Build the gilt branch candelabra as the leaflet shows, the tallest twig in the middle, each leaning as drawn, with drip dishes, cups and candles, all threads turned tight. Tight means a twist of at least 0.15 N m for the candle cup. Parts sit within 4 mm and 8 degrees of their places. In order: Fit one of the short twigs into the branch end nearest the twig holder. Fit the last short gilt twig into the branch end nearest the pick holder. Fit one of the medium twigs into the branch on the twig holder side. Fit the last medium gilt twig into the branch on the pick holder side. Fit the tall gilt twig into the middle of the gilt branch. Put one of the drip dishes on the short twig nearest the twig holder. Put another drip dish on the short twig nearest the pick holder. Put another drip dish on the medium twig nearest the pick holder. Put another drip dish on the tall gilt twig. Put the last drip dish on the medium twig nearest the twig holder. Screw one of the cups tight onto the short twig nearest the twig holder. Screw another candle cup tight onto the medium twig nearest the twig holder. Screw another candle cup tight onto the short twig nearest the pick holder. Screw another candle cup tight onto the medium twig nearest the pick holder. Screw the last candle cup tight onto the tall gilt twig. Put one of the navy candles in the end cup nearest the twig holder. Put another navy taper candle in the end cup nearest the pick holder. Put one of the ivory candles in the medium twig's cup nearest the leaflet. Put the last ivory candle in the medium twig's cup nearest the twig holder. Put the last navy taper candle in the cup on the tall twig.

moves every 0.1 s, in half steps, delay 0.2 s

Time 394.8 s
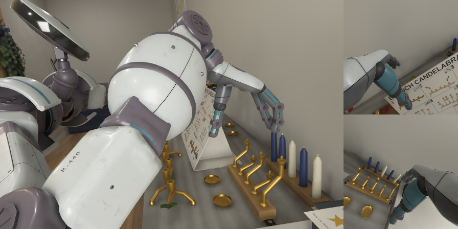C514 R541545384500600500600500501119t521486652i530630654m506630655e464541293 L547530533500600499400500498119t522514652i530370654m506370654e453539601

hold
R500496500 L500496500
R500484500e506506510 L500484500e508502492
R498470499e509504515 L498470499e512496487
R498458499e508492517 L498458499e512486487
R498450501e510484517 L498450499e515478483
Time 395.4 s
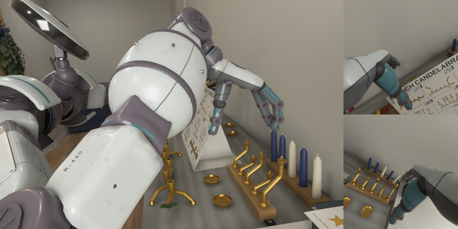C514 R541541384500600501600500501119t521486652i530630654m506630655e465542294 L547526533500600499400500498119t522514652i530370654m506370654e454538599

R500442500e512476518 L500442500501500498500e515472483
R502452501e509474515 L500450500e510470486
R502458501e503474511 L500458500e506468491
R499460502e502474509 L500460500e504468491
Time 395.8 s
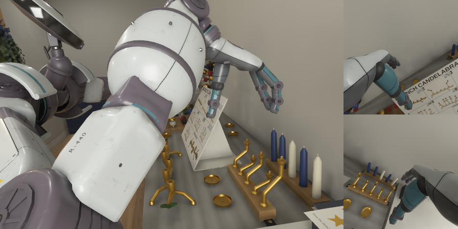C514 R541530384500600501600500501119t521486652i530630654m506630655e467537298 L546515533501600499400501499119t522514652i530370654m506370654e457533596

R500458500499500498500e502470509 L500458500e504468491
R500458500e500470508 L500456500e506466491
R500460500500500500500e502472509 L500458500e504468491
R500460500e502470509 L500460500e504468493
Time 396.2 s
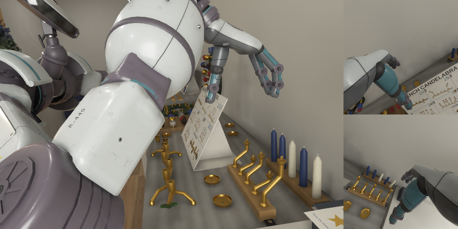C514 R541521384501600500600499501119t521486652i530630654m506630655e467531300 L546506533501600499400501498119t522514652i530370654m506370654e458526594

R500462500e502472509 L502464499e504470493
R500462500e502474509 L502464499e504470491
R500464500e501474511 L500464500e503470490
R500466500e499476510 L499464502e502470492
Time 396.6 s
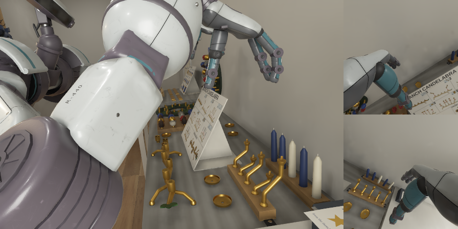C514 R541512384500600500600500501119t521486652i530630654m506630655e468525302 L547497533501600499400501499119t522514652i530370654m506370654e459520593

R502472501e499480510 L500472500e500476492
R502486501e497492512 L502486501499500502500e501488490
R502498501499500502500e499504510 L502498501e502500492
L502504501
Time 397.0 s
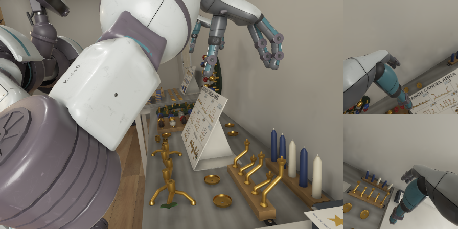C514 R541507384500600501600500501119t521486652i530630654m506630655e467521304 L547492533500600499400500499119t522514652i530370654m506370654e459515591

R500502500
hold
hold
hold
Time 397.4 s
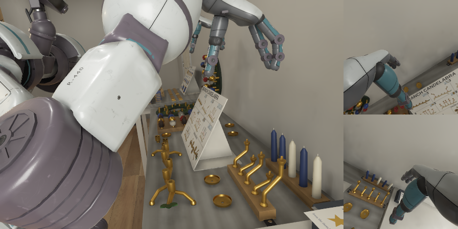C514 R541508384499600500600501501119t521486652i530630654m506630655e468522305 L547493533500600499400500499119t522514652i530370654m506370654e459516591

B500503500
B500507500
B500511500
L499500504500500500500 B499515500
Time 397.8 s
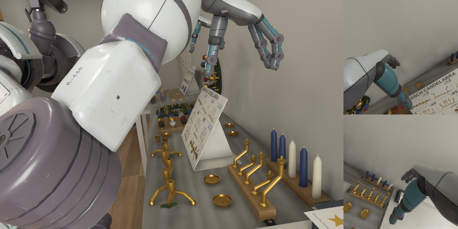C514 R541508385499600501600501501119t521486652i530630654m506630655e467522306 L547492534500600499400500499119t522514652i530370654m506370654e459515592

B499519500
B499522500
R499498502 B499525500
B499528499
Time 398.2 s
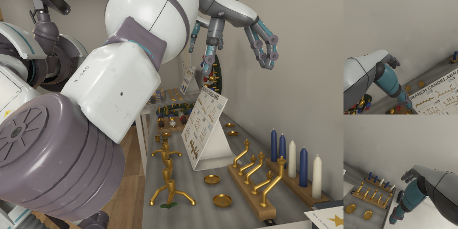C514 R540508394499600500600501501119t521486652i530630654m506630655e467522313 L546492543500600499400500498119t522514652i530370654m506370654e459515599

B500531499
B499534500
L501500502 B499536500
B499537500
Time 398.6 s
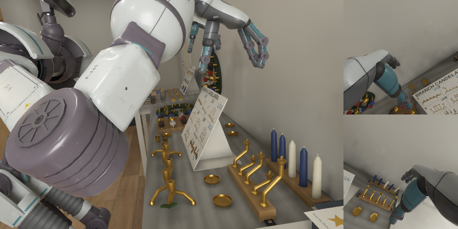C514 R540508405499600500600501501119t521486652i530630654m506630655e467522326 L546492554500600499400500499119t522514652i530370654m506370654e458515612

B499538499
B499539499
B499539499
B499539500
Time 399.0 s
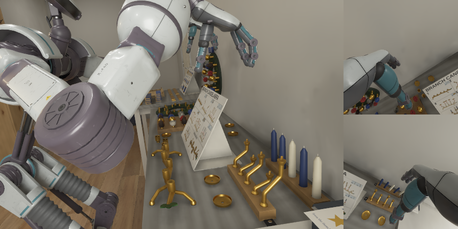C514 R539508421499600500600501501119t521486652i530630654m506630655e466522342 L546492570500600499400500499119t522514652i530370654m506370654e458515628

B498539500
B498538500
B499537500
B499535500
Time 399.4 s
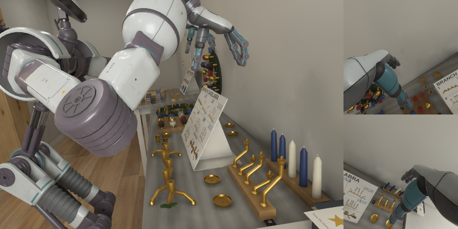C514 R538508440499600500600501501119t521486652i530630654m506630655e465522359 L545492589500600499400500499119t522514652i530370654m506370654e457515645

B499532499
B499530499
B499527500
B499524500
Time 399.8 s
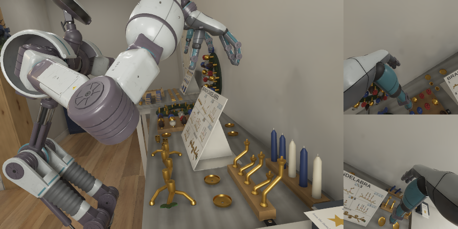C514 R538508452499600500600501501119t521486652i530630654m506630655e464522373 L545493601500600499400500499119t522514652i530370654m506370654e457515659

B500521500
B500517500
B500513500
B500510500
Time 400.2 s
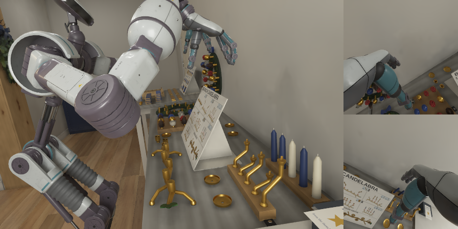C514 R538508462499600500600501501119t521486652i530630654m506630655e464522382 L544493611500600499400500499119t522514652i530370654m506370654e457515668

B500506500
hold
hold
hold
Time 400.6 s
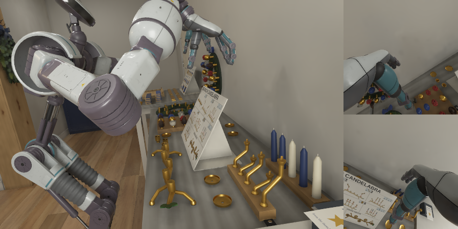C514 R537507464499600500600501501119t521486652i530630654m506630655e464522385 L544492613500600499400500499119t522514652i530370654m506370654e457515671

E495500
E474502
E442504
E411507
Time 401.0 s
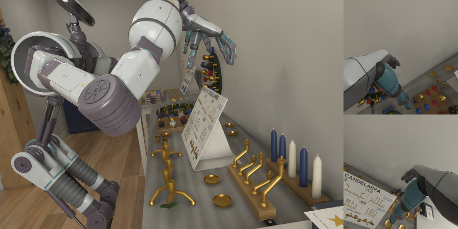C514 R537508463499600500600501501119t521486652i530630654m506630655e464522385 L544492612500600499400500499119t522514652i530370654m506370654e457515670

E395508
E398508
E422506
hold
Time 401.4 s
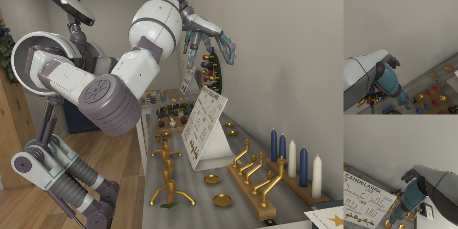C514 R537508464499600500600501501119t521486652i530630654m506630655e464522385 L544492613500600499400500499119t522514652i530370654m506370654e457515670

hold
hold
hold
hold
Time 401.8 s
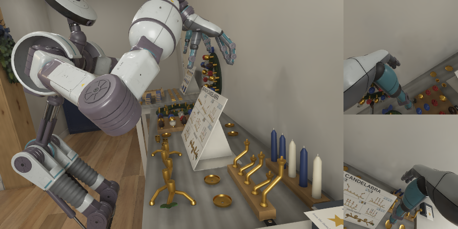C514 R537508464499600500600501501119t521486652i530630654m506630655e464522385 L544492613500600499400500499119t522514652i530370654m506370654e457515670

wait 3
Li501500500
Li502500500m501500500
Li503500500m503500500
hold
hold
Li501500500
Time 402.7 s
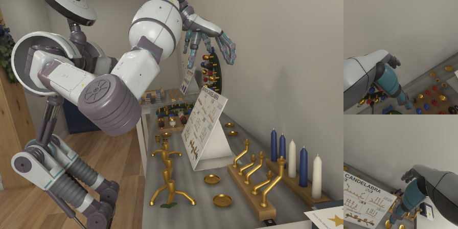C514 R537508464499600500600501501119t521486652i530630654m506630655e464522385 L544492613500600499400500499119t522514652i533371654m509370654e457515670

hold
hold
hold
Ri501500500
Ri502500500m502500500
Ri503500500m503500500
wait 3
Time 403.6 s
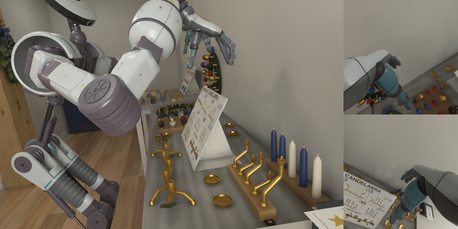C514 R537508464499600500600501501119t521486652i533629654m509630655e464522385 L544492613500600499400500499119t522514652i534371654m509370654e457515670

hold
Ri501500500
R502506495t500503501i501494501m500497500e493496492 L493504504500502500500t500497501i500506501m500503500e487496511
R509520484t500506501i500491501m500493500e476486474 L479514512500504500500t500494501i500509501m500507500e460488531
R518536471500498500500t500509501i500489500m500490500e462488464 L459526522500508500500t500491501i500511500m500510500e432488549
R524552458t500510501i500490500m500489500e454504463 L439536531500512500500t500490501i500510500m500511500e407498557
R529566450502498499500t500510500i500490500m500490500 L427546540498516501500t500490500i500510500m500511500
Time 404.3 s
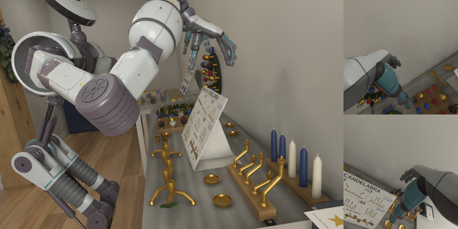C514 R540512461499600500600501501109t522493653i533620655m509624654e460520380 L540495615500600500400500502109t522507653i533380655m509376654e449513676

R534572444502496499500t500511500i500490500m500490500 L422550544498518501500t500489500i500510500m500511500
R534572446t500510500i500489500m500489500 L424550543498516501500t500490500i500511500m500511500
R530562452500498500500t500510500i500489500m500489500 L434542535498514501500t499490500i500511500m500511500
R524552460t500511500i500489500m500489500e471522489 L443536530499512503500t500489500i500511500m500511500
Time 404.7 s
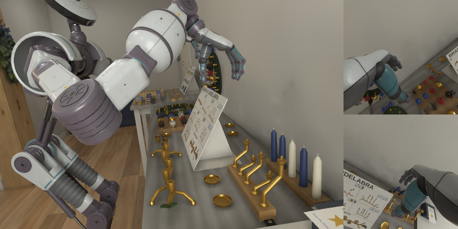C514 R546524451499600501600501504086t522504653i533608655m509612654e450524375 L526504623501600500401501513085t522496653i533392655m509389654e423512689

R521546463499498498500t500510500i500489500m501489500e475526494 L450534528499510503500t500490500i500510500m500511500
R521542468t500509500i500495500m501489500e479518494 L456530526498508501500t500491500i500505500m500505500
R518536473500498500500t500509500i500495500m500495500 L460524520500508500500t500492500i500503500m500505500
R514532474t500502500i500498500m500496500 L463520517500508500500t500498500m500504500e407366500
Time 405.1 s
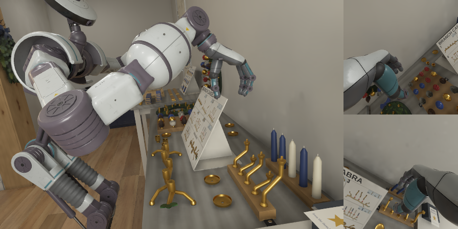C514 R551536442499600501600501505060t522516653i534595655m509598655e444529373 L515512629500600500402500521060t522484653i533405655m509403654e398495696

R514534474t500503500 L466522518498508501500t500497500e425394490
R518540473t500500499i500499500 L462526524498508501500t500496499i500503499e423412486
R524556464500498500500t500507499i500496499m500496499 L443538532498512501500t500499500i500501500e410410478
R528566457t500501500i500499500m500499500 L429542541497514499500t500499500e399414471
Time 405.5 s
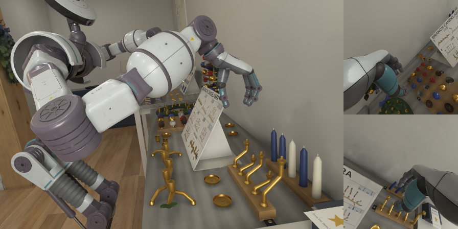C514 R555544436498600501600502506050t522522653i533592655m509592654e441530372 L506518633500600501404500527050t521478653i533407654m509407654e381471695

R522582459500498500500t500503500i500499500m500498500 L424546543497516499500t500501500
R518590466500498500500t500499500i500502500m500501500 L428544537498514501500
R516590478m500501500 L445536531501512502500
R511584488i500501500 L463526523501508502500
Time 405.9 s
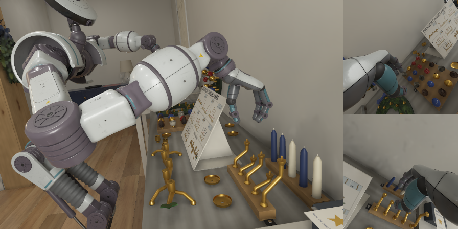C514 R559558428498600501600502507045t522525653i534590654m509590654e437534371 L492526641501600500407501537050t522477653i533407655m509407654e361456689

R506568494499500498500 L480514511
R501548497
R499524498
hold
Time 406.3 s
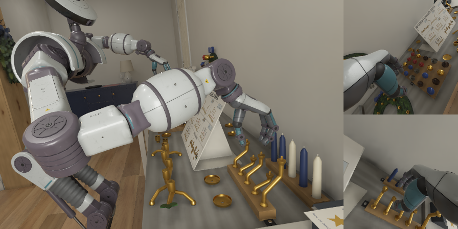C514 R561574426498600502600502508047t522524653i534591654m509591654e434539372 L486530644501600500409501541050t522477653i533407655m509407654e356454687

hold
hold
R497512499t500501500i500499500m500499500
R493526498t500504500i500496500m500495500 L500500500
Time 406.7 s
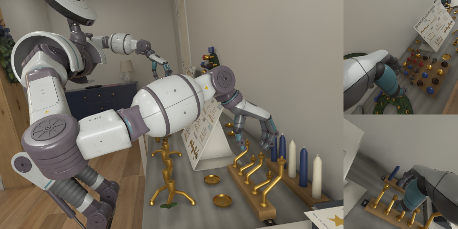C514 R561576426499600501600501508047t522524653i534591654m509591654e434539372 L486530644500600500409500541050t522477653i533407655m509407654e356454687

R493532498
R497530499t500504500i500496500m500495500
R500532500t500503500i500496500m500495500
R500532500t500503500i500496500m500495500
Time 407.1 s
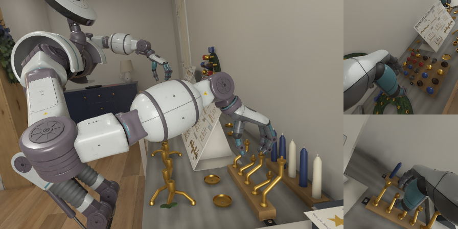C514 R560582425499600501600501508039t522528653i533587654m509587654e432541372 L486530644500600500409500541050t522477653i533407655m509407654e356454687

R500528500t500503500i500496500m500495500
R500526500t499503500i500496500m500495500
R500516500t499503500i500496500m500495500
R500506500t500503500i500496500m500495500
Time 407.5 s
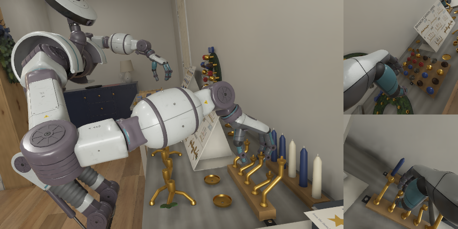C514 R560588425499600501600501508030t522531653i533582654m509580654e431543373 L486530644500600500409500541050t522477653i533407655m509407654e356454687

Rt500504500i500496500m500495500
Rt500504500i500496500m500495500
Rt500505500i500496500m500495500
Rt500505500i500496500m500495500
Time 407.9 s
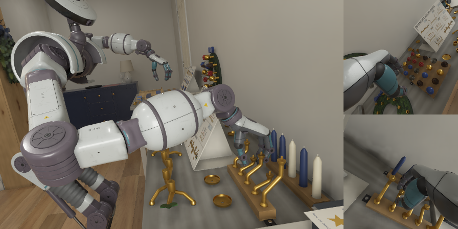C514 R560589425499600501600501508022t521534653i533577654m509574654e431543373 L486530644500600500409500541050t522477653i533407655m509407654e356454687

Rt500506500i500496500m500495500
Rt500507500i500496500m500495500
Rt500502499i500495500m499500500
R502500499i500495500m500501499
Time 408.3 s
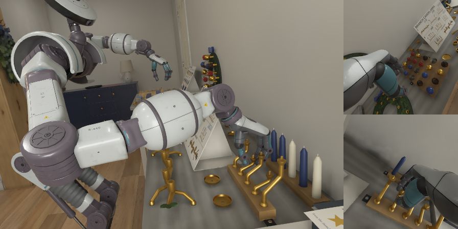C514 R560588425499600501600501508015t521535654i534572655m509569655e431543373 L485530644500600500409500541050t522477653i533407655m509407654e356454687

R503484501t500508499i500499500m500497499e502488495
R500466500t501512498i499499499m500495499
R497452499t501514497i499498498m499493498
R496448499500502500500t501513497i499495498
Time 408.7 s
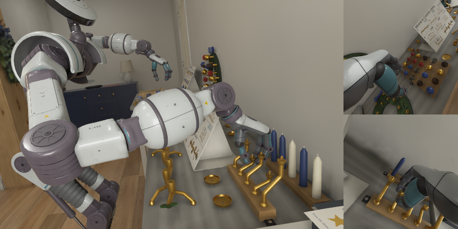C514 R560585425499600501600501508010t522539654i534571655m509568655e432541372 L486530644500600500409500541050t522477653i533407655m509407654e356454687

R488452496500508500500i499494498
R478462491499516503500i499493498m500496498
R453470480499532504500t500507498i498492498
R431478471502548506500m500496499
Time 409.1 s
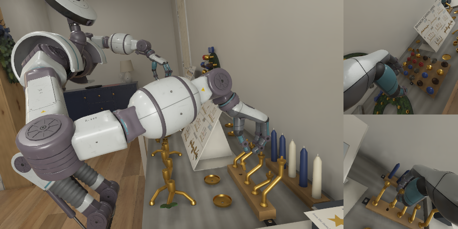C514 R557576424498600501600502502002t522545653i534571654m508564653e431538370 L486531644500600500409500541050t522477653i533407655m509407654e356454687

R412484465503558508500t500508498
R404484461501564508500
R402486460499566511500e456464471
R402488460499568511500t500510497i499492497
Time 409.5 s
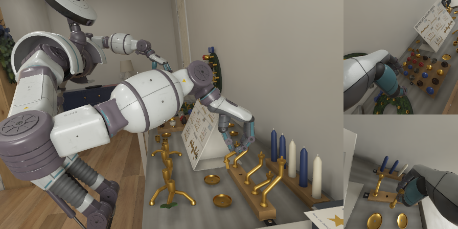C514 R540572417495600504592506462002t522545653i533570655m508563654e421532364 L486530644500600500409500541050t522477653i533407655m509407654e356454687

R402488460501568510500
R400488460502568512500
R399488458500568513500
R402488460500566513500t501511497i499495498m500496498
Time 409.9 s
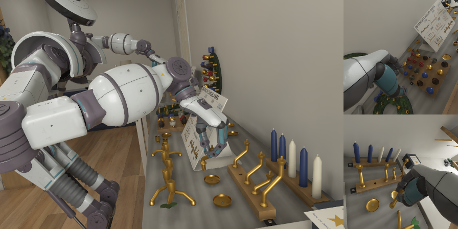C514 R516569408493599510558512419000t522545653i534569654m508563654e412524358 L486530644500600500409500541050t522477653i533407655m509407654e356455687

R406488460502564512500e466452482
R414488464501558510500e470448485
R432490473499546509500e474452486
R453494480501532508500e485466493
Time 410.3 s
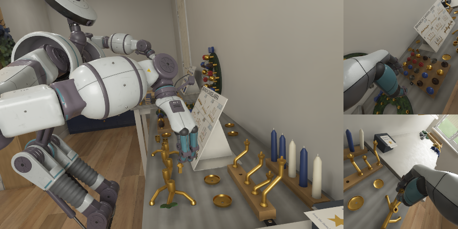C514 R497566401493599514517515403000t522547652i534570654m509561653e403513354 L486530644500600500409500541050t522477653i533407655m509407654e356455687

R475498488500516506500
hold
hold
R500500500501500502500
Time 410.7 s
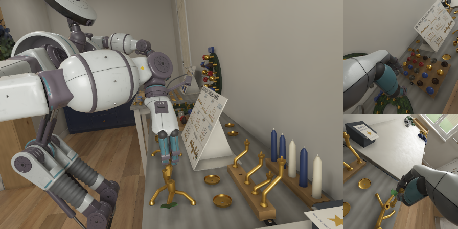C514 R493566399492599515506515401000t522547652i534570655m509561653e401507353 L486530644500600500409500541050t522477653i533407655m509407654e356454687

hold
R497504499503502497500
R494510500506502492500
R492516501507500485500
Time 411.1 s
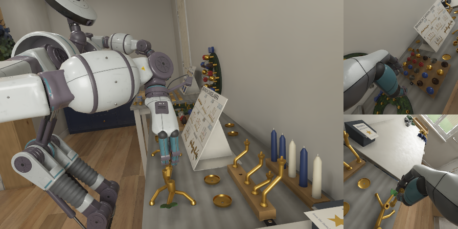C514 R493566399492598516506516402000t522547652i535571655m508561653e400507353 L486531644500600500409500541050t522477653i533407655m509407654e356454687

R490518501509500482500
R490516501507502485500
R492512503507502489500
R496506501504500494500
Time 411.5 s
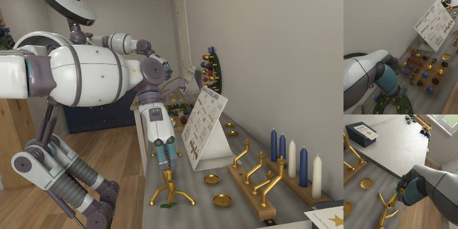C514 R491570399502598521507520402000t522547652i535571655m508561653e395488351 L485530644500600500409500541050t522477653i533407655m509407654e356454687

hold
R499500498502500499500 L500500500
hold
R500498500
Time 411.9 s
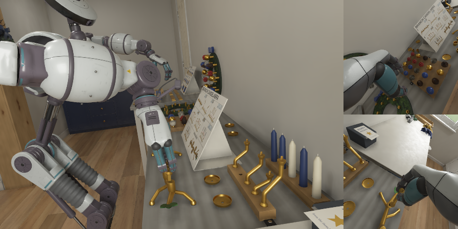C514 R491571399505597523507522403000t522547652i535571655m508561653e394482352 L486531644500600500409500541050t522477653i533407655m509407654e356454687

hold
hold
R503502501499498498500
R503504501
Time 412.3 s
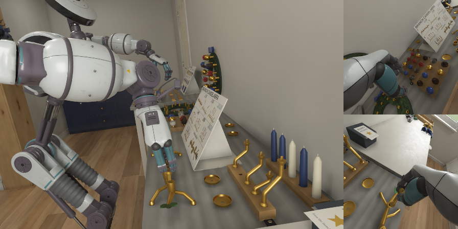C514 R491571399505597523507522403000t522547652i535571655m508561653e394482352 L486531645500600500409500541050t522477653i533407655m509407654e356454687

R501506502
R501508502
R501512502
R500512500
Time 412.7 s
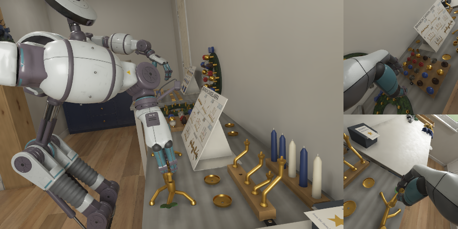C514 R491572400506597523508522403000t522547652i535571655m508561653e394483352 L486531645500600500409500541050t522477653i533407655m509407654e356454687

hold
R500502500
hold
hold
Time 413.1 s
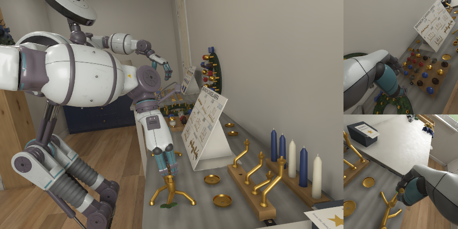C514 R491574400506597523508522403000t522548652i535571655m508561653e394485351 L486531645500600500409500541050t522477653i533407655m509407654e356454687

R500508500
R500516500
R500520500
R500520500
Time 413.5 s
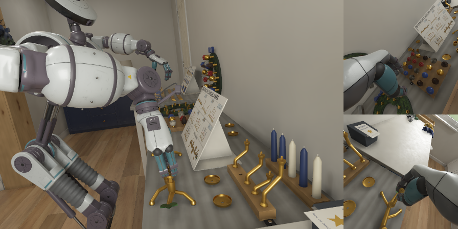C514 R491576400506597523508522403000t522548652i535571655m508561653e394486351 L486531645500600500409500541050t522477653i533407655m509407654e356454687

R498514501
hold
hold
hold
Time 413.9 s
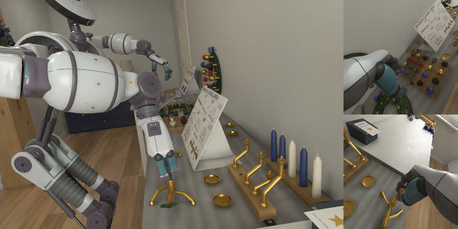C514 R491578400506597523508522403000t522548652i535571655m508561653e395487351 L486531645500600500409500541050t522477653i533407655m509407654e356454687

Rt500506498i498494498
Rt500502500i499498500m500499500
R501500502t500499500i500501500m500501500
hold
Rt500499500m500501500
Rt500499500i500501500m500502500
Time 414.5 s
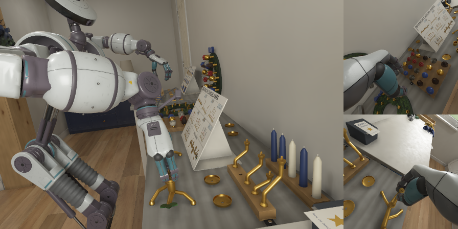C514 R491578400506597523508522403000t522547653i535572655m508562653e395488351 L486531645500600500409500541050t522477653i533407655m509407654e356454687

Rt500497500i500503500m500504500
Rt500491500i499506499m500512501
Rt500488501i500510499m500519501
R499496498t500487501i499513499m500522501
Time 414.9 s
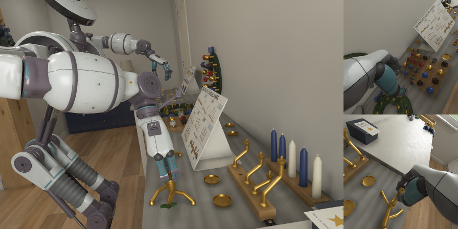C514 R491578400506597523508522403008t522543652i535576655m508567653e395488351 L486531645500600500409500541050t522477653i533407655m509407654e356454687

R499482498t500488501i499512500m500518501
R499464498t500488500i499509500m501511501
R500446500
R502438499500498500500t500496499i500501500
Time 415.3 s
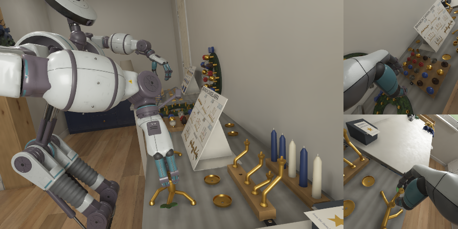C514 R491576399506597523508522403039t522530654i534589654m508589654e394485351 L486530644500600500409500541050t522477653i533407655m509407654e356454687

R510444499499492498500t500499500
R525460498497484499500
R557486500495466498500
R586510498494448496500
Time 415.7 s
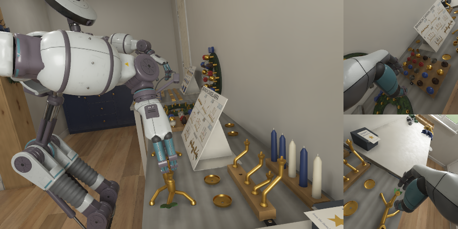C514 R492564399506597522512521403048t522524653i534592654m509592654e393479352 L485531645500600500409500541050t522477653i533407655m509407654e356454687

R602522497492438496500
R605522498492436494500
R606522500491436492500
R604520501490434491500
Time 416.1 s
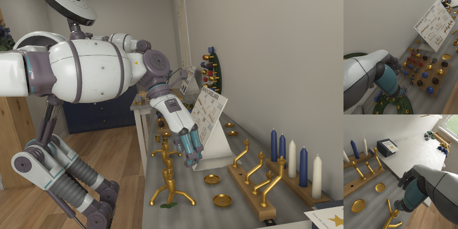C514 R513566399498598518553516417048t522524653i534591654m509592654e399506353 L486531644500600500409500541050t522477653i533407655m509407654e356454687

R604522502490434491500
R604522501490436491500
R605522498490436491500e551554525
R605522498492436490500e556546527
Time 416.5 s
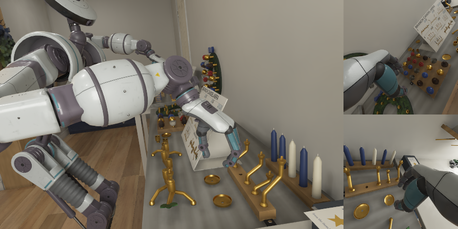C514 R534570398496599510586509450048t522524653i534591654m509592654e409524358 L485530645500600500409500541050t522477653i533407655m509407654e356454687

R597520501493438492500
R587518500493444492500
R570514500494458494500
R550510498496470493500
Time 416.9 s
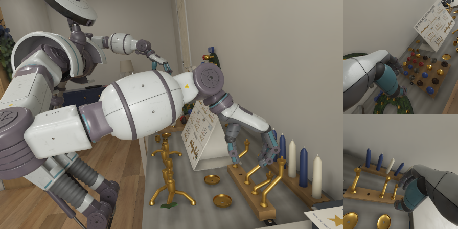C514 R555574398497600503600504493048t522524653i534591654m509592654e422533364 L486530644500600501409500541050t522477653i533407655m509407654e356454687

R525506500498484494500
hold
hold
R500500500500500500500
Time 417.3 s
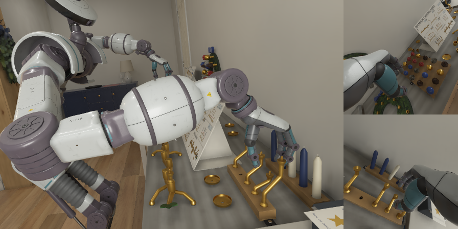C514 R562576398499600501600501507048t522524653i534591654m509592654e426536367 L486531644500600500409500541050t522477653i533407655m509407654e356454687

hold
hold
R499512498t500502500m500498500
R497524499t500505500i500496500m500495500
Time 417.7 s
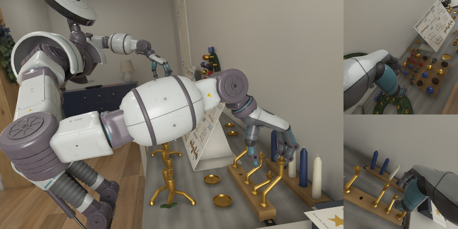C514 R562576398499600501600501507048t522524653i534591654m509592654e427536367 L486531645500600500409500541050t522477653i533407655m509407654e356454687

R497532499t500505500
R500532500t500505500m500495500
R500532500t500504500i500497500m500495500
R500532500t500504500i500497500m500495500
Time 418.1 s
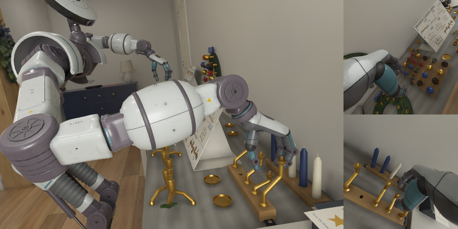C514 R562582398499600501600501507038t522529653i534588654m509587654e426538368 L486530644500600500409500541050t522477653i533407655m509407654e356454687

R500530500t500504500i500497500m500495500
R500526500t500504500i500497500m500495500
R500516500t499504500i500497501m500495500
R500506500t499504500i500497501m500495500
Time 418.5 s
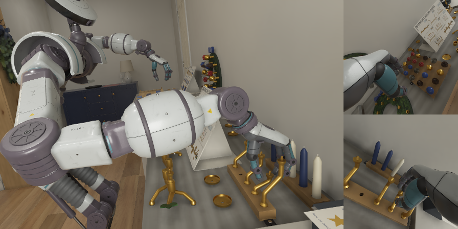C514 R562588398499600501600501507029t522533653i534584654m509580654e425540368 L486531645500600500409500541050t522477653i533407655m509407654e356454687

Rt499500500i500496500m500495500
Rt500499500i500494500m500495500
Ri500494500m500495500
Ri500494500m500495500
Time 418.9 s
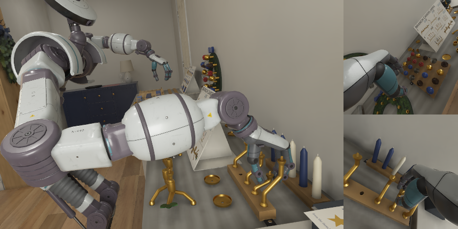C514 R561588398499600501600501507023t521535654i534580655m509575655e425540369 L485530645500600500409500541050t522477653i533407655m509407654e356454687

Ri500494500m500495500
Ri500494500m500494500
Ri500494500m500500499
R500498500i500493500
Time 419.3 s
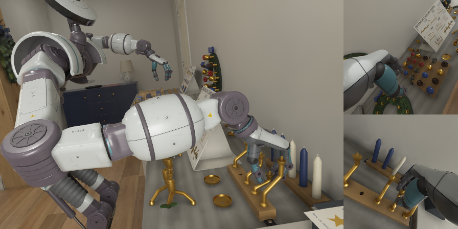C514 R562588398499600501600501507016t522534653i534572655m509569655e425540369 L486531645500600500409500541050t522477653i533407655m509407654e356454687

R500484500t500503499i500498499m500498499
R500466500t500508498i499498498m499495499
R498452501t500511498i499498498m499493499
R497450503t500510498i499497499
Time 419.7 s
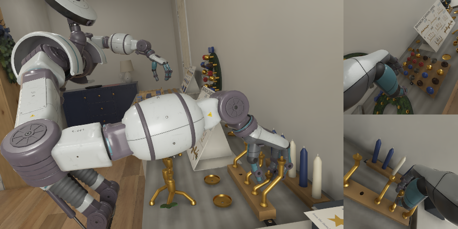C514 R562586398499600501600501507013t522535653i534567655m509568654e425539368 L486531644500600500409500541050t522477653i533407655m509407654e356455687

R492454509500496500500t500509498i499496499m500495498
R483462518500492500500t500509498i499495498m500495497
R466472537498486501500i499495498
R450480553496480501500t501510498i499494498m499495498e475476481
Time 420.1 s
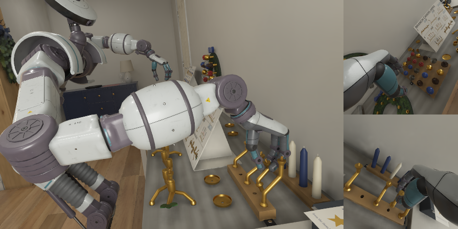C514 R560576400500600501600500510006t522539653i533567654m509565654e425536366 L486531645500600500409500541050t522477653i533407655m509407654e356454687

R437486568498476501500e469472479
R427488578499472503500i499494498
R424492581499470503500t500509498i498493498m500495499
R426492580499468503500
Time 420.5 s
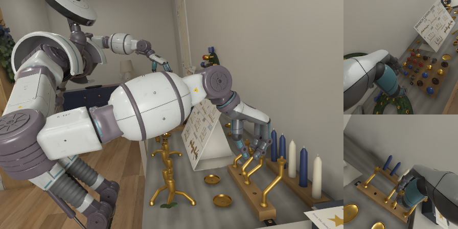C514 R549573411500600498597501524004t522541653i534567654m508563653e418531362 L486531644500600500409500541050t522477653i533407655m509407654e356455687

R427492582499468503500t501509497m500495498
R425492583497470503500
R425492583497470503500t501510497
R424492581499470504500
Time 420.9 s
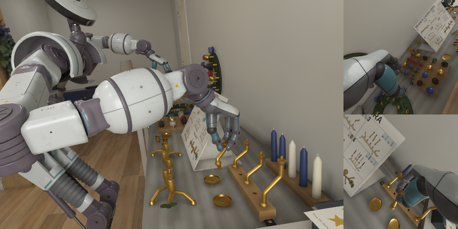C514 R531571430500600495588503547002t522542652i533566654m509562654e413527359 L486531644500600500409500541050t522477653i533407655m509407654e356455687

R427492582499468504500
R427492584499466503500
R430490587497464503500
R435490588497462503500
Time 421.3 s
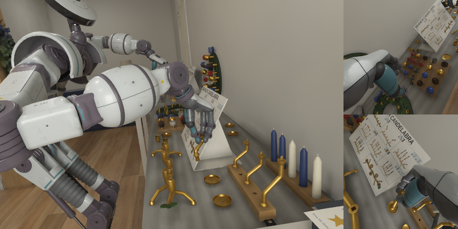C514 R518569445500600493577505564002t522542652i533566654m509561654e412526359 L486530645500600500409500541050t522477653i533407655m509407654e356455687

R440488590497458503500
R441488592497456503500
R444486595495452504500
R447486598495450504500
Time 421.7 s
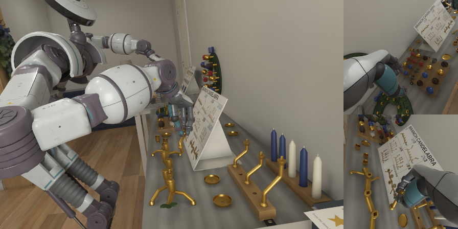C514 R504567464502599490556507583002t522542652i533566654m509561654e419533363 L486530645500600500409500541050t522477653i533407655m509407654e356455687

R451484599495448504500
R453486598495448504500e592542566
R454488594495450504500
R460492581495456504500
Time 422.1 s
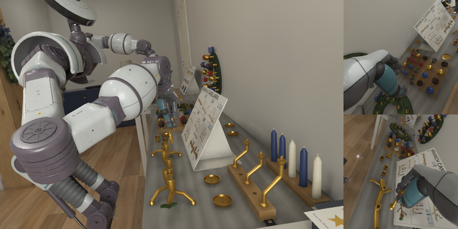C514 R491564486505599487517512598002t522542652i533566654m509561653e436543375 L486531644500600501409500541050t522477653i533407655m509407654e356454687

R474506553497472503500t499510498i499492498
R488518527499486503500
R496516508
hold
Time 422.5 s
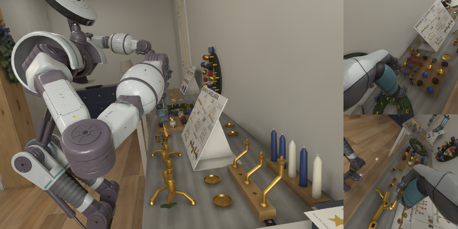C514 R486565499507599485495515599002t522542653i534566655m509561654e447548385 L486531645500600500409500541050t522477653i533407655m509407654e356454687

R500500500502500499500
hold
hold
R501508502498504505500
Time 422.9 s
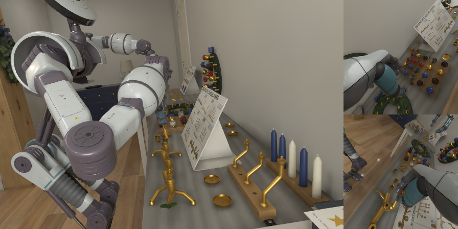C514 R485566499507599486494514599001t521542653i534565655m509561654e447549385 L486531644500600500409500541050t522477653i533407655m509407654e356454687

R501518504495508510500
R504522505496510512500
R504518505496508512500
R501510502
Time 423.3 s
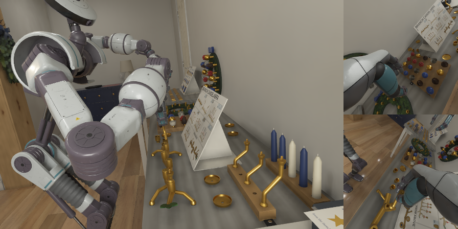C514 R486569499500599484498516599001t521542653i534565655m509561654e448550386 L486531644500600500409500541050t522477653i533407655m509407654e356454687

R500502500499502503500
R500500500
hold
hold
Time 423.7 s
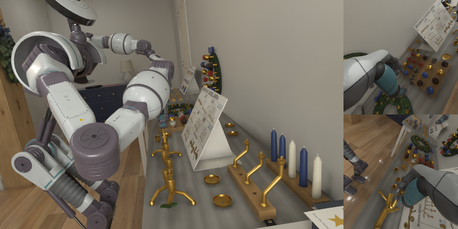C514 R486570499496598482500518598000t521543653i534565655m509561654e448551387 L486531645500600500409500541050t522477653i533407655m509407654e356454687

R500500500497500499500
R500500500495500498500t501510497m500494498
R500504500495500498500
R499508498
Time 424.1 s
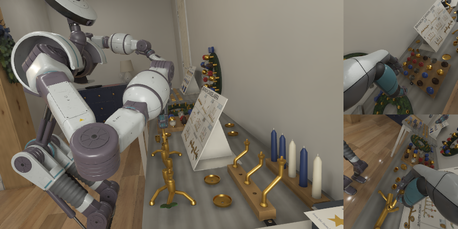C514 R486570499497598481500519598000t522544653i534564655m509561653e449551388 L486531645500600500409500541050t522477653i533407655m509407654e356454687

R499512498
R500514500
R500516500
R500520500
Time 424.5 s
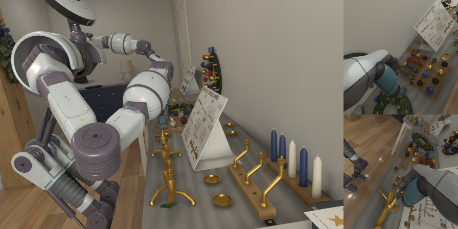C514 R486573499498598480500520598000t523544653i535566655m509558653e448551388 L486531644500600500409500541050t522477653i533407655m509407654e356454687

R499528498
R499534496t499507498m499498499
R501532496t499504500i498493498m500499500
R502530493
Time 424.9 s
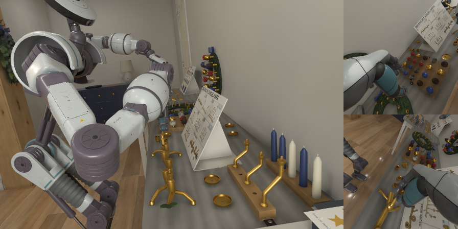C514 R485574500498598478500522598000t523544652i535568656m509560654e449552389 L485530645500600500409500541050t522477653i533407655m509407654e356454687

hold
hold
R501510496t499505499m499494497
R501492496
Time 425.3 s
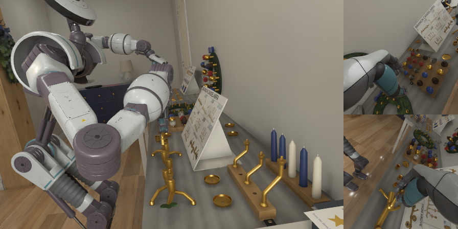C514 R485575500498597477500523597003t523544652i537571657m510563656e449552389 L485531645500600500409500541050t522477653i533407655m509407654e356454687

R501478497t499509497i496490496m499495497
R500470500t500507498i497493498m500499499
R499478503t500508498i498494498
Ri498492497m500498499
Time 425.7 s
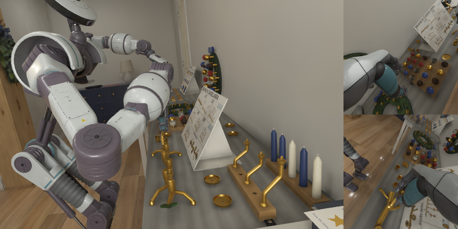C514 R486572499498598479500521598000t522543653i535567655m509558653e450551388 L486531644500600500409500541050t522477653i533407655m509407654e356454687

hold
Rt501510497i497491497m500497498
R502500499500498500500
R500500500499494498500
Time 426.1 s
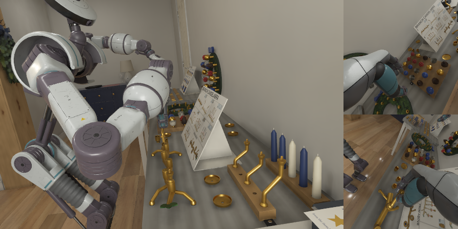C514 R486570499498598480500520598000t522543653i535566655m509558653e450551388 L486530645500600500409500541050t522477653i533407655m509407654e356454687

R499500498501488497500
R499500498501486497500
R499502498499488496500
hold
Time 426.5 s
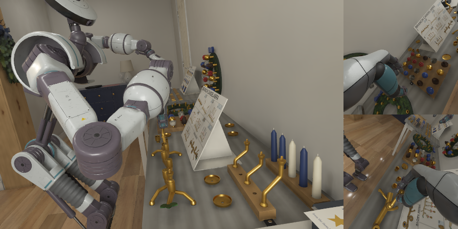C514 R486570499500598480494520598000t522543653i534567656m509558653e450550388 L486531645500600500409500541050t522477653i533407655m509407654e356454687

hold
hold
R503500501498494507500
R505502502496492512500
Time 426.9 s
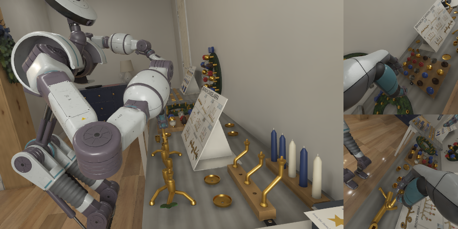C514 R486570499502598480491521597000t522543653i534567656m509558652e450550388 L486530645500600500409500541050t522477653i533407655m509407654e356454687

R508504504496492512500
R505506502496494508500
R501508502498496505500
R500512500
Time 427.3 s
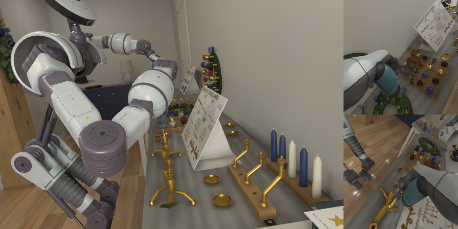C514 R487571499496597477484522596000t522543653i534567656m509557652e454551391 L486531645500600500409500541050t522477653i533407655m509407654e356454687

R500514500
R500514500
R500508500
hold
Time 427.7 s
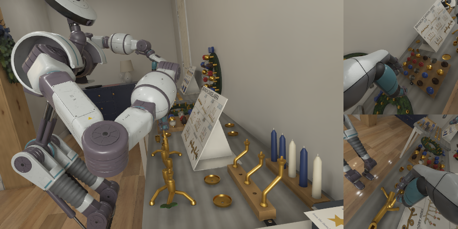C514 R486574499496597477483522596000t522543653i534567656m509557652e453552392 L486530644500600500409500541050t522477653i533407655m509407654e356454687

R500500500
hold
R500502500t499511497m499499500
R500508500
R500516500
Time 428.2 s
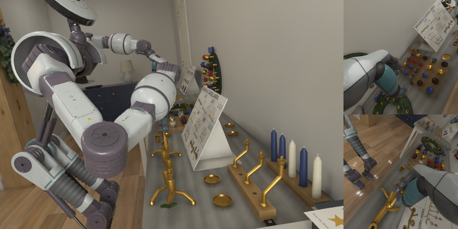C514 R486575499496597476483522596000t522543653i534567656m509558652e453552392 L486530645500600500409500541050t522477653i533407655m509407654e356454687

R500520500
R502520499
R502512499
hold
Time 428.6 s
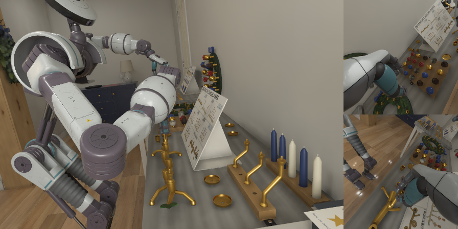C514 R486578499495597477483522596000t521544653i534567656m508558653e451553392 L485530645500600500409500541050t522477653i533407655m509407654e356454687

R501506497
hold
Rt501507498i498493497
Rt500502499i499497499m500499500
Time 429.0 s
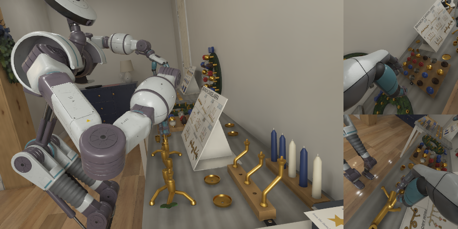C514 R486578499496597476483523596000t521543653i534568656m508558653e451553392 L485531645500600500409500541050t522477653i533407655m509407654e356454687

Rt500499500i500501500m500501500
R502502499
Rt500499500i500501500m500501500
Rt500499500m500502500
Rt500496500i499502499m500504500
Rt500492500i500510500m500511500
Rt501488500i500516499m500518500
Rt501488500i498515497m501520501
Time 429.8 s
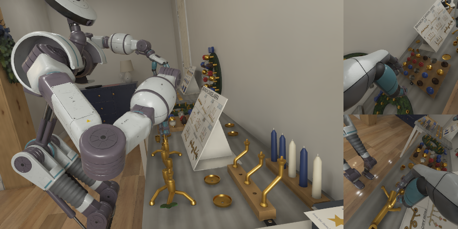C514 R487579499496597476483522596009t521539653i534573656m508563653e451553392 L486531645500600500409500541050t522477653i533407655m509407654e356454687

R500498500t500489500i499509498m501516501
R500482500t500490500i499506499m501513501
R498462501t500491501i500506501m500510501
R501446502t500495501i500504501
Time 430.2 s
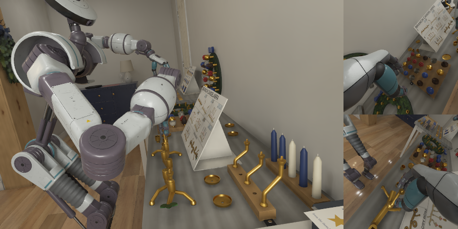C514 R487578499496597476483522596039t521526653i533587654m509584654e452553392 L486531645500600500409500541050t522477653i533407655m509407654e356454687

R503438501t500499500
R509440495500506500500t500502500
R520444485500512500500t500503500
R543448464501526497500t500503500
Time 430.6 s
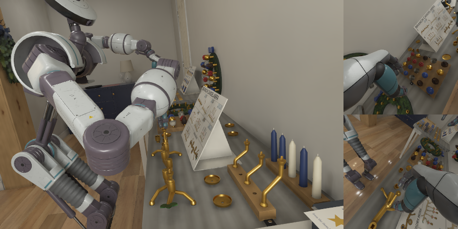C514 R487565499496597477484522596051t521521653i533592655m509592655e456549392 L486531645500600500409500541050t522477653i533407655m509407654e356454687

R562452447504540494500
R574454437504548494500t500502500
R575454436504550494500
R577452436504550492500
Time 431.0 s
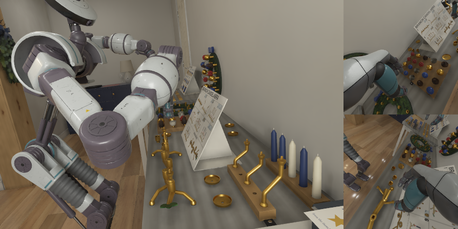C514 R497556491493598480506521598048t521523653i533592655m509592655e454542385 L486531645500600500409500541050t522477653i533407655m509407654e356454687

R578452438503550490500
R576452438503550490500
R575452436504550492500
R575452436504550492500
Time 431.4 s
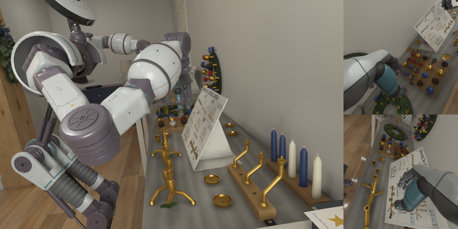C514 R513546478491599486542517589047t522524653i533592655m509592655e450535379 L486531645500600500409500541050t522477653i533407655m509407654e356454687

R577452436503550490500
R575454436503548490500
R575454436504548492500
R575452436504550492500e509472495
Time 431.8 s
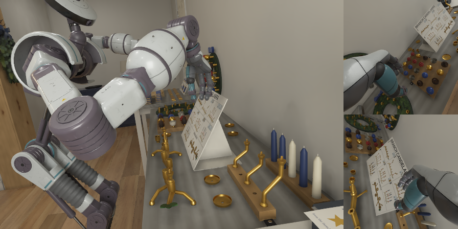C514 R529535464492599492572511568047t522524653i533592655m509592655e449530376 L486530644500600500409500541050t522477653i533407655m509407654e356454687

R576454438501550491500
R574458439501548491500
R570466444501546491500
R558488453502538493500
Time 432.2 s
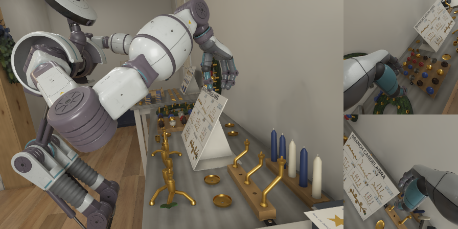C514 R547524450495600498594506535047t522524653i533592655m509592655e452525376 L486530644500600500409500541050t522477653i533407655m509407654e356454687

R548512460500532494500
R535542471500522494500
R523564482501514496500
R512588492499508498500
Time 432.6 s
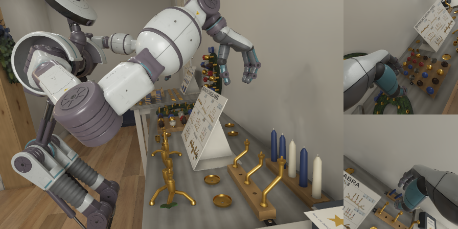C514 R557524441498600501599502512047t522524653i533592655m509592655e452525377 L486531645500600500409500541050t522477653i533407655m509407654e356454687

R503602497
R500610500e463534489
R500610500e465532491
R500604500e469532496
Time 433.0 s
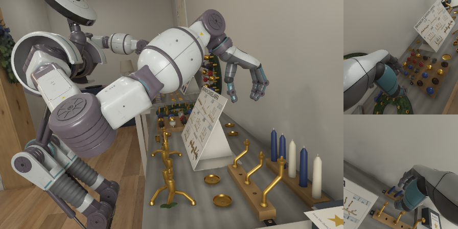C514 R560543440499600501600501508047t522524653i533592655m509592655e446533376 L486531645500600500409500541050t522477653i533407655m509407654e356455687

R499596503
R499572503
R498552501
R500524500
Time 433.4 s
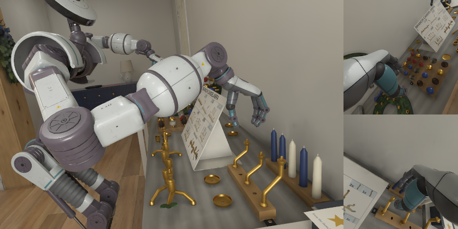C514 R560564440499600501600501508047t522524653i533592655m509592655e441539375 L486530644500600500409500541050t522477653i533407655m509407654e356454687

hold
R500500500
hold
R500502500t500502500i500498500m500498500
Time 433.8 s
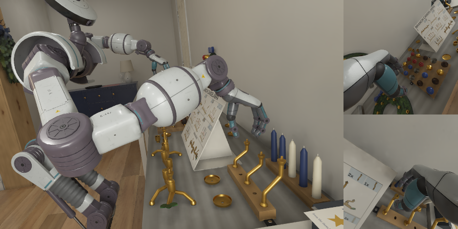C514 R560569440499600501600501508047t522524653i533592655m509592655e440540376 L486531645500600500409500541050t522477653i533407655m509407654e356454687

R500512500t500505500i500495500m500495500
R500524500t500505500m500495500
R500532500t500505500i500495500m500495500
R500532500t500505500i500495500m500495500
R498532501t500504500i500495500m500495500
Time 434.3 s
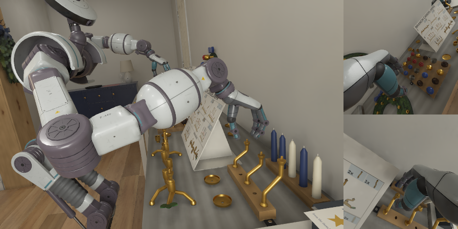C514 R560573440499600501600501508037t522529653i533587655m509587655e439541376 L486531645500600500409500541050t522477653i533407655m509407654e356454687

R500532500t500505500i500495500m500495500
R499530498t500505500i500495500m500495500
R499526498t500505500i500495500m500495500
R500516500t499505500i500495500m500494500
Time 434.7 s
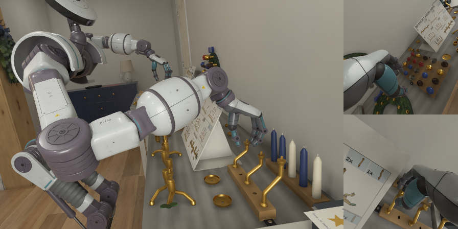C514 R560579440499600501600501508027t522534654i533581655m509581655e438544376 L486531645500600500409500541050t522477653i533407655m509407654e356454687

Rt499505500i500495500m500494500
Rt500505500i500495500m500494500
Rt500505500i500495500m500494500
Rt500505500i500494500m500494500
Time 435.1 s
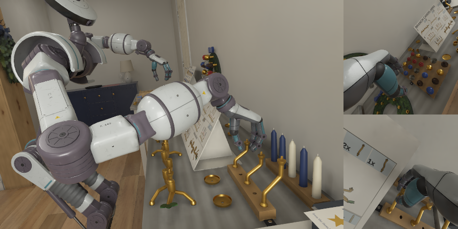C514 R560582440499600501600501508014t521540654i533575655m509574655e437545376 L486530645500600500409500541050t522477653i533407655m509407654e356454687

Rt500503500i500494500m500494500
Rt500500499i500494500m500495500
Rt500504499i500499500m500498499
Rt500509497i500498498m500498497
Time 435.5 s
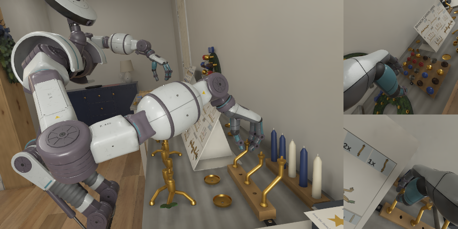C514 R559582440499600501600501508004t522543654i533568655m509568655e437545376 L486530645500600500409500541050t522477653i533407655m509407654e356454687

R500498500t501514496i499497498m500497497
R500482500t501514496i499496498m500495497
R500464500
R500452500
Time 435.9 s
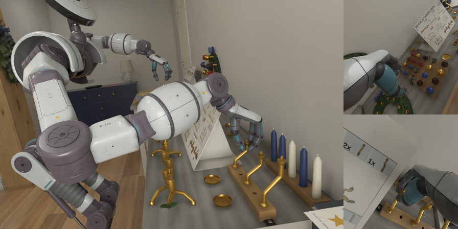C514 R559581440499600501600501508001t522546653i533567654m509567654e437544376 L486531644500600500409500541050t522477653i533407655m509407654e356454687

R493454498t500509497m499496498e503478490
R475460496498502501500t500511496e490476482
R453470493m499495498e472476474
R428478488499500503500m500495498e450470460
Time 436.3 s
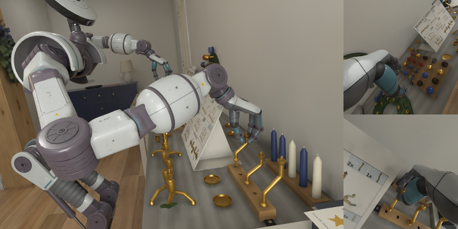C514 R557572439499600500600501507000t522547653i534567654m509567654e438540374 L486531645500600500409500541050t522477653i533407655m509407654e356454687

R411478486499500503500
R399480484497500503500
R397480484497500503500
R399480484498500505500
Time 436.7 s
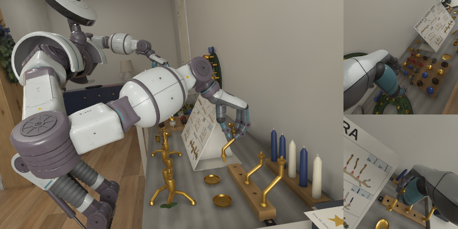C514 R540567436499600498600502507000t522547653i534567654m509566654e425532365 L486530644500600500409500541050t522477653i533407655m509407654e356455687

R399478484498500505500
R399480484498500505500
R399480484498500505500
R404480486498500505500
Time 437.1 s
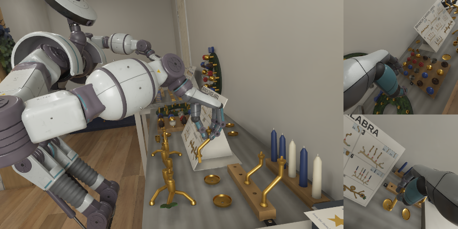C514 R518563433497600496600503506000t522547653i534567654m509566654e408515355 L486531644500600500409500541050t522477653i533407655m509407654e356455687

R415482487
R435486488499500504500
R455490492
R477496495
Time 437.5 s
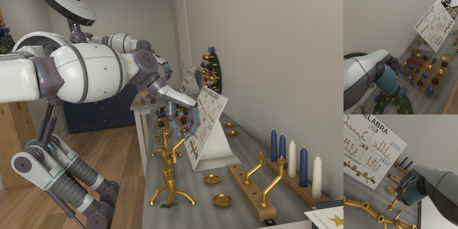C514 R502560430495600494600505506000t522547653i534567654m509566654e394488351 L485530644500600500409500541050t522477653i533407655m509407654e356455687

hold
hold
hold
R497508499506498498500
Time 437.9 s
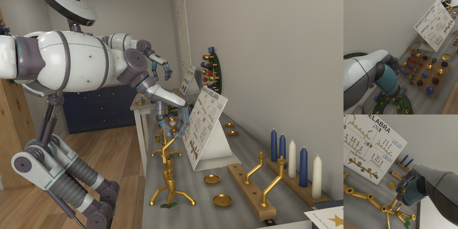C514 R497559430494600494600506506000t522547653i534567654m509566654e392482352 L486531644500600500409500541050t522477653i533407655m509407654e356455687

R497518497511496496500
R494522496513494495500
R495520498511494496500
R499512496508496497500
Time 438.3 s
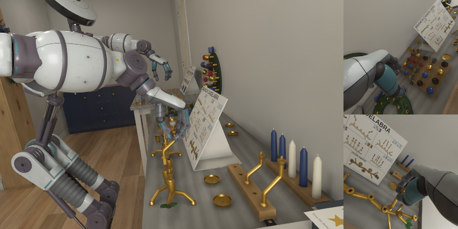C514 R497562430496600499600504509000t522547653i534567654m509566654e389476352 L486531645500600500409500541050t522477653i533407655m509407654e356455687

hold
hold
hold
R498504501500502500500
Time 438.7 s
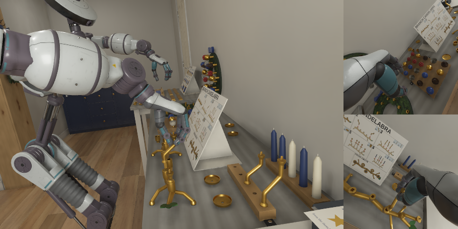C514 R497564429497600503599502511000t522547653i534567654m509566654e388473352 L486531644500600500409500541050t522477653i533407655m509407654e356455687

R498508501
R500512500500502500500
R500514500
R500516500
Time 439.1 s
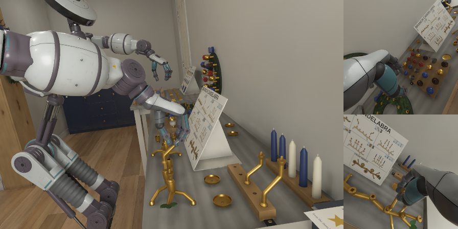C514 R496565429497600504599502510000t522547653i534567654m509566654e389474352 L486531645500600500409500541050t522477653i533407655m509407654e356455687

R500518500
R500522500
R498522501
R498514501
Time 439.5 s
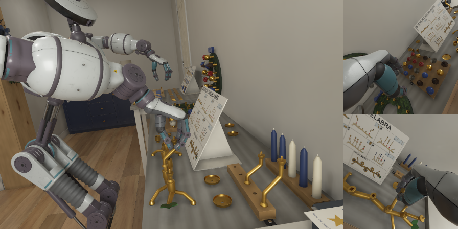C514 R497570429498600504600502510000t522547653i534567654m509566654e390477352 L486531645500600500409500541050t522477653i533407655m509407654e356455687

hold
hold
Rm500496498
Rt500502499i500502500m500503500
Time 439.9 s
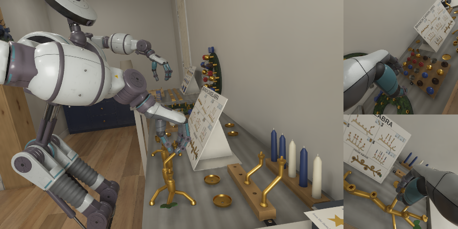C514 R496571429498600503599502510000t522547652i534568654m509566654e390478352 L486531645500600500409500541050t522477653i533407655m509407654e356455687

Rt499488501i502516501m500514501
Rt499477501i500520500m500525501
Ri500515500
Ri499512500m500513500
Ri499506500m500504500
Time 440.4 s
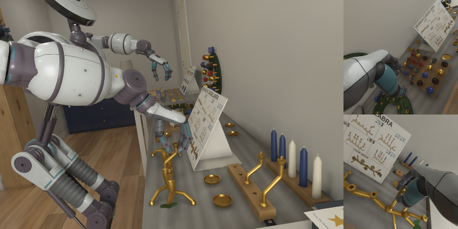C514 R496572429498600504599502510031t521533654i534584655m509584655e390478352 L486531644500600500409500541050t522477653i533407655m509407654e356455687

hold
hold
R500496500
R500482500
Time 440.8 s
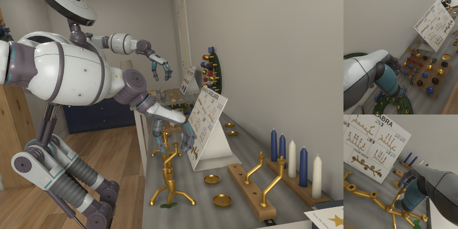C514 R496572429498600504599502510047t521524653i533591655m509592655e390478352 L486531645500600500409500541050t522477653i533407655m509407654e356455687

R500464500
R502448499e486476503
R504442499
R509444497
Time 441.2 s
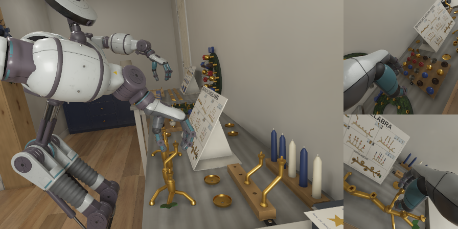C514 R496566429497600503599502510047t521524653i533592655m509592655e388474352 L486531644500600500409500541050t522477653i533407655m509407654e356455687

R521456495500498500500
R551482487499492498500
R580504479499488498500
R596516472500486500500
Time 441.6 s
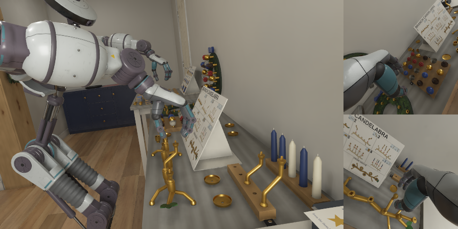C514 R500556428498600503599502511047t521524653i533592655m509592655e389475352 L485530645500600500409500541050t522477653i533407655m509407654e356455687

R602516472500486500500
R600516472497486499500
R601516474497486497500e571622522
R601514474497486497500e574606530
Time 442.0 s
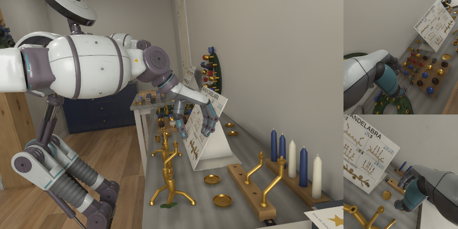C514 R520559423498600503598502521047t521524653i533592655m509592655e401504353 L486530644500600500409500541050t522477653i533407655m509407654e356455687

R601514474497486497500e577590535
R600516472497486499500e579576539
R600516472497486499500
R593516475497486497500
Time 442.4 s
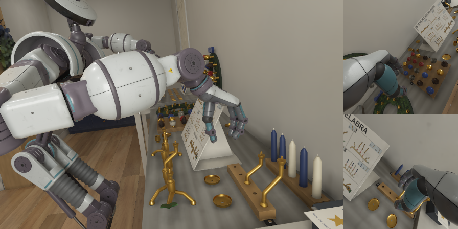C514 R541562417498600502595501532047t521524653i533592655m509592655e418524360 L486531645500600500409500541050t522477653i533407655m509407654e356455687

R580520479497488497500
R550522485
R523526492499498498500
R507518496
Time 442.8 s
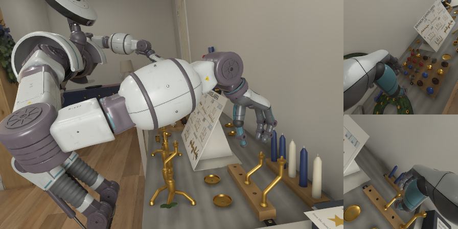C514 R560566412498600502591501541047t521524653i533592655m509592655e432532368 L486531645500600500409500541050t522477653i533407655m509407654e356454687

hold
hold
hold
R498512501497500499500t500504500i500498500m500498500
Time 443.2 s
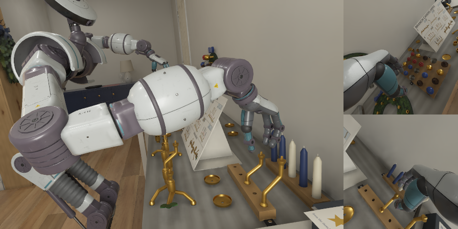C514 R561569411499600501591500542047t521524653i533592655m509592655e432533368 L485530644500600500409500541050t522477653i533407655m509407654e356454687

R497524499t500507500i500495500m500495500
R497532499t500507500m500495500
R499532498t500506500i500495500m500495500
R500534500t500505500i500495500m500495500
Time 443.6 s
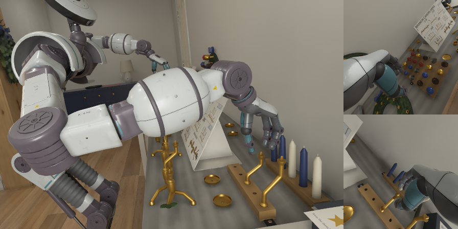C514 R561573411500600500591500542038t521530653i533588655m509588655e431535368 L486531645500600500409500541050t522477653i533407655m509407654e356454687

R502530499t500504500i500495500m500495500
R500530500t500504500i500495500m500495500
R500526500t500505500i500495500m500495500
R501516502t500505500i500495500m500495500
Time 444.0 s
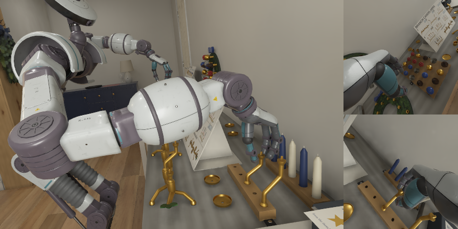C514 R561579411500600500591500541028t521535654i533582655m509583655e430537369 L486531645500600500409500541050t522477653i533407655m509407654e356454687

R501504502t500505500i500495500m500495500
R500500500t500505500i500495500m500495500
Rt500505500i500495500m500495500
Rt500505500i500494500m500495500
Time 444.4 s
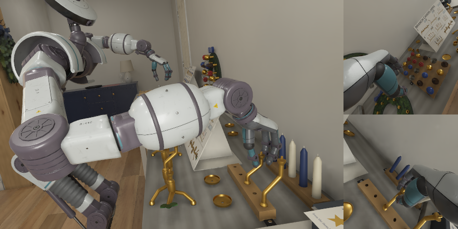C514 R561582411500600500591500542016t522540654i533576655m509576655e430538369 L486531645500600500409500541050t522477653i533407655m509407654e356454687

Rt500505500i500494500m500495500
Rt500500499i500494500m500495500
Ri500499500m500494500
Rt500503499i500498499m500499499
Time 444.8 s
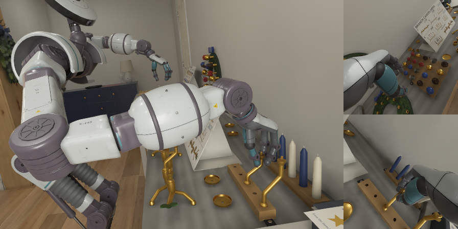C514 R561582411500600500591500541005t522545654i534570655m509570655e430538369 L486531645500600500409500541050t522477653i533407655m509407654e356454687

R500498500t501508499i500497499m500499499
R500482500t501512497i499495498m500499498
R500464500t501510497m500498498
R499452503t501510497i499495498m500497498
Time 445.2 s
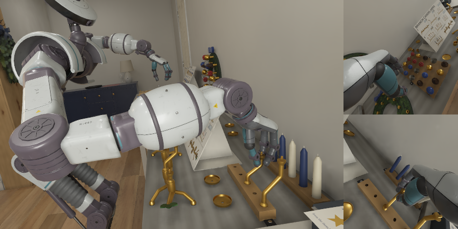C514 R561581411500600500591500542002t522546653i534569655m509568654e430537369 L486531644500600500409500541050t522477653i533407655m509407654e356455687

R492454507i499494498m500496498
R479464520t501508498m500497499e491478486
R461474534t501509497m499496499
R441480550499500503500t501511497i498494498
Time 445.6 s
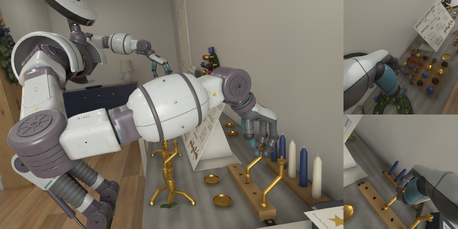C514 R560572412500600500591500541000t522547653i534568655m509568653e429534367 L486531645500600500409500541050t522477653i533407655m509407654e356455687

R426482563499500503500
R422484569499500503500i498493498
R420486569499500503500
R420486569497500503500
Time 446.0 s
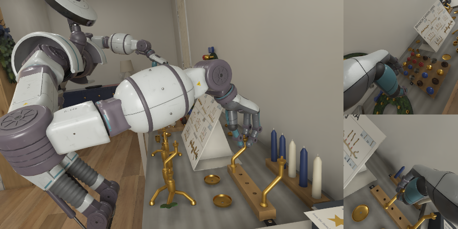C514 R547568424499600499591501541000t521548653i534568655m508567654e422529363 L486530644500600500409500541050t522477653i533407655m509407654e356455687

R420486569
R420486569499500504500
R422486569499502504500
R420486569499500504500
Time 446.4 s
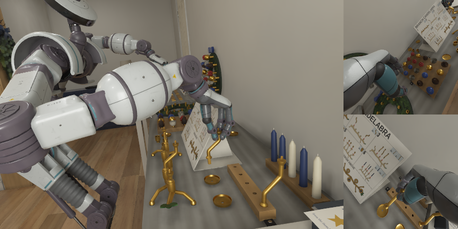C514 R530565438498600497591503541000t521548653i534568655m508567654e417526360 L486531645500600500409500541050t522477653i533407655m509407654e356455687

R420486569499500504500
R422486569499500504500
R422486569497500503500
R427486565497500503500
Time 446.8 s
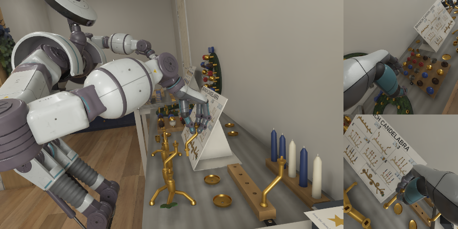C514 R511562455496600496591505540000t521548653i534568655m508567654e416525360 L486531645500600500409500541050t522477653i533407655m509407654e356455687

R434488561e521516512
R450490546
R464492531499500503500
R482496517
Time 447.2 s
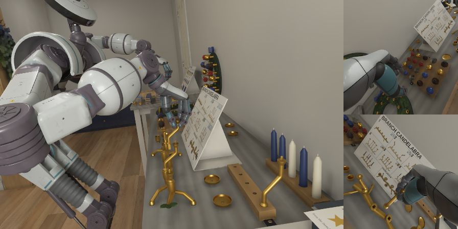C514 R497560467495600494591507540000t521548653i534568655m508567654e419529362 L486530645500600500409500541050t522477653i533407655m509407654e356454687

hold
hold
hold
R499506498504500501500
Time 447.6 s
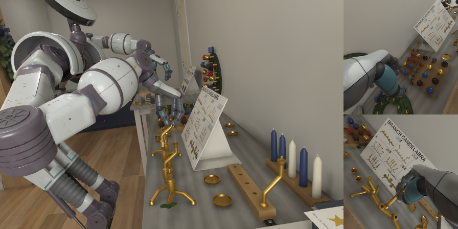C514 R495559469495600494591507540000t521548653i534568655m508567654e421530363 L486531644500600500409500541050t522477653i533407655m509407654e356455687

R501512497506500498500
R501510497
R500504500502500499500
hold
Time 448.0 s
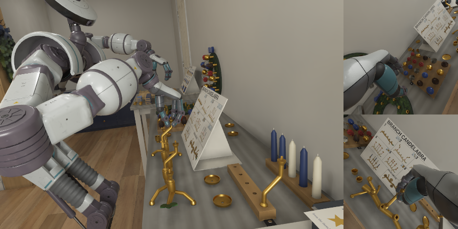C514 R495561469495600496591506540000t521548653i534568655m508567654e418529362 L486530644500600500409500541050t522477653i533407655m509407654e356455687

hold
R500502500502500499500
R497506499
R497510499502502499500
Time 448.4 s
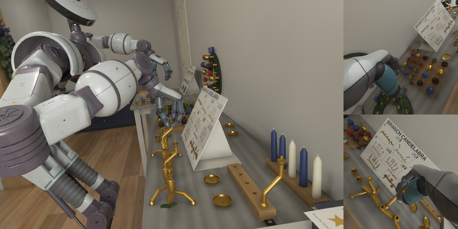C514 R495562469496600497592505540000t521548653i534568655m508567654e417529361 L486531645500600500409500541050t522477653i533407655m509407654e356455687

R498514501
R498518501i498492497
R498520501
R497524499
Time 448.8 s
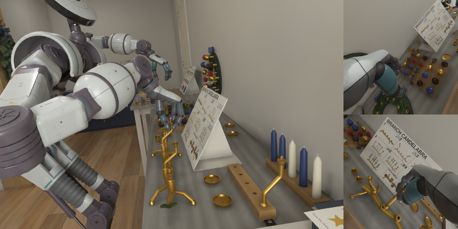C514 R494564469496600498592505539000t521548653i534568655m508567654e416529361 L486531645500600500409500541050t522477653i533407655m509407654e356455687

R499526498
R499518498
hold
hold
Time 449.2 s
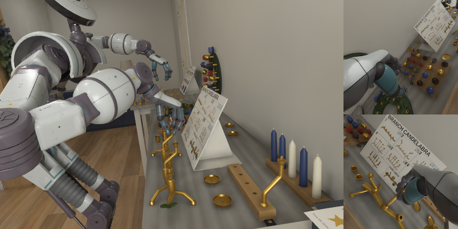C514 R494569469496600498592505539000t521548653i534568655m508567654e414530361 L486531644500600500409500541050t522477653i533407655m509407654e356455687

hold
Rt501505498i499496498m500499499
R500498500t501500500i500499500m500499500
Rt500499500i500501500m500501500
hold
R500498500t500499500i500501500m500502500
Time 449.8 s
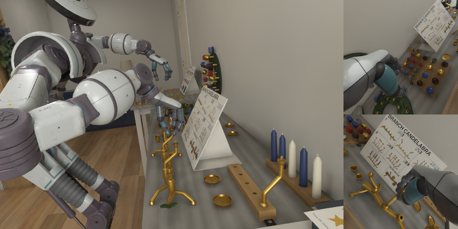C514 R494569469496600498592505539001t522546653i534569655m508567654e414530361 L486531644500600500409500541050t522477653i533407655m509407654e356455687

Ri500501500m500502500
Rt500495500i499505500m500506500
Rt500491500i500511500m500510500
Rt500488499i499513499m501515500
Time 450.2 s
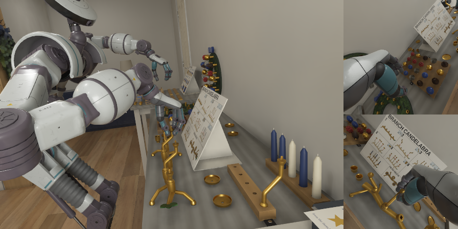C514 R494569469496600498592505539007t521544654i534571655m508571654e414530361 L486531645500600500409500541050t522477653i533407655m509407654e356455687

R500496500t500489499i500511499m501513500
R504482501t500490500i500509500m501510501
R508462499t500490500i500509500m500509500
R513446500m500505500
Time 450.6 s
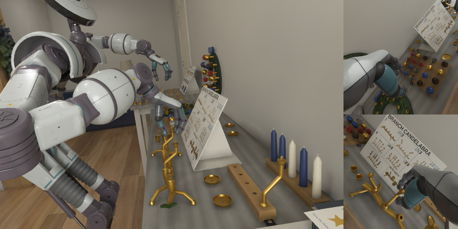C514 R494568469496600498592505539035t521531653i534585654m509586654e414530361 L486531644500600500409500541050t522477653i533407655m509407654e356455687

R514438497t500496500m500503500
R511444490
R514456478500502500500
R531478454500506500500
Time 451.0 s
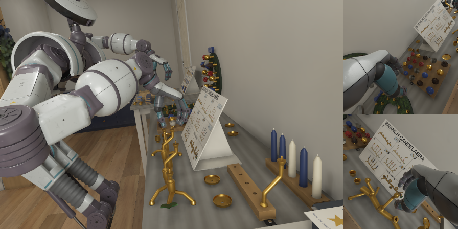C514 R497557468496600498592504539047t521524653i534592654m509592654e419528361 L486531645500600500409500541050t522477653i533407655m509407654e356454687

R552494429500510500500
R565504417500512500500
R570504413499512498500
R570504413501510497500
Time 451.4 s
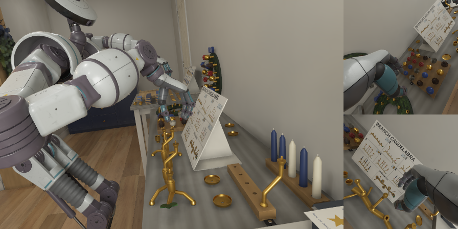C514 R506553455496600498594505533048t521524653i533592654m509592654e414521358 L485530645500600500409500541050t522477653i533407655m509407654e356455687

R570502415501510497500e487476492
R570502415499512498500e496486495
R570502413499512498500
R572504412499512498500
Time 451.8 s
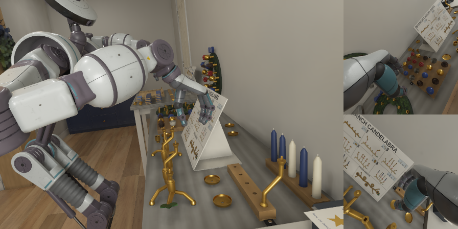C514 R520554439496600499596504527048t521524653i533592654m509592654e412517356 L486530645500600500409500541050t522477653i533407655m509407654e356455687

R572502414499512498500
R570504415499512498500
R570504415497512497500
R570504415497512497500
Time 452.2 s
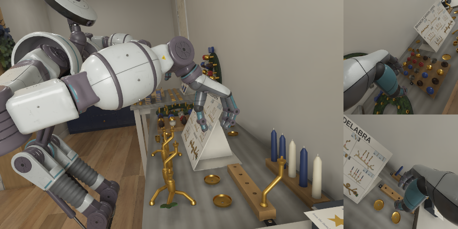C514 R535554420496600500598504519048t521524653i533592654m509592654e414519358 L486530644500600500409500541050t522477653i533407655m509407654e356455687

R570502415499510498500
R570504415499510498500
R571504417497512499500
R565506423497512499500
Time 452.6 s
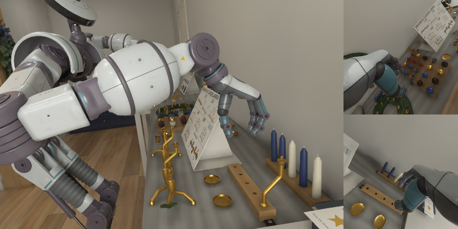C514 R550555402497600500599503511048t521524653i533592654m509592654e421523361 L486530645500600500409500541050t522477653i533407655m509407654e356455687

R557508432497510497500
R537516454e520506510
R518522479e506502504
R506516494499502498500
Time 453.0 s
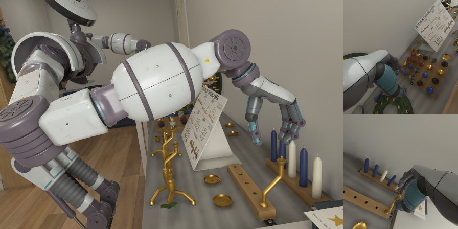C514 R563557385497600500600503503048t521524653i533592654m509592654e429527365 L486531645500600500409500541050t522477653i533407655m509407654e356455687

hold
hold
hold
hold
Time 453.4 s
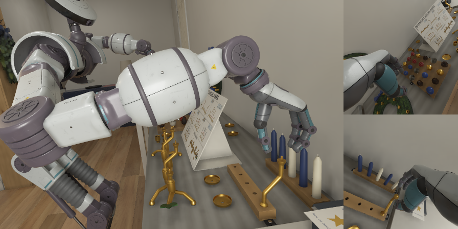C514 R564559384498600500600502502048t521524653i533592654m509592654e429527365 L486531645500600500409500541050t522477653i533407655m509407654e356454687

hold
R500514500t500504500i500497500m500496500
R499528498499500498500t500506500i500496500m500495500
R499534498i500496500m500495500
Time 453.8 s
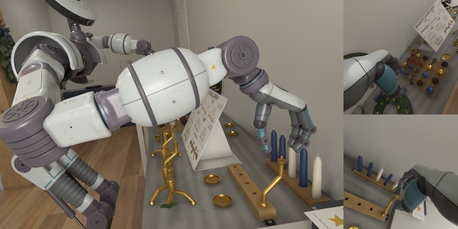C514 R564560384498600500600502502046t521525653i533591654m509591655e429527365 L486530645500600500409500541050t522477653i533407655m509407654e356454687

R499532498t500504500i500496500m500495500
R500532500t500503500i500496500m500495500
R498534501t500503500i500496500m500495500
R498532501t500503500i500496500m500495500
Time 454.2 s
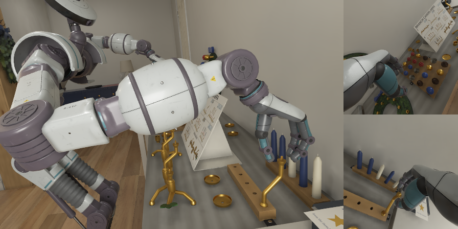C514 R564568384499600500600501502033t521531653i533585654m509583655e427529365 L486530645500600500409500541050t522477653i533407655m509407654e356454687

R500528500t500504500i500496500m500495500
R500516500t500504500i500496500m500495500
Rt500504500i500496500m500495500
Rt500504500i500496500m500495500
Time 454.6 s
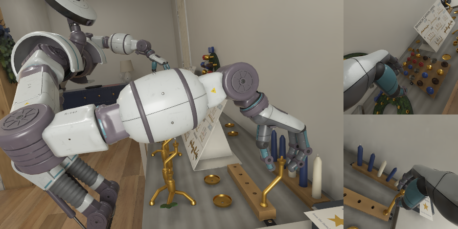C514 R564573384499600500600501502023t522535653i533580654m509577655e427531365 L486531644500600500409500541050t522477653i533407655m509407654e356454687

Rt500504500i500496500m500495500
Rt500504500i500496500m500495500
Rt500504500i500496500m500495500
Rt500504500i500496500m500495500
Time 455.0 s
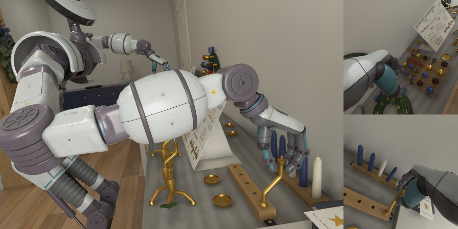C514 R564573384499600500600501502013t522540653i533575654m509571655e426531365 L486531645500600500409500541050t522477653i533407655m509407654e356454687

Rt500504500i500495500m500495500
Rt499504500i500495500m500495500
R500498500t499500500i500495500m500499500
R500482500i500495500
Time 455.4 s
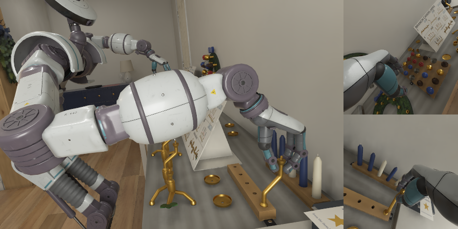C514 R564573384499600500600501502004t522543654i534570655m509566655e426531365 L486531645500600500409500541050t522477653i533407655m509407654e356454687

R500462500t500501500m500498499
R499450503500496500500t501507498i500499499m500496498
R494448506500492500500t501512497i499498499m499494498
R479454518500476500500t502515496i499496498m499493497
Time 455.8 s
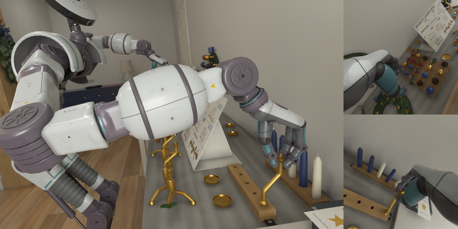C514 R564565384499600499600501504004t521543653i534568655m509565655e427529365 L486530644500600500409500541050t522477653i533407655m509407654e356454687

R462462530500458500500
R448466539501444502500t501511497i498492497
R440466546501436502500i498491497m500498499
R438464548501432502500
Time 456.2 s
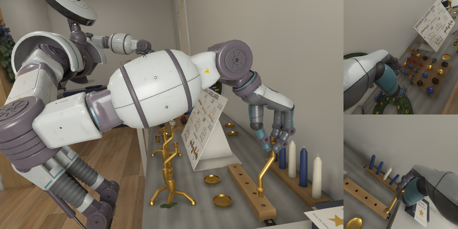C514 R557558390499600499595501530000t522548653i534569655m508562653e423525362 L486531644500600500409500541050t522477653i533407655m509407654e356454687

R436464549503430503500
R436466549503430503500
R436466549501430504500e509494501
R438466548501430504500e518496504
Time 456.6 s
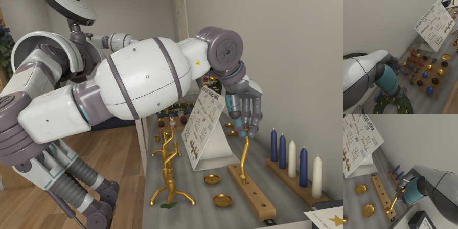C514 R542550402501600498564501577000t522548653i535569655m509562653e421522360 L486531644500600500409500541050t522477653i533407655m509407654e356454687

R438466548501430504500
R436466549501430504500
R436466549501430504500
R436466549499430504500
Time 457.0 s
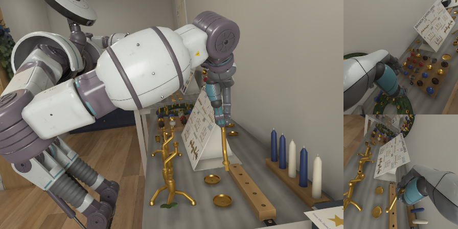C514 R528543412501600499518501598000t522548653i535569655m509562653e424522361 L486530644500600500409500541050t522477653i533407655m509407654e356455687

R437466551499430504500
R437464551501430504500e536492513
R438466548501430504500e528468503
R438464547501430502500e527448497
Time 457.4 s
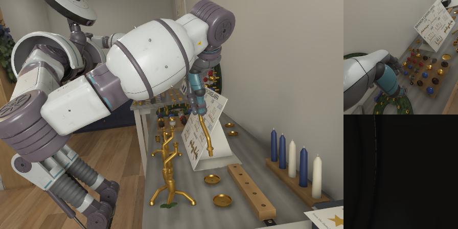C514 R516537421502600499474501597000t522548653i535569655m509562653e430523364 L486531644500600500409500541050t522477653i533407655m509407654e356454687

R436466549501430502500i497491496m500499500e527448499
R436464549501430504500e530448502
R438466548499432504500e531448504
R448472541501442502500e527446506
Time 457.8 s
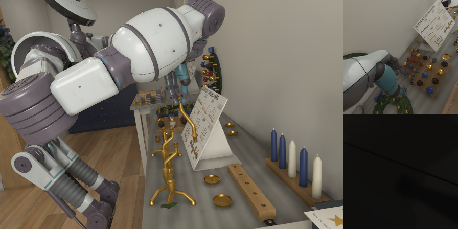C514 R503529431502600500430501571000t522548653i534569655m509562654e435512363 L486530644500600500409500541050t522477653i533407655m509407654e356455687

R457476536501454502500e517440501
R462478530501458504500e512432498
R461480528501458502500e513430502
R461484528501458502500e509432501
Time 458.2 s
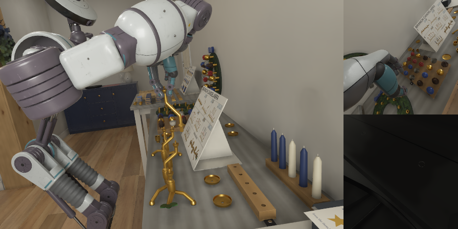C514 R492524440501600501407500537000t522548653i534569654m509562654e439499364 L486531644500600500409500541050t522477653i533407655m509407654e356455687

R460488531501458502500e513436506
R462502530501460502500e513450508
R465520527500462500500e513472508
R475548519502470499500e511498507
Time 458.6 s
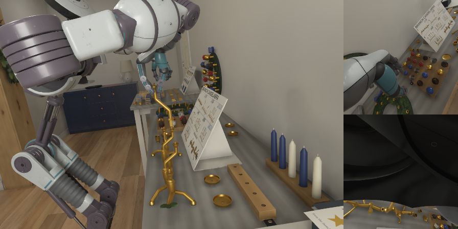C514 R485523445500600501401500511000t522548653i534569654m508562654e442486365 L486531645500600500409500541050t522477653i533407655m509407654e356454687

R483572512501480502500e507518502
R491588505501490502500
R496592501
R499578498
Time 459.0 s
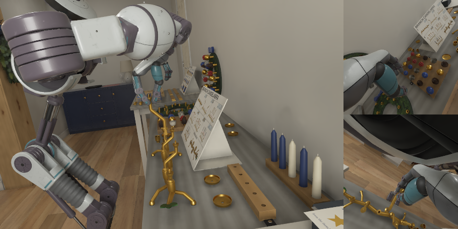C514 R481539449499600502400499494000t522548653i534569654m508562654e444489366 L486531644500600500409500541050t522477653i533407655m509407654e356455687

R499558498
R500530500
hold
hold
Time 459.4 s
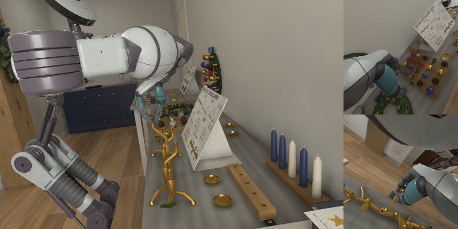C514 R481550448499600502400499494000t522548653i534569654m508562654e443494365 L486530644500600500409500541050t522477653i533407655m509407654e356454687

R498498501
hold
hold
R501506502496502499500
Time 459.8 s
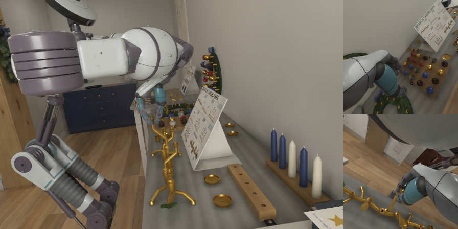C514 R480550448499600502400499494000t522548653i534569654m508562654e443494365 L486531645500600500409500541050t522477653i533407655m509407654e356454687

R501512504492506501500
R501516504490508501500e513496506
R503514501492506501500
R501506502496504499500
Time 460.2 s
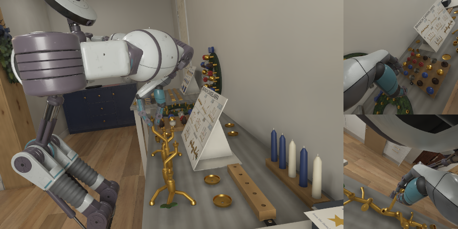C514 R481553449499600496400499498000t522548653i534569654m508562654e445494366 L486531645500600500409500541050t522477653i533407655m509407654e356454687

hold
R500498500
hold
R500500500
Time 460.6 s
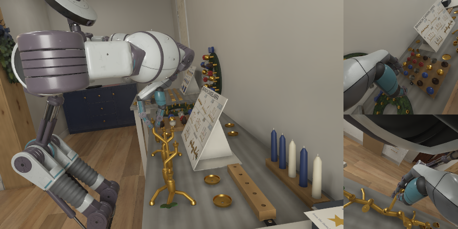C514 R481553449499600495400499499000t522548653i534569654m508562654e446494367 L486530644500600500409500541050t522477653i533407655m509407654e356455687

R500504500498502501500
R502510499t500509497
R502514499
R500512500
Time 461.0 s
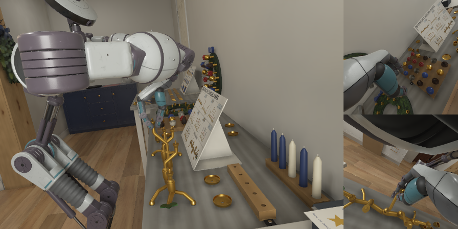C514 R481555449498600494400498500000t522548653i534569654m508562654e446495367 L486531645500600500409500541050t522477653i533407655m509407654e356455687

R500508500
hold
hold
hold
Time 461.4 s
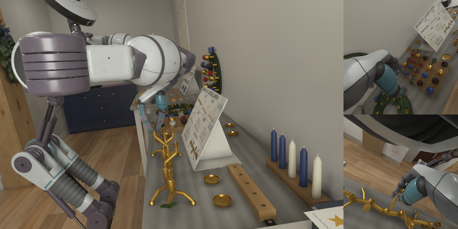C514 R481557449498600494400498500000t521548653i534568654m508562654e446495367 L486531645500600500409500541050t522477653i533407655m509407654e356455687

R500506500
R500516500
R500520500
R500518500
R500512500
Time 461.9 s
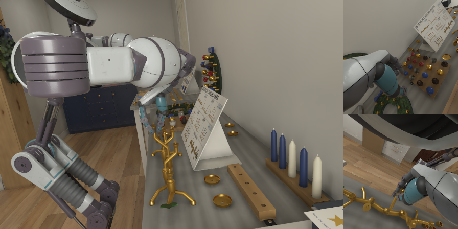C514 R481560449498600494400498500000t521548653i534569654m508562654e446497367 L486531644500600500409500541050t522477653i533407655m509407654e356455687

hold
R502502499500500500500
hold
Rt500507498i498493498m501500500
Rt500502499i499498499m500500501
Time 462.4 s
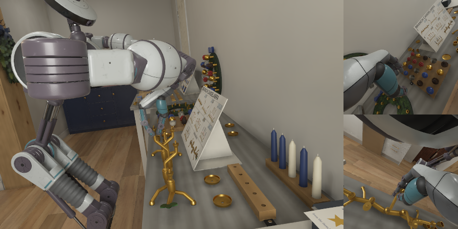C514 R481561449498600494400498500000t522548653i534569655m509562654e446497367 L485531645500600500409500541050t522477653i533407655m509407654e356455687

R500500500t500499500i500500499m500501500
Ri500500499
Rt500499500i500501500m500502500
Rt500499500
Rt500497500i499502500m500504500
Rt500493500i499506499m500511500
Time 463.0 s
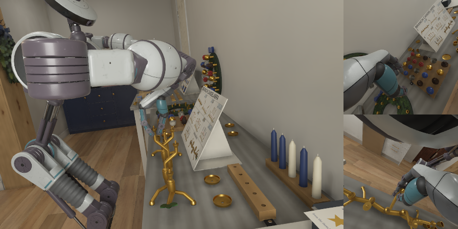C514 R481561449498600494400498500000t522546653i534571654m508562653e446497367 L486531645500600500409500541050t522477653i533407655m509407654e356455687

Rt500490500i500510499m500518500
Rt500488500i499514499m500524500
R500496500t500487501i499515500m500522500
R500482500t500487501i500511501m501512501
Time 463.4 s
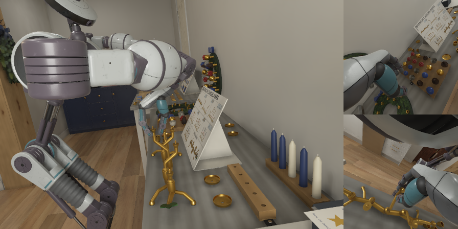C514 R481561449498600494400498500025t521536653i534582654m508580653e446497367 L486531645500600500409500541050t522477653i533407655m509407654e356455687

R500464500t500488500i500508501m501507501
R498446501t500488500i500507501m500505501
R500440500t500489500i500508500m500507501e500474500
R506448494t500493500i500505500m500506500
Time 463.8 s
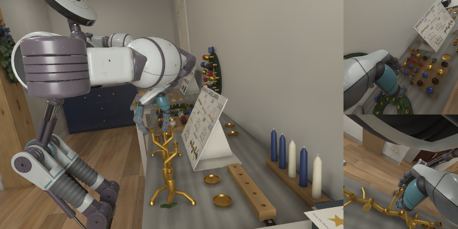C514 R481555448498600494400498500050t521523653i533594655m509594654e446495367 L486531644500600500409500541050t522477653i533407655m509407654e356455687

R518466483t500498500
R537498460503500501500
R556524441
R567538429
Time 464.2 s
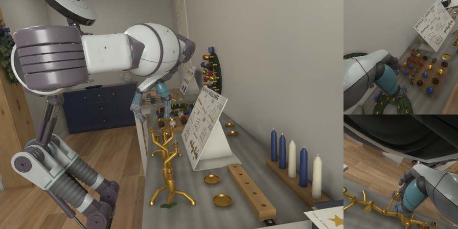C514 R483546446498600495400498500065t521515653i533600655m509600654e445492366 L485531645500600500409500541050t522477653i533407655m509407654e356454687

R570540426501500497500e495504498
R570542426e500490500
R570540426501498497500e508488504
R570538427e510498505
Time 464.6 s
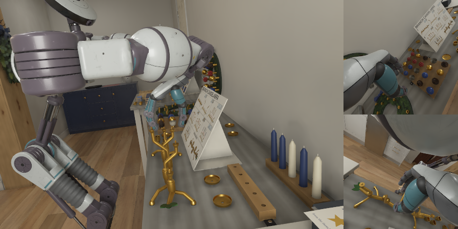C514 R498554431498600497400498500064t521516653i533600655m509600654e444493366 L486530644500600500409500541050t522477653i533407655m509407654e356454687

R570540426e516508509
R572540425499500498500e521510512
R568544428e524510515
R561552437499498496500
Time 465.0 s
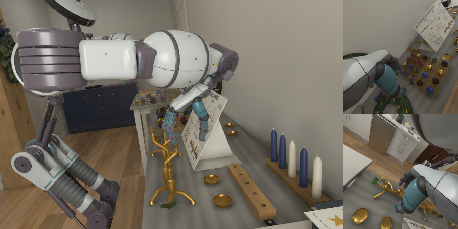C514 R512562416498600499400498500064t521516653i533600655m509600654e447494368 L486530645500600500409500541050t522477653i533407655m509407654e356454687

R553558446501498496500
R538572457
R530578469
R518586483e515524514
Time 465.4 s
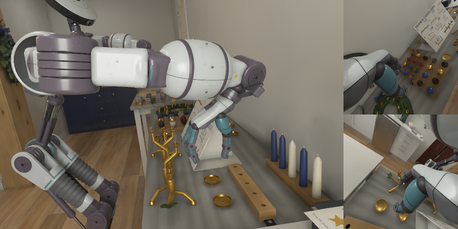C514 R525575402498600501400498499064t521516653i533600655m509600654e453498371 L486531645500600500409500541050t522477653i533407655m509407654e356454687

R508586491e517524513
R503570497
R500550500
R500526500
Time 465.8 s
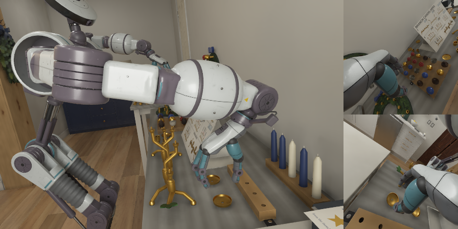C514 R528593400498600500400498499064t521516653i533600655m509600654e456504374 L486531644500600500409500541050t522477653i533407655m509407654e356455687

hold
hold
hold
R500516500499500498500
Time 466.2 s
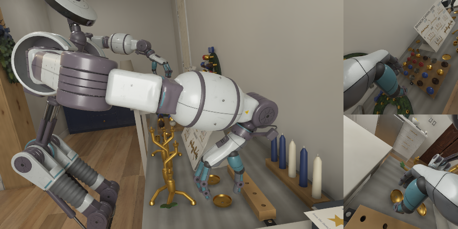C514 R528596400499600500400499499064t521516653i533600655m509600654e457505375 L486530644500600500409500541050t522477653i533407655m509407654e356455687

R499530498
R497536499
R500530500
R501520502
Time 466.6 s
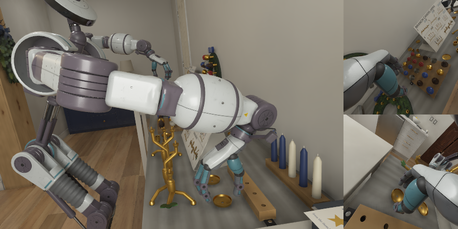C514 R528601399500600500400500499064t521516653i533600655m509600654e457507375 L486531645500600500409500541050t522477653i533407655m509407654e356455687

hold
R500508500
hold
Rt500502500i500498500m500499501
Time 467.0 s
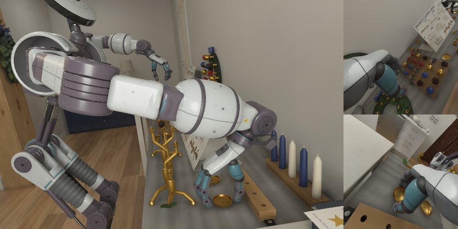C514 R528602399500600499400500499064t522516653i534600655m509600654e457508376 L485531645500600500409500541050t522477653i533407655m509407654e356455687

Rt500506500i500495500m500496501
Rm500495500
Ri500495500
Rt500505500i500495500m500495500
Ri500495500m500495500
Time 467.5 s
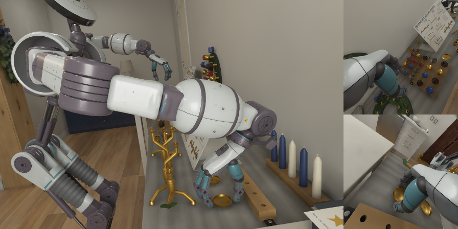C514 R528602400500600500400500499058t522519653i534596655m509596654e457508376 L485531645500600500409500541050t522477653i533407655m509407654e356455687

Rm500495500
Rt500505500i500494500m500495500
Rm500495500
Rt500501500i500494500m500501500
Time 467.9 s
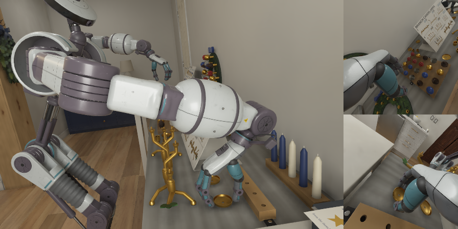C514 R528602400500600499400500499052t522520654i534593655m509591654e457508376 L485531645500600500409500541050t522477653i533407655m509407654e356455687

Ri500494500m500501500
Ri500494500
Ri500493500
Ri500492499
Rt500505499i499496499m500499500
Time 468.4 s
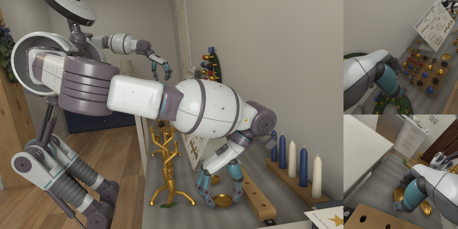C514 R527602400499600499400499499052t522519654i534589656m509592655e457508376 L485531645500600500409500541050t522477653i533407655m509407654e356455687

Rt500508499i499496499m500497500
R502506499m500497499
R500488500i499495499
R500466500e493480492
R500434500e487468487
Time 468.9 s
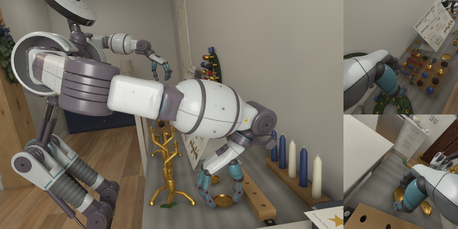C514 R528602400499600499400499499049t521520653i534588655m509591654e457508376 L486531645500600500409500541050t522477653i533407655m509407654e356455687

R496412501e484464484
R487406500500498500500e478462480
R476410498501494502500
R461416496503492501500
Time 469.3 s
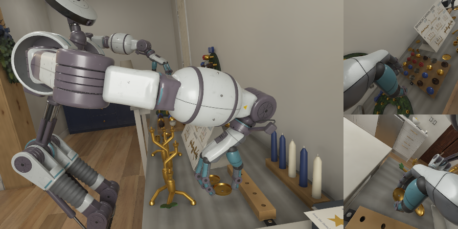C514 R527585400500600499400500498049t521520653i534588655m509590654e454501372 L486531645500600500409500541050t522477653i533407655m509407654e356455687

R444426496503490501500
R427438495503486501500e439474464
R416446495503482501500e430464463
R412454496503482503500e427462466
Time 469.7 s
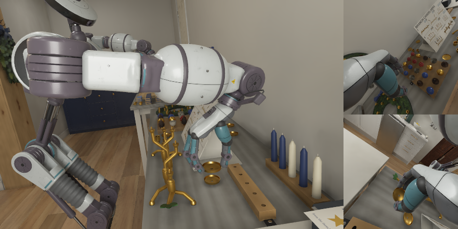C514 R517571399500600500400500492049t521520653i534588655m509590654e442495365 L486531644500600500409500541050t522477653i533407655m509407654e356455687

R416460495503482503500e431460471 Le501502502
R425476496503484503500e439472476
R435496497503486503500e449494481
R457510498e466502488
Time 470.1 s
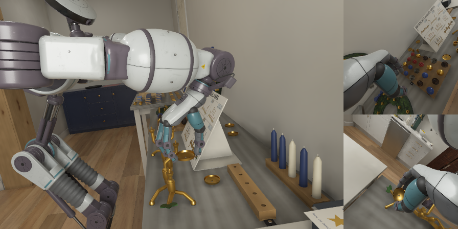C514 R500561398501600502402501479049t521520653i534588655m509590654e427488358 L485531645500600500409500541050t522477653i533407655m509407654e356455687

R478528497501496502500e488506496
R493524498
hold
hold
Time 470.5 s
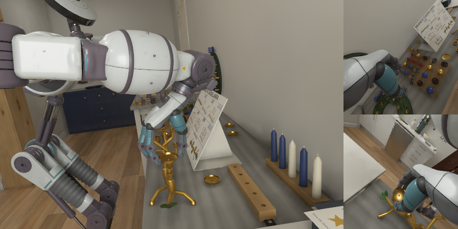C514 R492565397500600503404501473049t521520653i534588655m509590654e422488357 L486530644500600500409500541050t522477653i533407655m509407654e356455687

R500500500
hold
R500506500
R501514497
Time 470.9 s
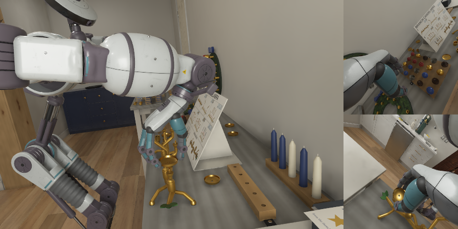C514 R492565398500600503404500473049t521520653i534588655m509590654e423488357 L485530645500600500409500541050t522477653i533407655m509407654e356455687

R501518497
R499516498
R500514500
R500514500
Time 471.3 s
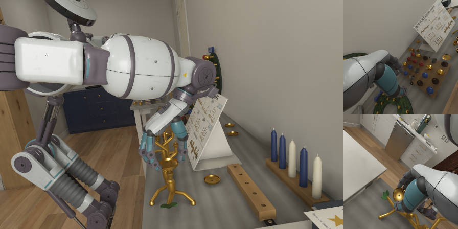C514 R492568397499600503404500473049t521520653i534588655m509590654e423489357 L486531645500600500409500541050t522477653i533407655m509407654e356455687

R500510500
Rt502507499
hold
R500500500
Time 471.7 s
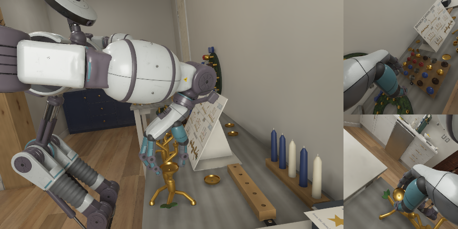C514 R492570397499600503404500473049t521520653i534588655m509590654e423489357 L486531645500600500409500541050t522477653i533407655m509407654e356455687

hold
R500504500
R500512500
R500512500
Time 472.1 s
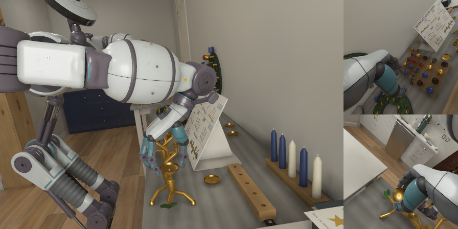C514 R492570397500600503404500473049t522520653i534588655m509590654e423490357 L486531645500600500409500541050t522477653i533407655m509407654e356455687

hold
hold
Rt500505500i500497500 L505490496500502500500t500502500i500498500m500498500
R500500500t500501500i500499500m500499500 L515484489500504500500t500505500i500494500m500494500
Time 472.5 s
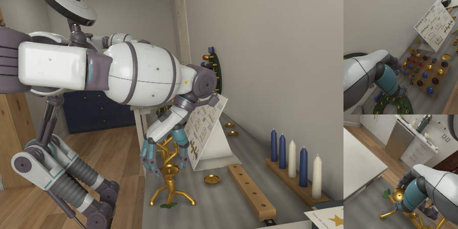C514 R492572397499600503404500473049t522520653i534588655m509590654e424490357 L486531645500600500409500541050t522477653i533407655m509407654e356455687

Rt500499500i500501500m500501500 L536500471500508500500t500507500i500493500m500493500
R501500502 L560524454500510500500
Rt500499500i500501500m500502500 L577538442500514500500
R503496501i500501500 L581542439500516500500
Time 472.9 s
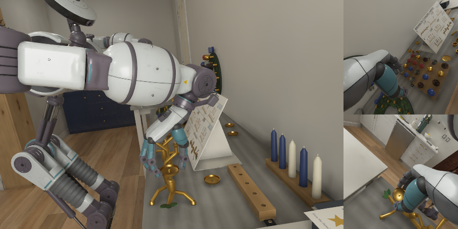C514 R491572397500600503404500473051t522519653i534589655m509591654e424490357 L490530640500600500411500545061t521483653i534401655m509401655e365461691

R500482500t500497500i500504500m500504500 L580544437500514500500
R499466498t500494500i500509500m500507500 L578542437499514498500
R499454498500504500500t500496500i500510499m500507500 L578540437499514498500
R499452498501510502500 L580540437501514497500
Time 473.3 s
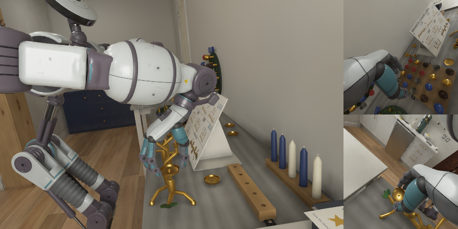C514 R492569397500600503404500473056t522517653i534592655m509594654e423489357 L508539627499600500416499554064t521484653i534400655m509400654e390486697

R499456496501524502500t500501500 L581542434501516497500e615624471
R499466490500538500500 L581544434501516497500
R498472488500552500500 L581542434501516497500
R495476487500562500500 L581542434502514499500
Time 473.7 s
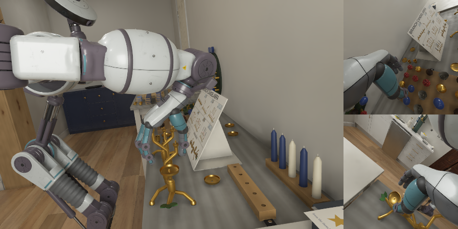C514 R491559397500600503401500486066t522515653i534601654m509600654e420488356 L525548614500600499422500563064t521484653i534400655m509400654e415513691

R495478485501566502500i500499500e469496489 L581542434502514499500
R497478486502566499500 L579542435499516498500
R497478486502566499500 L580544437499516498500
R495478487500566500500 L580542437501514497500
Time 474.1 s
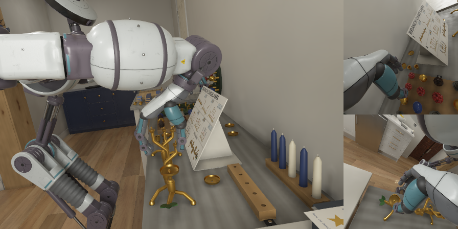C514 R491554394500600502405500530065t522515653i534600654m509600654e414488354 L542557600499600500430500571064t521484653i534400655m509400654e436530679

R497478484500566500500 L580542437501514497500e582532432
R497478484502566499500 L582542436501516497500e580526431
R497478486502566499500 L578546438501514497500e573524429
R495478487500566500500 L573550441499514498500
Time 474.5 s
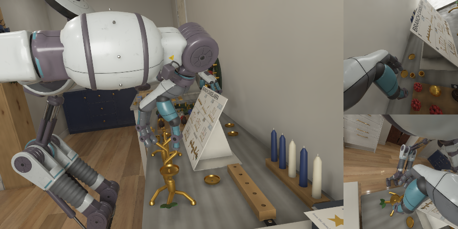C514 R490549391501600501435500576065t522515653i534600654m509600654e403490352 L561567585499600499440500580064t521484653i534400655m509400654e454538663

R495476487500566500500 L564556453499512498500
R495478487502566499500 L550570462501508497500
R498478488501566497500 L535576473501506497500
R497476486501566497500e429522503 L522578484
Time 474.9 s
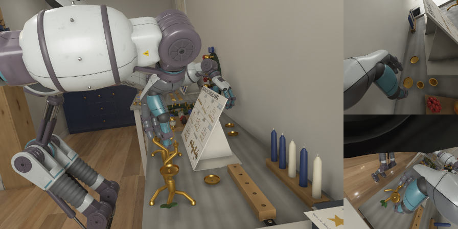C514 R490544388500600499478501597065t522515653i534600654m509600654e391492351 L575580573499600499447500585064t521484653i534400655m509400654e466543649

R495476487501566497500e429526503 L511568494
R495478487501566497500e430526505 L504552499499500498500
R495478487502566499500e430522507 L501528502
R495478487502566499500e437522509
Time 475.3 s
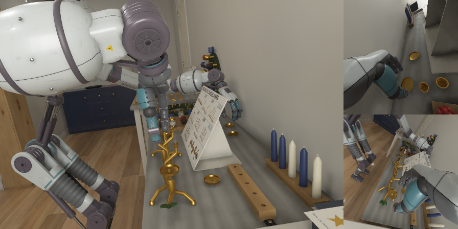C514 R489539385500600499520501598065t522515653i534600654m509600654e377497352 L578593571499600500449500586064t521484653i534400655m509400654e467549643

R498476488501566497500
R498478488499566498500
R498478488499562498500
R496480489499556498500
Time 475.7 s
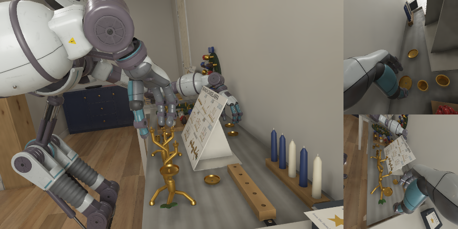C514 R489535383500600500564500577065t522515653i534600654m509600654e364500353 L578595571500600499449500586064t521484653i534400655m509400654e467549644

R497484491499546498500e469506508
R498490494499532498500e477506506
R501496496499518498500e491504503
hold
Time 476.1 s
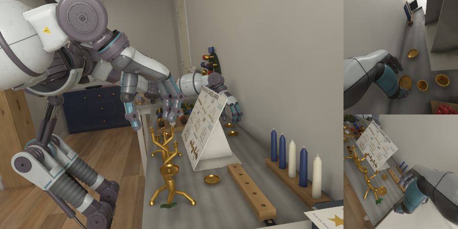C514 R488530380500600500589500546065t522515653i534600654m509600654e357501355 L578595571500600499449501586064t521484653i534400655m509400654e467549644

hold
R500498500
hold
L498514501
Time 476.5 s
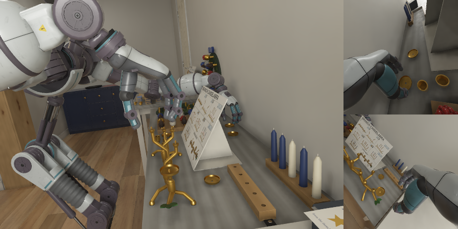C514 R488530380500600500590500543065t522515653i534600654m509600654e357501355 L578595571500600499449500586064t521484653i534400655m509400654e467549644

L497528499
L497536499
L500532500e495504498
L500520500
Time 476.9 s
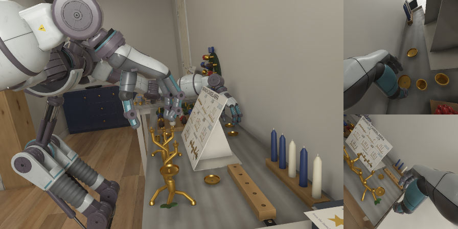C514 R488530380500600500590500543065t522515653i534600654m509600654e357501355 L578600571500600499448500586064t521484653i534400655m509400654e466551643

hold
hold
Lm501499500
Lt500497500i500501500m501501500
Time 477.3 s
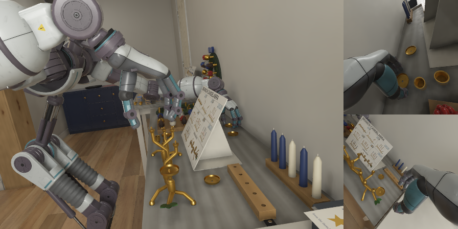C514 R488530380500600500590500543065t522515653i534600654m509600654e357501355 L578602571500600499448501586064t521484653i533400655m509400654e466551643

Lt500493500i500505500m500505500
Lt500494500
Lm500505500
Lt500495500i500505500m500505500
Li500505500
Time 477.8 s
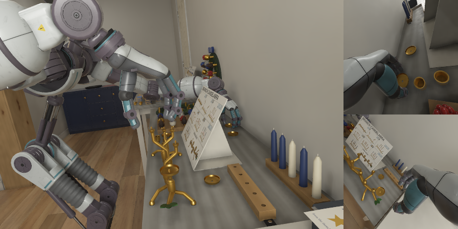C514 R488530380500600500590500543065t522515653i534600654m509600654e357501355 L578602571500600499448500586058t521482653i533403655m509405654e466551643

Li500505500m500504500
Lt500495500i500505500m500504500
Lt500495500i500505500m500505500
Lt500499500i500505500m500499500
Li500506500
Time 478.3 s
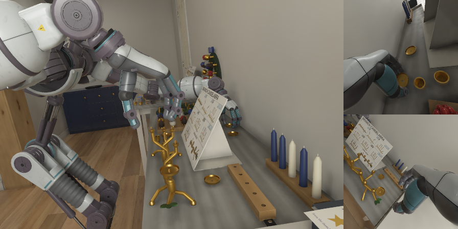C514 R488530380500600500590500543065t522515653i534600654m509600654e357501355 L578602571500600499448500586052t521481653i534407655m509410654e466551643

Li500506500
Lt500499500i500506500
Li500507500
Lt500495500i500503499m500501500
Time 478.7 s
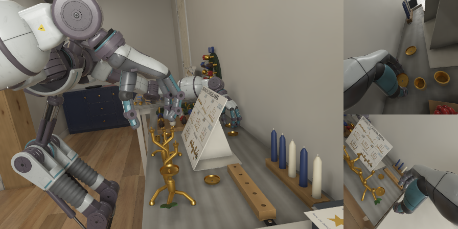C514 R488530380500600500590500543065t522515653i534600654m509600654e357501355 L578601571500600499448501586051t521482653i534412655m509408654e466551643

Lt501492499i499503498m500503499
L499506503
L500490500i499504499
L500466500m500502500
L500430500
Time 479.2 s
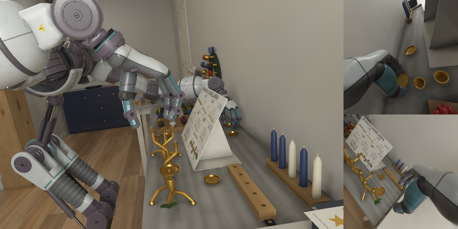C514 R488530380500600500590500543065t522515653i534600654m509600654e357501355 L578602571500600500448500586049t521480653i534412654m509410654e466551643

L500404500
L500390500
L500386500
L500388500e521450512
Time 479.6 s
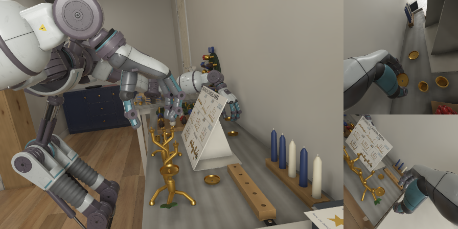C514 R488530380500600500590500543065t522515653i534600654m509600654e357501355 L578586571500600499448501586049t521480653i534412654m509410654e468545646

L500388500
L500386500
L500386500
L494394496501496502500
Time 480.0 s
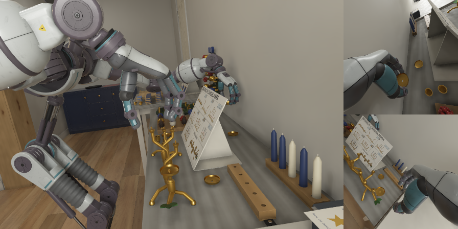C514 R488530380500600499590500543065t522515653i534600654m509600654e357501355 L577559571500600499449501586049t521480653i534412654m509410654e472535647

L483406487501490502500
L468422475500482500500
L456436464500474500500e494476519
L439456451500464500500
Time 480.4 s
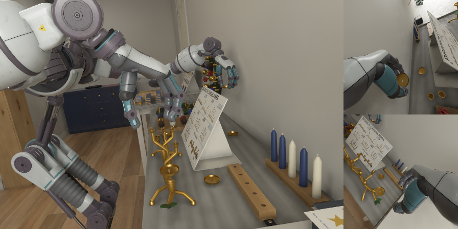C514 R488530380500600500590500543065t522515653i534600654m509600654e357501355 L575540569500600499444500583049t521480653i534412654m509410654e475527648

L425470441498458501500
L414484434498452501500
L411486431499450503500
L410488429499450503500
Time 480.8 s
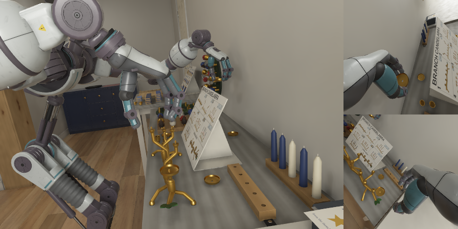C514 R488530380500600500590500543065t522515653i534600654m509600654e357501355 L561532558500600499424500565049t521480653i534412654m509410654e473526652

L412488428499448503500
L412488428499448503500
L410486429501448502500e549490439
L410488429501448502500e557458438
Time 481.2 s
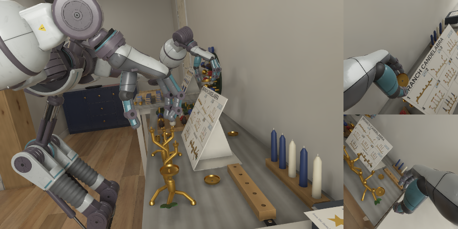C514 R488530380500600499590500543065t522515653i534600654m509600654e357501355 L540529542499600497404500527049t521480653i534412654m509410654e477527646

L412488428501450502500t499494500e563422438
L422490438501456504500e559414438
L436490448501462504500e551408438
L441492452501466504500e544384449
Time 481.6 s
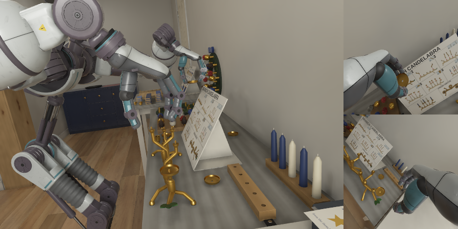C514 R488530380500600499590500543065t522515653i534600654m509600654e357501355 L522526527500600496400500490049t520480653i534412654m509410654e489515633

L441492452501466504500e539354447
L440490453501464504500t501493499i500504500e532344432
L436490450501464504500e524350422
L428492444501460504500e520358396
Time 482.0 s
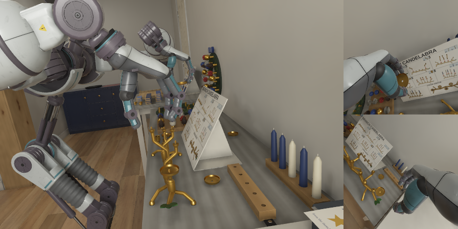C514 R488530380500600499590500543065t522515653i534600654m509600654e357501355 L509525517500600496406499465049t520480653i534412655m509410654e497487622

L424496439501454504500e514374379
L430512444501458504500e506400382
L443528452501466504500e498416401
L459554467499476504500e493440418
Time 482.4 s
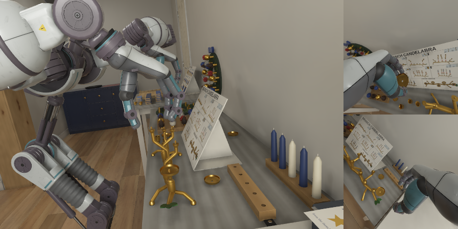C514 R488530380500600499590500543065t522515653i534600654m509600654e357501355 L493525505501600496421498439048t520480653i534412655m509410654e500462599

L472574480499484503500e491450436
L486592490499492503500e490458444
L495604498t502494499m500503499e502502455
L500602500e515542470
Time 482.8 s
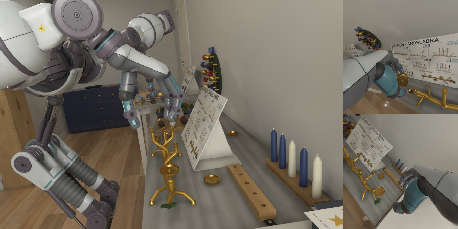C514 R488530380500600499590500543065t522515653i534600654m509600654e357501355 L487538500501600496430498429048t520480653i534412655m509410654e498450584

Re499504498 L501598502e519560475
L501578502e513546481
L498554501500500500500
L497524499
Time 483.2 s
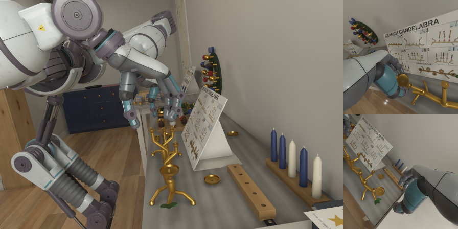C514 R488531380500600499590500543065t522515653i534600654m509600654e357501355 L487561500499600496430497429049t521480653i534412655m509410654e501460578

hold
hold
L501500502
hold
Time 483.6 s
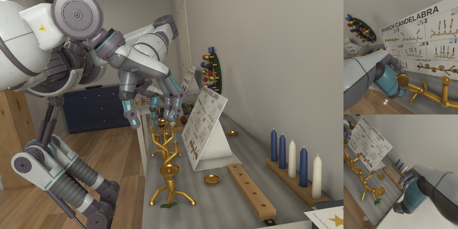C514 R488530380500600500590500543065t522515653i534600654m509600654e357502355 L487564500500600496430497428049t521480653i534412655m509410654e502462577

hold
L500508500499500498500
L502516499
L502518499
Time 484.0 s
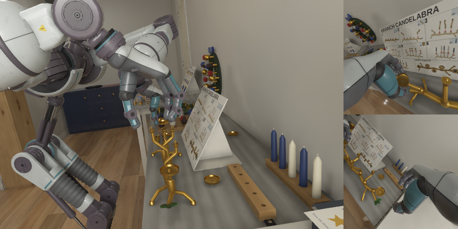C514 R488530380500600500590500543065t522515653i534600654m509600654e357502355 L487565500500600496430497428049t521480653i534412655m509410654e502462577

L502516499
L500514500
L497514499
hold
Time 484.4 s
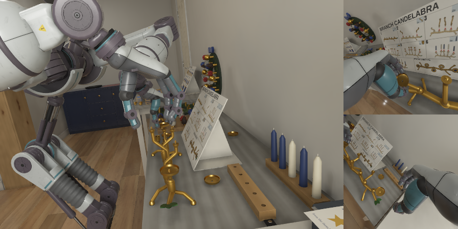C514 R488530380500600499590500543065t522515653i534600654m509600654e357502355 L487569500500600496430498428049t521480653i534412655m509410654e503465576

L500502500
hold
hold
L500506500
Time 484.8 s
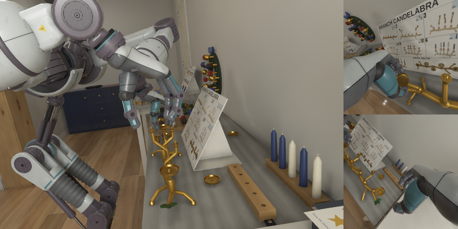C514 R488530380500600499590500543065t522515653i534600654m509600654e357502355 L487570500500600496430498428049t521480653i534412655m509410654e503466576

L500512500
L500512500
hold
hold
L500500500t500495500i499503499m500502500
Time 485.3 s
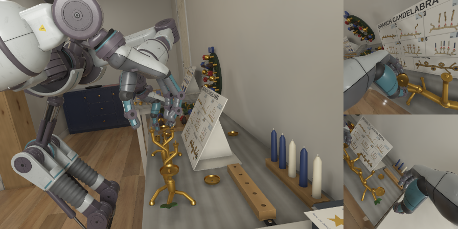C514 R488530380500600499590500543065t522515653i534600654m509600654e357502355 L487571500501600496430498428048t521480653i534412655m509410654e503467575

Lt500498500i500501500m500501500
Lt500501500i500499500m500499500
hold
Lt500501500i500499500m500499500
L500496500t500501500i500499500m500499500
L500480500t500503500i500497500m500497500
L501466502500502500500t500506500i500492500m500492500
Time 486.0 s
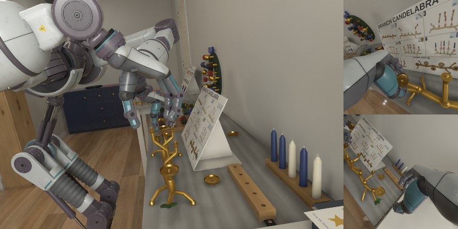C514 R488530380500600500590500543065t522515653i534600654m509600654e357502355 L487571500500600496430498428052t521482653i534410655m509408654e503467575

L501466508500514500500t500505500i500489499m500492500e491468518
L498478518502528499500t500502500e491462530
L498496530502546499500t500499500i500496500e491474547
L498512539500560500500t500498500e495504584
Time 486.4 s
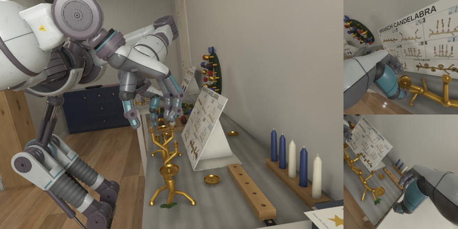C514 R488530380500600500590500543065t522515653i534600654m509600654e357501355 L487565501501600497423498436066t521487653i534400654m509401654e502460579

L502518542498566501500t500498500e494524608
L502522542498568501500
L507518538500568500500
L506522536500568500500e470490605
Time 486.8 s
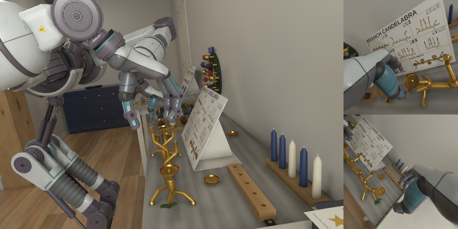C514 R488530380501600500590500543065t522515653i534600654m509600654e357501355 L488568510499600497403499477065t521485653i534399655m509400654e500462599

L512520534498568501500e461486615
L516520535498570501500e454488613
L510518541498570501500e447512630
L501516546498568501500e438548648
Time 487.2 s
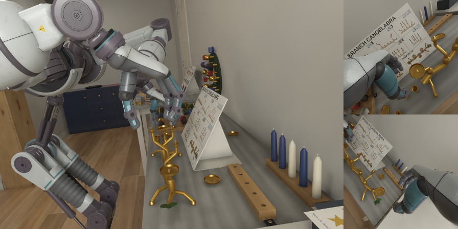C514 R488530380500600500590500543065t522515653i534600654m509600654e357502355 L490573518499600500406499534065t521485653i534399655m509400654e493459620

L490520552496568501500e426572654
L483522555496568501500e419564642
L481520551498566501500e425544610
Re502494499 L484520546498564501500e442506571
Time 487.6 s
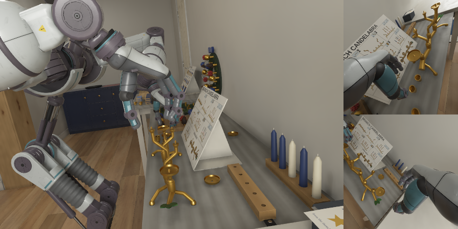C514 R488530380500600500590500543065t522515653i534600654m509600654e357501355 L488577529499600501434499575065t521485653i534399655m509400654e479470649

L488520540497562503500e466454524
L494518538497560503500e492404475
L500514532499550503500e509394451
L504510524501534502500e512422454
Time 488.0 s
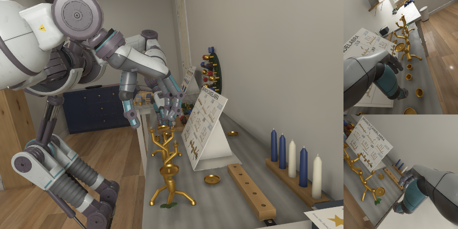C514 R488530380500600499590500543065t522515653i534600654m509600654e357501355 L485581537500600500474500596065t521485653i534399655m509400654e471463656

L504506518501524502500e509458470
L503506514501520502500e504484488
L501508515501520502500e499504504
L500508513500520500500
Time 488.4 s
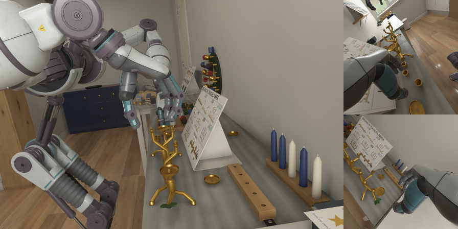C514 R488530380500600500590500543065t522515653i534600654m509600654e357501355 L486582541499600500490500599065t521485653i534399655m509400654e472453650

L500508513500524500500
L499512522500536500500
L500512530500546500500
L499514534498552501500
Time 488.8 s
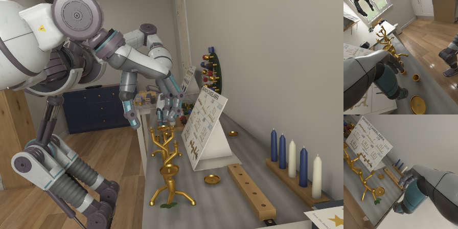C514 R488530380500600500590500543065t522515653i534600654m509600654e357501355 L486585545500600501514499599065t521485653i534399655m509400654e469465659

L500518536498560501500e488586527
L501522540500566500500e499574511
L500522542500568500500e514546491
L501518540500566500500e521520482
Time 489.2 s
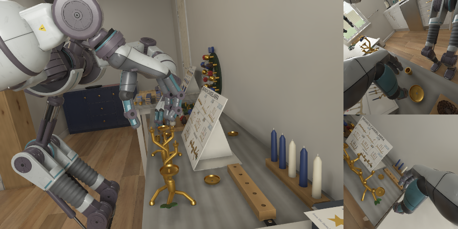C514 R488531380500600500590500543065t522515653i534600654m509600654e357502355 L485588552500600500550500587065t521485653i534399655m509400654e466483666

L498524539502562499500e530516471
L502524531502550499500
L500530519504530499500
L501526508504514499500
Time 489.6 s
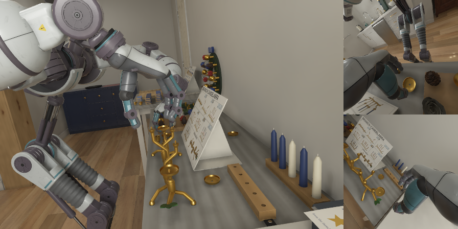C514 R488530380500600499590500543065t522515653i534600654m509600654e357501355 L485593560500600498584501555065t521485653i534399655m509400654e470487662

L501516502
hold
hold
L501514502
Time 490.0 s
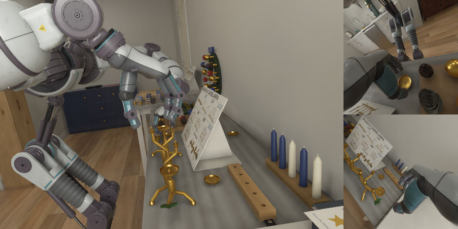C514 R488530380500600499590500543065t522515653i534600654m509600654e357501355 L485596561500600500586500552065t521485653i534399655m509400654e472489660

L501528502
L501536502e508516491
L501532502e508510491
L500518500
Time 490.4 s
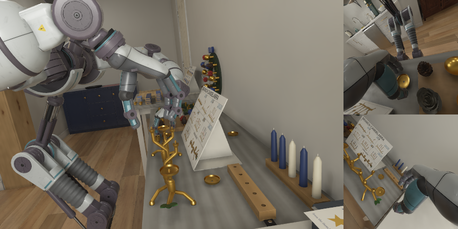C514 R488530380500600499590500543065t522515653i534600654m509600654e357501355 L485601561500600500586500552065t521485653i534399655m509400654e473491660

Li499500500
hold
hold
Lt500497501i499502500m500501501
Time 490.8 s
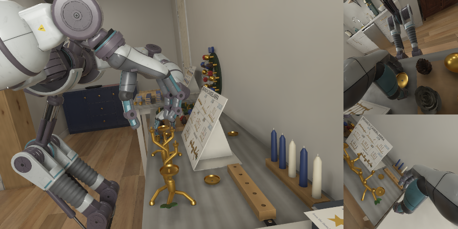C514 R488530380500600500590500543065t522515653i534600654m509600654e357501355 L485602561500600500586500552065t521485653i534400655m509400654e473492659

Lt500494500i500505500m500504500
hold
L501510502500500500500t500495500i500505500m500505500
Lt500495500i500505500m500505500
Lm500504500
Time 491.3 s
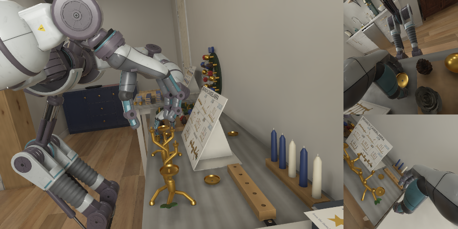C514 R488530380500600500590500543065t522515653i534600654m509600654e357501355 L485602561500600500586500552059t521483653i534402655m509405654e473491659

Lt500495500i500505500m500505500
Lm500504500
Li500505500m500504500
Lt500494500i500506500m500505500
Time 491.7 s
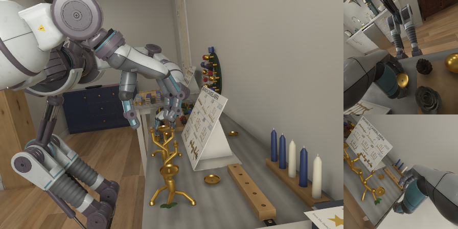C514 R488530380500600500590500543065t522515653i534600654m509600654e357501355 L485602561500600500586500552055t521482653i534403655m509410654e473491659

Lt500499500m500499500
hold
Li499507500
hold
hold
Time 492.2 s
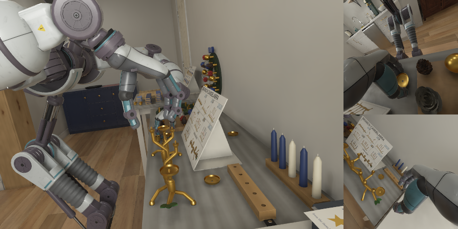C514 R488530380500600500590500543065t522515653i534600654m509600654e357501355 L485602561500600500586500552055t521483654i534405655m509409654e473491659

Li500508499
hold
Li500508499
Li500506500
hold
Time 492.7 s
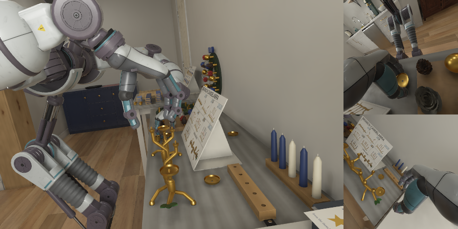C514 R488530380500600500590500543065t522515653i534600654m509600654e357501355 L485602561500600500586500552052t521483653i534411655m509409654e473491659

hold
Lt500496500i499502499
Lt501493500i499504499m500502500
Lt501492499
L501506502m500502499
L501490502i500505499m500502499
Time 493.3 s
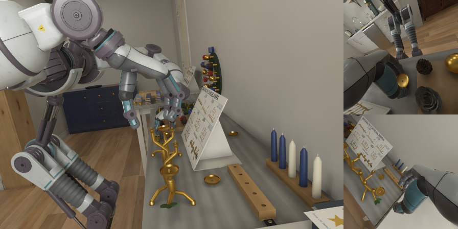C514 R488530380500600500590500543065t522515653i534600654m509600654e357501355 L485602561500600500586500552051t521482654i534411655m509410654e473491659

L501468502m500503499
L502438495e491466510
L502420487e496456501
L503418472e504460492
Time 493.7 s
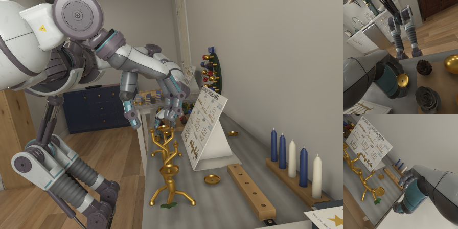C514 R488530380500600500590500543065t522515653i534600654m509600654e357501355 L485597561500600500586500552049t521481653i534412655m509410654e472488660

Re502504499 L504426456e514468480
L510438437e531472462
L510452423e545478445
L513458409501500502500e553478433
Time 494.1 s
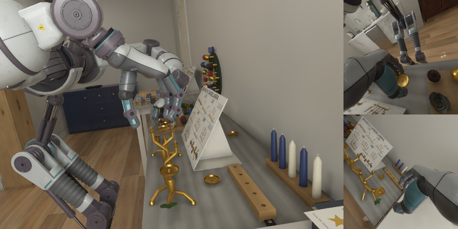C514 R488530380500600499590500543065t522515653i534600654m509600654e357501355 L486579552500600500586500552049t521481653i534412654m509411654e475481656

Re502502499 L513466401e556486424
L513470396e556490416
L515464396498500501500e551484413
L511472397e547494414
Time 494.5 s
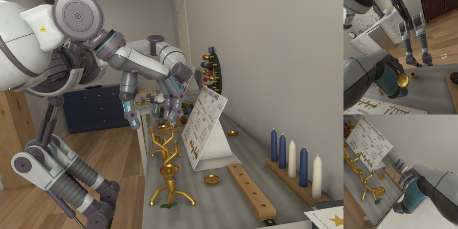C514 R488530380500600499590500543065t522515653i534600654m509600654e357501355 L489570531499600501586500551049t521481653i534412654m509411654e487476640

L513470396e541490416
L513470396e538492413
L513470396498500501500e534492412
L513470396e530494409
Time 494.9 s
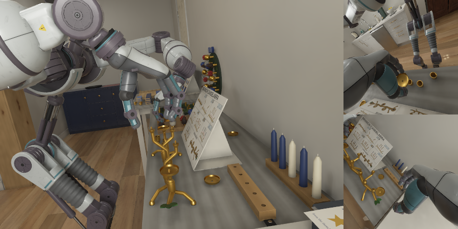C514 R488530380500600499590500543065t522515653i534600654m509600654e357501355 L492564509498600501586501552049t521481653i534412654m509411654e496474621

L513468396e526492409
L511472397e522498410
L513468396e519508413
L512474405498500501500e517528425
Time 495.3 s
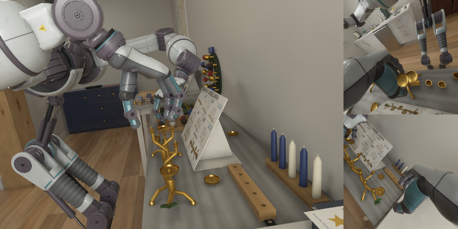C514 R488530380500600499590500543065t522515653i534600654m509600654e357501355 L494557487497600501586502551049t521481653i534412654m509411654e502473601

L510484418e513528432
L509498446e507512451
L502516474
L500516494
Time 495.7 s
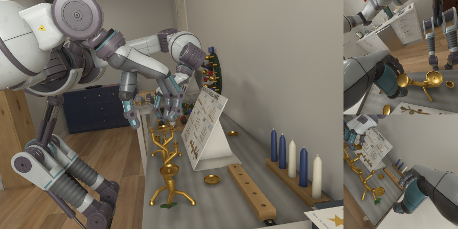C514 R488530380500600499590500543065t522515653i534600654m509600654e357501355 L496553470497600500586503551049t521481653i534412654m509411654e504477586

hold
hold
hold
L499506498497500499500
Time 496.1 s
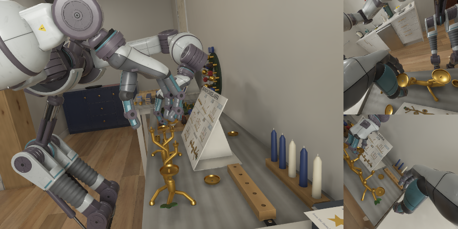C514 R488530380500600499590500543065t522515653i534600654m509600654e357501355 L497556469497600500586503551049t521481653i534412654m509411654e505478585

L499514498497500497500
L498518501
L498516501
L500516500
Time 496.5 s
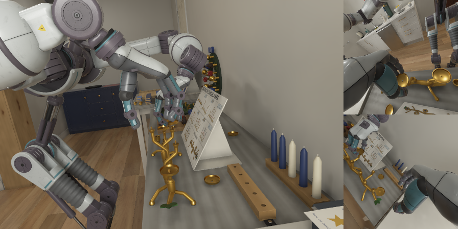C514 R488530380500600500590500543065t522515653i534600654m509600654e357501355 L496557468498600499586502551049t521481653i534412654m509411654e505479586

L500514500
L500510500
hold
hold
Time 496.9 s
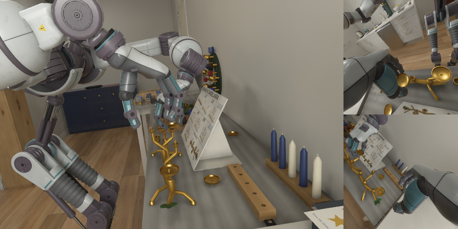C514 R488530380500600500590500543065t522515653i534600654m509600654e357501355 L496561468498600498586502551049t521481653i534412654m509411654e505482585

hold
L498506501
L498512501e500500500
L500510500
hold
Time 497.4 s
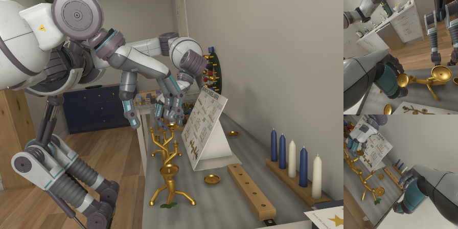C514 R488530380500600500590500543065t522515653i534600654m509600654e357501355 L496562468498600498586502551049t521481653i534412654m509411654e505482585

hold
Lt500495500i499503500m500501500
L500500500t500498500i500501500
Lt500501500i500499500m500499500
hold
Lt500501500i500499500m500499500
L500498500t500501500i500499500m500499500
L500482500t500503500i500497500m500497500
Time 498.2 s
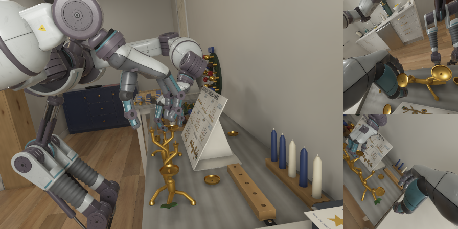C514 R488530380500600500590500543065t522515653i534600654m509600654e357501355 L496562468498600498586502551052t521483653i534411655m509410654e505482585

L502462499t500506500i500491500m500491500
L501444502t500504500i500490500e496464506
L500432506t500501500i499493500e494458513
L498414513t501498500m500498500e491448518
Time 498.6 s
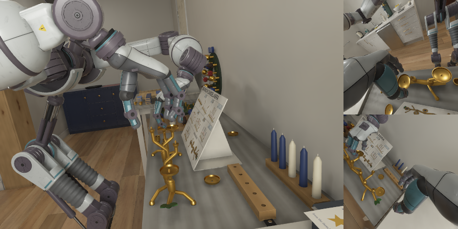C514 R488530380500600500590500543065t522515653i534600654m509600654e357501355 L496555469498600498586502551064t521487653i534403655m509402654e505478586

L496408520500498500500e491448524
L505408528500496500500t500498500i500499500e488452532
L516422535500492500500t500499500e485458543
L534446550501484502500e485470554
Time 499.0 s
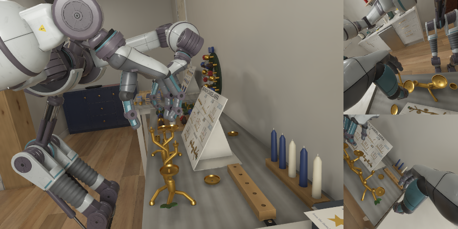C514 R488530380500600500590500543065t522515653i534600654m509600654e357501355 L497534474499600498585502553064t521485653i534400655m509400654e502467592

L550468561503476501500
L566484570502470499500
L574498576500468500500e480498577
L578502579500466500500e476498578
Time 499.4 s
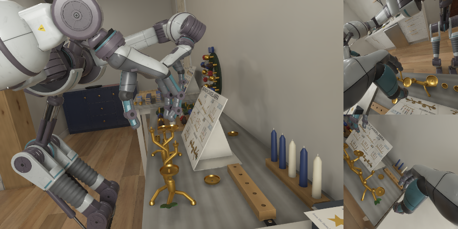C514 R488530380500600500590500543065t522515653i534600654m509600654e357501355 L508528487499600499573501568064t521485653i534400655m509400654e499463605

L577502577500466500500e475496570
L577504577502466499500e476502565
L579500577502466499500e476500559
L577500577502466499500e474498555
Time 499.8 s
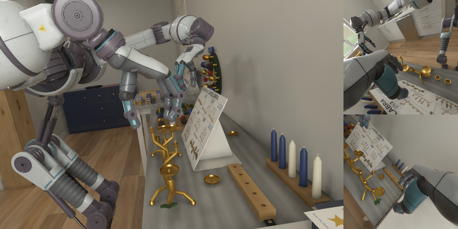C514 R488530380500600500590500543065t522515653i534600654m509600654e357501355 L523528501499600498557502582064t521485653i534400655m509400654e494463621

L578502579502466499500e475498551
L578502579502466499500e474500549
L577500577499466498500e478500541
L577502577499466498500e477500539
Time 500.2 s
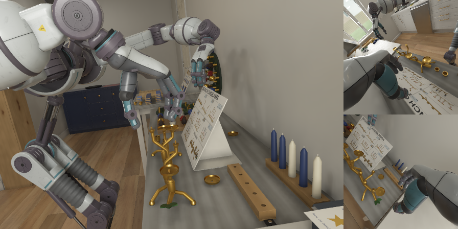C514 R488530380500600500590500543065t522515653i534600654m509600654e357501355 L539528518499600499534501594064t521485653i534400655m509400654e488463632

L577502577501466497500e481498532
L577502577502468499500e482498527
L576504575502468499500
L570512569501470497500
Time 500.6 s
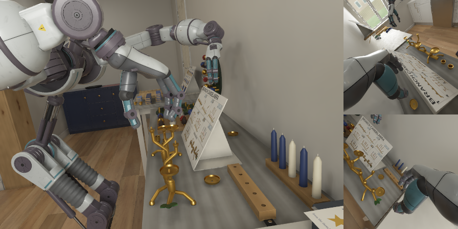C514 R488530380500600500590500543065t522515653i534600654m509600654e357501355 L556529535499600499510501599064t521485653i534400655m509400654e484463639

L560522560501474497500
L543540545502480499500e495510510
L528556526502488499500
L514570510501494497500
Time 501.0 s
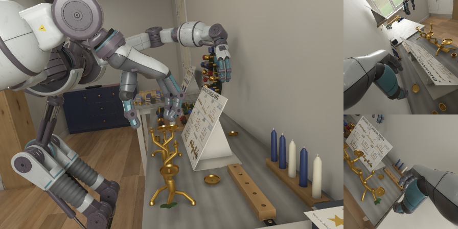C514 R488530380500600499590500543065t522515653i534600654m509600654e357501355 L569534548499600499491501600064t521485653i534400655m509400654e483466642

L503584503e507536502
L501588502e506538500
L500588500e509540497
L500590500e511542494
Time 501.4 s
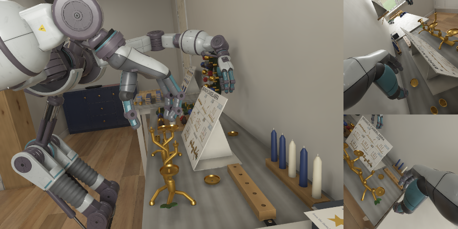C514 R488530380500600500590500543065t522515653i534600654m509600654e357501355 L571550550500600500488500599064t521485653i534400655m509400654e485473642

L497590499e509542495
L499590498e507546496
L500590500e508550493
L500588500e509550490
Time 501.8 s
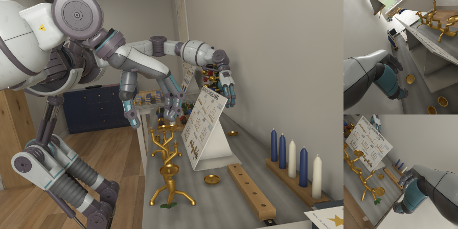C514 R488530380500600499590500543065t522515653i534600654m509600654e357501355 L571572550500600500488500599064t521485653i534400655m509400654e487483641

L499584496e509546489
L501570489e508540487
L502548482e511526482
L506530473e513516477
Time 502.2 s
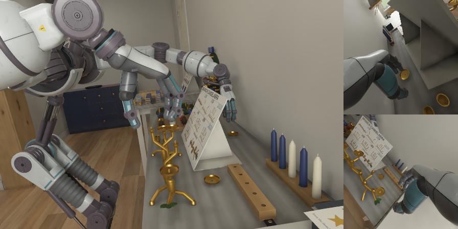C514 R488530380500600499590500543065t522515653i534600654m509600654e357501355 L571587549500600500488500599064t521485653i534400655m509400654e489493638

L505522466e514514474
L506520462e514510472
L507516459e515510470
L508514461e515510470
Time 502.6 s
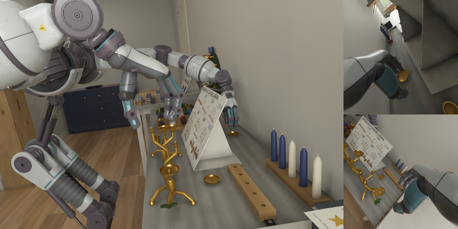C514 R488530380500600499590500543065t522515653i534600654m509600654e357501355 L572593542500600500488500599064t521485653i534400655m509400654e492496633

L505514465e511508475
L504508480e507504485
hold
hold
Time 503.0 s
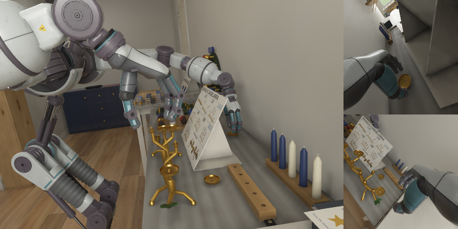C514 R488530380500600499590500543065t522515653i534600654m509600654e357501355 L574595535500600500488500599064t521485653i534400655m509400654e495498627

hold
L500514500
L499528498498500501500
L499534498
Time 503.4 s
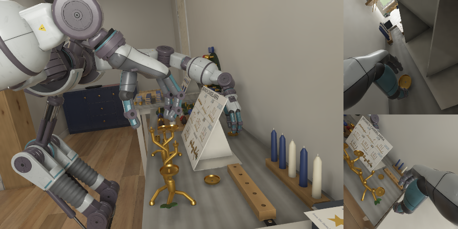C514 R488530380500600499590500543065t522515653i534600654m509600654e357501355 L574596535500600500488500599064t521485653i534400655m509400654e495498627

L500528500
L500516500
hold
L500506500
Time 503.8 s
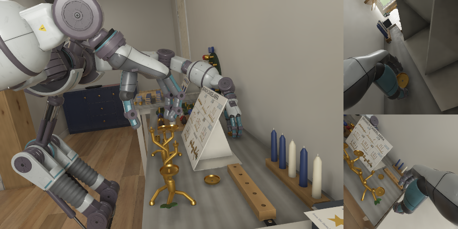C514 R488530380500600499590500543065t522515653i534600654m509600654e357501355 L573601535500600499488501599064t522485653i534400655m509400654e495502626

hold
Lt500498500i500502500m500501500
Lt500495500i500505500m500504500
hold
Li500505500m500504500
Lt500495500i500505500m500504500
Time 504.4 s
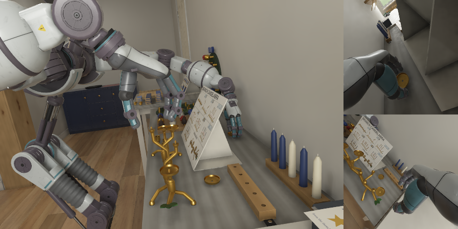C514 R488530380500600500590500543065t522515653i534600654m509600654e357501355 L573601535500600499488501599062t521484653i534401655m509403654e495503626

Li500505500m500504500
Lt500495500i500505500m500504501
Lt500495500i500505500m500504501
Lt500495500i500505500m500505500
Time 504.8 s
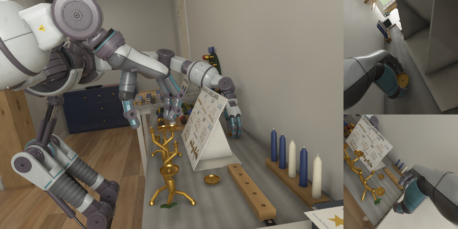C514 R488530380500600500590500543065t522515653i534600654m509600654e357501355 L573601535500600499488501599054t521482653i534406655m509408654e495502626

Lt500499500i500505500m500502500
Li500506500m500500499
Lt500497500i500501500m500501500
Lt500493499i500502499m500503499
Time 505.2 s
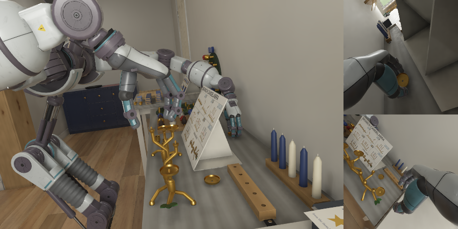C514 R488530380500600500590500543065t522515653i534600654m509600654e357501355 L573601534500600499488501599051t521482653i534411655m509410654e495502626

hold
L501504502t500493499i499503499
L501490502m500503500e499484503
L499474504
L498464520
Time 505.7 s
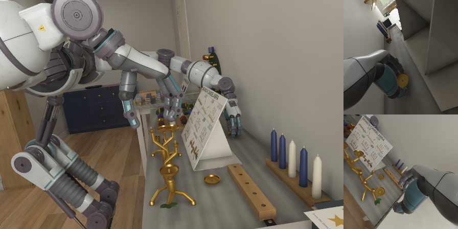C514 R488530380500600499590500543065t522515653i534600654m509600654e357501355 L573601535500600499488501599049t521480653i534411654m509410654e495501626

L491470537
L490472550
L491470554e480478541
L492464545
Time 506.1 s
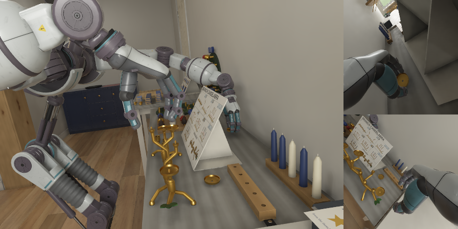C514 R488530380500600500590500543065t522515653i534600654m509600654e357501355 L572594542500600499488501599049t521480653i533411654m509410655e492497633

L495452534
L496428518e485458524
L498406507e492446513
L501392502e492438509
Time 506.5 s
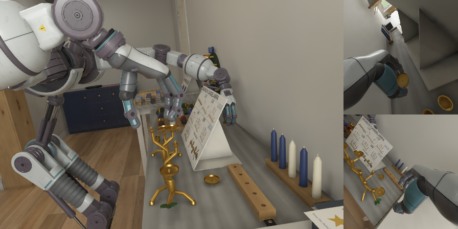C514 R488530380500600500590500543065t522515653i534600654m509600654e357501355 L571586549500600499488501599049t521480653i533411654m509410655e488491640

L501392502e492442507
L502390499e491444505
L502390499t501494500i500503500m500504499e487444506
L500390500e489448504
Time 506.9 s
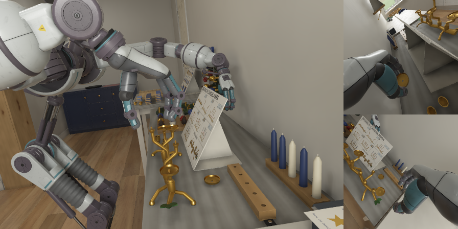C514 R488530380500600500590500543065t522515653i534600654m509600654e357501355 L571560549501600499488501599049t521480653i533411654m509410655e485478642

L500390500e488448502
L496396495e492450496
L489412487501504502500e496462493
L475430470503510501500e497468491
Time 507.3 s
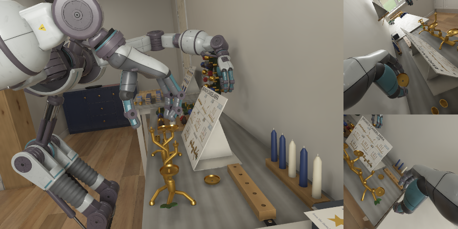C514 R488530380500600500590500543065t522515653i534600654m509600654e357501355 L571539549501600499488501599049t522480653i534411655m509411655e483467643

L461452454502514499500e499474490
L444478435500520500500e505480484
L432494424500524500500
L426502420500526500500
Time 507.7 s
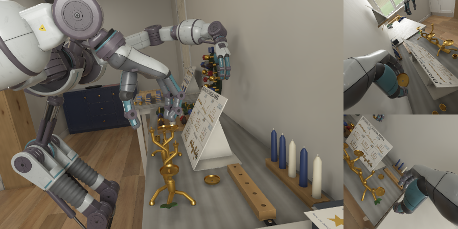C514 R488530380500600500590500543065t522515653i534600654m509600654e357501355 L564526542501600500496500600049t522480653i534411655m509411655e483461641

L426506420500526500500e516498473
L426504420500528500500e518494466
L425504418501528502500e521496461
L425504418501526502500e522498459
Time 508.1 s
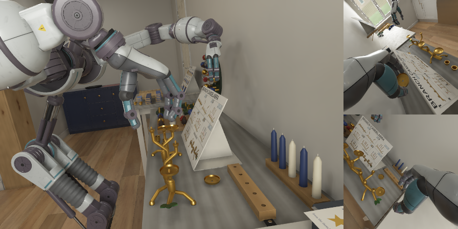C514 R488530380500600499590500543065t522515653i534600654m509600654e357501355 L548527525502600500515500599049t522480653i534411655m509411655e486459635

L427502417500526500500e522496454
L425504418498526501500e525500449
L426504420498526501500e524496445
L426502420500526500500
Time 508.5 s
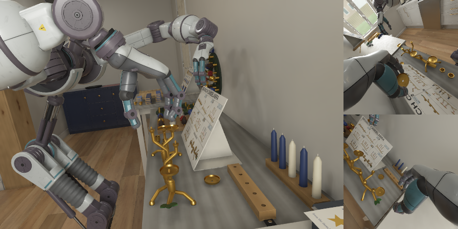C514 R488530380500600499590500543065t522515653i534600654m509600654e357501355 L531528505502600500537499593049t522480653i534411655m509411655e491459625

L428504419500526500500
L427504417500528500500e525502430
L428504419500528500500e522496427
L425502418500526500500e520498423
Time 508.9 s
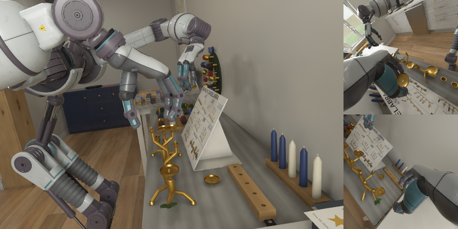C514 R488530380500600499590500543065t522515653i534600654m509600654e357501355 L515529488502600500554498584049t522480653i534411655m509411655e496458611

L425504418500526500500e519502420
L426504420500526500500e517504418
L426502420500526500500e514506417
L428504419500526500500e511504408
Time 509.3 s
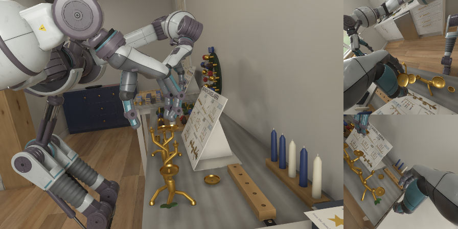C514 R488530380500600499590500543065t522515653i534600654m509600654e357501355 L499529470503600501570498572049t522480653i534411655m509411655e500458594

L431510422500526500500e508508406
L438522430498522501500e506514418
L447536444498518501500t499493499e506526430
L464550462500512500500e506532449
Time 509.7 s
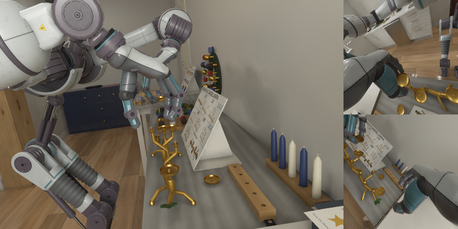C514 R488530380500600499590500543065t522515653i534600654m509600654e357501355 L484532454503600500582497558049t522480653i534411655m509411655e501460575

L476558474500508500500e506534462
L487554487e505528477
L494542496498502501500e504520492
L498524501e503512501
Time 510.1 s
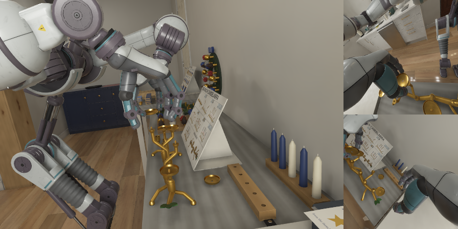C514 R488530380500600499590500543065t522515653i534600654m509600654e357500355 L479542447503600500585497552049t521480653i534411655m509411655e502466566

Le502508499
hold
hold
L500506500497500499500
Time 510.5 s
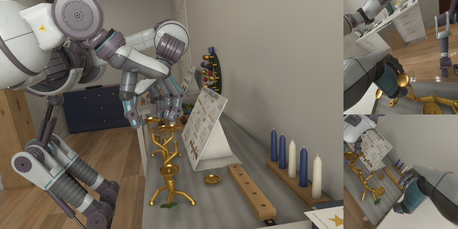C514 R488530380500600499590500543065t522515653i534600654m509600654e357501355 L478546447503600500586498552049t521480653i534411655m509411655e503468566

L498512501493500498500
L498516501
L500516500
L502516499
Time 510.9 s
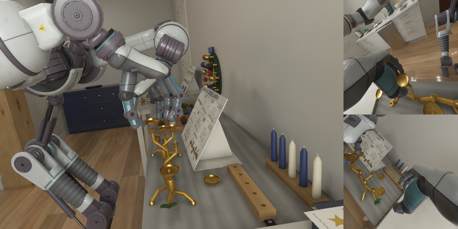C514 R488530380500600500590500543065t522515653i534600654m509600654e357501355 L478548447504600497586498552049t521480653i534411655m509411655e503470567

L502516499
Lt501494500
hold
hold
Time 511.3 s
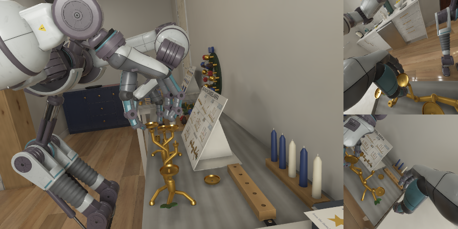C514 R488530380500600500590500543065t522515653i534600654m509600654e357501355 L478551447504600497586498552049t521480653i534411655m509411655e504472567

hold
L500508500
L500514500e500500500
hold
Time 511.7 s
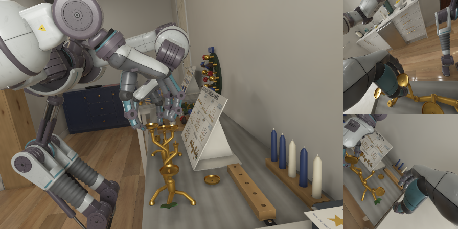C514 R488530380500600499590500543065t522515653i534600654m509600654e357501355 L478552447504600497586498552049t521480654i534411655m509411655e504472567

L500502500
hold
hold
R508516512500496500500 L502500499t500495500i500501500m500503499
R520532527501490502500 Lt500498500m500501500
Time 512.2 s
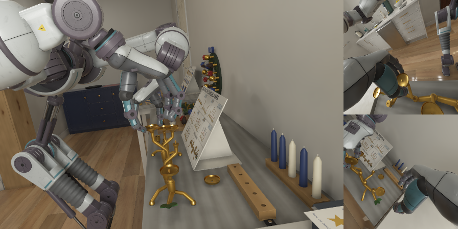C514 R488530380500600499590500543065t522515653i534600654m509600654e357501355 L478553447504600497586498552049t521480654i534411655m509411655e504472567

R531552542501486502500 Lt500501500i500499500m500499500
R541564552500482500500e545494491
R546574560500480500500 L500500500t500501500i500499500m500499500
R547576564502478499500 L500496500t500501500i500499500m500499500
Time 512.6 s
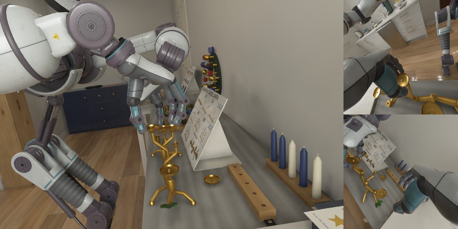C514 R493538387499600500587501550065t522515653i534600654m509600654e364499353 L478553447504600497586498552051t521481654i534410655m509410655e504472567

R547580564502478499500 L500480500t500503500i500497500m500497500
R547580564499478498500 L499464504t500506500i500492500m500492500
R548580566499478498500 L501462521500494500500t500505500i500491500m500491500e497472528
R548580566501478497500 L500466544500486500500t500502500e496466556
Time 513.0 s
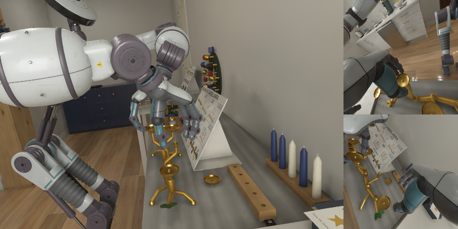C514 R503555400499600500577501563065t522515653i534600654m509600654e379495351 L478550447504600497586498552055t521483654i534408655m509407655e504470568

R548578566502478499500 L502476575499476503500t500498500e492460589
R549578568500478500500 L504486600499470503500e486458621
R549576568499478498500 L505492613499466503500e479462630
R545580565499478498500 L503494613501464502500e470460629
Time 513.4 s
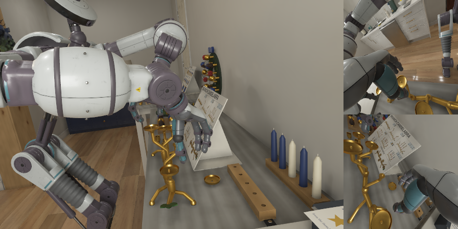C514 R513572414499600500566501575065t522515653i534600654m509600654e400493352 L479544458504600497578499562066t521486654i534400655m509399655e502461585

R544574561502478499500 L502490611501464502500e460458625
R539570552502482499500 L501490609501466502500e453460622
R527558535501488497500 L502492611499466503500e444464621
R512544517499494498500 L504490611501466502500e436462621
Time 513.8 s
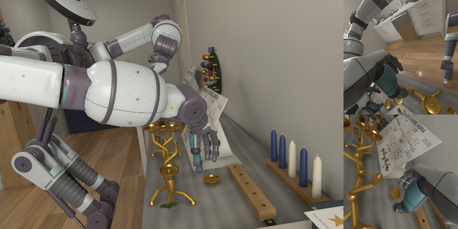C514 R523588427498600500553501585065t522515653i534600654m509600654e421494356 L479543482504600498559500581065t521484654i534400655m509399655e494453613

R501524504 L502490611501466502500e429470615
L501490609500466500500e420468612
L501492609501466502500e416480607
L503492609501466502500e415516616
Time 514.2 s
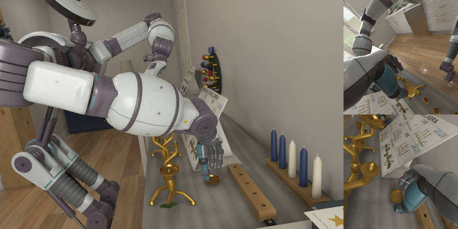C514 R526596431499600500549500587065t522515653i534600654m509600654e426495358 L480540509504600498534501594065t521484654i534400655m509399655e478446638

L505492608503466501500e412548625
L506492610503466501500e403568626
R501500502 L506492610503464501500e393564615
L504492611503464501500e382550601
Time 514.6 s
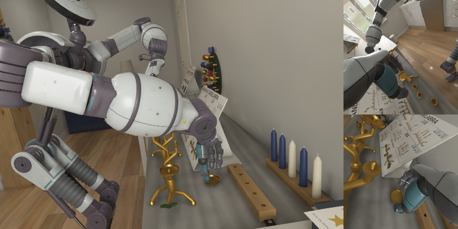C514 R525596431499600500549500587065t522515653i534600654m509600654e425495358 L481539530503600498512501599065t521484654i534400655m509399655e459454665

L503492609503466501500e380560589
L505490608500466500500e373576581
L506492610501466502500e375586568
L506492612503466501500
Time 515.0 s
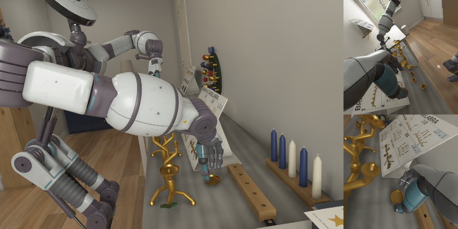C514 R525596431499600500550500587065t522515653i534600654m509600654e425495358 L482537556503600498483502598065t521484654i534400655m509399655e432468685

L506492612503464501500
L506492610503464501500
L506492610503466501500
L506490610503466501500
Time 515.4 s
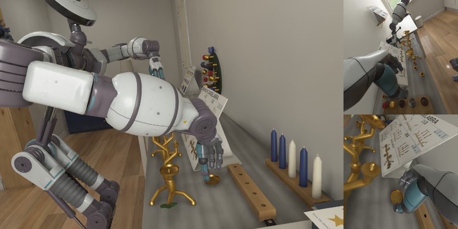C514 R526596431499600500549500587065t522515653i534600654m509600654e426495358 L483535580502600498458502591065t521484654i534400655m509399655e405485695

L506492612503466501500
L508492611503464501500
L506492612503464501500
L506492612503466501500
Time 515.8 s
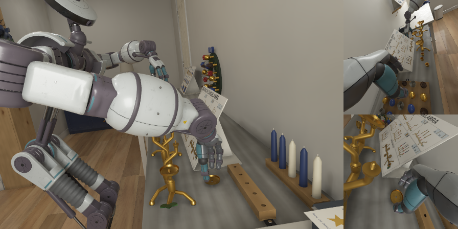C514 R525596431499600500549500587065t522515653i534600654m509600654e426495358 L484534601502600499439502579065t521484654i534400655m509399655e382497697

L507490614503466501500
L508490611503466503500e446530491
L507492607503466503500e454528490
L508492597503470501500e465522491
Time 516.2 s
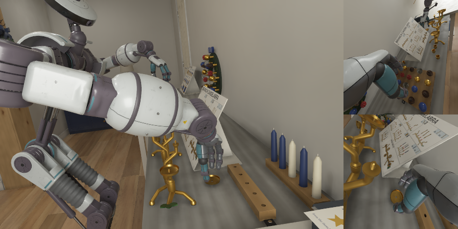C514 R525596431499600500549500587065t522515653i534600654m509600654e426495358 L484532624501600499420502561065t521484654i534400655m509399655e367504695

L505494576503476501500e477512493
L504494554503484501500e486508496
L503496528504492499500
L503498509
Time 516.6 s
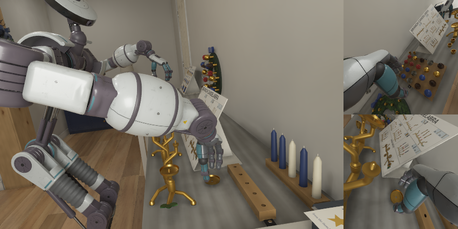C514 R525596431499600500549500587065t522515653i534600654m509600654e425496358 L485531644500600499409501543065t521484654i534400655m509399655e360508693

hold
L500498500501500502500
hold
L500500500500500500500
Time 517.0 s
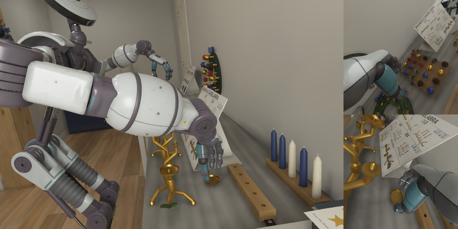C514 R526596431499600500549500587065t522515653i534600654m509600654e426495358 L485531645500600500409500541065t521484654i534400655m509399655e360508693

R500502500
R500514500
R501526497
R501532497e512504504
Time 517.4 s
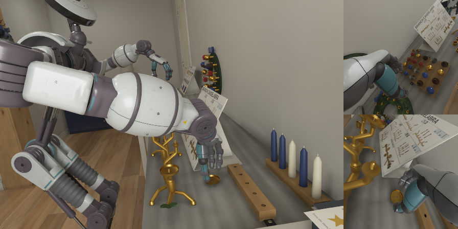C514 R526597431499600500549500587065t522515653i534600654m509600654e426496358 L485531645500600500409500541065t521484654i534400655m509399655e360508693

R500530500502500499500e512500504
R500518500e505504502
Re500504500
Rt499501500
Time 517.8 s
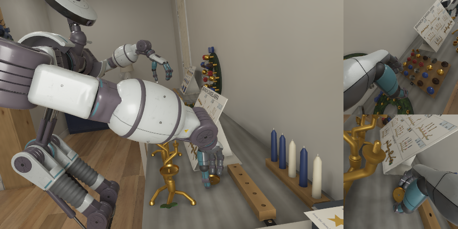C514 R526602431499600501549500587065t522515653i534600654m509600654e428496359 L485531645500600500409500541065t521484654i534400655m509399655e360508693

hold
Rt499502500i500498500m500499500
Rt499505500i500495500m500495500
hold
Ri500495500
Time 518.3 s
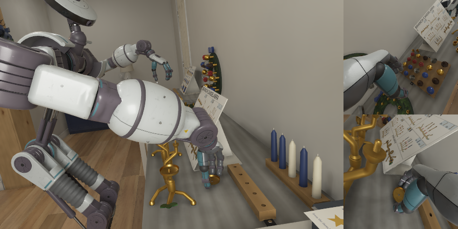C514 R526602431499600501549500587063t522516653i534598654m509599654e428497359 L485531645500600500409500541065t521484654i534400655m509399655e360508693

Rt500505500i500495500m500496500
Rm500496500
Rt500505500i500496500m500496500
Rt500505500i500496501m500496501
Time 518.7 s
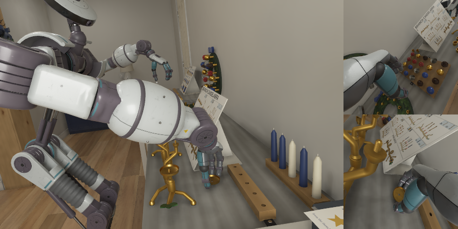C514 R525602430499600500550500587056t522517653i534593654m509594654e428497359 L485531645500600500409500541065t521484654i534400655m509399655e360508693

Rt500506500m500496501
Rt500506500i500495500m500495500
Rt500502500i500498500m500499500
Rt500506499i499497499m500498499
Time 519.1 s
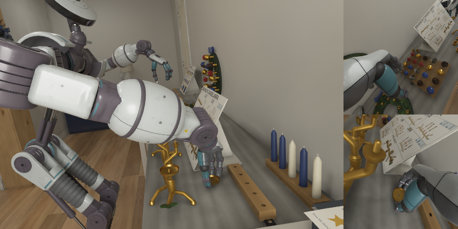C514 R526602431499600501549500587050t522519654i534589655m509590655e428497359 L485531645500600500409500541065t521484654i534400655m509399655e360508693

R500504500
R500488500t500508499i499496499m500497499
R500466500
R500438500
R498420501
R499404503e476474491
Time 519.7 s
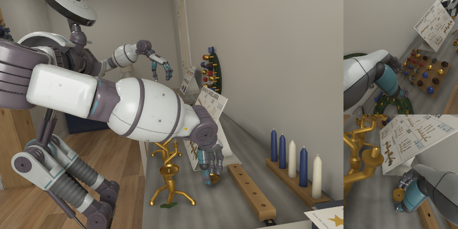C514 R526596430499600501549500587049t521520653i534588655m509590654e425495358 L486531645500600500409500541065t521484654i534400655m509399655e360508693

R496402501
R489404499
R477414500
R461422498
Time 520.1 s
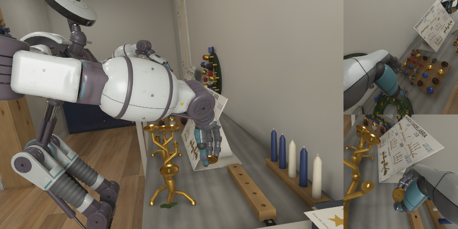C514 R524575431500600501549499587049t521520653i534588655m509590654e419491355 L485531645500600500409500541065t521484654i534400655m509399655e360508693

R444430498499500504500
R430438499
R420448500499498504500
R422460499
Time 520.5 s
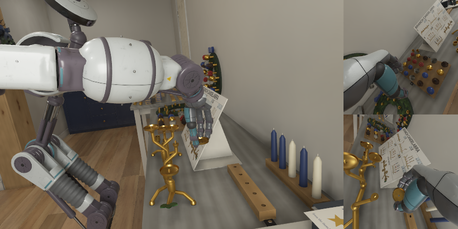C514 R515562430499600500549500587049t521520653i534588655m509590654e406491353 L485531645500600500409500541065t521484654i534400655m509399655e360508693

R432472498501500504500
R457494498
R481512500
R494516502
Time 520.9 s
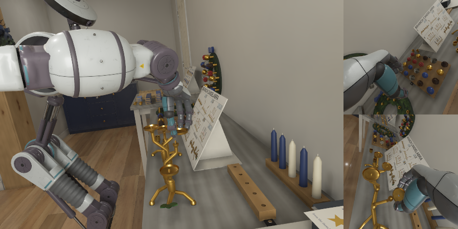C514 R499554430498600500549501587049t521520653i534588655m509590654e393493351 L485530645500600500409500541065t521484654i534400655m509399655e360508693

hold
R500500500501500502500
R500498500
R500500500
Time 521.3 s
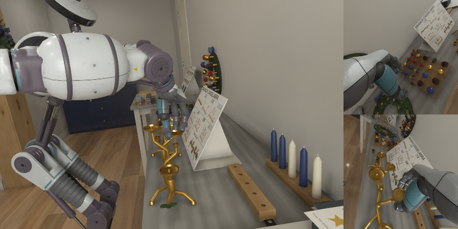C514 R499556430497600501549501587049t521520653i534588655m509590654e393493351 L486531645500600500409500541065t521484654i534400655m509399655e360508693

R500508500497500499500
R501516502496500499500
R501518502
R500516500
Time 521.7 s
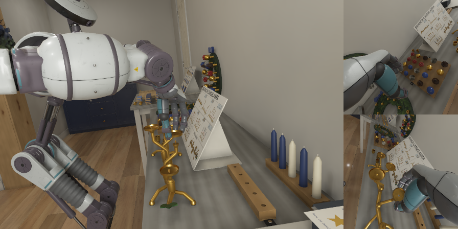C514 R499558430496600499549502587049t521520653i534588655m509590654e393493351 L485531645500600500409500541065t521484654i534400655m509399655e360508693

R499516498499500498500
R498514501
R498508501
R500502500
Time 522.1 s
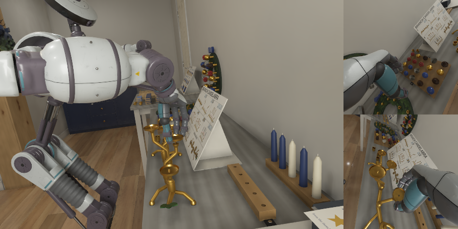C514 R499561430497600499549503587049t521520653i534588655m509590654e393493351 L485531645500600500409500541065t521484654i534400655m509399655e360508693

hold
hold
R500508500
R500514500
hold
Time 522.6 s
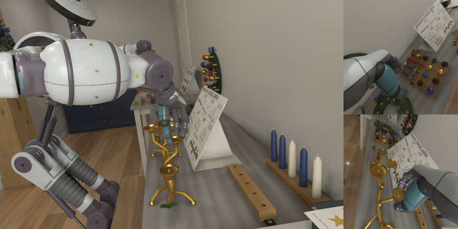C514 R499561430497600499549503587049t521520653i534588655m509590654e393493351 L485531645500600500409500541065t521484654i534400655m509399655e360508693

hold
hold
Rt501505500i500497500
Rt500502500i500499500m500499500
R500498500t500499500i500501500m500501500
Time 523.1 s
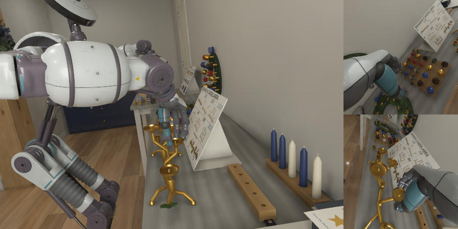C514 R499563430497600499549503587049t521520653i534588655m509590654e393493351 L485531645500600500409500541065t521484654i534400655m509399655e360508693

hold
R500500500t500499500i500501500m500501500
R500498500t500499500i500501500m500501500
R500482500t500497500i500503500m500503500
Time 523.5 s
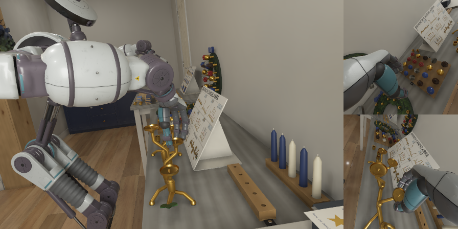C514 R499563430497600499549503587052t521518653i534589655m509591655e393493351 L485531645500600500409500541065t521484654i534400655m509399655e360508693

R501464502t500494500i500509500m500509500
R498454507500494500500t500496500i500510500
R497454516500488500500t500499500
R494468538500474500500
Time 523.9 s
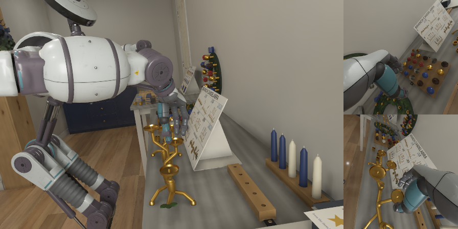C514 R498555431497600499547502588065t521514653i534598655m509599655e393493351 L485531645500600500409500541065t521484654i534400655m509399655e360508693

R491484560501458502500t500502500
R487498579501444502500e584476511 Le498500501
R485506587501436502500
R485508592503434501500
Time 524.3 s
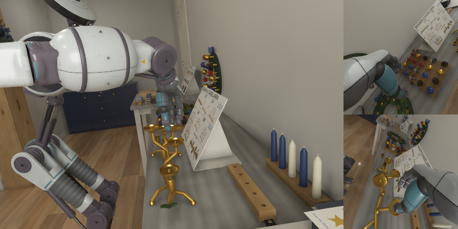C514 R496552442498600498521502598065t521515653i534600655m509600655e404490352 L485530645500600500409500541065t521484654i534400655m509399655e360508693

R482512595503434501500
R481508593503434501500e619478540
R481508593501432502500e627476552
R483508592501432502500e628482560
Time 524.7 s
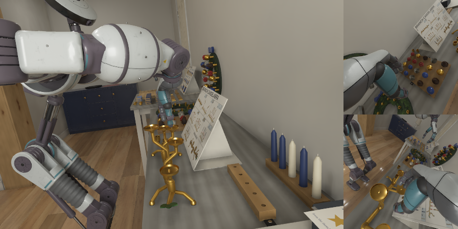C514 R492554464499600499467501594064t521515653i534600655m509600655e428485359 L485530645500600500409500541065t521484654i534400655m509399655e360508693

R484508594503434501500e624488567
R484508594503434501500e624492578
R481508593501434502500e624490591
R483508592501434502500e617496595
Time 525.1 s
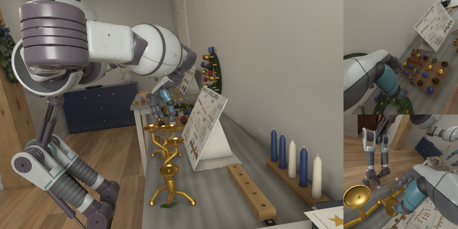C514 R489556482499600499430500571064t521515653i534600655m509600655e455482373 L485531645500600500409500541065t521484654i534400655m509399655e360508693

R483508592503436501500e609498604
R484516588502438499500e601506609
R485522579502444499500e587510608
R487538566500454500500e570518593 Le496496499
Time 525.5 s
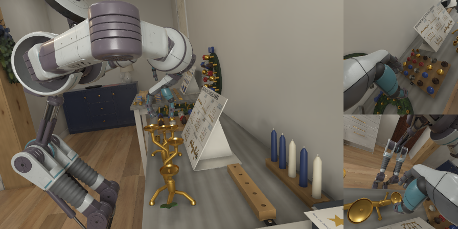C514 R485559503499600500403499525064t521515653i534600655m509600655e478482395 L485531645500600500409500541065t521484654i534400655m509399655e360508693

R490552550500464500500e553524581
R493572534502474499500e536536557
R494590519502484499500e524546538
R499594509e513548521
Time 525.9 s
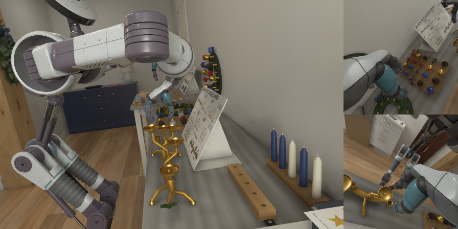C514 R482572513498600500400498501064t521516653i534600655m509600655e491487412 L485531645500600500409500541065t521484654i534400655m509399655e360507693

R501590502e507546514
R499574498 L500500500
R499550498
R500524500
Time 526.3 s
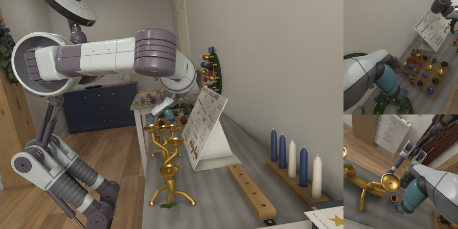C514 R482588514499600500400499499064t521516653i534600655m509600655e493497416 L485531645500600500409500541065t521484654i534400655m509399655e360508693

R500508500
hold
hold
R502514499t500504500i500496500m500496500
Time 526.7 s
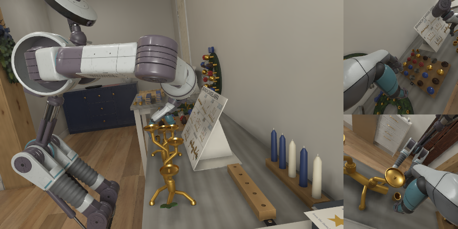C514 R482591514499600500400499499064t521516653i534600655m509600655e493500416 L485531645500600500409500541065t521484654i534400655m509399655e360508693

R503530501t500505500i500495500m500495500
R501538502t500505500i500495500m500495500e503516509
R502534499t500504500i500495500m500495500
R500518500t500504500i500494500m500495500
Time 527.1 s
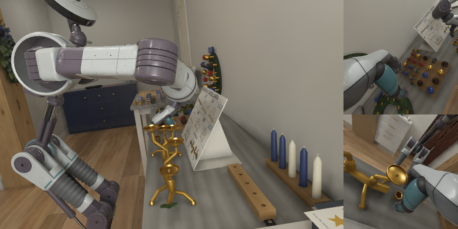C514 R483597514499600500400499499055t521520653i534595655m509595655e493502417 L485531645500600500409500541065t521484654i534400655m509399655e360508693

R498506501t500504500i500494500m500495500
Rt500504500i500494500m500495500
Rt500504500i500494500m500495500
Rt500504500i500494500m500495500
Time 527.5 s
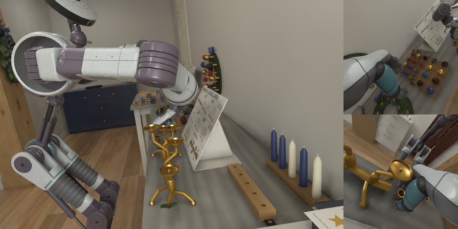C514 R483599514499600500400499499043t522525653i534588655m509589655e493503417 L485531645500600500409500541065t521484654i534400655m509399655e360508693

Rt500505500i500494500m500495500
Rt500505500i500494500m500495500
Rt500505500i500494500m500495500
Rt500505500i500494500m500495500
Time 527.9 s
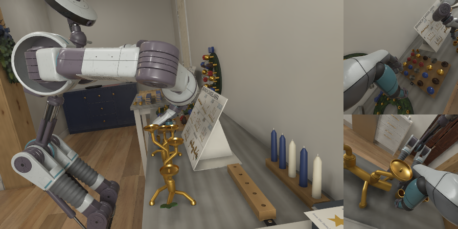C514 R483599514499600500400499499033t522529653i534581655m509583655e493503417 L485531645500600500409500541065t521484654i534400655m509399655e360508693

Rt500505500i500494500m500495500
Rt500505500i500493500m500494500
Rt500501500i500499500m500494500
Rt500503499i499497499m500499499
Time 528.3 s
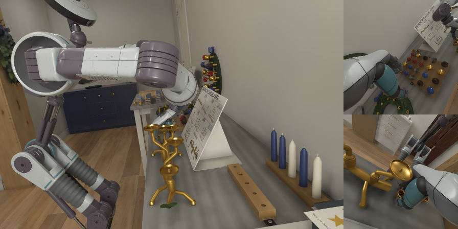C514 R483599514499600500400499499022t522534654i534575656m509576655e493503417 L485531645500600500409500541065t521484654i534400655m509399655e360508693

Rt500509498i499495498m500498498
Rt501515496i499492497m499496497
R500496500
R500480500m499495498
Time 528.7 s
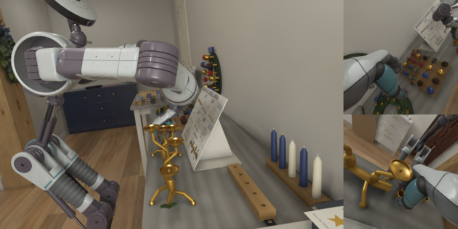C514 R483599514499600500400499499020t521535653i534574655m509576654e493503417 L485531645500600500409500541065t521484654i534400655m509399655e360508693

R500458500i498492498
R500432500e499458492
R500412500e498444488
R500398500t501514497i498491497m500494498e495444487
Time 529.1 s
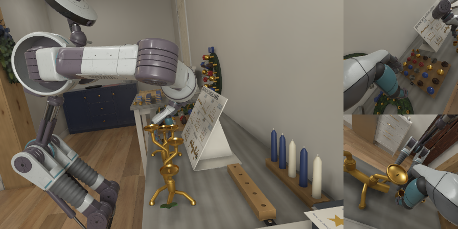C514 R483590514499600500400499499019t521536653i534574655m508576654e493499416 L485531645500600500409500541065t521484654i534400655m509399655e360508693

R500396500t502516496i498490497m500493498e494446487
R502400493t502517495e490450484
R506406485500498500500m500493497e487452479
R511422469e480460473
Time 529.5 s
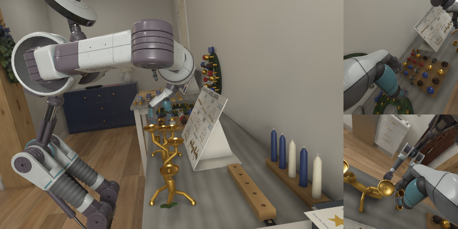C514 R483569513500600500400500499019t521536653i534574655m509576654e491487413 L485530645500600500409500541065t521484654i534400655m509399655e360508693

R514438455t502517496i498489496e474470462
R520458436501496502500e467478452 Le500498500
R525476420e460490444
R532484407500494500500e454494440
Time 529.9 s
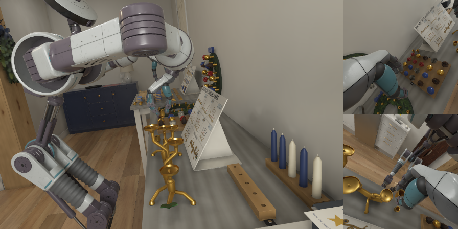C514 R486555504499600501400499497019t521535653i534574655m509575654e485480404 L485531645500600500409500541065t521484654i534400655m509399655e360508693

R531500399498494501500e451504436
R532500396498494501500e450502441
R534498395497494499500e450498445
R532500396497494499500e448502446
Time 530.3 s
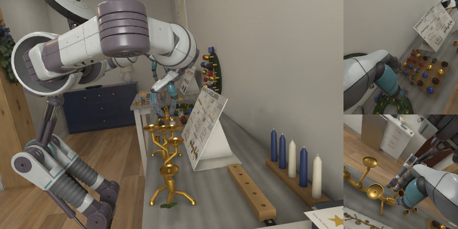C514 R492553483499600502400499493019t521535653i534574655m509575654e475480390 L485530645500600500409500541065t521484654i534400655m509399655e360508693

R532498394499494498500e447504450
R527500394500494500500e445504451
R521502394498494501500e450506458
R515502396497494499500e449502460
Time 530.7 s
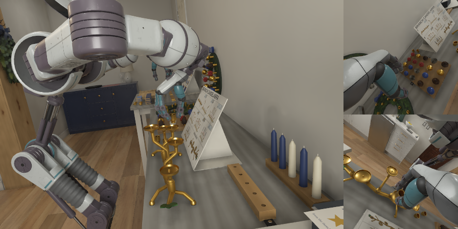C514 R499552458499600503401500489019t521535653i534574655m509575654e463481379 L485530645500600500409500541065t521484654i534400655m509399655e360507693

R509502396497492499500e443506458
R502496394497492499500e442504461
R493500393498492501500e435506459
R487498393497492499500e431506460
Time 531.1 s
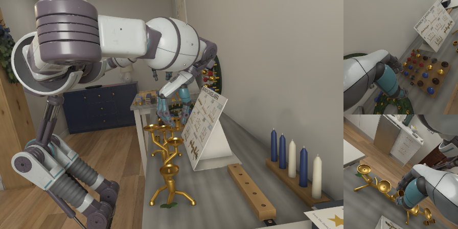C514 R501552436499600503401500483019t521535653i534574655m509575654e450482370 L485531645500600500409500541065t521484654i534400655m509399655e360508693

R481498395499492498500e428508461
R475502395500492500500e426504462
R473500395498492501500e428490469 Le500502500
R475500401498492501500e435480476 Le498500501
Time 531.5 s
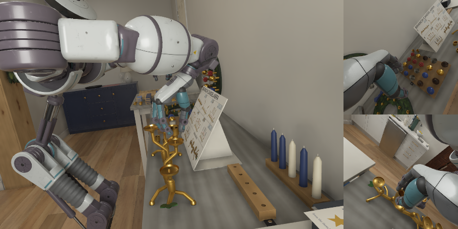C514 R497552416499600504402500478019t521535653i534574655m509575654e435483361 L485531645500600500409500541065t521484654i534400655m509399655e360508693

R479504414497492499500e443480481
R485516444e467494490
R493522473e489498498
R499518490e500502500
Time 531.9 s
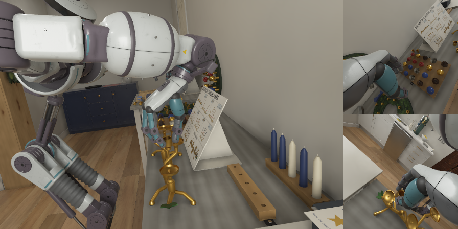C514 R492553399500600504403501474019t521535653i534574655m509575654e423480357 L485530645500600500409500541065t521484654i534400655m509399655e360507693

hold
hold
hold
R500516500498500501500
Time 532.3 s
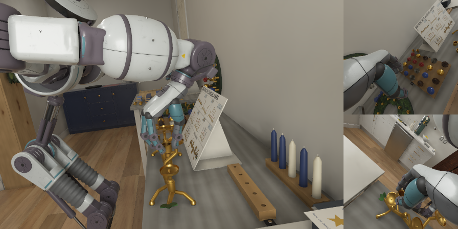C514 R492555398500600503404500474019t521535653i534574655m509575654e422480357 L486531645500600500409500541065t521484654i534400655m509399655e360508693

R499532498497500503500
R499534498
R500528500
R500520500498500501500
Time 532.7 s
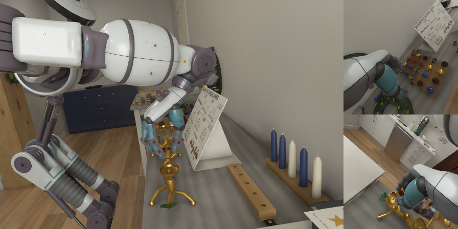C514 R492561397498600502404499474019t521535653i534574655m509575654e424481358 L486531645500600500409500541065t521484654i534400655m509399655e360508693

R498516501
R500512500
R500512500
R500514500
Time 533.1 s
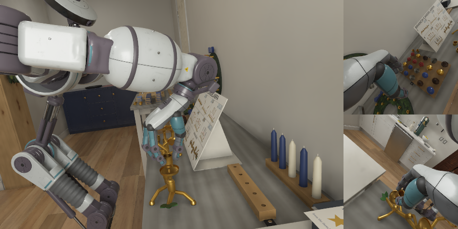C514 R492564398498600501404498474019t521535653i534574655m509575654e425482358 L485531645500600500409500541065t521484654i534400655m509399655e360508693

R500514500
R500508500
hold
R500500500
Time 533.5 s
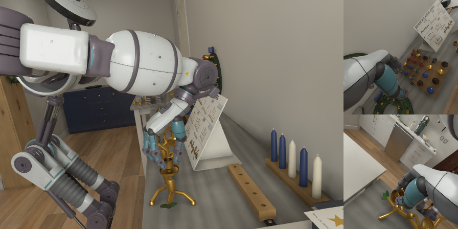C514 R492567397498600501404498474019t521535653i534574655m509575654e426483358 L485531645500600500409500541065t521484654i534400655m509399655e360508693

hold
R500500500500504500500
R500502500500524500500
R498504501501550502500t502516496i498491497m500494498e494500500
R498504501501578502500
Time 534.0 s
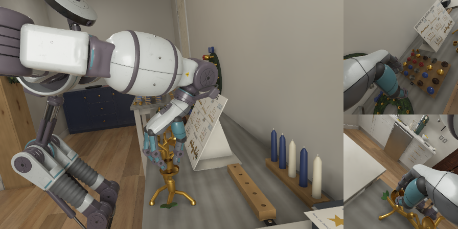C514 R492567398498600501402498481019t521535653i534574655m509575654e426483358 L485531645500600500409500541065t521484654i534400655m509399655e360508693

R500504500501598502500
R499504498501606504500e449520481
R500502500501608504500
R500502500501608504500m499495498
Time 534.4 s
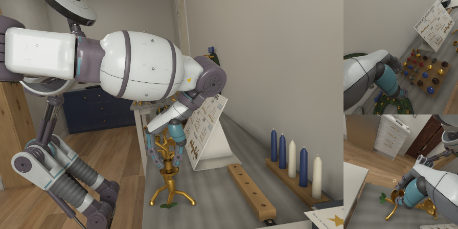C514 R492567398497600502411497545019t521535653i534574655m509576654e419485356 L485531645500600500409500541065t521484654i534400655m509399655e360508693

R500504500503610503500t502515496
R499504498503610501500
R497502499501610502500m500495498
R498502501501608502500e372546495
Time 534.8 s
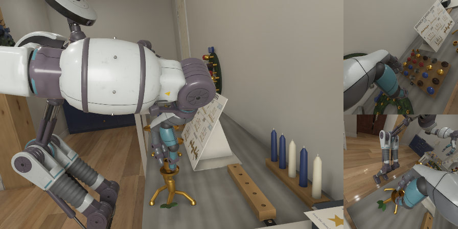C514 R492567398496600504479496598019t521535653i534574655m508576654e401491352 L485531645500600500409500541065t521484654i534400655m509399655e360508693

R498502501502608499500
R500502500502602499500e382548508
R500502500502594499500
R500502500500586500500e410530514
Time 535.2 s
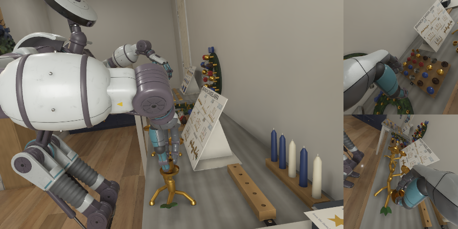C514 R492567398497600505545497589019t521535653i534574655m509576654e376500352 L485530645500600500409500541065t521484654i534400655m509399655e360508693

R498502501499578498500
R498502501499572498500
R498502501500568500500e455504509
R498502501498566501500
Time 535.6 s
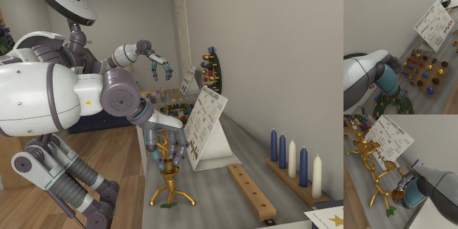C514 R492567398499600506590498543019t521535653i534574655m509576654e362504354 L485531645500600500409500541065t521484654i534400655m509399655e360508693

R501502502498566501500e481516506
R501504502498568501500
R500502500498570501500e506510500
R498502501498570501500
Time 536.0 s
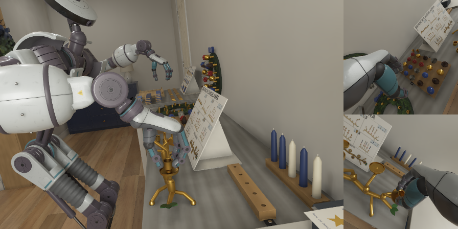C514 R492567398500600506600500502019t521535653i534574655m509576654e358506355 L485531645500600500409500541065t521484654i534400655m509399655e360508693

R501502502498574501500e542500492
R501502502497580503500
R500504500498584505500
R501504502498590505500
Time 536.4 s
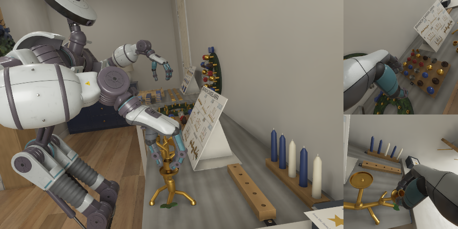C514 R492567398502600505586501449019t521535653i534574655m509576654e365505354 L485530645500600500409500541065t521484654i534400655m509399655e360508693

R501502502498596505500
R501504502496598506500
R502504499496602508500
R501502502496596508500e640448514
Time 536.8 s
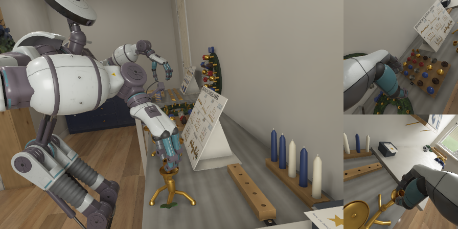C514 R492568397503600504535503406019t521535653i534574655m509576654e390495351 L485531645500600500409500541065t521484654i534400655m509399655e360508693

R501502502496578508500
R501502502496554508500
R500502500498526505500
hold
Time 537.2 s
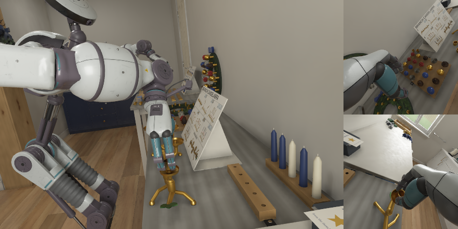C514 R492568397502600502478502403019t521536653i534574655m509576654e411488354 L486531645500600500409500541065t521484654i534400655m509399655e360507693

R498502501
hold
Rt502508498i499495498m500497499
Rt500501500i500499500m500499500
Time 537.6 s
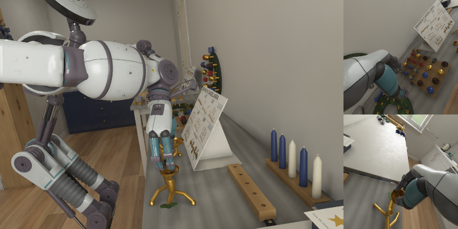C514 R492567397501600501475501403020t521535653i534574655m509576654e413487354 L485531645500600500409500541065t521484654i534400655m509399655e360507693

Rt500499500i500501500m500501500
R500500500
R500500500503490501500t500499500i500501500m500501500
R501500502504466501500t500499500m500501500
R501500502504440499500t500495500i500504500m500505500
R498500501503416497500i499509499m500507500
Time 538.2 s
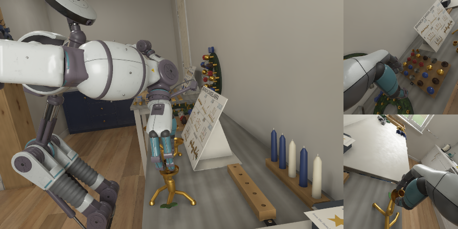C514 R492568398500600503485503401024t521533653i534576655m509578655e410488353 L486531645500600500409500541065t521484654i534400655m509399655e360507693

R498500501501402496500t500497500i499510499e371548487
R497500499501398496500t500501500i500505499e354562495
R498498501502400495500
R501496502504406492500t501502500
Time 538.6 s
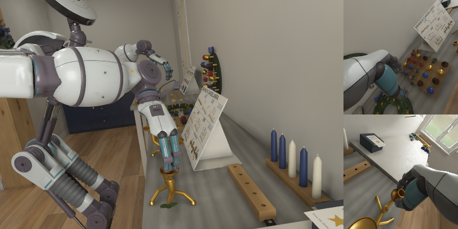C514 R492568398497600503550504413036t521529653i534586654m509585655e387497351 L485531645500600500409500541065t521484654i534400655m509399655e360508693

R497502499502410493500i500499500e381546517
R497500499502416493500
R499498498504422494500e429522516
R499500498504424494500
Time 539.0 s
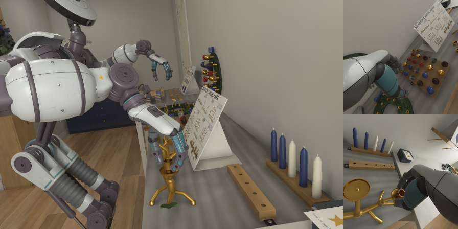C514 R492568398498600502593503462033t522531653i534585654m509585655e365505354 L485531645500600500409500541065t521484654i534400655m509399655e360508693

R501498497504426494500e467502507
R501498497502430495500e490484501
R501498497503432497500
R502500499503432497500
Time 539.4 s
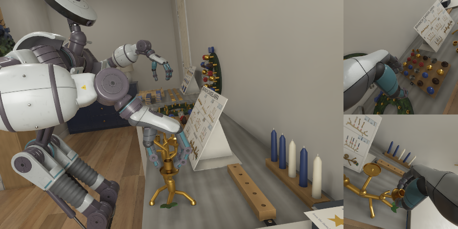C514 R492567398499600503600501509033t522531653i534584654m509585655e359505355 L485530645500600500409500541065t521484654i534400655m509399655e360508693

R502500499503432497500
R502500499501432497500
R502500499502426499500e554498490
R502500499502418499500
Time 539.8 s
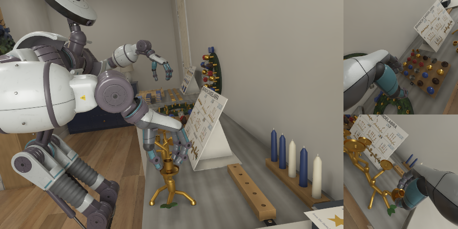C514 R492567398500600503583499556033t522531653i534584654m509585655e364501354 L485531645500600500409500541065t521484654i534400655m509399655e360508693

R502498499502410499500
R503500501502402499500
R503500501502396499500
R503500501500392500500
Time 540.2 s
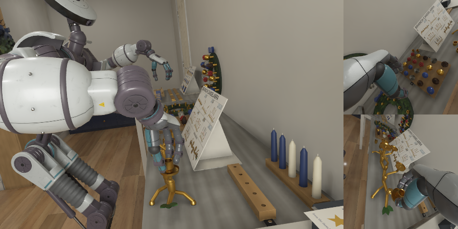C514 R492567397500600503535497594033t522531653i534584654m509585655e380498351 L485530645500600500409500541065t521484654i534400655m509399655e360507693

R503500501499390498500
R501500504499390498500
R501500504498390501500e609468516
R501500502498390501500
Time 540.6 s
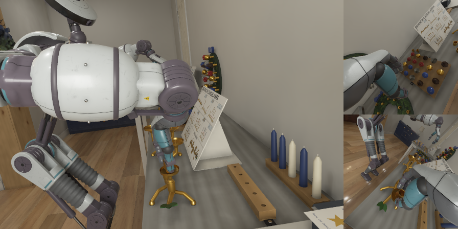C514 R492567397501600504450497586033t522531653i534584654m509585655e404491352 L486531645500600500409500541065t521484654i534400655m509399655e360507693

R503498501497390499500e583472520
R501500502497390499500
R501498502497394497500e551482514
R498500501497412499500
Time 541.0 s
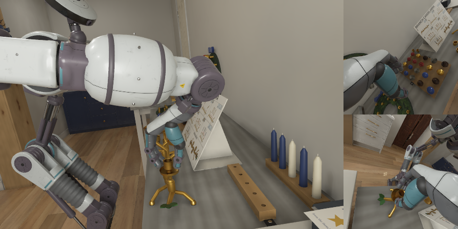C514 R492568398500600505406499533033t522531653i534584654m509585655e420486356 L486531645500600500409500541065t521484654i534400655m509399655e360507693

R500496500497434499500
R500498500497462499500
hold
R501500502498498501500
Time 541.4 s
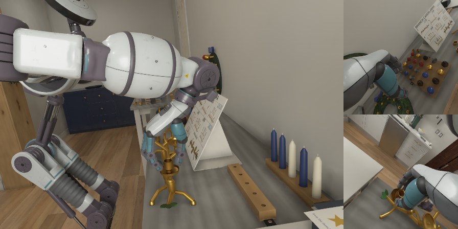C514 R492567398500600504403501474033t522531653i534584654m509585655e424485357 L485531645500600500409500541065t521484654i534400655m509399655e360507693

R501500502
Rt500502500m500498500
Rt500505500i500496500m500495500
Rm500495500
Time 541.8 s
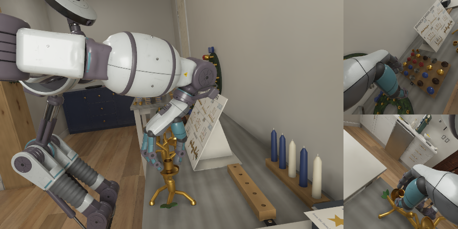C514 R492567398499600503404500473033t522531653i534584654m509585655e424485357 L485531645500600500409500541065t521484654i534400655m509399655e360507693

Rt500505500m500495500
Rt499500500i500496500m500495500
Rt500499500m500495500
Ri500496501m500500499
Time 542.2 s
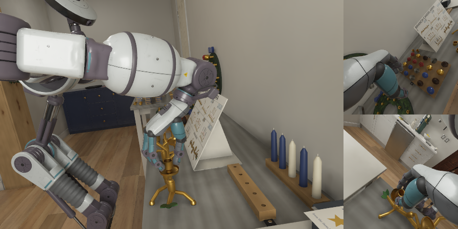C514 R492567398499600503404500474024t522536653i534581654m509579655e424485357 L485531645500600500409500541065t521484654i534400655m509399655e360507693

Ri500496500
Ri500495500
Rt500505499i499498499m500498500
Rt500509498i499497499m500495499
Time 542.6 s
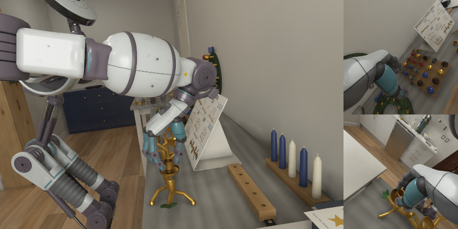C514 R492567398499600503404500474023t522534654i534577655m509578654e424485357 L485531645500600500409500541065t521484654i534400655m509399655e360507693

Rt501513497i499496498m500494499
R500500500500504500500t501511497
R500500500500524500500
R500500500501550502500t501510498i499495499e494500496
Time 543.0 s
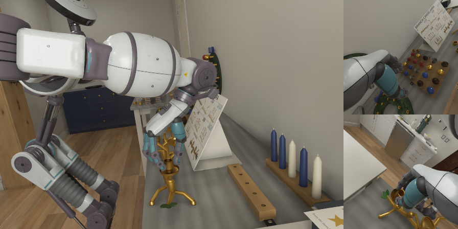C514 R492567398499600503403500474020t521536653i534576655m509577654e424485357 L485531645500600500409500541065t521484654i534400655m509399655e360507693

R499500498499578503500i499494499m500495498
R499500498499598504500t501512497i499493498m500494497
R499500498501606504500t501513497e452512483
R499500498501608502500t501514496m499493497
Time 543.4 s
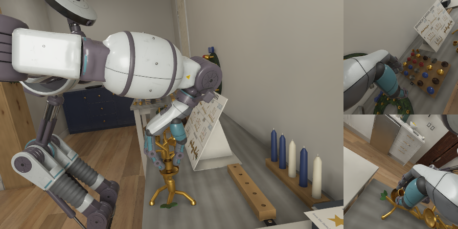C514 R492567398499600502401499517020t521536653i534576655m509577654e421486356 L485531645500600500409500541065t521484654i534400655m509399655e360508693

R499500498501610502500
R497500499503610501500t502514496m499493498
R497500499503610501500
R497500499503608501500
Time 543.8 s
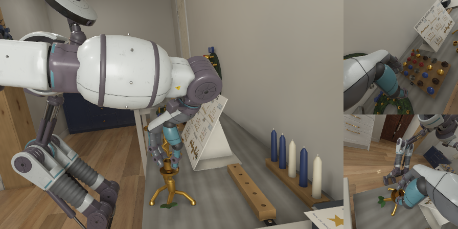C514 R492568398499600502451498587019t521537653i534576654m509576654e405490353 L485531645500600500409500541065t521484654i534400655m509399655e360508693

R499500498503608501500e377540498
R497500499503608501500
R498500501500602500500
R497500499500596500500
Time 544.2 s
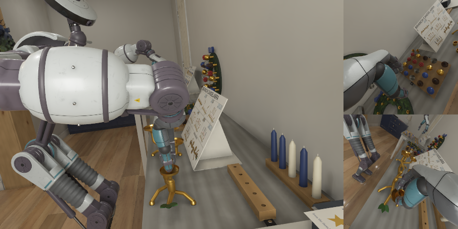C514 R492567398498600503528498596019t521537653i534576655m508576654e382498351 L485531645500600500409500541065t521484654i534400655m509399655e360508693

R498498501500586500500e413524513
R498498501499576498500
R500500500499572498500
R498500501500570500500e456504509
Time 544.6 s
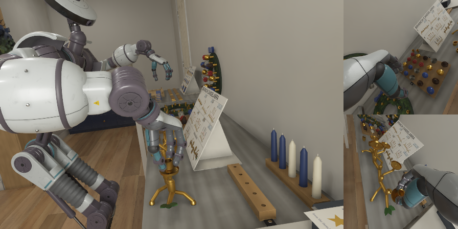C514 R492567398497600504576500565019t522537653i534576655m508576654e365502353 L485531645500600500409500541065t521484654i534400655m509399655e360507693

R499498503500568500500
R499500503498568501500e483514506
R499500503498568501500
R500500500498572501500e508510499
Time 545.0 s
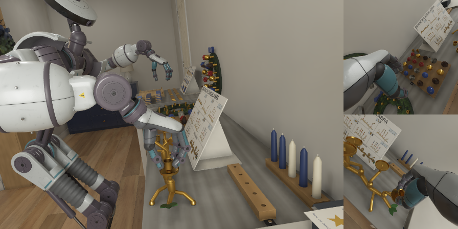C514 R492568398498600505599501514019t521537653i534576655m508576654e359503355 L485530645500600500409500541065t521484654i534400655m509399655e360508693

R500500500496574501500
R501500502497578503500e551492489
R501500502497584503500
R503500501497590503500
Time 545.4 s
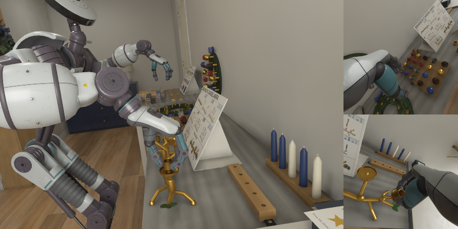C514 R492568398499600505592503461019t522537653i534576655m508576654e364503354 L485531645500600500409500541065t521484654i534400655m509399655e360507693

R503500501498594505500
R503500501498596505500
R501500502496602508500
R501500502496606508500
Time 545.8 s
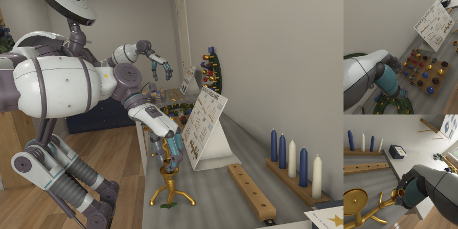C514 R492568398500600506554505416019t522537653i534576655m508576654e386496351 L485531645500600500409500541065t521484654i534400655m509399655e360507693

R503500501496592508500e623462515
R503500501496572508500
R500500500498542505500
R498500501497516503500
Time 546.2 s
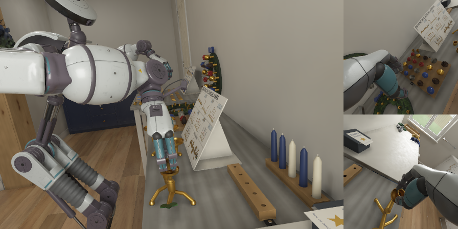C514 R492568398501600505488505401019t522537653i534576655m508576654e410489353 L486531645500600500409500541065t521484654i534400655m509399655e360507693

hold
Rt501509498i498494498m500495498
Rt501507499i499495499m500496498
Rt500503499i500498499m500498499
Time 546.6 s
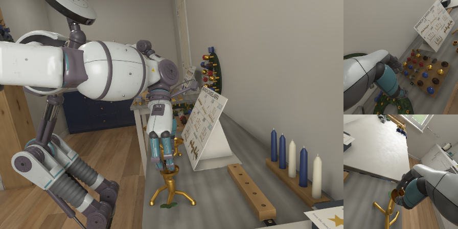C514 R492568398500600503475503403020t521536653i534576655m508576654e413488354 L485531645500600500409500541065t521484654i534400655m509399655e360507693

R500498500t500501500i501500500m500501500
Rt500500499i500501500
Ri500501500m500501500
R500500500502482499500t500499500i500501500m500501500
R500500500502456499500t500498500i500502500m500502500
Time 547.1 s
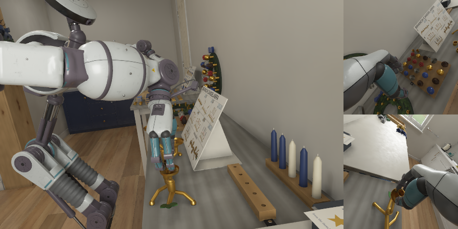C514 R492568398499600503475503403023t521535653i535578655m509578654e413488354 L485531645500600500409500541065t521484654i534400655m509399655e360507693

R499500498501426497500t500495501i499506500m500506500
R498500501501404496500t500496500e385536484
R498500501502398493500t500498500e360548493
R497500499502398493500t500501500
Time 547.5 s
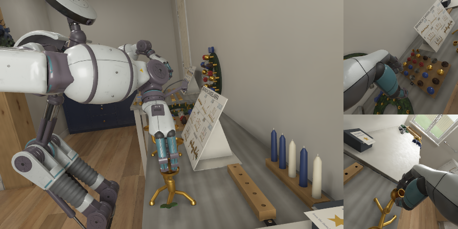C514 R492568398498600504523504403032t521531653i534583655m509583654e398492352 L486531645500600500409500541065t521484654i534400655m509399655e360507693

R500498500502402493500t500501500e361548507
R497500499502406493500
R500500500504410492500e392534518
R497500499502416495500
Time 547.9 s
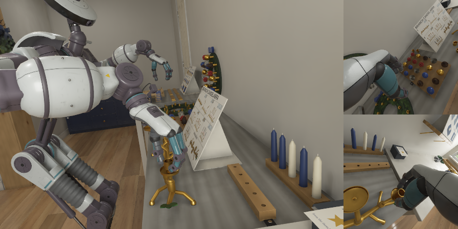C514 R492568398498600503586503449032t521532653i534584655m509584654e372501352 L485531645500600500409500541065t521484654i534400655m509399655e360508693

R499498498502422495500e443514513
R499500498504426494500
R501498497504430494500
R501498497502434495500
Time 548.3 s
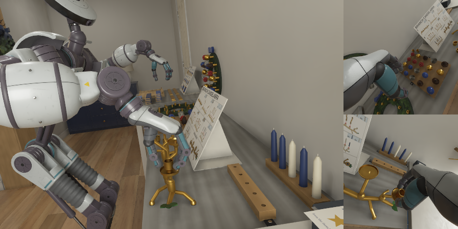C514 R492568398498600503600501504032t521532653i534584655m509584654e360504355 L485531645500600500409500541065t521484654i534400655m509399655e360507693

R501498497503434497500
R502500499503434497500
R504500499503432497500
R502502499502432499500
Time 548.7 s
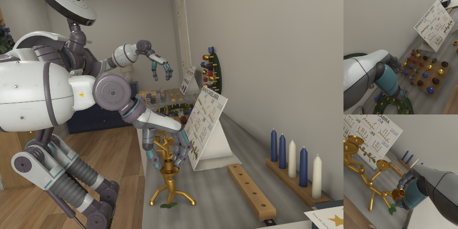C514 R492567398500600503590499545032t521532653i534584655m509584654e361501354 L485531645500600500409500541065t521484654i534400655m509399655e360507693

R502500499502424499500
R500500500502416499500e575490489
R502500499501408497500
R503500501501398497500
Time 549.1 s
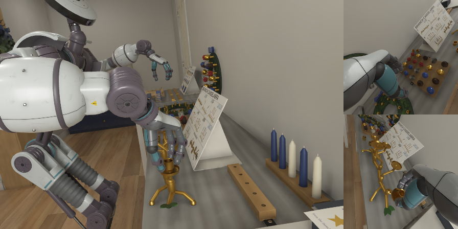C514 R492568398500600503553497585032t521532653i534584655m509584654e372499352 L485531645500600500409500541065t521484654i534400655m509399655e360507693

R503500501500392500500
R503500501500392500500
R503500501500392500500
R501500502497390499500e616472513
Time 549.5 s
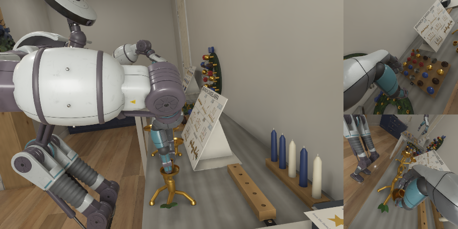C514 R492567397501600504479496598032t521532653i534584655m509584654e395493351 L485531645500600500409500541065t521484654i534400655m509399655e360508693

R503500501497390499500
R503498501497390499500
R501502502497390499500e576482518
R501500502497390499500
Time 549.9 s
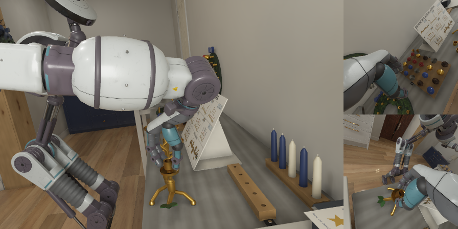C514 R492568397501600505411498545032t521532653i534584655m509584654e415489354 L485531645500600500409500541065t521484654i534400655m509399655e360507693

R501498502497400499500
R499498503497418499500e526490508
R501500502497444499500
R500500500497474499500
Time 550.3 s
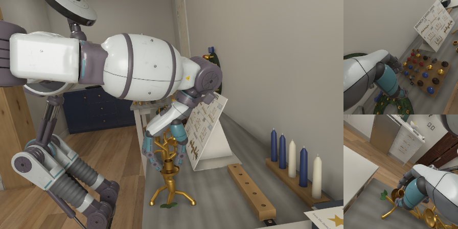C514 R492568398500600505401500485032t521532653i534584655m509584654e423486357 L485531645500600500409500541065t521484654i534400655m509399655e360508693

hold
R500500500498500501500
hold
Rt500503500i500496500m501497500
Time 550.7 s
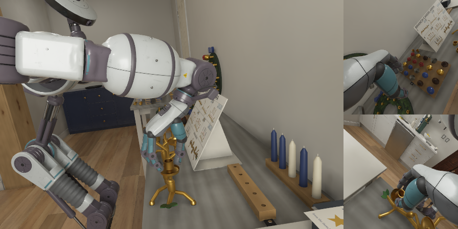C514 R492568398500600504404500474032t521532653i534584655m509584654e424486357 L485531645500600500409500541065t521484654i534400655m509399655e360508693

Rt500505500i500494500m501495500
Rm500495500
Rt500499500i500494500m500495500
Ri500494500m500495500
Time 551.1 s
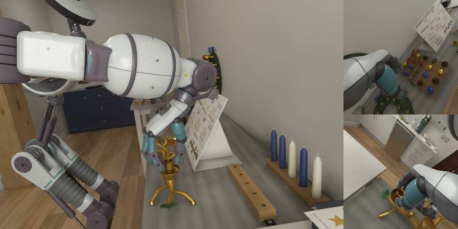C514 R492568398499600503403500474024t521535653i534579655m509580654e424486357 L485531645500600500409500541065t521484654i534400655m509399655e360508693

Ri500499500m500495500
Rt500504499i500499499m500500499
Rt501511498i499498499m500499499
Rt501513498i499495499
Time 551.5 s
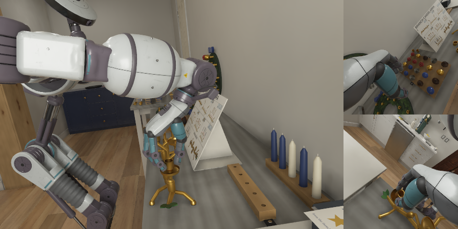C514 R492568398499600503403500474023t521534653i534576655m509577654e424486357 L485531645500600500409500541065t521484654i534400655m509399655e360508693

Rt501510498m499497499
R500500500500510500500t501509498i499493498m499495498
R500500500501534502500
R499500498501562502500
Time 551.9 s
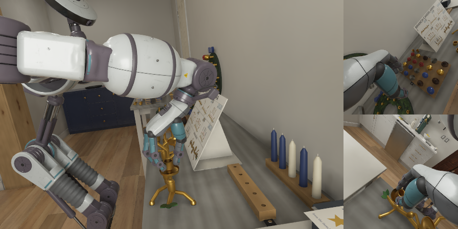C514 R492568398499600503402500479020t521536653i534576655m509577654e424486357 L485531645500600500409500541065t521484654i534400655m509399655e360508693

R499500498501586502500t501510498e476506491
R499500498499602504500t502511497i499493498
R500500500501608504500t502513497m500495498
R499500498501610502500t502514497i499492498m500494498
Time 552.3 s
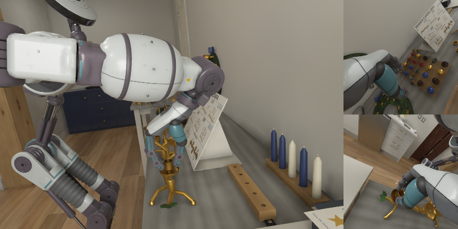C514 R492568398499600502406498533020t521536653i534576655m509577654e420487356 L486531645500600500409500541065t521484654i534400655m509399655e360508693

R499500498501610502500
R499498498503610501500
R497500499503608501500
R497500499503608501500e382526494
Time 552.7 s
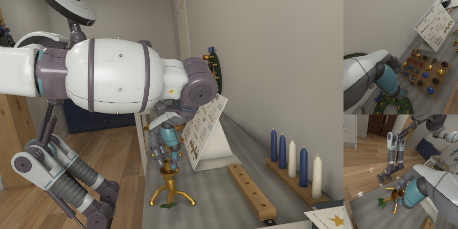C514 R492568398498600502459498591020t521537653i534576655m509577654e403492352 L485531645500600500409500541065t521484654i534400655m509399655e360508693

R497500499503610501500
R498500501502606499500e379536505
R498500501500596500500
R500500500500588500500
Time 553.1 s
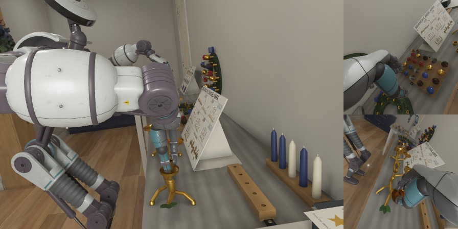C514 R492568398498600503543498590019t520537653i534576655m509577654e380497351 L485530645500600500409500541065t521484654i534400655m509399655e360508693

R498500501500580500500e424514511
R498498501499574498500
R498498501499570498500
R498500501499568498500e461502509
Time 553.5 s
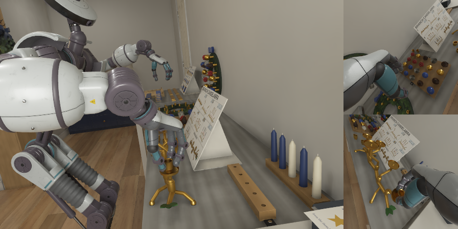C514 R492568398498600504586500552019t520537653i535576655m509577654e365500353 L485531645500600500409500541065t521484654i534400655m509399655e360508693

R499500503500566500500t503513497i498492497
R501500502498564501500e487514505
R501500502498566501500
R501500502498570501500
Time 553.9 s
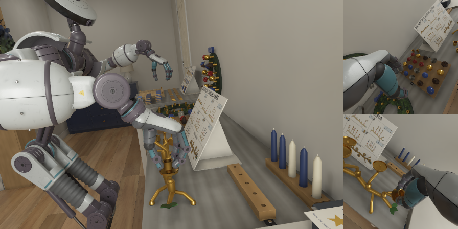C514 R492568398498600504600502506020t521536653i534576655m509576654e359500355 L485531645500600500409500541065t521484654i534400655m509399655e360508693

R501500502498572501500e530504496
R501500502496576501500
R501500502497582503500
R501500502497588503500
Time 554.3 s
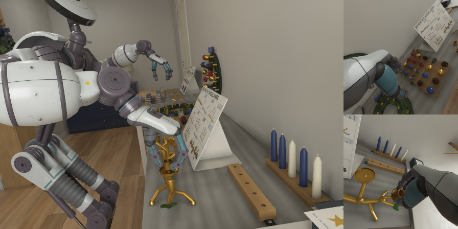C514 R492568398499600505592503460020t521536653i534576655m509576654e364501354 L485530645500600500409500541065t521484654i534400655m509399655e360507693

R503500501498596505500
R503500501498602505500
R503500501496606506500
R501500502496604508500
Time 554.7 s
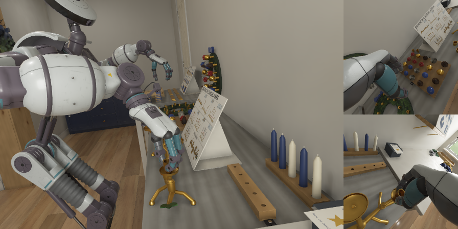C514 R492568398501600506536505407020t521536653i534576655m509576654e387495351 L485531645500600500409500541065t521484654i534400655m509399655e360507693

R503500501496590508500e621470514
R503500501496570508500
R501498502498540505500
hold
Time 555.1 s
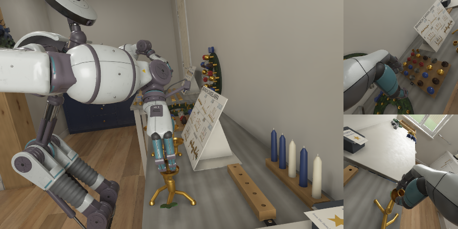C514 R492568398500600504477504403020t521536653i534576655m509576654e410490353 L486531645500600500409500541065t521484654i534400655m509399655e360507693

R497500499499502503500t503511497m500496499
Rt502509498i498494498m500497499
R500500500
hold
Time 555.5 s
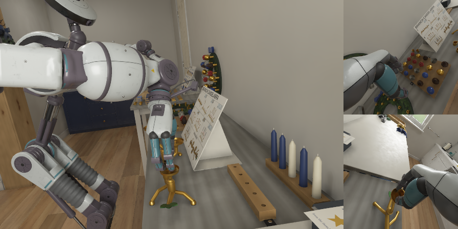C514 R492568398500600504475504403020t521536653i534576655m509576654e412489354 L485531645500600500409500541065t521484654i534400655m509399655e360507693

Rt501505499i500496499m500498499
R500498500t500501500i500499500m500499500
Rt500499500i501500500m500501500
Ri500501500
R500500500500490500500t500499500m500501500
R500502500499466498500i499501500m500501500
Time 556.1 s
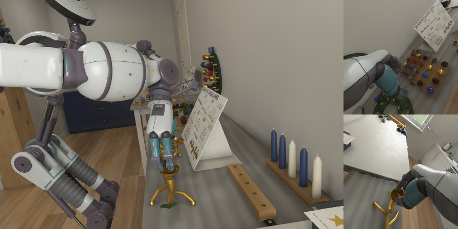C514 R492568398499600504475503403023t521534654i534577655m509578655e412489354 L485531645500600500409500541065t521484654i534400655m509399655e360507693

R500502500501438497500t500496500i500504500m500505500
R498500501501414496500t500496500i500507500m500507500
R498498501501398496500t500497500m500505500
R498498501502394493500t500500499i500503500e353540495
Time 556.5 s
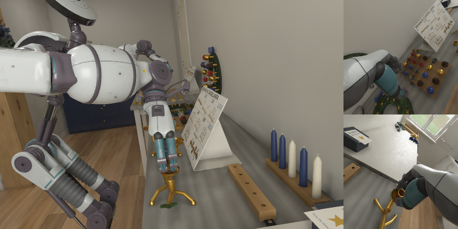C514 R492568398498600504516504401030t521531654i534582655m509582655e401492352 L486531645500600500409500541065t521484654i534400655m509399655e360507693

R497500499502398493500t500501500
R497498499502402493500e365540512
R499496498504408492500
R502498499504416492500e408526516
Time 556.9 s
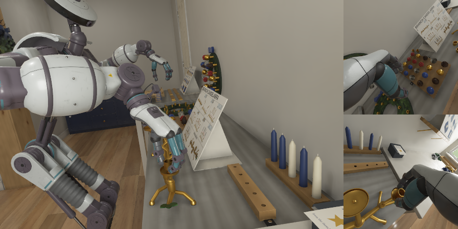C514 R492568398498600502584503445033t521531653i534585655m509584655e374499352 L485530645500600500409500541065t521484654i534400655m509399655e360508693

R499502498504422494500
R499500498504426494500
R499500498503430497500e474498505
R502498499503434497500e496484499
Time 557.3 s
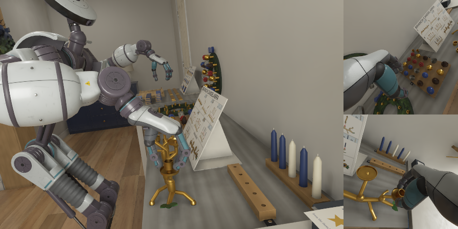C514 R492568398498600503600502493033t521531654i534585655m509584655e360501354 L485531645500600500409500541065t521484654i534400655m509399655e360507693

R502498499503434497500
R502498499503434497500
R502500499503434497500
R502500499503434497500
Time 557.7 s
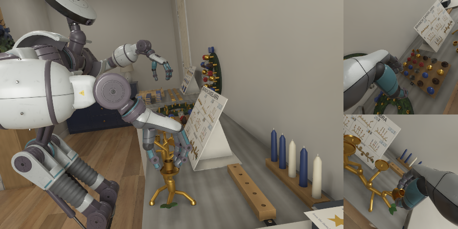C514 R492568398499600503591500541033t521531654i534585655m509584655e361498354 L485531645500600500409500541065t521484654i534400655m509399655e360507693

R502500499501428497500e550502491
R502500499502420499500
R504498501502414499500
R504498501502406499500
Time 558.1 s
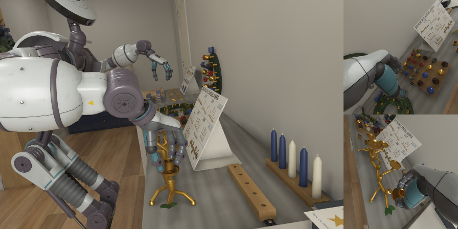C514 R491568397500600503558498581033t521531654i534585655m509584655e371498352 L485531645500600500409500541065t521484654i534400655m509399655e360508693

R503500501500398500500
R503500501500392500500
R503500501500390500500
R503500501500390500500e616480511
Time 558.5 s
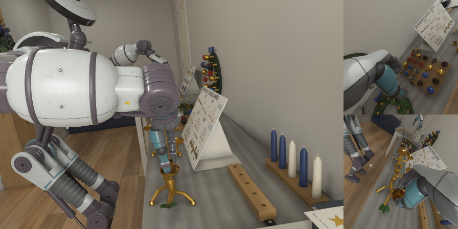C514 R492568397500600503489497599033t521531654i534585655m509584655e392494351 L485530645500600500409500541065t521484654i534400655m509399655e360508693

R503498501499390498500
R501498502497390499500e597476518
R501500502497390499500
R503498503497392499500
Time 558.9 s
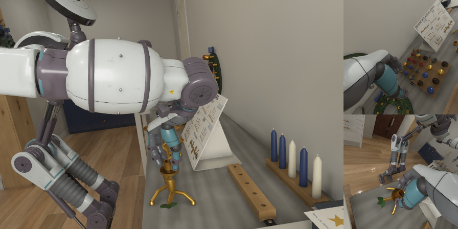C514 R492568397501600505415498553033t521532654i534585655m509584655e413490354 L485531645500600500409500541065t521484654i534400655m509399655e360507693

R501500502497394499500e554486515
R501500502497408499500
R501498502496430499500
R498498501496460499500e512494504
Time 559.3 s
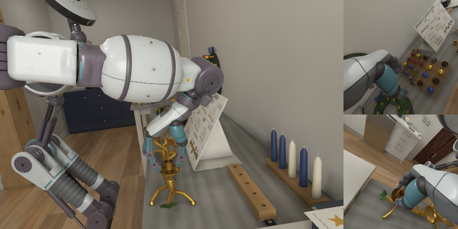C514 R492568398500600505400500491033t521531654i534585655m509584655e423487357 L486531645500600500409500541065t521484654i534400655m509399655e360508693

hold
R500500500
R500502500500500500500
hold
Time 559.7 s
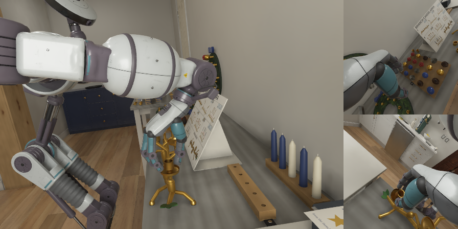C514 R492568398499600503403500474033t521532654i534585655m509584655e424486357 L485531645500600500409500541065t521484654i534400655m509399655e360507693

Rt500502500i500497500m500498500
Rt500506500i500493500m500495500
Rm500495500
Rt500501500i500493500m500494500
Ri500493500m500494500
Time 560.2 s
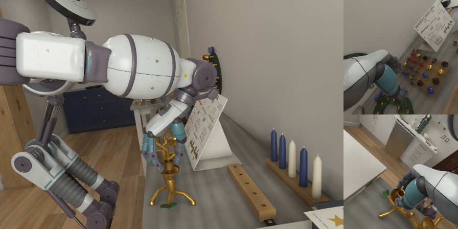C514 R492568398500600503403500474026t521534654i534580655m509581655e424486357 L485531645500600500409500541065t521484654i534400655m509399655e360507693

Ri500498499m500498499
Rt501510497i499496498m500498498
Rt502520495i498494497m500496497
R500500500500502500500t502525493i498490497m500492497
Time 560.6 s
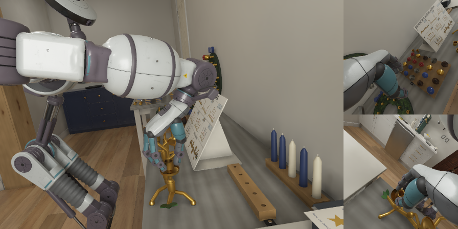C514 R492568398500600503403500474022t521534654i534576655m509577654e424486357 L485531645500600500409500541065t521484654i534400655m509399655e360507693

R500500500501522502500
R500500500501546502500t503521494i498489497m499491497
R500500500499574503500i498488496m499490496
R499500498499596503500e469506489
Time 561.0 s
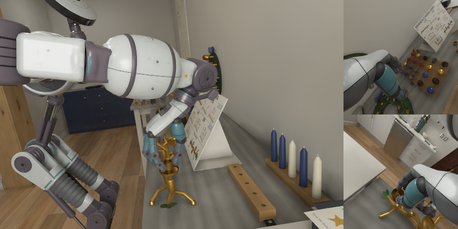C514 R492568398499600503401500485019t521538653i534577655m509578654e423487357 L485531645500600500409500541065t521484654i534400655m509399655e360507693

R499500498501606504500
R499500498501610504500
R499500498501610502500
R499500498503608501500
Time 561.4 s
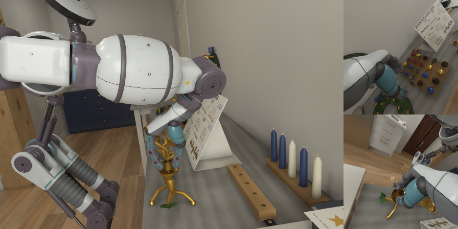C514 R492568398498600502420497560019t521538653i534576655m509577654e415489354 L485531645500600500409500541065t521484654i534400655m509399655e360507693

R499500498503608501500
R498500501501610502500
R498500501500610500500e376528496
R498500501502608499500
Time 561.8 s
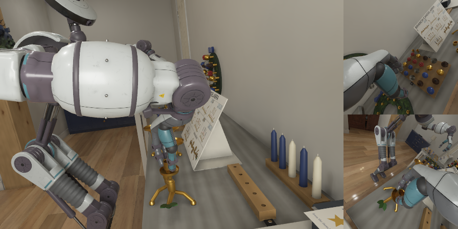C514 R492568398498600503477497597019t521538653i534576655m509577654e395493351 L485531645500600500409500541065t521484654i534400655m509399655e360507693

R498498501502600499500e386530507
R500498500500592500500
R500500500499584498500
R498500501499576498500e430508511
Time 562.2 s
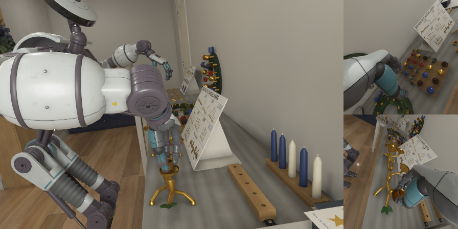C514 R492568398497600503551499586019t521538653i534576655m509577654e373498352 L485530645500600500409500541065t521484654i534400655m509399655e360508693

R499498503499570498500
R501498502499568498500e455506509
R498500501500566500500
R499500503498564501500e479510505
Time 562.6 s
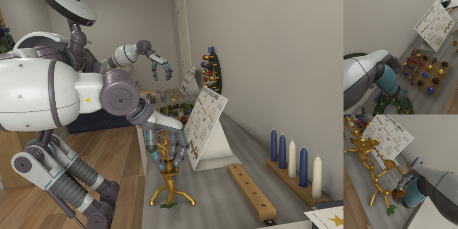C514 R492568398498600504589500546019t521538653i534576655m509577654e362499354 L485531645500600500409500541065t521484654i534400655m509399655e360508693

R499500503498566501500
R501500502498568501500e504512501
R501500502498570501500
R501498502496572501500
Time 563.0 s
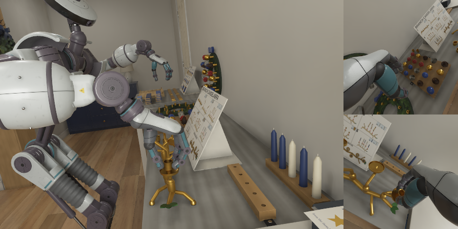C514 R492568398498600505600502493019t521538653i534576655m509577654e360500354 L485530645500600500409500541065t521484654i534400655m509399655e360508693

R501500502497578503500e562494489
R503500501497586503500
R502500499497594503500
R502500499496598506500
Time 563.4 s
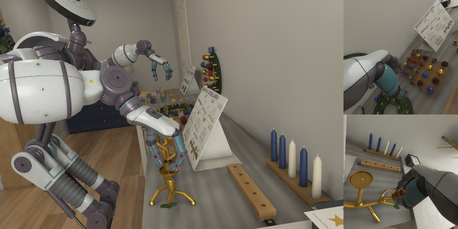C514 R492568398500600505580504440019t520538653i534576655m509577654e371499352 L485530645500600500409500541065t521484654i534400655m509399655e360507693

R502500499496604508500
R502500499496608508500t508521494
R502500499496600508500
R499500498496582508500t512522493i497492497e604472513
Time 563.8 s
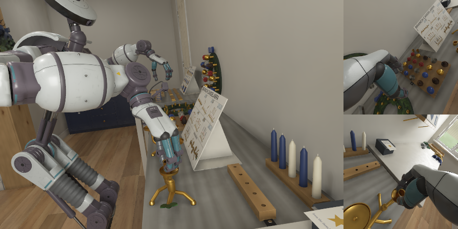C514 R492568398501600506527505404018t515538653i535574654m509577654e398493352 L485531645500600500409500541065t521484654i534400655m509399655e360507693

R499500498496556506500
R499498498498528505500t513522494
hold
hold
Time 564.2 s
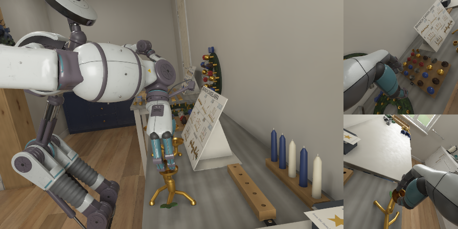C514 R492568398501600504476504403018t514537652i534573654m509578654e412489354 L486531645500600500409500541065t521484654i534400655m509399655e360507693

Rt512518496i499495499m499491497
Rt505507499i500498500m500497499
R499498498t500499500i500501500m500501500
hold
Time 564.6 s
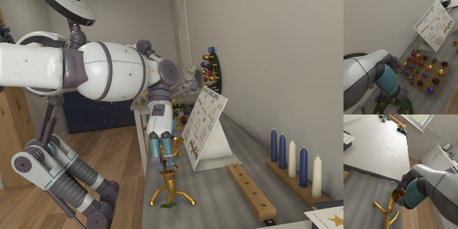C514 R492568398499600504475503403019t514537653i534573654m509578654e412489354 L485531645500600500409500541065t521484654i534400655m509399655e360507693

Rm500501500
Rt501500500i500501500m500501500
Rt501498500i500503500m500503500
R500496500t503495500i500509500m500506500
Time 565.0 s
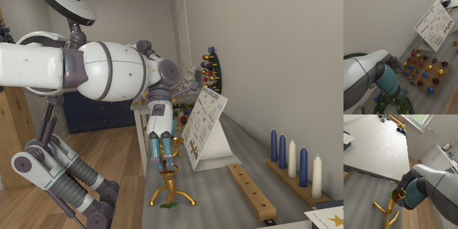C514 R492568398499600504475503403023t513534653i534575654m509580655e412489354 L485531645500600500409500541065t521484654i534400655m509399655e360507693

R500480500t506491500i500514500m500509500
R500464500t506490500i500514500m500511500
R500454500t504494500m500507500
R500452500t502497500
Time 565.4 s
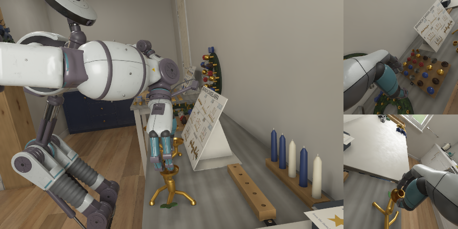C514 R492565398499600504475503403038t518528653i534586654m509587655e412488354 L485531645500600500409500541065t521484654i534400655m509399655e360507693

R500450500
R500452500e496484499 Le498500501
R501458504500498500500e498474501 Le498500501
R501460508500494500500e499470503
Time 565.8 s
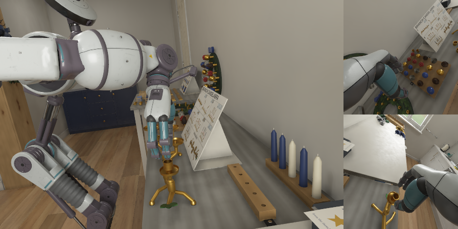C514 R492555398499600504475503403048t521524653i534592654m509592655e410487353 L485531645500600500409500541065t521484654i534400655m509399655e360507693

R499462509500494500500e499470504
R499464509500494500500e499468504
R499464517500488500500e501472504
R499460534500476500500e506484504
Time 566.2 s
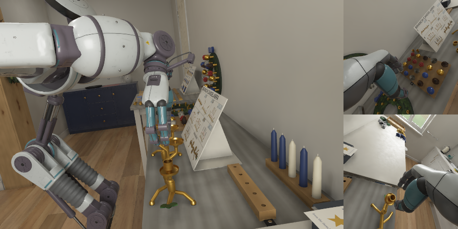C514 R492546399500600504478503403049t521524653i534592654m509592655e410480354 L485531645500600500409500541065t521484654i534400655m509399655e360507693

R499468553500462500500e510494503
R500490570500450500500e516508503
R506506580500442500500e522514503
R516518585500436500500e530508507
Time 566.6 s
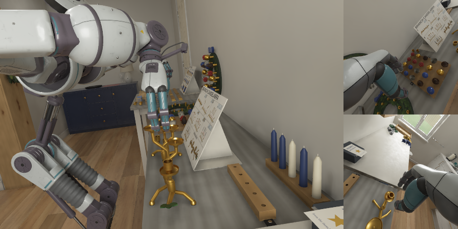C514 R492539410499600503505503400049t521524653i534592654m509592655e412479354 L485530645500600500409500541065t521484654i534400655m509399655e360507693

R527522586499434498500
R538522586501434497500
R543522589504434499500
R547522589504434499500
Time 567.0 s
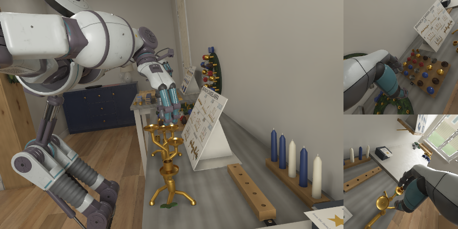C514 R496543426498600501545502410049t521524653i534592654m509592655e420478357 L485531645500600500409500541065t521484654i534400655m509399655e360507693

R544522593501432497500e541484514
R539522595501432497500e542484517
R529522598503434497500e540490518
R519522599503434497500e537496517
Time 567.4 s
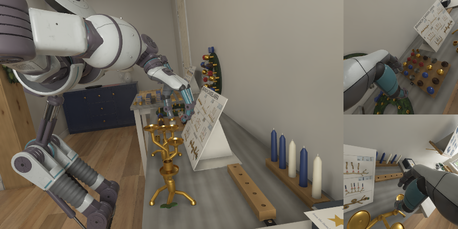C514 R506548447497600499585502447049t521524653i534592654m509592655e431475361 L485531645500600500409500541065t521484654i534400655m509399655e360508693

R509522601504432499500e535498516
R501522603506432498500e536500519
R493522604506434498500e539500521
R484524603504434499500e542498524
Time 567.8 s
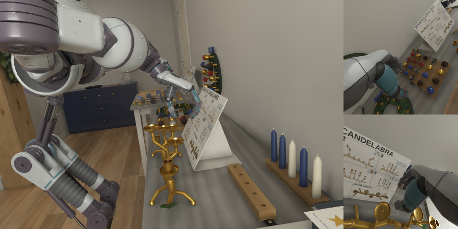C514 R508552466497600498599502488049t521524653i534592654m509592655e440473365 L485530645500600500409500541065t521484654i534400655m509399655e360507693

R474524604504434501500e545498527
R466522605504432501500e545494527
R457520603506432500500e547494533
R448524600504434501500e553496537
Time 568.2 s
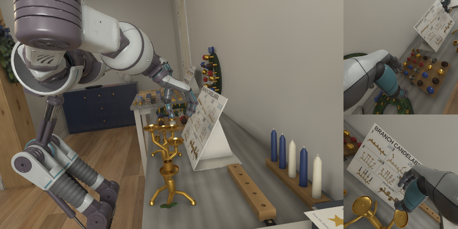C514 R503558491498600498591502542049t521524653i534592654m509592655e451471372 L485530645500600500409500541065t521484654i534400655m509399655e360507693

R444522595504434501500e556490546
R441526592504434501500e560488553
R447528586504438501500
R456538574503446501500
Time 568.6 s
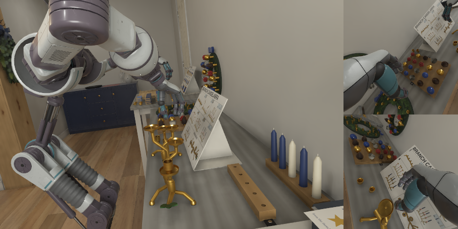C514 R493562509499600499565502576049t521524653i534592654m509592655e464469383 L485531645500600500409500541065t521484654i534400655m509399655e360508693

R467556558503456503500
R477568544503466503500e551522550
R487578530503478501500
R495586516502488499500
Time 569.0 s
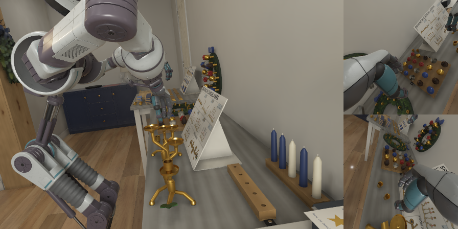C514 R484573525499600499531501595049t521524653i534592654m509592655e477470395 L485531645500600500409500541065t521484654i534400655m509399655e360507693

R499580504
R500562500
R500538500500500500500
R498516501
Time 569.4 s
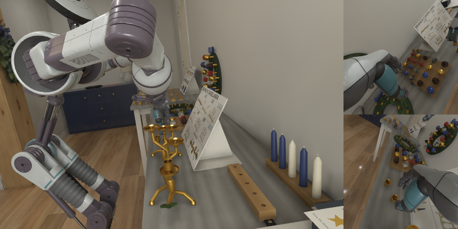C514 R483589527499600500525500597049t521524653i534592654m509592655e482484398 L486531645500600500409500541065t521484654i534400655m509399655e360507693

hold
hold
hold
R502516499t501504501i500498501m500496500e503508503
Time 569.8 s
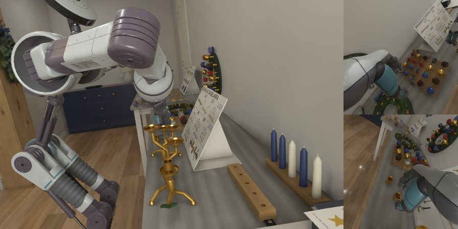C514 R483591527499600500525501597049t521524653i534592654m509592655e482486399 L485531645500600500409500541065t521484654i534400655m509399655e360507693

R502530499t501505501i500496501m500495500e504522505
R500536500t501505500i500496500m500495500e503530501
R500532500502500499500t500506500i500494500m500495500e500530500
R500520500t500505500i500494500m500495500e500518500
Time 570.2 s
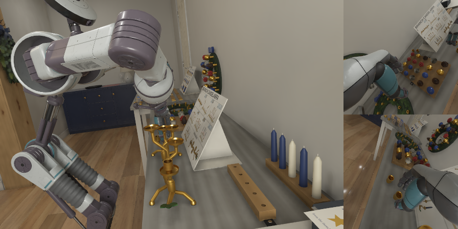C514 R483595527499600500525501597042t521527654i534590655m509588655e482489399 L485531645500600500409500541065t521484654i534400655m509399655e360507693

Rt500504500i500495500m500495500e500506500
R500498500500500500500t500505500i500494500m500495500
Rt500505500i500494500m500495500
Rt500505500i500494500m500495500
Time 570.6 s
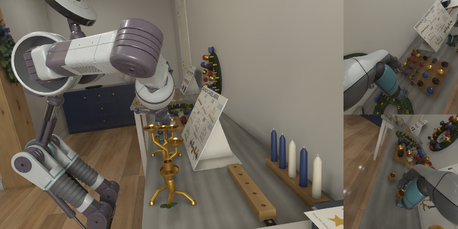C514 R483599527499600500525500597029t522533654i534582655m509582655e483491399 L485531645500600500409500541065t521484654i534400655m509399655e360508693

Rt499500500i500494500m500495500
Ri500494500m500500499
Rt500506499i499498499m500498499
Rt501514497i499497498m500496498
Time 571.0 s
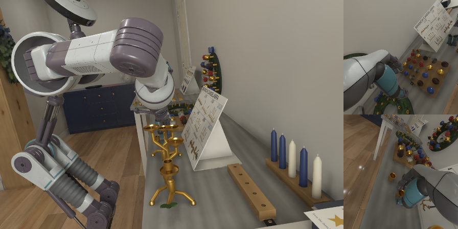C514 R483599527499600500525500597022t521535654i534576655m509578655e483491399 L485531645500600500409500541065t521484654i534400655m509399655e360508693

R500498500t502516496i499497498m500494498
R500480500t502513496i499495498
R500458500i499494499m500493498
R500430500t501513496i499493498
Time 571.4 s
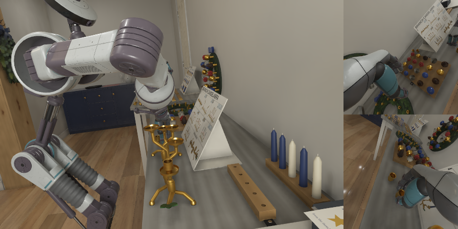C514 R483598527499600500525500597020t522538653i534577655m509578655e482490399 L485531645500600500409500541065t521484654i534400655m509399655e360508693

R500408500t501513497
R501398497500496500500t501514497i498492498m499492497e485394499 Le500498500
R501402491500492500500t501516496i498492498m499491497e478384503
R503416478498484501500t501517495m499491496e467398490
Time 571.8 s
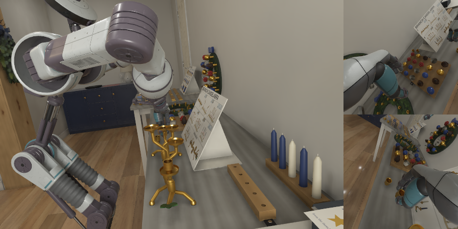C514 R483580527499600501524499597020t522537653i534576655m509578655e480474398 L485531645500600500409500541065t521484654i534400655m509399655e360508693

R505430466499476503500e457434474
R509448459501470502500i499492497e455476462
R510466456501468502500e460514450
R508476455501468502500e463546447
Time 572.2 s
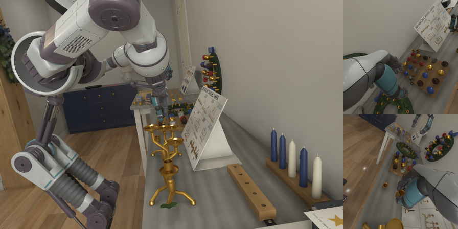C514 R484564520500600501508499600019t522538653i534576655m509578654e471460392 L485531645500600500409500541065t521484654i534400655m509399655e360508693

R510478448500462500500e464574443
R511482433498452501500e462586443 Le502500499
R515482419500442500500e464566455
R512486411499436503500e473544469
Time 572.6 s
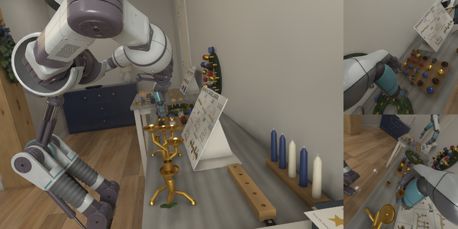C514 R486559511500600501485499599019t522538653i534576654m509578654e463472380 L486530645500600500409501541065t521484654i534400655m509399655e360507693

R516474412501434502500e485514486
R514480411499432503500
R515480408498432501500
R517478408496432501500e503494501
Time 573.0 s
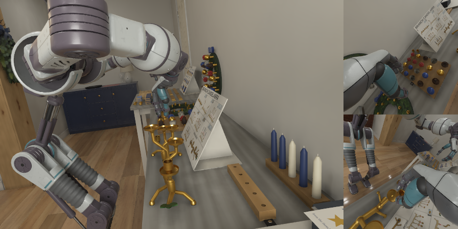C514 R489555493500600503442498582019t522538653i534576654m508578654e457479375 L485531645500600500409500541065t521484654i534400655m509399655e360509693

R517480408496432501500e507488508
R518478409496432501500e508488506
R515480408497432503500e504486505
R515480408496432501500e501482504
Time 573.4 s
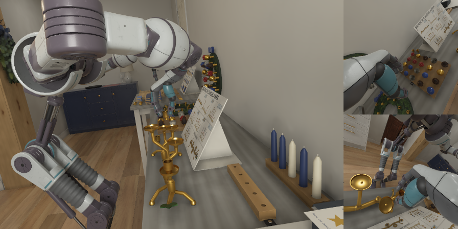C514 R492549471499600503408498538019t522538653i534576654m508578654e456478374 L485531645500600500409500541065t521484654i534400655m509399655e360508693

R515480408496432501500e499480503
R515478408496432501500
R515478408496432501500e487486494
R515478408496432499500e481468494
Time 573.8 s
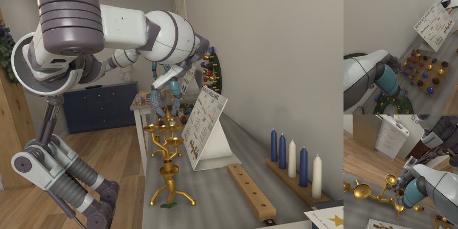C514 R495545454497600504400498496019t522538653i534576654m508578654e454475373 L485531645500600500409500541065t521484654i534400655m509399655e360508693

R515482413496436499500e474454492
R511498427496446499500e477462493
R509516446496460499500e483480493
R506528468496476499500e495498498
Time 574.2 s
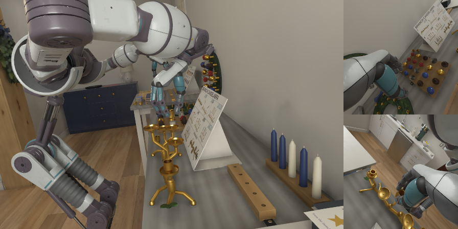C514 R498541435496600503413498451019t522538653i534576654m508578654e448468371 L485531645500600500409500541065t521484654i534400655m509399655e360508693

R504532486e502508499
R501520496e505506502
R500506500e503496503
Re503498503
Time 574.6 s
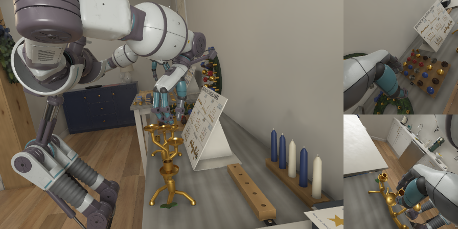C514 R499547429496600501421497439019t522538653i534576654m508578654e448469370 L485531645500600500409500541065t521484654i534400655m509399655e360508693

hold
hold
R501518497
R502532499
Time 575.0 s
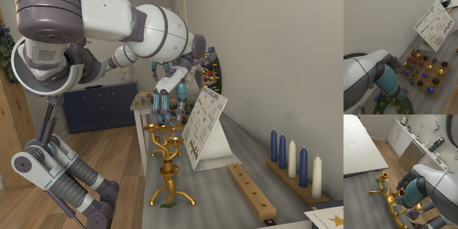C514 R499547430496600500421497439019t522538653i534576654m508578654e448469371 L485531645500600500409500541065t521484654i534400655m509399655e360508693

R502536499
R502530499
R499524498
R500518500
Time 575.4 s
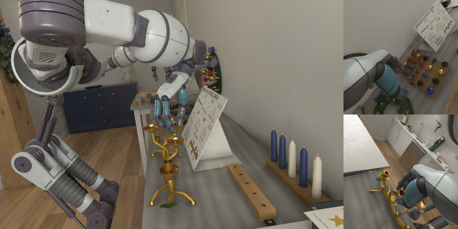C514 R499553429496600500421497439019t522538653i534576654m508578654e449471371 L485531645500600500409500541065t521484654i534400655m509399655e360508693

R500516500500500500500e506500504
R500516500
hold
R500502500
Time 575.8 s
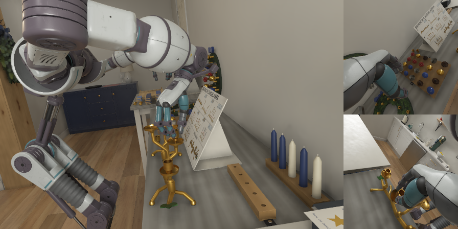C514 R499558429496600500421497439019t522538653i534576654m508578654e450472371 L485531645500600500409500541065t521484654i534400655m509399655e360508693

hold
hold
R500502500500524500500
R500504500498552501500
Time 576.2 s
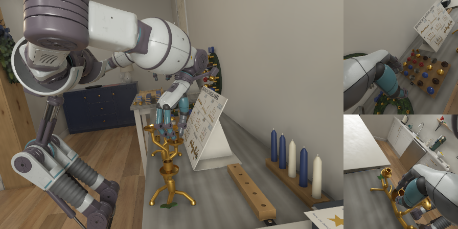C514 R499558429496600500421497439019t522538653i534575654m508578654e450472371 L485531645500600500409500541065t521484654i534400655m509399655e360508693

R499504498498578501500t501515496m500492497e486508490
R499504496497598499500
R499504496496608499500e457512472
R499502496498608501500
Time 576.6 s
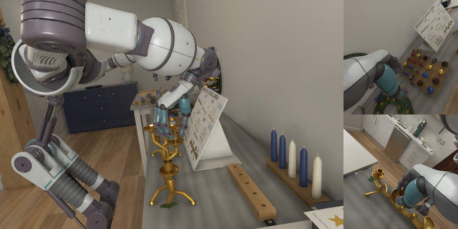C514 R499558429497600500401497487019t521537653i534575654m509577654e447474369 L486531645500600500409500541065t521484654i534400655m509399655e360508693

R499502498498608501500e430522461
R499504498498610501500
R497504499497610499500e400528456
R497502499499608498500
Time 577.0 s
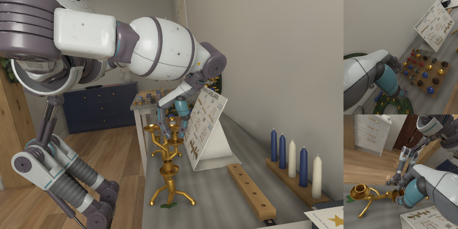C514 R499558429495600499422497562019t521537653i534575654m509578654e434479362 L485531645500600500409500541065t521484654i534400655m509399655e360508693

R497502499499608498500
R497504499499608496500
R497504499497604497500
R498502501499598498500
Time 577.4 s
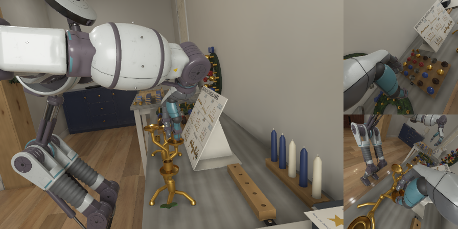C514 R498558429495600499489500599019t521537653i534575654m509577654e411486354 L485531645500600500409500541065t521484654i534400655m509399655e360508693

R500504500499590498500
R500502500499582496500
R498502501497578497500
R498502501497576497500
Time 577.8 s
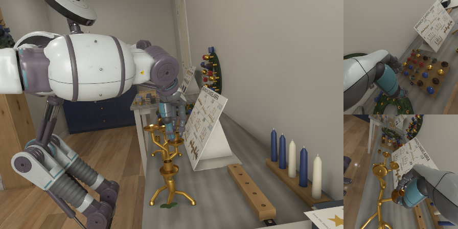C514 R498558429495600500553503585019t521537653i534575654m509577654e392493351 L485531645500600500409500541065t521484654i534400655m509399655e360508693

R499504503497574497500e463518502
R501504502497572497500
R501502502497572499500
R498502501497572499500
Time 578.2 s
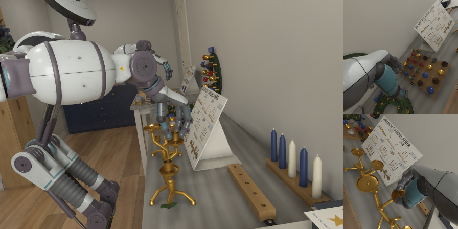C514 R498559430496600500589504545019t521537653i534575654m509577654e385497351 L485531645500600500409500541065t521484654i534400655m509399655e360508693

R499504503496574499500
R501504502496576499500
R501504502496580499500
R501504502494584500500
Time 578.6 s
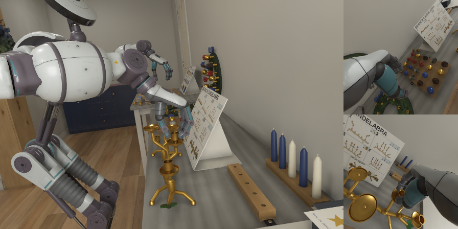C514 R498559430496600501599504484019t521537653i534575654m509578654e390494351 L485531645500600500409500541065t521484654i534400655m509399655e360508693

R501504502494590502500e627454518 Le498500501
R501504502494594502500
R502504499492598503500t502515496m500493498
R501504502492600503500e646454550
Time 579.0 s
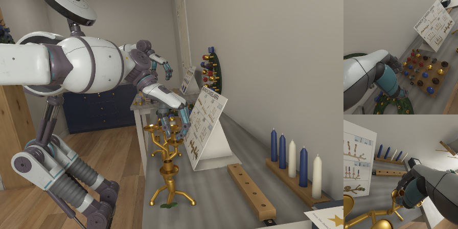C514 R499559430497600502568504427019t521537653i534575654m509577654e412486354 L485531645500600500409500541065t521484654i534400655m509399655e360508693

R501504502492588503500e622456549
R500504500493568504500
R500502500495540504500
hold
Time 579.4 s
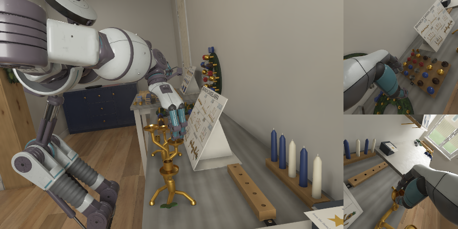C514 R499559430497600501517501401019t521537653i534575654m509578654e435479362 L486531645500600500409500541065t521484654i534400655m509399655e360508693

hold
hold
Rt502512497i498495499m500494498
Rt501505499i499498499m500498499
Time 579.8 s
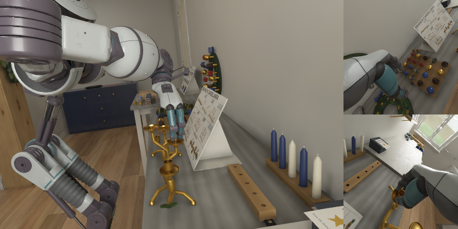C514 R499559430496600500514500401019t521537653i534575654m509578654e438479364 L485531645500600500409500541065t521484654i534400655m509399655e360508693

Rt500499500i500500499m500501500
R497502499501496502500i501500500
R497502499501476502500t500499500i500501500m500501500
R497502499502450499500m500501500e447504476
R497500499504424499500t500498500i500503500m500503500
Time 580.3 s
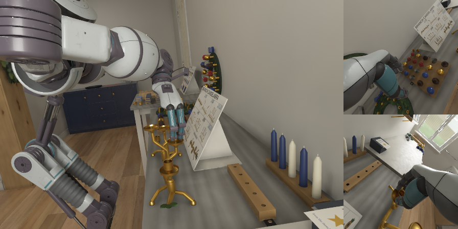C514 R499559430495600500525501403023t522535654i534577654m509580655e436479363 L486531645500600500409500541065t521484654i534400655m509399655e360508693

R497498499506406498500t500495500i500506500m500506500
R497498499506400498500i500506500m500504500
R497500499506402498500t500498500
R497500499506406498500
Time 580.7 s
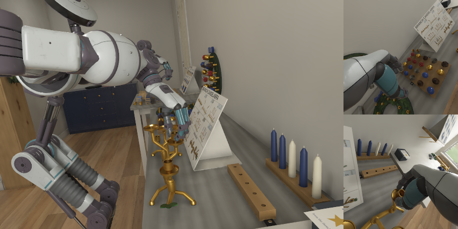C514 R498559430495600500580504440033t521531654i534583654m509585655e415485355 L485530645500600500409500541065t521484654i534400655m509399655e360508693

R499500498505412496500
R499500498507416496500
R499498498508420497500t500501500
R501498497506424498500
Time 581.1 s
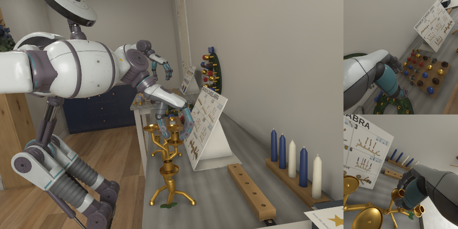C514 R498559430495600499600505499033t522531654i534584654m509584655e391495351 L485531645500600500409500541065t521484654i534400655m509399655e360508693

R502500499506428498500
R502500499506428500500
R502498499506428500500
R502500499504428501500
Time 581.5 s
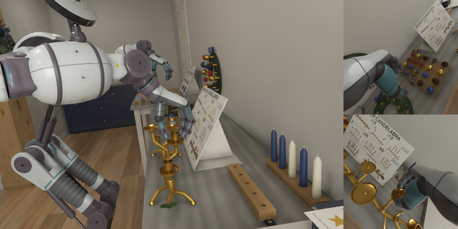C514 R498559429496600499589504545032t522532654i534584654m509584655e385496351 L485531645500600500409500541065t521484654i534400655m509399655e360508693

R502500499504426501500
R502500499504422501500
R502500499504420501500
R503500501504414501500e582472506
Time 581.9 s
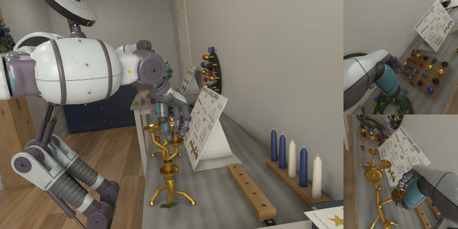C514 R498559429496600500547502588032t522532654i534584654m509584655e391494351 L485531645500600500409500541065t521484654i534400655m509399655e360508693

R503500501503408503500
R503500501503400503500e612460519 Le498494501
R503504501503394503500
R504498501503390501500
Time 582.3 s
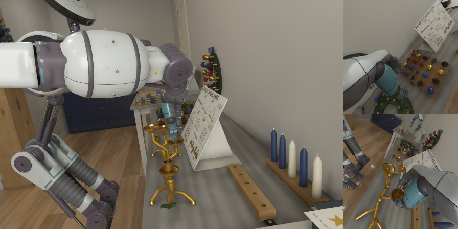C514 R498559429497600500480499598032t522532654i534584654m509584655e410488353 L485531645500600500409500541065t521484654i534400655m509399655e360507693

R501500502503390503500e617472538
R501500502501390502500e608470544
R501498502501390502500
R501500502501390502500e587468544 Le500500500
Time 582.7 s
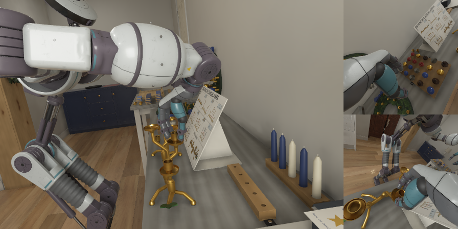C514 R499559429497600501421497562032t522532654i534584654m509584655e432482360 L486530645500600500409500541065t521484654i534400655m509399655e360507693

R501500502501390502500
R501498502500390500500e559472537
R499498503500392500500
R500498500500408500500
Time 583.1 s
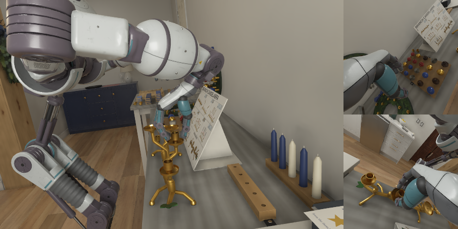C514 R499559429497600501401497487032t522532654i534584654m509584655e446477368 L486531645500600500409500541065t521484654i534400655m509399655e360507693

R500500500498430501500e517492511
R500500500498460501500 Le502506499
hold
hold
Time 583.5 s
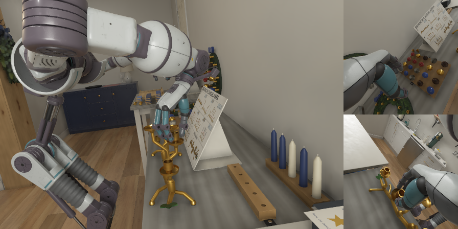C514 R499559429496600500421497439032t522532654i534584654m509584655e450475370 L485531645500600500409500541065t521484654i534400655m509399655e360507693

hold
Rt500502500m500498500
Rt500506500i499496501m500495500
Ri499496500m500495500
Rt500506500i500495500m500495500
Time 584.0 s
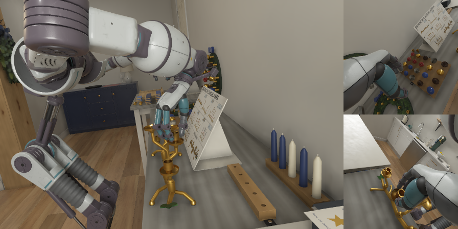C514 R499559429496600500421497439029t522534654i534583655m509583655e450476370 L485531645500600500409500541065t521484654i534400655m509399655e360508693

Rt500499500i500494500m500495500
Ri500498500m500495500
Rt500507498m500498499
Rt501514496i499498498m500498498
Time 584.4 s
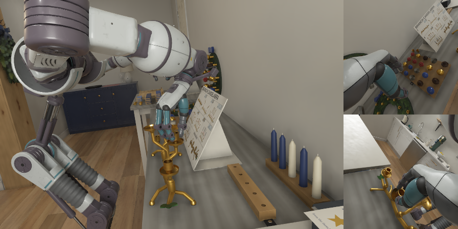C514 R499559429496600500421497439023t522535654i534578655m509577655e450476370 L485531645500600500409500541065t521484654i534400655m509399655e360508693

R501500502500502500500t501516496i499496499m500497498
R500500500500522500500m500495498
R500498500498546501500t500512497i499494498e494500496
R499500498498574501500t501512497i499493498m499493497
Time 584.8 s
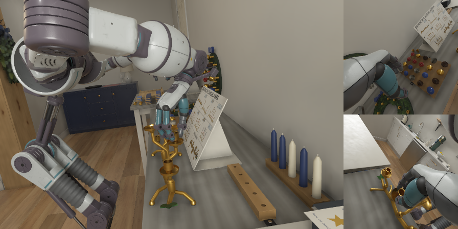C514 R499559430496600500420497441020t522539653i534579655m509579655e450476370 L485531645500600500409500541065t521484654i534400655m509399655e360508693

R500500500497596499500t501513497e476510485
R499500498497606499500
R499500498498608501500t502514496e445514468
R499500498498610501500
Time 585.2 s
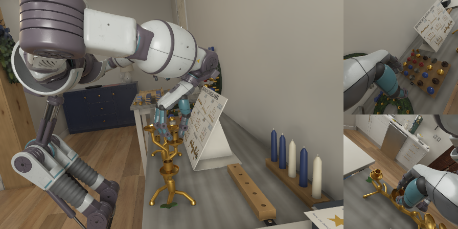C514 R499559430497600499400497495020t521539653i533578654m508578654e445478367 L486531645500600500409500541065t521484654i534400655m509399655e360508693

R499500498498610501500e419520460
R499500498497610499500
R499500498499608498500
R497498499499608498500e383532460
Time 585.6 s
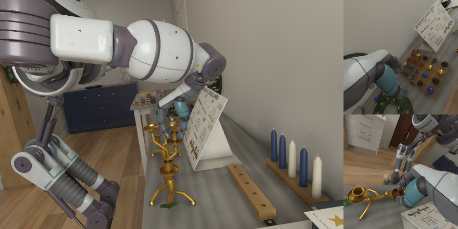C514 R499559429495600498427498568019t521539653i534579655m508578654e429482359 L485531645500600500409500541065t521484654i534400655m509399655e360508693

R497498499499608496500
R500500500499604496500
R498498501499600496500
R498498501499592496500
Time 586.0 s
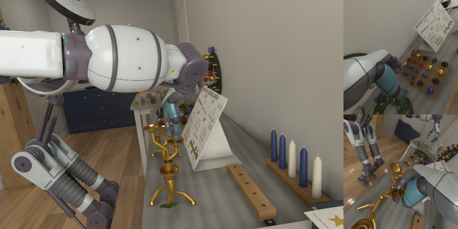C514 R499559429495600499506501600019t521539653i534579655m508578654e407488353 L485531645500600500409500541065t521484654i534400655m509399655e360507693

R500498500499584496500e418532494
R500498500499578496500
R500498500499576496500e445526500
R500498500497574497500
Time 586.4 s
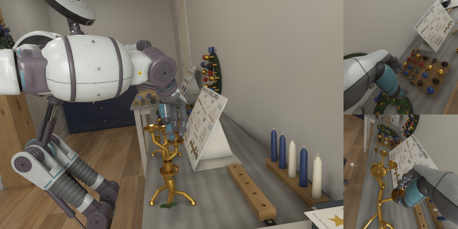C514 R498559429495600500564504577019t521539653i534579655m508578654e390494351 L485531645500600500409500541065t521484654i534400655m509399655e360508693

R500498500497572499500
R501498502497572499500
R501498502497572499500
R503498501496572499500
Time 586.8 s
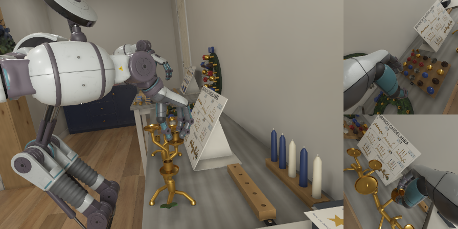C514 R498559429495600501594505533019t522539653i534579655m508578654e385496351 L485530645500600500409500541065t521484654i534400655m509399655e360509693

R503500501496576499500
R501500502496580499500
R501498502494584500500e596464508 Le501500502
R503500501494588502500
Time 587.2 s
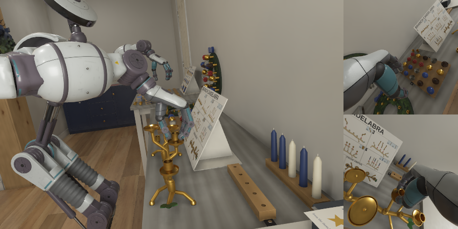C514 R498559429496600502599504485019t521538653i534578655m508578654e393494351 L485530645500600500409500541065t521484654i534400655m509399655e360508693

R502500499492598503500e646442526
R503500501492600503500
R503500501492600503500e647450547 Le498496501
R501500502493588504500
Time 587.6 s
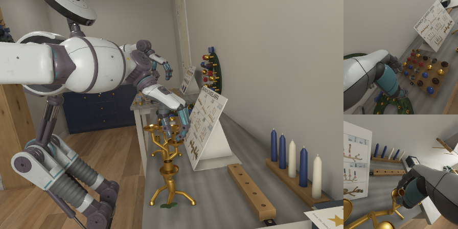C514 R498559429497600502569503428019t521538653i534578655m508578654e418485356 L485530645500600500409500541065t521484654i534400655m509399655e360508693

R500498500493570504500
R500498500496544506500t504514497
hold
hold
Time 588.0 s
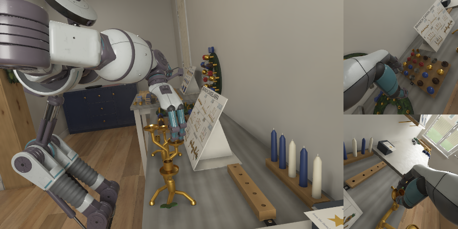C514 R499559429498600501518501402019t521539653i534578655m508578654e436480362 L486531645500600500409500541065t521484654i534400655m509399655e360508693

R498498501499500503500
hold
Rt502511497m500495498
Rt501505499i500497499m500498499
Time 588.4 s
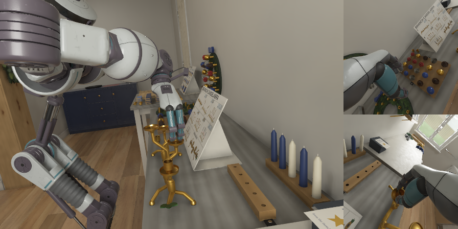C514 R498559429497600500514501401019t522539653i534579655m508578654e437480363 L485531645500600500409500541065t521484654i534400655m509399655e360508693

R500498500t500499500i499500500m500501500
Ri500501500
R500498500500498500500t500499500m500501500
R500500500500480500500i500501500
R500502500502456499500t500498500i500502500m500502500e458500483
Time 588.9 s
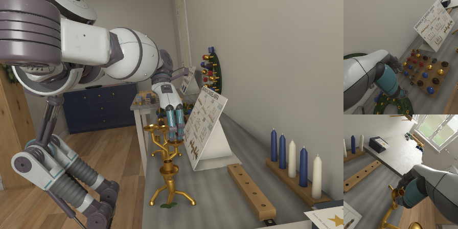C514 R499559429496600500514501401023t522537654i534580655m508580654e437480363 L485531645500600500409500541065t521484654i534400655m509399655e360508693

R499502498504430501500t500494500i500505500m500506500
R497500499504408501500t500493500i500504500m500507500
R496500499504400499500t500496500i500502500m501504500
R497498499505402496500t500500499m501500500
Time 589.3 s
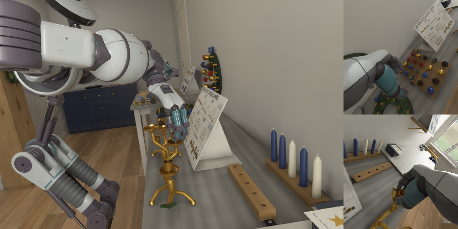C514 R499559430494600500565503424034t522531654i534585655m508586654e423483357 L485531645500600500409500541065t521484654i534400655m509399655e360508693

R499500498506408498500
R499500498506412498500t500501500m500498500
R499500498508414497500
R499500498508420497500
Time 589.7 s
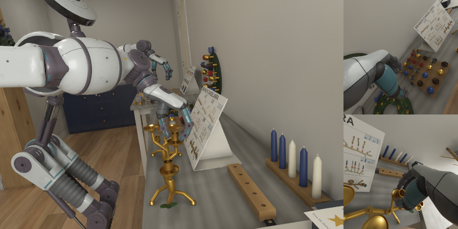C514 R499559430495600498598505482033t522532653i534585655m509585654e398492352 L485531645500600500409500541065t521484654i534400655m509399655e360508693

R499500498508426497500
R499500498506428500500
R501500497506428500500
R502500499506430500500
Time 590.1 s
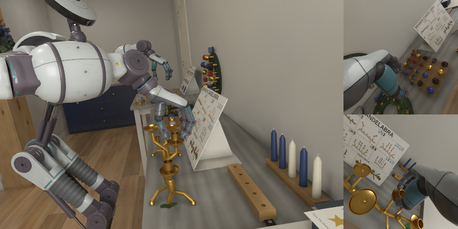C514 R498559429495600499595505530033t522532653i534584655m509584654e385495351 L485530645500600500409500541065t521484654i534400655m509399655e360508693

R502500499506430500500
R502500499504428501500
R502500499504426501500
R500500500505422502500
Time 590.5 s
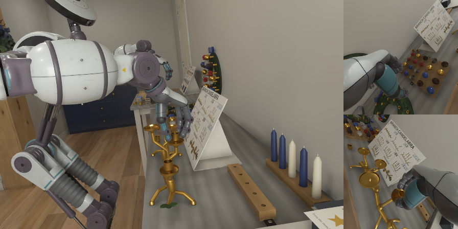C514 R498559429497600499562503578033t522532653i534584655m509584654e388494351 L485531645500600500409500541065t521484654i534400655m509399655e360508693

R500500500505416502500
R503500501503410503500e592474509
R503500501503402503500e607466516 Le496494501
R503500501503396503500
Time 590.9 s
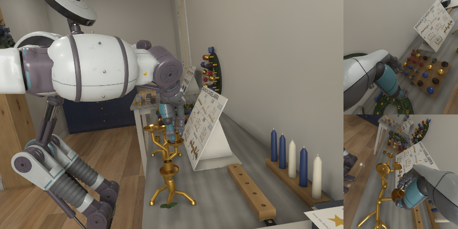C514 R498559429497600500513501599032t522532653i534584655m509584654e402491352 L485530645500600500409500541065t521484654i534400655m509399655e360507693

R501500502503392503500
R501500504503392503500e618472536
R501500502501390504500
R500500500501390502500e601474542
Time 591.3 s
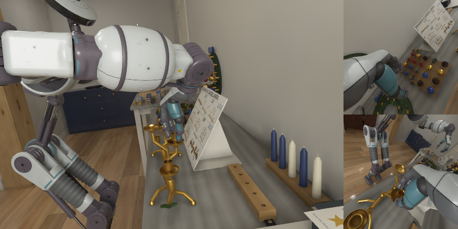C514 R499559429497600501432497574032t522532653i534584655m509584654e425485358 L486530645500600500409500541065t521484654i534400655m509399655e360507693

R501500502501390502500e592470547
R501498502501392502500e578468543
R499500503499392503500
R498500501501390502500e548484530
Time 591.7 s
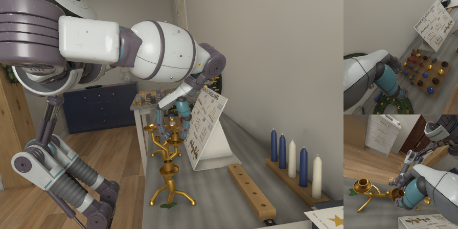C514 R499559429497600502400497503032t522532653i534584655m509584654e443479366 L485531645500600500409500541065t521484654i534400655m509399655e360507693

R498500501500402500500 Le502506499
R500498500500424500500
R498500501498452501500
R500498500498478501500
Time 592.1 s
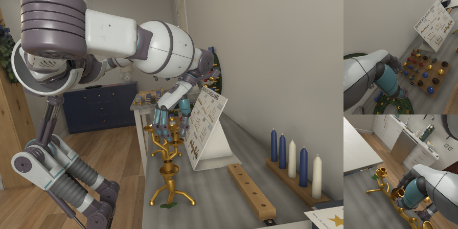C514 R499559429496600501418497443032t522532653i534584655m509584654e449477370 L485531645500600500409500541065t521484654i534400655m509399655e360508693

hold
hold
Rt500501500i500499500
Rt500504500i500495500m500496500
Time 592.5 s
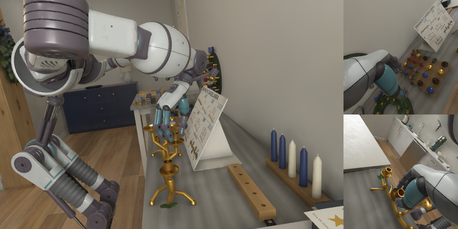C514 R499559429496600500421497438032t522532653i534584655m509584654e450477370 L485531645500600500409500541065t521484654i534400655m509399655e360508693

Rt500505500i500494500m500495500
Rt500505500i500494500m500495500
Rt500505500i500494500m500495500
Rt499500500i500499500m500495500
Rm500495500
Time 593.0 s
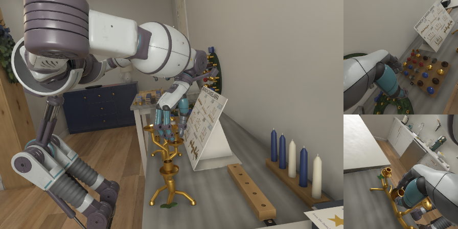C514 R499559429496600500421497438022t522536654i534579655m509578654e450477370 L485531645500600500409500541065t521484654i534400655m509399655e360508693

Rt500506498i499495498m500499499
Rt501512497i499493498m500498498
Rt501513497i499493498m500497498
hold
R500500500500516500500e501494502
R500500500497540499500i499493498
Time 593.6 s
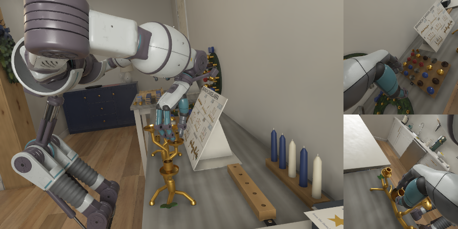C514 R499559429496600500421497438020t522537653i534578655m509577654e450477370 L485531645500600500409500541065t521484654i534400655m509399655e360508693

R500500500497566499500m499495498
R500500500498590501500t502512497i499492498e478508486
R499500498498604501500t503514497
R499500498498608501500t503515496i499492498m500494498e447516469
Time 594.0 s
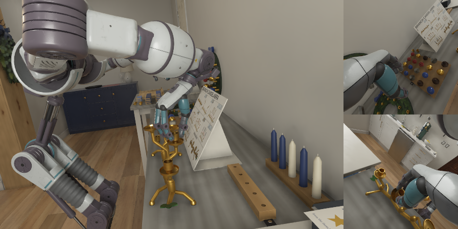C514 R499559430496600499401496489020t521537653i534577655m509577654e448478369 L486531645500600500409500541065t521484654i534400655m509399655e360508693

R499500498498610501500
R499500498497610499500t503515496e423518459
R499500498497608499500i498491498
R499500498499608498500
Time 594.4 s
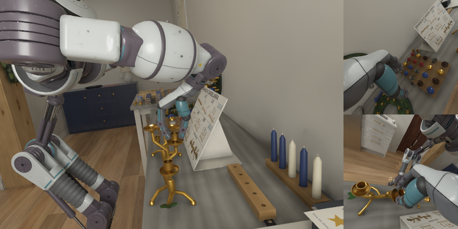C514 R499559429495600498417497556019t521538653i535577655m509577654e436481362 L485531645500600500409500541065t521484654i534400655m509399655e360507693

R499500498499610498500
R499500498499610496500
R497500499499606496500
R497500499499600496500
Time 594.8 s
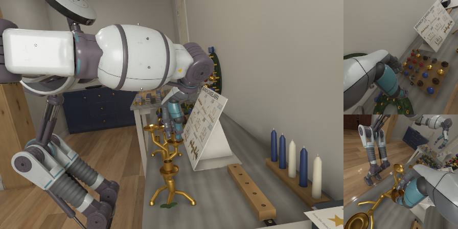C514 R499559429495600499482500598019t521538653i534577655m509577654e414487354 L485531645500600500409500541065t521484654i534400655m509399655e360507693

R498500501499592496500
R498500501499586496500e413530494
R500500500499580496500
R500500500497576497500e441526499 Le504504499
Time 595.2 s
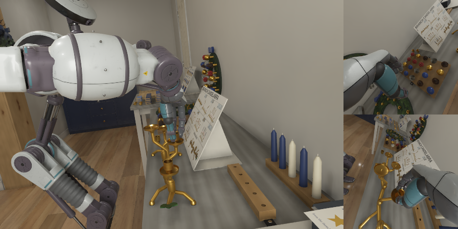C514 R499559429494600500555503584019t521538653i534577655m509577654e394493351 L485531645500600500409500541065t521484654i534400655m509399655e360507693

R498500501497574497500
R501500502497576497500
R498500501497574497500t504515496
R498500501497572497500
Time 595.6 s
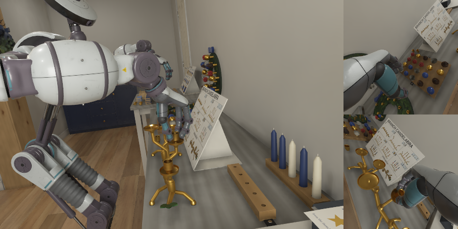C514 R499559429495600501587504549019t521537653i534577655m509577654e385496351 L485530645500600500409500541065t521484654i534400655m509399655e360508693

R501500502496572499500
R501502502496574499500
R501502502494580500500
R500500500494584500500
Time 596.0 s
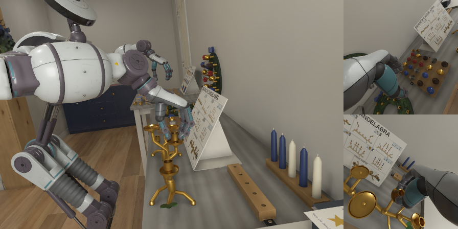C514 R498559429496600502599505490019t522537653i534577655m509576654e389495351 L485531645500600500409500541065t521484654i534400655m509399655e360508693

R501502502494588500500e612462513 Le498500501
R501502502494592500500
R503500501492596503500e648452532
R503502501492600503500
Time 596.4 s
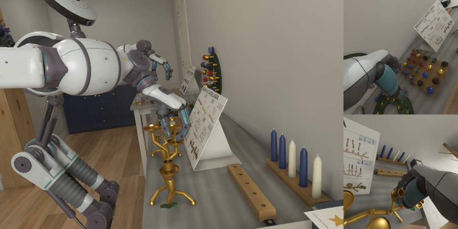C514 R498559429497600502579504438019t522537653i534577655m509576654e409488353 L485530645500600500409500541065t521484654i534400655m509399655e360508693

R503500501492592503500e630464547 Le500500500
R501500502493576504500
R500500500495552504500
R502500499497524503500
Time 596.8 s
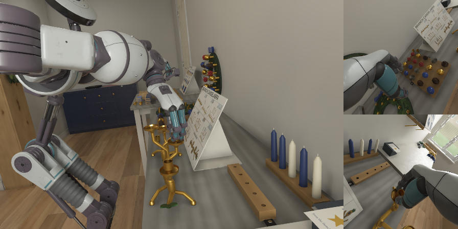C514 R498559430497600501524502403019t521537653i534577655m509576654e433482361 L486531645500600500409500541065t521484654i534400655m509399655e360508693

hold
R500500500498500501500
R500500500
hold
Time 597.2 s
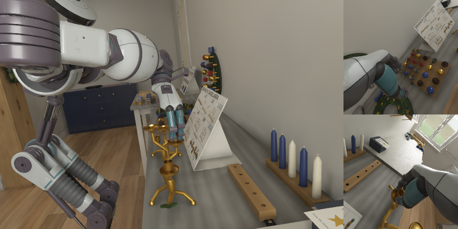C514 R498559429496600500514501401019t522537653i534577655m509576654e437481363 L485531645500600500409500541065t521484654i534400655m509399655e360508693

Rt502508498i499495498m500497499
R500498500t501500500i500499500m500499500
Rt500499500i500501500m500501500
hold
R502500499500488500500t500500499i500501500m500501500
R502500499501464502500t500499500i500501500m500502500e467502484
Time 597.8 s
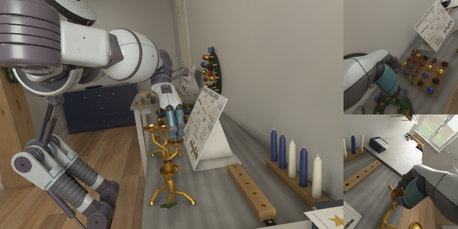C514 R498559429496600500514501401023t521535654i534578655m509578655e437481363 L485531645500600500409500541065t521484654i534400655m509399655e360508693

R500502500503436501500t500496500i500505500m500505500
R497502499504414499500t500494500i499507500m500508500
R496500499506404498500t500496500
R496498499506402498500t500499500i500502499m500502500
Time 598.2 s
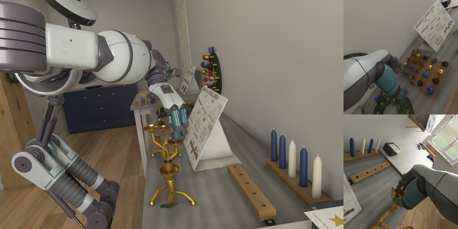C514 R499559430495600499553502415031t521532654i534582655m509583655e425484358 L486531645500600500409500541065t521484654i534400655m509399655e360508693

R497500499506404498500t500502500i500500499
R499502498506410498500
R499500498508414497500m500499500
R499498498508418497500e406532498
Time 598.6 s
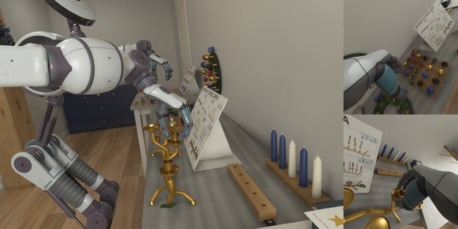C514 R499559430495600498597505477033t521531653i534584655m509585655e399492352 L485531645500600500409500541065t521484654i534400655m509399655e360508693

R499498498508424497500
R502500499508426497500
R502502499506428500500
R501500497506428500500
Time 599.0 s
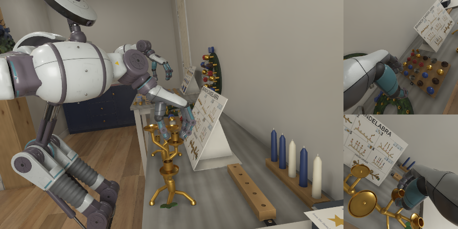C514 R498559430496600499596504527033t521532653i534585655m509584655e386496351 L485530645500600500409500541065t521484654i534400655m509399655e360508693

R502500499506428500500
R502500499504428501500
R500500500504426501500
R500500500505422502500
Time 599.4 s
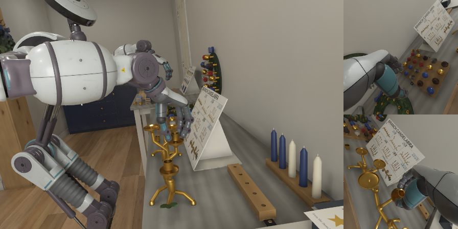C514 R498559429497600499565503576033t521532653i534585655m509584655e388495351 L485530645500600500409500541065t521484654i534400655m509399655e360508693

R501500502503418503500
R503500501503410503500e590468510 Le501500502
R503500501503404503500
R502498499503392503500
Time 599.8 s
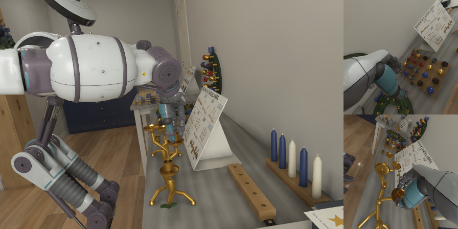C514 R498559429497600500511501599033t521532653i534585655m509584655e401491352 L485531645500600500409500541065t521484654i534400655m509399655e360508693

R501500502503390503500e623462532
R501502502503390503500
R501500502501390504500e614470544
R501500502501392504500
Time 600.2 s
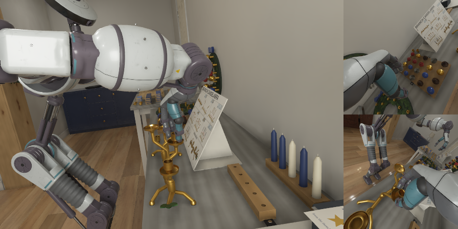C514 R499559429498600501443498582033t521532653i534585655m509584655e424484357 L486530645500600500409500541065t521484654i534400655m509399655e360508693

R501498502501392504500e591478543
R499500503501390502500e580478542
R499500503501390502500
R499500503501390502500e551482531
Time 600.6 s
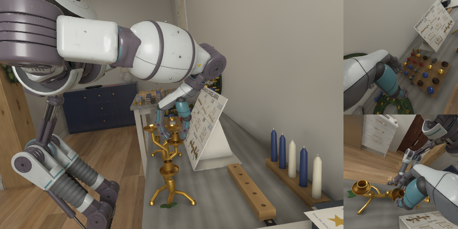C514 R499559429497600501401497517033t521532653i534585655m509584655e442479365 L486531645500600500409500541065t521484654i534400655m509399655e360508693

R501500502500400500500
R500498500498418501500
R497500499498444501500e511492509
R498500501498474501500
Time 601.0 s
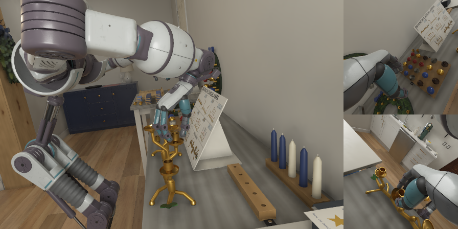C514 R499559429496600501417497444033t521532653i534585655m509584655e449477370 L485531645500600500409500541065t521484654i534400655m509399655e360508693

hold
hold
hold
Rt500504500i500497500m500497500
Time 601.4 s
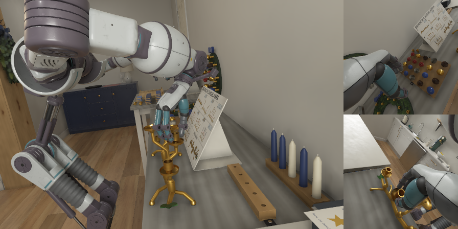C514 R499559429496600500421496439033t521532653i534585655m509584655e450476371 L485531645500600500409500541065t521484654i534400655m509399655e360508693

Rt500506500i500495500m500495500
Rm500495500
Rt500502500i500495500m500495500
Rt500499500i500495500m500495500
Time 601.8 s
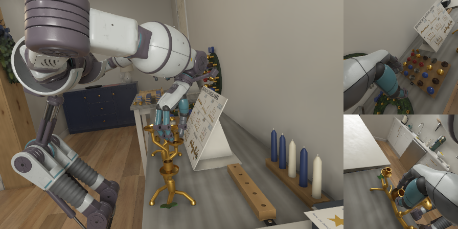C514 R499559430496600500421496439024t522536654i534580655m509580655e450476371 L485531645500600500409500541065t521484654i534400655m509399655e360508693

Ri500498500m500495500
Rt500506498m500499499
Rt501515496i499496498m500497497
Rt502521494i499492497m500494496
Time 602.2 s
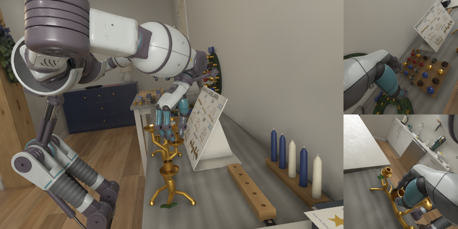C514 R498559429496600500421496439022t521535654i534578655m509576655e450476371 L485531645500600500409500541065t521484654i534400655m509399655e360508693

Rm500492497
R500498500500510500500
R500498500500534500500i498491497m499491497
R499498498497562499500
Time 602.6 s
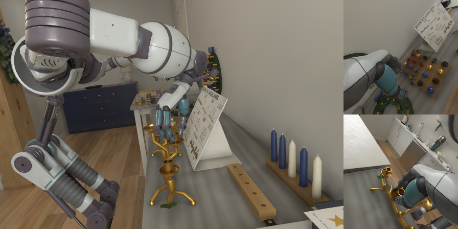C514 R499559430496600500420496441019t522538653i534578654m509578654e450476371 L485531645500600500409500541065t521484654i534400655m509399655e360508693

R499500498497586499500t502519494i498490497m499490496e482508489
R501500497497602499500t502520494
R501498497498608501500e453512474
R499498498498610501500
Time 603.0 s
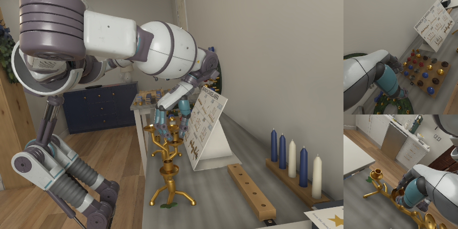C514 R499559430497600499400497495019t521538653i534578654m509577654e446478368 L486531645500600500409500541065t521484654i534400655m509399655e360508693

R500498500498610501500e425518460
R499498498497610499500
R499498498497608499500
R497498499499608498500e388526458
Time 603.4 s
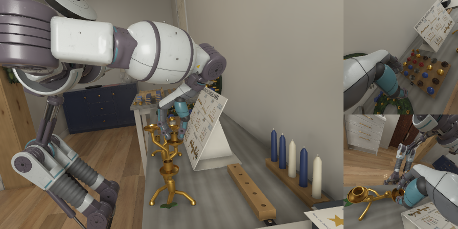C514 R499559429496600498427498568019t521538653i534578654m509577654e432482360 L486530645500600500409500541065t521484654i534400655m509399655e360507693

R497498499499610498500
R497498499499608496500
R498498501499602496500
R498498501499594496500
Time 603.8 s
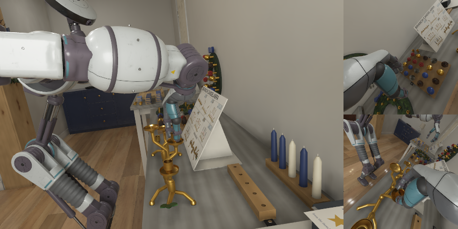C514 R499559429495600499497501600019t521538653i534578654m509577654e409488353 L485531645500600500409500541065t521484654i534400655m509399655e360507693

R500498500499588496500
R500498500499582496500e425528498
R498498501499578496500
R498498501499574496500e452524502
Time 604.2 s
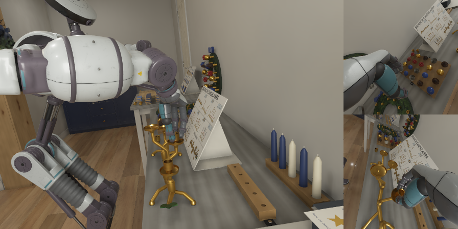C514 R499560429495600500558503581019t521538653i534578654m509577654e391493351 L485531645500600500409500541065t521484654i534400655m509399655e360508693

R501498502497572499500
R501498502497572499500
R501498502497572497500
R501498502495572498500
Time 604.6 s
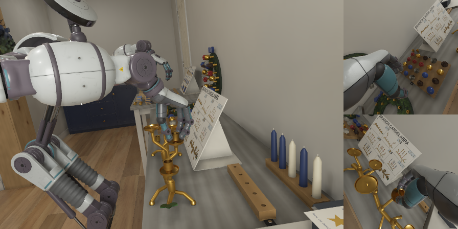C514 R498560429495600501592505540019t521538653i534578654m509577654e385496351 L485530645500600500409500541065t521484654i534400655m509399655e360508693

R501498502496574499500
R501498502496578499500
R501498502496582499500e582474506
R501498502494588500500e609460511 Le498494501
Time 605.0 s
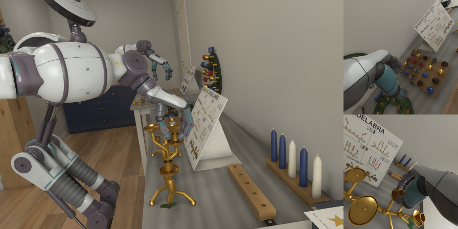C514 R498560429495600501599505486019t520538653i534577654m509577654e391494351 L485530645500600500409500541065t521484654i534400655m509399655e360508693

R503498501494592500500
R502498499492596501500t506520494e646452531
R503500501492600503500
R503498501492598503500t510520494i498493498e639460548 Le500502500
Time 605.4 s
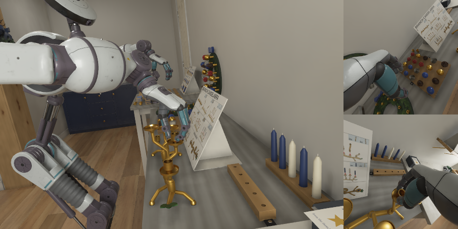C514 R498560429497600502570504428018t517538653i534576654m509578654e415486354 L485530645500600500409500541065t521484654i534400655m509399655e360507693

R503498501492582503500
R502498499494560502500
R502498499497532503500t515520494m499488495
hold
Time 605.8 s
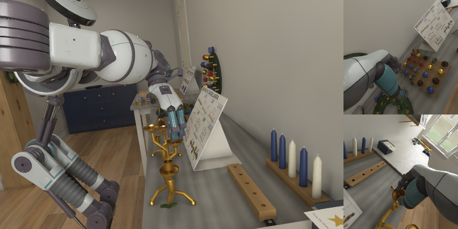C514 R498560429497600501518501402018t514539652i534577654m509577654e435482362 L486531645500600500409500541065t521484654i534400655m509399655e360508693

Rt516520494i498491497m499490496
hold
Ri498489496m500494497
hold
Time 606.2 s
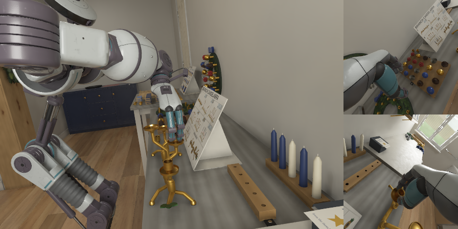C514 R498560429496600500514501401017t519539653i534578654m508575653e437481363 L485530645500600500409500541065t521484654i534400655m509399655e360508693

hold
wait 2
R502500499498520501500
R500502500498538501500e532494514
R500502500498546501500
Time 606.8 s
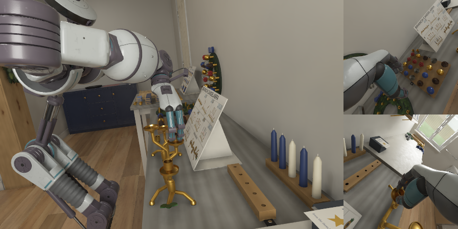C514 R498560429496600500509501400018t521539653i535578654m508575653e438481363 L485530645500600500409500541065t521484654i534400655m509399655e360508693

R502502499498546501500
R502502499498530501500
hold
Rt506519494m500489496
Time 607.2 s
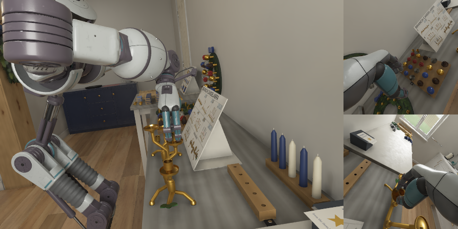C514 R498560430497600500481500402018t524539653i535576654m508578654e444481366 L485531645500600500409500541065t521484654i534400655m509399655e360508693

hold
Rt504514496i498493498m500492497 L502502499t500498500i500502500m500503500
R500500500t501505499i499498499m500497499 L514508487t500495500i500505500m500506500
Rt500499500i500501500m500501500 L529518473i500505500
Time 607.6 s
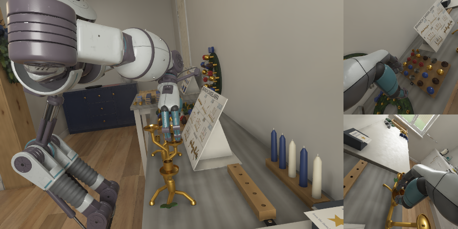C514 R498560429496600500481499402018t524539653i535576654m508578654e444481366 L485531645500600500409500541064t521484654i534400655m509400655e360508693

L547530457t500495500i500506500m500506500
Rt500499500i500501500m500501500 L559538444t500496500
R500500500500502500500m500501500 L569542434t500498499m500502499
Rt501498500i500503500m500503500 L572546431t500495499i499503499m500503499
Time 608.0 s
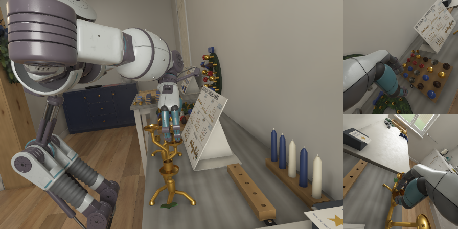C514 R498559429496600500480499402021t524537653i535578654m508579654e444481366 L493535638500600500409500541052t521479654i534406655m509406655e370501695

Rt500492500i499508500m500508500 L573546429t500499500i500500499m500500499
R500498500t499488500i500513500m501511500e501492502 L574546431
R502482499t498489500i499511500m501509500e499474503 L574546431t500501500i500499500m500499500
R502464499e494464502 L574546431e612464487
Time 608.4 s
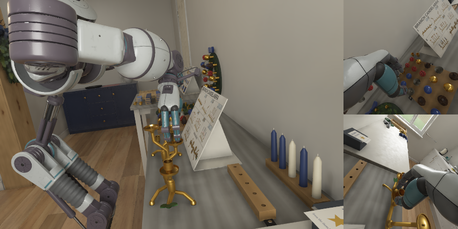C514 R498559429496600500480499402036t523530653i534586654m508587654e444480366 L510546622499600500409499541048t521476653i534408654m509408654e392492697

R501452497500496500500i499502500e489468498 L574546431i500500501e613464478
R499450492500488500500i500500501m500501501e478476493 L574544431e614466474
R495462479503470501500e455496479 L573548429e614478470
R492474463502454499500t499500500e424508463 L575544428e614482463
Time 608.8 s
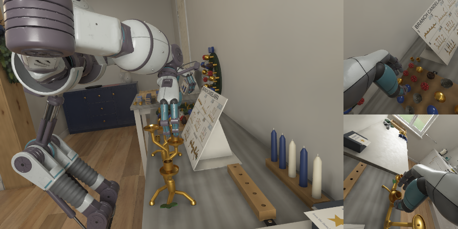C514 R498550429496600500483499401048t522524653i534592654m509592654e442474366 L526556607499600500409499541048t521476653i534408655m509408654e417484692

R490480453502442499500 L573546429e612486456
R487482449502436499500 L573546429
R487482449501434497500 L574546431499502496500
R489482449501436497500 L574546431
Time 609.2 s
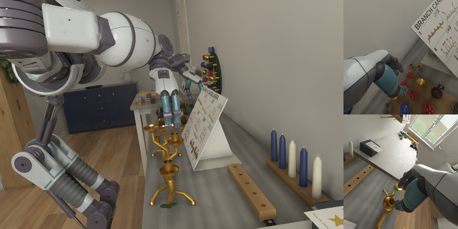C514 R496545420495600500523501403049t521523653i534592655m509593655e423478357 L541566592499600500409499541048t521476653i534408655m509408654e441481683

R489482449501436497500 L569550436e588512442
R489482449503434497500 L565556442e583514440
R486482448503434497500 L548562456
R486482448503436497500 L530570471
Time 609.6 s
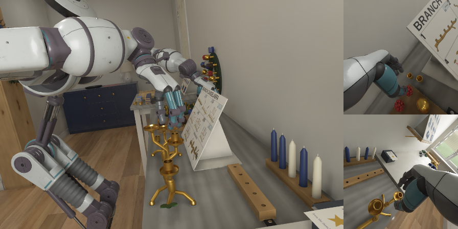C514 R495542411496600499560501420049t521523653i534592655m509593655e394491351 L555575579500600499409500542048t521476653i534408655m509408654e460483670

R489480449503436497500 L516560486
R489482449503434497500 L509546495
R488482447503434497500 L504524501
R488482447503436497500
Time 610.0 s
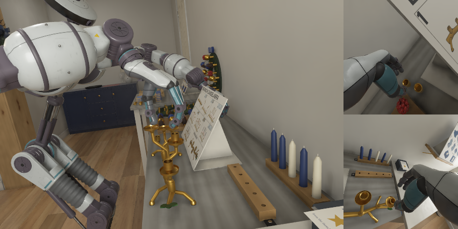C514 R492538400497600499590502457049t521524653i534592655m509593655e370505353 L560588574500600500409500542048t521476653i534408655m509408654e467490665

R490482446503436497500e452528514 L500500500
R490482446503436497500e468522511
R491482450504440499500e482500504
R493484456502446499500e491486499
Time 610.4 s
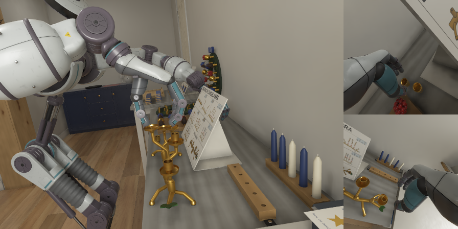C514 R490534388499600499600501510049t521524653i534592655m509593655e359511356 L561590574501600499409501542048t521476653i534408655m509408654e467491665

R495488466502456499500
R496490476502470499500
R497496486503484501500
hold
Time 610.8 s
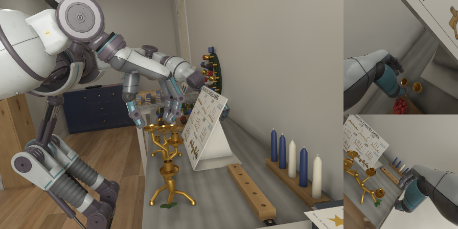C514 R489531381500600500592500540049t521524653i534592655m509593655e359509356 L561590574501600499409501542048t521476653i534408655m509408654e467491665

R500500500500500500500
hold
L500502500t500498500i500503499m500501500
L500516500t500495500i500506499m500504500e503502497
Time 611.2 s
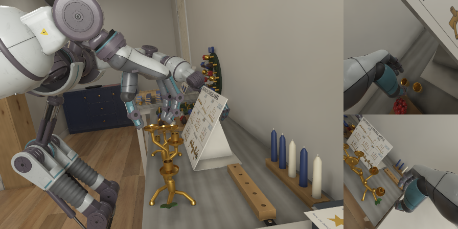C514 R488531380500600500590500544049t521524653i534592655m509593655e359509356 L561590574501600499409501542048t521476653i534408655m509408654e467491665

L498530501i500505500e506510494
L498536501501500502500t500496500i500504500m500504500
L500534500t500496500i500504500m500504500
L502518499i500504500m500504500
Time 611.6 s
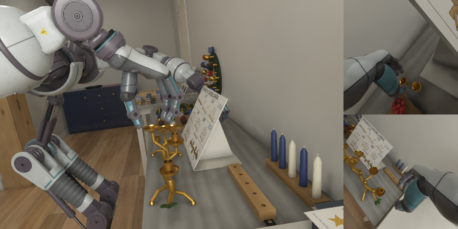C514 R488531380500600500590500544049t521524653i534592655m509593655e359509356 L560594574500600500409501542040t522472653i534413654m509411654e468493664

Lt500496500i500504500m500504500
Lt500496500i500504500m500504500
L498500501t500496500i500504500m500504500
Lt500496500i500504500m500504500
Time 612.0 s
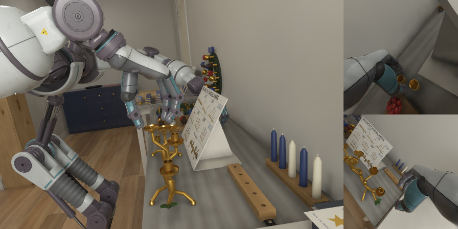C514 R488531380500600500590500544049t521524653i534592655m509593655e359509356 L561598574500600500409500542031t522468653i534418654m509416654e469494664

Lt500496500i500504500m500504500
Lt500499500i500504500m500504500
Lt499501500i500499500m500501500
Lt500494498i499502499m500502499
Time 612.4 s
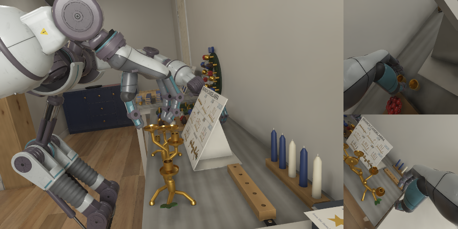C514 R488531380500600500590500544049t521524653i534592655m509593655e359509356 L561598574500600500409500542023t522465654i534423655m509421654e468494664

L500498500t501486496i499504498m499504498
L500480500t501487497i499505499
L500454500t501489498
L502424499i499506499m500505498e487458513
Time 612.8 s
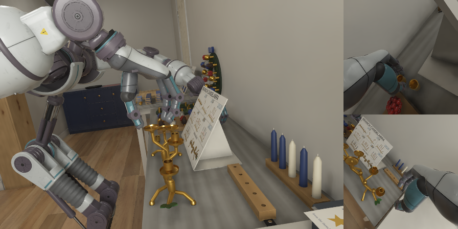C514 R488531380500600500590500544049t521524653i534592655m509593655e359509356 L560596574500600500409500542021t522463653i533422654m509421654e468494664

L500404500t500489497m500506498e487446511
L500390500t501487497i499507498e483442512
L503384501t501486496i499507497m500507497e482442510
L500388500e482448510
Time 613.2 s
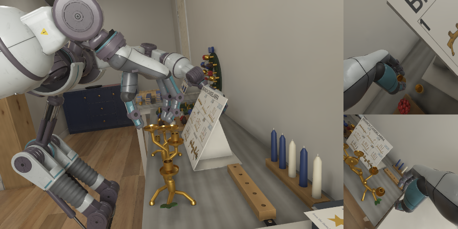C514 R488530380500600500590500544049t521524653i534592655m509593655e359509356 L561577574501600500409501542020t522462653i533423655m509421654e465484667

L502384499t501485496i499508498m500509497e484452508
L500388500e483454506
L501382497500498500500e484450503
L490398491501494502500e489460499
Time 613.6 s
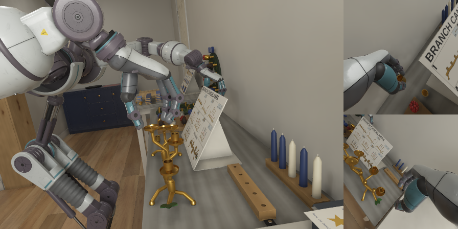C514 R488530380500600500590500544049t521524653i534592655m509593655e359508356 L561553574501600499409501542020t522462653i534423654m509421654e461473668

L483404481500490500500e492462496
L468424467500484500500e496460493
L455438454500478500500e503456484
L441458440501472502500
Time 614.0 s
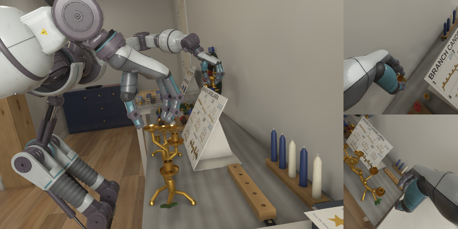C514 R488530380500600500590500544049t521524653i534592655m509593655e359509356 L555532568500600499406501533020t521462653i534424655m509422654e459465668

L431470428501468502500
L424478420501464502500
L422478419500462500500e538452445
L420480420500462500500e544446430
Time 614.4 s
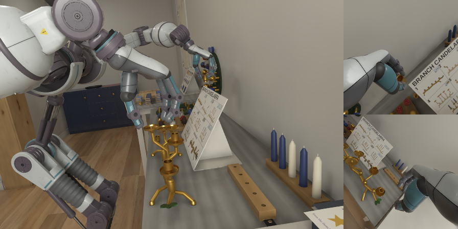C514 R488531380500600500590500544049t521524653i534592655m509593655e359509356 L542526555500600498401500513019t521462653i534424654m509422654e463457662

L420480420501462502500e547442421
L419480418501462502500e551442409
L421480417501460502500e551440396
L421482417501460502500e550444386
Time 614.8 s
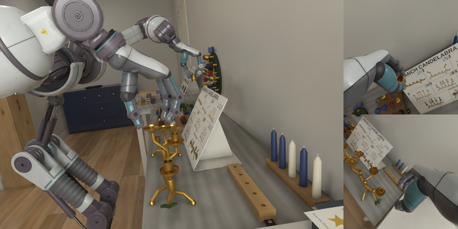C514 R488530380500600500590500544049t521524653i534592655m509593655e359509356 L523521536501600497402500481019t521462653i534424654m509422654e472446647

L419482418501462504500e543446380
L419480418501462502500e538448375
L420480420501462502500e532452371
L422484421501462502500e525456369
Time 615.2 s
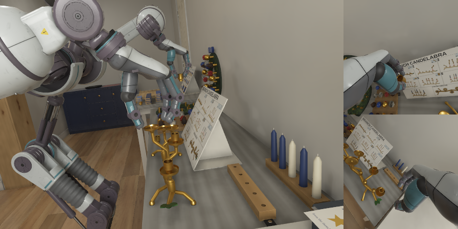C514 R488531380500600500590500544049t521524653i534592655m509593655e359509356 L506517519501600496411499454019t521462653i534424654m509422654e481434623

L427490421501464504500e520464373
L436508431501470504500e518480386
L447526444501476502500e518496403
L462552462499482503500e522518423
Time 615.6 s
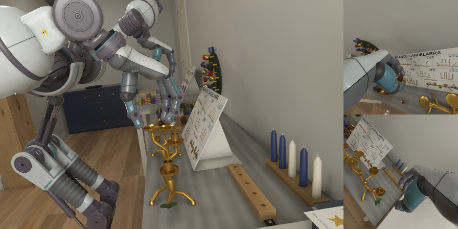C514 R488531380500600500590500544049t521524653i534592655m509593655e359509356 L491516504501600497425499434019t521462653i534424654m509422654e485427597

L475574475499488503500e526532438
L487594487499494503500e530546452
L496606495e531554462
L498606501
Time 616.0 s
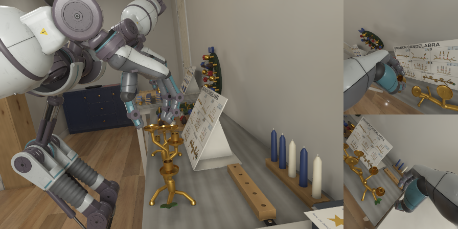C514 R488531380500600500590500544049t521524653i534592655m509593655e359509356 L487531500501600496430498428019t521462653i534424654m509422654e490433583

L498598501500500500500
L498576501t502485496
L498554501
L498526501
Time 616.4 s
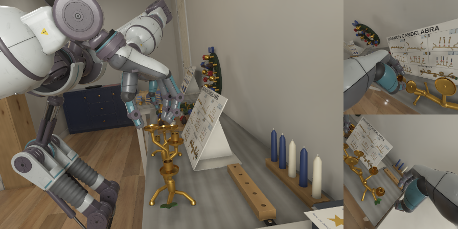C514 R488531380500600500590500544049t521524653i534592655m509593655e359509356 L487551499500600497431498428019t521462653i534424654m509422654e496445576

L500508500
hold
hold
L500512500
L499526498e505510490
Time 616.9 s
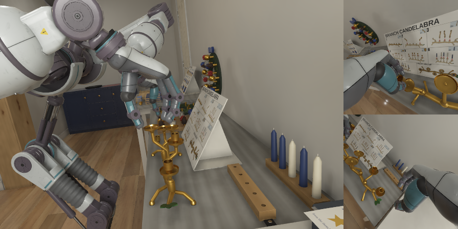C514 R488531380500600500590500544049t521524653i534592655m509593655e359509356 L486555499501600496431498428019t522462653i534424655m509422654e497447575

L499532498e506516487
L501530497e507518489
L499524498e506514494
L500518500e504512494
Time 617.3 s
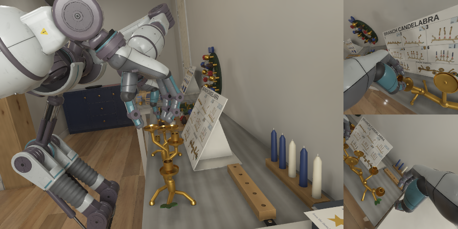C514 R488531380500600500590500544049t521524653i534592655m509593655e359509356 L487560499500600497431498428019t522462653i534424655m509422654e499451573

L500514500e503506497
L500512500498500501500
L499512498
L500512500
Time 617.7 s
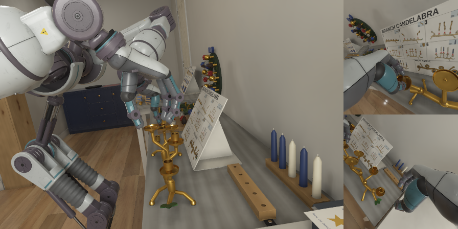C514 R488531380500600500590500544049t521524653i534592655m509593655e359509356 L487564499500600496431497428019t522462653i534424655m509422654e499452572

L500508500
hold
hold
hold
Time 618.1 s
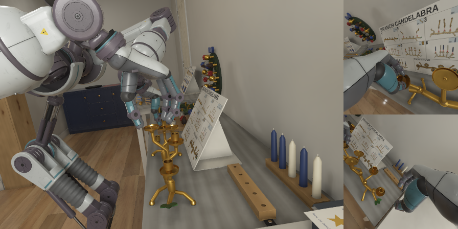C514 R488531380500600500590500544049t521524653i534592655m509593655e359509356 L487566499500600496431497428020t522463653i534424655m509422654e500454572

hold
L500502500502524499500
L500504500501552497500e502502531
L498502501499580498500t502486497
L498502501499598498500e490474571
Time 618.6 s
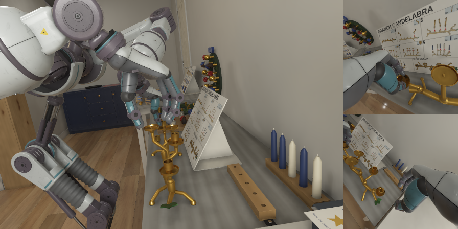C514 R488531380500600500590500544049t521524653i534592655m509593655e359509356 L487566499500600497419499442019t522462653i534424654m509422654e500454574

L499502503499606496500e482464584
L499502503497608497500e476466603
L498504501497610497500e474476615
L499502503497610497500e467478615
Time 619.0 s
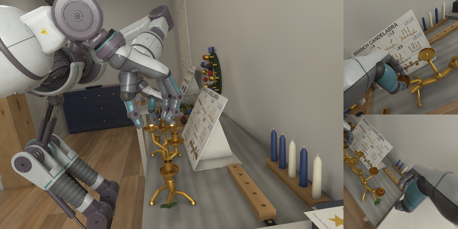C514 R488531380500600500590500544049t521524653i534592655m509593655e359509356 L487566499500600497401501512019t522463654i534424654m509422654e496447591

L499502503497606499500
L501504502497602499500t501486496i499506498m499506497e466468569
L503502501497600499500
L501502502497598499500m500506498
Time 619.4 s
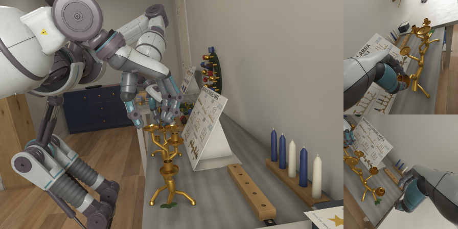C514 R488530380500600500590500544049t521524653i534592655m509593655e359509356 L487566499502600497446503584019t523463653i534424654m509422654e489440608

L503502501497600499500
L503502501499602498500
L504502501502602499500e496462406
L502502499502604499500
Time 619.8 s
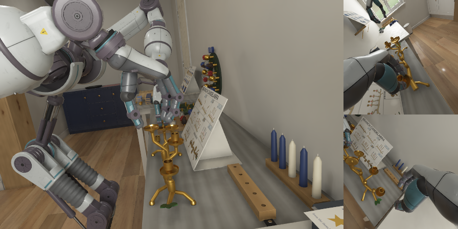C514 R488530380500600500590500544049t521524653i534592655m509593655e359509356 L487566499503600496507504600019t523463653i534424654m509422654e485428601

L500504500502606499500e522520442
L499502498502606499500e539558472
L502504499504608499500e552590491
L504504499503608497500e556610496
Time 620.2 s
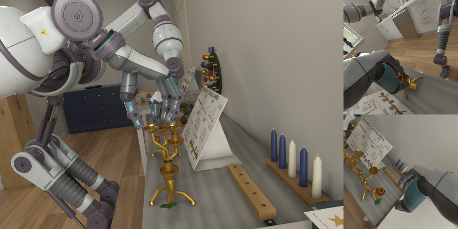C514 R488531380500600500590500544049t521524653i534592655m509593655e359509356 L486566499502600494575503566019t523463653i534424654m509422654e489431590

L503504497503608497500e554622492
L503504497503610497500t499487496e550628479
L503504497502608495500e534590450
L502504495502608495500
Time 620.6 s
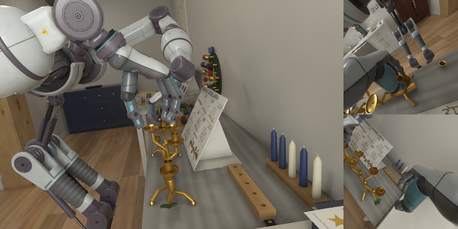C514 R488531380500600500590500544049t521524653i534592655m509593655e359509356 L487566499500600494600499492019t523463653i534424654m509422654e500455589

L500502494504608492500
L500502494504608492500
L499502496502600495500
L499502498502582495500e491482444
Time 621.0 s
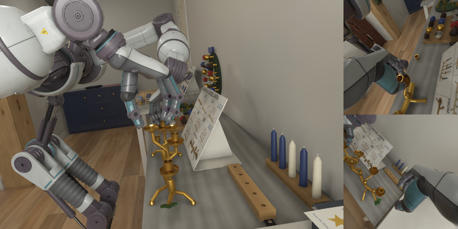C514 R488531380500600500590500544049t521524653i534592655m509593655e359509356 L487566499500600494565496424019t522463653i534424654m509422654e501459575

L499502498502556495500
L499502498501526497500
hold
hold
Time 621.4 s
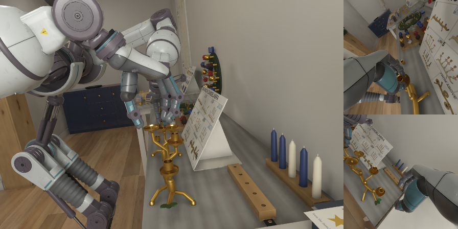C514 R488531380500600500590500544049t521524653i534592655m509593655e359509356 L487567499500600495527496404019t522463653i534424654m509422654e500456568

Lt500490498i499505499m500506498
L499500498500500500500t500496499i499502499m500502499
Lt500501500i500499500m500499500
L499502498500496500500
L500502500500476500500i500499500m500499500
L501500502500450500500t500501500i500499500m500499500e504510518
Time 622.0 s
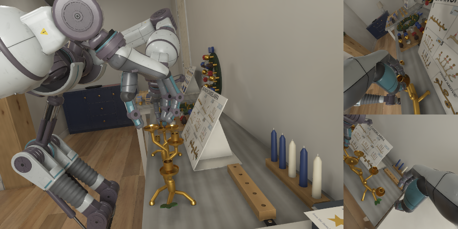C514 R488531380500600500590500544049t521524653i534592655m509593655e359509356 L486566499500600496528496404023t522464653i534423654m509420654e500456568

L501500504501422502500t500503500i500497500m500498500
L501500502499402504500t500505500i500496500m500496500e507520559
L501502502498394505500t500503500m500497500
L501500502498392505500i500497500e500510587
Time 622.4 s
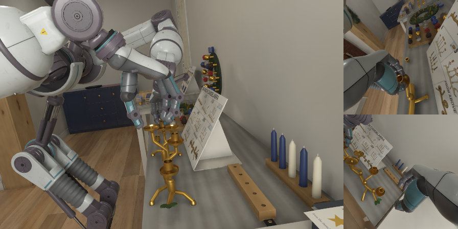C514 R488531380500600500590500544049t521524653i534592655m509593655e359509356 L486566499501600496565496424026t522466653i534421654m509419654e501459575

L501500502498390505500i500498500
L501498502498390505500i500498500
L499500503498392507500
L499500503498392505500e474478598
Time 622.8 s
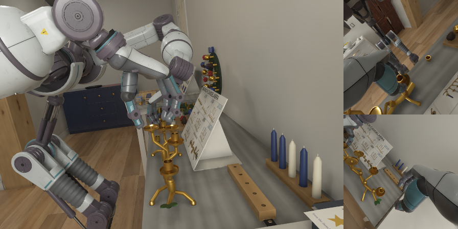C514 R488531380500600500590500544049t521524653i534592655m509593655e359509356 L487567499502600497600498503032t522468653i534417654m509416654e500460593

L500498500497390503500
L500496500495390504500
L498498501495394504500
L496498501497396503500
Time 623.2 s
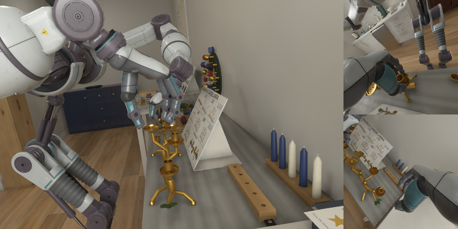C514 R488531380500600500590500544049t521524653i534592655m509593655e359509356 L487567499501600498574501567032t522468653i534416654m509416654e494452609

L497498499497396503500
L497498499496396501500
L498498501498398501500
L501498502500400500500
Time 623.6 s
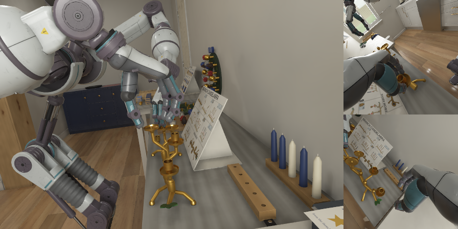C514 R488531380500600500590500544049t521524653i534592655m509593655e359509356 L487567499499600497507504600032t522468653i534416654m509416654e484427599

L501500504500406500500
L501502504502414499500e468460386
L501500502502418499500e486486420
L501500502502418499500e508512455
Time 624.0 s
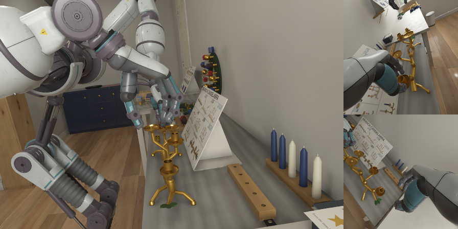C514 R488531380500600500590500544049t521524653i534592655m509593655e359509356 L487566499499600495440504580032t522468653i534416654m509416654e476412574

L498502501503418501500e530536483
L498502501503414501500e552566503
L499502498501406502500e572600518
L497502499501402504500e566602501
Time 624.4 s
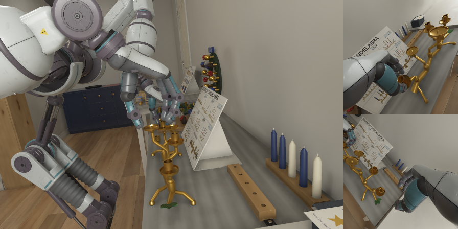C514 R488531380500600500590500544049t521524653i534592655m509593655e359509356 L487566499500600495403502523032t522469653i534416654m509416654e482420571

L498504501503402503500
L497500499503406503500e530562458
L494500494503420503500e542588488
L497502497503436503500e542594505
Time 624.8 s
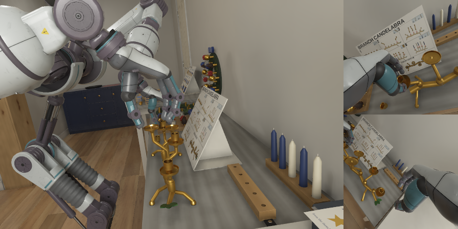C514 R488531380500600500590500544049t521524653i534592655m509593655e359509356 L487566499501600494411498454032t522469653i534416654m509416654e492437568

L501504502503462501500
hold
L497498499502498499500e504510499
Le503506501
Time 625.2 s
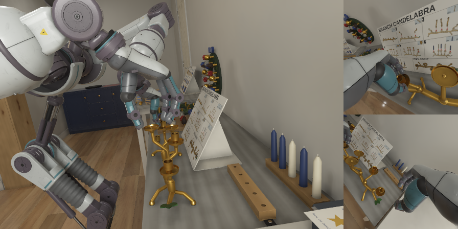C514 R489531380500600500590500544049t521524653i534592655m509593655e359509356 L487567499501600495429497429032t522469653i534416654m509416654e498449569

hold
hold
hold
hold
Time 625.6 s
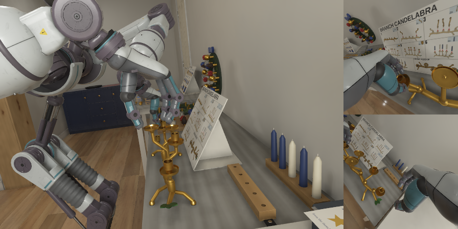C514 R488531380500600500590500544049t521524653i534592655m509593655e359509356 L486567499501600496430498429032t522469653i534416654m509416654e498450569

Lt500497500i499503500m500503500
Lt500495500i499505500m500505500
Lm500505500
Lt500496500i500505500m500505500
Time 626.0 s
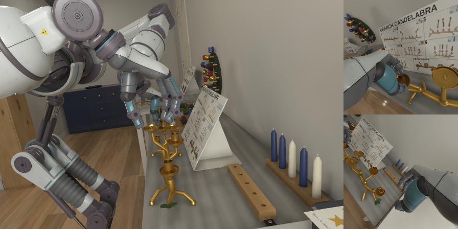C514 R488531380500600500590500544049t521524653i534592655m509593655e359509356 L486566499501600496430498429027t522466653i533418655m509419654e498450569

Lt500501500i500505500m500499500
Li500505500m500499500
Lt500497499i500500499m500502499
Lt500491498i500501499m500505498
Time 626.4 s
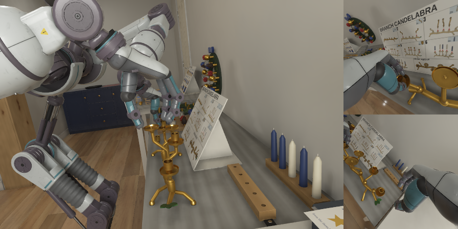C514 R488531380500600500590500544049t521524653i534592655m509593655e359509356 L486566499501600496430498429024t522466653i534423655m509420655e498450569

hold
Li500502500
L500500500500510500500t501491498i499503499m499505498e508516516
L501500502500534500500e510524537
L501500504499560498500m500506498e497488541
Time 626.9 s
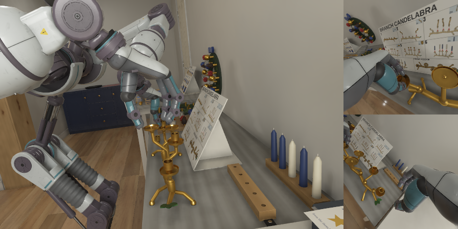C514 R488531380500600500590500544049t521524653i534592655m509593655e359509356 L486567499500600496425498433021t522463653i533424654m509421654e499451570

L501500504499586496500t500490497i500504499e486460551
L501498502499602496500t500488497m500506498e482458572
L501498502499608496500t499487497i499505499m499507498e481466593
L501500504499610496500e477474607
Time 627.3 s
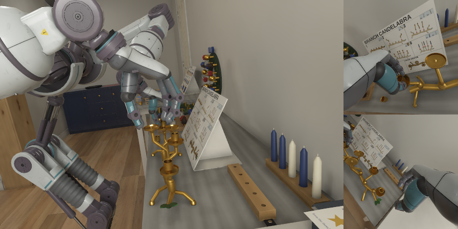C514 R488530380500600500590499544049t521524653i534592655m509593655e359509356 L487567499500600497400500491020t523463653i534424654m509421654e497446581

L499500504499610496500e472476615
L499500504497608497500e467478606
L501500502497606499500
L501500502497604499500e466464556
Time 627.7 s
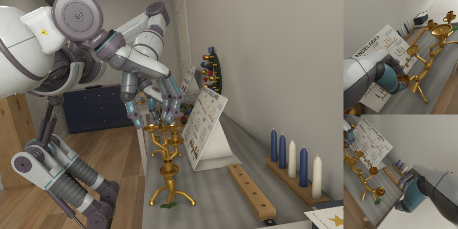C514 R488530380500600500590500544049t521524653i534592655m509593655e359509356 L487567499501600497424503565019t523462653i533424654m508421655e491440601

L503500501497602499500
L503500501497600499500
L503500501499600498500
L503500501500602500500
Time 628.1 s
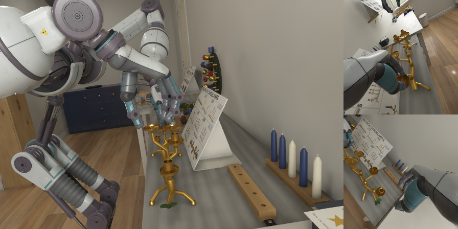C514 R488531380500600500590500544049t521524653i534592655m509593655e359509356 L487566499502600496489504599019t523463653i533424654m508422654e485431605

L502500499502606499500e508486430
L502500499502608499500e523520450
L500502500502608499500e539558478
L502502499501610497500t498488496e551592495
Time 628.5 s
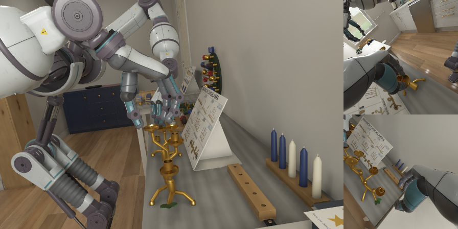C514 R488531380500600500590500544049t521524653i534592655m509593655e359509356 L487566499501600495554503584019t523463653i533424654m508421655e487429593

L504502501503610497500e556614496
L504504499503608497500e554626490
L501502497503608497500e549632481
L503502497502608495500e535598454
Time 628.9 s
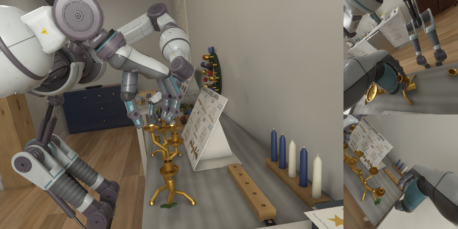C514 R488531380500600500590500544049t521524653i534592655m509593655e359509356 L486566499500600494599500510019t522463653i533424654m508421655e497451593

L502502495504608494500
L500500494504608494500
L498500494502608493500
L499500498502606493500e493474424
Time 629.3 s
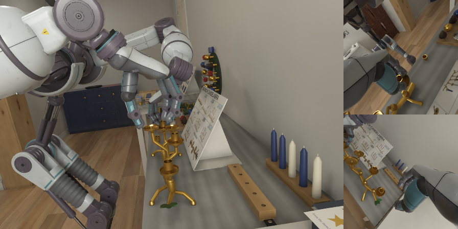C514 R488531380500600500590500544049t521524653i534592655m509593655e359509356 L487567499500600495577497437019t522463652i533424654m508421655e502463581

L499500498502590495500
L499500498502568495500
L497500499503538497500
hold
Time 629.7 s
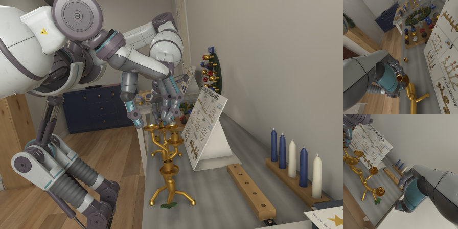C514 R488531380500600500590500544049t521524653i534592655m509593655e359509356 L486567499500600495532495406019t522463653i533424654m508421655e501459570

Lt498490498i500503499m501506498
L502500499t497492498i500502499
hold
Lt498492498m500506498
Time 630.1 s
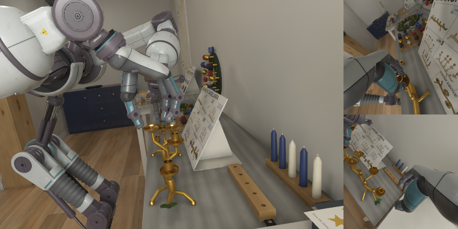C514 R488531380500600500590500544049t521524653i534592655m509593655e359509356 L486567499500600496527496404020t521463653i533424654m509421655e501459568

hold
Lt499496499i500501500m500503499
L500498500t500499500i500500501m500501500
Lt500501500i500499500m500499500
hold
L500500500500488500500t500501500i500499500m500499500
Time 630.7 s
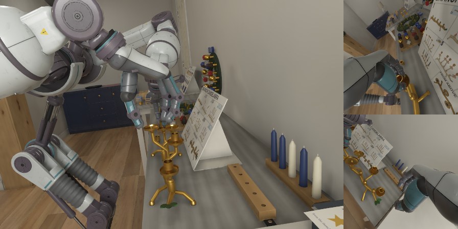C514 R488531380500600500590500544049t521524653i534592655m509593655e359509356 L486567499500600496527496404022t521464653i534424655m509420655e501459569

L501502502498464501500t500501500i500498500m500499500
L501502502499436503500t500504500i500496500m500496500e505512534
L501502502499410504500t500503500
L503500501499396504500i500497500
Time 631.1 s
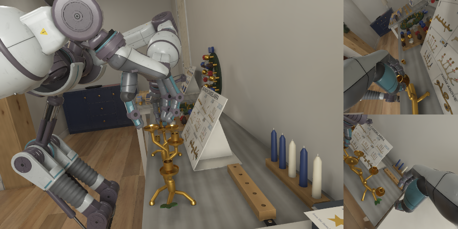C514 R488531380500600500590500544049t521524653i534592655m509593655e359509356 L486567499501600496544496410025t521465653i534422654m510418655e502460572

L501500502499392504500i500497500e502516580
L501500502498392505500
L501500502498392505500
L499500503498392505500m500501499e484498603
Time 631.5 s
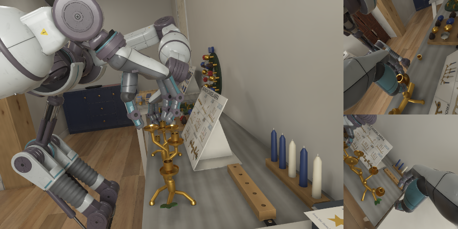C514 R488531380500600500590500544049t521524653i534592655m509593655e359509356 L487567499502600497593497464031t521468653i534417654m510415655e502463587

L499500503498392505500i500499500
L501498502496390506500
L499498503495390504500e463452582
L498498501497394503500
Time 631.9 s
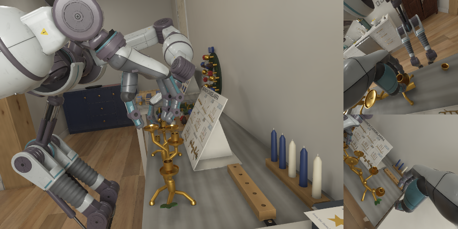C514 R488531380500600500590500544049t521524653i534592655m509593655e359509356 L487567499501600498586500551032t521468653i534416654m509416654e498460607

L497498499497398503500
L496500499497400503500
L496498499496402501500
L497496499498406501500
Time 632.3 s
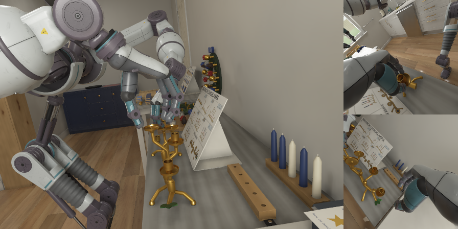C514 R488531380500600500590500544049t521524653i534592655m509593655e359509356 L487567499500600497527503596032t521468653i534416654m509416654e489440609

L501498502498416501500
L503500503500426500500e463432397
L501502504500430500500
L499502504502428499500
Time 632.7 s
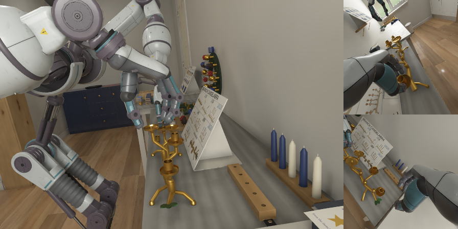C514 R488531379500600500590500543049t521524653i534592655m509593655e359509356 L487566498499600496472504596032t521468653i534416654m509416654e480417586

L498500501502424499500e477472407
L497500499502420499500e496496438
L498500501502418499500e517522469
L498502501503418501500e537546492
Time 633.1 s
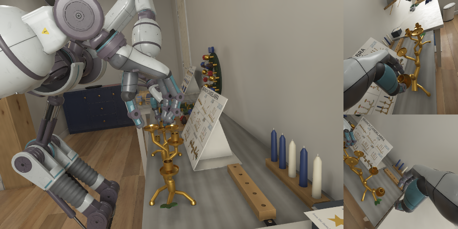C514 R488531380500600500590500544049t521524653i534592655m509593655e359509356 L487566499500600495421503561032t521468653i534416654m510416654e476413570

L498502501501412502500e558576510
L498502501501404502500e573606517
L498504501503402503500e559596488
L497504499504404505500
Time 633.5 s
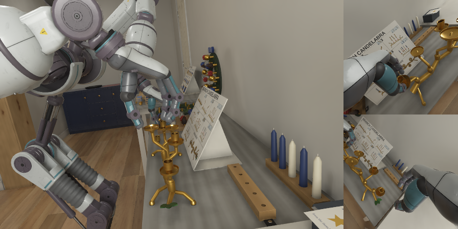C514 R488531380500600500590500544049t521524653i534592655m509593655e359509356 L487566499501600494400501509032t521468653i534416654m510416654e487428573

L496500495503410503500e535570467
L494500496503422503500e545598495
L497502499503442503500e538588506
L501504502503470501500
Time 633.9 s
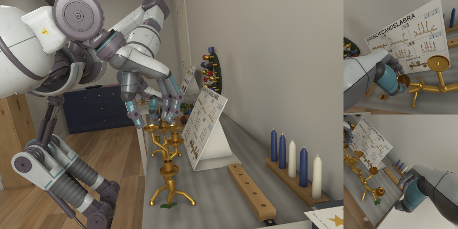C514 R488531379500600500590500543049t521524653i534592655m509593655e359509356 L486566499501600495421498439032t521468653i534416654m510416654e496445569

hold
hold
L497500497500500500500
hold
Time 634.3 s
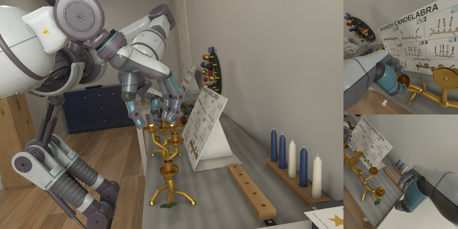C514 R489531380500600500590500544049t521524653i534592655m509593655e359509356 L487567499501600496430498429032t521468653i534416654m510416654e498450569

Lt501498500i500501500m500502500
Lt501495500i500504500m500504500
Lm500504500
Lt500496500i500504500m500504500
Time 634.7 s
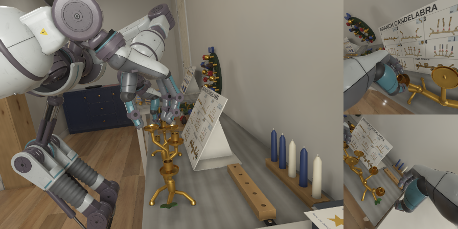C514 R488531380500600500590500544049t521524653i534592655m509593655e359509356 L486567499501600496430497429029t521466653i534417654m509418654e498450569

Lt500499500i500504500m500501500
Lt500501500m499500500
Li500504500
Lt500496499i499500500m500502499
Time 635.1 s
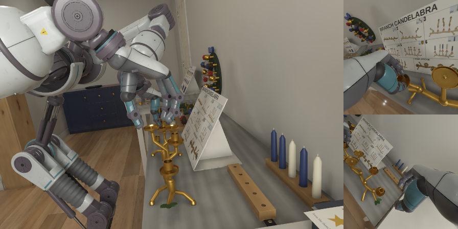C514 R488531380500600500590500544049t521524653i534592655m509593655e359509356 L486567499501600496430497429024t521465653i534422654m509420654e498450569

Lt501490498i499501499m500504499
Lt501491498
L500500500500508500500i500502499e506514513
L501500502500528500500t500492498i500503499m500504498e512530536
L503500503499554498500t500492498i500504499m500505498e501498540
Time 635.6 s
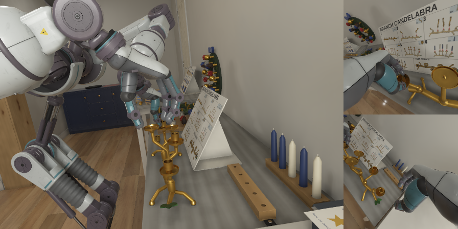C514 R488531380500600500590500544049t521524653i534592655m509593655e359509356 L486567499501600496428498430022t522463653i533421654m509420654e499451570

L501500504499582496500t500491498e486462545
L499498503501600496500t500489497i499504499m500505498
L499498503501608496500t500488497i499505499m500506498e482464589
L501498502499610496500e477466605
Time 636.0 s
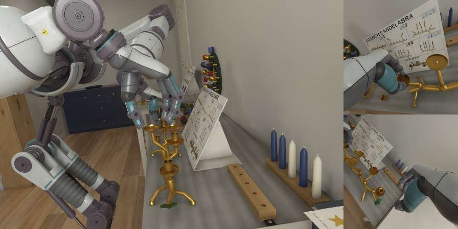C514 R488531380500600500590500544049t521524653i534592655m509593655e359509356 L487567499500600497403500478020t522462653i534422654m509421654e497448580

L501500502497610497500e473472613
L499500503497608499500e468476612
L501500502497606499500e465472590
L501500502497604499500
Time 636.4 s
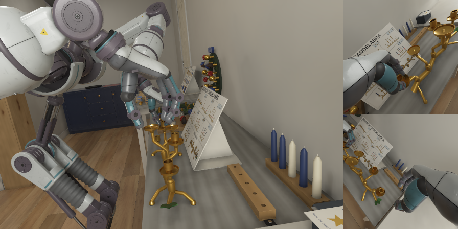C514 R488531380500600500590500544049t521524653i534592655m509593655e359509356 L487567499501600497422502562020t522462653i533422654m509421654e492441600

L501498502497602499500e469456527
L503500501497600499500
L503500501497602499500
L503500501499604498500
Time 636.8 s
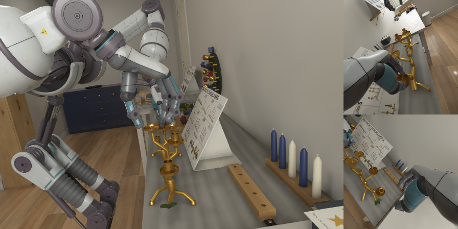C514 R488531380500600500590500544049t521524653i534592655m509593655e359509356 L487567499502600496485504599020t522462653i533422654m509421654e486432605

L502500499502604499500e505482427
L501500497502606499500e519512443
L500500500502608499500e535550471
L501502502502610499500e548584492
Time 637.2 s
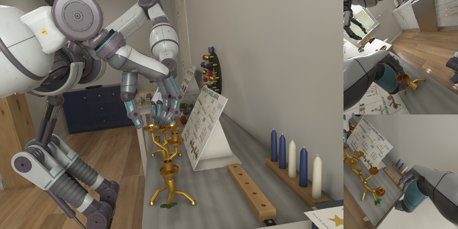C514 R488531380500600500590500544049t521524653i534592655m509593655e359509356 L487567499502600495558503581020t522462653i533422654m509421654e487429594

L503502501503610497500e554608498
L502502499503608497500e554624492
L501502497503608497500e549630483
L503500497502608495500t498488497e538606455
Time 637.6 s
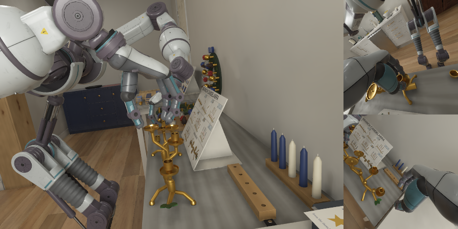C514 R488530380500600500590500544049t521524653i534592655m509593655e359509356 L486567499501600495597501524020t522462653i533422654m509421654e497450593

L503500497502608495500
L501500496504608494500
L499500496504610494500
L499500496502608493500
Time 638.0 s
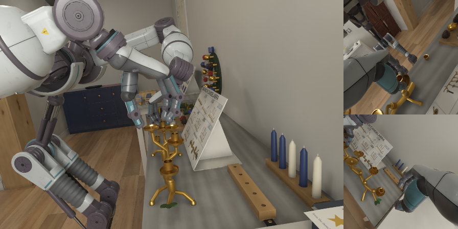C514 R488531380500600500590500544049t521524653i534592655m509593655e359509356 L487567499500600495585497448020t522462653i533422654m509421654e502463582

L499500498502592495500e492474439
L500500500502572495500
L498500501503544497500
L500500500501518497500
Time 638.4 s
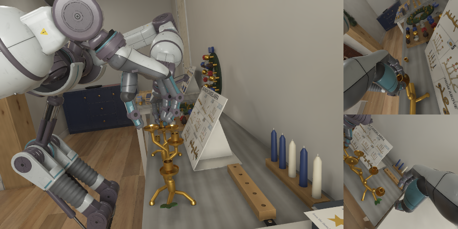C514 R488531380500600500590500544049t521524653i534592655m509593655e359509356 L487567499500600495534495406020t522462653i533422654m509421654e501459570

L500500500
hold
Lt500490497i500504499
L500498500t500496499i500502499m500502499
Lt500501500i500499500m500499500
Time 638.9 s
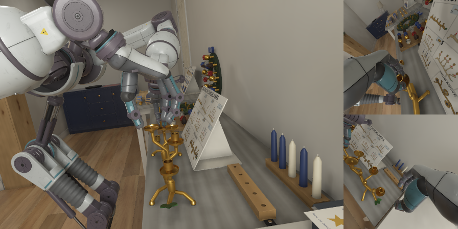C514 R488531380500600500590500544049t521524653i534592655m509593655e359509356 L486567499500600496527496404021t522463653i534422654m509420654e501459569

hold
L500498500500498500500i500499500m500499500
L501498502500480500500t500501500i500499500m500499500
L501500502501456502500t500502500i500497500m500498500
L501502502499428504500t500504500i500496500m500496500
L501502502499406504500i500497500m500497500e507520557
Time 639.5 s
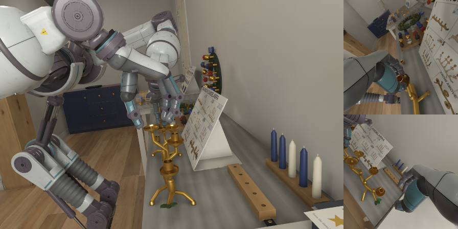C514 R488531380500600500590500544049t521524653i534592655m509593655e359509356 L486567499501600496537496407025t522464653i534421654m509418654e501460571

L501502504499394504500m500499500
L501500502499392504500i500499500e500512580
L501500502498392505500
L500500500498390505500
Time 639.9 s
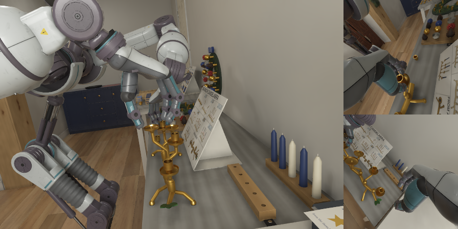C514 R488531380500600500590500544049t521524653i534592655m509593655e359509356 L487567499501600497587497451031t521468653i534417654m509415654e502463584

L499500503498390505500e482496608
L499500503498392505500
L501498502495392504500e468468591
L500500500495392504500
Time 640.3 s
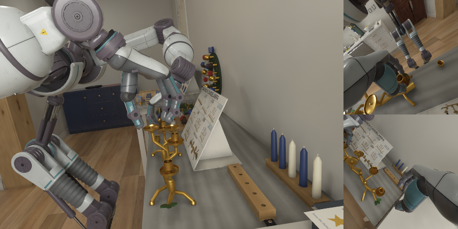C514 R488531380500600500590500544049t521524653i534592655m509593655e359509356 L487567499501600498592500538031t521468653i534416654m509416654e499461603

L498498501497394503500
L497498499497398503500
L497498499496402501500
L497498499496402501500
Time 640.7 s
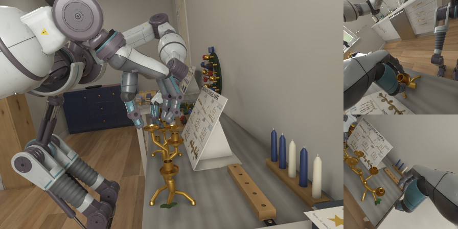C514 R488530380500600500590500544049t521524653i534592655m509593655e359509356 L487567499500600498539502592031t521468653i534416654m509416654e491445611

L498498501498406501500
L501498502498418501500e454402378
L501500502500428500500e468442405
L501502504500430500500
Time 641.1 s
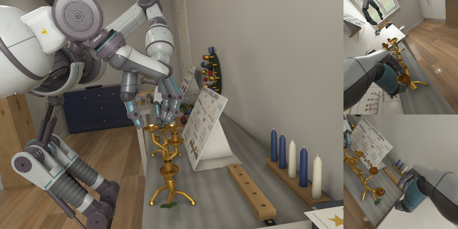C514 R488531380500600500590500544049t521524653i534592655m509593655e359509356 L487567499499600496480504598031t521468653i534416654m509416654e481419589

L501502504502426499500
L500500500502422499500e480476412
L497500497502420499500e500502445
L498500501502418499500e522528478
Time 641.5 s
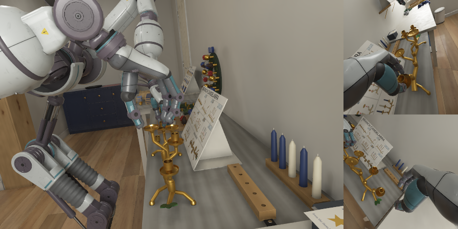C514 R489530380500600500590500544049t521524653i534592655m509593655e359509356 L487567499499600495433503574032t521468653i534416654m509416654e476413572

L499502503503418501500e544554498
L499502503501412502500e564586514
L498502501501406504500e573612515
L497504499503404503500
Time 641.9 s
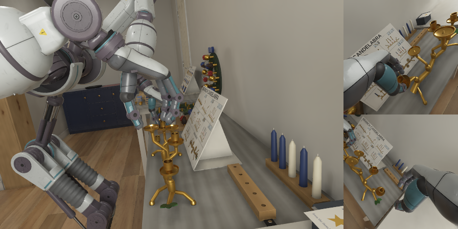C514 R488530380500600500590500544049t521524653i534592655m509593655e359509356 L487567499500600495403502522032t521468653i534416654m509416654e485423572

L497502499503406503500e531564456
L494500496503412503500e535574471
L496500495503426503500e544600500
L500502500503448503500e534580505
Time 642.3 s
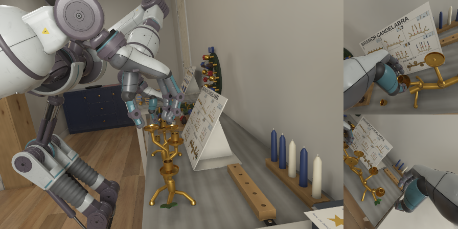C514 R488531380500600500590500544049t521524653i534592655m509593655e359509356 L487567499501600494411498454032t521468653i534416654m509416654e494441569

L501504504503474501500
hold
hold
L497500497
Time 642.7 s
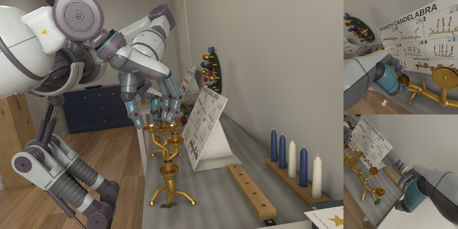C514 R489531380500600500590500544049t521524653i534592655m509593655e359509356 L487567499501600496430497428032t521468653i534416654m509416654e498451570

hold
hold
L503502501
hold
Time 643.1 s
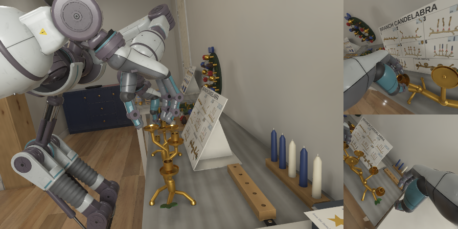C514 R488531380500600500590500544049t521524653i534592655m509593655e359509356 L486567499501600496430498429032t521468653i534416654m509416654e498451569

hold
hold
hold
Lt500498500m500501500
Lt500495500i500504500m500505500
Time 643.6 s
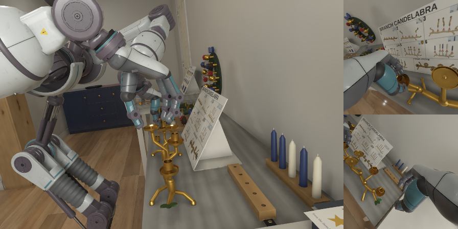C514 R488531380500600500590500544049t521524653i534592655m509593655e359509356 L487567499501600496430498429031t521468653i534416654m509416654e498451569

Lt500495500
Lt500496500m500505500
Lt500501500i500504500m500505500
Lm499500500
Li500504501m500499500
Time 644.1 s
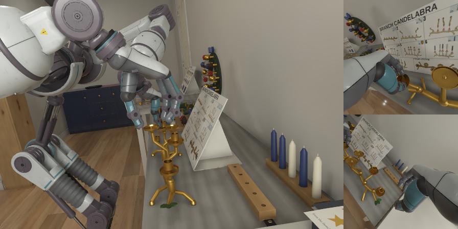C514 R488531380500600500590500544049t521524653i534592655m509593655e359509356 L487567499501600496430498429024t521465653i534422654m509421655e498451569

L500500500i500504501
Li500505500
Lt500497499i500503499m500502499
Lt501491498i499504498m500505498
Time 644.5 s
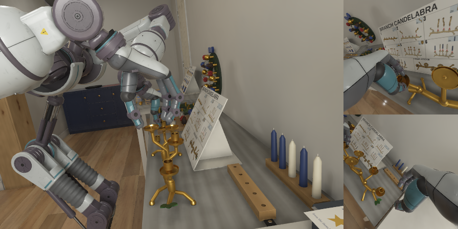C514 R488531380500600500590500544049t521524653i534592655m509593655e359509356 L487567499501600496430498429024t521466653i534425655m509420655e498451569

Lt501489498i499504498m500505498
L500500500500502500500t501489497i499505498m500505498e501504504
L501500502500522500500t501487497i499506498m499505498e510526528
L501498504499548498500t501486497i499507498m499506498
L501500504499574498500t501485497i498508498m499507498e492474545
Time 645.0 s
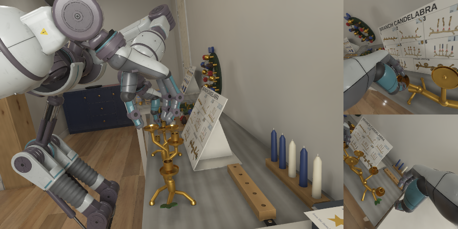C514 R488531380500600500590500544049t521524653i534592655m509593655e359509356 L487567499501600496428498430020t522464653i534426654m509422654e499453572

L499500503499596496500t501483495i498509497m500507497e481450557
L499498503499606496500t501480494i498509497m500508497
L499500504499610496500i498510497e478468603
L501500504499610496500e474470610
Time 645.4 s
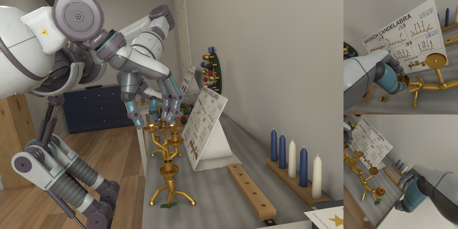C514 R488531380500600500590500544049t521524653i534592655m509593655e359509356 L487567499500600496402500482019t522463653i534426655m509423654e497447584

L501498504499610496500e469476608
L501500504497608497500e467474600
L501500504497604499500
L501500504497602499500e467460534
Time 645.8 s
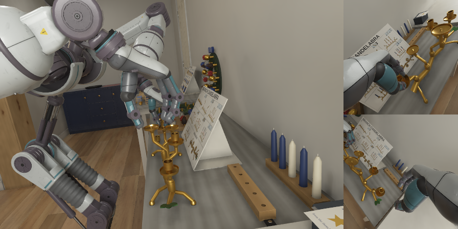C514 R488530380500600500590500544049t521524653i534592655m509593655e359509356 L487567499501600497424503565019t522463653i533426655m509422654e491440603

L501500502497600499500
L501500502499600498500
L503500501499602498500
L503500501500606500500
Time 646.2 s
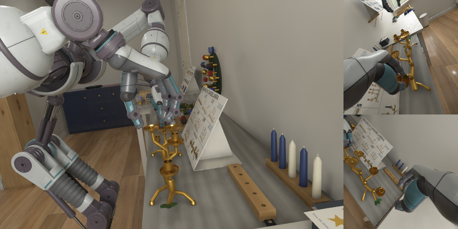C514 R488531380500600500590500544049t521524653i534592655m509593655e359509356 L487567499502600496479504598019t522463653i533426655m509422654e486431604

L502500499502608499500e513500434
L500500500501608497500e529538461
L501502502503608497500e544574485
L501502502503610497500e552602499
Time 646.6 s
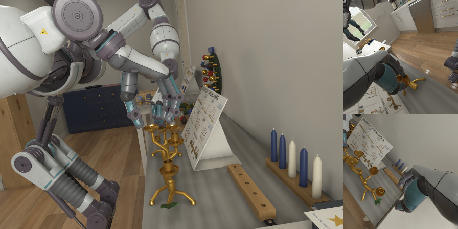C514 R488531380500600500590500544049t521524653i534592655m509593655e359509356 L487567499501600495554503584019t522463653i533426655m509422654e488431593

L502502499503610497500e555620494
L503502497503608497500e552630484
L503502497502608495500t500481494e542616467
L501502497504608494500e527570436
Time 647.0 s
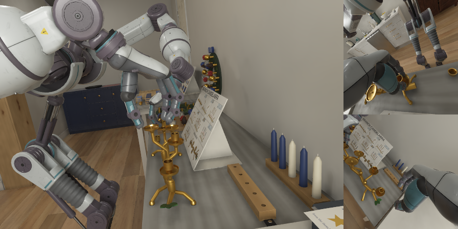C514 R488530380500600500590500544049t521524653i534592655m509593655e359509356 L487567499500600494599500511019t522463653i533425655m509422654e499455593

L501500496504608494500
L499500496504610494500
L499502496502610495500e495476417
L499500498502600495500t495481494i499511496
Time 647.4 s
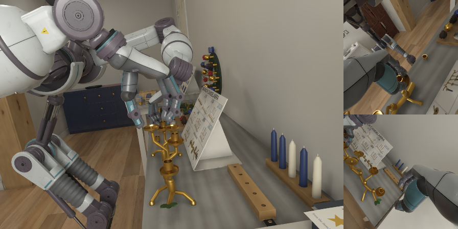C514 R488531380500600500590500544049t521524653i534592655m509593655e359508356 L487567499500600495577497437018t525463653i533425655m509424654e502463579

L497500499502580495500
L498500501502554495500t491481494
L498500501501526497500
Lt489484494i498506498m500509496
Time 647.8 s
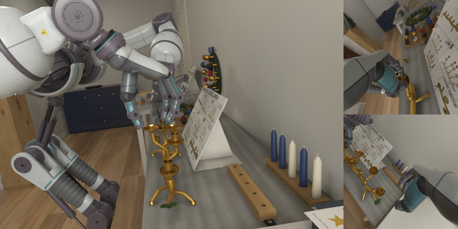C514 R488531380500600500590500544049t521524653i534592655m509593655e359509356 L487567499500600495533495406015t528461653i534428654m508423654e501459570

L497500499
hold
Lt494492498i500503499m500505499
L497498499t500500501i501500500m500500501
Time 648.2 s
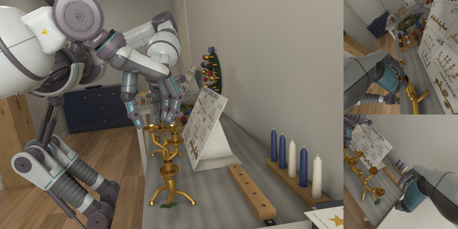C514 R488531380500600500590500544049t521524653i534592655m509593655e359509356 L487567499500600496528496404015t528461652i533428654m508423654e501459569

Lt500501500m500499500
Li500499500
Lt498501499m500499499
Li499499500
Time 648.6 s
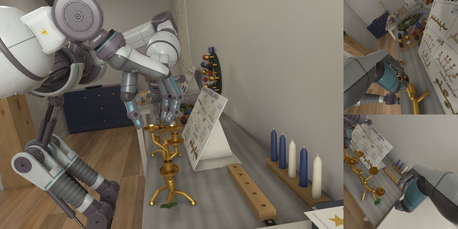C514 R488531380500600500590500544049t521524653i534592655m509593655e359509356 L487567499500600496527496404018t529462653i535427654m508421654e501459569

Lt498505500i499495500m500495500
Lt495511501i500485500m501490500
L500488500t495514501i500481500m501486500
L500470500t495510501i500484500m501491501
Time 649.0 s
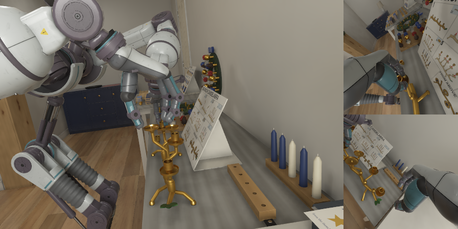C514 R488531380500600500590500544049t521524653i534592655m509593655e359509356 L486567499500600496527496404034t525470653i534417654m508413654e501459569

L501448502t497504500i500494500m500497500
L503426503500502500500e486450520
L510416511500510500500m500501500
L520418521500518500500
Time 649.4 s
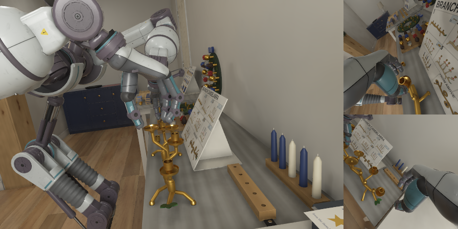C514 R488530380500600500590500544049t521524653i534592655m509593655e359509356 L487554499501600495525495403048t522476653i534407654m509408654e499452571

L531434534502528499500
L543446547502538499500
L554460560502550499500e483470567
L564472569502560499500e482476582
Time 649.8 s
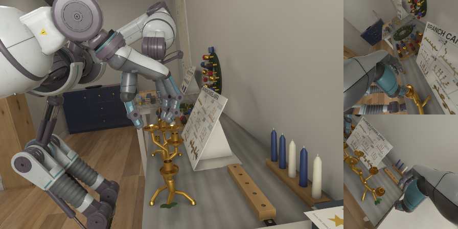C514 R488531380500600500590500544049t521524653i534592655m509593655e359509356 L493542506500600496506496400048t522476653i534407654m509408655e496443581

L568480576501564497500e479482598
L571484577501566497500e475488606
L571484579501566497500e467490615
L571484577501566497500e461496621
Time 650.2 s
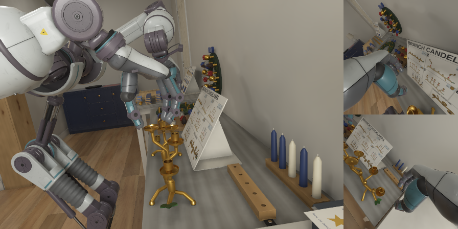C514 R488531380500600500590500544049t521524653i534592655m509593655e359509356 L507536521499600496462496408048t522476653i534407654m509408655e491439601

L571484577501566496500e453504628
L573484577501568496500e445512631
L571486579499568498500e436520634
L571484579499568498500e429528634
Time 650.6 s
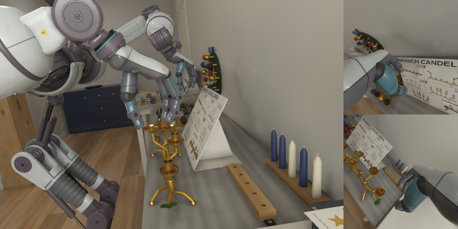C514 R488531380500600500590500544049t521524653i534592655m509593655e359509356 L523533537498600498422498437048t522476653i534407654m509408655e482440627

L571484579499566496500e427536626
L573484577499566496500e425542616
L570488575497566497500e430550600
L567494572497562499500e438548585
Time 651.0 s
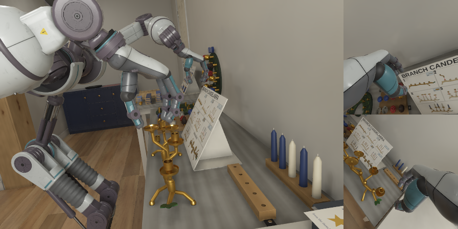C514 R488531380500600500590500544049t521524653i534592655m509593655e359509356 L538529554499600500402499481048t522476653i534407654m509408655e467446652

L562508565497554497500e454544562
L552528554497546497500
L536548538497534499500
L524572526499522498500
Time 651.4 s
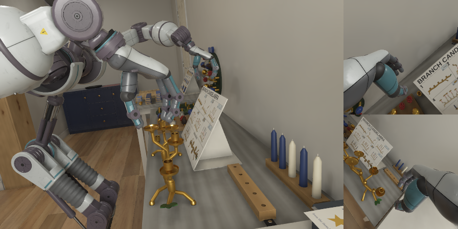C514 R488530380500600500590500544049t521524653i534592655m509593655e359509356 L551530568500600500402500522048t522476653i534407654m509408655e458455666

L513590514499512498500
L506604506e515542501
L501610502e520540495
L499610498e521546495
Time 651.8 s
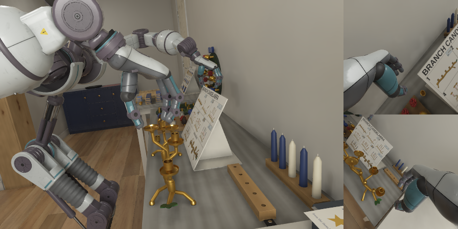C514 R488531380500600500590500544049t521524653i534592655m509593655e359509356 L554548572500600500405500532048t522476653i534407654m509408655e459465668

L497610497e521550495
L495610498e521552495
L488606496
L480596492
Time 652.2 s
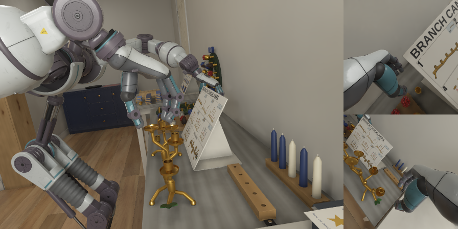C514 R488531380500600500590500544049t521524653i534592655m509593655e359509356 L554572571500600500405500532048t522476653i534407654m509408655e464475666

L475576489
L475556489
L483532493
L490514497498502501500
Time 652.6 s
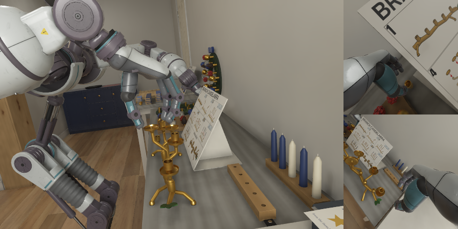C514 R488531380500600500590500544049t521524653i534592655m509593655e359509356 L549589569500600500405500532048t522476653i534407654m509408655e467485665

hold
hold
hold
hold
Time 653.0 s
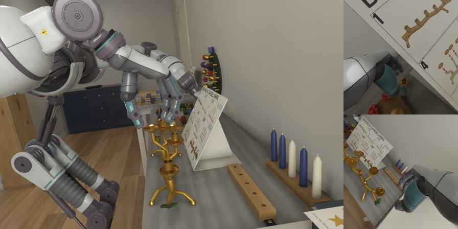C514 R488531380500600500590500544049t521524653i534592655m509593655e359509356 L548590569500600499405500533048t522476653i534407654m509408655e466486666

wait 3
L498514501t500497500i500503500m500504500
L498528501t500495500i500504500m500505500e505512496
L498536501i500504500m500505500e508516493
L500534500t500496500i500504500m500505500e508514493
L501522502t500496500i500504500m500505500e503512497
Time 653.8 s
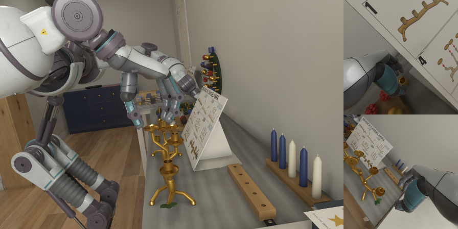C514 R488531380500600500590500544049t521524653i534592655m509593655e359509356 L548595569500600499406500533040t522472653i534411654m509412655e467488665

Lt500496500i500504500m500505500
Lt500496500i500504500m500505500
Lt499496500i500504500m500505500
Lt499496500i500504500m500505500
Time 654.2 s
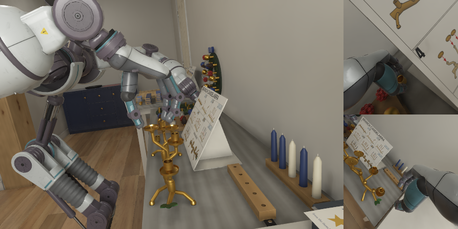C514 R488531380500600500590500544049t521524653i534592655m509593655e359509356 L548598569500600499405500533031t522468653i534416654m509418655e468490664

Lt500496500i500504500m500505500
Lt500495500i500504500m500505500
Lt500501500i500504501m500500499
Li500504500
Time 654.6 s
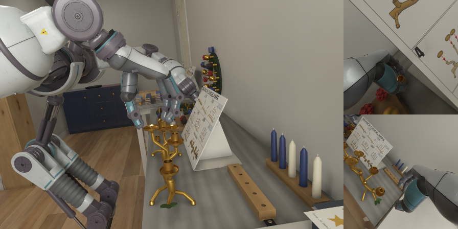C514 R488531380500600500590500544049t521524653i534592655m509593655e359509356 L548598569500600499405500533022t521465654i534421654m509423655e468490664

Lt500501499i500505500
Lt500497499i500502499m500501500
L500498500t501490498i499503499m500503499
L507484502t501487498i499504499m500504499
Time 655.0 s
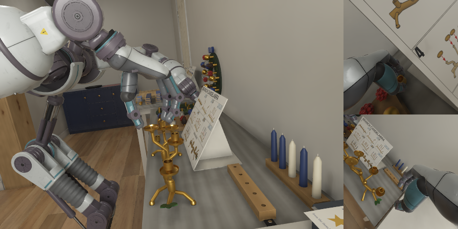C514 R488531380500600500590500544049t521524653i534592655m509593655e359509356 L548598569500600499405500533022t521466653i534424655m509423654e468490664

L515470506i499505499m500504499
L527464510t501488497i499507498m500505498
L535464516t501488497m500506498
L537462515t501487496i498508497m500507497
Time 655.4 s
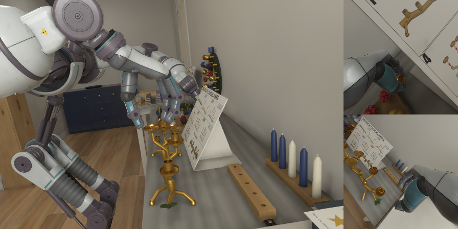C514 R488531380500600500590500544049t521524653i534592655m509593655e359509356 L551593571500600499405500533020t521463653i534423655m509423654e467487665

L534460514t501485496i498509497m499508497
L527450512502498499500t501484496e501466496
L520438510e496458499
L512416504e487452506
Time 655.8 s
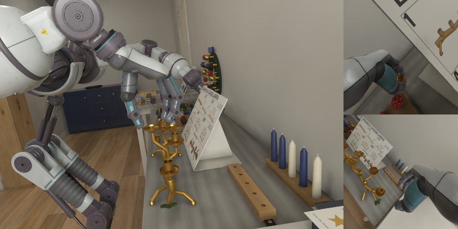C514 R488531380500600500590500544049t521524653i534592655m509593655e359509356 L559582574500600500405500532019t521463653i534424655m508424654e468481664

Re500502500 L503400503e480450509
L503384501e477442508
L500388500e475444508
L501386497e480448503
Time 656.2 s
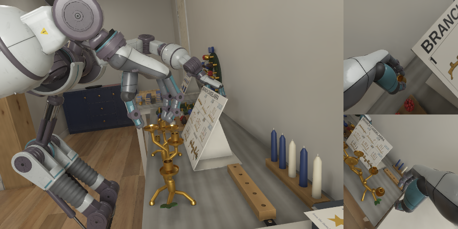C514 R488531380500600500590500544049t521524653i534592655m509593655e359509356 L560564575501600500405501532019t521463653i534424655m508424654e464470665

L499390496501498502500e482456502
L497402492501490502500e484458501
L494414487500482500500e493460492
L488432477500470500500e502458482
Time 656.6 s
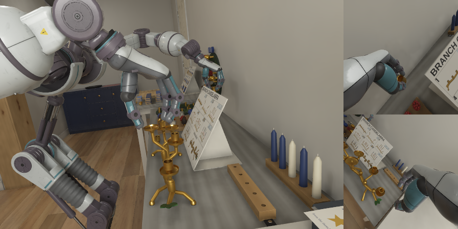C514 R488531380500600500590500544049t521524653i534592655m509593655e359509356 L559541574500600499404501529019t521463653i534424655m508424654e460460666

L481450469500460500500e513456470
L478468459502448499500e529454454
L476480453502438499500e543454439
L472488450502434499500e552454423
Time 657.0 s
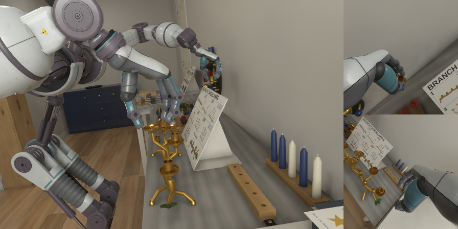C514 R488531380500600500590500544049t521524653i534592655m509593655e359509356 L555529568501600499400501501019t521463653i534424655m508424654e462452661

L472492448502432499500e557458413
R500500500 L471492446502432499500e558460404
L471492446502432499500e558462396
L472492448503432501500e554468393
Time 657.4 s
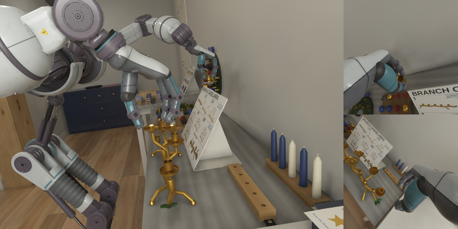C514 R488531380500600500590500544049t521524653i534592655m509593655e359509356 L549527556502600498414501448019t521463653i534424655m508424654e472443644

L472494448503430501500e551476394
L469494447503430501500e547484395
L471492446503432501500e542490399
L471494446503432501500e539496402
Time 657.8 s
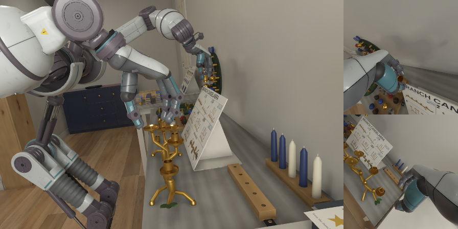C514 R488531380500600500590500544049t521524653i534592655m509593655e359509356 L543525546502600499445500416019t521463653i534424655m508424654e482438624

L471494446503432501500e533500411
L472492448503432501500e521484406
L472494448503432501500e510474406
L471492446502430499500e510484418
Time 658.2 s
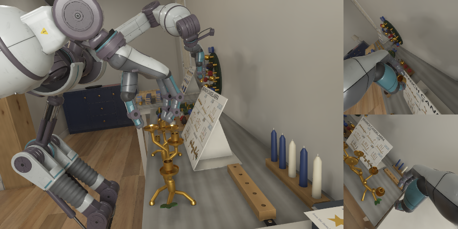C514 R488531380500600500590500544049t521524653i534592655m509593655e359509356 L537524535502600500492501400019t521463653i534424655m508424654e488436605

L469494447500430500500e513502434
L472494448500432500500e514510447
L472496450501432502500e512512454
L472492448501430502500e511514465
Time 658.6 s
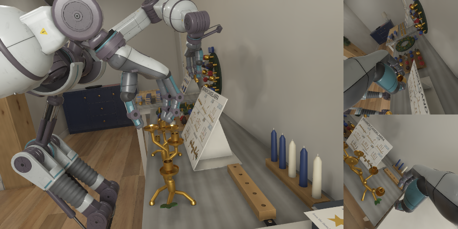C514 R488531380500600500590500544049t521524653i534592655m509593655e359509356 L530522524502600502541501409019t521463653i534424655m508424654e490434590

L471492446498430501500e514522478
L472494448498432501500
L471496451498432501500
L471494451498430501500
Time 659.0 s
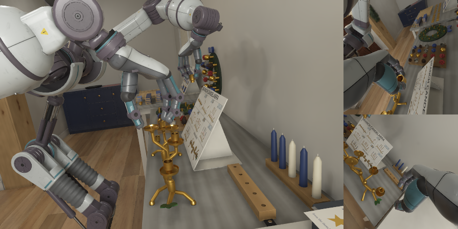C514 R488531380500600500590500544049t521524653i534592655m509593655e359509356 L523520512501600503584501445019t521463653i534424655m508424654e492437584

L470494449498430501500e498494501
L472494448498432501500e500500513
L471494446498432501500e507518532
L472494448498430501500e507524544
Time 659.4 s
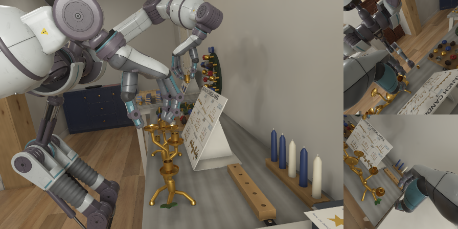C514 R488530380500600500590500544049t521524653i534592655m509593655e359509356 L517518503500600504599500486019t521463653i534424655m508424654e492436584

L472494450498430501500
L471494451496430501500
L468492450496430499500e492496545
L470492449496430499500e490494546
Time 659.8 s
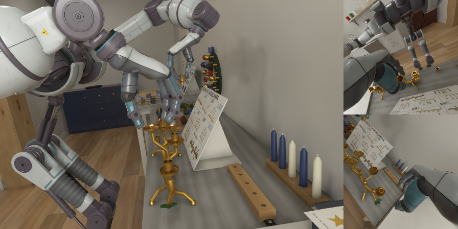C514 R489531380500600500590500544049t521524653i534592655m509593655e359509356 L511517492498600504593500536019t521463653i534424655m508424654e492436591

L471494451496430499500
L472494450497430499500
L470492449497432499500
L471498451496434499500e464448506
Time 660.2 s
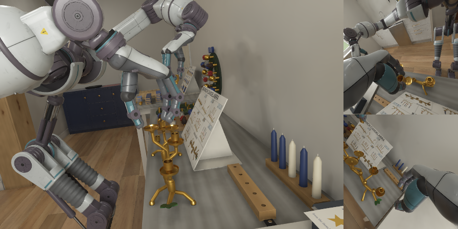C514 R489531380500600500590500544049t521524653i534592655m509593655e359509356 L505515481497600503564500577019t521463653i534424655m508424654e487430597

L474506456496438499500e469458502
L480524465497448499500e480470492
L484536472497460499500e489480485
L492530484497478499500
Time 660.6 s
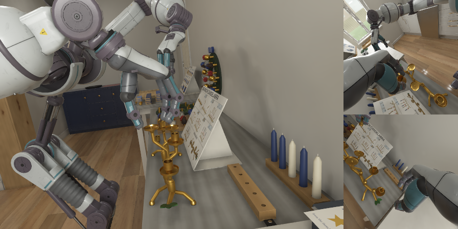C514 R488530380500600500590500544049t521524653i534592655m509593655e359509356 L499516472496600501525500597019t521463653i534424655m508424654e481420595

hold
hold
L498502501497500499500
hold
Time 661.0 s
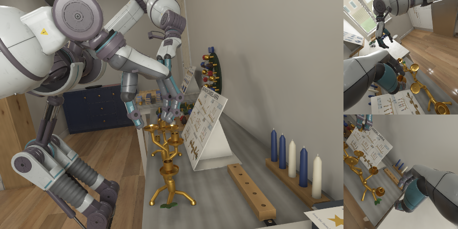C514 R488531380500600500590500544049t521524653i534592655m509593655e359509356 L498520470497600500516500599019t521463653i534424655m508424654e480419593

L500500500t500484496i499508498m500508497
L502506499
L499536496500494500500e518522496
L496572493500490500500e524530483
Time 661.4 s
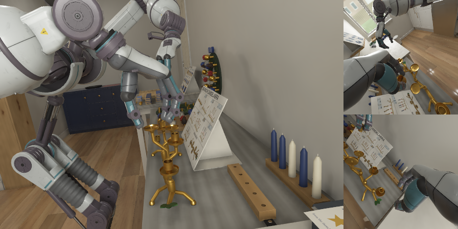C514 R488531380500600500590500544049t521524653i534592655m509593655e359509356 L498522470497600499515501599019t521463653i534424655m509424654e480419594

L496592495
L497594497
L500576500
L498554501
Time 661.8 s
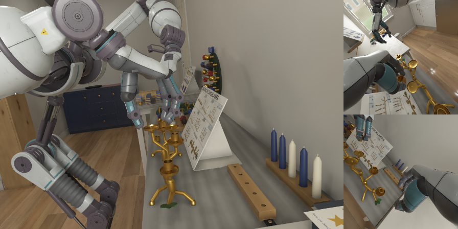C514 R488531380500600500590500544049t521524653i534592655m509593655e359509356 L497538469497600499511501599019t521463653i534424655m509424654e486426589

L498526501
hold
hold
hold
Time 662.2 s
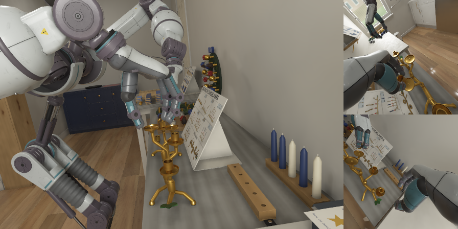C514 R488531380500600500590500544049t521524653i534592655m509593655e359509356 L497545469497600499511501599019t521463653i534424655m509424654e488429587

L502516499
L502532499
L500538500499500498500
L499532498
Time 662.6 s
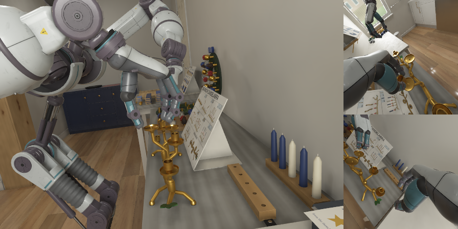C514 R488531380500600500590500544049t521524653i534592655m509593655e359509356 L498550469497600499511501599019t521463653i534424655m509424654e489431586

L499524498
L500518500
L500516500
L498516501
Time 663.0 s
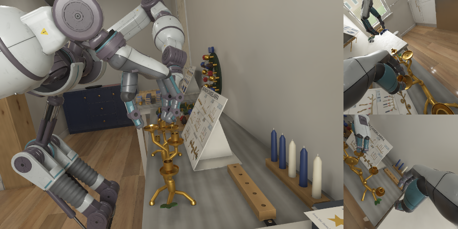C514 R488531380500600500590500544049t521524653i534592655m509593655e359509356 L498555468498600499511501599019t521463653i534424655m509424654e490433584

Lt502484495m500508496
hold
hold
hold
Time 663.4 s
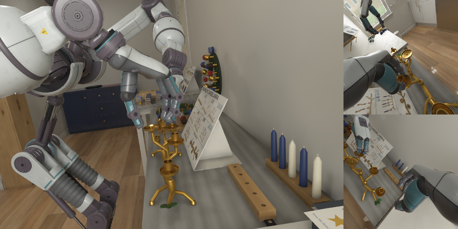C514 R488531380500600500590500544049t521524653i534592655m509593655e359509356 L498556468498600499511502599019t521463653i534424655m509424653e491433583

L500500500
L500496500
hold
L498500501
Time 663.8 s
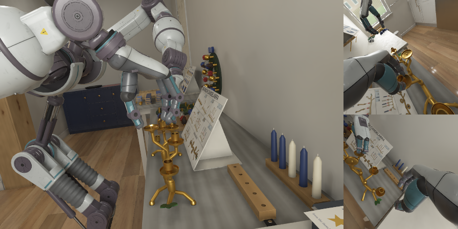C514 R488531380500600500590500544049t521524653i534592655m509593655e359509356 L498555468498600499511501599019t521463653i534424655m509424653e490433583

L496506501
L498508501
L497508499
hold
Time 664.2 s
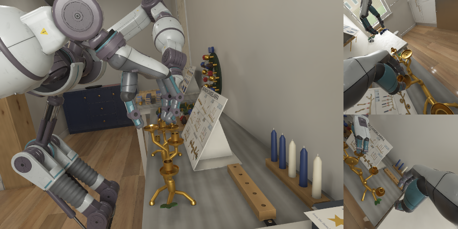C514 R488530380500600500590500544049t521524653i534592655m509593655e359509356 L497556468498600499511502599019t521463653i534424655m509424653e490433583

L498508501
hold
L498506501
L500500500
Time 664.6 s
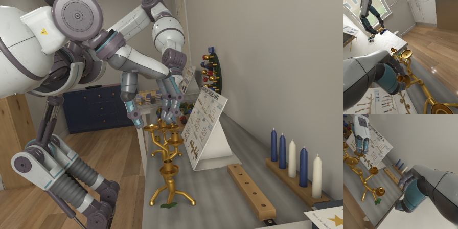C514 R488531380500600500590500544049t521524653i534592655m509593655e359509356 L497556468498600499511502599019t521463653i534425655m509424653e490433583

L500494500
L501496497
L502500495
L501508497
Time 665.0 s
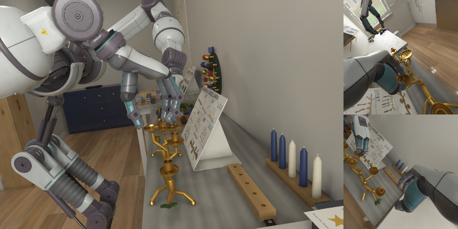C514 R488531380500600500590500544049t521524653i534592655m509593655e359509356 L497555468498600499511501599019t521463653i534424655m509424653e490433583

L500510500
L500508500
hold
hold
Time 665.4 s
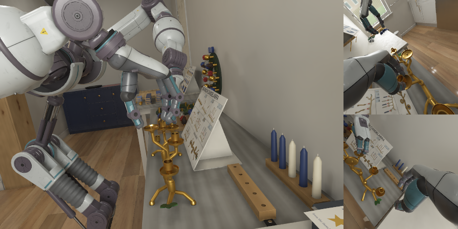C514 R488530380500600500590500544049t521524653i534592655m509593655e359509356 L498556468498600499511502599019t521463653i534424655m509424653e491433583

L500494500
L500480500
L500468500
L501462502t503484496i498508497m499507498e491486516
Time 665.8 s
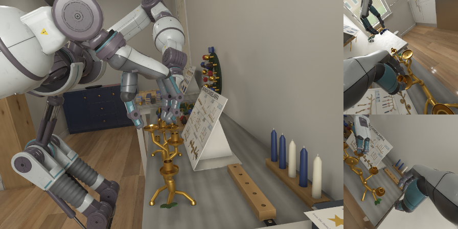C514 R488531380500600500590500544049t521524653i534592655m509593655e359509356 L498554468498600499511501599019t521463653i534424655m509424653e490433583

L501462502e493490517
L503468501e493490511
L502482499
hold
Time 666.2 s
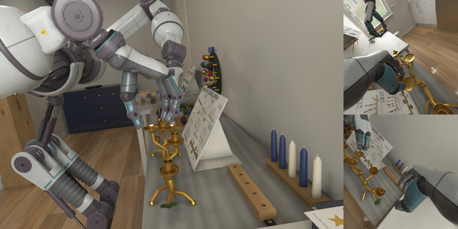C514 R488530380500600500590500544049t521524653i534592655m509593655e359509356 L498546468498600499511501599019t522463653i534424655m508424654e488429586

hold
hold
L498516501
L496530499
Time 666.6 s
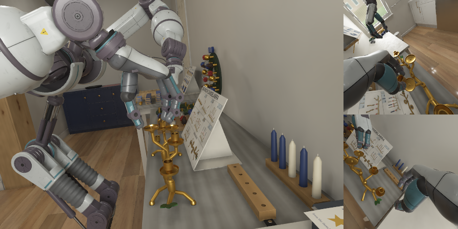C514 R488531380500600500590500544049t521524653i534592655m509593655e359509356 L498546468498600499511501599019t522463653i534424655m508424654e488429586

L496536499t501484496
L497532499
L498524501
L498518501
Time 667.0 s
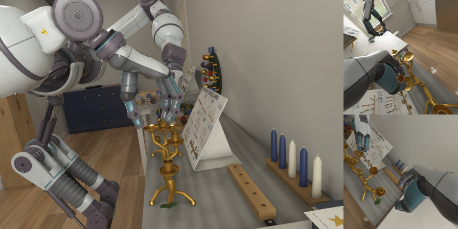C514 R488531380500600500590500544049t521524653i534592655m509593655e359509356 L497553468498600499511501599019t522463653i534424655m508424654e490432584

L498516501
L500516500
hold
hold
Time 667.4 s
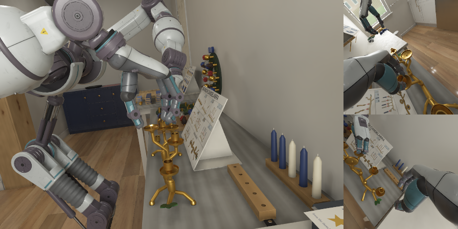C514 R488531380500600500590500544049t521524653i534592655m509593655e359509356 L497556468498600499511501599019t522463653i534424655m508424654e491434582

Lt500485496m500507497
hold
L500500500500504500500
L500502500500524500500
L500504500499548498500
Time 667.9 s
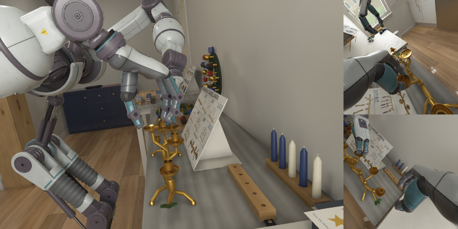C514 R488531380500600500590500544049t521524653i534592655m509593655e359509356 L497557468498600499514501599019t522463653i534424655m508424654e491435582

L503504503497574499500t500486496
L501504502498592501500
L503504501498602501500
L499504498498606501500
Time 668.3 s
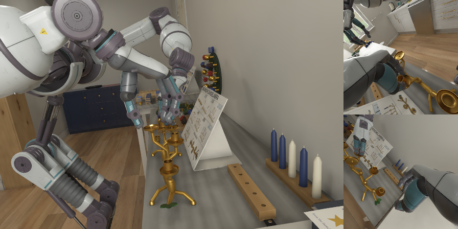C514 R488530380500600500590500544049t521524653i534592655m509593655e359509356 L497557468499600498558502582019t521463653i534424654m508424654e500458589

L499502498498608501500
L499502498500610500500t500487497i499507498m500506498
L499504498500610500500e503542391
L499502496500610500500e501570404
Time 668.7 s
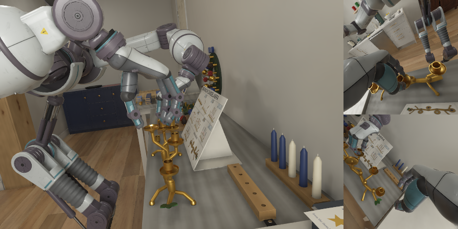C514 R488531380500600500590500544049t521524653i534592655m509593655e359509356 L497557468498600496599503517019t521464653i534424654m508424654e504474574

L499502496499610498500e499594418
L499504498501610497500
L499502498501610496500
L499502498499610496500
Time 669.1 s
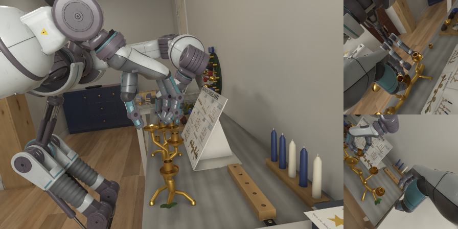C514 R489531380500600500590500544049t521524653i534592655m509593655e359509356 L497557468495600496574501433019t521464653i534424655m509424654e504488558

L497502499499608496500
L498502501499608496500
L500502500499610496500
L500502500499610496500
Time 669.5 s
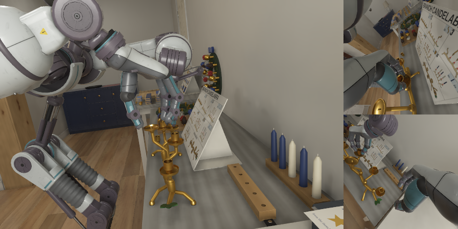C514 R488531380500600500590500544049t521524653i534592655m509593655e359509356 L497558468495600497515498401019t521464653i534424654m509424654e502483549

L498502501497610497500e502470525
L498502501497610499500e509492544
L498502501496610499500e513518563
L498502501495610498500e515532581
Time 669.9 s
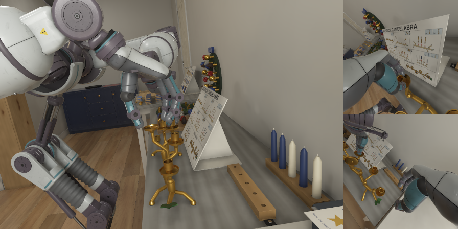C514 R488531380500600500590500544049t521524653i534592655m509593655e359509356 L497558468495600500439496421019t521464653i534424655m509424654e503478554

L498502501493610498500e511524595
L499502503496610499500e508506609
L499502503496610499500
L499502503494608500500
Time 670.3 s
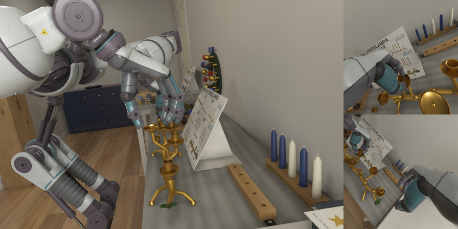C514 R488530380500600500590500544049t521524653i534592655m509593655e359509356 L497558468496600502400496499019t521464653i534424655m509424654e505481572

L498502501494594500500
L499502503494572500500
L499502503494544502500
L500502500496518501500t499486496m500506497
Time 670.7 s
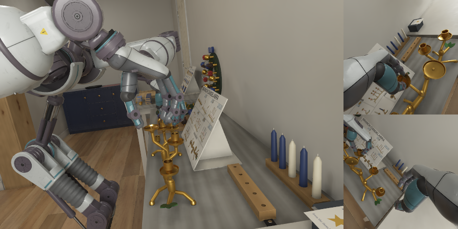C514 R488531380500600500590500544049t521524653i534592655m509593655e359509356 L497558468498600502415497553019t521464653i534424655m509424654e504479592

hold
hold
L500500500t500489497i499506498m500506498
Lt500495499i500502499m500503499
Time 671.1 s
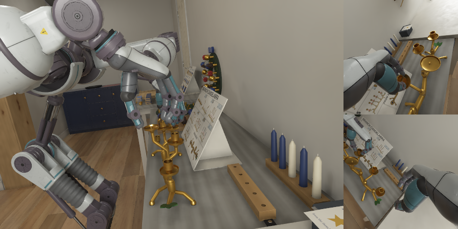C514 R488531380500600500590500544049t521524653i534592655m509593655e359509356 L497558468497600500420498560019t520464653i534424654m509424654e504480595

Lt501500500i500499500m499500500
L500500500500496500500t500501500m500499500
L500500500500476500500i500499500
L500502500498450501500t500501500i500499500m500499500
L500502500501422502500t500502500i500498500m500498500
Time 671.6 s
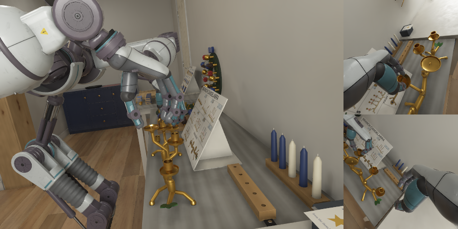C514 R488530380500600500590500544049t521524653i534592655m509593655e359509356 L497557469497600500413497550023t520466653i534423655m509422654e504480594

L500502500504402501500t501505500i500493500m500494500
L499500498506394500500i499493500e503502379
L499500496508392497500t501501500i500496500e498500376
L499498498508390497500i500499500e494506388
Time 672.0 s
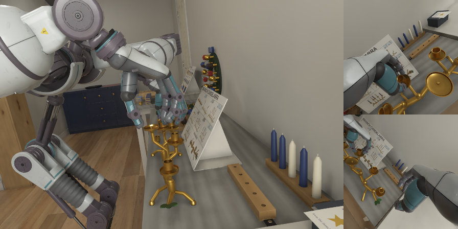C514 R488531380500600500590500544049t521524653i534592655m509593655e359509356 L497558469495600498401495491032t521470653i534417655m509417654e505483576

L499500498508390499500e491514404
L500498500508392499500e488502415
L500500500508392499500e486480429
L500500500506392500500e488476445
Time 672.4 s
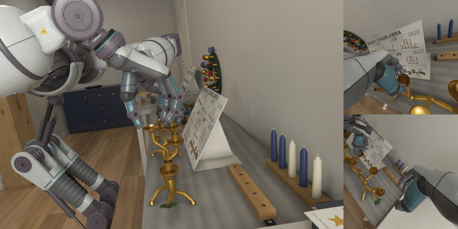C514 R488531380500600500590500544049t521524653i534592655m509593655e359508356 L497558469496600498437496422033t521469653i534416655m509416654e504485557

R500498500500500500500 L501496497507390502500e491492461
L500500500505390502500
L503498501505392502500
L503500503505392502500e506532523
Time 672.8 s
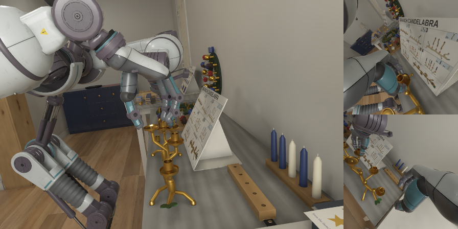C514 R488531380500600500590500543049t521524653i534592655m509593655e359509355 L496558468497600498512499401033t521469653i534416655m509416654e502484549

L503500501503390503500
L500500500503390501500
L501500502503392501500
L501500502503392503500
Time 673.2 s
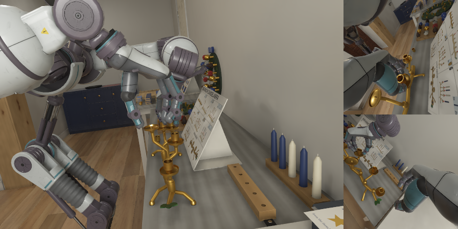C514 R488531380500600500590500544049t521524653i534592655m509593655e359509356 L497558468498600500585501447033t521469653i534416655m509416654e504490556

L503500501501390504500e509508601
L503498501501390502500
L501498502501390502500
L501498502499390503500
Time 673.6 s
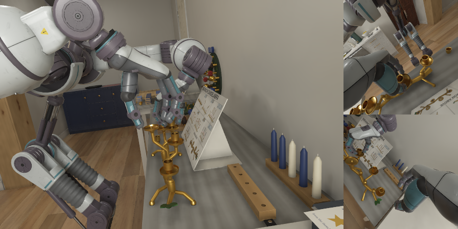C514 R488531380500600500590500544049t521524653i534592655m509593655e359509356 L497558468498600501599502514033t521469653i534416655m509416654e506491574

L501498502498392501500
L501498502498400501500
L498498501498410501500
L498498501498420501500
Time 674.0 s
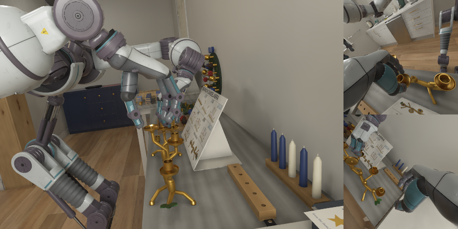C514 R488530380500600500590500544049t521524653i534592655m509593655e359509356 L497558468497600501561501579033t521469653i534416655m509416654e504484595

Re500498500 L500496500498430501500e478386516
L500496500497448499500
L498498501497474499500
hold
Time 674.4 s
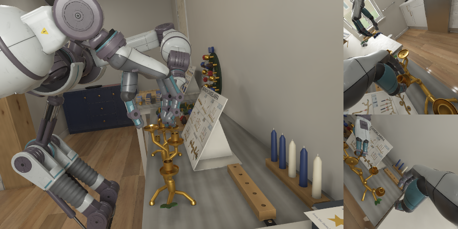C514 R488530380500600500590500544049t521524653i534592655m509593655e359509355 L497557468497600500515501599033t521469653i534416655m509416654e500462599

hold
hold
R500500500
hold
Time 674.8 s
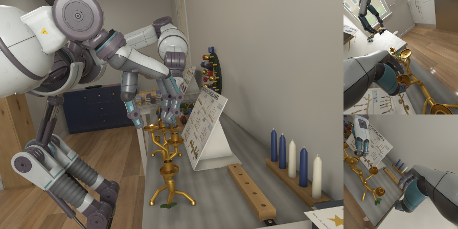C514 R489531380500600500590500544049t521524653i534592655m509593655e359509355 L497558468497600499512502599033t521469653i534416655m509416654e500460599

hold
L499500498
hold
hold
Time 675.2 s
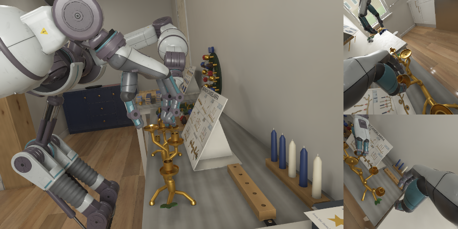C514 R488531380500600500590500544049t521524653i534592655m509593655e359509355 L497557468497600499512502599033t521469653i534416655m509416654e500460599

hold
Lt500498500i500501500m500501500
Lt500494500i500505500m500504500
Lm500505500
Lt500500499i500505500m500505500
Lt500502500i500505500m500505500
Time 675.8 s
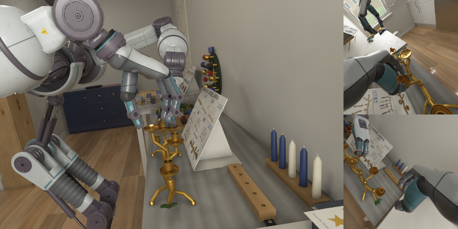C514 R488531380500600500590500544049t521524653i534592655m509593655e359509355 L497557468497600499512502599024t521464653i534420655m509420654e500460599

Li500505500m501500500
Li500505500
Li500506500m500498500
Lt500496499i499501499m500502499
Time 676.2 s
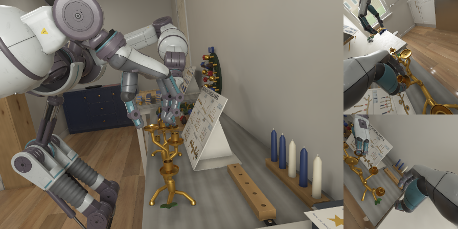C514 R488531380500600500590500544049t521524653i534592655m509593655e359509355 L497557468497600499512502599024t521467653i534424655m509421654e500460599

Lt501492499i499502499m499505499
L501500502500502500500t501492498
L502500499500522500500i499503499
L502500499500546500500t501492498i499505498m500503499
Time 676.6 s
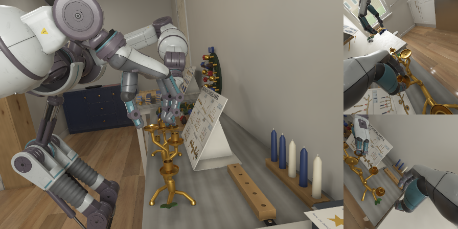C514 R488531380500600500590500544049t521524653i534592655m509593655e359509356 L497557468497600499512502599021t521465653i534425655m509423654e500461599

L502500499498566501500t500491498i499506498m500504498
L502500499498578501500t500490498
L500500500498586501500t500488497i499507498m500505498
L499500498498598501500t500487497i499508498
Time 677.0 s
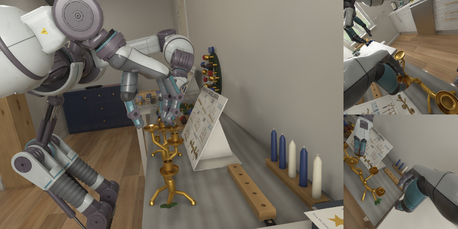C514 R488530380500600500590500544049t521524653i534592655m509593655e359509355 L497558469497600499559503580020t522464653i534425655m509423654e503481598

L499500498498606501500
L501500496498610501500
L501500496500610500500t500488497
L499500496499610498500
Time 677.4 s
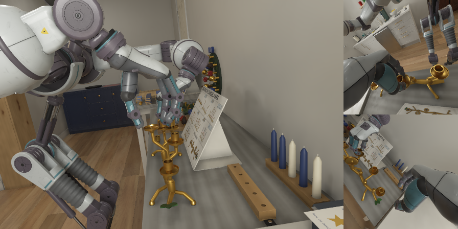C514 R488531380500600500590500544049t521524653i534592655m509593655e359509355 L497558469496600497599504516019t522464653i534425655m509423654e506493580

L499500498499610498500
L499500498501608497500
L499500498501608496500
L499500498499610496500e488466432
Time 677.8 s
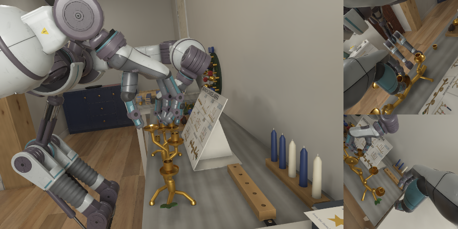C514 R488531380500600500590500544049t521524653i534592655m509593655e359509355 L497558468495600498586503449019t522464653i534425655m509423654e504492559

L499500498499610496500
L497500499499610496500
L497500499497610497500
L498500501497610497500e496452501
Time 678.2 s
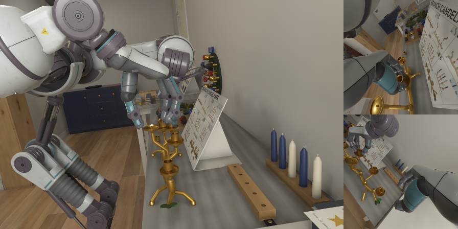C514 R488531380500600500590500544049t521524653i534592655m509593655e359509355 L497558468495600498514499401019t522464653i534425655m509423654e502486549

Re500502500 L500500500497610497500
L500500500497610497500e505474532
L498500501497608497500e512498559
L498500501495608498500e514516580
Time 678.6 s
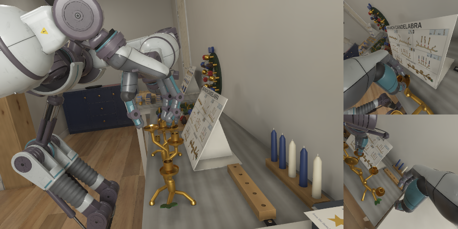C514 R488531380500600500590500544049t521524653i534592655m509593655e359509356 L497558468496600499439497421019t522464653i534425655m509423654e502479552

Re502504499 L501500502496610499500e511504589
L501500502494610500500
L498500501494610500500
L498498501494610500500
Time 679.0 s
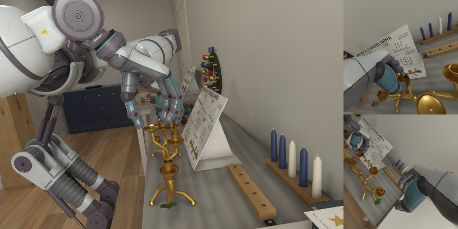C514 R488531380500600500590500544049t521524653i534592655m509593655e359509356 L497558468496600500402496479019t521464653i534425655m509423654e505478569

L499500503494602500500
L499500504494582500500
L501500502494558500500
L500500500496530501500t499488497m500506498
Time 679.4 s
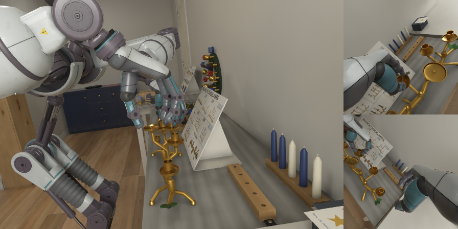C514 R488530380500600500590500544049t521524653i534592655m509593655e359509356 L497558468497600500415498553019t521464653i534425655m509423654e504475590

hold
Lt499489497i499506498m500505498
L500498500498500501500t500492498i499504498m500504498
hold
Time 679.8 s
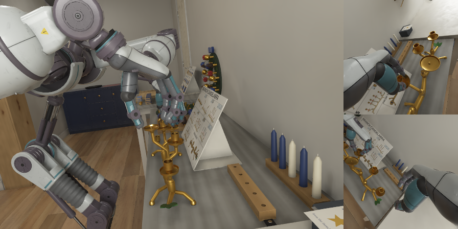C514 R488531380500600500590500544049t521524653i534592655m509593655e359509356 L497558468497600500420498560020t520464653i534426655m509423654e503476594

Lt500495499i499503499m500502499
Lt500499500i500501500m500501500
Lt500501500i500500501m500499500
Li500499500
L500498500500492500500m500499500
L500500500500468500500t500501500i500499500m500499500
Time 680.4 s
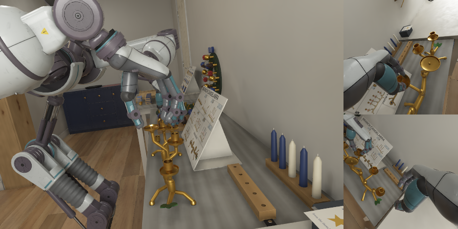C514 R488531380500600500590500544049t521524653i534592655m509593655e359509356 L497558468497600499420498560023t520466653i534424655m509422654e503476595

L499502498503442501500t500504500i500496500m500496500e508498442
L499504498504416501500t501505500i500492500m500495500
L499502498506398500500t501503500m500495500
L499502498506392500500t501500500m500498500
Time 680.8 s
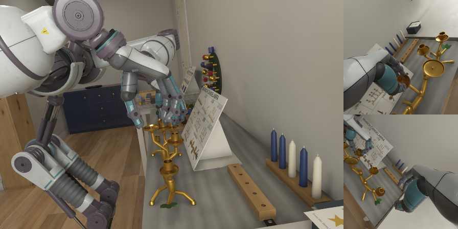C514 R488530380500600500590500544049t521524653i534592655m509593655e359509355 L497558469496600498406497533028t520468653i534422655m509419654e505477584

L499500498506392500500t500498500e494502384
L500500500508390499500t500498500
L499498498508390499500
L497504499508392499500e491530425
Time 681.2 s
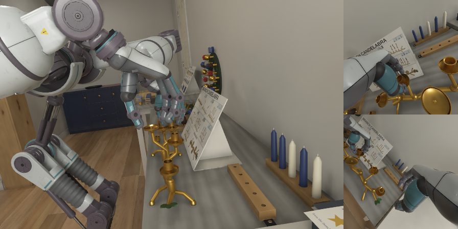C514 R488530380500600500590500544049t521524653i534592655m509593655e359508355 L497558468496600497415495448033t521469653i534416655m509416654e504480563

L502500499508392499500e489496436
L502498499509392501500e489488449
L500500500507392502500e493506468
L500500500504390501500
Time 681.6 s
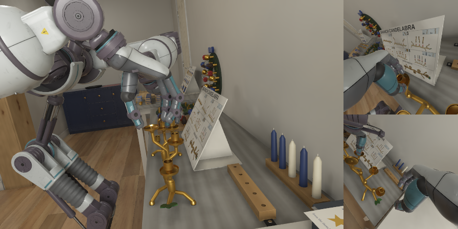C514 R488531380500600500590500544049t521524653i534592655m509593655e359509356 L497558468497600498478497402032t521469653i534416655m509416654e502483550

L503500501505390502500
L503500501505392502500e506530525
L503502501503392503500
L500500500503390501500
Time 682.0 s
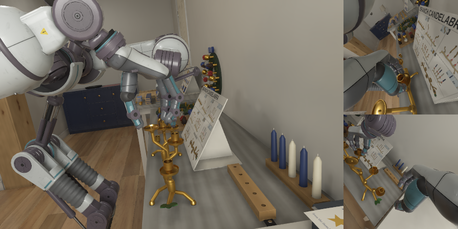C514 R488531380500600500590500544049t521524653i534592655m509593655e359509356 L497558468498600499554501416032t521469653i534416655m509416654e503488551

L501500502503390501500
L501500504501390504500
L501500504501390504500e508508605
L501500502501390502500
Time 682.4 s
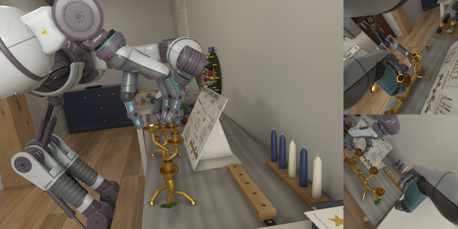C514 R488531380500600500590500544049t521524653i534592655m509593655e359509356 L497558468498600500596502471032t521469653i534416655m509416654e505493565

L500500500501392502500
L501500502499392503500
L501498502498394501500
L501498502498404501500
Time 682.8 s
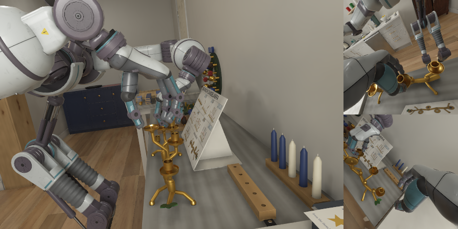C514 R488531380500600500590500544049t521524653i534592655m509593655e359509356 L497558468497600501588502548032t521469653i534416655m509416654e505489587

L500498500498412501500
L500500500498422501500e481398536
L498498501497434499500
L498498501497456499500
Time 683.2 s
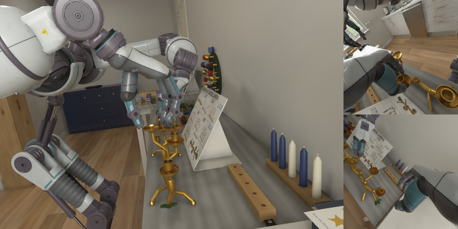C514 R488531380500600500590500544049t521524653i534592655m509593655e359509356 L497558468496600501537501593032t521469653i534416655m509416654e502473599

hold
hold
hold
hold
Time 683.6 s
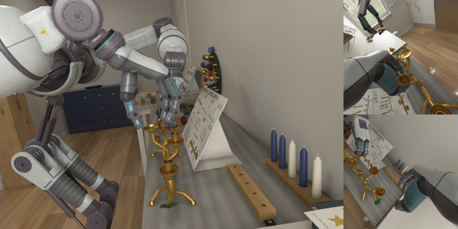C514 R488531380500600500590500543049t521524653i534592655m509593655e359509356 L497558468497600499512501599032t521469653i534416655m509416654e500461599

hold
Lt500497500i500503500m500502500
Lt500495500i500506500m500504500
Lt500495500m500504500
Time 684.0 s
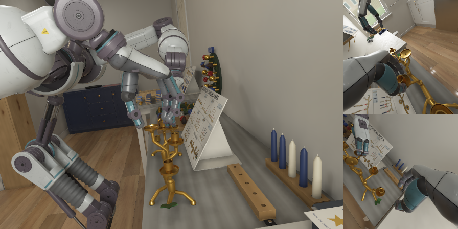C514 R488531380500600500590500544049t521524653i534592655m509593655e359509356 L497558468497600499512502599032t521469653i534416655m509416654e500461599

Lt500501500i500506500m500504500
Li500506500m500504500
Li500506500m500505500
Li500501500m500505500
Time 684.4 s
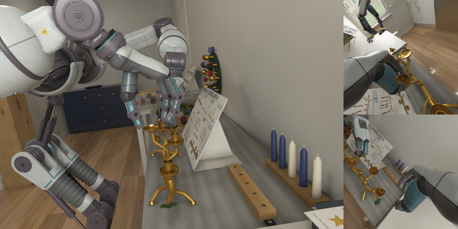C514 R488531380500600500590500544049t521524653i534592655m509593655e359509356 L497558468497600499512502599024t521466653i534423655m509421654e500461599

Lm500505500
Lt501494499i499503499m500501499
Lt501489498i499507498m499502498
Lt501484496i499509497m499504497
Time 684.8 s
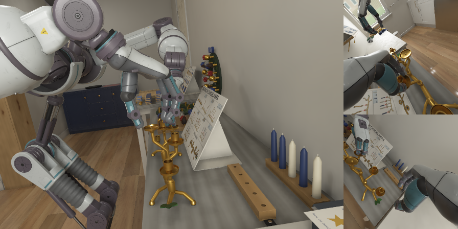C514 R488531380500600500590500544049t521524653i534592655m509593655e359509356 L497558468497600499512502599022t521468653i534425655m509425655e500461599

Lt501488497i499507498m499504498
L500500500500506500500t501490498i499506498m500503499
L500500500500528500500
L500500500498552501500
L502500499498570501500t501489497
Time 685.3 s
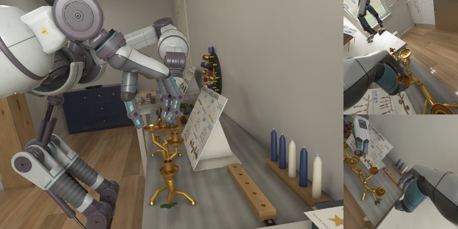C514 R488531380500600500590500544049t521524653i534592655m509593655e359509356 L497558468497600499516501599020t521466653i534426655m509425654e501466600

L502500499498580501500t501488497i498507498m500504498
L501500497498590501500t501486497i498508498m500505498
L501500497498600501500
L501500497498606501500t500487497i498509497
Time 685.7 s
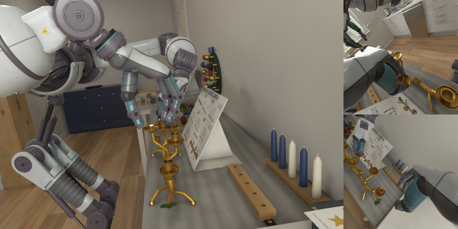C514 R488530380500600500590500544049t521524653i534592655m509593655e359509356 L497558469497600498563503577020t522465653i534426655m509424654e504487594

L501500497499610498500
L501500497499610498500
L499500496499610498500
L499500496501608497500
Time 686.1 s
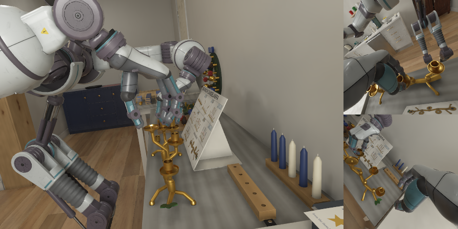C514 R488531380500600500590500544049t521524653i534592655m509593655e359509356 L497558469496600497600504500019t521465653i534426655m509424654e506493573

L499500498501608496500
L499500498499610496500
L499500498499610496500
L499500498499610496500e490460451
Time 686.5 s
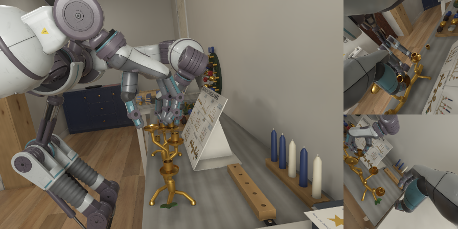C514 R488531380500600500590500544049t521524653i534592655m509593655e359509355 L497558468495600497570501429019t521465653i534426655m509424654e504491555

L499500498499610496500
L499500498499610496500
L500500500497608497500
L500500500497608497500e500450519
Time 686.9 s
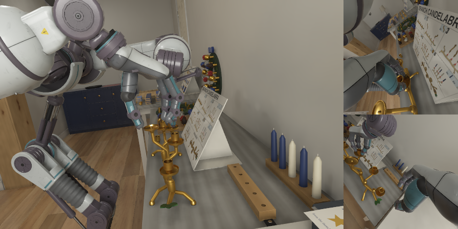C514 R488531380500600500590500544049t521524653i534592655m509593655e359509356 L497558468495600499498499400019t521465653i534426655m509425654e502484549

L498500501497610497500e507474544
L498500501495610498500e513514563
L498500501493608498500e515522581
L501502502493608498500
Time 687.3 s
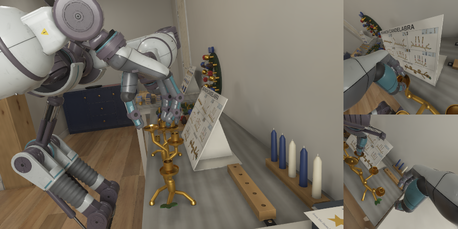C514 R488530380500600500590500544049t521524653i534592655m509593655e359509356 L496558468496600500434497425019t521465653i533426655m509425654e503479557

L500500500493610498500
L498500501494610500500
L499500503494610500500
L499500503494598500500
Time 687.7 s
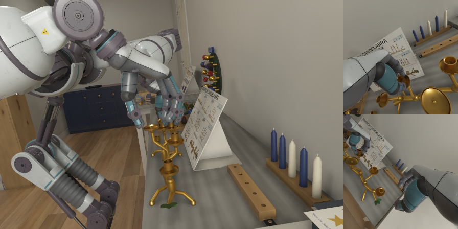C514 R488531380500600500590500544049t521524653i534592655m509593655e359510356 L497558468496600500400496495019t521465653i533426655m509425654e505476576

L501500502494578500500
L501500502494548500500
L500500500496522501500
hold
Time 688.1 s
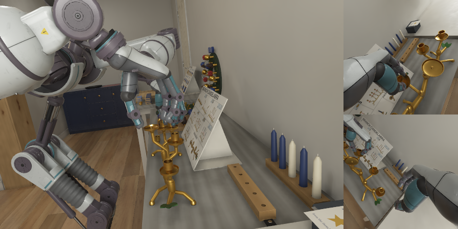C514 R488530380500600500590500544049t521524653i534592655m509593655e359510356 L497558468497600500417498556019t521465653i533426655m509425654e504476593

Lt500489497i499507498m500504499
Lt500491498i499506498m500503499
L501498502t500496499i500503499m500501500
Lt501500500i499500500m500500499
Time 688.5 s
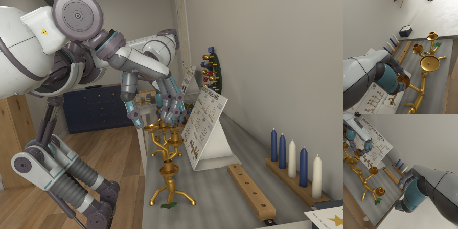C514 R488531380500600500590500544049t521524653i534592655m509593655e359509355 L497558468497600499420498560020t521465653i534426655m509424654e503476595

L500498500i500499500m500499500
Lt500501500
L500500500500484500500i500499500m500499500
L500500500502460499500t500501500i500499500m500499500
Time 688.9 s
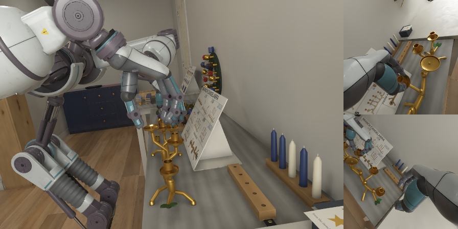C514 R488531380500600500590500544049t521524653i534592655m509593655e359509356 L497558468497600499420498560023t521467653i534424655m509423654e503476595

L497502499503432501500t500505500i500494500m500494500e507498428
L499502498504408501500t500504500i500491500m500493500
L499502498506396498500t500502500i500493500m500493500
L497504499506392500500t500499500m500497500
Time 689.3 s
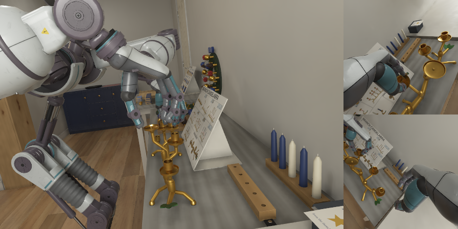C514 R488530380500600500590500544049t521524653i534592655m509593655e359509355 L497558469496600498404496528029t521470653i534421655m509419654e505476583

L499500498506390500500t501497500m499500500
L499500498508390499500m500501500
L499500498508392499500m500501500e490530408
L499502498508392499500e487492424
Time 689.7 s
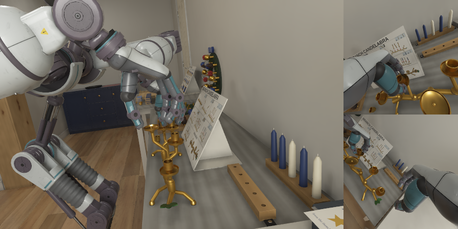C514 R488531380500600500590500544049t521524653i534592655m509593655e359509355 L497558468496600497418495442033t521469653i534416655m509415654e505484562

L500500500508392499500e486476435
L500498500507392502500e490484457
L500502500505390502500
L502498499505390502500e500526494
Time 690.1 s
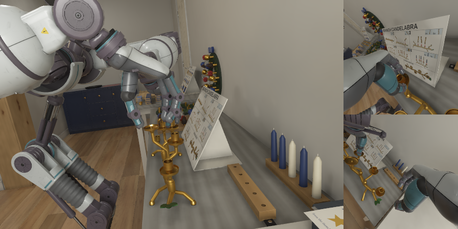C514 R488531380500600500590500543049t521524653i534592655m509593655e359509355 L496559468497600498484498401032t522468653i534416655m509415654e502483550

L503502501505392502500
L503500501505392502500
L501500502503390503500
L501500502503390501500
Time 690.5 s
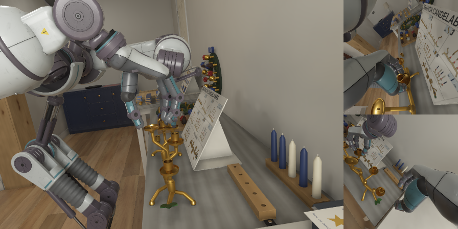C514 R488531380500600500590500544049t521524653i534592655m509593655e359509356 L497558468497600499559501419032t522468653i534416655m509415654e503489552

L501500504503390501500e512516578
L501502502501390504500
L503500501501390502500
L501500502501390502500
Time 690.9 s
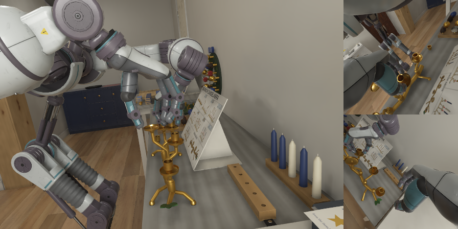C514 R488531380500600500590500544049t521524653i534592655m509593655e359509356 L497558468498600500599502487032t522468653i534416655m509415654e505492567

L501498502499390503500e498484617
L501498502499392503500
L499498503499398503500
L498498501498406501500
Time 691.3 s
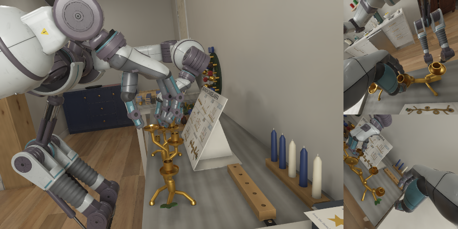C514 R488531380500600500590500544049t521524653i534592655m509593655e359509356 L497558468498600501584501554032t522468653i534416655m509415654e505488589

L498498501498414501500
L498498501498426501500
L498498501498440501500
L498500501497464499500
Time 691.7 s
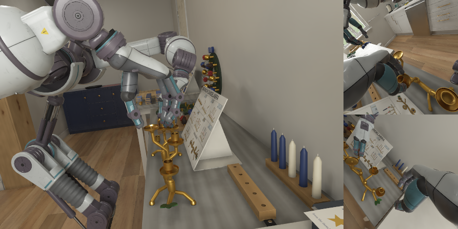C514 R488531380500600500590500544049t521524653i534592655m509593655e359509356 L497558468497600501533501594032t522468653i534416655m509415654e502471600

L500500500
L500500500498498501500
L503500501
hold
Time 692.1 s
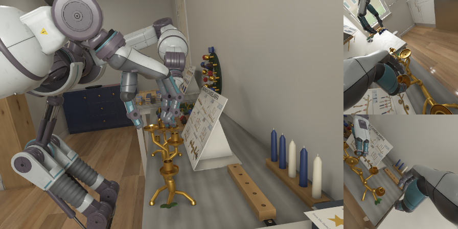C514 R488531380500600500590500544049t521524653i534592655m509593655e359509356 L497558468497600499512501599032t522468653i534416655m509415654e500462599

hold
hold
Lt500496500i500505500m500503501
Lt500495500i500507500m500504501
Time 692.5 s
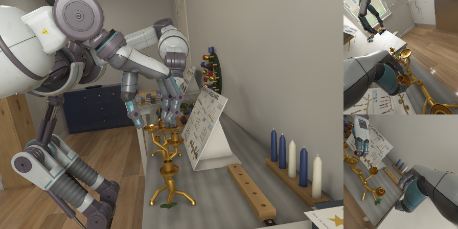C514 R488531380500600500590500544049t521524653i534592655m509593655e359509356 L497558468496600499512502599032t522468653i534416655m509415654e500462599

Lt500495500i500507500m500505500
Lt500501500i500507500m500506500
Lm500506500
Li500502499m500506499
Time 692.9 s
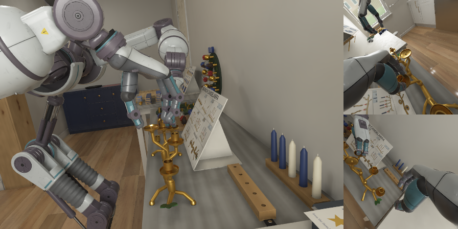C514 R488531380500600500590500544049t521524653i534592655m509593655e359509356 L497558468496600499512502599023t522464654i534422655m509420655e500462599

Lt500494499i499504499m500502499
Lt501485497i499507498m500503498
Lt501481495i499508497m499505497
Li499508497
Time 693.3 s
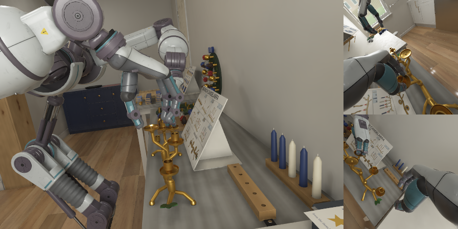C514 R488531380500600500590500544049t521524653i534592655m509593655e359509356 L497558468496600499512502599020t522465653i534426655m509424655e500462599

L499500498500512500500i498509497m499507497
L499500498499536498500
L502500499497558499500t501484496i498510497m500508497
L503500501498574501500t502481495i498512497m500509497
L502500499498582501500t502478494i498513496m500510496
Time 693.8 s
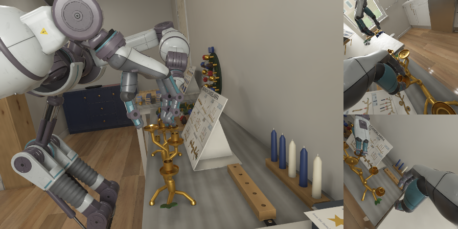C514 R488531380500600500590500543049t521524653i534592655m509593655e359509356 L497558468497600499529502596019t522464653i534425655m508424654e502475600

L501500497498594501500
L501500497498604501500
L501502497500608500500
L499500498499608498500
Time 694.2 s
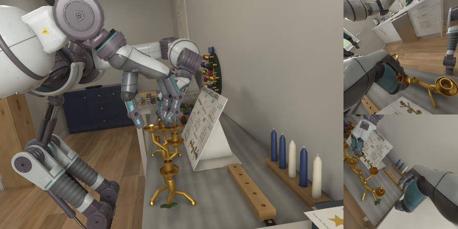C514 R488530380500600500590500543049t521524653i534592655m509593655e359509355 L497558469497600498586504552018t522464653i534426655m509424654e505491588

L499500496499610498500
L499500498499610498500
L499500498501610497500
L499500498501608496500
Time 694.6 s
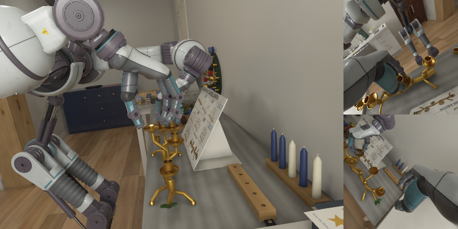C514 R488531380500600500590500544049t521524653i534592655m509593655e359509356 L497558469496600497599504484018t522464653i534426655m509424654e505494566

L499500496499608496500e488468426
L499500498499610496500
L500500500499610496500
L500500500499610496500e493458479
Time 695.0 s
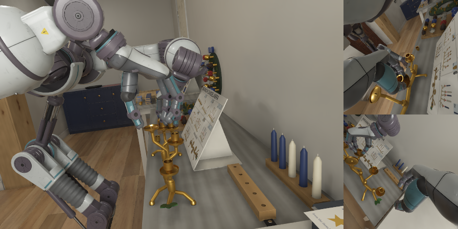C514 R488531380500600500590500544049t521524653i534592655m509593655e359509355 L497558468495600498549500413018t522464653i534426655m509424654e503489551

L499500498497610497500
L499500498497608497500
L500500500497608497500
L500500500495610498500e509484550
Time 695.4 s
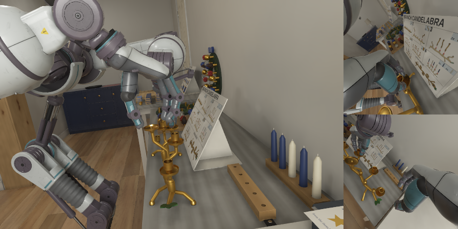C514 R488531380500600500590500544049t521524653i534592655m509593655e359509356 L497558468495600499482498402018t522464653i534426655m509424654e502481550

L498500501495610498500e514520573
L499500503495608498500e514516586
L501500502493608498500
L500500500494610500500
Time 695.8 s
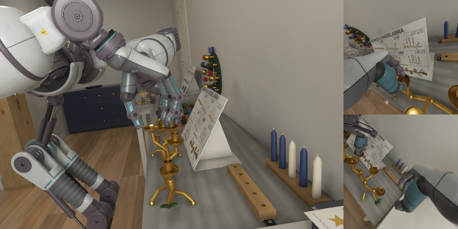C514 R488530380500600500590500543049t521524653i534592655m509593655e359509356 L496558468496600500417497444018t523464654i534426655m509425654e504480562

L498500501494610500500t498477493m500507498
L501500502494608500500
L501500502494594500500t493478493m500505498
L501500502494572500500
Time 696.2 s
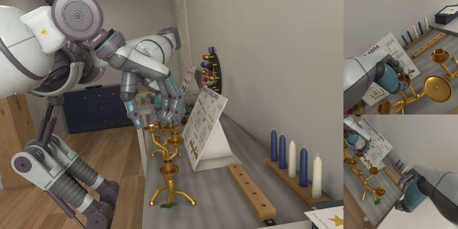C514 R488530380500600500590500544049t521524653i534592655m509593655e359509356 L497558468496600501402496520017t528464654i534425655m508427654e504475584

L500500500494542500500t488478493i497514495m500503498
L502500499496518501500t486479493i497515495
hold
Lt484479493
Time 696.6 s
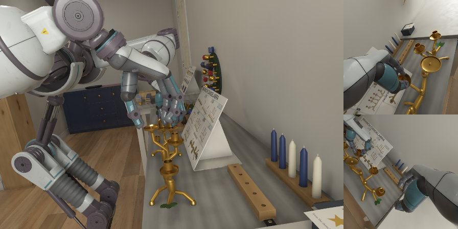C514 R488531380500600500590500544049t521524653i534592655m509593655e359509356 L497558468497600500419498558016t532463653i534424656m508429653e503476594

Lt491484495i498512496m501502499
Lt494494499i499505499m500501500
L500498500t500501500i500499500m500499500
hold
Li500499500m500499500
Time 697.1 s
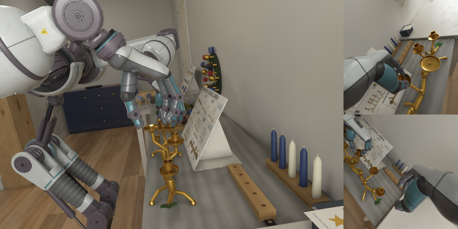C514 R488531380500600500590500544049t521524653i534592655m509593655e359509356 L497558468497600500419498559017t533464654i534423656m507429653e503476594

Lt499500500i500499500m500499500
Lt499502500i500497500m500497500
Lt496506500i500493499m500491500
L500498500t492510499i500490499m501486500
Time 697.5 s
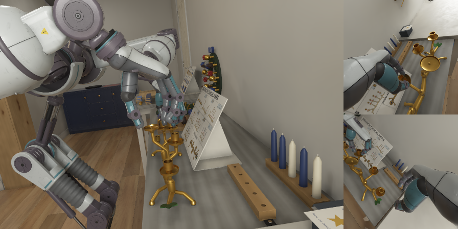C514 R488531380500600500590500544049t521524653i534592655m509593655e359509356 L497558468497600499420498560022t533465654i534421656m507425654e503476595

L500482500t492510499i500489499m501486500
L502464499t493508500i500492500m501490501
L501450502500498500500t496503500
L498450507500494500500
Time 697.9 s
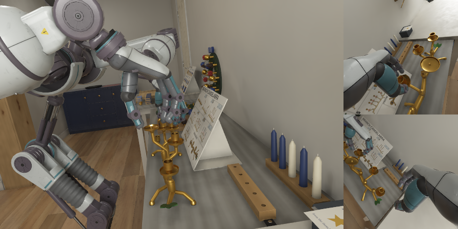C514 R488531380500600500590500544049t521524653i534592655m509593655e359509356 L497554468497600499420498560046t524476653i534409655m508410654e503473595

L494462519500484500500t499499500
L491482535500470500500t499499500e495478504
L485508554502454499500e497490499
L479526568502440499500e502502493
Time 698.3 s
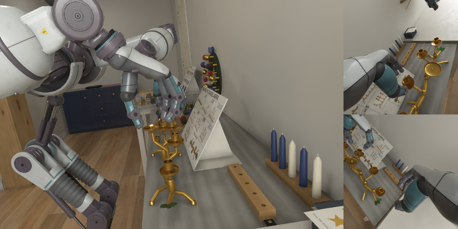C514 R488531380500600500590500544049t521524653i534592655m509593655e359509356 L496546472497600498413498549048t522477653i534408655m509408655e502468597

L473540577503432501500e506512487
L476536578504432499500
L476536578504432499500
L476538578504430501500
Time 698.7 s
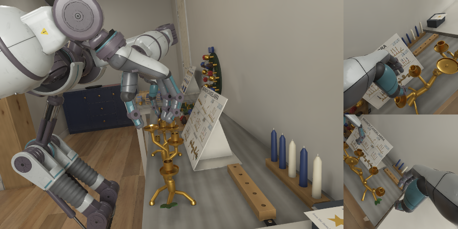C514 R488531380500600500590500544049t521524653i534592655m509593655e359509356 L490553490498600497400498499048t521476653i534408655m509408655e502470596

L474540579504430501500e505518477
L474538579506432500500e500470468
L474536579506432500500e499456471
L473536577504432501500e500472481
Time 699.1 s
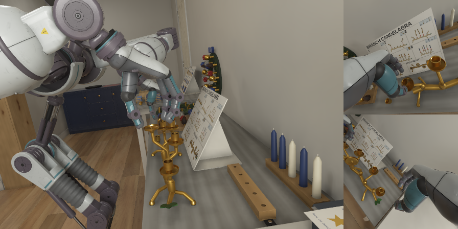C514 R488531380500600500590500544049t521524653i534592655m509593655e359509356 L485562506499600497413497451048t521476653i534408655m509408655e503472594

L476536578504432501500e500486494
L476538580504430501500e501508508
L477538580504430501500e499508517
L476540578505432502500e498502524
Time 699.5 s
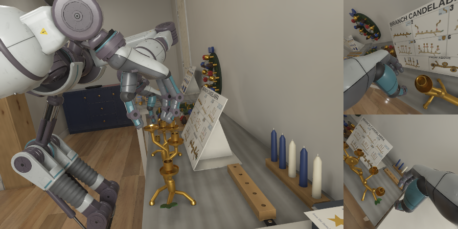C514 R488530380500600500590500544049t521524653i534592655m509593655e359509356 L480568521500600497442498418048t521476653i534408655m509408655e502469594

L476540574505436502500e496512533
L477546569503440501500e496534544
L483558555503452501500
L489566537503468501500
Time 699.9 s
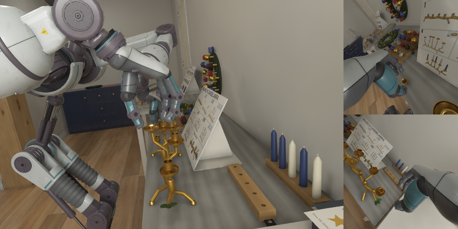C514 R488531380500600500590500544049t521524653i534592655m509593655e359509356 L475578538501600499490499400048t521476653i534408655m509408655e502472601

L494562519503482501500
L496548508
L498526501500498500500
hold
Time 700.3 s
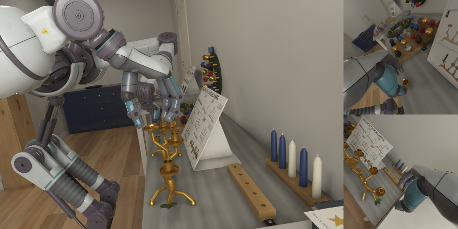C514 R488531380500600500590500544049t521524653i534592655m509593655e359509356 L474590542500600500502500400048t521476653i534408655m509408655e502483605

hold
hold
hold
L500502500
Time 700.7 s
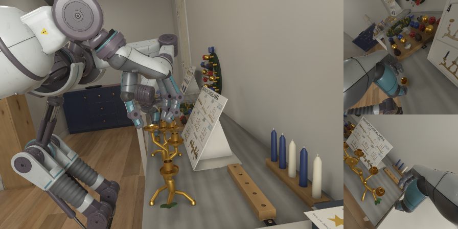C514 R488531380500600500590500544049t521524653i534592655m509593655e359509355 L474591542500600500502500400048t521476653i534408655m509408655e502483605

L501502502
L501502502
hold
hold
L502516499t500497500i500504500m500503500
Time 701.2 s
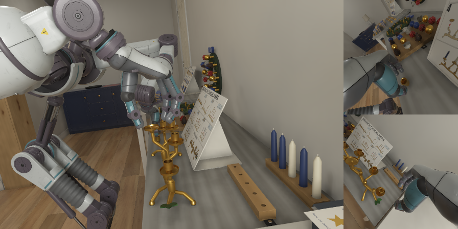C514 R488531380500600500590500544049t521524653i534592655m509593655e359509356 L474591542500600500502500400048t521476653i534408655m509408655e502484605

L502530499t500495500i500506500m500505500
L500536500i500506500m500505500
L500530500t500496500i500506500m500505500
L500518500t500496500i500506500m500505500
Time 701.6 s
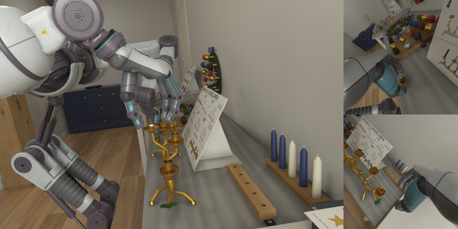C514 R488531380500600500590500544049t521524653i534592655m509593655e359509356 L474595542500600500502500400041t522473653i534413655m509412655e503487604

Li500506500m500505500
L500500500t500496500i500506500m500505500
Lt500496500i500506500m500505500
Lt500496500i500507500m501505500
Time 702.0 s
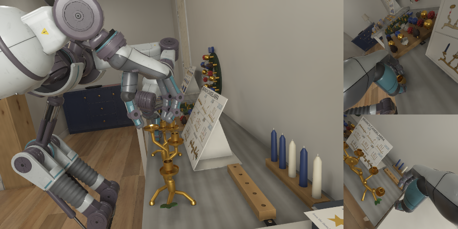C514 R488531380500600500590500544049t521524653i534592655m509593655e359509356 L474598542500600500502500400030t522469653i534420655m509418655e503489604

Lt500496500i500507500m501505500
Lt499500500i500501499m500505500
Lt500496499i499503499m500502499
Lt501489498i498506498m499503498
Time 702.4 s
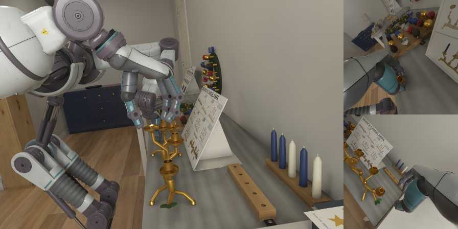C514 R488531380500600500590500544049t521524653i534592655m509593655e359509356 L474598542500600500502500400022t522466654i534426656m509423655e503489604

L499498498t501486497i499507498m500504498
L500480500i499507498
L500456500i499508498m500506498e497462503
L499430498
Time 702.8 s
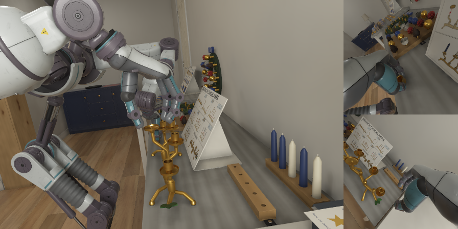C514 R488531380500600500590500544049t521524653i534592655m509593655e359509355 L474598542500600500502500400020t521465653i534426655m509424655e503488604

L500412494500496500500t502488497
L501410485501488502500t502486496i498508497m499506497
L504414473501478502500t502484496i498509497m499507497
L505428458500466500500t502482496i498510497m499508497e498460482
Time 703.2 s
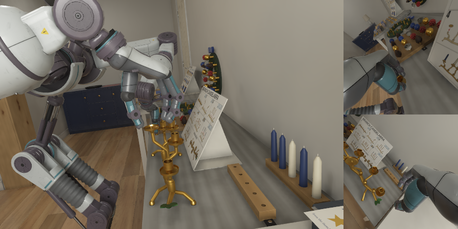C514 R488531380500600500590500544049t521524653i534592655m509593655e359509355 L474582541501600499504499400019t521465653i534427655m509424655e501476606

Re500498500 L505442446500456500500
L506454430501446502500
L506462420501436502500
L505472416499432503500
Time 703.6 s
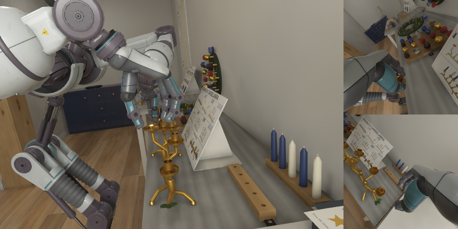C514 R488530380500600500590500544049t521524653i534592655m509593655e359509355 L475567531501600499530499405019t521464653i534427655m508424655e501469601

L506472413498432501500
L506472413498430501500
L504472412498430501500
L504470414496430501500e502498480
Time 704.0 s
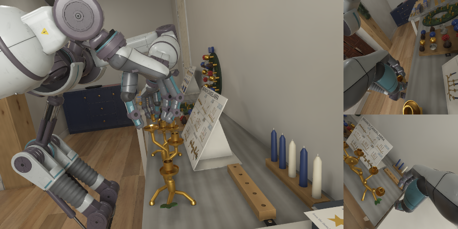C514 R488531380500600500590500544049t521524653i534592655m509593655e359509355 L476560511501600500576499435018t521464654i534427655m508424655e503471593

L506470413496430501500e501494483
L506470413496430501500e500490487
L504470414496432499500
L504472414496432499500
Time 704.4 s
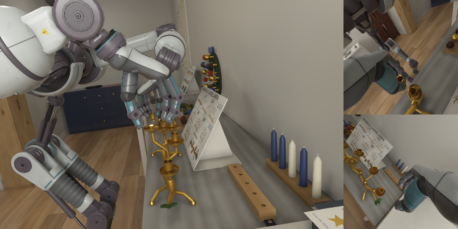C514 R488530380500600500590500544049t521524653i534592655m509593655e359509355 L477554495501600500597499474018t521464654i534427655m508424655e503469589

L504470414497430499500
L506470413497430499500
L506470413496430499500
L504470414496430499500
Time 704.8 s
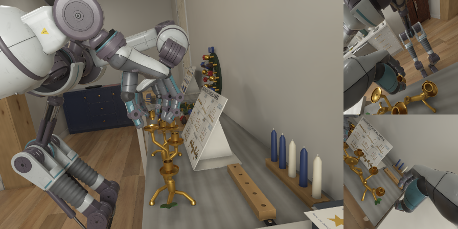C514 R488531380500600500590500544049t521524653i534592655m509593655e359509355 L477548477502600500597498524018t521464654i534427655m508424655e502464585

L504470414495430498500
L504470418495434498500
L504474425496440499500
L503480442496452499500
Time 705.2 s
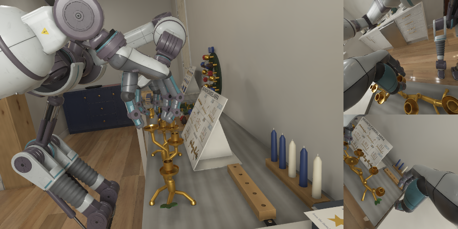C514 R488531380500600500590500544049t521524653i534592655m509593655e359509355 L479540457503600501569498572018t521464654i534427655m508424655e499451579

L503486459497466499500
L504492480497482499500
hold
L502500499
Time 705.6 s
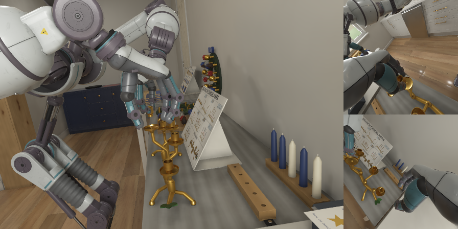C514 R488531380500600500590500544049t521524653i534592655m509593655e359509355 L479537447502600501549498587018t521464654i534427655m508424655e494440572

L502500499497500499500
hold
hold
Lt503483495i498510496
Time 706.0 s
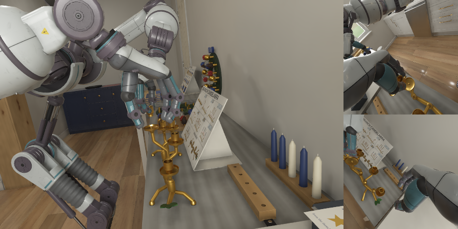C514 R488531380500600500590500544049t521524653i534592655m509593655e359509356 L479537447503600499548499588018t521464654i534427655m508424655e494439573

hold
hold
L500498500
hold
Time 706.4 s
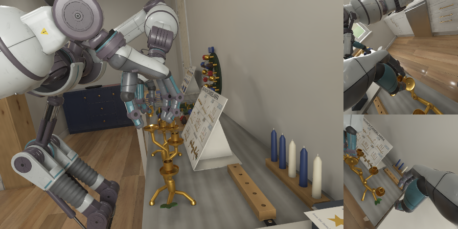C514 R488531380500600500590500544049t521524653i534592655m509593655e359509355 L479537447503600499548499587018t522464653i535427655m508424655e494439573

hold
hold
L498514501
L496530499503500501500
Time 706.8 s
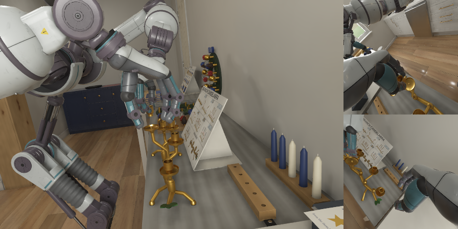C514 R488531380500600500590500544049t521524653i534592655m509593655e359509355 L479537447503600499548499588018t522464653i535427655m508424655e494439573

L496534499
L499528498
L500522500
L500516500
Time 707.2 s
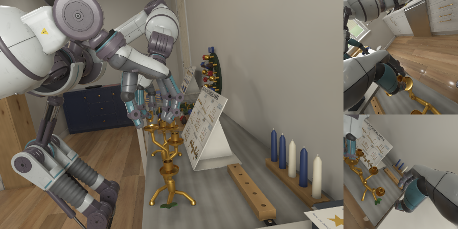C514 R488531380500600500590500544049t521524653i534592655m509593655e359509355 L478543447503600501548498587018t522464653i535427655m508424655e495442570

L500512500
L500512500
L500514500
L500514500
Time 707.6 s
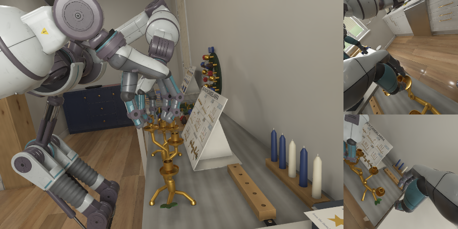C514 R488531380500600500590500544049t521524653i534592655m509593655e359509356 L479546447503600500548498587018t522464653i535427655m508424655e495443569

L500510500
hold
L501508502501500502500
hold
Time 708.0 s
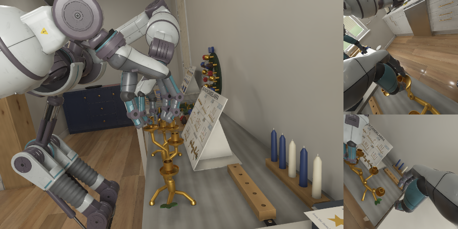C514 R488530380500600500590500544049t521524653i534592655m509593655e359509355 L478547447503600500548499588018t522464653i534428655m508425654e496444569

hold
L500502500
L500496500
L501498497
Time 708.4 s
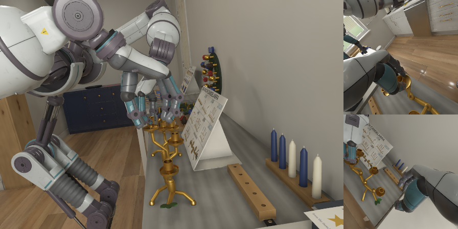C514 R488531380500600500590500544049t521524653i534592655m509593655e359509355 L478547447502600500548499587018t522464653i534428655m508424654e496444570

L501500497
L501506497
L500508500
L500508500
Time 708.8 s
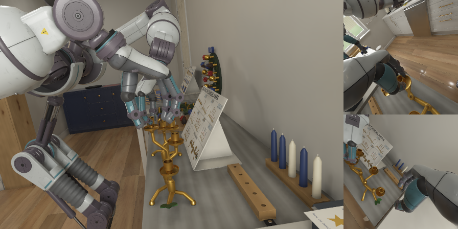C514 R488531380500600500590500544049t521524653i534592655m509593655e359509355 L479547447502600500548499587018t522464653i534427655m508424654e496444569

hold
hold
Lt501483495
L500500500500504500500
L501502502500524500500
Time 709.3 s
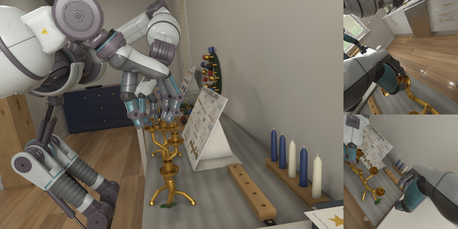C514 R488531380500600500590500544049t521524653i534592655m509593655e359509355 L479548447502600501549499587018t522464653i534427655m508424654e496445569

L501504502502550499500t501484495i498509497m501507497
L501504502504578501500
L500504500504598501500
Re500502500 L499504498504604501500t501485496i497508498m500506498e518626428
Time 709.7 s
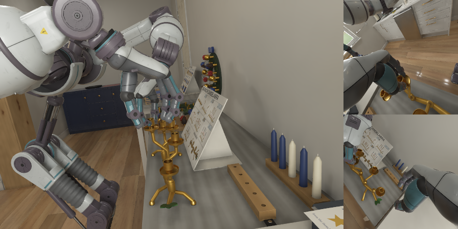C514 R488530380500600500590500544049t521524653i534592655m509593655e359509355 L478548447503600501580497559018t522464653i535427655m509424654e501459567

L499504496504602501500e510640418
L501504497506602500500e496622406
L504504499508606497500
L501504497508608497500
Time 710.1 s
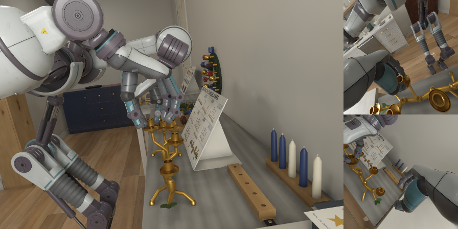C514 R488531380500600500590500543049t521524653i534592655m509593655e359509356 L478549448502600499599498488019t522464653i534427655m509424655e503485552

L499504498508610497500
L499504498508610497500
L502504499505610496500
L502502499505610496500e474458450
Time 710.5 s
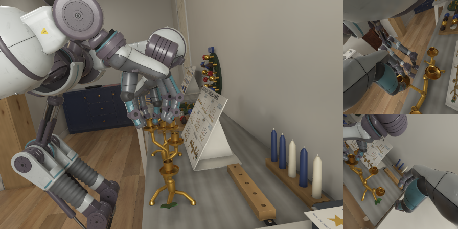C514 R488531380500600500590500543049t521524653i534592655m509593655e359509356 L478549448503600500560498420019t522464653i534427655m509424655e497485533

L502502499505610496500e477438463
L499504498505610496500
L500504500506610498500e490450495
L500502500504610499500
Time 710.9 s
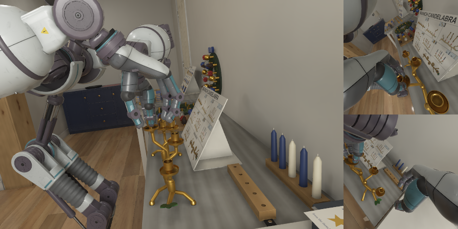C514 R488531380500600500590500544049t521524653i534592655m509593655e359509356 L479549447504600499495499400019t522465653i534427655m509424654e493475526

L500504500504610499500e508470529
L500504500502608499500
L500502500502608499500e526500563
Re500500500 L500502500502610499500e537532583
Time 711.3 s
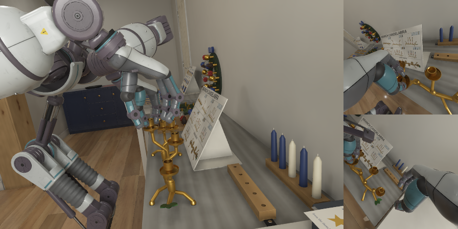C514 R488531380500600500590500544049t521524653i534592655m509593655e359509356 L479549447503600499425502434019t522465653i534427655m509424654e494467531

L497504499502610499500e542560600
L498502501500610500500e536546610
L499502503501610502500
L499504503501610502500
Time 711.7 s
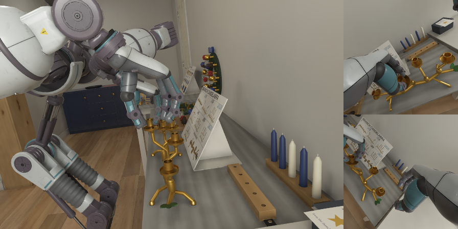C514 R488530380500600500590500544049t521524653i534592655m509593655e359509356 L479549447503600499402503518019t522464653i534427655m509424655e501475550

L498502501501608502500
L501502502501594502500
L501502502499574503500
L501502502499544503500
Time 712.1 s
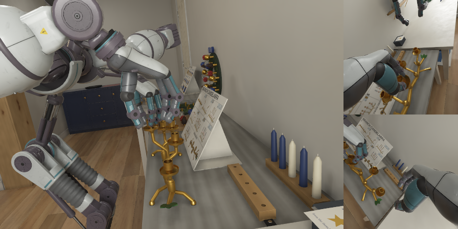C514 R488530380500600500590500543049t521524653i534592655m509593655e359508356 L479549447503600500433502574019t522465653i534427655m509424655e504473571

L500502500499518503500t500485497i499509497
hold
hold
Lt500487497i498507498m499505498
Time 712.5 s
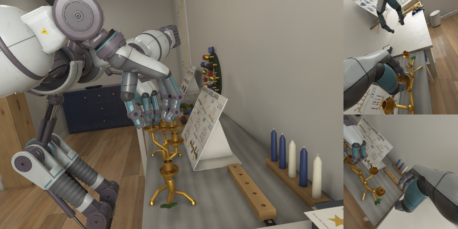C514 R488531380500600500590500544049t521524653i534592655m509593655e359508356 L479549447502600499449502586019t522465653i534427655m509424655e504473577

Lt500495499i499503499m500502499
Lt500501500i500499500m501500500
L502500499500496500500m501499500
L501500502500476500500t500501500i500499500m500499500
L501500502501450497500m500499500
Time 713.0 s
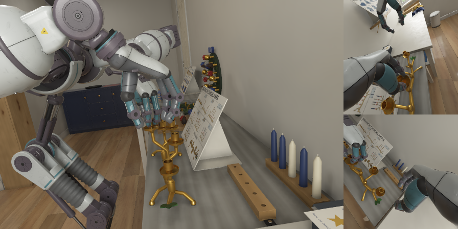C514 R488531380500600500590500544049t521524653i534592655m509593655e359508356 L479549447502600499448502585022t522466654i535426655m510423655e504473577

L500502500499422498500t500502500i500498500m500498500
L499500498497402499500t500505499i499493499m500494499
L499500498499394496500t500506500i500489499m500494500
L499500498499392496500t500503500i499491499
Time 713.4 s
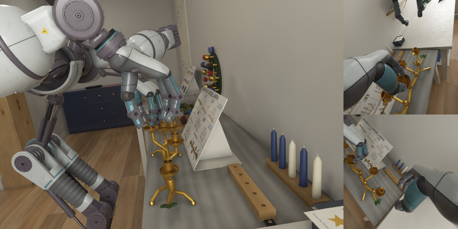C514 R488531380500600500590500544049t521524653i534592655m509593655e359508356 L479549447501600499408502539030t521470653i534421655m510419654e504475564

L497500499499390498500t500499500i500496500
L497500499501390497500t500497500i499500500m499499500e473526391
L497500499501390497500t500497500i500501500e468496399
L499498498501392497500t500498500i500501500e463456411
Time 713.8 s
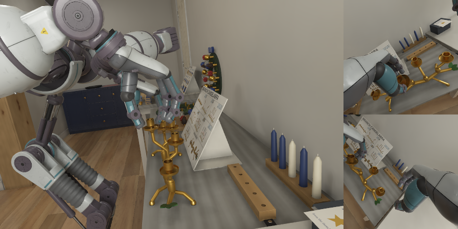C514 R488531380500600500590500544049t521524653i534592655m509593655e359508356 L479549448502600498404501471035t521471653i534415655m509416655e500480542

L499498498499392498500e464446426
L499498498500390500500e470464443
Re500500500 L502498499500390500500e481492464
L503498501498392501500
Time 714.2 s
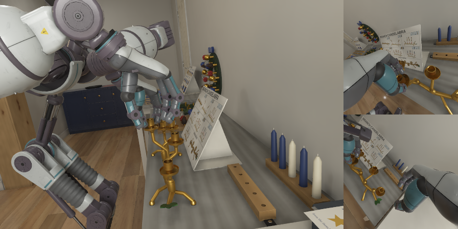C514 R488530380500600500590500543049t521524653i534592655m509593655e359508356 L478549447503600499463500407033t522469653i534415655m509415655e493473527

L503504501498392501500
L502498499498390501500e510526518
L500500500496390501500
L501498502496392501500
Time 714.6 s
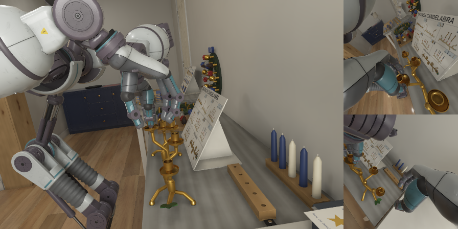C514 R488531380500600500590500544049t521524653i534592655m509593655e359508356 L479549447504600500532498405033t522469653i534416655m509415655e494478527

L501500502494392502500
L503500501494390502500e533530584
L503500501494390502500e533538597
L500498500494390502500e530556608
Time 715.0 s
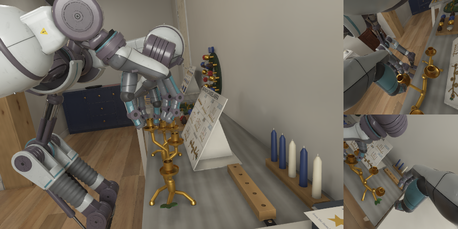C514 R488531380500600500590500544049t521524653i534592655m509593655e359508356 L479549447505600500590496456033t522469653i534416655m509415655e499482540

L500496500492390503500
L499500503492392503500
L501498502492396503500
L500498500492400501500
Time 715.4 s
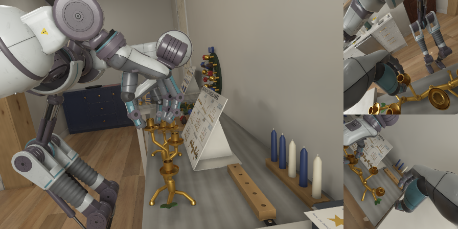C514 R488531380500600500590500544049t521524653i534592655m509593655e359508356 L479549447504600502590495543033t522469653i534416655m509415655e504487561

L500496500492412501500
L498496501492430501500e492418551
L498498501494458502500
L500498500496484501500
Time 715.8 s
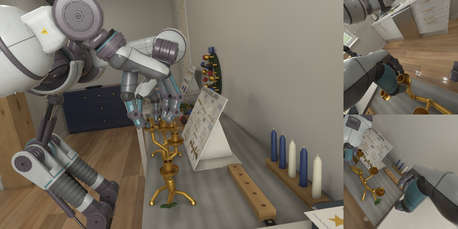C514 R488531380500600500590500544049t521524653i534592655m509593655e359508356 L479549447504600501552497585033t522469653i534416655m509415655e504474576

hold
hold
L500500500
hold
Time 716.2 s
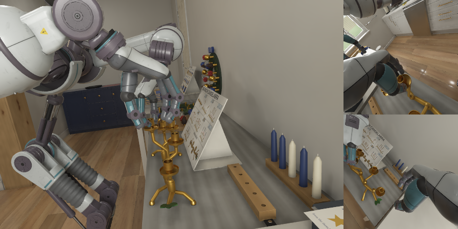C514 R488531380500600500590500544049t521524653i534592655m509593655e359508356 L479549447503600500549499587033t522469653i534416655m509415655e504471578

hold
hold
L500500500
hold
hold
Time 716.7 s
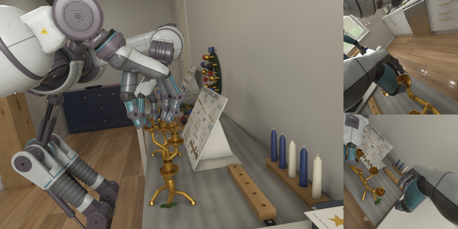C514 R488531380500600500590500544049t521524653i534592655m509593655e359508356 L479549447503600500549499587033t522469653i534416655m509415655e504471578

Lt500499500i500501500m500501500
Lt500495500i500504500m500505500
Li500505500
Lt500499500i500505500m500505500
Lt500501500i500505500m500505500
Li500505500m500505500
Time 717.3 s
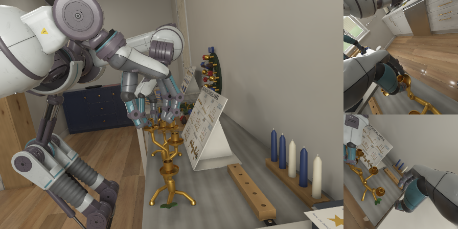C514 R488531380500600500590500544049t521524653i534592655m509593655e359508356 L479549447503600500549499587025t522466653i534420655m509420655e504471578

Li500505500m500505500
Li500501500m500506500
Lt500497499i500501499m500501499
Lt500491498i499503499m500502498
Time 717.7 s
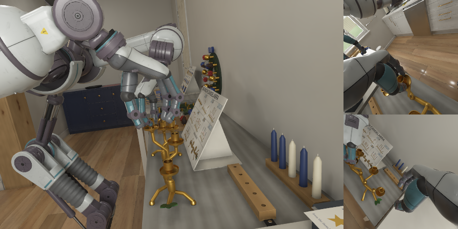C514 R488531380500600500590500544049t521524653i534592655m509593655e359508356 L479549447503600500549499587022t521468654i534424655m509426655e504471578

Lt501487497i499505498m500503497
hold
Lt501490498
L500500500500518500500i499506499m500505499
L500500500502544499500t501490498
L500500500504570501500t501489497m500505498
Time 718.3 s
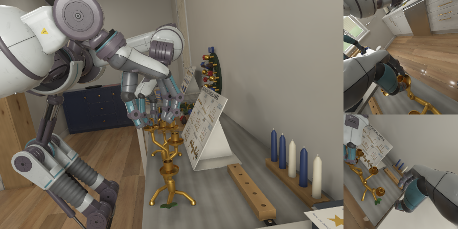C514 R488530380500600500590500544049t521524653i534592655m509593655e359508356 L479549447503600500553499585020t522465653i534424654m509425654e504473578

L499500498504588501500t501487497i499507498m500506497
L499502498504600501500t501486496
L499502498506606500500
L499500498506608500500
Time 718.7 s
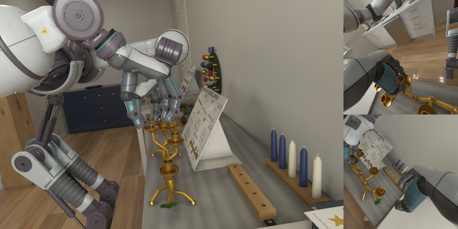C514 R488531380500600500590500544049t521524653i534592655m509593655e359508356 L479549448503600499592498540020t522465653i534425655m509426654e505486565

L499500496506610500500t500486497
L499500496506610498500
L499500498508610497500
L499500498507610496500
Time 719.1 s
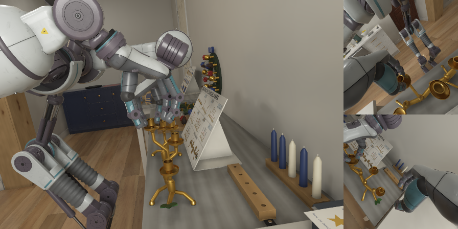C514 R488531380500600500590500544049t521524653i534592655m509593655e359508356 L479549447502600498596498472019t522465653i534425655m509426654e501489543

L497500499505610496500
L499500498505610496500e474456441
L500500500506608498500e475428458
L500500500505608496500
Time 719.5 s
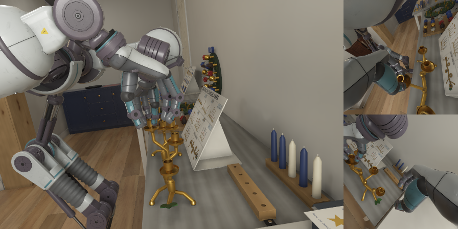C514 R488531380500600500590500544049t521524653i534592655m509593655e359508356 L478549447502600498546498411019t521465653i534425655m509425654e495483529

L500500500505610496500e489444491
Re500500500 L498500501504610499500
L498500501504610499500
L500500500504610499500e511468539
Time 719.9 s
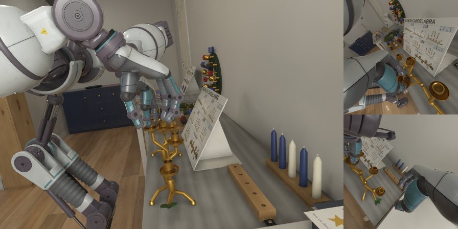C514 R488531380500600500590500544049t521524653i534592655m509593655e359509356 L478549447502600500469500405019t521465653i534425655m509426654e493471526

L498500501502608499500e527504561
Re500502500 L498500501502608499500e535526579
L498500501502610499500e539542595
Re502500499 L498498501500608500500e539564609
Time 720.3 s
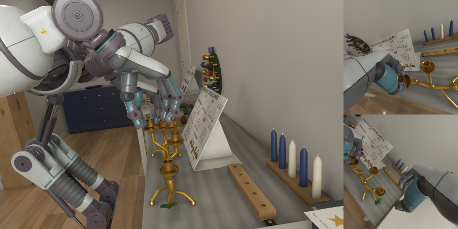C514 R488531380500600500590500544049t521524653i534592655m509593655e359508356 L478549447502600501410502456019t521465653i534425655m510425654e497469537

L499500503500606500500t502487497i498508498e533548616
L499500503501606502500
L498498501501608502500
L498500501501598502500
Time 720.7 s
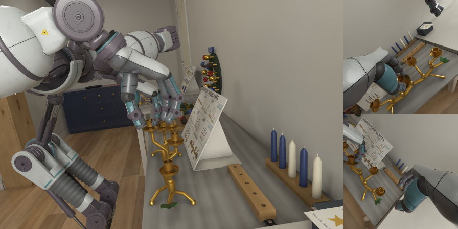C514 R488531380500600500590500544049t521524653i534592655m509593655e359508356 L479549447504600501405503533020t522464653i534424655m510425654e503476559

L499498503499578503500
L499498503497552503500
L500498500497524503500
hold
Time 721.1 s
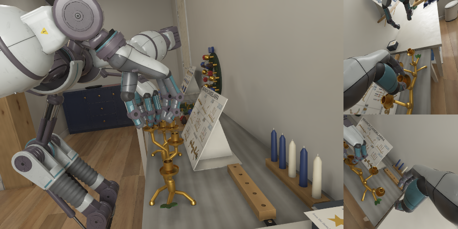C514 R488531380500600500590500544049t521524653i534592655m509593655e359508356 L479549447504600501444502583020t522465653i534424655m509425654e505476576

hold
Lt501490498i499506498m499505498
L498498501t500497499i500502499m500502499
Lt500501500i500499500m500499500
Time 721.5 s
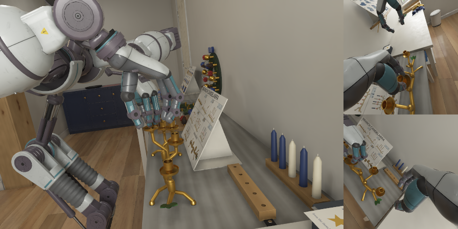C514 R488531380500600500590500544049t521524653i534592655m509593655e359508356 L479549447503600500448502586020t522465653i534424655m509425654e505476577

L498498501500498500500
L498498501500476500500t500501500i500499500m500499500
L500500500500450500500m500499500
L497502499497422499500t500503500i500497500m500497500
L499502498497402499500t500505500i500493500m500492499
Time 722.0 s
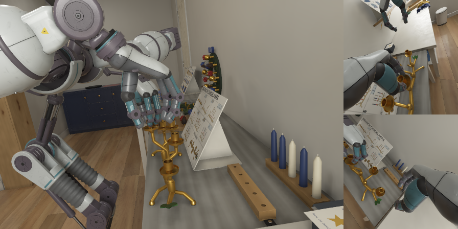C514 R488530380500600500590500544049t521524653i534592655m509593655e359508356 L479549447502600500434502575024t521467653i534423655m509422655e505476573

L499502498499394498500
L499502498499392498500t500501500
L499500498499390496500t500498500m500499501
L500500500501390497500t500497500e470506388
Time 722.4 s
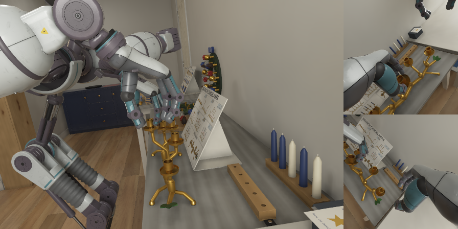C514 R488531380500600500590500544049t521524653i534592655m509593655e359508356 L479549447501600498401501511035t521471653i534416655m509415654e503480553

L498502501501390497500i500500499m500501500e465470398
L499500498501390497500e464446413
L499498498501392497500e464446426
L500498500500392500500e470462443
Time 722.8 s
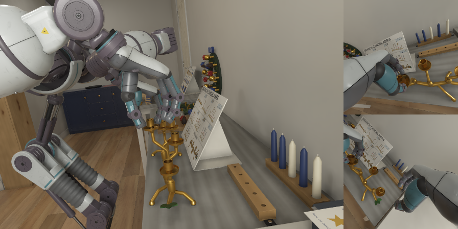C514 R488531380500600500590500544049t521524653i534592655m509593655e359508356 L478550447503600498423501436032t521468653i534416654m509416654e496477533

L503498501498390501500e481486464
L503500501498390501500
L503502501498390501500
L502500499498392501500
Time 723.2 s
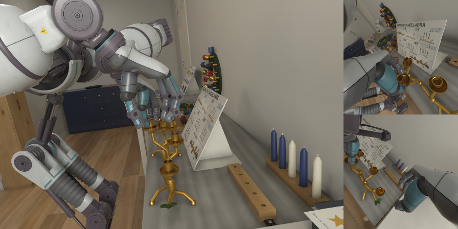C514 R488531380500600500590500543049t521524653i534592655m509593655e359508356 L478549447504600499492499400032t521468653i534416654m509416654e493474525

L502500499497392503500e519526536
L501500502497390503500
L501500504496390501500e531538572
L503498501496390501500
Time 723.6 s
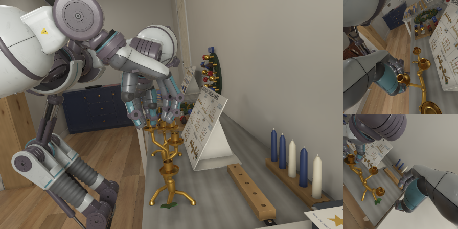C514 R488531380500600500590500544049t521524653i534592655m509593655e359509356 L478549447504600500566497425032t521468653i534416654m509416654e496480531

L503500501494390502500e532532599
L501500502494390502500e529528610
L501500502492390503500
L501500502492392503500
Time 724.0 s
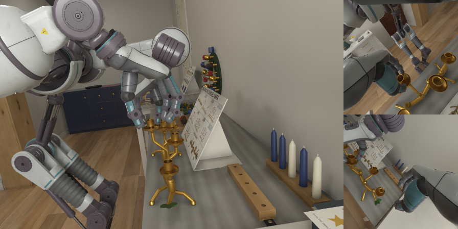C514 R488531380500600500590500544049t521524653i534592655m509593655e359508356 L479549447505600501600495505032t521468653i534416654m509416654e502486550

L501498502492396503500
L501498502492400501500
L500498500492412501500
L498498501494430502500
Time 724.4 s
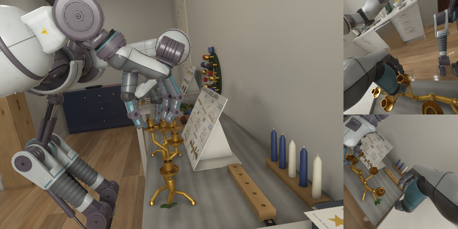C514 R488531380500600500590500544049t521524653i534592655m509593655e359508356 L479549447504600502575496566032t521468653i534416654m509416654e505480571

L498498501494458502500
hold
L500502500
hold
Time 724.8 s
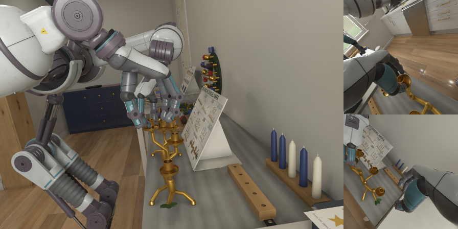C514 R488531380500600500590500543049t521524653i534592655m509593655e359508356 L479549447503600500549498587032t521468653i534416654m509416654e504469577

hold
hold
Lt500497500i500502500m500502500
Lt500495500i500504500m500505500
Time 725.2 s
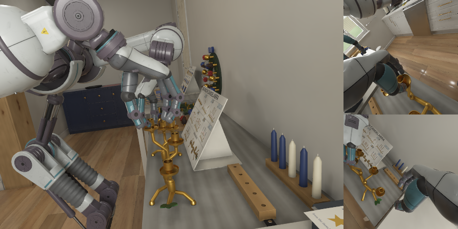C514 R488531380500600500590500544049t521524653i534592655m509593655e359508356 L479549447503600500549499587032t521468653i534416654m509416654e504470578

Lt500495500
Lt500501500i500504500m500505500
Li500504500m500505500
Li500504500m500505500
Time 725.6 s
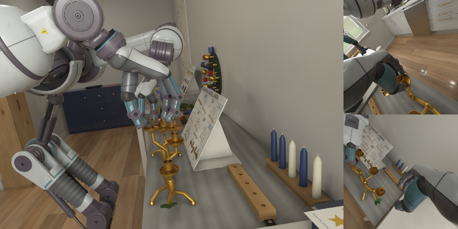C514 R488531380500600500590500544049t521524653i534592655m509593655e359508356 L479549447503600499549499587025t521465654i534420654m509421654e504470578

Li500504500m500499500
Li500504500
Li500504500
Lt500495499i499500500m500503500
Lt501491498i499501499m499505499
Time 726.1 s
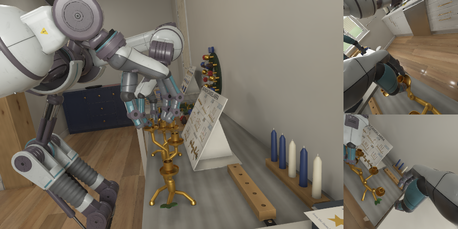C514 R488531380500600500590500544049t521524653i534592655m509593655e359508356 L479549447503600499549499587025t521468654i534425655m509422654e504470578

hold
L500500500500508500500t501492499i500504499m500504499
L500500500502530499500t500491499i499505499
L500500500504556501500t500490498i499506498m500504498
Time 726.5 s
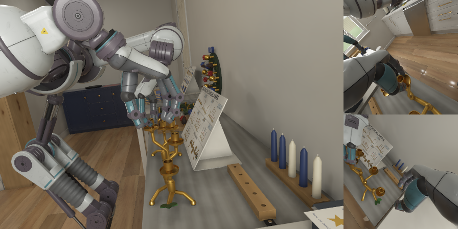C514 R488531380500600500590500544049t521524653i534592655m509593655e359508356 L479549447503600499551499586021t522465653i534424654m509424654e504471577

L502502499504580501500t500489497i499506498m499505498
L501502497504594501500t501487497i499507498m499506498
L499502498504602501500t501486497m500506498
L499502498506608500500
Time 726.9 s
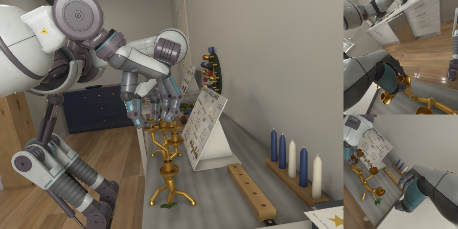C514 R488530380500600500590500543049t521524653i534592655m509593655e359508356 L479549447503600499583498556020t521465653i534424654m509425654e505484567

L499502498506610500500i499508498
L499502496506610500500
L499502498506608498500
L499502498507608496500
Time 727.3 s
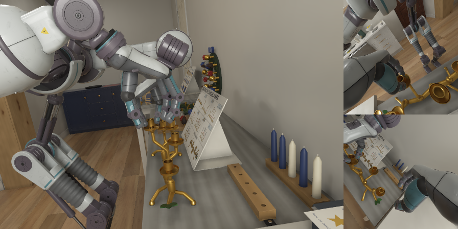C514 R488531380500600500590500544049t521524653i534592655m509593655e359508356 L479549447502600498598498481019t521464653i534424655m509425654e501488545

L499502498507610496500
L499502498507610496500
L500500500505610496500e475444451
L500500500506610498500e478428467
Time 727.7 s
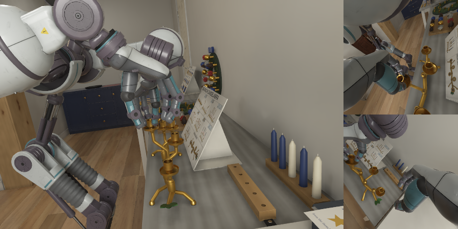C514 R488531380500600500590500544049t521524653i534592655m509593655e359508356 L478549447502600499555498417019t521464654i534425655m509425654e496484530

L500500500506608498500
L500502500505608496500
L500500500503610497500e498450513
L500500500504610499500
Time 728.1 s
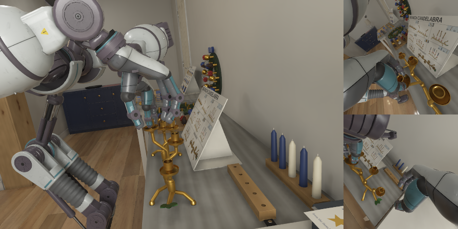C514 R488531380500600500590500544049t521524653i534592655m509593655e359508356 L478549447502600500469500405019t521465654i534425655m509425654e493473526

L501500502502610499500e519482550
Re500500500 L498500501502610499500e533520573
L498500501502610499500e541552590
L498500501502608499500e541566602
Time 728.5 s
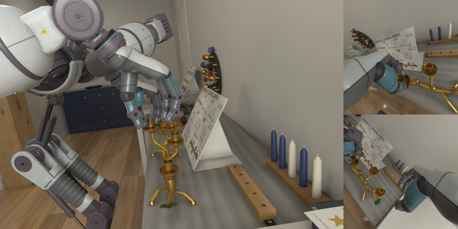C514 R488531380500600500590500544049t521524653i534592655m509593655e359508356 L478549447502600500410502456019t521464654i534425655m509424654e496469535

L499500503500606500500e537552614
L499500503500606500500
L499500503501606502500
L500500500501606502500
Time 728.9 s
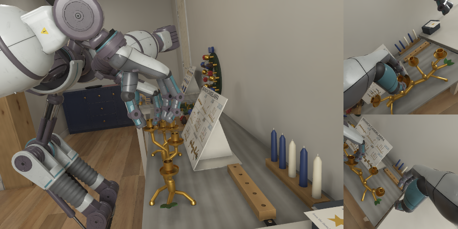C514 R488531380500600500590500544049t521524653i534592655m509593655e359509356 L479550447503600501403503523019t521464654i534425655m509425654e503477557

L501500502501590502500
L501500502499568503500
L500500500497538503500
hold
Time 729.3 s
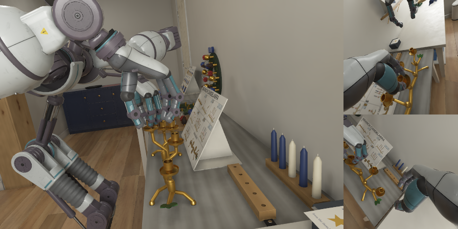C514 R488530380500600500590500544049t521524653i534592655m509593655e359509356 L479549447504600501440501580019t521464654i534425655m509424654e505476575

L498500501498502501500t500489497i498506498m499505498
Lt500491497i499505498m500504498
Lt500493498i499504498m500503498
L500498500t500498500i500502500m500501500
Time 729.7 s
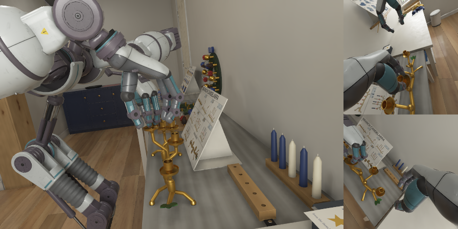C514 R488531380500600500590500544049t521524653i534592655m509593655e359509356 L479549447504600500449502586020t521465653i534424655m509424654e505476577

Lt501500500i500500501m500500501
Li500499500m500499500
L500498500500496500500t501500500
L500500500500476500500t500501500i500499499m500499499
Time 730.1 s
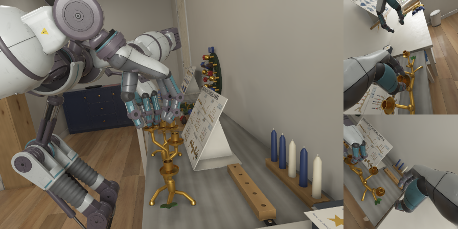C514 R488531380500600500590500544049t521524653i534592655m509593655e359509356 L479549447503600500449502586022t521466654i534424655m509423655e505476577

L500502500498452501500t500503500i500497500m500497500
L497504499498424501500t500506500i500492500m500493500
L499502498497402499500t500503500i500493500
L499500498499392498500t500500499i500496500
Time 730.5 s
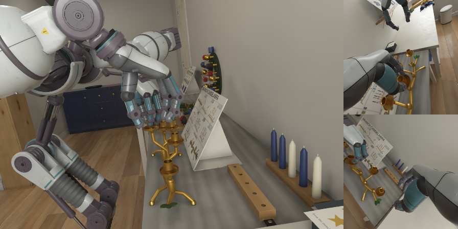C514 R488531380500600500590500544049t521524653i534592655m509593655e359509356 L479549447502600499429502571027t521468654i534421655m509421655e505478570

L499500498499390498500t500498500
L497500499499390498500t500498500
L497502499501390497500e471506391
L499500498501390497500e466472400
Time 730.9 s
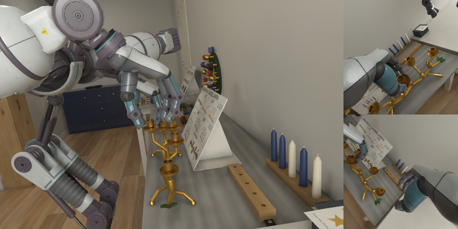C514 R488531380500600500590500543049t521524653i534592655m509593655e359509356 L479549447501600498400501501033t521469653i534416655m509416654e502482547

L499498498501392497500e460440408
L500500500501392497500e464446426
L502498499499390498500e470462443
L502500499498390501500e483496463
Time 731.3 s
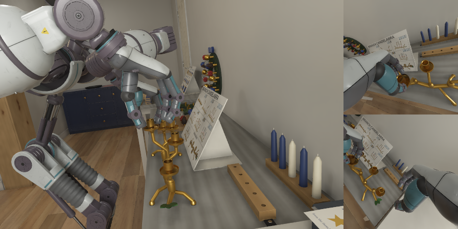C514 R488531380500600500590500544049t521524653i534592655m509593655e359508356 L478549447503600499437501422033t521469653i534416655m509416654e495474530

L502498499498392501500
L501502502499392503500e505532502
L503498501498390501500
L501500502496390501500
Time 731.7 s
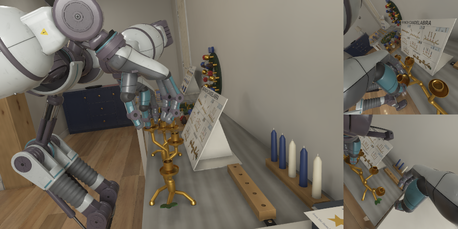C514 R488531380500600500590500544049t521524653i534592655m509593655e359509356 L478549447504600499512499401033t521469653i534416655m509416654e493476526

L500502500496390501500
L502500499494390502500e530538570
L503500501495392504500
L501500502495392504500
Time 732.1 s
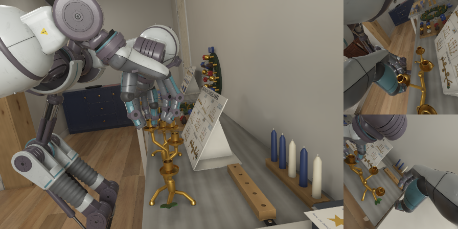C514 R488531380500600500590500544049t521524653i534592655m509593655e359508356 L478549447505600500580496440033t521468653i534416655m509416654e498482535

L501498502494390502500e530528606
L501500502492390501500
L501500502492390503500
L501496502492394503500
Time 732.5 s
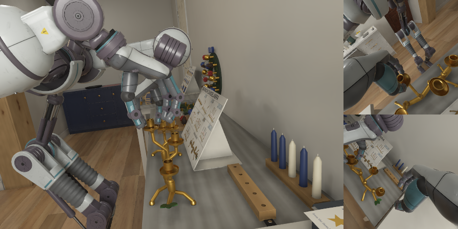C514 R488531380500600500590500544049t521524653i534592655m509593655e359509356 L479550447505600501600495505033t521468653i534416655m509416654e504487556

L500498500492400501500
L498498501492414501500
L498498501492430503500
L498498501494458502500
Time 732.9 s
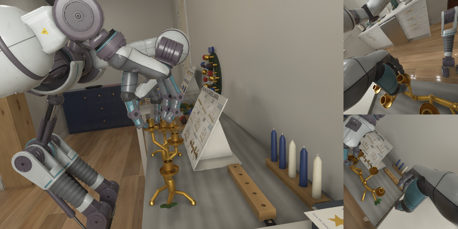C514 R488530380500600500590500544049t521524653i534592655m509593655e359508356 L479549447504600502565496576033t521468653i534416655m509416654e505476574

L500498500496484501500
hold
hold
hold
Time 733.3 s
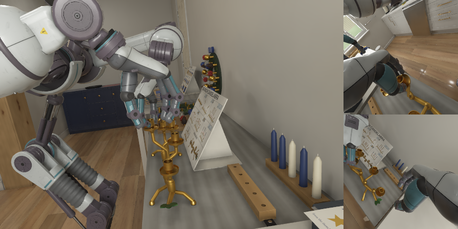C514 R488531380500600500590500543049t521524653i534592655m509593655e359508356 L479549447503600500549498587033t521468653i534416655m509416654e504470577

hold
Lt500497500i500503500m500503500
Lt500494500i500505500m500505500
Li500505500m500505500
Lt500500499i500505500m500505500
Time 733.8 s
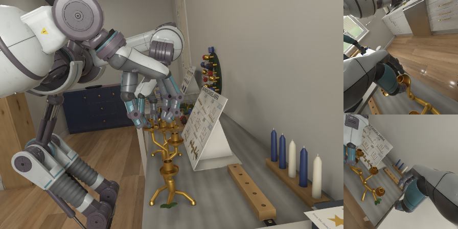C514 R488531380500600500590500544049t521524653i534592655m509593655e359508356 L479549447503600500549499587028t521466654i534418655m509418655e504470577

Lt500502500i500505500m500505500
Li500505500m500501500
Li500506500m500499500
Lt500496499i499501499m500502499
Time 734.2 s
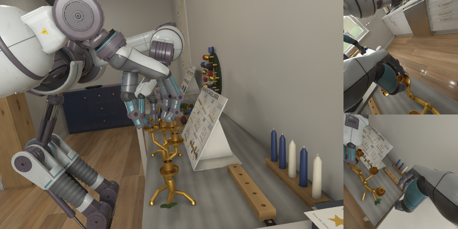C514 R488531380500600500590500544049t521524653i534592655m509593655e359508356 L479549447503600500549499587023t521467654i534424655m509423655e504470577

Lt501488497i499503498m500506498
Lt501485497i499504498m500507498
L500500500500508500500t501487497i499506498
L500500500502530499500t501486496i499507498m499507497
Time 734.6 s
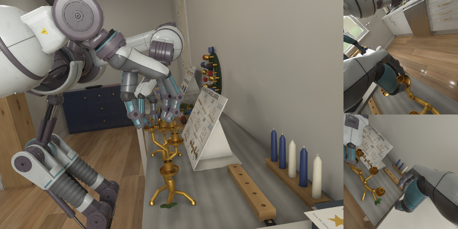C514 R488531380500600500590500544049t521524653i534592655m509593655e359508356 L479549447503600500549499587020t521465653i534424654m509424654e504470577

L500502500502556499500
L502502499504580501500t501484496i498509498m499508497
L501500497504594501500t501482495i498509497m500509497
L499500496504604501500t501480494i498510496m500509496
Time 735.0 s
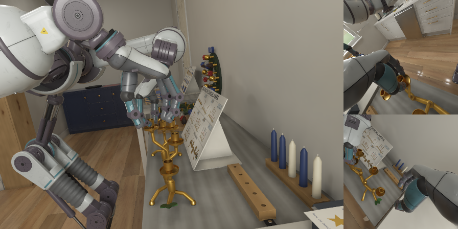C514 R488530380500600500590500544049t521524653i534592655m509593655e359508356 L479549448503600499577498563019t522464653i534425654m509424654e505481572

L499502498506608500500
L499502498508608499500i499510497
L499500498508608497500
L499500498506610498500
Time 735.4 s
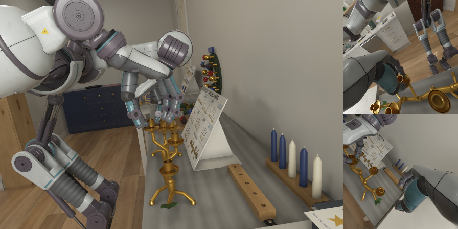C514 R488531380500600500590500543049t521524653i534592655m509593655e359508356 L479549447502600499600498491019t521464653i534425654m509425654e503488551

L499500498506610498500
L499500498508610497500
L499500498507610496500
L497500499505610496500e474444450
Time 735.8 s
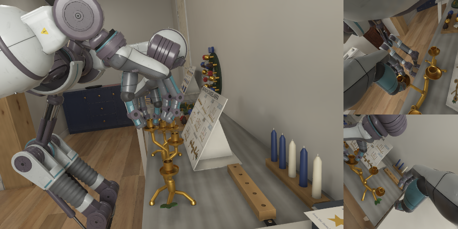C514 R488531380500600500590500544049t521524653i534592655m509593655e359508356 L479550447502600499563498422019t521464653i534425654m509424654e497486532

L498500501505608496500e478428465
L500500500505608496500
L500500500504610499500
L500500500504610499500e499448515
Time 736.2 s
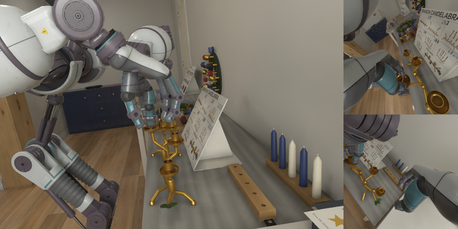C514 R488531380500600500590500544049t521524653i534592655m509593655e359508356 L478550447502600500489500401019t522464653i534425654m509424654e493475525

L499500503503610497500e506458530
L498500501501610497500e519484550
Re500500500 L498498501502610499500e531514572
L500498500503610501500e539542588
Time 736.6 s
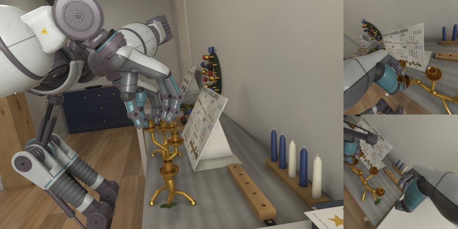C514 R488531380500600500590500544049t521524653i534592655m509593655e359508356 L478550447503600500421502439019t522464653i535425654m509424654e494468531

L498500501503608501500e541566602
L499498503500606500500e537552614
L499498503500606500500
L498500501500608500500
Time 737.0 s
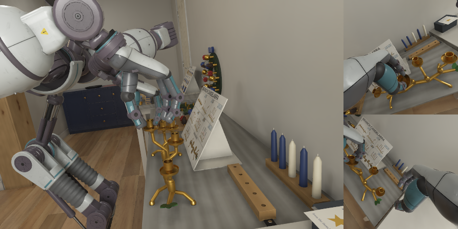C514 R489531380500600500590500544049t521524653i534592655m509593655e359509356 L479550447503600501401503513018t525463653i535425655m509425654e502477551

L498498501501606502500t495482494i497511496m500508497
L498498501499592503500
L498498501497570503500t492482494
L496498501497540503500
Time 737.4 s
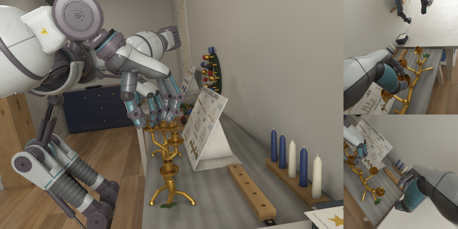C514 R488530380500600500590500544049t521524653i534592655m509593655e359509356 L479549447504600502429502571018t528463653i534423655m509426653e504475572

L496498499t490483495i498514496m500506498
hold
Lt489483495
R503500501500502500500 Lt493488497i498511497m501504498
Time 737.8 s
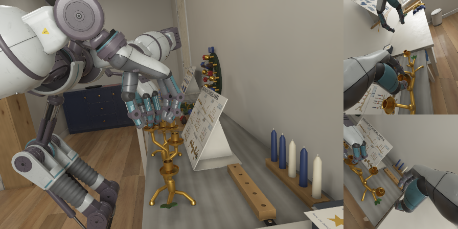C514 R488531380500600500590500544049t521524653i534592655m509593655e359509356 L479549447504600500448502585017t528462653i534422655m508427654e505476577

R518506504500508500500 Lt497496499i499503499m500501499
R541514507500514500500 L496498499t500500499i500499500m500499500
R568524513500524500500 Lt500501500
R589530518500532500500 Li500499500m500499500
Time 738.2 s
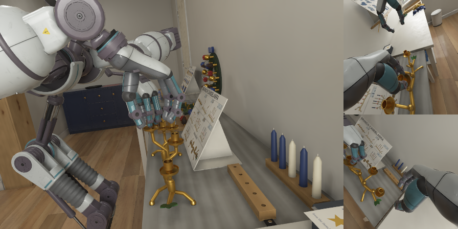C514 R491532380500600500592500540049t521524653i534592655m509593655e362507355 L479549447503600500448502585018t529463653i534422655m508426654e505476577

R600534521498536501500 L498498501500502500500t500501500m500499500
R604534521497536499500 Lt499503500i500497500m500497500
R608534520499538496500 Lt497508500i499492499m501490500
R609534522499538496500 L499496498t495510501i499489499m501484500
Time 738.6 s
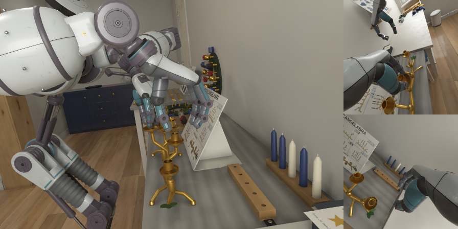C514 R510538384498600501598502518049t521524653i534592655m509593655e378497351 L479549447503600500449502586022t529464653i534419656m507424654e505476577

R609536522499538498500 L499480498t495511500i500490499m502482499
R609536522497540499500e615458509 L501462502t496506500i500495500m501491500
R609536522497540497500e620454518 L501454510500498500500m500498501e496480506
R609534522497538497500e623458526 L504454524500496500500t498500500m500502501e495470529
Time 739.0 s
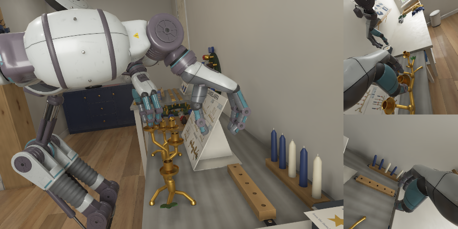C514 R533546388498600501599502490049t521524653i534592655m509593655e402489352 L478546447503600500449502586048t524475653i534408655m509407653e504473577

R608536520497538497500e628466535 L510472560501492502500e495480559
R609534522497538497500 L518480591500488500500
R609534522497540499500 L520494609501484502500
R610532524497540499500e627486562 L522494613499484503500
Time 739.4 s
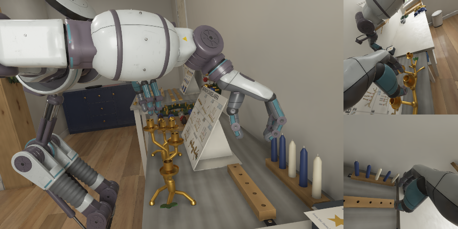C514 R558555393498600501591502459049t521524653i534592655m509593655e429481359 L480538458503600500444502583049t522476653i534408655m509407654e503469589

R605532521497538497500e620492567 L521496611501484502500
R595530518497534497500e608498569 L521496611501484502500e468492612
R574524513497526499500e583504558 L519496612503484501500
R552514510499518498500e559506543 L521492611502484499500
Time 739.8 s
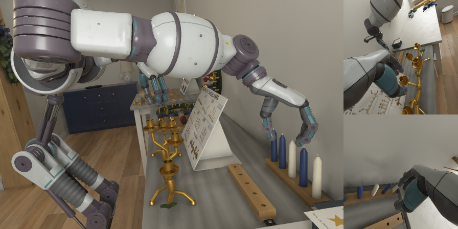C514 R578561397499600501579502439049t521524653i534592655m509593655e454479373 L484537479503600499436502577049t521476653i534408655m509407654e498469614

R525510506499510498500e531506523 L521496611503484501500
Re509500508 L525496610501482502500
L528492607501482502500
L530494606503484501500
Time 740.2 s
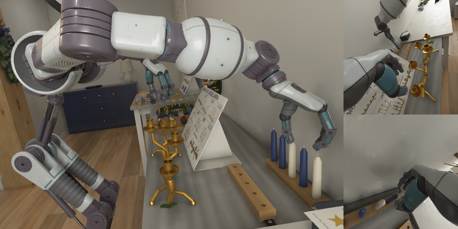C514 R587565399499600501571502430049t521524653i534592655m509593655e462480379 L489536503502600500427502569049t521476653i534408655m509407654e486469639

L535498609503484501500
L539494609500484500500e413510597
L536494610500484500500e408504589
L530494612503484501500
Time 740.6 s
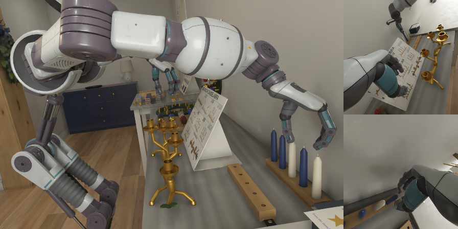C514 R587564399499600501571501430049t521524653i534592655m509593655e462480379 L497535529502600499418502558049t521476653i534408655m509407654e469472661

L524494614503484501500
L520494616500484500500
L512496616500482500500e389518570
R500500500 L506496616503482501500
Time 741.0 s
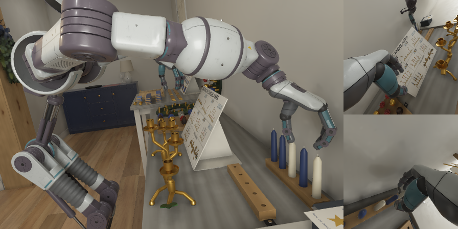C514 R587564399499600501572501430049t521524653i534592655m509593655e462480379 L503534554501600500412501548049t521476653i534408655m509407654e447476679

L505494613503484501500
L506496610501484502500
L510494609500484500500
L512496610502484499500
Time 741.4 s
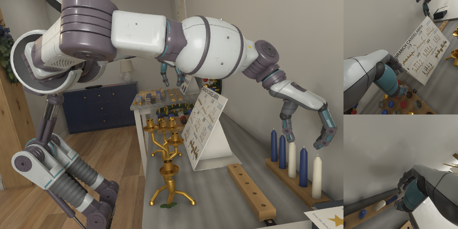C514 R587564399499600501572501430049t521524653i534592655m509593655e462480379 L504533576501600500408501538049t521476653i534408655m509407654e424481690

L515496611503484501500
L518496610501484502500
L522496607501484502500
L520496597502484499500
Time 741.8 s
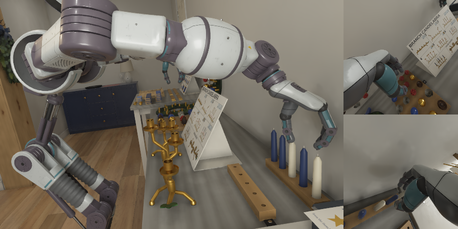C514 R587564399499600501572501430049t521524653i534592655m509593655e462480379 L506532599500600500404500527049t521476653i534408655m509407654e405486695

L515496575502488499500
L509496552502492499500
L505498528
hold
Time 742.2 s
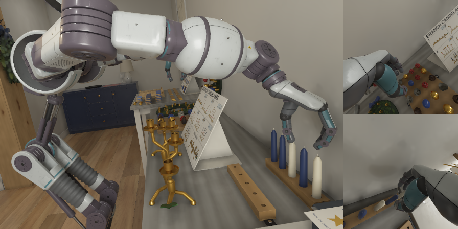C514 R587564399499600501572501430049t521524653i534592655m509593655e462480379 L510531619500600500401500517049t521476653i534408655m509407654e395488696

hold
hold
hold
R498516501t500501501i500497500m500498500
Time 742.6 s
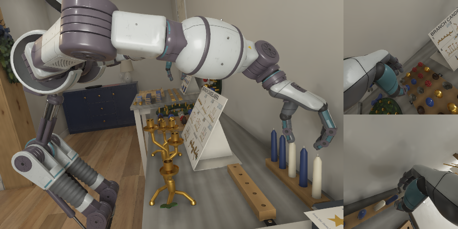C514 R587564399499600501571501430049t521524653i534592655m509593655e462480379 L510531620500600500401500516049t521476653i534408655m509407654e395488696

R498532501t500505501i500494500m500494500
R498542501t500505500
R500540500t500506500i500494500m500494500
R502538499t500506500i500494500m500494500
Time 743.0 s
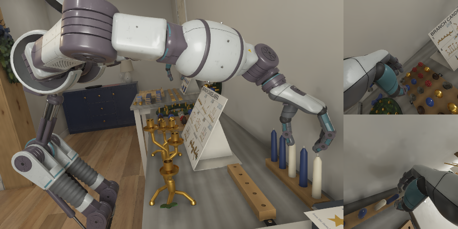C514 R587568399499600501571501430042t521526654i534588655m509589655e463482379 L510531620500600500401500516049t521476653i534408655m509407654e395488696

R500536500t500505500i500494500m500494500 L500500500
R500522500t500505500i500494500m500494500
Rt500505500i500494500m500494500
Rt500505500i500494500m500494500
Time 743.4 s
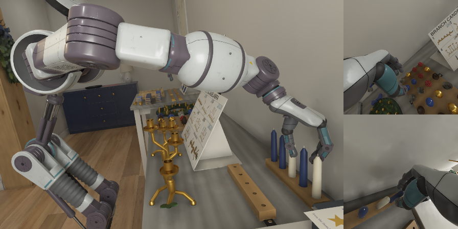C514 R587577399499600501571501430027t522533654i534580655m509581655e464485380 L510531620500600501401500516049t521476653i534408655m509407654e395488696

Rt500506500i500494500m500494500
Rt500506500i500494500m500494500
Rt500506500i500494500m500494500
Rt500506499i500493499m500494499
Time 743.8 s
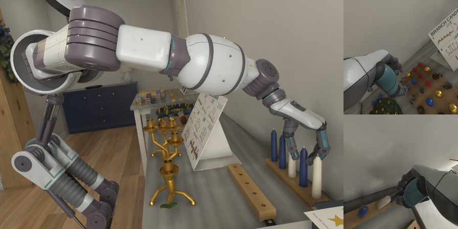C514 R587576399499600501571501430015t522539654i534573655m509574655e464485380 L510531620500600500401500516049t521476653i534408655m509407654e395488696

Rt500503499i499497499m500499499
Rt500508497i499497498m500498498
Rt501512496i498496498m500496497
Rt501514496i498494498m500494497
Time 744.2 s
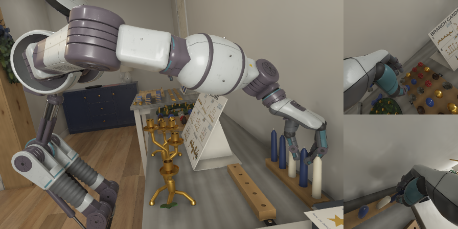C514 R587576399499600501571501430010t522540654i534570655m509571655e464485380 L510531620500600500401500516049t521476653i534408655m509407654e395488696

R500496500i498493498
R500480500t501512497e500486500
R500462500e495476498
R498450501
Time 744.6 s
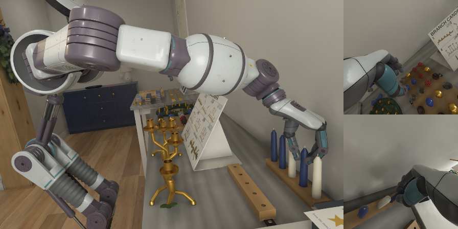C514 R587576399499600501571501430008t521542653i534571655m509571654e464484380 L510531620500600500401500516049t521476653i534408655m509407654e395489696

R496446501
R483450499
R464458500
R434464497e447482461
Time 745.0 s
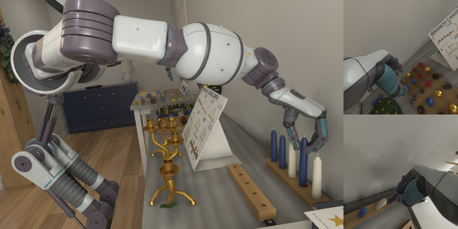C514 R586565399500600501572501430008t521542653i534571655m509571654e461480378 L510531620500600500401500516049t521476653i534408655m509407654e395489696

R408462497e426484449
R395462496e412492447
R393462496503500501500e409498449
R392464499
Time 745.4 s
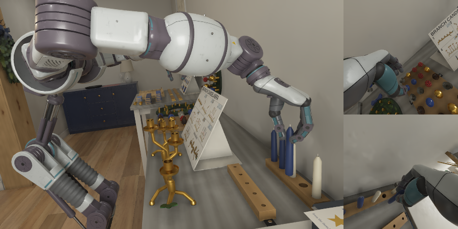C514 R571557399500600500572500430008t521542653i534571655m509571654e446477368 L511531620500600500401500517049t521476653i534408655m509407654e395488696

R392462499
R394460498
R391462497503500503500
R391462497
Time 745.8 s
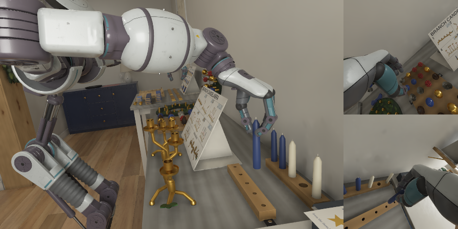C514 R545548398501600501572500430008t521542653i534571655m509571654e426480358 L510531620500600500401500516049t521476653i534408655m509407654e395489696

R391462497
R394462498
R394462498
R394462498503500503500
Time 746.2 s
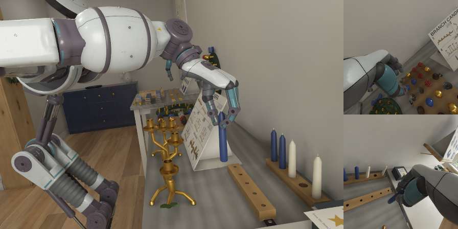C514 R522540398501600502572501430008t521542653i534571655m509571654e405486353 L510531620500600500401500516049t521476653i534408655m509407654e395489696

R393464496e405540494
R399466496e413544500
R410474497e425544502
R442494498e453530503
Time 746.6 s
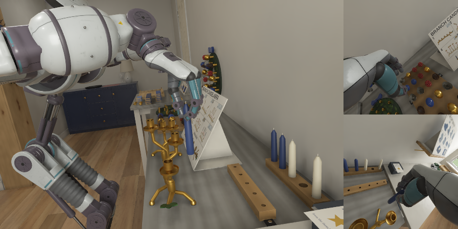C514 R500532397501600503572502430008t521542653i534571655m509571654e384495351 L510531620500600500401500517049t521476653i534408655m509407654e395489696

R472516499
R492516501
hold
hold
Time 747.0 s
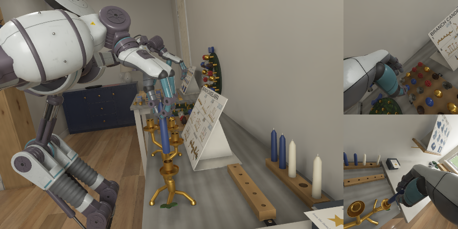C514 R492532397500600503572502430008t521542653i534571655m509571654e377499352 L510531620500600500401500516049t521476653i534408655m509407654e395489696

hold
R502510499
R504520499
R504522499
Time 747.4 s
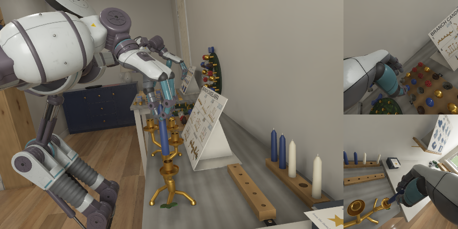C514 R492533397500600503572503430008t521542653i534571655m509571654e377499352 L510531620500600500401500516049t521476653i534408655m509407654e395489696

R502516499
R500514500
R498516501
R498518501501500497500
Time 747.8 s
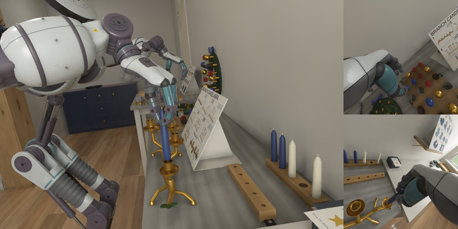C514 R493537397499600503571503430008t521542653i534571655m509571654e377499352 L510531620500600500401500516049t521476653i534408655m509407654e395489696

R497520499
R497522499501500497500
R498524501
R498516501
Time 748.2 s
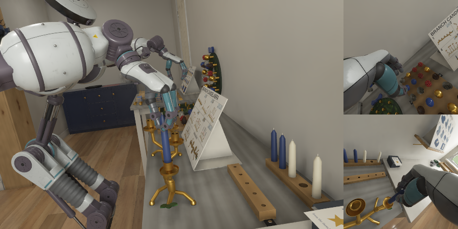C514 R492541397501600504572502430008t521542653i534571655m509571654e375500352 L510531620500600500401500516049t521476653i534408655m509407654e395489696

hold
hold
Rt502509497i499495498m499496498
R500500500t500503499i500498499m500499499
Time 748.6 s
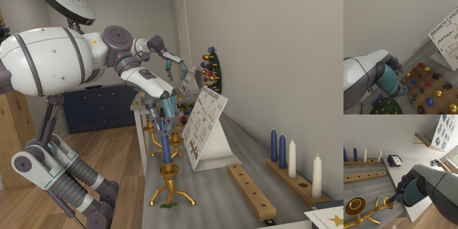C514 R492543397501600504572502430008t521542653i534570655m509571654e374500352 L510531620500600500401500516049t521476653i534408655m509407654e395489696

Rt500499500i500501500m500501500
hold
Rt500499500i500501500m500501500
Rt500499500i500501500m500501500
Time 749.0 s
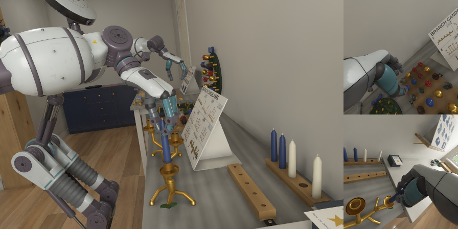C514 R492543397501600504572502430011t521541653i534572655m509572654e374500352 L510531620500600500401500516049t521476653i534408655m509407654e395489696

Rt500497500i500503500m500504500
Rt500493500i500509500m500508500
Rt500491500i499511499m500511500
R500498500t500490500i500511500m500511500
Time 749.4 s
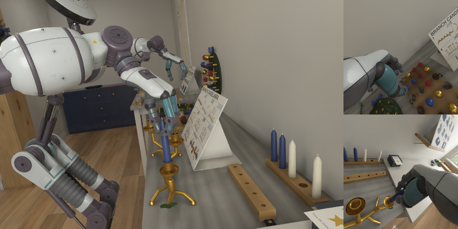C514 R492543397501600504571502430018t521538653i534576655m509576654e374500352 L510531620500600500401500516049t521476653i534408655m509407654e395489696

R499482498t500490500i500510500m500510500
R499464498t500491500i500509500m500509500e502504499
R499446498t500495500e508502499
R502440499e516496499
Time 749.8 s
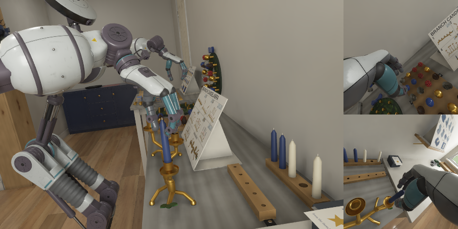C514 R492539397501600504571502430044t521526653i534589655m509589654e374500352 L510531620500600500401500516049t521476653i534408655m509407654e395489696

R510450505
R525466511
R552494522
R576522536
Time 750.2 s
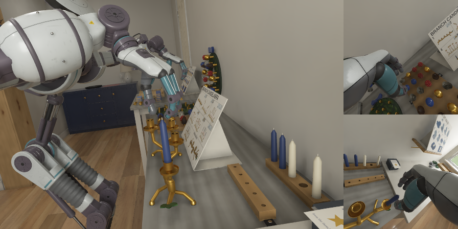C514 R494529398501600504572502430049t521523653i534592655m509592654e379498352 L510531620500600501401500516049t521476653i534408655m509407654e395488696

R589536544498500501500
R593536544
R593536544
R591536545e607458523
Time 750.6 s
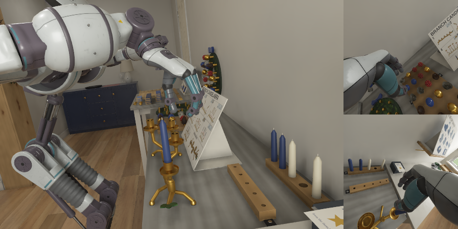C514 R514536407500600504571502430049t521523653i534592655m509592654e400487352 L511531620500600501401500516049t521476653i534408655m509407654e395488696

R591536545497500499500e609456528
R591534545
R591536545
R591536545
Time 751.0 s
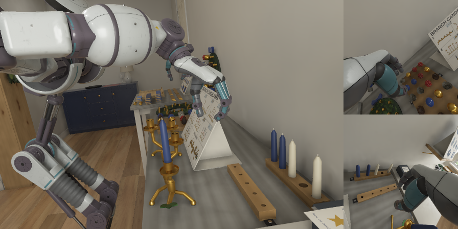C514 R531542416500600503571502430049t521523653i534592655m509592654e423478358 L510531620500600501401500516049t521476653i534408655m509407654e395489696

R593536544499500498500e598482547
R593536544e598486553
R591536545497500499500e593490555
R591538545e590498558
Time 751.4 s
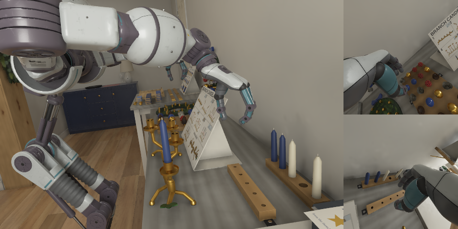C514 R553551426499600502571502430049t521523653i534592655m509592654e445474368 L510531620500600501401500516049t521476653i534408655m509407654e395489696

R593534542e586504561
R591534543e583506563
R586534541
R578532537499500498500
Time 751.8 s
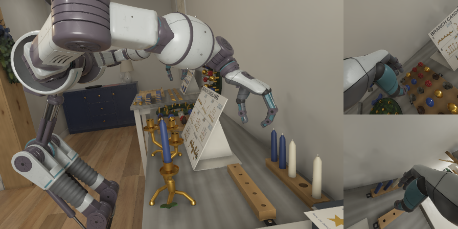C514 R570558434499600501571502430049t521523653i534592655m509592654e464475381 L510531620500600501401500516049t521476653i534408655m509407654e395489696

R560524528
R543514519
R522506509499500496500
R507502502
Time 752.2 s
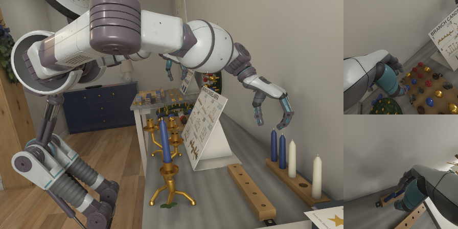C514 R584564441499600501571502430049t521523653i534592655m509592654e475478391 L511531620500600501401500516049t521476653i534408655m509407654e395489696

hold
hold
R499516498t500504500i500498500m500499500e503500503
R501532497t500507500i500495500m500495500e503506503
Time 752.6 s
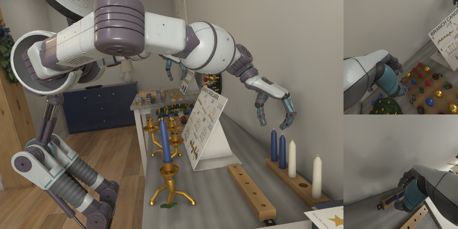C514 R584564441500600501571501430049t521523653i534592655m509592654e476478392 L510531620500600501401500516049t521476653i534408655m509407654e395489696

R501540497t500507500e506516504
R502540499t500505500i500495500m500495500e506518504
R500540500t500505500i500495500m500495500e506518504
R498536501t500504500i500495500m500495500e506516504
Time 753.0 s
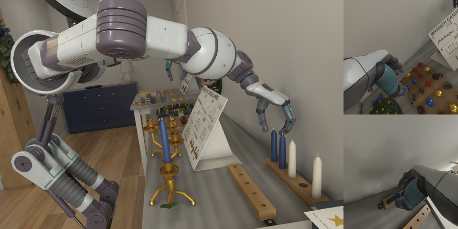C514 R584571441500600501571501430037t521531653i533587655m509588654e477481393 L510531620500600501401500516049t521476653i534408655m509407654e395488696

R500520500t500504500i500495500m500495500
R500506500t500504500i500495500m500495500
Rt500504500i500495500m500495500
Rt500505500i500495500m500495500
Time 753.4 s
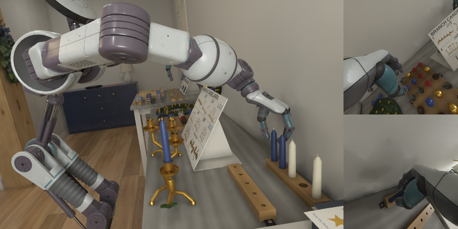C514 R584576441500600501571501430024t521536654i534580655m509580654e477483393 L510531620500600500401500516049t521476653i534408655m509407654e395489696

Rt500505500i500495500m500495500
Rt500505500i500495500m500495500
Rt500505500i500495500m500495500
Rt500505500i500495500m500495500
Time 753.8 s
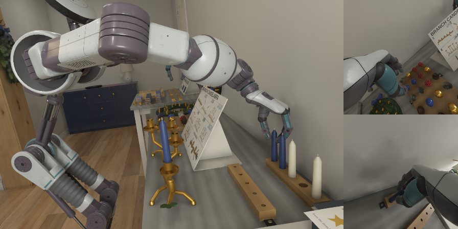C514 R584576441500600501571501430013t521541654i534574655m509574654e477483393 L510531620500600500401500516049t521476653i534408655m509407654e395489696

Rt500500499i500500499m500495500
Rt500504498i500498499m500499499
Rt501509497i499496498m500499498
R500496500t501512497i499495499m500498498
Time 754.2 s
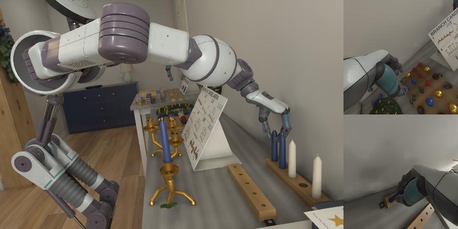C514 R584576441500600501571501430011t521542653i534573654m509572654e477483393 L510531620500600500401500516049t521476653i534408655m509407654e395489696

R500478500t501510498
R500456500
R500428500e492468494
R500408500i499494498e489460493
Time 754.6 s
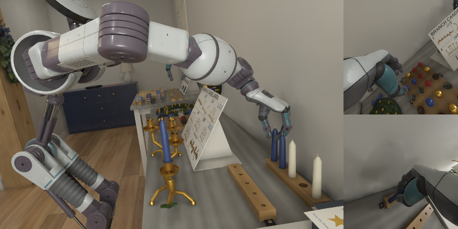C514 R584572441500600501571500430009t521544653i534573655m509572654e476481393 L510531620500600500401500516049t521476653i534408655m509407654e395489696

R501394502t501509497m499496498e487452494
R498392501t501510497i499493498e485454494
R500384500t501511497m500495498e489454498
R499390498t501512497i498493498e489456499
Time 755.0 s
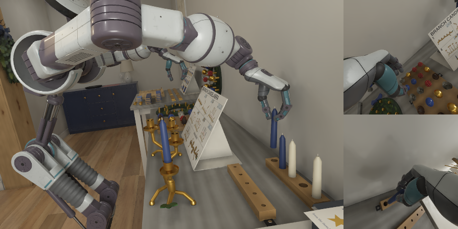C514 R584547441500600501571500430008t521544653i534573655m508572654e474472391 L510531620500600500401500516049t521476653i534408655m509407654e395488696

R500388500e491454503
R501386502e491454505
R497392503e491460505
R495392504500502500500e492458507
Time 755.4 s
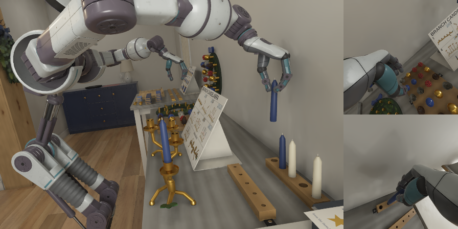C514 R584524441500600501571500430008t521544653i534573655m509572654e471463391 L510531620500600500401500516049t521476653i534408655m509407654e395489696

R482412510e492462507
R469422519498502501500e488466502
R451444529498504501500t501508498i499494498m499497499e485468499
R437462538500506500500t502509497i499493498
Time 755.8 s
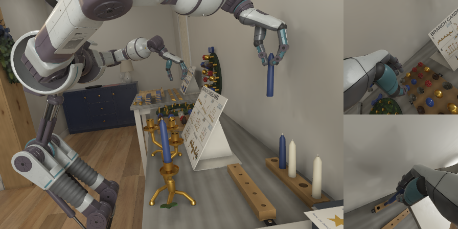C514 R579505444500600500570500429008t521544653i534573655m509572654e469454392 L510531620500600500401500516049t521476653i534408655m509407654e395489696

R421480548501506502500t502510497m500496499
R411492554499506503500t502512496i499492497
R406498559499506503500m500496498e489482498
R404500560499508503500e492480503
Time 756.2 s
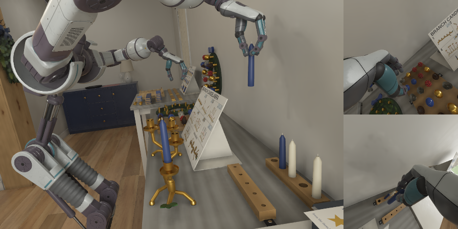C514 R565501453501600500567499426008t521544653i534573655m509572654e465451390 L510531620500600500401500516049t521476653i534408655m509407654e395489696

R404498560499508503500e496480506
R404502560499508503500e499482509
R404500560499508503500e503480514
R402500561499508503500e506478517
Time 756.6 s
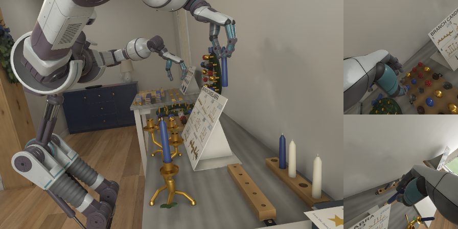C514 R544501465501600499563498422008t521544653i535573655m509571654e463447390 L510531620500600500401500516049t521476653i534408655m509407654e395489696

R402500561499506503500e510476522
R404500560499506503500e513478525
R404500560499508504500e515474533
R404500560499508504500e518470540
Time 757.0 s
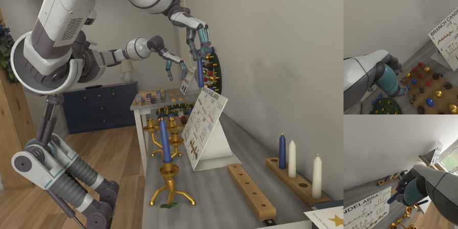C514 R524501477502600498559497419008t521544653i535573655m509571654e465442394 L510531620500600500401500516049t521476653i534408655m509407654e395488696

R405500562501508502500e510450549
R404502560501508502500e502434556
R407506557499508503500e505440559
R414514552499506503500e516460560
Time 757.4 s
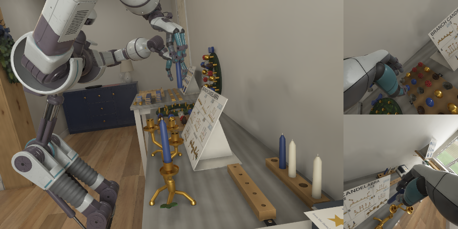C514 R501501491502600498554497416008t521544653i535573655m509571654e466432404 L510531620500600501401500516049t521476653i534408655m509407654e395489696

R431530545499504504500e524480553
R446548535501504504500
R463572523501504504500
R477588514
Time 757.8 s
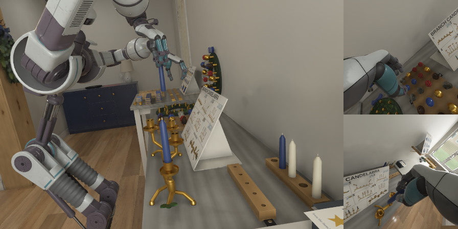C514 R488506499502600497551497414008t521544653i535573655m509571654e471426415 L510531620500600500401500516049t521476653i534408655m509407654e395489696

R491596505e538532531
R497594503e523506537
R498574501500500500500e515500533
R498550501e515508520
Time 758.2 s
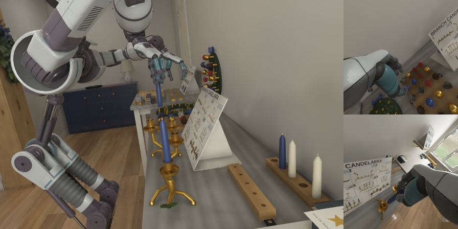C514 R485528501500600497550497414008t521544653i535573655m509571654e478431423 L511531620500600501401500516049t521476653i534408655m509407654e395489696

R500526500
hold
hold
hold
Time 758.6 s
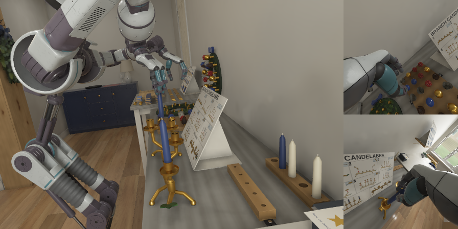C514 R485533501500600497550497414008t521544653i535573655m509571654e481432425 L510531620500600500401500516049t521476653i534408655m509407654e395489696

R499508498
R501518497
R501522497
R502518499
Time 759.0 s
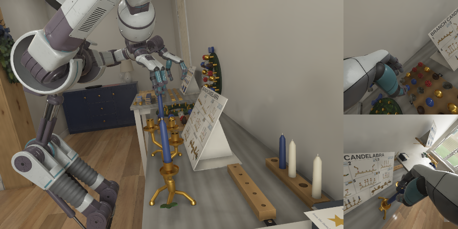C514 R485535501500600497550497414008t521544653i535573655m509571654e481433425 L510531620500600500401500516049t521476653i534408655m509407654e395489696

R500514500
R498514501
R496518501497500499500
R495520504496500495500
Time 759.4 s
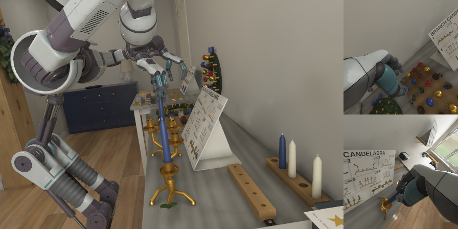C514 R485538501500600497550497414008t521544653i535573655m509571654e483435426 L510531620500600501401500516049t521476653i534408655m509407654e395489696

R497522503
R499522503
R498516501
R499506498499500498500
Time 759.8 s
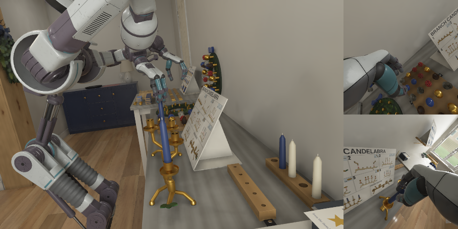C514 R485543501503600495550494414008t521544653i535572655m509571654e486438430 L510531620500600500401500516049t521476653i534408655m509407654e395489696

R499502498
hold
Rt502508498i498494498m500497499
Rt501503499i499498499m500499499
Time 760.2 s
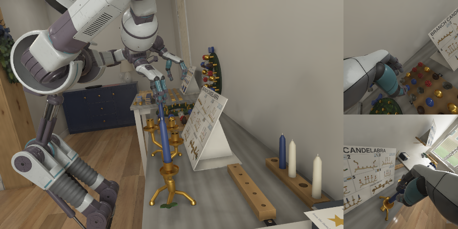C514 R485543501504600495550494414008t521544653i535572655m509571654e486438431 L510531620500600500401500516049t521476653i534408655m509407654e395489696

R500500500t500499500i500501500m500501500
hold
Ri500501500m500501500
Rt500499500i500501500m500501500
Rt500497500i500503500m500504500
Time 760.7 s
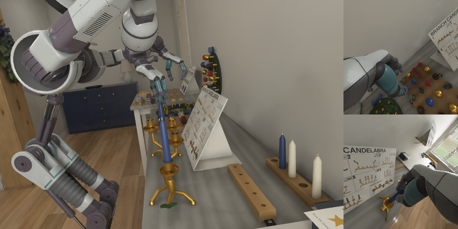C514 R485543501503600495550494414011t521542653i535575655m509573654e486438431 L510531620500600500401500516049t521476653i534408655m509407654e395489696

Rt500492500i500507500m500508501
Rt500490500i499510500m500512501
Rt500489500i499510500m500512501
R500498500t500489500i499510500m500511500
R500482500t500491500i500508500m500508500
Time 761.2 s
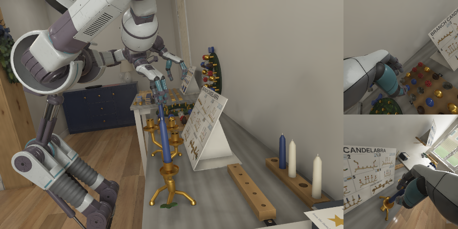C514 R485543501503600495550494414032t521532653i534584655m509585655e486438431 L510531620500600500401500516049t521476653i534408655m509407654e395489696

R500462500e480472492
R498444501
R500436500
R506438498
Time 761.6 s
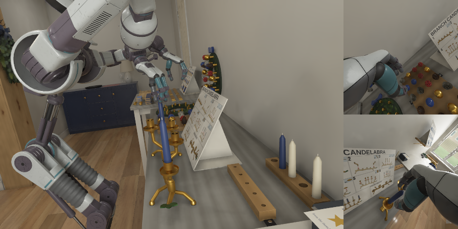C514 R485536501504600495550494414048t521524653i534592655m509592655e483433429 L510531620500600500401500516049t521476653i534408655m509407654e395489696

R514448491
R531464474
R548480456501500502500
R566494439e469518426
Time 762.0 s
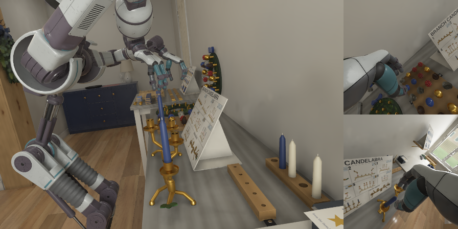C514 R488525499503600495550494414049t521524653i534592655m509593655e477429422 L510531620500600500401500516049t521476653i534408655m509407654e395489696

R577502429e467526422
R583506427502500499500e466532425
R585508427e468534431
R585506427e469530439
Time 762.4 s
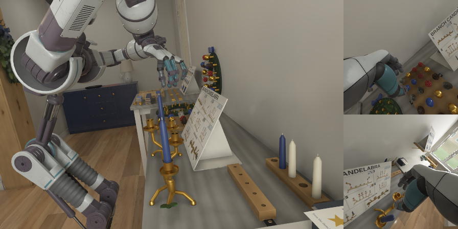C514 R503525485501600496550496414049t521524653i534592655m509593655e470434406 L510531620500600500401500516049t521476653i534408655m509407654e395489696

R585506427e471528446
R584508425502500499500e473530452
R584508425e475528458
R585508427e480524465
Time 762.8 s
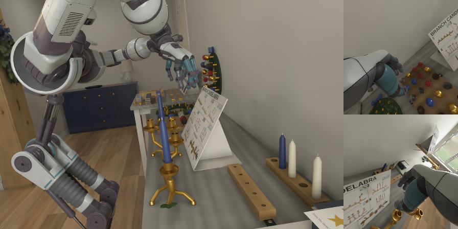C514 R521526470501600497550497414049t521524653i534592655m509593655e464441394 L510531620500600500401500516049t521476653i534408655m509407654e395489696

R585508427e485530469
R585504427501500497500e491548467
R585508427e494548470
R585508427
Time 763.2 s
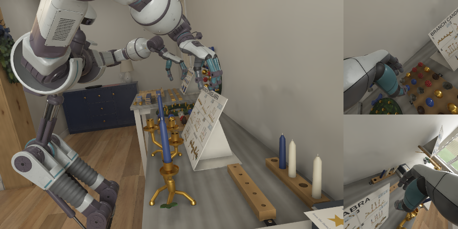C514 R539527454500600498550498414049t521524653i534592655m509593655e460448387 L510531620500600500401500516049t521476653i534408655m509407654e395489696

R585508427
R585508427501500497500
R586506429e506514500
R585506427e510510505
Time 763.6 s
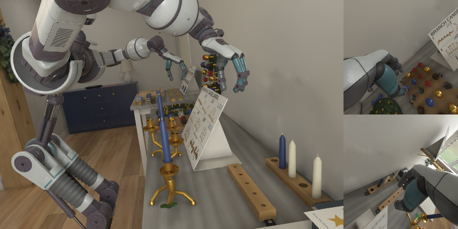C514 R555529440500600499550499414049t521524653i534592655m509593655e460454384 L510531620500600501401500516049t521476653i534408655m509407654e395489696

R586506429499500498500e516512509
R581514432502500499500e518516511
R574524439e518518511
R560538448e520524510
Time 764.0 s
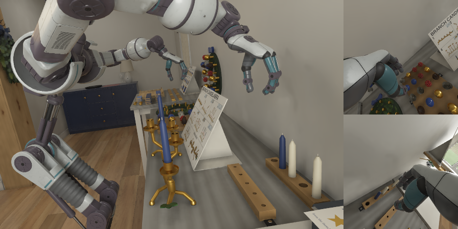C514 R572530425499600500550500413049t521524653i534592655m509593655e464457386 L510531620500600501401500516049t521476653i534408655m509407654e395489696

R548552460e520526510
R534572476e520534508
R521588487e516538505
R509598495e519540506
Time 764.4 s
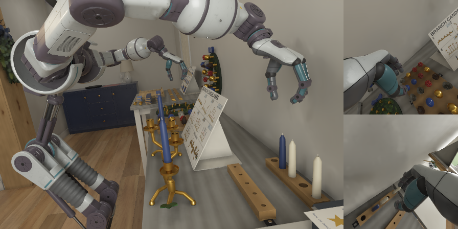C514 R584539414499600501550501413049t521524653i534592655m509593655e469462388 L510531620500600501401500516049t521476653i534408655m509407654e395488696

R504594501e514540504
R501576502e512530504
R498554501
R501524502
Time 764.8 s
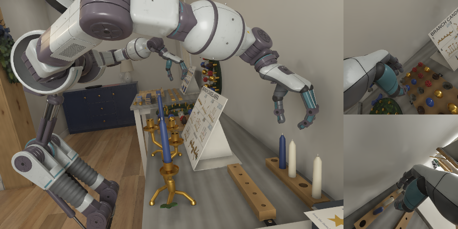C514 R586561413499600500550501413049t521524653i534592655m509593655e472470389 L510531620500600501401500516049t521476653i534408655m509407654e395489696

hold
hold
hold
R501516502t500504500i500498500m500498500
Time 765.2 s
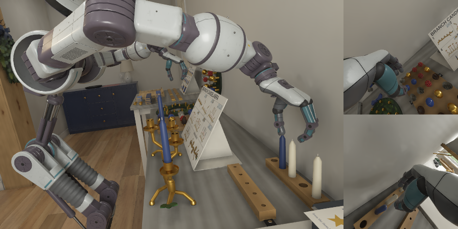C514 R586564413500600500550500413049t521524653i534592655m509593655e472472390 L510531620500600500401500516049t521476653i534408655m509407654e395489696

R501534502t500507500i500495500m500495500
R499544503i500495500m500495500
R500540500t500505500i500495500m500495500e506512504
R500538500t500504500i500495500m500495500
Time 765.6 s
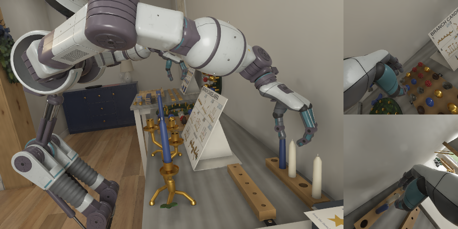C514 R586570414500600500550500414038t521530653i534588655m509588655e473475390 L510531620500600501401500516049t521476653i534408655m509407654e395489696

R500534500t500504500i500495500m500495500
R498522501t500504500i500494500m500495500
Rt500504500i500494500m500495500
Rt500504500i500494500m500495500
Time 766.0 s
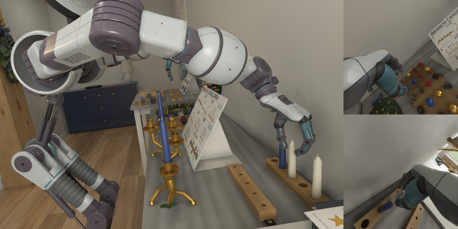C514 R586576414500600500550500413029t521534653i534582655m509583655e475477391 L510531620500600500401500516049t521476653i534408655m509407654e395489696

Rt500505500i500494500m500495500
Rt500505500i500494500m500495500
Rt500505500i500494500m500495500
Rt500505500i500494500m500495500
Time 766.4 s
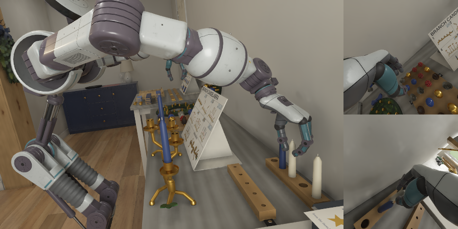C514 R586576414500600500550500414015t521540653i534574655m509576655e475477391 L510531620500600500401500516049t521476653i534408655m509407654e395489696

Rt500502500m500494500
Rt500500499i500499500m500494500
Rt500505499i499497499m500499499
Rt501511497i499495498m500499498
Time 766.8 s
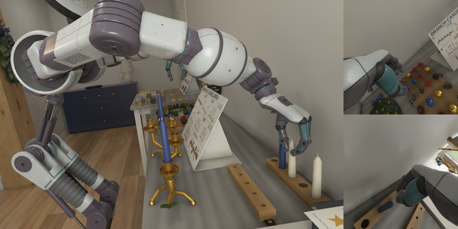C514 R586576414500600500550500413011t521540654i534571655m509571655e475477391 L510531620500600500401500516049t521476653i534408655m509407654e395489696

R500498500t501512497m500499498
R500480500i499494498m500496498
R500456500
R500428500e486468490
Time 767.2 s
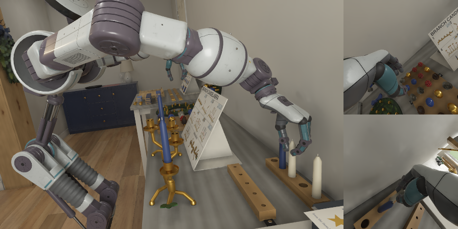C514 R586574413500600500550500413009t521543653i534570655m509572655e474477391 L511531620500600500401500516049t521476653i534408655m509407654e395489696

R500408500e483454493
R495398504t501510497m499495498e483452493
R486402509t502511497i498494498e480458490
R476412517t502512497i498493498m500494498e477462487
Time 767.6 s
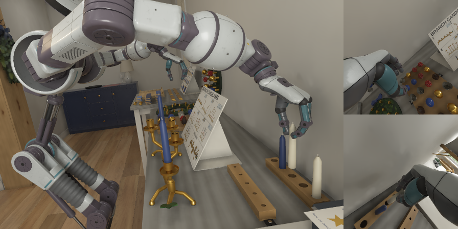C514 R585554414500600500550500414008t521543653i534570655m509572655e471469389 L510531620500600500401500516049t521476653i534408655m509407654e395489696

R460428524501500502500e471466482
R445442536m500494497e471468482
R431454545e468474479
R419464553e467480477
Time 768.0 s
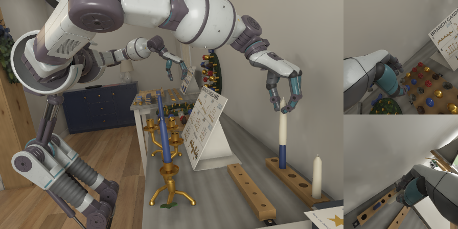C514 R577541419500600500550500414008t521543653i534570655m509572655e465461385 L510531620500600500401500517049t521476653i534408655m509407654e395489696

R410472558499500504500e470482481
R408474559e473484484
R408476559501500504500e474482486
R408476559e477482489
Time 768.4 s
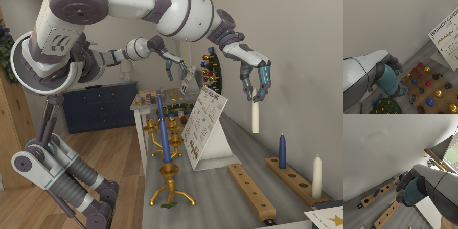C514 R557533432500600500550500414008t521543653i534570655m509571654e458457381 L510531620500600500401500516049t521476653i534408655m509407654e395489696

R408474559501500504500e480482492
R406476559e486486496
R406476559e490482501
R408476559499500504500e493476504
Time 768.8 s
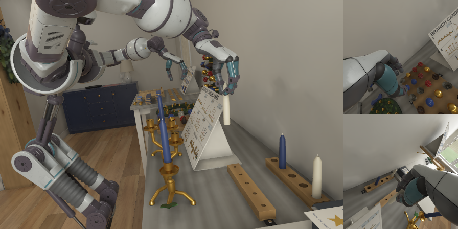C514 R539528443500600500551500414008t521543653i534570655m509571654e453454378 L510531620500600500401500516049t521476653i534408655m509407654e395489696

R409474561e499476509
R409476561e502476512
R408476559502500506500e503474516
R408476559e505468520
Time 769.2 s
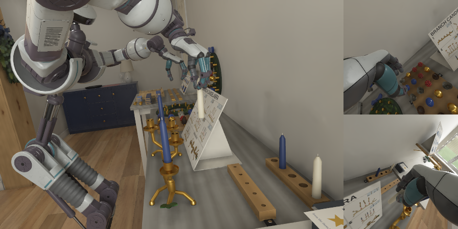C514 R520523455499600500551500414008t521543653i534570655m509571654e452449379 L510531620500600500401500516049t521476653i534408655m509407654e395488696

R410478558
R424492549
R441510539499500504500
R466526524
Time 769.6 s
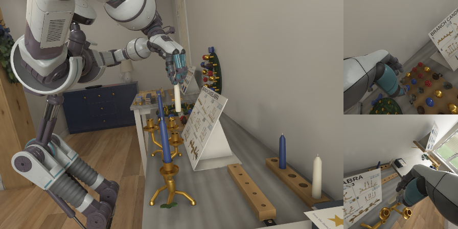C514 R500519467498600500551501414008t521543653i534570655m509571654e453443383 L510531620500600500401500516049t521476653i534408655m509407654e395489696

R487532511
R497524503
hold
hold
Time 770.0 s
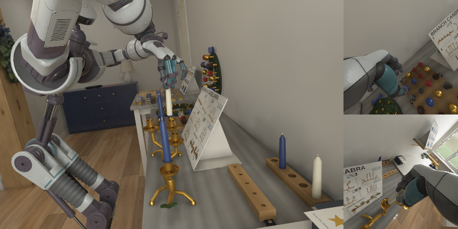C514 R497524470497600500551502414008t521543653i534570655m509571654e457444386 L511531620500600501401500516049t521476653i534408655m509407654e395489696

hold
hold
hold
R504506501
R507510502
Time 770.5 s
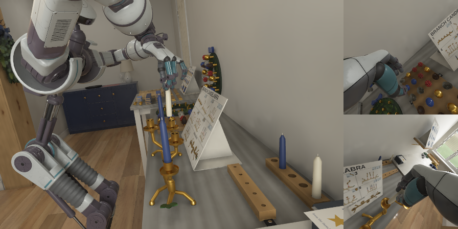C514 R497524470497600500551502414008t521543653i534570655m509571654e457444386 L510531620500600500401500516049t521476653i534408655m509407654e395489696

R506512500e504498505
R502512499
R500512500
R498512501
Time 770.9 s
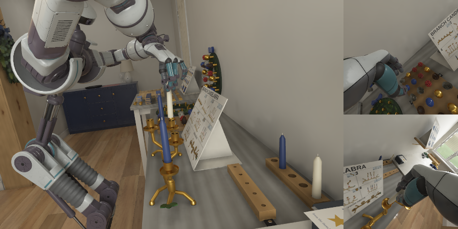C514 R498526470496600500551502414008t521543653i534570655m509571654e458444386 L510531620500600500401500516049t521476653i534408655m509407654e395489696

R500512500
R500514500
R497516499501500497500
R493520498502500495500
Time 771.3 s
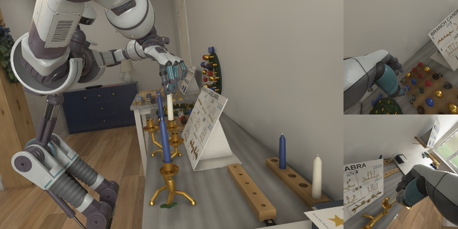C514 R498529470496600500551502414008t521543653i534570655m509571654e459446387 L510531620500600500401500516049t521476653i534408655m509407654e395489696

R493522498
R497522497
R499516498
hold
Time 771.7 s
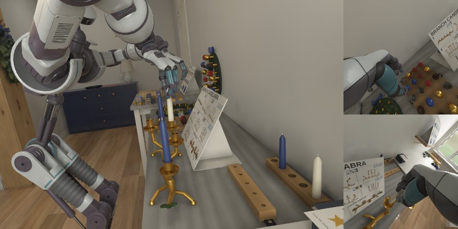C514 R497533470499600501551502414008t521543653i534570655m509571654e459449386 L510531620500600500401500516049t521476653i534408655m509407654e395489696

hold
R500502500t501509497i499495498m500497499
R500500500t500503499i500498499m500499499
Rt500499500i500501500m500501500
hold
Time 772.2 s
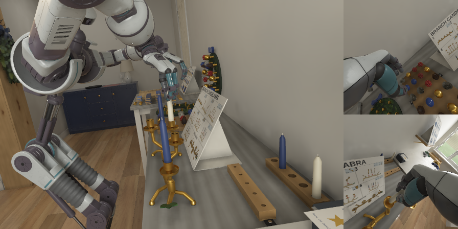C514 R497534469499600501551502414008t521542653i534570655m509572654e460449386 L510531620500600500401500516049t521476653i534408655m509407654e395489696

Rt500499500i499501500m500501500
Rt500499500i500501500m500501500
Rt500497500i500503500m500503500
Rt500493500i500509500m500507500
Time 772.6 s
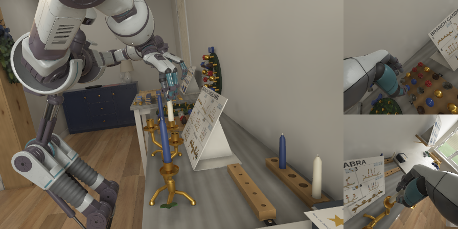C514 R497534469499600501551502414012t521540653i534572655m509573654e460449386 L510531620500600500401500516049t521476653i534408655m509407654e395489696

Rt500491500i499512499m500511500
R500496500t500490500i500512499m500511500
R500480500t500490500i500511500m500511500
R500460500t500491500i500509500m500509500e484478495
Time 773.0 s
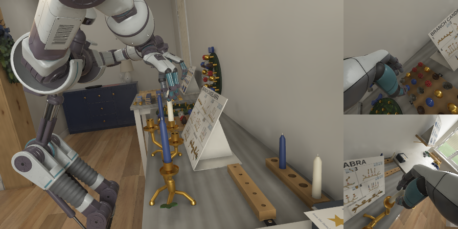C514 R497534469499600501551502414029t521533653i533581655m509582654e460449386 L510531620500600500401500516049t521476653i534408655m509407654e395489696

R502444499t500495500m500505500e479474494
R502436499e477472495
R507442496e477476493
R515454489e477484489
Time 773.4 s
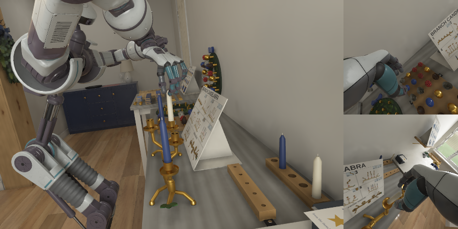C514 R497523469499600501551502414048t521524653i533592654m509592654e455444385 L510531620500600500401500516049t521476653i534408655m509407654e395489696

R531480473500500500500
R550502454
R565524438
R575534430e480542467
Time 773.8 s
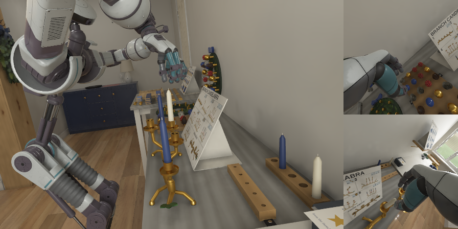C514 R502517465499600501551502414048t521524653i533592654m509592654e451445381 L510531620500600500401500516049t521476653i534408655m509407654e395489696

R579540427e481540470
R579540427e483536474
R579540427e487532479
R579540427e490530482
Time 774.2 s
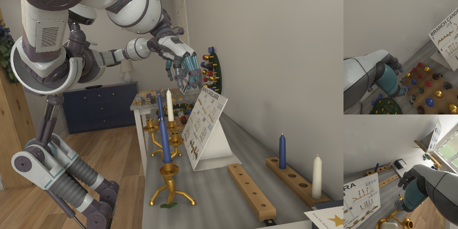C514 R517524451498600502551503414048t521524653i533592654m509592654e447453375 L510531620500600501401500516049t521476653i534408655m509407654e395489696

R579540427499500496500e496528489
R579542427e500540487
R579540427e504550488
R579540427e506542492
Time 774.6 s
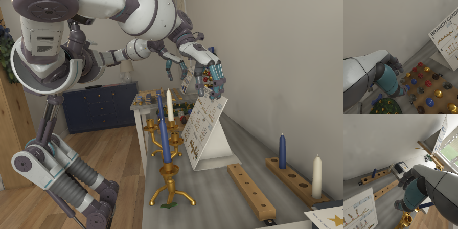C514 R536534433498600501551502414048t521524653i533592654m509592654e446460372 L510531620500600500401500516049t521476653i534408655m509407654e395489696

R580540426e508526497
R579542427499500496500e514520504
R579538427e517516507
R579540427e523516511
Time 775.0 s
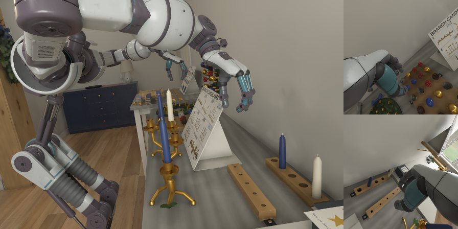C514 R551541420498600502551503414048t521524653i533592654m509592654e449466372 L510531620500600501401500516049t521476653i534408655m509407654e395488696

R581540428e526516514
R581540428
R579540427
R579538429
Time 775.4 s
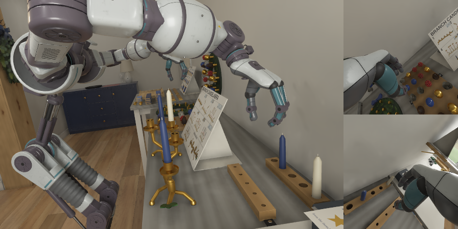C514 R569551402498600502551502414048t521524653i533592654m509592654e455470375 L510531620500600501401500516049t521476653i534408655m509407654e395489696

R574538432e539518527
R567538441
R544536462
R521536482
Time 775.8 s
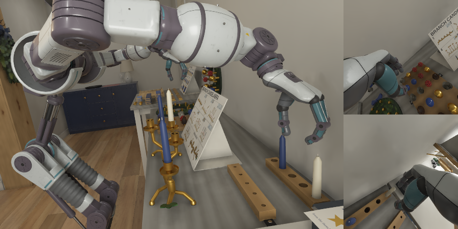C514 R583558389498600502551503414048t521524653i533592654m509592654e463474380 L510531620500600501401500516049t521476653i534408655m509407654e395489696

R509520495
hold
hold
hold
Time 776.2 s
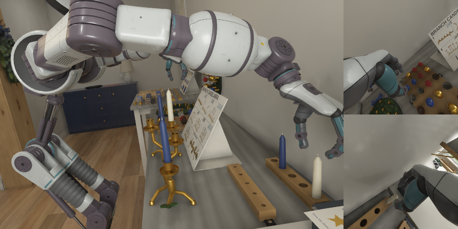C514 R588564385499600501551502414048t521524653i533592654m509592654e465477382 L510531620500600501401500516049t521476653i534408655m509407654e395489696

hold
hold
R500516500499500498500t501506500i500497500m500497500
R499532503t501507500i500496500m500495500
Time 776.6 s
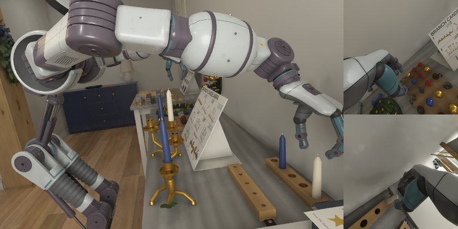C514 R588564385500600501551501414048t521524653i533592654m509592654e465477382 L510531620500600500401500516049t521476653i534408655m509407654e395489696

R499542503t500507500i500496500
R501542502t500505500i500496500m500495500e509508508
R502540499t500504500i500496500m500495500e509510508
R502534499t500504500i500496500m500495500
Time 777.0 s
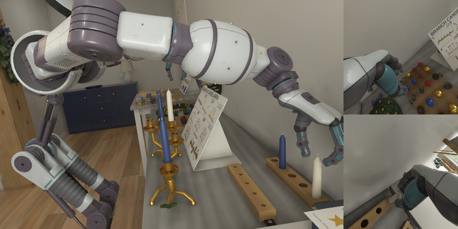C514 R588572385500600501551501414036t521531653i533588654m509587654e466480382 L510531620500600501401500516049t521476653i534408655m509407654e395489696

R497524499t500504500i500496500m500495500
Rt500504500i500496500m500495500
Rt500505500i500496500m500495500
Rt500505500i500496500m500495500
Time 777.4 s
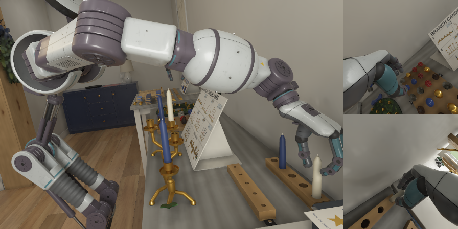C514 R588576386500600501551501414025t522536654i533582654m509580654e467482383 L510531620500600501401500516049t521476653i534408655m509407654e395488696

Rt500505500i500496500m500495500
Rt500505500i500496500m500495500
Rt500505500i500496500m500495500
Rt500503500i500496500m500495500
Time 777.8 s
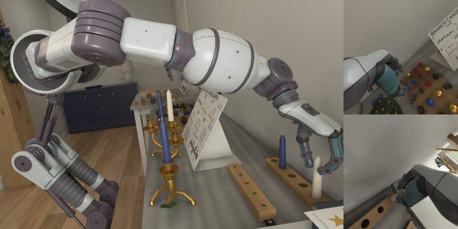C514 R588576386500600501551501414014t522542654i533578654m509574655e467482383 L510531620500600500401500516049t521476653i534408655m509407654e395488696

Rt499500499i500495500m500500499
Rt499502499i501500500m500499499
Rt500508498i500499500m500497499
R500498500t501512497i499498499m500495499
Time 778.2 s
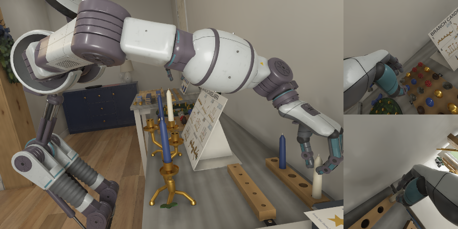C514 R588576386500600501551501414011t521542653i534574655m509573654e467482383 L510531620500600500401500516049t521476653i534408655m509407654e395488696

R500482500
R500464500t501509498i499496499m499494498
R500450500
R496448501e492476494
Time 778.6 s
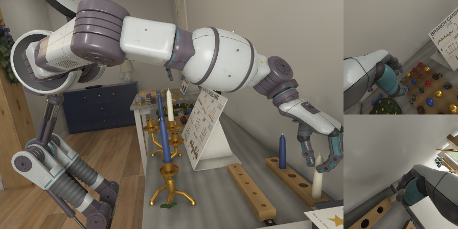C514 R588571385500600501551501414009t522545653i533575655m509572655e466481382 L510531620500600500401500516049t521476653i534408655m509407654e395488696

R488452508e487470492
R475456515e478476484
R450458526e464480474
R427460533499500503500t500510497i499495498e450478464
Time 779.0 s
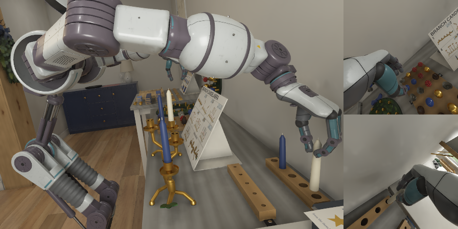C514 R584561388501600501551500414008t522545654i534575655m508571655e463476380 L511531620500600500401500516049t521476653i534408655m509407654e395489696

R413458542i499494497m500495497e445482462
R410458546t501512496m500494497e443486462
R410458546501500504500i499494498e444486466
R410458546e448484471
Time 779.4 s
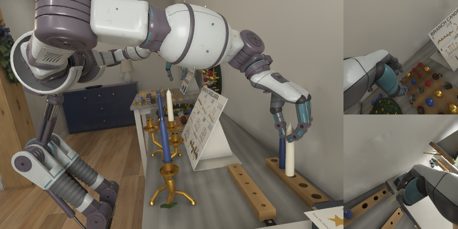C514 R566552396501600500551499414008t522545653i534575654m509571654e451472372 L510531620500600500401500517049t521476653i534408655m509407654e395488696

R408460546
R410456545
R410456546
R410458546502500506500e457496481
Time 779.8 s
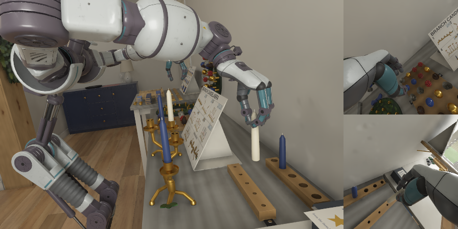C514 R547543406500600500551500414008t522545653i534575654m509571654e439470365 L510531620500600500401500516049t521476653i534408655m509407654e395489696

R410458545e464490487
R410458545e464492487
R410458546
R408458546
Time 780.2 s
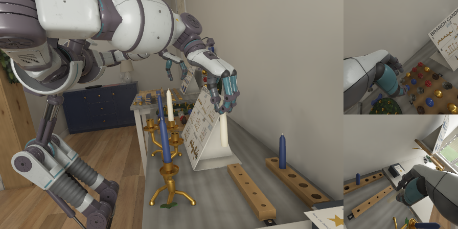C514 R527534416499600500551501414008t522545653i534575654m509571654e430469361 L510531620500600500401500516049t521476653i534408655m509407654e395489696

R410456546
R412458545500500506500e482490496
R417464543e487486498
R429472539e491490499
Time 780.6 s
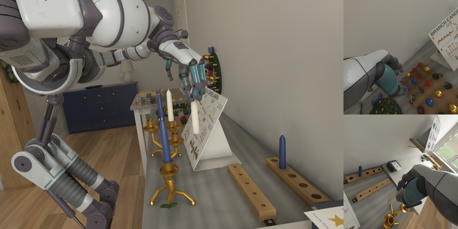C514 R508525425498600500551501414008t522545653i534575654m509571654e423470359 L510531620500600500401500516049t521476653i534408655m509407654e395489696

R451494525e496498499
R477512512
R493516504
R500506500t499508498i499495499m500496499
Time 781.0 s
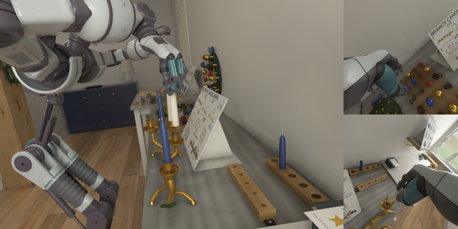C514 R499524430497600500551501414008t522545653i534575654m509571654e421469358 L510531620500600500401500516049t521476653i534408655m509407654e395488696

hold
hold
Rm500496498
hold
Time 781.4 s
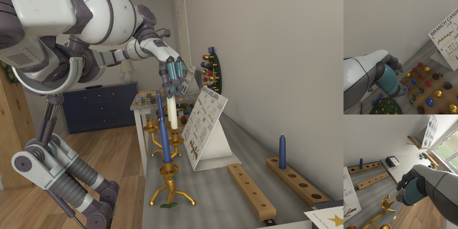C514 R499524430497600500551502414008t522544654i533575655m509571655e422469358 L510531620500600500401500516049t521476653i534408655m509407654e395489696

R500506500
R499512498
R497516499
R497516499
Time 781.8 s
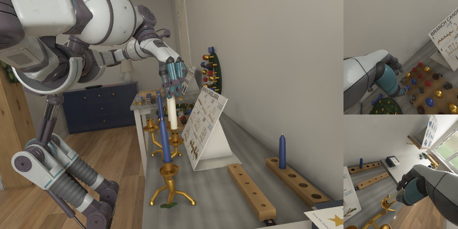C514 R499525430497600500551502414008t522544654i533575655m509571655e422470358 L510531620500600500401500516049t521476653i534408655m509407654e395489696

R499514498
R500514500
R500516500
R502518499501500502500
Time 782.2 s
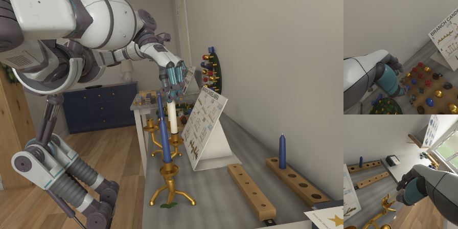C514 R499529429497600500551502414008t522544654i533575655m509571655e422471358 L510531620500600500401500516049t521476653i534408655m509407654e395488696

R502522499
R502524499e503500501
R500520500
hold
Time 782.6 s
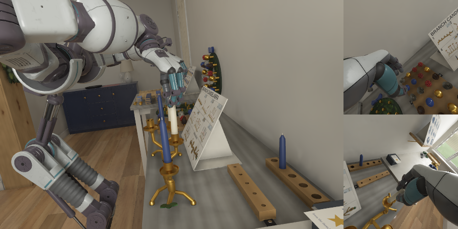C514 R499533429496600501551503414008t522544654i533575655m509571655e422472358 L510531620500600501401500516049t521476653i534408655m509407654e395488696

hold
Rt501510497i499495498
Rt501508497
Rt500504499i500498499m500498499
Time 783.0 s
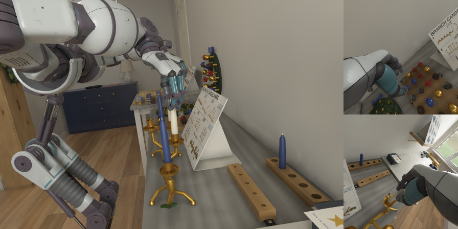C514 R499534429496600501551503414008t522544654i533574655m509571655e422472358 L510531620500600500401500516049t521476653i534408655m509407654e395488696

R500500500t499500500i500500501m500500501
Rt500499500i500501500m500501500
Rm500501500
Rt500499500i500501500m500502500
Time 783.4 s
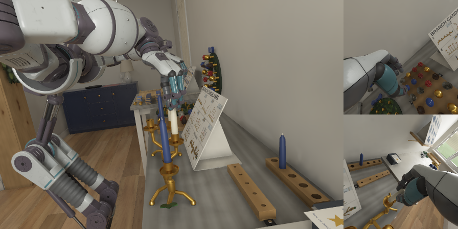C514 R499534429496600501551503414011t522543654i534576655m509572655e422472358 L510531620500600500401500516049t521476653i534408655m509407654e395488696

Ri500502500m500502500
Rt500495500i500505500m500506500
Rt500492500i500508500m500509500
Rt500490500i500510500m500511500
Rt500489500i500511500m500510500
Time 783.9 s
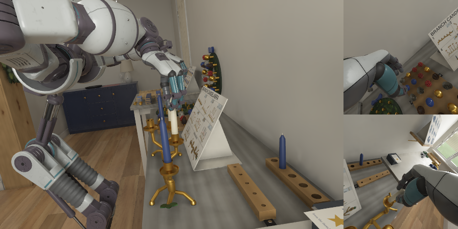C514 R499534429496600501551503414024t522537654i534582655m509580655e422472358 L510531620500600500401500516049t521476653i534408655m509407654e395488696

R500490500t500489500i500511500m500510500
R500472500i500507500m500507500
R502454499i500503500
R503442501i500499500
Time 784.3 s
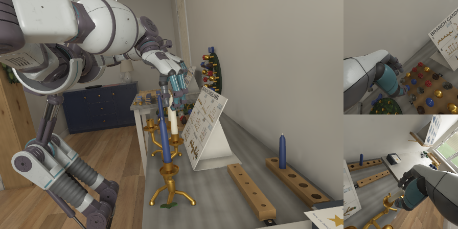C514 R499530429496600501551503414047t521525654i534594655m509591655e422471358 L510531620500600500401500516049t521476653i534408655m509407654e395488696

R507446502i500498500
R517460501e509478508
R540486499e520480510
R567520498e540484518
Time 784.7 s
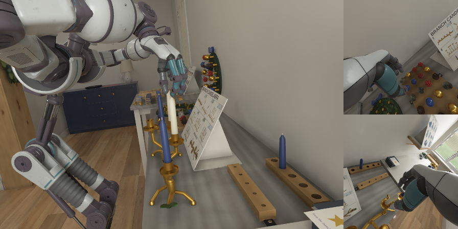C514 R502520429496600501551503414048t521524654i534592655m509592655e422468359 L510531620500600500401500516049t521476653i534408655m509407654e395489696

R586544498e552486522
R594552497499500498500e557492525
R596550497e558494527
R594552497501500496500e558500529
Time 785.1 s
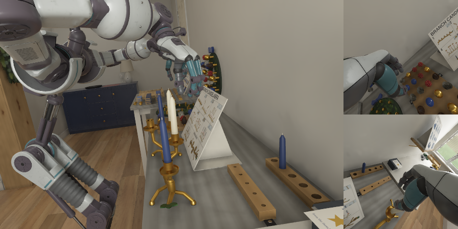C514 R517528429495600501551503414048t522524654i534592655m509592655e433465363 L510531620500600501401500516049t521476653i534408655m509407654e395489696

R594550497e559502531
R594552497e560504532
R596552497498500494500e560508534
R596552497e561512536
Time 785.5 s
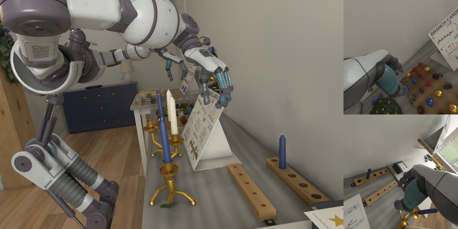C514 R540540428496600501551503414048t522524654i534592655m509592655e446464370 L510531620500600501401500516049t521476653i534408655m509407654e395488696

R594550497501500496500e560512539
R594550497e558514539
R594554497501500496500e559516543
R597550499e560520547
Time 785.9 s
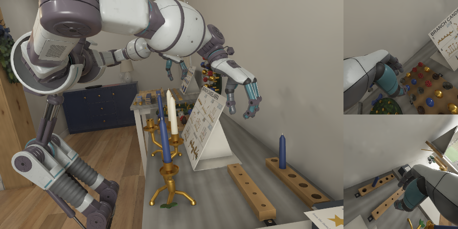C514 R558549428497600501550502414048t522524654i534592655m509592655e459467379 L510531620500600501401500516049t521476653i534408655m509407654e395489696

R592550498498500494500e556522546
R586548498e551528544
R571538499e543522538
R552528499501500496500e532516531
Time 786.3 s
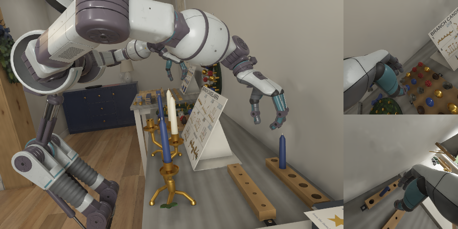C514 R577560428498600500550501414048t522524654i534592655m509592655e472471389 L510531620500600501401500516049t521476653i534408655m509407654e395489696

R531516498
R512508498
R502502499
hold
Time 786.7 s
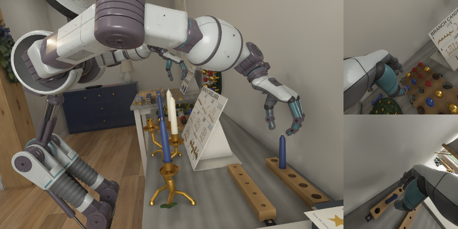C514 R585564427499600501550501414048t522524654i534592655m509592655e476474394 L510531620500600501401500516049t521476653i534408655m509407654e395489696

hold
R502518499t500505500i500496500m500496500
R502534499t500506500i500495500m500494500
R502542499t500506500i500495500
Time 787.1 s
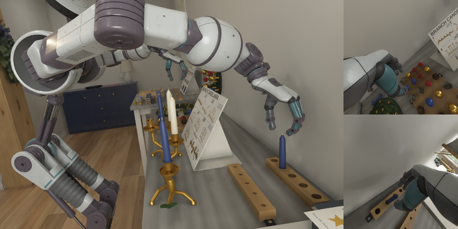C514 R585565427500600501550501414046t522525654i534591655m509591655e477474394 L510531620500600500401500516049t521476653i534408655m509407654e395489696

R502538499t500506500i500495500m500494500
R500540500t500505500i500495500m500494500e503514503
R500534500t500505500i500495500m500494500e506510506
R500522500t500505500i500494500m500494500
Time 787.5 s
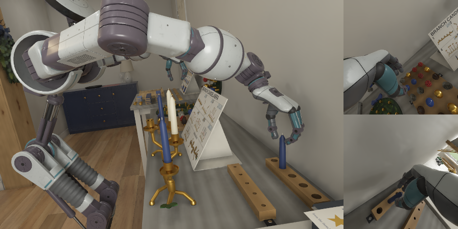C514 R585574427500600501550501414031t522533654i534585655m509583655e478479395 L510531620500600501401500516049t521476653i534408655m509407654e395489696

Rt500506500i500495500m500494500
Rt499506500i500494500m500494500
Rt499506500i500494500m500494500
Rt500506500i500494500m500494500
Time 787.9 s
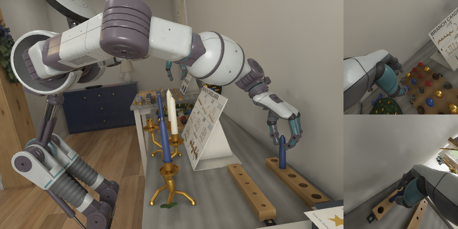C514 R585577427500600501550501414017t522539654i534578655m509576655e478479395 L510531620500600500401500516049t521476653i534408655m509407654e395489696

Rt500501499i500494499m500499499
Rt500501499i500494500
Ri500495500
Rt500506499i499500500m500497499
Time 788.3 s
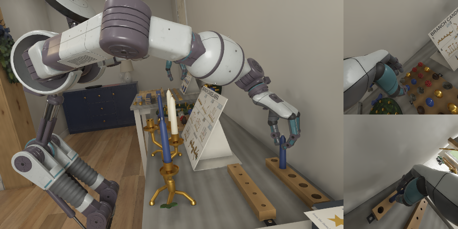C514 R585576427500600501550501414011t521541654i534570655m509574655e478479395 L510531620500600500401500516049t521476653i534408655m509407654e395489696

Rt501510498i499500499m500495499
Rt501511497i499499498m500494498
R500496500i499496498
R500480500
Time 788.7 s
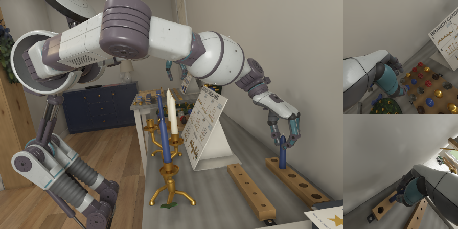C514 R585576427500600501550501414009t522543653i534572654m509573655e478479395 L510531620500600500401500516049t521476653i534408655m509407654e395489696

R500462500
R498450501
R496448501500498500500e489474491
R486452503500492500500e479470482
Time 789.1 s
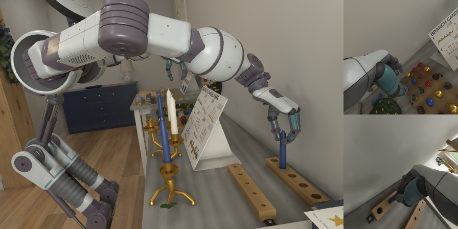C514 R585568427500600501551500414009t522543653i533571654m509573655e477477394 L510531620500600500401500516049t521476653i534408655m509407654e395489696

R468458507500484500500
R442456509500468500500
R418456513500456500500e420478428
R403454514500448500500t500510497m499494498e403482419
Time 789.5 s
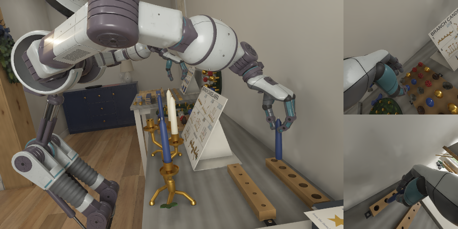C514 R576559429500600500565500424009t522543653i533571654m509573655e470472387 L511531620500600500401500516049t521476653i534408655m509407654e395489696

R400452517500444500500t500511497i499495499m499493498e397492421
R398454518500444500500t500512496i499495498e392502425
R401454519502444499500t500512497m500493497e390506432
R398458518501444502500
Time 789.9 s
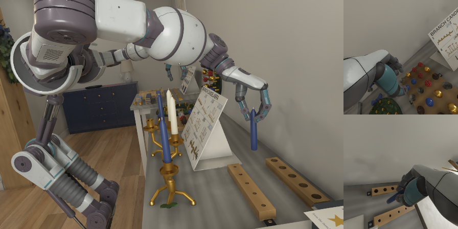C514 R555549433502600499589498455008t522543653i533571654m509572655e449469371 L510531620500600500401500517049t521476653i534408655m509407654e395489696

R401452519501444502500
R399454520503444501500
R400454517503444501500
R400452515501444502500
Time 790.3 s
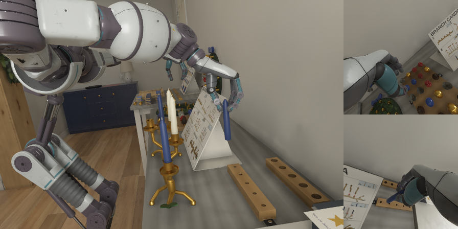C514 R537540437503600499599497490008t522543653i533571654m509572655e426474359 L510531620500600500401500516049t521476653i534408655m509407654e395489696

R400452517501444502500
R401454519501444502500
R401454519501444502500
R400452517501444502500
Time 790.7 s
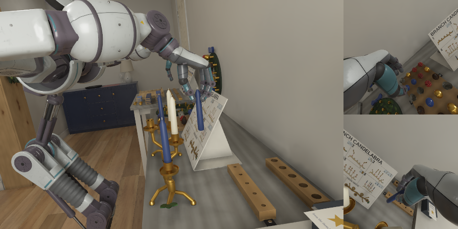C514 R513529441504600499594497535008t522543653i533571654m509572655e405483353 L510531620500600500401500516049t521476653i534408655m509407654e395489696

R400452517501444502500
R402452516501444502500
R402454516501446504500
R408458516501448504500
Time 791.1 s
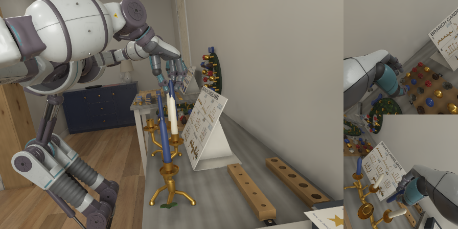C514 R494520444505600500576497565008t522543653i533571654m509572655e391490351 L510531620500600500401500516049t521476653i534408655m509407654e395489696

R420468514501454504500
R448490509501470504500
R474510505501484504500
R492512501
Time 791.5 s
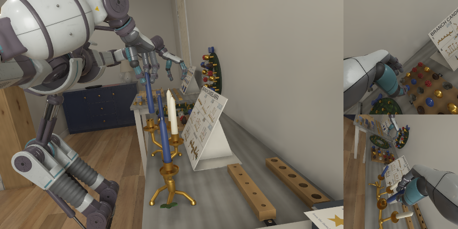C514 R478514447505600501552497586008t522543653i533571654m509572655e384494351 L510531620500600500401500516049t521476653i534408655m509407654e395489696

Rt499512496
hold
hold
R502506499
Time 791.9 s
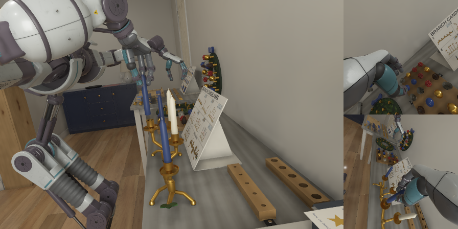C514 R477515447503600502549497587008t522543653i533571654m509573655e384495351 L510531620500600500401500516049t521476653i534408655m509407654e395489696

R505514496
R505516496
R501514497
R500512500
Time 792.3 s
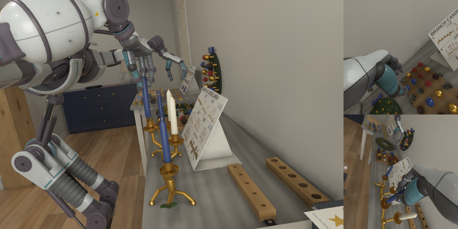C514 R477517447503600502549497587008t522543653i533571654m509573655e383495351 L510531620500600500401500516049t521476653i534408655m509407654e395489696

R500512500
R500512500
R500514500499500498500
R496516501499500496500
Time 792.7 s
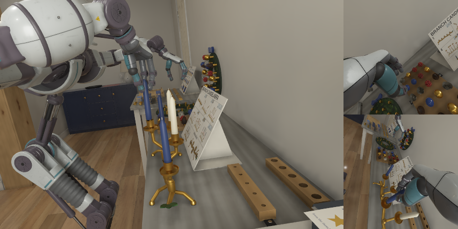C514 R477520447503600502549497587008t522543653i533571654m509573655e382495351 L510531620500600500401500516049t521476653i534408655m509407654e395489696

R492520503498500494500
R494522502498500494500
R496522501
R498514501
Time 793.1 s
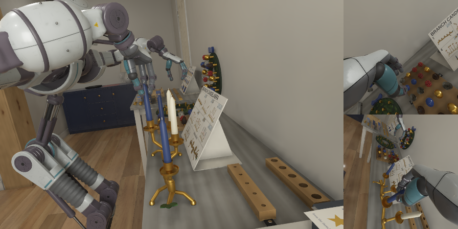C514 R477525447507600500549496587008t522543653i533571654m509573655e379497351 L510531620500600500401500516049t521476653i534408655m509407654e395489696

R500506500
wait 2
R500502500500500500500t499509497i500497499m500495498
Rt500503499i500499499m500498499
Rt500499500i500501500m500501500
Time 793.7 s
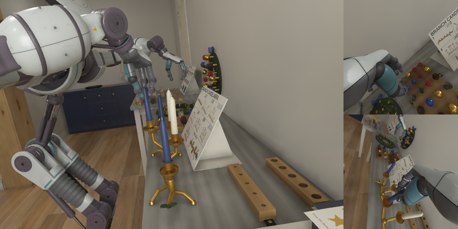C514 R476526447507600501549496587008t522543653i534571654m509573655e379497351 L510531620500600500401500516049t521476653i534408655m509407654e395489696

hold
Rt500499500i500501500m500501500
Ri500501500m500501500
R500500500t500497500i500503500m500503500
Rt500493500i500508501m500508500
Rt500490500i500512501m500511500
R500496500t500490500i500513501m500511500
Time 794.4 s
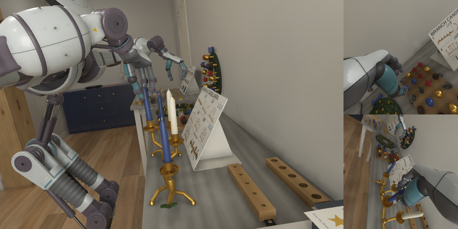C514 R476526447507600501549496587015t522540653i534574654m509576655e379497351 L510531620500600500401500516049t521476653i534408655m509407654e395489696

R500480500t500490500i500512500m500510500
R500462500t500492500m500507500
R500446500
R500438500
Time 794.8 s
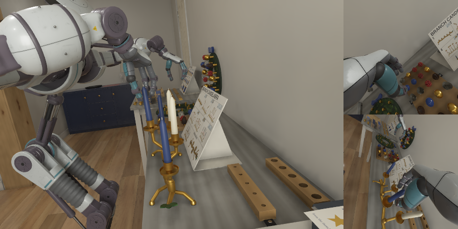C514 R476522447507600501549496587044t522527653i534591655m509590655e380496351 L510531620500600501401500516049t521476653i534408655m509407654e395489696

R500440494500502500500
R501450485500504500500
R505474465501510502500
R510496442501514504500
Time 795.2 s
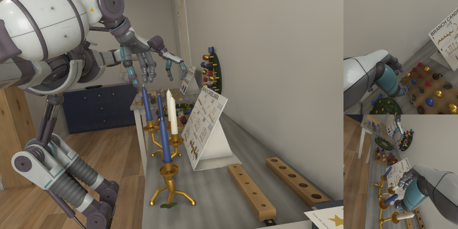C514 R476511446507600500550496586048t522524653i534592655m509592655e382494351 L510531620500600500401500516049t521476653i534408655m509407654e395489696

R515520419501520504500
R518532403501526502500e446538508
R520538396499528503500e446538508
R519538394499528503500e448532509
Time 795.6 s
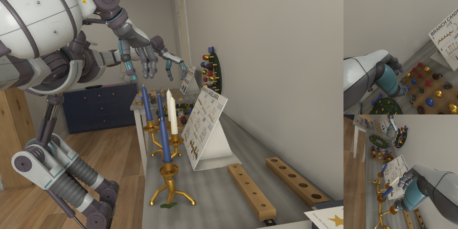C514 R479512430505600501562496578048t522524653i534592655m509592655e373499352 L510531620500600500401500517049t521476653i534408655m509407654e395489696

R520540396499526503500e455522509
R520540396499526503500e461518509
R520540396499528503500e467516509
R520538396499528503500e473508507
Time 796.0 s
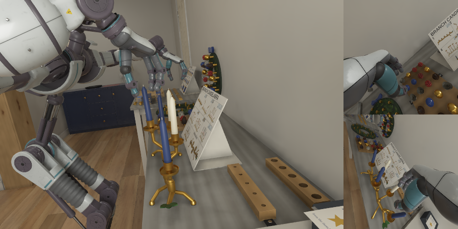C514 R483520410503600501575497566048t522524653i534592655m509592655e364505354 L510531620500600500401500516049t521476653i534408655m509407654e395489696

R517538401499526503500e477506506
R516534410499524503500e487506505
R514524430498518501500
R510518450496512501500
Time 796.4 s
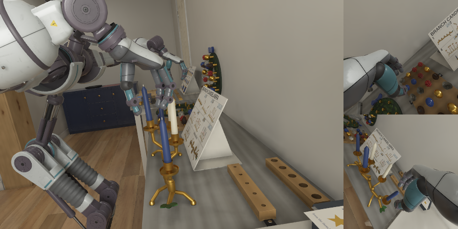C514 R486528389500600501586499550048t522524653i534592655m509592655e359507355 L510531620500600500401500516049t521476653i534408655m509407654e395489696

R506510475
R504502492497504499500
hold
hold
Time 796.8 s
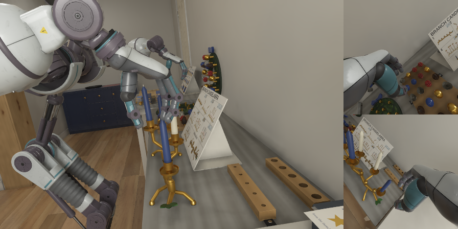C514 R488531380499600500590500544048t522524653i534592655m509592655e358506355 L510531620500600500401500516049t521476653i534408655m509407654e395489696

hold
hold
hold
hold
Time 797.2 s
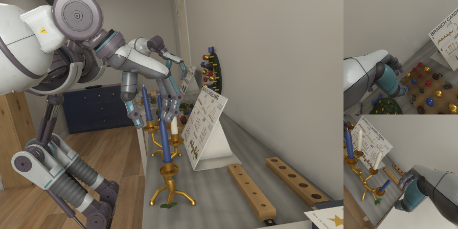C514 R488531380500600500590500543048t522524653i534592655m509592655e358506356 L510531620500600500401500516049t521476653i534408655m509407654e395489696

hold
hold
hold
hold
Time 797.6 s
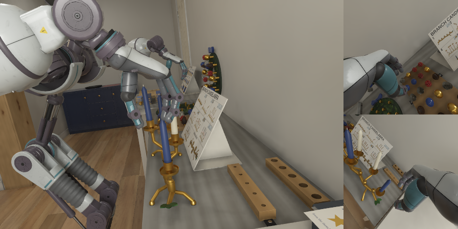C514 R488531380500600500590500543048t522524653i534592655m509592655e358506356 L510531620500600500401500516049t521476653i534408655m509407654e395489696

hold
hold
hold
hold
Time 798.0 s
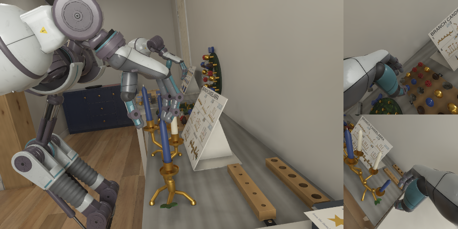C514 R488531380500600500590500543048t522524653i534592655m509592655e358506356 L510531620500600500401500516049t521476653i534408655m509407654e395489696

done
